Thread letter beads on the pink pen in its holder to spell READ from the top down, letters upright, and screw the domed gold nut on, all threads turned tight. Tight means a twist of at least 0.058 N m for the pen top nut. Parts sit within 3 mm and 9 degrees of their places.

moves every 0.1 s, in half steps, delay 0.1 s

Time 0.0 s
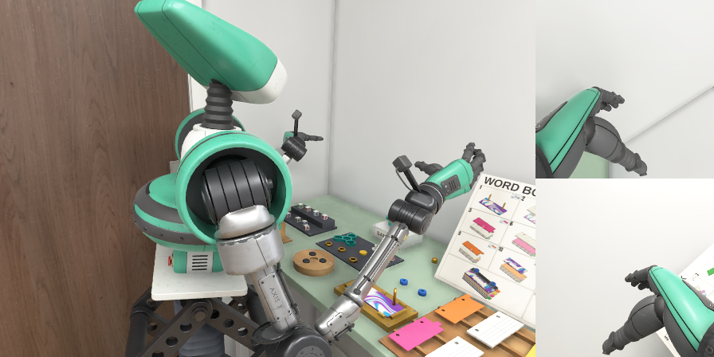C516 R603548456524487596588461473096t515488623i521606624m504606625r487607622l472604602e513614379 L534558578568509573573501432096t515512623i521394624m504394625r487393622l472396602e463617521

hold
R492502501496496502500
R478508502489488507500
R466514503483482512500
R458518504479478514500
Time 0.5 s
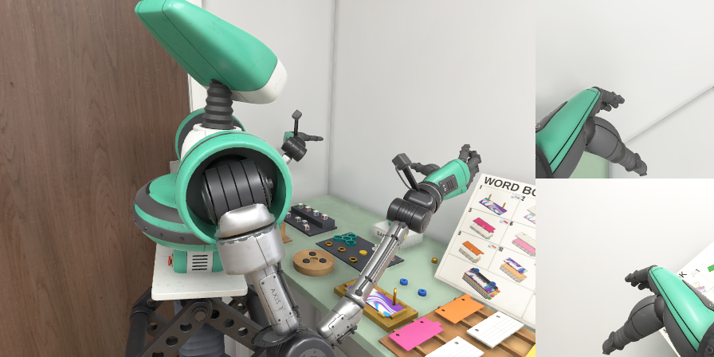C516 R599549457519493598591463480096t515488623i521606624m504606625r487607622l472604602e514613376 L534558578568509573573501432096t515512623i521394624m504394625r487393622l472396602e463617521

R454518506477476514500
R454518506477474514500
R454518506477474514500
R454518506475474514500
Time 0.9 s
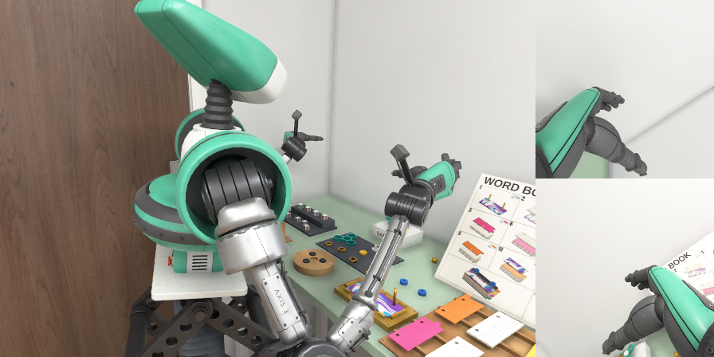C516 R589554458501510600596472502096t515488623i521606624m504606625r487607622l472604602e517606361 L534558578568509573573501432096t515512623i521394624m504394625r487393622l472396602e463617521

R452518506475474514500
R455518508475474514500
R455518508477474516500
R455520508477474516500
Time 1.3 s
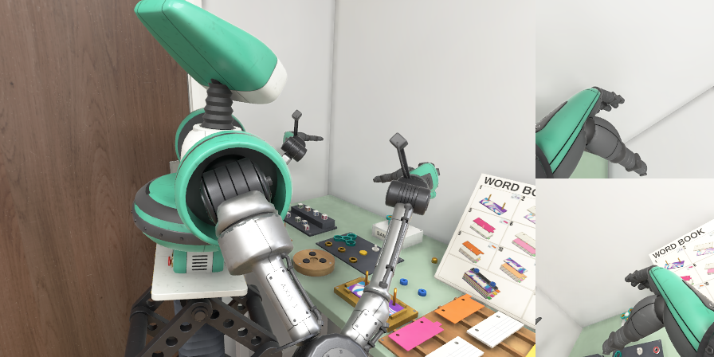C516 R578559460480526594596485525096t515488623i521606624m504606625r487607622l472604602e521597351 L534558578568509573573501432096t515512623i521394624m504394625r487393622l472396602e463617521

R459518508479476512500
R464514507481480510500
R476510504487488507500
hold
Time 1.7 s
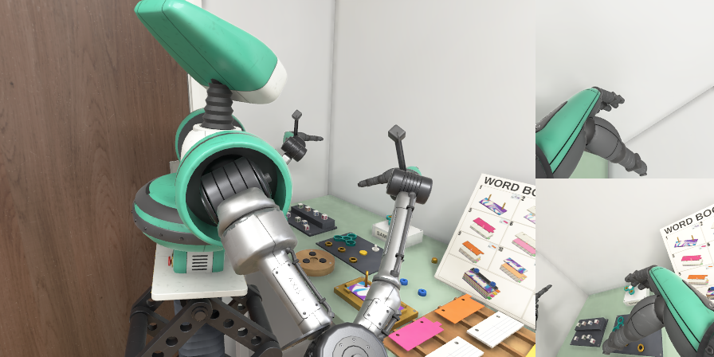C516 R569563461463537585591499541096t515488623i521606624m504606625r487607622l472604602e526592349 L534558578568509573573501432096t515512623i521394624m504394625r487393622l472396602e463617521

hold
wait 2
R500498500 L500498500
R500490500e500492500 L498490500e505496488
R498478500e498480502 L498478500e508488473
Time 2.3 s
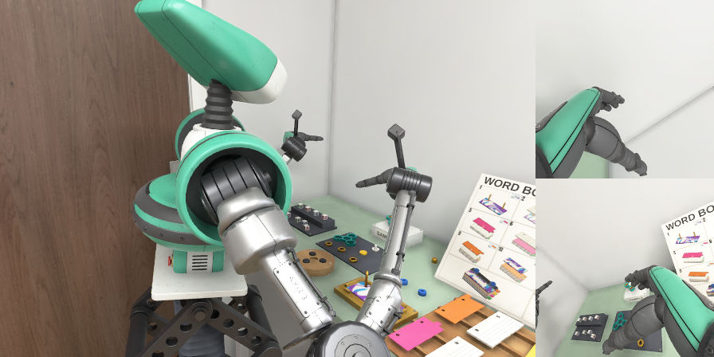C516 R568563461462538584591500542096t515488623i521606624m504606625r487607622l472604602e526591349 L534558578568509573573501432096t515512623i521394624m504394625r487393622l472396602e463617521

R498466500e496466502 L498466498e507474467
R498458498e494458503 L498458498e507464469
R498450498e498452502 L498450500500500498500e512458473
R500450500e498452502 L500450500e512458477
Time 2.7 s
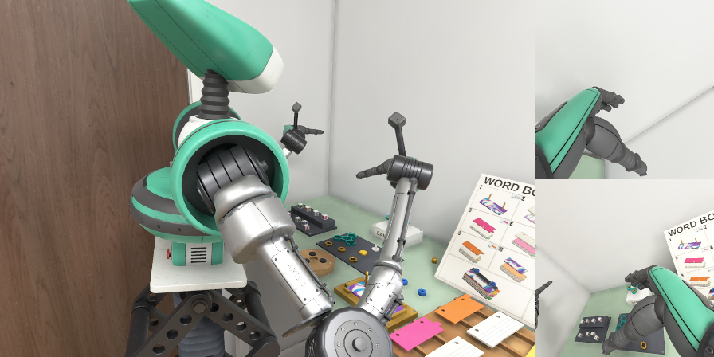C516 R568556461462538584591500542096t515488623i521606624m504606625r487607622l472604602e526585349 L534551578568509573573500431096t515512623i521394624m504394625r487393622l472396602e466612515

R500454502e498454504 L500452500e508458481
R500458500e496456502 L500456500e505458484
R500460500e496458502 L500460500e503458484
R500462500e494458503 L500462500e499458484
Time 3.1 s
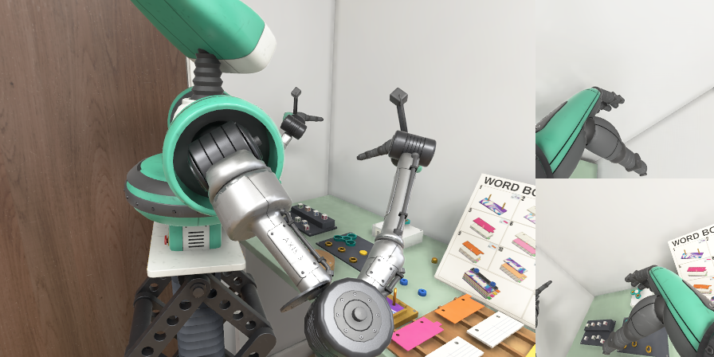C516 R568545461462538584591500542096t515488623i521606624m504606625r487607622l472604602e526574350 L533540578568509573573500431096t515512623i521394624m504394625r487393622l472396602e468603511

R500460500e494458501 L500462500e499456486
R500460500e496456500 L500460500e501456486
R502460500e496458502 L502460500e503458486
R502460500e496458502 L502460500e503458486
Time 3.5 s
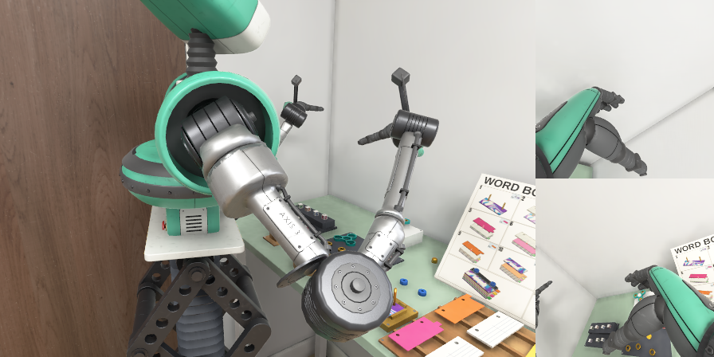C516 R568537461462537584591500542096t515488623i521606624m504606625r487607622l472604602e525565350 L533531578568509573573500432096t515512623i521394624m504394625r487393622l472396602e468593508

R500462500e496458502 L500460500e501458486
R500462500e496458502 L500460500500500502500e501458486
R500460500e496458502 L500462500e501458486
R500462500e498458502 L500462500e501458484
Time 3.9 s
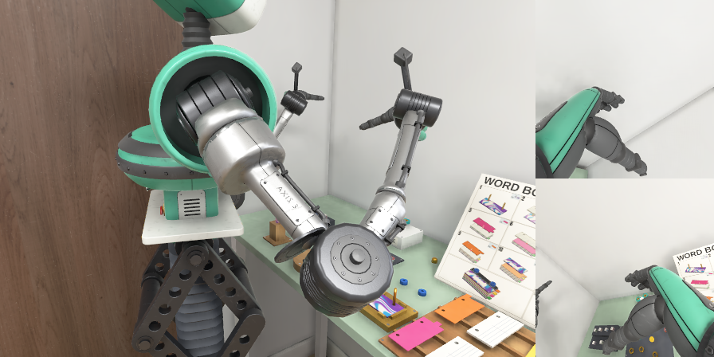C516 R568528461462538584591500542096t515488623i521606624m504606625r487607622l472604602e524556351 L534523578568509573573500432096t515512623i521394624m504394625r487393622l472396602e469584505

R500464500e496460500 L500462500e501458484
R500468500e496462500 L502466500e498458480
R500474500e492464501 L500474500e494462478
R500486500e496478500 L500486500e496476480
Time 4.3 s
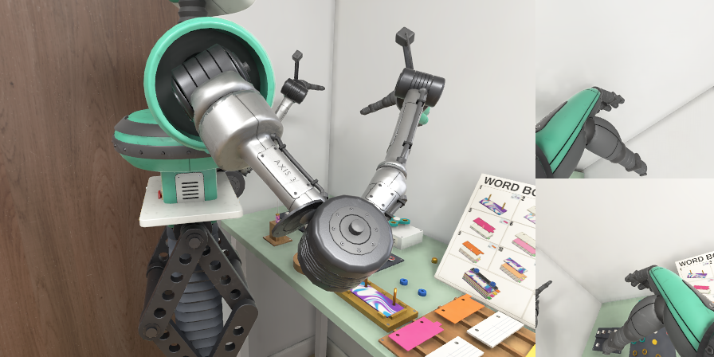C516 R568520461462537584591500542096t515488623i521606624m504606625r487607622l472604602e523548351 L534514578568509572573500431096t515512623i521394624m504394625r487393622l472396602e469575501

Le501492486
hold
hold
hold
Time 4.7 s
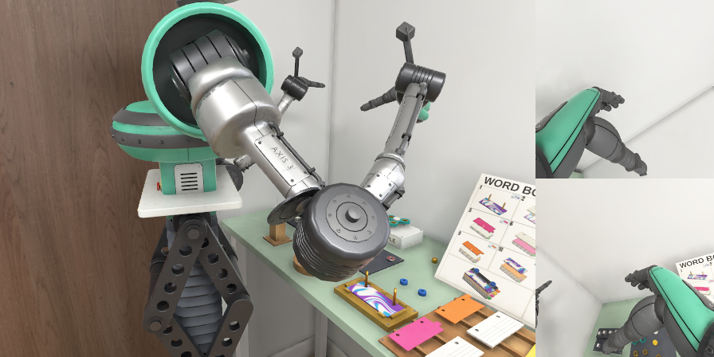C516 R568519461462538584591500542096t515488623i521606624m504606625r487607622l472604602e522545351 L534513578568509573573501431096t515512623i521394624m504394625r487393622l472396602e469572498

R500496500
L497496492502498502500
L492494477508492503500e483504518
L486492457514486505500e469504537
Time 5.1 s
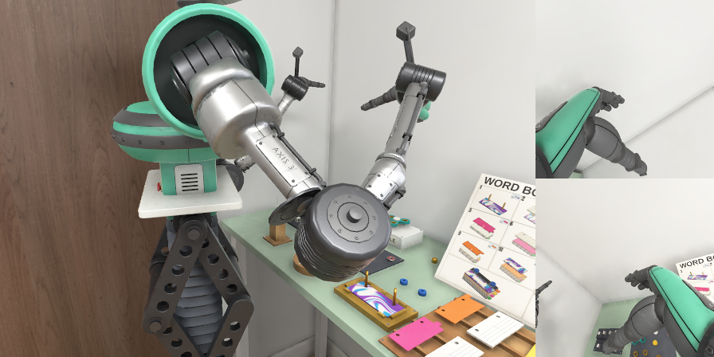C516 R569518461462538584591500542096t515488623i521606624m504606625r487607622l472604602e522545351 L534513577568509573573501432096t515512623i521394624m504394625r487393622l472396602e469572498

L480486437523480506500e464502549
L477480422529478506500e467498561
L474476412530480503500e474492571
L470474408532482499500e484492550
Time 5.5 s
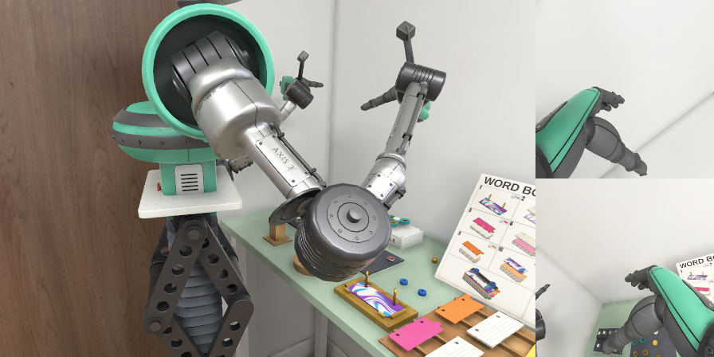C516 R569518461462538584591500542096t515488623i521606624m504606625r487607622l472604602e522545351 L529510565557499582581514444096t515512623i521394624m504394625r487393622l472396602e462572508

L468470406534484495500e489498509
L466470405533486491500e493504487
L463468403533488489500e495502490
L461470403531492489500e496500498
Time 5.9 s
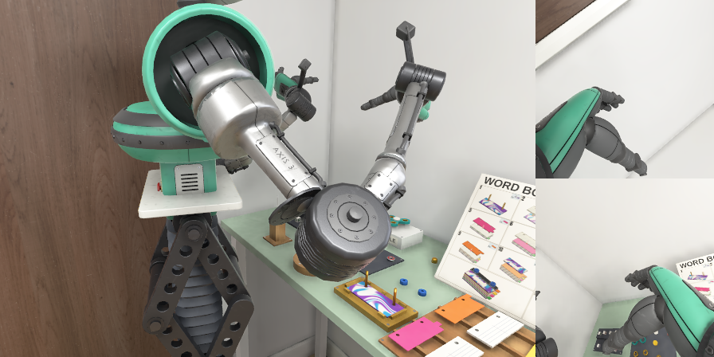C516 R569518461462538584591500542096t515488623i521606624m504606625r487607622l472604602e522545351 L522503545547478586588524458096t515512623i521394624m504394625r487393622l472396602e459572512

L460472405531494487500
L458474409531494485500
L458476415529496483500
L464480429525498486500
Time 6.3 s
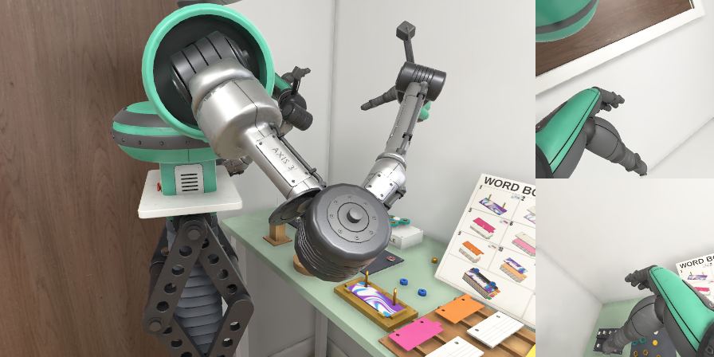C516 R569518461462538584591500542096t515488623i521606624m504606625r487607622l472604602e522545351 L513497524539456581592524469096t515512623i521394624m504394625r487393622l472396602e458572511

L471484446519498488500
L481490466511498493500
L493494485506500495500
hold
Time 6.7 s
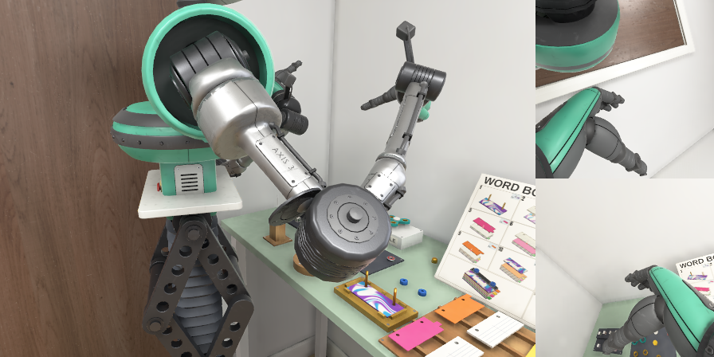C516 R569518461462537584591500542096t515488623i521606624m504606625r487607622l472604602e522545351 L507493511534442574594521473096t515512623i521394624m504394625r487393622l472396602e458572511

L500498500
hold
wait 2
B499500505
B498499513
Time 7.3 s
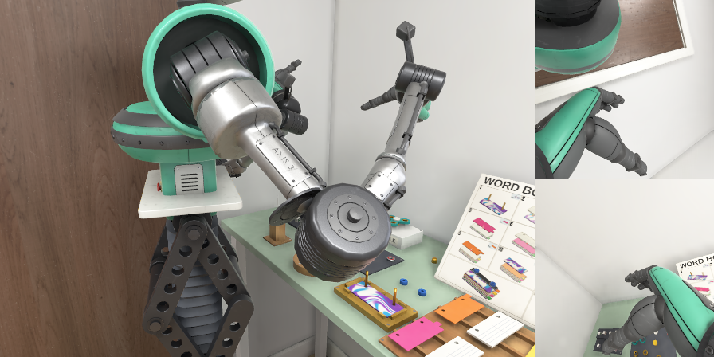C516 R569518461462538584591500542096t515488623i521606624m504606625r487607622l472604602e522545351 L507493511534441574594520473096t515512623i521394624m504394625r487393622l472396602e458572511

B497499524
R498498500500498500500 B496498534
B494497544
B492497553
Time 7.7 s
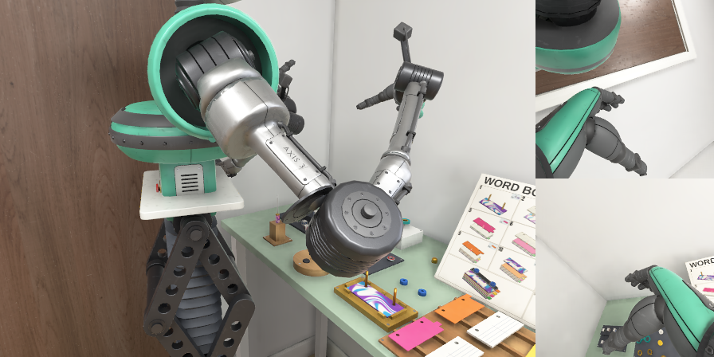C516 R566518467456537581588500548096t515488623i521606624m504606625r487607622l472604602e527545354 L501493513529441576596520479096t515512623i521394624m504394625r487393622l472396602e452572509

B491497560
B491496567
B491495572
B490495576
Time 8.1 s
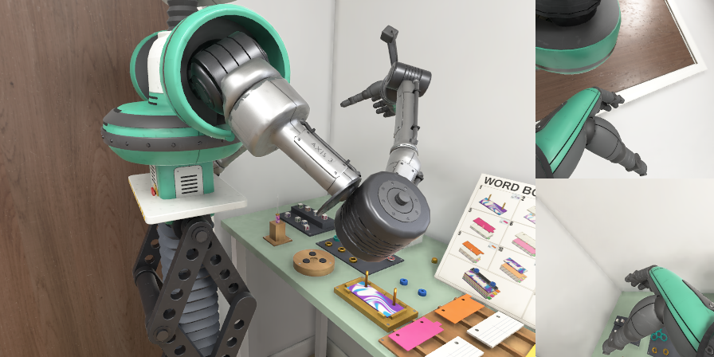C516 R557518483442538572578500563096t515488623i521606624m504606625r487607622l472604602e539545364 L485493516515441580598520496096t515512623i521394624m504394625r487393622l472396602e438572504

B489495578
B489495580
B490495580
B490496578
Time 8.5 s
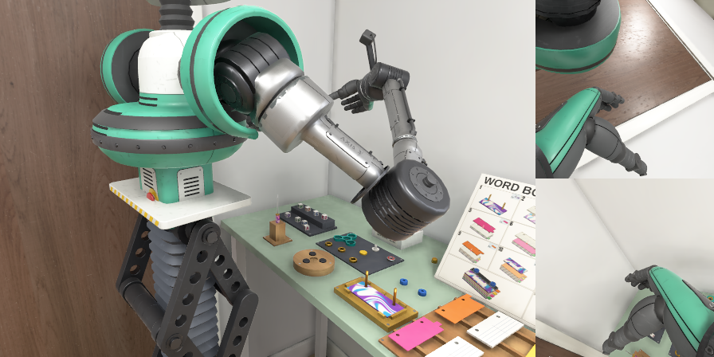C516 R542518500426537556561500579096t515488623i521606624m504606625r487607622l472604602e552545381 L464493515496441581596520519096t515512623i521394624m504394625r487393622l472396602e421572493

B490496574
B490496570
B491496564
B492497557
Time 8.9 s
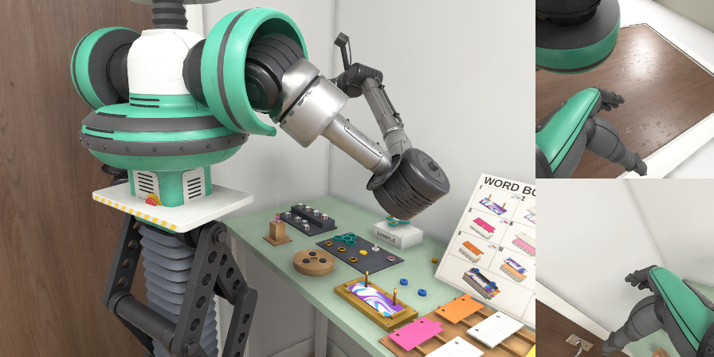C516 R523518513416538538541500591096t515488623i521606624m504606625r487607622l472604602e561545399 L444493510478441578589520540096t515512623i521394624m504394625r487393622l472396602e407572478

B494497549
B495497541
B496498531
B497499520
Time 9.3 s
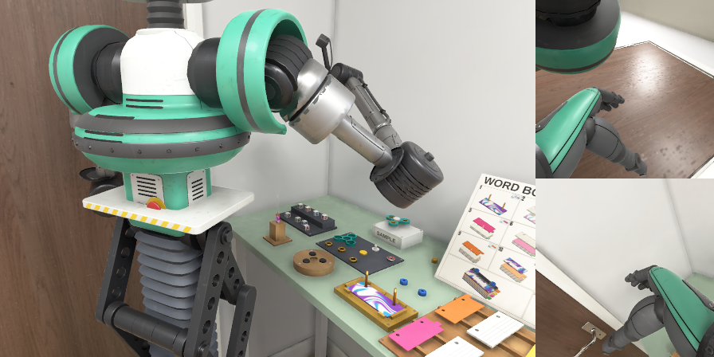C516 R510518519411538525527500596096t515488623i521606624m504606625r487607622l472604602e564545412 L432493504466441574582520554096t515512623i521394624m504394625r487393622l472396602e400572467

B498500510
hold
hold
hold
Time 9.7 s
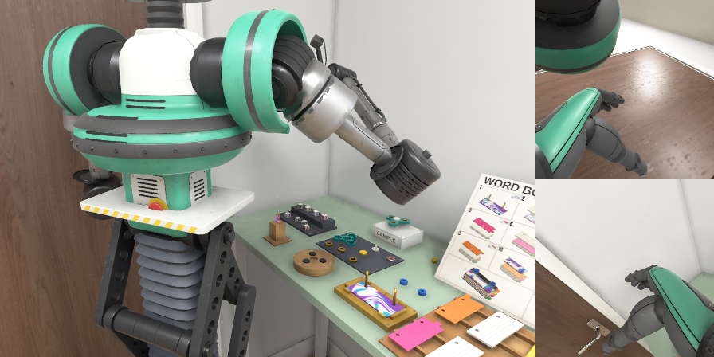C516 R506518520410538521523500597096t515488623i521606624m504606625r487607622l472604602e564545416 L429493502463441572580520557096t515512623i521394624m504394625r487393622l472396602e399572464

hold
hold
hold
hold
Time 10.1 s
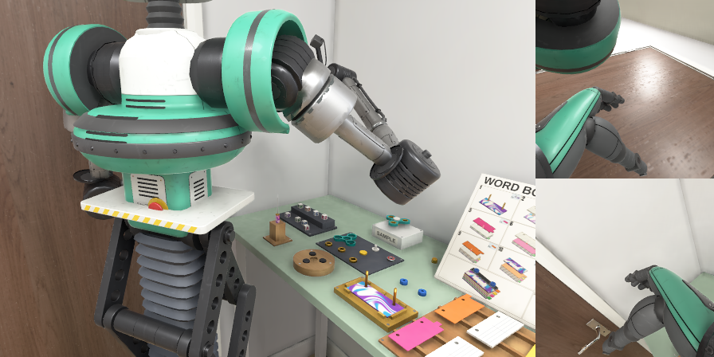C516 R506518520410537522523500597096t515488623i521606624m504606625r487607622l472604602e564545415 L429493503463441572580520557096t515512623i521394624m504394625r487393622l472396602e399572464

hold
Ri499500500m500490500r500497501
Ri497500500m500466493r500476499l501488505
Ri495500500m501445471r501442481l504457504
Ri495500500m502450457r502440455l507437481
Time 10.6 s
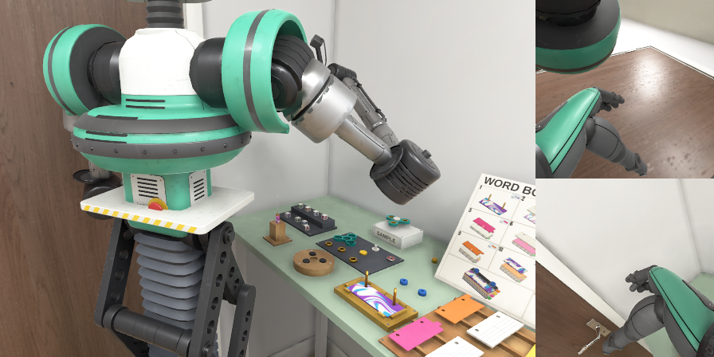C516 R506518520410538522523500597092t515488623i519606624m504583622r487591622l472597606e564545415 L429493503463441572580520557096t515512623i521394624m504394625r487393622l472396602e399572464

Rm502472461r503461449l506449456
Rm501492479r502489464l503477458
Rm501497492l500498475
Rm500500495r500500495l500501494
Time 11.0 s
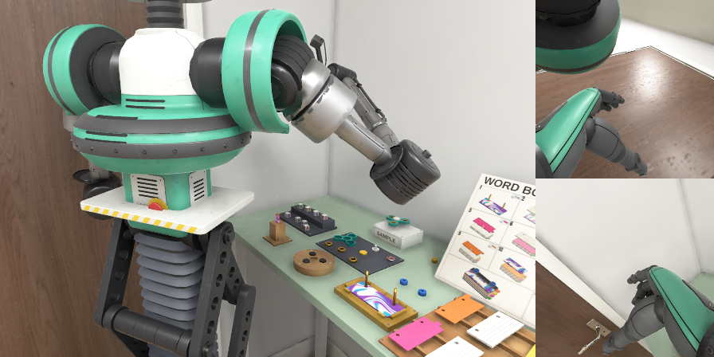C516 R506518520410538522523500597072t515488623i515605624m506544579r490540569l479538566e564545415 L429493503463441572580520557096t515512623i521394624m504394625r487393622l472396602e399572464

Rm500500496l501500498
Rl501500498
R500500500t500502501i500494502l500501497
R502510504498502498500t500507502i500487502
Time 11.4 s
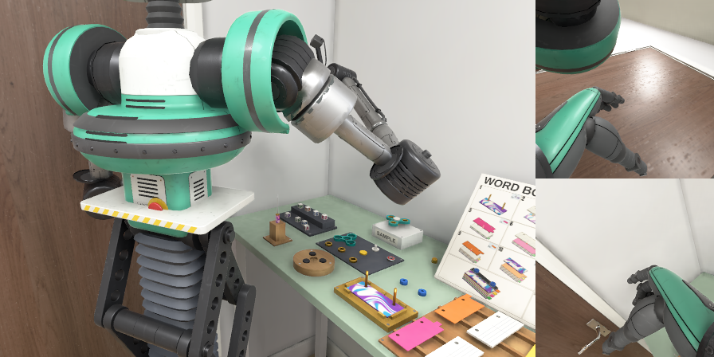C516 R506518520410538522523500597072t515488623i515605624m506544575r490540567l479538561e564545415 L429493503463441572580520557096t515512623i521394624m504394625r487393622l472396602e399572464

R503524512495506494500t500512501i500484501
R506544522493510491500t500513501i500488500
R511562529491516485500t500510500i500491500
R513578537486518483500i500489500
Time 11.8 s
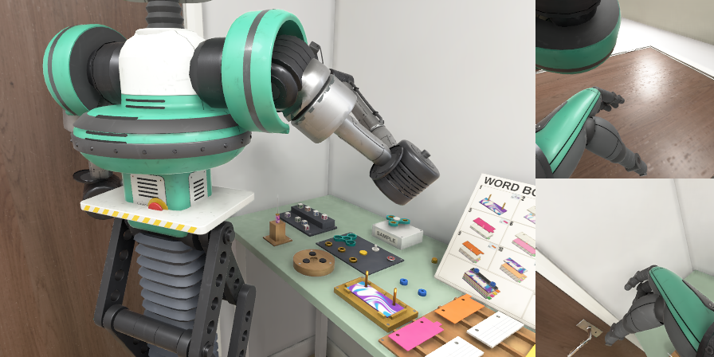C516 R507525524413543525529502596050t515501626i515588625m506543575r490540567l478539560e564545416 L429493503463441572580520557096t515512623i521394624m504394625r487393622l472396602e399572464

R514586541486520481500t500503498i500489500
R514590543486522479500t500508499i500489499
R514590543484522477500t500511500i500488500
R512590543484522477500t500512500i500495500
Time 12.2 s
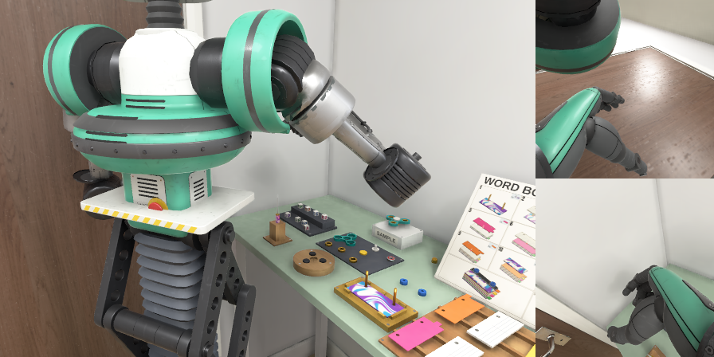C516 R511545533425558532543507590036t515508624i515575625m506543574r490540567l478539560e562547419 L429493503463441572580520557096t515512623i521394624m504394625r487393622l472396602e399572464

R512592541486522479500t500511500i500496500
R512592541486522479500t500510500i500496500
R514592541484524479500i500499500
R512590543484524479500t501507499i501490498m500500499r500501499l501500499
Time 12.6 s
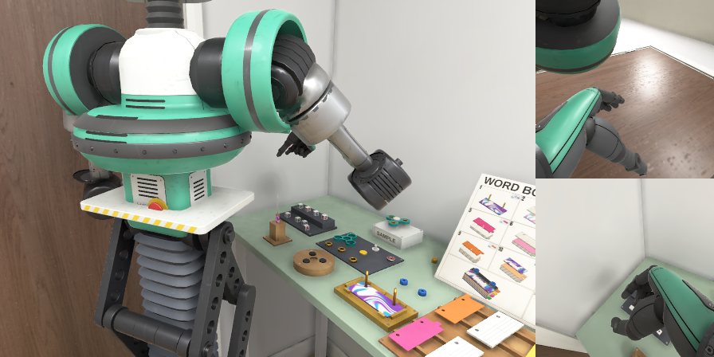C516 R514566542440572535558509581020t515521624i515569625m506543574r490540567l478539560e556552426 L429493503463441572580520557096t515512623i521394624m504394625r487393622l472396602e399572464

R510592541486522477500t499500500i500499500m500501500l501500500
R509594539486522477500t500501500m500501500
R511594539486522479500t501514497i501489497m500500499r500500499l500500499e456508546
R509596537486522479500t500501500i499501500m500499500r500500501l500499500e452504550
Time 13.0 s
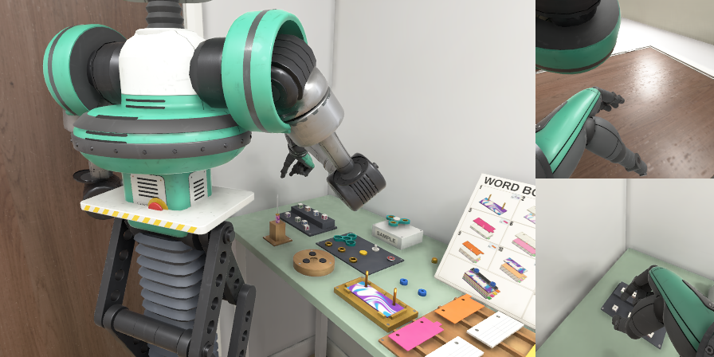C516 R518586551458584534572508569016t515524624i516566625m506544574r490540566l479539559e546555435 L429493503463441572580520557096t515512623i521394624m504394625r487393622l472396602e399572464

R509596533486522479500t500504499i500497499r500499500e446502551
R506594528486522479500t499495502i499507502m500500501r500500501l500500501e442502549
R504586522486520481500e442498547
R501570514489516485500e451496538
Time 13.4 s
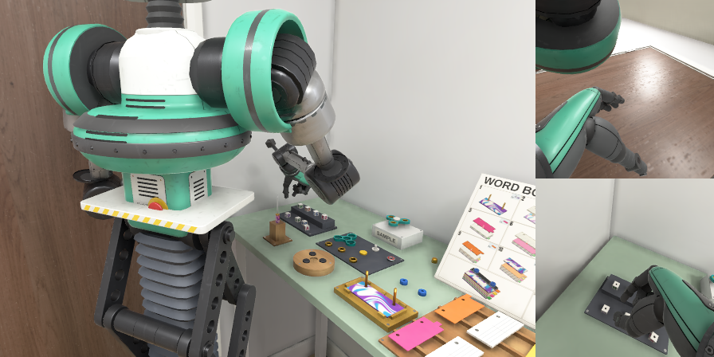C516 R520607558476592530583503556010t515528624i516564625m506543574r490540566l479539560e535556445 L429493503463441572580520557096t515512623i521394624m504394625r487393622l472396602e399572464

R501548508493512489500t500499500e462494527
R500528502i500501500
hold
hold
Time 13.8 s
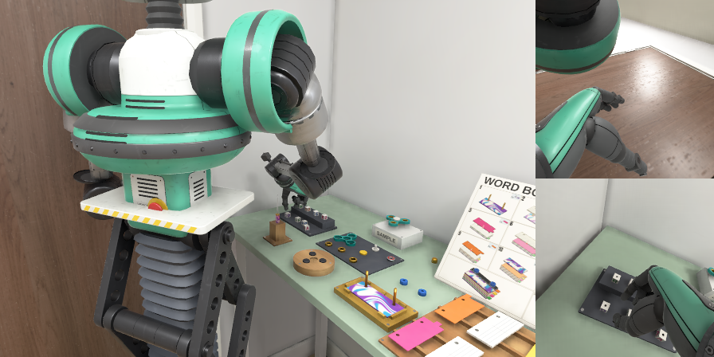C516 R520617559484595527586500551013t515527625i515566626m506544574r490540566l479539560e527555451 L429493503463441572580520557096t515512623i521394624m504394625r487393622l472396602e399572464

hold
R495508506
R491518515
R486526519
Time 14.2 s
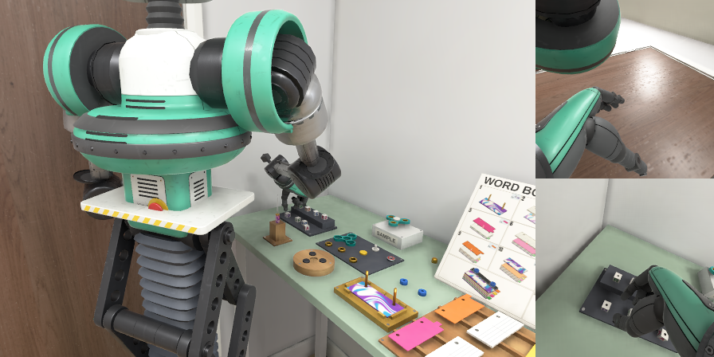C516 R520618560484595527586500551013t515527624i515566626m506544574r490540566l479539560e526555452 L429493502463441572580520557096t515512623i521394624m504394625r487393622l472396602e399572464

R484530521498502500500e467478535
R489528515e473476532
R495518508500500498500t500503500i500497500e484482519
R498510502t500506500i500495500e493490511
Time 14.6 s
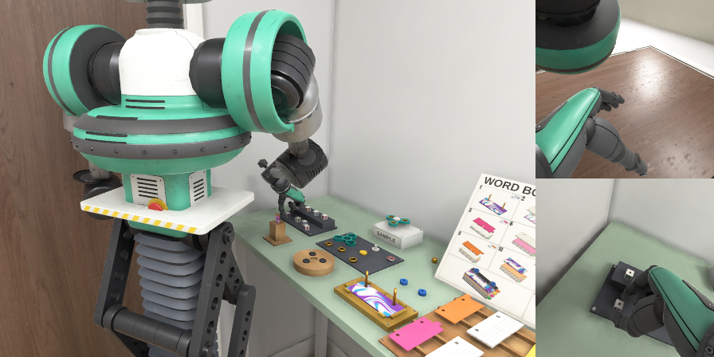C516 R517624564484595526587501550013t515527624i515566626m506544574r490540567l479539560e520551459 L429493503463441572580520557096t515512623i521394624m504394625r487393622l472396602e399572464

R500506500i500495500e501494506
Rt500505500i500494500e502498502
R502500500t500505500i500494500
Rt500505500i501494500
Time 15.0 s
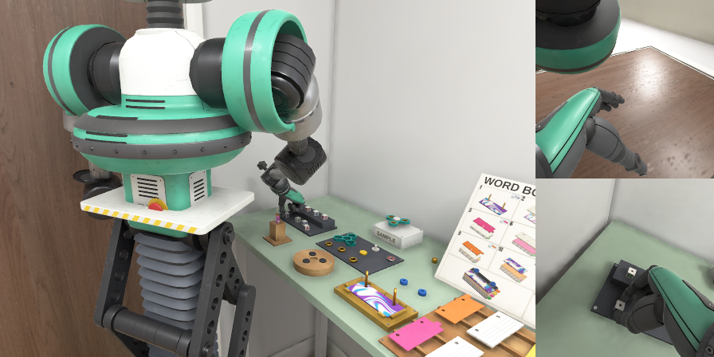C516 R517625564485595526587500550005t515533625i515561626m506544574r490540566l479539560e519549460 L429493503463441572580520557096t515512623i521394624m504394625r487393622l472396602e399572464

Rt501505498i501495498m500500499r500500499l500500499
Rt501510496i502490496m500500497r500500497l500500497
Rt501515494i502486494l501500497
R500496500t501514495m500500497r500500497
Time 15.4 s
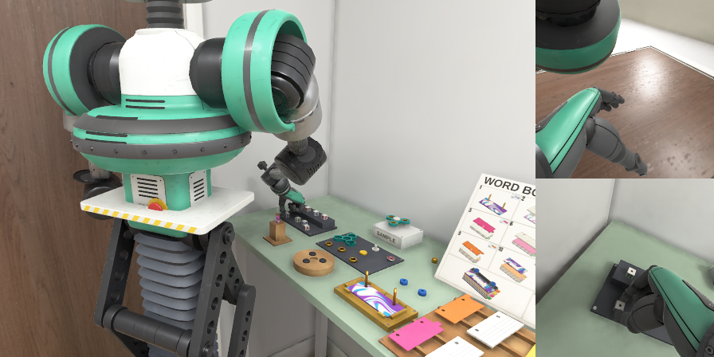C516 R517626564485595526587500550003t515534624i516559625m506544573r490540565l478539558e519549460 L429493503463441572580520557096t515512623i521394624m504394625r487393622l472396602e399572464

R500482496t501514495i502486495m500500497r500500497l501501497
R499466492t502514496m500500497r500500497
R496448480m500500497r500500497
R495436462m500500497r500500497l500500498
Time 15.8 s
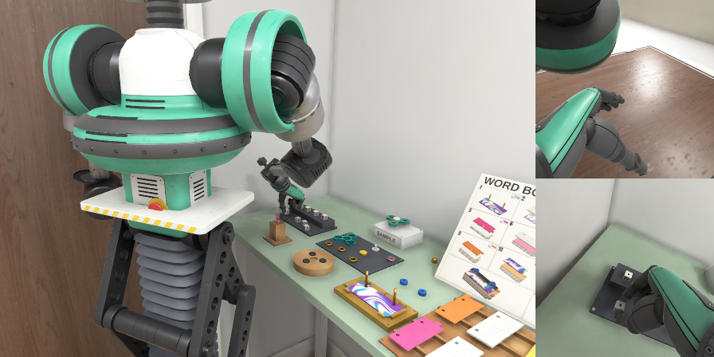C516 R517620563485595526587500550003t515534624i516559625m506544569r490540561l479540555e523550458 L429493503463441572580520557096t515512623i521394624m504394625r487393622l472396602e399572464

R493430442
R490426431m500500497r500501497l500500498
R489428425e556510447
R489432421498498502500m500500497l500501498e552504449
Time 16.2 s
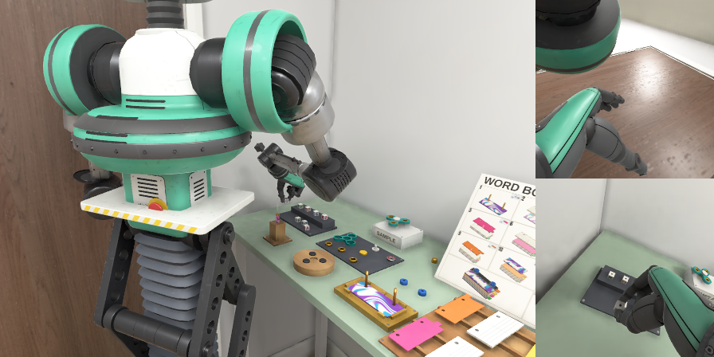C516 R515605550485595527587499550003t515534624i516559625m507544566r490541558l479540553e534555447 L429493503463441572580520557096t515512623i521394624m504394625r487393622l472396602e399572464

R489438417e544504450
R489440419m500501498r499501499e538504453
R489448423e530502457
R490458431e525500462
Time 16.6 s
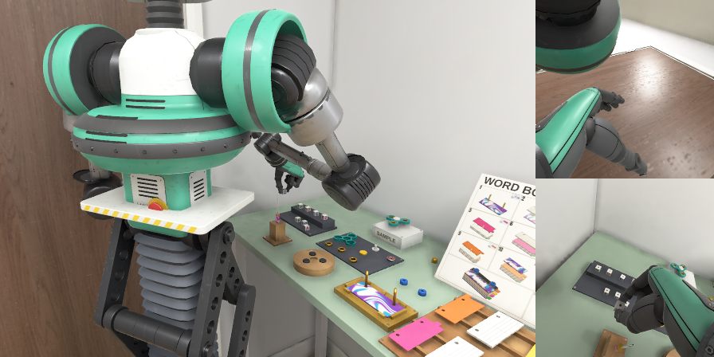C516 R513591533484595527586500551003t515534624i516559625m507545563r490541557l478541551e544556436 L429493503463441572580520557096t515512623i521394624m504394625r487393622l472396602e399572464

R491474447r500502499l500501500
R495490464
R496498482
hold
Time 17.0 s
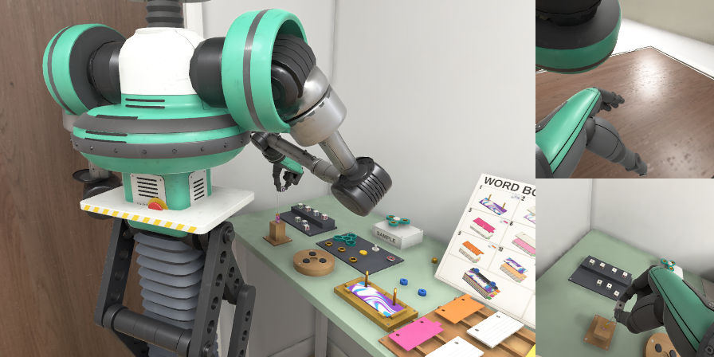C516 R512586522484595526586500551003t515534624i516559625m507545563r490543556l478542551e548556430 L429493502463441572580520557096t515512623i521394624m504394625r487393622l472396602e399572464

R500500500
hold
R500500500
R492500499
R486502497
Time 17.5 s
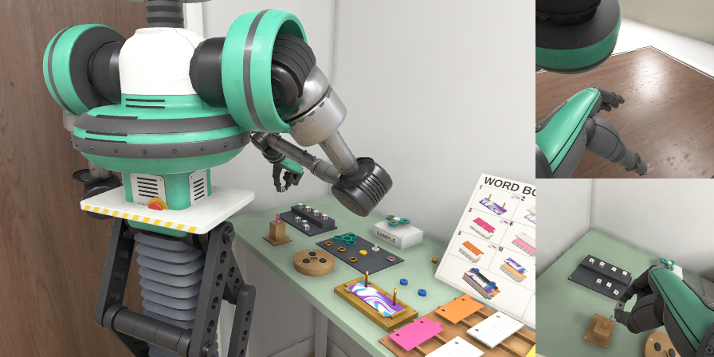C516 R511586522484595526586500551003t515534624i516559625m507545563r490543556l478542551e548556429 L429493503463441572580520557096t515512623i521394624m504394625r487393622l472396602e399572464

R484504497
R486506497
R492508497
R496508498
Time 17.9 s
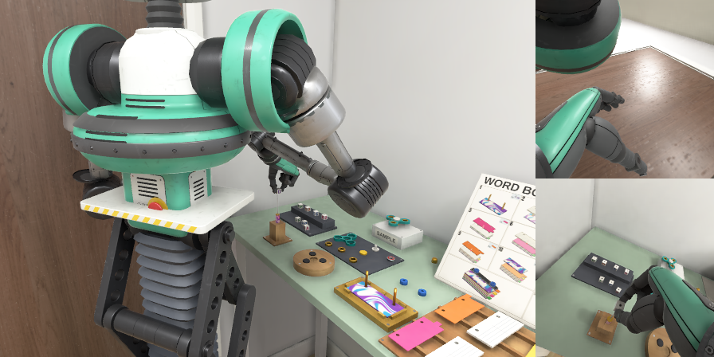C516 R508588521484595526586500551003t515534624i516559625m507545563r490543556l478542551e546557430 L429493503463441572580520557096t515512623i521394624m504394625r487393622l472396602e399572464

R500508500
R500510500
R500514500
R500520500
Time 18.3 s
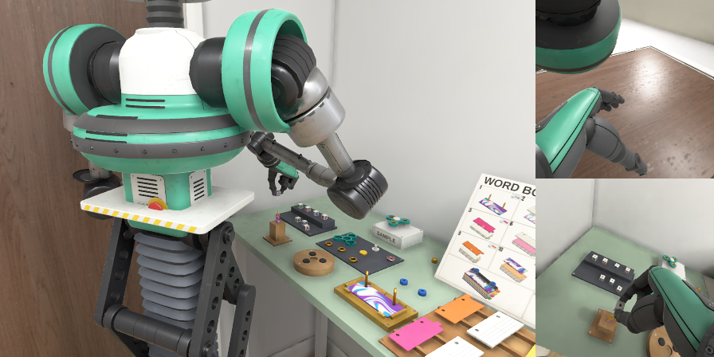C516 R508589521484595526586500551003t515534624i516559625m507545563r490543556l478542551e546558429 L429493503463441572580520557096t515512623i521394624m504394625r487393622l472396602e399572464

R500534500
R500548500
R500556500e497506492
R498554500
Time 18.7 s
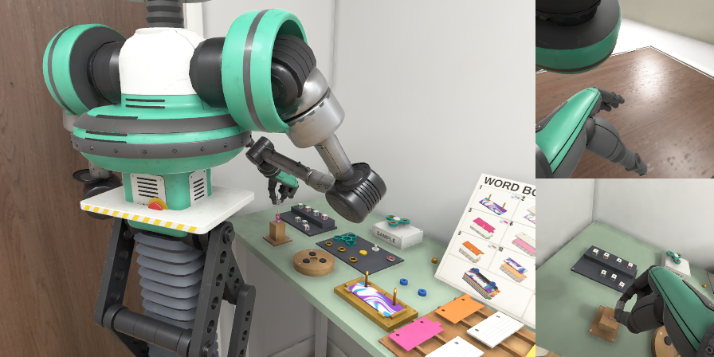C516 R508598522484595526586501551003t515534624i516559625m507545563r490543556l478542551e545559428 L429493503463441572580520557096t515512623i521394624m504394625r487393622l472396602e399572464

R500536500
R498516500t502511497i502490497
R500504500t500504499i500496499
R500502500t500499500i500501500
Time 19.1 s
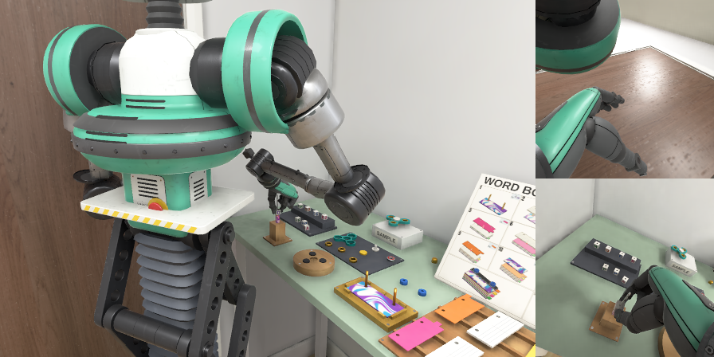C516 R508605522484595526586501551003t515534624i516559626m507545563r490543556l478542551e544560427 L429493503463441572580520557096t515512623i521394624m504394625r487393622l472396602e399572464

Rt500499500i500501500
Rt500498500i500502500
Rt500498500i500502500
Rt500494500i499506500m500500502r500499501l500499501
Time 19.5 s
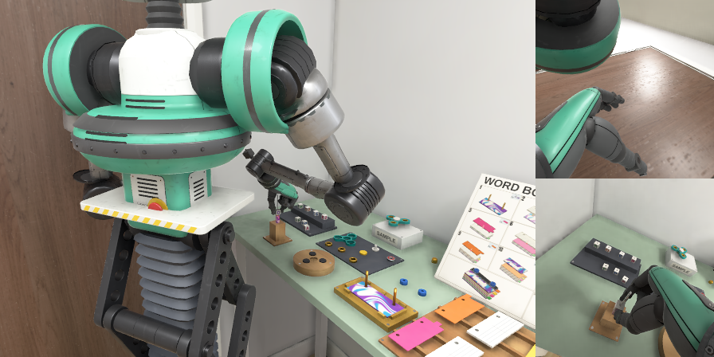C516 R508605522484595526586501551007t515532624i516561626m507545563r490543556l478542551e544560427 L429493503463441572580520557096t515512623i521394624m504394625r487393622l472396602e399572464

Ri499506500m500501504r500500503l500500503
Rm500499506r500499505l500499504
Rm500497506r500497505l501497504
R502496500m500498505r500498505l501498505
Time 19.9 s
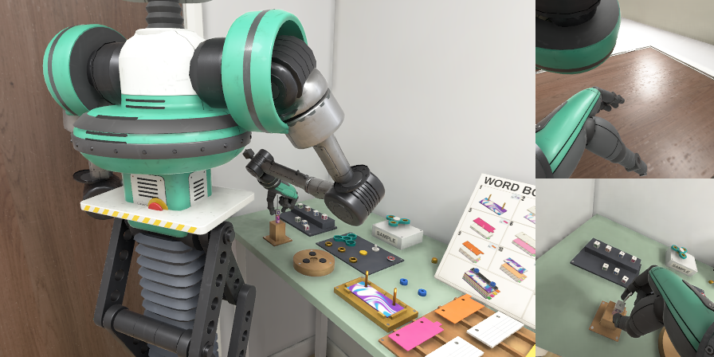C516 R508605522484595526586501551015t515526624i515567626m507545568r490542560l478541554e544560427 L429493503463441572580520557096t515512623i521394624m504394625r487393622l472396602e399572464

R505486494m499500505r500499504l500500503
R513476489502500500500m500500502r500500504l500500503
R529474489506502501500m500500502r500500502
R546480494510506505500t500501500i500499500r500500502
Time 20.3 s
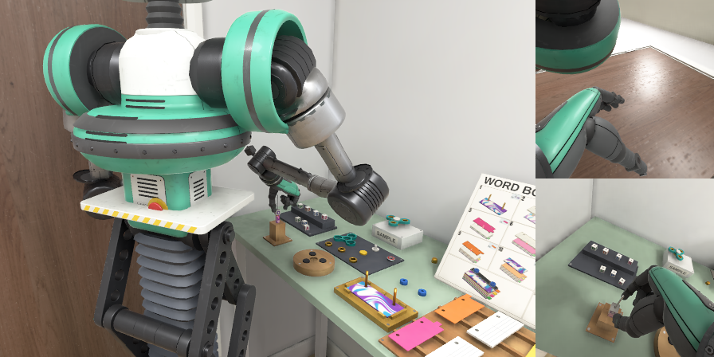C516 R510602520484595527586500551014t515526624i515568626m506543573r490540565l478540559e546560425 L429493503463441572580520557096t515512623i521394624m504394625r487393622l472396602e399572464

R559504509517510509500l501500501
R566532524523514512500e519492468
R565550530527516512500m500501501e510498473
R559556533527514512500
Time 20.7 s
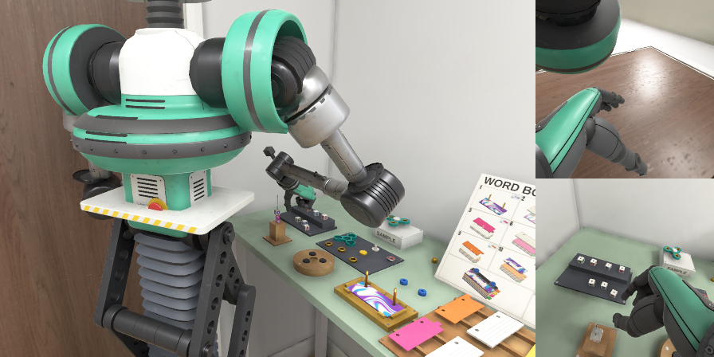C516 R523604524481589542590499543013t515527624i515567626m507543573r490540566l479539560e551558419 L429493502463441572580520557096t515512623i521394624m504394625r487393622l472396602e399572464

R549556530525512512500
R538552523521512510500
R525542514517510507500
R513530509510506503500
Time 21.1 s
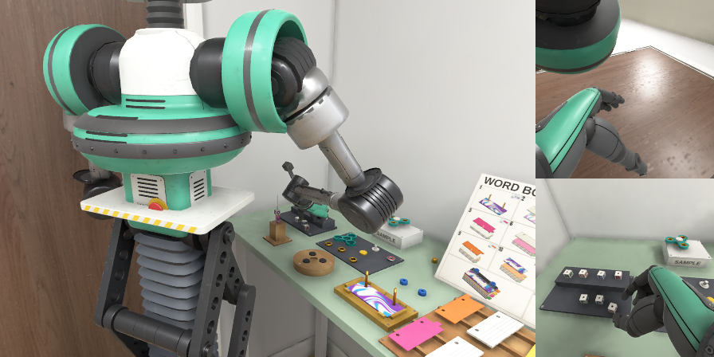C516 R533616530479579557594500535013t515527624i515567626m507544574r490541566l479539560e549559416 L429493503463441572580520557096t515512623i521394624m504394625r487393622l472396602e399572464

R506516503506504501500
hold
hold
hold
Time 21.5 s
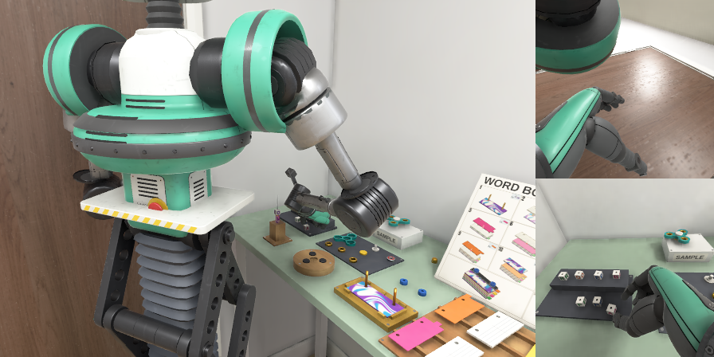C516 R534619531479576561595500533013t515527624i515567626m507544574r490541566l479539560e547561415 L429493503463441572580520557096t515512623i521394624m504394625r487393622l472396602e399572464

hold
R497506508
R493514517
R492522523
R492524525e484504527
R494522519
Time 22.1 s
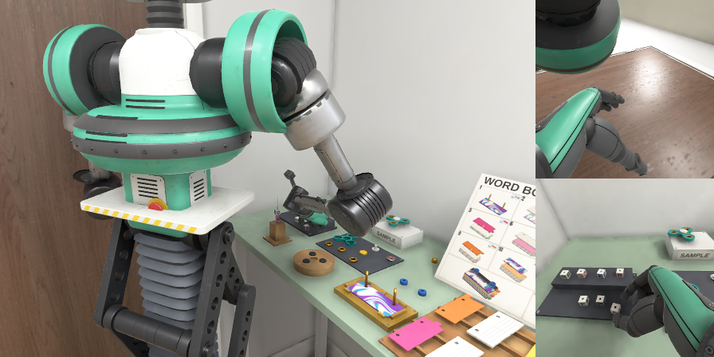C516 R533622534479577561595500533013t515527624i515567626m507544574r490541566l479539560e544562418 L429493503463441572580520557096t515512623i521394624m504394625r487393622l472396602e399572464

R497518508t500503500i500496500
R498512502t500505500i501494500
Ri501493500
Rt500504500i501493500
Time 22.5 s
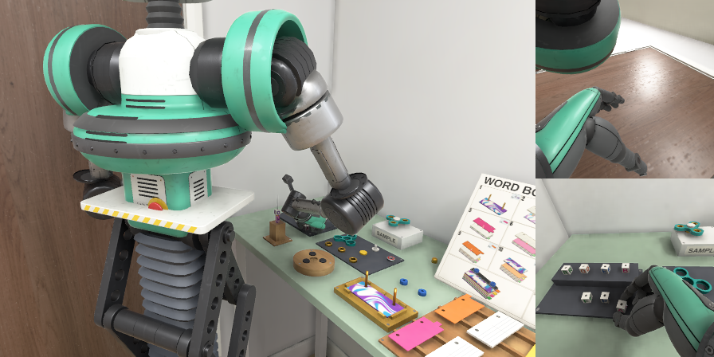C516 R532626536479577561595500533010t515529624i515564626m507544574r490541566l479539560e542563422 L429493503463441572580520557096t515512623i521394624m504394625r487393622l472396602e399572464

R500500500t500504500i501494500
Rt500500499
Rt500506498i500494497m500500499r500500499l500500499
R500498500t501511496i501489495m500500497r500500497l500500497
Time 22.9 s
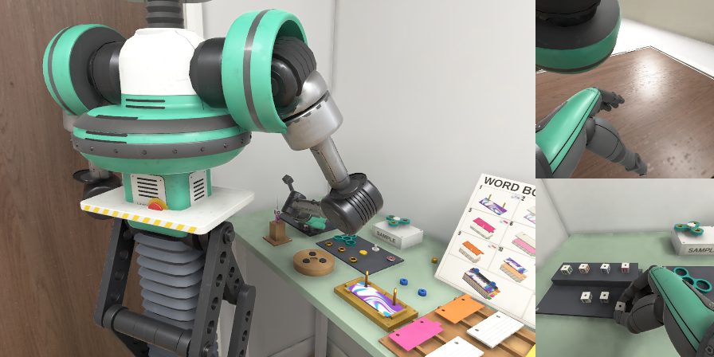C516 R532626536479576561595500533005t515532625i516559627m507544574r490541566l479539560e542563422 L429493503463441572580520557096t515512623i521394624m504394625r487393622l472396602e399572464

R500484498t501516495i502487494
R498466496m500500497r500500497
R491446493500496500500m500500497r500500497l501501498
R481432488500492500500t502514496m500500497l501501498e533484483
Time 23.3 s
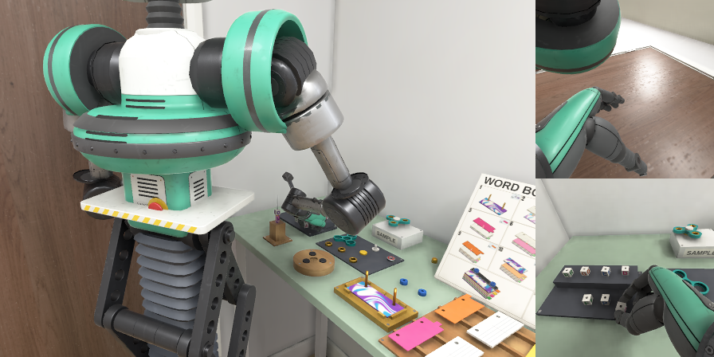C516 R532622536479577561595500532003t515533624i516557625m507544571r490540563l479539557e543562421 L429493503463441572580520557096t515512623i521394624m504394625r487393622l472396602e399572464

R472420480500488500500m500500497r500500497l501501498e536480481
R466414475498486500500m500500497r500500497l500500498e534480479
R460412473500486500500e528480481
R455416472500486500500m500500497r500501497l500500498e525482486
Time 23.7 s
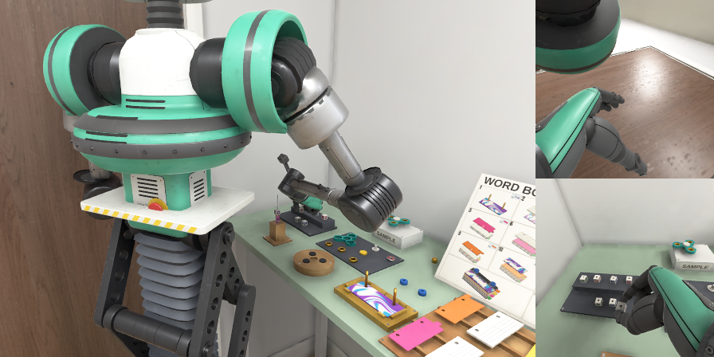C516 R526606532475577559592500540003t515533624i516558625m507544568r490540560l479540554e550559416 L429493503463441572580520557096t515512623i521394624m504394625r487393622l472396602e399572464

R457424472500488500500e521484488
R462436473500488500500m500500497l500501498
R468458479500490502500
R479480486m500501498r499501499
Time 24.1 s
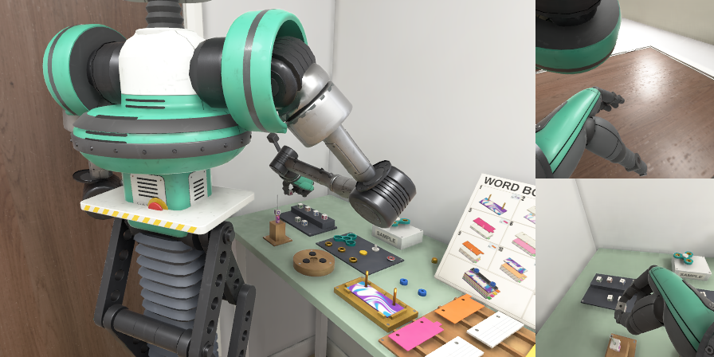C516 R517589526470577557588499548003t515533624i516558625m507544565r490541557l479541552e554555414 L429493503463441572580520557096t515512623i521394624m504394625r487393622l472396602e399572464

R489494493500498500500
R496498498
Rr500501499l500501499
hold
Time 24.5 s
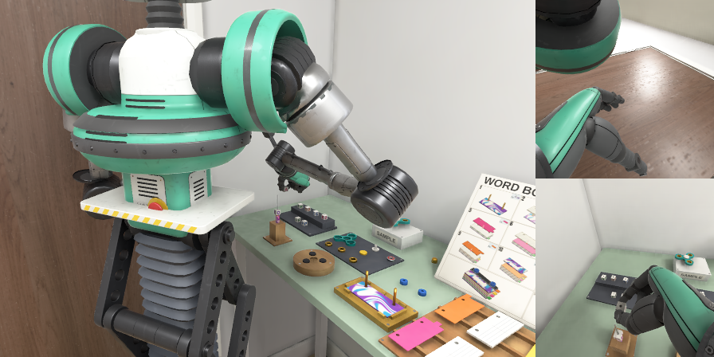C516 R514587524468577556587500550004t515533624i516558625m507545563r490542556l478542551e555555413 L429493503463441572580520557096t515512623i521394624m504394625r487393622l472396602e399572464

R498500500
R492500497
R483500493
R479502494
R479504494
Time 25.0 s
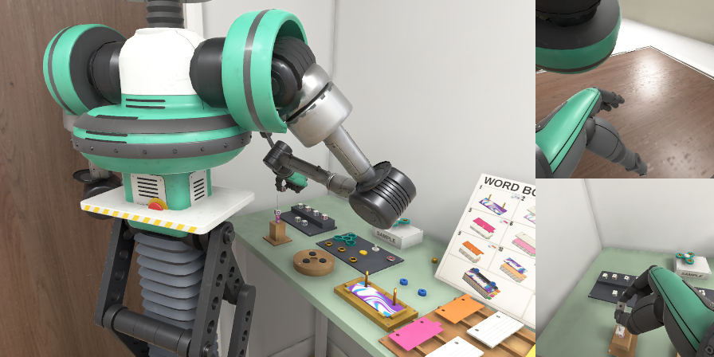C516 R512587523468577556587500550004t515533624i516558625m507545563r490543556l478542551e554556413 L429493503463441572580520557096t515512623i521394624m504394625r487393622l472396602e399572464

R481504494
R486504495
R494506497
R498506498
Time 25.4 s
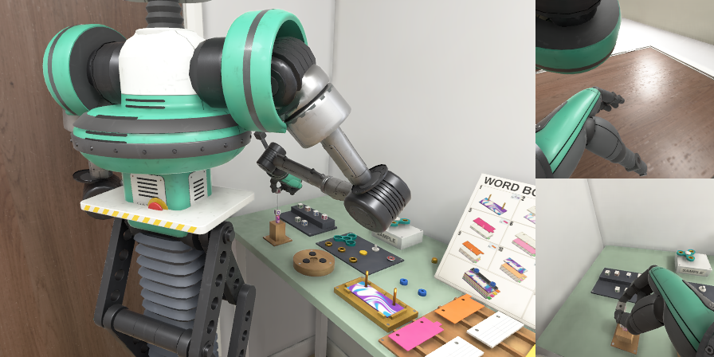C516 R508588522468577556587500550004t515533624i516558625m507545563r490543556l478542551e552558413 L429493503463441572580520557096t515512623i521394624m504394625r487393622l472396602e399572464

R500508500
R500510500
R498514500
R498518500
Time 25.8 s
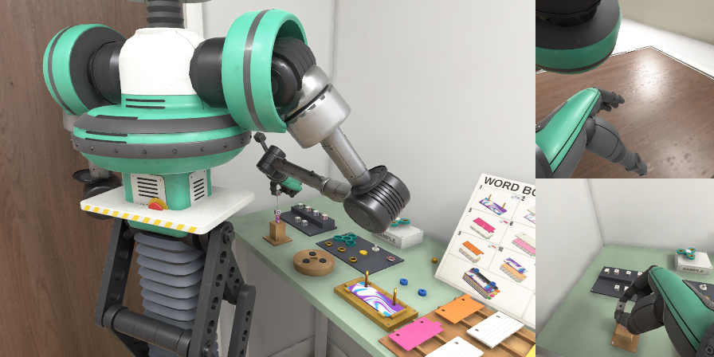C516 R508590522468577556587500550004t515533624i516558625m507545563r490543556l478542551e551558413 L429493503463441572580520557096t515512623i521394624m504394625r487393622l472396602e399572464

R500526500
R500534500e498502498
R500538500
R500536500
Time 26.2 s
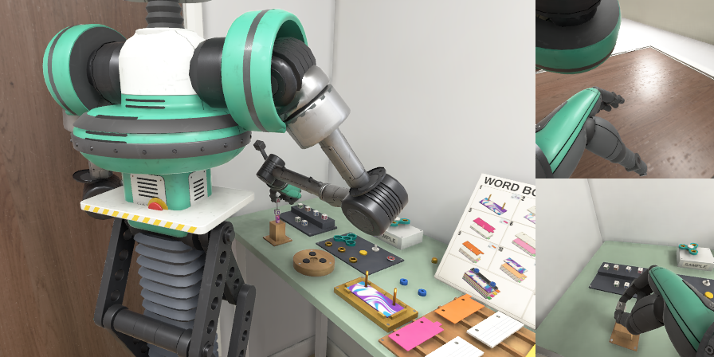C516 R508596522468577556587500550004t515533624i516558625m507545563r490543556l478542551e550559412 L429493503463441572580520557096t515512623i521394624m504394625r487393622l472396602e399572464

R500526500
R500514500t502511497i502490497
Rt501504499i501497499
R500502500t500499500i500501500
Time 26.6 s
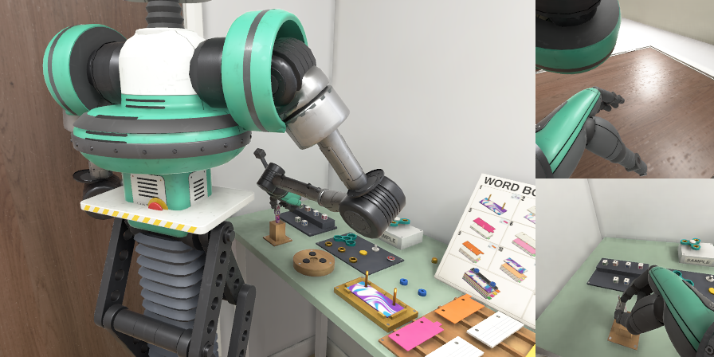C516 R508601522468577556587500550004t515533624i516558625m507545563r490543556l478542551e549560412 L429493503463441572580520557096t515512623i521394624m504394625r487393622l472396602e399572464

Rt500498500
Rt500498500i499501500
Rt500498500i499502500
Rt500495500i499507500m500500502r500499501l500499501
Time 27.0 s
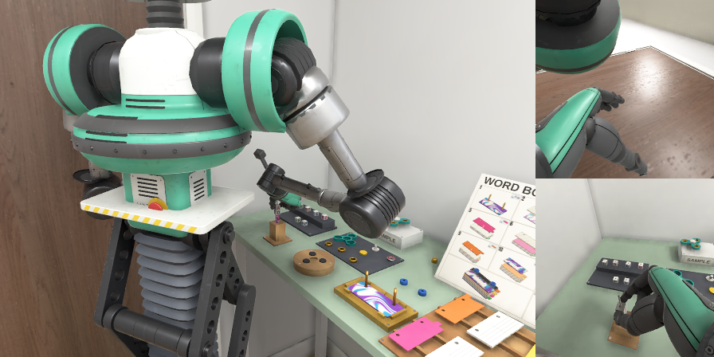C516 R508601522468577556587500550007t515530624i516560625m507545563r490543556l478542551e549560412 L429493503463441572580520557096t515512623i521394624m504394625r487393622l472396602e399572464

Rt500495500i500507500m500501504r500497503l501497503
Rt500497500m499499505r500498506l500499504
Ri500503500m499498507r500499504l501498504
R505494494m499498506r500500503l501499505
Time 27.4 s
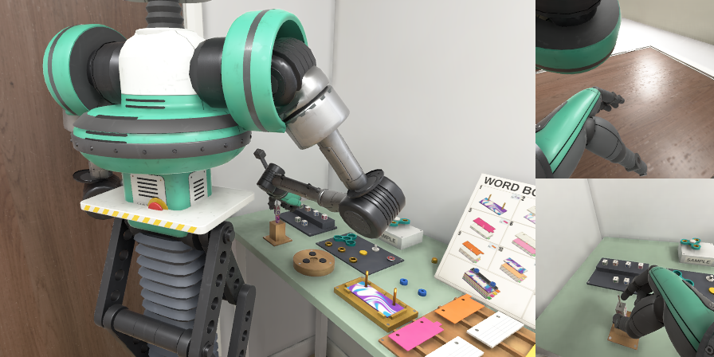C516 R508601522468577556587500550015t515526624i516567625m506545567r490540560l478540554e549560412 L429493503463441572580520557096t515512623i521394624m504394625r487393622l472396602e399572464

R513486485m500499505r500500502
R529478485r500500502l500500504
R550476494498502500500m500500502r500500502l500500502
R564484515496506498500t500502500i500498500r500500503e529476506
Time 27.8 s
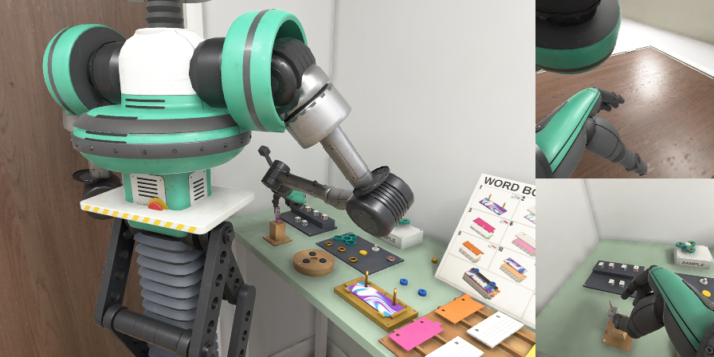C516 R512598519468577556587500550015t515526624i515568625m506543573r490540563l479539559e552558409 L429493503463441572580520557096t515512623i521394624m504394625r487393622l472396602e399572464

R572500542494508497500t501507499i501493499m500501499r500500501l500500499e519484528
R572514564494508497500t500502500i500498500m500501501r500500502l501500500e504494542
R567522572494508497500t500499500i499501500e492500551
R561526573494510497500l500500501e485502558
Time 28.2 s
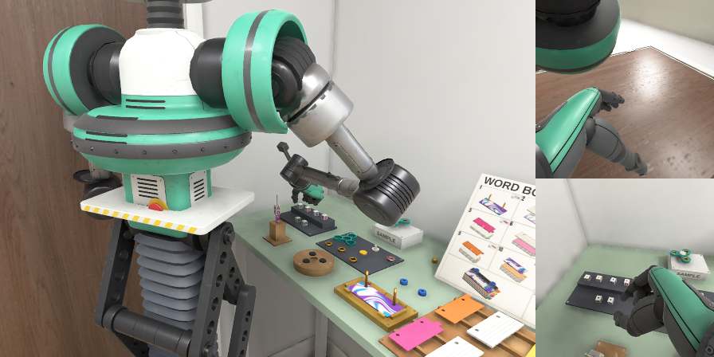C516 R528599529473580554589500545009t515530624i516565625m506544573r490540565l479539559e555555414 L429493503463441572580520557096t515512623i521394624m504394625r487393622l472396602e399572464

R559532573494510497500e479502562
R552536568494508497500e477502560
R545538560496508496500e475500556
R532538545498506498500
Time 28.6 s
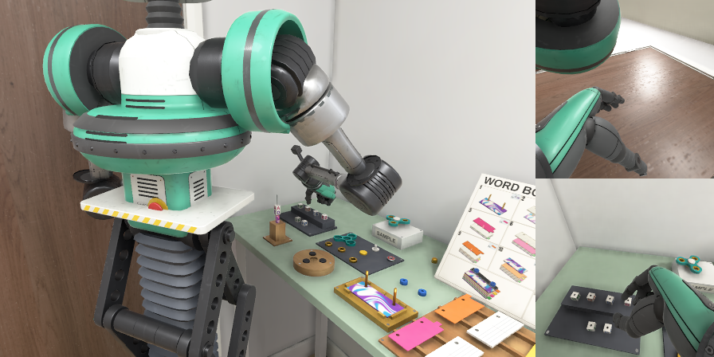C516 R540606544477583552592501539013t515527624i515567625m506544574r490540566l478539560e552555426 L429493503463441572580520557096t515512623i521394624m504394625r487393622l472396602e399572464

R518534527498504498500
R507524509498504498500
R500510502
R500502500
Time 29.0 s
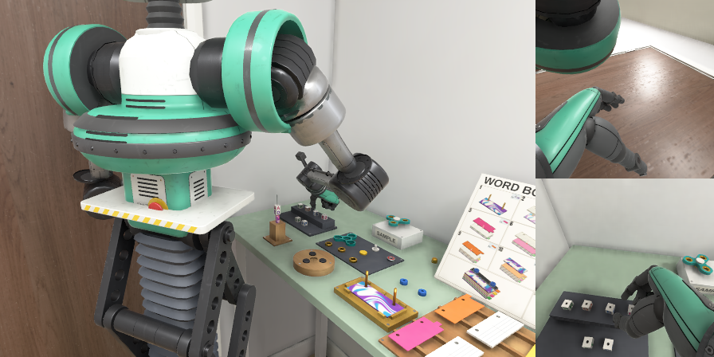C516 R544613549480584551593501536014t515527624i515567625m506544574r490540566l478539560e547555433 L429493503463441572580520557096t515512623i521394624m504394625r487393622l472396602e399572464

hold
hold
R497506506
R493514515
R492522521500498498500
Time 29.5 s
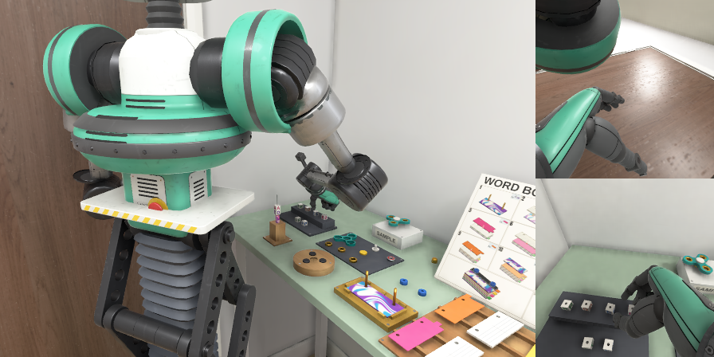C516 R544613550480584551593500536014t515527624i515567625m506544574r490540566l478539560e547555434 L429493503463441572580520557096t515512623i521394624m504394625r487393622l472396602e399572464

R494526523
R495524516
R497518508t500502500i500497500
R498510502t500504500i500495500
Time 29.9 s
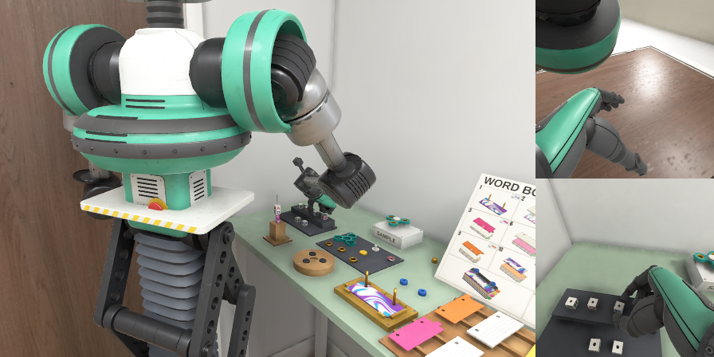C516 R542619554480584551593500537014t515527624i515567625m506544574r490540566l478539560e542556439 L429493503463441572580520557096t515512623i521394624m504394625r487393622l472396602e399572464

R498504500
Rt500503500i501495500
Rt500503500i501495500
R502500500i501495500
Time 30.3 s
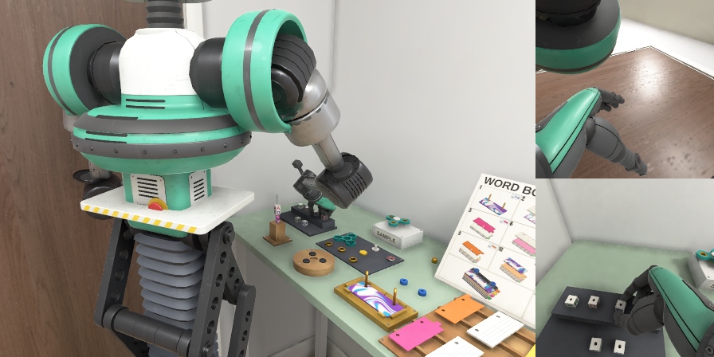C516 R542620554480584551593500537007t515531624i515562625m506544574r490540566l478539560e541556440 L429493503463441572580520557096t515512623i521394624m504394625r487393622l472396602e399572464

Rt500503500i500495500
Ri500496499m500500499
Rt501508498i501492497m500500497r500500498l501501498
R498498500t501513496i502487495r500500497
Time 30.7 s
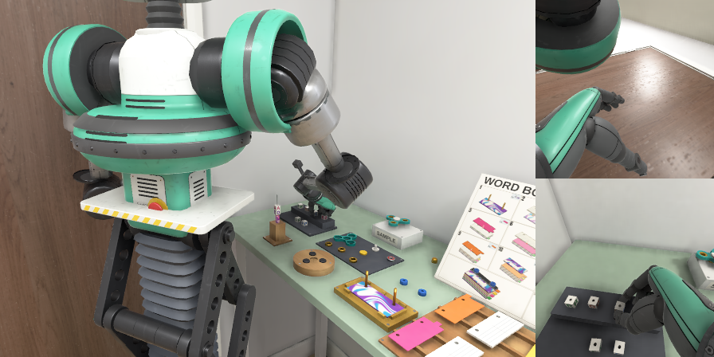C516 R542620554480584551593500537005t515532624i516559626m506544574r490540566l478539560e541556440 L429493503463441572580520557096t515512623i521394624m504394625r487393622l472396602e399572464

R498486498t501514495i502488495m500500497l501500497
R494470495t501515495i502486495m500500497r500500497l501500497
R487452485500496500500m500500497r500500497e526494480
R476440474500494500500m500500497r500500497l500500498e534492471
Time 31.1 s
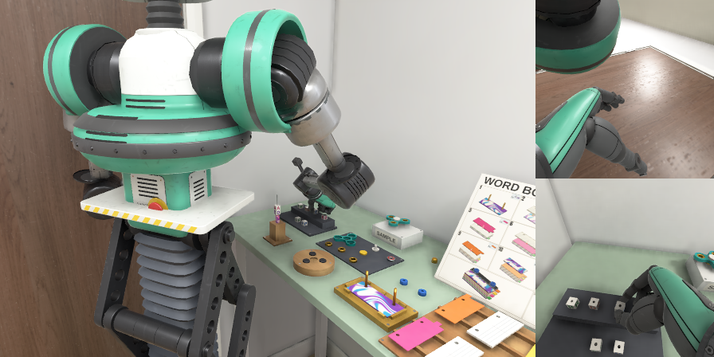C516 R542617554480584551593500537003t515533624i516558625m506544571r490540563l479539557e542556439 L429493503463441572580520557096t515512623i521394624m504394625r487393622l472396602e399572464

R464434461500492500500m500500497r500500497l500500498e535494463
R454434452500490500500e533496459
R447438446498488500500m500500497r500501497l500501498e531494459
R443442443498488500500
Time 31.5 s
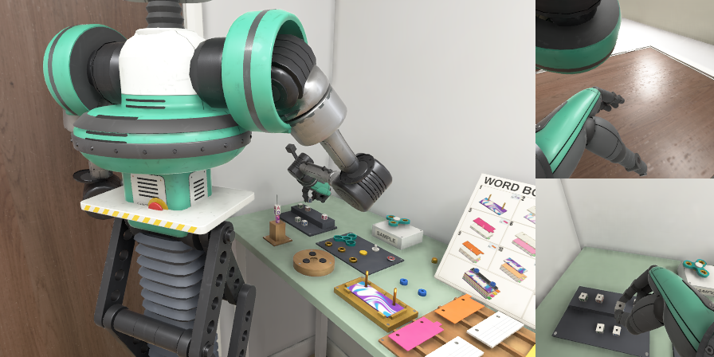C516 R535603546478584550591499542003t515533624i516558625m506544567r490540559l479540554e550555431 L429493503463441572580520557096t515512623i521394624m504394625r487393622l472396602e399572464

R443444441500488502500
R443448441500488502500m500500497r500501498l500501498
R447454444500488500500
R452466452500490500500e512494481
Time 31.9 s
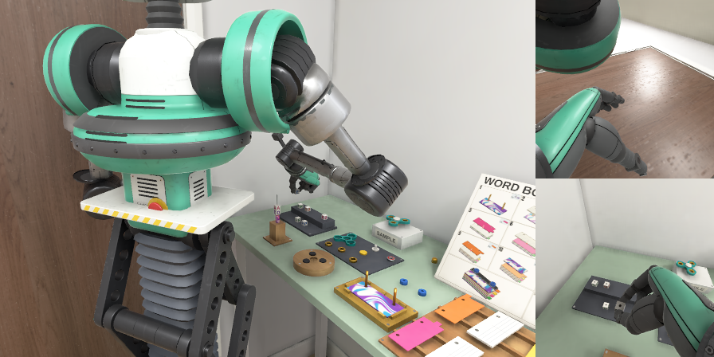C516 R522591534473584548587500549003t515533624i516558625m506545565r490541557l479541552e554554423 L429493503463441572580520557096t515512623i521394624m504394625r487393622l472396602e399572464

R463482465498494500500r499502499
R476494476498496500500
R487500487
hold
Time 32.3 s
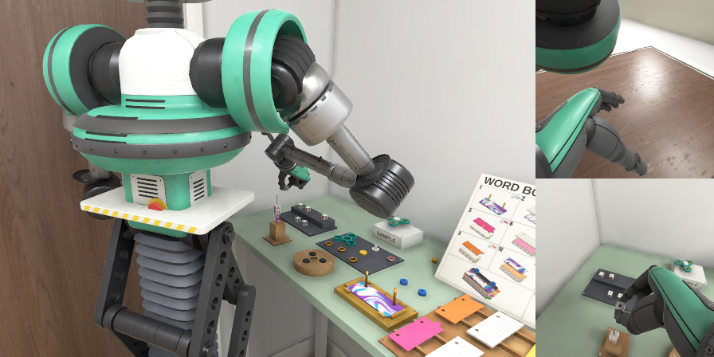C516 R514587525471584546584499554003t515533624i516558625m507545563r490543556l478541551e555554419 L429493503463441572580520557096t515512623i521394624m504394625r487393622l472396602e399572464

hold
hold
R492500497
R483500491
R479502488
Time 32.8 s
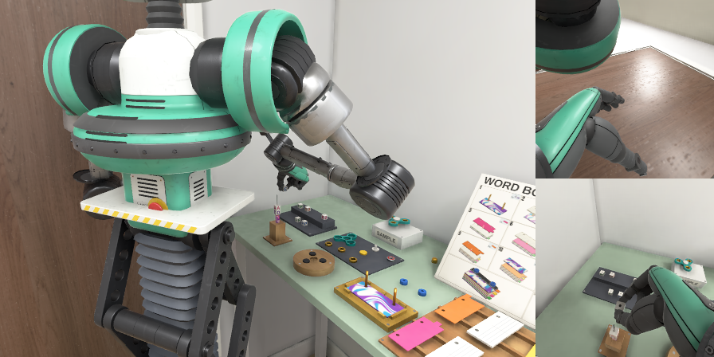C516 R513587524471584546584500554003t515533624i516558625m507545563r490543556l478541551e555554419 L429493503463441572580520557096t515512623i521394624m504394625r487393622l472396602e399572464

R481502490
R483504491
R487504493
R492506495
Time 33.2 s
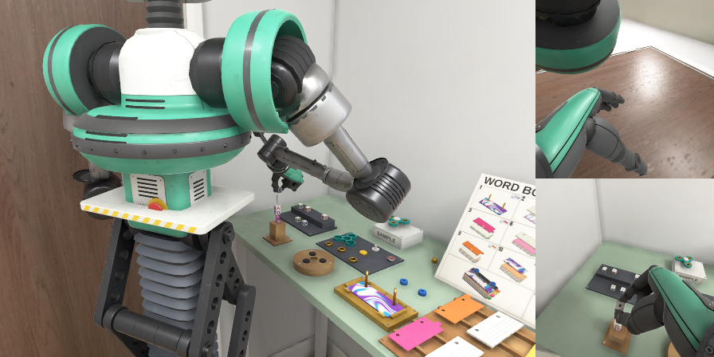C516 R509587522471584546584500554003t515533624i516558625m507545563r490543556l478541551e553555419 L429493503463441572580520557096t515512623i521394624m504394625r487393622l472396602e399572464

R496506498
R500508500
R500510500
R500514500
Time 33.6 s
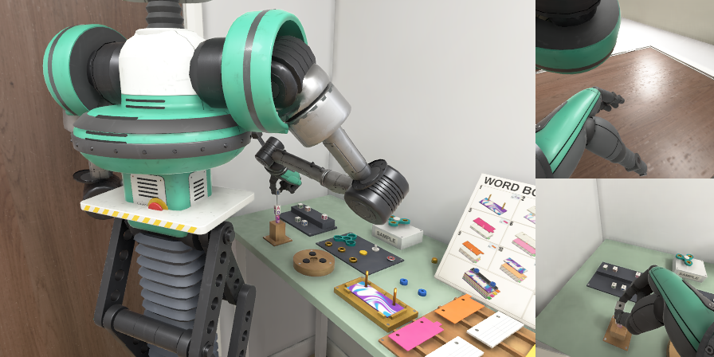C516 R508589522471584546584500554003t515533624i516558625m507545563r490543556l478541551e553556418 L429493503463441572580520557096t515512623i521394624m504394625r487393622l472396602e399572464

R500518500
R500528500
R500536498
R500530498
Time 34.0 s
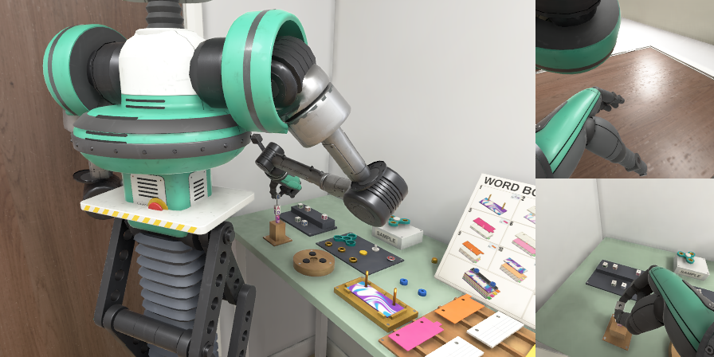C516 R508593522471584546584500554003t515533624i516558625m507545563r490543556l478541551e552557418 L429493503463441572580520557096t515512623i521394624m504394625r487393622l472396602e399572464

R500514500t501511497i502490497
R500506500t500504499i500496499
R500502500t500499500i500501500
Rt500498500
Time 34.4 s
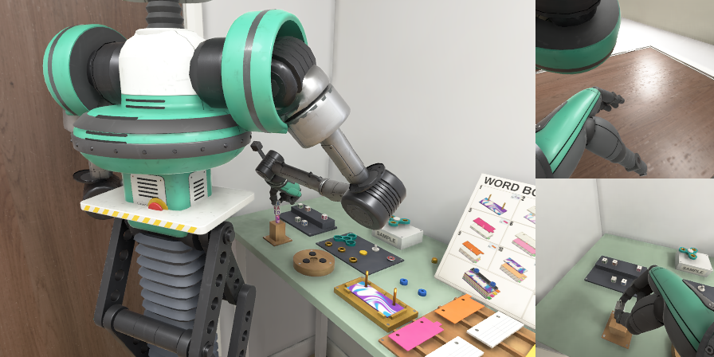C516 R508598522471584546584500554004t515533624i516558626m507545563r490543556l478541551e551558417 L429493503463441572580520557096t515512623i521394624m504394625r487393622l472396602e399572464

Rt500498500i500502500
Rt500498500i500502500
Rt500495500i499508500m500500502r500499501l500499501
Rt500495500m500497504r500499502l501498503
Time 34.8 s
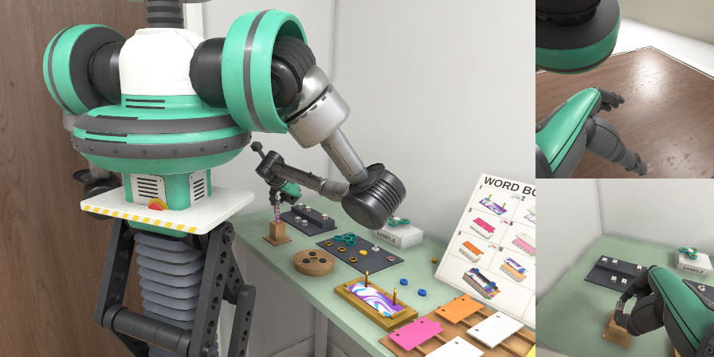C516 R508598522471584546584500554008t515530624i516561626m507545563r490543556l478541551e551558417 L429493503463441572580520557096t515512623i521394624m504394625r487393622l472396602e399572464

Rt500497500m500499507r500498506l501498505
Rm500500504r500499504
R502498500m500500503
R507490491m500500502r500498503l500500502e514490495
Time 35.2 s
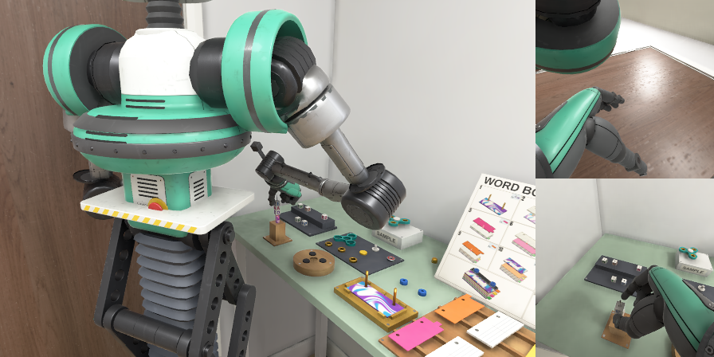C516 R508598522471584546584500554015t515526624i515568626m507543569r490541561l479539556e551558417 L429493503463441572580520557096t515512623i521394624m504394625r487393622l472396602e399572464

R517478486r500498503
R534470501500502500500m500500502r500499503l500500502
R546468522i500498499m500501504r500501503l501500503
R549482552500502502500t500501500i500499499m500500502r500500502l500500502
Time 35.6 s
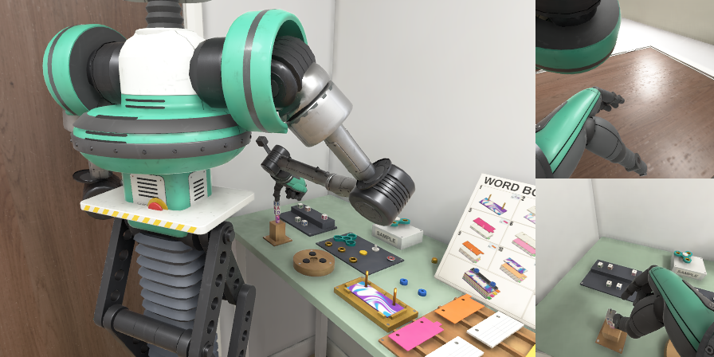C516 R513593521472584546585500553014t515526624i515568626m507543571r490539564l478539558e554555415 L429493502463441572580520557096t515512623i521394624m504394625r487393622l472396602e399572464

R545498578i500499500m500500502r500501502e498492546
R538510591500502500500m499500501e487496559
R534520591500504498500e477500562
R530530590l501500500e471500563
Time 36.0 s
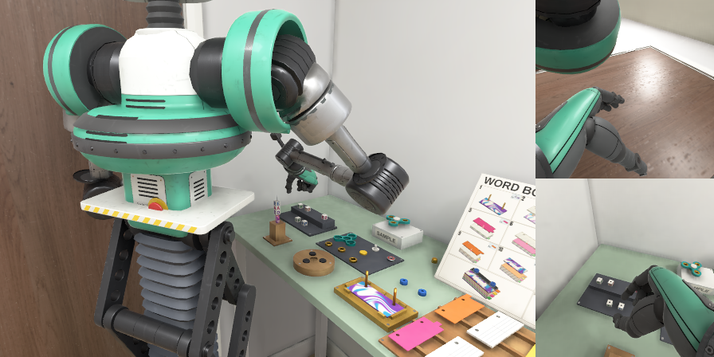C516 R523593538471584546585500552013t515527624i515567626m506543573r490540566l478539559e554553424 L429493503463441572580520557096t515512623i521394624m504394625r487393622l472396602e399572464

R528536586502504500500m500501501e467498563
R527542584
R525546580
R520548571500502500500
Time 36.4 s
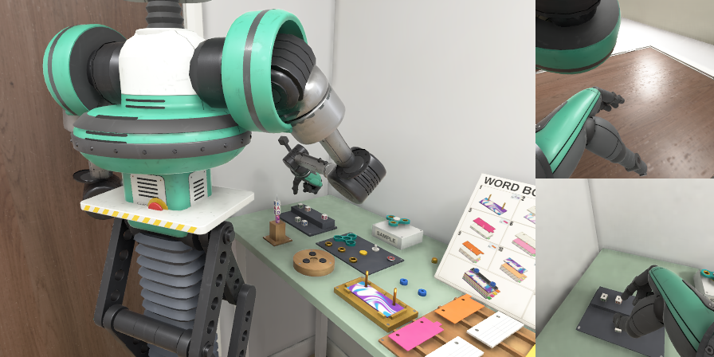C516 R529601556472584547586500550014t515527624i515567626m506543574r490540566l479539560e547553438 L429493502463441572580520557096t515512623i521394624m504394625r487393622l472396602e399572464

R517548557500504500500
R511542537
R506534520502502498500
R501520506
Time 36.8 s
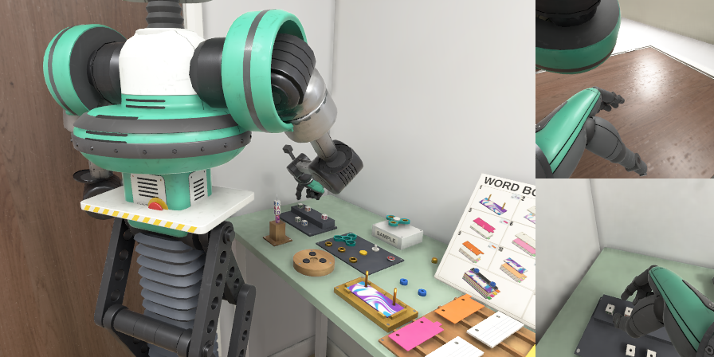C516 R532611567473584547587501549014t515527624i515567626m506544574r490540566l479539559e538551449 L429493503463442572580520557096t515512623i521394624m504394625r487393622l472396602e399572464

hold
hold
hold
R497508506
R493516515
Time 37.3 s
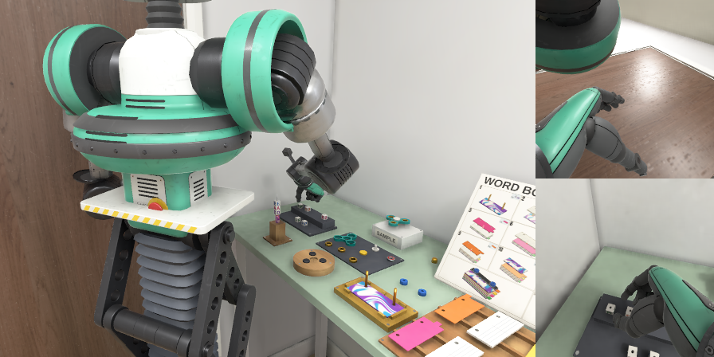C516 R532613568473584548587500549014t515527624i515567626m506544574r490540566l479539559e536551451 L429493503463441572580520557096t515512623i521394624m504394625r487393622l472396602e399572464

R490522519
R490526519
R491524513
R495518506t500502500i500497500
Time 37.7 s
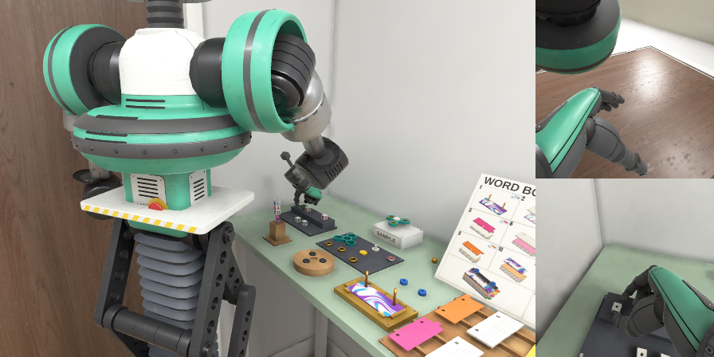C516 R531618571473584548587500549014t515527624i515567626m506544574r490540566l479539560e530550456 L429493503463441572580520557096t515512623i521394624m504394625r487393622l472396602e399572464

R498510502t500504500i500494500
R500504500
Rt500504500i500494500
R500500500t500503500i501494500
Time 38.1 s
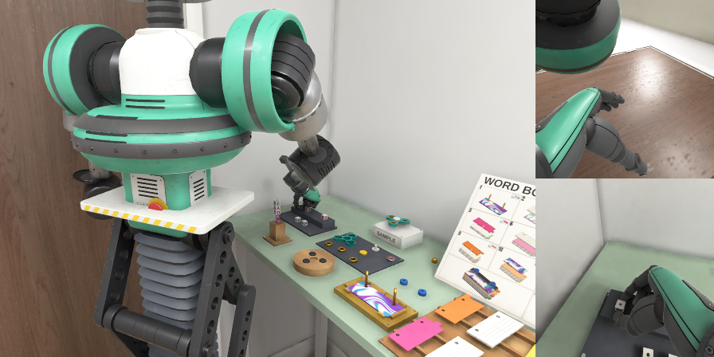C516 R530620572473584548587500549008t515530624i515562626m506544574r490540566l479539559e527549458 L429493503463441572580520557096t515512623i521394624m504394625r487393622l472396602e399572464

Rt500503500i501494500
Rt501500500i500497499
Rt501506498i501493497m500500499r500500499l500500499
Rt501512496i502489495m500500497r500500497l500500497
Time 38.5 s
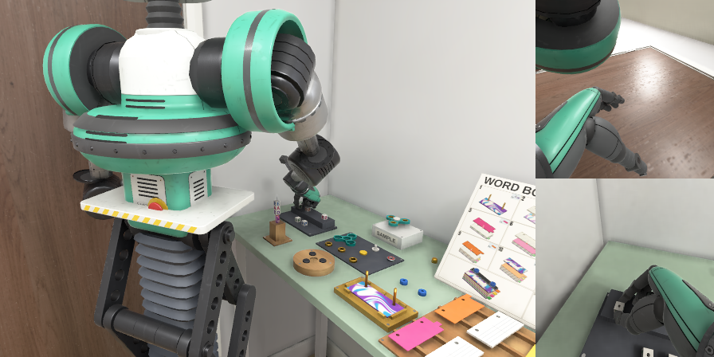C516 R530620572473584548587500549005t515531625i516558626m506544574r490540566l479539559e527549458 L429493503463441572580520557096t515512623i521394624m504394625r487393622l472396602e399572464

R500498500t501515495i502487495
R500484496m500500497r500500497
R497466490m500500497r500500497l501501498
R490448473498498500500m500500497l501501498e553510461
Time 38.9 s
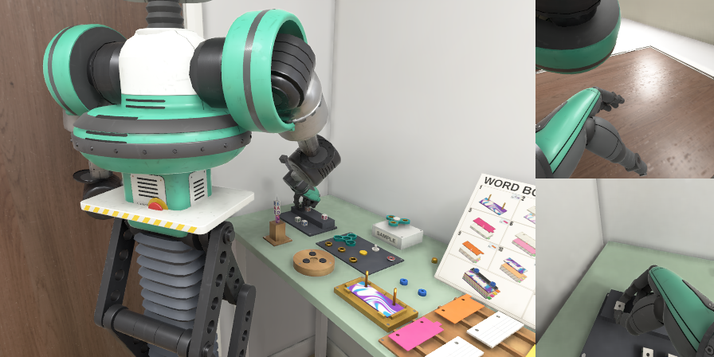C516 R530619572473584548587500549003t515532624i516557625m506544572r490540563l479539557e528550457 L429493503463441572580520557096t515512623i521394624m504394625r487393622l472396602e399572464

R484436455m500500497r500500497l501501498e564512448
R478436436500496500500m500500497r500500497l500500498e563516434
R471436424500494500500e558514431
R469440416m500500497r500501497l500500498e552510431
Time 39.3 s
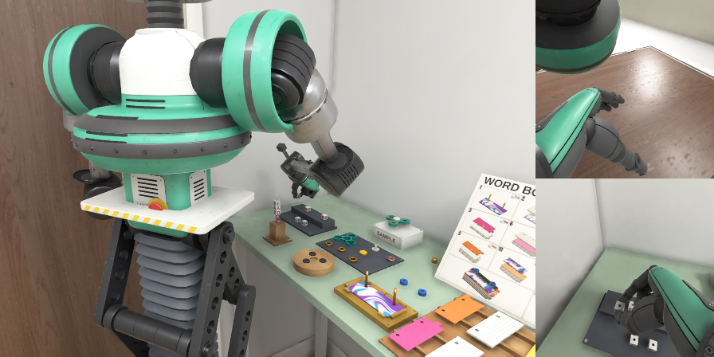C516 R527606563473584547587500550003t515533624i516557625m506544568r490540560l479540554e540553446 L429493503463441572580520557096t515512623i521394624m504394625r487393622l472396602e399572464

R468444412500496502500e544506434
R468448410500496502500e539502436
R468450412498496500500m500500497r500501499l500501499e533498441
R471458416498496500500e528496447
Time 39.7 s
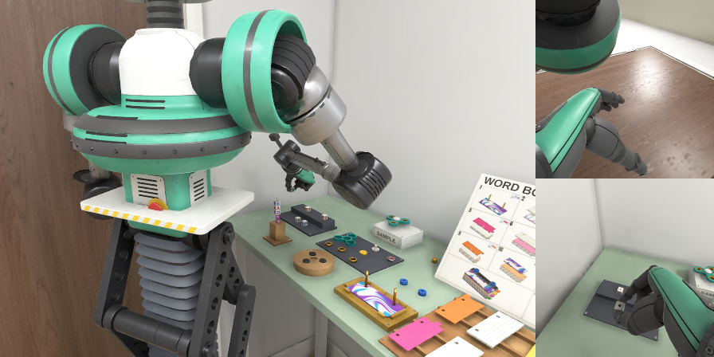C516 R520594544472584547585500552003t515533624i516557625m506544565r490541557l479540552e550554432 L429493503463441572580520557096t515512623i521394624m504394625r487393622l472396602e399572464

R473466426498496500500e524496454
R479482444500496502500m500501499r499501499l500501499e517498464
R485496463
R492502481
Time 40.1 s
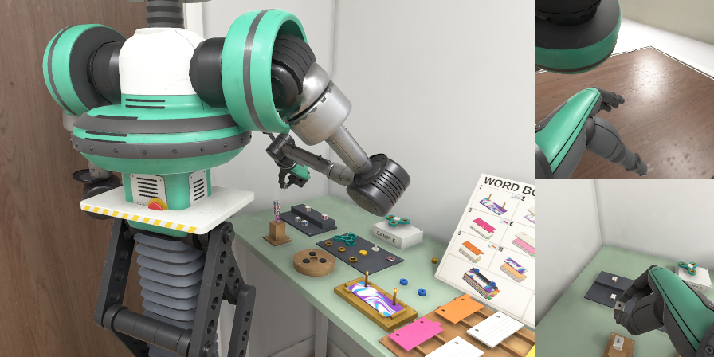C516 R514586529471584546584500554003t515533624i516557625m506545563r490542557l478541551e555553422 L429493502463441572580520557096t515512623i521394624m504394625r487393622l472396602e399572464

hold
hold
hold
R491500493
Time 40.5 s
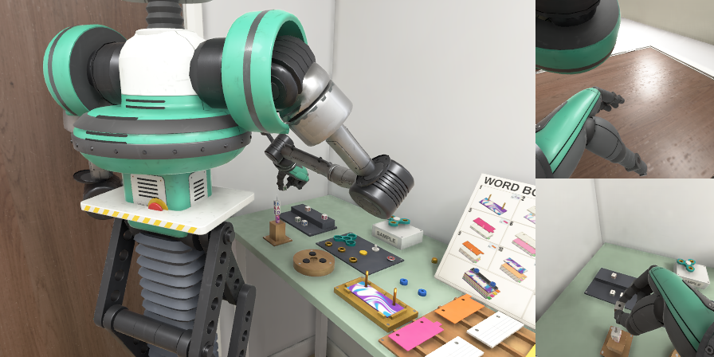C516 R514587526470584546584500554004t515533624i516557625m506545562r490542556l478542551e555554420 L429493503463441572580520557096t515512623i521394624m504394625r487393622l472396602e399572464

R485500485
R481502484500498500500
R481502486
R485504487
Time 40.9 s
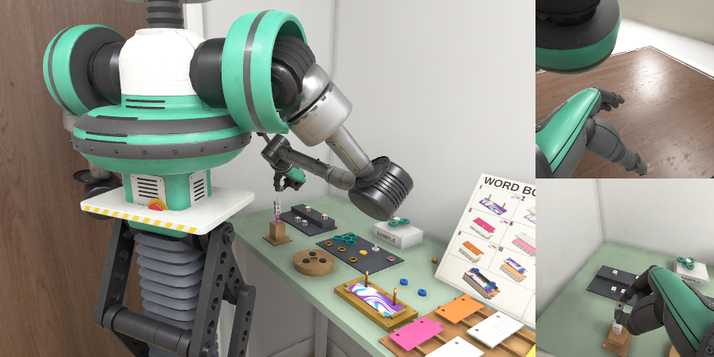C516 R510587523470584546583500555004t515533624i516557625m506545562r490542556l478542551e555555419 L429493503463441572580520557096t515512623i521394624m504394625r487393622l472396602e399572464

R489506489
R493506493
R496506498
R498508500
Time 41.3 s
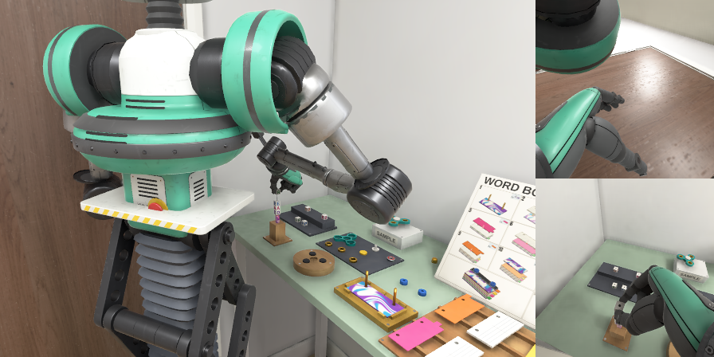C516 R508588521470584546583500555004t515533624i516557625m506545562r490542556l478542551e554555418 L429493503463441572580520557096t515512623i521394624m504394625r487393622l472396602e399572464

R500512500
R500514500
R500516500
R500514500
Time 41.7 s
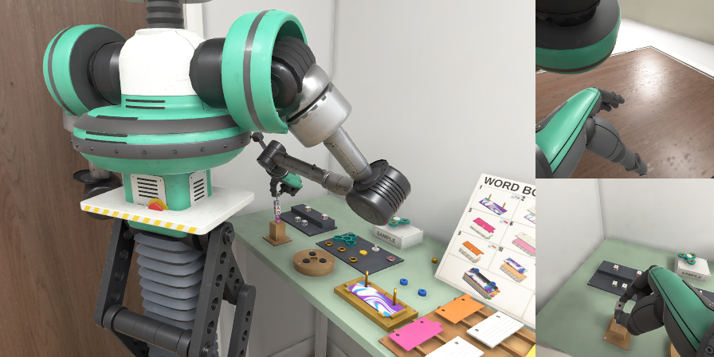C516 R508591522470584546583500555004t515533624i516557625m506545562r490542556l478542551e553556417 L429493503463441572580520557096t515512623i521394624m504394625r487393622l472396602e399572464

R500512498
R500508498
R502506500t502510497i502490497
R500506500t500503499i500497499
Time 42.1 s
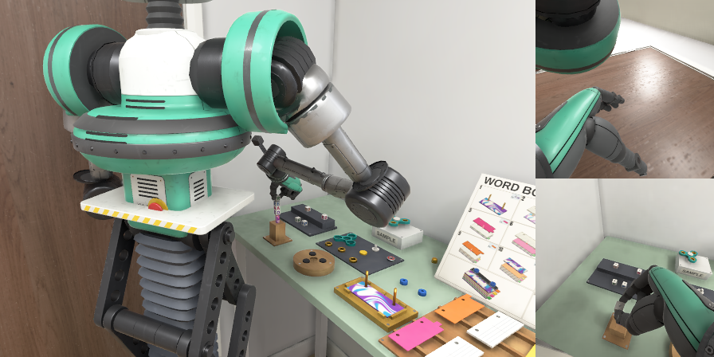C516 R508593521470584546583500555004t515533624i516557625m506545562r490542556l478542551e553557417 L429493503463441572580520557096t515512623i521394624m504394625r487393622l472396602e399572464

R500504500t500499500i500501500
Rt500499500
Rt500498500i500502500
Rt500498500i500502500
Rt500494500i499508500m500500502r500499501l500499501
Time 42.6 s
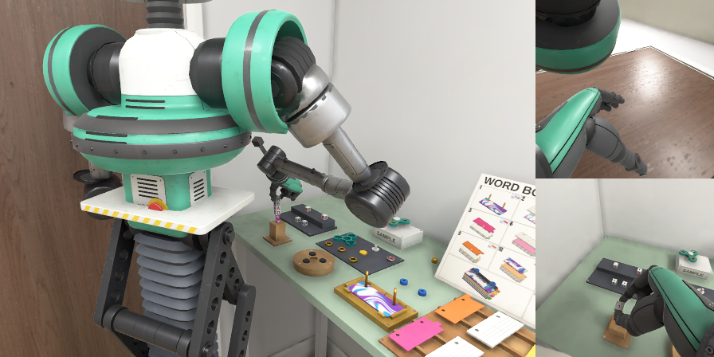C516 R508594521470584546583500555007t515531624i516559625m506545562r490542556l478542551e552557416 L429493503463441572580520557096t515512623i521394624m504394625r487393622l472396602e399572464

Rt500489500i499513500m500501504r500497503l500500503
Rt500484501i499517500m500499505r500498506l500499503
Rt500488501i500513500m500498507l501498506
Rt500494500m500498507l501498503
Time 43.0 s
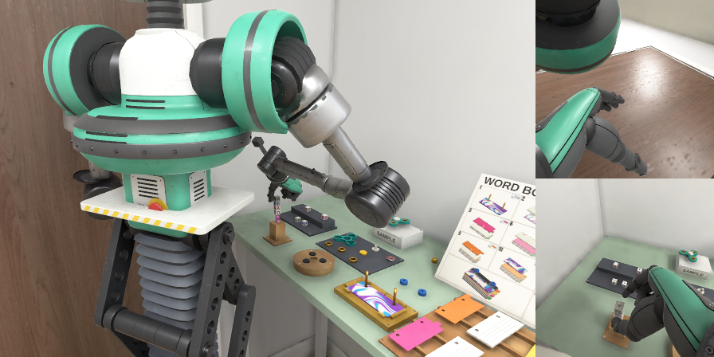C516 R508594521470584546583500555028t515518624i515575626m506545567r490540560l478541554e552557416 L429493503463441572580520557096t515512623i521394624m504394625r487393622l472396602e399572464

Rr500500502l500500503
Rm500500503r500500502l500500502
Rm500500502
Rr500500502
R500498498r500500502l501500501
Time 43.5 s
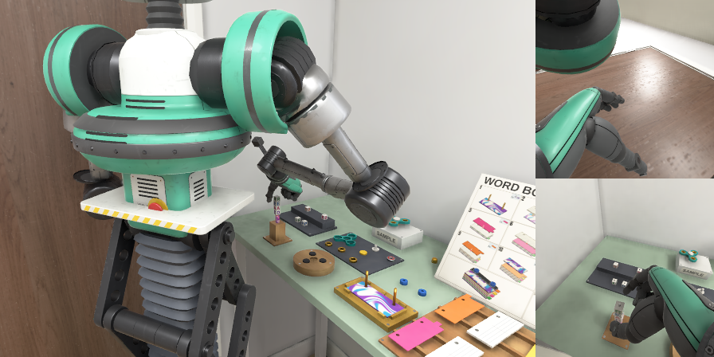C516 R508594521470584546583500555032t515515624i515579625m506543574r490540564l478540558e552557416 L429493503463441572580520557096t515512623i521394624m504394625r487393622l472396602e399572464

R502494496
R507488491l501499501e514488497
R511482485
R514474479
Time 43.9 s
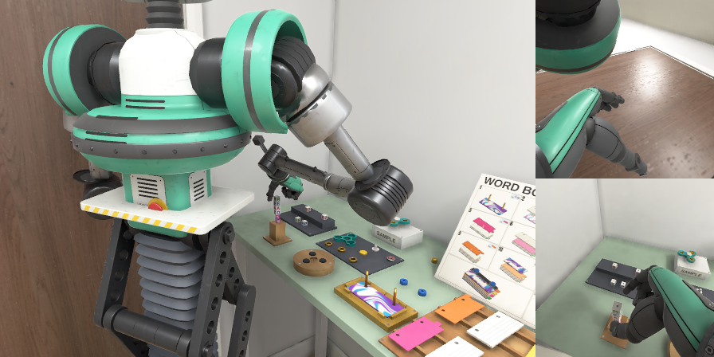C516 R509592520470584546583500555032t515515624i515579625m506543574r490540566l479539559e554556416 L429493503463441572580520557096t515512623i521394624m504394625r487393622l472396602e399572464

R516472477
R514476481
R511484487
R505492494
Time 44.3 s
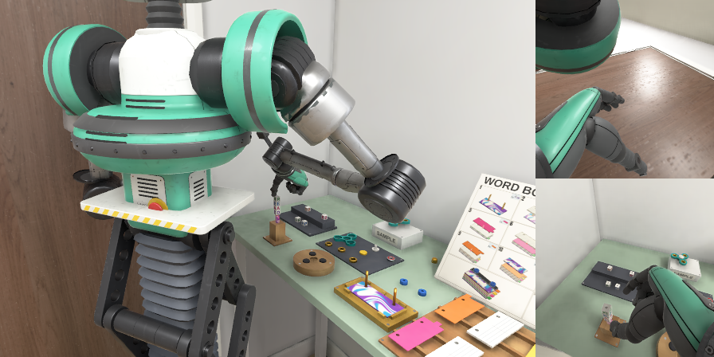C516 R512587516470584546583500555032t515515624i515579625m506543574r490540566l479539560e558553412 L429493502463441572580520557096t515512623i521394624m504394625r487393622l472396602e399572464

R500496498
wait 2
R500500500
Rt500497501i501504501m500500504
Rt500489501i503513501m499505522
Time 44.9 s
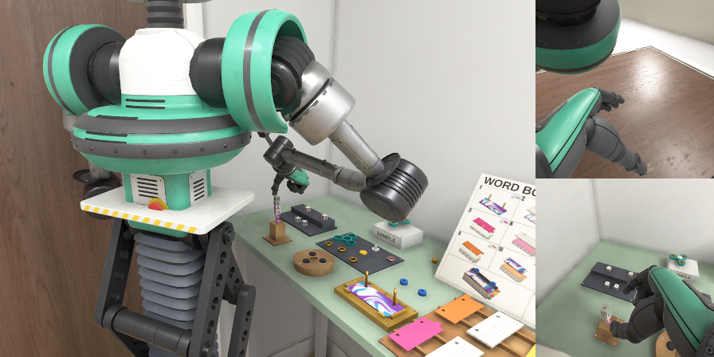C516 R512586515470584546583500555032t515514624i515579625m506543574r490540566l479539560e558552412 L429493503463441572580520557096t515512623i521394624m504394625r487393622l472396602e399572464

Rt500480501i505518501m498529544
Rt500478499i506521498m498554545
Rt500484497i506514497m499551528
Rm503538507
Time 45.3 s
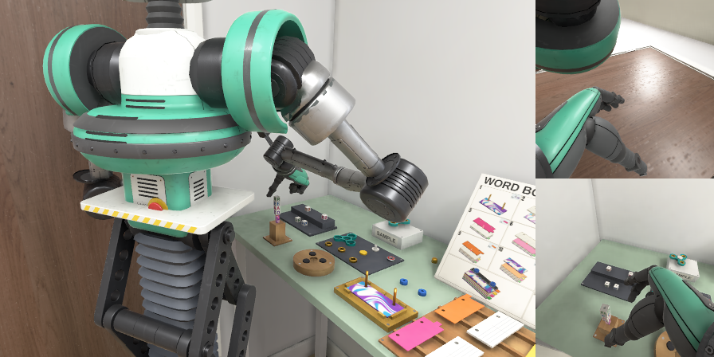C516 R512586515470584546583500555083t515493625i521601626m504580624r490540566l479539560e558552412 L429493503463441572580520557096t515512623i521394624m504394625r487393622l472396602e399572464

hold
hold
hold
hold
hold
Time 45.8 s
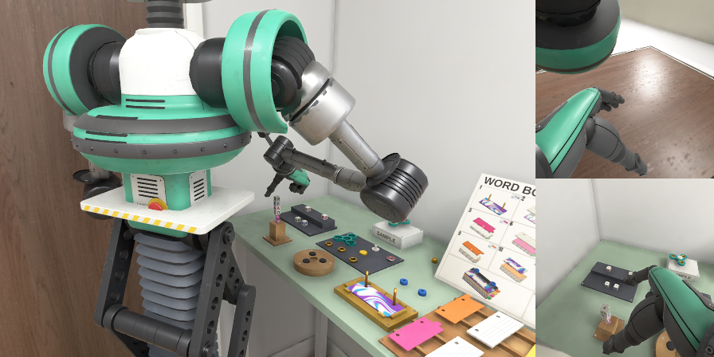C516 R512586515470584546583500555096t515488623i523602626m506606625r490540566l479539560e558552412 L429493503463441572580520557096t515512623i521394624m504394625r487393622l472396602e399572464

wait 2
R514502505498504500500t500512502i500497500m500494500
R531504511494510501500t500517502i500491500m500488500
R552506518492516501500t500517501m500488500
R568508520490522499500t500512500m500488500
R584510521488526499500t500511500i500494499m500488500
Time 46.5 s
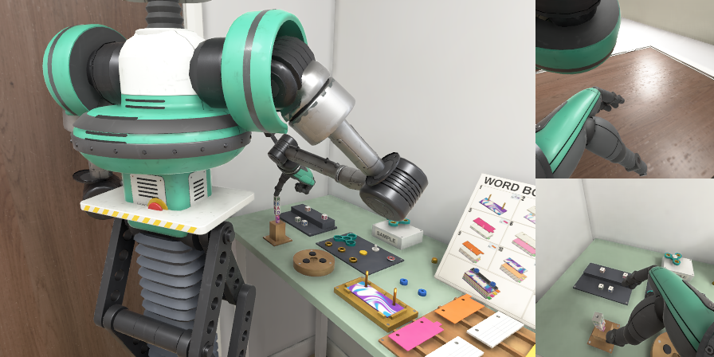C516 R519587517472585545587502549076t515503625i523593627m506596625r490540566l479539560e559552413 L429493502463441572580520557096t515512623i521394624m504394625r487393622l472396602e399572464

R594512518486530501500t500514500i500490499m500488500e510488517
R600512513484532501500t500514500i500490500m500488500e512486517
R601512507486530499500t500510500i500489500m500488500e507488515
R598514501486530499500t500508500i500488500m500488500e505490512
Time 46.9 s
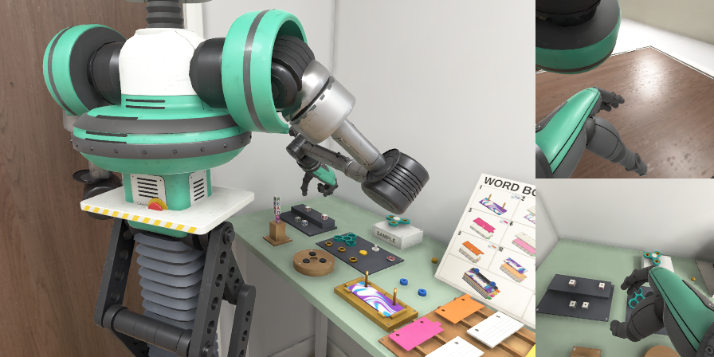C516 R539590521481589541595507529049t515518625i523583625m506581625r490540566l479539560e560549416 L429493503463441572580520557096t515512623i521394624m504394625r487393622l472396602e399572464

R600514495486532501500t500502500i500488500m500495500e505490514
R598514491486532501500t500502500i500495500m500495500e507490511
R597516483484530499500t500502500i500495500m500497500
R596516478484530499500t500504499i500499499
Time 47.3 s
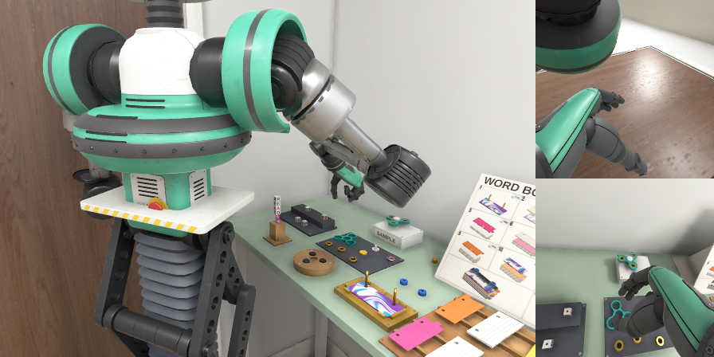C516 R561594520488593534599510506032t515524625i523571626m506571625r490540566l479539560e562547418 L429493503463441572580520557096t515512623i521394624m504394625r487393622l472396602e399572464

R596518472486530499500t500501500i500498500
R591518466486532499500t500503499i500498499m500498499
R589518460486532501500t501507499i500496500m500496499r500501498l500501498
R586522454486530501500t501500500i500501500m500499500r500501500l500501500e508488505
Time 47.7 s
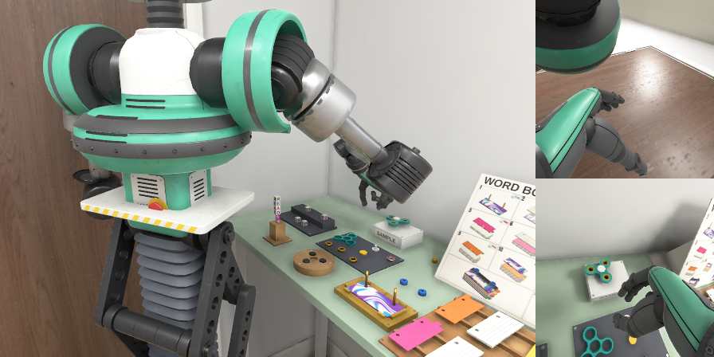C516 R582598513495597526598510482027t515527624i523569625m506568625r490540566l479539560e563546420 L429493503463441572580520557096t515512623i521394624m504394625r487393622l472396602e399572464

R584524450486530499500t500497501i500501501m500501501r500500501l500500501
R580526445484532499500
R575528441484532501500
R571534440486530499500
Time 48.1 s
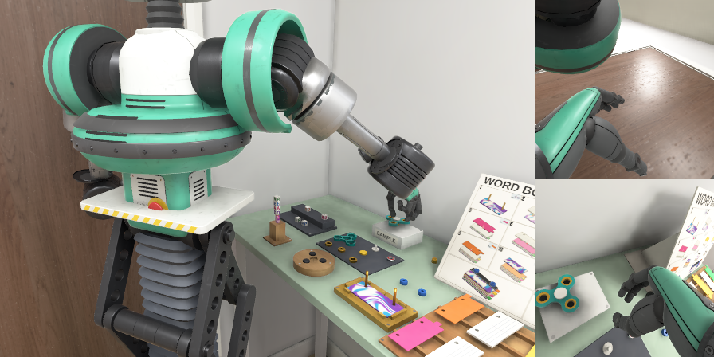C516 R600603502499599515591508458026t515527624i523568626m506567625r490540566l479539560e564544421 L429493503463441572580520557096t515512623i521394624m504394625r487393622l472396602e399572464

R565540440486530499500
R553548445486528499500
R542550454488524499500
R526546472490520499500
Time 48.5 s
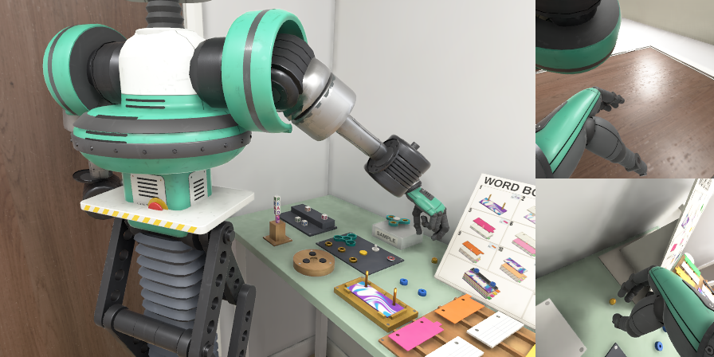C516 R614612489500600505579503439027t515526625i523568626m506567625r490540566l479539560e563544425 L429493502463441572580520557096t515512623i521394624m504394625r487393622l472396602e399572464

R511536485494514501500
R502520496
R500506500498502498500
hold
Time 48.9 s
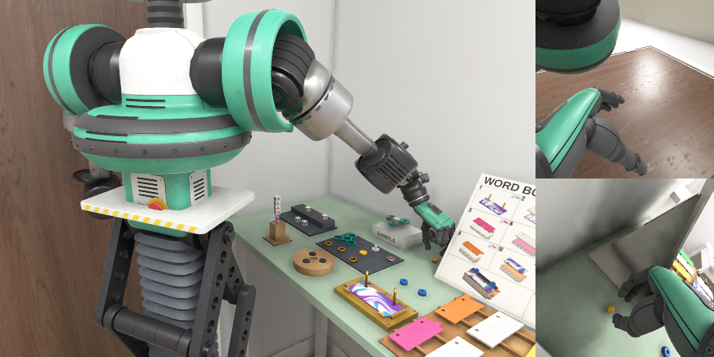C516 R618620484500600500572500431027t515526625i523568626m506567625r490540566l479539560e560545431 L429493503463441572580520557096t515512623i521394624m504394625r487393622l472396602e399572464

hold
R500516500
R500530500502500500500
R500534502
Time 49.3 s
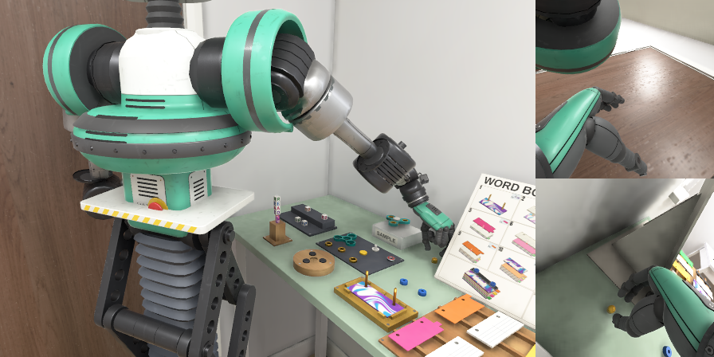C516 R618622484500600499572499430027t515526625i523568626m506567625r490540566l479539560e559545433 L429493502463441572580520557096t515512623i521394624m504394625r487393622l472396602e399572464

R500530502t500504500i500496500m500497500
R500518502t500506500i500494500m500495500
R500506500500500500500t500506500i500494500m500495500
Rt500506500i500494500m500494500
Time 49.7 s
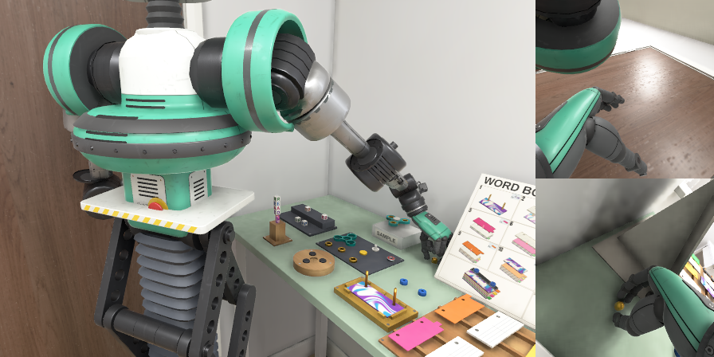C516 R618628485500600500572500430021t515529625i523565626m506565626r490540566l479539560e556545437 L429493503463441572580520557096t515512623i521394624m504394625r487393622l472396602e399572464

Rt500505500i500494500m500494500
R500500500t500505500i500494500m500494500
Rt500501500i500497500m500494500
Ri500499499m500494499
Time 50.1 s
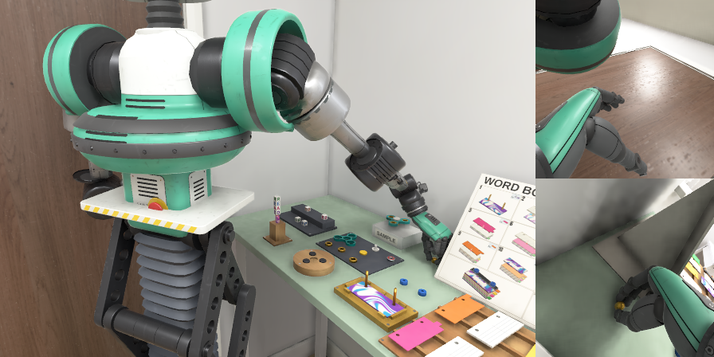C516 R618628485500600500572500430010t515534625i524559626m506558626r490540566l479539560e556545437 L429493503463441572580520557096t515512623i521394624m504394625r487393622l472396602e399572464

Rt500507498i500495498m500498498r500500499l500500499
Rt501513496i499493498m500498498r500500497l500500498
Rt501515495m500498498l501500497
R498498500t501513496m499496498r500500497
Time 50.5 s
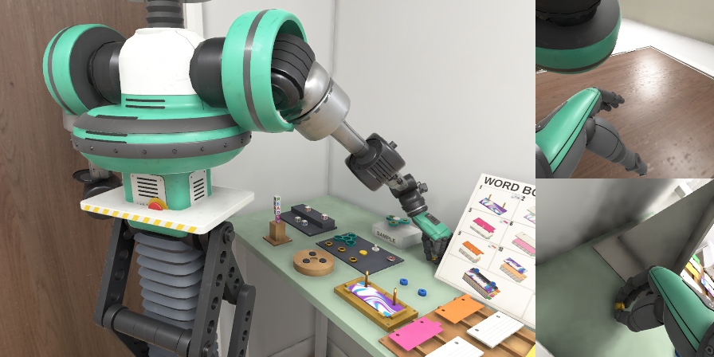C516 R618628485500600500572500430008t515534625i524557626m507556625r490540565l478539559e556545437 L429493503463441572580520557096t515512623i521394624m504394625r487393622l472396602e399572464

R492484503i498493498m499495498r500500497l501501497
R484468505500498500500t502511497i498492497r500500497
R467458511500488500500r500500497l500500498e524502450
R445454517500474500500t502512496i498491497r500500497l500500498
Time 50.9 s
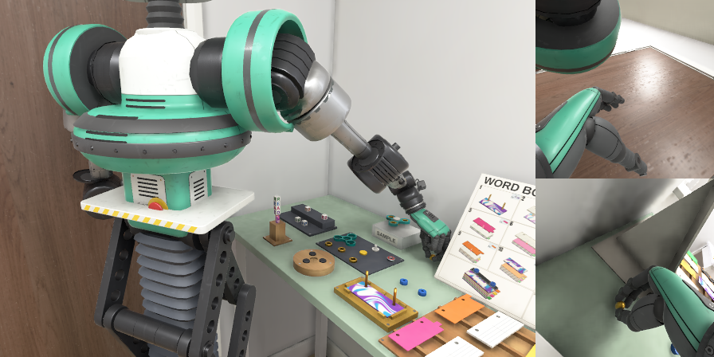C516 R616625485500600500572500431006t514536624i524558626m506556625r490540562l479540556e557546434 L429493503463441572580520557096t515512623i521394624m504394625r487393622l472396602e399572464

R429456520500466502500t503514495m500495497l500500498
R424458523500462502500t503516495i498491497m500494497r500501497l500501498
R422462525500462502500t502515495l500501498
R422464527498462502500i498490496l500501498
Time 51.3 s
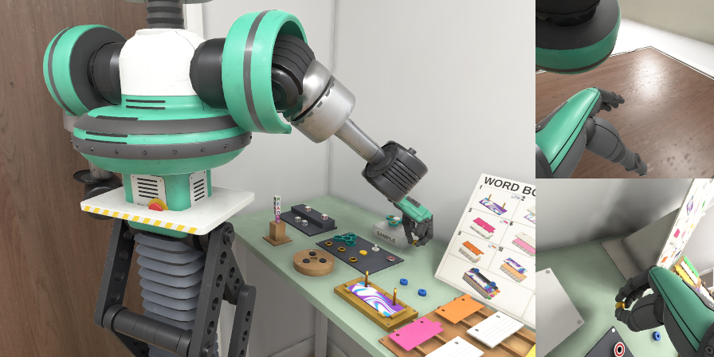C516 R603615490500600501586500449006t515536624i524558626m506556625r490540559l479540553e562547421 L429493502463441572580520557096t515512623i521394624m504394625r487393622l472396602e399572464

R422466527500462500500r500501499
R420470527500462500500e505494488
R420470527500462502500e506494495
R420470527500462502500r500501499l500501499e502496500
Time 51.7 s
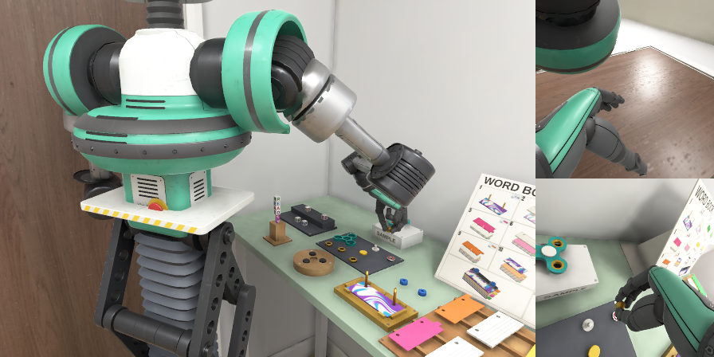C516 R585608495501600500597499476006t515536624i524557626m506556625r490541557l478541551e563546417 L429493503463441572580520557096t515512623i521394624m504394625r487393622l472396602e399572464

R418472527500462500500e500500502
R418472527500462500500
R420474527500462502500
R420472527500462502500
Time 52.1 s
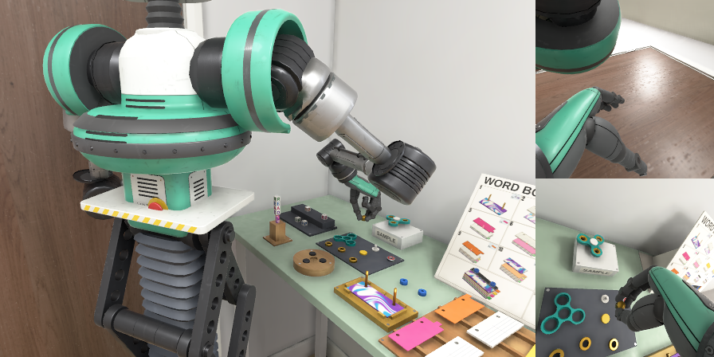C516 R568602501501600500600499504006t515536624i524557626m506556625r490542556l478542551e563546417 L429493503463441572580520557096t515512623i521394624m504394625r487393622l472396602e399572464

R418474527500462500500
R418474527500464500500
R418474527500464500500e494500525
R420474527500462500500
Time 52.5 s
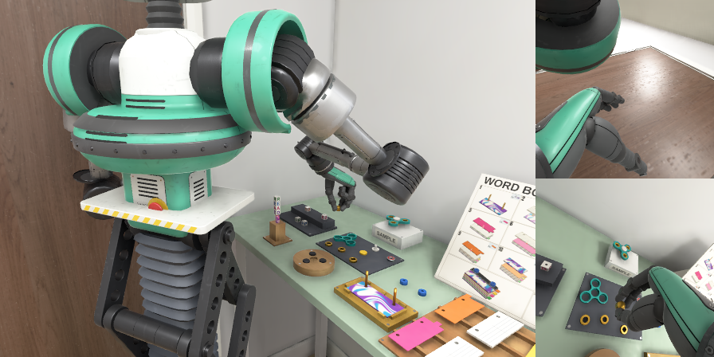C516 R550596508500600500595499532006t515536624i524557626m506556625r490542556l478542551e561547421 L429493503463441572580520557096t515512623i521394624m504394625r487393622l472396602e399572464

R420476527500462502500
R418476525500462502500
R418476527500462500500
R418478527500462500500
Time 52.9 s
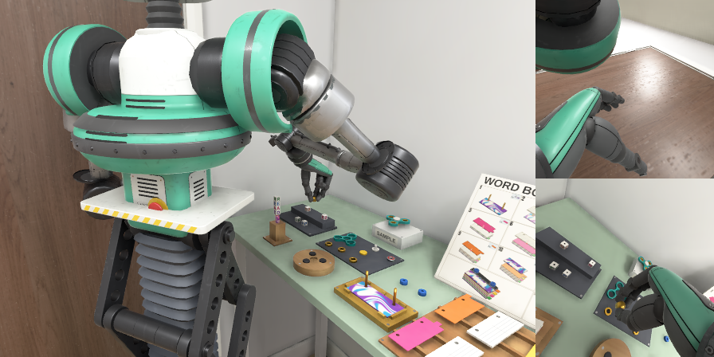C516 R532591513500600500582500557006t515536624i524557626m506556625r490542556l478542551e559548427 L429493503463441572580520557096t515512623i521394624m504394625r487393622l472396602e399572464

R420480527500464502500e485498537
R426484525500466502500e485496535
R443492519500474500500
R461498513500482500500
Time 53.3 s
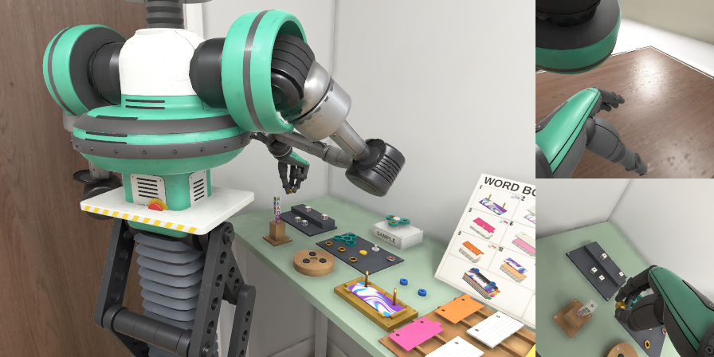C516 R515586519500600500563500577006t515536624i524557626m506556625r490542556l478542551e555548435 L429493503463441572580520557096t515512623i521394624m504394625r487393622l472396602e399572464

R478502506500490500500
hold
hold
hold
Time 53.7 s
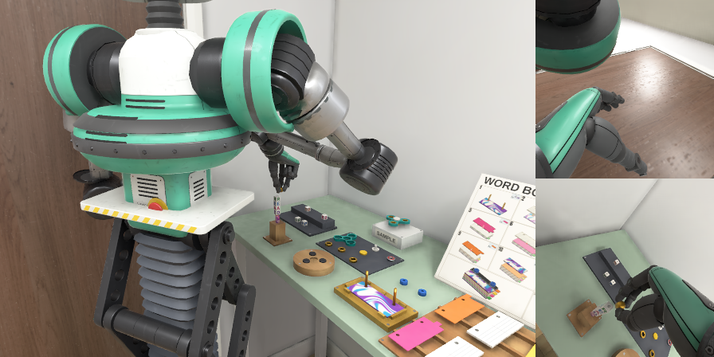C516 R510586521500600500556500583006t515536624i524557626m506556625r490542556l478542551e553548437 L429493503463441572580520557096t515512623i521394624m504394625r487393622l472396602e399572464

R500496500500458502500
R496494500500414502500
R496490498500398502500e561450461
R496490496500398502500t503515495i498489496m500495498r499501500e552446471
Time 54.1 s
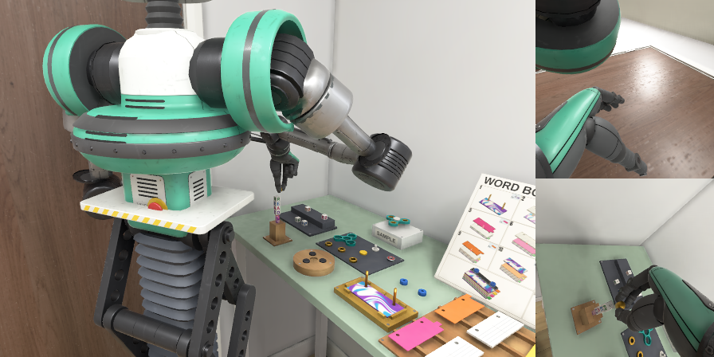C516 R509586521500600500519500598006t515536624i524557626m506556625r490542556l478542551e559545433 L429493503463441572580520557096t515512623i521394624m504394625r487393622l472396602e399572464

R496490498500398502500
R496492500500400502500
R496494500500402502500
R498492500500402504500
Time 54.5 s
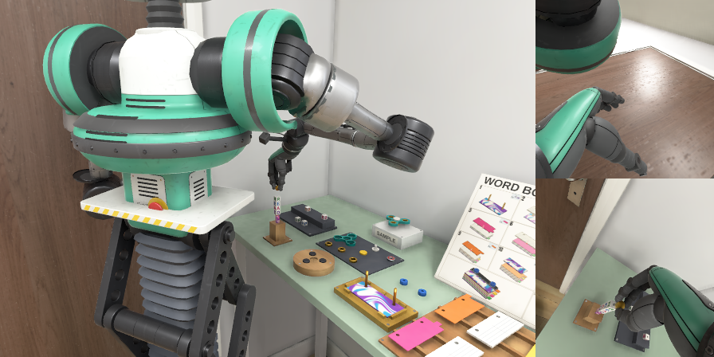C516 R508584521501600499448501585006t515536624i525557626m506556625r490543556l478542551e567534430 L429493502463441572580520557096t515512623i521394624m504394625r487393622l472396602e399572464

R498494500500400504500
R496494500500398502500
R496494500500396502500
R496496500500396502500
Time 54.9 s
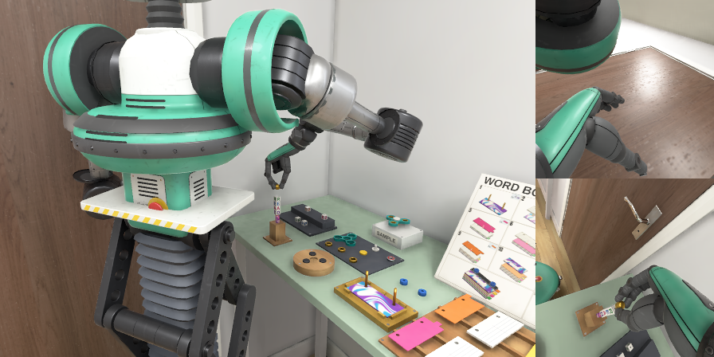C516 R507583520500600500404500527006t515536624i525557626m506556625r490543556l478542551e565532439 L429493502463441572580520557096t515512623i521394624m504394625r487393622l472396602e399572464

R498498500500396502500
R498498500500396500500
R498498502500398500500
R498498502500400498500e432470572
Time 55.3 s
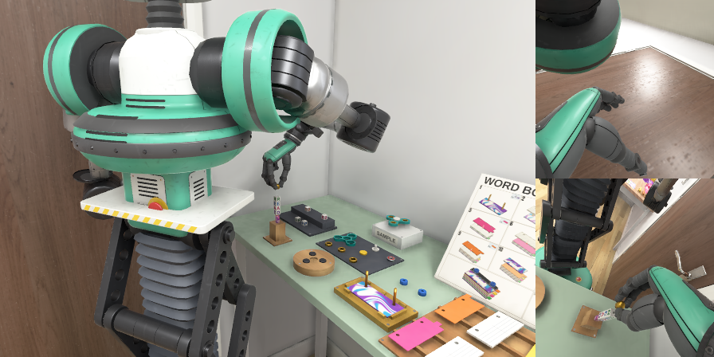C516 R507583521499600501412499452006t515536624i525557626m506556625r490543556l478542551e553530455 L429493503463441572580520557096t515512623i521394624m504394625r487393622l472396602e399572464

R498500500498432498500
R500498500498472498500
hold
hold
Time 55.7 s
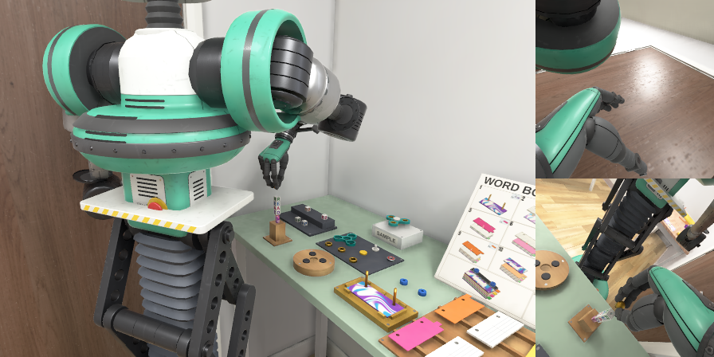C516 R506583521499600500438499421006t515536624i525557626m506556625r490543556l478542551e544526465 L429493503463442572580520557096t515512623i521394624m504394625r487393622l472396602e399572464

hold
hold
R499508506502500498500
R501518510
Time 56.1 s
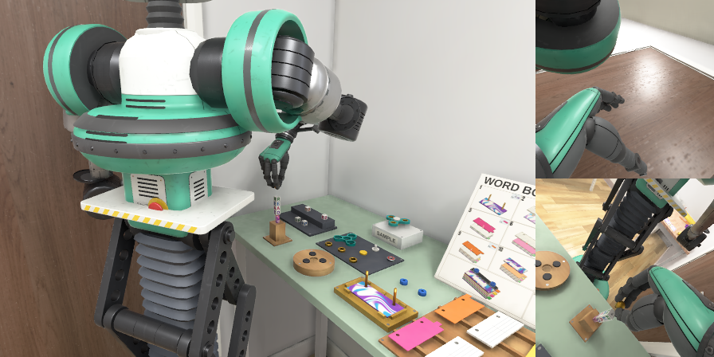C516 R507583521499600500438500422006t515536624i525557626m506556625r490543556l478542551e544526465 L429493503463441572580520557096t515512623i521394624m504394625r487393622l472396602e399572464

R503522510
R501522508
R500518504
R500512502
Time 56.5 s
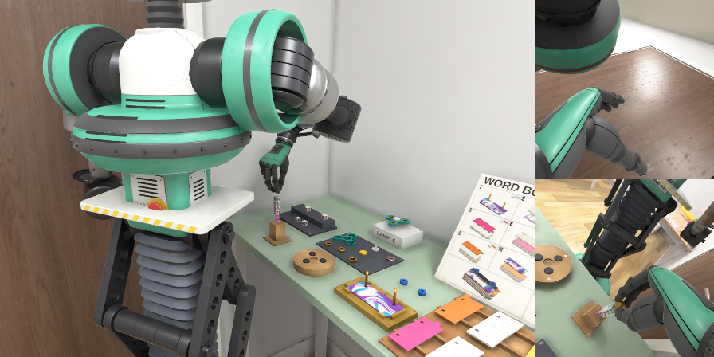C516 R507588523500600500438500422006t515536624i525557626m506556625r490543556l478542551e541527466 L429493503463441572580520557096t515512623i521394624m504394625r487393622l472396602e399572464

R500508500
R500508500
R500506500t504515495i497488495m500496498
R500506498500502500500
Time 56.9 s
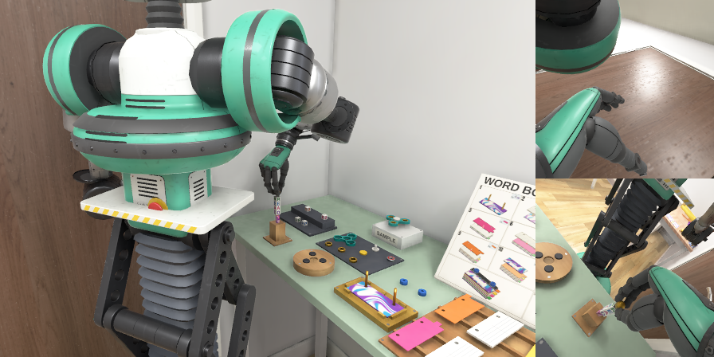C516 R507590523500600500438500422005t515536624i525557626m506556625r490543556l478542551e540528467 L429493503463441572580520557096t515512623i521394624m504394625r487393622l472396602e399572464

R500502500500520500500
R500500500500542500500
R502498498500570500500e556514455
R502494498502596500500
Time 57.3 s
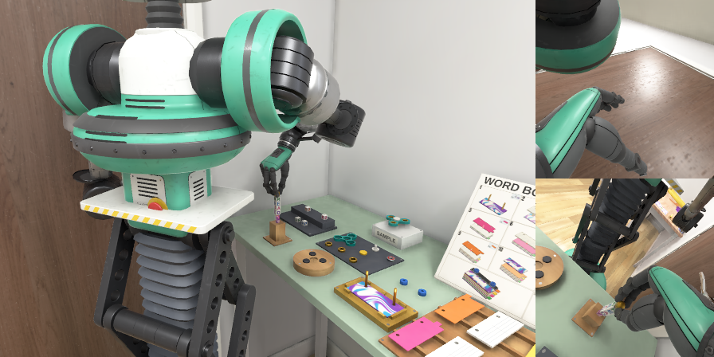C516 R507590523500600500422501437005t516536624i525557625m506556625r490543556l478542551e543529464 L429493503463441572580520557096t515512623i521394624m504394625r487393622l472396602e399572464

R502494496502608500500
R500496496502610502500
R498498496502610502500
R498498498502610502500e552500423
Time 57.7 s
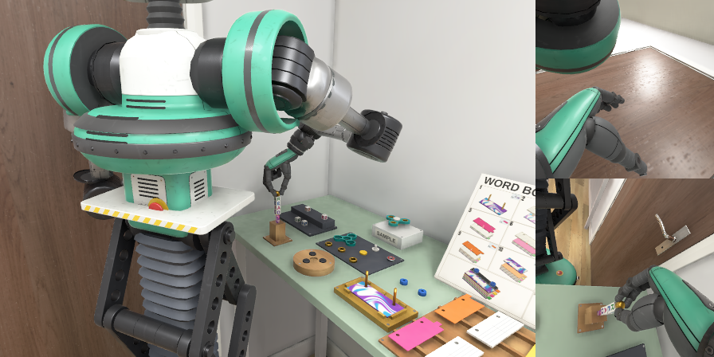C516 R507590523501600500401501511005t516536624i525557625m506556625r490543556l478542551e558534448 L429493503463441572580520557096t515512623i521394624m504394625r487393622l472396602e399572464

R496498498502606502500e536504433
R496498498502604502500e507538437
R496498498502604500500e479568444
R500498500502606500500
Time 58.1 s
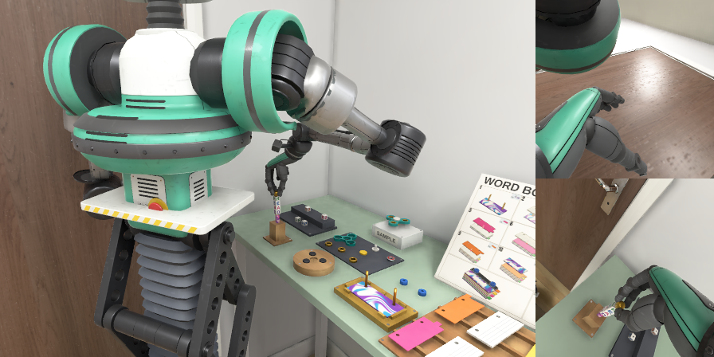C516 R507590522500600500438500578005t516536624i525557625m506556625r490543556l478542551e565537433 L429493503463441572580520557096t515512623i521394624m504394625r487393622l472396602e399572464

R498498500502608500500
R496498500502608498500
R498496500502610498500
R498492500502608498500
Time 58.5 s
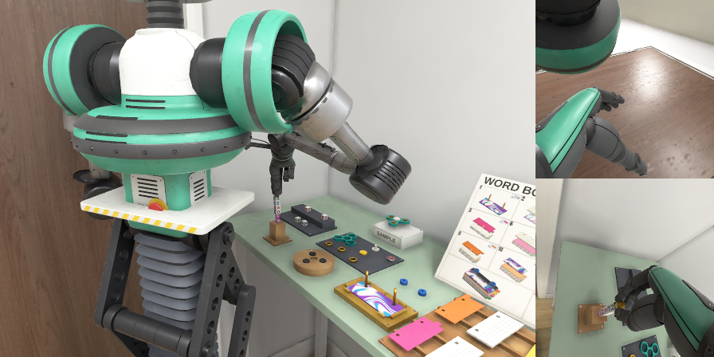C516 R507590522500600500512500599005t516536624i525557625m506556625r490543556l478542551e557550428 L429493502463441572580520557096t515512623i521394624m504394625r487393622l472396602e399572464

R498492500500574498500
R498496500500532498500
hold
hold
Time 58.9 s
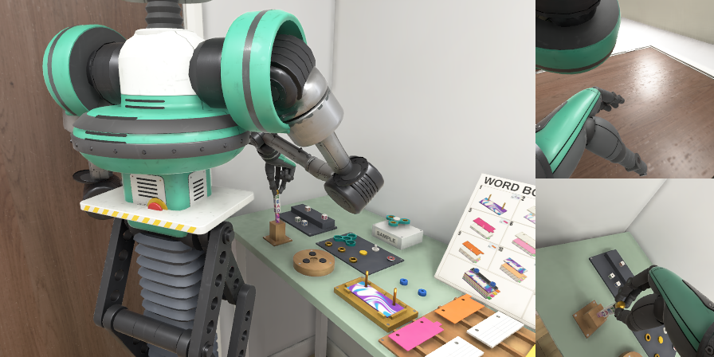C516 R507589522500600501554499584005t516536624i525557625m506556625r490543556l478542551e545557433 L429493503463441572580520557096t515512623i521394624m504394625r487393622l472396602e399572464

hold
hold
R500506500
R500510500t502512496i497492497m500498499
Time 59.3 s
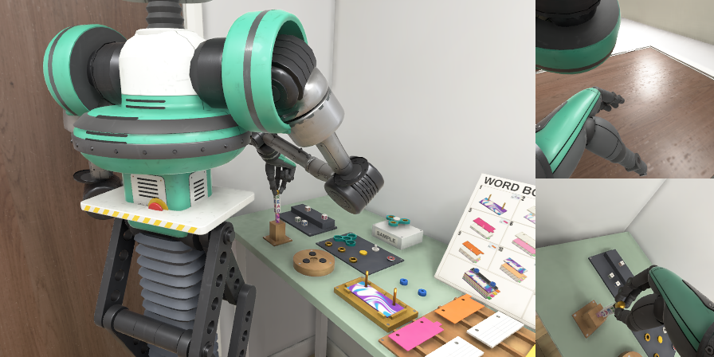C516 R507589522500600501554499584005t516536624i525557625m506556625r490543556l478542551e545557434 L429493503463441572580520557096t515512623i521394624m504394625r487393622l472396602e399572464

R502508498t501504499i499497499m500499500
Rt500499500i500501500m500501500
R500500500t500499500m500501500
Rt500498500i500501500m500502500
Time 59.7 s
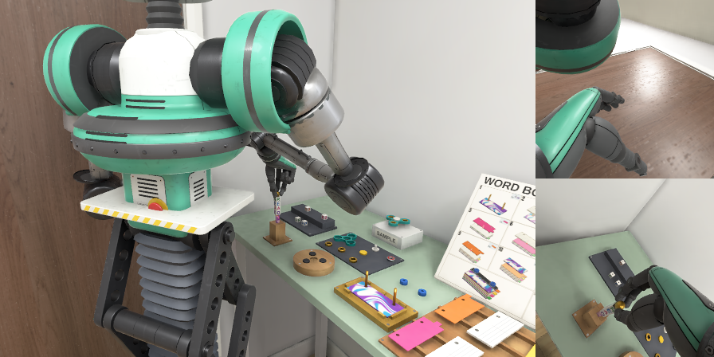C516 R507590522500600501554499584009t516534625i525559626m506557625r490543556l478542551e545557433 L429493502463441572580520557096t515512623i521394624m504394625r487393622l472396602e399572464

Rt500498500i500502500m500503500
Rt500495500i500506500m500507500r500499501l500499501
Rt500494500i500509499m500510500r500499502
Ri499506499m500507500r500498506l501498505
Ri499503500r500499504l501499504
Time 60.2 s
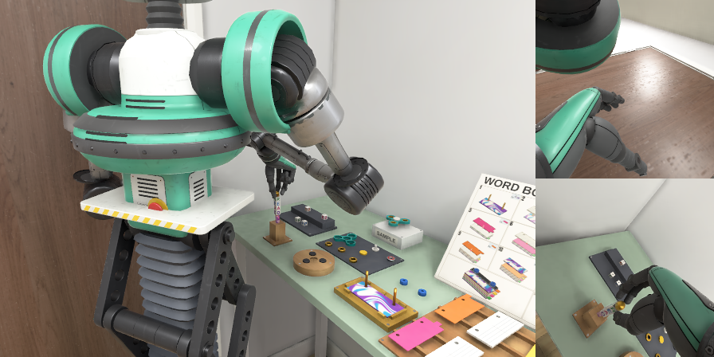C516 R507590522500600501554499584022t515529625i525566625m506565625r490542557l478541552e545557433 L429493503463441572580520557096t515512623i521394624m504394625r487393622l472396602e399572464

Rr501498504l501499506
Rr501498503
R498498502500492500500i500499500r500499503l501499504
R498496502498452500500l500500502
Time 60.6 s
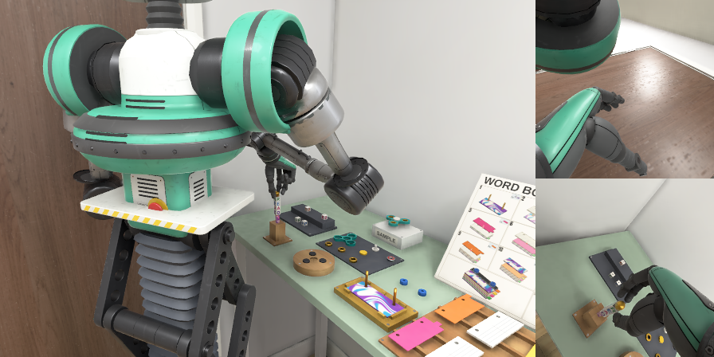C516 R507590522500600501553499585025t515527625i524567625m506567625r491539563l479540558e545557433 L429493503463441572580520557096t515512623i521394624m504394625r487393622l472396602e399572464

R500496500498412500500r500500502l500500501
R504496500500392500500r500501502
R504496500500388502500e567440482
R502498500500392502500
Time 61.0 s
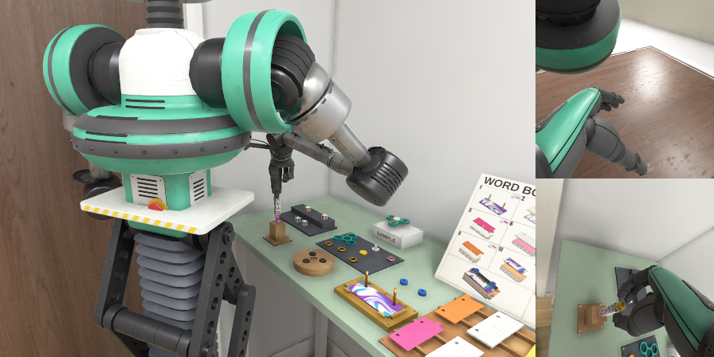C516 R507590522501600500492501600024t515527625i524566625m506567625r490540566l478539559e555551429 L429493502463441572580520557096t515512623i521394624m504394625r487393622l472396602e399572464

R500498502500396502500e538442519
R498498502500396502500e530436542
R500498502500398504500
R504498502498396502500e483476562
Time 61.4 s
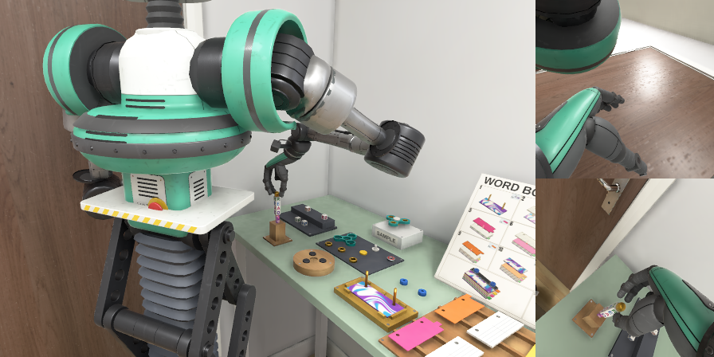C516 R507590522502600500424501565024t515527625i524566625m506567625r490540566l479539559e564538433 L429493503463441572580520557096t515512623i521394624m504394625r487393622l472396602e399572464

R500498500498390502500
R500498502498388502500
R498500500498386502500
R498498500500386500500
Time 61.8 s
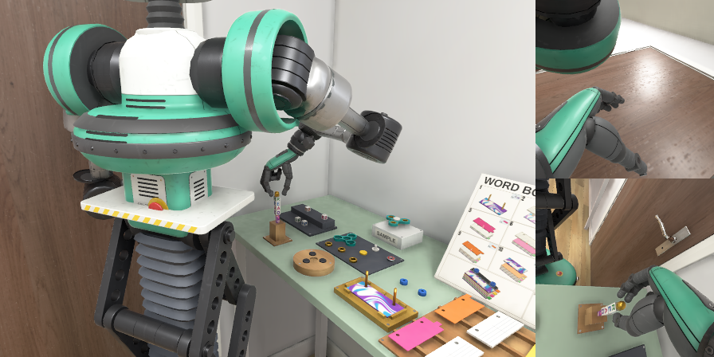C516 R507590522500600501401500490024t515527625i524566625m506567625r490540566l479539559e558534448 L429493502463441572580520557096t515512623i521394624m504394625r487393622l472396602e399572464

R498500500500388498500
R498498500498418498500e439472562
R500498500498462498500
R502498500
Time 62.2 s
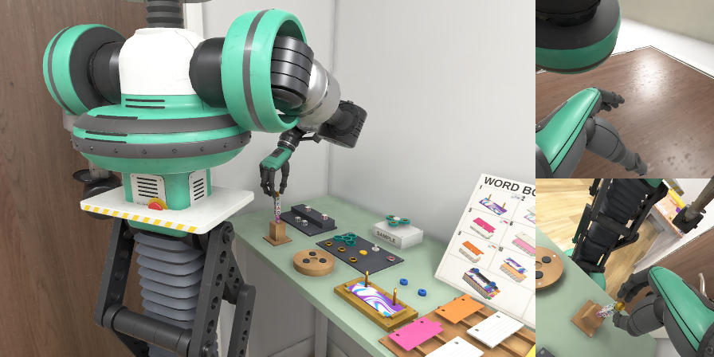C516 R506590523500600501429500430024t515527625i524566625m506567625r490540566l479539559e543529464 L429493503463442572580520557096t515512623i521394624m504394625r487393622l472396602e399572464

hold
R500498500500500500500t500501500i500499500
R500500500t500506500i500495500m500496501
R500502500498500500500
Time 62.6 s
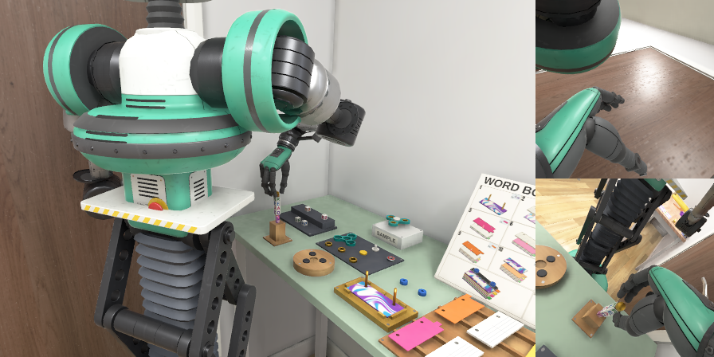C516 R507590522500600501430500428024t515528625i524566625m506567625r490540566l479539559e542529465 L429493502463441572580520557096t515512623i521394624m504394625r487393622l472396602e399572464

R500504500t500506500i500495500m500495500
R500502500t500505500i500494500m500494500
Rt500505500i500495500m500494500
Rt500505500i500494500m500494500
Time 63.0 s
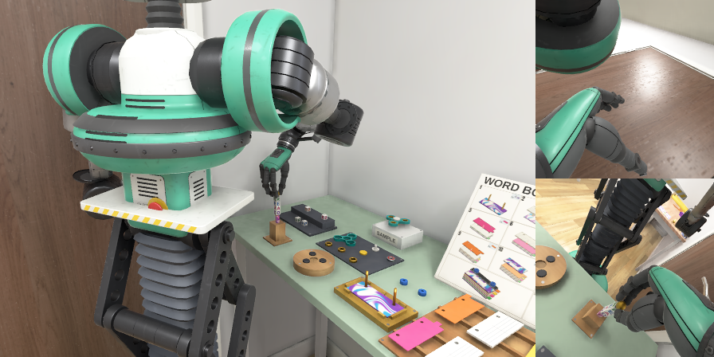C516 R507591522500600500430500429010t515534625i524559626m506560626r490540566l479539559e542529465 L429493503463441572580520557096t515512623i521394624m504394625r487393622l472396602e399572464

R500498500500528500500t500503499i499498499m500499499
R500498500500574498500t500509497i499496499m500497498r500500499l500500499
R502498498500604500500t501515494i498494497m499494496r500500497l500500497e576524425
R504496498502612500500t502517493i498492497m499492496l501500497
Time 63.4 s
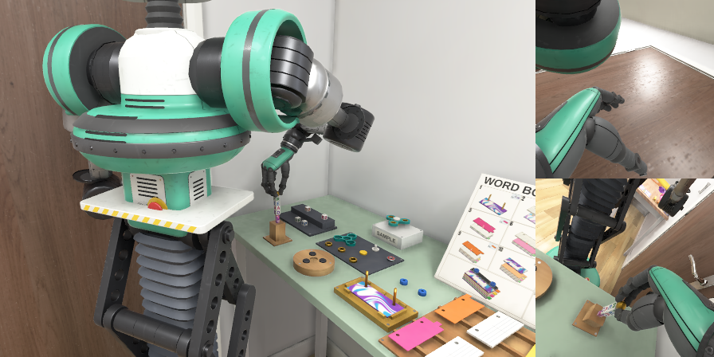C516 R507590523501600499410501457008t515536625i524558626m507559626r490540566l478539559e547531460 L429493503463441572580520557096t515512623i521394624m504394625r487393622l472396602e399572464

R502496498502612500500t502516494r500500497
R500498500502612500500m500492497r500500497l501501498
R498498500502610500500l501501498
R498498500502606500500r500500497l500500498e530512433
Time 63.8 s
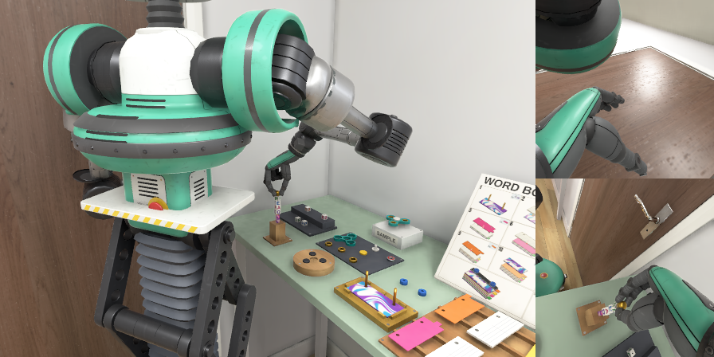C516 R508590522501600499407501538006t515537624i524557625m506559625r490540562l479540556e561535442 L429493502463441572580520557096t515512623i521394624m504394625r487393622l472396602e399572464

R498498500502604500500r500500497l500500498e503542440
R498498500502606500500e475568448
R500498500502608498500r500501497l500501498
R500498500502612498500
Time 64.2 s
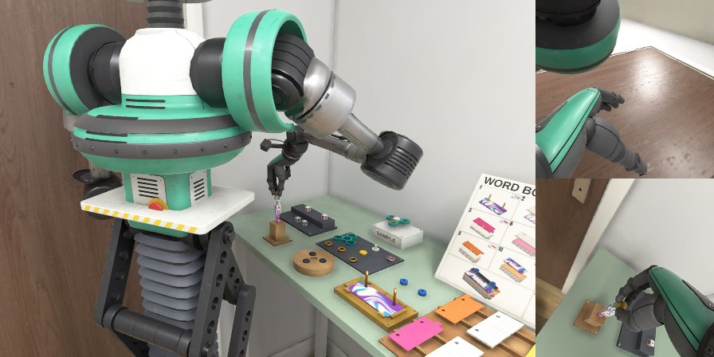C516 R507590522500600499461501592006t515537624i524557625m506559625r490540559l479540553e562543429 L429493503463441572580520557096t515512623i521394624m504394625r487393622l472396602e399572464

R500498502502612498500t501510497i499495498m500495498r500500499l500500499
R498500502502614498500t500502500i500499500m500499500r500499501l500499501
R498500500502596496500t500499500i500501500m500501500
R498500500500554496500t500499500i500502500m500502500r500500501
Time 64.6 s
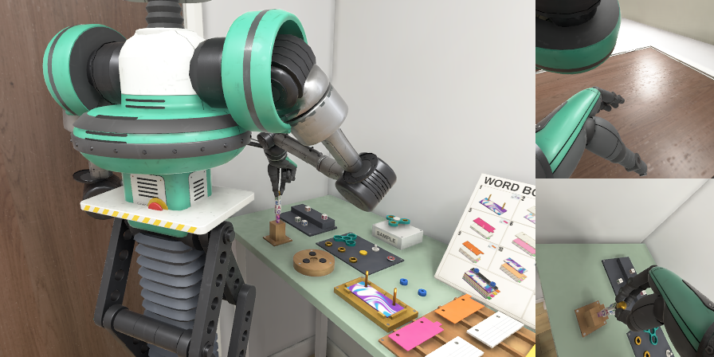C516 R507590522499600500541500591008t515535625i524557626m506559626r491540558l478540553e550554431 L429493503463441572580520557096t515512623i521394624m504394625r487393622l472396602e399572464

R500498500500502498500t500499500i500502500m500503500
R502498500500448498500t500498500i500503500m500503500
R504498500498412500500t501493500i500508500m500507500r500500502l500500502
R504498500498398500500i500507500m500505500r500499503l501499502
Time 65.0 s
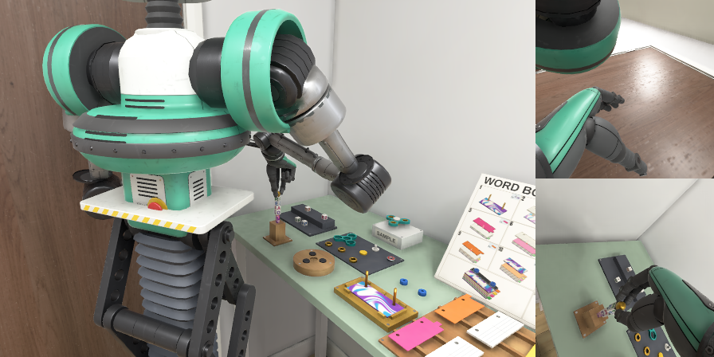C516 R507590522501600500530500596013t514533625i524560626m506562626r491540559l478540553e548555431 L429493503463441572580520557096t515512623i521394624m504394625r487393622l472396602e399572464

R502498500500398502500r499501504l501498503
R500498500500398502500t500498500r499501504l501499503
R498498502500398502500r500501503l500500502
R500498502500398502500r500500502l500500502
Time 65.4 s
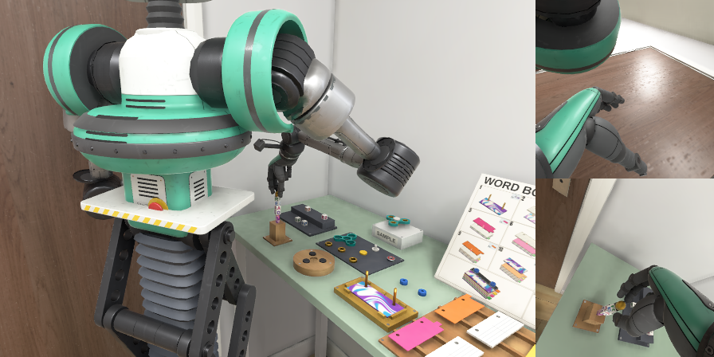C516 R508590522501600499456501590024t515528625i524567626m506567626r490540563l479538557e560546428 L429493502463441572580520557096t515512623i521394624m504394625r487393622l472396602e399572464

R502498500498398504500r500500502
R500498500498396504500l500500502
R498498500500396502500
R498500502500396502500r500500501l500501501
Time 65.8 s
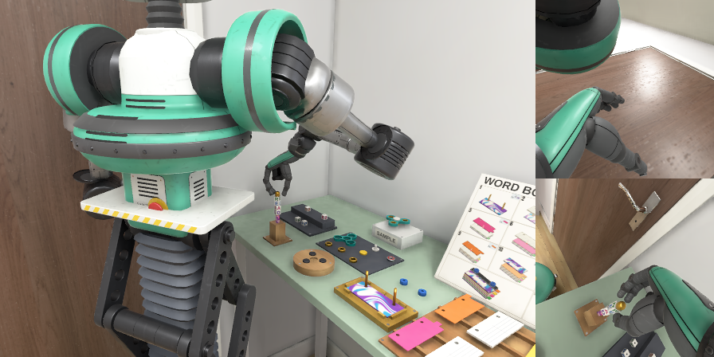C516 R508590522501600500406501535025t515527625i524567626m506567626r490540565l479538559e560540437 L429493502463441572580520557096t515512623i521394624m504394625r487393622l472396602e399572464

R498500502498398502500
R498498500498398500500
R498498500498398500500
R500500500498398500500
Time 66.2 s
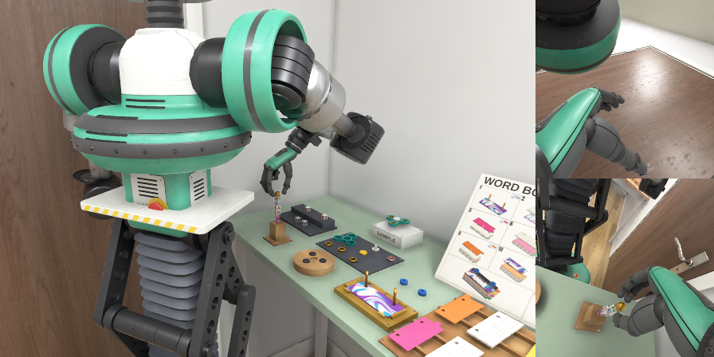C516 R507590523500600500408500460025t515527625i524567626m506567626r490540566l478539560e550536454 L429493503463441572580520557096t515512623i521394624m504394625r487393622l472396602e399572464

R500500500498414500500e443462559
R500498500500452498500
R500498500500486498500
hold
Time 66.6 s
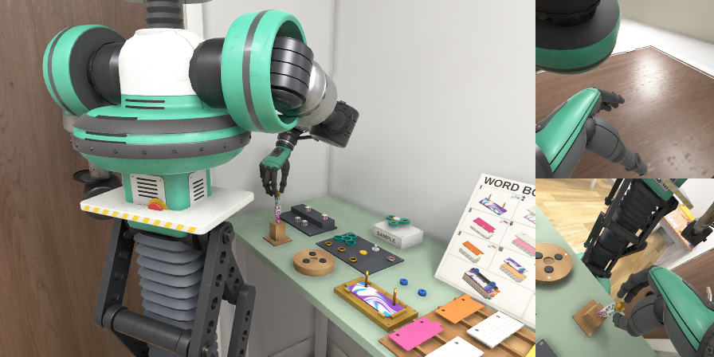C516 R507590523500600500438500421025t515527625i524567626m506567626r490540566l478539560e539530466 L429493503463441572580520557096t515512623i521394624m504394625r487393622l472396602e399572464

hold
R500504500t500505500i500495500m500495500
R498506502t500506500i500494500m500494500
Ri500494500m500494500
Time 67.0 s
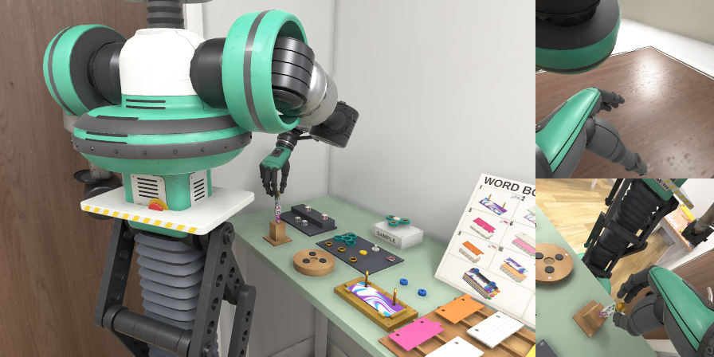C516 R507590523500600500438500422020t515529625i524564626m506564626r490540566l478539560e539530466 L429493503463441572580520557096t515512623i521394624m504394625r487393622l472396602e399572464

Rt500505500i500494500m500494500
Rt500505500i500494500m500494500
R502500500502506500500t500505500i500494500m500494500
R502498498502542498500t500502499i499496499m500498499
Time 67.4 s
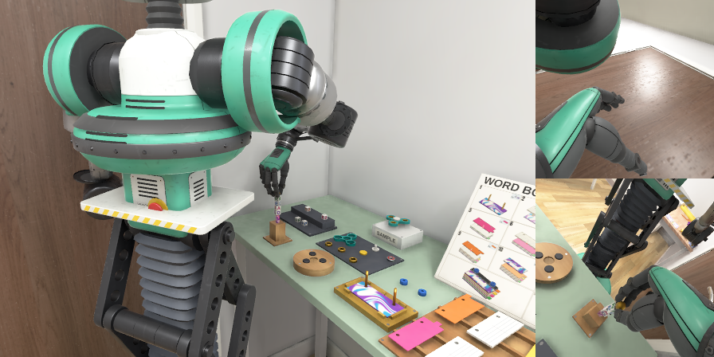C516 R507591523500600500438500422009t515534625i524558626m506558626r490540566l478539560e538530466 L429493503463441572580520557096t515512623i521394624m504394625r487393622l472396602e399572464

R502498498500580498500t500508497i499496498m500496497r500500499l501500499
R502498498500598500500t501514495i498495497m499494496r500500497l501500497e570526432
R502498498502602502500t502518494i498493497m499492496
R502498498502602502500r500500497
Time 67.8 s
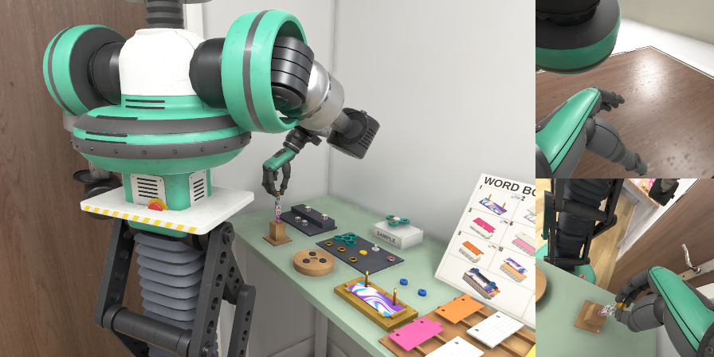C516 R507590523501600500405501469007t515535624i524556625m506557625r490540564l479539558e549534457 L429493503463441572580520557096t515512623i521394624m504394625r487393622l472396602e399572464

R500498498502604502500r500500497l501500498
R500498498502604500500i498492497l501500498
R500496498500602500500r500500497l500500498
R500496498502600502500r500500497l500500498
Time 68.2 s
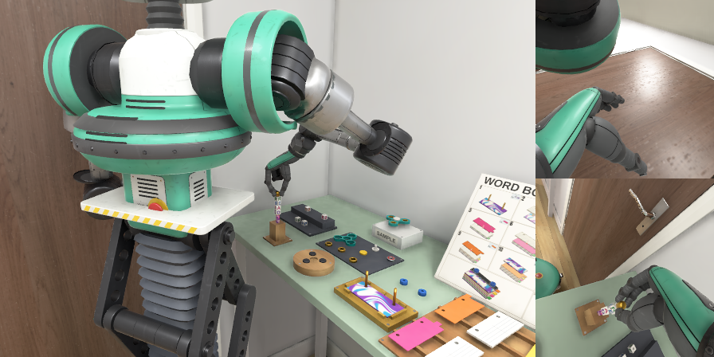C516 R508590522501600500410502543006t515536624i524557625m506557625r490540561l479539555e560538440 L429493503463441572580520557096t515512623i521394624m504394625r487393622l472396602e399572464

R498498500502598500500
R498500500502598500500r500501497l500501498
R498500500502600500500
R498498500502602500500
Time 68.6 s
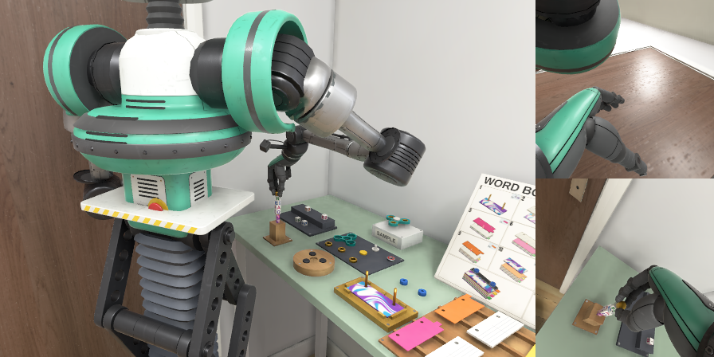C516 R508590522500600500462500592006t515536624i524557625m506557625r490540558l479540553e563541430 L429493503463441572580520557096t515512623i521394624m504394625r487393622l472396602e399572464

R498498500502602498500t502512496i499493498m500494498l500501499
R500500500500602498500t501505499i500497499m500498499l501500500e442544529
R500502500500600498500t500499500i500501500m500501500r500500501l500500501
R500500500500566498500t500499500l500499501
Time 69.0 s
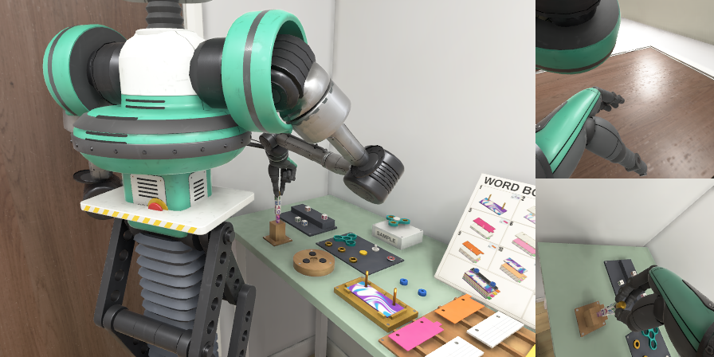C516 R508590522500600500535500594007t515535625i524557626m506557626r490541557l479541552e554551431 L429493502463441572580520557096t515512623i521394624m504394625r487393622l472396602e399572464

R498500500500520498500t500498500i499502500m500502500
R500498500498462498500t500498500i500503500m500502500
R502498498498414498500t500495500i500506500m500505500
R504498498498392500500t500493500i500507500m500507500r500499504l500500503e572446470
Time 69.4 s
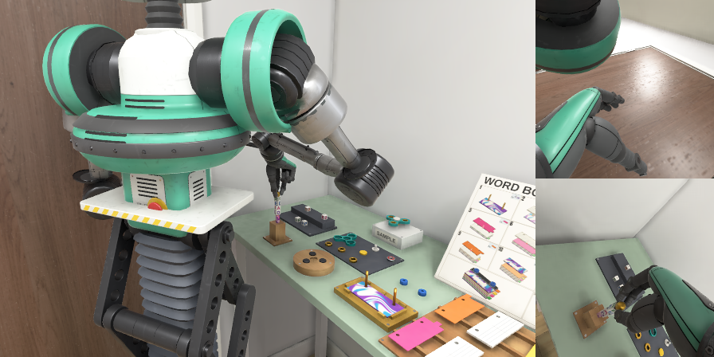C516 R507590522501600500534500594012t515533625i524560626m506560626r490541558l478540553e550553433 L429493503463441572580520557096t515512623i521394624m504394625r487393622l472396602e399572464

R504498500498388502500t500495500
R502498500498388502500
R498498500498390502500r500500502l500500502e540428523
R500498502500396502500r500500502e528428540
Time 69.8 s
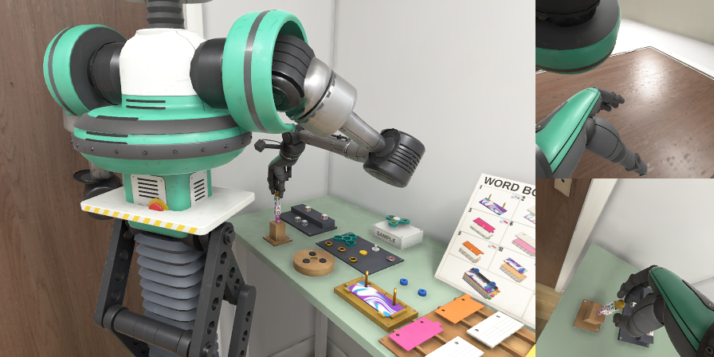C516 R507590522502600499454501589024t514527625i524566626m506566626r490540562l478540556e563541430 L429493502463441572580520557096t515512623i521394624m504394625r487393622l472396602e399572464

R504496504500404504500m501500500l500500502
R502498502498402504500r500500502
R500498500498396502500r500500502l501500502
R498498500498390502500l501499502
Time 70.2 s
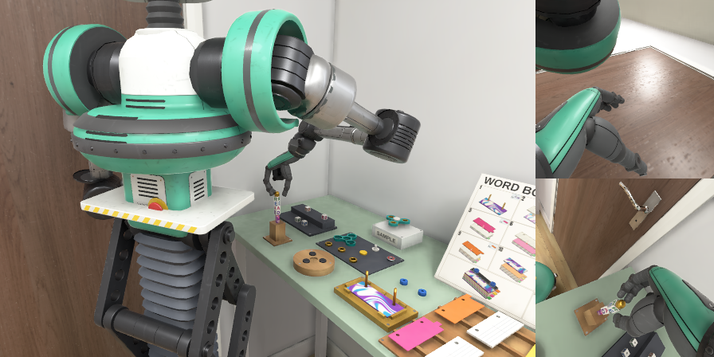C516 R508590522501600500406501535024t514527625i524566626m507566626r490540564l478540558e564532439 L429493502463441572580520557096t515512623i521394624m504394625r487393622l472396602e399572464

R498498502498388502500
R498498502498386502500
R498500500498386500500e419472587
R500500500500408498500
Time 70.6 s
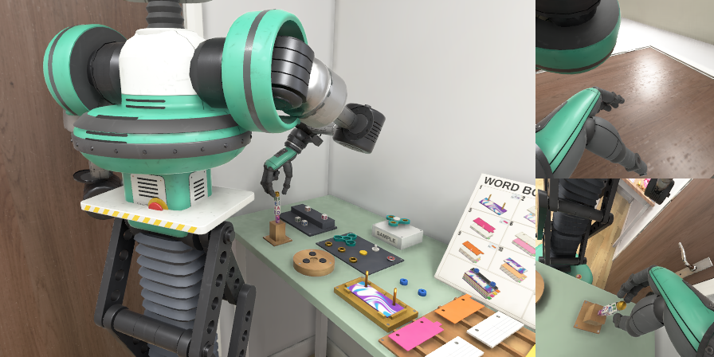C516 R507590522500600500411500454025t514527625i524566626m507566626r491540566l479539560e551531456 L429493503463441572580520557096t515512623i521394624m504394625r487393622l472396602e399572464

R502498500500452498500
hold
hold
R500500500
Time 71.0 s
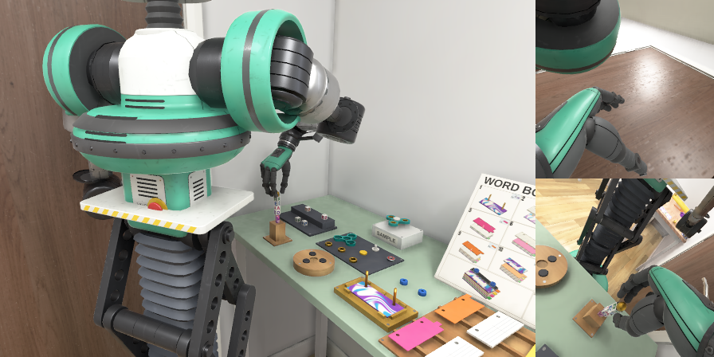C516 R507590522500600500430500428025t514527625i524566626m507566626r491540566l479539560e543528465 L429493503463441572580520557096t515512623i521394624m504394625r487393622l472396602e399572464

Rt501506500i500494500m500494500
R496502502
R494502503t500506500i500494500m500494500
R496502500t500505500i500494500m500494500
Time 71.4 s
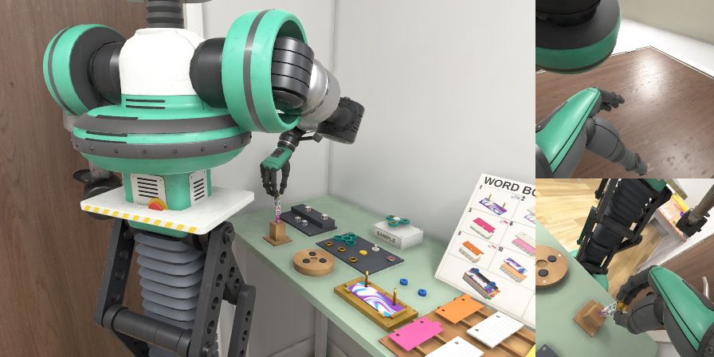C516 R507590523500600500430500428015t515532625i524561626m507561626r491540566l479539560e542528465 L429493503463441572580520557096t515512623i521394624m504394625r487393622l472396602e399572464

Rt500505500i500494500m500494500
Rt500501500i500493500m500494500
R502500500500522500500t500505499i499498499m499498499
R502498500500564500500t501512496i499496498m499497497r500501498l500501498
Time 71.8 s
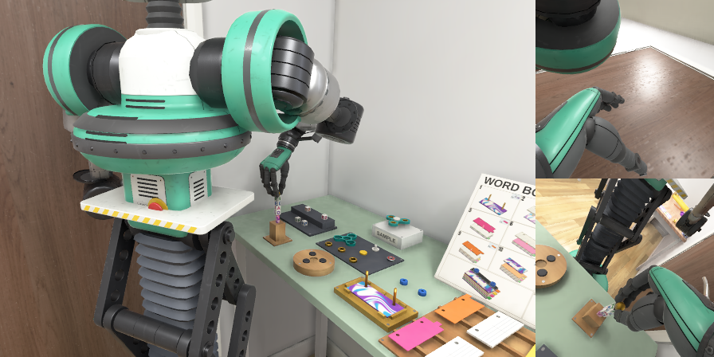C516 R507590523500600500429500430009t515532625i524556627m507556627r491540566l479539560e542528465 L429493503463441572580520557096t515512623i521394624m504394625r487393622l472396602e399572464

R502498498500598500500t502519493i498495497m499495496r500500497l501500497e574518431
R502496498500610500500i498493497m500493496l501500497
R502496498502614500500i498491496m500491496r500500497l501500497
R500498498502614500500t502515495i498490496r500500497
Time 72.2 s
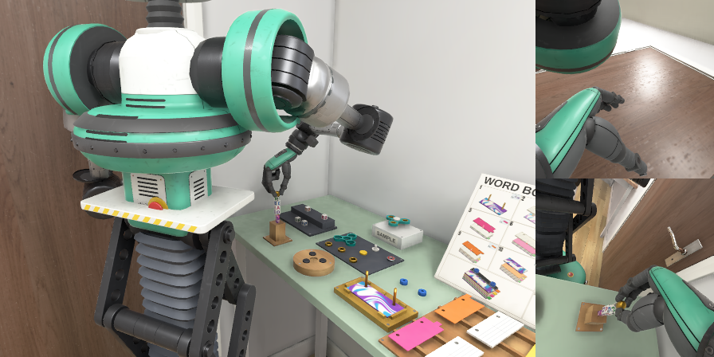C516 R507590523501600499400501493006t515537624i524558626m506557625r491540563l479539557e555531453 L429493503463441572580520557096t515512623i521394624m504394625r487393622l472396602e399572464

R498498500502610500500l500500498e554498423
R498496500502604500500t503516495r499500497l500500498e537500437
R498498500502600500500e511532441
R498496502504602500500r500501497l500501498e481570445
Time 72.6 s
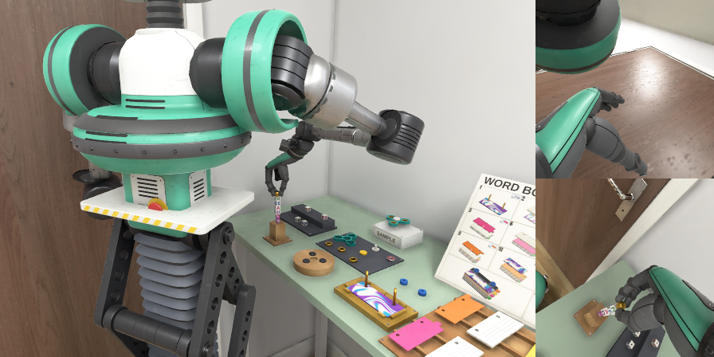C516 R507590523501600499425502567006t514536624i524557625m507556625r490540559l479539554e565532437 L429493503463441572580520557096t515512623i521394624m504394625r487393622l472396602e399572464

R500498500502606500500e458586455
R500498500502610498500
R500498502502612496500t502512496i499494498m499494498l500500499
R498500502502614496500t501504499i499498499m500498499l499500500
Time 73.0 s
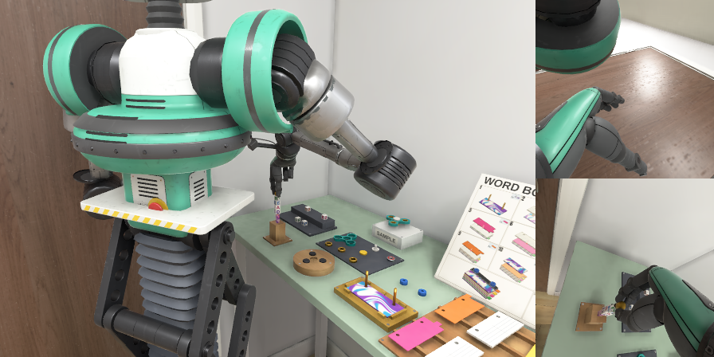C516 R507590522500600499495501600006t515536624i524557625m507556625r491541557l479540552e559547428 L429493502463441572580520557096t515512623i521394624m504394625r487393622l472396602e399572464

R498502500502606498500t500499500i500501500m500501500r500500501l500500501
R498500500502566498500t500499500i500501500m500501500
R500498500500524498500t500498500i500502500m500502500
Rt500498500i500502500m500502500
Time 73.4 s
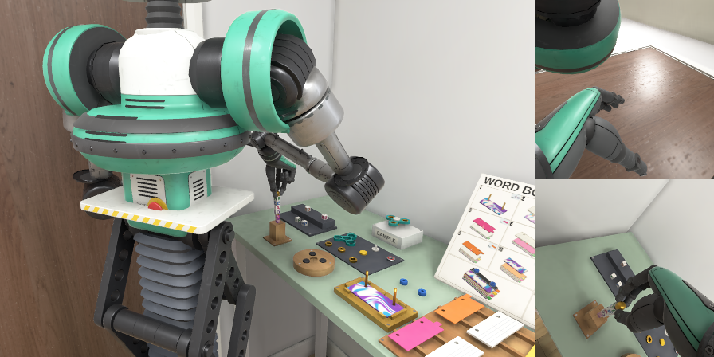C516 R507590523500600500553500585010t514533625i524558625m506558626r491541558l478540553e545557433 L429493503463441572580520557096t515512623i521394624m504394625r487393622l472396602e399572464

Rt501495500i500506500m500506500r500500501l500500501
R500500500500500498500t501494500i500507500m500508500r500499503l500500502
Rm500506500r500498503
Rt500498500r499500505
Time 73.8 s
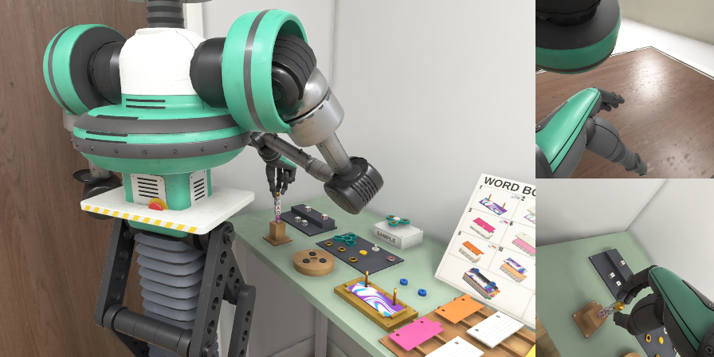C516 R507590522500600500553500585022t515528625i524565625m506565626r491540560l478540554e545557434 L429493502463441572580520557096t515512623i521394624m504394625r487393622l472396602e399572464

R498500500500492500500l500500502
R498498498498454500500r500501503
R500498498498412502500r500500502
R502496498498392502500r500500502l500500502
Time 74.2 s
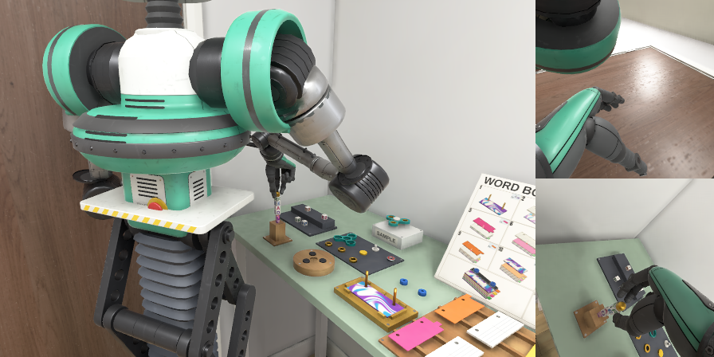C516 R507590522501600499532501595024t515527625i524566625m507566626r490540564l478540557e548556432 L429493503463441572580520557096t515512623i521394624m504394625r487393622l472396602e399572464

R502496498500388502500e567442484
R502498500500390504500
R500498502500394504500e538444519
R498498502500398504500l501499501e528438540
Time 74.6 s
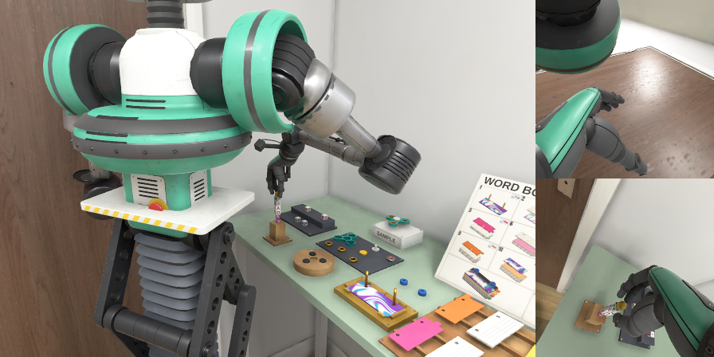C516 R507590522501600499453501588024t515527625i524566625m507566626r490540566l478540558e561545429 L429493502463441572580520557096t515512623i521394624m504394625r487393622l472396602e399572464

R500498502500398502500
R504498502500396502500e483474562
R500498500498390504500
R500498502498388504500
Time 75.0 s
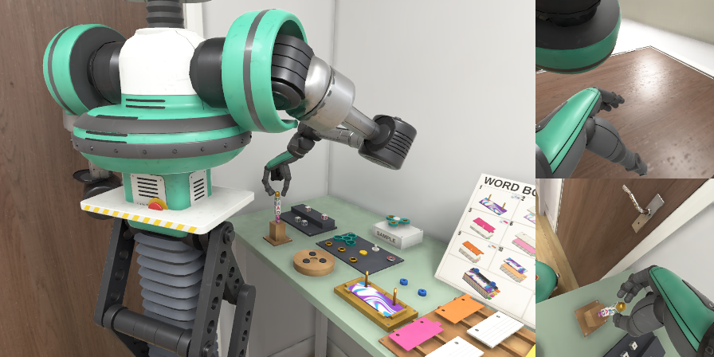C516 R507590522501600500405501531024t515527625i524566625m507566626r490540566l479539559e562535439 L429493503463441572580520557096t515512623i521394624m504394625r487393622l472396602e399572464

R498498502498388502500
R498498500500388500500
R498500500500388500500
R500500500498416500500
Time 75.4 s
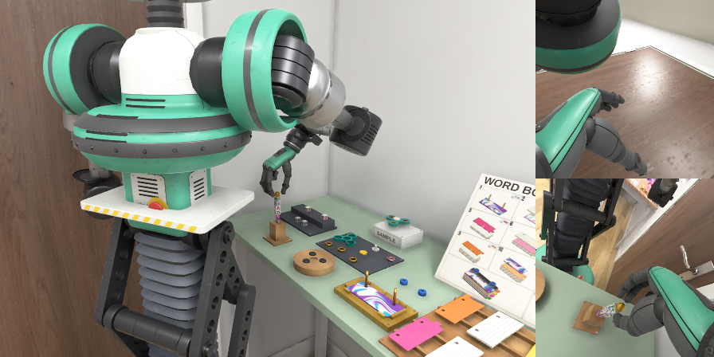C516 R507590523500600501413500450024t515527625i524566625m507566626r490540566l479539559e550532457 L429493503463441572580520557096t515512623i521394624m504394625r487393622l472396602e399572464

R500498500498460498500
hold
hold
Rt500502500i499499500m500499500
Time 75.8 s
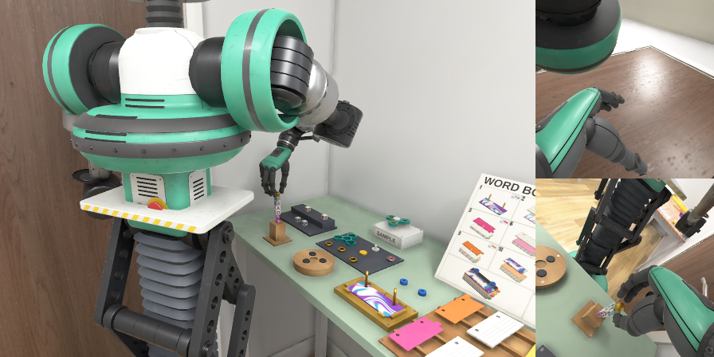C516 R507590523500600500430500428024t515527625i524566625m507566626r490540566l479539559e541529465 L429493503463441572580520557096t515512623i521394624m504394625r487393622l472396602e399572464

R500502500t500506500i499495500m500494500
R500504502
Rt500506500i500495500m500494500
Rt500506500i500495500m500494500
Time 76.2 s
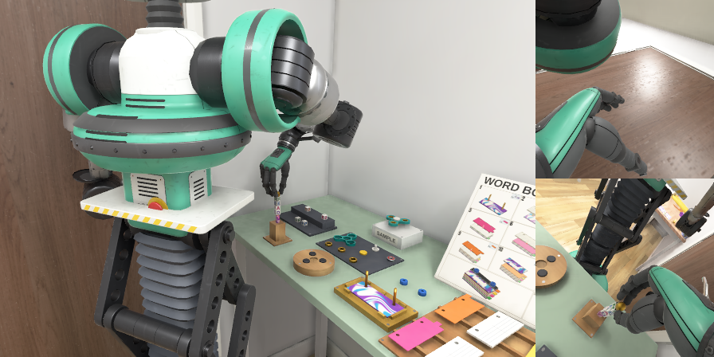C516 R507591523500600500430500428014t515532625i523562625m507561626r490540566l479539559e541530465 L429493503463441572580520557096t515512623i521394624m504394625r487393622l472396602e399572464

Rt500505500i500495500m500494500
R502500500500508500500t500501500i500495500m500499500
R502498500500546500500t500505498i500498499m500497498e540508470
R500498498502588498500t501512496i499497498m499495497r500500498l500500499
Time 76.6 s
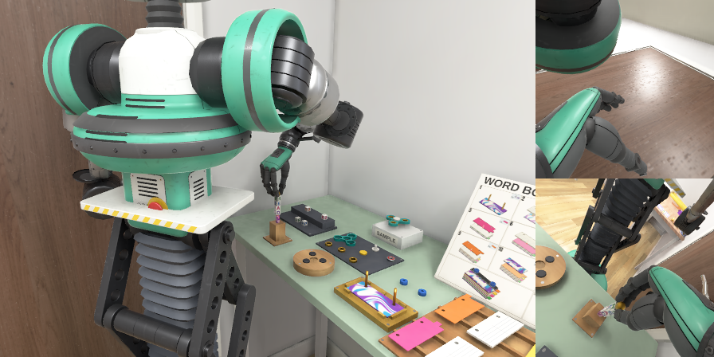C516 R507590523500600500426500433010t515534625i524558626m507558626r490540566l479539559e541530465 L429493503463441572580520557096t515512623i521394624m504394625r487393622l472396602e399572464

R502498496502608500500t502518494i499495497m499492496r500500497l500500497
R502496496502614502500t502518493i499493497m499491496e574520409
R502496498500614500500t502516494i499492497r500500497
R498498498500612500500r500500497l501501498
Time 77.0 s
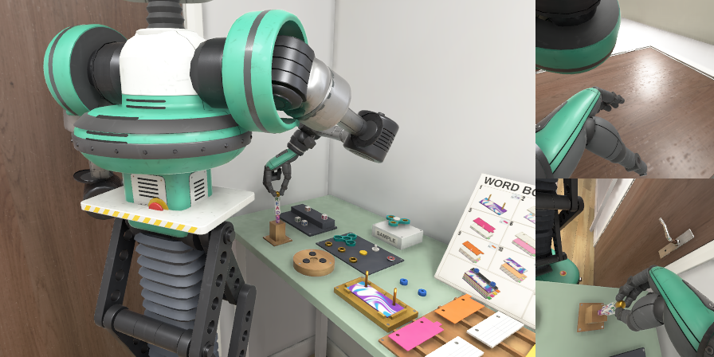C516 R508590523501600500400501506006t515537624i524559625m506557625r490540563l479539556e556534449 L429493503463441572580520557096t515512623i521394624m504394625r487393622l472396602e399572464

R498500498502608500500i498491497l501501498
R496498498502604502500m500493497r500500497l501501498e518526434
R496496498502604502500t501515495l500500498e487562439
R498498500502608500500r500501497l500500498e468572453
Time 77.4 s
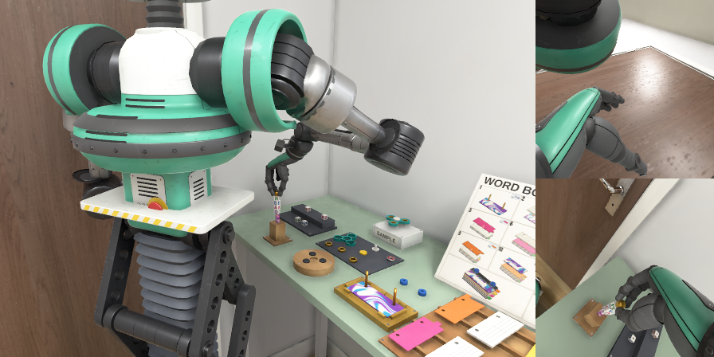C516 R507590522500600499434501575005t515537624i525559625m506556625r490540560l479540554e564537434 L429493503463441572580520557096t515512623i521394624m504394625r487393622l472396602e399572464

R500498500502610498500
R500498500502612498500t501514495m500494497l500500498
R498498502502614498500t500506498i499496499m500497499l500501500
R498500502502612496500t500499500i500501500m500501500r500499501l500500501
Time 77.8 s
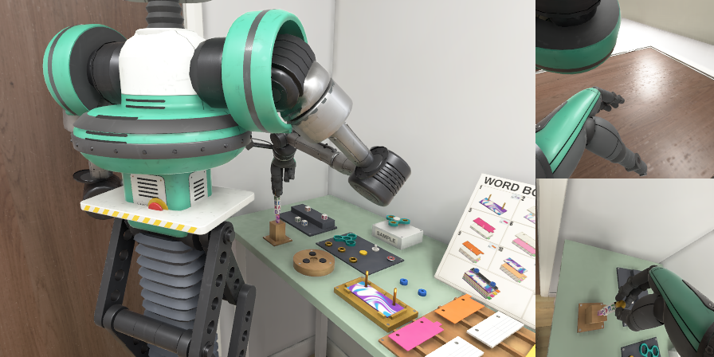C516 R508590522499600499509501600005t515537624i525558625m506556625r490541558l479540552e556550428 L429493502463441572580520557096t515512623i521394624m504394625r487393622l472396602e399572464

R498500500502580496500
R498498500500534498500t500499500i500502500m500502500
R500498500500478498500t500498500i500502500m500502500
R502498500500430500500t501497500i500504500m500504500
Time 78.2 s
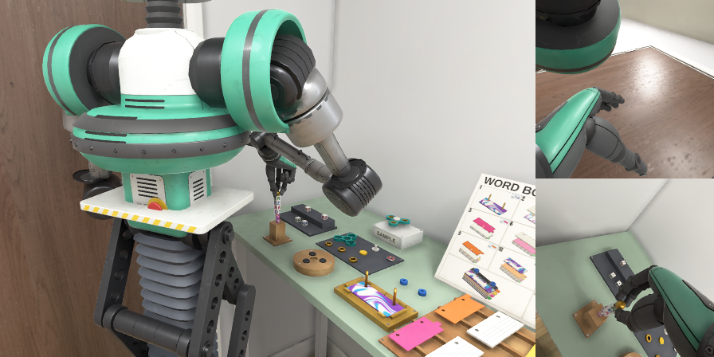C516 R507590522500600500551500586010t515535624i525560625m506558626r490540559l478540553e544558433 L429493503463441572580520557096t515512623i521394624m504394625r487393622l472396602e399572464

R502498498498406500500t501492500i500506500m500509500r500500502l501499502
R502496500498400500500t500494500i499505500m500507500l501498503
R500498500500398502500r500501504
R500498502500396502500r500501504l500500502
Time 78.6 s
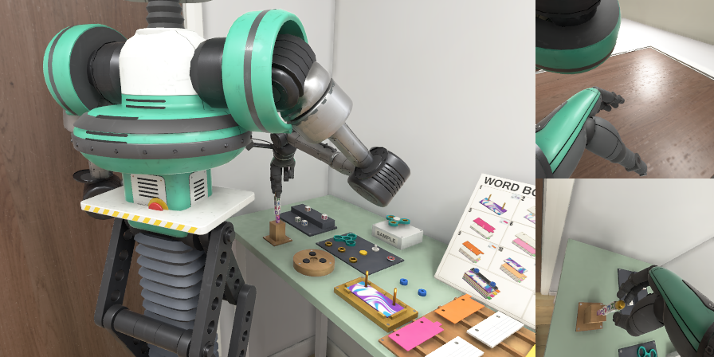C516 R508590522501600499485501599023t515528625i524566625m506566626r490540561l479539555e556551428 L429493502463441572580520557096t515512623i521394624m504394625r487393622l472396602e399572464

R500498502500398502500l500500502
R502498502500398504500
R502498500498398504500r500500502l500500502
R500498502498398502500
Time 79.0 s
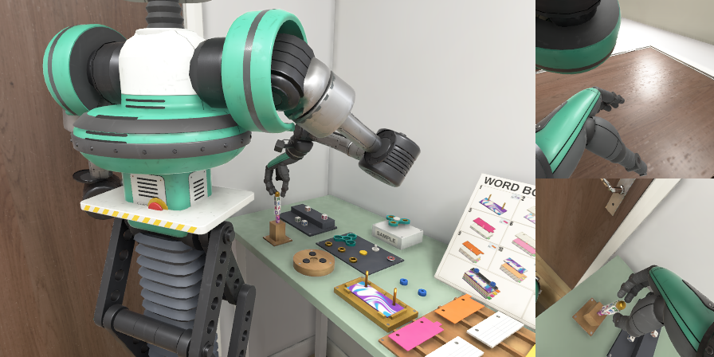C516 R508590522501600500421501561024t515527624i524567625m506567626r490541564l479539558e562542432 L429493503463441572580520557096t515512623i521394624m504394625r487393622l472396602e399572464

R498498502500396502500
R498498500498398502500l500500501
R498498500498398502500
R500500500498398500500
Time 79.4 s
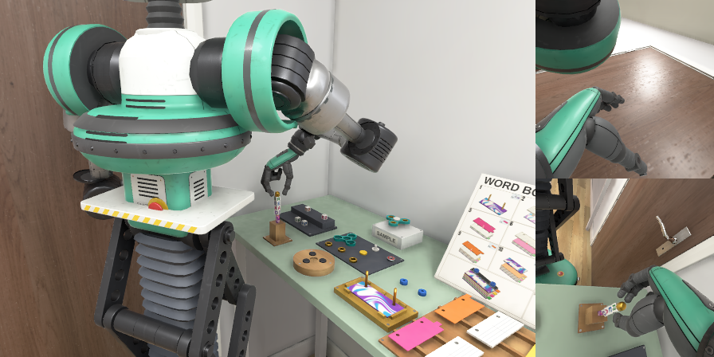C516 R508590522500600500401500490024t515527624i524567625m506567626r490540566l479539559e555539447 L429493503463441572580520557096t515512623i521394624m504394625r487393622l472396602e399572464

R500500500500398500500
R498500500500400500500e436460572
R500498500498428498500
R502498502498468498500
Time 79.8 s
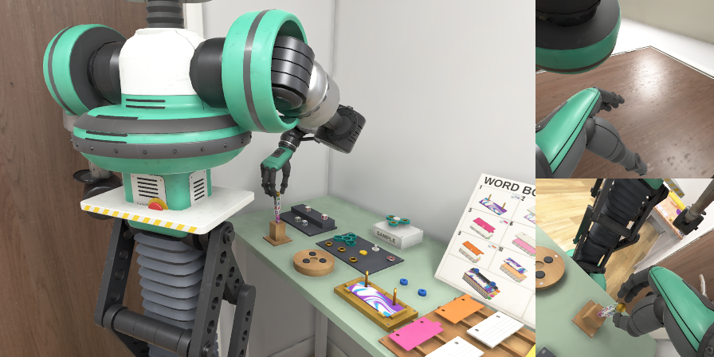C516 R507590522499600500433500426024t515527624i524567625m506567626r490540566l479539559e542532463 L429493503463441572580520557096t515512623i521394624m504394625r487393622l472396602e399572464

hold
hold
R500500500t500501500i500499500m500498500
R496502502502500498500t500505500i500495500m500494500
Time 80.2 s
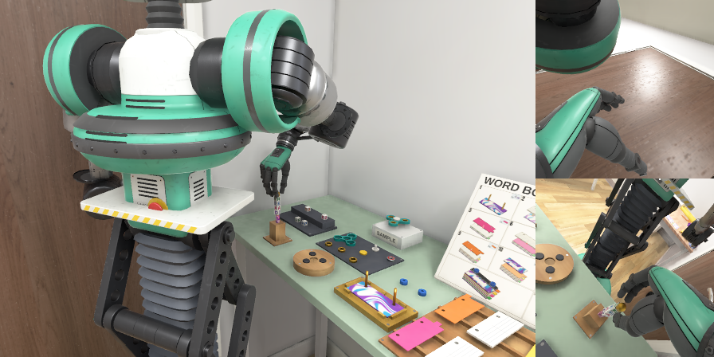C516 R508590522500600499438500421024t515527624i524567625m506567626r490540566l479539559e539530466 L429493503463441572580520557096t515512623i521394624m504394625r487393622l472396602e399572464

hold
R498500502t500505500i500495500m500494500
Rt500505500i500495500m500494500
R500500500500508500500t500505500i500495500m500494500
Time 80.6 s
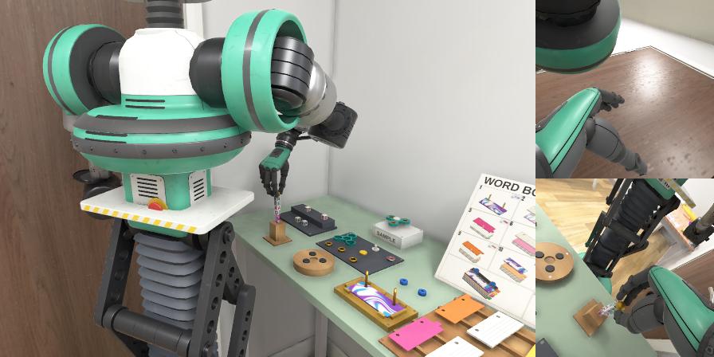C516 R507590523501600500438501421013t515533625i524561625m506560626r490540566l479539559e538530466 L429493503463441572580520557096t515512623i521394624m504394625r487393622l472396602e399572464

R500498498500542500500t500505500i500495500m500494500
R502498498502580500500t500501499i500498500m500498499e562522448
R504498498502598502500t501507498i499497499m500496498r500500499
R502498496502602502500t501514495i498495498m500494496r500500497l501501498
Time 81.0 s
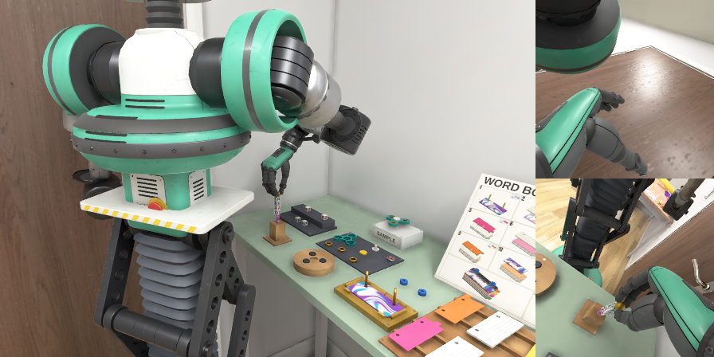C516 R507590523502600500413502451009t515534625i524558626m506557626r490540566l479539559e545533461 L429493503463441572580520557096t515512623i521394624m504394625r487393622l472396602e399572464

R500498496500602502500t502518494i498493497m499492496
R500498498500602500500t502516494r500500497l501501497e557516417
R500498500502604500500r500500497
R500500498502602500500l500500498
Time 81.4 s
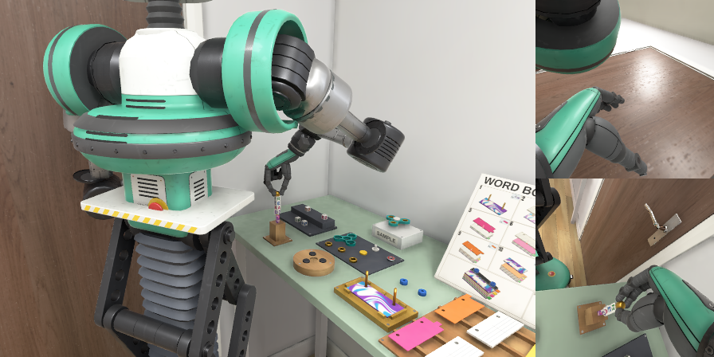C516 R508590523502600500403502525006t515536624i524558625m505556626r491541563l479540557e558538444 L429493503463441572580520557096t515512623i521394624m504394625r487393622l472396602e399572464

R500498498502600502500t502514495i499492497r499500497l500500498
R498498498502598502500
R498500500502598500500r500500497l500501498
R498500500502600500500
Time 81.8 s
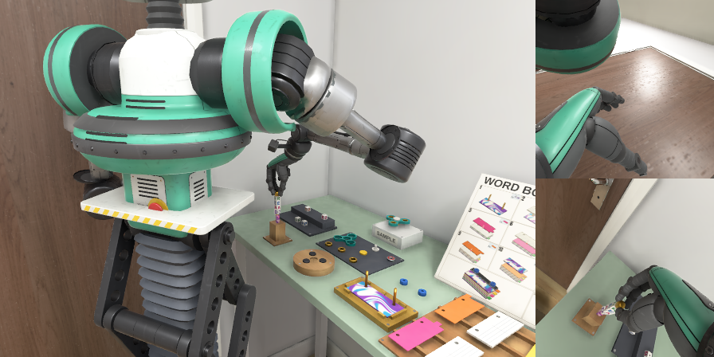C516 R508590522500600500445501584005t515537624i525558625m505555625r490540560l479540554e564540431 L429493502463441572580520557096t515512623i521394624m504394625r487393622l472396602e399572464

R498498500502602500500r500501498l500501498
R498498500502604498500t502511497i498493498m500495498
R498500502500604498500t501504499i499497499m500498499l501500500
R498502502500598498500t500499500i500501500m500501500r500499501l500499501
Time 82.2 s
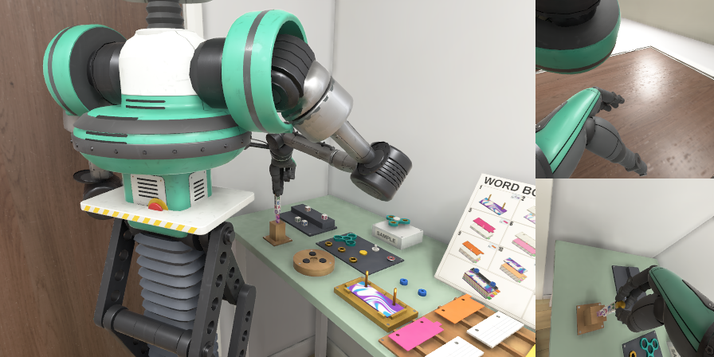C516 R507590522500600500518500598005t514536624i525558625m505555625r490541557l478541552e557548429 L429493502463441572580520557096t515512623i521394624m504394625r487393622l472396602e399572464

R498502500500564498500i500502500m500501500
R500500500500520498500t501499500i500502500m500502500l500500501
R502500500498464498500t501499500i500503500m500502500
R502498498498416498500t501496500i500505500m500506500r500500501e564458470
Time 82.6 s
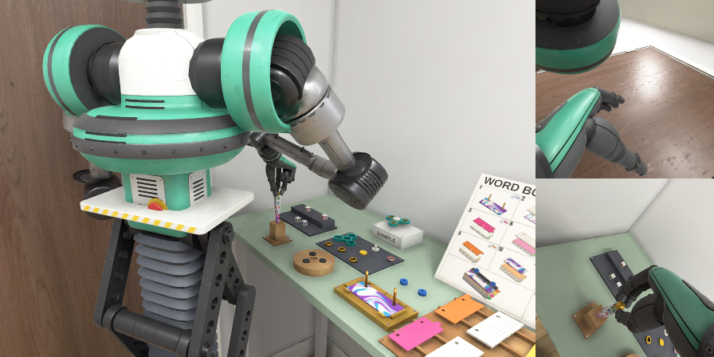C516 R507590523500600501549499587010t514534624i525560625m505557625r490540558l478540554e548555434 L429493503463441572580520557096t515512623i521394624m504394625r487393622l472396602e399572464

R502498498498392500500t501492500i500506500m500510500r500500503l501499502
R502498500498386502500t501494500m501508500r500500504l501499504
R500498500498388502500i499502500m501504500r500499503
R500498500498392502500i499501500r500500502l500499504e540430525
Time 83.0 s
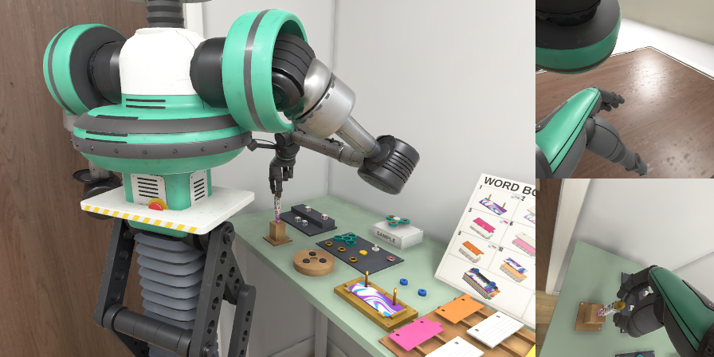C516 R507590522501600500473501596024t515527624i525566625m506566625r490540562l479539556e560545429 L429493502463441572580520557096t515512623i521394624m504394625r487393622l472396602e399572464

R500498502500398502500r500500502l500500502e528430542
R504498504500404502500r500500502l500500502
R502498502498402502500r500500502
R500498500498394502500r500500502
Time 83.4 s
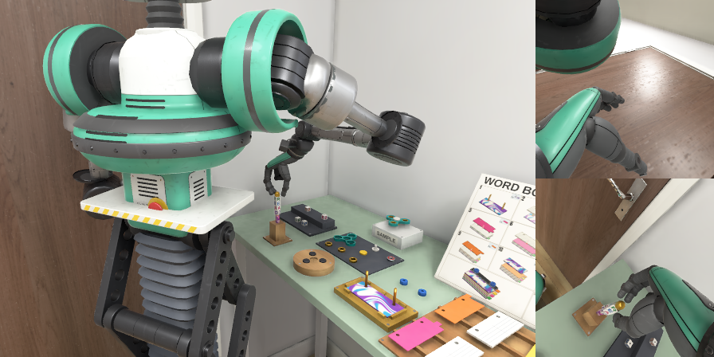C516 R508590522502600500415502552025t515527624i524566625m506566625r490540564l479539559e566533436 L429493503463441572580520557096t515512623i521394624m504394625r487393622l472396602e399572464

R498498502498388502500
R498498502498388502500
R498498500498388502500
R498500500498386500500e421470587
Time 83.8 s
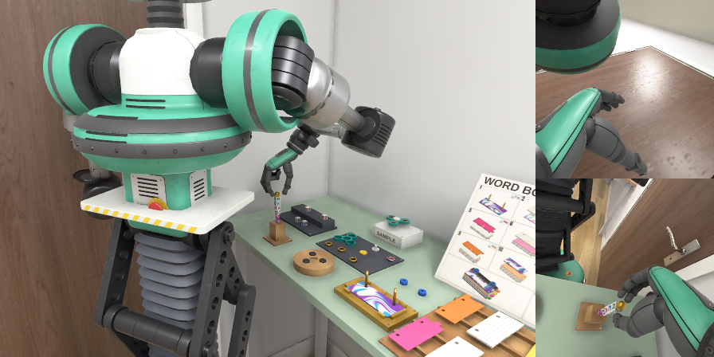C516 R508590523500600501404501474025t515527624i524566625m506566625r490540566l479539560e555532452 L429493503463441572580520557096t515512623i521394624m504394625r487393622l472396602e399572464

R498498500498408498500
R500496500498452498500
hold
hold
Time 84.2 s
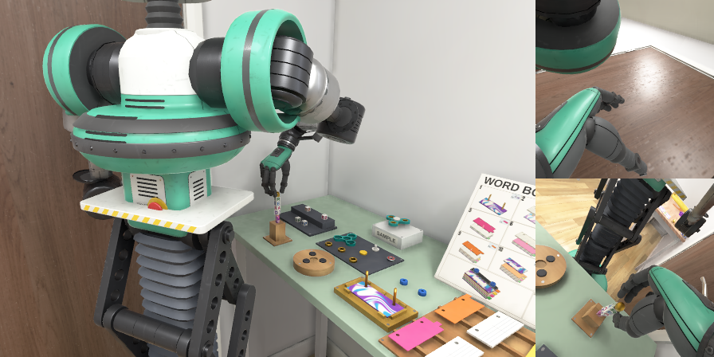C516 R507590523500600500430500428025t515527624i524566625m506566625r490540566l479539560e543528465 L429493503463442572580520557096t515512623i521394624m504394625r487393622l472396602e399572464

hold
R500504502t500505500i500495500m500495500
R498506504
Ri500495500m500495500
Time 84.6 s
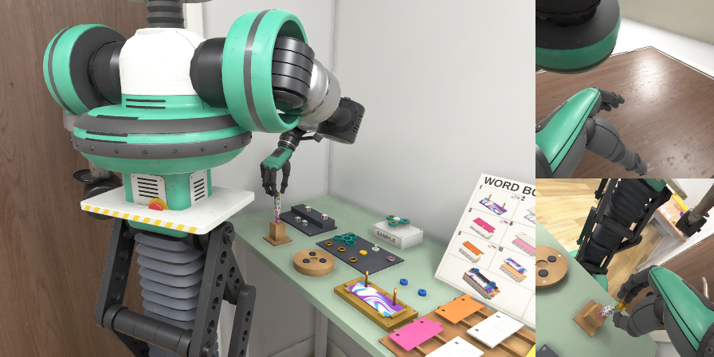C516 R507590523500600500430500428020t515529624i524564625m506564626r490540566l479539560e542528465 L429493502463441572580520557096t515512623i521394624m504394625r487393622l472396602e399572464

Rt500504500i500495500m500494500
R500500498t500504500i500495500m500495500
R500500498500508500500i500495500m500494500
R500498500500546500500t500499500i500494500m500494500
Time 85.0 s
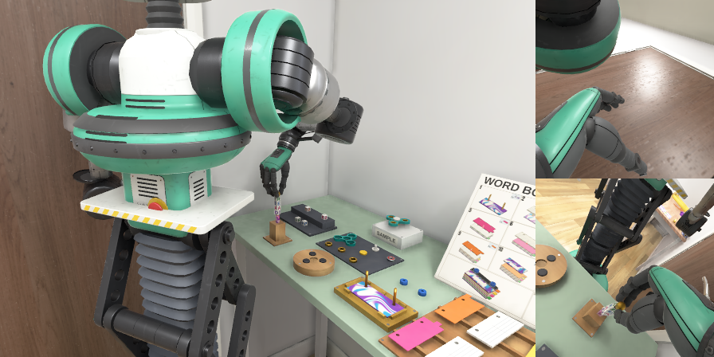C516 R507591523500600500430500429010t515533624i524558626m506558626r490540566l479539560e542528465 L429493503463441572580520557096t515512623i521394624m504394625r487393622l472396602e399572464

R502498500502588500500t500503499i500498499m500498499
R504498498502608500500t501510497i499497498m500497497r500501498l500500498e581520419
R504498496500614500500t502517495i498496498m499495496r500500497
R502498498500614500500t503516495i498495498m499491495l501500497
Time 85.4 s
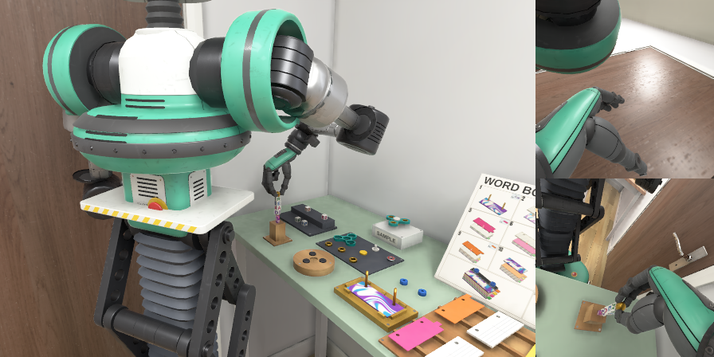C516 R507590523501600500401501484008t514534624i524556625m507559626r490540565l479539559e553531454 L429493503463441572580520557096t515512623i521394624m504394625r487393622l472396602e399572464

R500498500502612500500i499494498m499488494r500500497
R500498502504610500500m499486494r500500497l501501497
R500498502504606500500t505514495i499495498r500500497e522520436
R498496500502604502500t505514496r500500497l500500498e493556442
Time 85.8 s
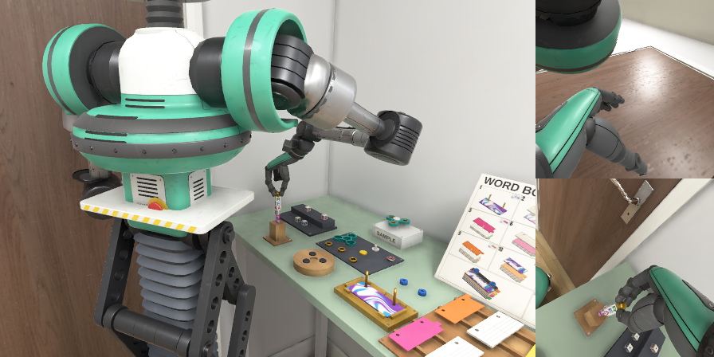C516 R507590522502600499421502562006t513536624i524555625m506558626r491540561l479540556e565533437 L429493502463441572580520557096t515512623i521394624m504394625r487393622l472396602e399572464

R502496500502606500500t505514495m500490495r500500497l500500498e474568456
R502498502502610498500
R502498502502612498500t506514495i499494498r499501498l500501498
R500498502502614498500
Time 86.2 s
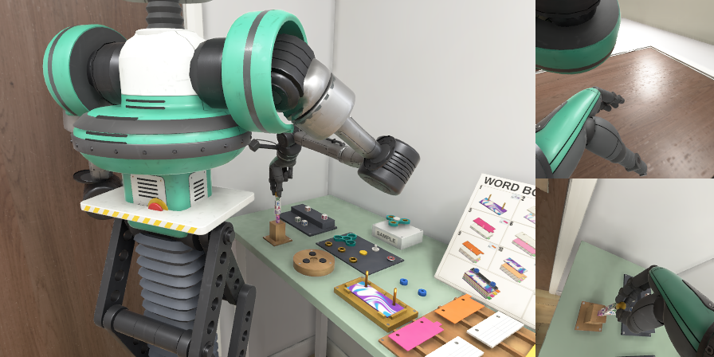C516 R507590522500600499488501599006t513536624i524556625m506558626r491540558l479540553e561545429 L429493502463441572580520557096t515512623i521394624m504394625r487393622l472396602e399572464

R502500504502612498500
R502500502502580498500t508515496m499487494r500501499l500501499
R502498500502536498500
Rt510516495i499498499m499486493r500501499l500501499
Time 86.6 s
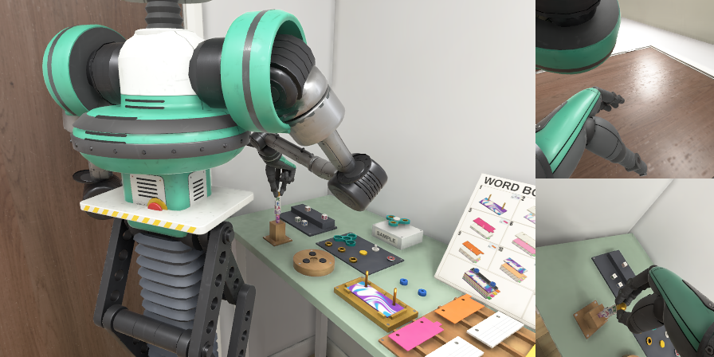C516 R507590523500600501552500585007t511535624i524553624m506560627r490541557l478541552e547555434 L428493503463441572580520557096t515512623i521394624m504394625r487393622l472396602e399572464

hold
hold
Rt506515495i498495499r500502499
hold
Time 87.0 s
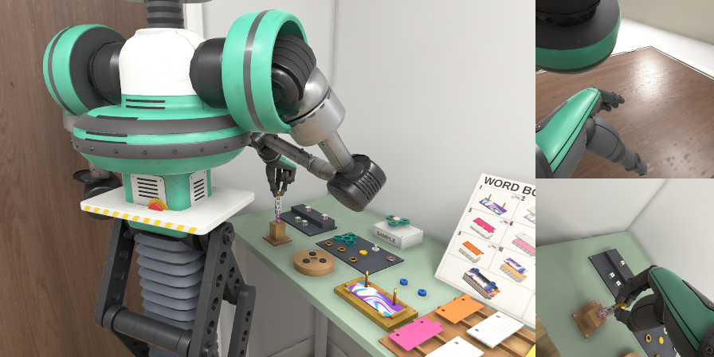C516 R507590522501600501553499585005t516536624i524555625m506558626r490542556l478542551e546556434 L429493502463441572580520557096t515512623i521394624m504394625r487393622l472396602e399572464

hold
R500500500498488500500t505517494i498494497
R500500498498470500500m500488494
R500498498500450500500t504517494
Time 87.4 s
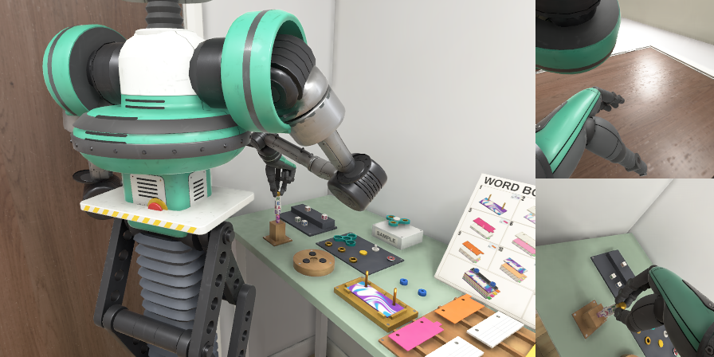C516 R507590522501600500547500588005t517536624i524555625m506557625r490543556l478542551e547555434 L429493503463441572580520557096t515512623i521394624m504394625r487393622l472396602e399572464

R500498498500436502500e550468476
R500500498498418502500t500517494i498492497
R500500498498402502500
R500498500498394502500t496516494m499492496
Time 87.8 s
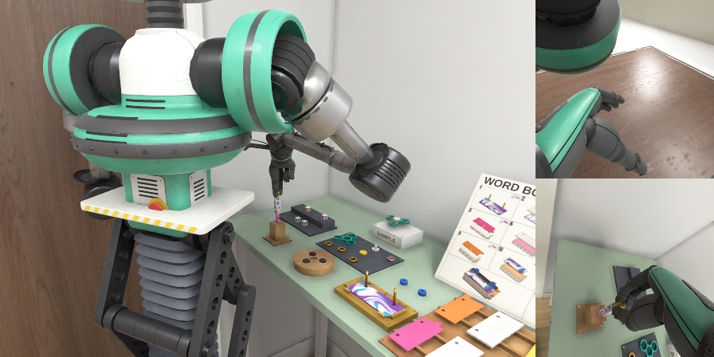C516 R507590522501600500496500600004t522537624i524557625m506554625r490543556l478542551e557549429 L429493503463441572580520557096t515512623i521394624m504394625r487393622l472396602e399572464

R498498500498392502500e542434520
R498498500498394502500t493516494i498489496m500496498e534422541
R500498500498400504500e514440549
R500498500498402504500t490513495
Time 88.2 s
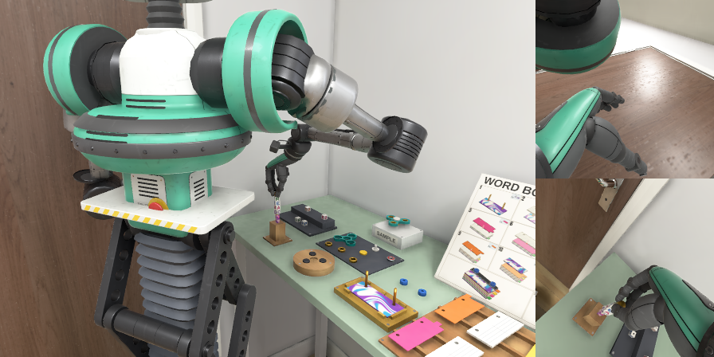C516 R507590522502600500427502568001t523538624i524557626m505551623r490543556l478542551e565535433 L429493503463441572580520557096t515512623i521394624m504394625r487393622l472396602e399572464

R500500498498398502500
R498498500500392502500t489514494m500497498
R498498500498388502500
R500498500498388500500
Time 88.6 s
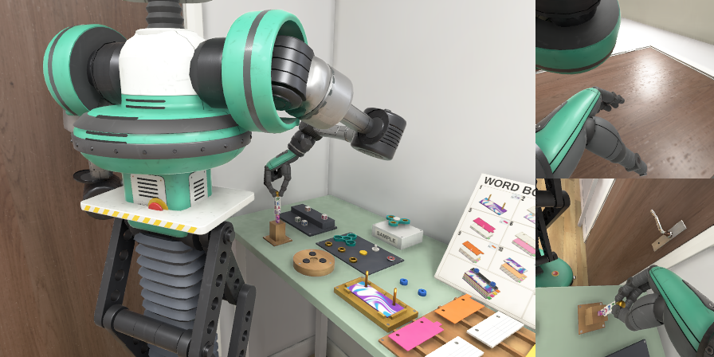C516 R507590522500600500400500497003t521538624i525557625m505553624r490543556l478542551e560532446 L429493503463441572580520557096t515512623i521394624m504394625r487393622l472396602e399572464

R500500500500388500500e427466587
R500500500500402498500t496510496i498493497m500495498
R500498500500444498500t502503499i500499499m500498499
Rt504500500i500502500m500499500
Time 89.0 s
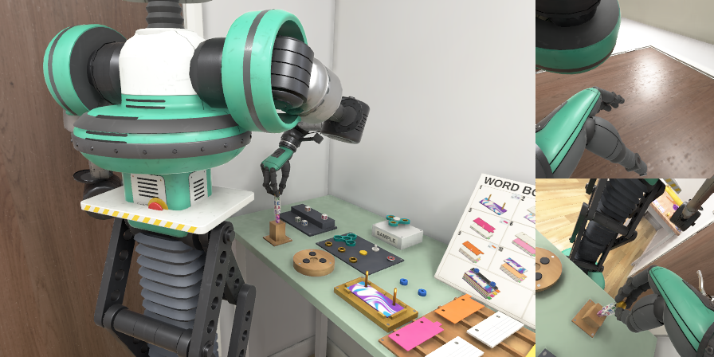C516 R507590522500600501428500430005t515536624i525556625m505555624r490543556l478542551e545527464 L429493503463442572580520557096t515512623i521394624m504394625r487393622l472396602e399572464

R502500500500498498500t504500500i500503501m500501500
Rt501499500m500501500
Rt500498500i500503500m500502500
R500500500t499493500i500507500m500508500r500499502l500499501
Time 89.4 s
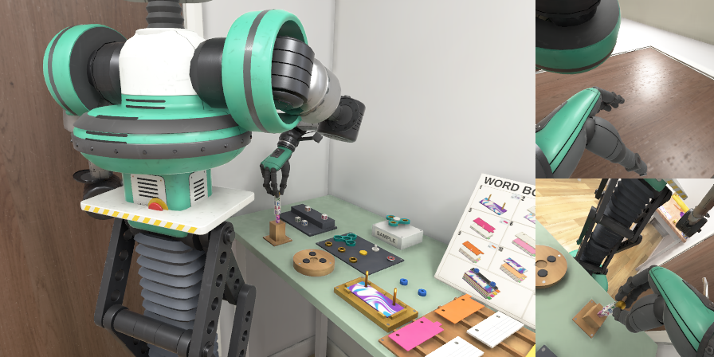C516 R507590522500600500430500428009t519534624i525560626m505557625r490543556l478542551e543527465 L429493502463441572580520557096t515512623i521394624m504394625r487393622l472396602e399572464

Rt498493500i499507499m501511500r500496503l501498505
Rt497495500i499505500m501508500r500499505l500499503
Rr500499504l501498506
Rt498499500m501500501r500500506
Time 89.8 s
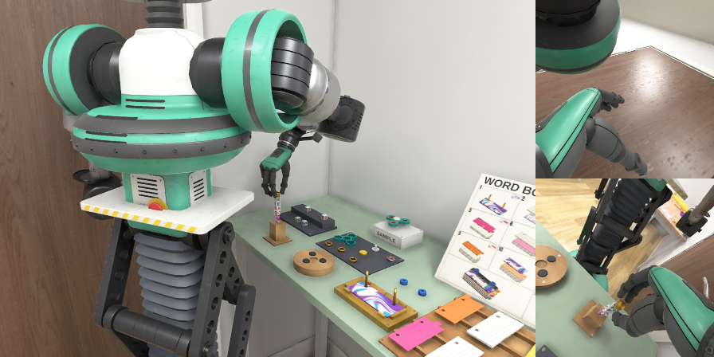C516 R507590522500600500430500428024t517528624i524566625m506566625r490541560l478540555e543527465 L429493503463441572580520557096t515512623i521394624m504394625r487393622l472396602e399572464

R500498500r500499505
R500496500500514500500r500500504l500500502
R500496500500556500500
R500498498500594500500e571516436
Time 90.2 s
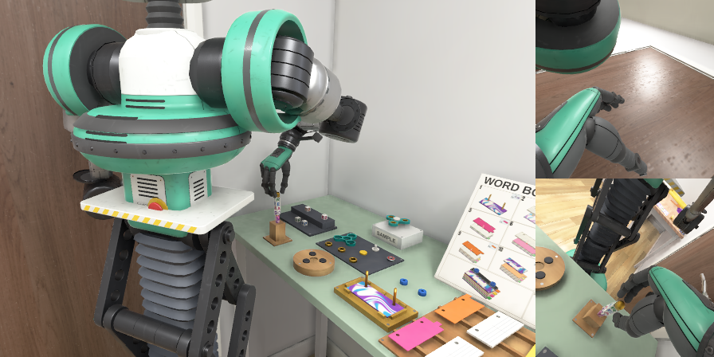C516 R507590523501600500424501435024t516527624i524567626m507566626r490540565l479539559e544527464 L429493503463441572580520557096t515512623i521394624m504394625r487393622l472396602e399572464

R502498496500610500500
R502498498502612500500
R500498498502612500500
R498498500502612502500e555496423
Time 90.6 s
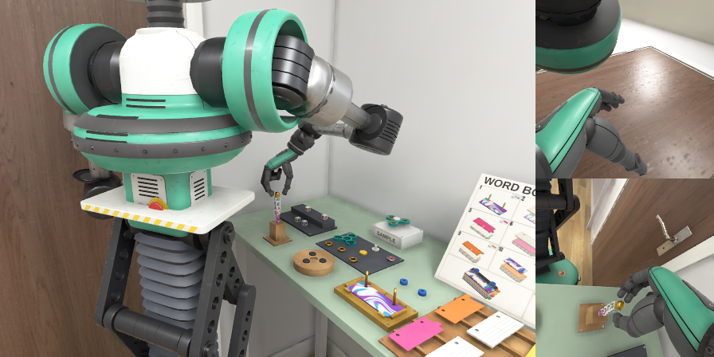C516 R508590522502600499400502510024t516527624i524567626m507566626r490541566l478539559e559530449 L429493502463441572580520557096t515512623i521394624m504394625r487393622l472396602e399572464

R496498500502606502500e538502432
R496498498502600500500e513534439
R496498500502600500500e485568443
R500500500504604500500e466580455
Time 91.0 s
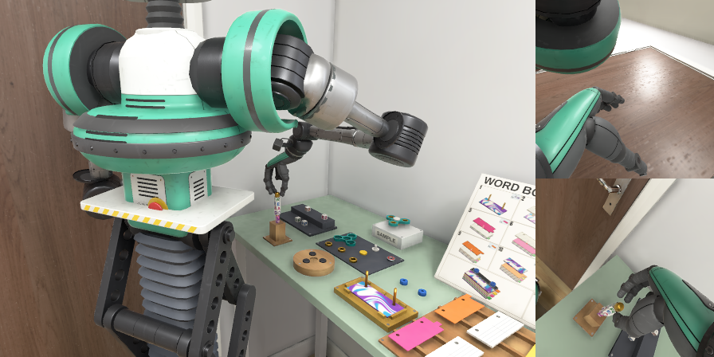C516 R507589522501600499436501577024t516527624i524567626m507566626r490541566l478539559e566533434 L429493503463441572580520557096t515512623i521394624m504394625r487393622l472396602e399572464

R500500500504610498500
R500498502502612498500
R498498502502614498500
R498500502502612498500
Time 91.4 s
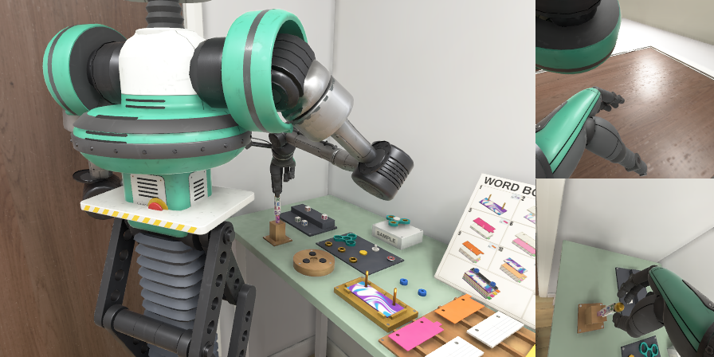C516 R507589522500600499511501599024t515527624i524567626m507566626r490541566l478539559e558548429 L429493502463441572580520557096t515512623i521394624m504394625r487393622l472396602e399572464

R498500500502576498500
R498500500500530496500
R500500498500506498500
hold
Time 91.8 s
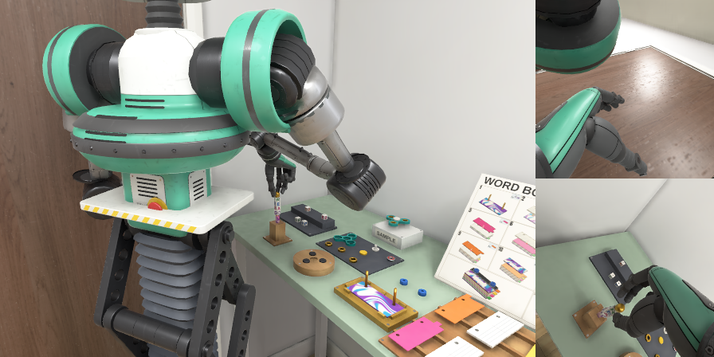C516 R507590522500600500553500585024t516527624i524567626m507566626r490541566l478539559e547555434 L429493503463441572580520557096t515512623i521394624m504394625r487393622l472396602e399572464

hold
R500502500498500498500t499501500i500497500m500498500
Rt499504500i500494500m500494500
Rt500504500i500494500
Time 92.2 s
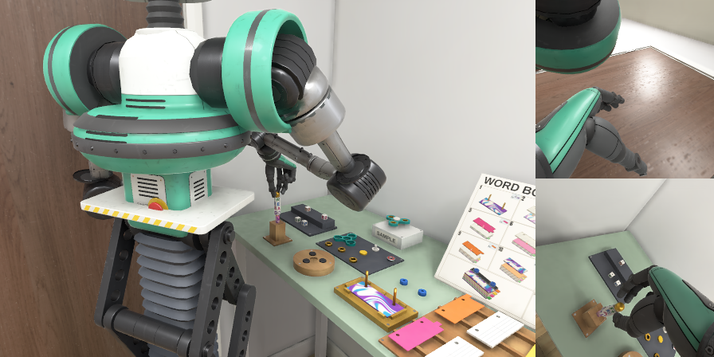C516 R507590522501600500554500584023t515528624i524565626m507565626r490541566l478539559e546555434 L429493502463441572580520557096t515512623i521394624m504394625r487393622l472396602e399572464

Rt500504501i500494500m500494500
Rt500504500i500494499m500494499
R500500500500492500500t500504500i500494500m500494500
R500500500498454500500t500506500i500494500m500494500
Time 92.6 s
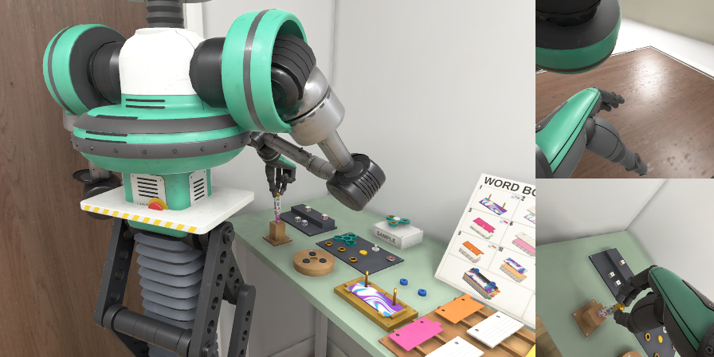C516 R507590522501600500553500585011t515532625i524557625m507558625r490541566l478539559e546555434 L429493503463441572580520557096t515512623i521394624m504394625r487393622l472396602e399572464

R500498500498412502500t500501500i499495500m499500500e567458468
R502498500498392502500t500504499i499498499m500498499
R502500500498388502500t500510496i498496498m499495497r500500499l501500499
R502500500500388504500t501516494i498494497m500493496r500500497l501500497
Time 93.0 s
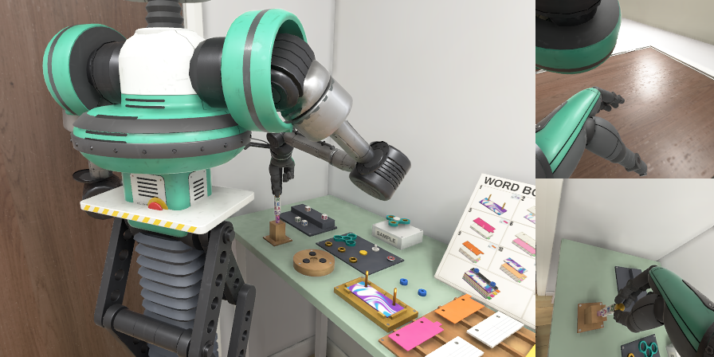C516 R507590522502600498492502600008t515533625i524555626m506556626r490541566l478539559e557548430 L429493502463441572580520557096t515512623i521394624m504394625r487393622l472396602e399572464

R500498500500390504500t501516495m499492496e540438521
R500498502500396504500t501514495i499493497r500500497e530426544
R502498504498402504500r500500497l501500498
R504498504498400502500t500514496l501500498e481478560
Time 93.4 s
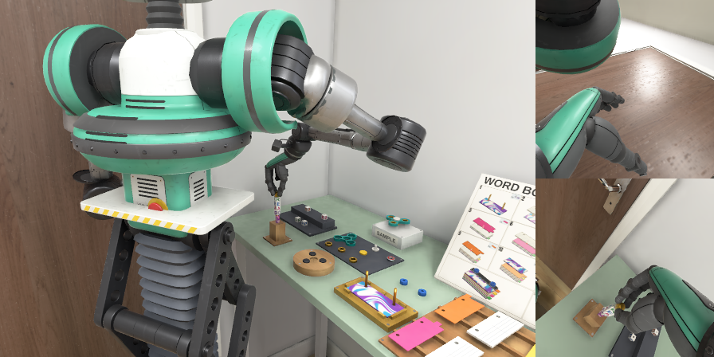C516 R507590522502600499423502564006t516535624i524555625m506556625r490540562l479539556e565535434 L429493503463441572580520557096t515512623i521394624m504394625r487393622l472396602e399572464

R500500500498392502500r500500497l500500498
R500498500500388502500l500500498
R500498500498386502500r499500497l500500498
R500500502498386502500e426474591
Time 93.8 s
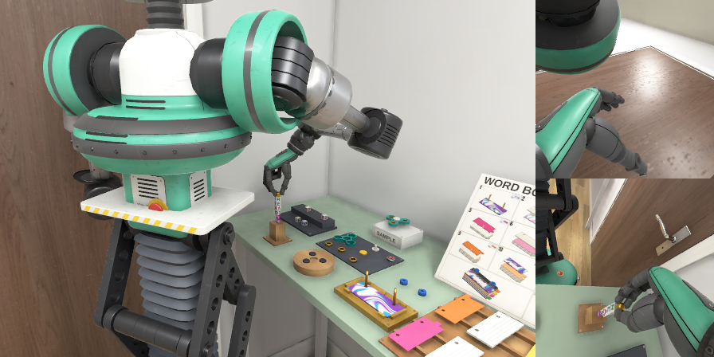C516 R507590522501600500401501490006t515535624i524555625m505556625r491540559l479539554e558532448 L429493502463441572580520557096t515512623i521394624m504394625r487393622l472396602e399573464

R498500502498388500500r500501498l500501498
R500500500498416500500
R500500498498462498500
R502500498500490498500t499514495r499501499l500501499e493492509
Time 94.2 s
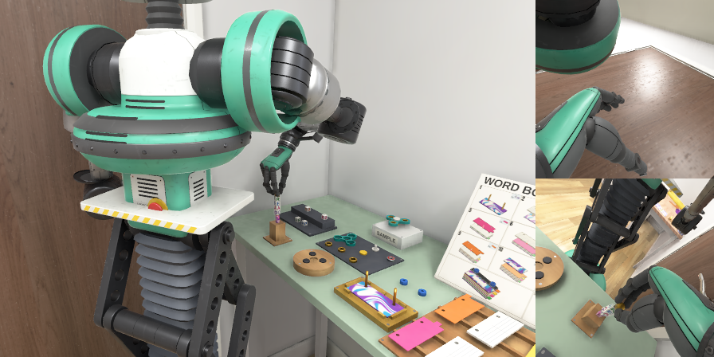C516 R507590523500600500429499429006t515535624i524555625m505556625r490541557l479540552e543528465 L429493503463442572580520557096t515512623i521394624m504394625r487393622l472396602e399572464

Rt499511496i498494498m500494497
Rt499509497i498495498m501495498r499501499
Rr500502499l500501500
Rr500501500
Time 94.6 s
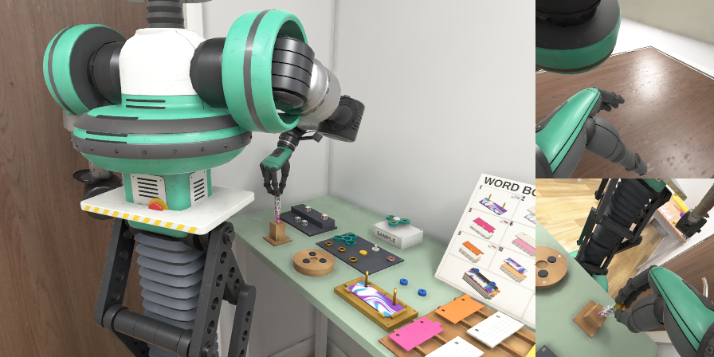C516 R507590522500600500430500428006t515534624i524555625m506556625r490542556l478541551e542527465 L429493502463441572580520557096t515512623i521394624m504394625r487393622l472396602e399572464

Rt500505499i500498500m499497499
R500498500t500501500i501500500m499500500r500499500l500499500
Rt500499500i500501500m499501500r500499500
R500496500t500499500i500502500m500502500
R500488500t500498500i499503500m500502500
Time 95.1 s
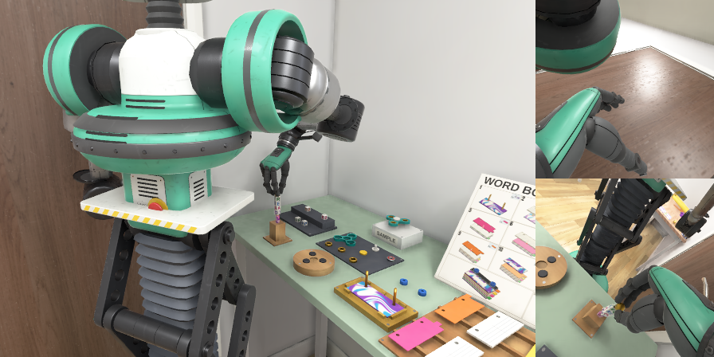C516 R507590522500600500430500428009t515533625i524556626m506557626r490542556l478541551e542527466 L429493503463441572580520557096t515512623i521394624m504394625r487393622l472396602e399572464

R500478500t500497500i500504500m500503500
R500472500t500492500i500510500m500510500r500499502l501499502
R500470500t500487500i500515500m500514500r500499506l501499505
R500478500t500484500i500518500m500518500r500499506
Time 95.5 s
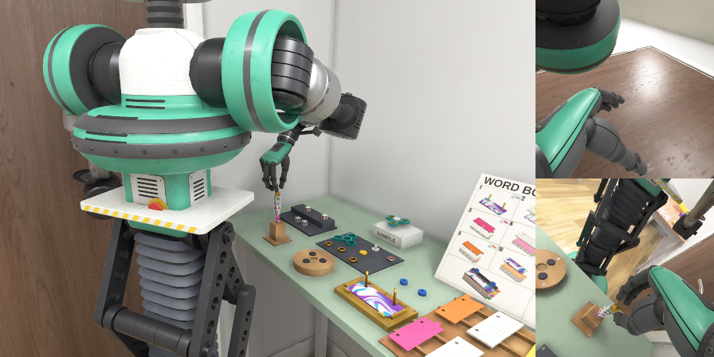C516 R507585523500600500430500428021t515527625i524563626m506564626r490541557l478540552e544525465 L429493503463441572580520557096t515512623i521394624m504394625r487393622l472396602e399572464

Rt500483500i500518500m500518500
Rt500489500r500500502l500500502
Rr500500502
Rr500500502l500500502
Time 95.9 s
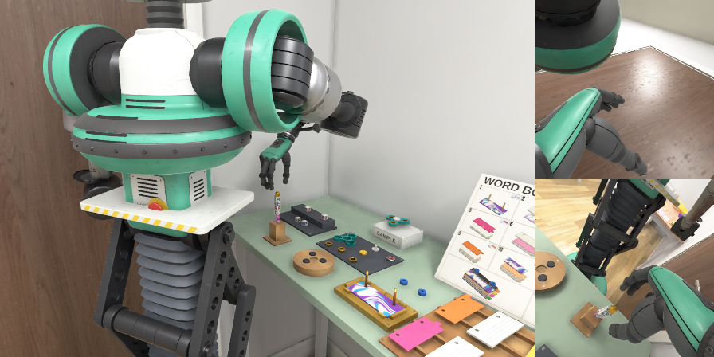C516 R507583523500600500430500428059t514510625i524583626m506584626r490540563l478540557e544524465 L429493503463441572580520557096t515512623i521394624m504394625r487393622l472396602e399572464

Rr500500502
Ri499502500m500499499
Rt500495500i497508501m500488496l501500501
Rt501487500i495515500m499466477
Rt501482499i494518499m500462459r500500501
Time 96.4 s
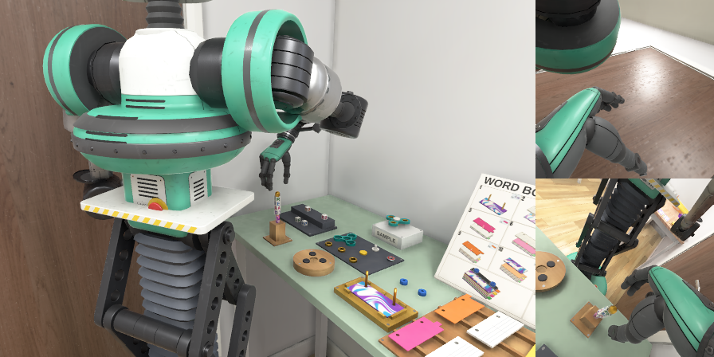C516 R507583523500600500430500428062t514507625i522589626m506577623r490540565l478540558e544524465 L429493503463441572580520557096t515512623i521394624m504394625r487393622l472396602e399572464

Rt501484498i494513497m501474456l500499501
Rt500491498
Rm500499489
Rm500500496
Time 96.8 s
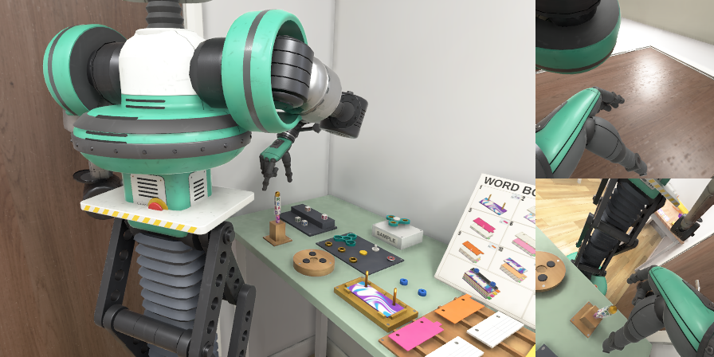C516 R507583523500600500430500428071t515489623i516605624m506543577r490540566l478539559e544524465 L429493503463441572580520557096t515512623i521394624m504394625r487393622l472396602e399572464

hold
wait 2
R500500500500520500500t500510501i500488502
R500500500500538500500t500516501i500482502
R500500498500550500500t500515501i500483501e539508466
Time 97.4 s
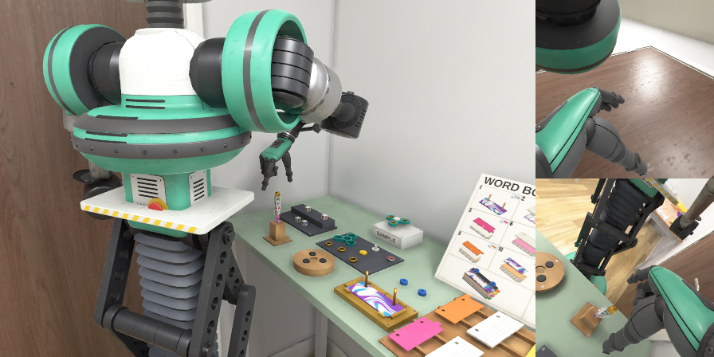C516 R507583523501600500426500432068t515490623i515603624m506544574r490540566l478539560e545525464 L429493503463441572580520557096t515512623i521394624m504394625r487393622l472396602e399572464

R502500498500558500500t500513500i500487500
R502500498500566500500t500513500i500488500
R504500498500570500500t500514500i500487500
R506500497498576500500t500512500i500488500e547506444
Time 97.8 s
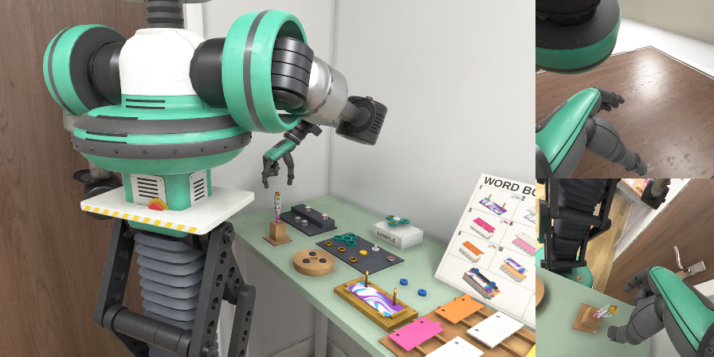C516 R507583523501600499405501469039t515509624i515582625m506544574r490540566l478539560e554527456 L429493503463441572580520557096t515512623i521394624m504394625r487393622l472396602e399572464

R508500497494580501500t500510500i500493500
R508500497488584503500t500508500i500495500
R510502497484586505500t500499500i500498500
R512506497483588510500t500503499i500492499m500500499r500500499l501501499e532496451
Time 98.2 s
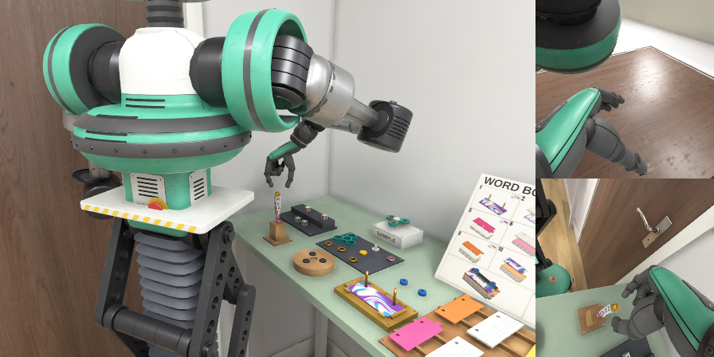C516 R509583522499600494404500527020t515522624i515571625m506543574r490540566l478539560e563528444 L429493503463441572580520557096t515512623i521394624m504394625r487393622l472396602e399572464

R514512497481588514500t500502500i500498500m500500501r500500501l501500500
R514518495481588518500t500505499i500496499m501500500r500500499
R513524493484588521500t500500501i500502500m500500501r500500501
R513530493488586525500t500501500i500498500
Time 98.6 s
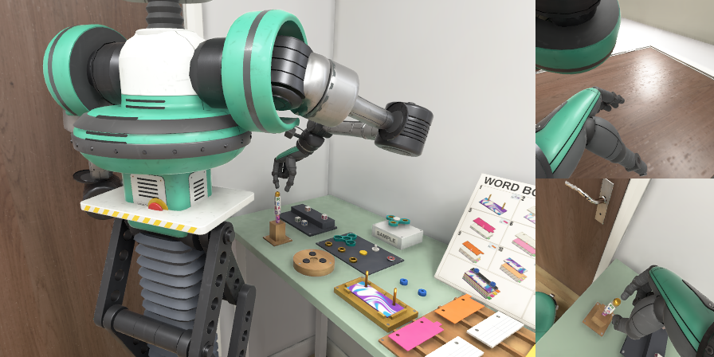C516 R511586521482597486441500580015t515525624i516567625m506543574r490540566l479539559e569528433 L429493503463441572580520557096t515512623i521394624m504394625r487393622l472396602e399572464

R513532491492582527500t500506499i500494499m500500498r500500498l500501498
R509534491496578528500t500501500i499501500m500501500r499500500l500501500
R507536491500574528500r500500501
R505536492504570526500t500497501m500500501r500500501l500500501
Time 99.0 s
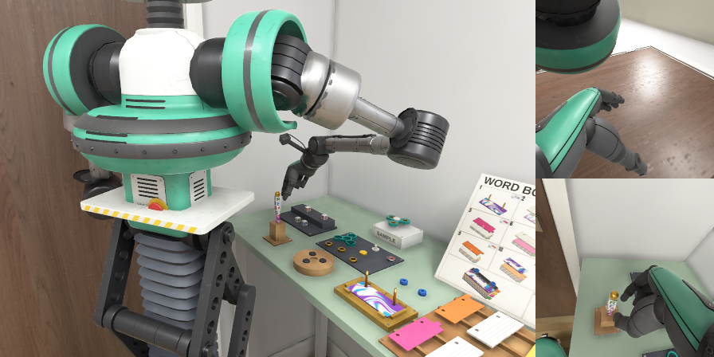C516 R513592520458591499498500600010t515528624i516564624m506543573r490540565l479539558e571532421 L429493503463441572580520557096t515512623i521394624m504394625r487393622l472396602e399572464

R501536494506564522500
R499534494506556520500
R500532496508548517500
R502528498507530511500
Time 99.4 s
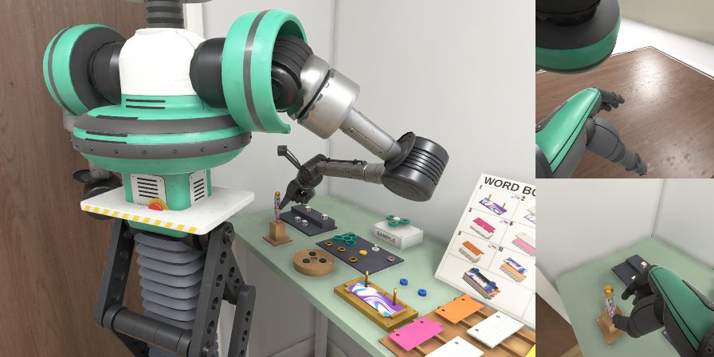C516 R513599519448582525543500590015t515526625i515568625m506544574r490540566l479540559e566544410 L429493503463441572580520557096t515512623i521394624m504394625r487393622l472396602e399572464

R502522500505512508500
R502516502
R502512500502502502500
hold
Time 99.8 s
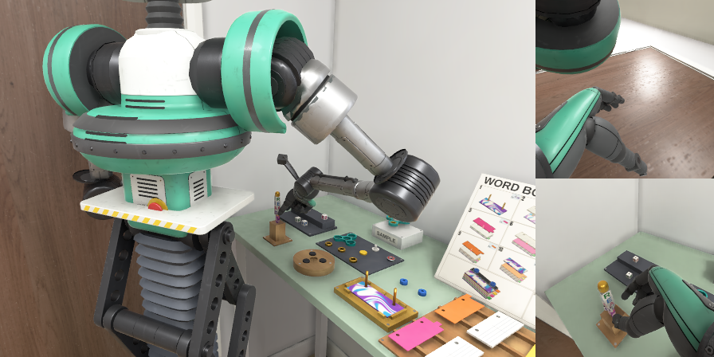C516 R513604519446577535555500584015t515526625i515568625m506544574r490540566l479540559e561550406 L429493502463441572580520557096t515512623i521394624m504394625r487393622l472396602e399572464

R500500500500500500500
hold
hold
R490502505t500502500i500499501
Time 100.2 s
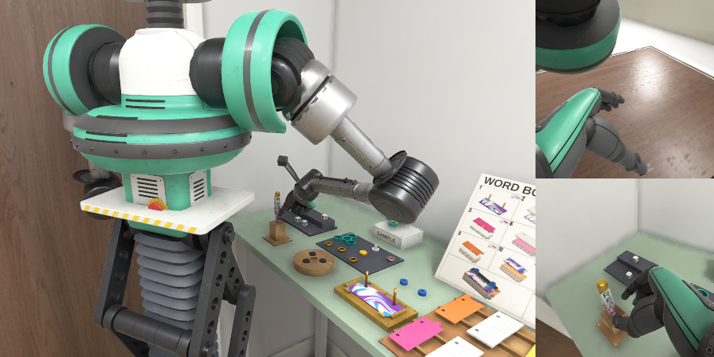C516 R513605519446577535555500584015t515526625i515568625m506544574r490540566l479540559e560550406 L429493502463441572580520557096t515512623i521394624m504394625r487393622l472396602e399572464

R483504512500498500500t500505499i500498500
R481504512t500509498i501493499m500500498r500500498l500500498
R483504512500498500500t499500500i500499500m500500501r500499500l500499500
R487502509t500497500m500500501r500500501
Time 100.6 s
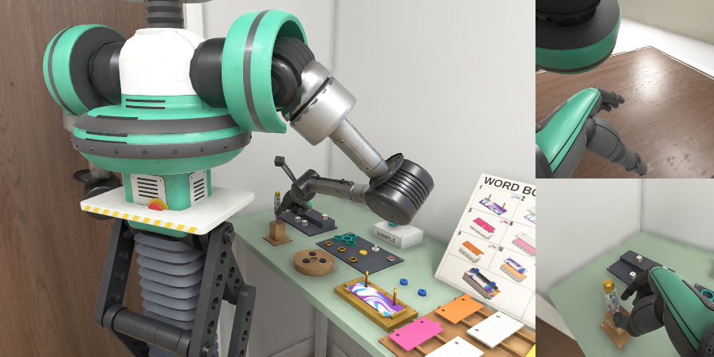C516 R511605521446577535554500584010t515530624i515565625m507543573r490540566l479540559e559552408 L429493503463441572580520557096t515512623i521394624m504394625r487393622l472396602e399572464

R490502505500498500500t500496501r500500501
R496502502
Re505496506
hold
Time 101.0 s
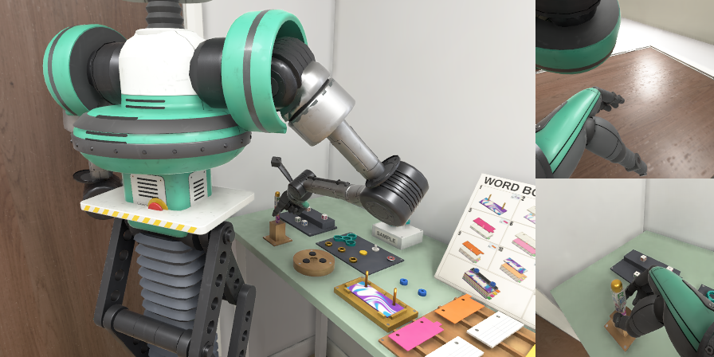C516 R508606522446577534553500585012t515528624i515566626m507543574r490540566l478539559e558553409 L429493503463441572580520557096t515512623i521394624m504394625r487393622l472396602e399572464

Rt500503500i500497500
Rt500506500i500494500
hold
Rt500505500i501494500
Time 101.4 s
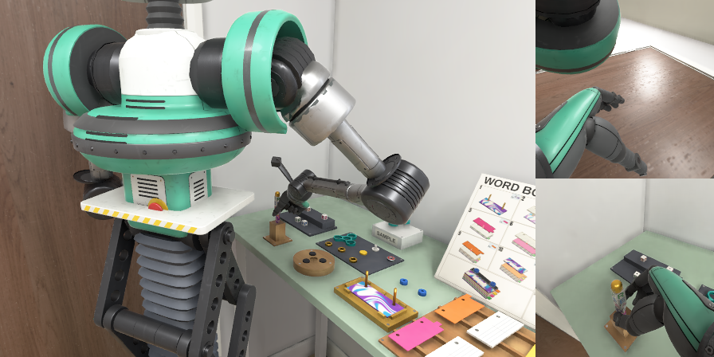C516 R508606522445577534553500585009t515530624i515564626m507543574r490540566l478539559e558552410 L429493503463441572580520557096t515512623i521394624m504394625r487393622l472396602e399572464

Rt500504500i501494500
Rt500501499i500498499
Rt501505498i501494498m500500499r500500499l501501499
Rt501510496i501491496m500500497r500500497l501501498
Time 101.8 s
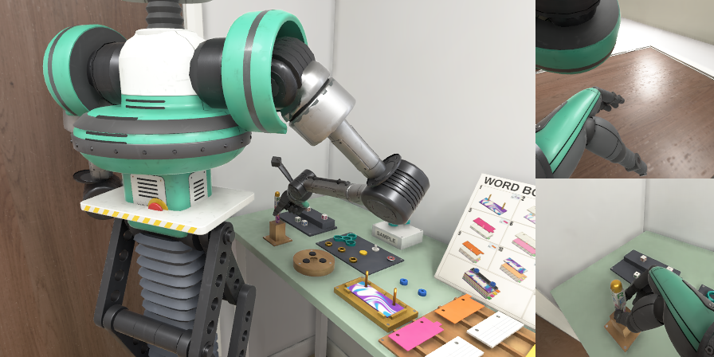C516 R508606522446577534553500585004t515533625i516560626m507543574r490540566l478539559e558552410 L429493503463441572580520557096t515512623i521394624m504394625r487393622l472396602e399572464

Rt501512496i502489496l501501497
Rm500500497r500500497
Rt501511497m500500497r500500497l500500498
Rm500500497r500500497l500500498
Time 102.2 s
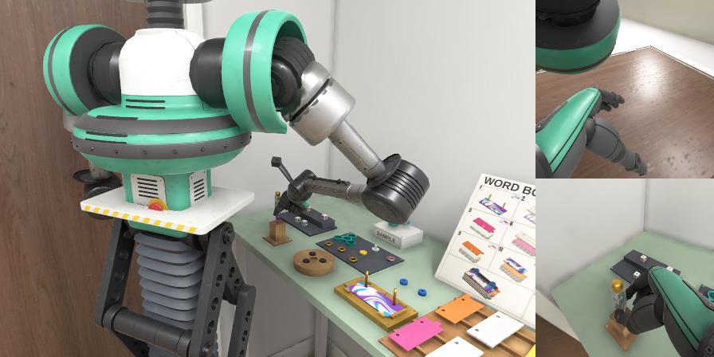C516 R508606522446577534553500585003t515534624i516559625m507544571r490540563l479540557e558552410 L429493503463441572580520557096t515512623i521394624m504394625r487393622l472396602e399572464

R500498500500502500500m500500497r500500497l500500498
R498498498500512500500
R498498496500522498500m500500497r500501497l500501498
R498498496500526498500
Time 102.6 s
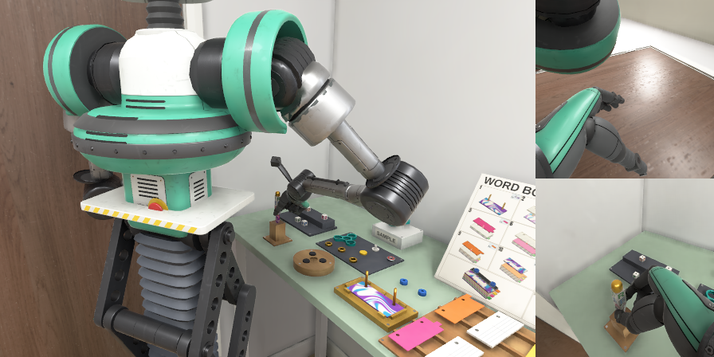C516 R508606522447577536556500583003t515534624i516559625m507544568r490540560l479540554e557553409 L429493503463441572580520557096t515512623i521394624m504394625r487393622l472396602e399572464

R496498498500528500500
R496500498500528500500m500500497r500501498l500501498
R498500498500528500500
R498498498502528500500
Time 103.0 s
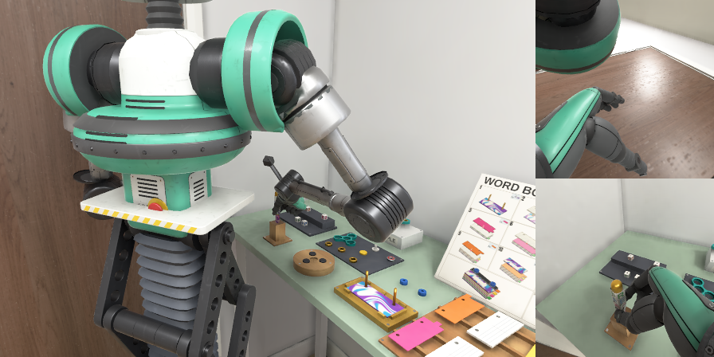C516 R508606522455577546572500570003t515534624i516559625m507544565r490541558l478541552e549560406 L429493503463441572580520557096t515512623i521394624m504394625r487393622l472396602e399572464

R498498498502526500500t502511497m500501499r499501499
R498500498500516500500
Rt501508498i501492498
Rt500503499i500497499r501500500
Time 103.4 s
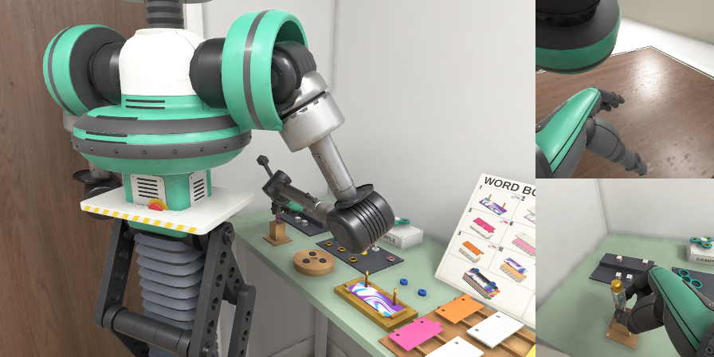C516 R508606522464577553583500556003t515534624i516559625m507545563r490542556l478542551e542565405 L429493503463441572580520557096t515512623i521394624m504394625r487393622l472396602e399572464

Rt500499500i500501500m500499500
hold
Rt500498500i500502500
Rt500498500i500502500
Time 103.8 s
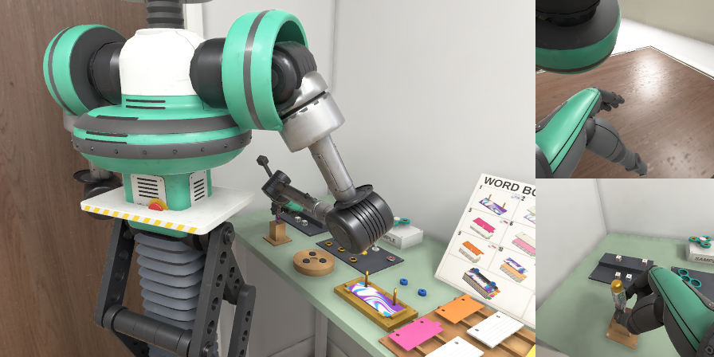C516 R508606522464577553583500556005t515532624i516561626m507544563r491542556l478542551e542565405 L429493503463441572580520557096t515512623i521394624m504394625r487393622l472396602e399572464

Rt500494500i500506500m500500502r500499502l500499501
Rm500499505r500497503
Ri499505500m500500504r499499506l501498505
Rm499500506l500499504
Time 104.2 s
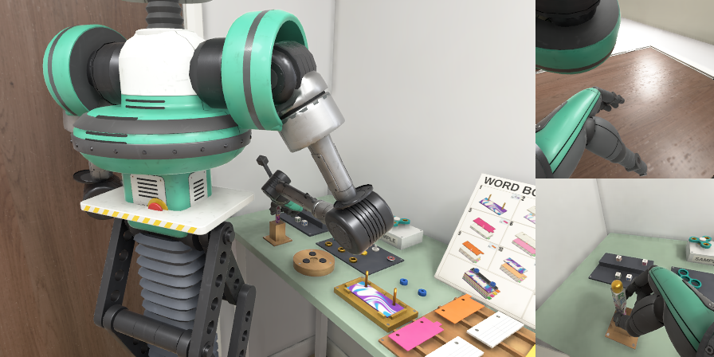C516 R508606522464577553583500556012t515527624i516565625m507544565r491541558l478541552e542565405 L429493503463441572580520557096t515512623i521394624m504394625r487393622l472396602e399572464

Rm499500506r500500504
Rm500500502r500500502l500500502
R500498498500502500500m500500502r500500502
R501492492500512500500m500500502r500500502l501500502e494502499
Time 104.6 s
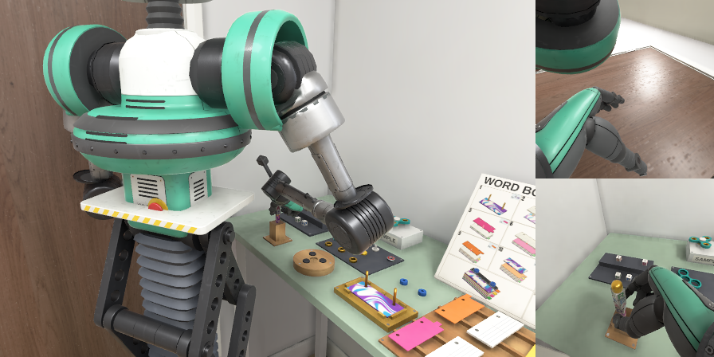C516 R508606522464577553583500556015t515526624i515568626m506543571r490540563l478540556e542565405 L429493503463441572580520557096t515512623i521394624m504394625r487393622l472396602e399572464

R503484488500520500500r500500502
R503480484500524500500r500500502l500500502
R501480484500524500500m500501501
R501488490500516498500m500501501
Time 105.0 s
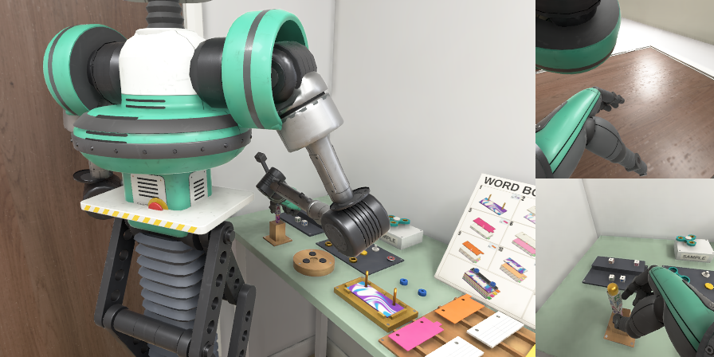C516 R509603519471577557589500545015t515526624i515568626m506543573r490540565l479540558e539566404 L429493503463441572580520557096t515512623i521394624m504394625r487393622l472396602e399572464

hold
hold
hold
hold
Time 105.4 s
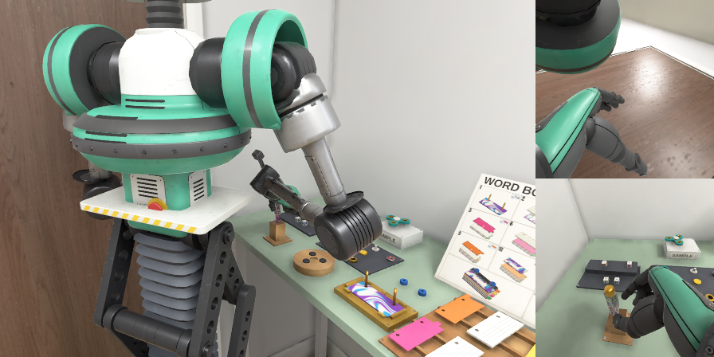C516 R509602518475577559592500539015t515526624i515568626m506544574r490540566l478540559e536567404 L429493503463441572580520557096t515512623i521394624m504394625r487393622l472396602e399572464

R497502510500506502500t500502500i500497500
R494502519500512502500t501506499i501493498m500500499r500500498l501500499
R491502517500514500500t500501500i500498500m500500501r499500500l501500501
R493502513500514500500
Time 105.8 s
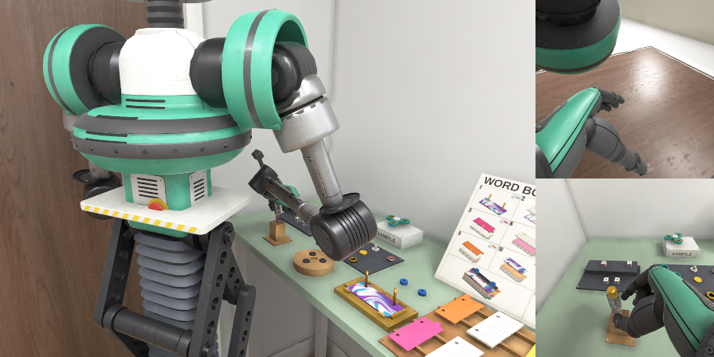C516 R509602520477577560594501535012t515528624i515566625m506544574r490540566l478540559e534568406 L429493502463441572580520557096t515512623i521394624m504394625r487393622l472396602e399572464

Rm500500501r500500501
hold
hold
Rt500505500i500494500
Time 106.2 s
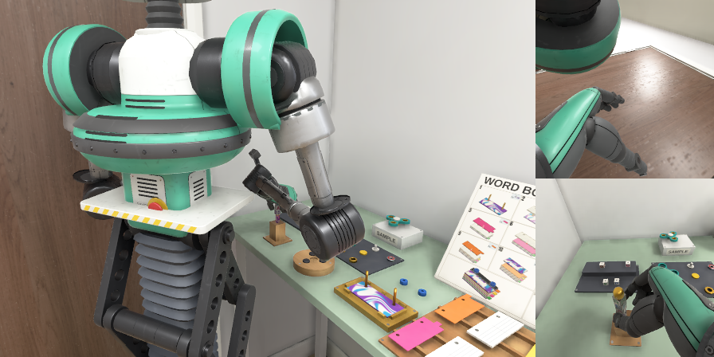C516 R508603522481577561596501529013t515527624i515566626m506544575r490540566l479539560e530570408 L429493503463441572580520557096t515512623i521394624m504394625r487393622l472396602e399572464

hold
Ri500494500
Rt500504500i501494500
Rt500499500i501494500
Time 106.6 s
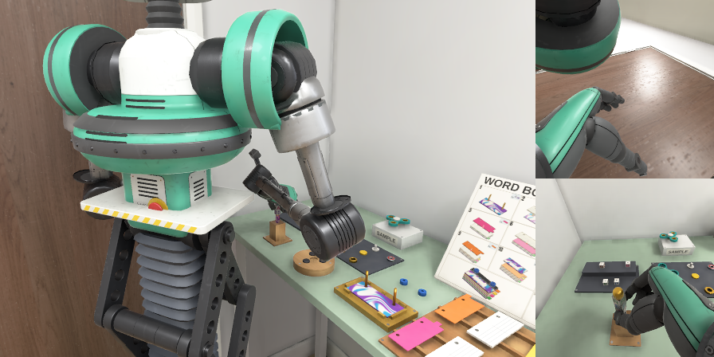C516 R508603522481577561596501529006t515531624i515561626m506544575r490540566l479539560e530570408 L429493503463441572580520557096t515512623i521394624m504394625r487393622l472396602e399572464

Rt500501500i500497499
Rt501506498i501494497m500500498r500500499l500500499
Rt501512496i501492496m500500497r500500497l500500497
Rt502513496i502490496m500500497
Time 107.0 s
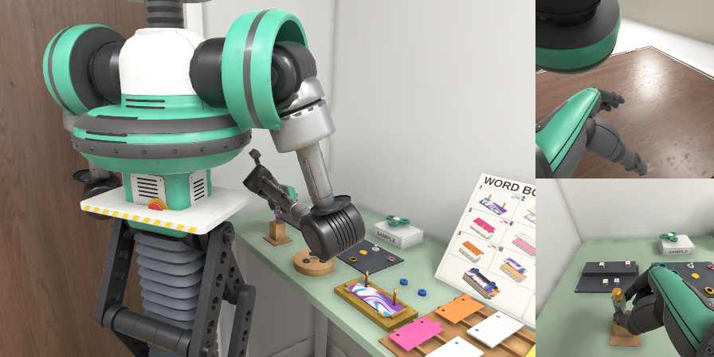C516 R508603522481577561596501529005t515531625i516558626m506544574r490540566l479539560e530570408 L429493503463441572580520557096t515512623i521394624m504394625r487393622l472396602e399572464

Rt501511497m500500497r500500497l501500497
Rm500500497r500500497l501501498
Rm500500497r500500497l501501498
R500498500500494500500m500500497r500500497l500500498
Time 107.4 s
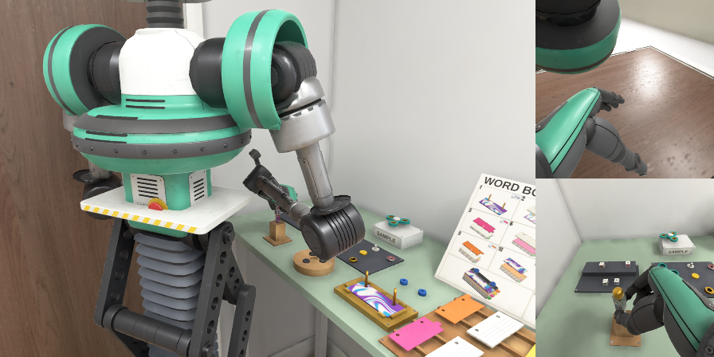C516 R508603522481577561596501529003t515533624i516558625m507544570r490540562l479540556e530570408 L429493503463441572580520557096t515512623i521394624m504394625r487393622l472396602e399572464

R502498502500484500500
R504498502500476500500m500500497r500501497l500500498
R504500502500472500500
R504500500502470500500m500500497r500501498l500501498e547478492
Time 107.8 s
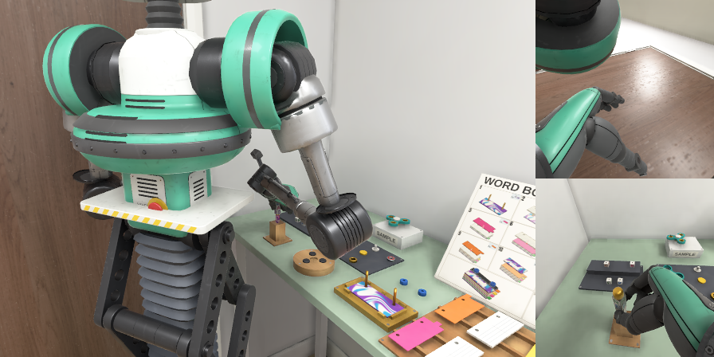C516 R508602522475577559592500539003t515533624i516558625m507544567r490540559l479540554e534568407 L429493503463441572580520557096t515512623i521394624m504394625r487393622l472396602e399572464

R504498500502472500500
R504498502500478500500t502510497m500501497r499501498l500501498
R502500502
Rt501505499i501495499m500500499r500501500l500500499
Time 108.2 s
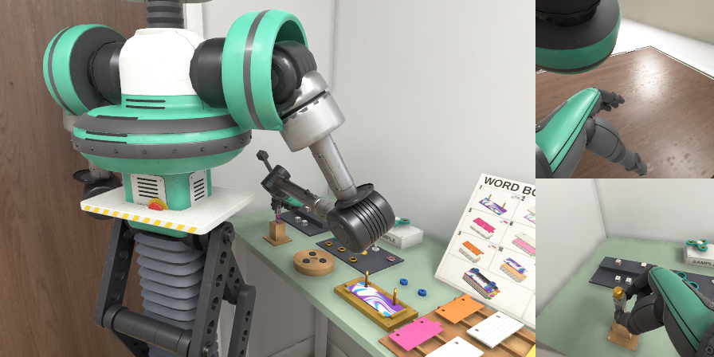C516 R509602522464576553583500556004t515533624i516558625m507544564r490541557l478541552e543564405 L429493503463441572580520557096t515512623i521394624m504394625r487393622l472396602e399572464

Rt499500500i500501500m500499501r501499501l500499501
R500500500t500499500
Rt500499500i500502500
Rt500498500i500502500m500500501
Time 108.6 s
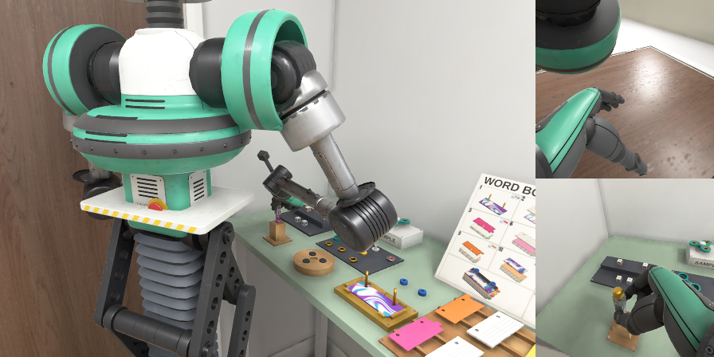C516 R509602522463576553582500557006t515531624i516559625m507544564r491541557l478541552e543564405 L429493503463441572580520557096t515512623i521394624m504394625r487393622l472396602e399572464

Rt500498500i500503500
Rt500494500i499507500m500501503r499500503l500500502
Rt500496500m500500504r499499504l500500503
Ri499505500l500499503
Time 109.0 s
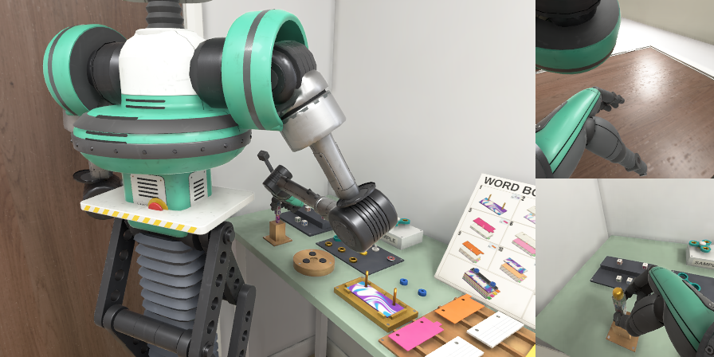C516 R509602522463576553582500557010t515528624i516563625m507544565r491540558l478540552e543564405 L429493503463441572580520557096t515512623i521394624m504394625r487393622l472396602e399572464

Rm500498505r500500505l501498503
Rl501498503
Rm500499504
R502496496500504500500r500500502l501500502
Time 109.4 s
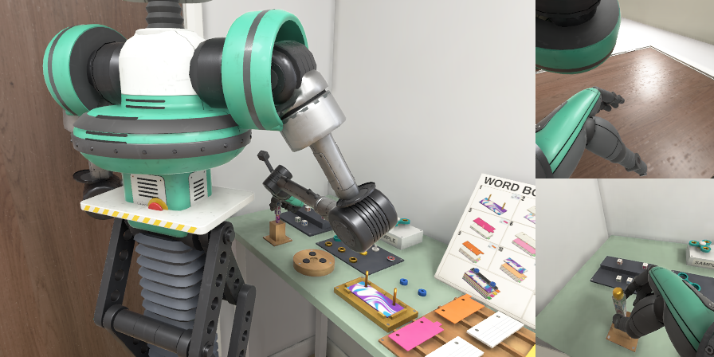C516 R509602522463576553582500557015t515526624i515568625m507543571r490540564l479538557e543564405 L429493503463441572580520557096t515512623i521394624m504394625r487393622l472396602e399572464

R503486490500512500500
R505480486500518500500m499501501
R505480484500520500500m499501501l500501501
R503486488500516500500
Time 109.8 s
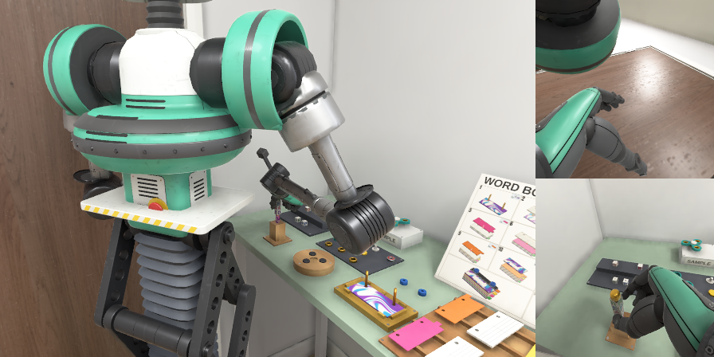C516 R509600520467576556586500550015t515525624i515568625m507543573r490540566l479538559e541565404 L429493503463441572580520557096t515512623i521394624m504394625r487393622l472396602e399572464

R499492494500508500500m500501501
R500498500
hold
hold
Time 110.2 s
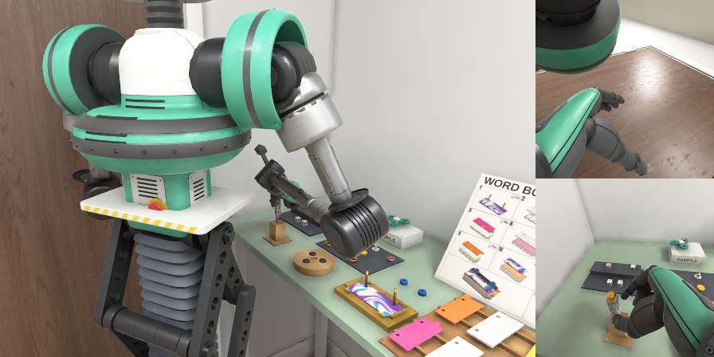C516 R510598519471576558590500544016t515525624i515568625m506544574r490540566l479539559e539566403 L429493503463441572580520557096t515512623i521394624m504394625r487393622l472396602e399572464

R497500508500502500500t500502500i500498500
R493500515t501506499i501494499m500500499r500501499l500500499
R493500515500502498500t500501500i500498500m500500501r500501500l500500501
R495502510500504498500t500505499i500495499m500500499r500500499l500500499
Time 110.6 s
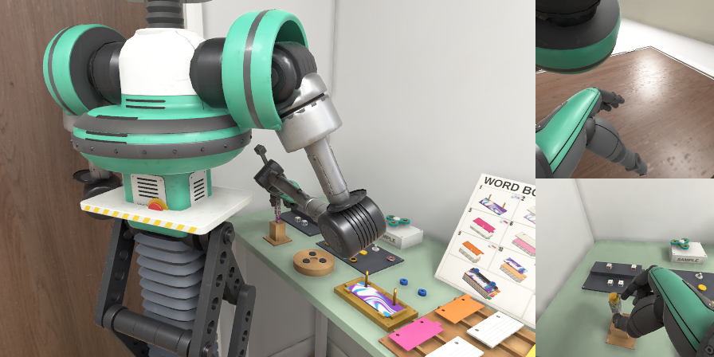C516 R509598520472576558590500543013t515527624i516566625m506544574r490540566l479539559e538566405 L429493502463441572580520557096t515512623i521394624m504394625r487393622l472396602e399572464

R497502506t500498501i499502501m500500501r500500501l500500501
Ri499502500
hold
Rt500503500i500497500
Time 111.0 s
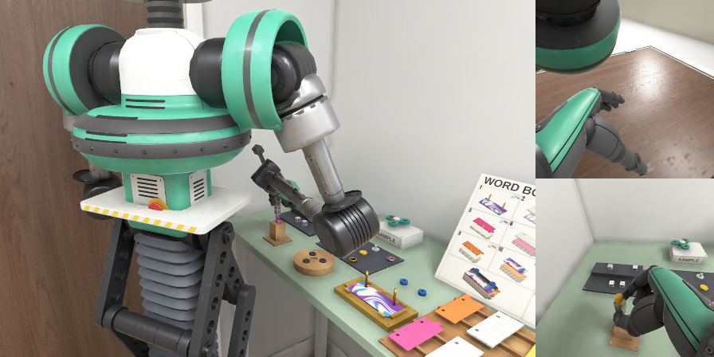C516 R509599522474577558591500542012t515528624i515565626m506544574r490540566l479539560e536567407 L429493503463441572580520557096t515512623i521394624m504394625r487393622l472396602e399572464

Rt500506500i500496500
Ri501495500
Rt500503500i501495500
Rt500500499i501495500
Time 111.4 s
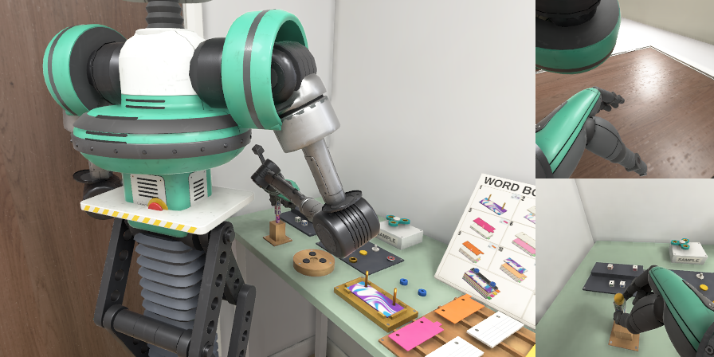C516 R509599522473577558591500542007t515531625i516562625m506544575r490540566l478539560e536567407 L429493503463441572580520557096t515512623i521394624m504394625r487393622l472396602e399572464

Ri500495500
Ri500495500
Rt500506499i500497499m500500499l500500499
Rt501511498i501494498m500500497r500500498l500500498
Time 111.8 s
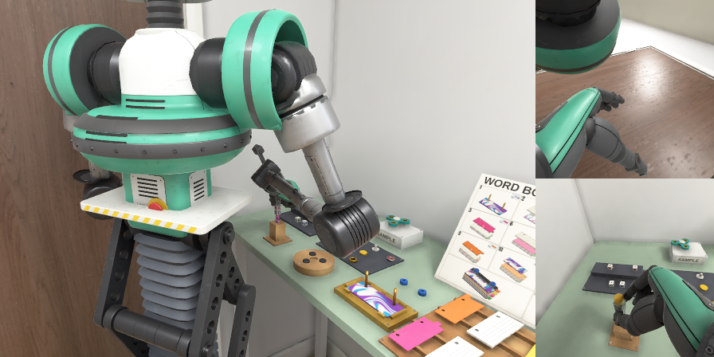C516 R509599522474577558591500542006t515530624i516557626m506544575r490540566l478539560e536567407 L429493503463441572580520557096t515512623i521394624m504394625r487393622l472396602e399572464

Rt501515496i501491496r500500497l501500497
Rm500500497
Ri502489496m500500497r500500497l501501497
Rm500500497r500500497
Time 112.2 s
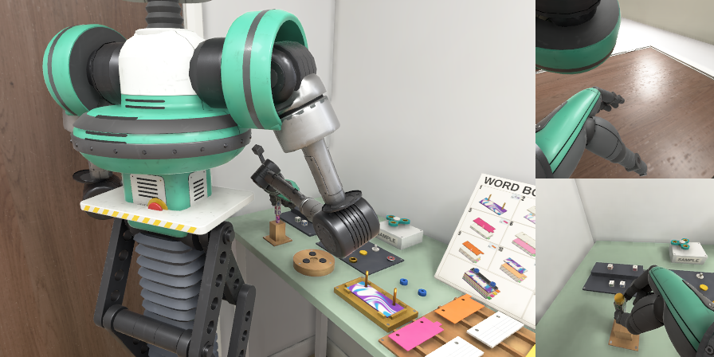C516 R509599522474577558591500542003t515533624i516558625m506544571r490540563l479540557e536567407 L429493503463441572580520557096t515512623i521394624m504394625r487393622l472396602e399572464

Rt501512497m500500497l500500498
R500498500500498500500m500500497r500500497l500500498
R502498500500490500500e520490500
R504498502500482500500m500500497r500501497l500501498e534484499
R504498502500478500500
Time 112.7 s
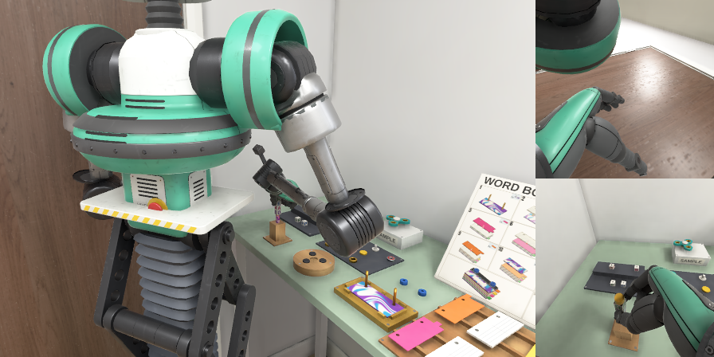C516 R509599522471577557589500546003t515533624i516558625m506544567r490540559l479540554e538566406 L429493503463441572580520557096t515512623i521394624m504394625r487393622l472396602e399572464

R502498502500480502500m500500497r500501498l500501498
R502500502500488502500
Rt501509497i501492497
Rt500503499i500497499m500500501l500500501
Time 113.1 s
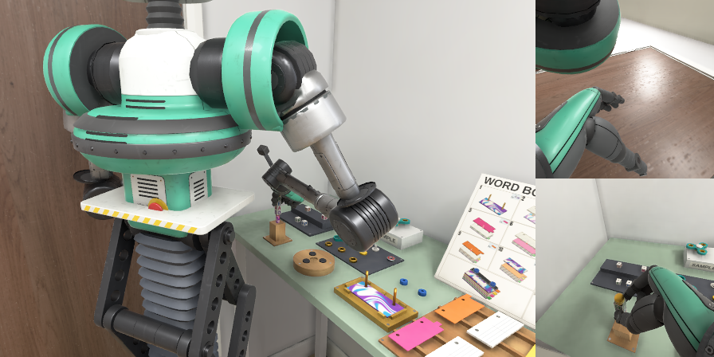C516 R509599522464576553583500556004t515532624i516557625m506544564r491541557l478541552e544564406 L429493503463441572580520557096t515512623i521394624m504394625r487393622l472396602e399572464

Rt500499500i500501500r500500501
Rt500499500i500501500
Rt500498500i500502500
Rt500498500i500503500
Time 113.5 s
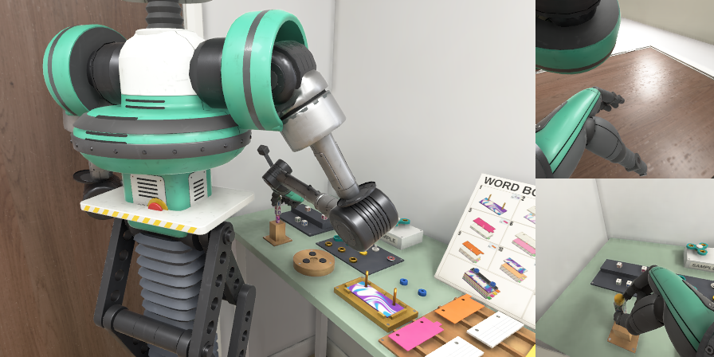C516 R509599522464576553583500556007t515530625i516559625m507544565r491541558l478541553e544563406 L429493503463441572580520557096t515512623i521394624m504394625r487393622l472396602e399572464

Rt500495500i499507500m500500502r500500501l500499501
Rt500494500i499508500r500500503
Rt500497500m500500502r500500504l501498503
Rm500500502r499500504l501498503
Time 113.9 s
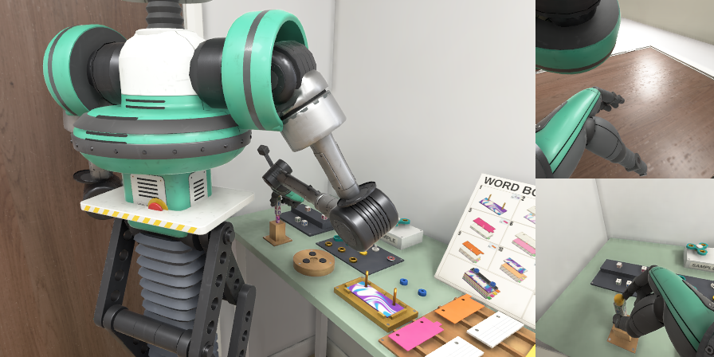C516 R509599522464576553583500556015t514525625i515566625m507544567r491541560l478540554e544563406 L429493503463441572580520557096t515512623i521394624m504394625r487393622l472396602e399572464

Rm500500502r499500503l501498503
Rm500500502l500500502
R500498498m500500502r500500502l500500502
R503492492500504500500m500500502r500500502
R509484483500508500500m500500502l500500502
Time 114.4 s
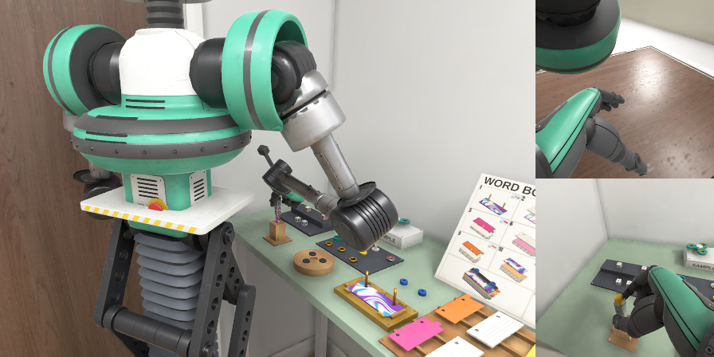C516 R509598522464576553583500556016t515525625i515568625m507544569r490541564l479539557e544563406 L429493503463441572580520557096t515512623i521394624m504394625r487393622l472396602e399572464

R510480481500510498500m500500502r500499501
R508482481500510498500m500500502r500499501
R505488490500506500500m499500502
R504496496m499500502
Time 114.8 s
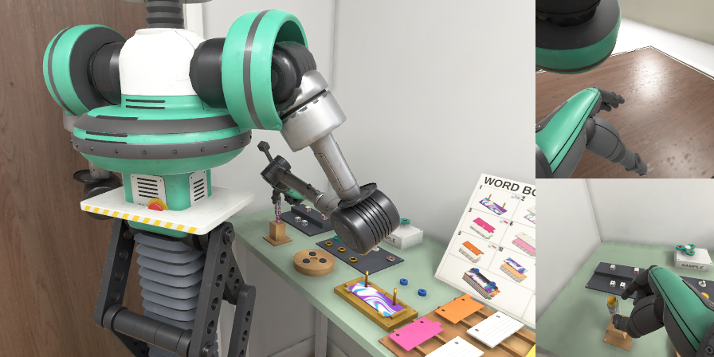C516 R511595518468577556586500550016t515525625i515568625m507544572r490540566l478539559e544563403 L429493503463441572580520557096t515512623i521394624m504394625r487393622l472396602e399572464

hold
Rm500500502
R498500502t501501500m500500501
R493500507500502500500t501506499i501495499r500500499
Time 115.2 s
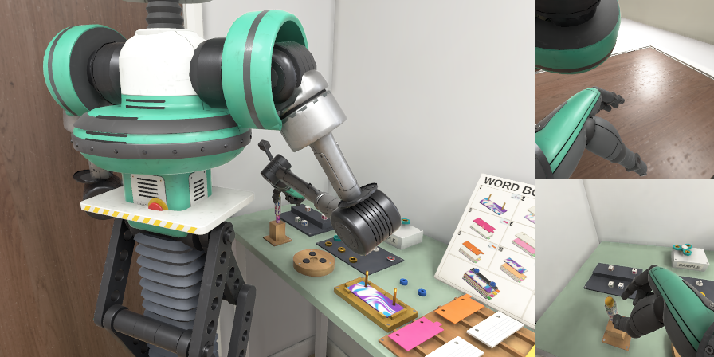C516 R511594518468577556587500550016t515525625i515568625m506544574r490540566l478539559e544563402 L429493503463441572580520557096t515512623i521394624m504394625r487393622l472396602e399572464

R489500513500504500500t500502500i500498500r500500501
R489502515500506500500t500504499i500496499r500500499
R491502513500506500500t500499500i499501500r500500501
R493500509500506500500
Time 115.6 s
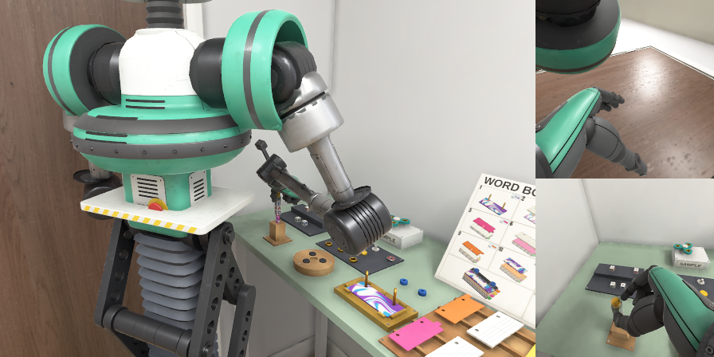C516 R509595520470577557588500547010t515529624i515565625m506544574r490540566l478539559e541565405 L429493503463441572580520557096t515512623i521394624m504394625r487393622l472396602e399572464

R495500506500506500500
hold
hold
hold
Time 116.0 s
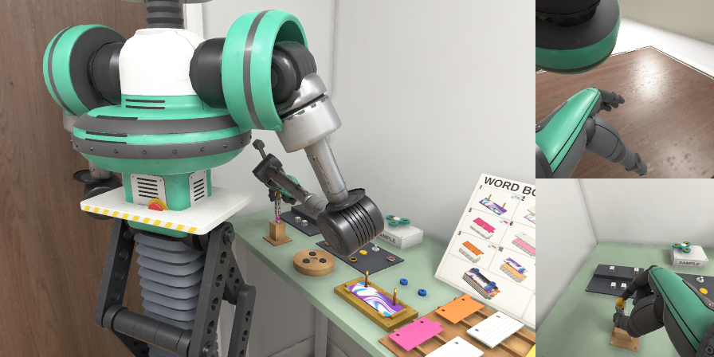C516 R509595522472577558590500544012t515528624i515566625m506544574r490540566l478539559e538566407 L429493503463441572580520557096t515512623i521394624m504394625r487393622l472396602e399572464

Rt500504500i500497500
hold
Rt500504500i500496500
Rt500503500i500496500
Rt500503500i500496500
Rt500503500i501496500
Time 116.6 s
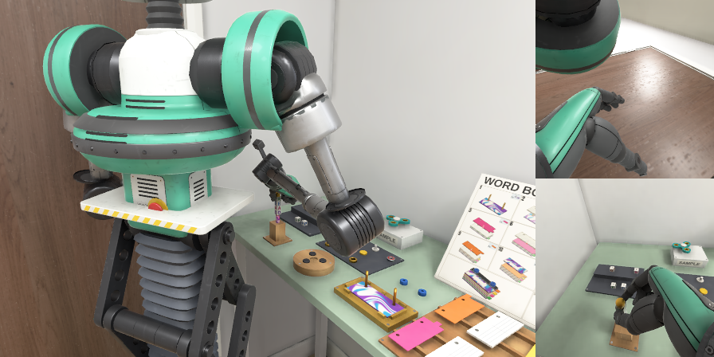C516 R508595522472577558590500544006t515532624i515562625m506544574r490540566l478539559e538566407 L429493503463441572580520557096t515512623i521394624m504394625r487393622l472396602e399572464

Rt500499500i501496500
Rt500501500i500499500
Rt500506498i500495498m500500499r500500498l501501499
Rt501512497i501492497m500500497r500500497l501501497
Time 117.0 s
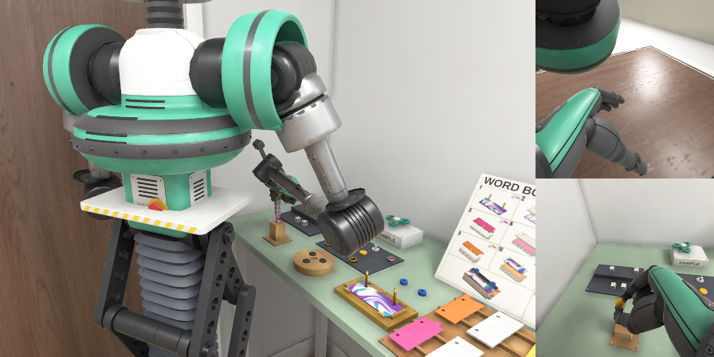C516 R509595522472577558590500544005t515532624i516560626m506544574r490540566l478539559e538566407 L429493503463441572580520557096t515512623i521394624m504394625r487393622l472396602e399572464

Rt501512496i502490496
Rm500500497r500500497l501500497
Rt501511497m500500497r500500497l501500498
Rm500500497l500500498
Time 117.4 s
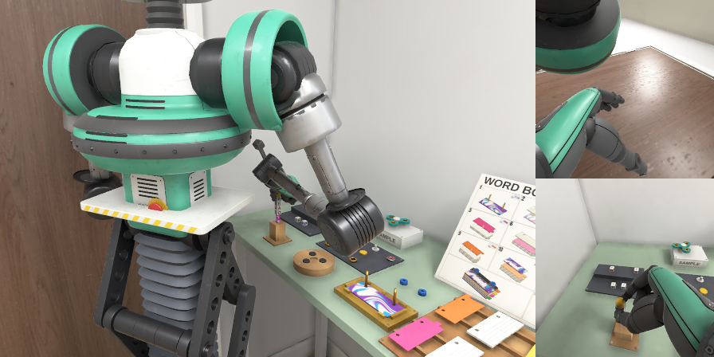C516 R508595522472577558590500544003t515534624i516559625m506544571r490540563l479540556e538566407 L429493503463441572580520557096t515512623i521394624m504394625r487393622l472396602e399572464

R502498500500496500500i501490497m500500497r500500497l500500498
R502498502500486500500
R504498502500478500500m500500497r500501497l500501498e536480497
R504498502500476500500
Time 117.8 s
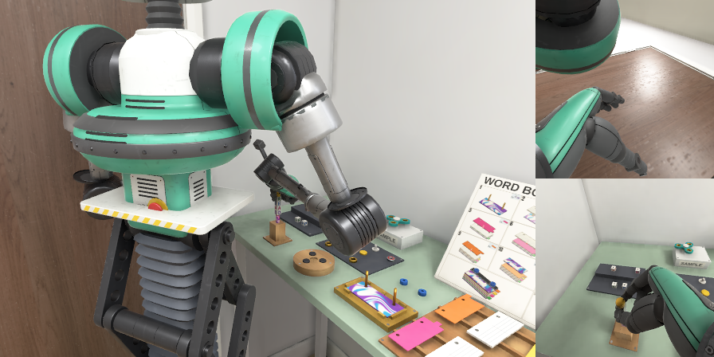C516 R508595522469577556588500548003t515534624i516559625m506544568r490540560l479540554e540566406 L429493503463441572580520557096t515512623i521394624m504394625r487393622l472396602e399572464

R502500500500482500500
Rm500500497r500501498l500501498
R500500500t501506499i501495499m500500499r500500499l500500499
Rt500499500i500499500m500500501r500500501l500500501
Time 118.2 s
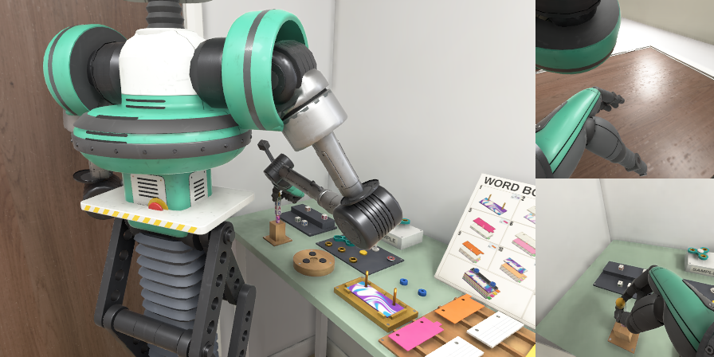C516 R509595522462577552581500559003t515534624i516559625m506544565r490541558l478541552e545562406 L429493503463441572580520557096t515512623i521394624m504394625r487393622l472396602e399572464

Ri500501500
Rt500498500i500501500r500500501
Rt500498500i500502500
Rt500497500i499503500
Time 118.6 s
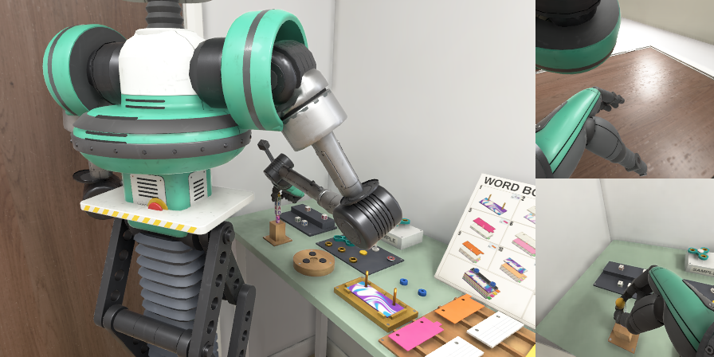C516 R509595522462577552581500559006t515532624i516561625m506544566r490541559l478541553e545562406 L429493503463441572580520557096t515512623i521394624m504394625r487393622l472396602e399572464

R500500500t500495500i499506500m500500502r500500502l501499502
Rm500498504r500499504l501498503
Rt500497500i500504500m500499504
R500500500m500499504r500500504l500499503
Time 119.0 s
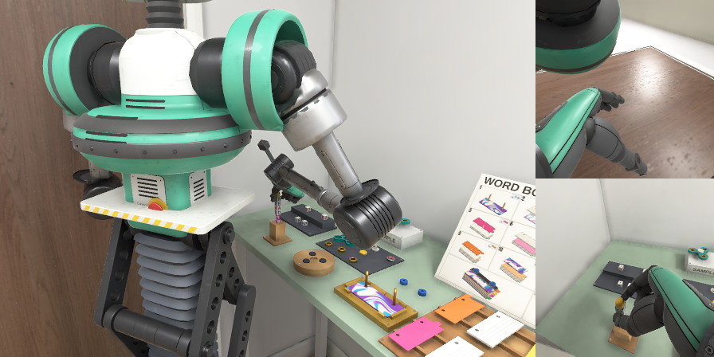C516 R509595522462577552581500559013t515527625i515566625m506544568r490540561l479540555e545562406 L429493503463441572580520557096t515512623i521394624m504394625r487393622l472396602e399572464

Ri500501500r500501503
Rm500500502r500500502l500500502
Rm500500502r500500502l500500502
Rm500501502
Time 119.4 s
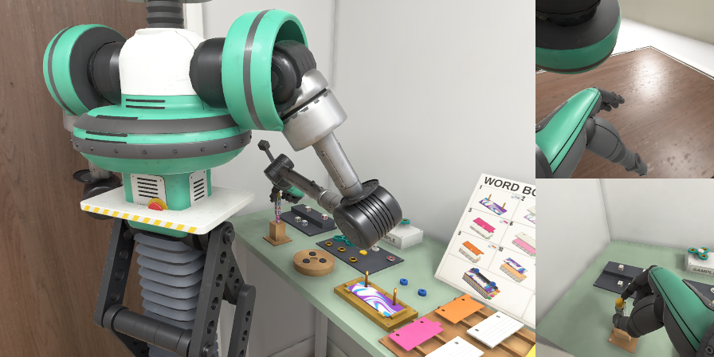C516 R509595522462577552581500559014t515526624i515568625m506543572r491540565l479539558e545562406 L429493503463441572580520557096t515512623i521394624m504394625r487393622l472396602e399572464

R504494498500492500500
R512484497500482500500m500501501
R518476494500474500500
R520474494500470500500
R520474494500470500500
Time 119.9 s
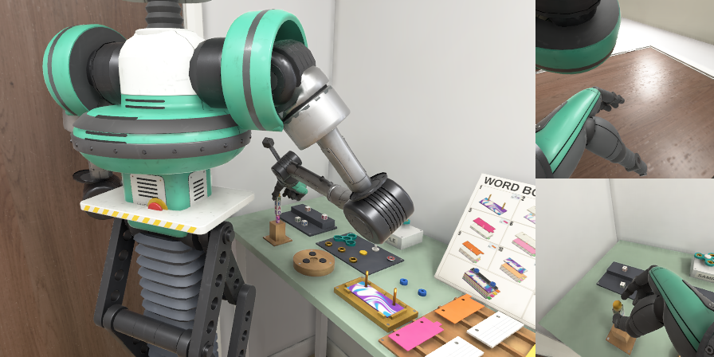C516 R510592521457577547574500568015t515526624i515568625m506543574r490540566l478539559e551558405 L429493503463441572580520557096t515512623i521394624m504394625r487393622l472396602e399572464

R520474494500472502500
R518474494498472502500
R518474494498470500500
R514480497500476500500
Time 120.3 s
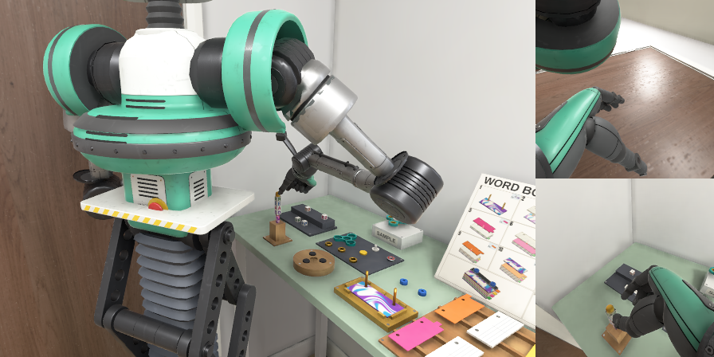C516 R514587519447577537557500582015t515526624i515568625m506543574r490540566l478539559e562548404 L429493503463441572580520557096t515512623i521394624m504394625r487393622l472396602e399572464

R508490497
hold
hold
hold
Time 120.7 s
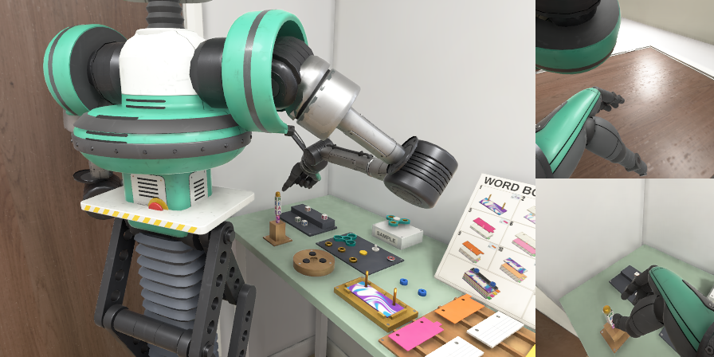C516 R516584518444577531548500587015t515526624i515568625m506543574r490540566l478539559e566542404 L429493503463441572580520557096t515512623i521394624m504394625r487393622l472396602e399572464

Rt500499500i500502500m500500501
Rt500491502i500511502m499501512
Rt500477502i501524502m498513534
Rt500468499i504531499m498542547
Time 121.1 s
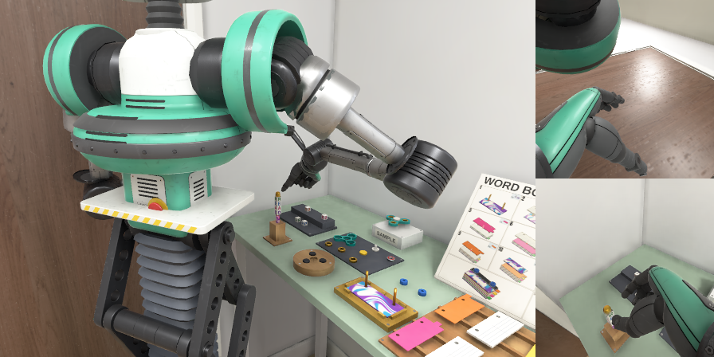C516 R516584518444577531549500587023t515521626i515575627m506543581r490540566l478539559e566542404 L429493503463441572580520557096t515512623i521394624m504394625r487393622l472396602e399572464

Rt500471497i508526497m500554538
Rm502549517
Rm502528502
Rm501512499
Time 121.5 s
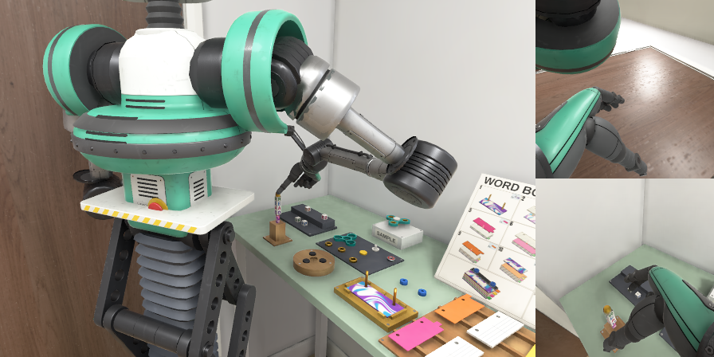C516 R516584518444577531549500587094t515491624i522604625m505594626r490540566l478539559e566543404 L429493503463441572580520557096t515512623i521394624m504394625r487393622l472396602e399572464

hold
hold
R500498502498482496500t500509501i500492501m500494500
R499494506497464490500t500515501i500487501m500489500
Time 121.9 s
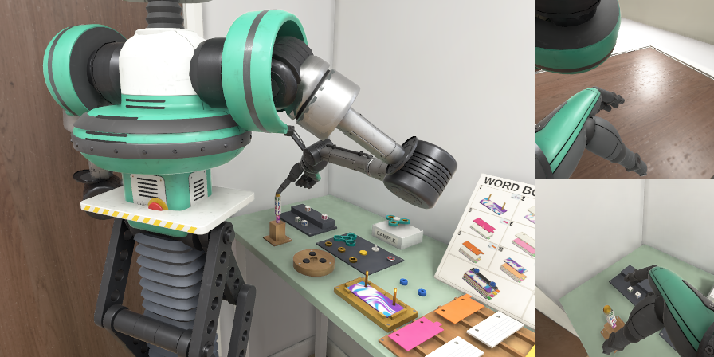C516 R515584518443577530547501588096t515488623i523605624m506606625r490540566l478539559e566543404 L429493503463441572580520557096t515512623i521394624m504394625r487393622l472396602e399572464

R499490508497454484500t500515501i500486501m500488500
R495492508494450476500t500512500i500489500m500488500
R491492509495446470500t500512500i500489500m500488500
R487492509497440466500t500514500i500490500m500488500
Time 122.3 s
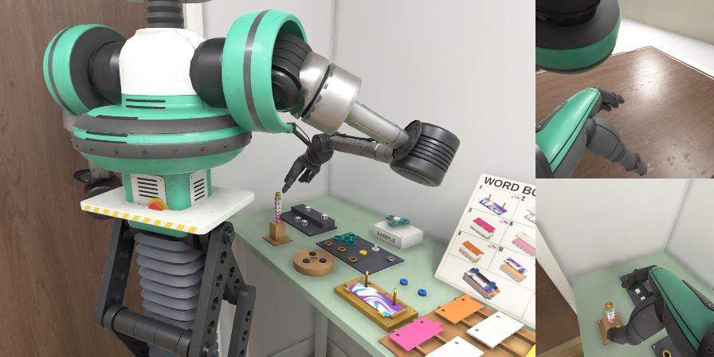C516 R515583519449585508514500599069t515506624i523588626m506591625r490540566l478539559e571536412 L429493503463441572580520557096t515512623i521394624m504394625r487393622l472396602e399572464

R485492507503438462500t500513500i500489500m500488500e499480560
R482492506507434461500t500510500i500489500m500488500
R482494506511432463500t500509500i500488500m500488500
R482496504515430467500t500508500i500494500m500489500
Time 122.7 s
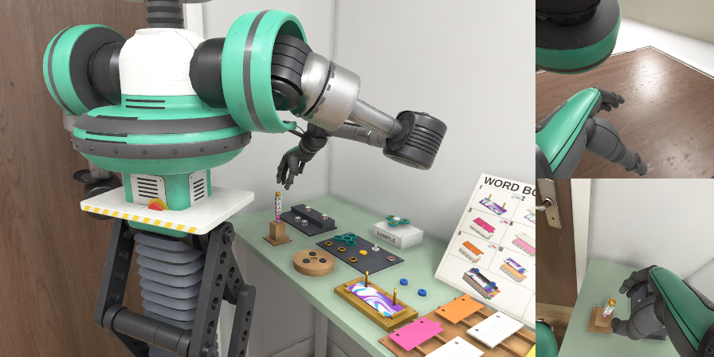C516 R512582520475596491467500594040t515521625i523574626m506576625r490540566l478539559e571532424 L429493503463441572580520557096t515512623i521394624m504394625r487393622l472396602e399572464

R484496503518430472500t500502500i500494500m500495500
R484498503518428478500t500503500m500496500
R486498503515428487500t500503499i500496499m500498499
R488498503509428493500t500502500i500499500m500498500
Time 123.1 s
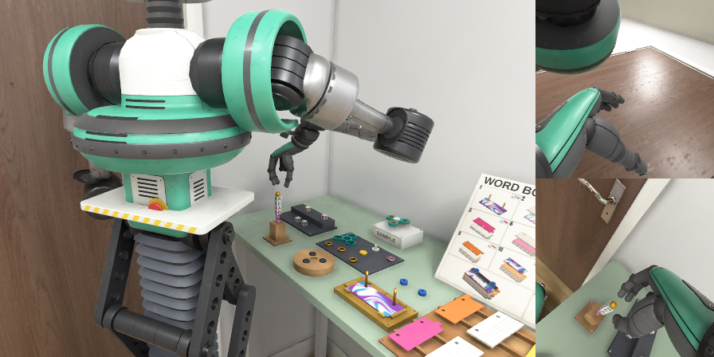C516 R510582521498600497424500565027t515526625i523567626m506568625r490540566l478539559e568531433 L429493503463441572580520557096t515512623i521394624m504394625r487393622l472396602e399572464

R490500503506428497500
R492502505502428500500
R494504505500428500500
R494506503500430500500
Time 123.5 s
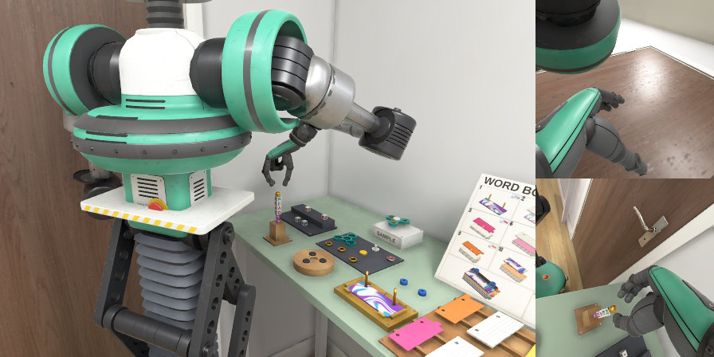C516 R508582522500600500401500516025t515527625i523567626m506566625r490540566l478539559e563531442 L429493503463441572580520557096t515512623i521394624m504394625r487393622l472396602e399572464

R496508502500434500500
R498512502500436500500e460488552
R500514502500440500500e460486550
R500514500500444500500e460488544
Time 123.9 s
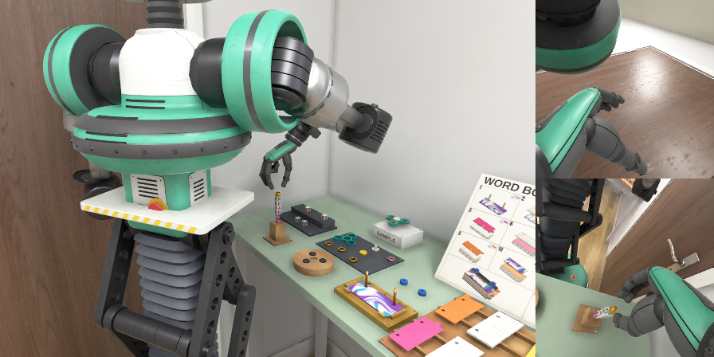C516 R507584522500600500405500467025t515527625i523567626m506566625r490540566l478539559e554530454 L429493503463441572580520557096t515512623i521394624m504394625r487393622l472396602e399572464

R500514500500446500500
R500514500500452498500
R500516500500462498500
R500512500500474500500
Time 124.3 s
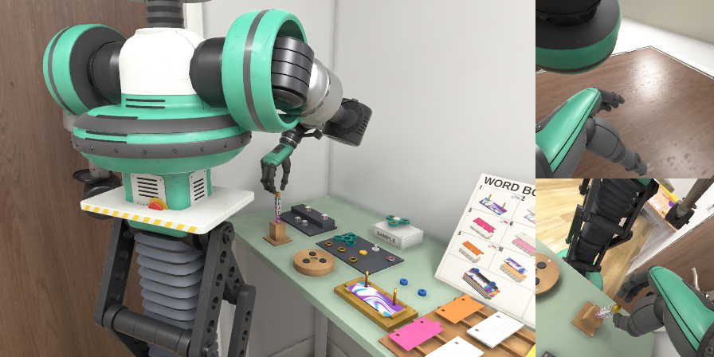C516 R507588522500600500424500435025t515527625i523567626m506566625r490540566l478539559e546528463 L429493503463441572580520557096t515512623i521394624m504394625r487393622l472396602e399572464

R500506500500486500500
R500504500
R500502500
hold
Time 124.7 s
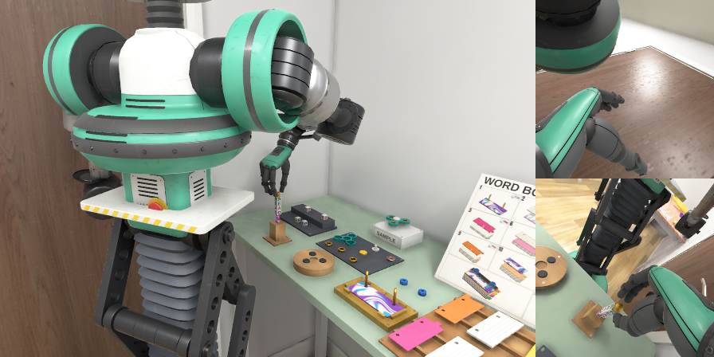C516 R507589522500600500431500428025t515527625i523567626m506566625r490540566l478539559e542528465 L429493503463441572580520557096t515512623i521394624m504394625r487393622l472396602e399572464

hold
R502502502t500505500i500494500m500495500
R502506502
Rt500505500i500493500m500495500
R500502500t500505500i500493500m500495500
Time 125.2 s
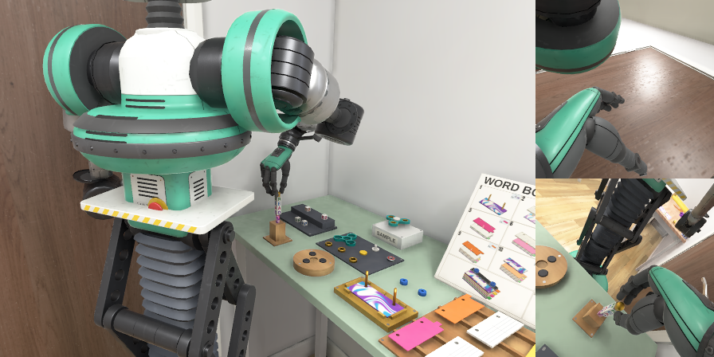C516 R507590523500600500430500428016t515531625i523562626m506562625r490540566l478539559e542528465 L429493503463441572580520557096t515512623i521394624m504394625r487393622l472396602e399572464

Rt500505500i500493500m500495500
R500500500500508500500t500505500i500493499m500495500
R500498500500546500500t500500499i500498499
R502498498502588500500t501507497i499495498m500498498
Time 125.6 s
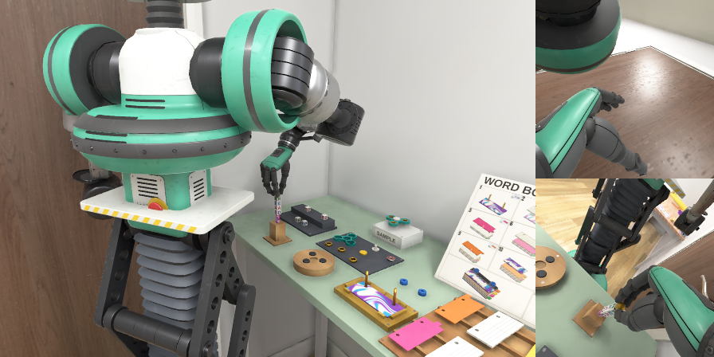C516 R507590523500600500426500433009t515533625i524556626m506558626r490540566l478539559e542528465 L429493503463441572580520557096t515512623i521394624m504394625r487393622l472396602e399572464

R502498498502608500500t502513495i499494497m500496497r500500497l501501498e581522419
R502498498500612500500t502517495i498491497m500494497
R500498498500614502500m500493497l501501497
R498496498502614502500t502514496r500500497
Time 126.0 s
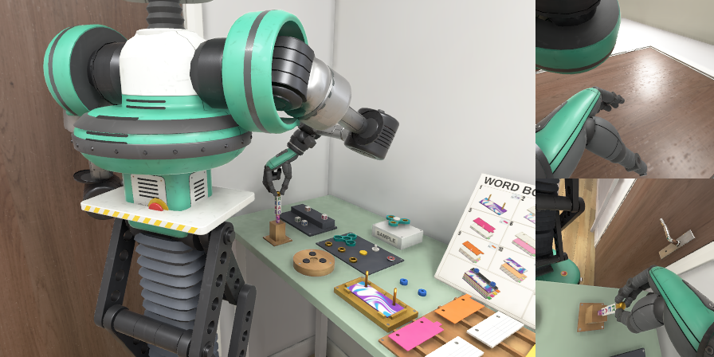C516 R508590523501600499400501505006t515536624i524556626m506558625r491540563l479540557e557533450 L429493503463441572580520557096t515512623i521394624m504394625r487393622l472396602e399572464

R498496500502610500500l500500498
R496498500502604500500r499500497l500500498e519520438
R496498500502602502500e489558443
R498498500502606500500r500500497l500501498e470570454
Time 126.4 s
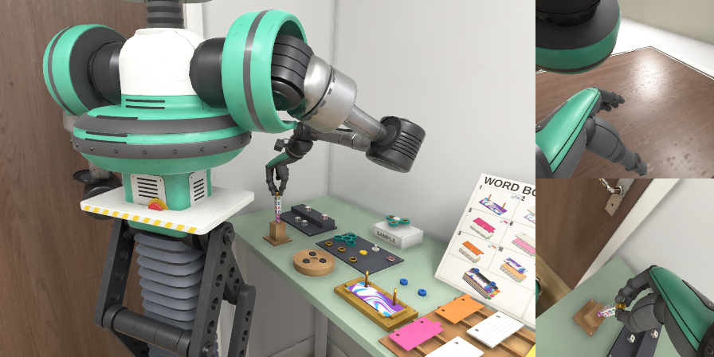C516 R507590522501600499434501575006t515536624i524556626m507558625r490540560l479540555e565536434 L429493503463441572580520557096t515512623i521394624m504394625r487393622l472396602e399572464

R500500500502610498500
R500498502502612498500t502512496i498493497l500500498
R500500502502614498500t501506499i499497499m500497499l500499500
R498500502502612498500t500499500i500501500m500501500r499500501l500499501
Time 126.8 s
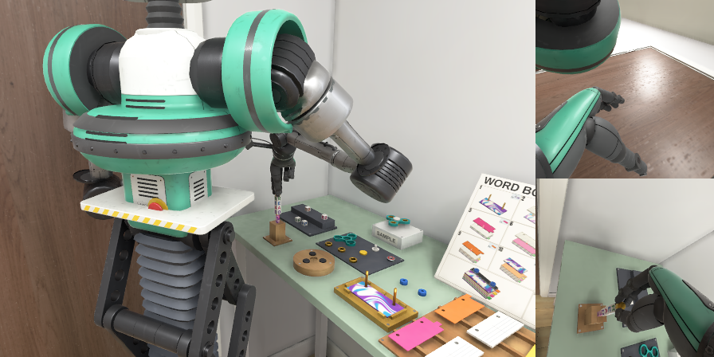C516 R507590522499600499509501600006t515536624i524556626m507558625r490540558l478540553e557549429 L429493502463441572580520557096t515512623i521394624m504394625r487393622l472396602e399572464

R498498500502580498500t500499500i500501500
R500498500500534498500t500499500i500502500m500502500
R502500498498474498500t501499500i500502500m500502500r500500501
R502498498498422498500t501497500i500504500m500504500e560464473
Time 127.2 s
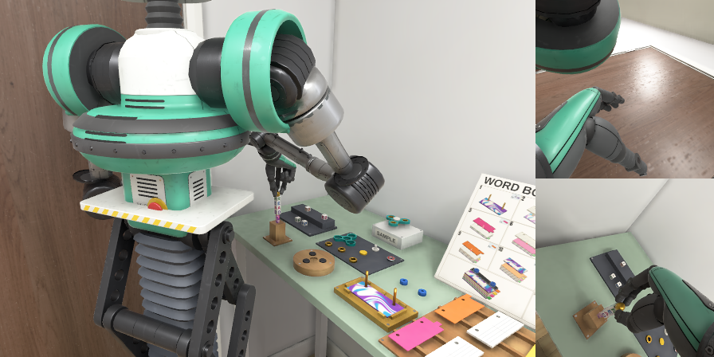C516 R507590523499600500550500586011t514533625i524558626m507560626r490540559l478540554e546556433 L429493503463441572580520557096t515512623i521394624m504394625r487393622l472396602e399572464

R502498498500396500500t500493500i500509500m500507500r500500502l501500502
R502498500500388502500t500495500m500505500l501499503
R502498500498388502500r500500502
R500498502500390502500r500500502l501499502e542440518
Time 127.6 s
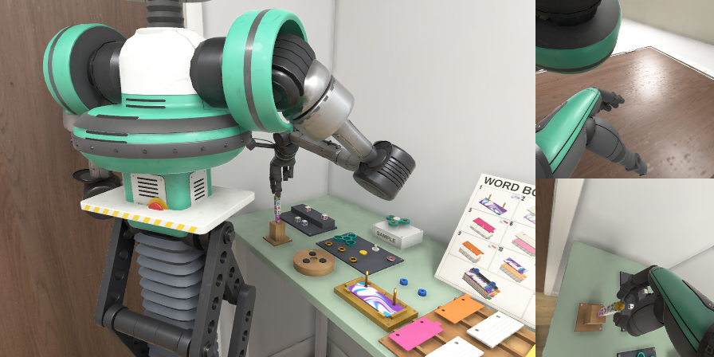C516 R507590522501600499477501597023t515528625i524566626m507566626r490540561l479539556e558548428 L429493502463441572580520557096t515512623i521394624m504394625r487393622l472396602e399572464

R498498502500392502500r500500502l500500502e534430539
R502498502500396502500r500500502
R504498502500396502500r500500502
R500498500498390504500r500500502l500500501
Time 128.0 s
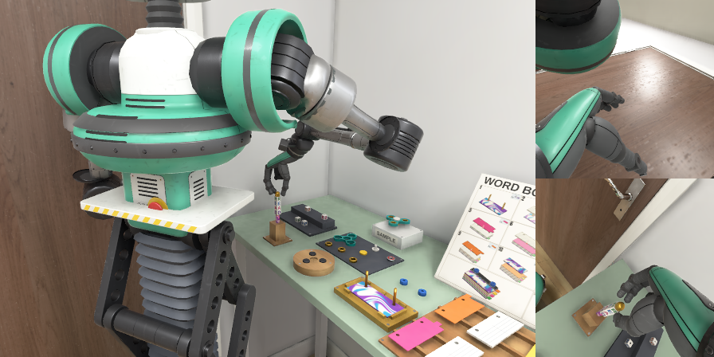C516 R508590523502600500415502553024t515527625i524567626m507566626r490540564l478539558e564535435 L429493503463441572580520557096t515512623i521394624m504394625r487393622l472396602e399572464

R500496500498388504500
R498498502500388502500e442480589
R498500502500386500500r500500501l501500501
R500500502498386500500
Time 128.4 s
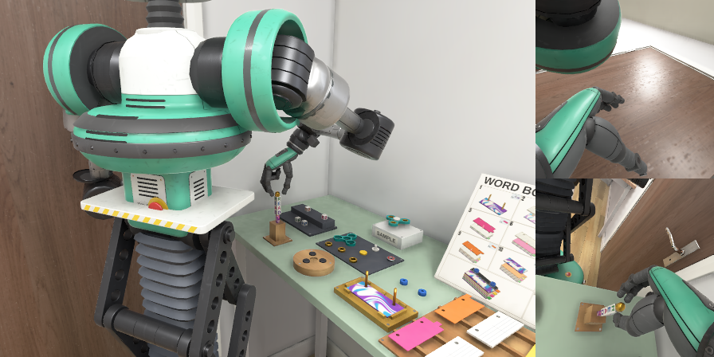C516 R507590523500600501404500473024t515527625i524567626m507566626r490540565l478539559e555533451 L429493503463441572580520557096t515512623i521394624m504394625r487393622l472396602e399572464

R500498500498408500500
R500498500498454498500
R500498498500486498500
hold
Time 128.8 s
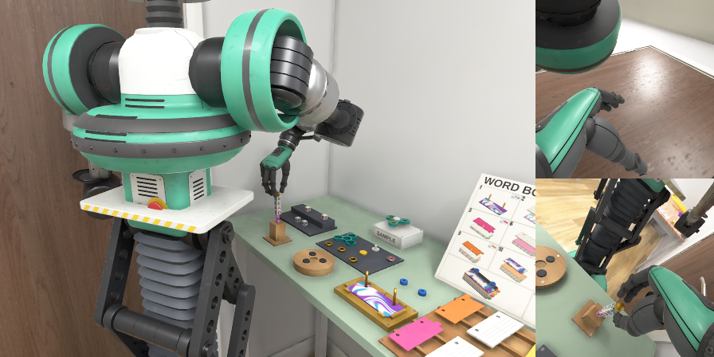C516 R507590523500600500430500428024t515527625i524567626m507566626r490540566l479539560e542529465 L429493503463442572580520557096t515512623i521394624m504394625r487393622l472396602e399572464

hold
R500504500500502498500t500506500i499493500m500494500
R500506502
Ri500492500m500494500
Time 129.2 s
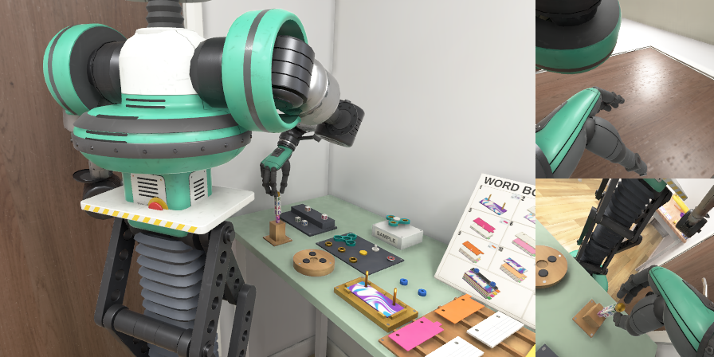C516 R507590523500600500430500428019t515530625i524564626m507563626r490540566l479539560e542529465 L429493503463441572580520557096t515512623i521394624m504394625r487393622l472396602e399572464

Rt500505499i500492499m500494499
Rt500505500i500493500m500494500
R500500500500508500500t500501500i500493500m500499500
R500500500500546500500t501504499i499497499m499498499e536508473
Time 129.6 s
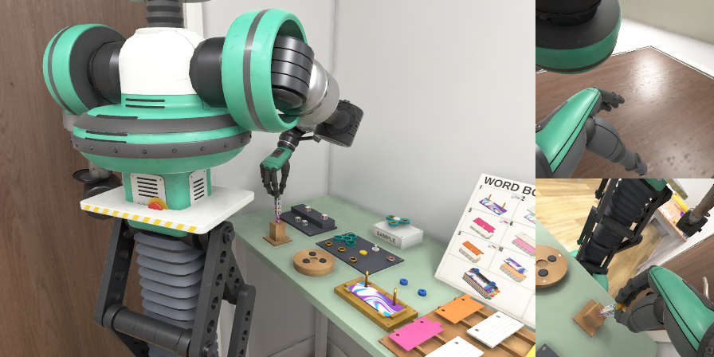C516 R507590523500600500430500429009t515533625i524556627m507558626r490540566l479539560e542529465 L429493503463441572580520557096t515512623i521394624m504394625r487393622l472396602e399572464

R500500498500588500500t501510496i499496497m499495497r500501498l500501498
R502498498502608500500t502516494i498494496m499492496r500500497l501500497
R502498498502612500500t502516494l501500497
R502496498502614500500i498492497m500492496r500500497l501500497e567512412
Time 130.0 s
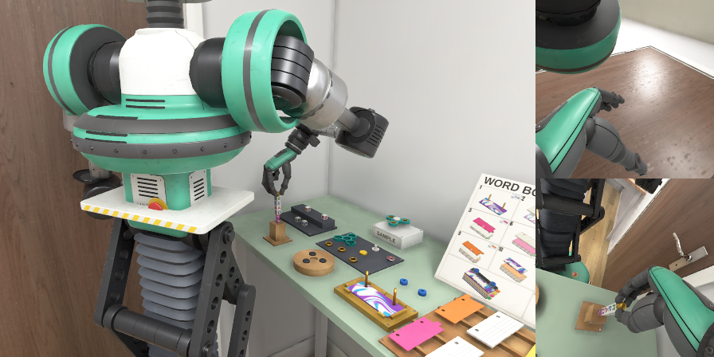C516 R507590523501600500401501484006t514536624i524555625m506558625r490540564l479539558e553533454 L429493503463441572580520557096t515512623i521394624m504394625r487393622l472396602e399572464

R500496500502612500500r500500497
R500498500502608502500t502514496m500491496l500500498
R498498500502604502500r500500497l500500498e516526434
R498498500502604500500e485560441
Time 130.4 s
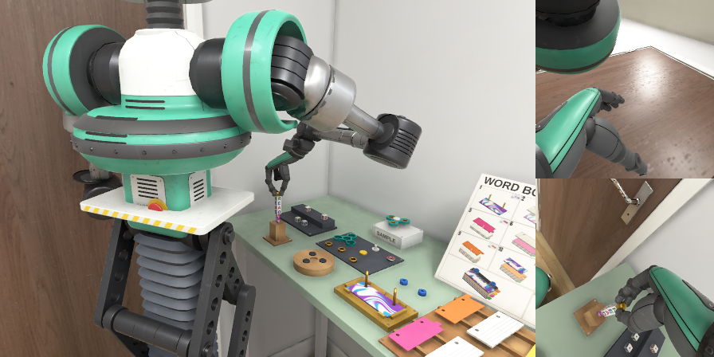C516 R508590522501600499421501561006t514536624i524555625m507558625r490540561l479539555e564535437 L429493503463441572580520557096t515512623i521394624m504394625r487393622l472396602e399572464

R500498500502606500500r500501497l500501498e468568455
R502498500502610500500
R502498502502612498500t504515495i498494498r500501498l500501498
R500500502502614498500
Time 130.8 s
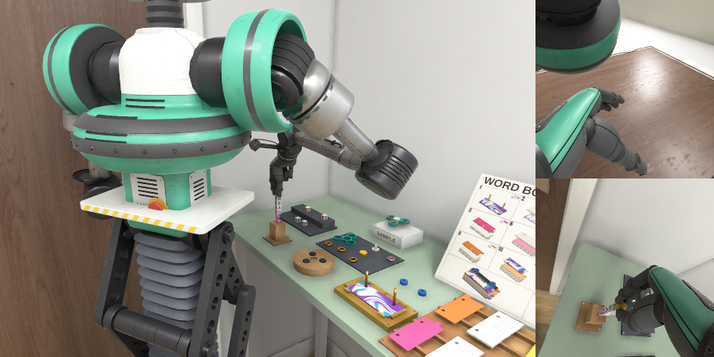C516 R508590522500600499488501599006t513536624i524554625m507558625r490541558l479540553e559547427 L429493502463441572580520557096t515512623i521394624m504394625r487393622l472396602e399572464

R498500502502612498500
R498500502500580498500t504515495i498493497r499501499l500501499
R500500500500536498500
hold
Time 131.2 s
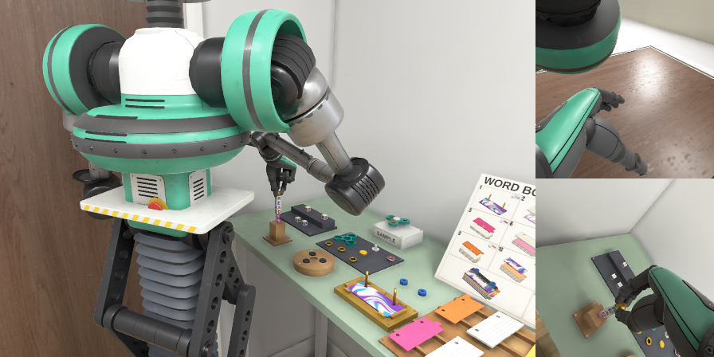C516 R507590522500600501552500585006t514535624i523554625m507558625r490541557l478541551e545557432 L429493503463441572580520557096t515512623i521394624m504394625r487393622l472396602e399572464

Rr500502499l500501500
hold
hold
R498502500t502510497i499495499m499494498
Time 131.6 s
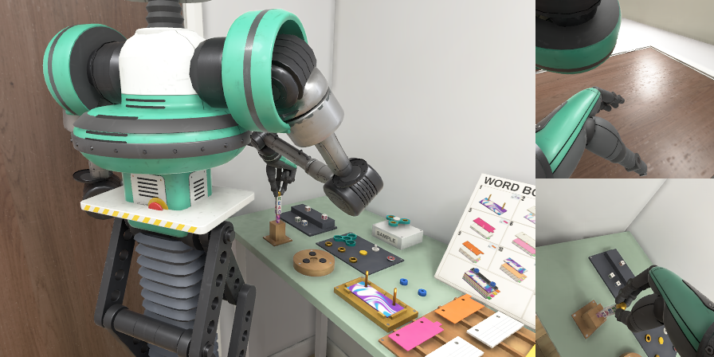C516 R508590522500600501553499585006t514535624i523554625m507558625r490543556l478542551e545557433 L429493502463441572580520557096t515512623i521394624m504394625r487393622l472396602e399572464

Rt500502500i500499500m500499500r500499500
R500500498t500499500i500501500m500501500
R500498498500494500500t500499500m501501500
R500496500498458500500t500498499i500502499m500502499
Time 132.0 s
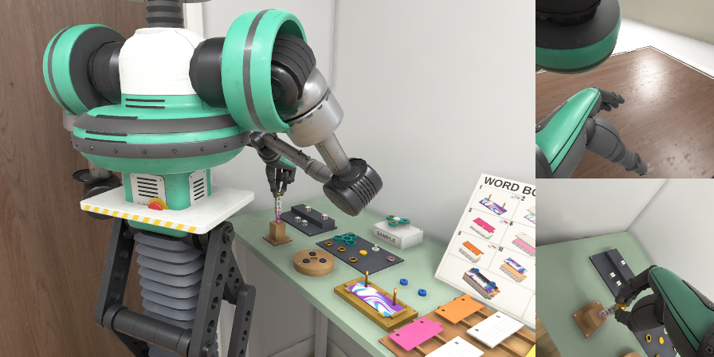C516 R507590522500600500553499585009t514534625i524556626m506559626r490542556l478542551e544557433 L429493503463441572580520557096t515512623i521394624m504394625r487393622l472396602e399572464

R500496500498418500500t500498500i500502500m500502500
R502496500500400500500t501493500i500509500m500507500r500499502l500499502e574450471
R502498500500396502500i500509500m500506500r500498506l500499503
R502498500498396502500t501496500r500500505l501498505
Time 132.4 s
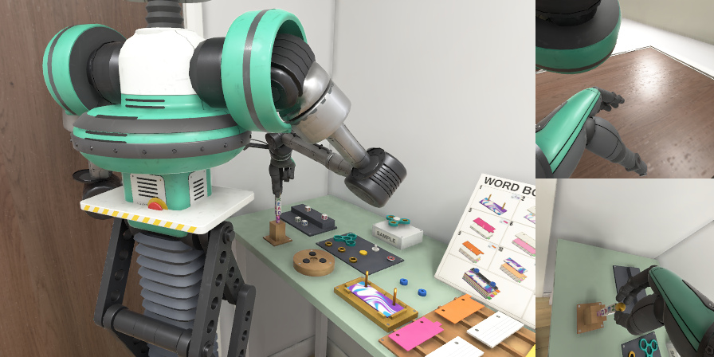C516 R507590522502600500497501600018t515529624i524561625m507564626r490542557l478541552e555551428 L429493502463441572580520557096t515512623i521394624m504394625r487393622l472396602e399572464

R502496502500396502500r500499503l501499503
R500496502500398504500r500500502l501498503
R500498502498398504500r500500502l501498503
R498498502498396502500r500500502
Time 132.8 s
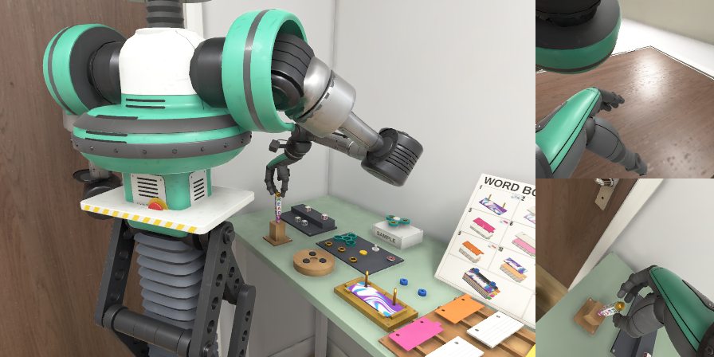C516 R508590522502600499429502570024t515527624i524566625m507566625r490541562l479539556e563541431 L429493503463441572580520557096t515512623i521394624m504394625r487393622l472396602e399572464

R498498502500396502500r500500502l500500502
R498498500500396502500r500500502
R500498500498404502500r500500502l500501501
R500498502498440502500
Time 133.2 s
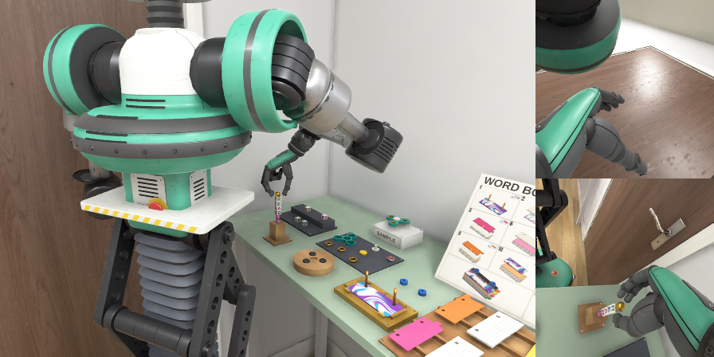C516 R507590522501600500400501501025t515527624i524566625m507566625r490541565l479539559e557538444 L429493503463441572580520557096t515512623i521394624m504394625r487393622l472396602e399572464

R498498500500478500500
R500500498
R502500498500500500500
hold
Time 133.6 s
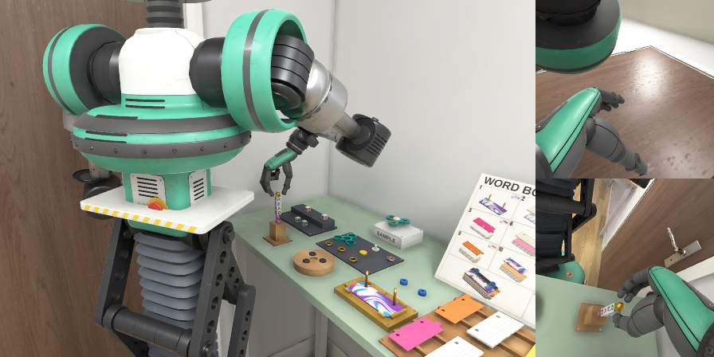C516 R507590522501600500402501483025t515527624i524566625m507566625r490541566l479539559e553537451 L429493503463441572580520557096t515512623i521394624m504394625r487393622l472396602e399572464

Rt500503500i500498500m500497500
R502502502t500505500i500496500m500495500
R502504502t500505500i500496500m500495500
R502502500t500504500i500495500m500495500
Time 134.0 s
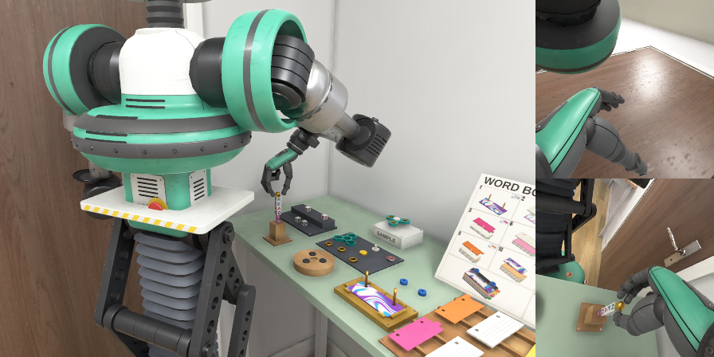C516 R508590522500600500402500483018t515530624i524564625m507563625r490541566l479539559e553537451 L429493503463441572580520557096t515512623i521394624m504394625r487393622l472396602e399572464

Rt500504500i500495500m500495500
Rt500504500i500495500m500495500
R500500500500504500500t500504500i500495500m500497500
R502500500500520500500t500499500i500495500m500500499
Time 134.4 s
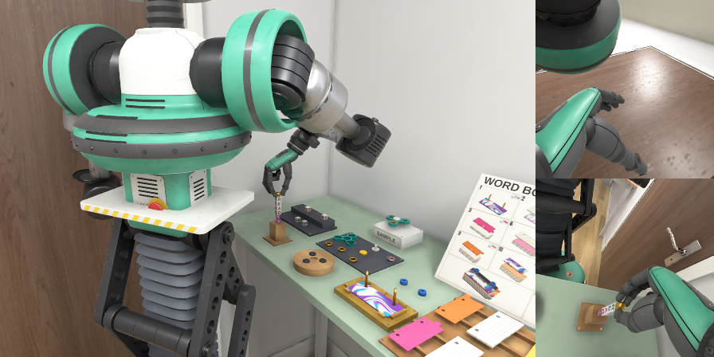C516 R508590522500600500401500483010t515533625i524558625m507559626r490541566l479539559e553537451 L429493503463441572580520557096t515512623i521394624m504394625r487393622l472396602e399572464

R504500500500540500500t500505498i499498499m500496498
R506500499500548500500t501514495i498495497m499491496r500500498l500500498
R506498499500550500500t502522492i498491496m499489495r500500497
R504498498500550500500t503522492i498489496m499487495l501500497
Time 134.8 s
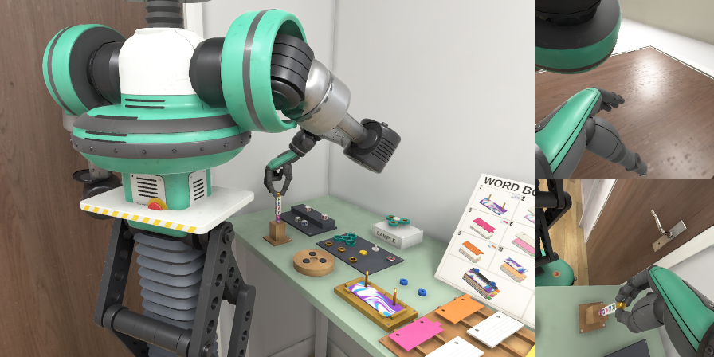C516 R508590522500600500401500511007t514536624i524558625m506559626r490541565l479539558e556539445 L429493503463441572580520557096t515512623i521394624m504394625r487393622l472396602e399572464

R502498500500550500500t504520493m499487494r500500497
R500498500500552500500i497489496r500500497l501501498
R500500500502552500500t505518493m499485493l501501498
R500500500502550500500t507518493r500500497l500500498
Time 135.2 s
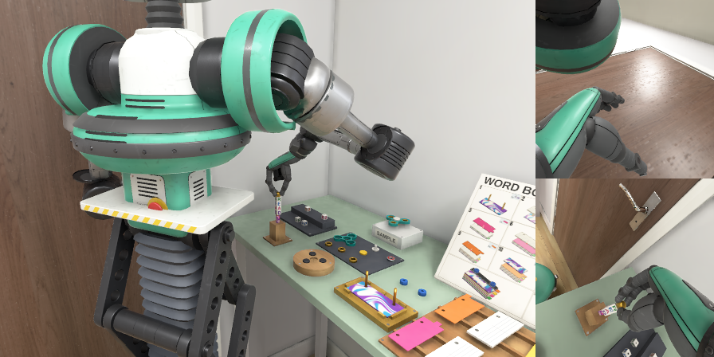C516 R508590522500600499412500548004t512538623i524556625m506559626r490541561l479540556e561540437 L429493503463441572580520557096t515512623i521394624m504394625r487393622l472396602e399572464

R500500500500550500500l500500498
R500500500500550500500e510500477
R500500498500550500500r500501498l500501498
R498498498500550500500
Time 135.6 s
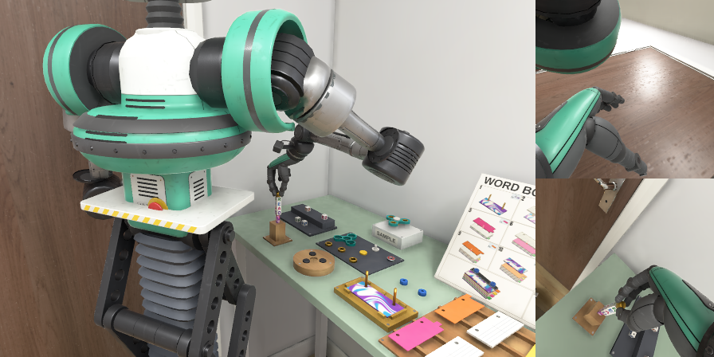C516 R508590522500600500436500576005t514538624i524556625m507558626r490540559l479540553e563541430 L429493503463441572580520557096t515512623i521394624m504394625r487393622l472396602e399572464

R498498498500552500500
R498498498500552500500i497489495r499501498l500501499
R498500498500550500500
R498500498500550498500
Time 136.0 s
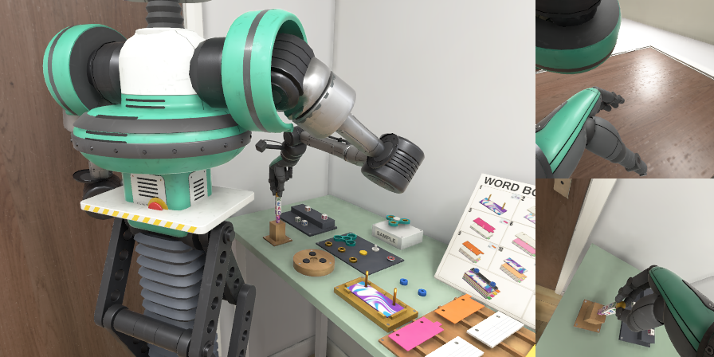C516 R508590522500600500469500595005t514538624i524556625m507558626r490542557l478541552e562544427 L429493503463441572580520557096t515512623i521394624m504394625r487393622l472396602e399572464

R498500498500550498500
R496500500500550500500
R496500500500546500500
R498498498500530500500
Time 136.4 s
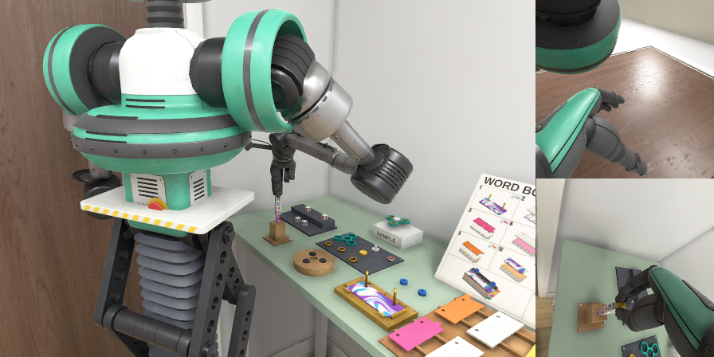C516 R507590521500600500505500600005t515537624i524557625m507558626r490542556l478542551e557549427 L429493503463441572580520557096t515512623i521394624m504394625r487393622l472396602e399572464

hold
R500500500
hold
Rt504514495i498491497m499490495r500501500
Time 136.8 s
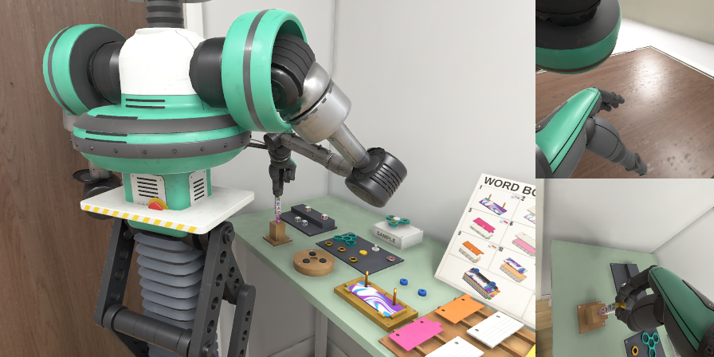C516 R507590521500600500514500599005t515537624i524557625m507558626r490542556l478542551e555551428 L429493503463441572580520557096t515512623i521394624m504394625r487393622l472396602e399572464

R500500502t501505498i499497499m500496498
R498498504t500499500i500501500m500501500r500499500
R498498504t500499500i500501500m500502500r500499500
R500498502500494500500t500499500i500502500m500502500
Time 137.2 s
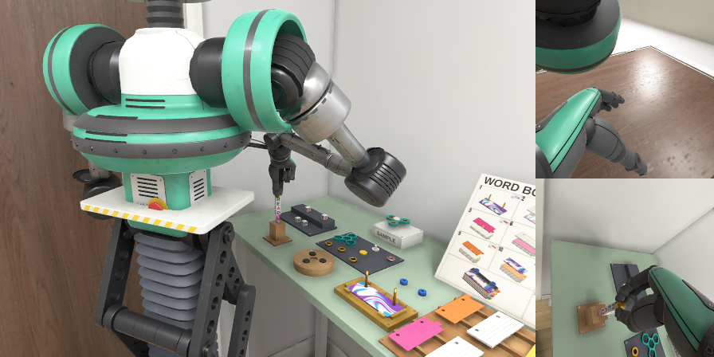C516 R507590522500600500514500599008t515536624i525558625m506559626r490542556l478542551e555551429 L429493503463441572580520557096t515512623i521394624m504394625r487393622l472396602e399572464

R500496500500458500500t500498500i500502500m500502500
R502496500500420500500t500494500i500506500m500506500r500500501l500499501
R502496502500402500500t500492500i499508500m500508499r500499502l500499504
R502498502500398502500t500494500i499506500m500505499r500499506l500499503
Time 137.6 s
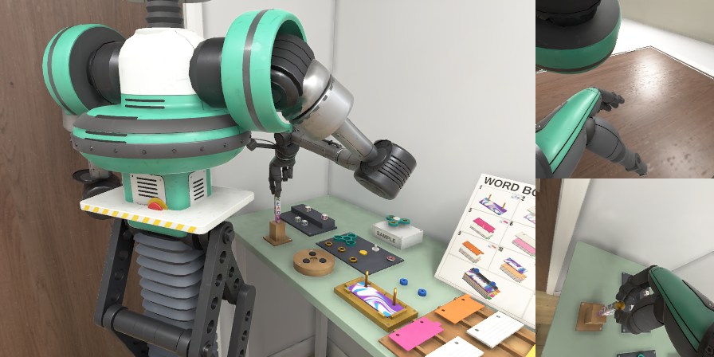C516 R507590522501600499475501597016t515532624i525562625m506564626r490541557l478541552e559547428 L429493502463441572580520557096t515512623i521394624m504394625r487393622l472396602e399572464

R502498502500398502500i499502500r500499504l501499506
R500498502500400502500m500499500r500500503l501499504
R498498502500398504500r500500502l501499504
R500498500498398504500r500500502
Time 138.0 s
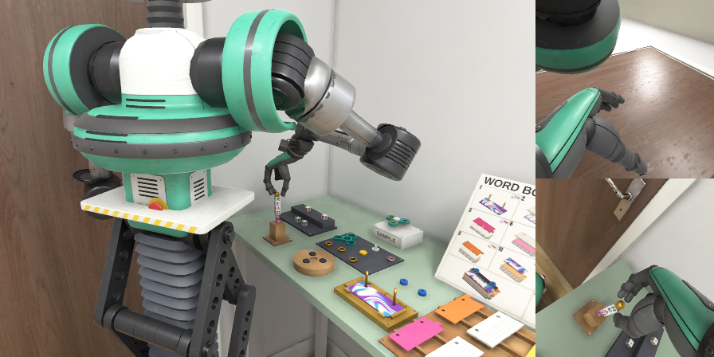C516 R507590522501600500416501554024t515527624i524566625m506567625r490540562l479539558e562539434 L429493503463441572580520557096t515512623i521394624m504394625r487393622l472396602e399572464

R500498500498400502500r500500502
R498498502500406500500r500500502
R498498502500440500500r500500502
Rr500500502
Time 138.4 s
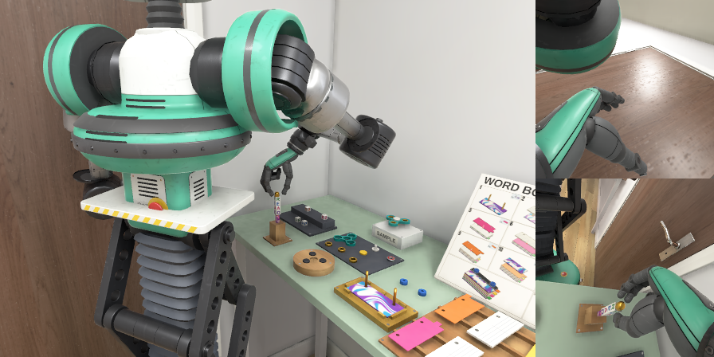C516 R507590523500600500401500487024t515527624i524566625m506566625r490540564l479539559e555537449 L429493503463441572580520557096t515512623i521394624m504394625r487393622l472396602e399572464

R502500498500496500500
hold
hold
R500502500t500502500i500497500m500497500
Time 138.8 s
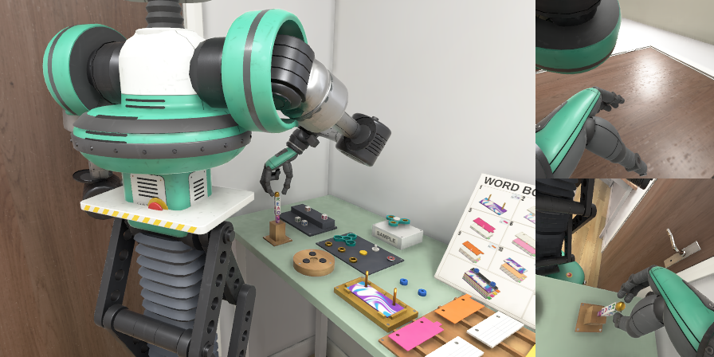C516 R507590522500600500402500482024t515527624i523566625m506566625r490540566l479539559e553536451 L429493502463441572580520557096t515512623i521394624m504394625r487393622l472396602e399572464

R498506502t500504500i500495500m500495500
Ri500495500m500495500
Rt500504500i500495500m500494500
Rt500503500i500495500m500494500
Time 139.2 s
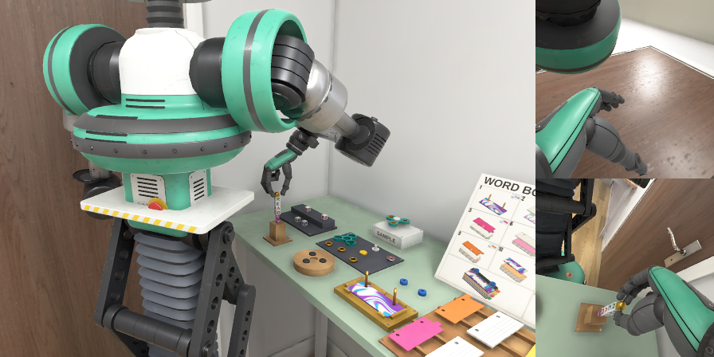C516 R507591523500600500402500482016t515531624i524561626m506562626r490540566l479539559e553537451 L429493503463441572580520557096t515512623i521394624m504394625r487393622l472396602e399572464

R502498500500504500500t500503501i500494500m500494500
R502498500500522500500t500503501i500494500m500494500
R504500500500540500500t500499500i500494500m500499500
R506500497500550500500t501509497i499496498m499495497r500500499
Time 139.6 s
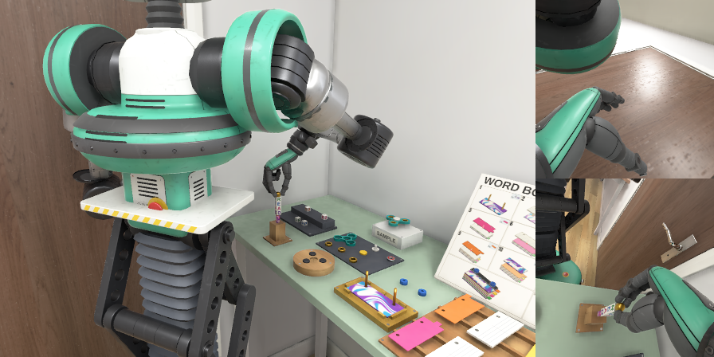C516 R507590523500600500400500493010t515532625i524556626m507557627r490540566l479539559e554537450 L429493503463441572580520557096t515512623i521394624m504394625r487393622l472396602e399572464

R508500497500552500500t502517494i498492496m499491495r500500497l500500498e530502457
R506500497500552500500t503524491i497490495m499486493l501500497
R504500500500552500500t503521492r500500497
R502500500500552500500r500500497l501501497
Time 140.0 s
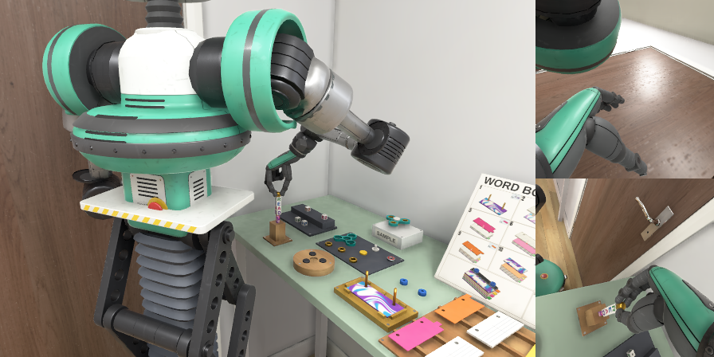C516 R508590522500600499405500531006t513536624i524555625m506557626r490540563l479539557e559538441 L429493503463441572580520557096t515512623i521394624m504394625r487393622l472396602e399572464

R502500498500552498500t505519493i498489495m499486493r500500497
R502500498500552498500r500500497l500500498
R502500500502552500500i498490496r500500497l500500498
R504500498502552500500
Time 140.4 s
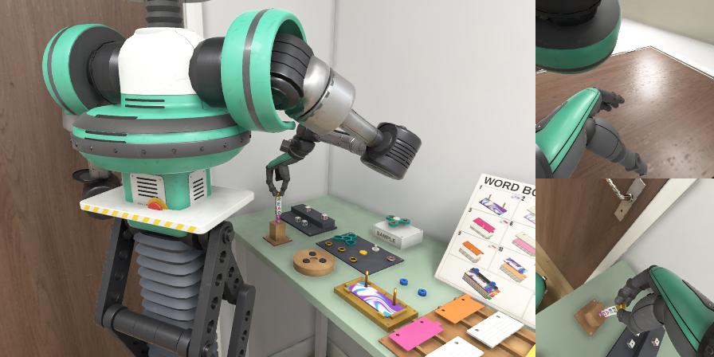C516 R508590522500600499423501564004t511536623i524553624m507558626r490540560l479540554e563539434 L429493503463441572580520557096t515512623i521394624m504394625r487393622l472396602e399572464

R504500498500552500500t509519493i497493497m498485492r500501498l500501498
R502500498500552498500
R502500498500552498500
R502500500500552498500t511518493i498495497m497481490r499501499l500501499
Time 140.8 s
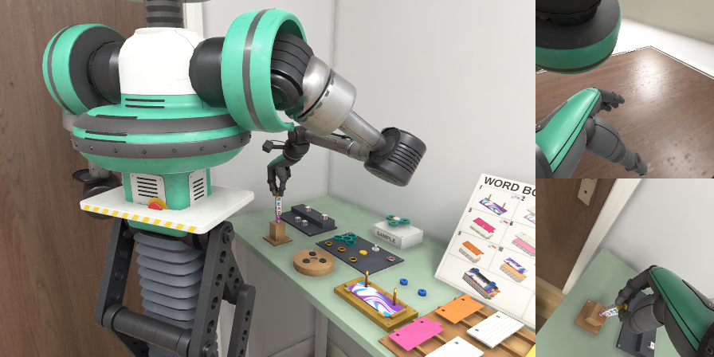C516 R507590521500600500453500588004t510537623i523551624m508560627r490541558l479541552e564541429 L429493503463441572580520557096t515512623i521394624m504394625r487393622l472396602e399572464

R502500500500554498500
R504502500500554498500i499497498l500501499
R502500500500552500500t503512496i499496499m505487494r500501499
R500500500500552500500t498514494i499494498m505489495e479522510
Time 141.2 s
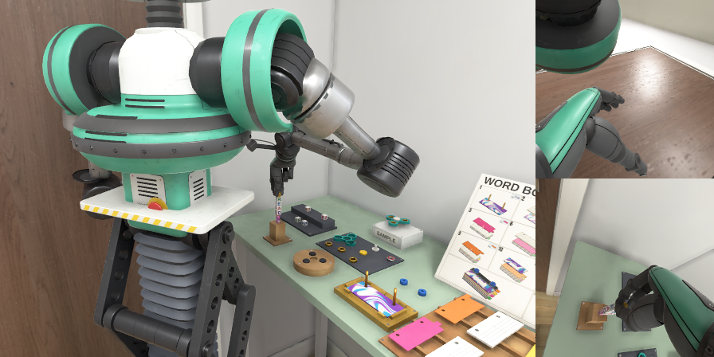C516 R507590521500600500490500599000t520543621i522550623m500556625r490541557l478542551e560546427 L429493503463441572580520557096t515512623i521394624m504394625r487393622l472396602e399572464

R500500500500548498500t497513495r500502499
R500502498500530498500m500485493
hold
Rt499515494m501484492
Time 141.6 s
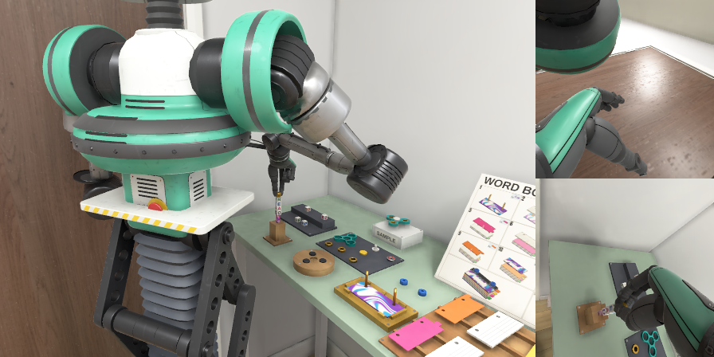C516 R507590521500600500518500598000t520541622i523551624m504559627r490543556l478542551e556550430 L429493503463441572580520557096t515512623i521394624m504394625r487393622l472396602e399572464

hold
Rt499511496i499495498m501488495
R500502502t499503499i500499500m499495499
R500502504t499499500i500501500m498500500
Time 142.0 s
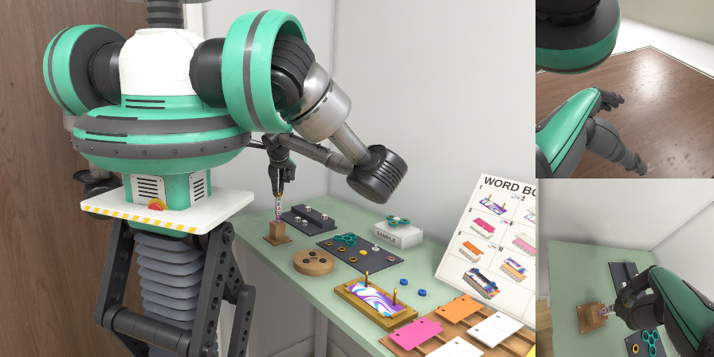C516 R507590521500600500518500598000t520541623i523550624m506560627r490543556l478542551e556550430 L429493503463441572580520557096t515512623i521394624m504394625r487393622l472396602e399572464

R500500504t499499500i500502500m499501500
R502500502500492500500t499498499i500503500m499502499
R502498502498452500500t499498500i500504501m499502500
R502498502498412502500t499493500i500510501m500506499r500499501l500499501
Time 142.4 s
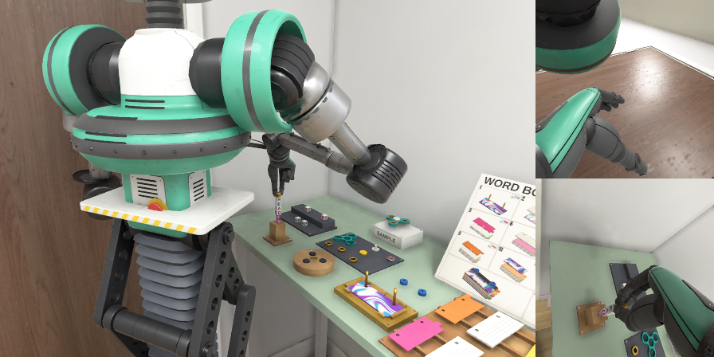C516 R507590522500600499511500599002t520539622i523552623m504562627r490543556l478542551e556550430 L429493502463441572580520557096t515512623i521394624m504394625r487393622l472396602e399572464

R502498502500396502500t497488502i500515502m501506499r500500503l500500503
R502496502500398502500t495486502i500513501m502504499r500499505l501498505e533446515
R500496502500400504500t496492501i500506500m502501499r500497505l500499503
R500498502500402504500t498498500i500501500r500498505l501498505
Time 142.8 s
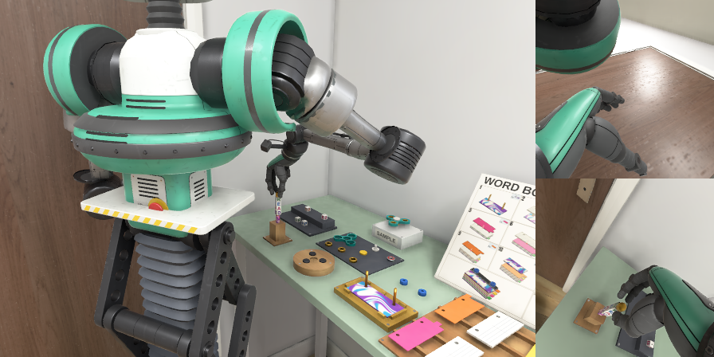C516 R507590522502600499442502581025t517527624i523567625m505567626r490542560l478540555e564540430 L429493502463441572580520557096t515512623i521394624m504394625r487393622l472396602e399572464

R498498502500420504500r500499504
R498496502502458504500l501499503
Rr500500502l500500502
Rr500500502
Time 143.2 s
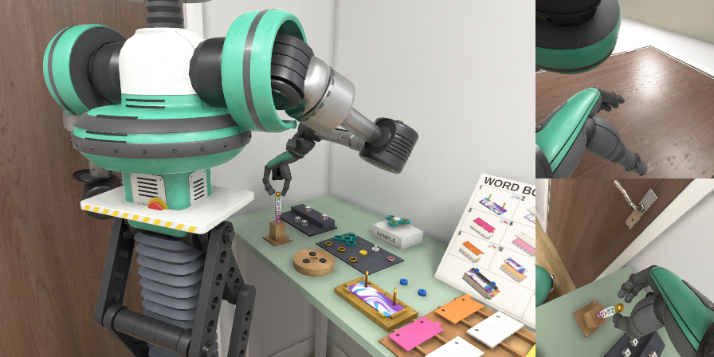C516 R507590522500600500412500547025t516527624i523567625m506567625r490541565l479539559e563537437 L429493503463441572580520557096t515512623i521394624m504394625r487393622l472396602e399572464

R500500498500500500500
Rt499503501i500496500m500495500
R504504500498500500500
R506504499t500504500i500496500m500495500
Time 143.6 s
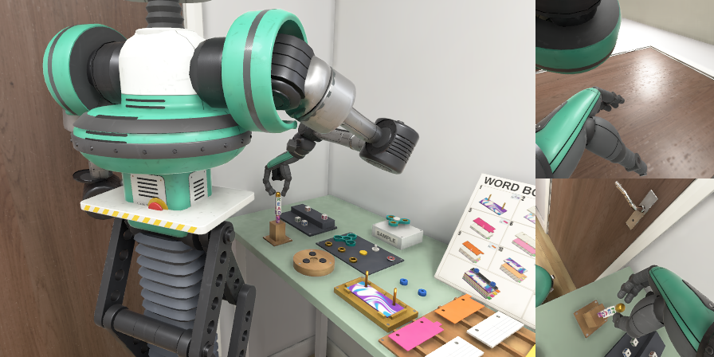C516 R507590522500600500412500547022t515528624i523565625m506565625r490540566l478539560e563537437 L429493502463441572580520557096t515512623i521394624m504394625r487393622l472396602e399572464

Rt500505500i500495500m500495500
Rt500505500m500495500
Rt500504500i500495500m500495500
R500500500500506500500t500505500i500495500m500499500
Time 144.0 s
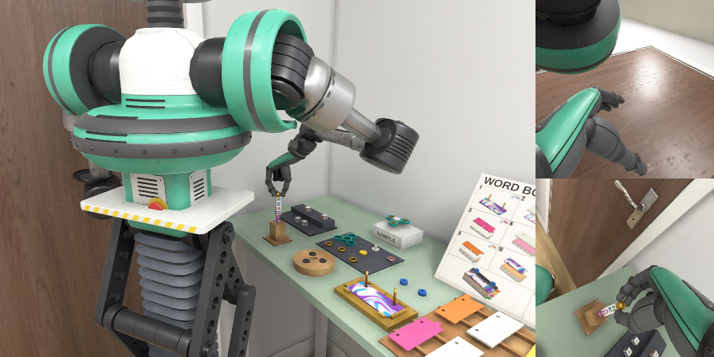C516 R508590522500600499412500547011t515533625i523560625m506559626r490540566l478539560e563537437 L429493503463441572580520557096t515512623i521394624m504394625r487393622l472396602e399572464

R500500498500522500500t500505500i500495500
R502500496500534500500t501508498i499497499m500495498r500500499l501500499
R504500496500536500500t502515494i499494497m500491496r500500497l501500497
R502498496500536500500t503518493i498492496m500489495
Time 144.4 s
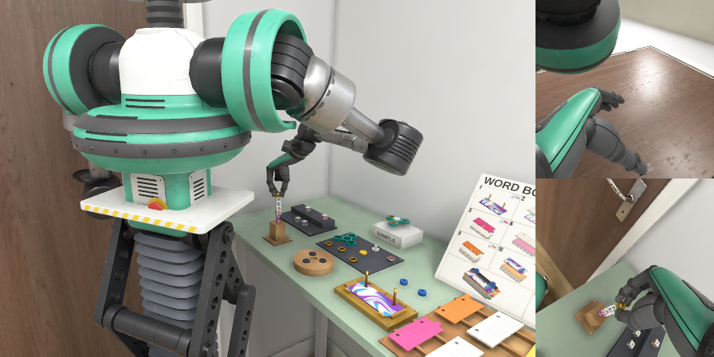C516 R508590522500600499421500562008t514536625i524558626m506559626r490541566l479539559e564537434 L429493503463441572580520557096t515512623i521394624m504394625r487393622l472396602e399572464

R500498498500538498500t503518493i498490496m499488494r500500497e511496483
R500500496500538498500t504519492i498489496m499486493r500500497l501500497
R500500496500538500500t504520491m499485492
R500500498500538500500t505520492r500500497
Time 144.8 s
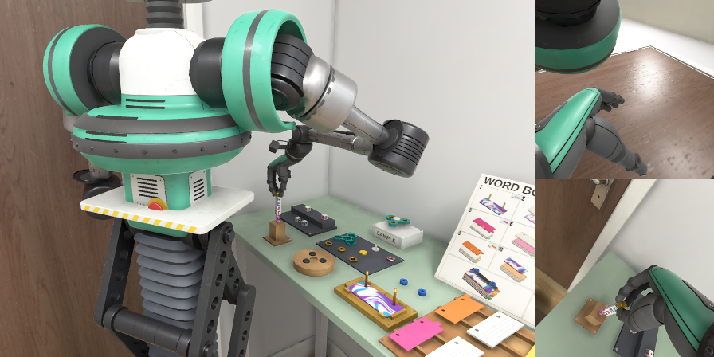C516 R508590521500600499441500581005t513538623i524556625m506560626r490540562l479539556e565537431 L429493503463441572580520557096t515512623i521394624m504394625r487393622l472396602e399572464

R500500498500536498500m499484492r500500497l500500498
R500498498500536498500
R500498498500538498500t508519492r500501497l500501498
R500500498500538498500
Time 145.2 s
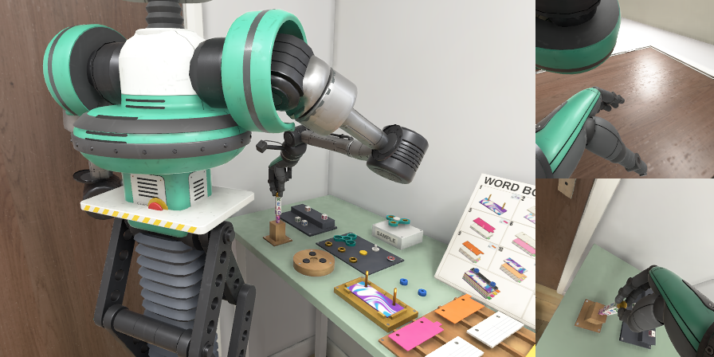C516 R508590521500600500465500594004t511539623i524555625m504560626r490540559l479539553e565540429 L429493503463441572580520557096t515512623i521394624m504394625r487393622l472396602e399572464

R500498498500538498500t510519492m501483491l500501499
R502498498500538500500
R502500498500538500500m501481490r499501499l500501499
R502500498498532498500t510518493i497492496
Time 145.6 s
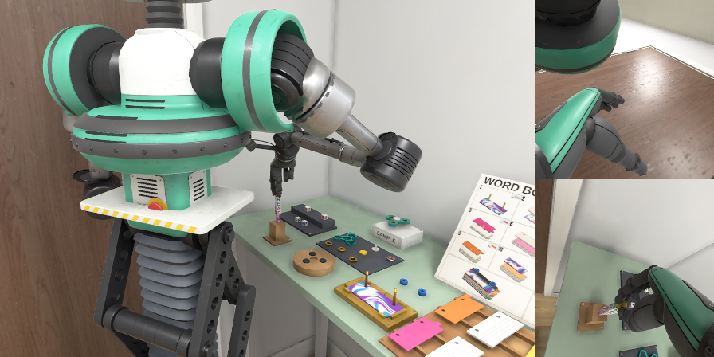C516 R507590521499600500492500600004t511539623i525555625m506562627r490541557l479541552e562544428 L429493503463441572580520557096t515512623i521394624m504394625r487393622l472396602e399572464

R500500498498518498500
Rt511518493m496483492r500502499
Rt511519492m495482491
hold
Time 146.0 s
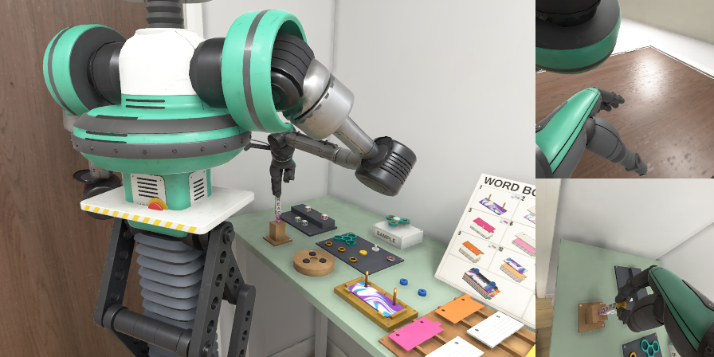C516 R507590521500600500504500600005t513538623i524555625m509561626r490543556l478541551e560546429 L429493503463441572580520557096t515512623i521394624m504394625r487393622l472396602e399572464

Rt511519492m497480490l500501500
hold
R504500498t504511496i499495498m499489495
R504500502t492497501i501502501m501499500l500499500
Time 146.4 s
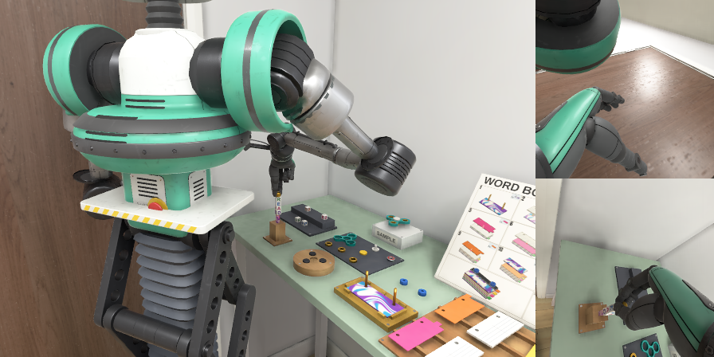C516 R507590522500600500504500600000t523544621i523554624m505560626r490543556l478542551e559546429 L429493503463441572580520557096t515512623i521394624m504394625r487393622l472396602e399572464

R502498502498496500500t491493502i501503501m502502500
R502498500500488500500t491493502i501504501m501503501
R504504500500482500500t492494501i500504500m501503500
R504510502500480500500t495496500i500504500m500503500
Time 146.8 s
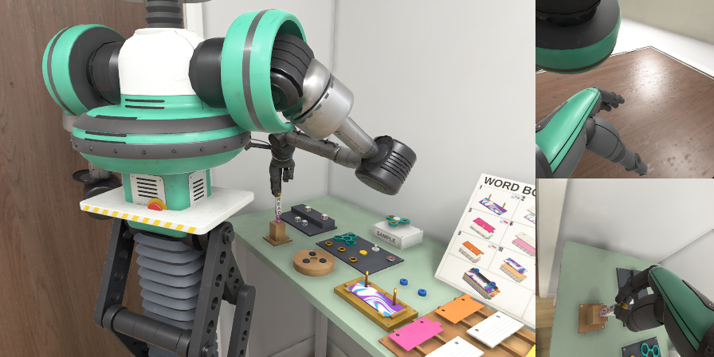C516 R507590522500600500498500600008t517537624i524557625m507563627r490543556l478541551e560546430 L429493502463441572580520557096t515512623i521394624m504394625r487393622l472396602e399572464

R502516502500480500500t497491500i500509500m500507499r500499502l501500501
R502522502500480500500t500489501i500509501r500498506l501498505
R500524500500482500500t501495501i500505501m499501499
R500520500t502497500i499502500m499499499r500499502l500499503e502496502
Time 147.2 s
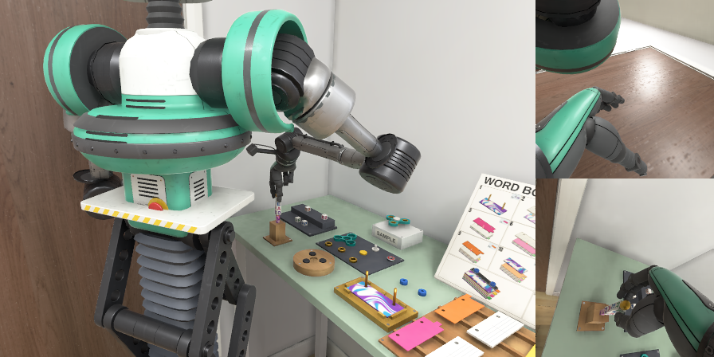C516 R507594522500600500483500599025t513527624i524566625m507569626r490542559l478540554e561544429 L429493503463441572580520557096t515512623i521394624m504394625r487393622l472396602e399572464

R500514498t501500500r500498504l500500502
Ri500501500
Rr500499504l501500502
Rl501500502
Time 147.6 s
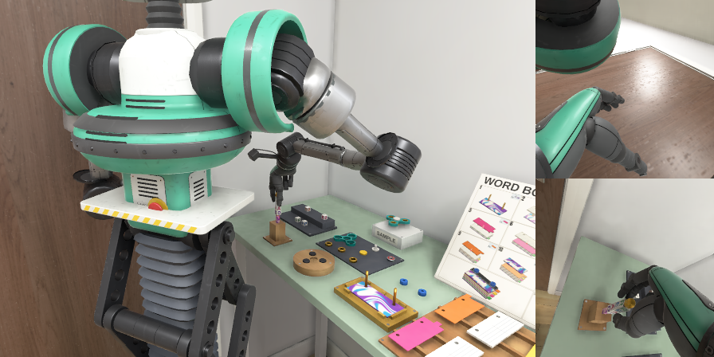C516 R507597522500600500481500598026t515527624i524567625m506567625r490540564l478539557e561544428 L429493503463441572580520557096t515512623i521394624m504394625r487393622l472396602e399572464

Rr500501502
R500500502t500505500i500495500m500495500l500500502
R502500504500498500500
R502500504500496500500i500495500m500495500
Rt500504500i500495500m500495500
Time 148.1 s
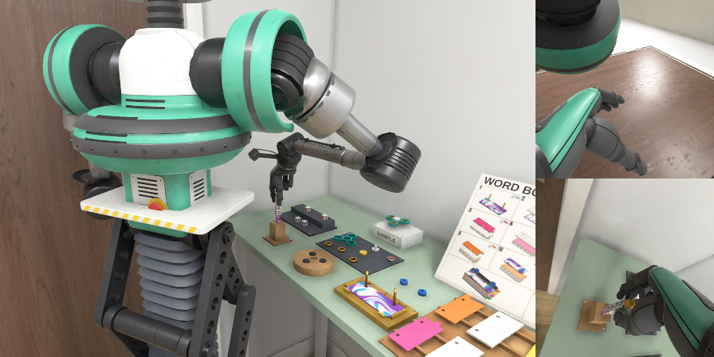C516 R508597522500600500480500598018t515531624i524563625m506563625r490541566l478539559e561544429 L429493503463441572580520557096t515512623i521394624m504394625r487393622l472396602e399572464

Rt500504500i500495500m500495500
Rt500504500i500495500m500495500
Rt500501500i499499500m500499500
Rt501507498i499497499m500498499r500500499l501500499
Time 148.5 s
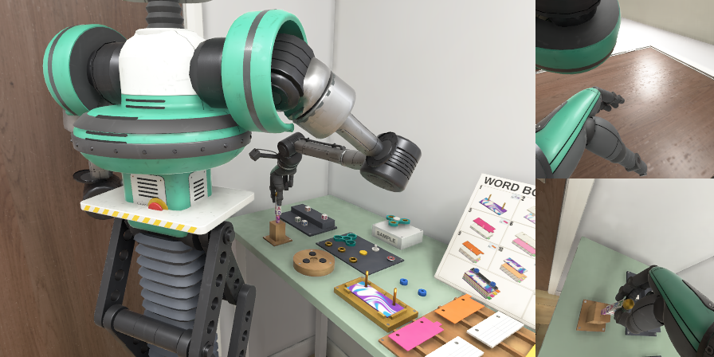C516 R508597523500600500479500598012t515532625i524559626m506559626r490541566l478539560e562544429 L429493503463441572580520557096t515512623i521394624m504394625r487393622l472396602e399572464

R500500500500496500500t501513496i498495498m500495497r500500497l501500497
R500500500500486500500t502516494i499492497m500493496
R500498500500476500500r500500497
R500498500500474500500t501516495i499491497m500492497r500500497l501500498
R502498500500474500500t501515495i498491497l501500498
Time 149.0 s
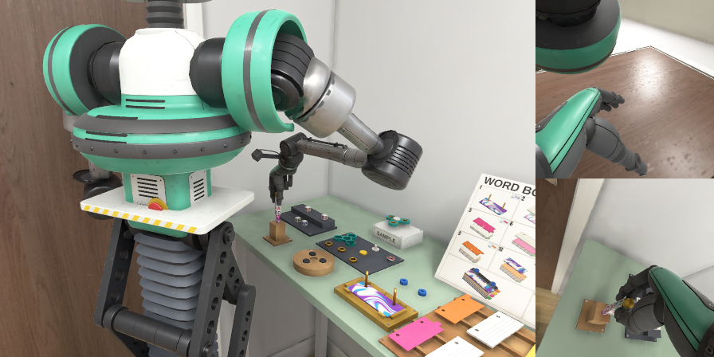C516 R508597523500600500470500595010t516534624i524559626m506559625r490540563l479539557e562542429 L429493503463441572580520557096t515512623i521394624m504394625r487393622l472396602e399572464

R502500500500474500500t500515495r500500497l500500498
R502500500500480500500m499493497r500500497l500500498
hold
Rt498515495i498490497m499494498r500501497l500501498
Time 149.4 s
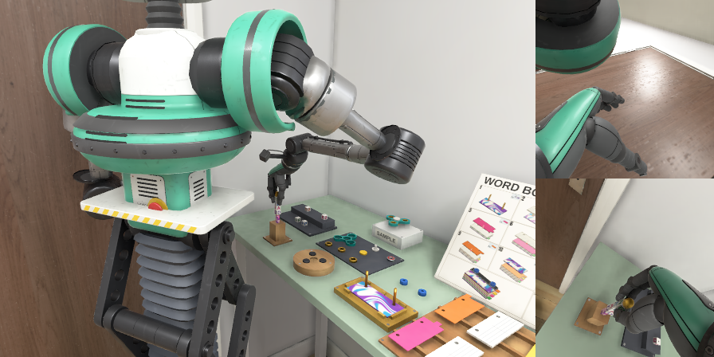C516 R508597523500600500454500589010t517534624i524560626m507557625r490540560l479539554e564540430 L429493503463441572580520557096t515512623i521394624m504394625r487393622l472396602e399572464

hold
R500500500500498500500
Rm500495497r499501498l500501499
hold
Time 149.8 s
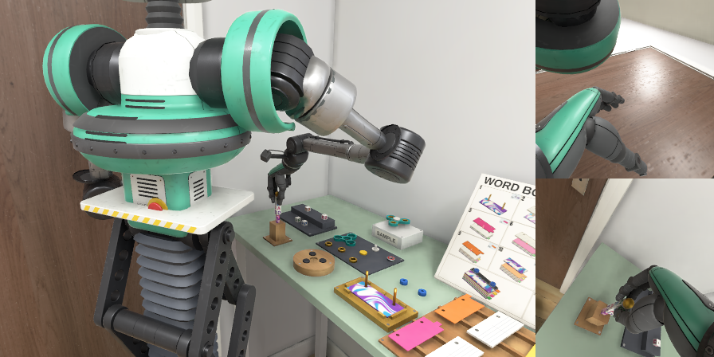C516 R508597523500600500453500588010t517534624i524560626m506557625r490541558l479540552e564540430 L429493503463441572580520557096t515512623i521394624m504394625r487393622l472396602e399572464

Rt497514496i498491497m500496498l500501499
Rt498520493i498488496m500493497r500501499
R500498500500496500500t498522492i498487495m500492496
R500500500500490500500
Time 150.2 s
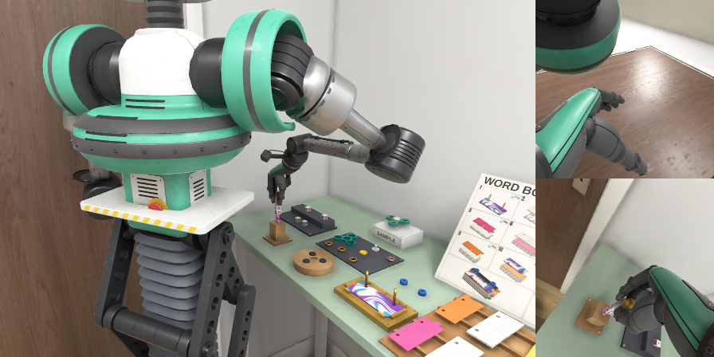C516 R508597523500600500452500588010t517534624i524560626m506557625r490542556l478541551e564540430 L429493503463441572580520557096t515512623i521394624m504394625r487393622l472396602e399572464

R500500500498484500500m499491496r500501500
R500498500498482500500t497519493i497489496m499492497
R500498500500480500500t496514495i498493497m499494497
R500498502500480500500i498493498
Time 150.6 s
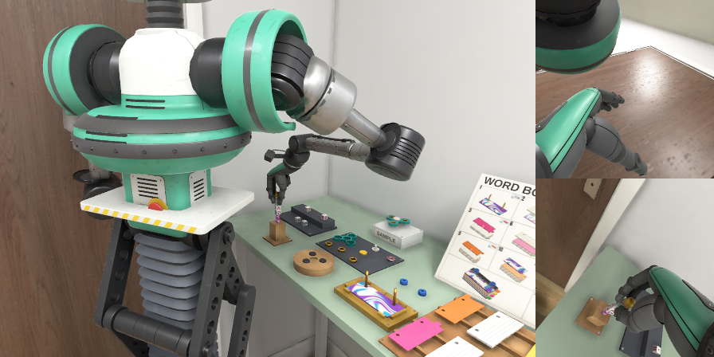C516 R507597522500600499444501583007t517536624i525557625m506558625r490543556l478542551e564539431 L429493503463441572580520557096t515512623i521394624m504394625r487393622l472396602e399572464

R500498502500482500500
R500498502500482502500t496516494i498492497m500493497
R500500502500482502500t496518493i498492497m500492497
R500498502500484500500t496520492i498491496m500491496
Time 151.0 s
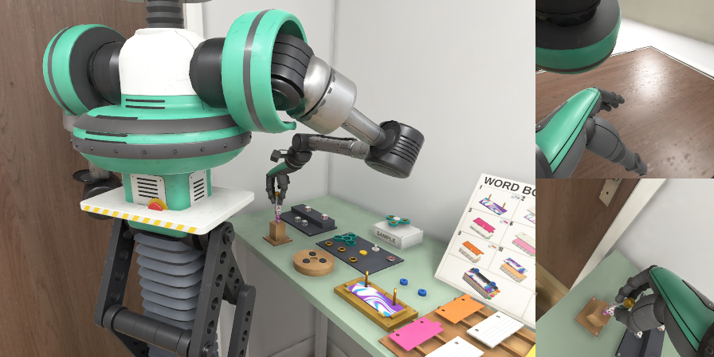C516 R507597522500600499433500574007t517536624i524557625m505557625r490543556l478542551e564538433 L429493502463441572580520557096t515512623i521394624m504394625r487393622l472396602e399572464

hold
Rt495520492
hold
hold
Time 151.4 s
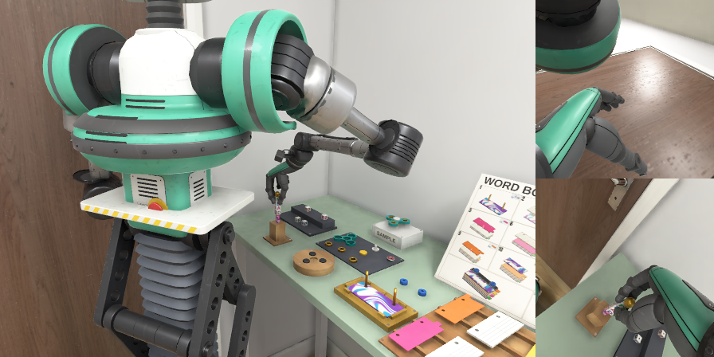C516 R507597522500600499428501569006t518536624i524556625m505557625r490543556l478542551e564538434 L429493503463441572580520557096t515512623i521394624m504394625r487393622l472396602e399572464

R498498502500512500500t496511496i499496499m500495498
R498498502500524500500t500501500i500499500m500499500
R498498500500528500500t500499500i500501500m500501500e505498492
R498498498500530500500t500499500i500502500m500502500
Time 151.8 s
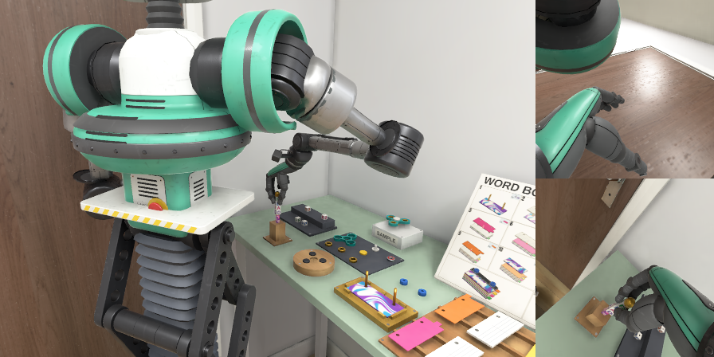C516 R507597523500600499434501575007t518535624i525557625m505557625r490543556l478542551e564538433 L429493503463441572580520557096t515512623i521394624m504394625r487393622l472396602e399572464

R498492498500544500500t500499500
R498484500500562498500t500498500i500503500m500502500
R500478500500570498500t499492500i500510500m500508500r500499502l500499502
R500476500502572500500t499497500i499505500m501503500r500500503l501498503
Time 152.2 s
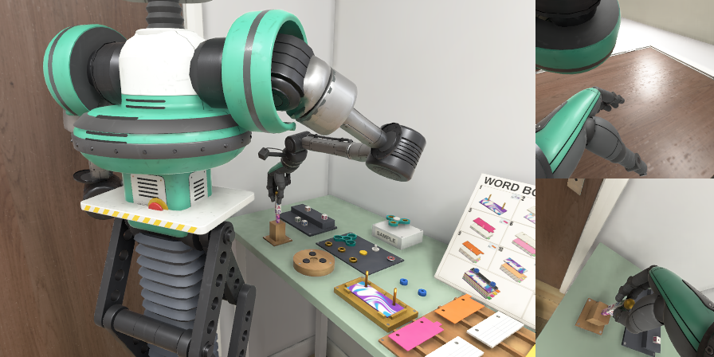C516 R507595522500600499462501593012t517533625i525559625m505560626r490543556l478542551e564540430 L429493503463441572580520557096t515512623i521394624m504394625r487393622l472396602e399572464

R500478500502572500500t498496500i499505500m501504500r500500504l501498505
R498482500500572498500r500500504
R498490500500572498500r500500504
R498496500500568498500m500501500r500497504l500500502
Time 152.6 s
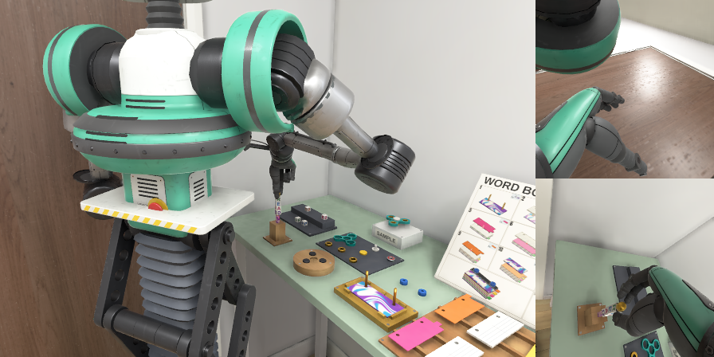C516 R507590522500600500515500599023t516528624i524566625m506565625r490543560l479539556e558546432 L429493502463441572580520557096t515512623i521394624m504394625r487393622l472396602e399572464

R498500500500542498500r500498504
R498500498498516500500l500500502
R500500498498502500500r500500502
Rl500500502
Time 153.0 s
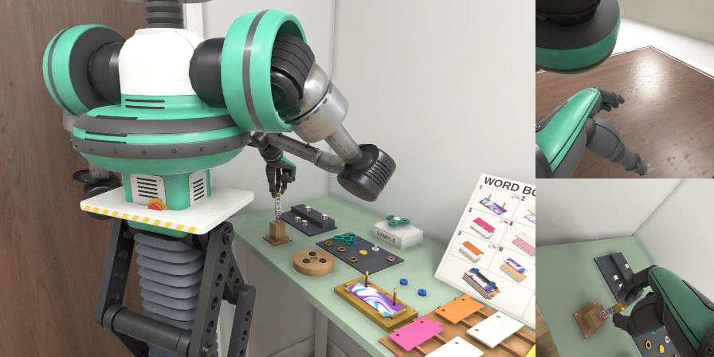C516 R507590522500600500546500589024t515527624i524566625m506566625r490540565l478539558e552551435 L429493503463441572580520557096t515512623i521394624m504394625r487393622l472396602e399572464

R500502500t500503500i500499501m500497500
R500504498t500505500i500496501m500495500
R502504498t500505500m500495500
Rt499505500i500493500m500495500
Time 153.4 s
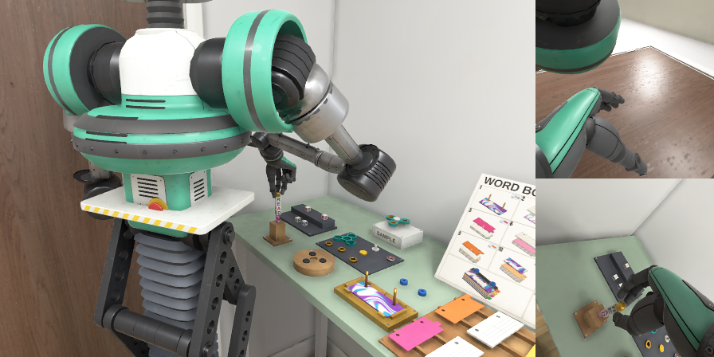C516 R507590522500600500546500589020t516529625i524565626m506564626r490540566l478539560e552551435 L429493503463441572580520557096t515512623i521394624m504394625r487393622l472396602e399572464

Rt499505500i500493499m500495500
Rt500505500i500493499m500495500
R500500498500498498500t500503500i500493500m500494500e506492501
R500500498500484498500t501506498i499497499m500497498
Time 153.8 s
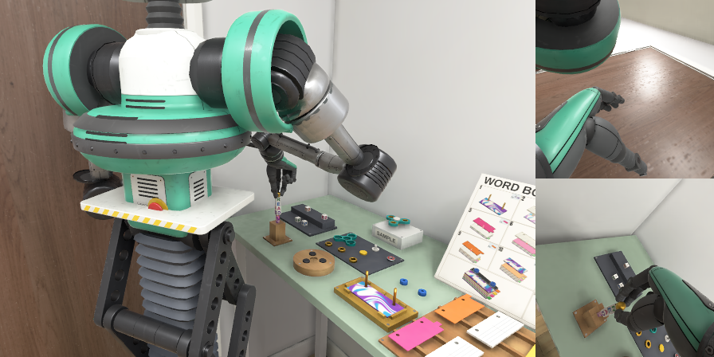C516 R507591522500600500545500589009t515534625i524558626m506558626r490540566l478539560e552551435 L429493503463441572580520557096t515512623i521394624m504394625r487393622l472396602e399572464

R500500498500470500500t502515494i498494497m500494496r500500497l501500498
R500500496500460502500t503525490i498491495m499491494
R500498496500454502500t502525490i498489495m499490495r500500497l501501497
R500498498500450500500t501523491r500500497l501500497
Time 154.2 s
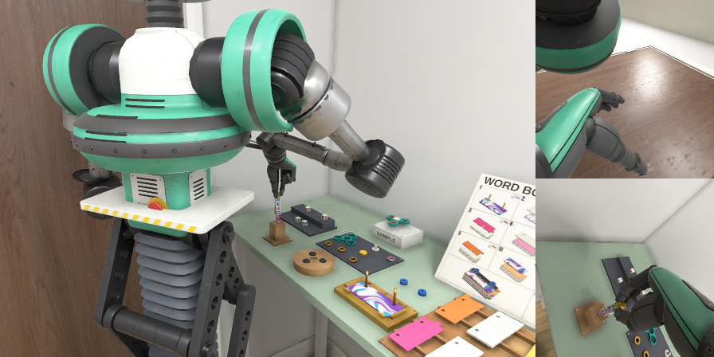C516 R507591522501600500527500596006t516536624i524557625m506557625r490540564l479539558e556548433 L429493503463441572580520557096t515512623i521394624m504394625r487393622l472396602e399572464

R500498498498446500500t500521491i497487495r500500497
R500498498498440502500t499520491r500500497l500500498
R500498500498436502500r500500497l500500498
R502498502500428502500t500520491i496487495l500500498
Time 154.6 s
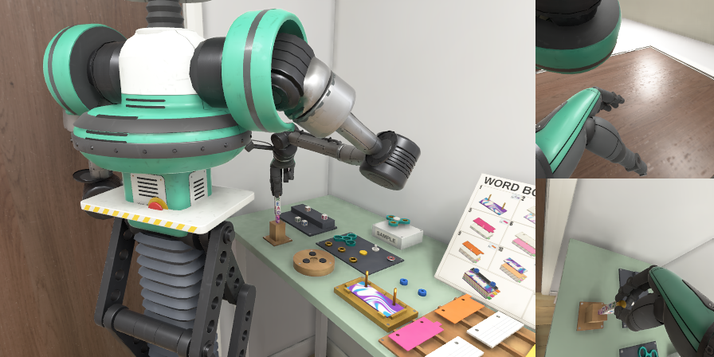C516 R507591521501600499487501599004t518538624i525558626m505556624r490540561l479539555e562542430 L429493503463441572580520557096t515512623i521394624m504394625r487393622l472396602e399572464

R500498502500420502500r500501497l500501498e522458518
R498498502498414502500
R500498502498410502500
R498498502498402502500t497519492r499501499l500501499
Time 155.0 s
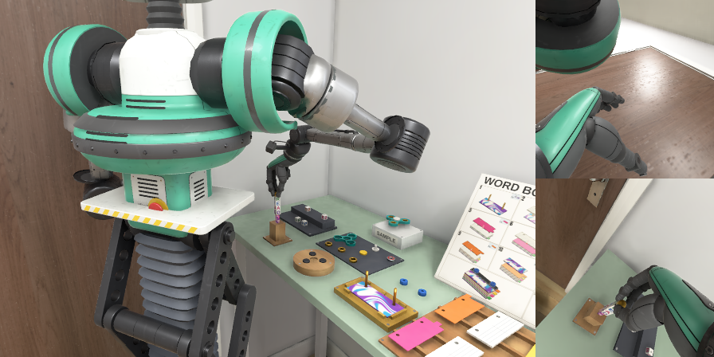C516 R508591522501600500435501576003t520539623i524559626m505554624r490541558l479540553e566535433 L429493503463441572580520557096t515512623i521394624m504394625r487393622l472396602e399572464

R496498502500396502500
R496498500500390502500
R498498498498388500500t496520492m501494497r500501499l500501499
R498498500498390500500e433478588
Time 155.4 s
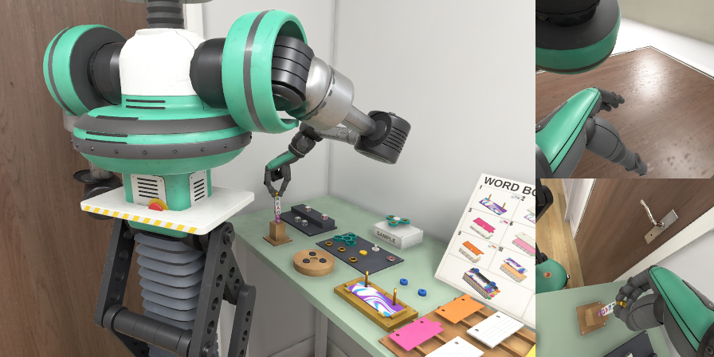C516 R507591522501600500401501510003t520539623i524559626m505554624r490542557l478541552e559534446 L429493503463441572580520557096t515512623i521394624m504394625r487393622l472396602e399572464

R498500500498390500500e427466587
R500500500498418500500
R500498498500462500500t495520491
R500500498500490498500
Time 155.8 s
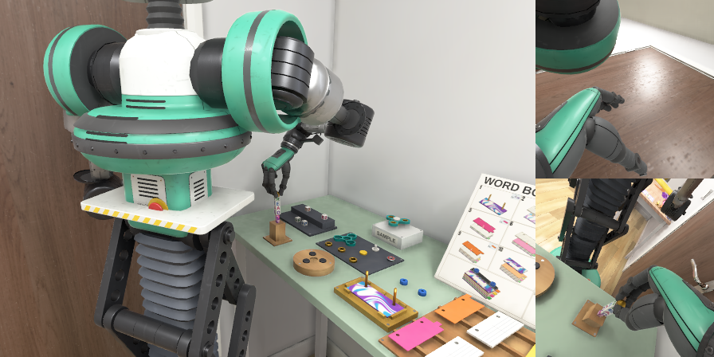C516 R507591523500600499420499440003t520539624i524559626m505554624r490542556l478542551e546529462 L429493503463442572580520557096t515512623i521394624m504394625r487393622l472396602e399572464

hold
hold
R500500498500502498500t496518492i498487495
R500498498500508498500t497509497i499494498m500497499
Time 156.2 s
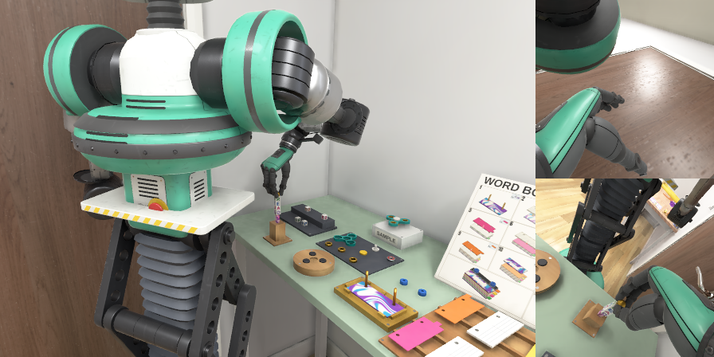C516 R507591523500600500422500437003t520539624i524559626m505554624r490542556l478542551e545528463 L429493503463441572580520557096t515512623i521394624m504394625r487393622l472396602e399572464

R502498500500516500500t500501500i499500500m500501500
R502496500500526500500t500499500i499502500
R502496498500538500500t500499500i499502500m500502500
R500498498502570500500t500498500i500502500m500502500e554508449
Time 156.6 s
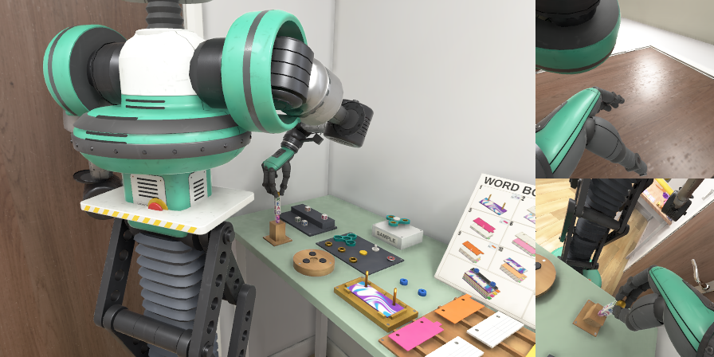C516 R507590523500600499416500446006t520537624i524560626m505556624r490542556l478542551e547529461 L429493503463441572580520557096t515512623i521394624m504394625r487393622l472396602e399572464

R500500500502600498500t500498500i500503500m500503500
R500498498500616500500t498492500i500506500m500509500r500498503l500500502
R500498498502618500500t496492500i500505499r500498506l501498505
R500498498502610500500t496494500i500503499m501506501r500498506l501497506
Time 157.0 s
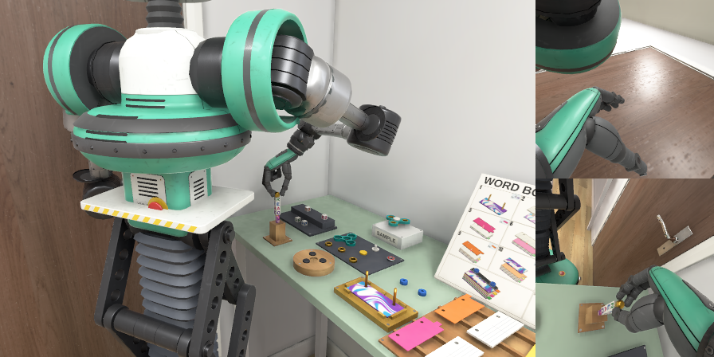C516 R507590523501600499401501510014t520533624i524564626m505560624r490542557l478542551e560531447 L429493503463441572580520557096t515512623i521394624m504394625r487393622l472396602e399572464

R498498500502602500500t497498500r500500503l500499503e529510439
R494498501502600500500r500500502l500500502e501546444
R496498502502604500500i500499500r500500502l500500502e471582446
R500500502502610498500t499500500
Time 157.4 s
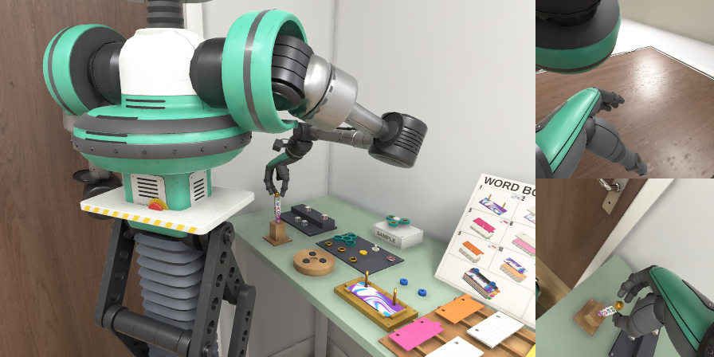C516 R507590522501600499437502577024t516527624i524567625m506566625r490540562l478540556e565536433 L429493503463441572580520557096t515512623i521394624m504394625r487393622l472396602e399572464

R502502500502614498500r500500502e449566488
R500500500504596498500r500500502l501500501
R500498500502552498500
hold
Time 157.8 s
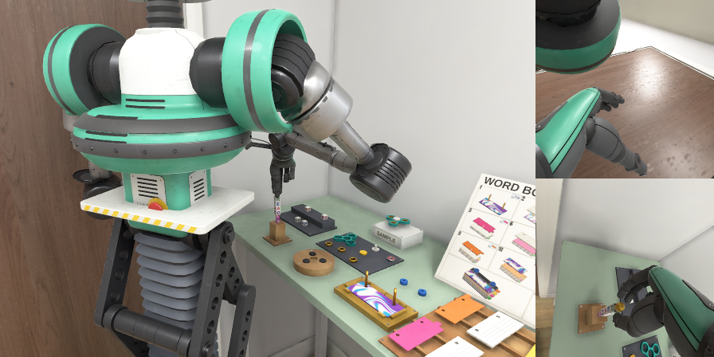C516 R507590522499600500509500600024t515527624i524566625m506566625r490540565l478540558e556550429 L429493502463441572580520557096t515512623i521394624m504394625r487393622l472396602e399572464

Rl500499501
hold
R500502498t500505500i500496500m500495500
R498504496
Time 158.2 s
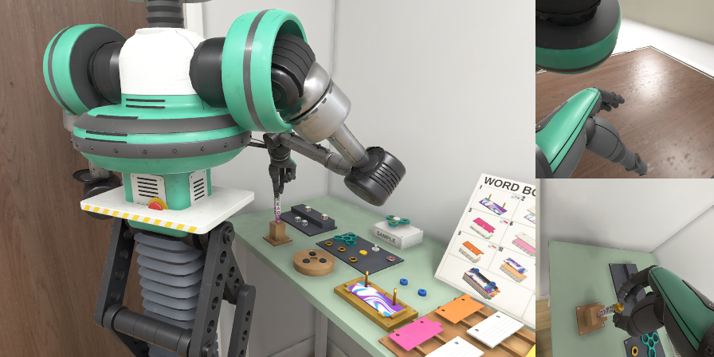C516 R507590522500600500516500599024t515527624i524566625m506566625r490540566l479539560e554551430 L429493503463441572580520557096t515512623i521394624m504394625r487393622l472396602e399572464

R498504496i500496500m500495500
Rt500504500i500496500m500495500
Rt500504500i500496500m500495500
Rt500504500i500496500m500495500
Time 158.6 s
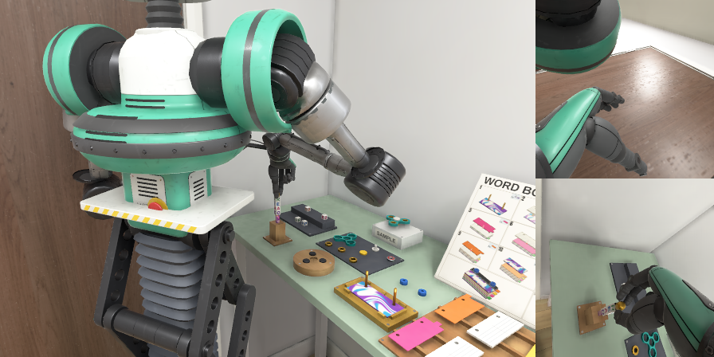C516 R507591522500600499516500599013t515533624i524561625m506560626r490540566l479539560e554551429 L429493503463441572580520557096t515512623i521394624m504394625r487393622l472396602e399572464

R500500500502494500500t500499500i500495500m500499500
R500500498502478500500i499495500
R502500496500466500500t500506498i499499499m500497498
R502500496498460500500t501516495i498497498m499493497r500500498l500501498
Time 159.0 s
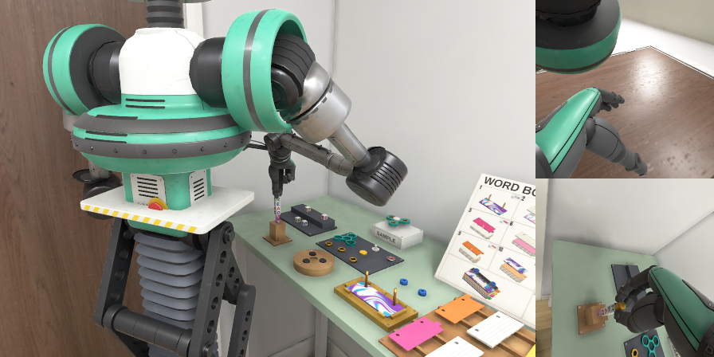C516 R507591522500600500508500600010t515533625i524557626m506558626r490540566l479539560e556550428 L429493503463441572580520557096t515512623i521394624m504394625r487393622l472396602e399572464

R502500496498458500500t502520493i498492496m499490495r500500497l501500497
R502498498500456500500t501519493i498488496m499489495l501501497
R502498500500454500500t501519493i498487495m500488495r500500497l501501497
R502498500500452502500t500521492i497486494m500488494r500500497
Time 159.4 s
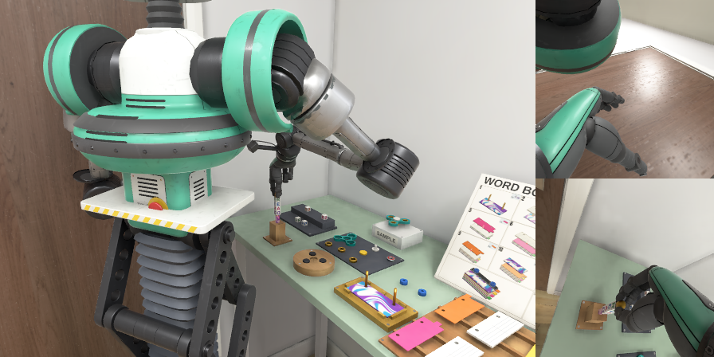C516 R507591521501600500477500597006t517537624i524559625m506556625r490540563l479539557e560546427 L429493503463441572580520557096t515512623i521394624m504394625r487393622l472396602e399572464

R502498500498448502500t499521492l500500498
R500498500498442500500m499490495r500500497l500500498
R500498500500438500500t498520492m499492496l500500498
R500498500500432502500
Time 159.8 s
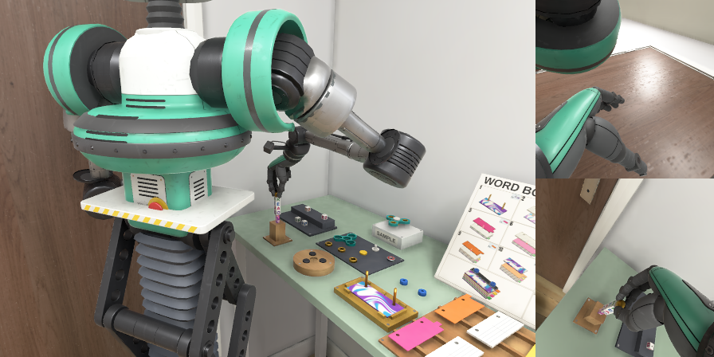C516 R508591522501600500442501581004t519538624i524559625m506553624r490540560l479540554e563541429 L429493503463441572580520557096t515512623i521394624m504394625r487393622l472396602e399572464

R502498500498422500500t496520491i498485494r500501498l500501498
R500498502498414500500
R498500502498406500500t494519492i497484494m501495497r500501498l500501498
R498500502500400500500
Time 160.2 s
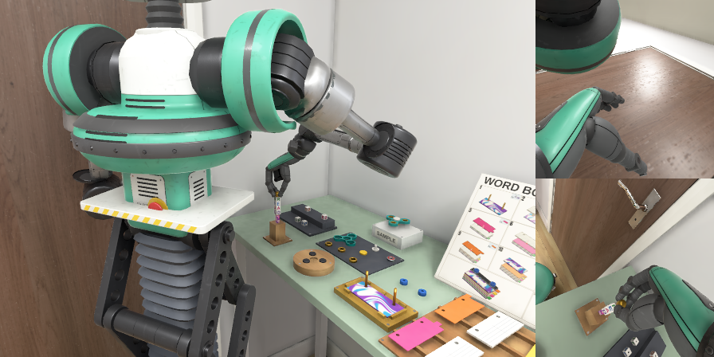C516 R508591522501600500408501538000t519540623i525559625m505551623r490541558l478541552e561539438 L429493503463441572580520557096t515512623i521394624m504394625r487393622l472396602e399572464

R496498502500416502500
R496498500500456502500t493517492r499502499
R498498498500488500500
Rt492518492i497486494m500497498
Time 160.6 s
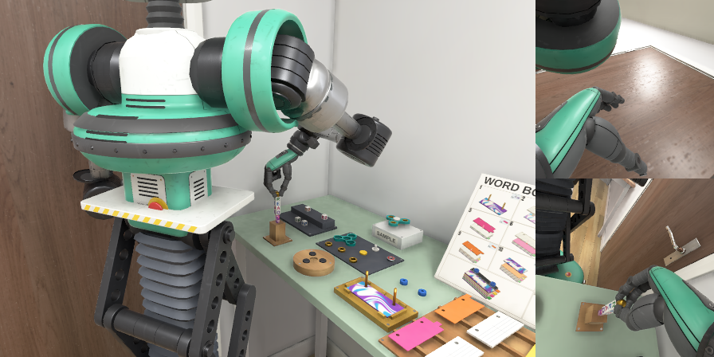C516 R507591523500600500401500483001t519539623i525559625m505551623r490541556l478541551e553536451 L429493503463442572580520557096t515512623i521394624m504394625r487393622l472396602e399572464

hold
Ri496484494m500497499
hold
Rt495511496i497491497m500498499
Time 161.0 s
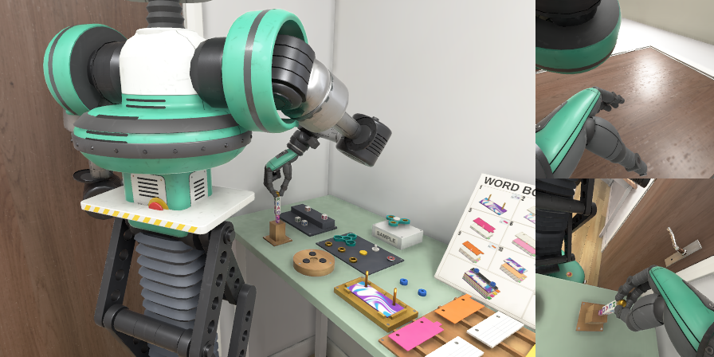C516 R508591522500600500402500483001t518539623i525558625m505551623r490543556l478542551e553536451 L429493503463441572580520557096t515512623i521394624m504394625r487393622l472396602e399572464

Rt499502499i500498499m500500499
Rt500499500i501501500m500501500
Rt500499500i500502500m500502500
Rt500499500i500502500m500502500
Rt499498499i500502499m500503500
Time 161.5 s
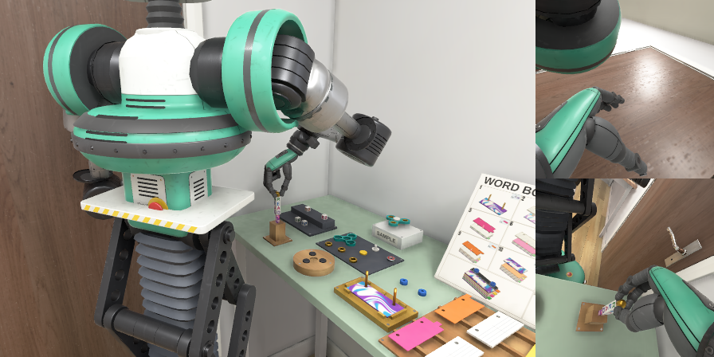C516 R508591522500600500401500483005t519537624i526560625m505552623r490543556l478542551e553536451 L429493503463441572580520557096t515512623i521394624m504394625r487393622l472396602e399572464

Rt498492500i500507499m500512501r500499502l500499501
Rt497488501i499511500m501517502r500499504l500499503
R500500500i498507501m502517502r501497505l501497504
Rt498495500i499502500m502507501r500499506l501499505
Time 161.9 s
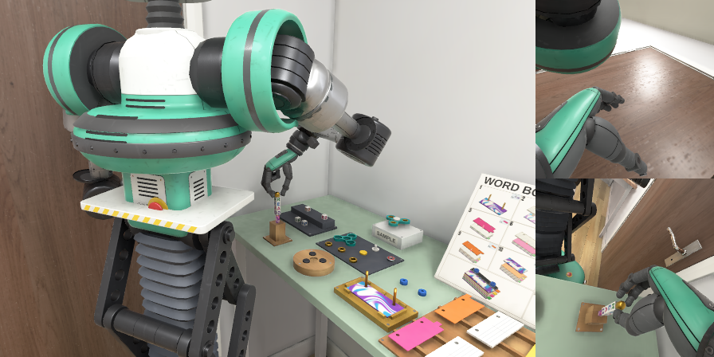C516 R507591522500600500402500483020t517530624i525567625m505563624r490542558l478541552e553536451 L429493503463441572580520557096t515512623i521394624m504394625r487393622l472396602e399572464

Rt499499500i499498500m501500500
Rr500500504l500500503
R500498500500496500500m500498500
R500498500500486500500r500500502l500500502
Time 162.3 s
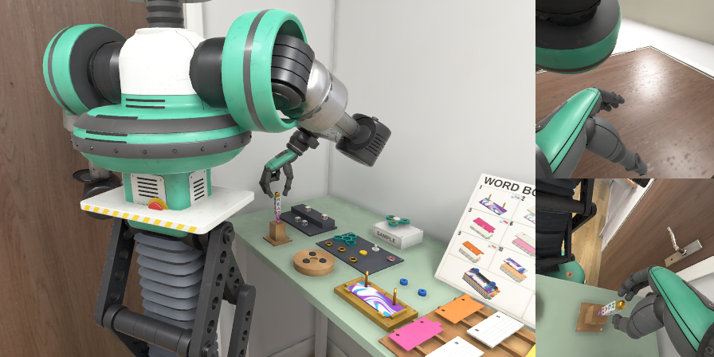C516 R507591522500600500401500483029t515525624i524569625m506569625r490540564l479539557e553536451 L429493503463441572580520557096t515512623i521394624m504394625r487393622l472396602e399572464

R500502500500476500500
R500508500500474500500r500500501
R500514502500474500500
R500520502500474500500
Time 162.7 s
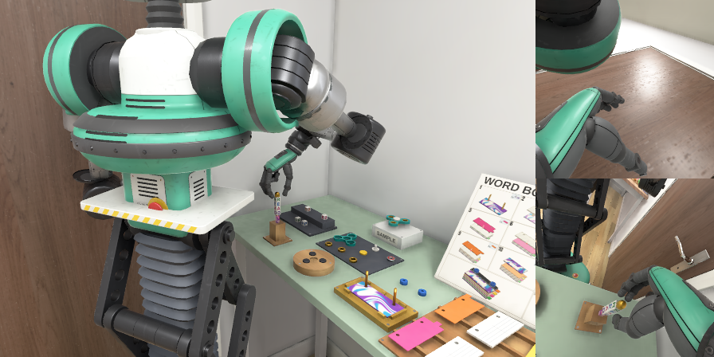C516 R507592522500600500405500469029t515525624i524568625m506569625r490540566l478539559e550536454 L429493503463441572580520557096t515512623i521394624m504394625r487393622l472396602e399572464

R500524500500478498500t500501500
R500522498500488498500t500507499i500497500m500498500r500500499
R500516500t500501500i500500501m500500501r499500500
Rt500507498i500497499m500497499r500500499l501500499
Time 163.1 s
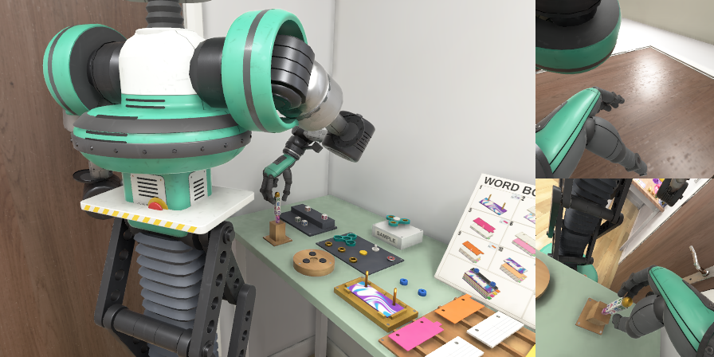C516 R507596522501600500411501455027t515527624i524568625m506568625r490540566l478539559e546536458 L429493503463441572580520557096t515512623i521394624m504394625r487393622l472396602e399572464

Rt500498500i500501500m500500501r500500501l501500501
Rm500499500
Ri500501500m500501500l500500501
R498498498t500502501i500496500m500496500
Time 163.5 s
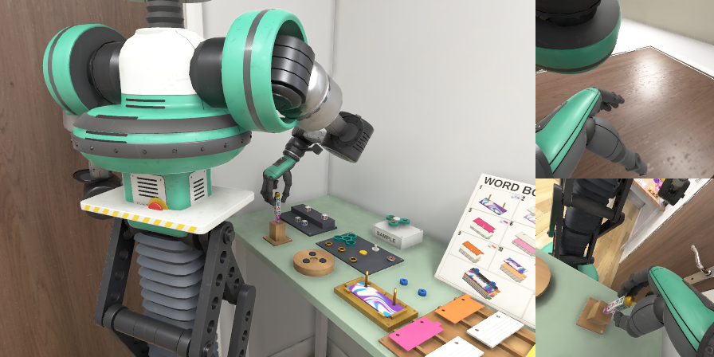C516 R508597523501600500411501455024t515529624i524567625m506567626r490540566l479539560e545536458 L429493503463441572580520557096t515512623i521394624m504394625r487393622l472396602e399572464

R496498498500498502500m500495500
R496498498500496502500t500504500i500496500
R496498498t500505500i500495500m500495500
Rm500495500
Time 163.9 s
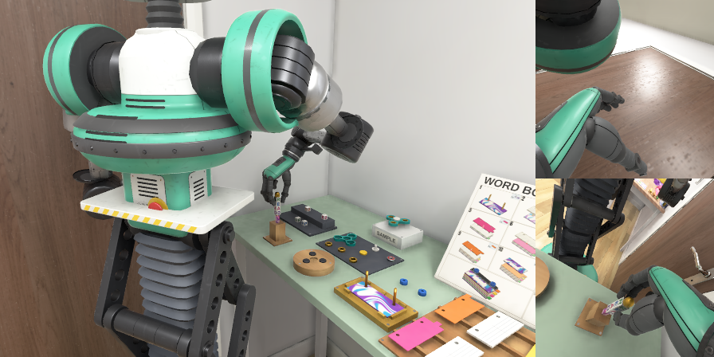C516 R507597522500600500412500453018t515530624i524563625m506563625r490540566l479539560e545536458 L429493503463441572580520557096t515512623i521394624m504394625r487393622l472396602e399572464

Rt500504500i500496500m500495500
Rt500499500i500495500m500499500
Rt500505498i499498499m500498498r500500499l500500499
R500500500500496500500t501512496i499496498m499495497r500500497l500500497
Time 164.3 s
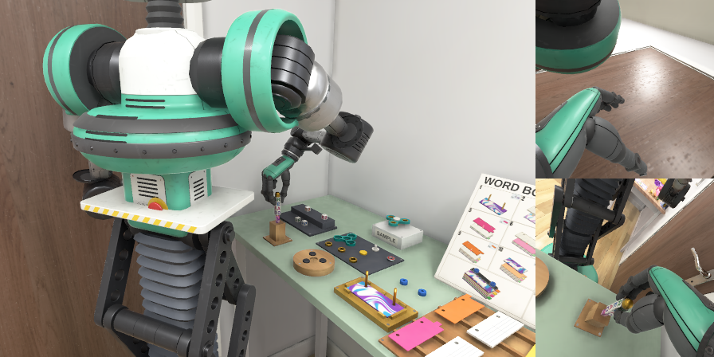C516 R506597522500600500412500453013t515532625i524559626m507559626r490540566l479539560e545536458 L429493503463441572580520557096t515512623i521394624m504394625r487393622l472396602e399572464

R500500500498486500500t501518494i499495498m499493497l501500497
R500498500498478500500i499494498r500500497
R500498500500476500500t501515495r500500497l501501498
R500498498500476500500i499492497r500500497l501500498
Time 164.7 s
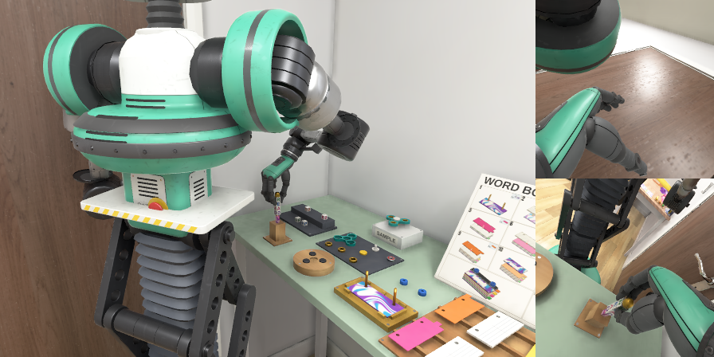C516 R507597522500600499416499445010t516534624i524560625m506558625r490540563l479539557e543535460 L429493503463441572580520557096t515512623i521394624m504394625r487393622l472396602e399572464

R500500498500476500500r500500497l500500498e487486517
R500500498500480500500r500500497l500500498
R500498498500488500500
Rt499515495m500496498r500501497l500501498
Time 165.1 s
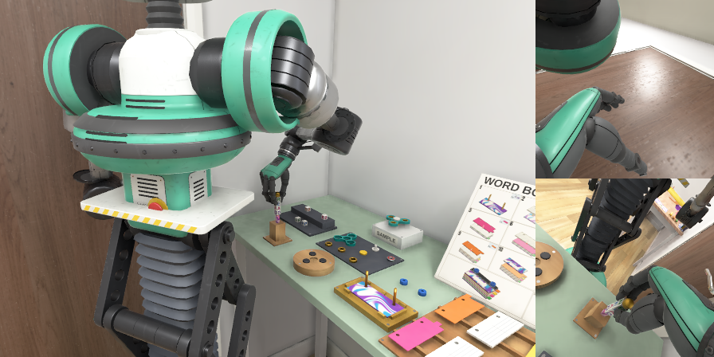C516 R506597522500600500427500432010t517534624i524560625m506557625r490540560l479540554e540533464 L429493503463441572580520557096t515512623i521394624m504394625r487393622l472396602e399572464

hold
hold
R500500500500498500500t499518494i498491497m500494497r500501499l500501499
R502500500500494500500t499521492i498489496m500493496l500501499
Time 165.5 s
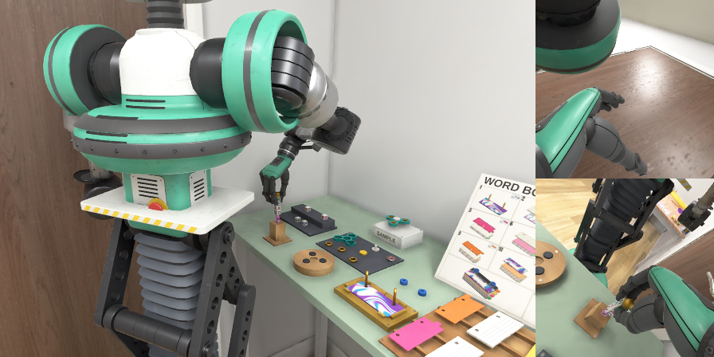C516 R506597522500600500428499431010t517534624i524560625m506557625r490541557l479541552e540533464 L429493503463441572580520557096t515512623i521394624m504394625r487393622l472396602e399572464

R502498500500490500500l500501499
R500498500500484500500t499521492r499501499
R500498500500482500500i497489496m500492497
R500498500500482500500
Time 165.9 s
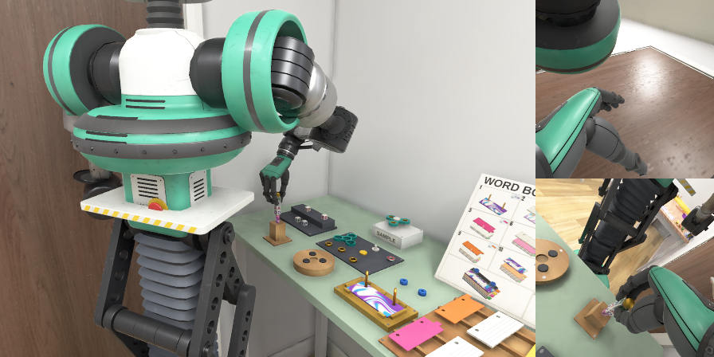C516 R507597522500600500433499426009t516535624i525560625m506557624r490542557l478542551e538532465 L429493503463441572580520557096t515512623i521394624m504394625r487393622l472396602e399572464

R498498498500482500500t498513495i498492497m500495498r500501499
R498498498500482500500
R498498500500488500500t498516494i499491497m500495497
Rt498518493i498491497m500494497
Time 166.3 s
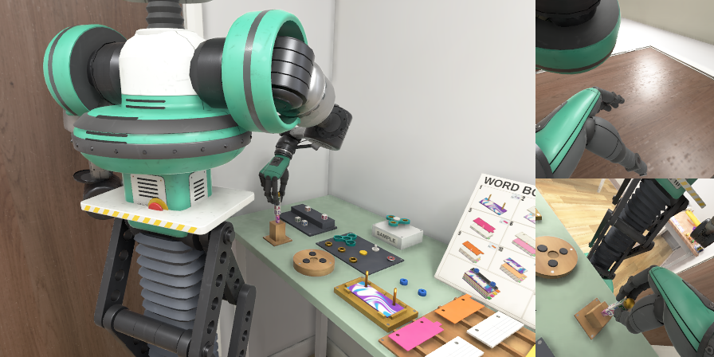C516 R507597522499600500444499417008t517535624i524559625m506557625r490543556l478542551e535531467 L429493503463441572580520557096t515512623i521394624m504394625r487393622l472396602e399572464

Rt497520492i498491496m500492496
Ri498491497
Rt498515495i499493498m500494498
R500500498500504500500t499505498i500498499m500498499
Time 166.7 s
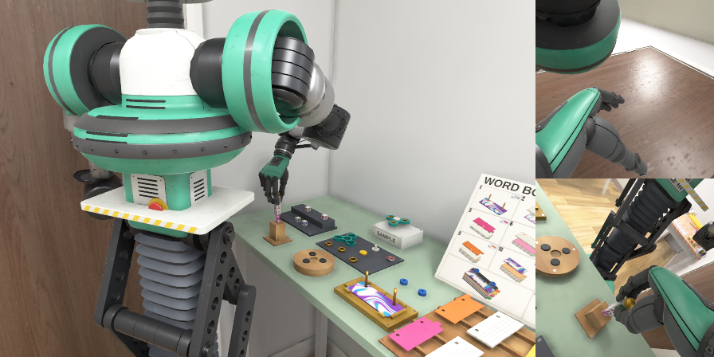C516 R507597522500600500445499416007t517535623i524558625m506557624r490543556l478542551e535531468 L429493503463441572580520557096t515512623i521394624m504394625r487393622l472396602e399572464

R500500498500508500500t500499500i500501500m500501500
R500500500500508500500t500499500i500502500m500501500
R500498500500508500500t500498500i499502500m500502500
R502496500500510500500t500498500i500503500m500502500
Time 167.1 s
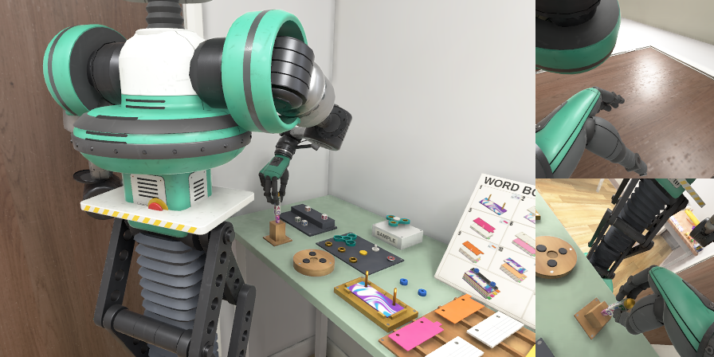C516 R507597522499600500441499419011t518533624i524560625m506559625r490543556l478542551e535531467 L429493503463441572580520557096t515512623i521394624m504394625r487393622l472396602e399572464

R502492502500510500500t499494500i500506500m500508500r500499501l500499501
R502484500500508500500t498493500i500508500m500509500r500499502l500500503
R500478500r500498506l501498505
R500476500500504500500r500499504l500499503
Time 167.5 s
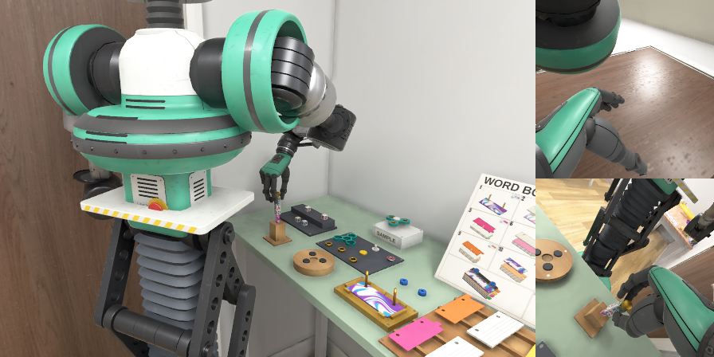C516 R507595522500600500436499423025t516527624i524567625m506567625r490542557l478541553e538532466 L429493503463441572580520557096t515512623i521394624m504394625r487393622l472396602e399572464

R500476500500504500500t499501501i500499501m500499501r500499508l501498506
R500482500t500505499i500499500m500498499r500500505l501499504
R500490500t499501500m500498500r500500504
Rt500503500i500498500m500498500
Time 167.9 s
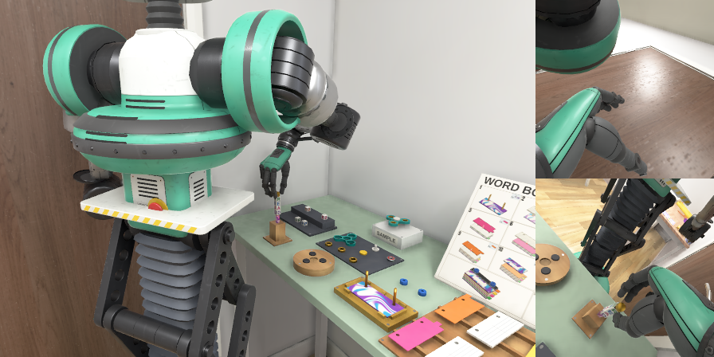C516 R507590522499600500435499424024t516528624i524567625m506567625r490540565l479539559e540531465 L429493503463441572580520557096t515512623i521394624m504394625r487393622l472396602e399572464

R500498500t500509498i499495499m500495499r500500498l500500498
Rt500500501i500501500m500499500r500500501l500500501
Rt500497500i500501500m500501500r500500501l500500501
Rt499494501l500500501
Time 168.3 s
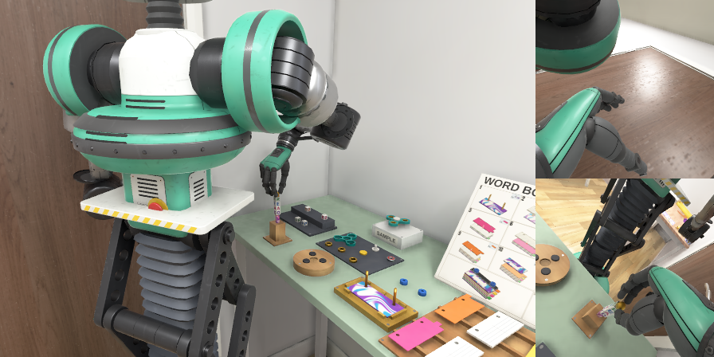C516 R507590523499600500435499424018t515532624i523566625m506564625r490540565l479539559e540530465 L429493503463441572580520557096t515512623i521394624m504394625r487393622l472396602e399572464

Rt500501501i500499501m500498501
R500500500i500497500m500496500
R500502502502502498500t500505500i500496500m500495500
Rt500506500i500495500m500495500
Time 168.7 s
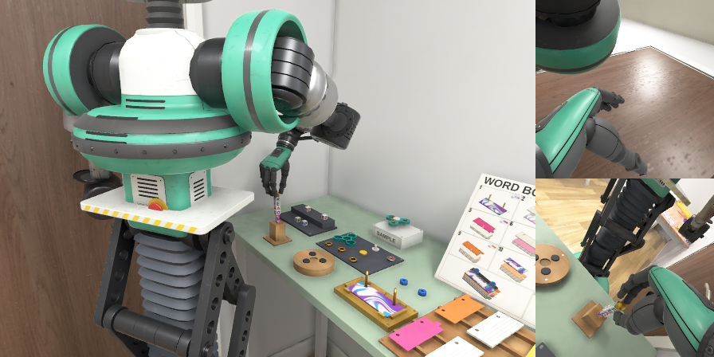C516 R507590523500600500435500424018t515531625i524565625m506563625r490540566l478539560e540530465 L429493503463441572580520557096t515512623i521394624m504394625r487393622l472396602e399572464

Rt500506500i500496500m500495500
Ri500495500m500495500
R500500498500506500500t500500499i500495500m500499500
R500498498500546500500t500500499i500495500
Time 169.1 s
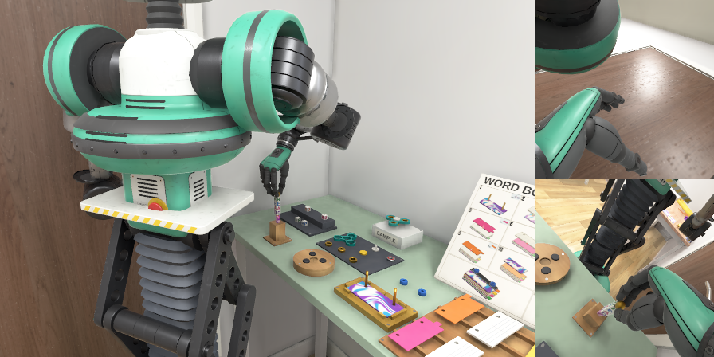C516 R507590523501600500434501425010t515535625i524560625m506558626r490540566l478539560e540530465 L429493503463441572580520557096t515512623i521394624m504394625r487393622l472396602e399572464

R500498498500588500500t500508497i500499499m500497498e565522442
R504498498500608500500t502518495i499496498m500492497r500500497l501500498
R502498498502612502500t503525491i498493496m499489495
R500498498502614502500i498490496m499488494r500500497l501500497
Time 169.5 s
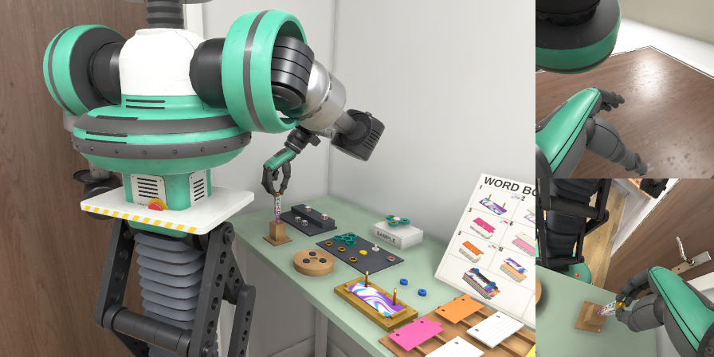C516 R507590523501600500402501479006t514537624i524559625m506558626r490540565l479539559e551534455 L429493503463441572580520557096t515512623i521394624m504394625r487393622l472396602e399572464

R498498498502614502500t505521492m499487494r500500497
R498498498502610500500r500500497l501500497
R498500498502602502500t507520492r500500497e522516434
R498498500502568504500t508520492r500500497l500500498
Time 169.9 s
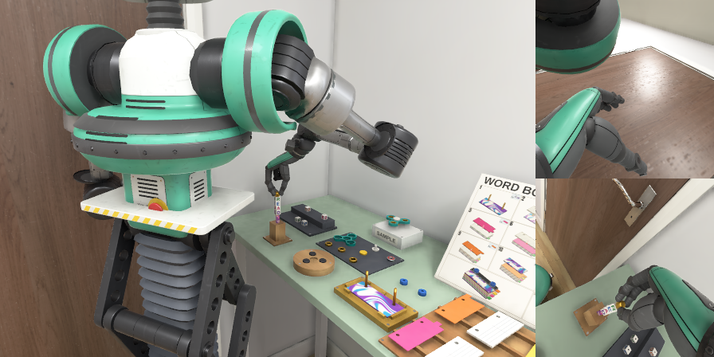C516 R508590522501600500418501558004t512539624i525558625m506558626r490540561l479539555e562539436 L429493502463441572580520557096t515512623i521394624m504394625r487393622l472396602e399572464

Rt508521492l500500498
R498500502r500501497l500500498
hold
Rt507517494i497492497m500490495l500501499
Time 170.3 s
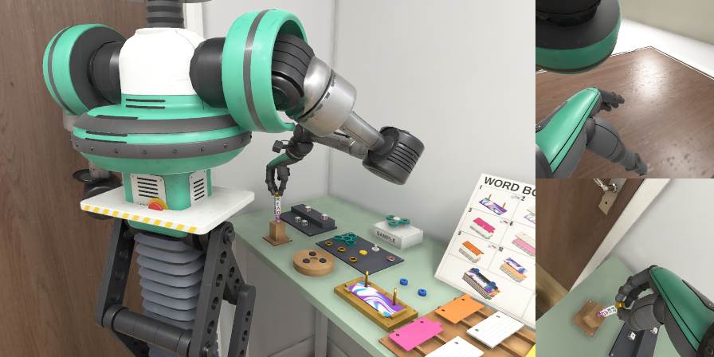C516 R508590522500600501432499573004t512539624i525557625m506557626r491541558l479539553e563541431 L429493502463441572580520557096t515512623i521394624m504394625r487393622l472396602e399572464

Rt503507498i499497499m500496498r500500501
Rt500499500i500501500m500501500l500500501
R500500498498502498500r500499501
Rt501499500i500502500m500502500
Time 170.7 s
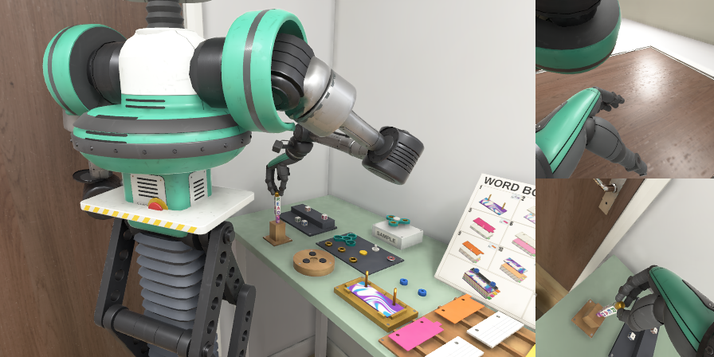C516 R508590522500600501432499573007t511537624i525558625m506559626r491541558l479540553e563541431 L429493502463441572580520557096t515512623i521394624m504394625r487393622l472396602e399572464

R500500500500500500500t501499500i500502500m500502500
Rt501494500i500506500m500505500r500500501l500500501
Rt503490499i500510500m500507499r500500502l500500502
Rt503492500i499507501r499501504
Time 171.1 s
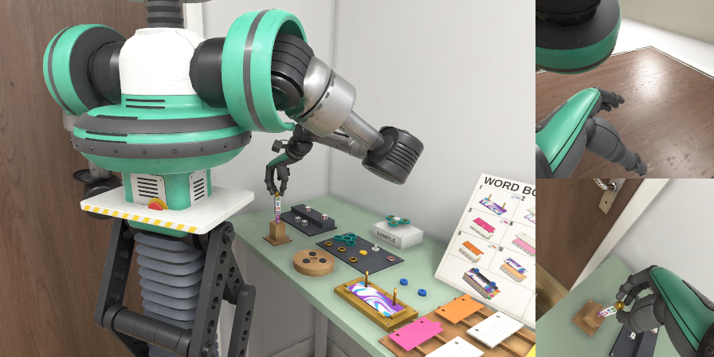C516 R507590522500600500432500573015t512533624i525563625m506562626r491540559l479539554e563540431 L429493503463441572580520557096t515512623i521394624m504394625r487393622l472396602e399572464

Ri499502501m500503500r499501504l500500502
Rr500500504
Rr500499503l500500502
R498498500500494500500t500501500r500500502
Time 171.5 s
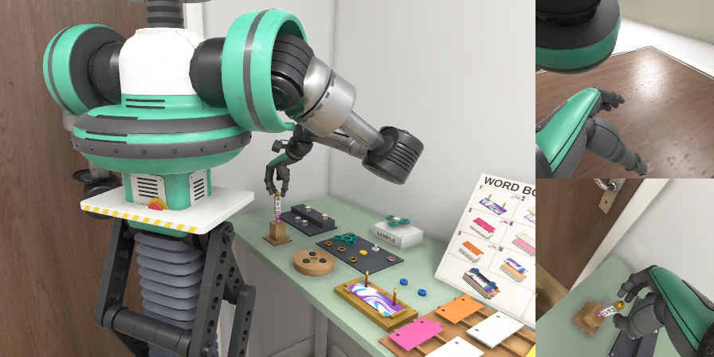C516 R508590522500600500432500573026t515526624i524567626m506567625r490540564l478539556e563540431 L429493503463441572580520557096t515512623i521394624m504394625r487393622l472396602e399572464

R500498500500460500500r500500502l501500502
R500498500500422500500
R500496502500434500500l500500502
R498498502500472502500l500500502
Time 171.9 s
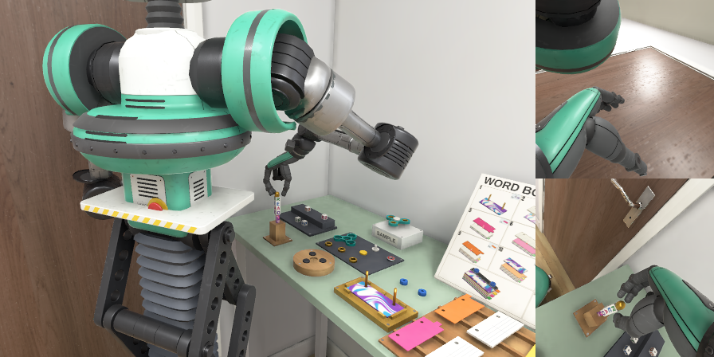C516 R507590522500600501411500545025t515527624i524567626m506567626r490540566l479539558e562539435 L429493502463441572580520557096t515512623i521394624m504394625r487393622l472396602e399572464

R500500500500494500500l500500501
hold
R500498498t500501500i500497500m500498500
R500500498t500504500i500494500m500495500
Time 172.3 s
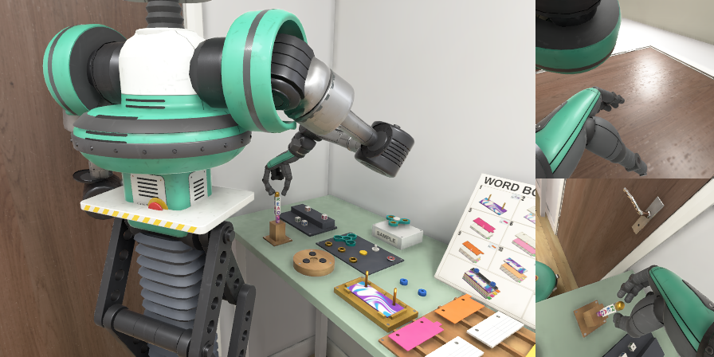C516 R507590522500600501408500539024t515527624i524567626m506567626r490540566l479539560e561539438 L429493502463441572580520557096t515512623i521394624m504394625r487393622l472396602e399572464

R500504500498500500500i500494500m500495500
Rt500504501i500493500m500494500
R500502500t500504500i500493499m500494499
Rt500504500i500493500m500494500
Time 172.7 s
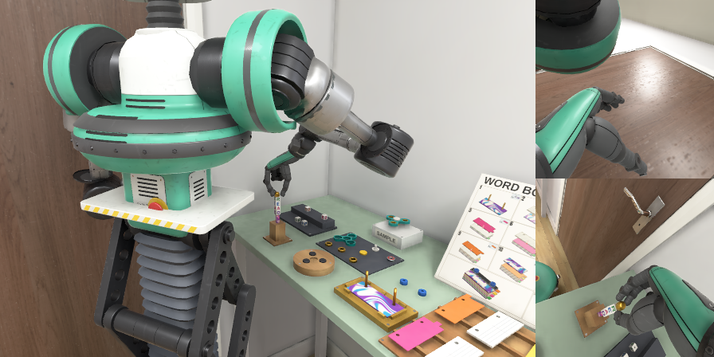C516 R507590522500600500408500539013t515531625i524559626m506560626r490540566l479539560e561539438 L429493503463441572580520557096t515512623i521394624m504394625r487393622l472396602e399572464

R500500500500504500500t500506500i500494500m500495500
R502498498500530500500t501503499i499499499m500499499
R504498498500562500500t502513496i498496497m500496497r500500498l500500498
R504500496502578500500t503521491i497492495m500491494r500500497
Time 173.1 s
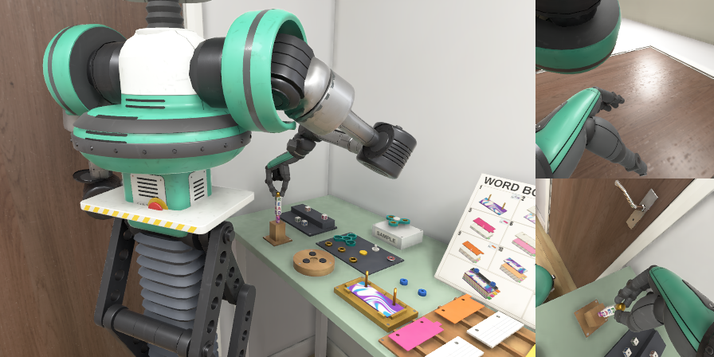C516 R508590522500600499415501553008t515533625i524555626m506558626r490540566l479539559e561539436 L429493503463441572580520557096t515512623i521394624m504394625r487393622l472396602e399572464

R501498494502582498500t503523491i498489496m499488494l501500497
R499498494500584500500i498489496m499487494r500500497
R498498498500586500500t504517493r500500497l501501498
R498498498500584500500t504519492i497489495m500485492r500500497l501501498
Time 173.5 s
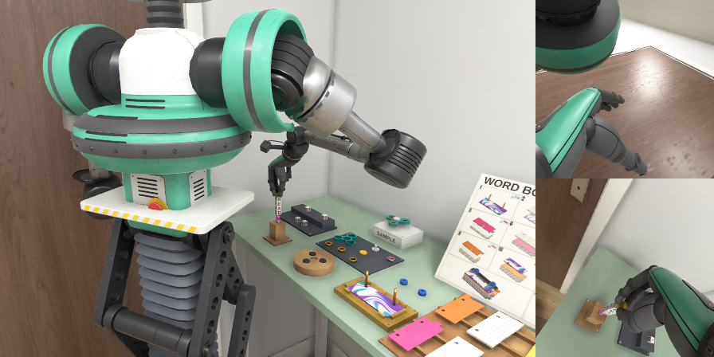C516 R508590521500600500461500592004t514538623i524555625m506559626r490540563l479539556e563542428 L429493503463441572580520557096t515512623i521394624m504394625r487393622l472396602e399572464

R498500498500582498500r500500497l500500498
R498500498500558498500r500500497l500500498
Rt505519493l500500498
R502500498500506500500t505520492m498485493r500501498l500501498
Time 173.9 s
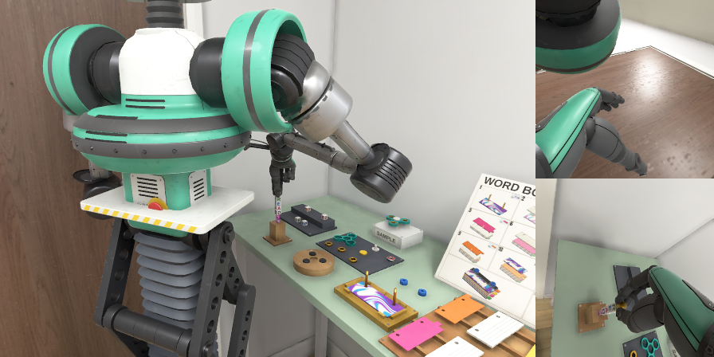C516 R507590521500600500508500600005t514537623i524554625m507559625r490540559l479540554e557549428 L429493503463441572580520557096t515512623i521394624m504394625r487393622l472396602e399572464

R502500498
hold
Rr499501499l500501499
hold
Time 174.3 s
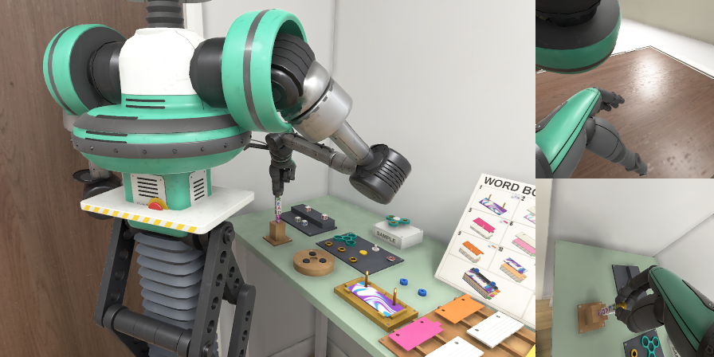C516 R507590521500600501510499600004t515537623i524555625m505557625r490541558l479541552e557549428 L429493503463441572580520557096t515512623i521394624m504394625r487393622l472396602e399572464

R500500498498514498500
R498500498498536498500r500501499
R498500498500548500500e470520521
R498500498500552500500
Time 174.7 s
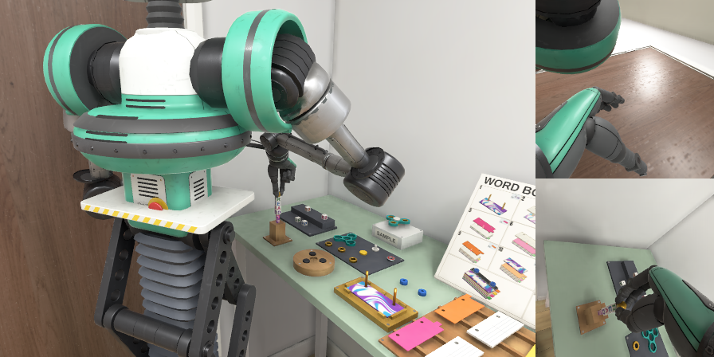C516 R507590521500600500526500596004t515537623i524555625m504557625r490542557l478542551e554551430 L429493503463441572580520557096t515512623i521394624m504394625r487393622l472396602e399572464

R500500498500538498500
Rt502519492i497488495r500501499
hold
hold
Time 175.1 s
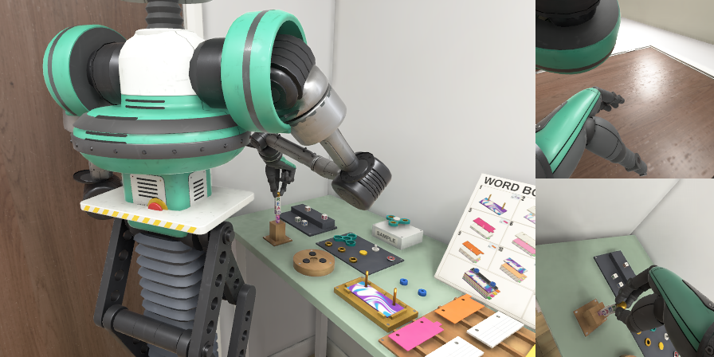C516 R507590521501600500547500589004t515537623i524555625m504557625r490543556l478542551e549554433 L429493503463441572580520557096t515512623i521394624m504394625r487393622l472396602e399572464

R502498502498458500500
R502498504498416500500
R504496504500400502500
R504496502500400502500
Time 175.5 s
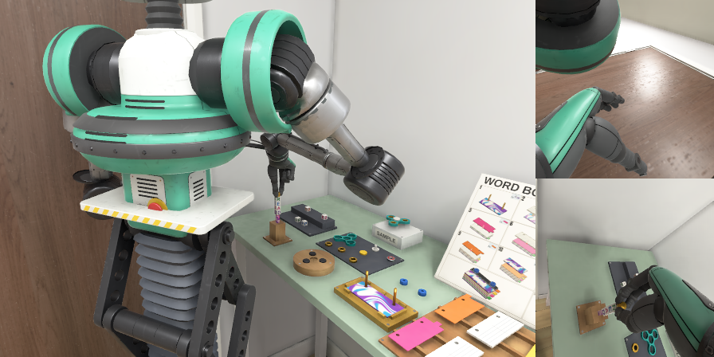C516 R507590522501600499510501600004t516537623i524555625m504556625r490543556l478542551e554551430 L429493503463441572580520557096t515512623i521394624m504394625r487393622l472396602e399572464

R502496500500398502500
R500496502500398502500t500519492
R500496502500400504500
R500496502500400504500
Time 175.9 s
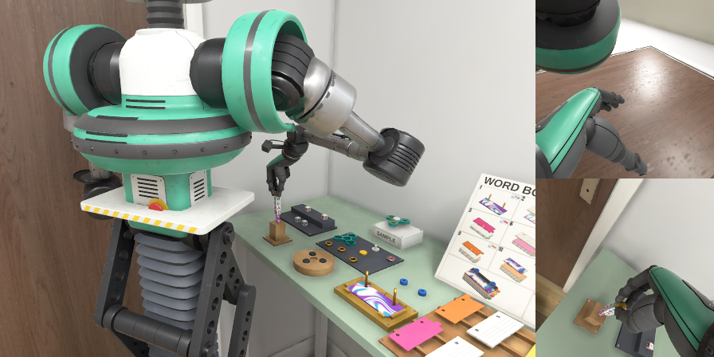C516 R507590522502600499440502580004t517537623i524556625m504556625r490543556l478542551e563541430 L429493503463441572580520557096t515512623i521394624m504394625r487393622l472396602e399572464

R500496500500398502500t497519493i497485494m501490494
R500496500500398502500t499520492i497487495m501492496
R498498500500400502500
R498498500498400502500
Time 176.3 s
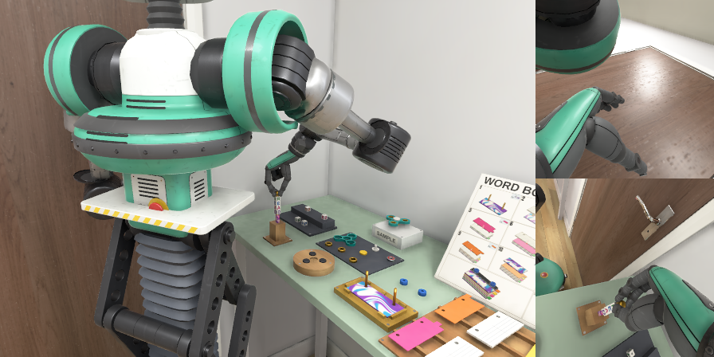C516 R508590522501600500404501527001t522539623i524557626m504553624r490543556l478542551e560538441 L429493503463441572580520557096t515512623i521394624m504394625r487393622l472396602e399572464

R500498500498400500500t494518492i497485494
R500498500500400500500t495514495i498489496m501495498
R500500500500400500500t498505499i499496499m500498499e434466574
R500500500500408498500t500499500i499501500m500501500
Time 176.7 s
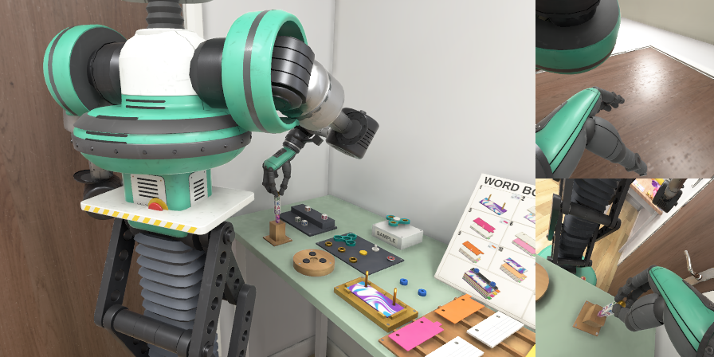C516 R507590522500600500416500446001t523539623i525557626m505553624r490543556l478542551e548534458 L429493503463441572580520557096t515512623i521394624m504394625r487393622l472396602e399572464

R500498500500442498500t500499500i499502500
Rt499498500i499502500m500503500
R502498498500496500500t498498500i500502500m500503500
R502498500500506500500t497494500i500506499m500508500r500499501l500499501
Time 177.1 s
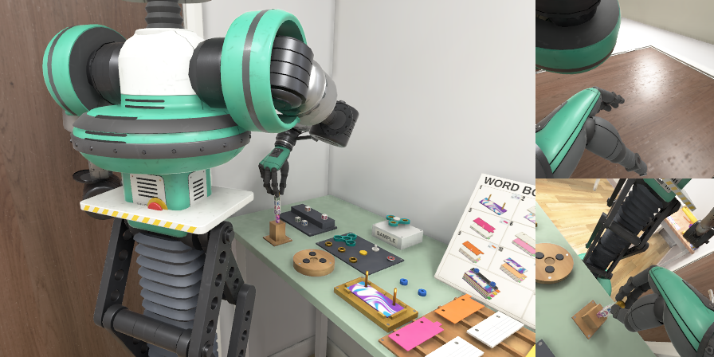C516 R507590522500600500440500420006t524537623i524560626m504555624r490543556l478542551e539529466 L429493503463441572580520557096t515512623i521394624m504394625r487393622l472396602e399572464

R502498500500542498500t494490500i500507499m501512501r500499502l500498504
R500498500500580498500t493491501r500498506l500499503
R500498498502598500500t495496501i499502500m501505501r500499504l501499505e572526431
R502498498502602500500t497499501r500497504l501499504
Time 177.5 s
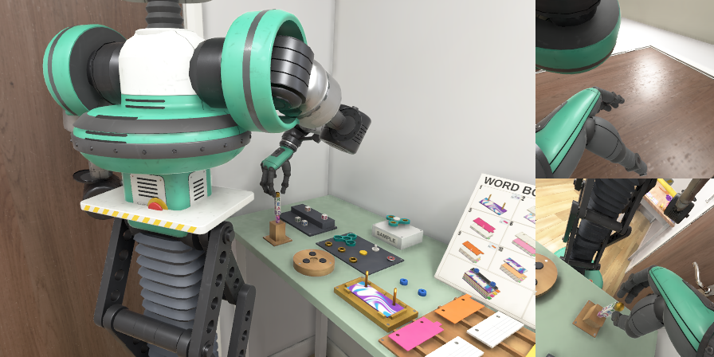C516 R507590522501600500414501449025t517527624i524567625m505566625r490541560l478540554e545532461 L429493503463441572580520557096t515512623i521394624m504394625r487393622l472396602e399572464

R502498498502604502500m501500500r500498503l501499504
R500498498502604502500r500499503
R498498498502604500500t499500500l500500502
R498498500502602500500
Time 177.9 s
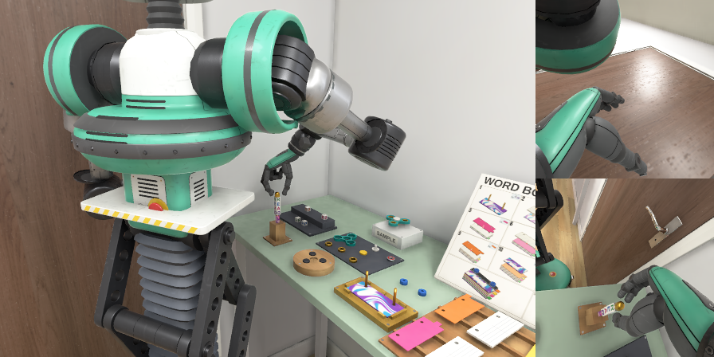C516 R507590522501600499403501523025t516527625i523567625m506567625r490539564l479539559e558537444 L429493503463441572580520557096t515512623i521394624m504394625r487393622l472396602e399572464

R498498500502600502500r500501501
R498498500502598502500r500501501
R498498500502598500500r500501501
R500500500502600500500r500500501
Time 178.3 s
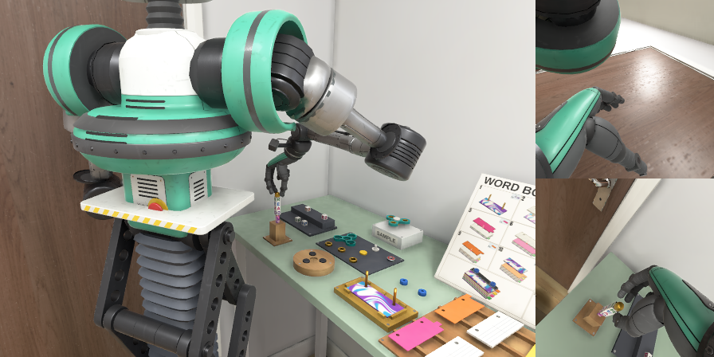C516 R507589522500600499444501583025t515527625i523566625m506567625r490540565l478539560e564539431 L429493503463441572580520557096t515512623i521394624m504394625r487393622l472396602e399572464

R498500500502602498500
R498500500500602498500
R498498500502602498500e444544529
R498500500502598498500
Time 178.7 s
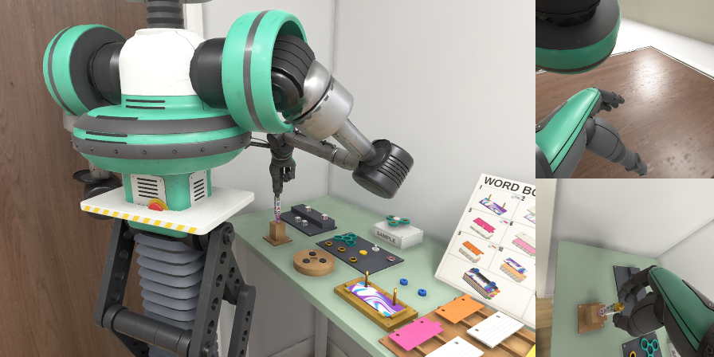C516 R507589522499600499516501599025t515527625i523566625m506567625r490540566l479539560e558547430 L429493502463441572580520557096t515512623i521394624m504394625r487393622l472396602e399572464

R498500500500564498500
R498500500500526498500
hold
hold
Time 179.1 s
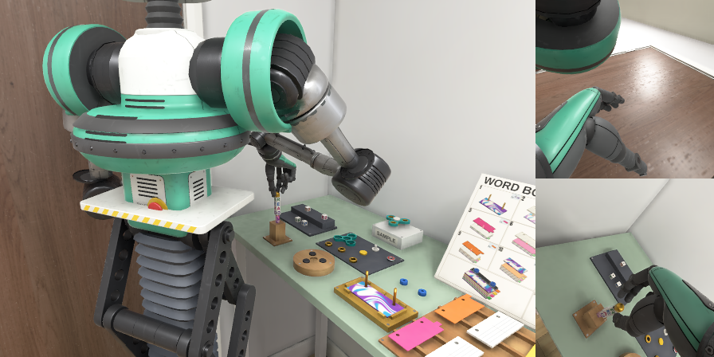C516 R507589522500600501552499585025t515527625i523566625m506567625r490540566l479539560e549553435 L429493503463441572580520557096t515512623i521394624m504394625r487393622l472396602e399572464

R502504498t500503500i500497500m500499500
R500506498498500500500t500506500i500495500m500496500
R500506498i500495500
Rt500505500i500494500m500496501
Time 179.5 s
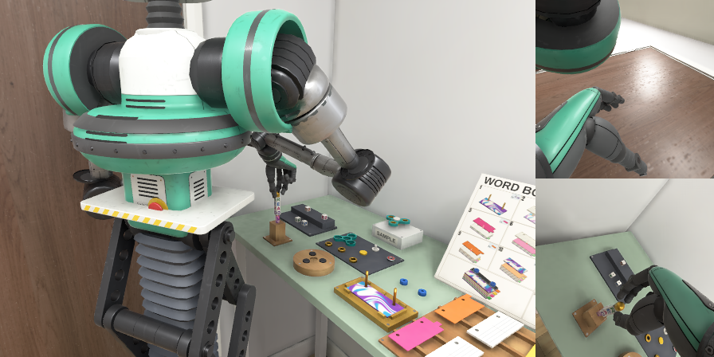C516 R507590522500600500552500585018t515531625i523563626m506564625r490540566l479539560e549553435 L429493503463441572580520557096t515512623i521394624m504394625r487393622l472396602e399572464

Rt500505500i500494500m500496500
R500498500498492500500t500505500i500494500m500495500
R500498500498452500500t500500499i500499500m500494500
R500496502500410500500t500500499m500495500
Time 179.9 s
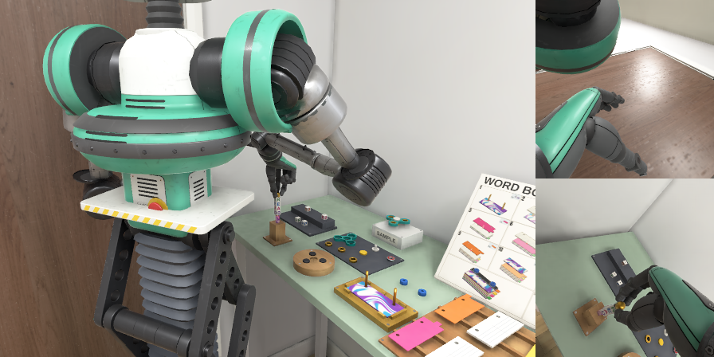C516 R507590522500600499546501589010t515534625i524558626m506559625r490540566l479539560e549553435 L429493503463441572580520557096t515512623i521394624m504394625r487393622l472396602e399572464

R502496500500392502500t500507498i499495498m500499499e570444470
R502498500498388502500t501516496i499491497m500497498r500501498l500500498
R502498500498392504500t502522492i498487495m499494496r500500497l501500497
R500498502500400504500t501522492i497485495m499493496e527450516
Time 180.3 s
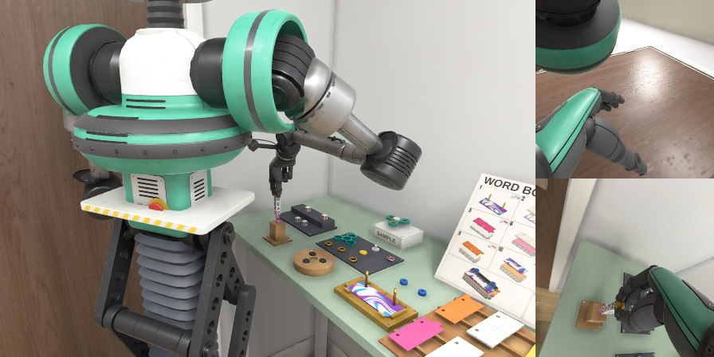C516 R507590522502600498470502595006t516537624i524559626m506557625r490540565l478539559e562543430 L429493502463441572580520557096t515512623i521394624m504394625r487393622l472396602e399572464

R498496502500402504500r500500497l501501497
R498496502500402504500r500500497
R498498502500400504500t500519493i497484494l500500498
R500498500500394502500r500500497l500500498
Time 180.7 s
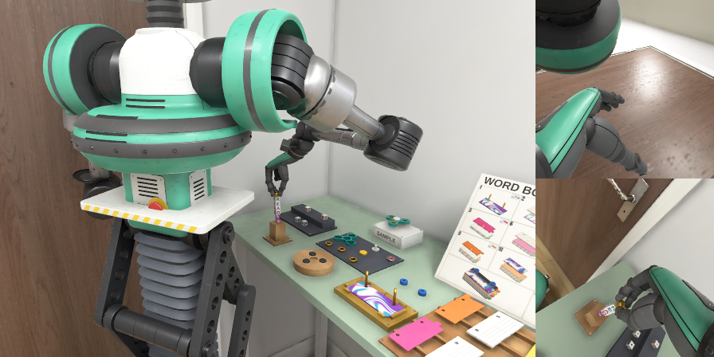C516 R507590522501600499414502551005t516538624i524559627m505556624r490540561l479540555e564535436 L429493503463441572580520557096t515512623i521394624m504394625r487393622l472396602e399572464

R498498500500388502500
R498498500498386502500t501519492r500501497l500501498
R498498500498388502500t501511496i498492497m500496498r500500499l500500499
R498500500498388500500t501501500i500499500m500499500r500500501l500500501
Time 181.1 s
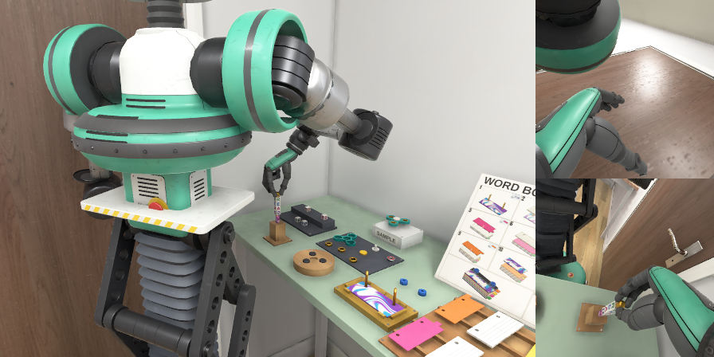C516 R507590522500600499404500471004t515538624i525558626m505556624r491541558l479540553e554534452 L429493503463441572580520557096t515512623i521394624m504394625r487393622l472396602e399572464

R498500500500408500500t501499500i500501500m500501500
R500498498500452500500t501499500i500502500m500502500
R502500498500486498500t500499500i499502500m500503500
Rt500499500i499503500m500503500
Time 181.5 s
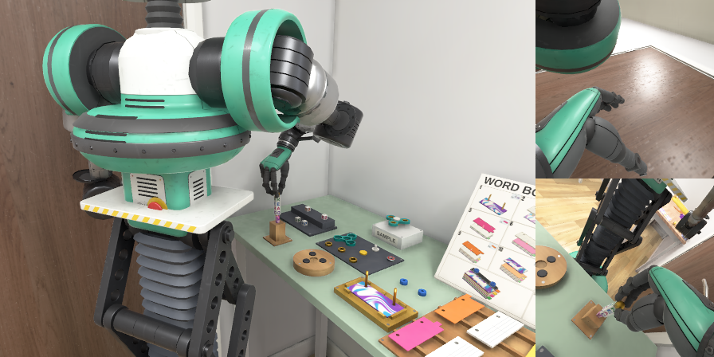C516 R507590522500600499431499427009t516535625i525560626m505558624r491540560l478540554e541530465 L429493503463442572580520557096t515512623i521394624m504394625r487393622l472396602e399572464

R502500498500522498500t500492499i499508499m500508500r500500502l500500502e519498490
R500498500500564498500t499491499i499507499m501509501r500500503
R500498500500598498500i500504500m501506501r500500504
R502498498502612500500t500498500i500501500m501501501r499500504l500500502
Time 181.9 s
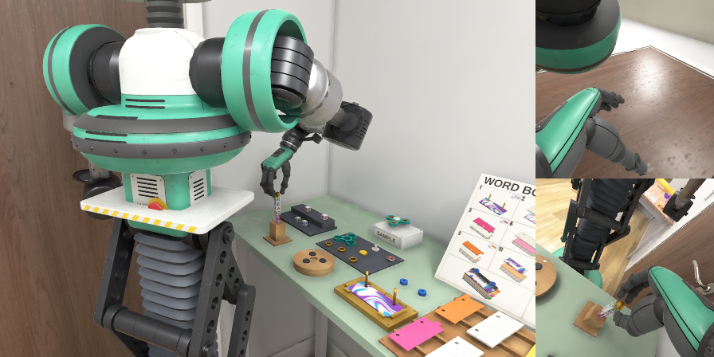C516 R507590522501600499413501451024t515528624i524567626m506566625r491540562l478540556e546530461 L429493503463441572580520557096t515512623i521394624m504394625r487393622l472396602e399572464

R502498498502614500500r500500502
R500498498502614500500r500500502l500500502e563510412
R500498498502612500500
R498498498502610500500e536510427
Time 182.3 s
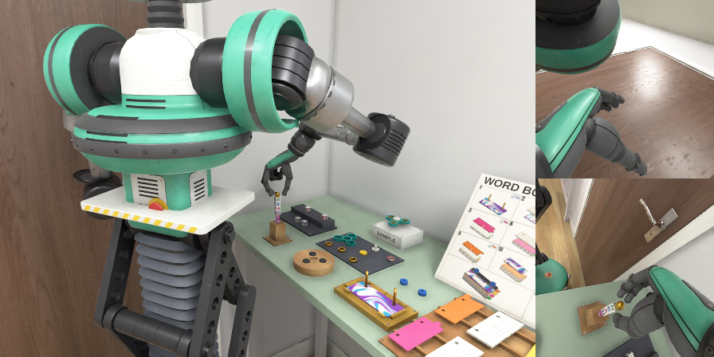C516 R507590522501600499405502532025t515527624i524567626m506566625r490540565l478540558e560535443 L429493502463441572580520557096t515512623i521394624m504394625r487393622l472396602e399572464

R496498500502608500500m500501500l501499501e504544433
R496498500504608500500e475570444
R500498500504596500500
R502498502504556500500
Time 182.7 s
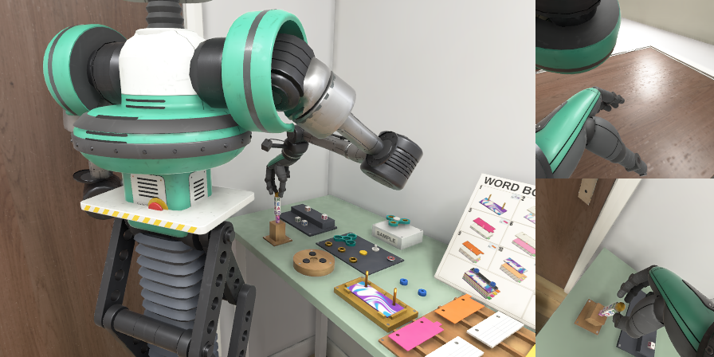C516 R507590522500600498456501590025t515527624i524567626m506567625r490540566l479539559e562543429 L429493503463441572580520557096t515512623i521394624m504394625r487393622l472396602e399572464

hold
R500500502
hold
Rt500503501i500495500m500496500
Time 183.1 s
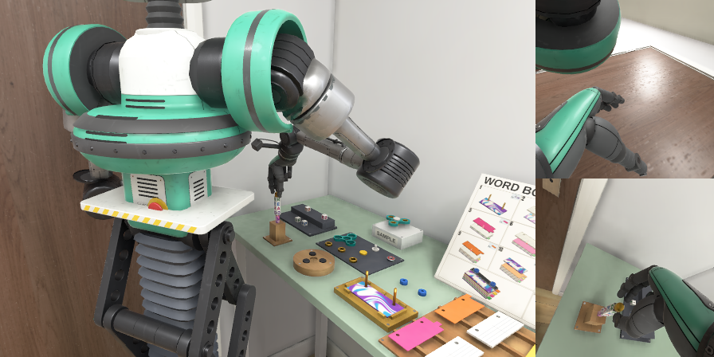C516 R507590522500600500471500596025t515527624i524567626m506567625r490540566l479539559e560546427 L429493503463441572580520557096t515512623i521394624m504394625r487393622l472396602e399572464

R500502498t500504501i500494500m500495500
Rt500504500i500494500m500495500
Rt500506500i500494500m500494500
R502502500t500506500i500494500m500494500
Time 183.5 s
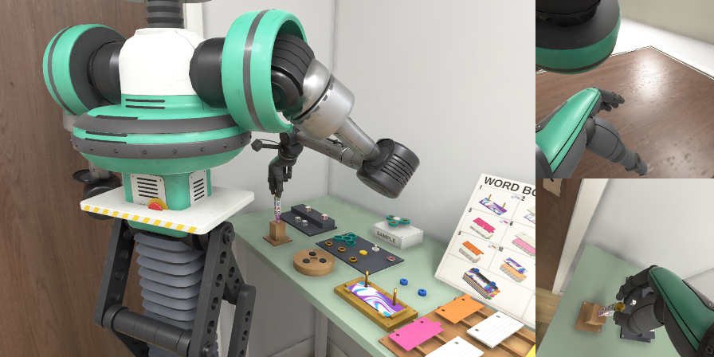C516 R507590522500600500471500596016t515531625i524561626m506562626r490540566l479539559e560546427 L429493502463441572580520557096t515512623i521394624m504394625r487393622l472396602e399572464

Ri500494500m500494500
R500500500500488500500t500501500i499497500m500494500
R500498500498454500500t500506498i499497499m500498499
R500498500498422500500t501513495i498494497m500496497r500501498l500500498
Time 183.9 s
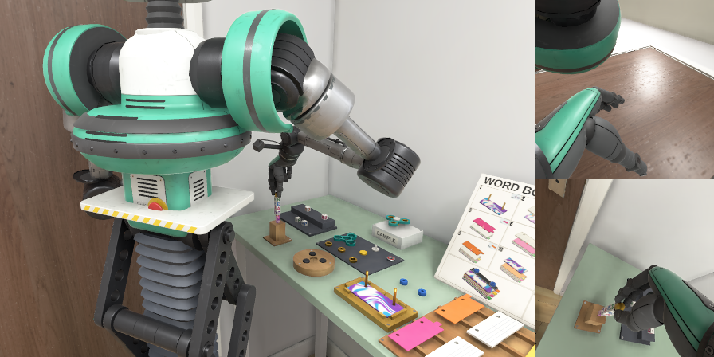C516 R507590522500600500463501593009t515533625i524557626m506556626r490540566l479539559e560546427 L429493502463441572580520557096t515512623i521394624m504394625r487393622l472396602e399572464

R502498502500410500500t501518493i498491496m499494495r500500497
R500498502500406502500m499493496l501500497
R500498502500406502500t500515495r500500497
R498496502500406502500r500500497l501501498
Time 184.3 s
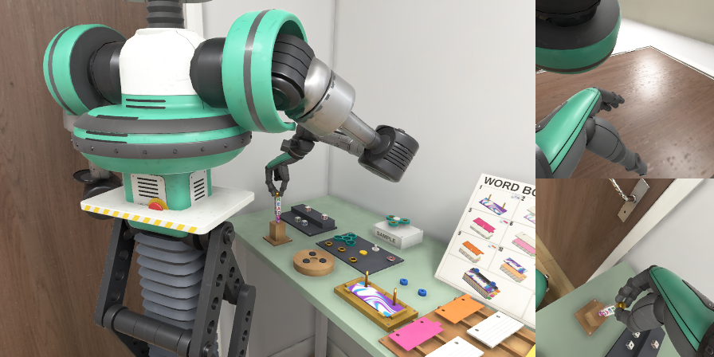C516 R507590522501600499414501550006t516536624i524557626m506557625r491540563l479539557e562540434 L429493503463441572580520557096t515512623i521394624m504394625r487393622l472396602e399572464

R498496502498406502500l500500498
R498498502498406502500r499500497l500500498
R500500502500406502500
R500500500500418500500r500501497l500501498
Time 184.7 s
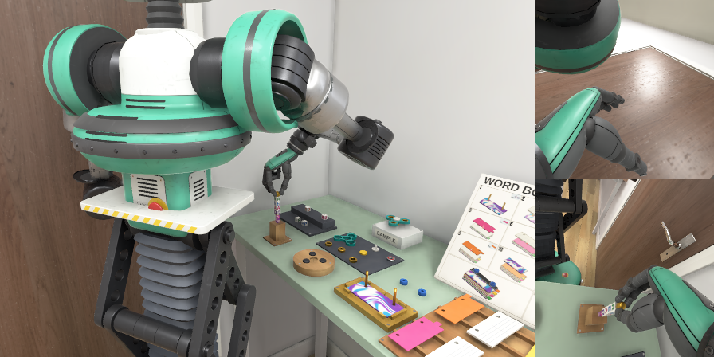C516 R507590522500600499401500483006t515536624i524556626m506557625r490540560l479539554e554538449 L429493503463441572580520557096t515512623i521394624m504394625r487393622l472396602e399572464

R500500500500452500500
hold
Rr499501498l500501499
hold
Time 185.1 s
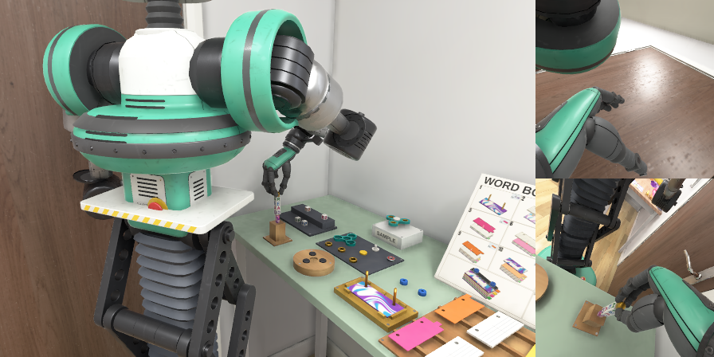C516 R507590522500600499411499455006t515536624i524556626m506557625r491541558l479540552e547535458 L429493503463441572580520557096t515512623i521394624m504394625r487393622l472396602e399572464

hold
Rr500502499l500501499
Rt501510497i499494498m500495498r500501500
Rt500503499i500498499m500498499l501500500
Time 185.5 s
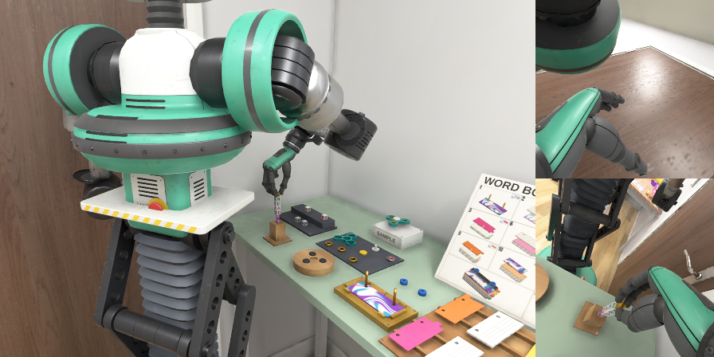C516 R507590522500600500411500455006t515536624i524556626m506557625r490542556l478542551e547535458 L429493503463441572580520557096t515512623i521394624m504394625r487393622l472396602e399572464

Rt500499500i500501500m500501500r500499500l500499501
Rt500499500i500502500m500502500r500499500
Rt500498500i499502500m500502500
Rt500498500i500502500m500502500
Rt500494500i500508500m500506500r500499502l501500501
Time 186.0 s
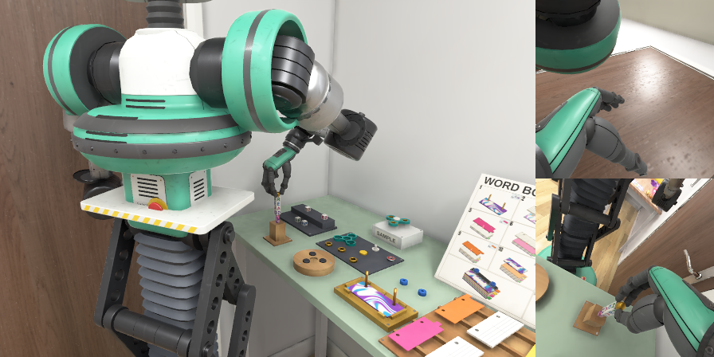C516 R507590522500600500411500455011t515533624i524559626m506560625r490542556l478541552e547535458 L429493503463441572580520557096t515512623i521394624m504394625r487393622l472396602e399572464

Rt500491500i500510500m500509500r500499504l500500503
Rt500493500l501499503
Rr500500506l500499502
Rm501501500l501498503
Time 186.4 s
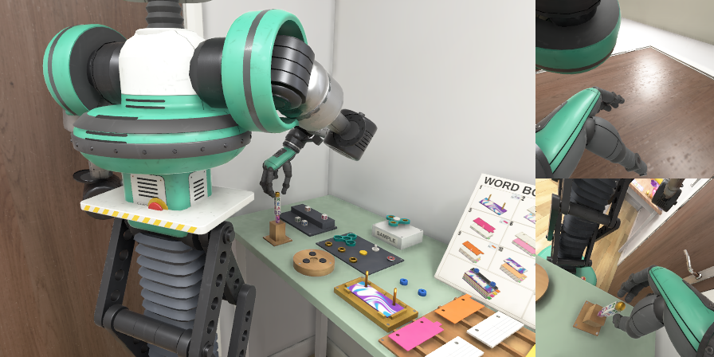C516 R507590522500600500411500455028t515525624i524568626m506568625r490540560l478540555e547535458 L429493503463441572580520557096t515512623i521394624m504394625r487393622l472396602e399572464

Rr500500504l501499503
Rr500500502l501499503
Rr500500502
Rl500500502
hold
R500502500
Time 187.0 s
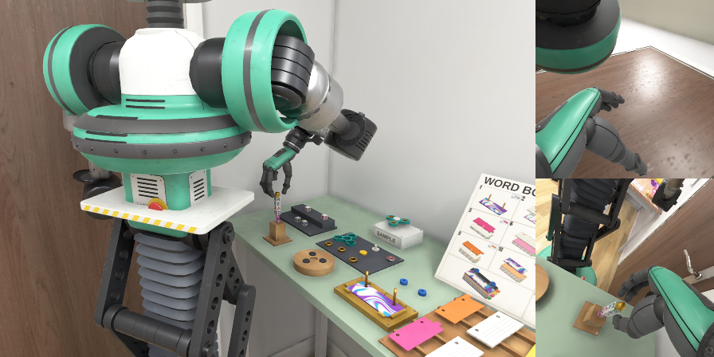C516 R507590522500600500411500455029t515525624i524569626m507569625r490540566l479539559e547535458 L429493503463441572580520557096t515512623i521394624m504394625r487393622l472396602e399572464

R500506500
R500514500500498498500
R500524500
R500530500500498500500
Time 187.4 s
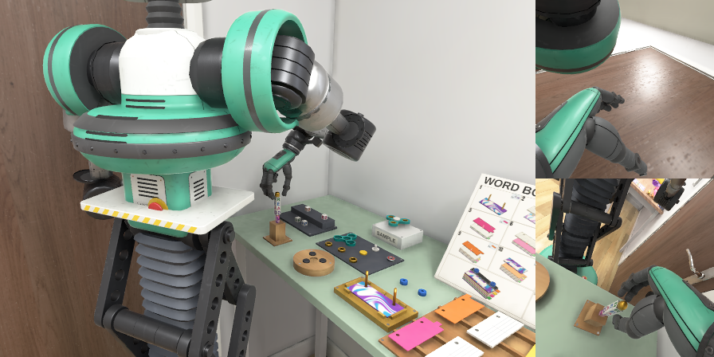C516 R507592522501600500411500454029t515525624i524569626m507569625r490540566l479539559e546535458 L429493503463441572580520557096t515512623i521394624m504394625r487393622l472396602e399572464

R500532500
R500532500500498500500
R500524500
R502516500500498500500
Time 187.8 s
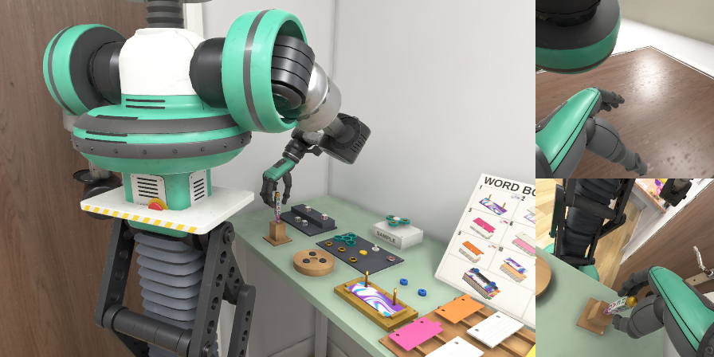C516 R507599522500600499412500453029t515525624i524569626m507569625r490540566l479539559e544537459 L429493503463441572580520557096t515512623i521394624m504394625r487393622l472396602e399572464

hold
hold
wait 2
R498500500t500503500i500496500m500496500
R496500500502500500500t500505500i500494500m500495500
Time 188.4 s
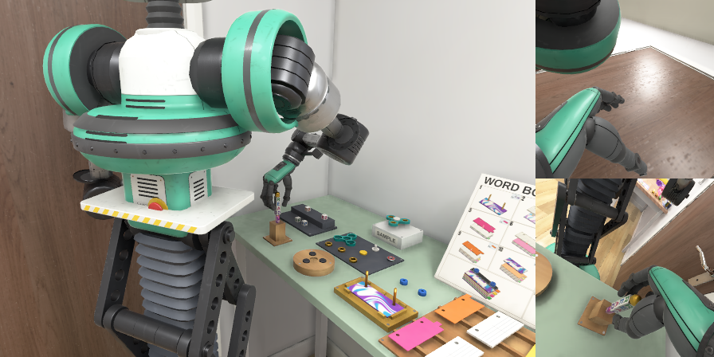C516 R508601522500600499412500452029t515525624i524569626m507569625r490540566l479539559e543538459 L429493503463441572580520557096t515512623i521394624m504394625r487393622l472396602e399572464

Ri500494500m500495500
Rt500504500i500494500m500494500
Rt500504500i500494500m500495500
Rt500504500i500494500m500494500
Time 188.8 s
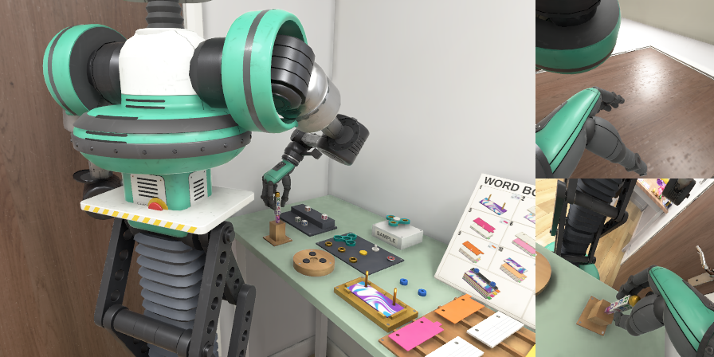C516 R507601523501600500412501452017t515530624i524562626m507562626r490540566l479539559e543538459 L429493503463441572580520557096t515512623i521394624m504394625r487393622l472396602e399572464

Rt500504500i500493500m500494500
Rt500501500i499497499m500499499
R502500500500496500500t501505498i499496498m499498498r500500499l500500499
R502498502500492500500t501510497i498495498m499496497r500500497l501500497
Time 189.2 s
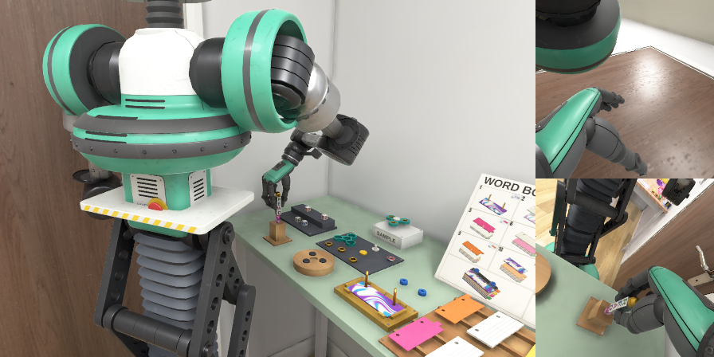C516 R507601522500600500412500452012t515531625i524558626m507559626r490540566l479539559e543538459 L429493502463441572580520557096t515512623i521394624m504394625r487393622l472396602e399572464

R500498502500484500500t502512496i499494497m499494497
R500498500500478500500t501510497r500500497l501501497
R500498500500484500500t501510497i499493498m500494498r500500497l501501497
hold
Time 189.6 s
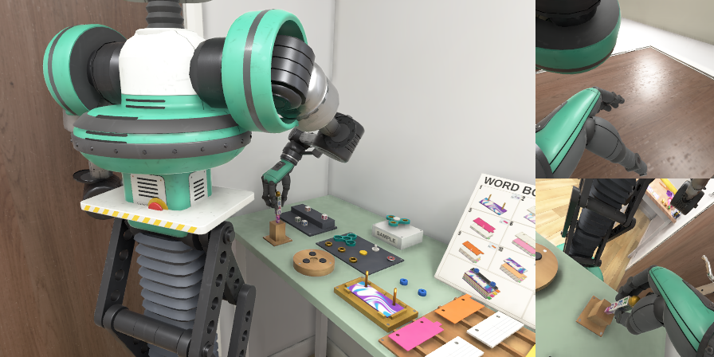C516 R507601522500600500419500442010t515533624i524558625m506559625r490540563l479539556e541537461 L429493503463441572580520557096t515512623i521394624m504394625r487393622l472396602e399572464

Ri498493498r500500497l500500498
hold
Rt502510497r500501497l500500498
hold
R500500500
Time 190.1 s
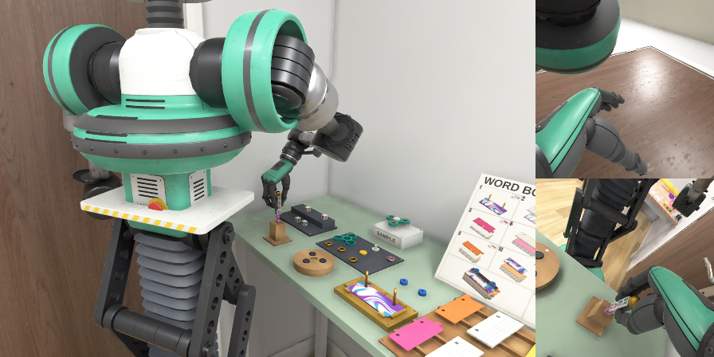C516 R507601522500600500419500441010t514533624i524558626m506558625r490541559l479540553e540536461 L429493503463441572580520557096t515512623i521394624m504394625r487393622l472396602e399572464

R500502500t501508498i499495498m500496498r500500499l500501499
Rt500503499i500498499m500499499l500501500
Rt500499500i500501500m500501500r500500501l500500501
Rt500499500i500501500m500501500
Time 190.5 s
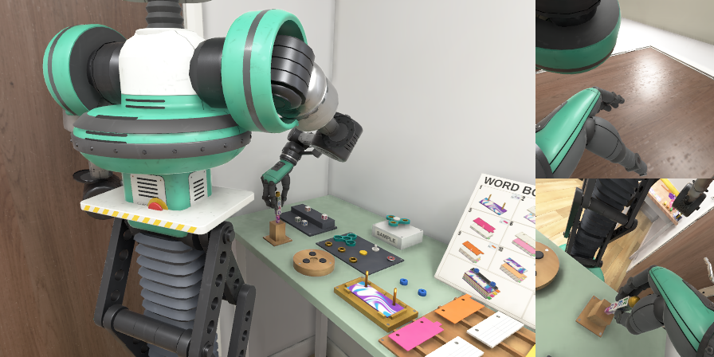C516 R507601523500600500419500441011t515533624i524558626m506559625r490541558l479540552e540536461 L429493503463441572580520557096t515512623i521394624m504394625r487393622l472396602e399572464

Rt500498500i500502500m500502500
Rt500498500i500502500m500502500
Rt500496500i500504500m500504500
Rt500498500i500505500m500504500r500499502l500500501
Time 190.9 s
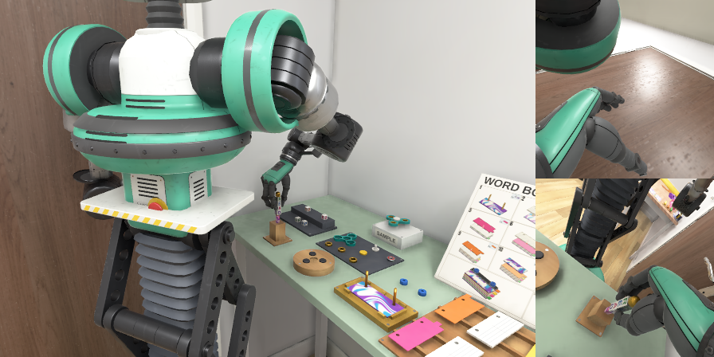C516 R507601523500600500419500441015t514531624i524560626m506561625r490541559l479540553e540536461 L429493503463441572580520557096t515512623i521394624m504394625r487393622l472396602e399572464

Rt501500500r500500502l500500502
Rt501501500r500500502
Rt501500500r500500502l500500502
hold
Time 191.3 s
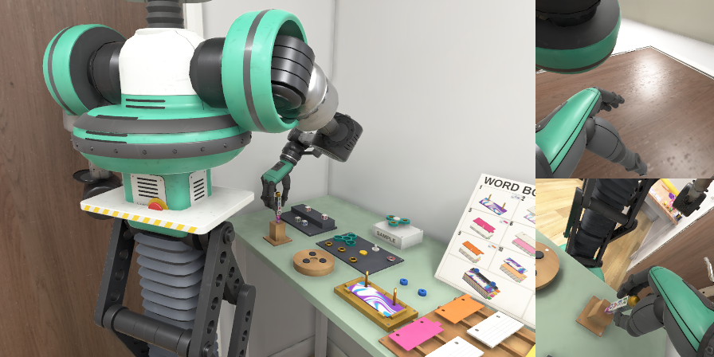C516 R507601523500600500419500441021t515529624i524565626m506565625r490541562l478540555e540536461 L429493503463441572580520557096t515512623i521394624m504394625r487393622l472396602e399572464

R500498500r500500502l500500502
R500490500r500500502
R500482500l500500502
R500482500r500500502
R500484500t500502501i500496500m500497500r500500502l501499503
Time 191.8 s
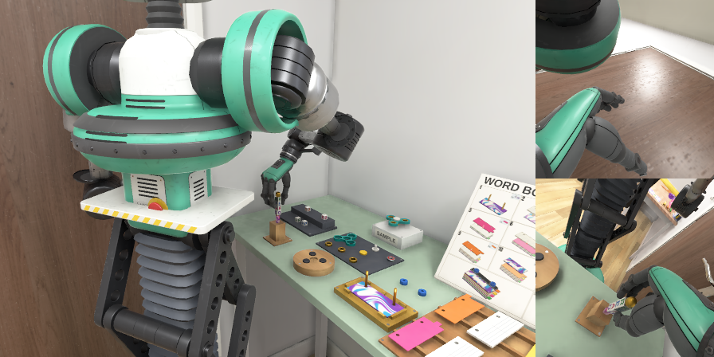C516 R507599523500600500419500441021t515529624i524565626m506565625r490541564l478540557e541536461 L429493503463441572580520557096t515512623i521394624m504394625r487393622l472396602e399572464

R500490500t500504501i500494500m500495500l501499502
R500496500t500504500i500494500m500495500
Rt500506500i499493500m500495500
Rt500506500i499493500m500495500
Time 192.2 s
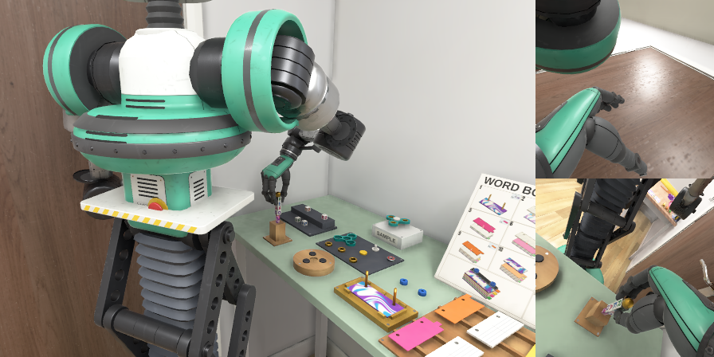C516 R507597523500600500419500441013t515532625i524560626m506560626r491541566l479539560e542536461 L429493503463441572580520557096t515512623i521394624m504394625r487393622l472396602e399572464

Rt500501500i500498500m500497500
Rt500505498i499496498m500498498
Rt501510496i499495497m500497497r499500498l500500498
Rt502514495i498493497m500495497r500500497
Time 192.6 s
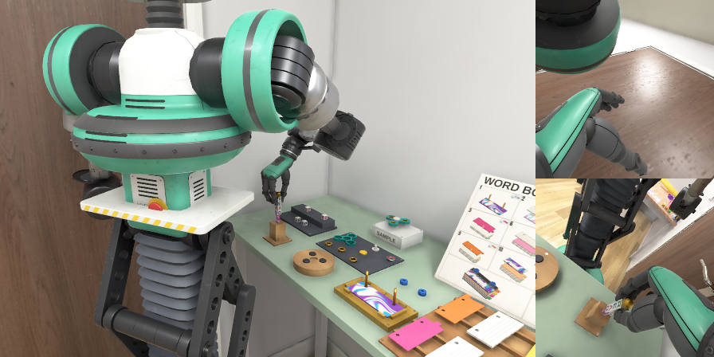C516 R507597523500600500419500441011t515532625i524558626m506559625r490541566l479539560e542535461 L429493502463441572580520557096t515512623i521394624m504394625r487393622l472396602e399572464

Rl501500497
Rt502511497r500500497l501501497
Rr500500497
R500498500500498500500i499492497l500500498
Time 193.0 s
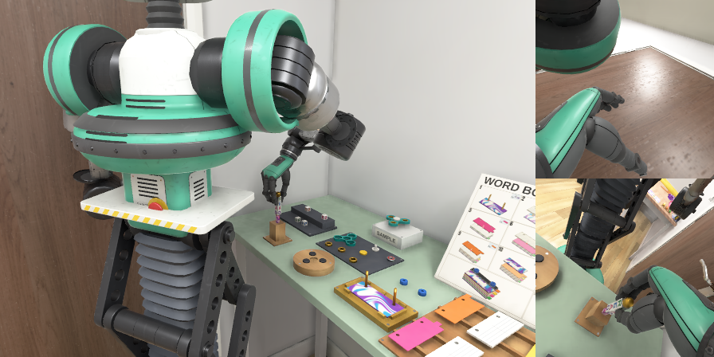C516 R507597523500600500419500441008t514534624i524558626m507557624r490540562l479539556e542536461 L429493503463441572580520557096t515512623i521394624m504394625r487393622l472396602e399572464

R500498500500496500500r500500497l500500498
R500498500500492500500
R500498500500486500500t503511497r500501497l500501498
R500498500500484500500
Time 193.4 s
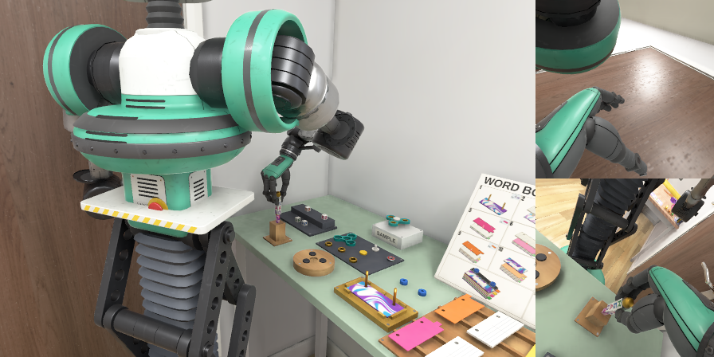C516 R507597523500600500422500437008t514534624i525558625m507557624r490540559l479540554e541535462 L429493503463441572580520557096t515512623i521394624m504394625r487393622l472396602e399572464

R500498500500490500500
Rm499498499r499501498l500501498
hold
hold
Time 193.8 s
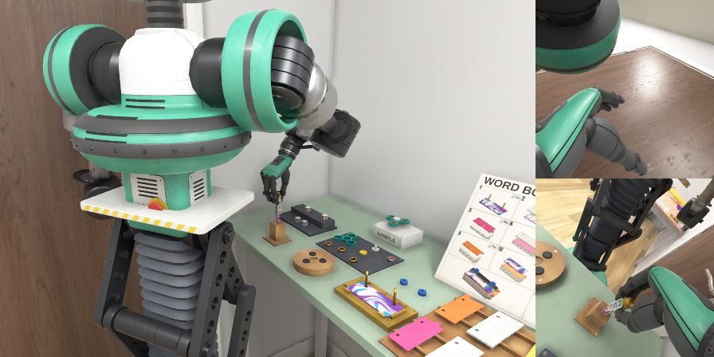C516 R507597523500600500426500432008t514535624i525558626m506557624r490542557l478541552e539534463 L429493503463441572580520557096t515512623i521394624m504394625r487393622l472396602e399572464

R498502500500502500500
R498502500500506500500
R500502498500514500500
R500500498500520500500
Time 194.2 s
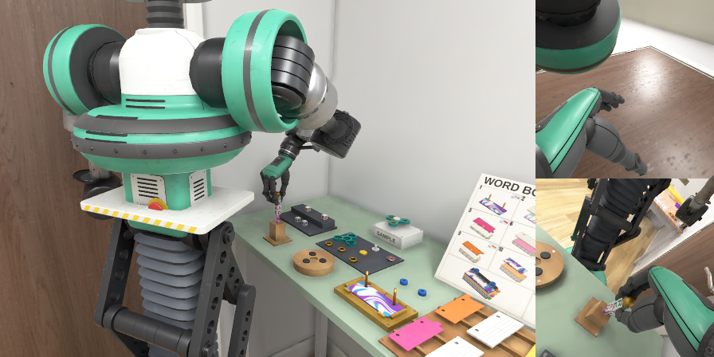C516 R507597523500600500424500435007t514535624i525558626m506556624r490542556l478541551e539535463 L429493503463441572580520557096t515512623i521394624m504394625r487393622l472396602e399572464

R502500500500524500500t504510497i497491497m500499500r500501500e521504484
R502500500500524500500
R500498500500516500500
hold
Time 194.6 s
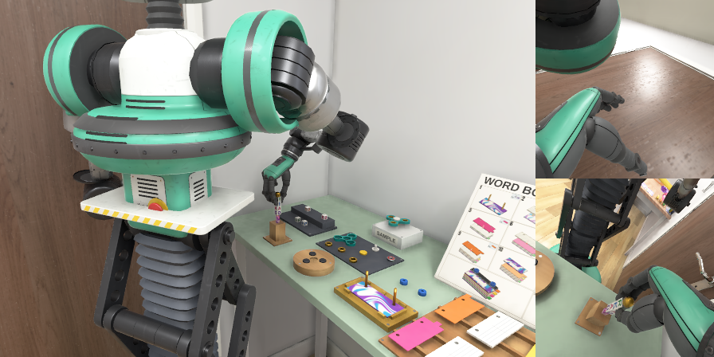C516 R507597523500600500414500449007t514535624i524559626m506556624r490542556l478541551e543536460 L429493503463441572580520557096t515512623i521394624m504394625r487393622l472396602e399572464

R500500500
hold
hold
R500500500500508500500
R500500500500514500500
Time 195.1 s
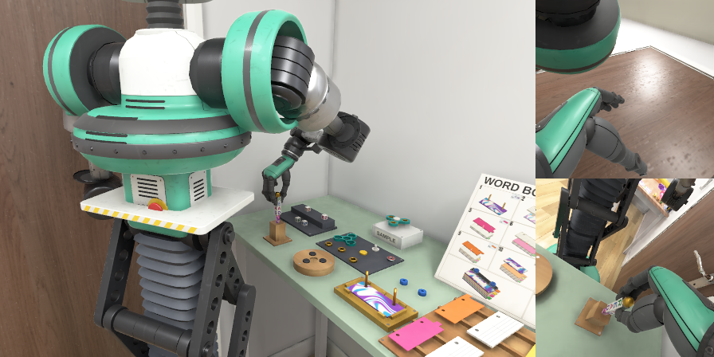C516 R507597523500600500413500450007t515535624i524559626m506556624r490543556l478541551e544536459 L429493503463441572580520557096t515512623i521394624m504394625r487393622l472396602e399572464

hold
Rt503508498i499492498
Rt501503499i500497499
Rt500499500i500501500m500501500
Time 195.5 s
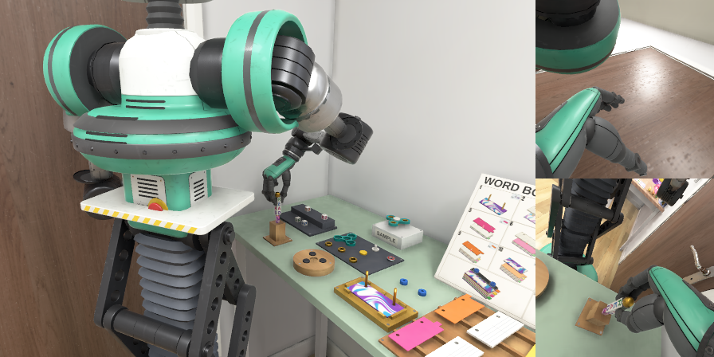C516 R507597523500600500411500455007t515535624i524559626m506556624r490543556l478541551e545537458 L429493503463441572580520557096t515512623i521394624m504394625r487393622l472396602e399572464

Rt500499500i499502500m500502500
Rt500498500i499502500m500503500
Rt500498500i500502500m500503500
Rt500494500i500506499m500507500r500499501l500499501
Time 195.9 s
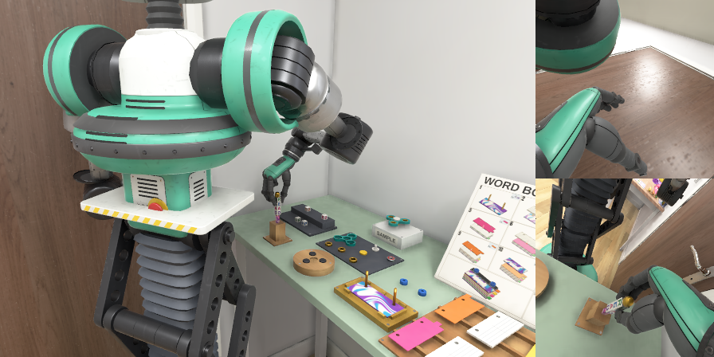C516 R507597523500600500411500455012t514533624i524561626m506558624r490543556l478541551e545537458 L429493503463441572580520557096t515512623i521394624m504394625r487393622l472396602e399572464

Rt501493500i500507499m500508501r500497503l501498503
R500498500500502500500m500507501r500498506l500498505
Rr500499504
Rm501502500r500500503l500500502
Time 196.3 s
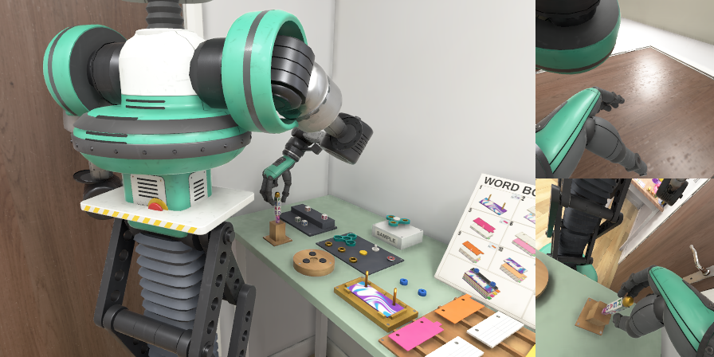C516 R507597523500600500410500456026t515526624i524568625m506566625r490540560l478539555e545537458 L429493503463441572580520557096t515512623i521394624m504394625r487393622l472396602e399572464

Rr500500502l501501503
Rr500500502
R500498500r500500502
R500492500500498500500r500500502l500500502
R500482500500494500500r500500502
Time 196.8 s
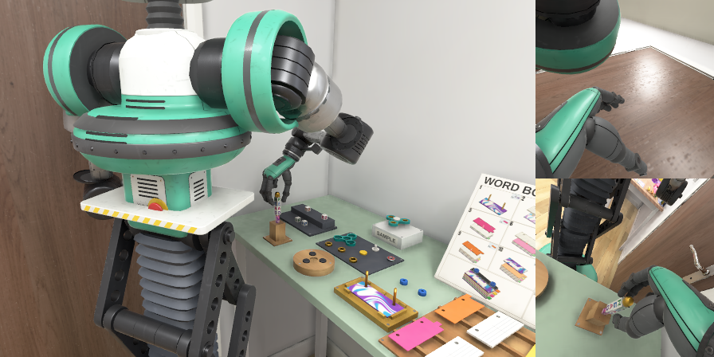C516 R507597523500600500410500455027t515526624i524568625m507568625r490540564l479540558e545537458 L429493503463441572580520557096t515512623i521394624m504394625r487393622l472396602e399572464

R500474500500488500500r500500502l500499501
R500472500500474500500
R500476500500464500500t500502500i500498500m500499500
R500484500500460500500t500504500i500499500
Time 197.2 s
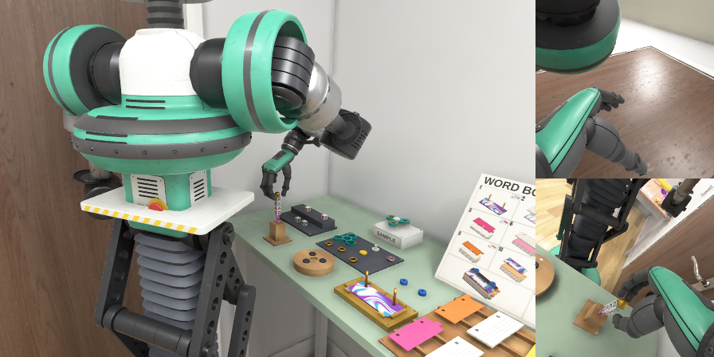C516 R507591523500600500418500443027t515526624i524568625m507568625r490540566l478539559e544535460 L429493502463441572580520557096t515512623i521394624m504394625r487393622l472396602e399572464

R500492500500460500500t500501500
R500496500500476500500t500502500i500499500m500499500
R500498500500492500500t500499500
hold
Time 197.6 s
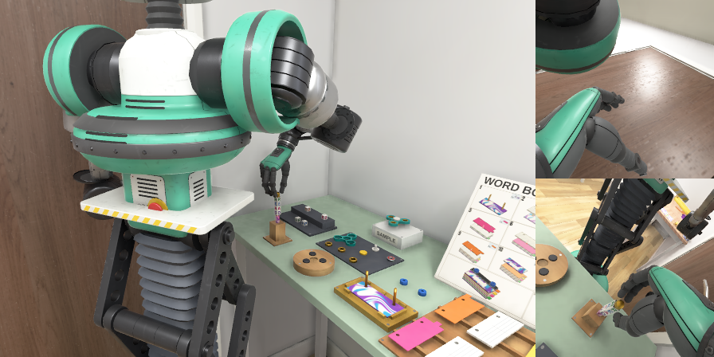C516 R507590523500600500432500426024t515528624i524567625m507566625r490540566l478539559e540532464 L429493503463441572580520557096t515512623i521394624m504394625r487393622l472396602e399572464

hold
R498500498t500504500i500496500m500496500
R498500496
Rt500504500i500496500m500496500
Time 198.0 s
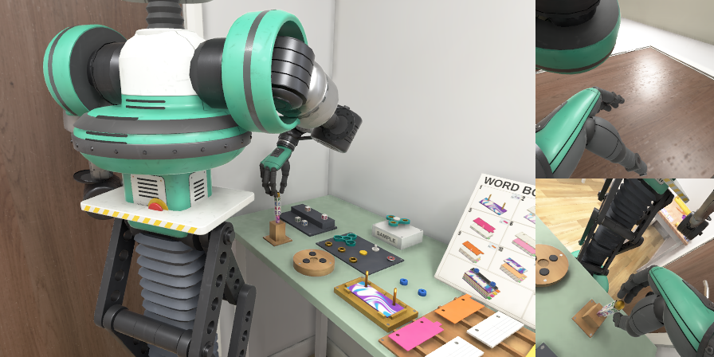C516 R507590522500600500432500426020t515529624i524564625m507564625r490540566l478539559e540532464 L429493503463441572580520557096t515512623i521394624m504394625r487393622l472396602e399572464

Rt500504500i500496500m500496500
Rt500504500i500496500m500496500
R500500500498508500500t500504500i500496500m500496500
R500500500500546500500t500504500i500495500m500496500e532510473
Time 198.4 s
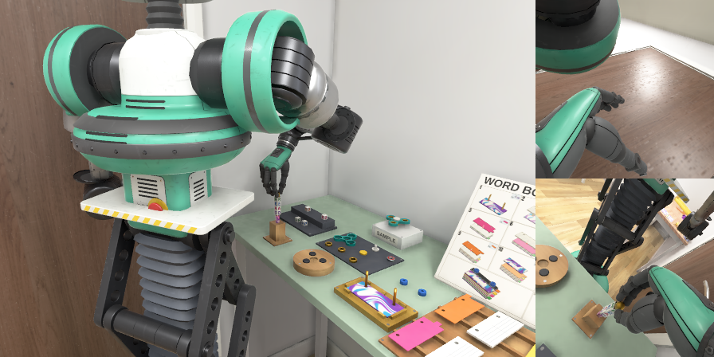C516 R507590522500600500432500427011t515534624i524560625m507559625r490540566l478539559e541532464 L429493503463441572580520557096t515512623i521394624m504394625r487393622l472396602e399572464

R502498500500588498500t500499500i500501500m500495500
R502498498500608500500t500504499i500499500m500499500
R502498498502612500500t501510497i499497499m499498498r500500498l501500498
R502498498502614500500t502516495i499493498m499496497r500500497e562522408
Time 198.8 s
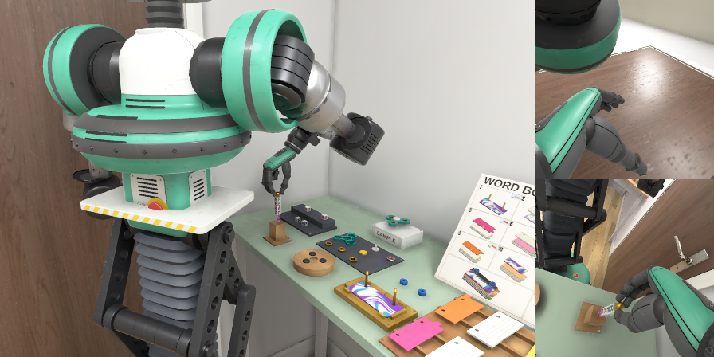C516 R507590522501600500402501481009t515534625i524559626m507557626r490540566l478539559e550536454 L429493503463441572580520557096t515512623i521394624m504394625r487393622l472396602e399572464

R500498500502614502500m499494497l501500497
R498498500502612502500i498492497m500493498r500500497
R496498500502608502500i498491497r500500497l501500497e514530431
R496498500502608500500m500495498e483556439
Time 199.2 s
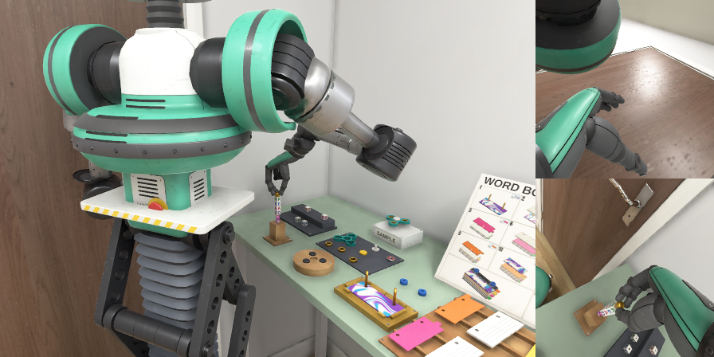C516 R508590522501600499420501560006t515537624i524558625m506556625r490540562l479539556e561540436 L429493503463441572580520557096t515512623i521394624m504394625r487393622l472396602e399572464

R500498500502612500500r500500497l500500498
R500498500502614500500l500500498
R498498500502614498500t502511497i499494498m500496498
R498500500502614498500t501504499i499498499m500499499r500500501l501500500
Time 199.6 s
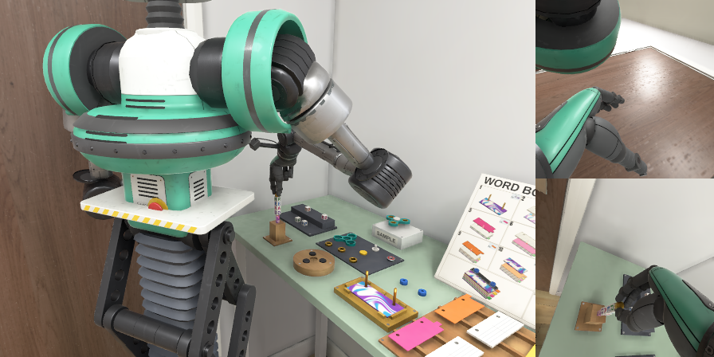C516 R508590522500600499489501599005t515537624i524558625m506556625r490540559l479539554e556551426 L429493502463441572580520557096t515512623i521394624m504394625r487393622l472396602e399572464

R498500500502608498500t500499500i500501500m500501500l500500501
R498500500502572498500t500499500i500502500m500501500
R498500502500524498500t501498500i500502500m500502500l500500501
R500498500498464498500t501498500i500503500m500502500
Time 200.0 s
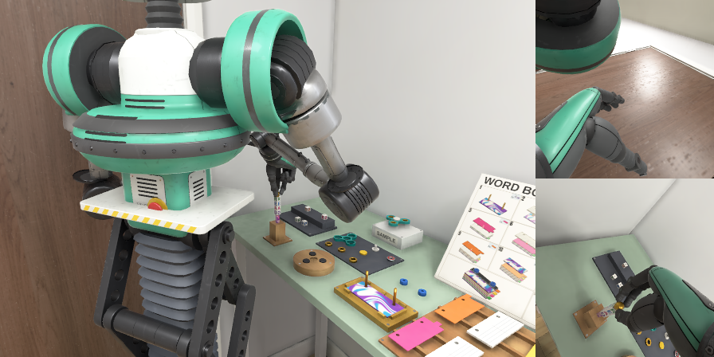C516 R507590522500600500550500587009t514534624i524559626m506557625r491540560l479539554e542560430 L429493503463441572580520557096t515512623i521394624m504394625r487393622l472396602e399572464

R502496500498416500500t501495500i500505500m500506500r500500501
R504496500500392500500t500493500i500506500m500508500r500500502l500500502
R502496500500386502500t500495500l500500504
R500498500500386502500r500500502
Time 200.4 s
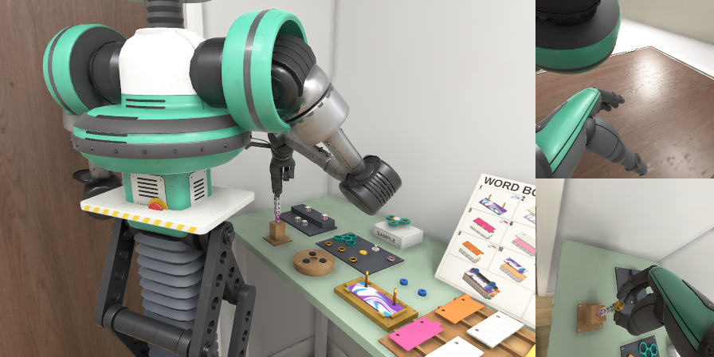C516 R507590522501600499490501600021t515529624i524565625m506564625r491540562l479539556e552555427 L429493502463441572580520557096t515512623i521394624m504394625r487393622l472396602e399572464

R500498502500388504500r500500502
R500498502500388504500r500500502l500500502
R502496502500388504500r500500502
R500498502500386502500
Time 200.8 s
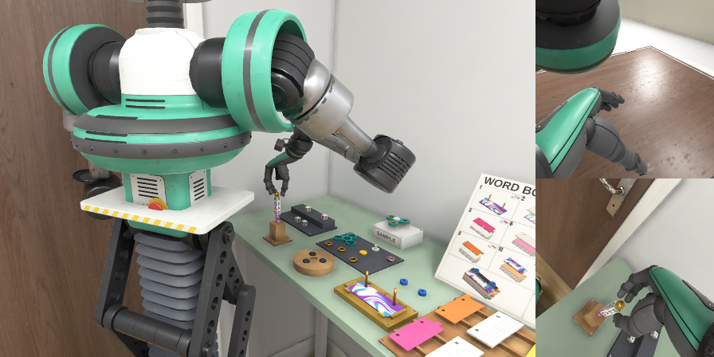C516 R507590522501600499420501560024t515527624i524566625m506566625r491540564l478539559e559545431 L429493503463441572580520557096t515512623i521394624m504394625r487393622l472396602e399572464

R500498502500386502500r499501501
R498498500498386502500r499501501
R498498500498386502500
R498498500498386502500r500500501
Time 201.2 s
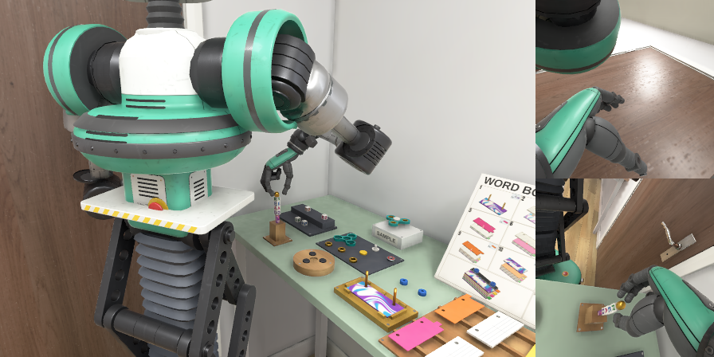C516 R508590522501600500402501480024t515527624i524566625m506566625r490540565l478539560e552540448 L429493503463441572580520557096t515512623i521394624m504394625r487393622l472396602e399572464

R498498500498392500500e437450582
R498498500500430500500
R500498500500474500500
hold
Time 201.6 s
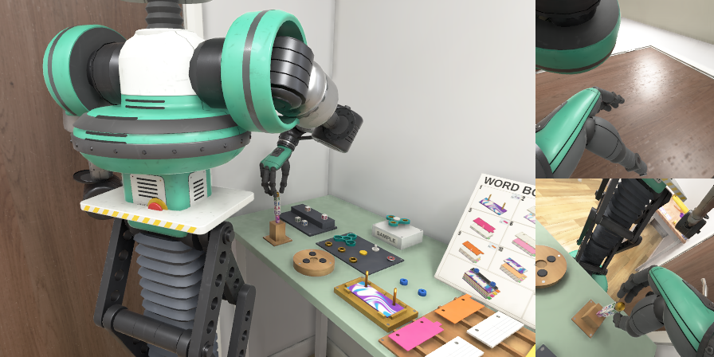C516 R507590523500600500432500427024t515527624i524566625m506566625r490540566l478539560e541532464 L429493503463442572580520557096t515512623i521394624m504394625r487393622l472396602e399572464

hold
R500502502500500498500t500503500i500497500m500499500
R498504502t500505500i500495500m500496500
R498502502t500505500i500494500
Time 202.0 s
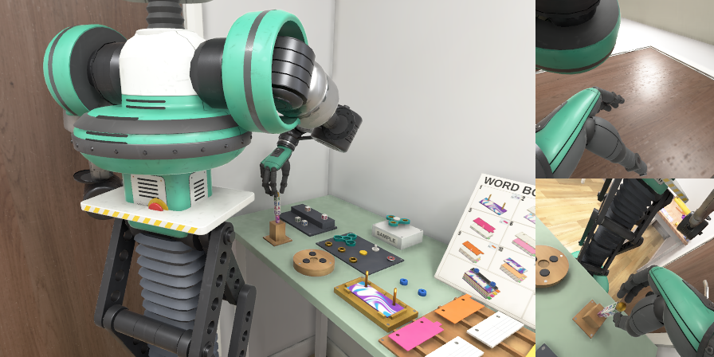C516 R507590522500600500432500426022t515529624i524565626m506566625r490540566l478539560e540532464 L429493502463441572580520557096t515512623i521394624m504394625r487393622l472396602e399572464

Rt500505500i500494500m500496500
Rt500504500i500494500m500496500
R500500498500506500500t500504500i500494500m500496500
R500498500500546500500t500505500i500494500m500496500e534510473
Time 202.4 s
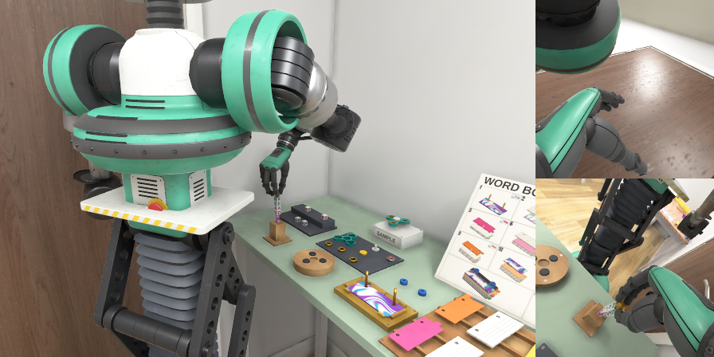C516 R507590523501600500432500427011t515534625i524558626m506561625r490540566l478539560e540532465 L429493503463441572580520557096t515512623i521394624m504394625r487393622l472396602e399572464

R502498500500588500500t500500499i499499499m500495500
R504498498502608500500t501503499i499497499m500499500
R502498498502612500500t502510497i498494498m500497498r500500498l501500498
R502498498502614500500t503517495i498492498m500495497r500500497e562520408
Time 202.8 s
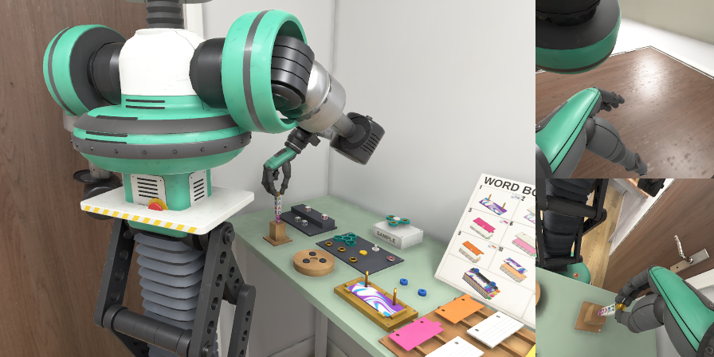C516 R507590523501600500402501482009t514534624i524556626m506559626r490540566l478539560e550536454 L429493503463441572580520557096t515512623i521394624m504394625r487393622l472396602e399572464

R500498500502614500500t503517494i498492497m500492496l501500497
R500498500502610500500i498492497m499491496r500500497l501500497
R498498500502608502500t503515495m499490496r500500497e516530430
R498498502502608502500r500500497l501500498e485556439
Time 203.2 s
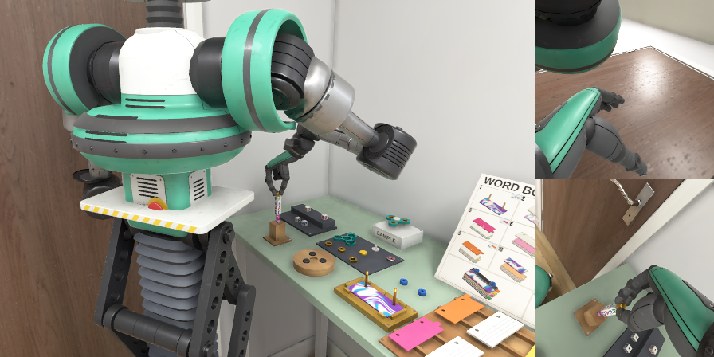C516 R508590522502600499420502560005t514537624i524554626m506560626r490540562l479539556e561540436 L429493502463441572580520557096t515512623i521394624m504394625r487393622l472396602e399572464

R502498502502612500500r500500497l500500498
R502500502502614498500
R502500502502614498500t503512496i499495498m500492496l500500498
R502500502502612498500t502505499i500498500m500497499r500501500l501500500
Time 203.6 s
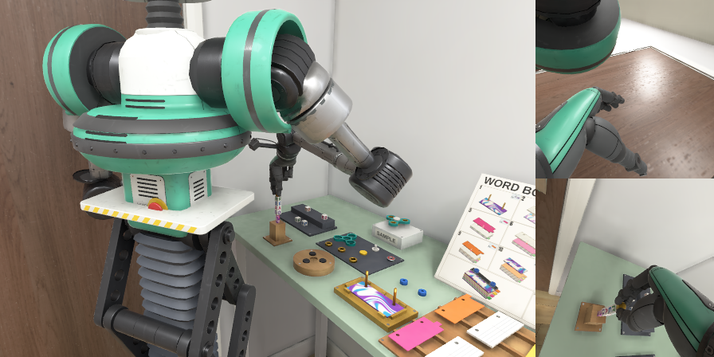C516 R507590522500600499490501599004t513537624i524553625m506560626r490540559l479539554e556550427 L429493502463441572580520557096t515512623i521394624m504394625r487393622l472396602e399572464

R502502502502608498500t501500500i500501500m500501500r500500501l501500501
R502500502500572498500t501499500i500503500m500501500
R502500502498524496500t502498500i500504500m500502500l500500501
R502500502498464498500t501498500i500504501m500502500
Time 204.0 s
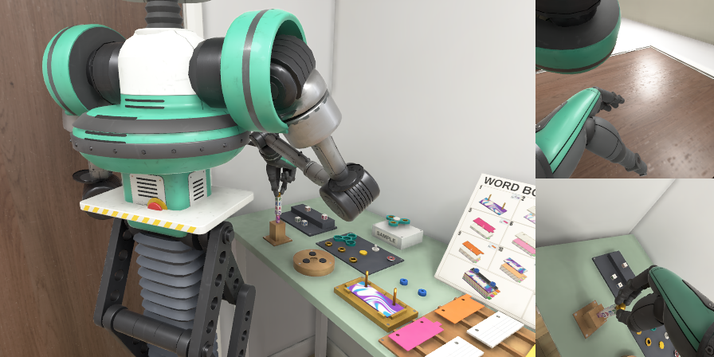C516 R507590522500600500550500587008t512535624i524554625m506561626r490540560l479539555e543560431 L429493503463441572580520557096t515512623i521394624m504394625r487393622l472396602e399572464

R502498500498414500500t501496500i500507500m500505500r500500501l500500501
R504498498500390500500t502492500i500513500m500506500r500500502l500500502
R502498500500386502500i500510500m500504500
R500498502498388502500t501496500i500505500m500501500r500500502l500500502
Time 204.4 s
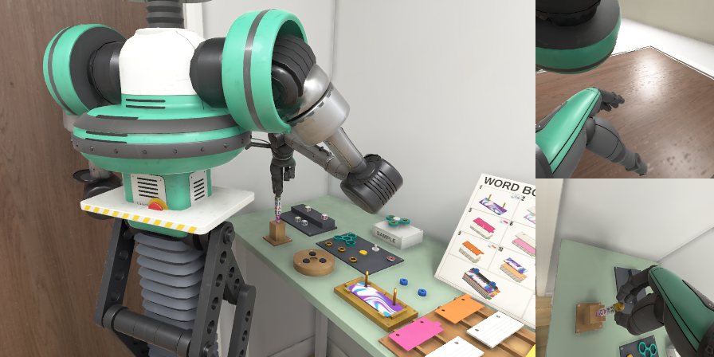C516 R508590522502600499491501600022t514529624i524564625m506566626r490540562l479539556e552554427 L429493502463441572580520557096t515512623i521394624m504394625r487393622l472396602e399572464

R500498502498390502500r500500502l500500502
R500498502500390504500t500501500r500500502
R500498502500388504500r500500502l500500502
R500496500498388504500
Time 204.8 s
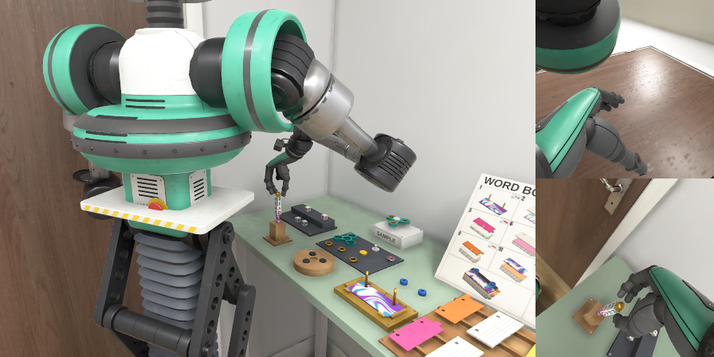C516 R508590522502600499421502562025t515527624i524567625m506567626r490540564l478539558e560544431 L429493503463441572580520557096t515512623i521394624m504394625r487393622l472396602e399572464

R498496500498388504500r500501502
R498498502498386504500
R498498502498386502500
R498498502500386500500
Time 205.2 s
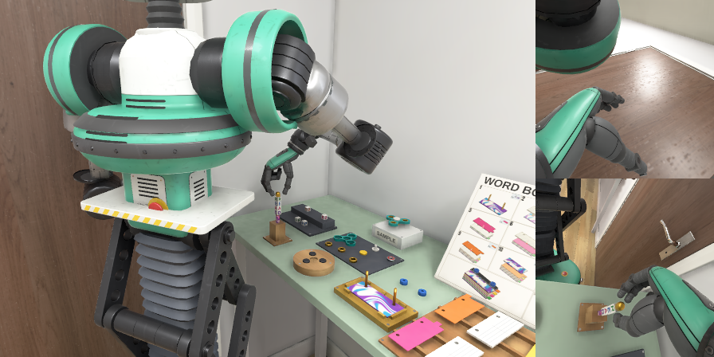C516 R508590523501600500402501482024t515527624i524566625m506566626r490540566l478539559e553540448 L429493503463441572580520557096t515512623i521394624m504394625r487393622l472396602e399572464

R498500500500390500500e437450584
R498498500498426500500
R502496500498470500500
hold
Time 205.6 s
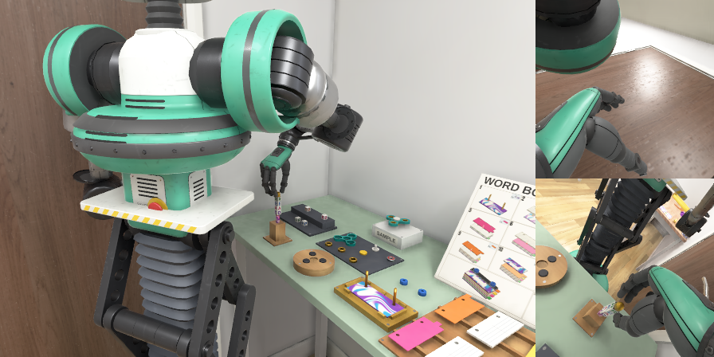C516 R507590523501600500432500427024t515527624i524566625m506566626r490540566l478539559e541531464 L429493503463442572580520557096t515512623i521394624m504394625r487393622l472396602e399572464

hold
R500504500t500502500i500498500m500498500
R498506500t500505500i500495500m500494500
R498504500i500495500
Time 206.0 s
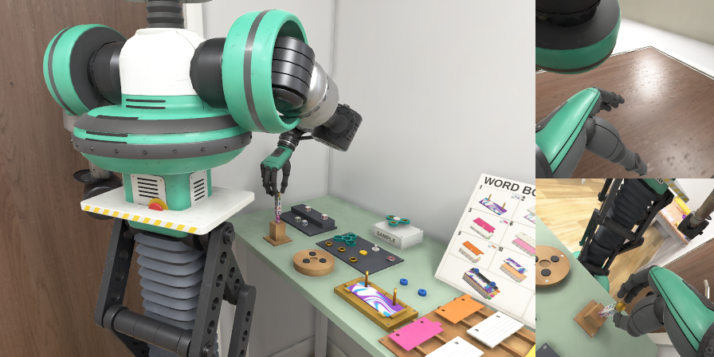C516 R508590522500600500432500426022t515528624i524565625m506565626r490540566l478539559e540531465 L429493502463441572580520557096t515512623i521394624m504394625r487393622l472396602e399572464

Rt500505500i500495500m500494500
Rt500504500i500495500m500494500
R502500500500504502500t500504500i500495500m500494500
R502500500500526502500t500505500i500495500m500494499
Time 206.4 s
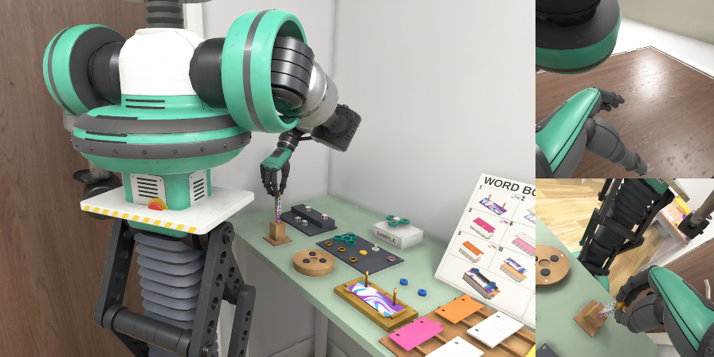C516 R507590523500600500432500427010t515534625i524559626m506558626r490540566l478539559e540531465 L429493503463441572580520557096t515512623i521394624m504394625r487393622l472396602e399572464

R502500502500550500500t500501500i500498500m500498499e538510471
R506500501500560500500t501510497i499496499m500494497r500500499l501500499
R506500501502562500500t503518493i498493497m499489494r500500497l501500497
R506500499502564500500t504523491i498490496m499484492
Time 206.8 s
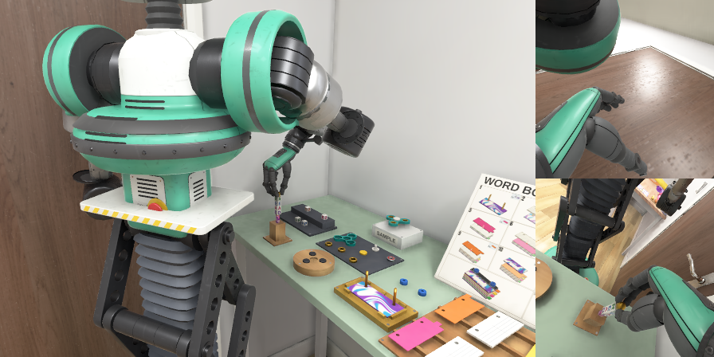C516 R508590523500600500411500455008t514535625i524557626m507560627r490540566l479539559e546533459 L429493502463441572580520557096t515512623i521394624m504394625r487393622l472396602e399573464

R504500500500564500500m499482491r500500497
R502500500500564500500t506521492m499480490r500500497l501500498
R502500500500564500500t507520492m497479489l501500498
R504500498502564500500t508521492r499500497l500500498
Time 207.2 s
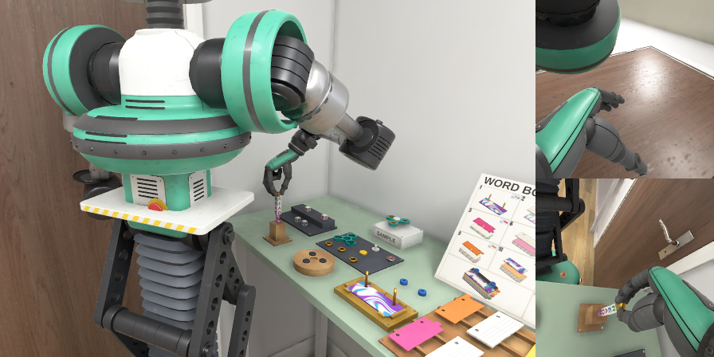C516 R508590522500600500400500500006t511537624i524554625m511561628r491540562l479539556e554538448 L429493503463441572580520557096t515512623i521394624m504394625r487393622l472396602e399572464

R504500498502564498500t510521492r499500497l500500498
R500498498500564500500t505516494m503490496l500500498e528500453
R498498498500564500500t503509496i497492497m502502502r500501497l500501498
R496500500502564500500t501509496m501503502l500501498
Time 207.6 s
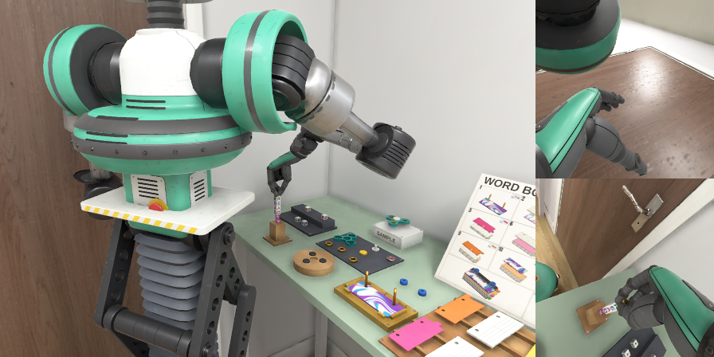C516 R509590522500600499411500546000t516546621i524552624m504544620r490540559l479539553e561539437 L429493502463441572580520557096t515512623i521394624m504394625r487393622l472396602e399572464

R494500503502562500500t501510495i499497498m501500500
R494502503500562500500t501511495i499496498r500501499l500501499
R494500505500564500500m500498500
R494500505500564500500t499489504i501502503m501505505r500499509l500499508
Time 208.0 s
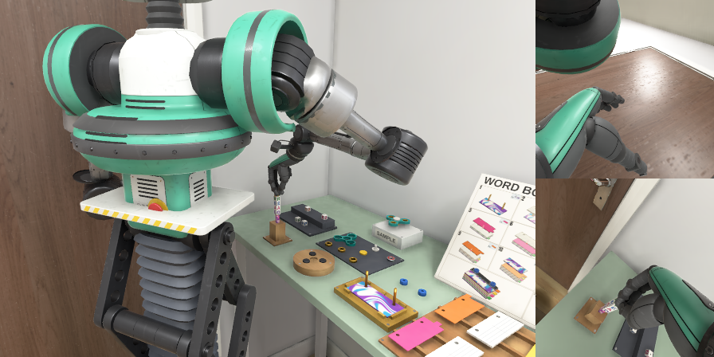C516 R509590521500600500442500581000t516547620i523549622m506545620r490541557l478541551e564540430 L429493502463441572580520557096t515512623i521394624m504394625r487393622l472396602e399572464

R495502506502562498500
R495502506502562498500t500492503i500503502m501507504
R496504504500564498500t500505499i499500499m500502501r500500501l501500501
R496504504500564498500t501514495i498496497m500499499r500500497l501500497
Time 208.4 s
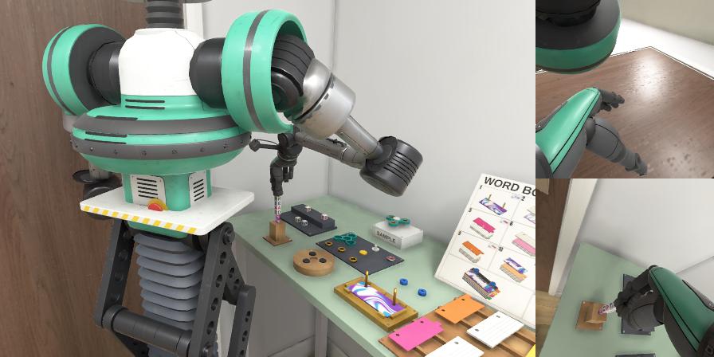C516 R508590521500600500485500599000t516542623i523549624m506544622r490540566l478539559e561545427 L429493502463441572580520557096t515512623i521394624m504394625r487393622l472396602e399572464

R498504504500564498500t502518492i498494496m500497498
R501504506498564498500t502516493i498492497r500500497
R501504506498560498500r500500497l500500498
R502504504500538498500l501501498
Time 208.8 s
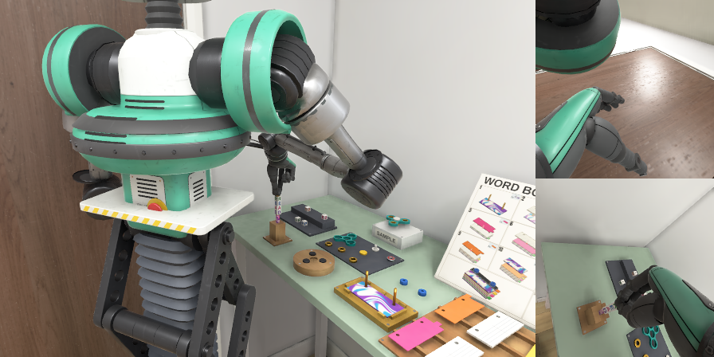C516 R506590521499600500531500595000t517546622i523549624m506544621r490540562l479539556e553552430 L429493502463441572580520557096t515512623i521394624m504394625r487393622l472396602e399572464

Rm499497499r500500497l501501498
Rt501513494i498495497r500500497l500501498
R504504504t501514494i498494497l500500498
hold
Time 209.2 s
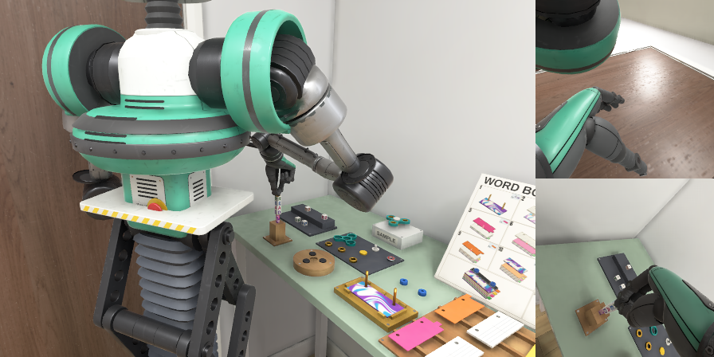C516 R506590521500600501541499591000t516547622i523548624m505543621r490540559l479541553e549555431 L429493502463441572580520557096t515512623i521394624m504394625r487393622l472396602e399572464

R505498508t501506497i499500499m501503500r500500501l500500501
R507496509t500491501i501509501m501515503r500500502l500500502
R507496509t500482503i501514502m501516503r500500505l500499505
Rt499480503i501514501m501518504
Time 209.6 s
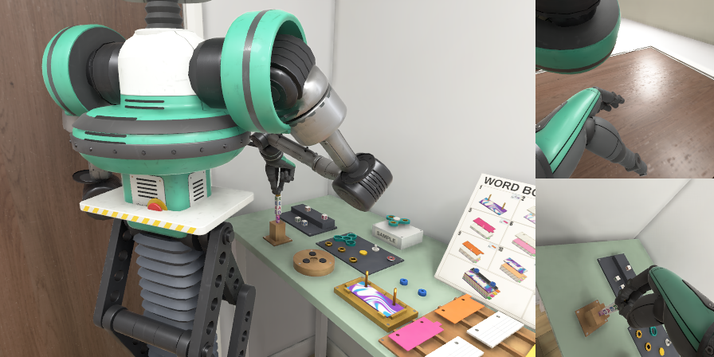C516 R506589522500600501541500591000t516546621i524553624m505547620r491540560l479540554e549555432 L429493502463441572580520557096t515512623i521394624m504394625r487393622l472396602e399572464

Ri501512501m501520506r500500503l500500503
R502506500498494500500i499506500m501519506r500500502l500500502
R500504500498462500500i499502500m501516504r500500502l500500502
R500500500498428500500m500503500e552462479
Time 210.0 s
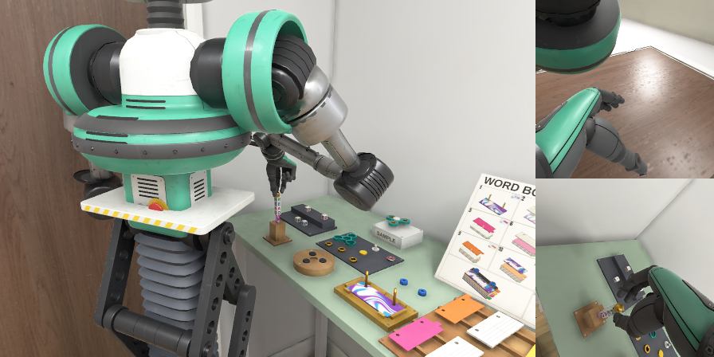C516 R507589522499600500537500593025t515527624i524567625m507568626r491540564l478540558e549554432 L429493503463441572580520557096t515512623i521394624m504394625r487393622l472396602e399572464

R502500500498404500500m500497499r500500502
R502502500500394500500
R502500500500394502500
R502500502500398502500e530450521
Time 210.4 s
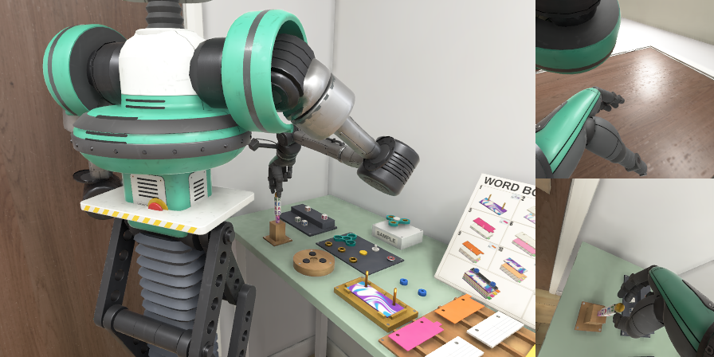C516 R507590522501600499468501595026t515527624i524567625m507567625r491540566l478539559e560545429 L429493502463441572580520557096t515512623i521394624m504394625r487393622l472396602e399572464

R500498502500400502500
R502500502500398502500
R500498502500420504500
R498498500500460504500
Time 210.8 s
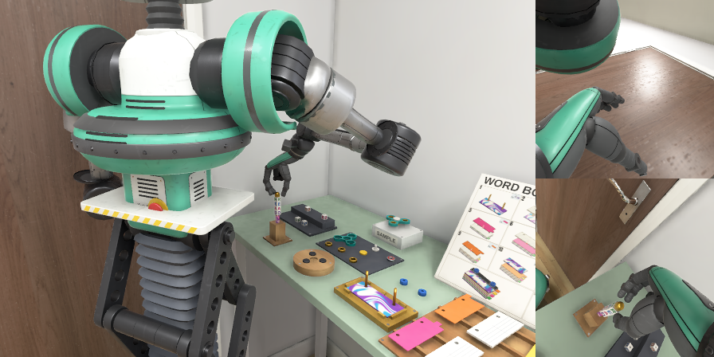C516 R507590522501600500413501549025t515527624i524567625m507567625r491540566l478539559e563538435 L429493503463441572580520557096t515512623i521394624m504394625r487393622l472396602e399573464

hold
R500498498500498500500
R500498500
hold
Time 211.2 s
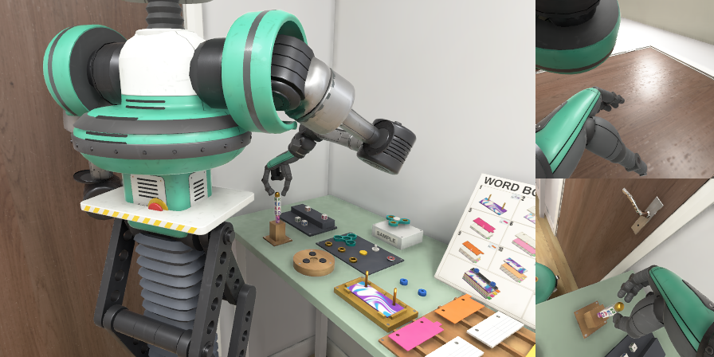C516 R507590522500600500408500540025t515527624i524567625m507567625r491540566l478539559e562538438 L429493502463441572580520557096t515512623i521394624m504394625r487393622l472396602e399572464

R500502500t500504500i500495500m500495500
R502504500500500498500
R502504500i500495500m500495500
R500502500t500503500i500495500m500495500
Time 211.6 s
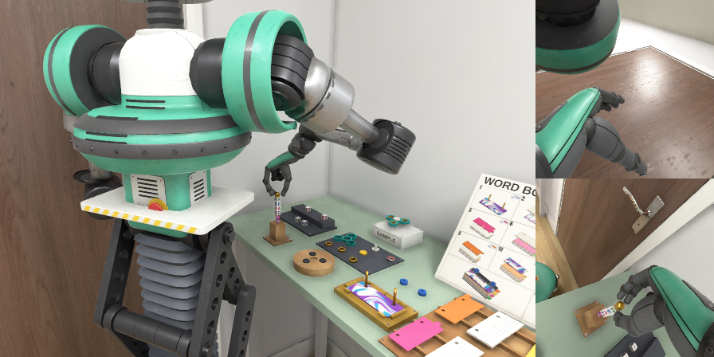C516 R507590522500600500408500540018t515530624i524563625m507563625r491540566l478539559e562538438 L429493503463441572580520557096t515512623i521394624m504394625r487393622l472396602e399572464

Rt500503500i500495500m500495500
Rt500503500i500495500m500495500
R502500498500512500500t500504500i500495500m500495500
R502498498500530500500t500499500i500498500m500495500
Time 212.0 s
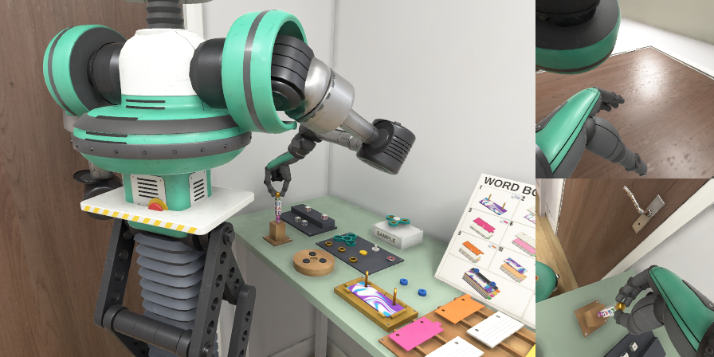C516 R507590522500600500409500540010t515532624i524558626m507557625r491540566l478539559e562538438 L429493503463441572580520557096t515512623i521394624m504394625r487393622l472396602e399572464

R504498498500544500500t501508498i499496498m499496498r500501499
R504500496500548500500t502517494i498492496m499493495r500500497l500500497
R504500496500548500500t503524490i498489495m499490493l501500497
R502498496500548500500t504521492m499488494r500500497
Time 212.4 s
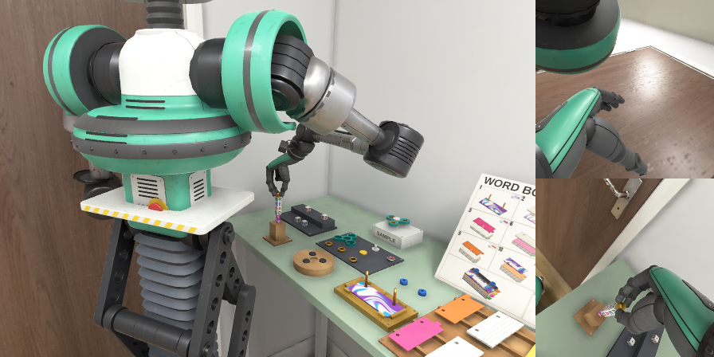C516 R508590522500600500426500567007t514535623i524556625m506558626r491540564l478539558e564538433 L429493503463441572580520557096t515512623i521394624m504394625r487393622l472396602e399572464

R500498498500548498500i497489496m499486493r500500497l501501498
R500500500502548498500m499484492l501500498
R502500498502548498500t507520493m499483492r500500497l500500498
R502500498500548500500r499500497l500500498
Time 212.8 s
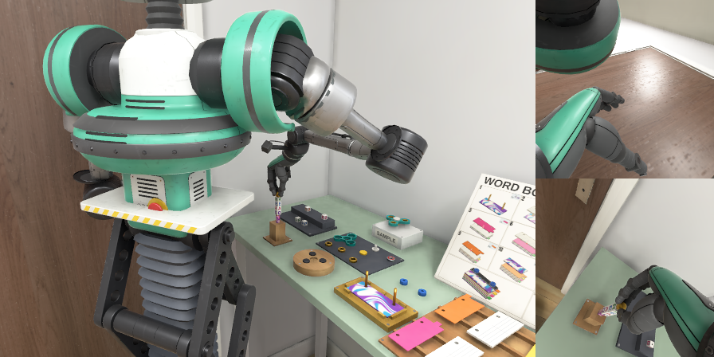C516 R508590522501600500454500589006t511536623i523554625m508559626r491540561l479540555e564540429 L429493503463441572580520557096t515512623i521394624m504394625r487393622l472396602e399572464

R500500498500550500500
R502500498500550498500t510520492r500501497l500501498
R502500498498548498500i499492497m497481490r500501498l500501498
R502502498498548500500e479518510
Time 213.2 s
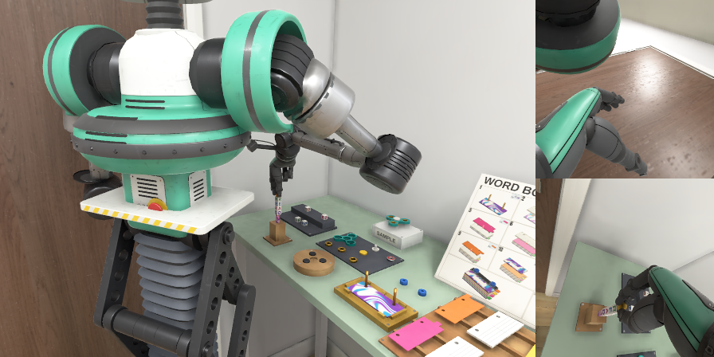C516 R507590522500600501488499599005t512537623i523553624m507559627r490540558l479541553e561544428 L429493503463441572580520557096t515512623i521394624m504394625r487393622l472396602e399572464

R500502498500538500500t507517494i499493497m499484492r500501499l500501499
R498500498500520498500t506511496m503493496l500501499
Rt501510497i497491497m502501502r500501499
R502502502500500500500t500511496i496489496m501502502r499501499
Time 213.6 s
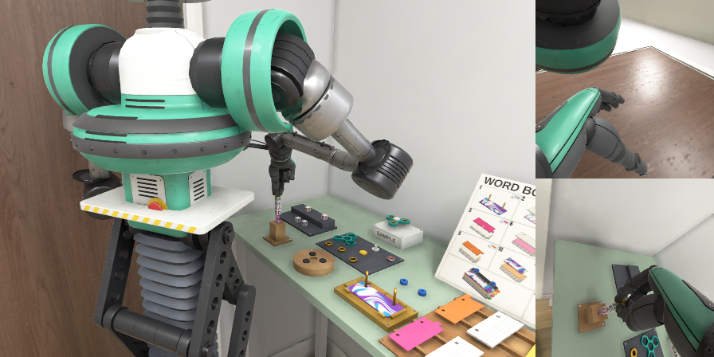C516 R507590521501600500510500599000t518542622i525557626m505545620r490541557l478542551e558548429 L429493502463441572580520557096t515512623i521394624m504394625r487393622l472396602e399572464

Rt499509497i496489496m501502502r499502499
Rt500511496i496487496m501501501
R500502500t500513495i496486495m500500501
R500500502t499510495i496488495m500502501r500500501
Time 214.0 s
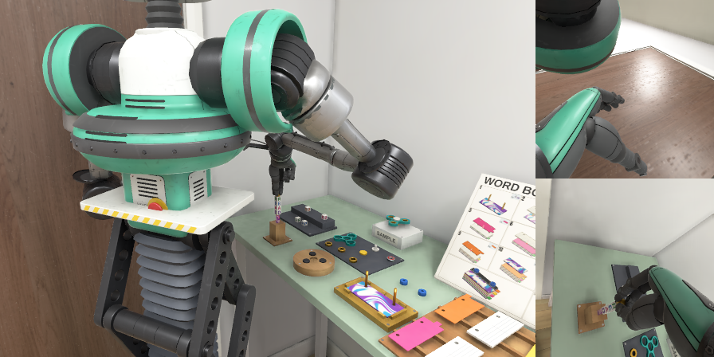C516 R507590521500600501510499600000t518543622i525557626m505544620r490543556l478542551e558548429 L429493502463441572580520557096t515512623i521394624m504394625r487393622l472396602e399572464

R501500506t499500499i498497497m501511504r500499504l500500502
R503500508t498488502i500508500m501518505r500498508l501497505
R503500508t498483503i502514501m501519505r500499506l501496506
R503500506500490500500i501514501m501524507l501498506
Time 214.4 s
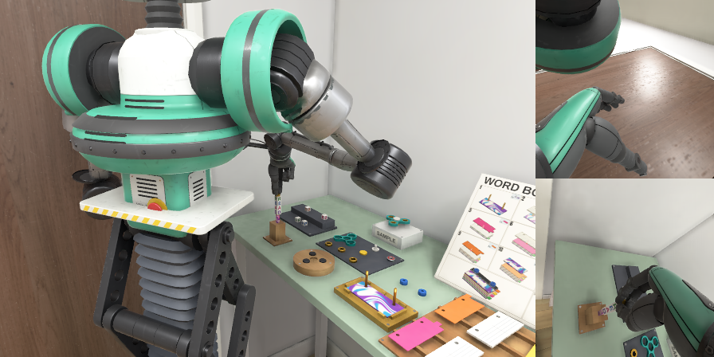C516 R507590521500600500510500600000t517539622i524556624m505547618r490541561l478540554e558548430 L429493502463441572580520557096t515512623i521394624m504394625r487393622l472396602e399572464

R505498508500476500500t499492501i500512501m501526508r500500502
R501502508498450500500i498506500m501527508r500500502l500500502
R500500504498418500500i499500500m500504501l500500501
R500500500498402502500i499497500m500495499r500500501
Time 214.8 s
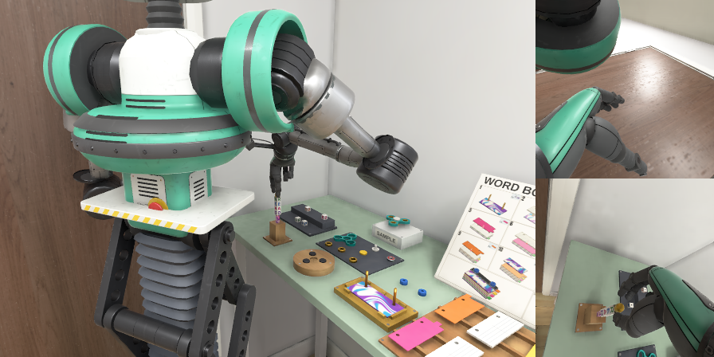C516 R507590523501600499483501598030t515528624i524570625m506575626r490541564l479539559e560545430 L429493503463441572580520557096t515512623i521394624m504394625r487393622l472396602e399572464

R500498498500400502500m500492499r500499501e524450524
R502496500500400502500
R502496502500398502500i500499500m500498500
R498498502498396504500
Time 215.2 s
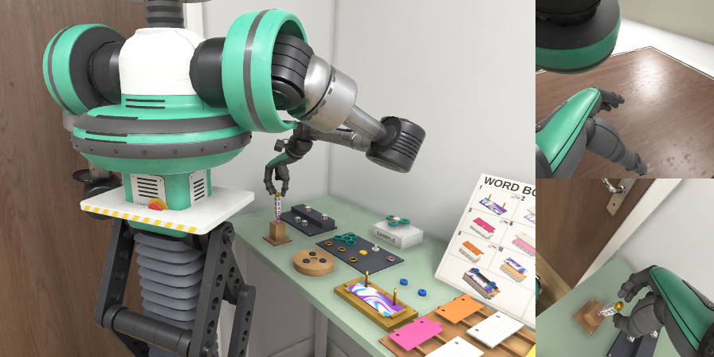C516 R508590522502600500421502561025t515527624i523567625m506567625r490540566l478539559e565536434 L429493502463441572580520557096t515512623i521394624m504394625r487393622l472396602e399572464

R498498502498394502500
R498498502498394502500
R498500500498392502500
R500498500498406500500
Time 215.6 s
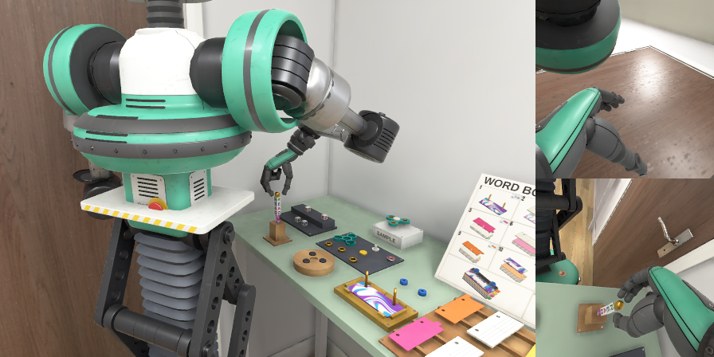C516 R507590523501600500401501487024t515527624i523566625m506567625r490540566l478539559e557534449 L429493503463441572580520557096t515512623i521394624m504394625r487393622l472396602e399572464

R500498500500446500500
R500498500500482500500
hold
hold
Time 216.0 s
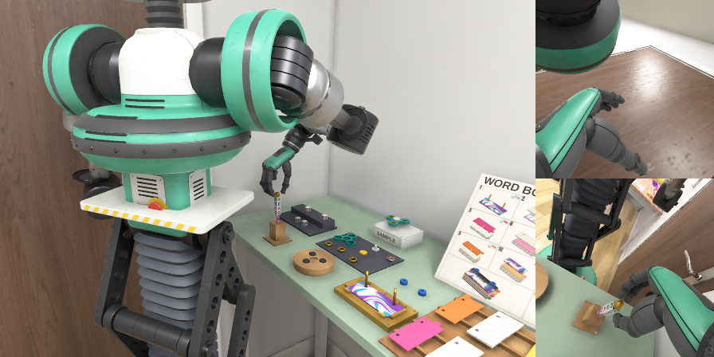C516 R507590523500600500411500454024t515527624i523566625m506567625r490540566l478539559e548532458 L429493503463441572580520557096t515512623i521394624m504394625r487393622l472396602e399572464

hold
R498504498m500499500
R498506498t500504500i500496500m500495500
R500506498498500500500m500495500
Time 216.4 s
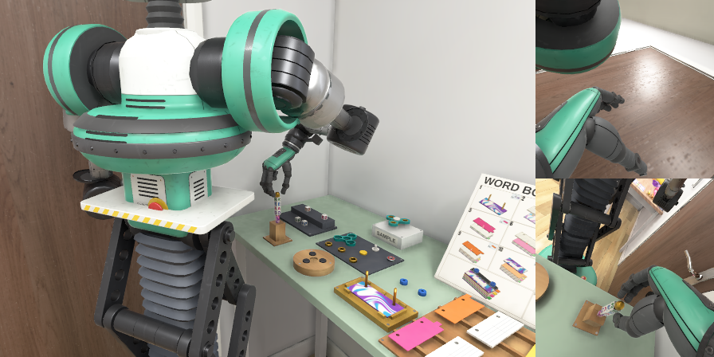C516 R507590522500600500411500454024t515527624i523566625m506566625r490540566l478539559e548532458 L429493503463441572580520557096t515512623i521394624m504394625r487393622l472396602e399572464

Rt500504500i500496500m500495500
R500500498t500504500i500496500m500495500
R500498500500502500500i500496500m500495500
R502498500500518500500t500504500i500496500m500494500
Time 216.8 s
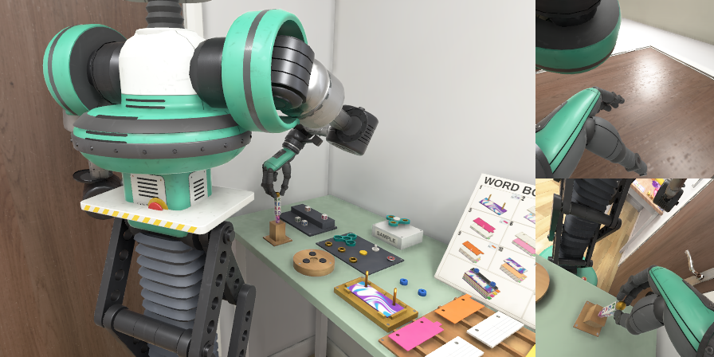C516 R507591522500600499411500454013t515532624i523561625m506559626r490540566l478539559e548532458 L429493503463441572580520557096t515512623i521394624m504394625r487393622l472396602e399572464

R504498502500534500500t500499500i500495500m500499499
R506500501502540500500i500495500e531502469
R506500499502542500500i500497500
R504500500500542500500t501510497i499496498m499494498
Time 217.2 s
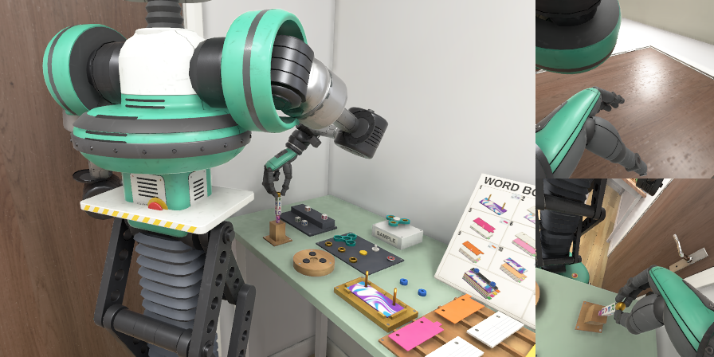C516 R508591522500600500403500477011t515532624i524557626m506558625r490540566l478539559e552533454 L429493503463441572580520557096t515512623i521394624m504394625r487393622l472396602e399572464

R502500500500542500500t502519494i498493496m499489496r500500497l501500498
R502500500500542500500t502525491i498489495m499487494
R502500500500542500500t502522492m499487494r500500497l501501497
R502498500500542500500r500500497l501501497
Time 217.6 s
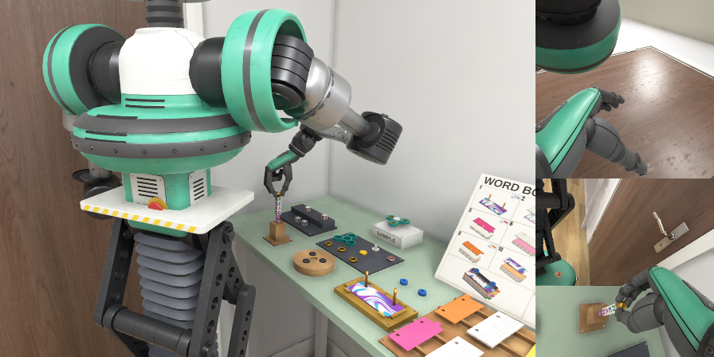C516 R508591522500600499400500508005t515536623i524556625m506557625r490540563l479539558e558535447 L429493503463441572580520557096t515512623i521394624m504394625r487393622l472396602e399572464

R500498498502542500500t502513496i497492497m500490496
R500498498502540500500t503512496r500500497l500500498
R500500498500540500500t504513495m501489495r500501497l500500498
R500500498500542500500t505513495m500489495l500500498
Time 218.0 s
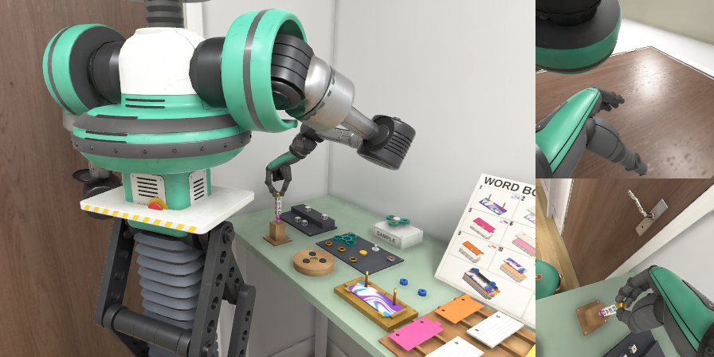C516 R508591522500600500408500538005t513537624i524556625m505557626r490540560l479540555e562536440 L429493503463441572580520557096t515512623i521394624m504394625r487393622l472396602e399572464

R502500498500540500500i498493497r500501497l500501498e516494479
R502500498500524500500t506516495i498492497m500487494l500501498
Rt506518494i498492497m500486493r500501498
Rt507520492i498491496m499485492l500501499
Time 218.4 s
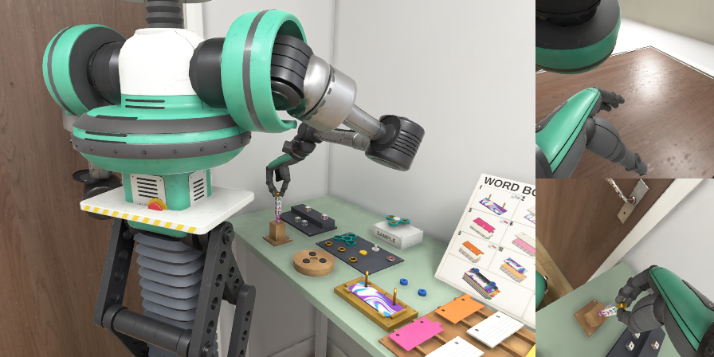C516 R508590522500600500418500558005t512537623i524555625m506558626r490541557l478541552e565535435 L429493503463441572580520557096t515512623i521394624m504394625r487393622l472396602e399572464

Rr500501499
R502500500498504498500t507521491i497490496m499483491r499501499
R502498500500520498500
R500498498500534498500
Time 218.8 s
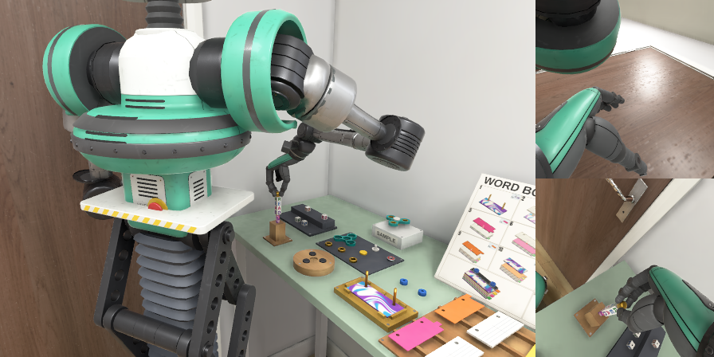C516 R508591522500600500420500560004t512538623i524555625m504558626r490542556l478541551e565535435 L429493503463441572580520557096t515512623i521394624m504394625r487393622l472396602e399572464

R502500498500542500500
R502500498500544500500t509520493m501482491r500501500
R504500498500546498500
R504500500498546498500
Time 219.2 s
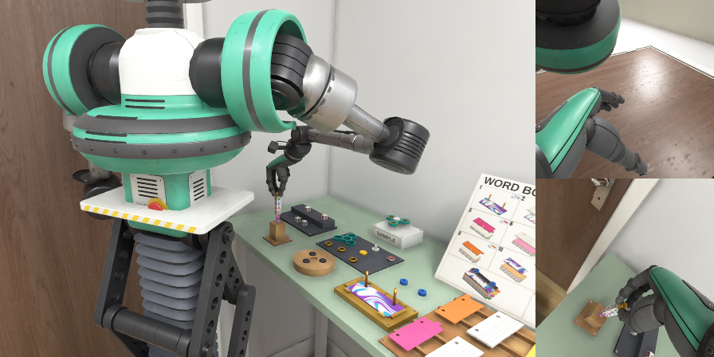C516 R507590521500600500442500581004t511537623i523554624m501558626r490543556l478541551e566536431 L429493503463441572580520557096t515512623i521394624m504394625r487393622l472396602e399572464

R502500500500546498500t504520492m505488494
R502500502500542498500
R502498502500526500500
Rt501515494i498492497
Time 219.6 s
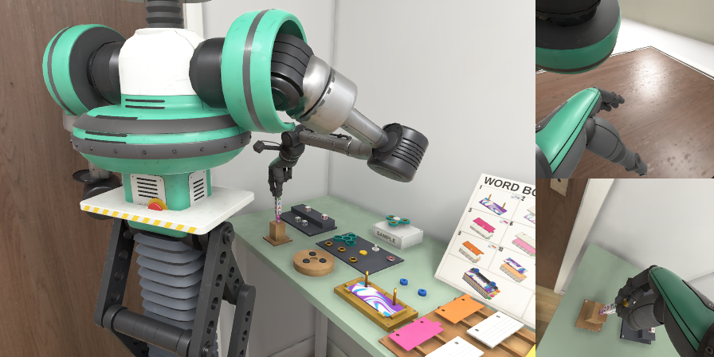C516 R507590521500600500469500595000t517542623i524553624m503561627r490543556l478541551e565539429 L429493502463441572580520557096t515512623i521394624m504394625r487393622l472396602e399572464

R500500500t500513495i498493498
Rt500512495i498494498m501484493
Rt500511495i498496498m501485493
Rt500512495
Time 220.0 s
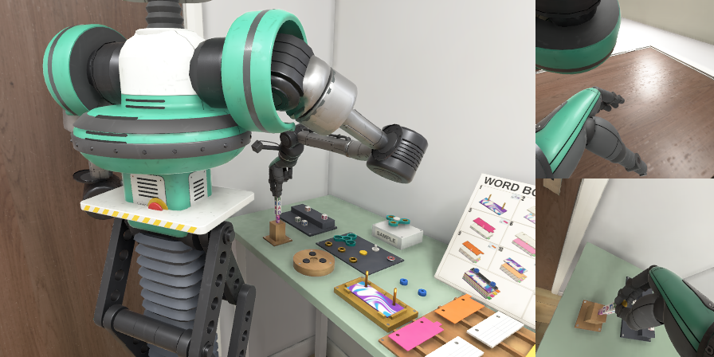C516 R507590521500600500471500596001t517541623i524553624m504560627r490543556l478541551e564540429 L429493503463441572580520557096t515512623i521394624m504394625r487393622l472396602e399572464

hold
Rt500510496i498496499m501487494
R498498502t500504499i499498500m501495498
R496496504t500499500i500501500m500501500
R499496506t500499500m500501500
R498496504t500499500i500502500m500502500
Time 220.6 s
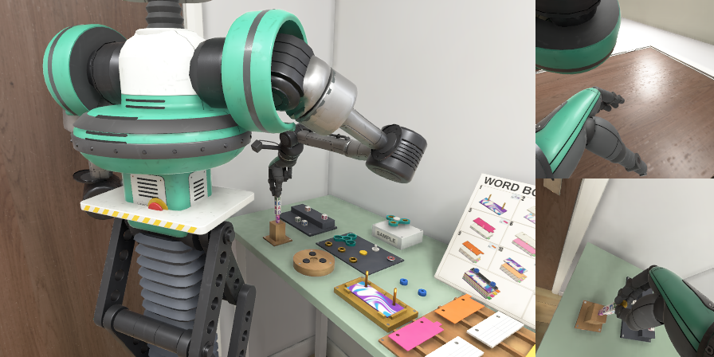C516 R507590522500600500471500596004t517539624i524553624m504561628r490543556l478541551e564540430 L429493502463441572580520557096t515512623i521394624m504394625r487393622l472396602e399572464

R500496504500488500500t500498500i500503500m500502500
R500494504500472500500t500496499i500506500m500504499
R500498502498446500500t499490500i500512500m501506498r500500503l500499504e515466515
R500500500498422500500t498488500i500511500m502504498r500498506l500499503
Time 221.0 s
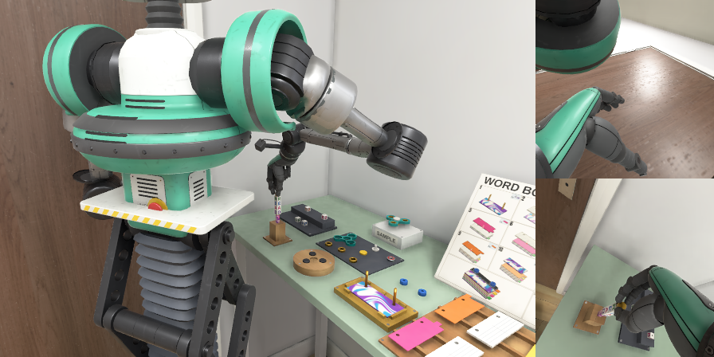C516 R507590522501600499456501590011t517536623i524558624m504565627r490543556l478541551e565538431 L429493502463441572580520557096t515512623i521394624m504394625r487393622l472396602e399572464

R502500500500408502500t498493501i499507501m502501499r500499504l501498506
R500500500500402502500r500498505
R500498500500400502500r500499504l500500503
R500498502498396502500i500499500r500498503l500500502
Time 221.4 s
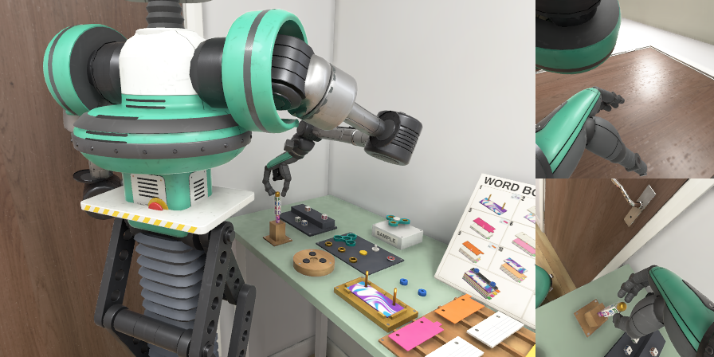C516 R507590522501600500409501542025t515527624i524567625m506567626r490541562l479539557e565533438 L429493503463441572580520557096t515512623i521394624m504394625r487393622l472396602e399572464

R498500502498392502500r500500502
R498500500498392502500r500500502
R500500500498408500500l501500501
R500500500500450500500
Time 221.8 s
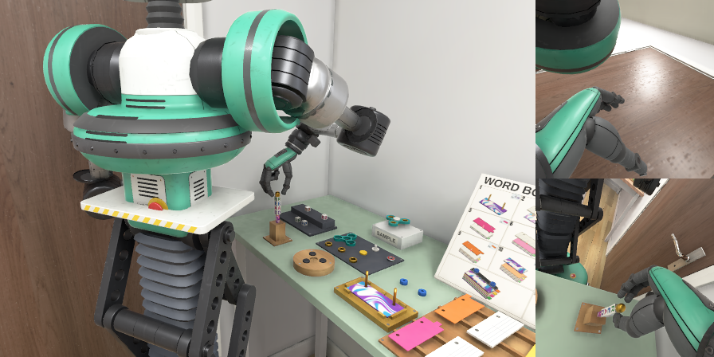C516 R507590522500600500406499467025t515527624i524566625m506567626r490540566l478539559e553532454 L429493503463441572580520557096t515512623i521394624m504394625r487393622l472396602e399572464

R500500498500484498500
hold
hold
hold
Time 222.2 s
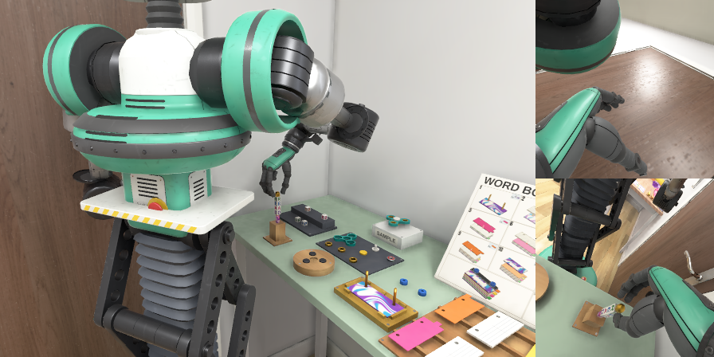C516 R507590522500600500411500454025t515527624i524566625m506567626r490540566l479539559e549531459 L429493502463441572580520557096t515512623i521394624m504394625r487393622l472396602e399572464

R502502502500498500500t500499500i500502500m500501499
R502504504
R502512502500496500500m500501500
R500520500500494500500
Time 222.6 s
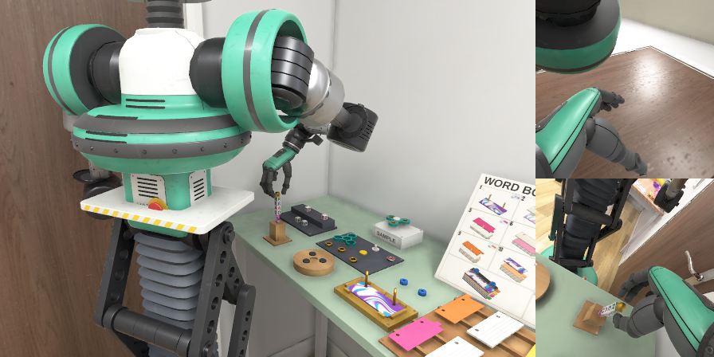C516 R507591523500600500412500453027t515526624i524568625m506568625r490540566l479539559e548531459 L429493503463441572580520557096t515512623i521394624m504394625r487393622l472396602e399572464

R500528500
R500530500502496500500e493502507
R500526500502496500500
R500518500500496500500t500502500i500498500m500497500
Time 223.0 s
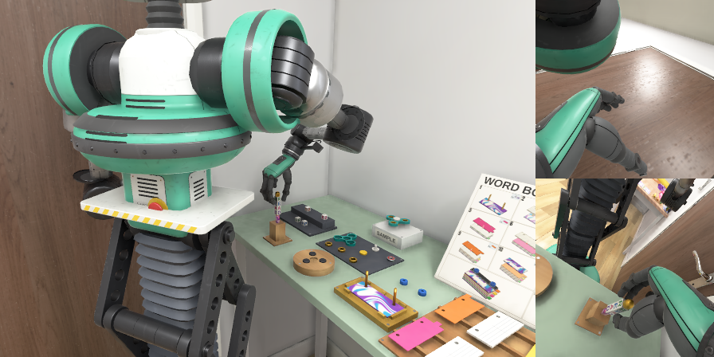C516 R507597523500600500414500449027t515526624i524568625m506568625r490540566l479539559e546532460 L429493503463441572580520557096t515512623i521394624m504394625r487393622l472396602e399572464

Rt500505500i500496500m500495500
R500502500i500496500m500495500
Rt500504500i500496500m500495500
Rt500503500i500496500m500495500
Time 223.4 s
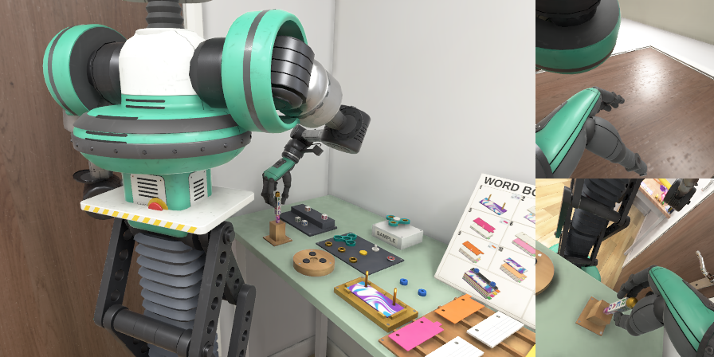C516 R507599523500600500415500448019t515530624i524564625m506563625r490540566l479539559e545532461 L429493503463441572580520557096t515512623i521394624m504394625r487393622l472396602e399572464

Rt500503500i500496500m500497500
Rt500504500i500495500m500500499
Rt500504500i500495500
Rt500499500i500497500
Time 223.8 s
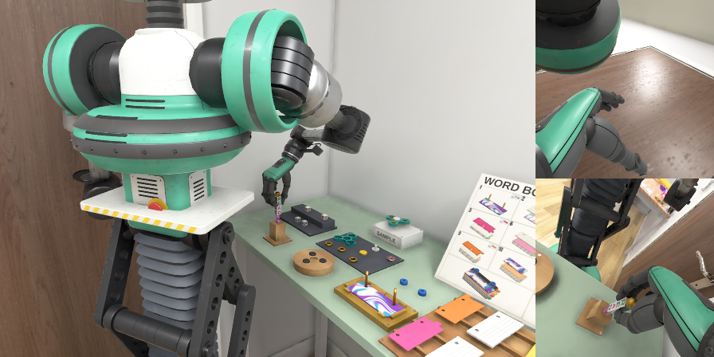C516 R507599523500600500415500448013t515533624i524560626m506562626r490540566l479539559e545532461 L429493503463441572580520557096t515512623i521394624m504394625r487393622l472396602e399572464

Rt501508497i499497498m500494498r500500499l500500499
Rt502517494i498492497m500489497r500500497l500500497
Rm500490497
Rr500500497
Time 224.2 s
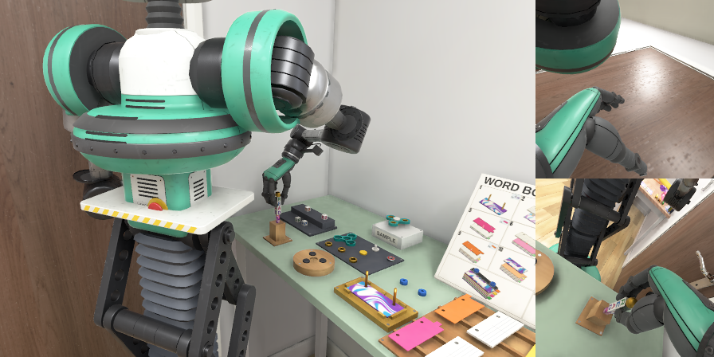C516 R507599523500600500414500448010t515535624i524559625m507560625r490540564l479539558e545532461 L429493503463441572580520557096t515512623i521394624m504394625r487393622l472396602e399572464

Ri499492497r500500497l501501498
Rt501516494l501501498
Rt501517494m499491496r500500497l501501498
Ri498492497r500500497l500500498
Rt502517494l500500498
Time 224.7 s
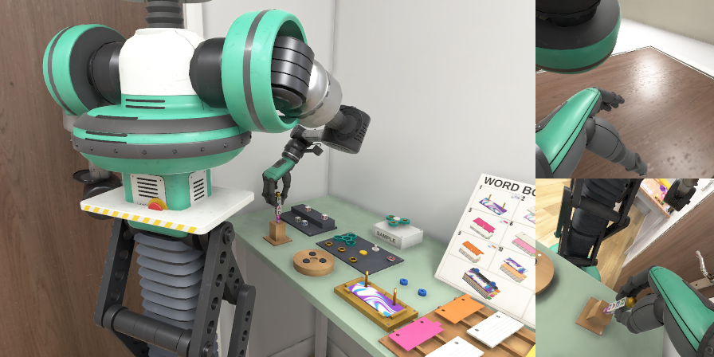C516 R507599523500600500414500448010t515535624i524559625m507560625r490540560l479540554e545532461 L429493503463441572580520557096t515512623i521394624m504394625r487393622l472396602e399572464

Rt502518494i498491497r500501497l500500498
R500498500500508500500
R500498500500518500500
R500500500500524500500t502518493m499490495r500501499l500501499
R502500500500524500500
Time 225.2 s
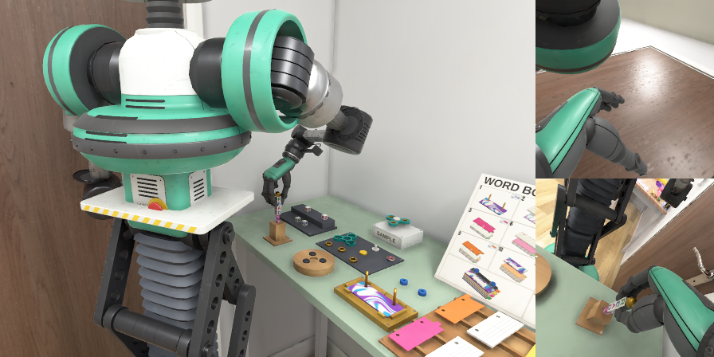C516 R507599523500600500411500454010t515535624i524559625m506560625r490541557l479540552e546533460 L429493503463441572580520557096t515512623i521394624m504394625r487393622l472396602e399572464

R502500500500522500500r500501499l500501499
R500498500500522500500r500501499
R498498500500514500500t503517494i498489496m500492497
hold
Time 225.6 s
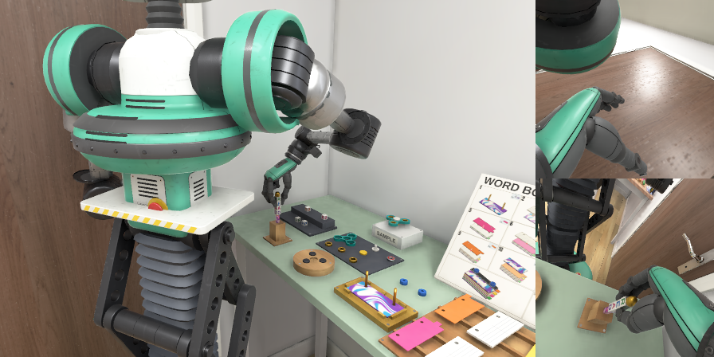C516 R507598523500600499405500470007t514536623i524559625m505558624r490542556l478542551e550534456 L429493503463441572580520557096t515512623i521394624m504394625r487393622l472396602e399572464

Rt503514495i498490496m500495498r499501499
R500500500
R500500500502502500500
R500500500502508500500
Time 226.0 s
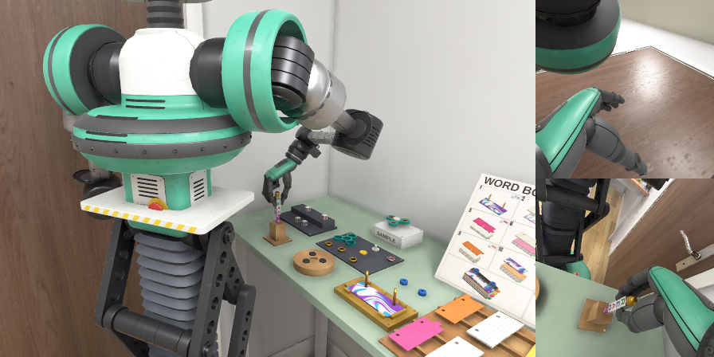C516 R507598523500600499404500472007t514536623i525559625m505557624r490543556l478542551e550534455 L429493503463441572580520557096t515512623i521394624m504394625r487393622l472396602e399572464

R500498500500514500500
R500498500500516500500
R500500500500514500500
R498500500500514500500t505515495i497490496
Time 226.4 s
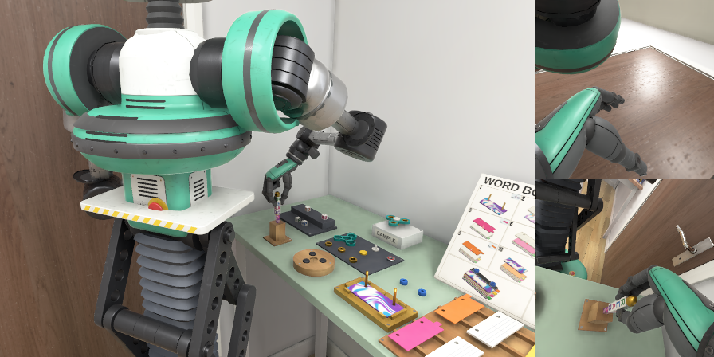C516 R508598523500600500402500480007t513537623i525559625m505557624r490543556l478542551e552535453 L429493503463441572580520557096t515512623i521394624m504394625r487393622l472396602e399572464

R500500500500514500500
R500500502500512500500t506517494i497489496m500493498
R498500502500510500500t505514495i498491497m500495498
Rt502505499i499497499m500498499
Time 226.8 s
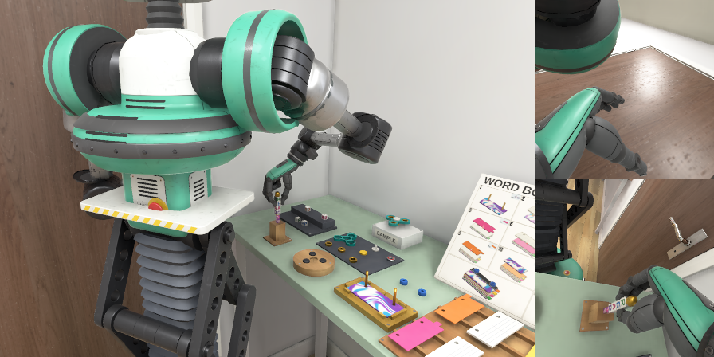C516 R508599523500600500401500489006t513537623i524558625m505557624r490543556l478542551e554535451 L429493502463441572580520557096t515512623i521394624m504394625r487393622l472396602e399572464

Rt500499500i500501500m500501500
Rt500498500i500502500m500502500
R500498500t501498500i500502500m500502500
Rt501498500i500502500m500503500
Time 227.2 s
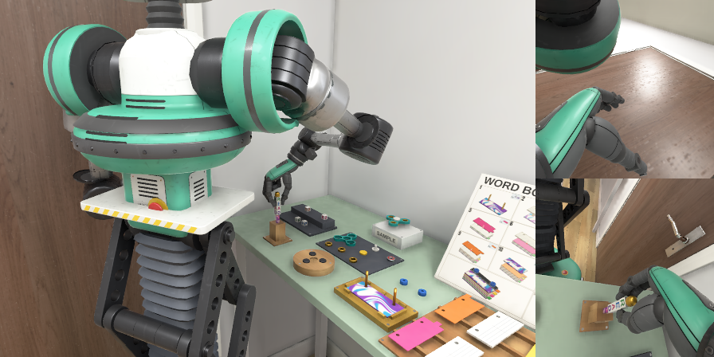C516 R507599523500600500400500492010t512535624i525560625m505558624r490543556l478542551e554536450 L429493503463441572580520557096t515512623i521394624m504394625r487393622l472396602e399572464

Rt501494500i500506500m500506500r500499501l500499501
Rt501493500i500506500m500507500r500499502
R500500500t502494500i499505500r500498506l501498505
Rt502497501m501504501r500499504l501499503
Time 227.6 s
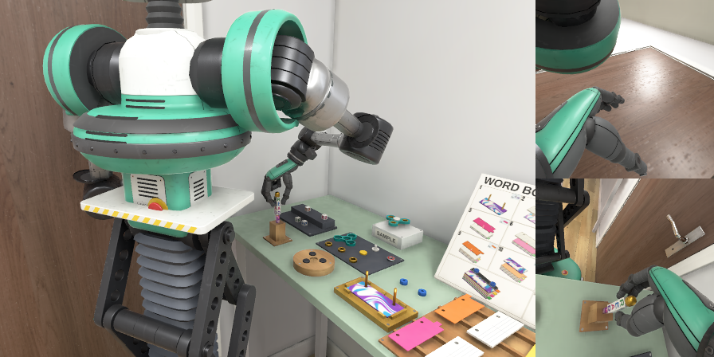C516 R507598523500600500400500492020t513530624i525565625m505564624r490542557l478541552e554536450 L429493503463441572580520557096t515512623i521394624m504394625r487393622l472396602e399572464

Rt501498501r501497505l500500504
R500500500500496500500r501498504l501499504
R500500500500492500500l501499504
R500496500500490500500r500500502
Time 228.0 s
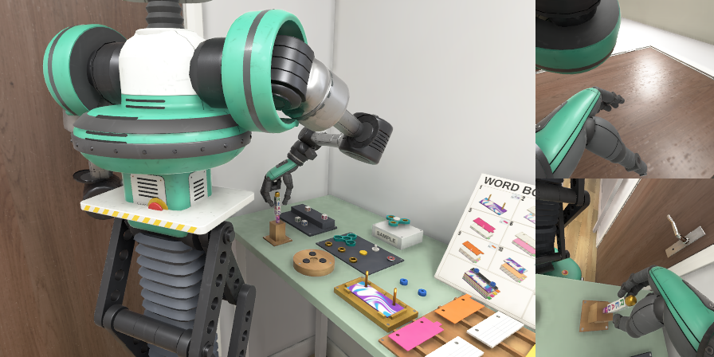C516 R507598523500600500400500491027t515526625i524567625m506568625r490539563l478540557e554536451 L429493503463441572580520557096t515512623i521394624m504394625r487393622l472396602e399572464

R500492500500486500500
R500482498500480500500r499501501l500500501
R498472498500476500500
R498468500500472500500r500501501
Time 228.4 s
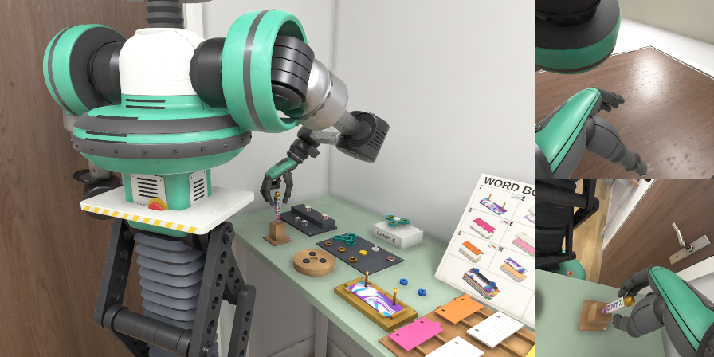C516 R507597523500600500402500480027t514525625i524567625m506568625r490539565l479539559e553535453 L429493503463441572580520557096t515512623i521394624m504394625r487393622l472396602e399572464

R498468500500468500500t501502500i500499500m500499500
R500478500500470500500t501506499m500498500l500500499e488480525
R500488500498478500500t500501500m500499500l501500500
R500496500498488498500l501500500
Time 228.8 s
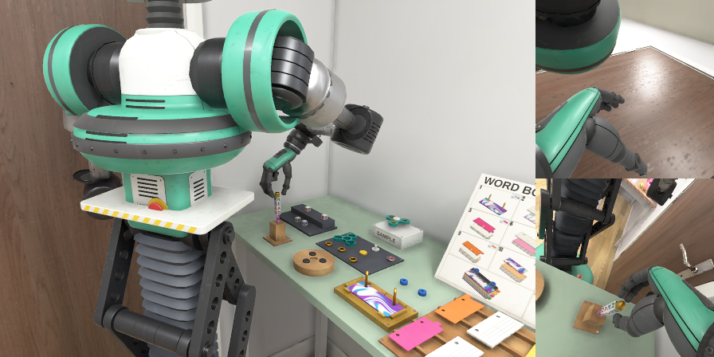C516 R507590523500600500409500459025t515527624i524567625m506567625r490540566l479539560e550531458 L429493503463441572580520557096t515512623i521394624m504394625r487393622l472396602e399572464

Rt500498500l500500501
hold
R502500498500500500500
Rt500503500i500498500m500497500
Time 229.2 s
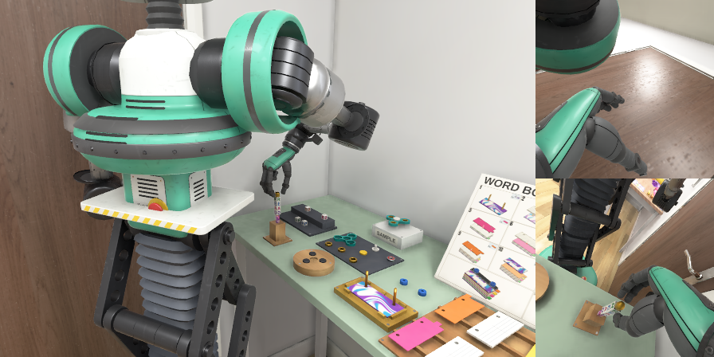C516 R507590523500600500411500454024t515527624i524566625m506567625r490540566l479539560e549530459 L429493503463441572580520557096t515512623i521394624m504394625r487393622l472396602e399573464

R500502500t500505500i500496500m500495500
R500504500502500502500m500495500
Rt500504500i500496500m500495500
Rt500504500i500496500m500495500
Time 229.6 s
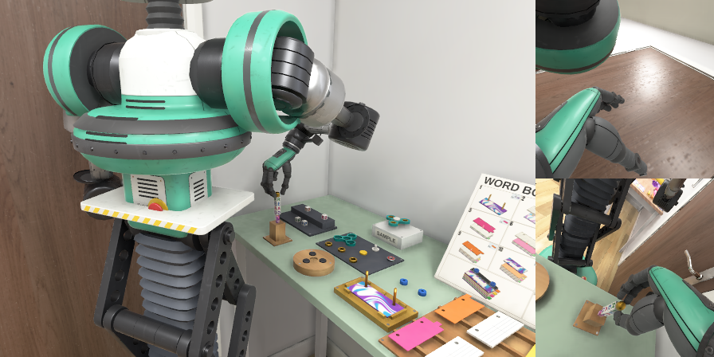C516 R507591522500600500411500454017t515531624i524563625m506562625r490540566l479539560e549530459 L429493503463441572580520557096t515512623i521394624m504394625r487393622l472396602e399573464

Ri500496500m500495500
R498500500500502500500t500504500i500496500m500497500
R500500500500516500500t500499500i500496500m500500499
R504500502500530500500i500496500
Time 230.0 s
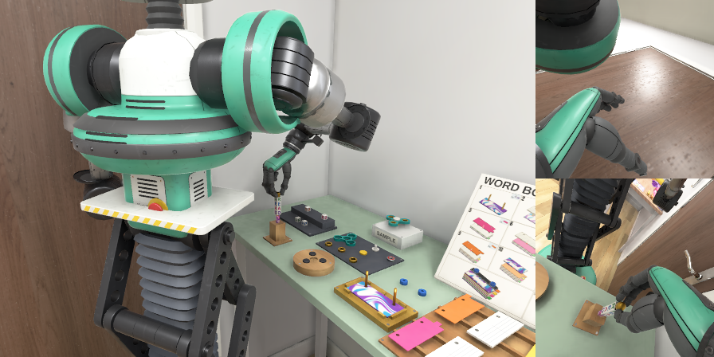C516 R507591522500600501411500454010t515534625i524559625m506559626r490540566l479539560e550530459 L429493503463441572580520557096t515512623i521394624m504394625r487393622l472396602e399573464

R506500501500536500500t500502499i500499500m500498499
R506498499500536500500t501511497i499497499m500493498r500500499l500500499
R506498499500538500500t502520494i498493497m499489496r500500497l501500497
R504500500500538500500t503525490i498489495m499485493
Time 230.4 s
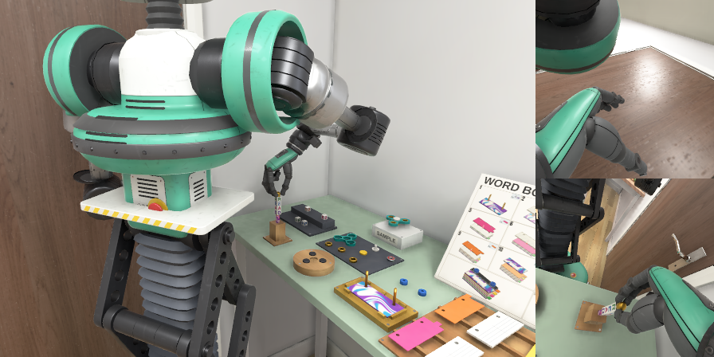C516 R508590523500600500403500477009t515535624i524557626m507561626r490540566l479539560e554532453 L429493502463441572580520557096t515512623i521394624m504394625r487393622l472396602e399573464

R504500500500538500500t503522491m498484492r500500497l501501497
R504500500500538500500i498491496m498482491r500500497l501500497e523498470
R502500500500538500500i498493497m498481491
R502500500500536500500t505520492i499496499r500500497l500500498
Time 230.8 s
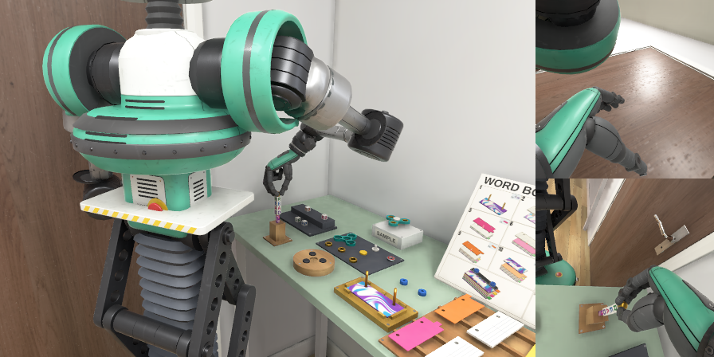C516 R508590522499600500400499505003t513539623i523552623m505562627r491540562l479540556e559533446 L429493502463441572580520557096t515512623i521394624m504394625r487393622l472396602e399572464

R500500500502536500500r499500497l500500498
R500500500502538500500
R500500500500538500500m501481491r500501498l500501498
R500500500500534500500
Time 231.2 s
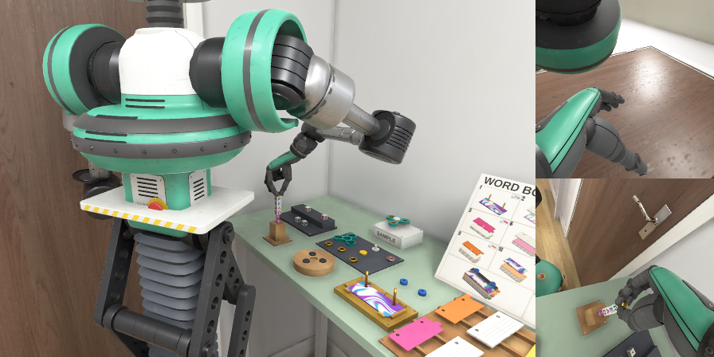C516 R508590522499600501405499532001t513540623i523551623m505562627r490540559l479539554e563533440 L429493503463441572580520557096t515512623i521394624m504394625r487393622l472396602e399572464

R500500500500522500500
Rt506520492i499499499m497481491r499501499l500501499
hold
hold
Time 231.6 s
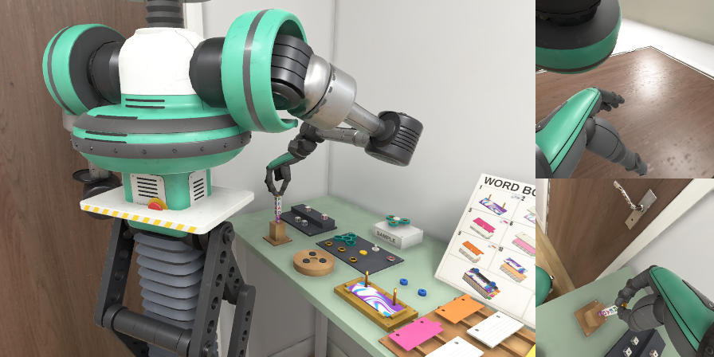C516 R508590522499600501412499548002t512540623i523550623m510563627r490541557l479541552e565533437 L429493502463441572580520557096t515512623i521394624m504394625r487393622l472396602e399572464

R502500500t504510497i499499500m498490496
Rt500499500i500499500m501500500r501500500l500499500
R502498502i500501500m501500500
R502496502i500500499
R502484500t500499500i500501500m500499499
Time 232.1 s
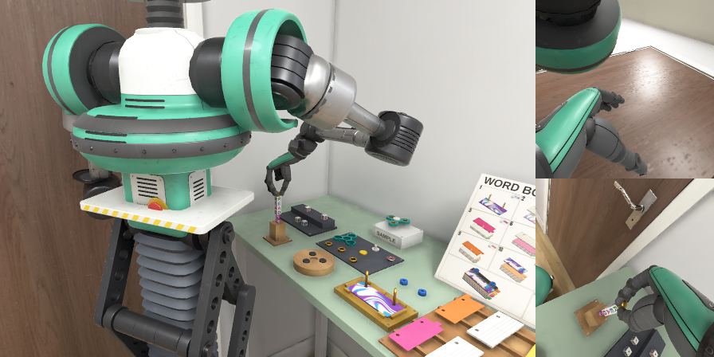C516 R508590522499600500412499548005t512539623i524551623m509565628r491541557l478540552e565533437 L429493502463441572580520557096t515512623i521394624m504394625r487393622l472396602e399572464

R502468498500498498500t500498500i500501500m500500499
R501450490500488500500t501492500i501510501m499504498r500499502l501500502
R498442478500476500500t502486501i501517502m498509499r499499502l500500503e512474503
R499440468500470500500t502482501i501522502m498512499r499499506l500499503
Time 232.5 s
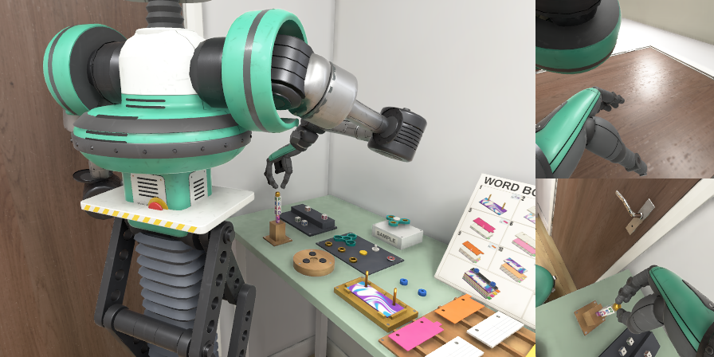C516 R509582520500600501409499542013t513534623i524556623m509567627r491541558l478540553e566531437 L429493503463441572580520557096t515512623i521394624m504394625r487393622l472396602e399572464

R499444462500466500500t502483501i500519501m498511499r500500504l500499505
R498446458498464500500r500500503
R500452456498466500500i499505500r500500502l501500504
R499462462498472500500r500500502
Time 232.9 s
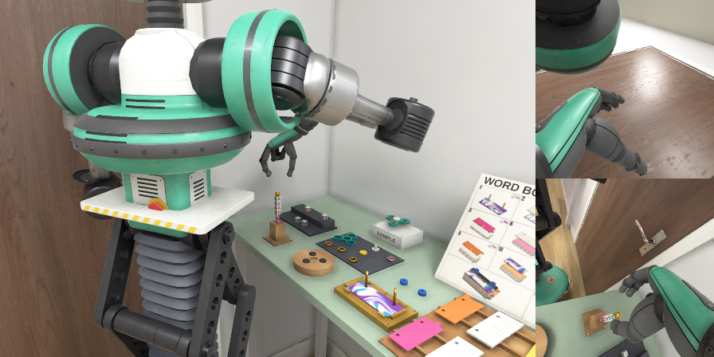C516 R508570512500600501402500518048t515516624i524578625m507580625r490540563l478539558e569526436 L429493503463441572580520557096t515512623i521394624m504394625r487393622l472396602e399572464

R500474472498480500500t500499500r500500502
R499486486m500499500r500500502
hold
hold
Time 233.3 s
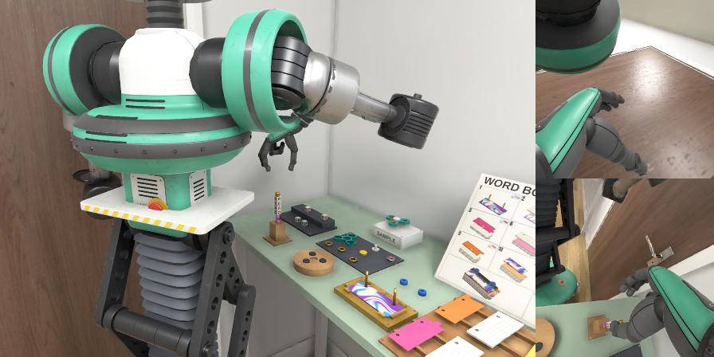C516 R508565507500600501400500506050t515514624i524579625m507580625r490540565l479539560e570524435 L429493503463441572580520557096t515512623i521394624m504394625r487393622l472396602e399572464

R500500500
hold
hold
hold
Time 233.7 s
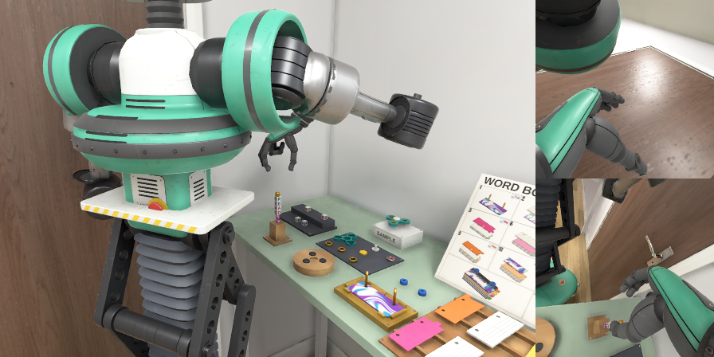C516 R508566507500600500400500507050t515514624i524579625m507579625r490540566l479539560e570524435 L429493503463441572580520557096t515512623i521394624m504394625r487393622l472396602e399572464

hold
hold
hold
hold
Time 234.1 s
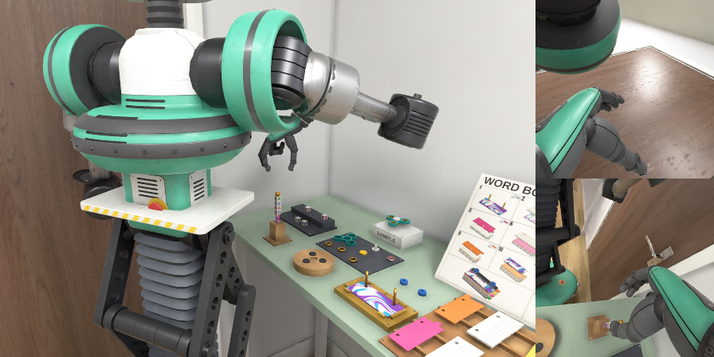C516 R508566507500600500400500507050t515514624i524579625m507579625r490540566l479539560e570524435 L429493503463441572580520557096t515512623i521394624m504394625r487393622l472396602e399572464

done
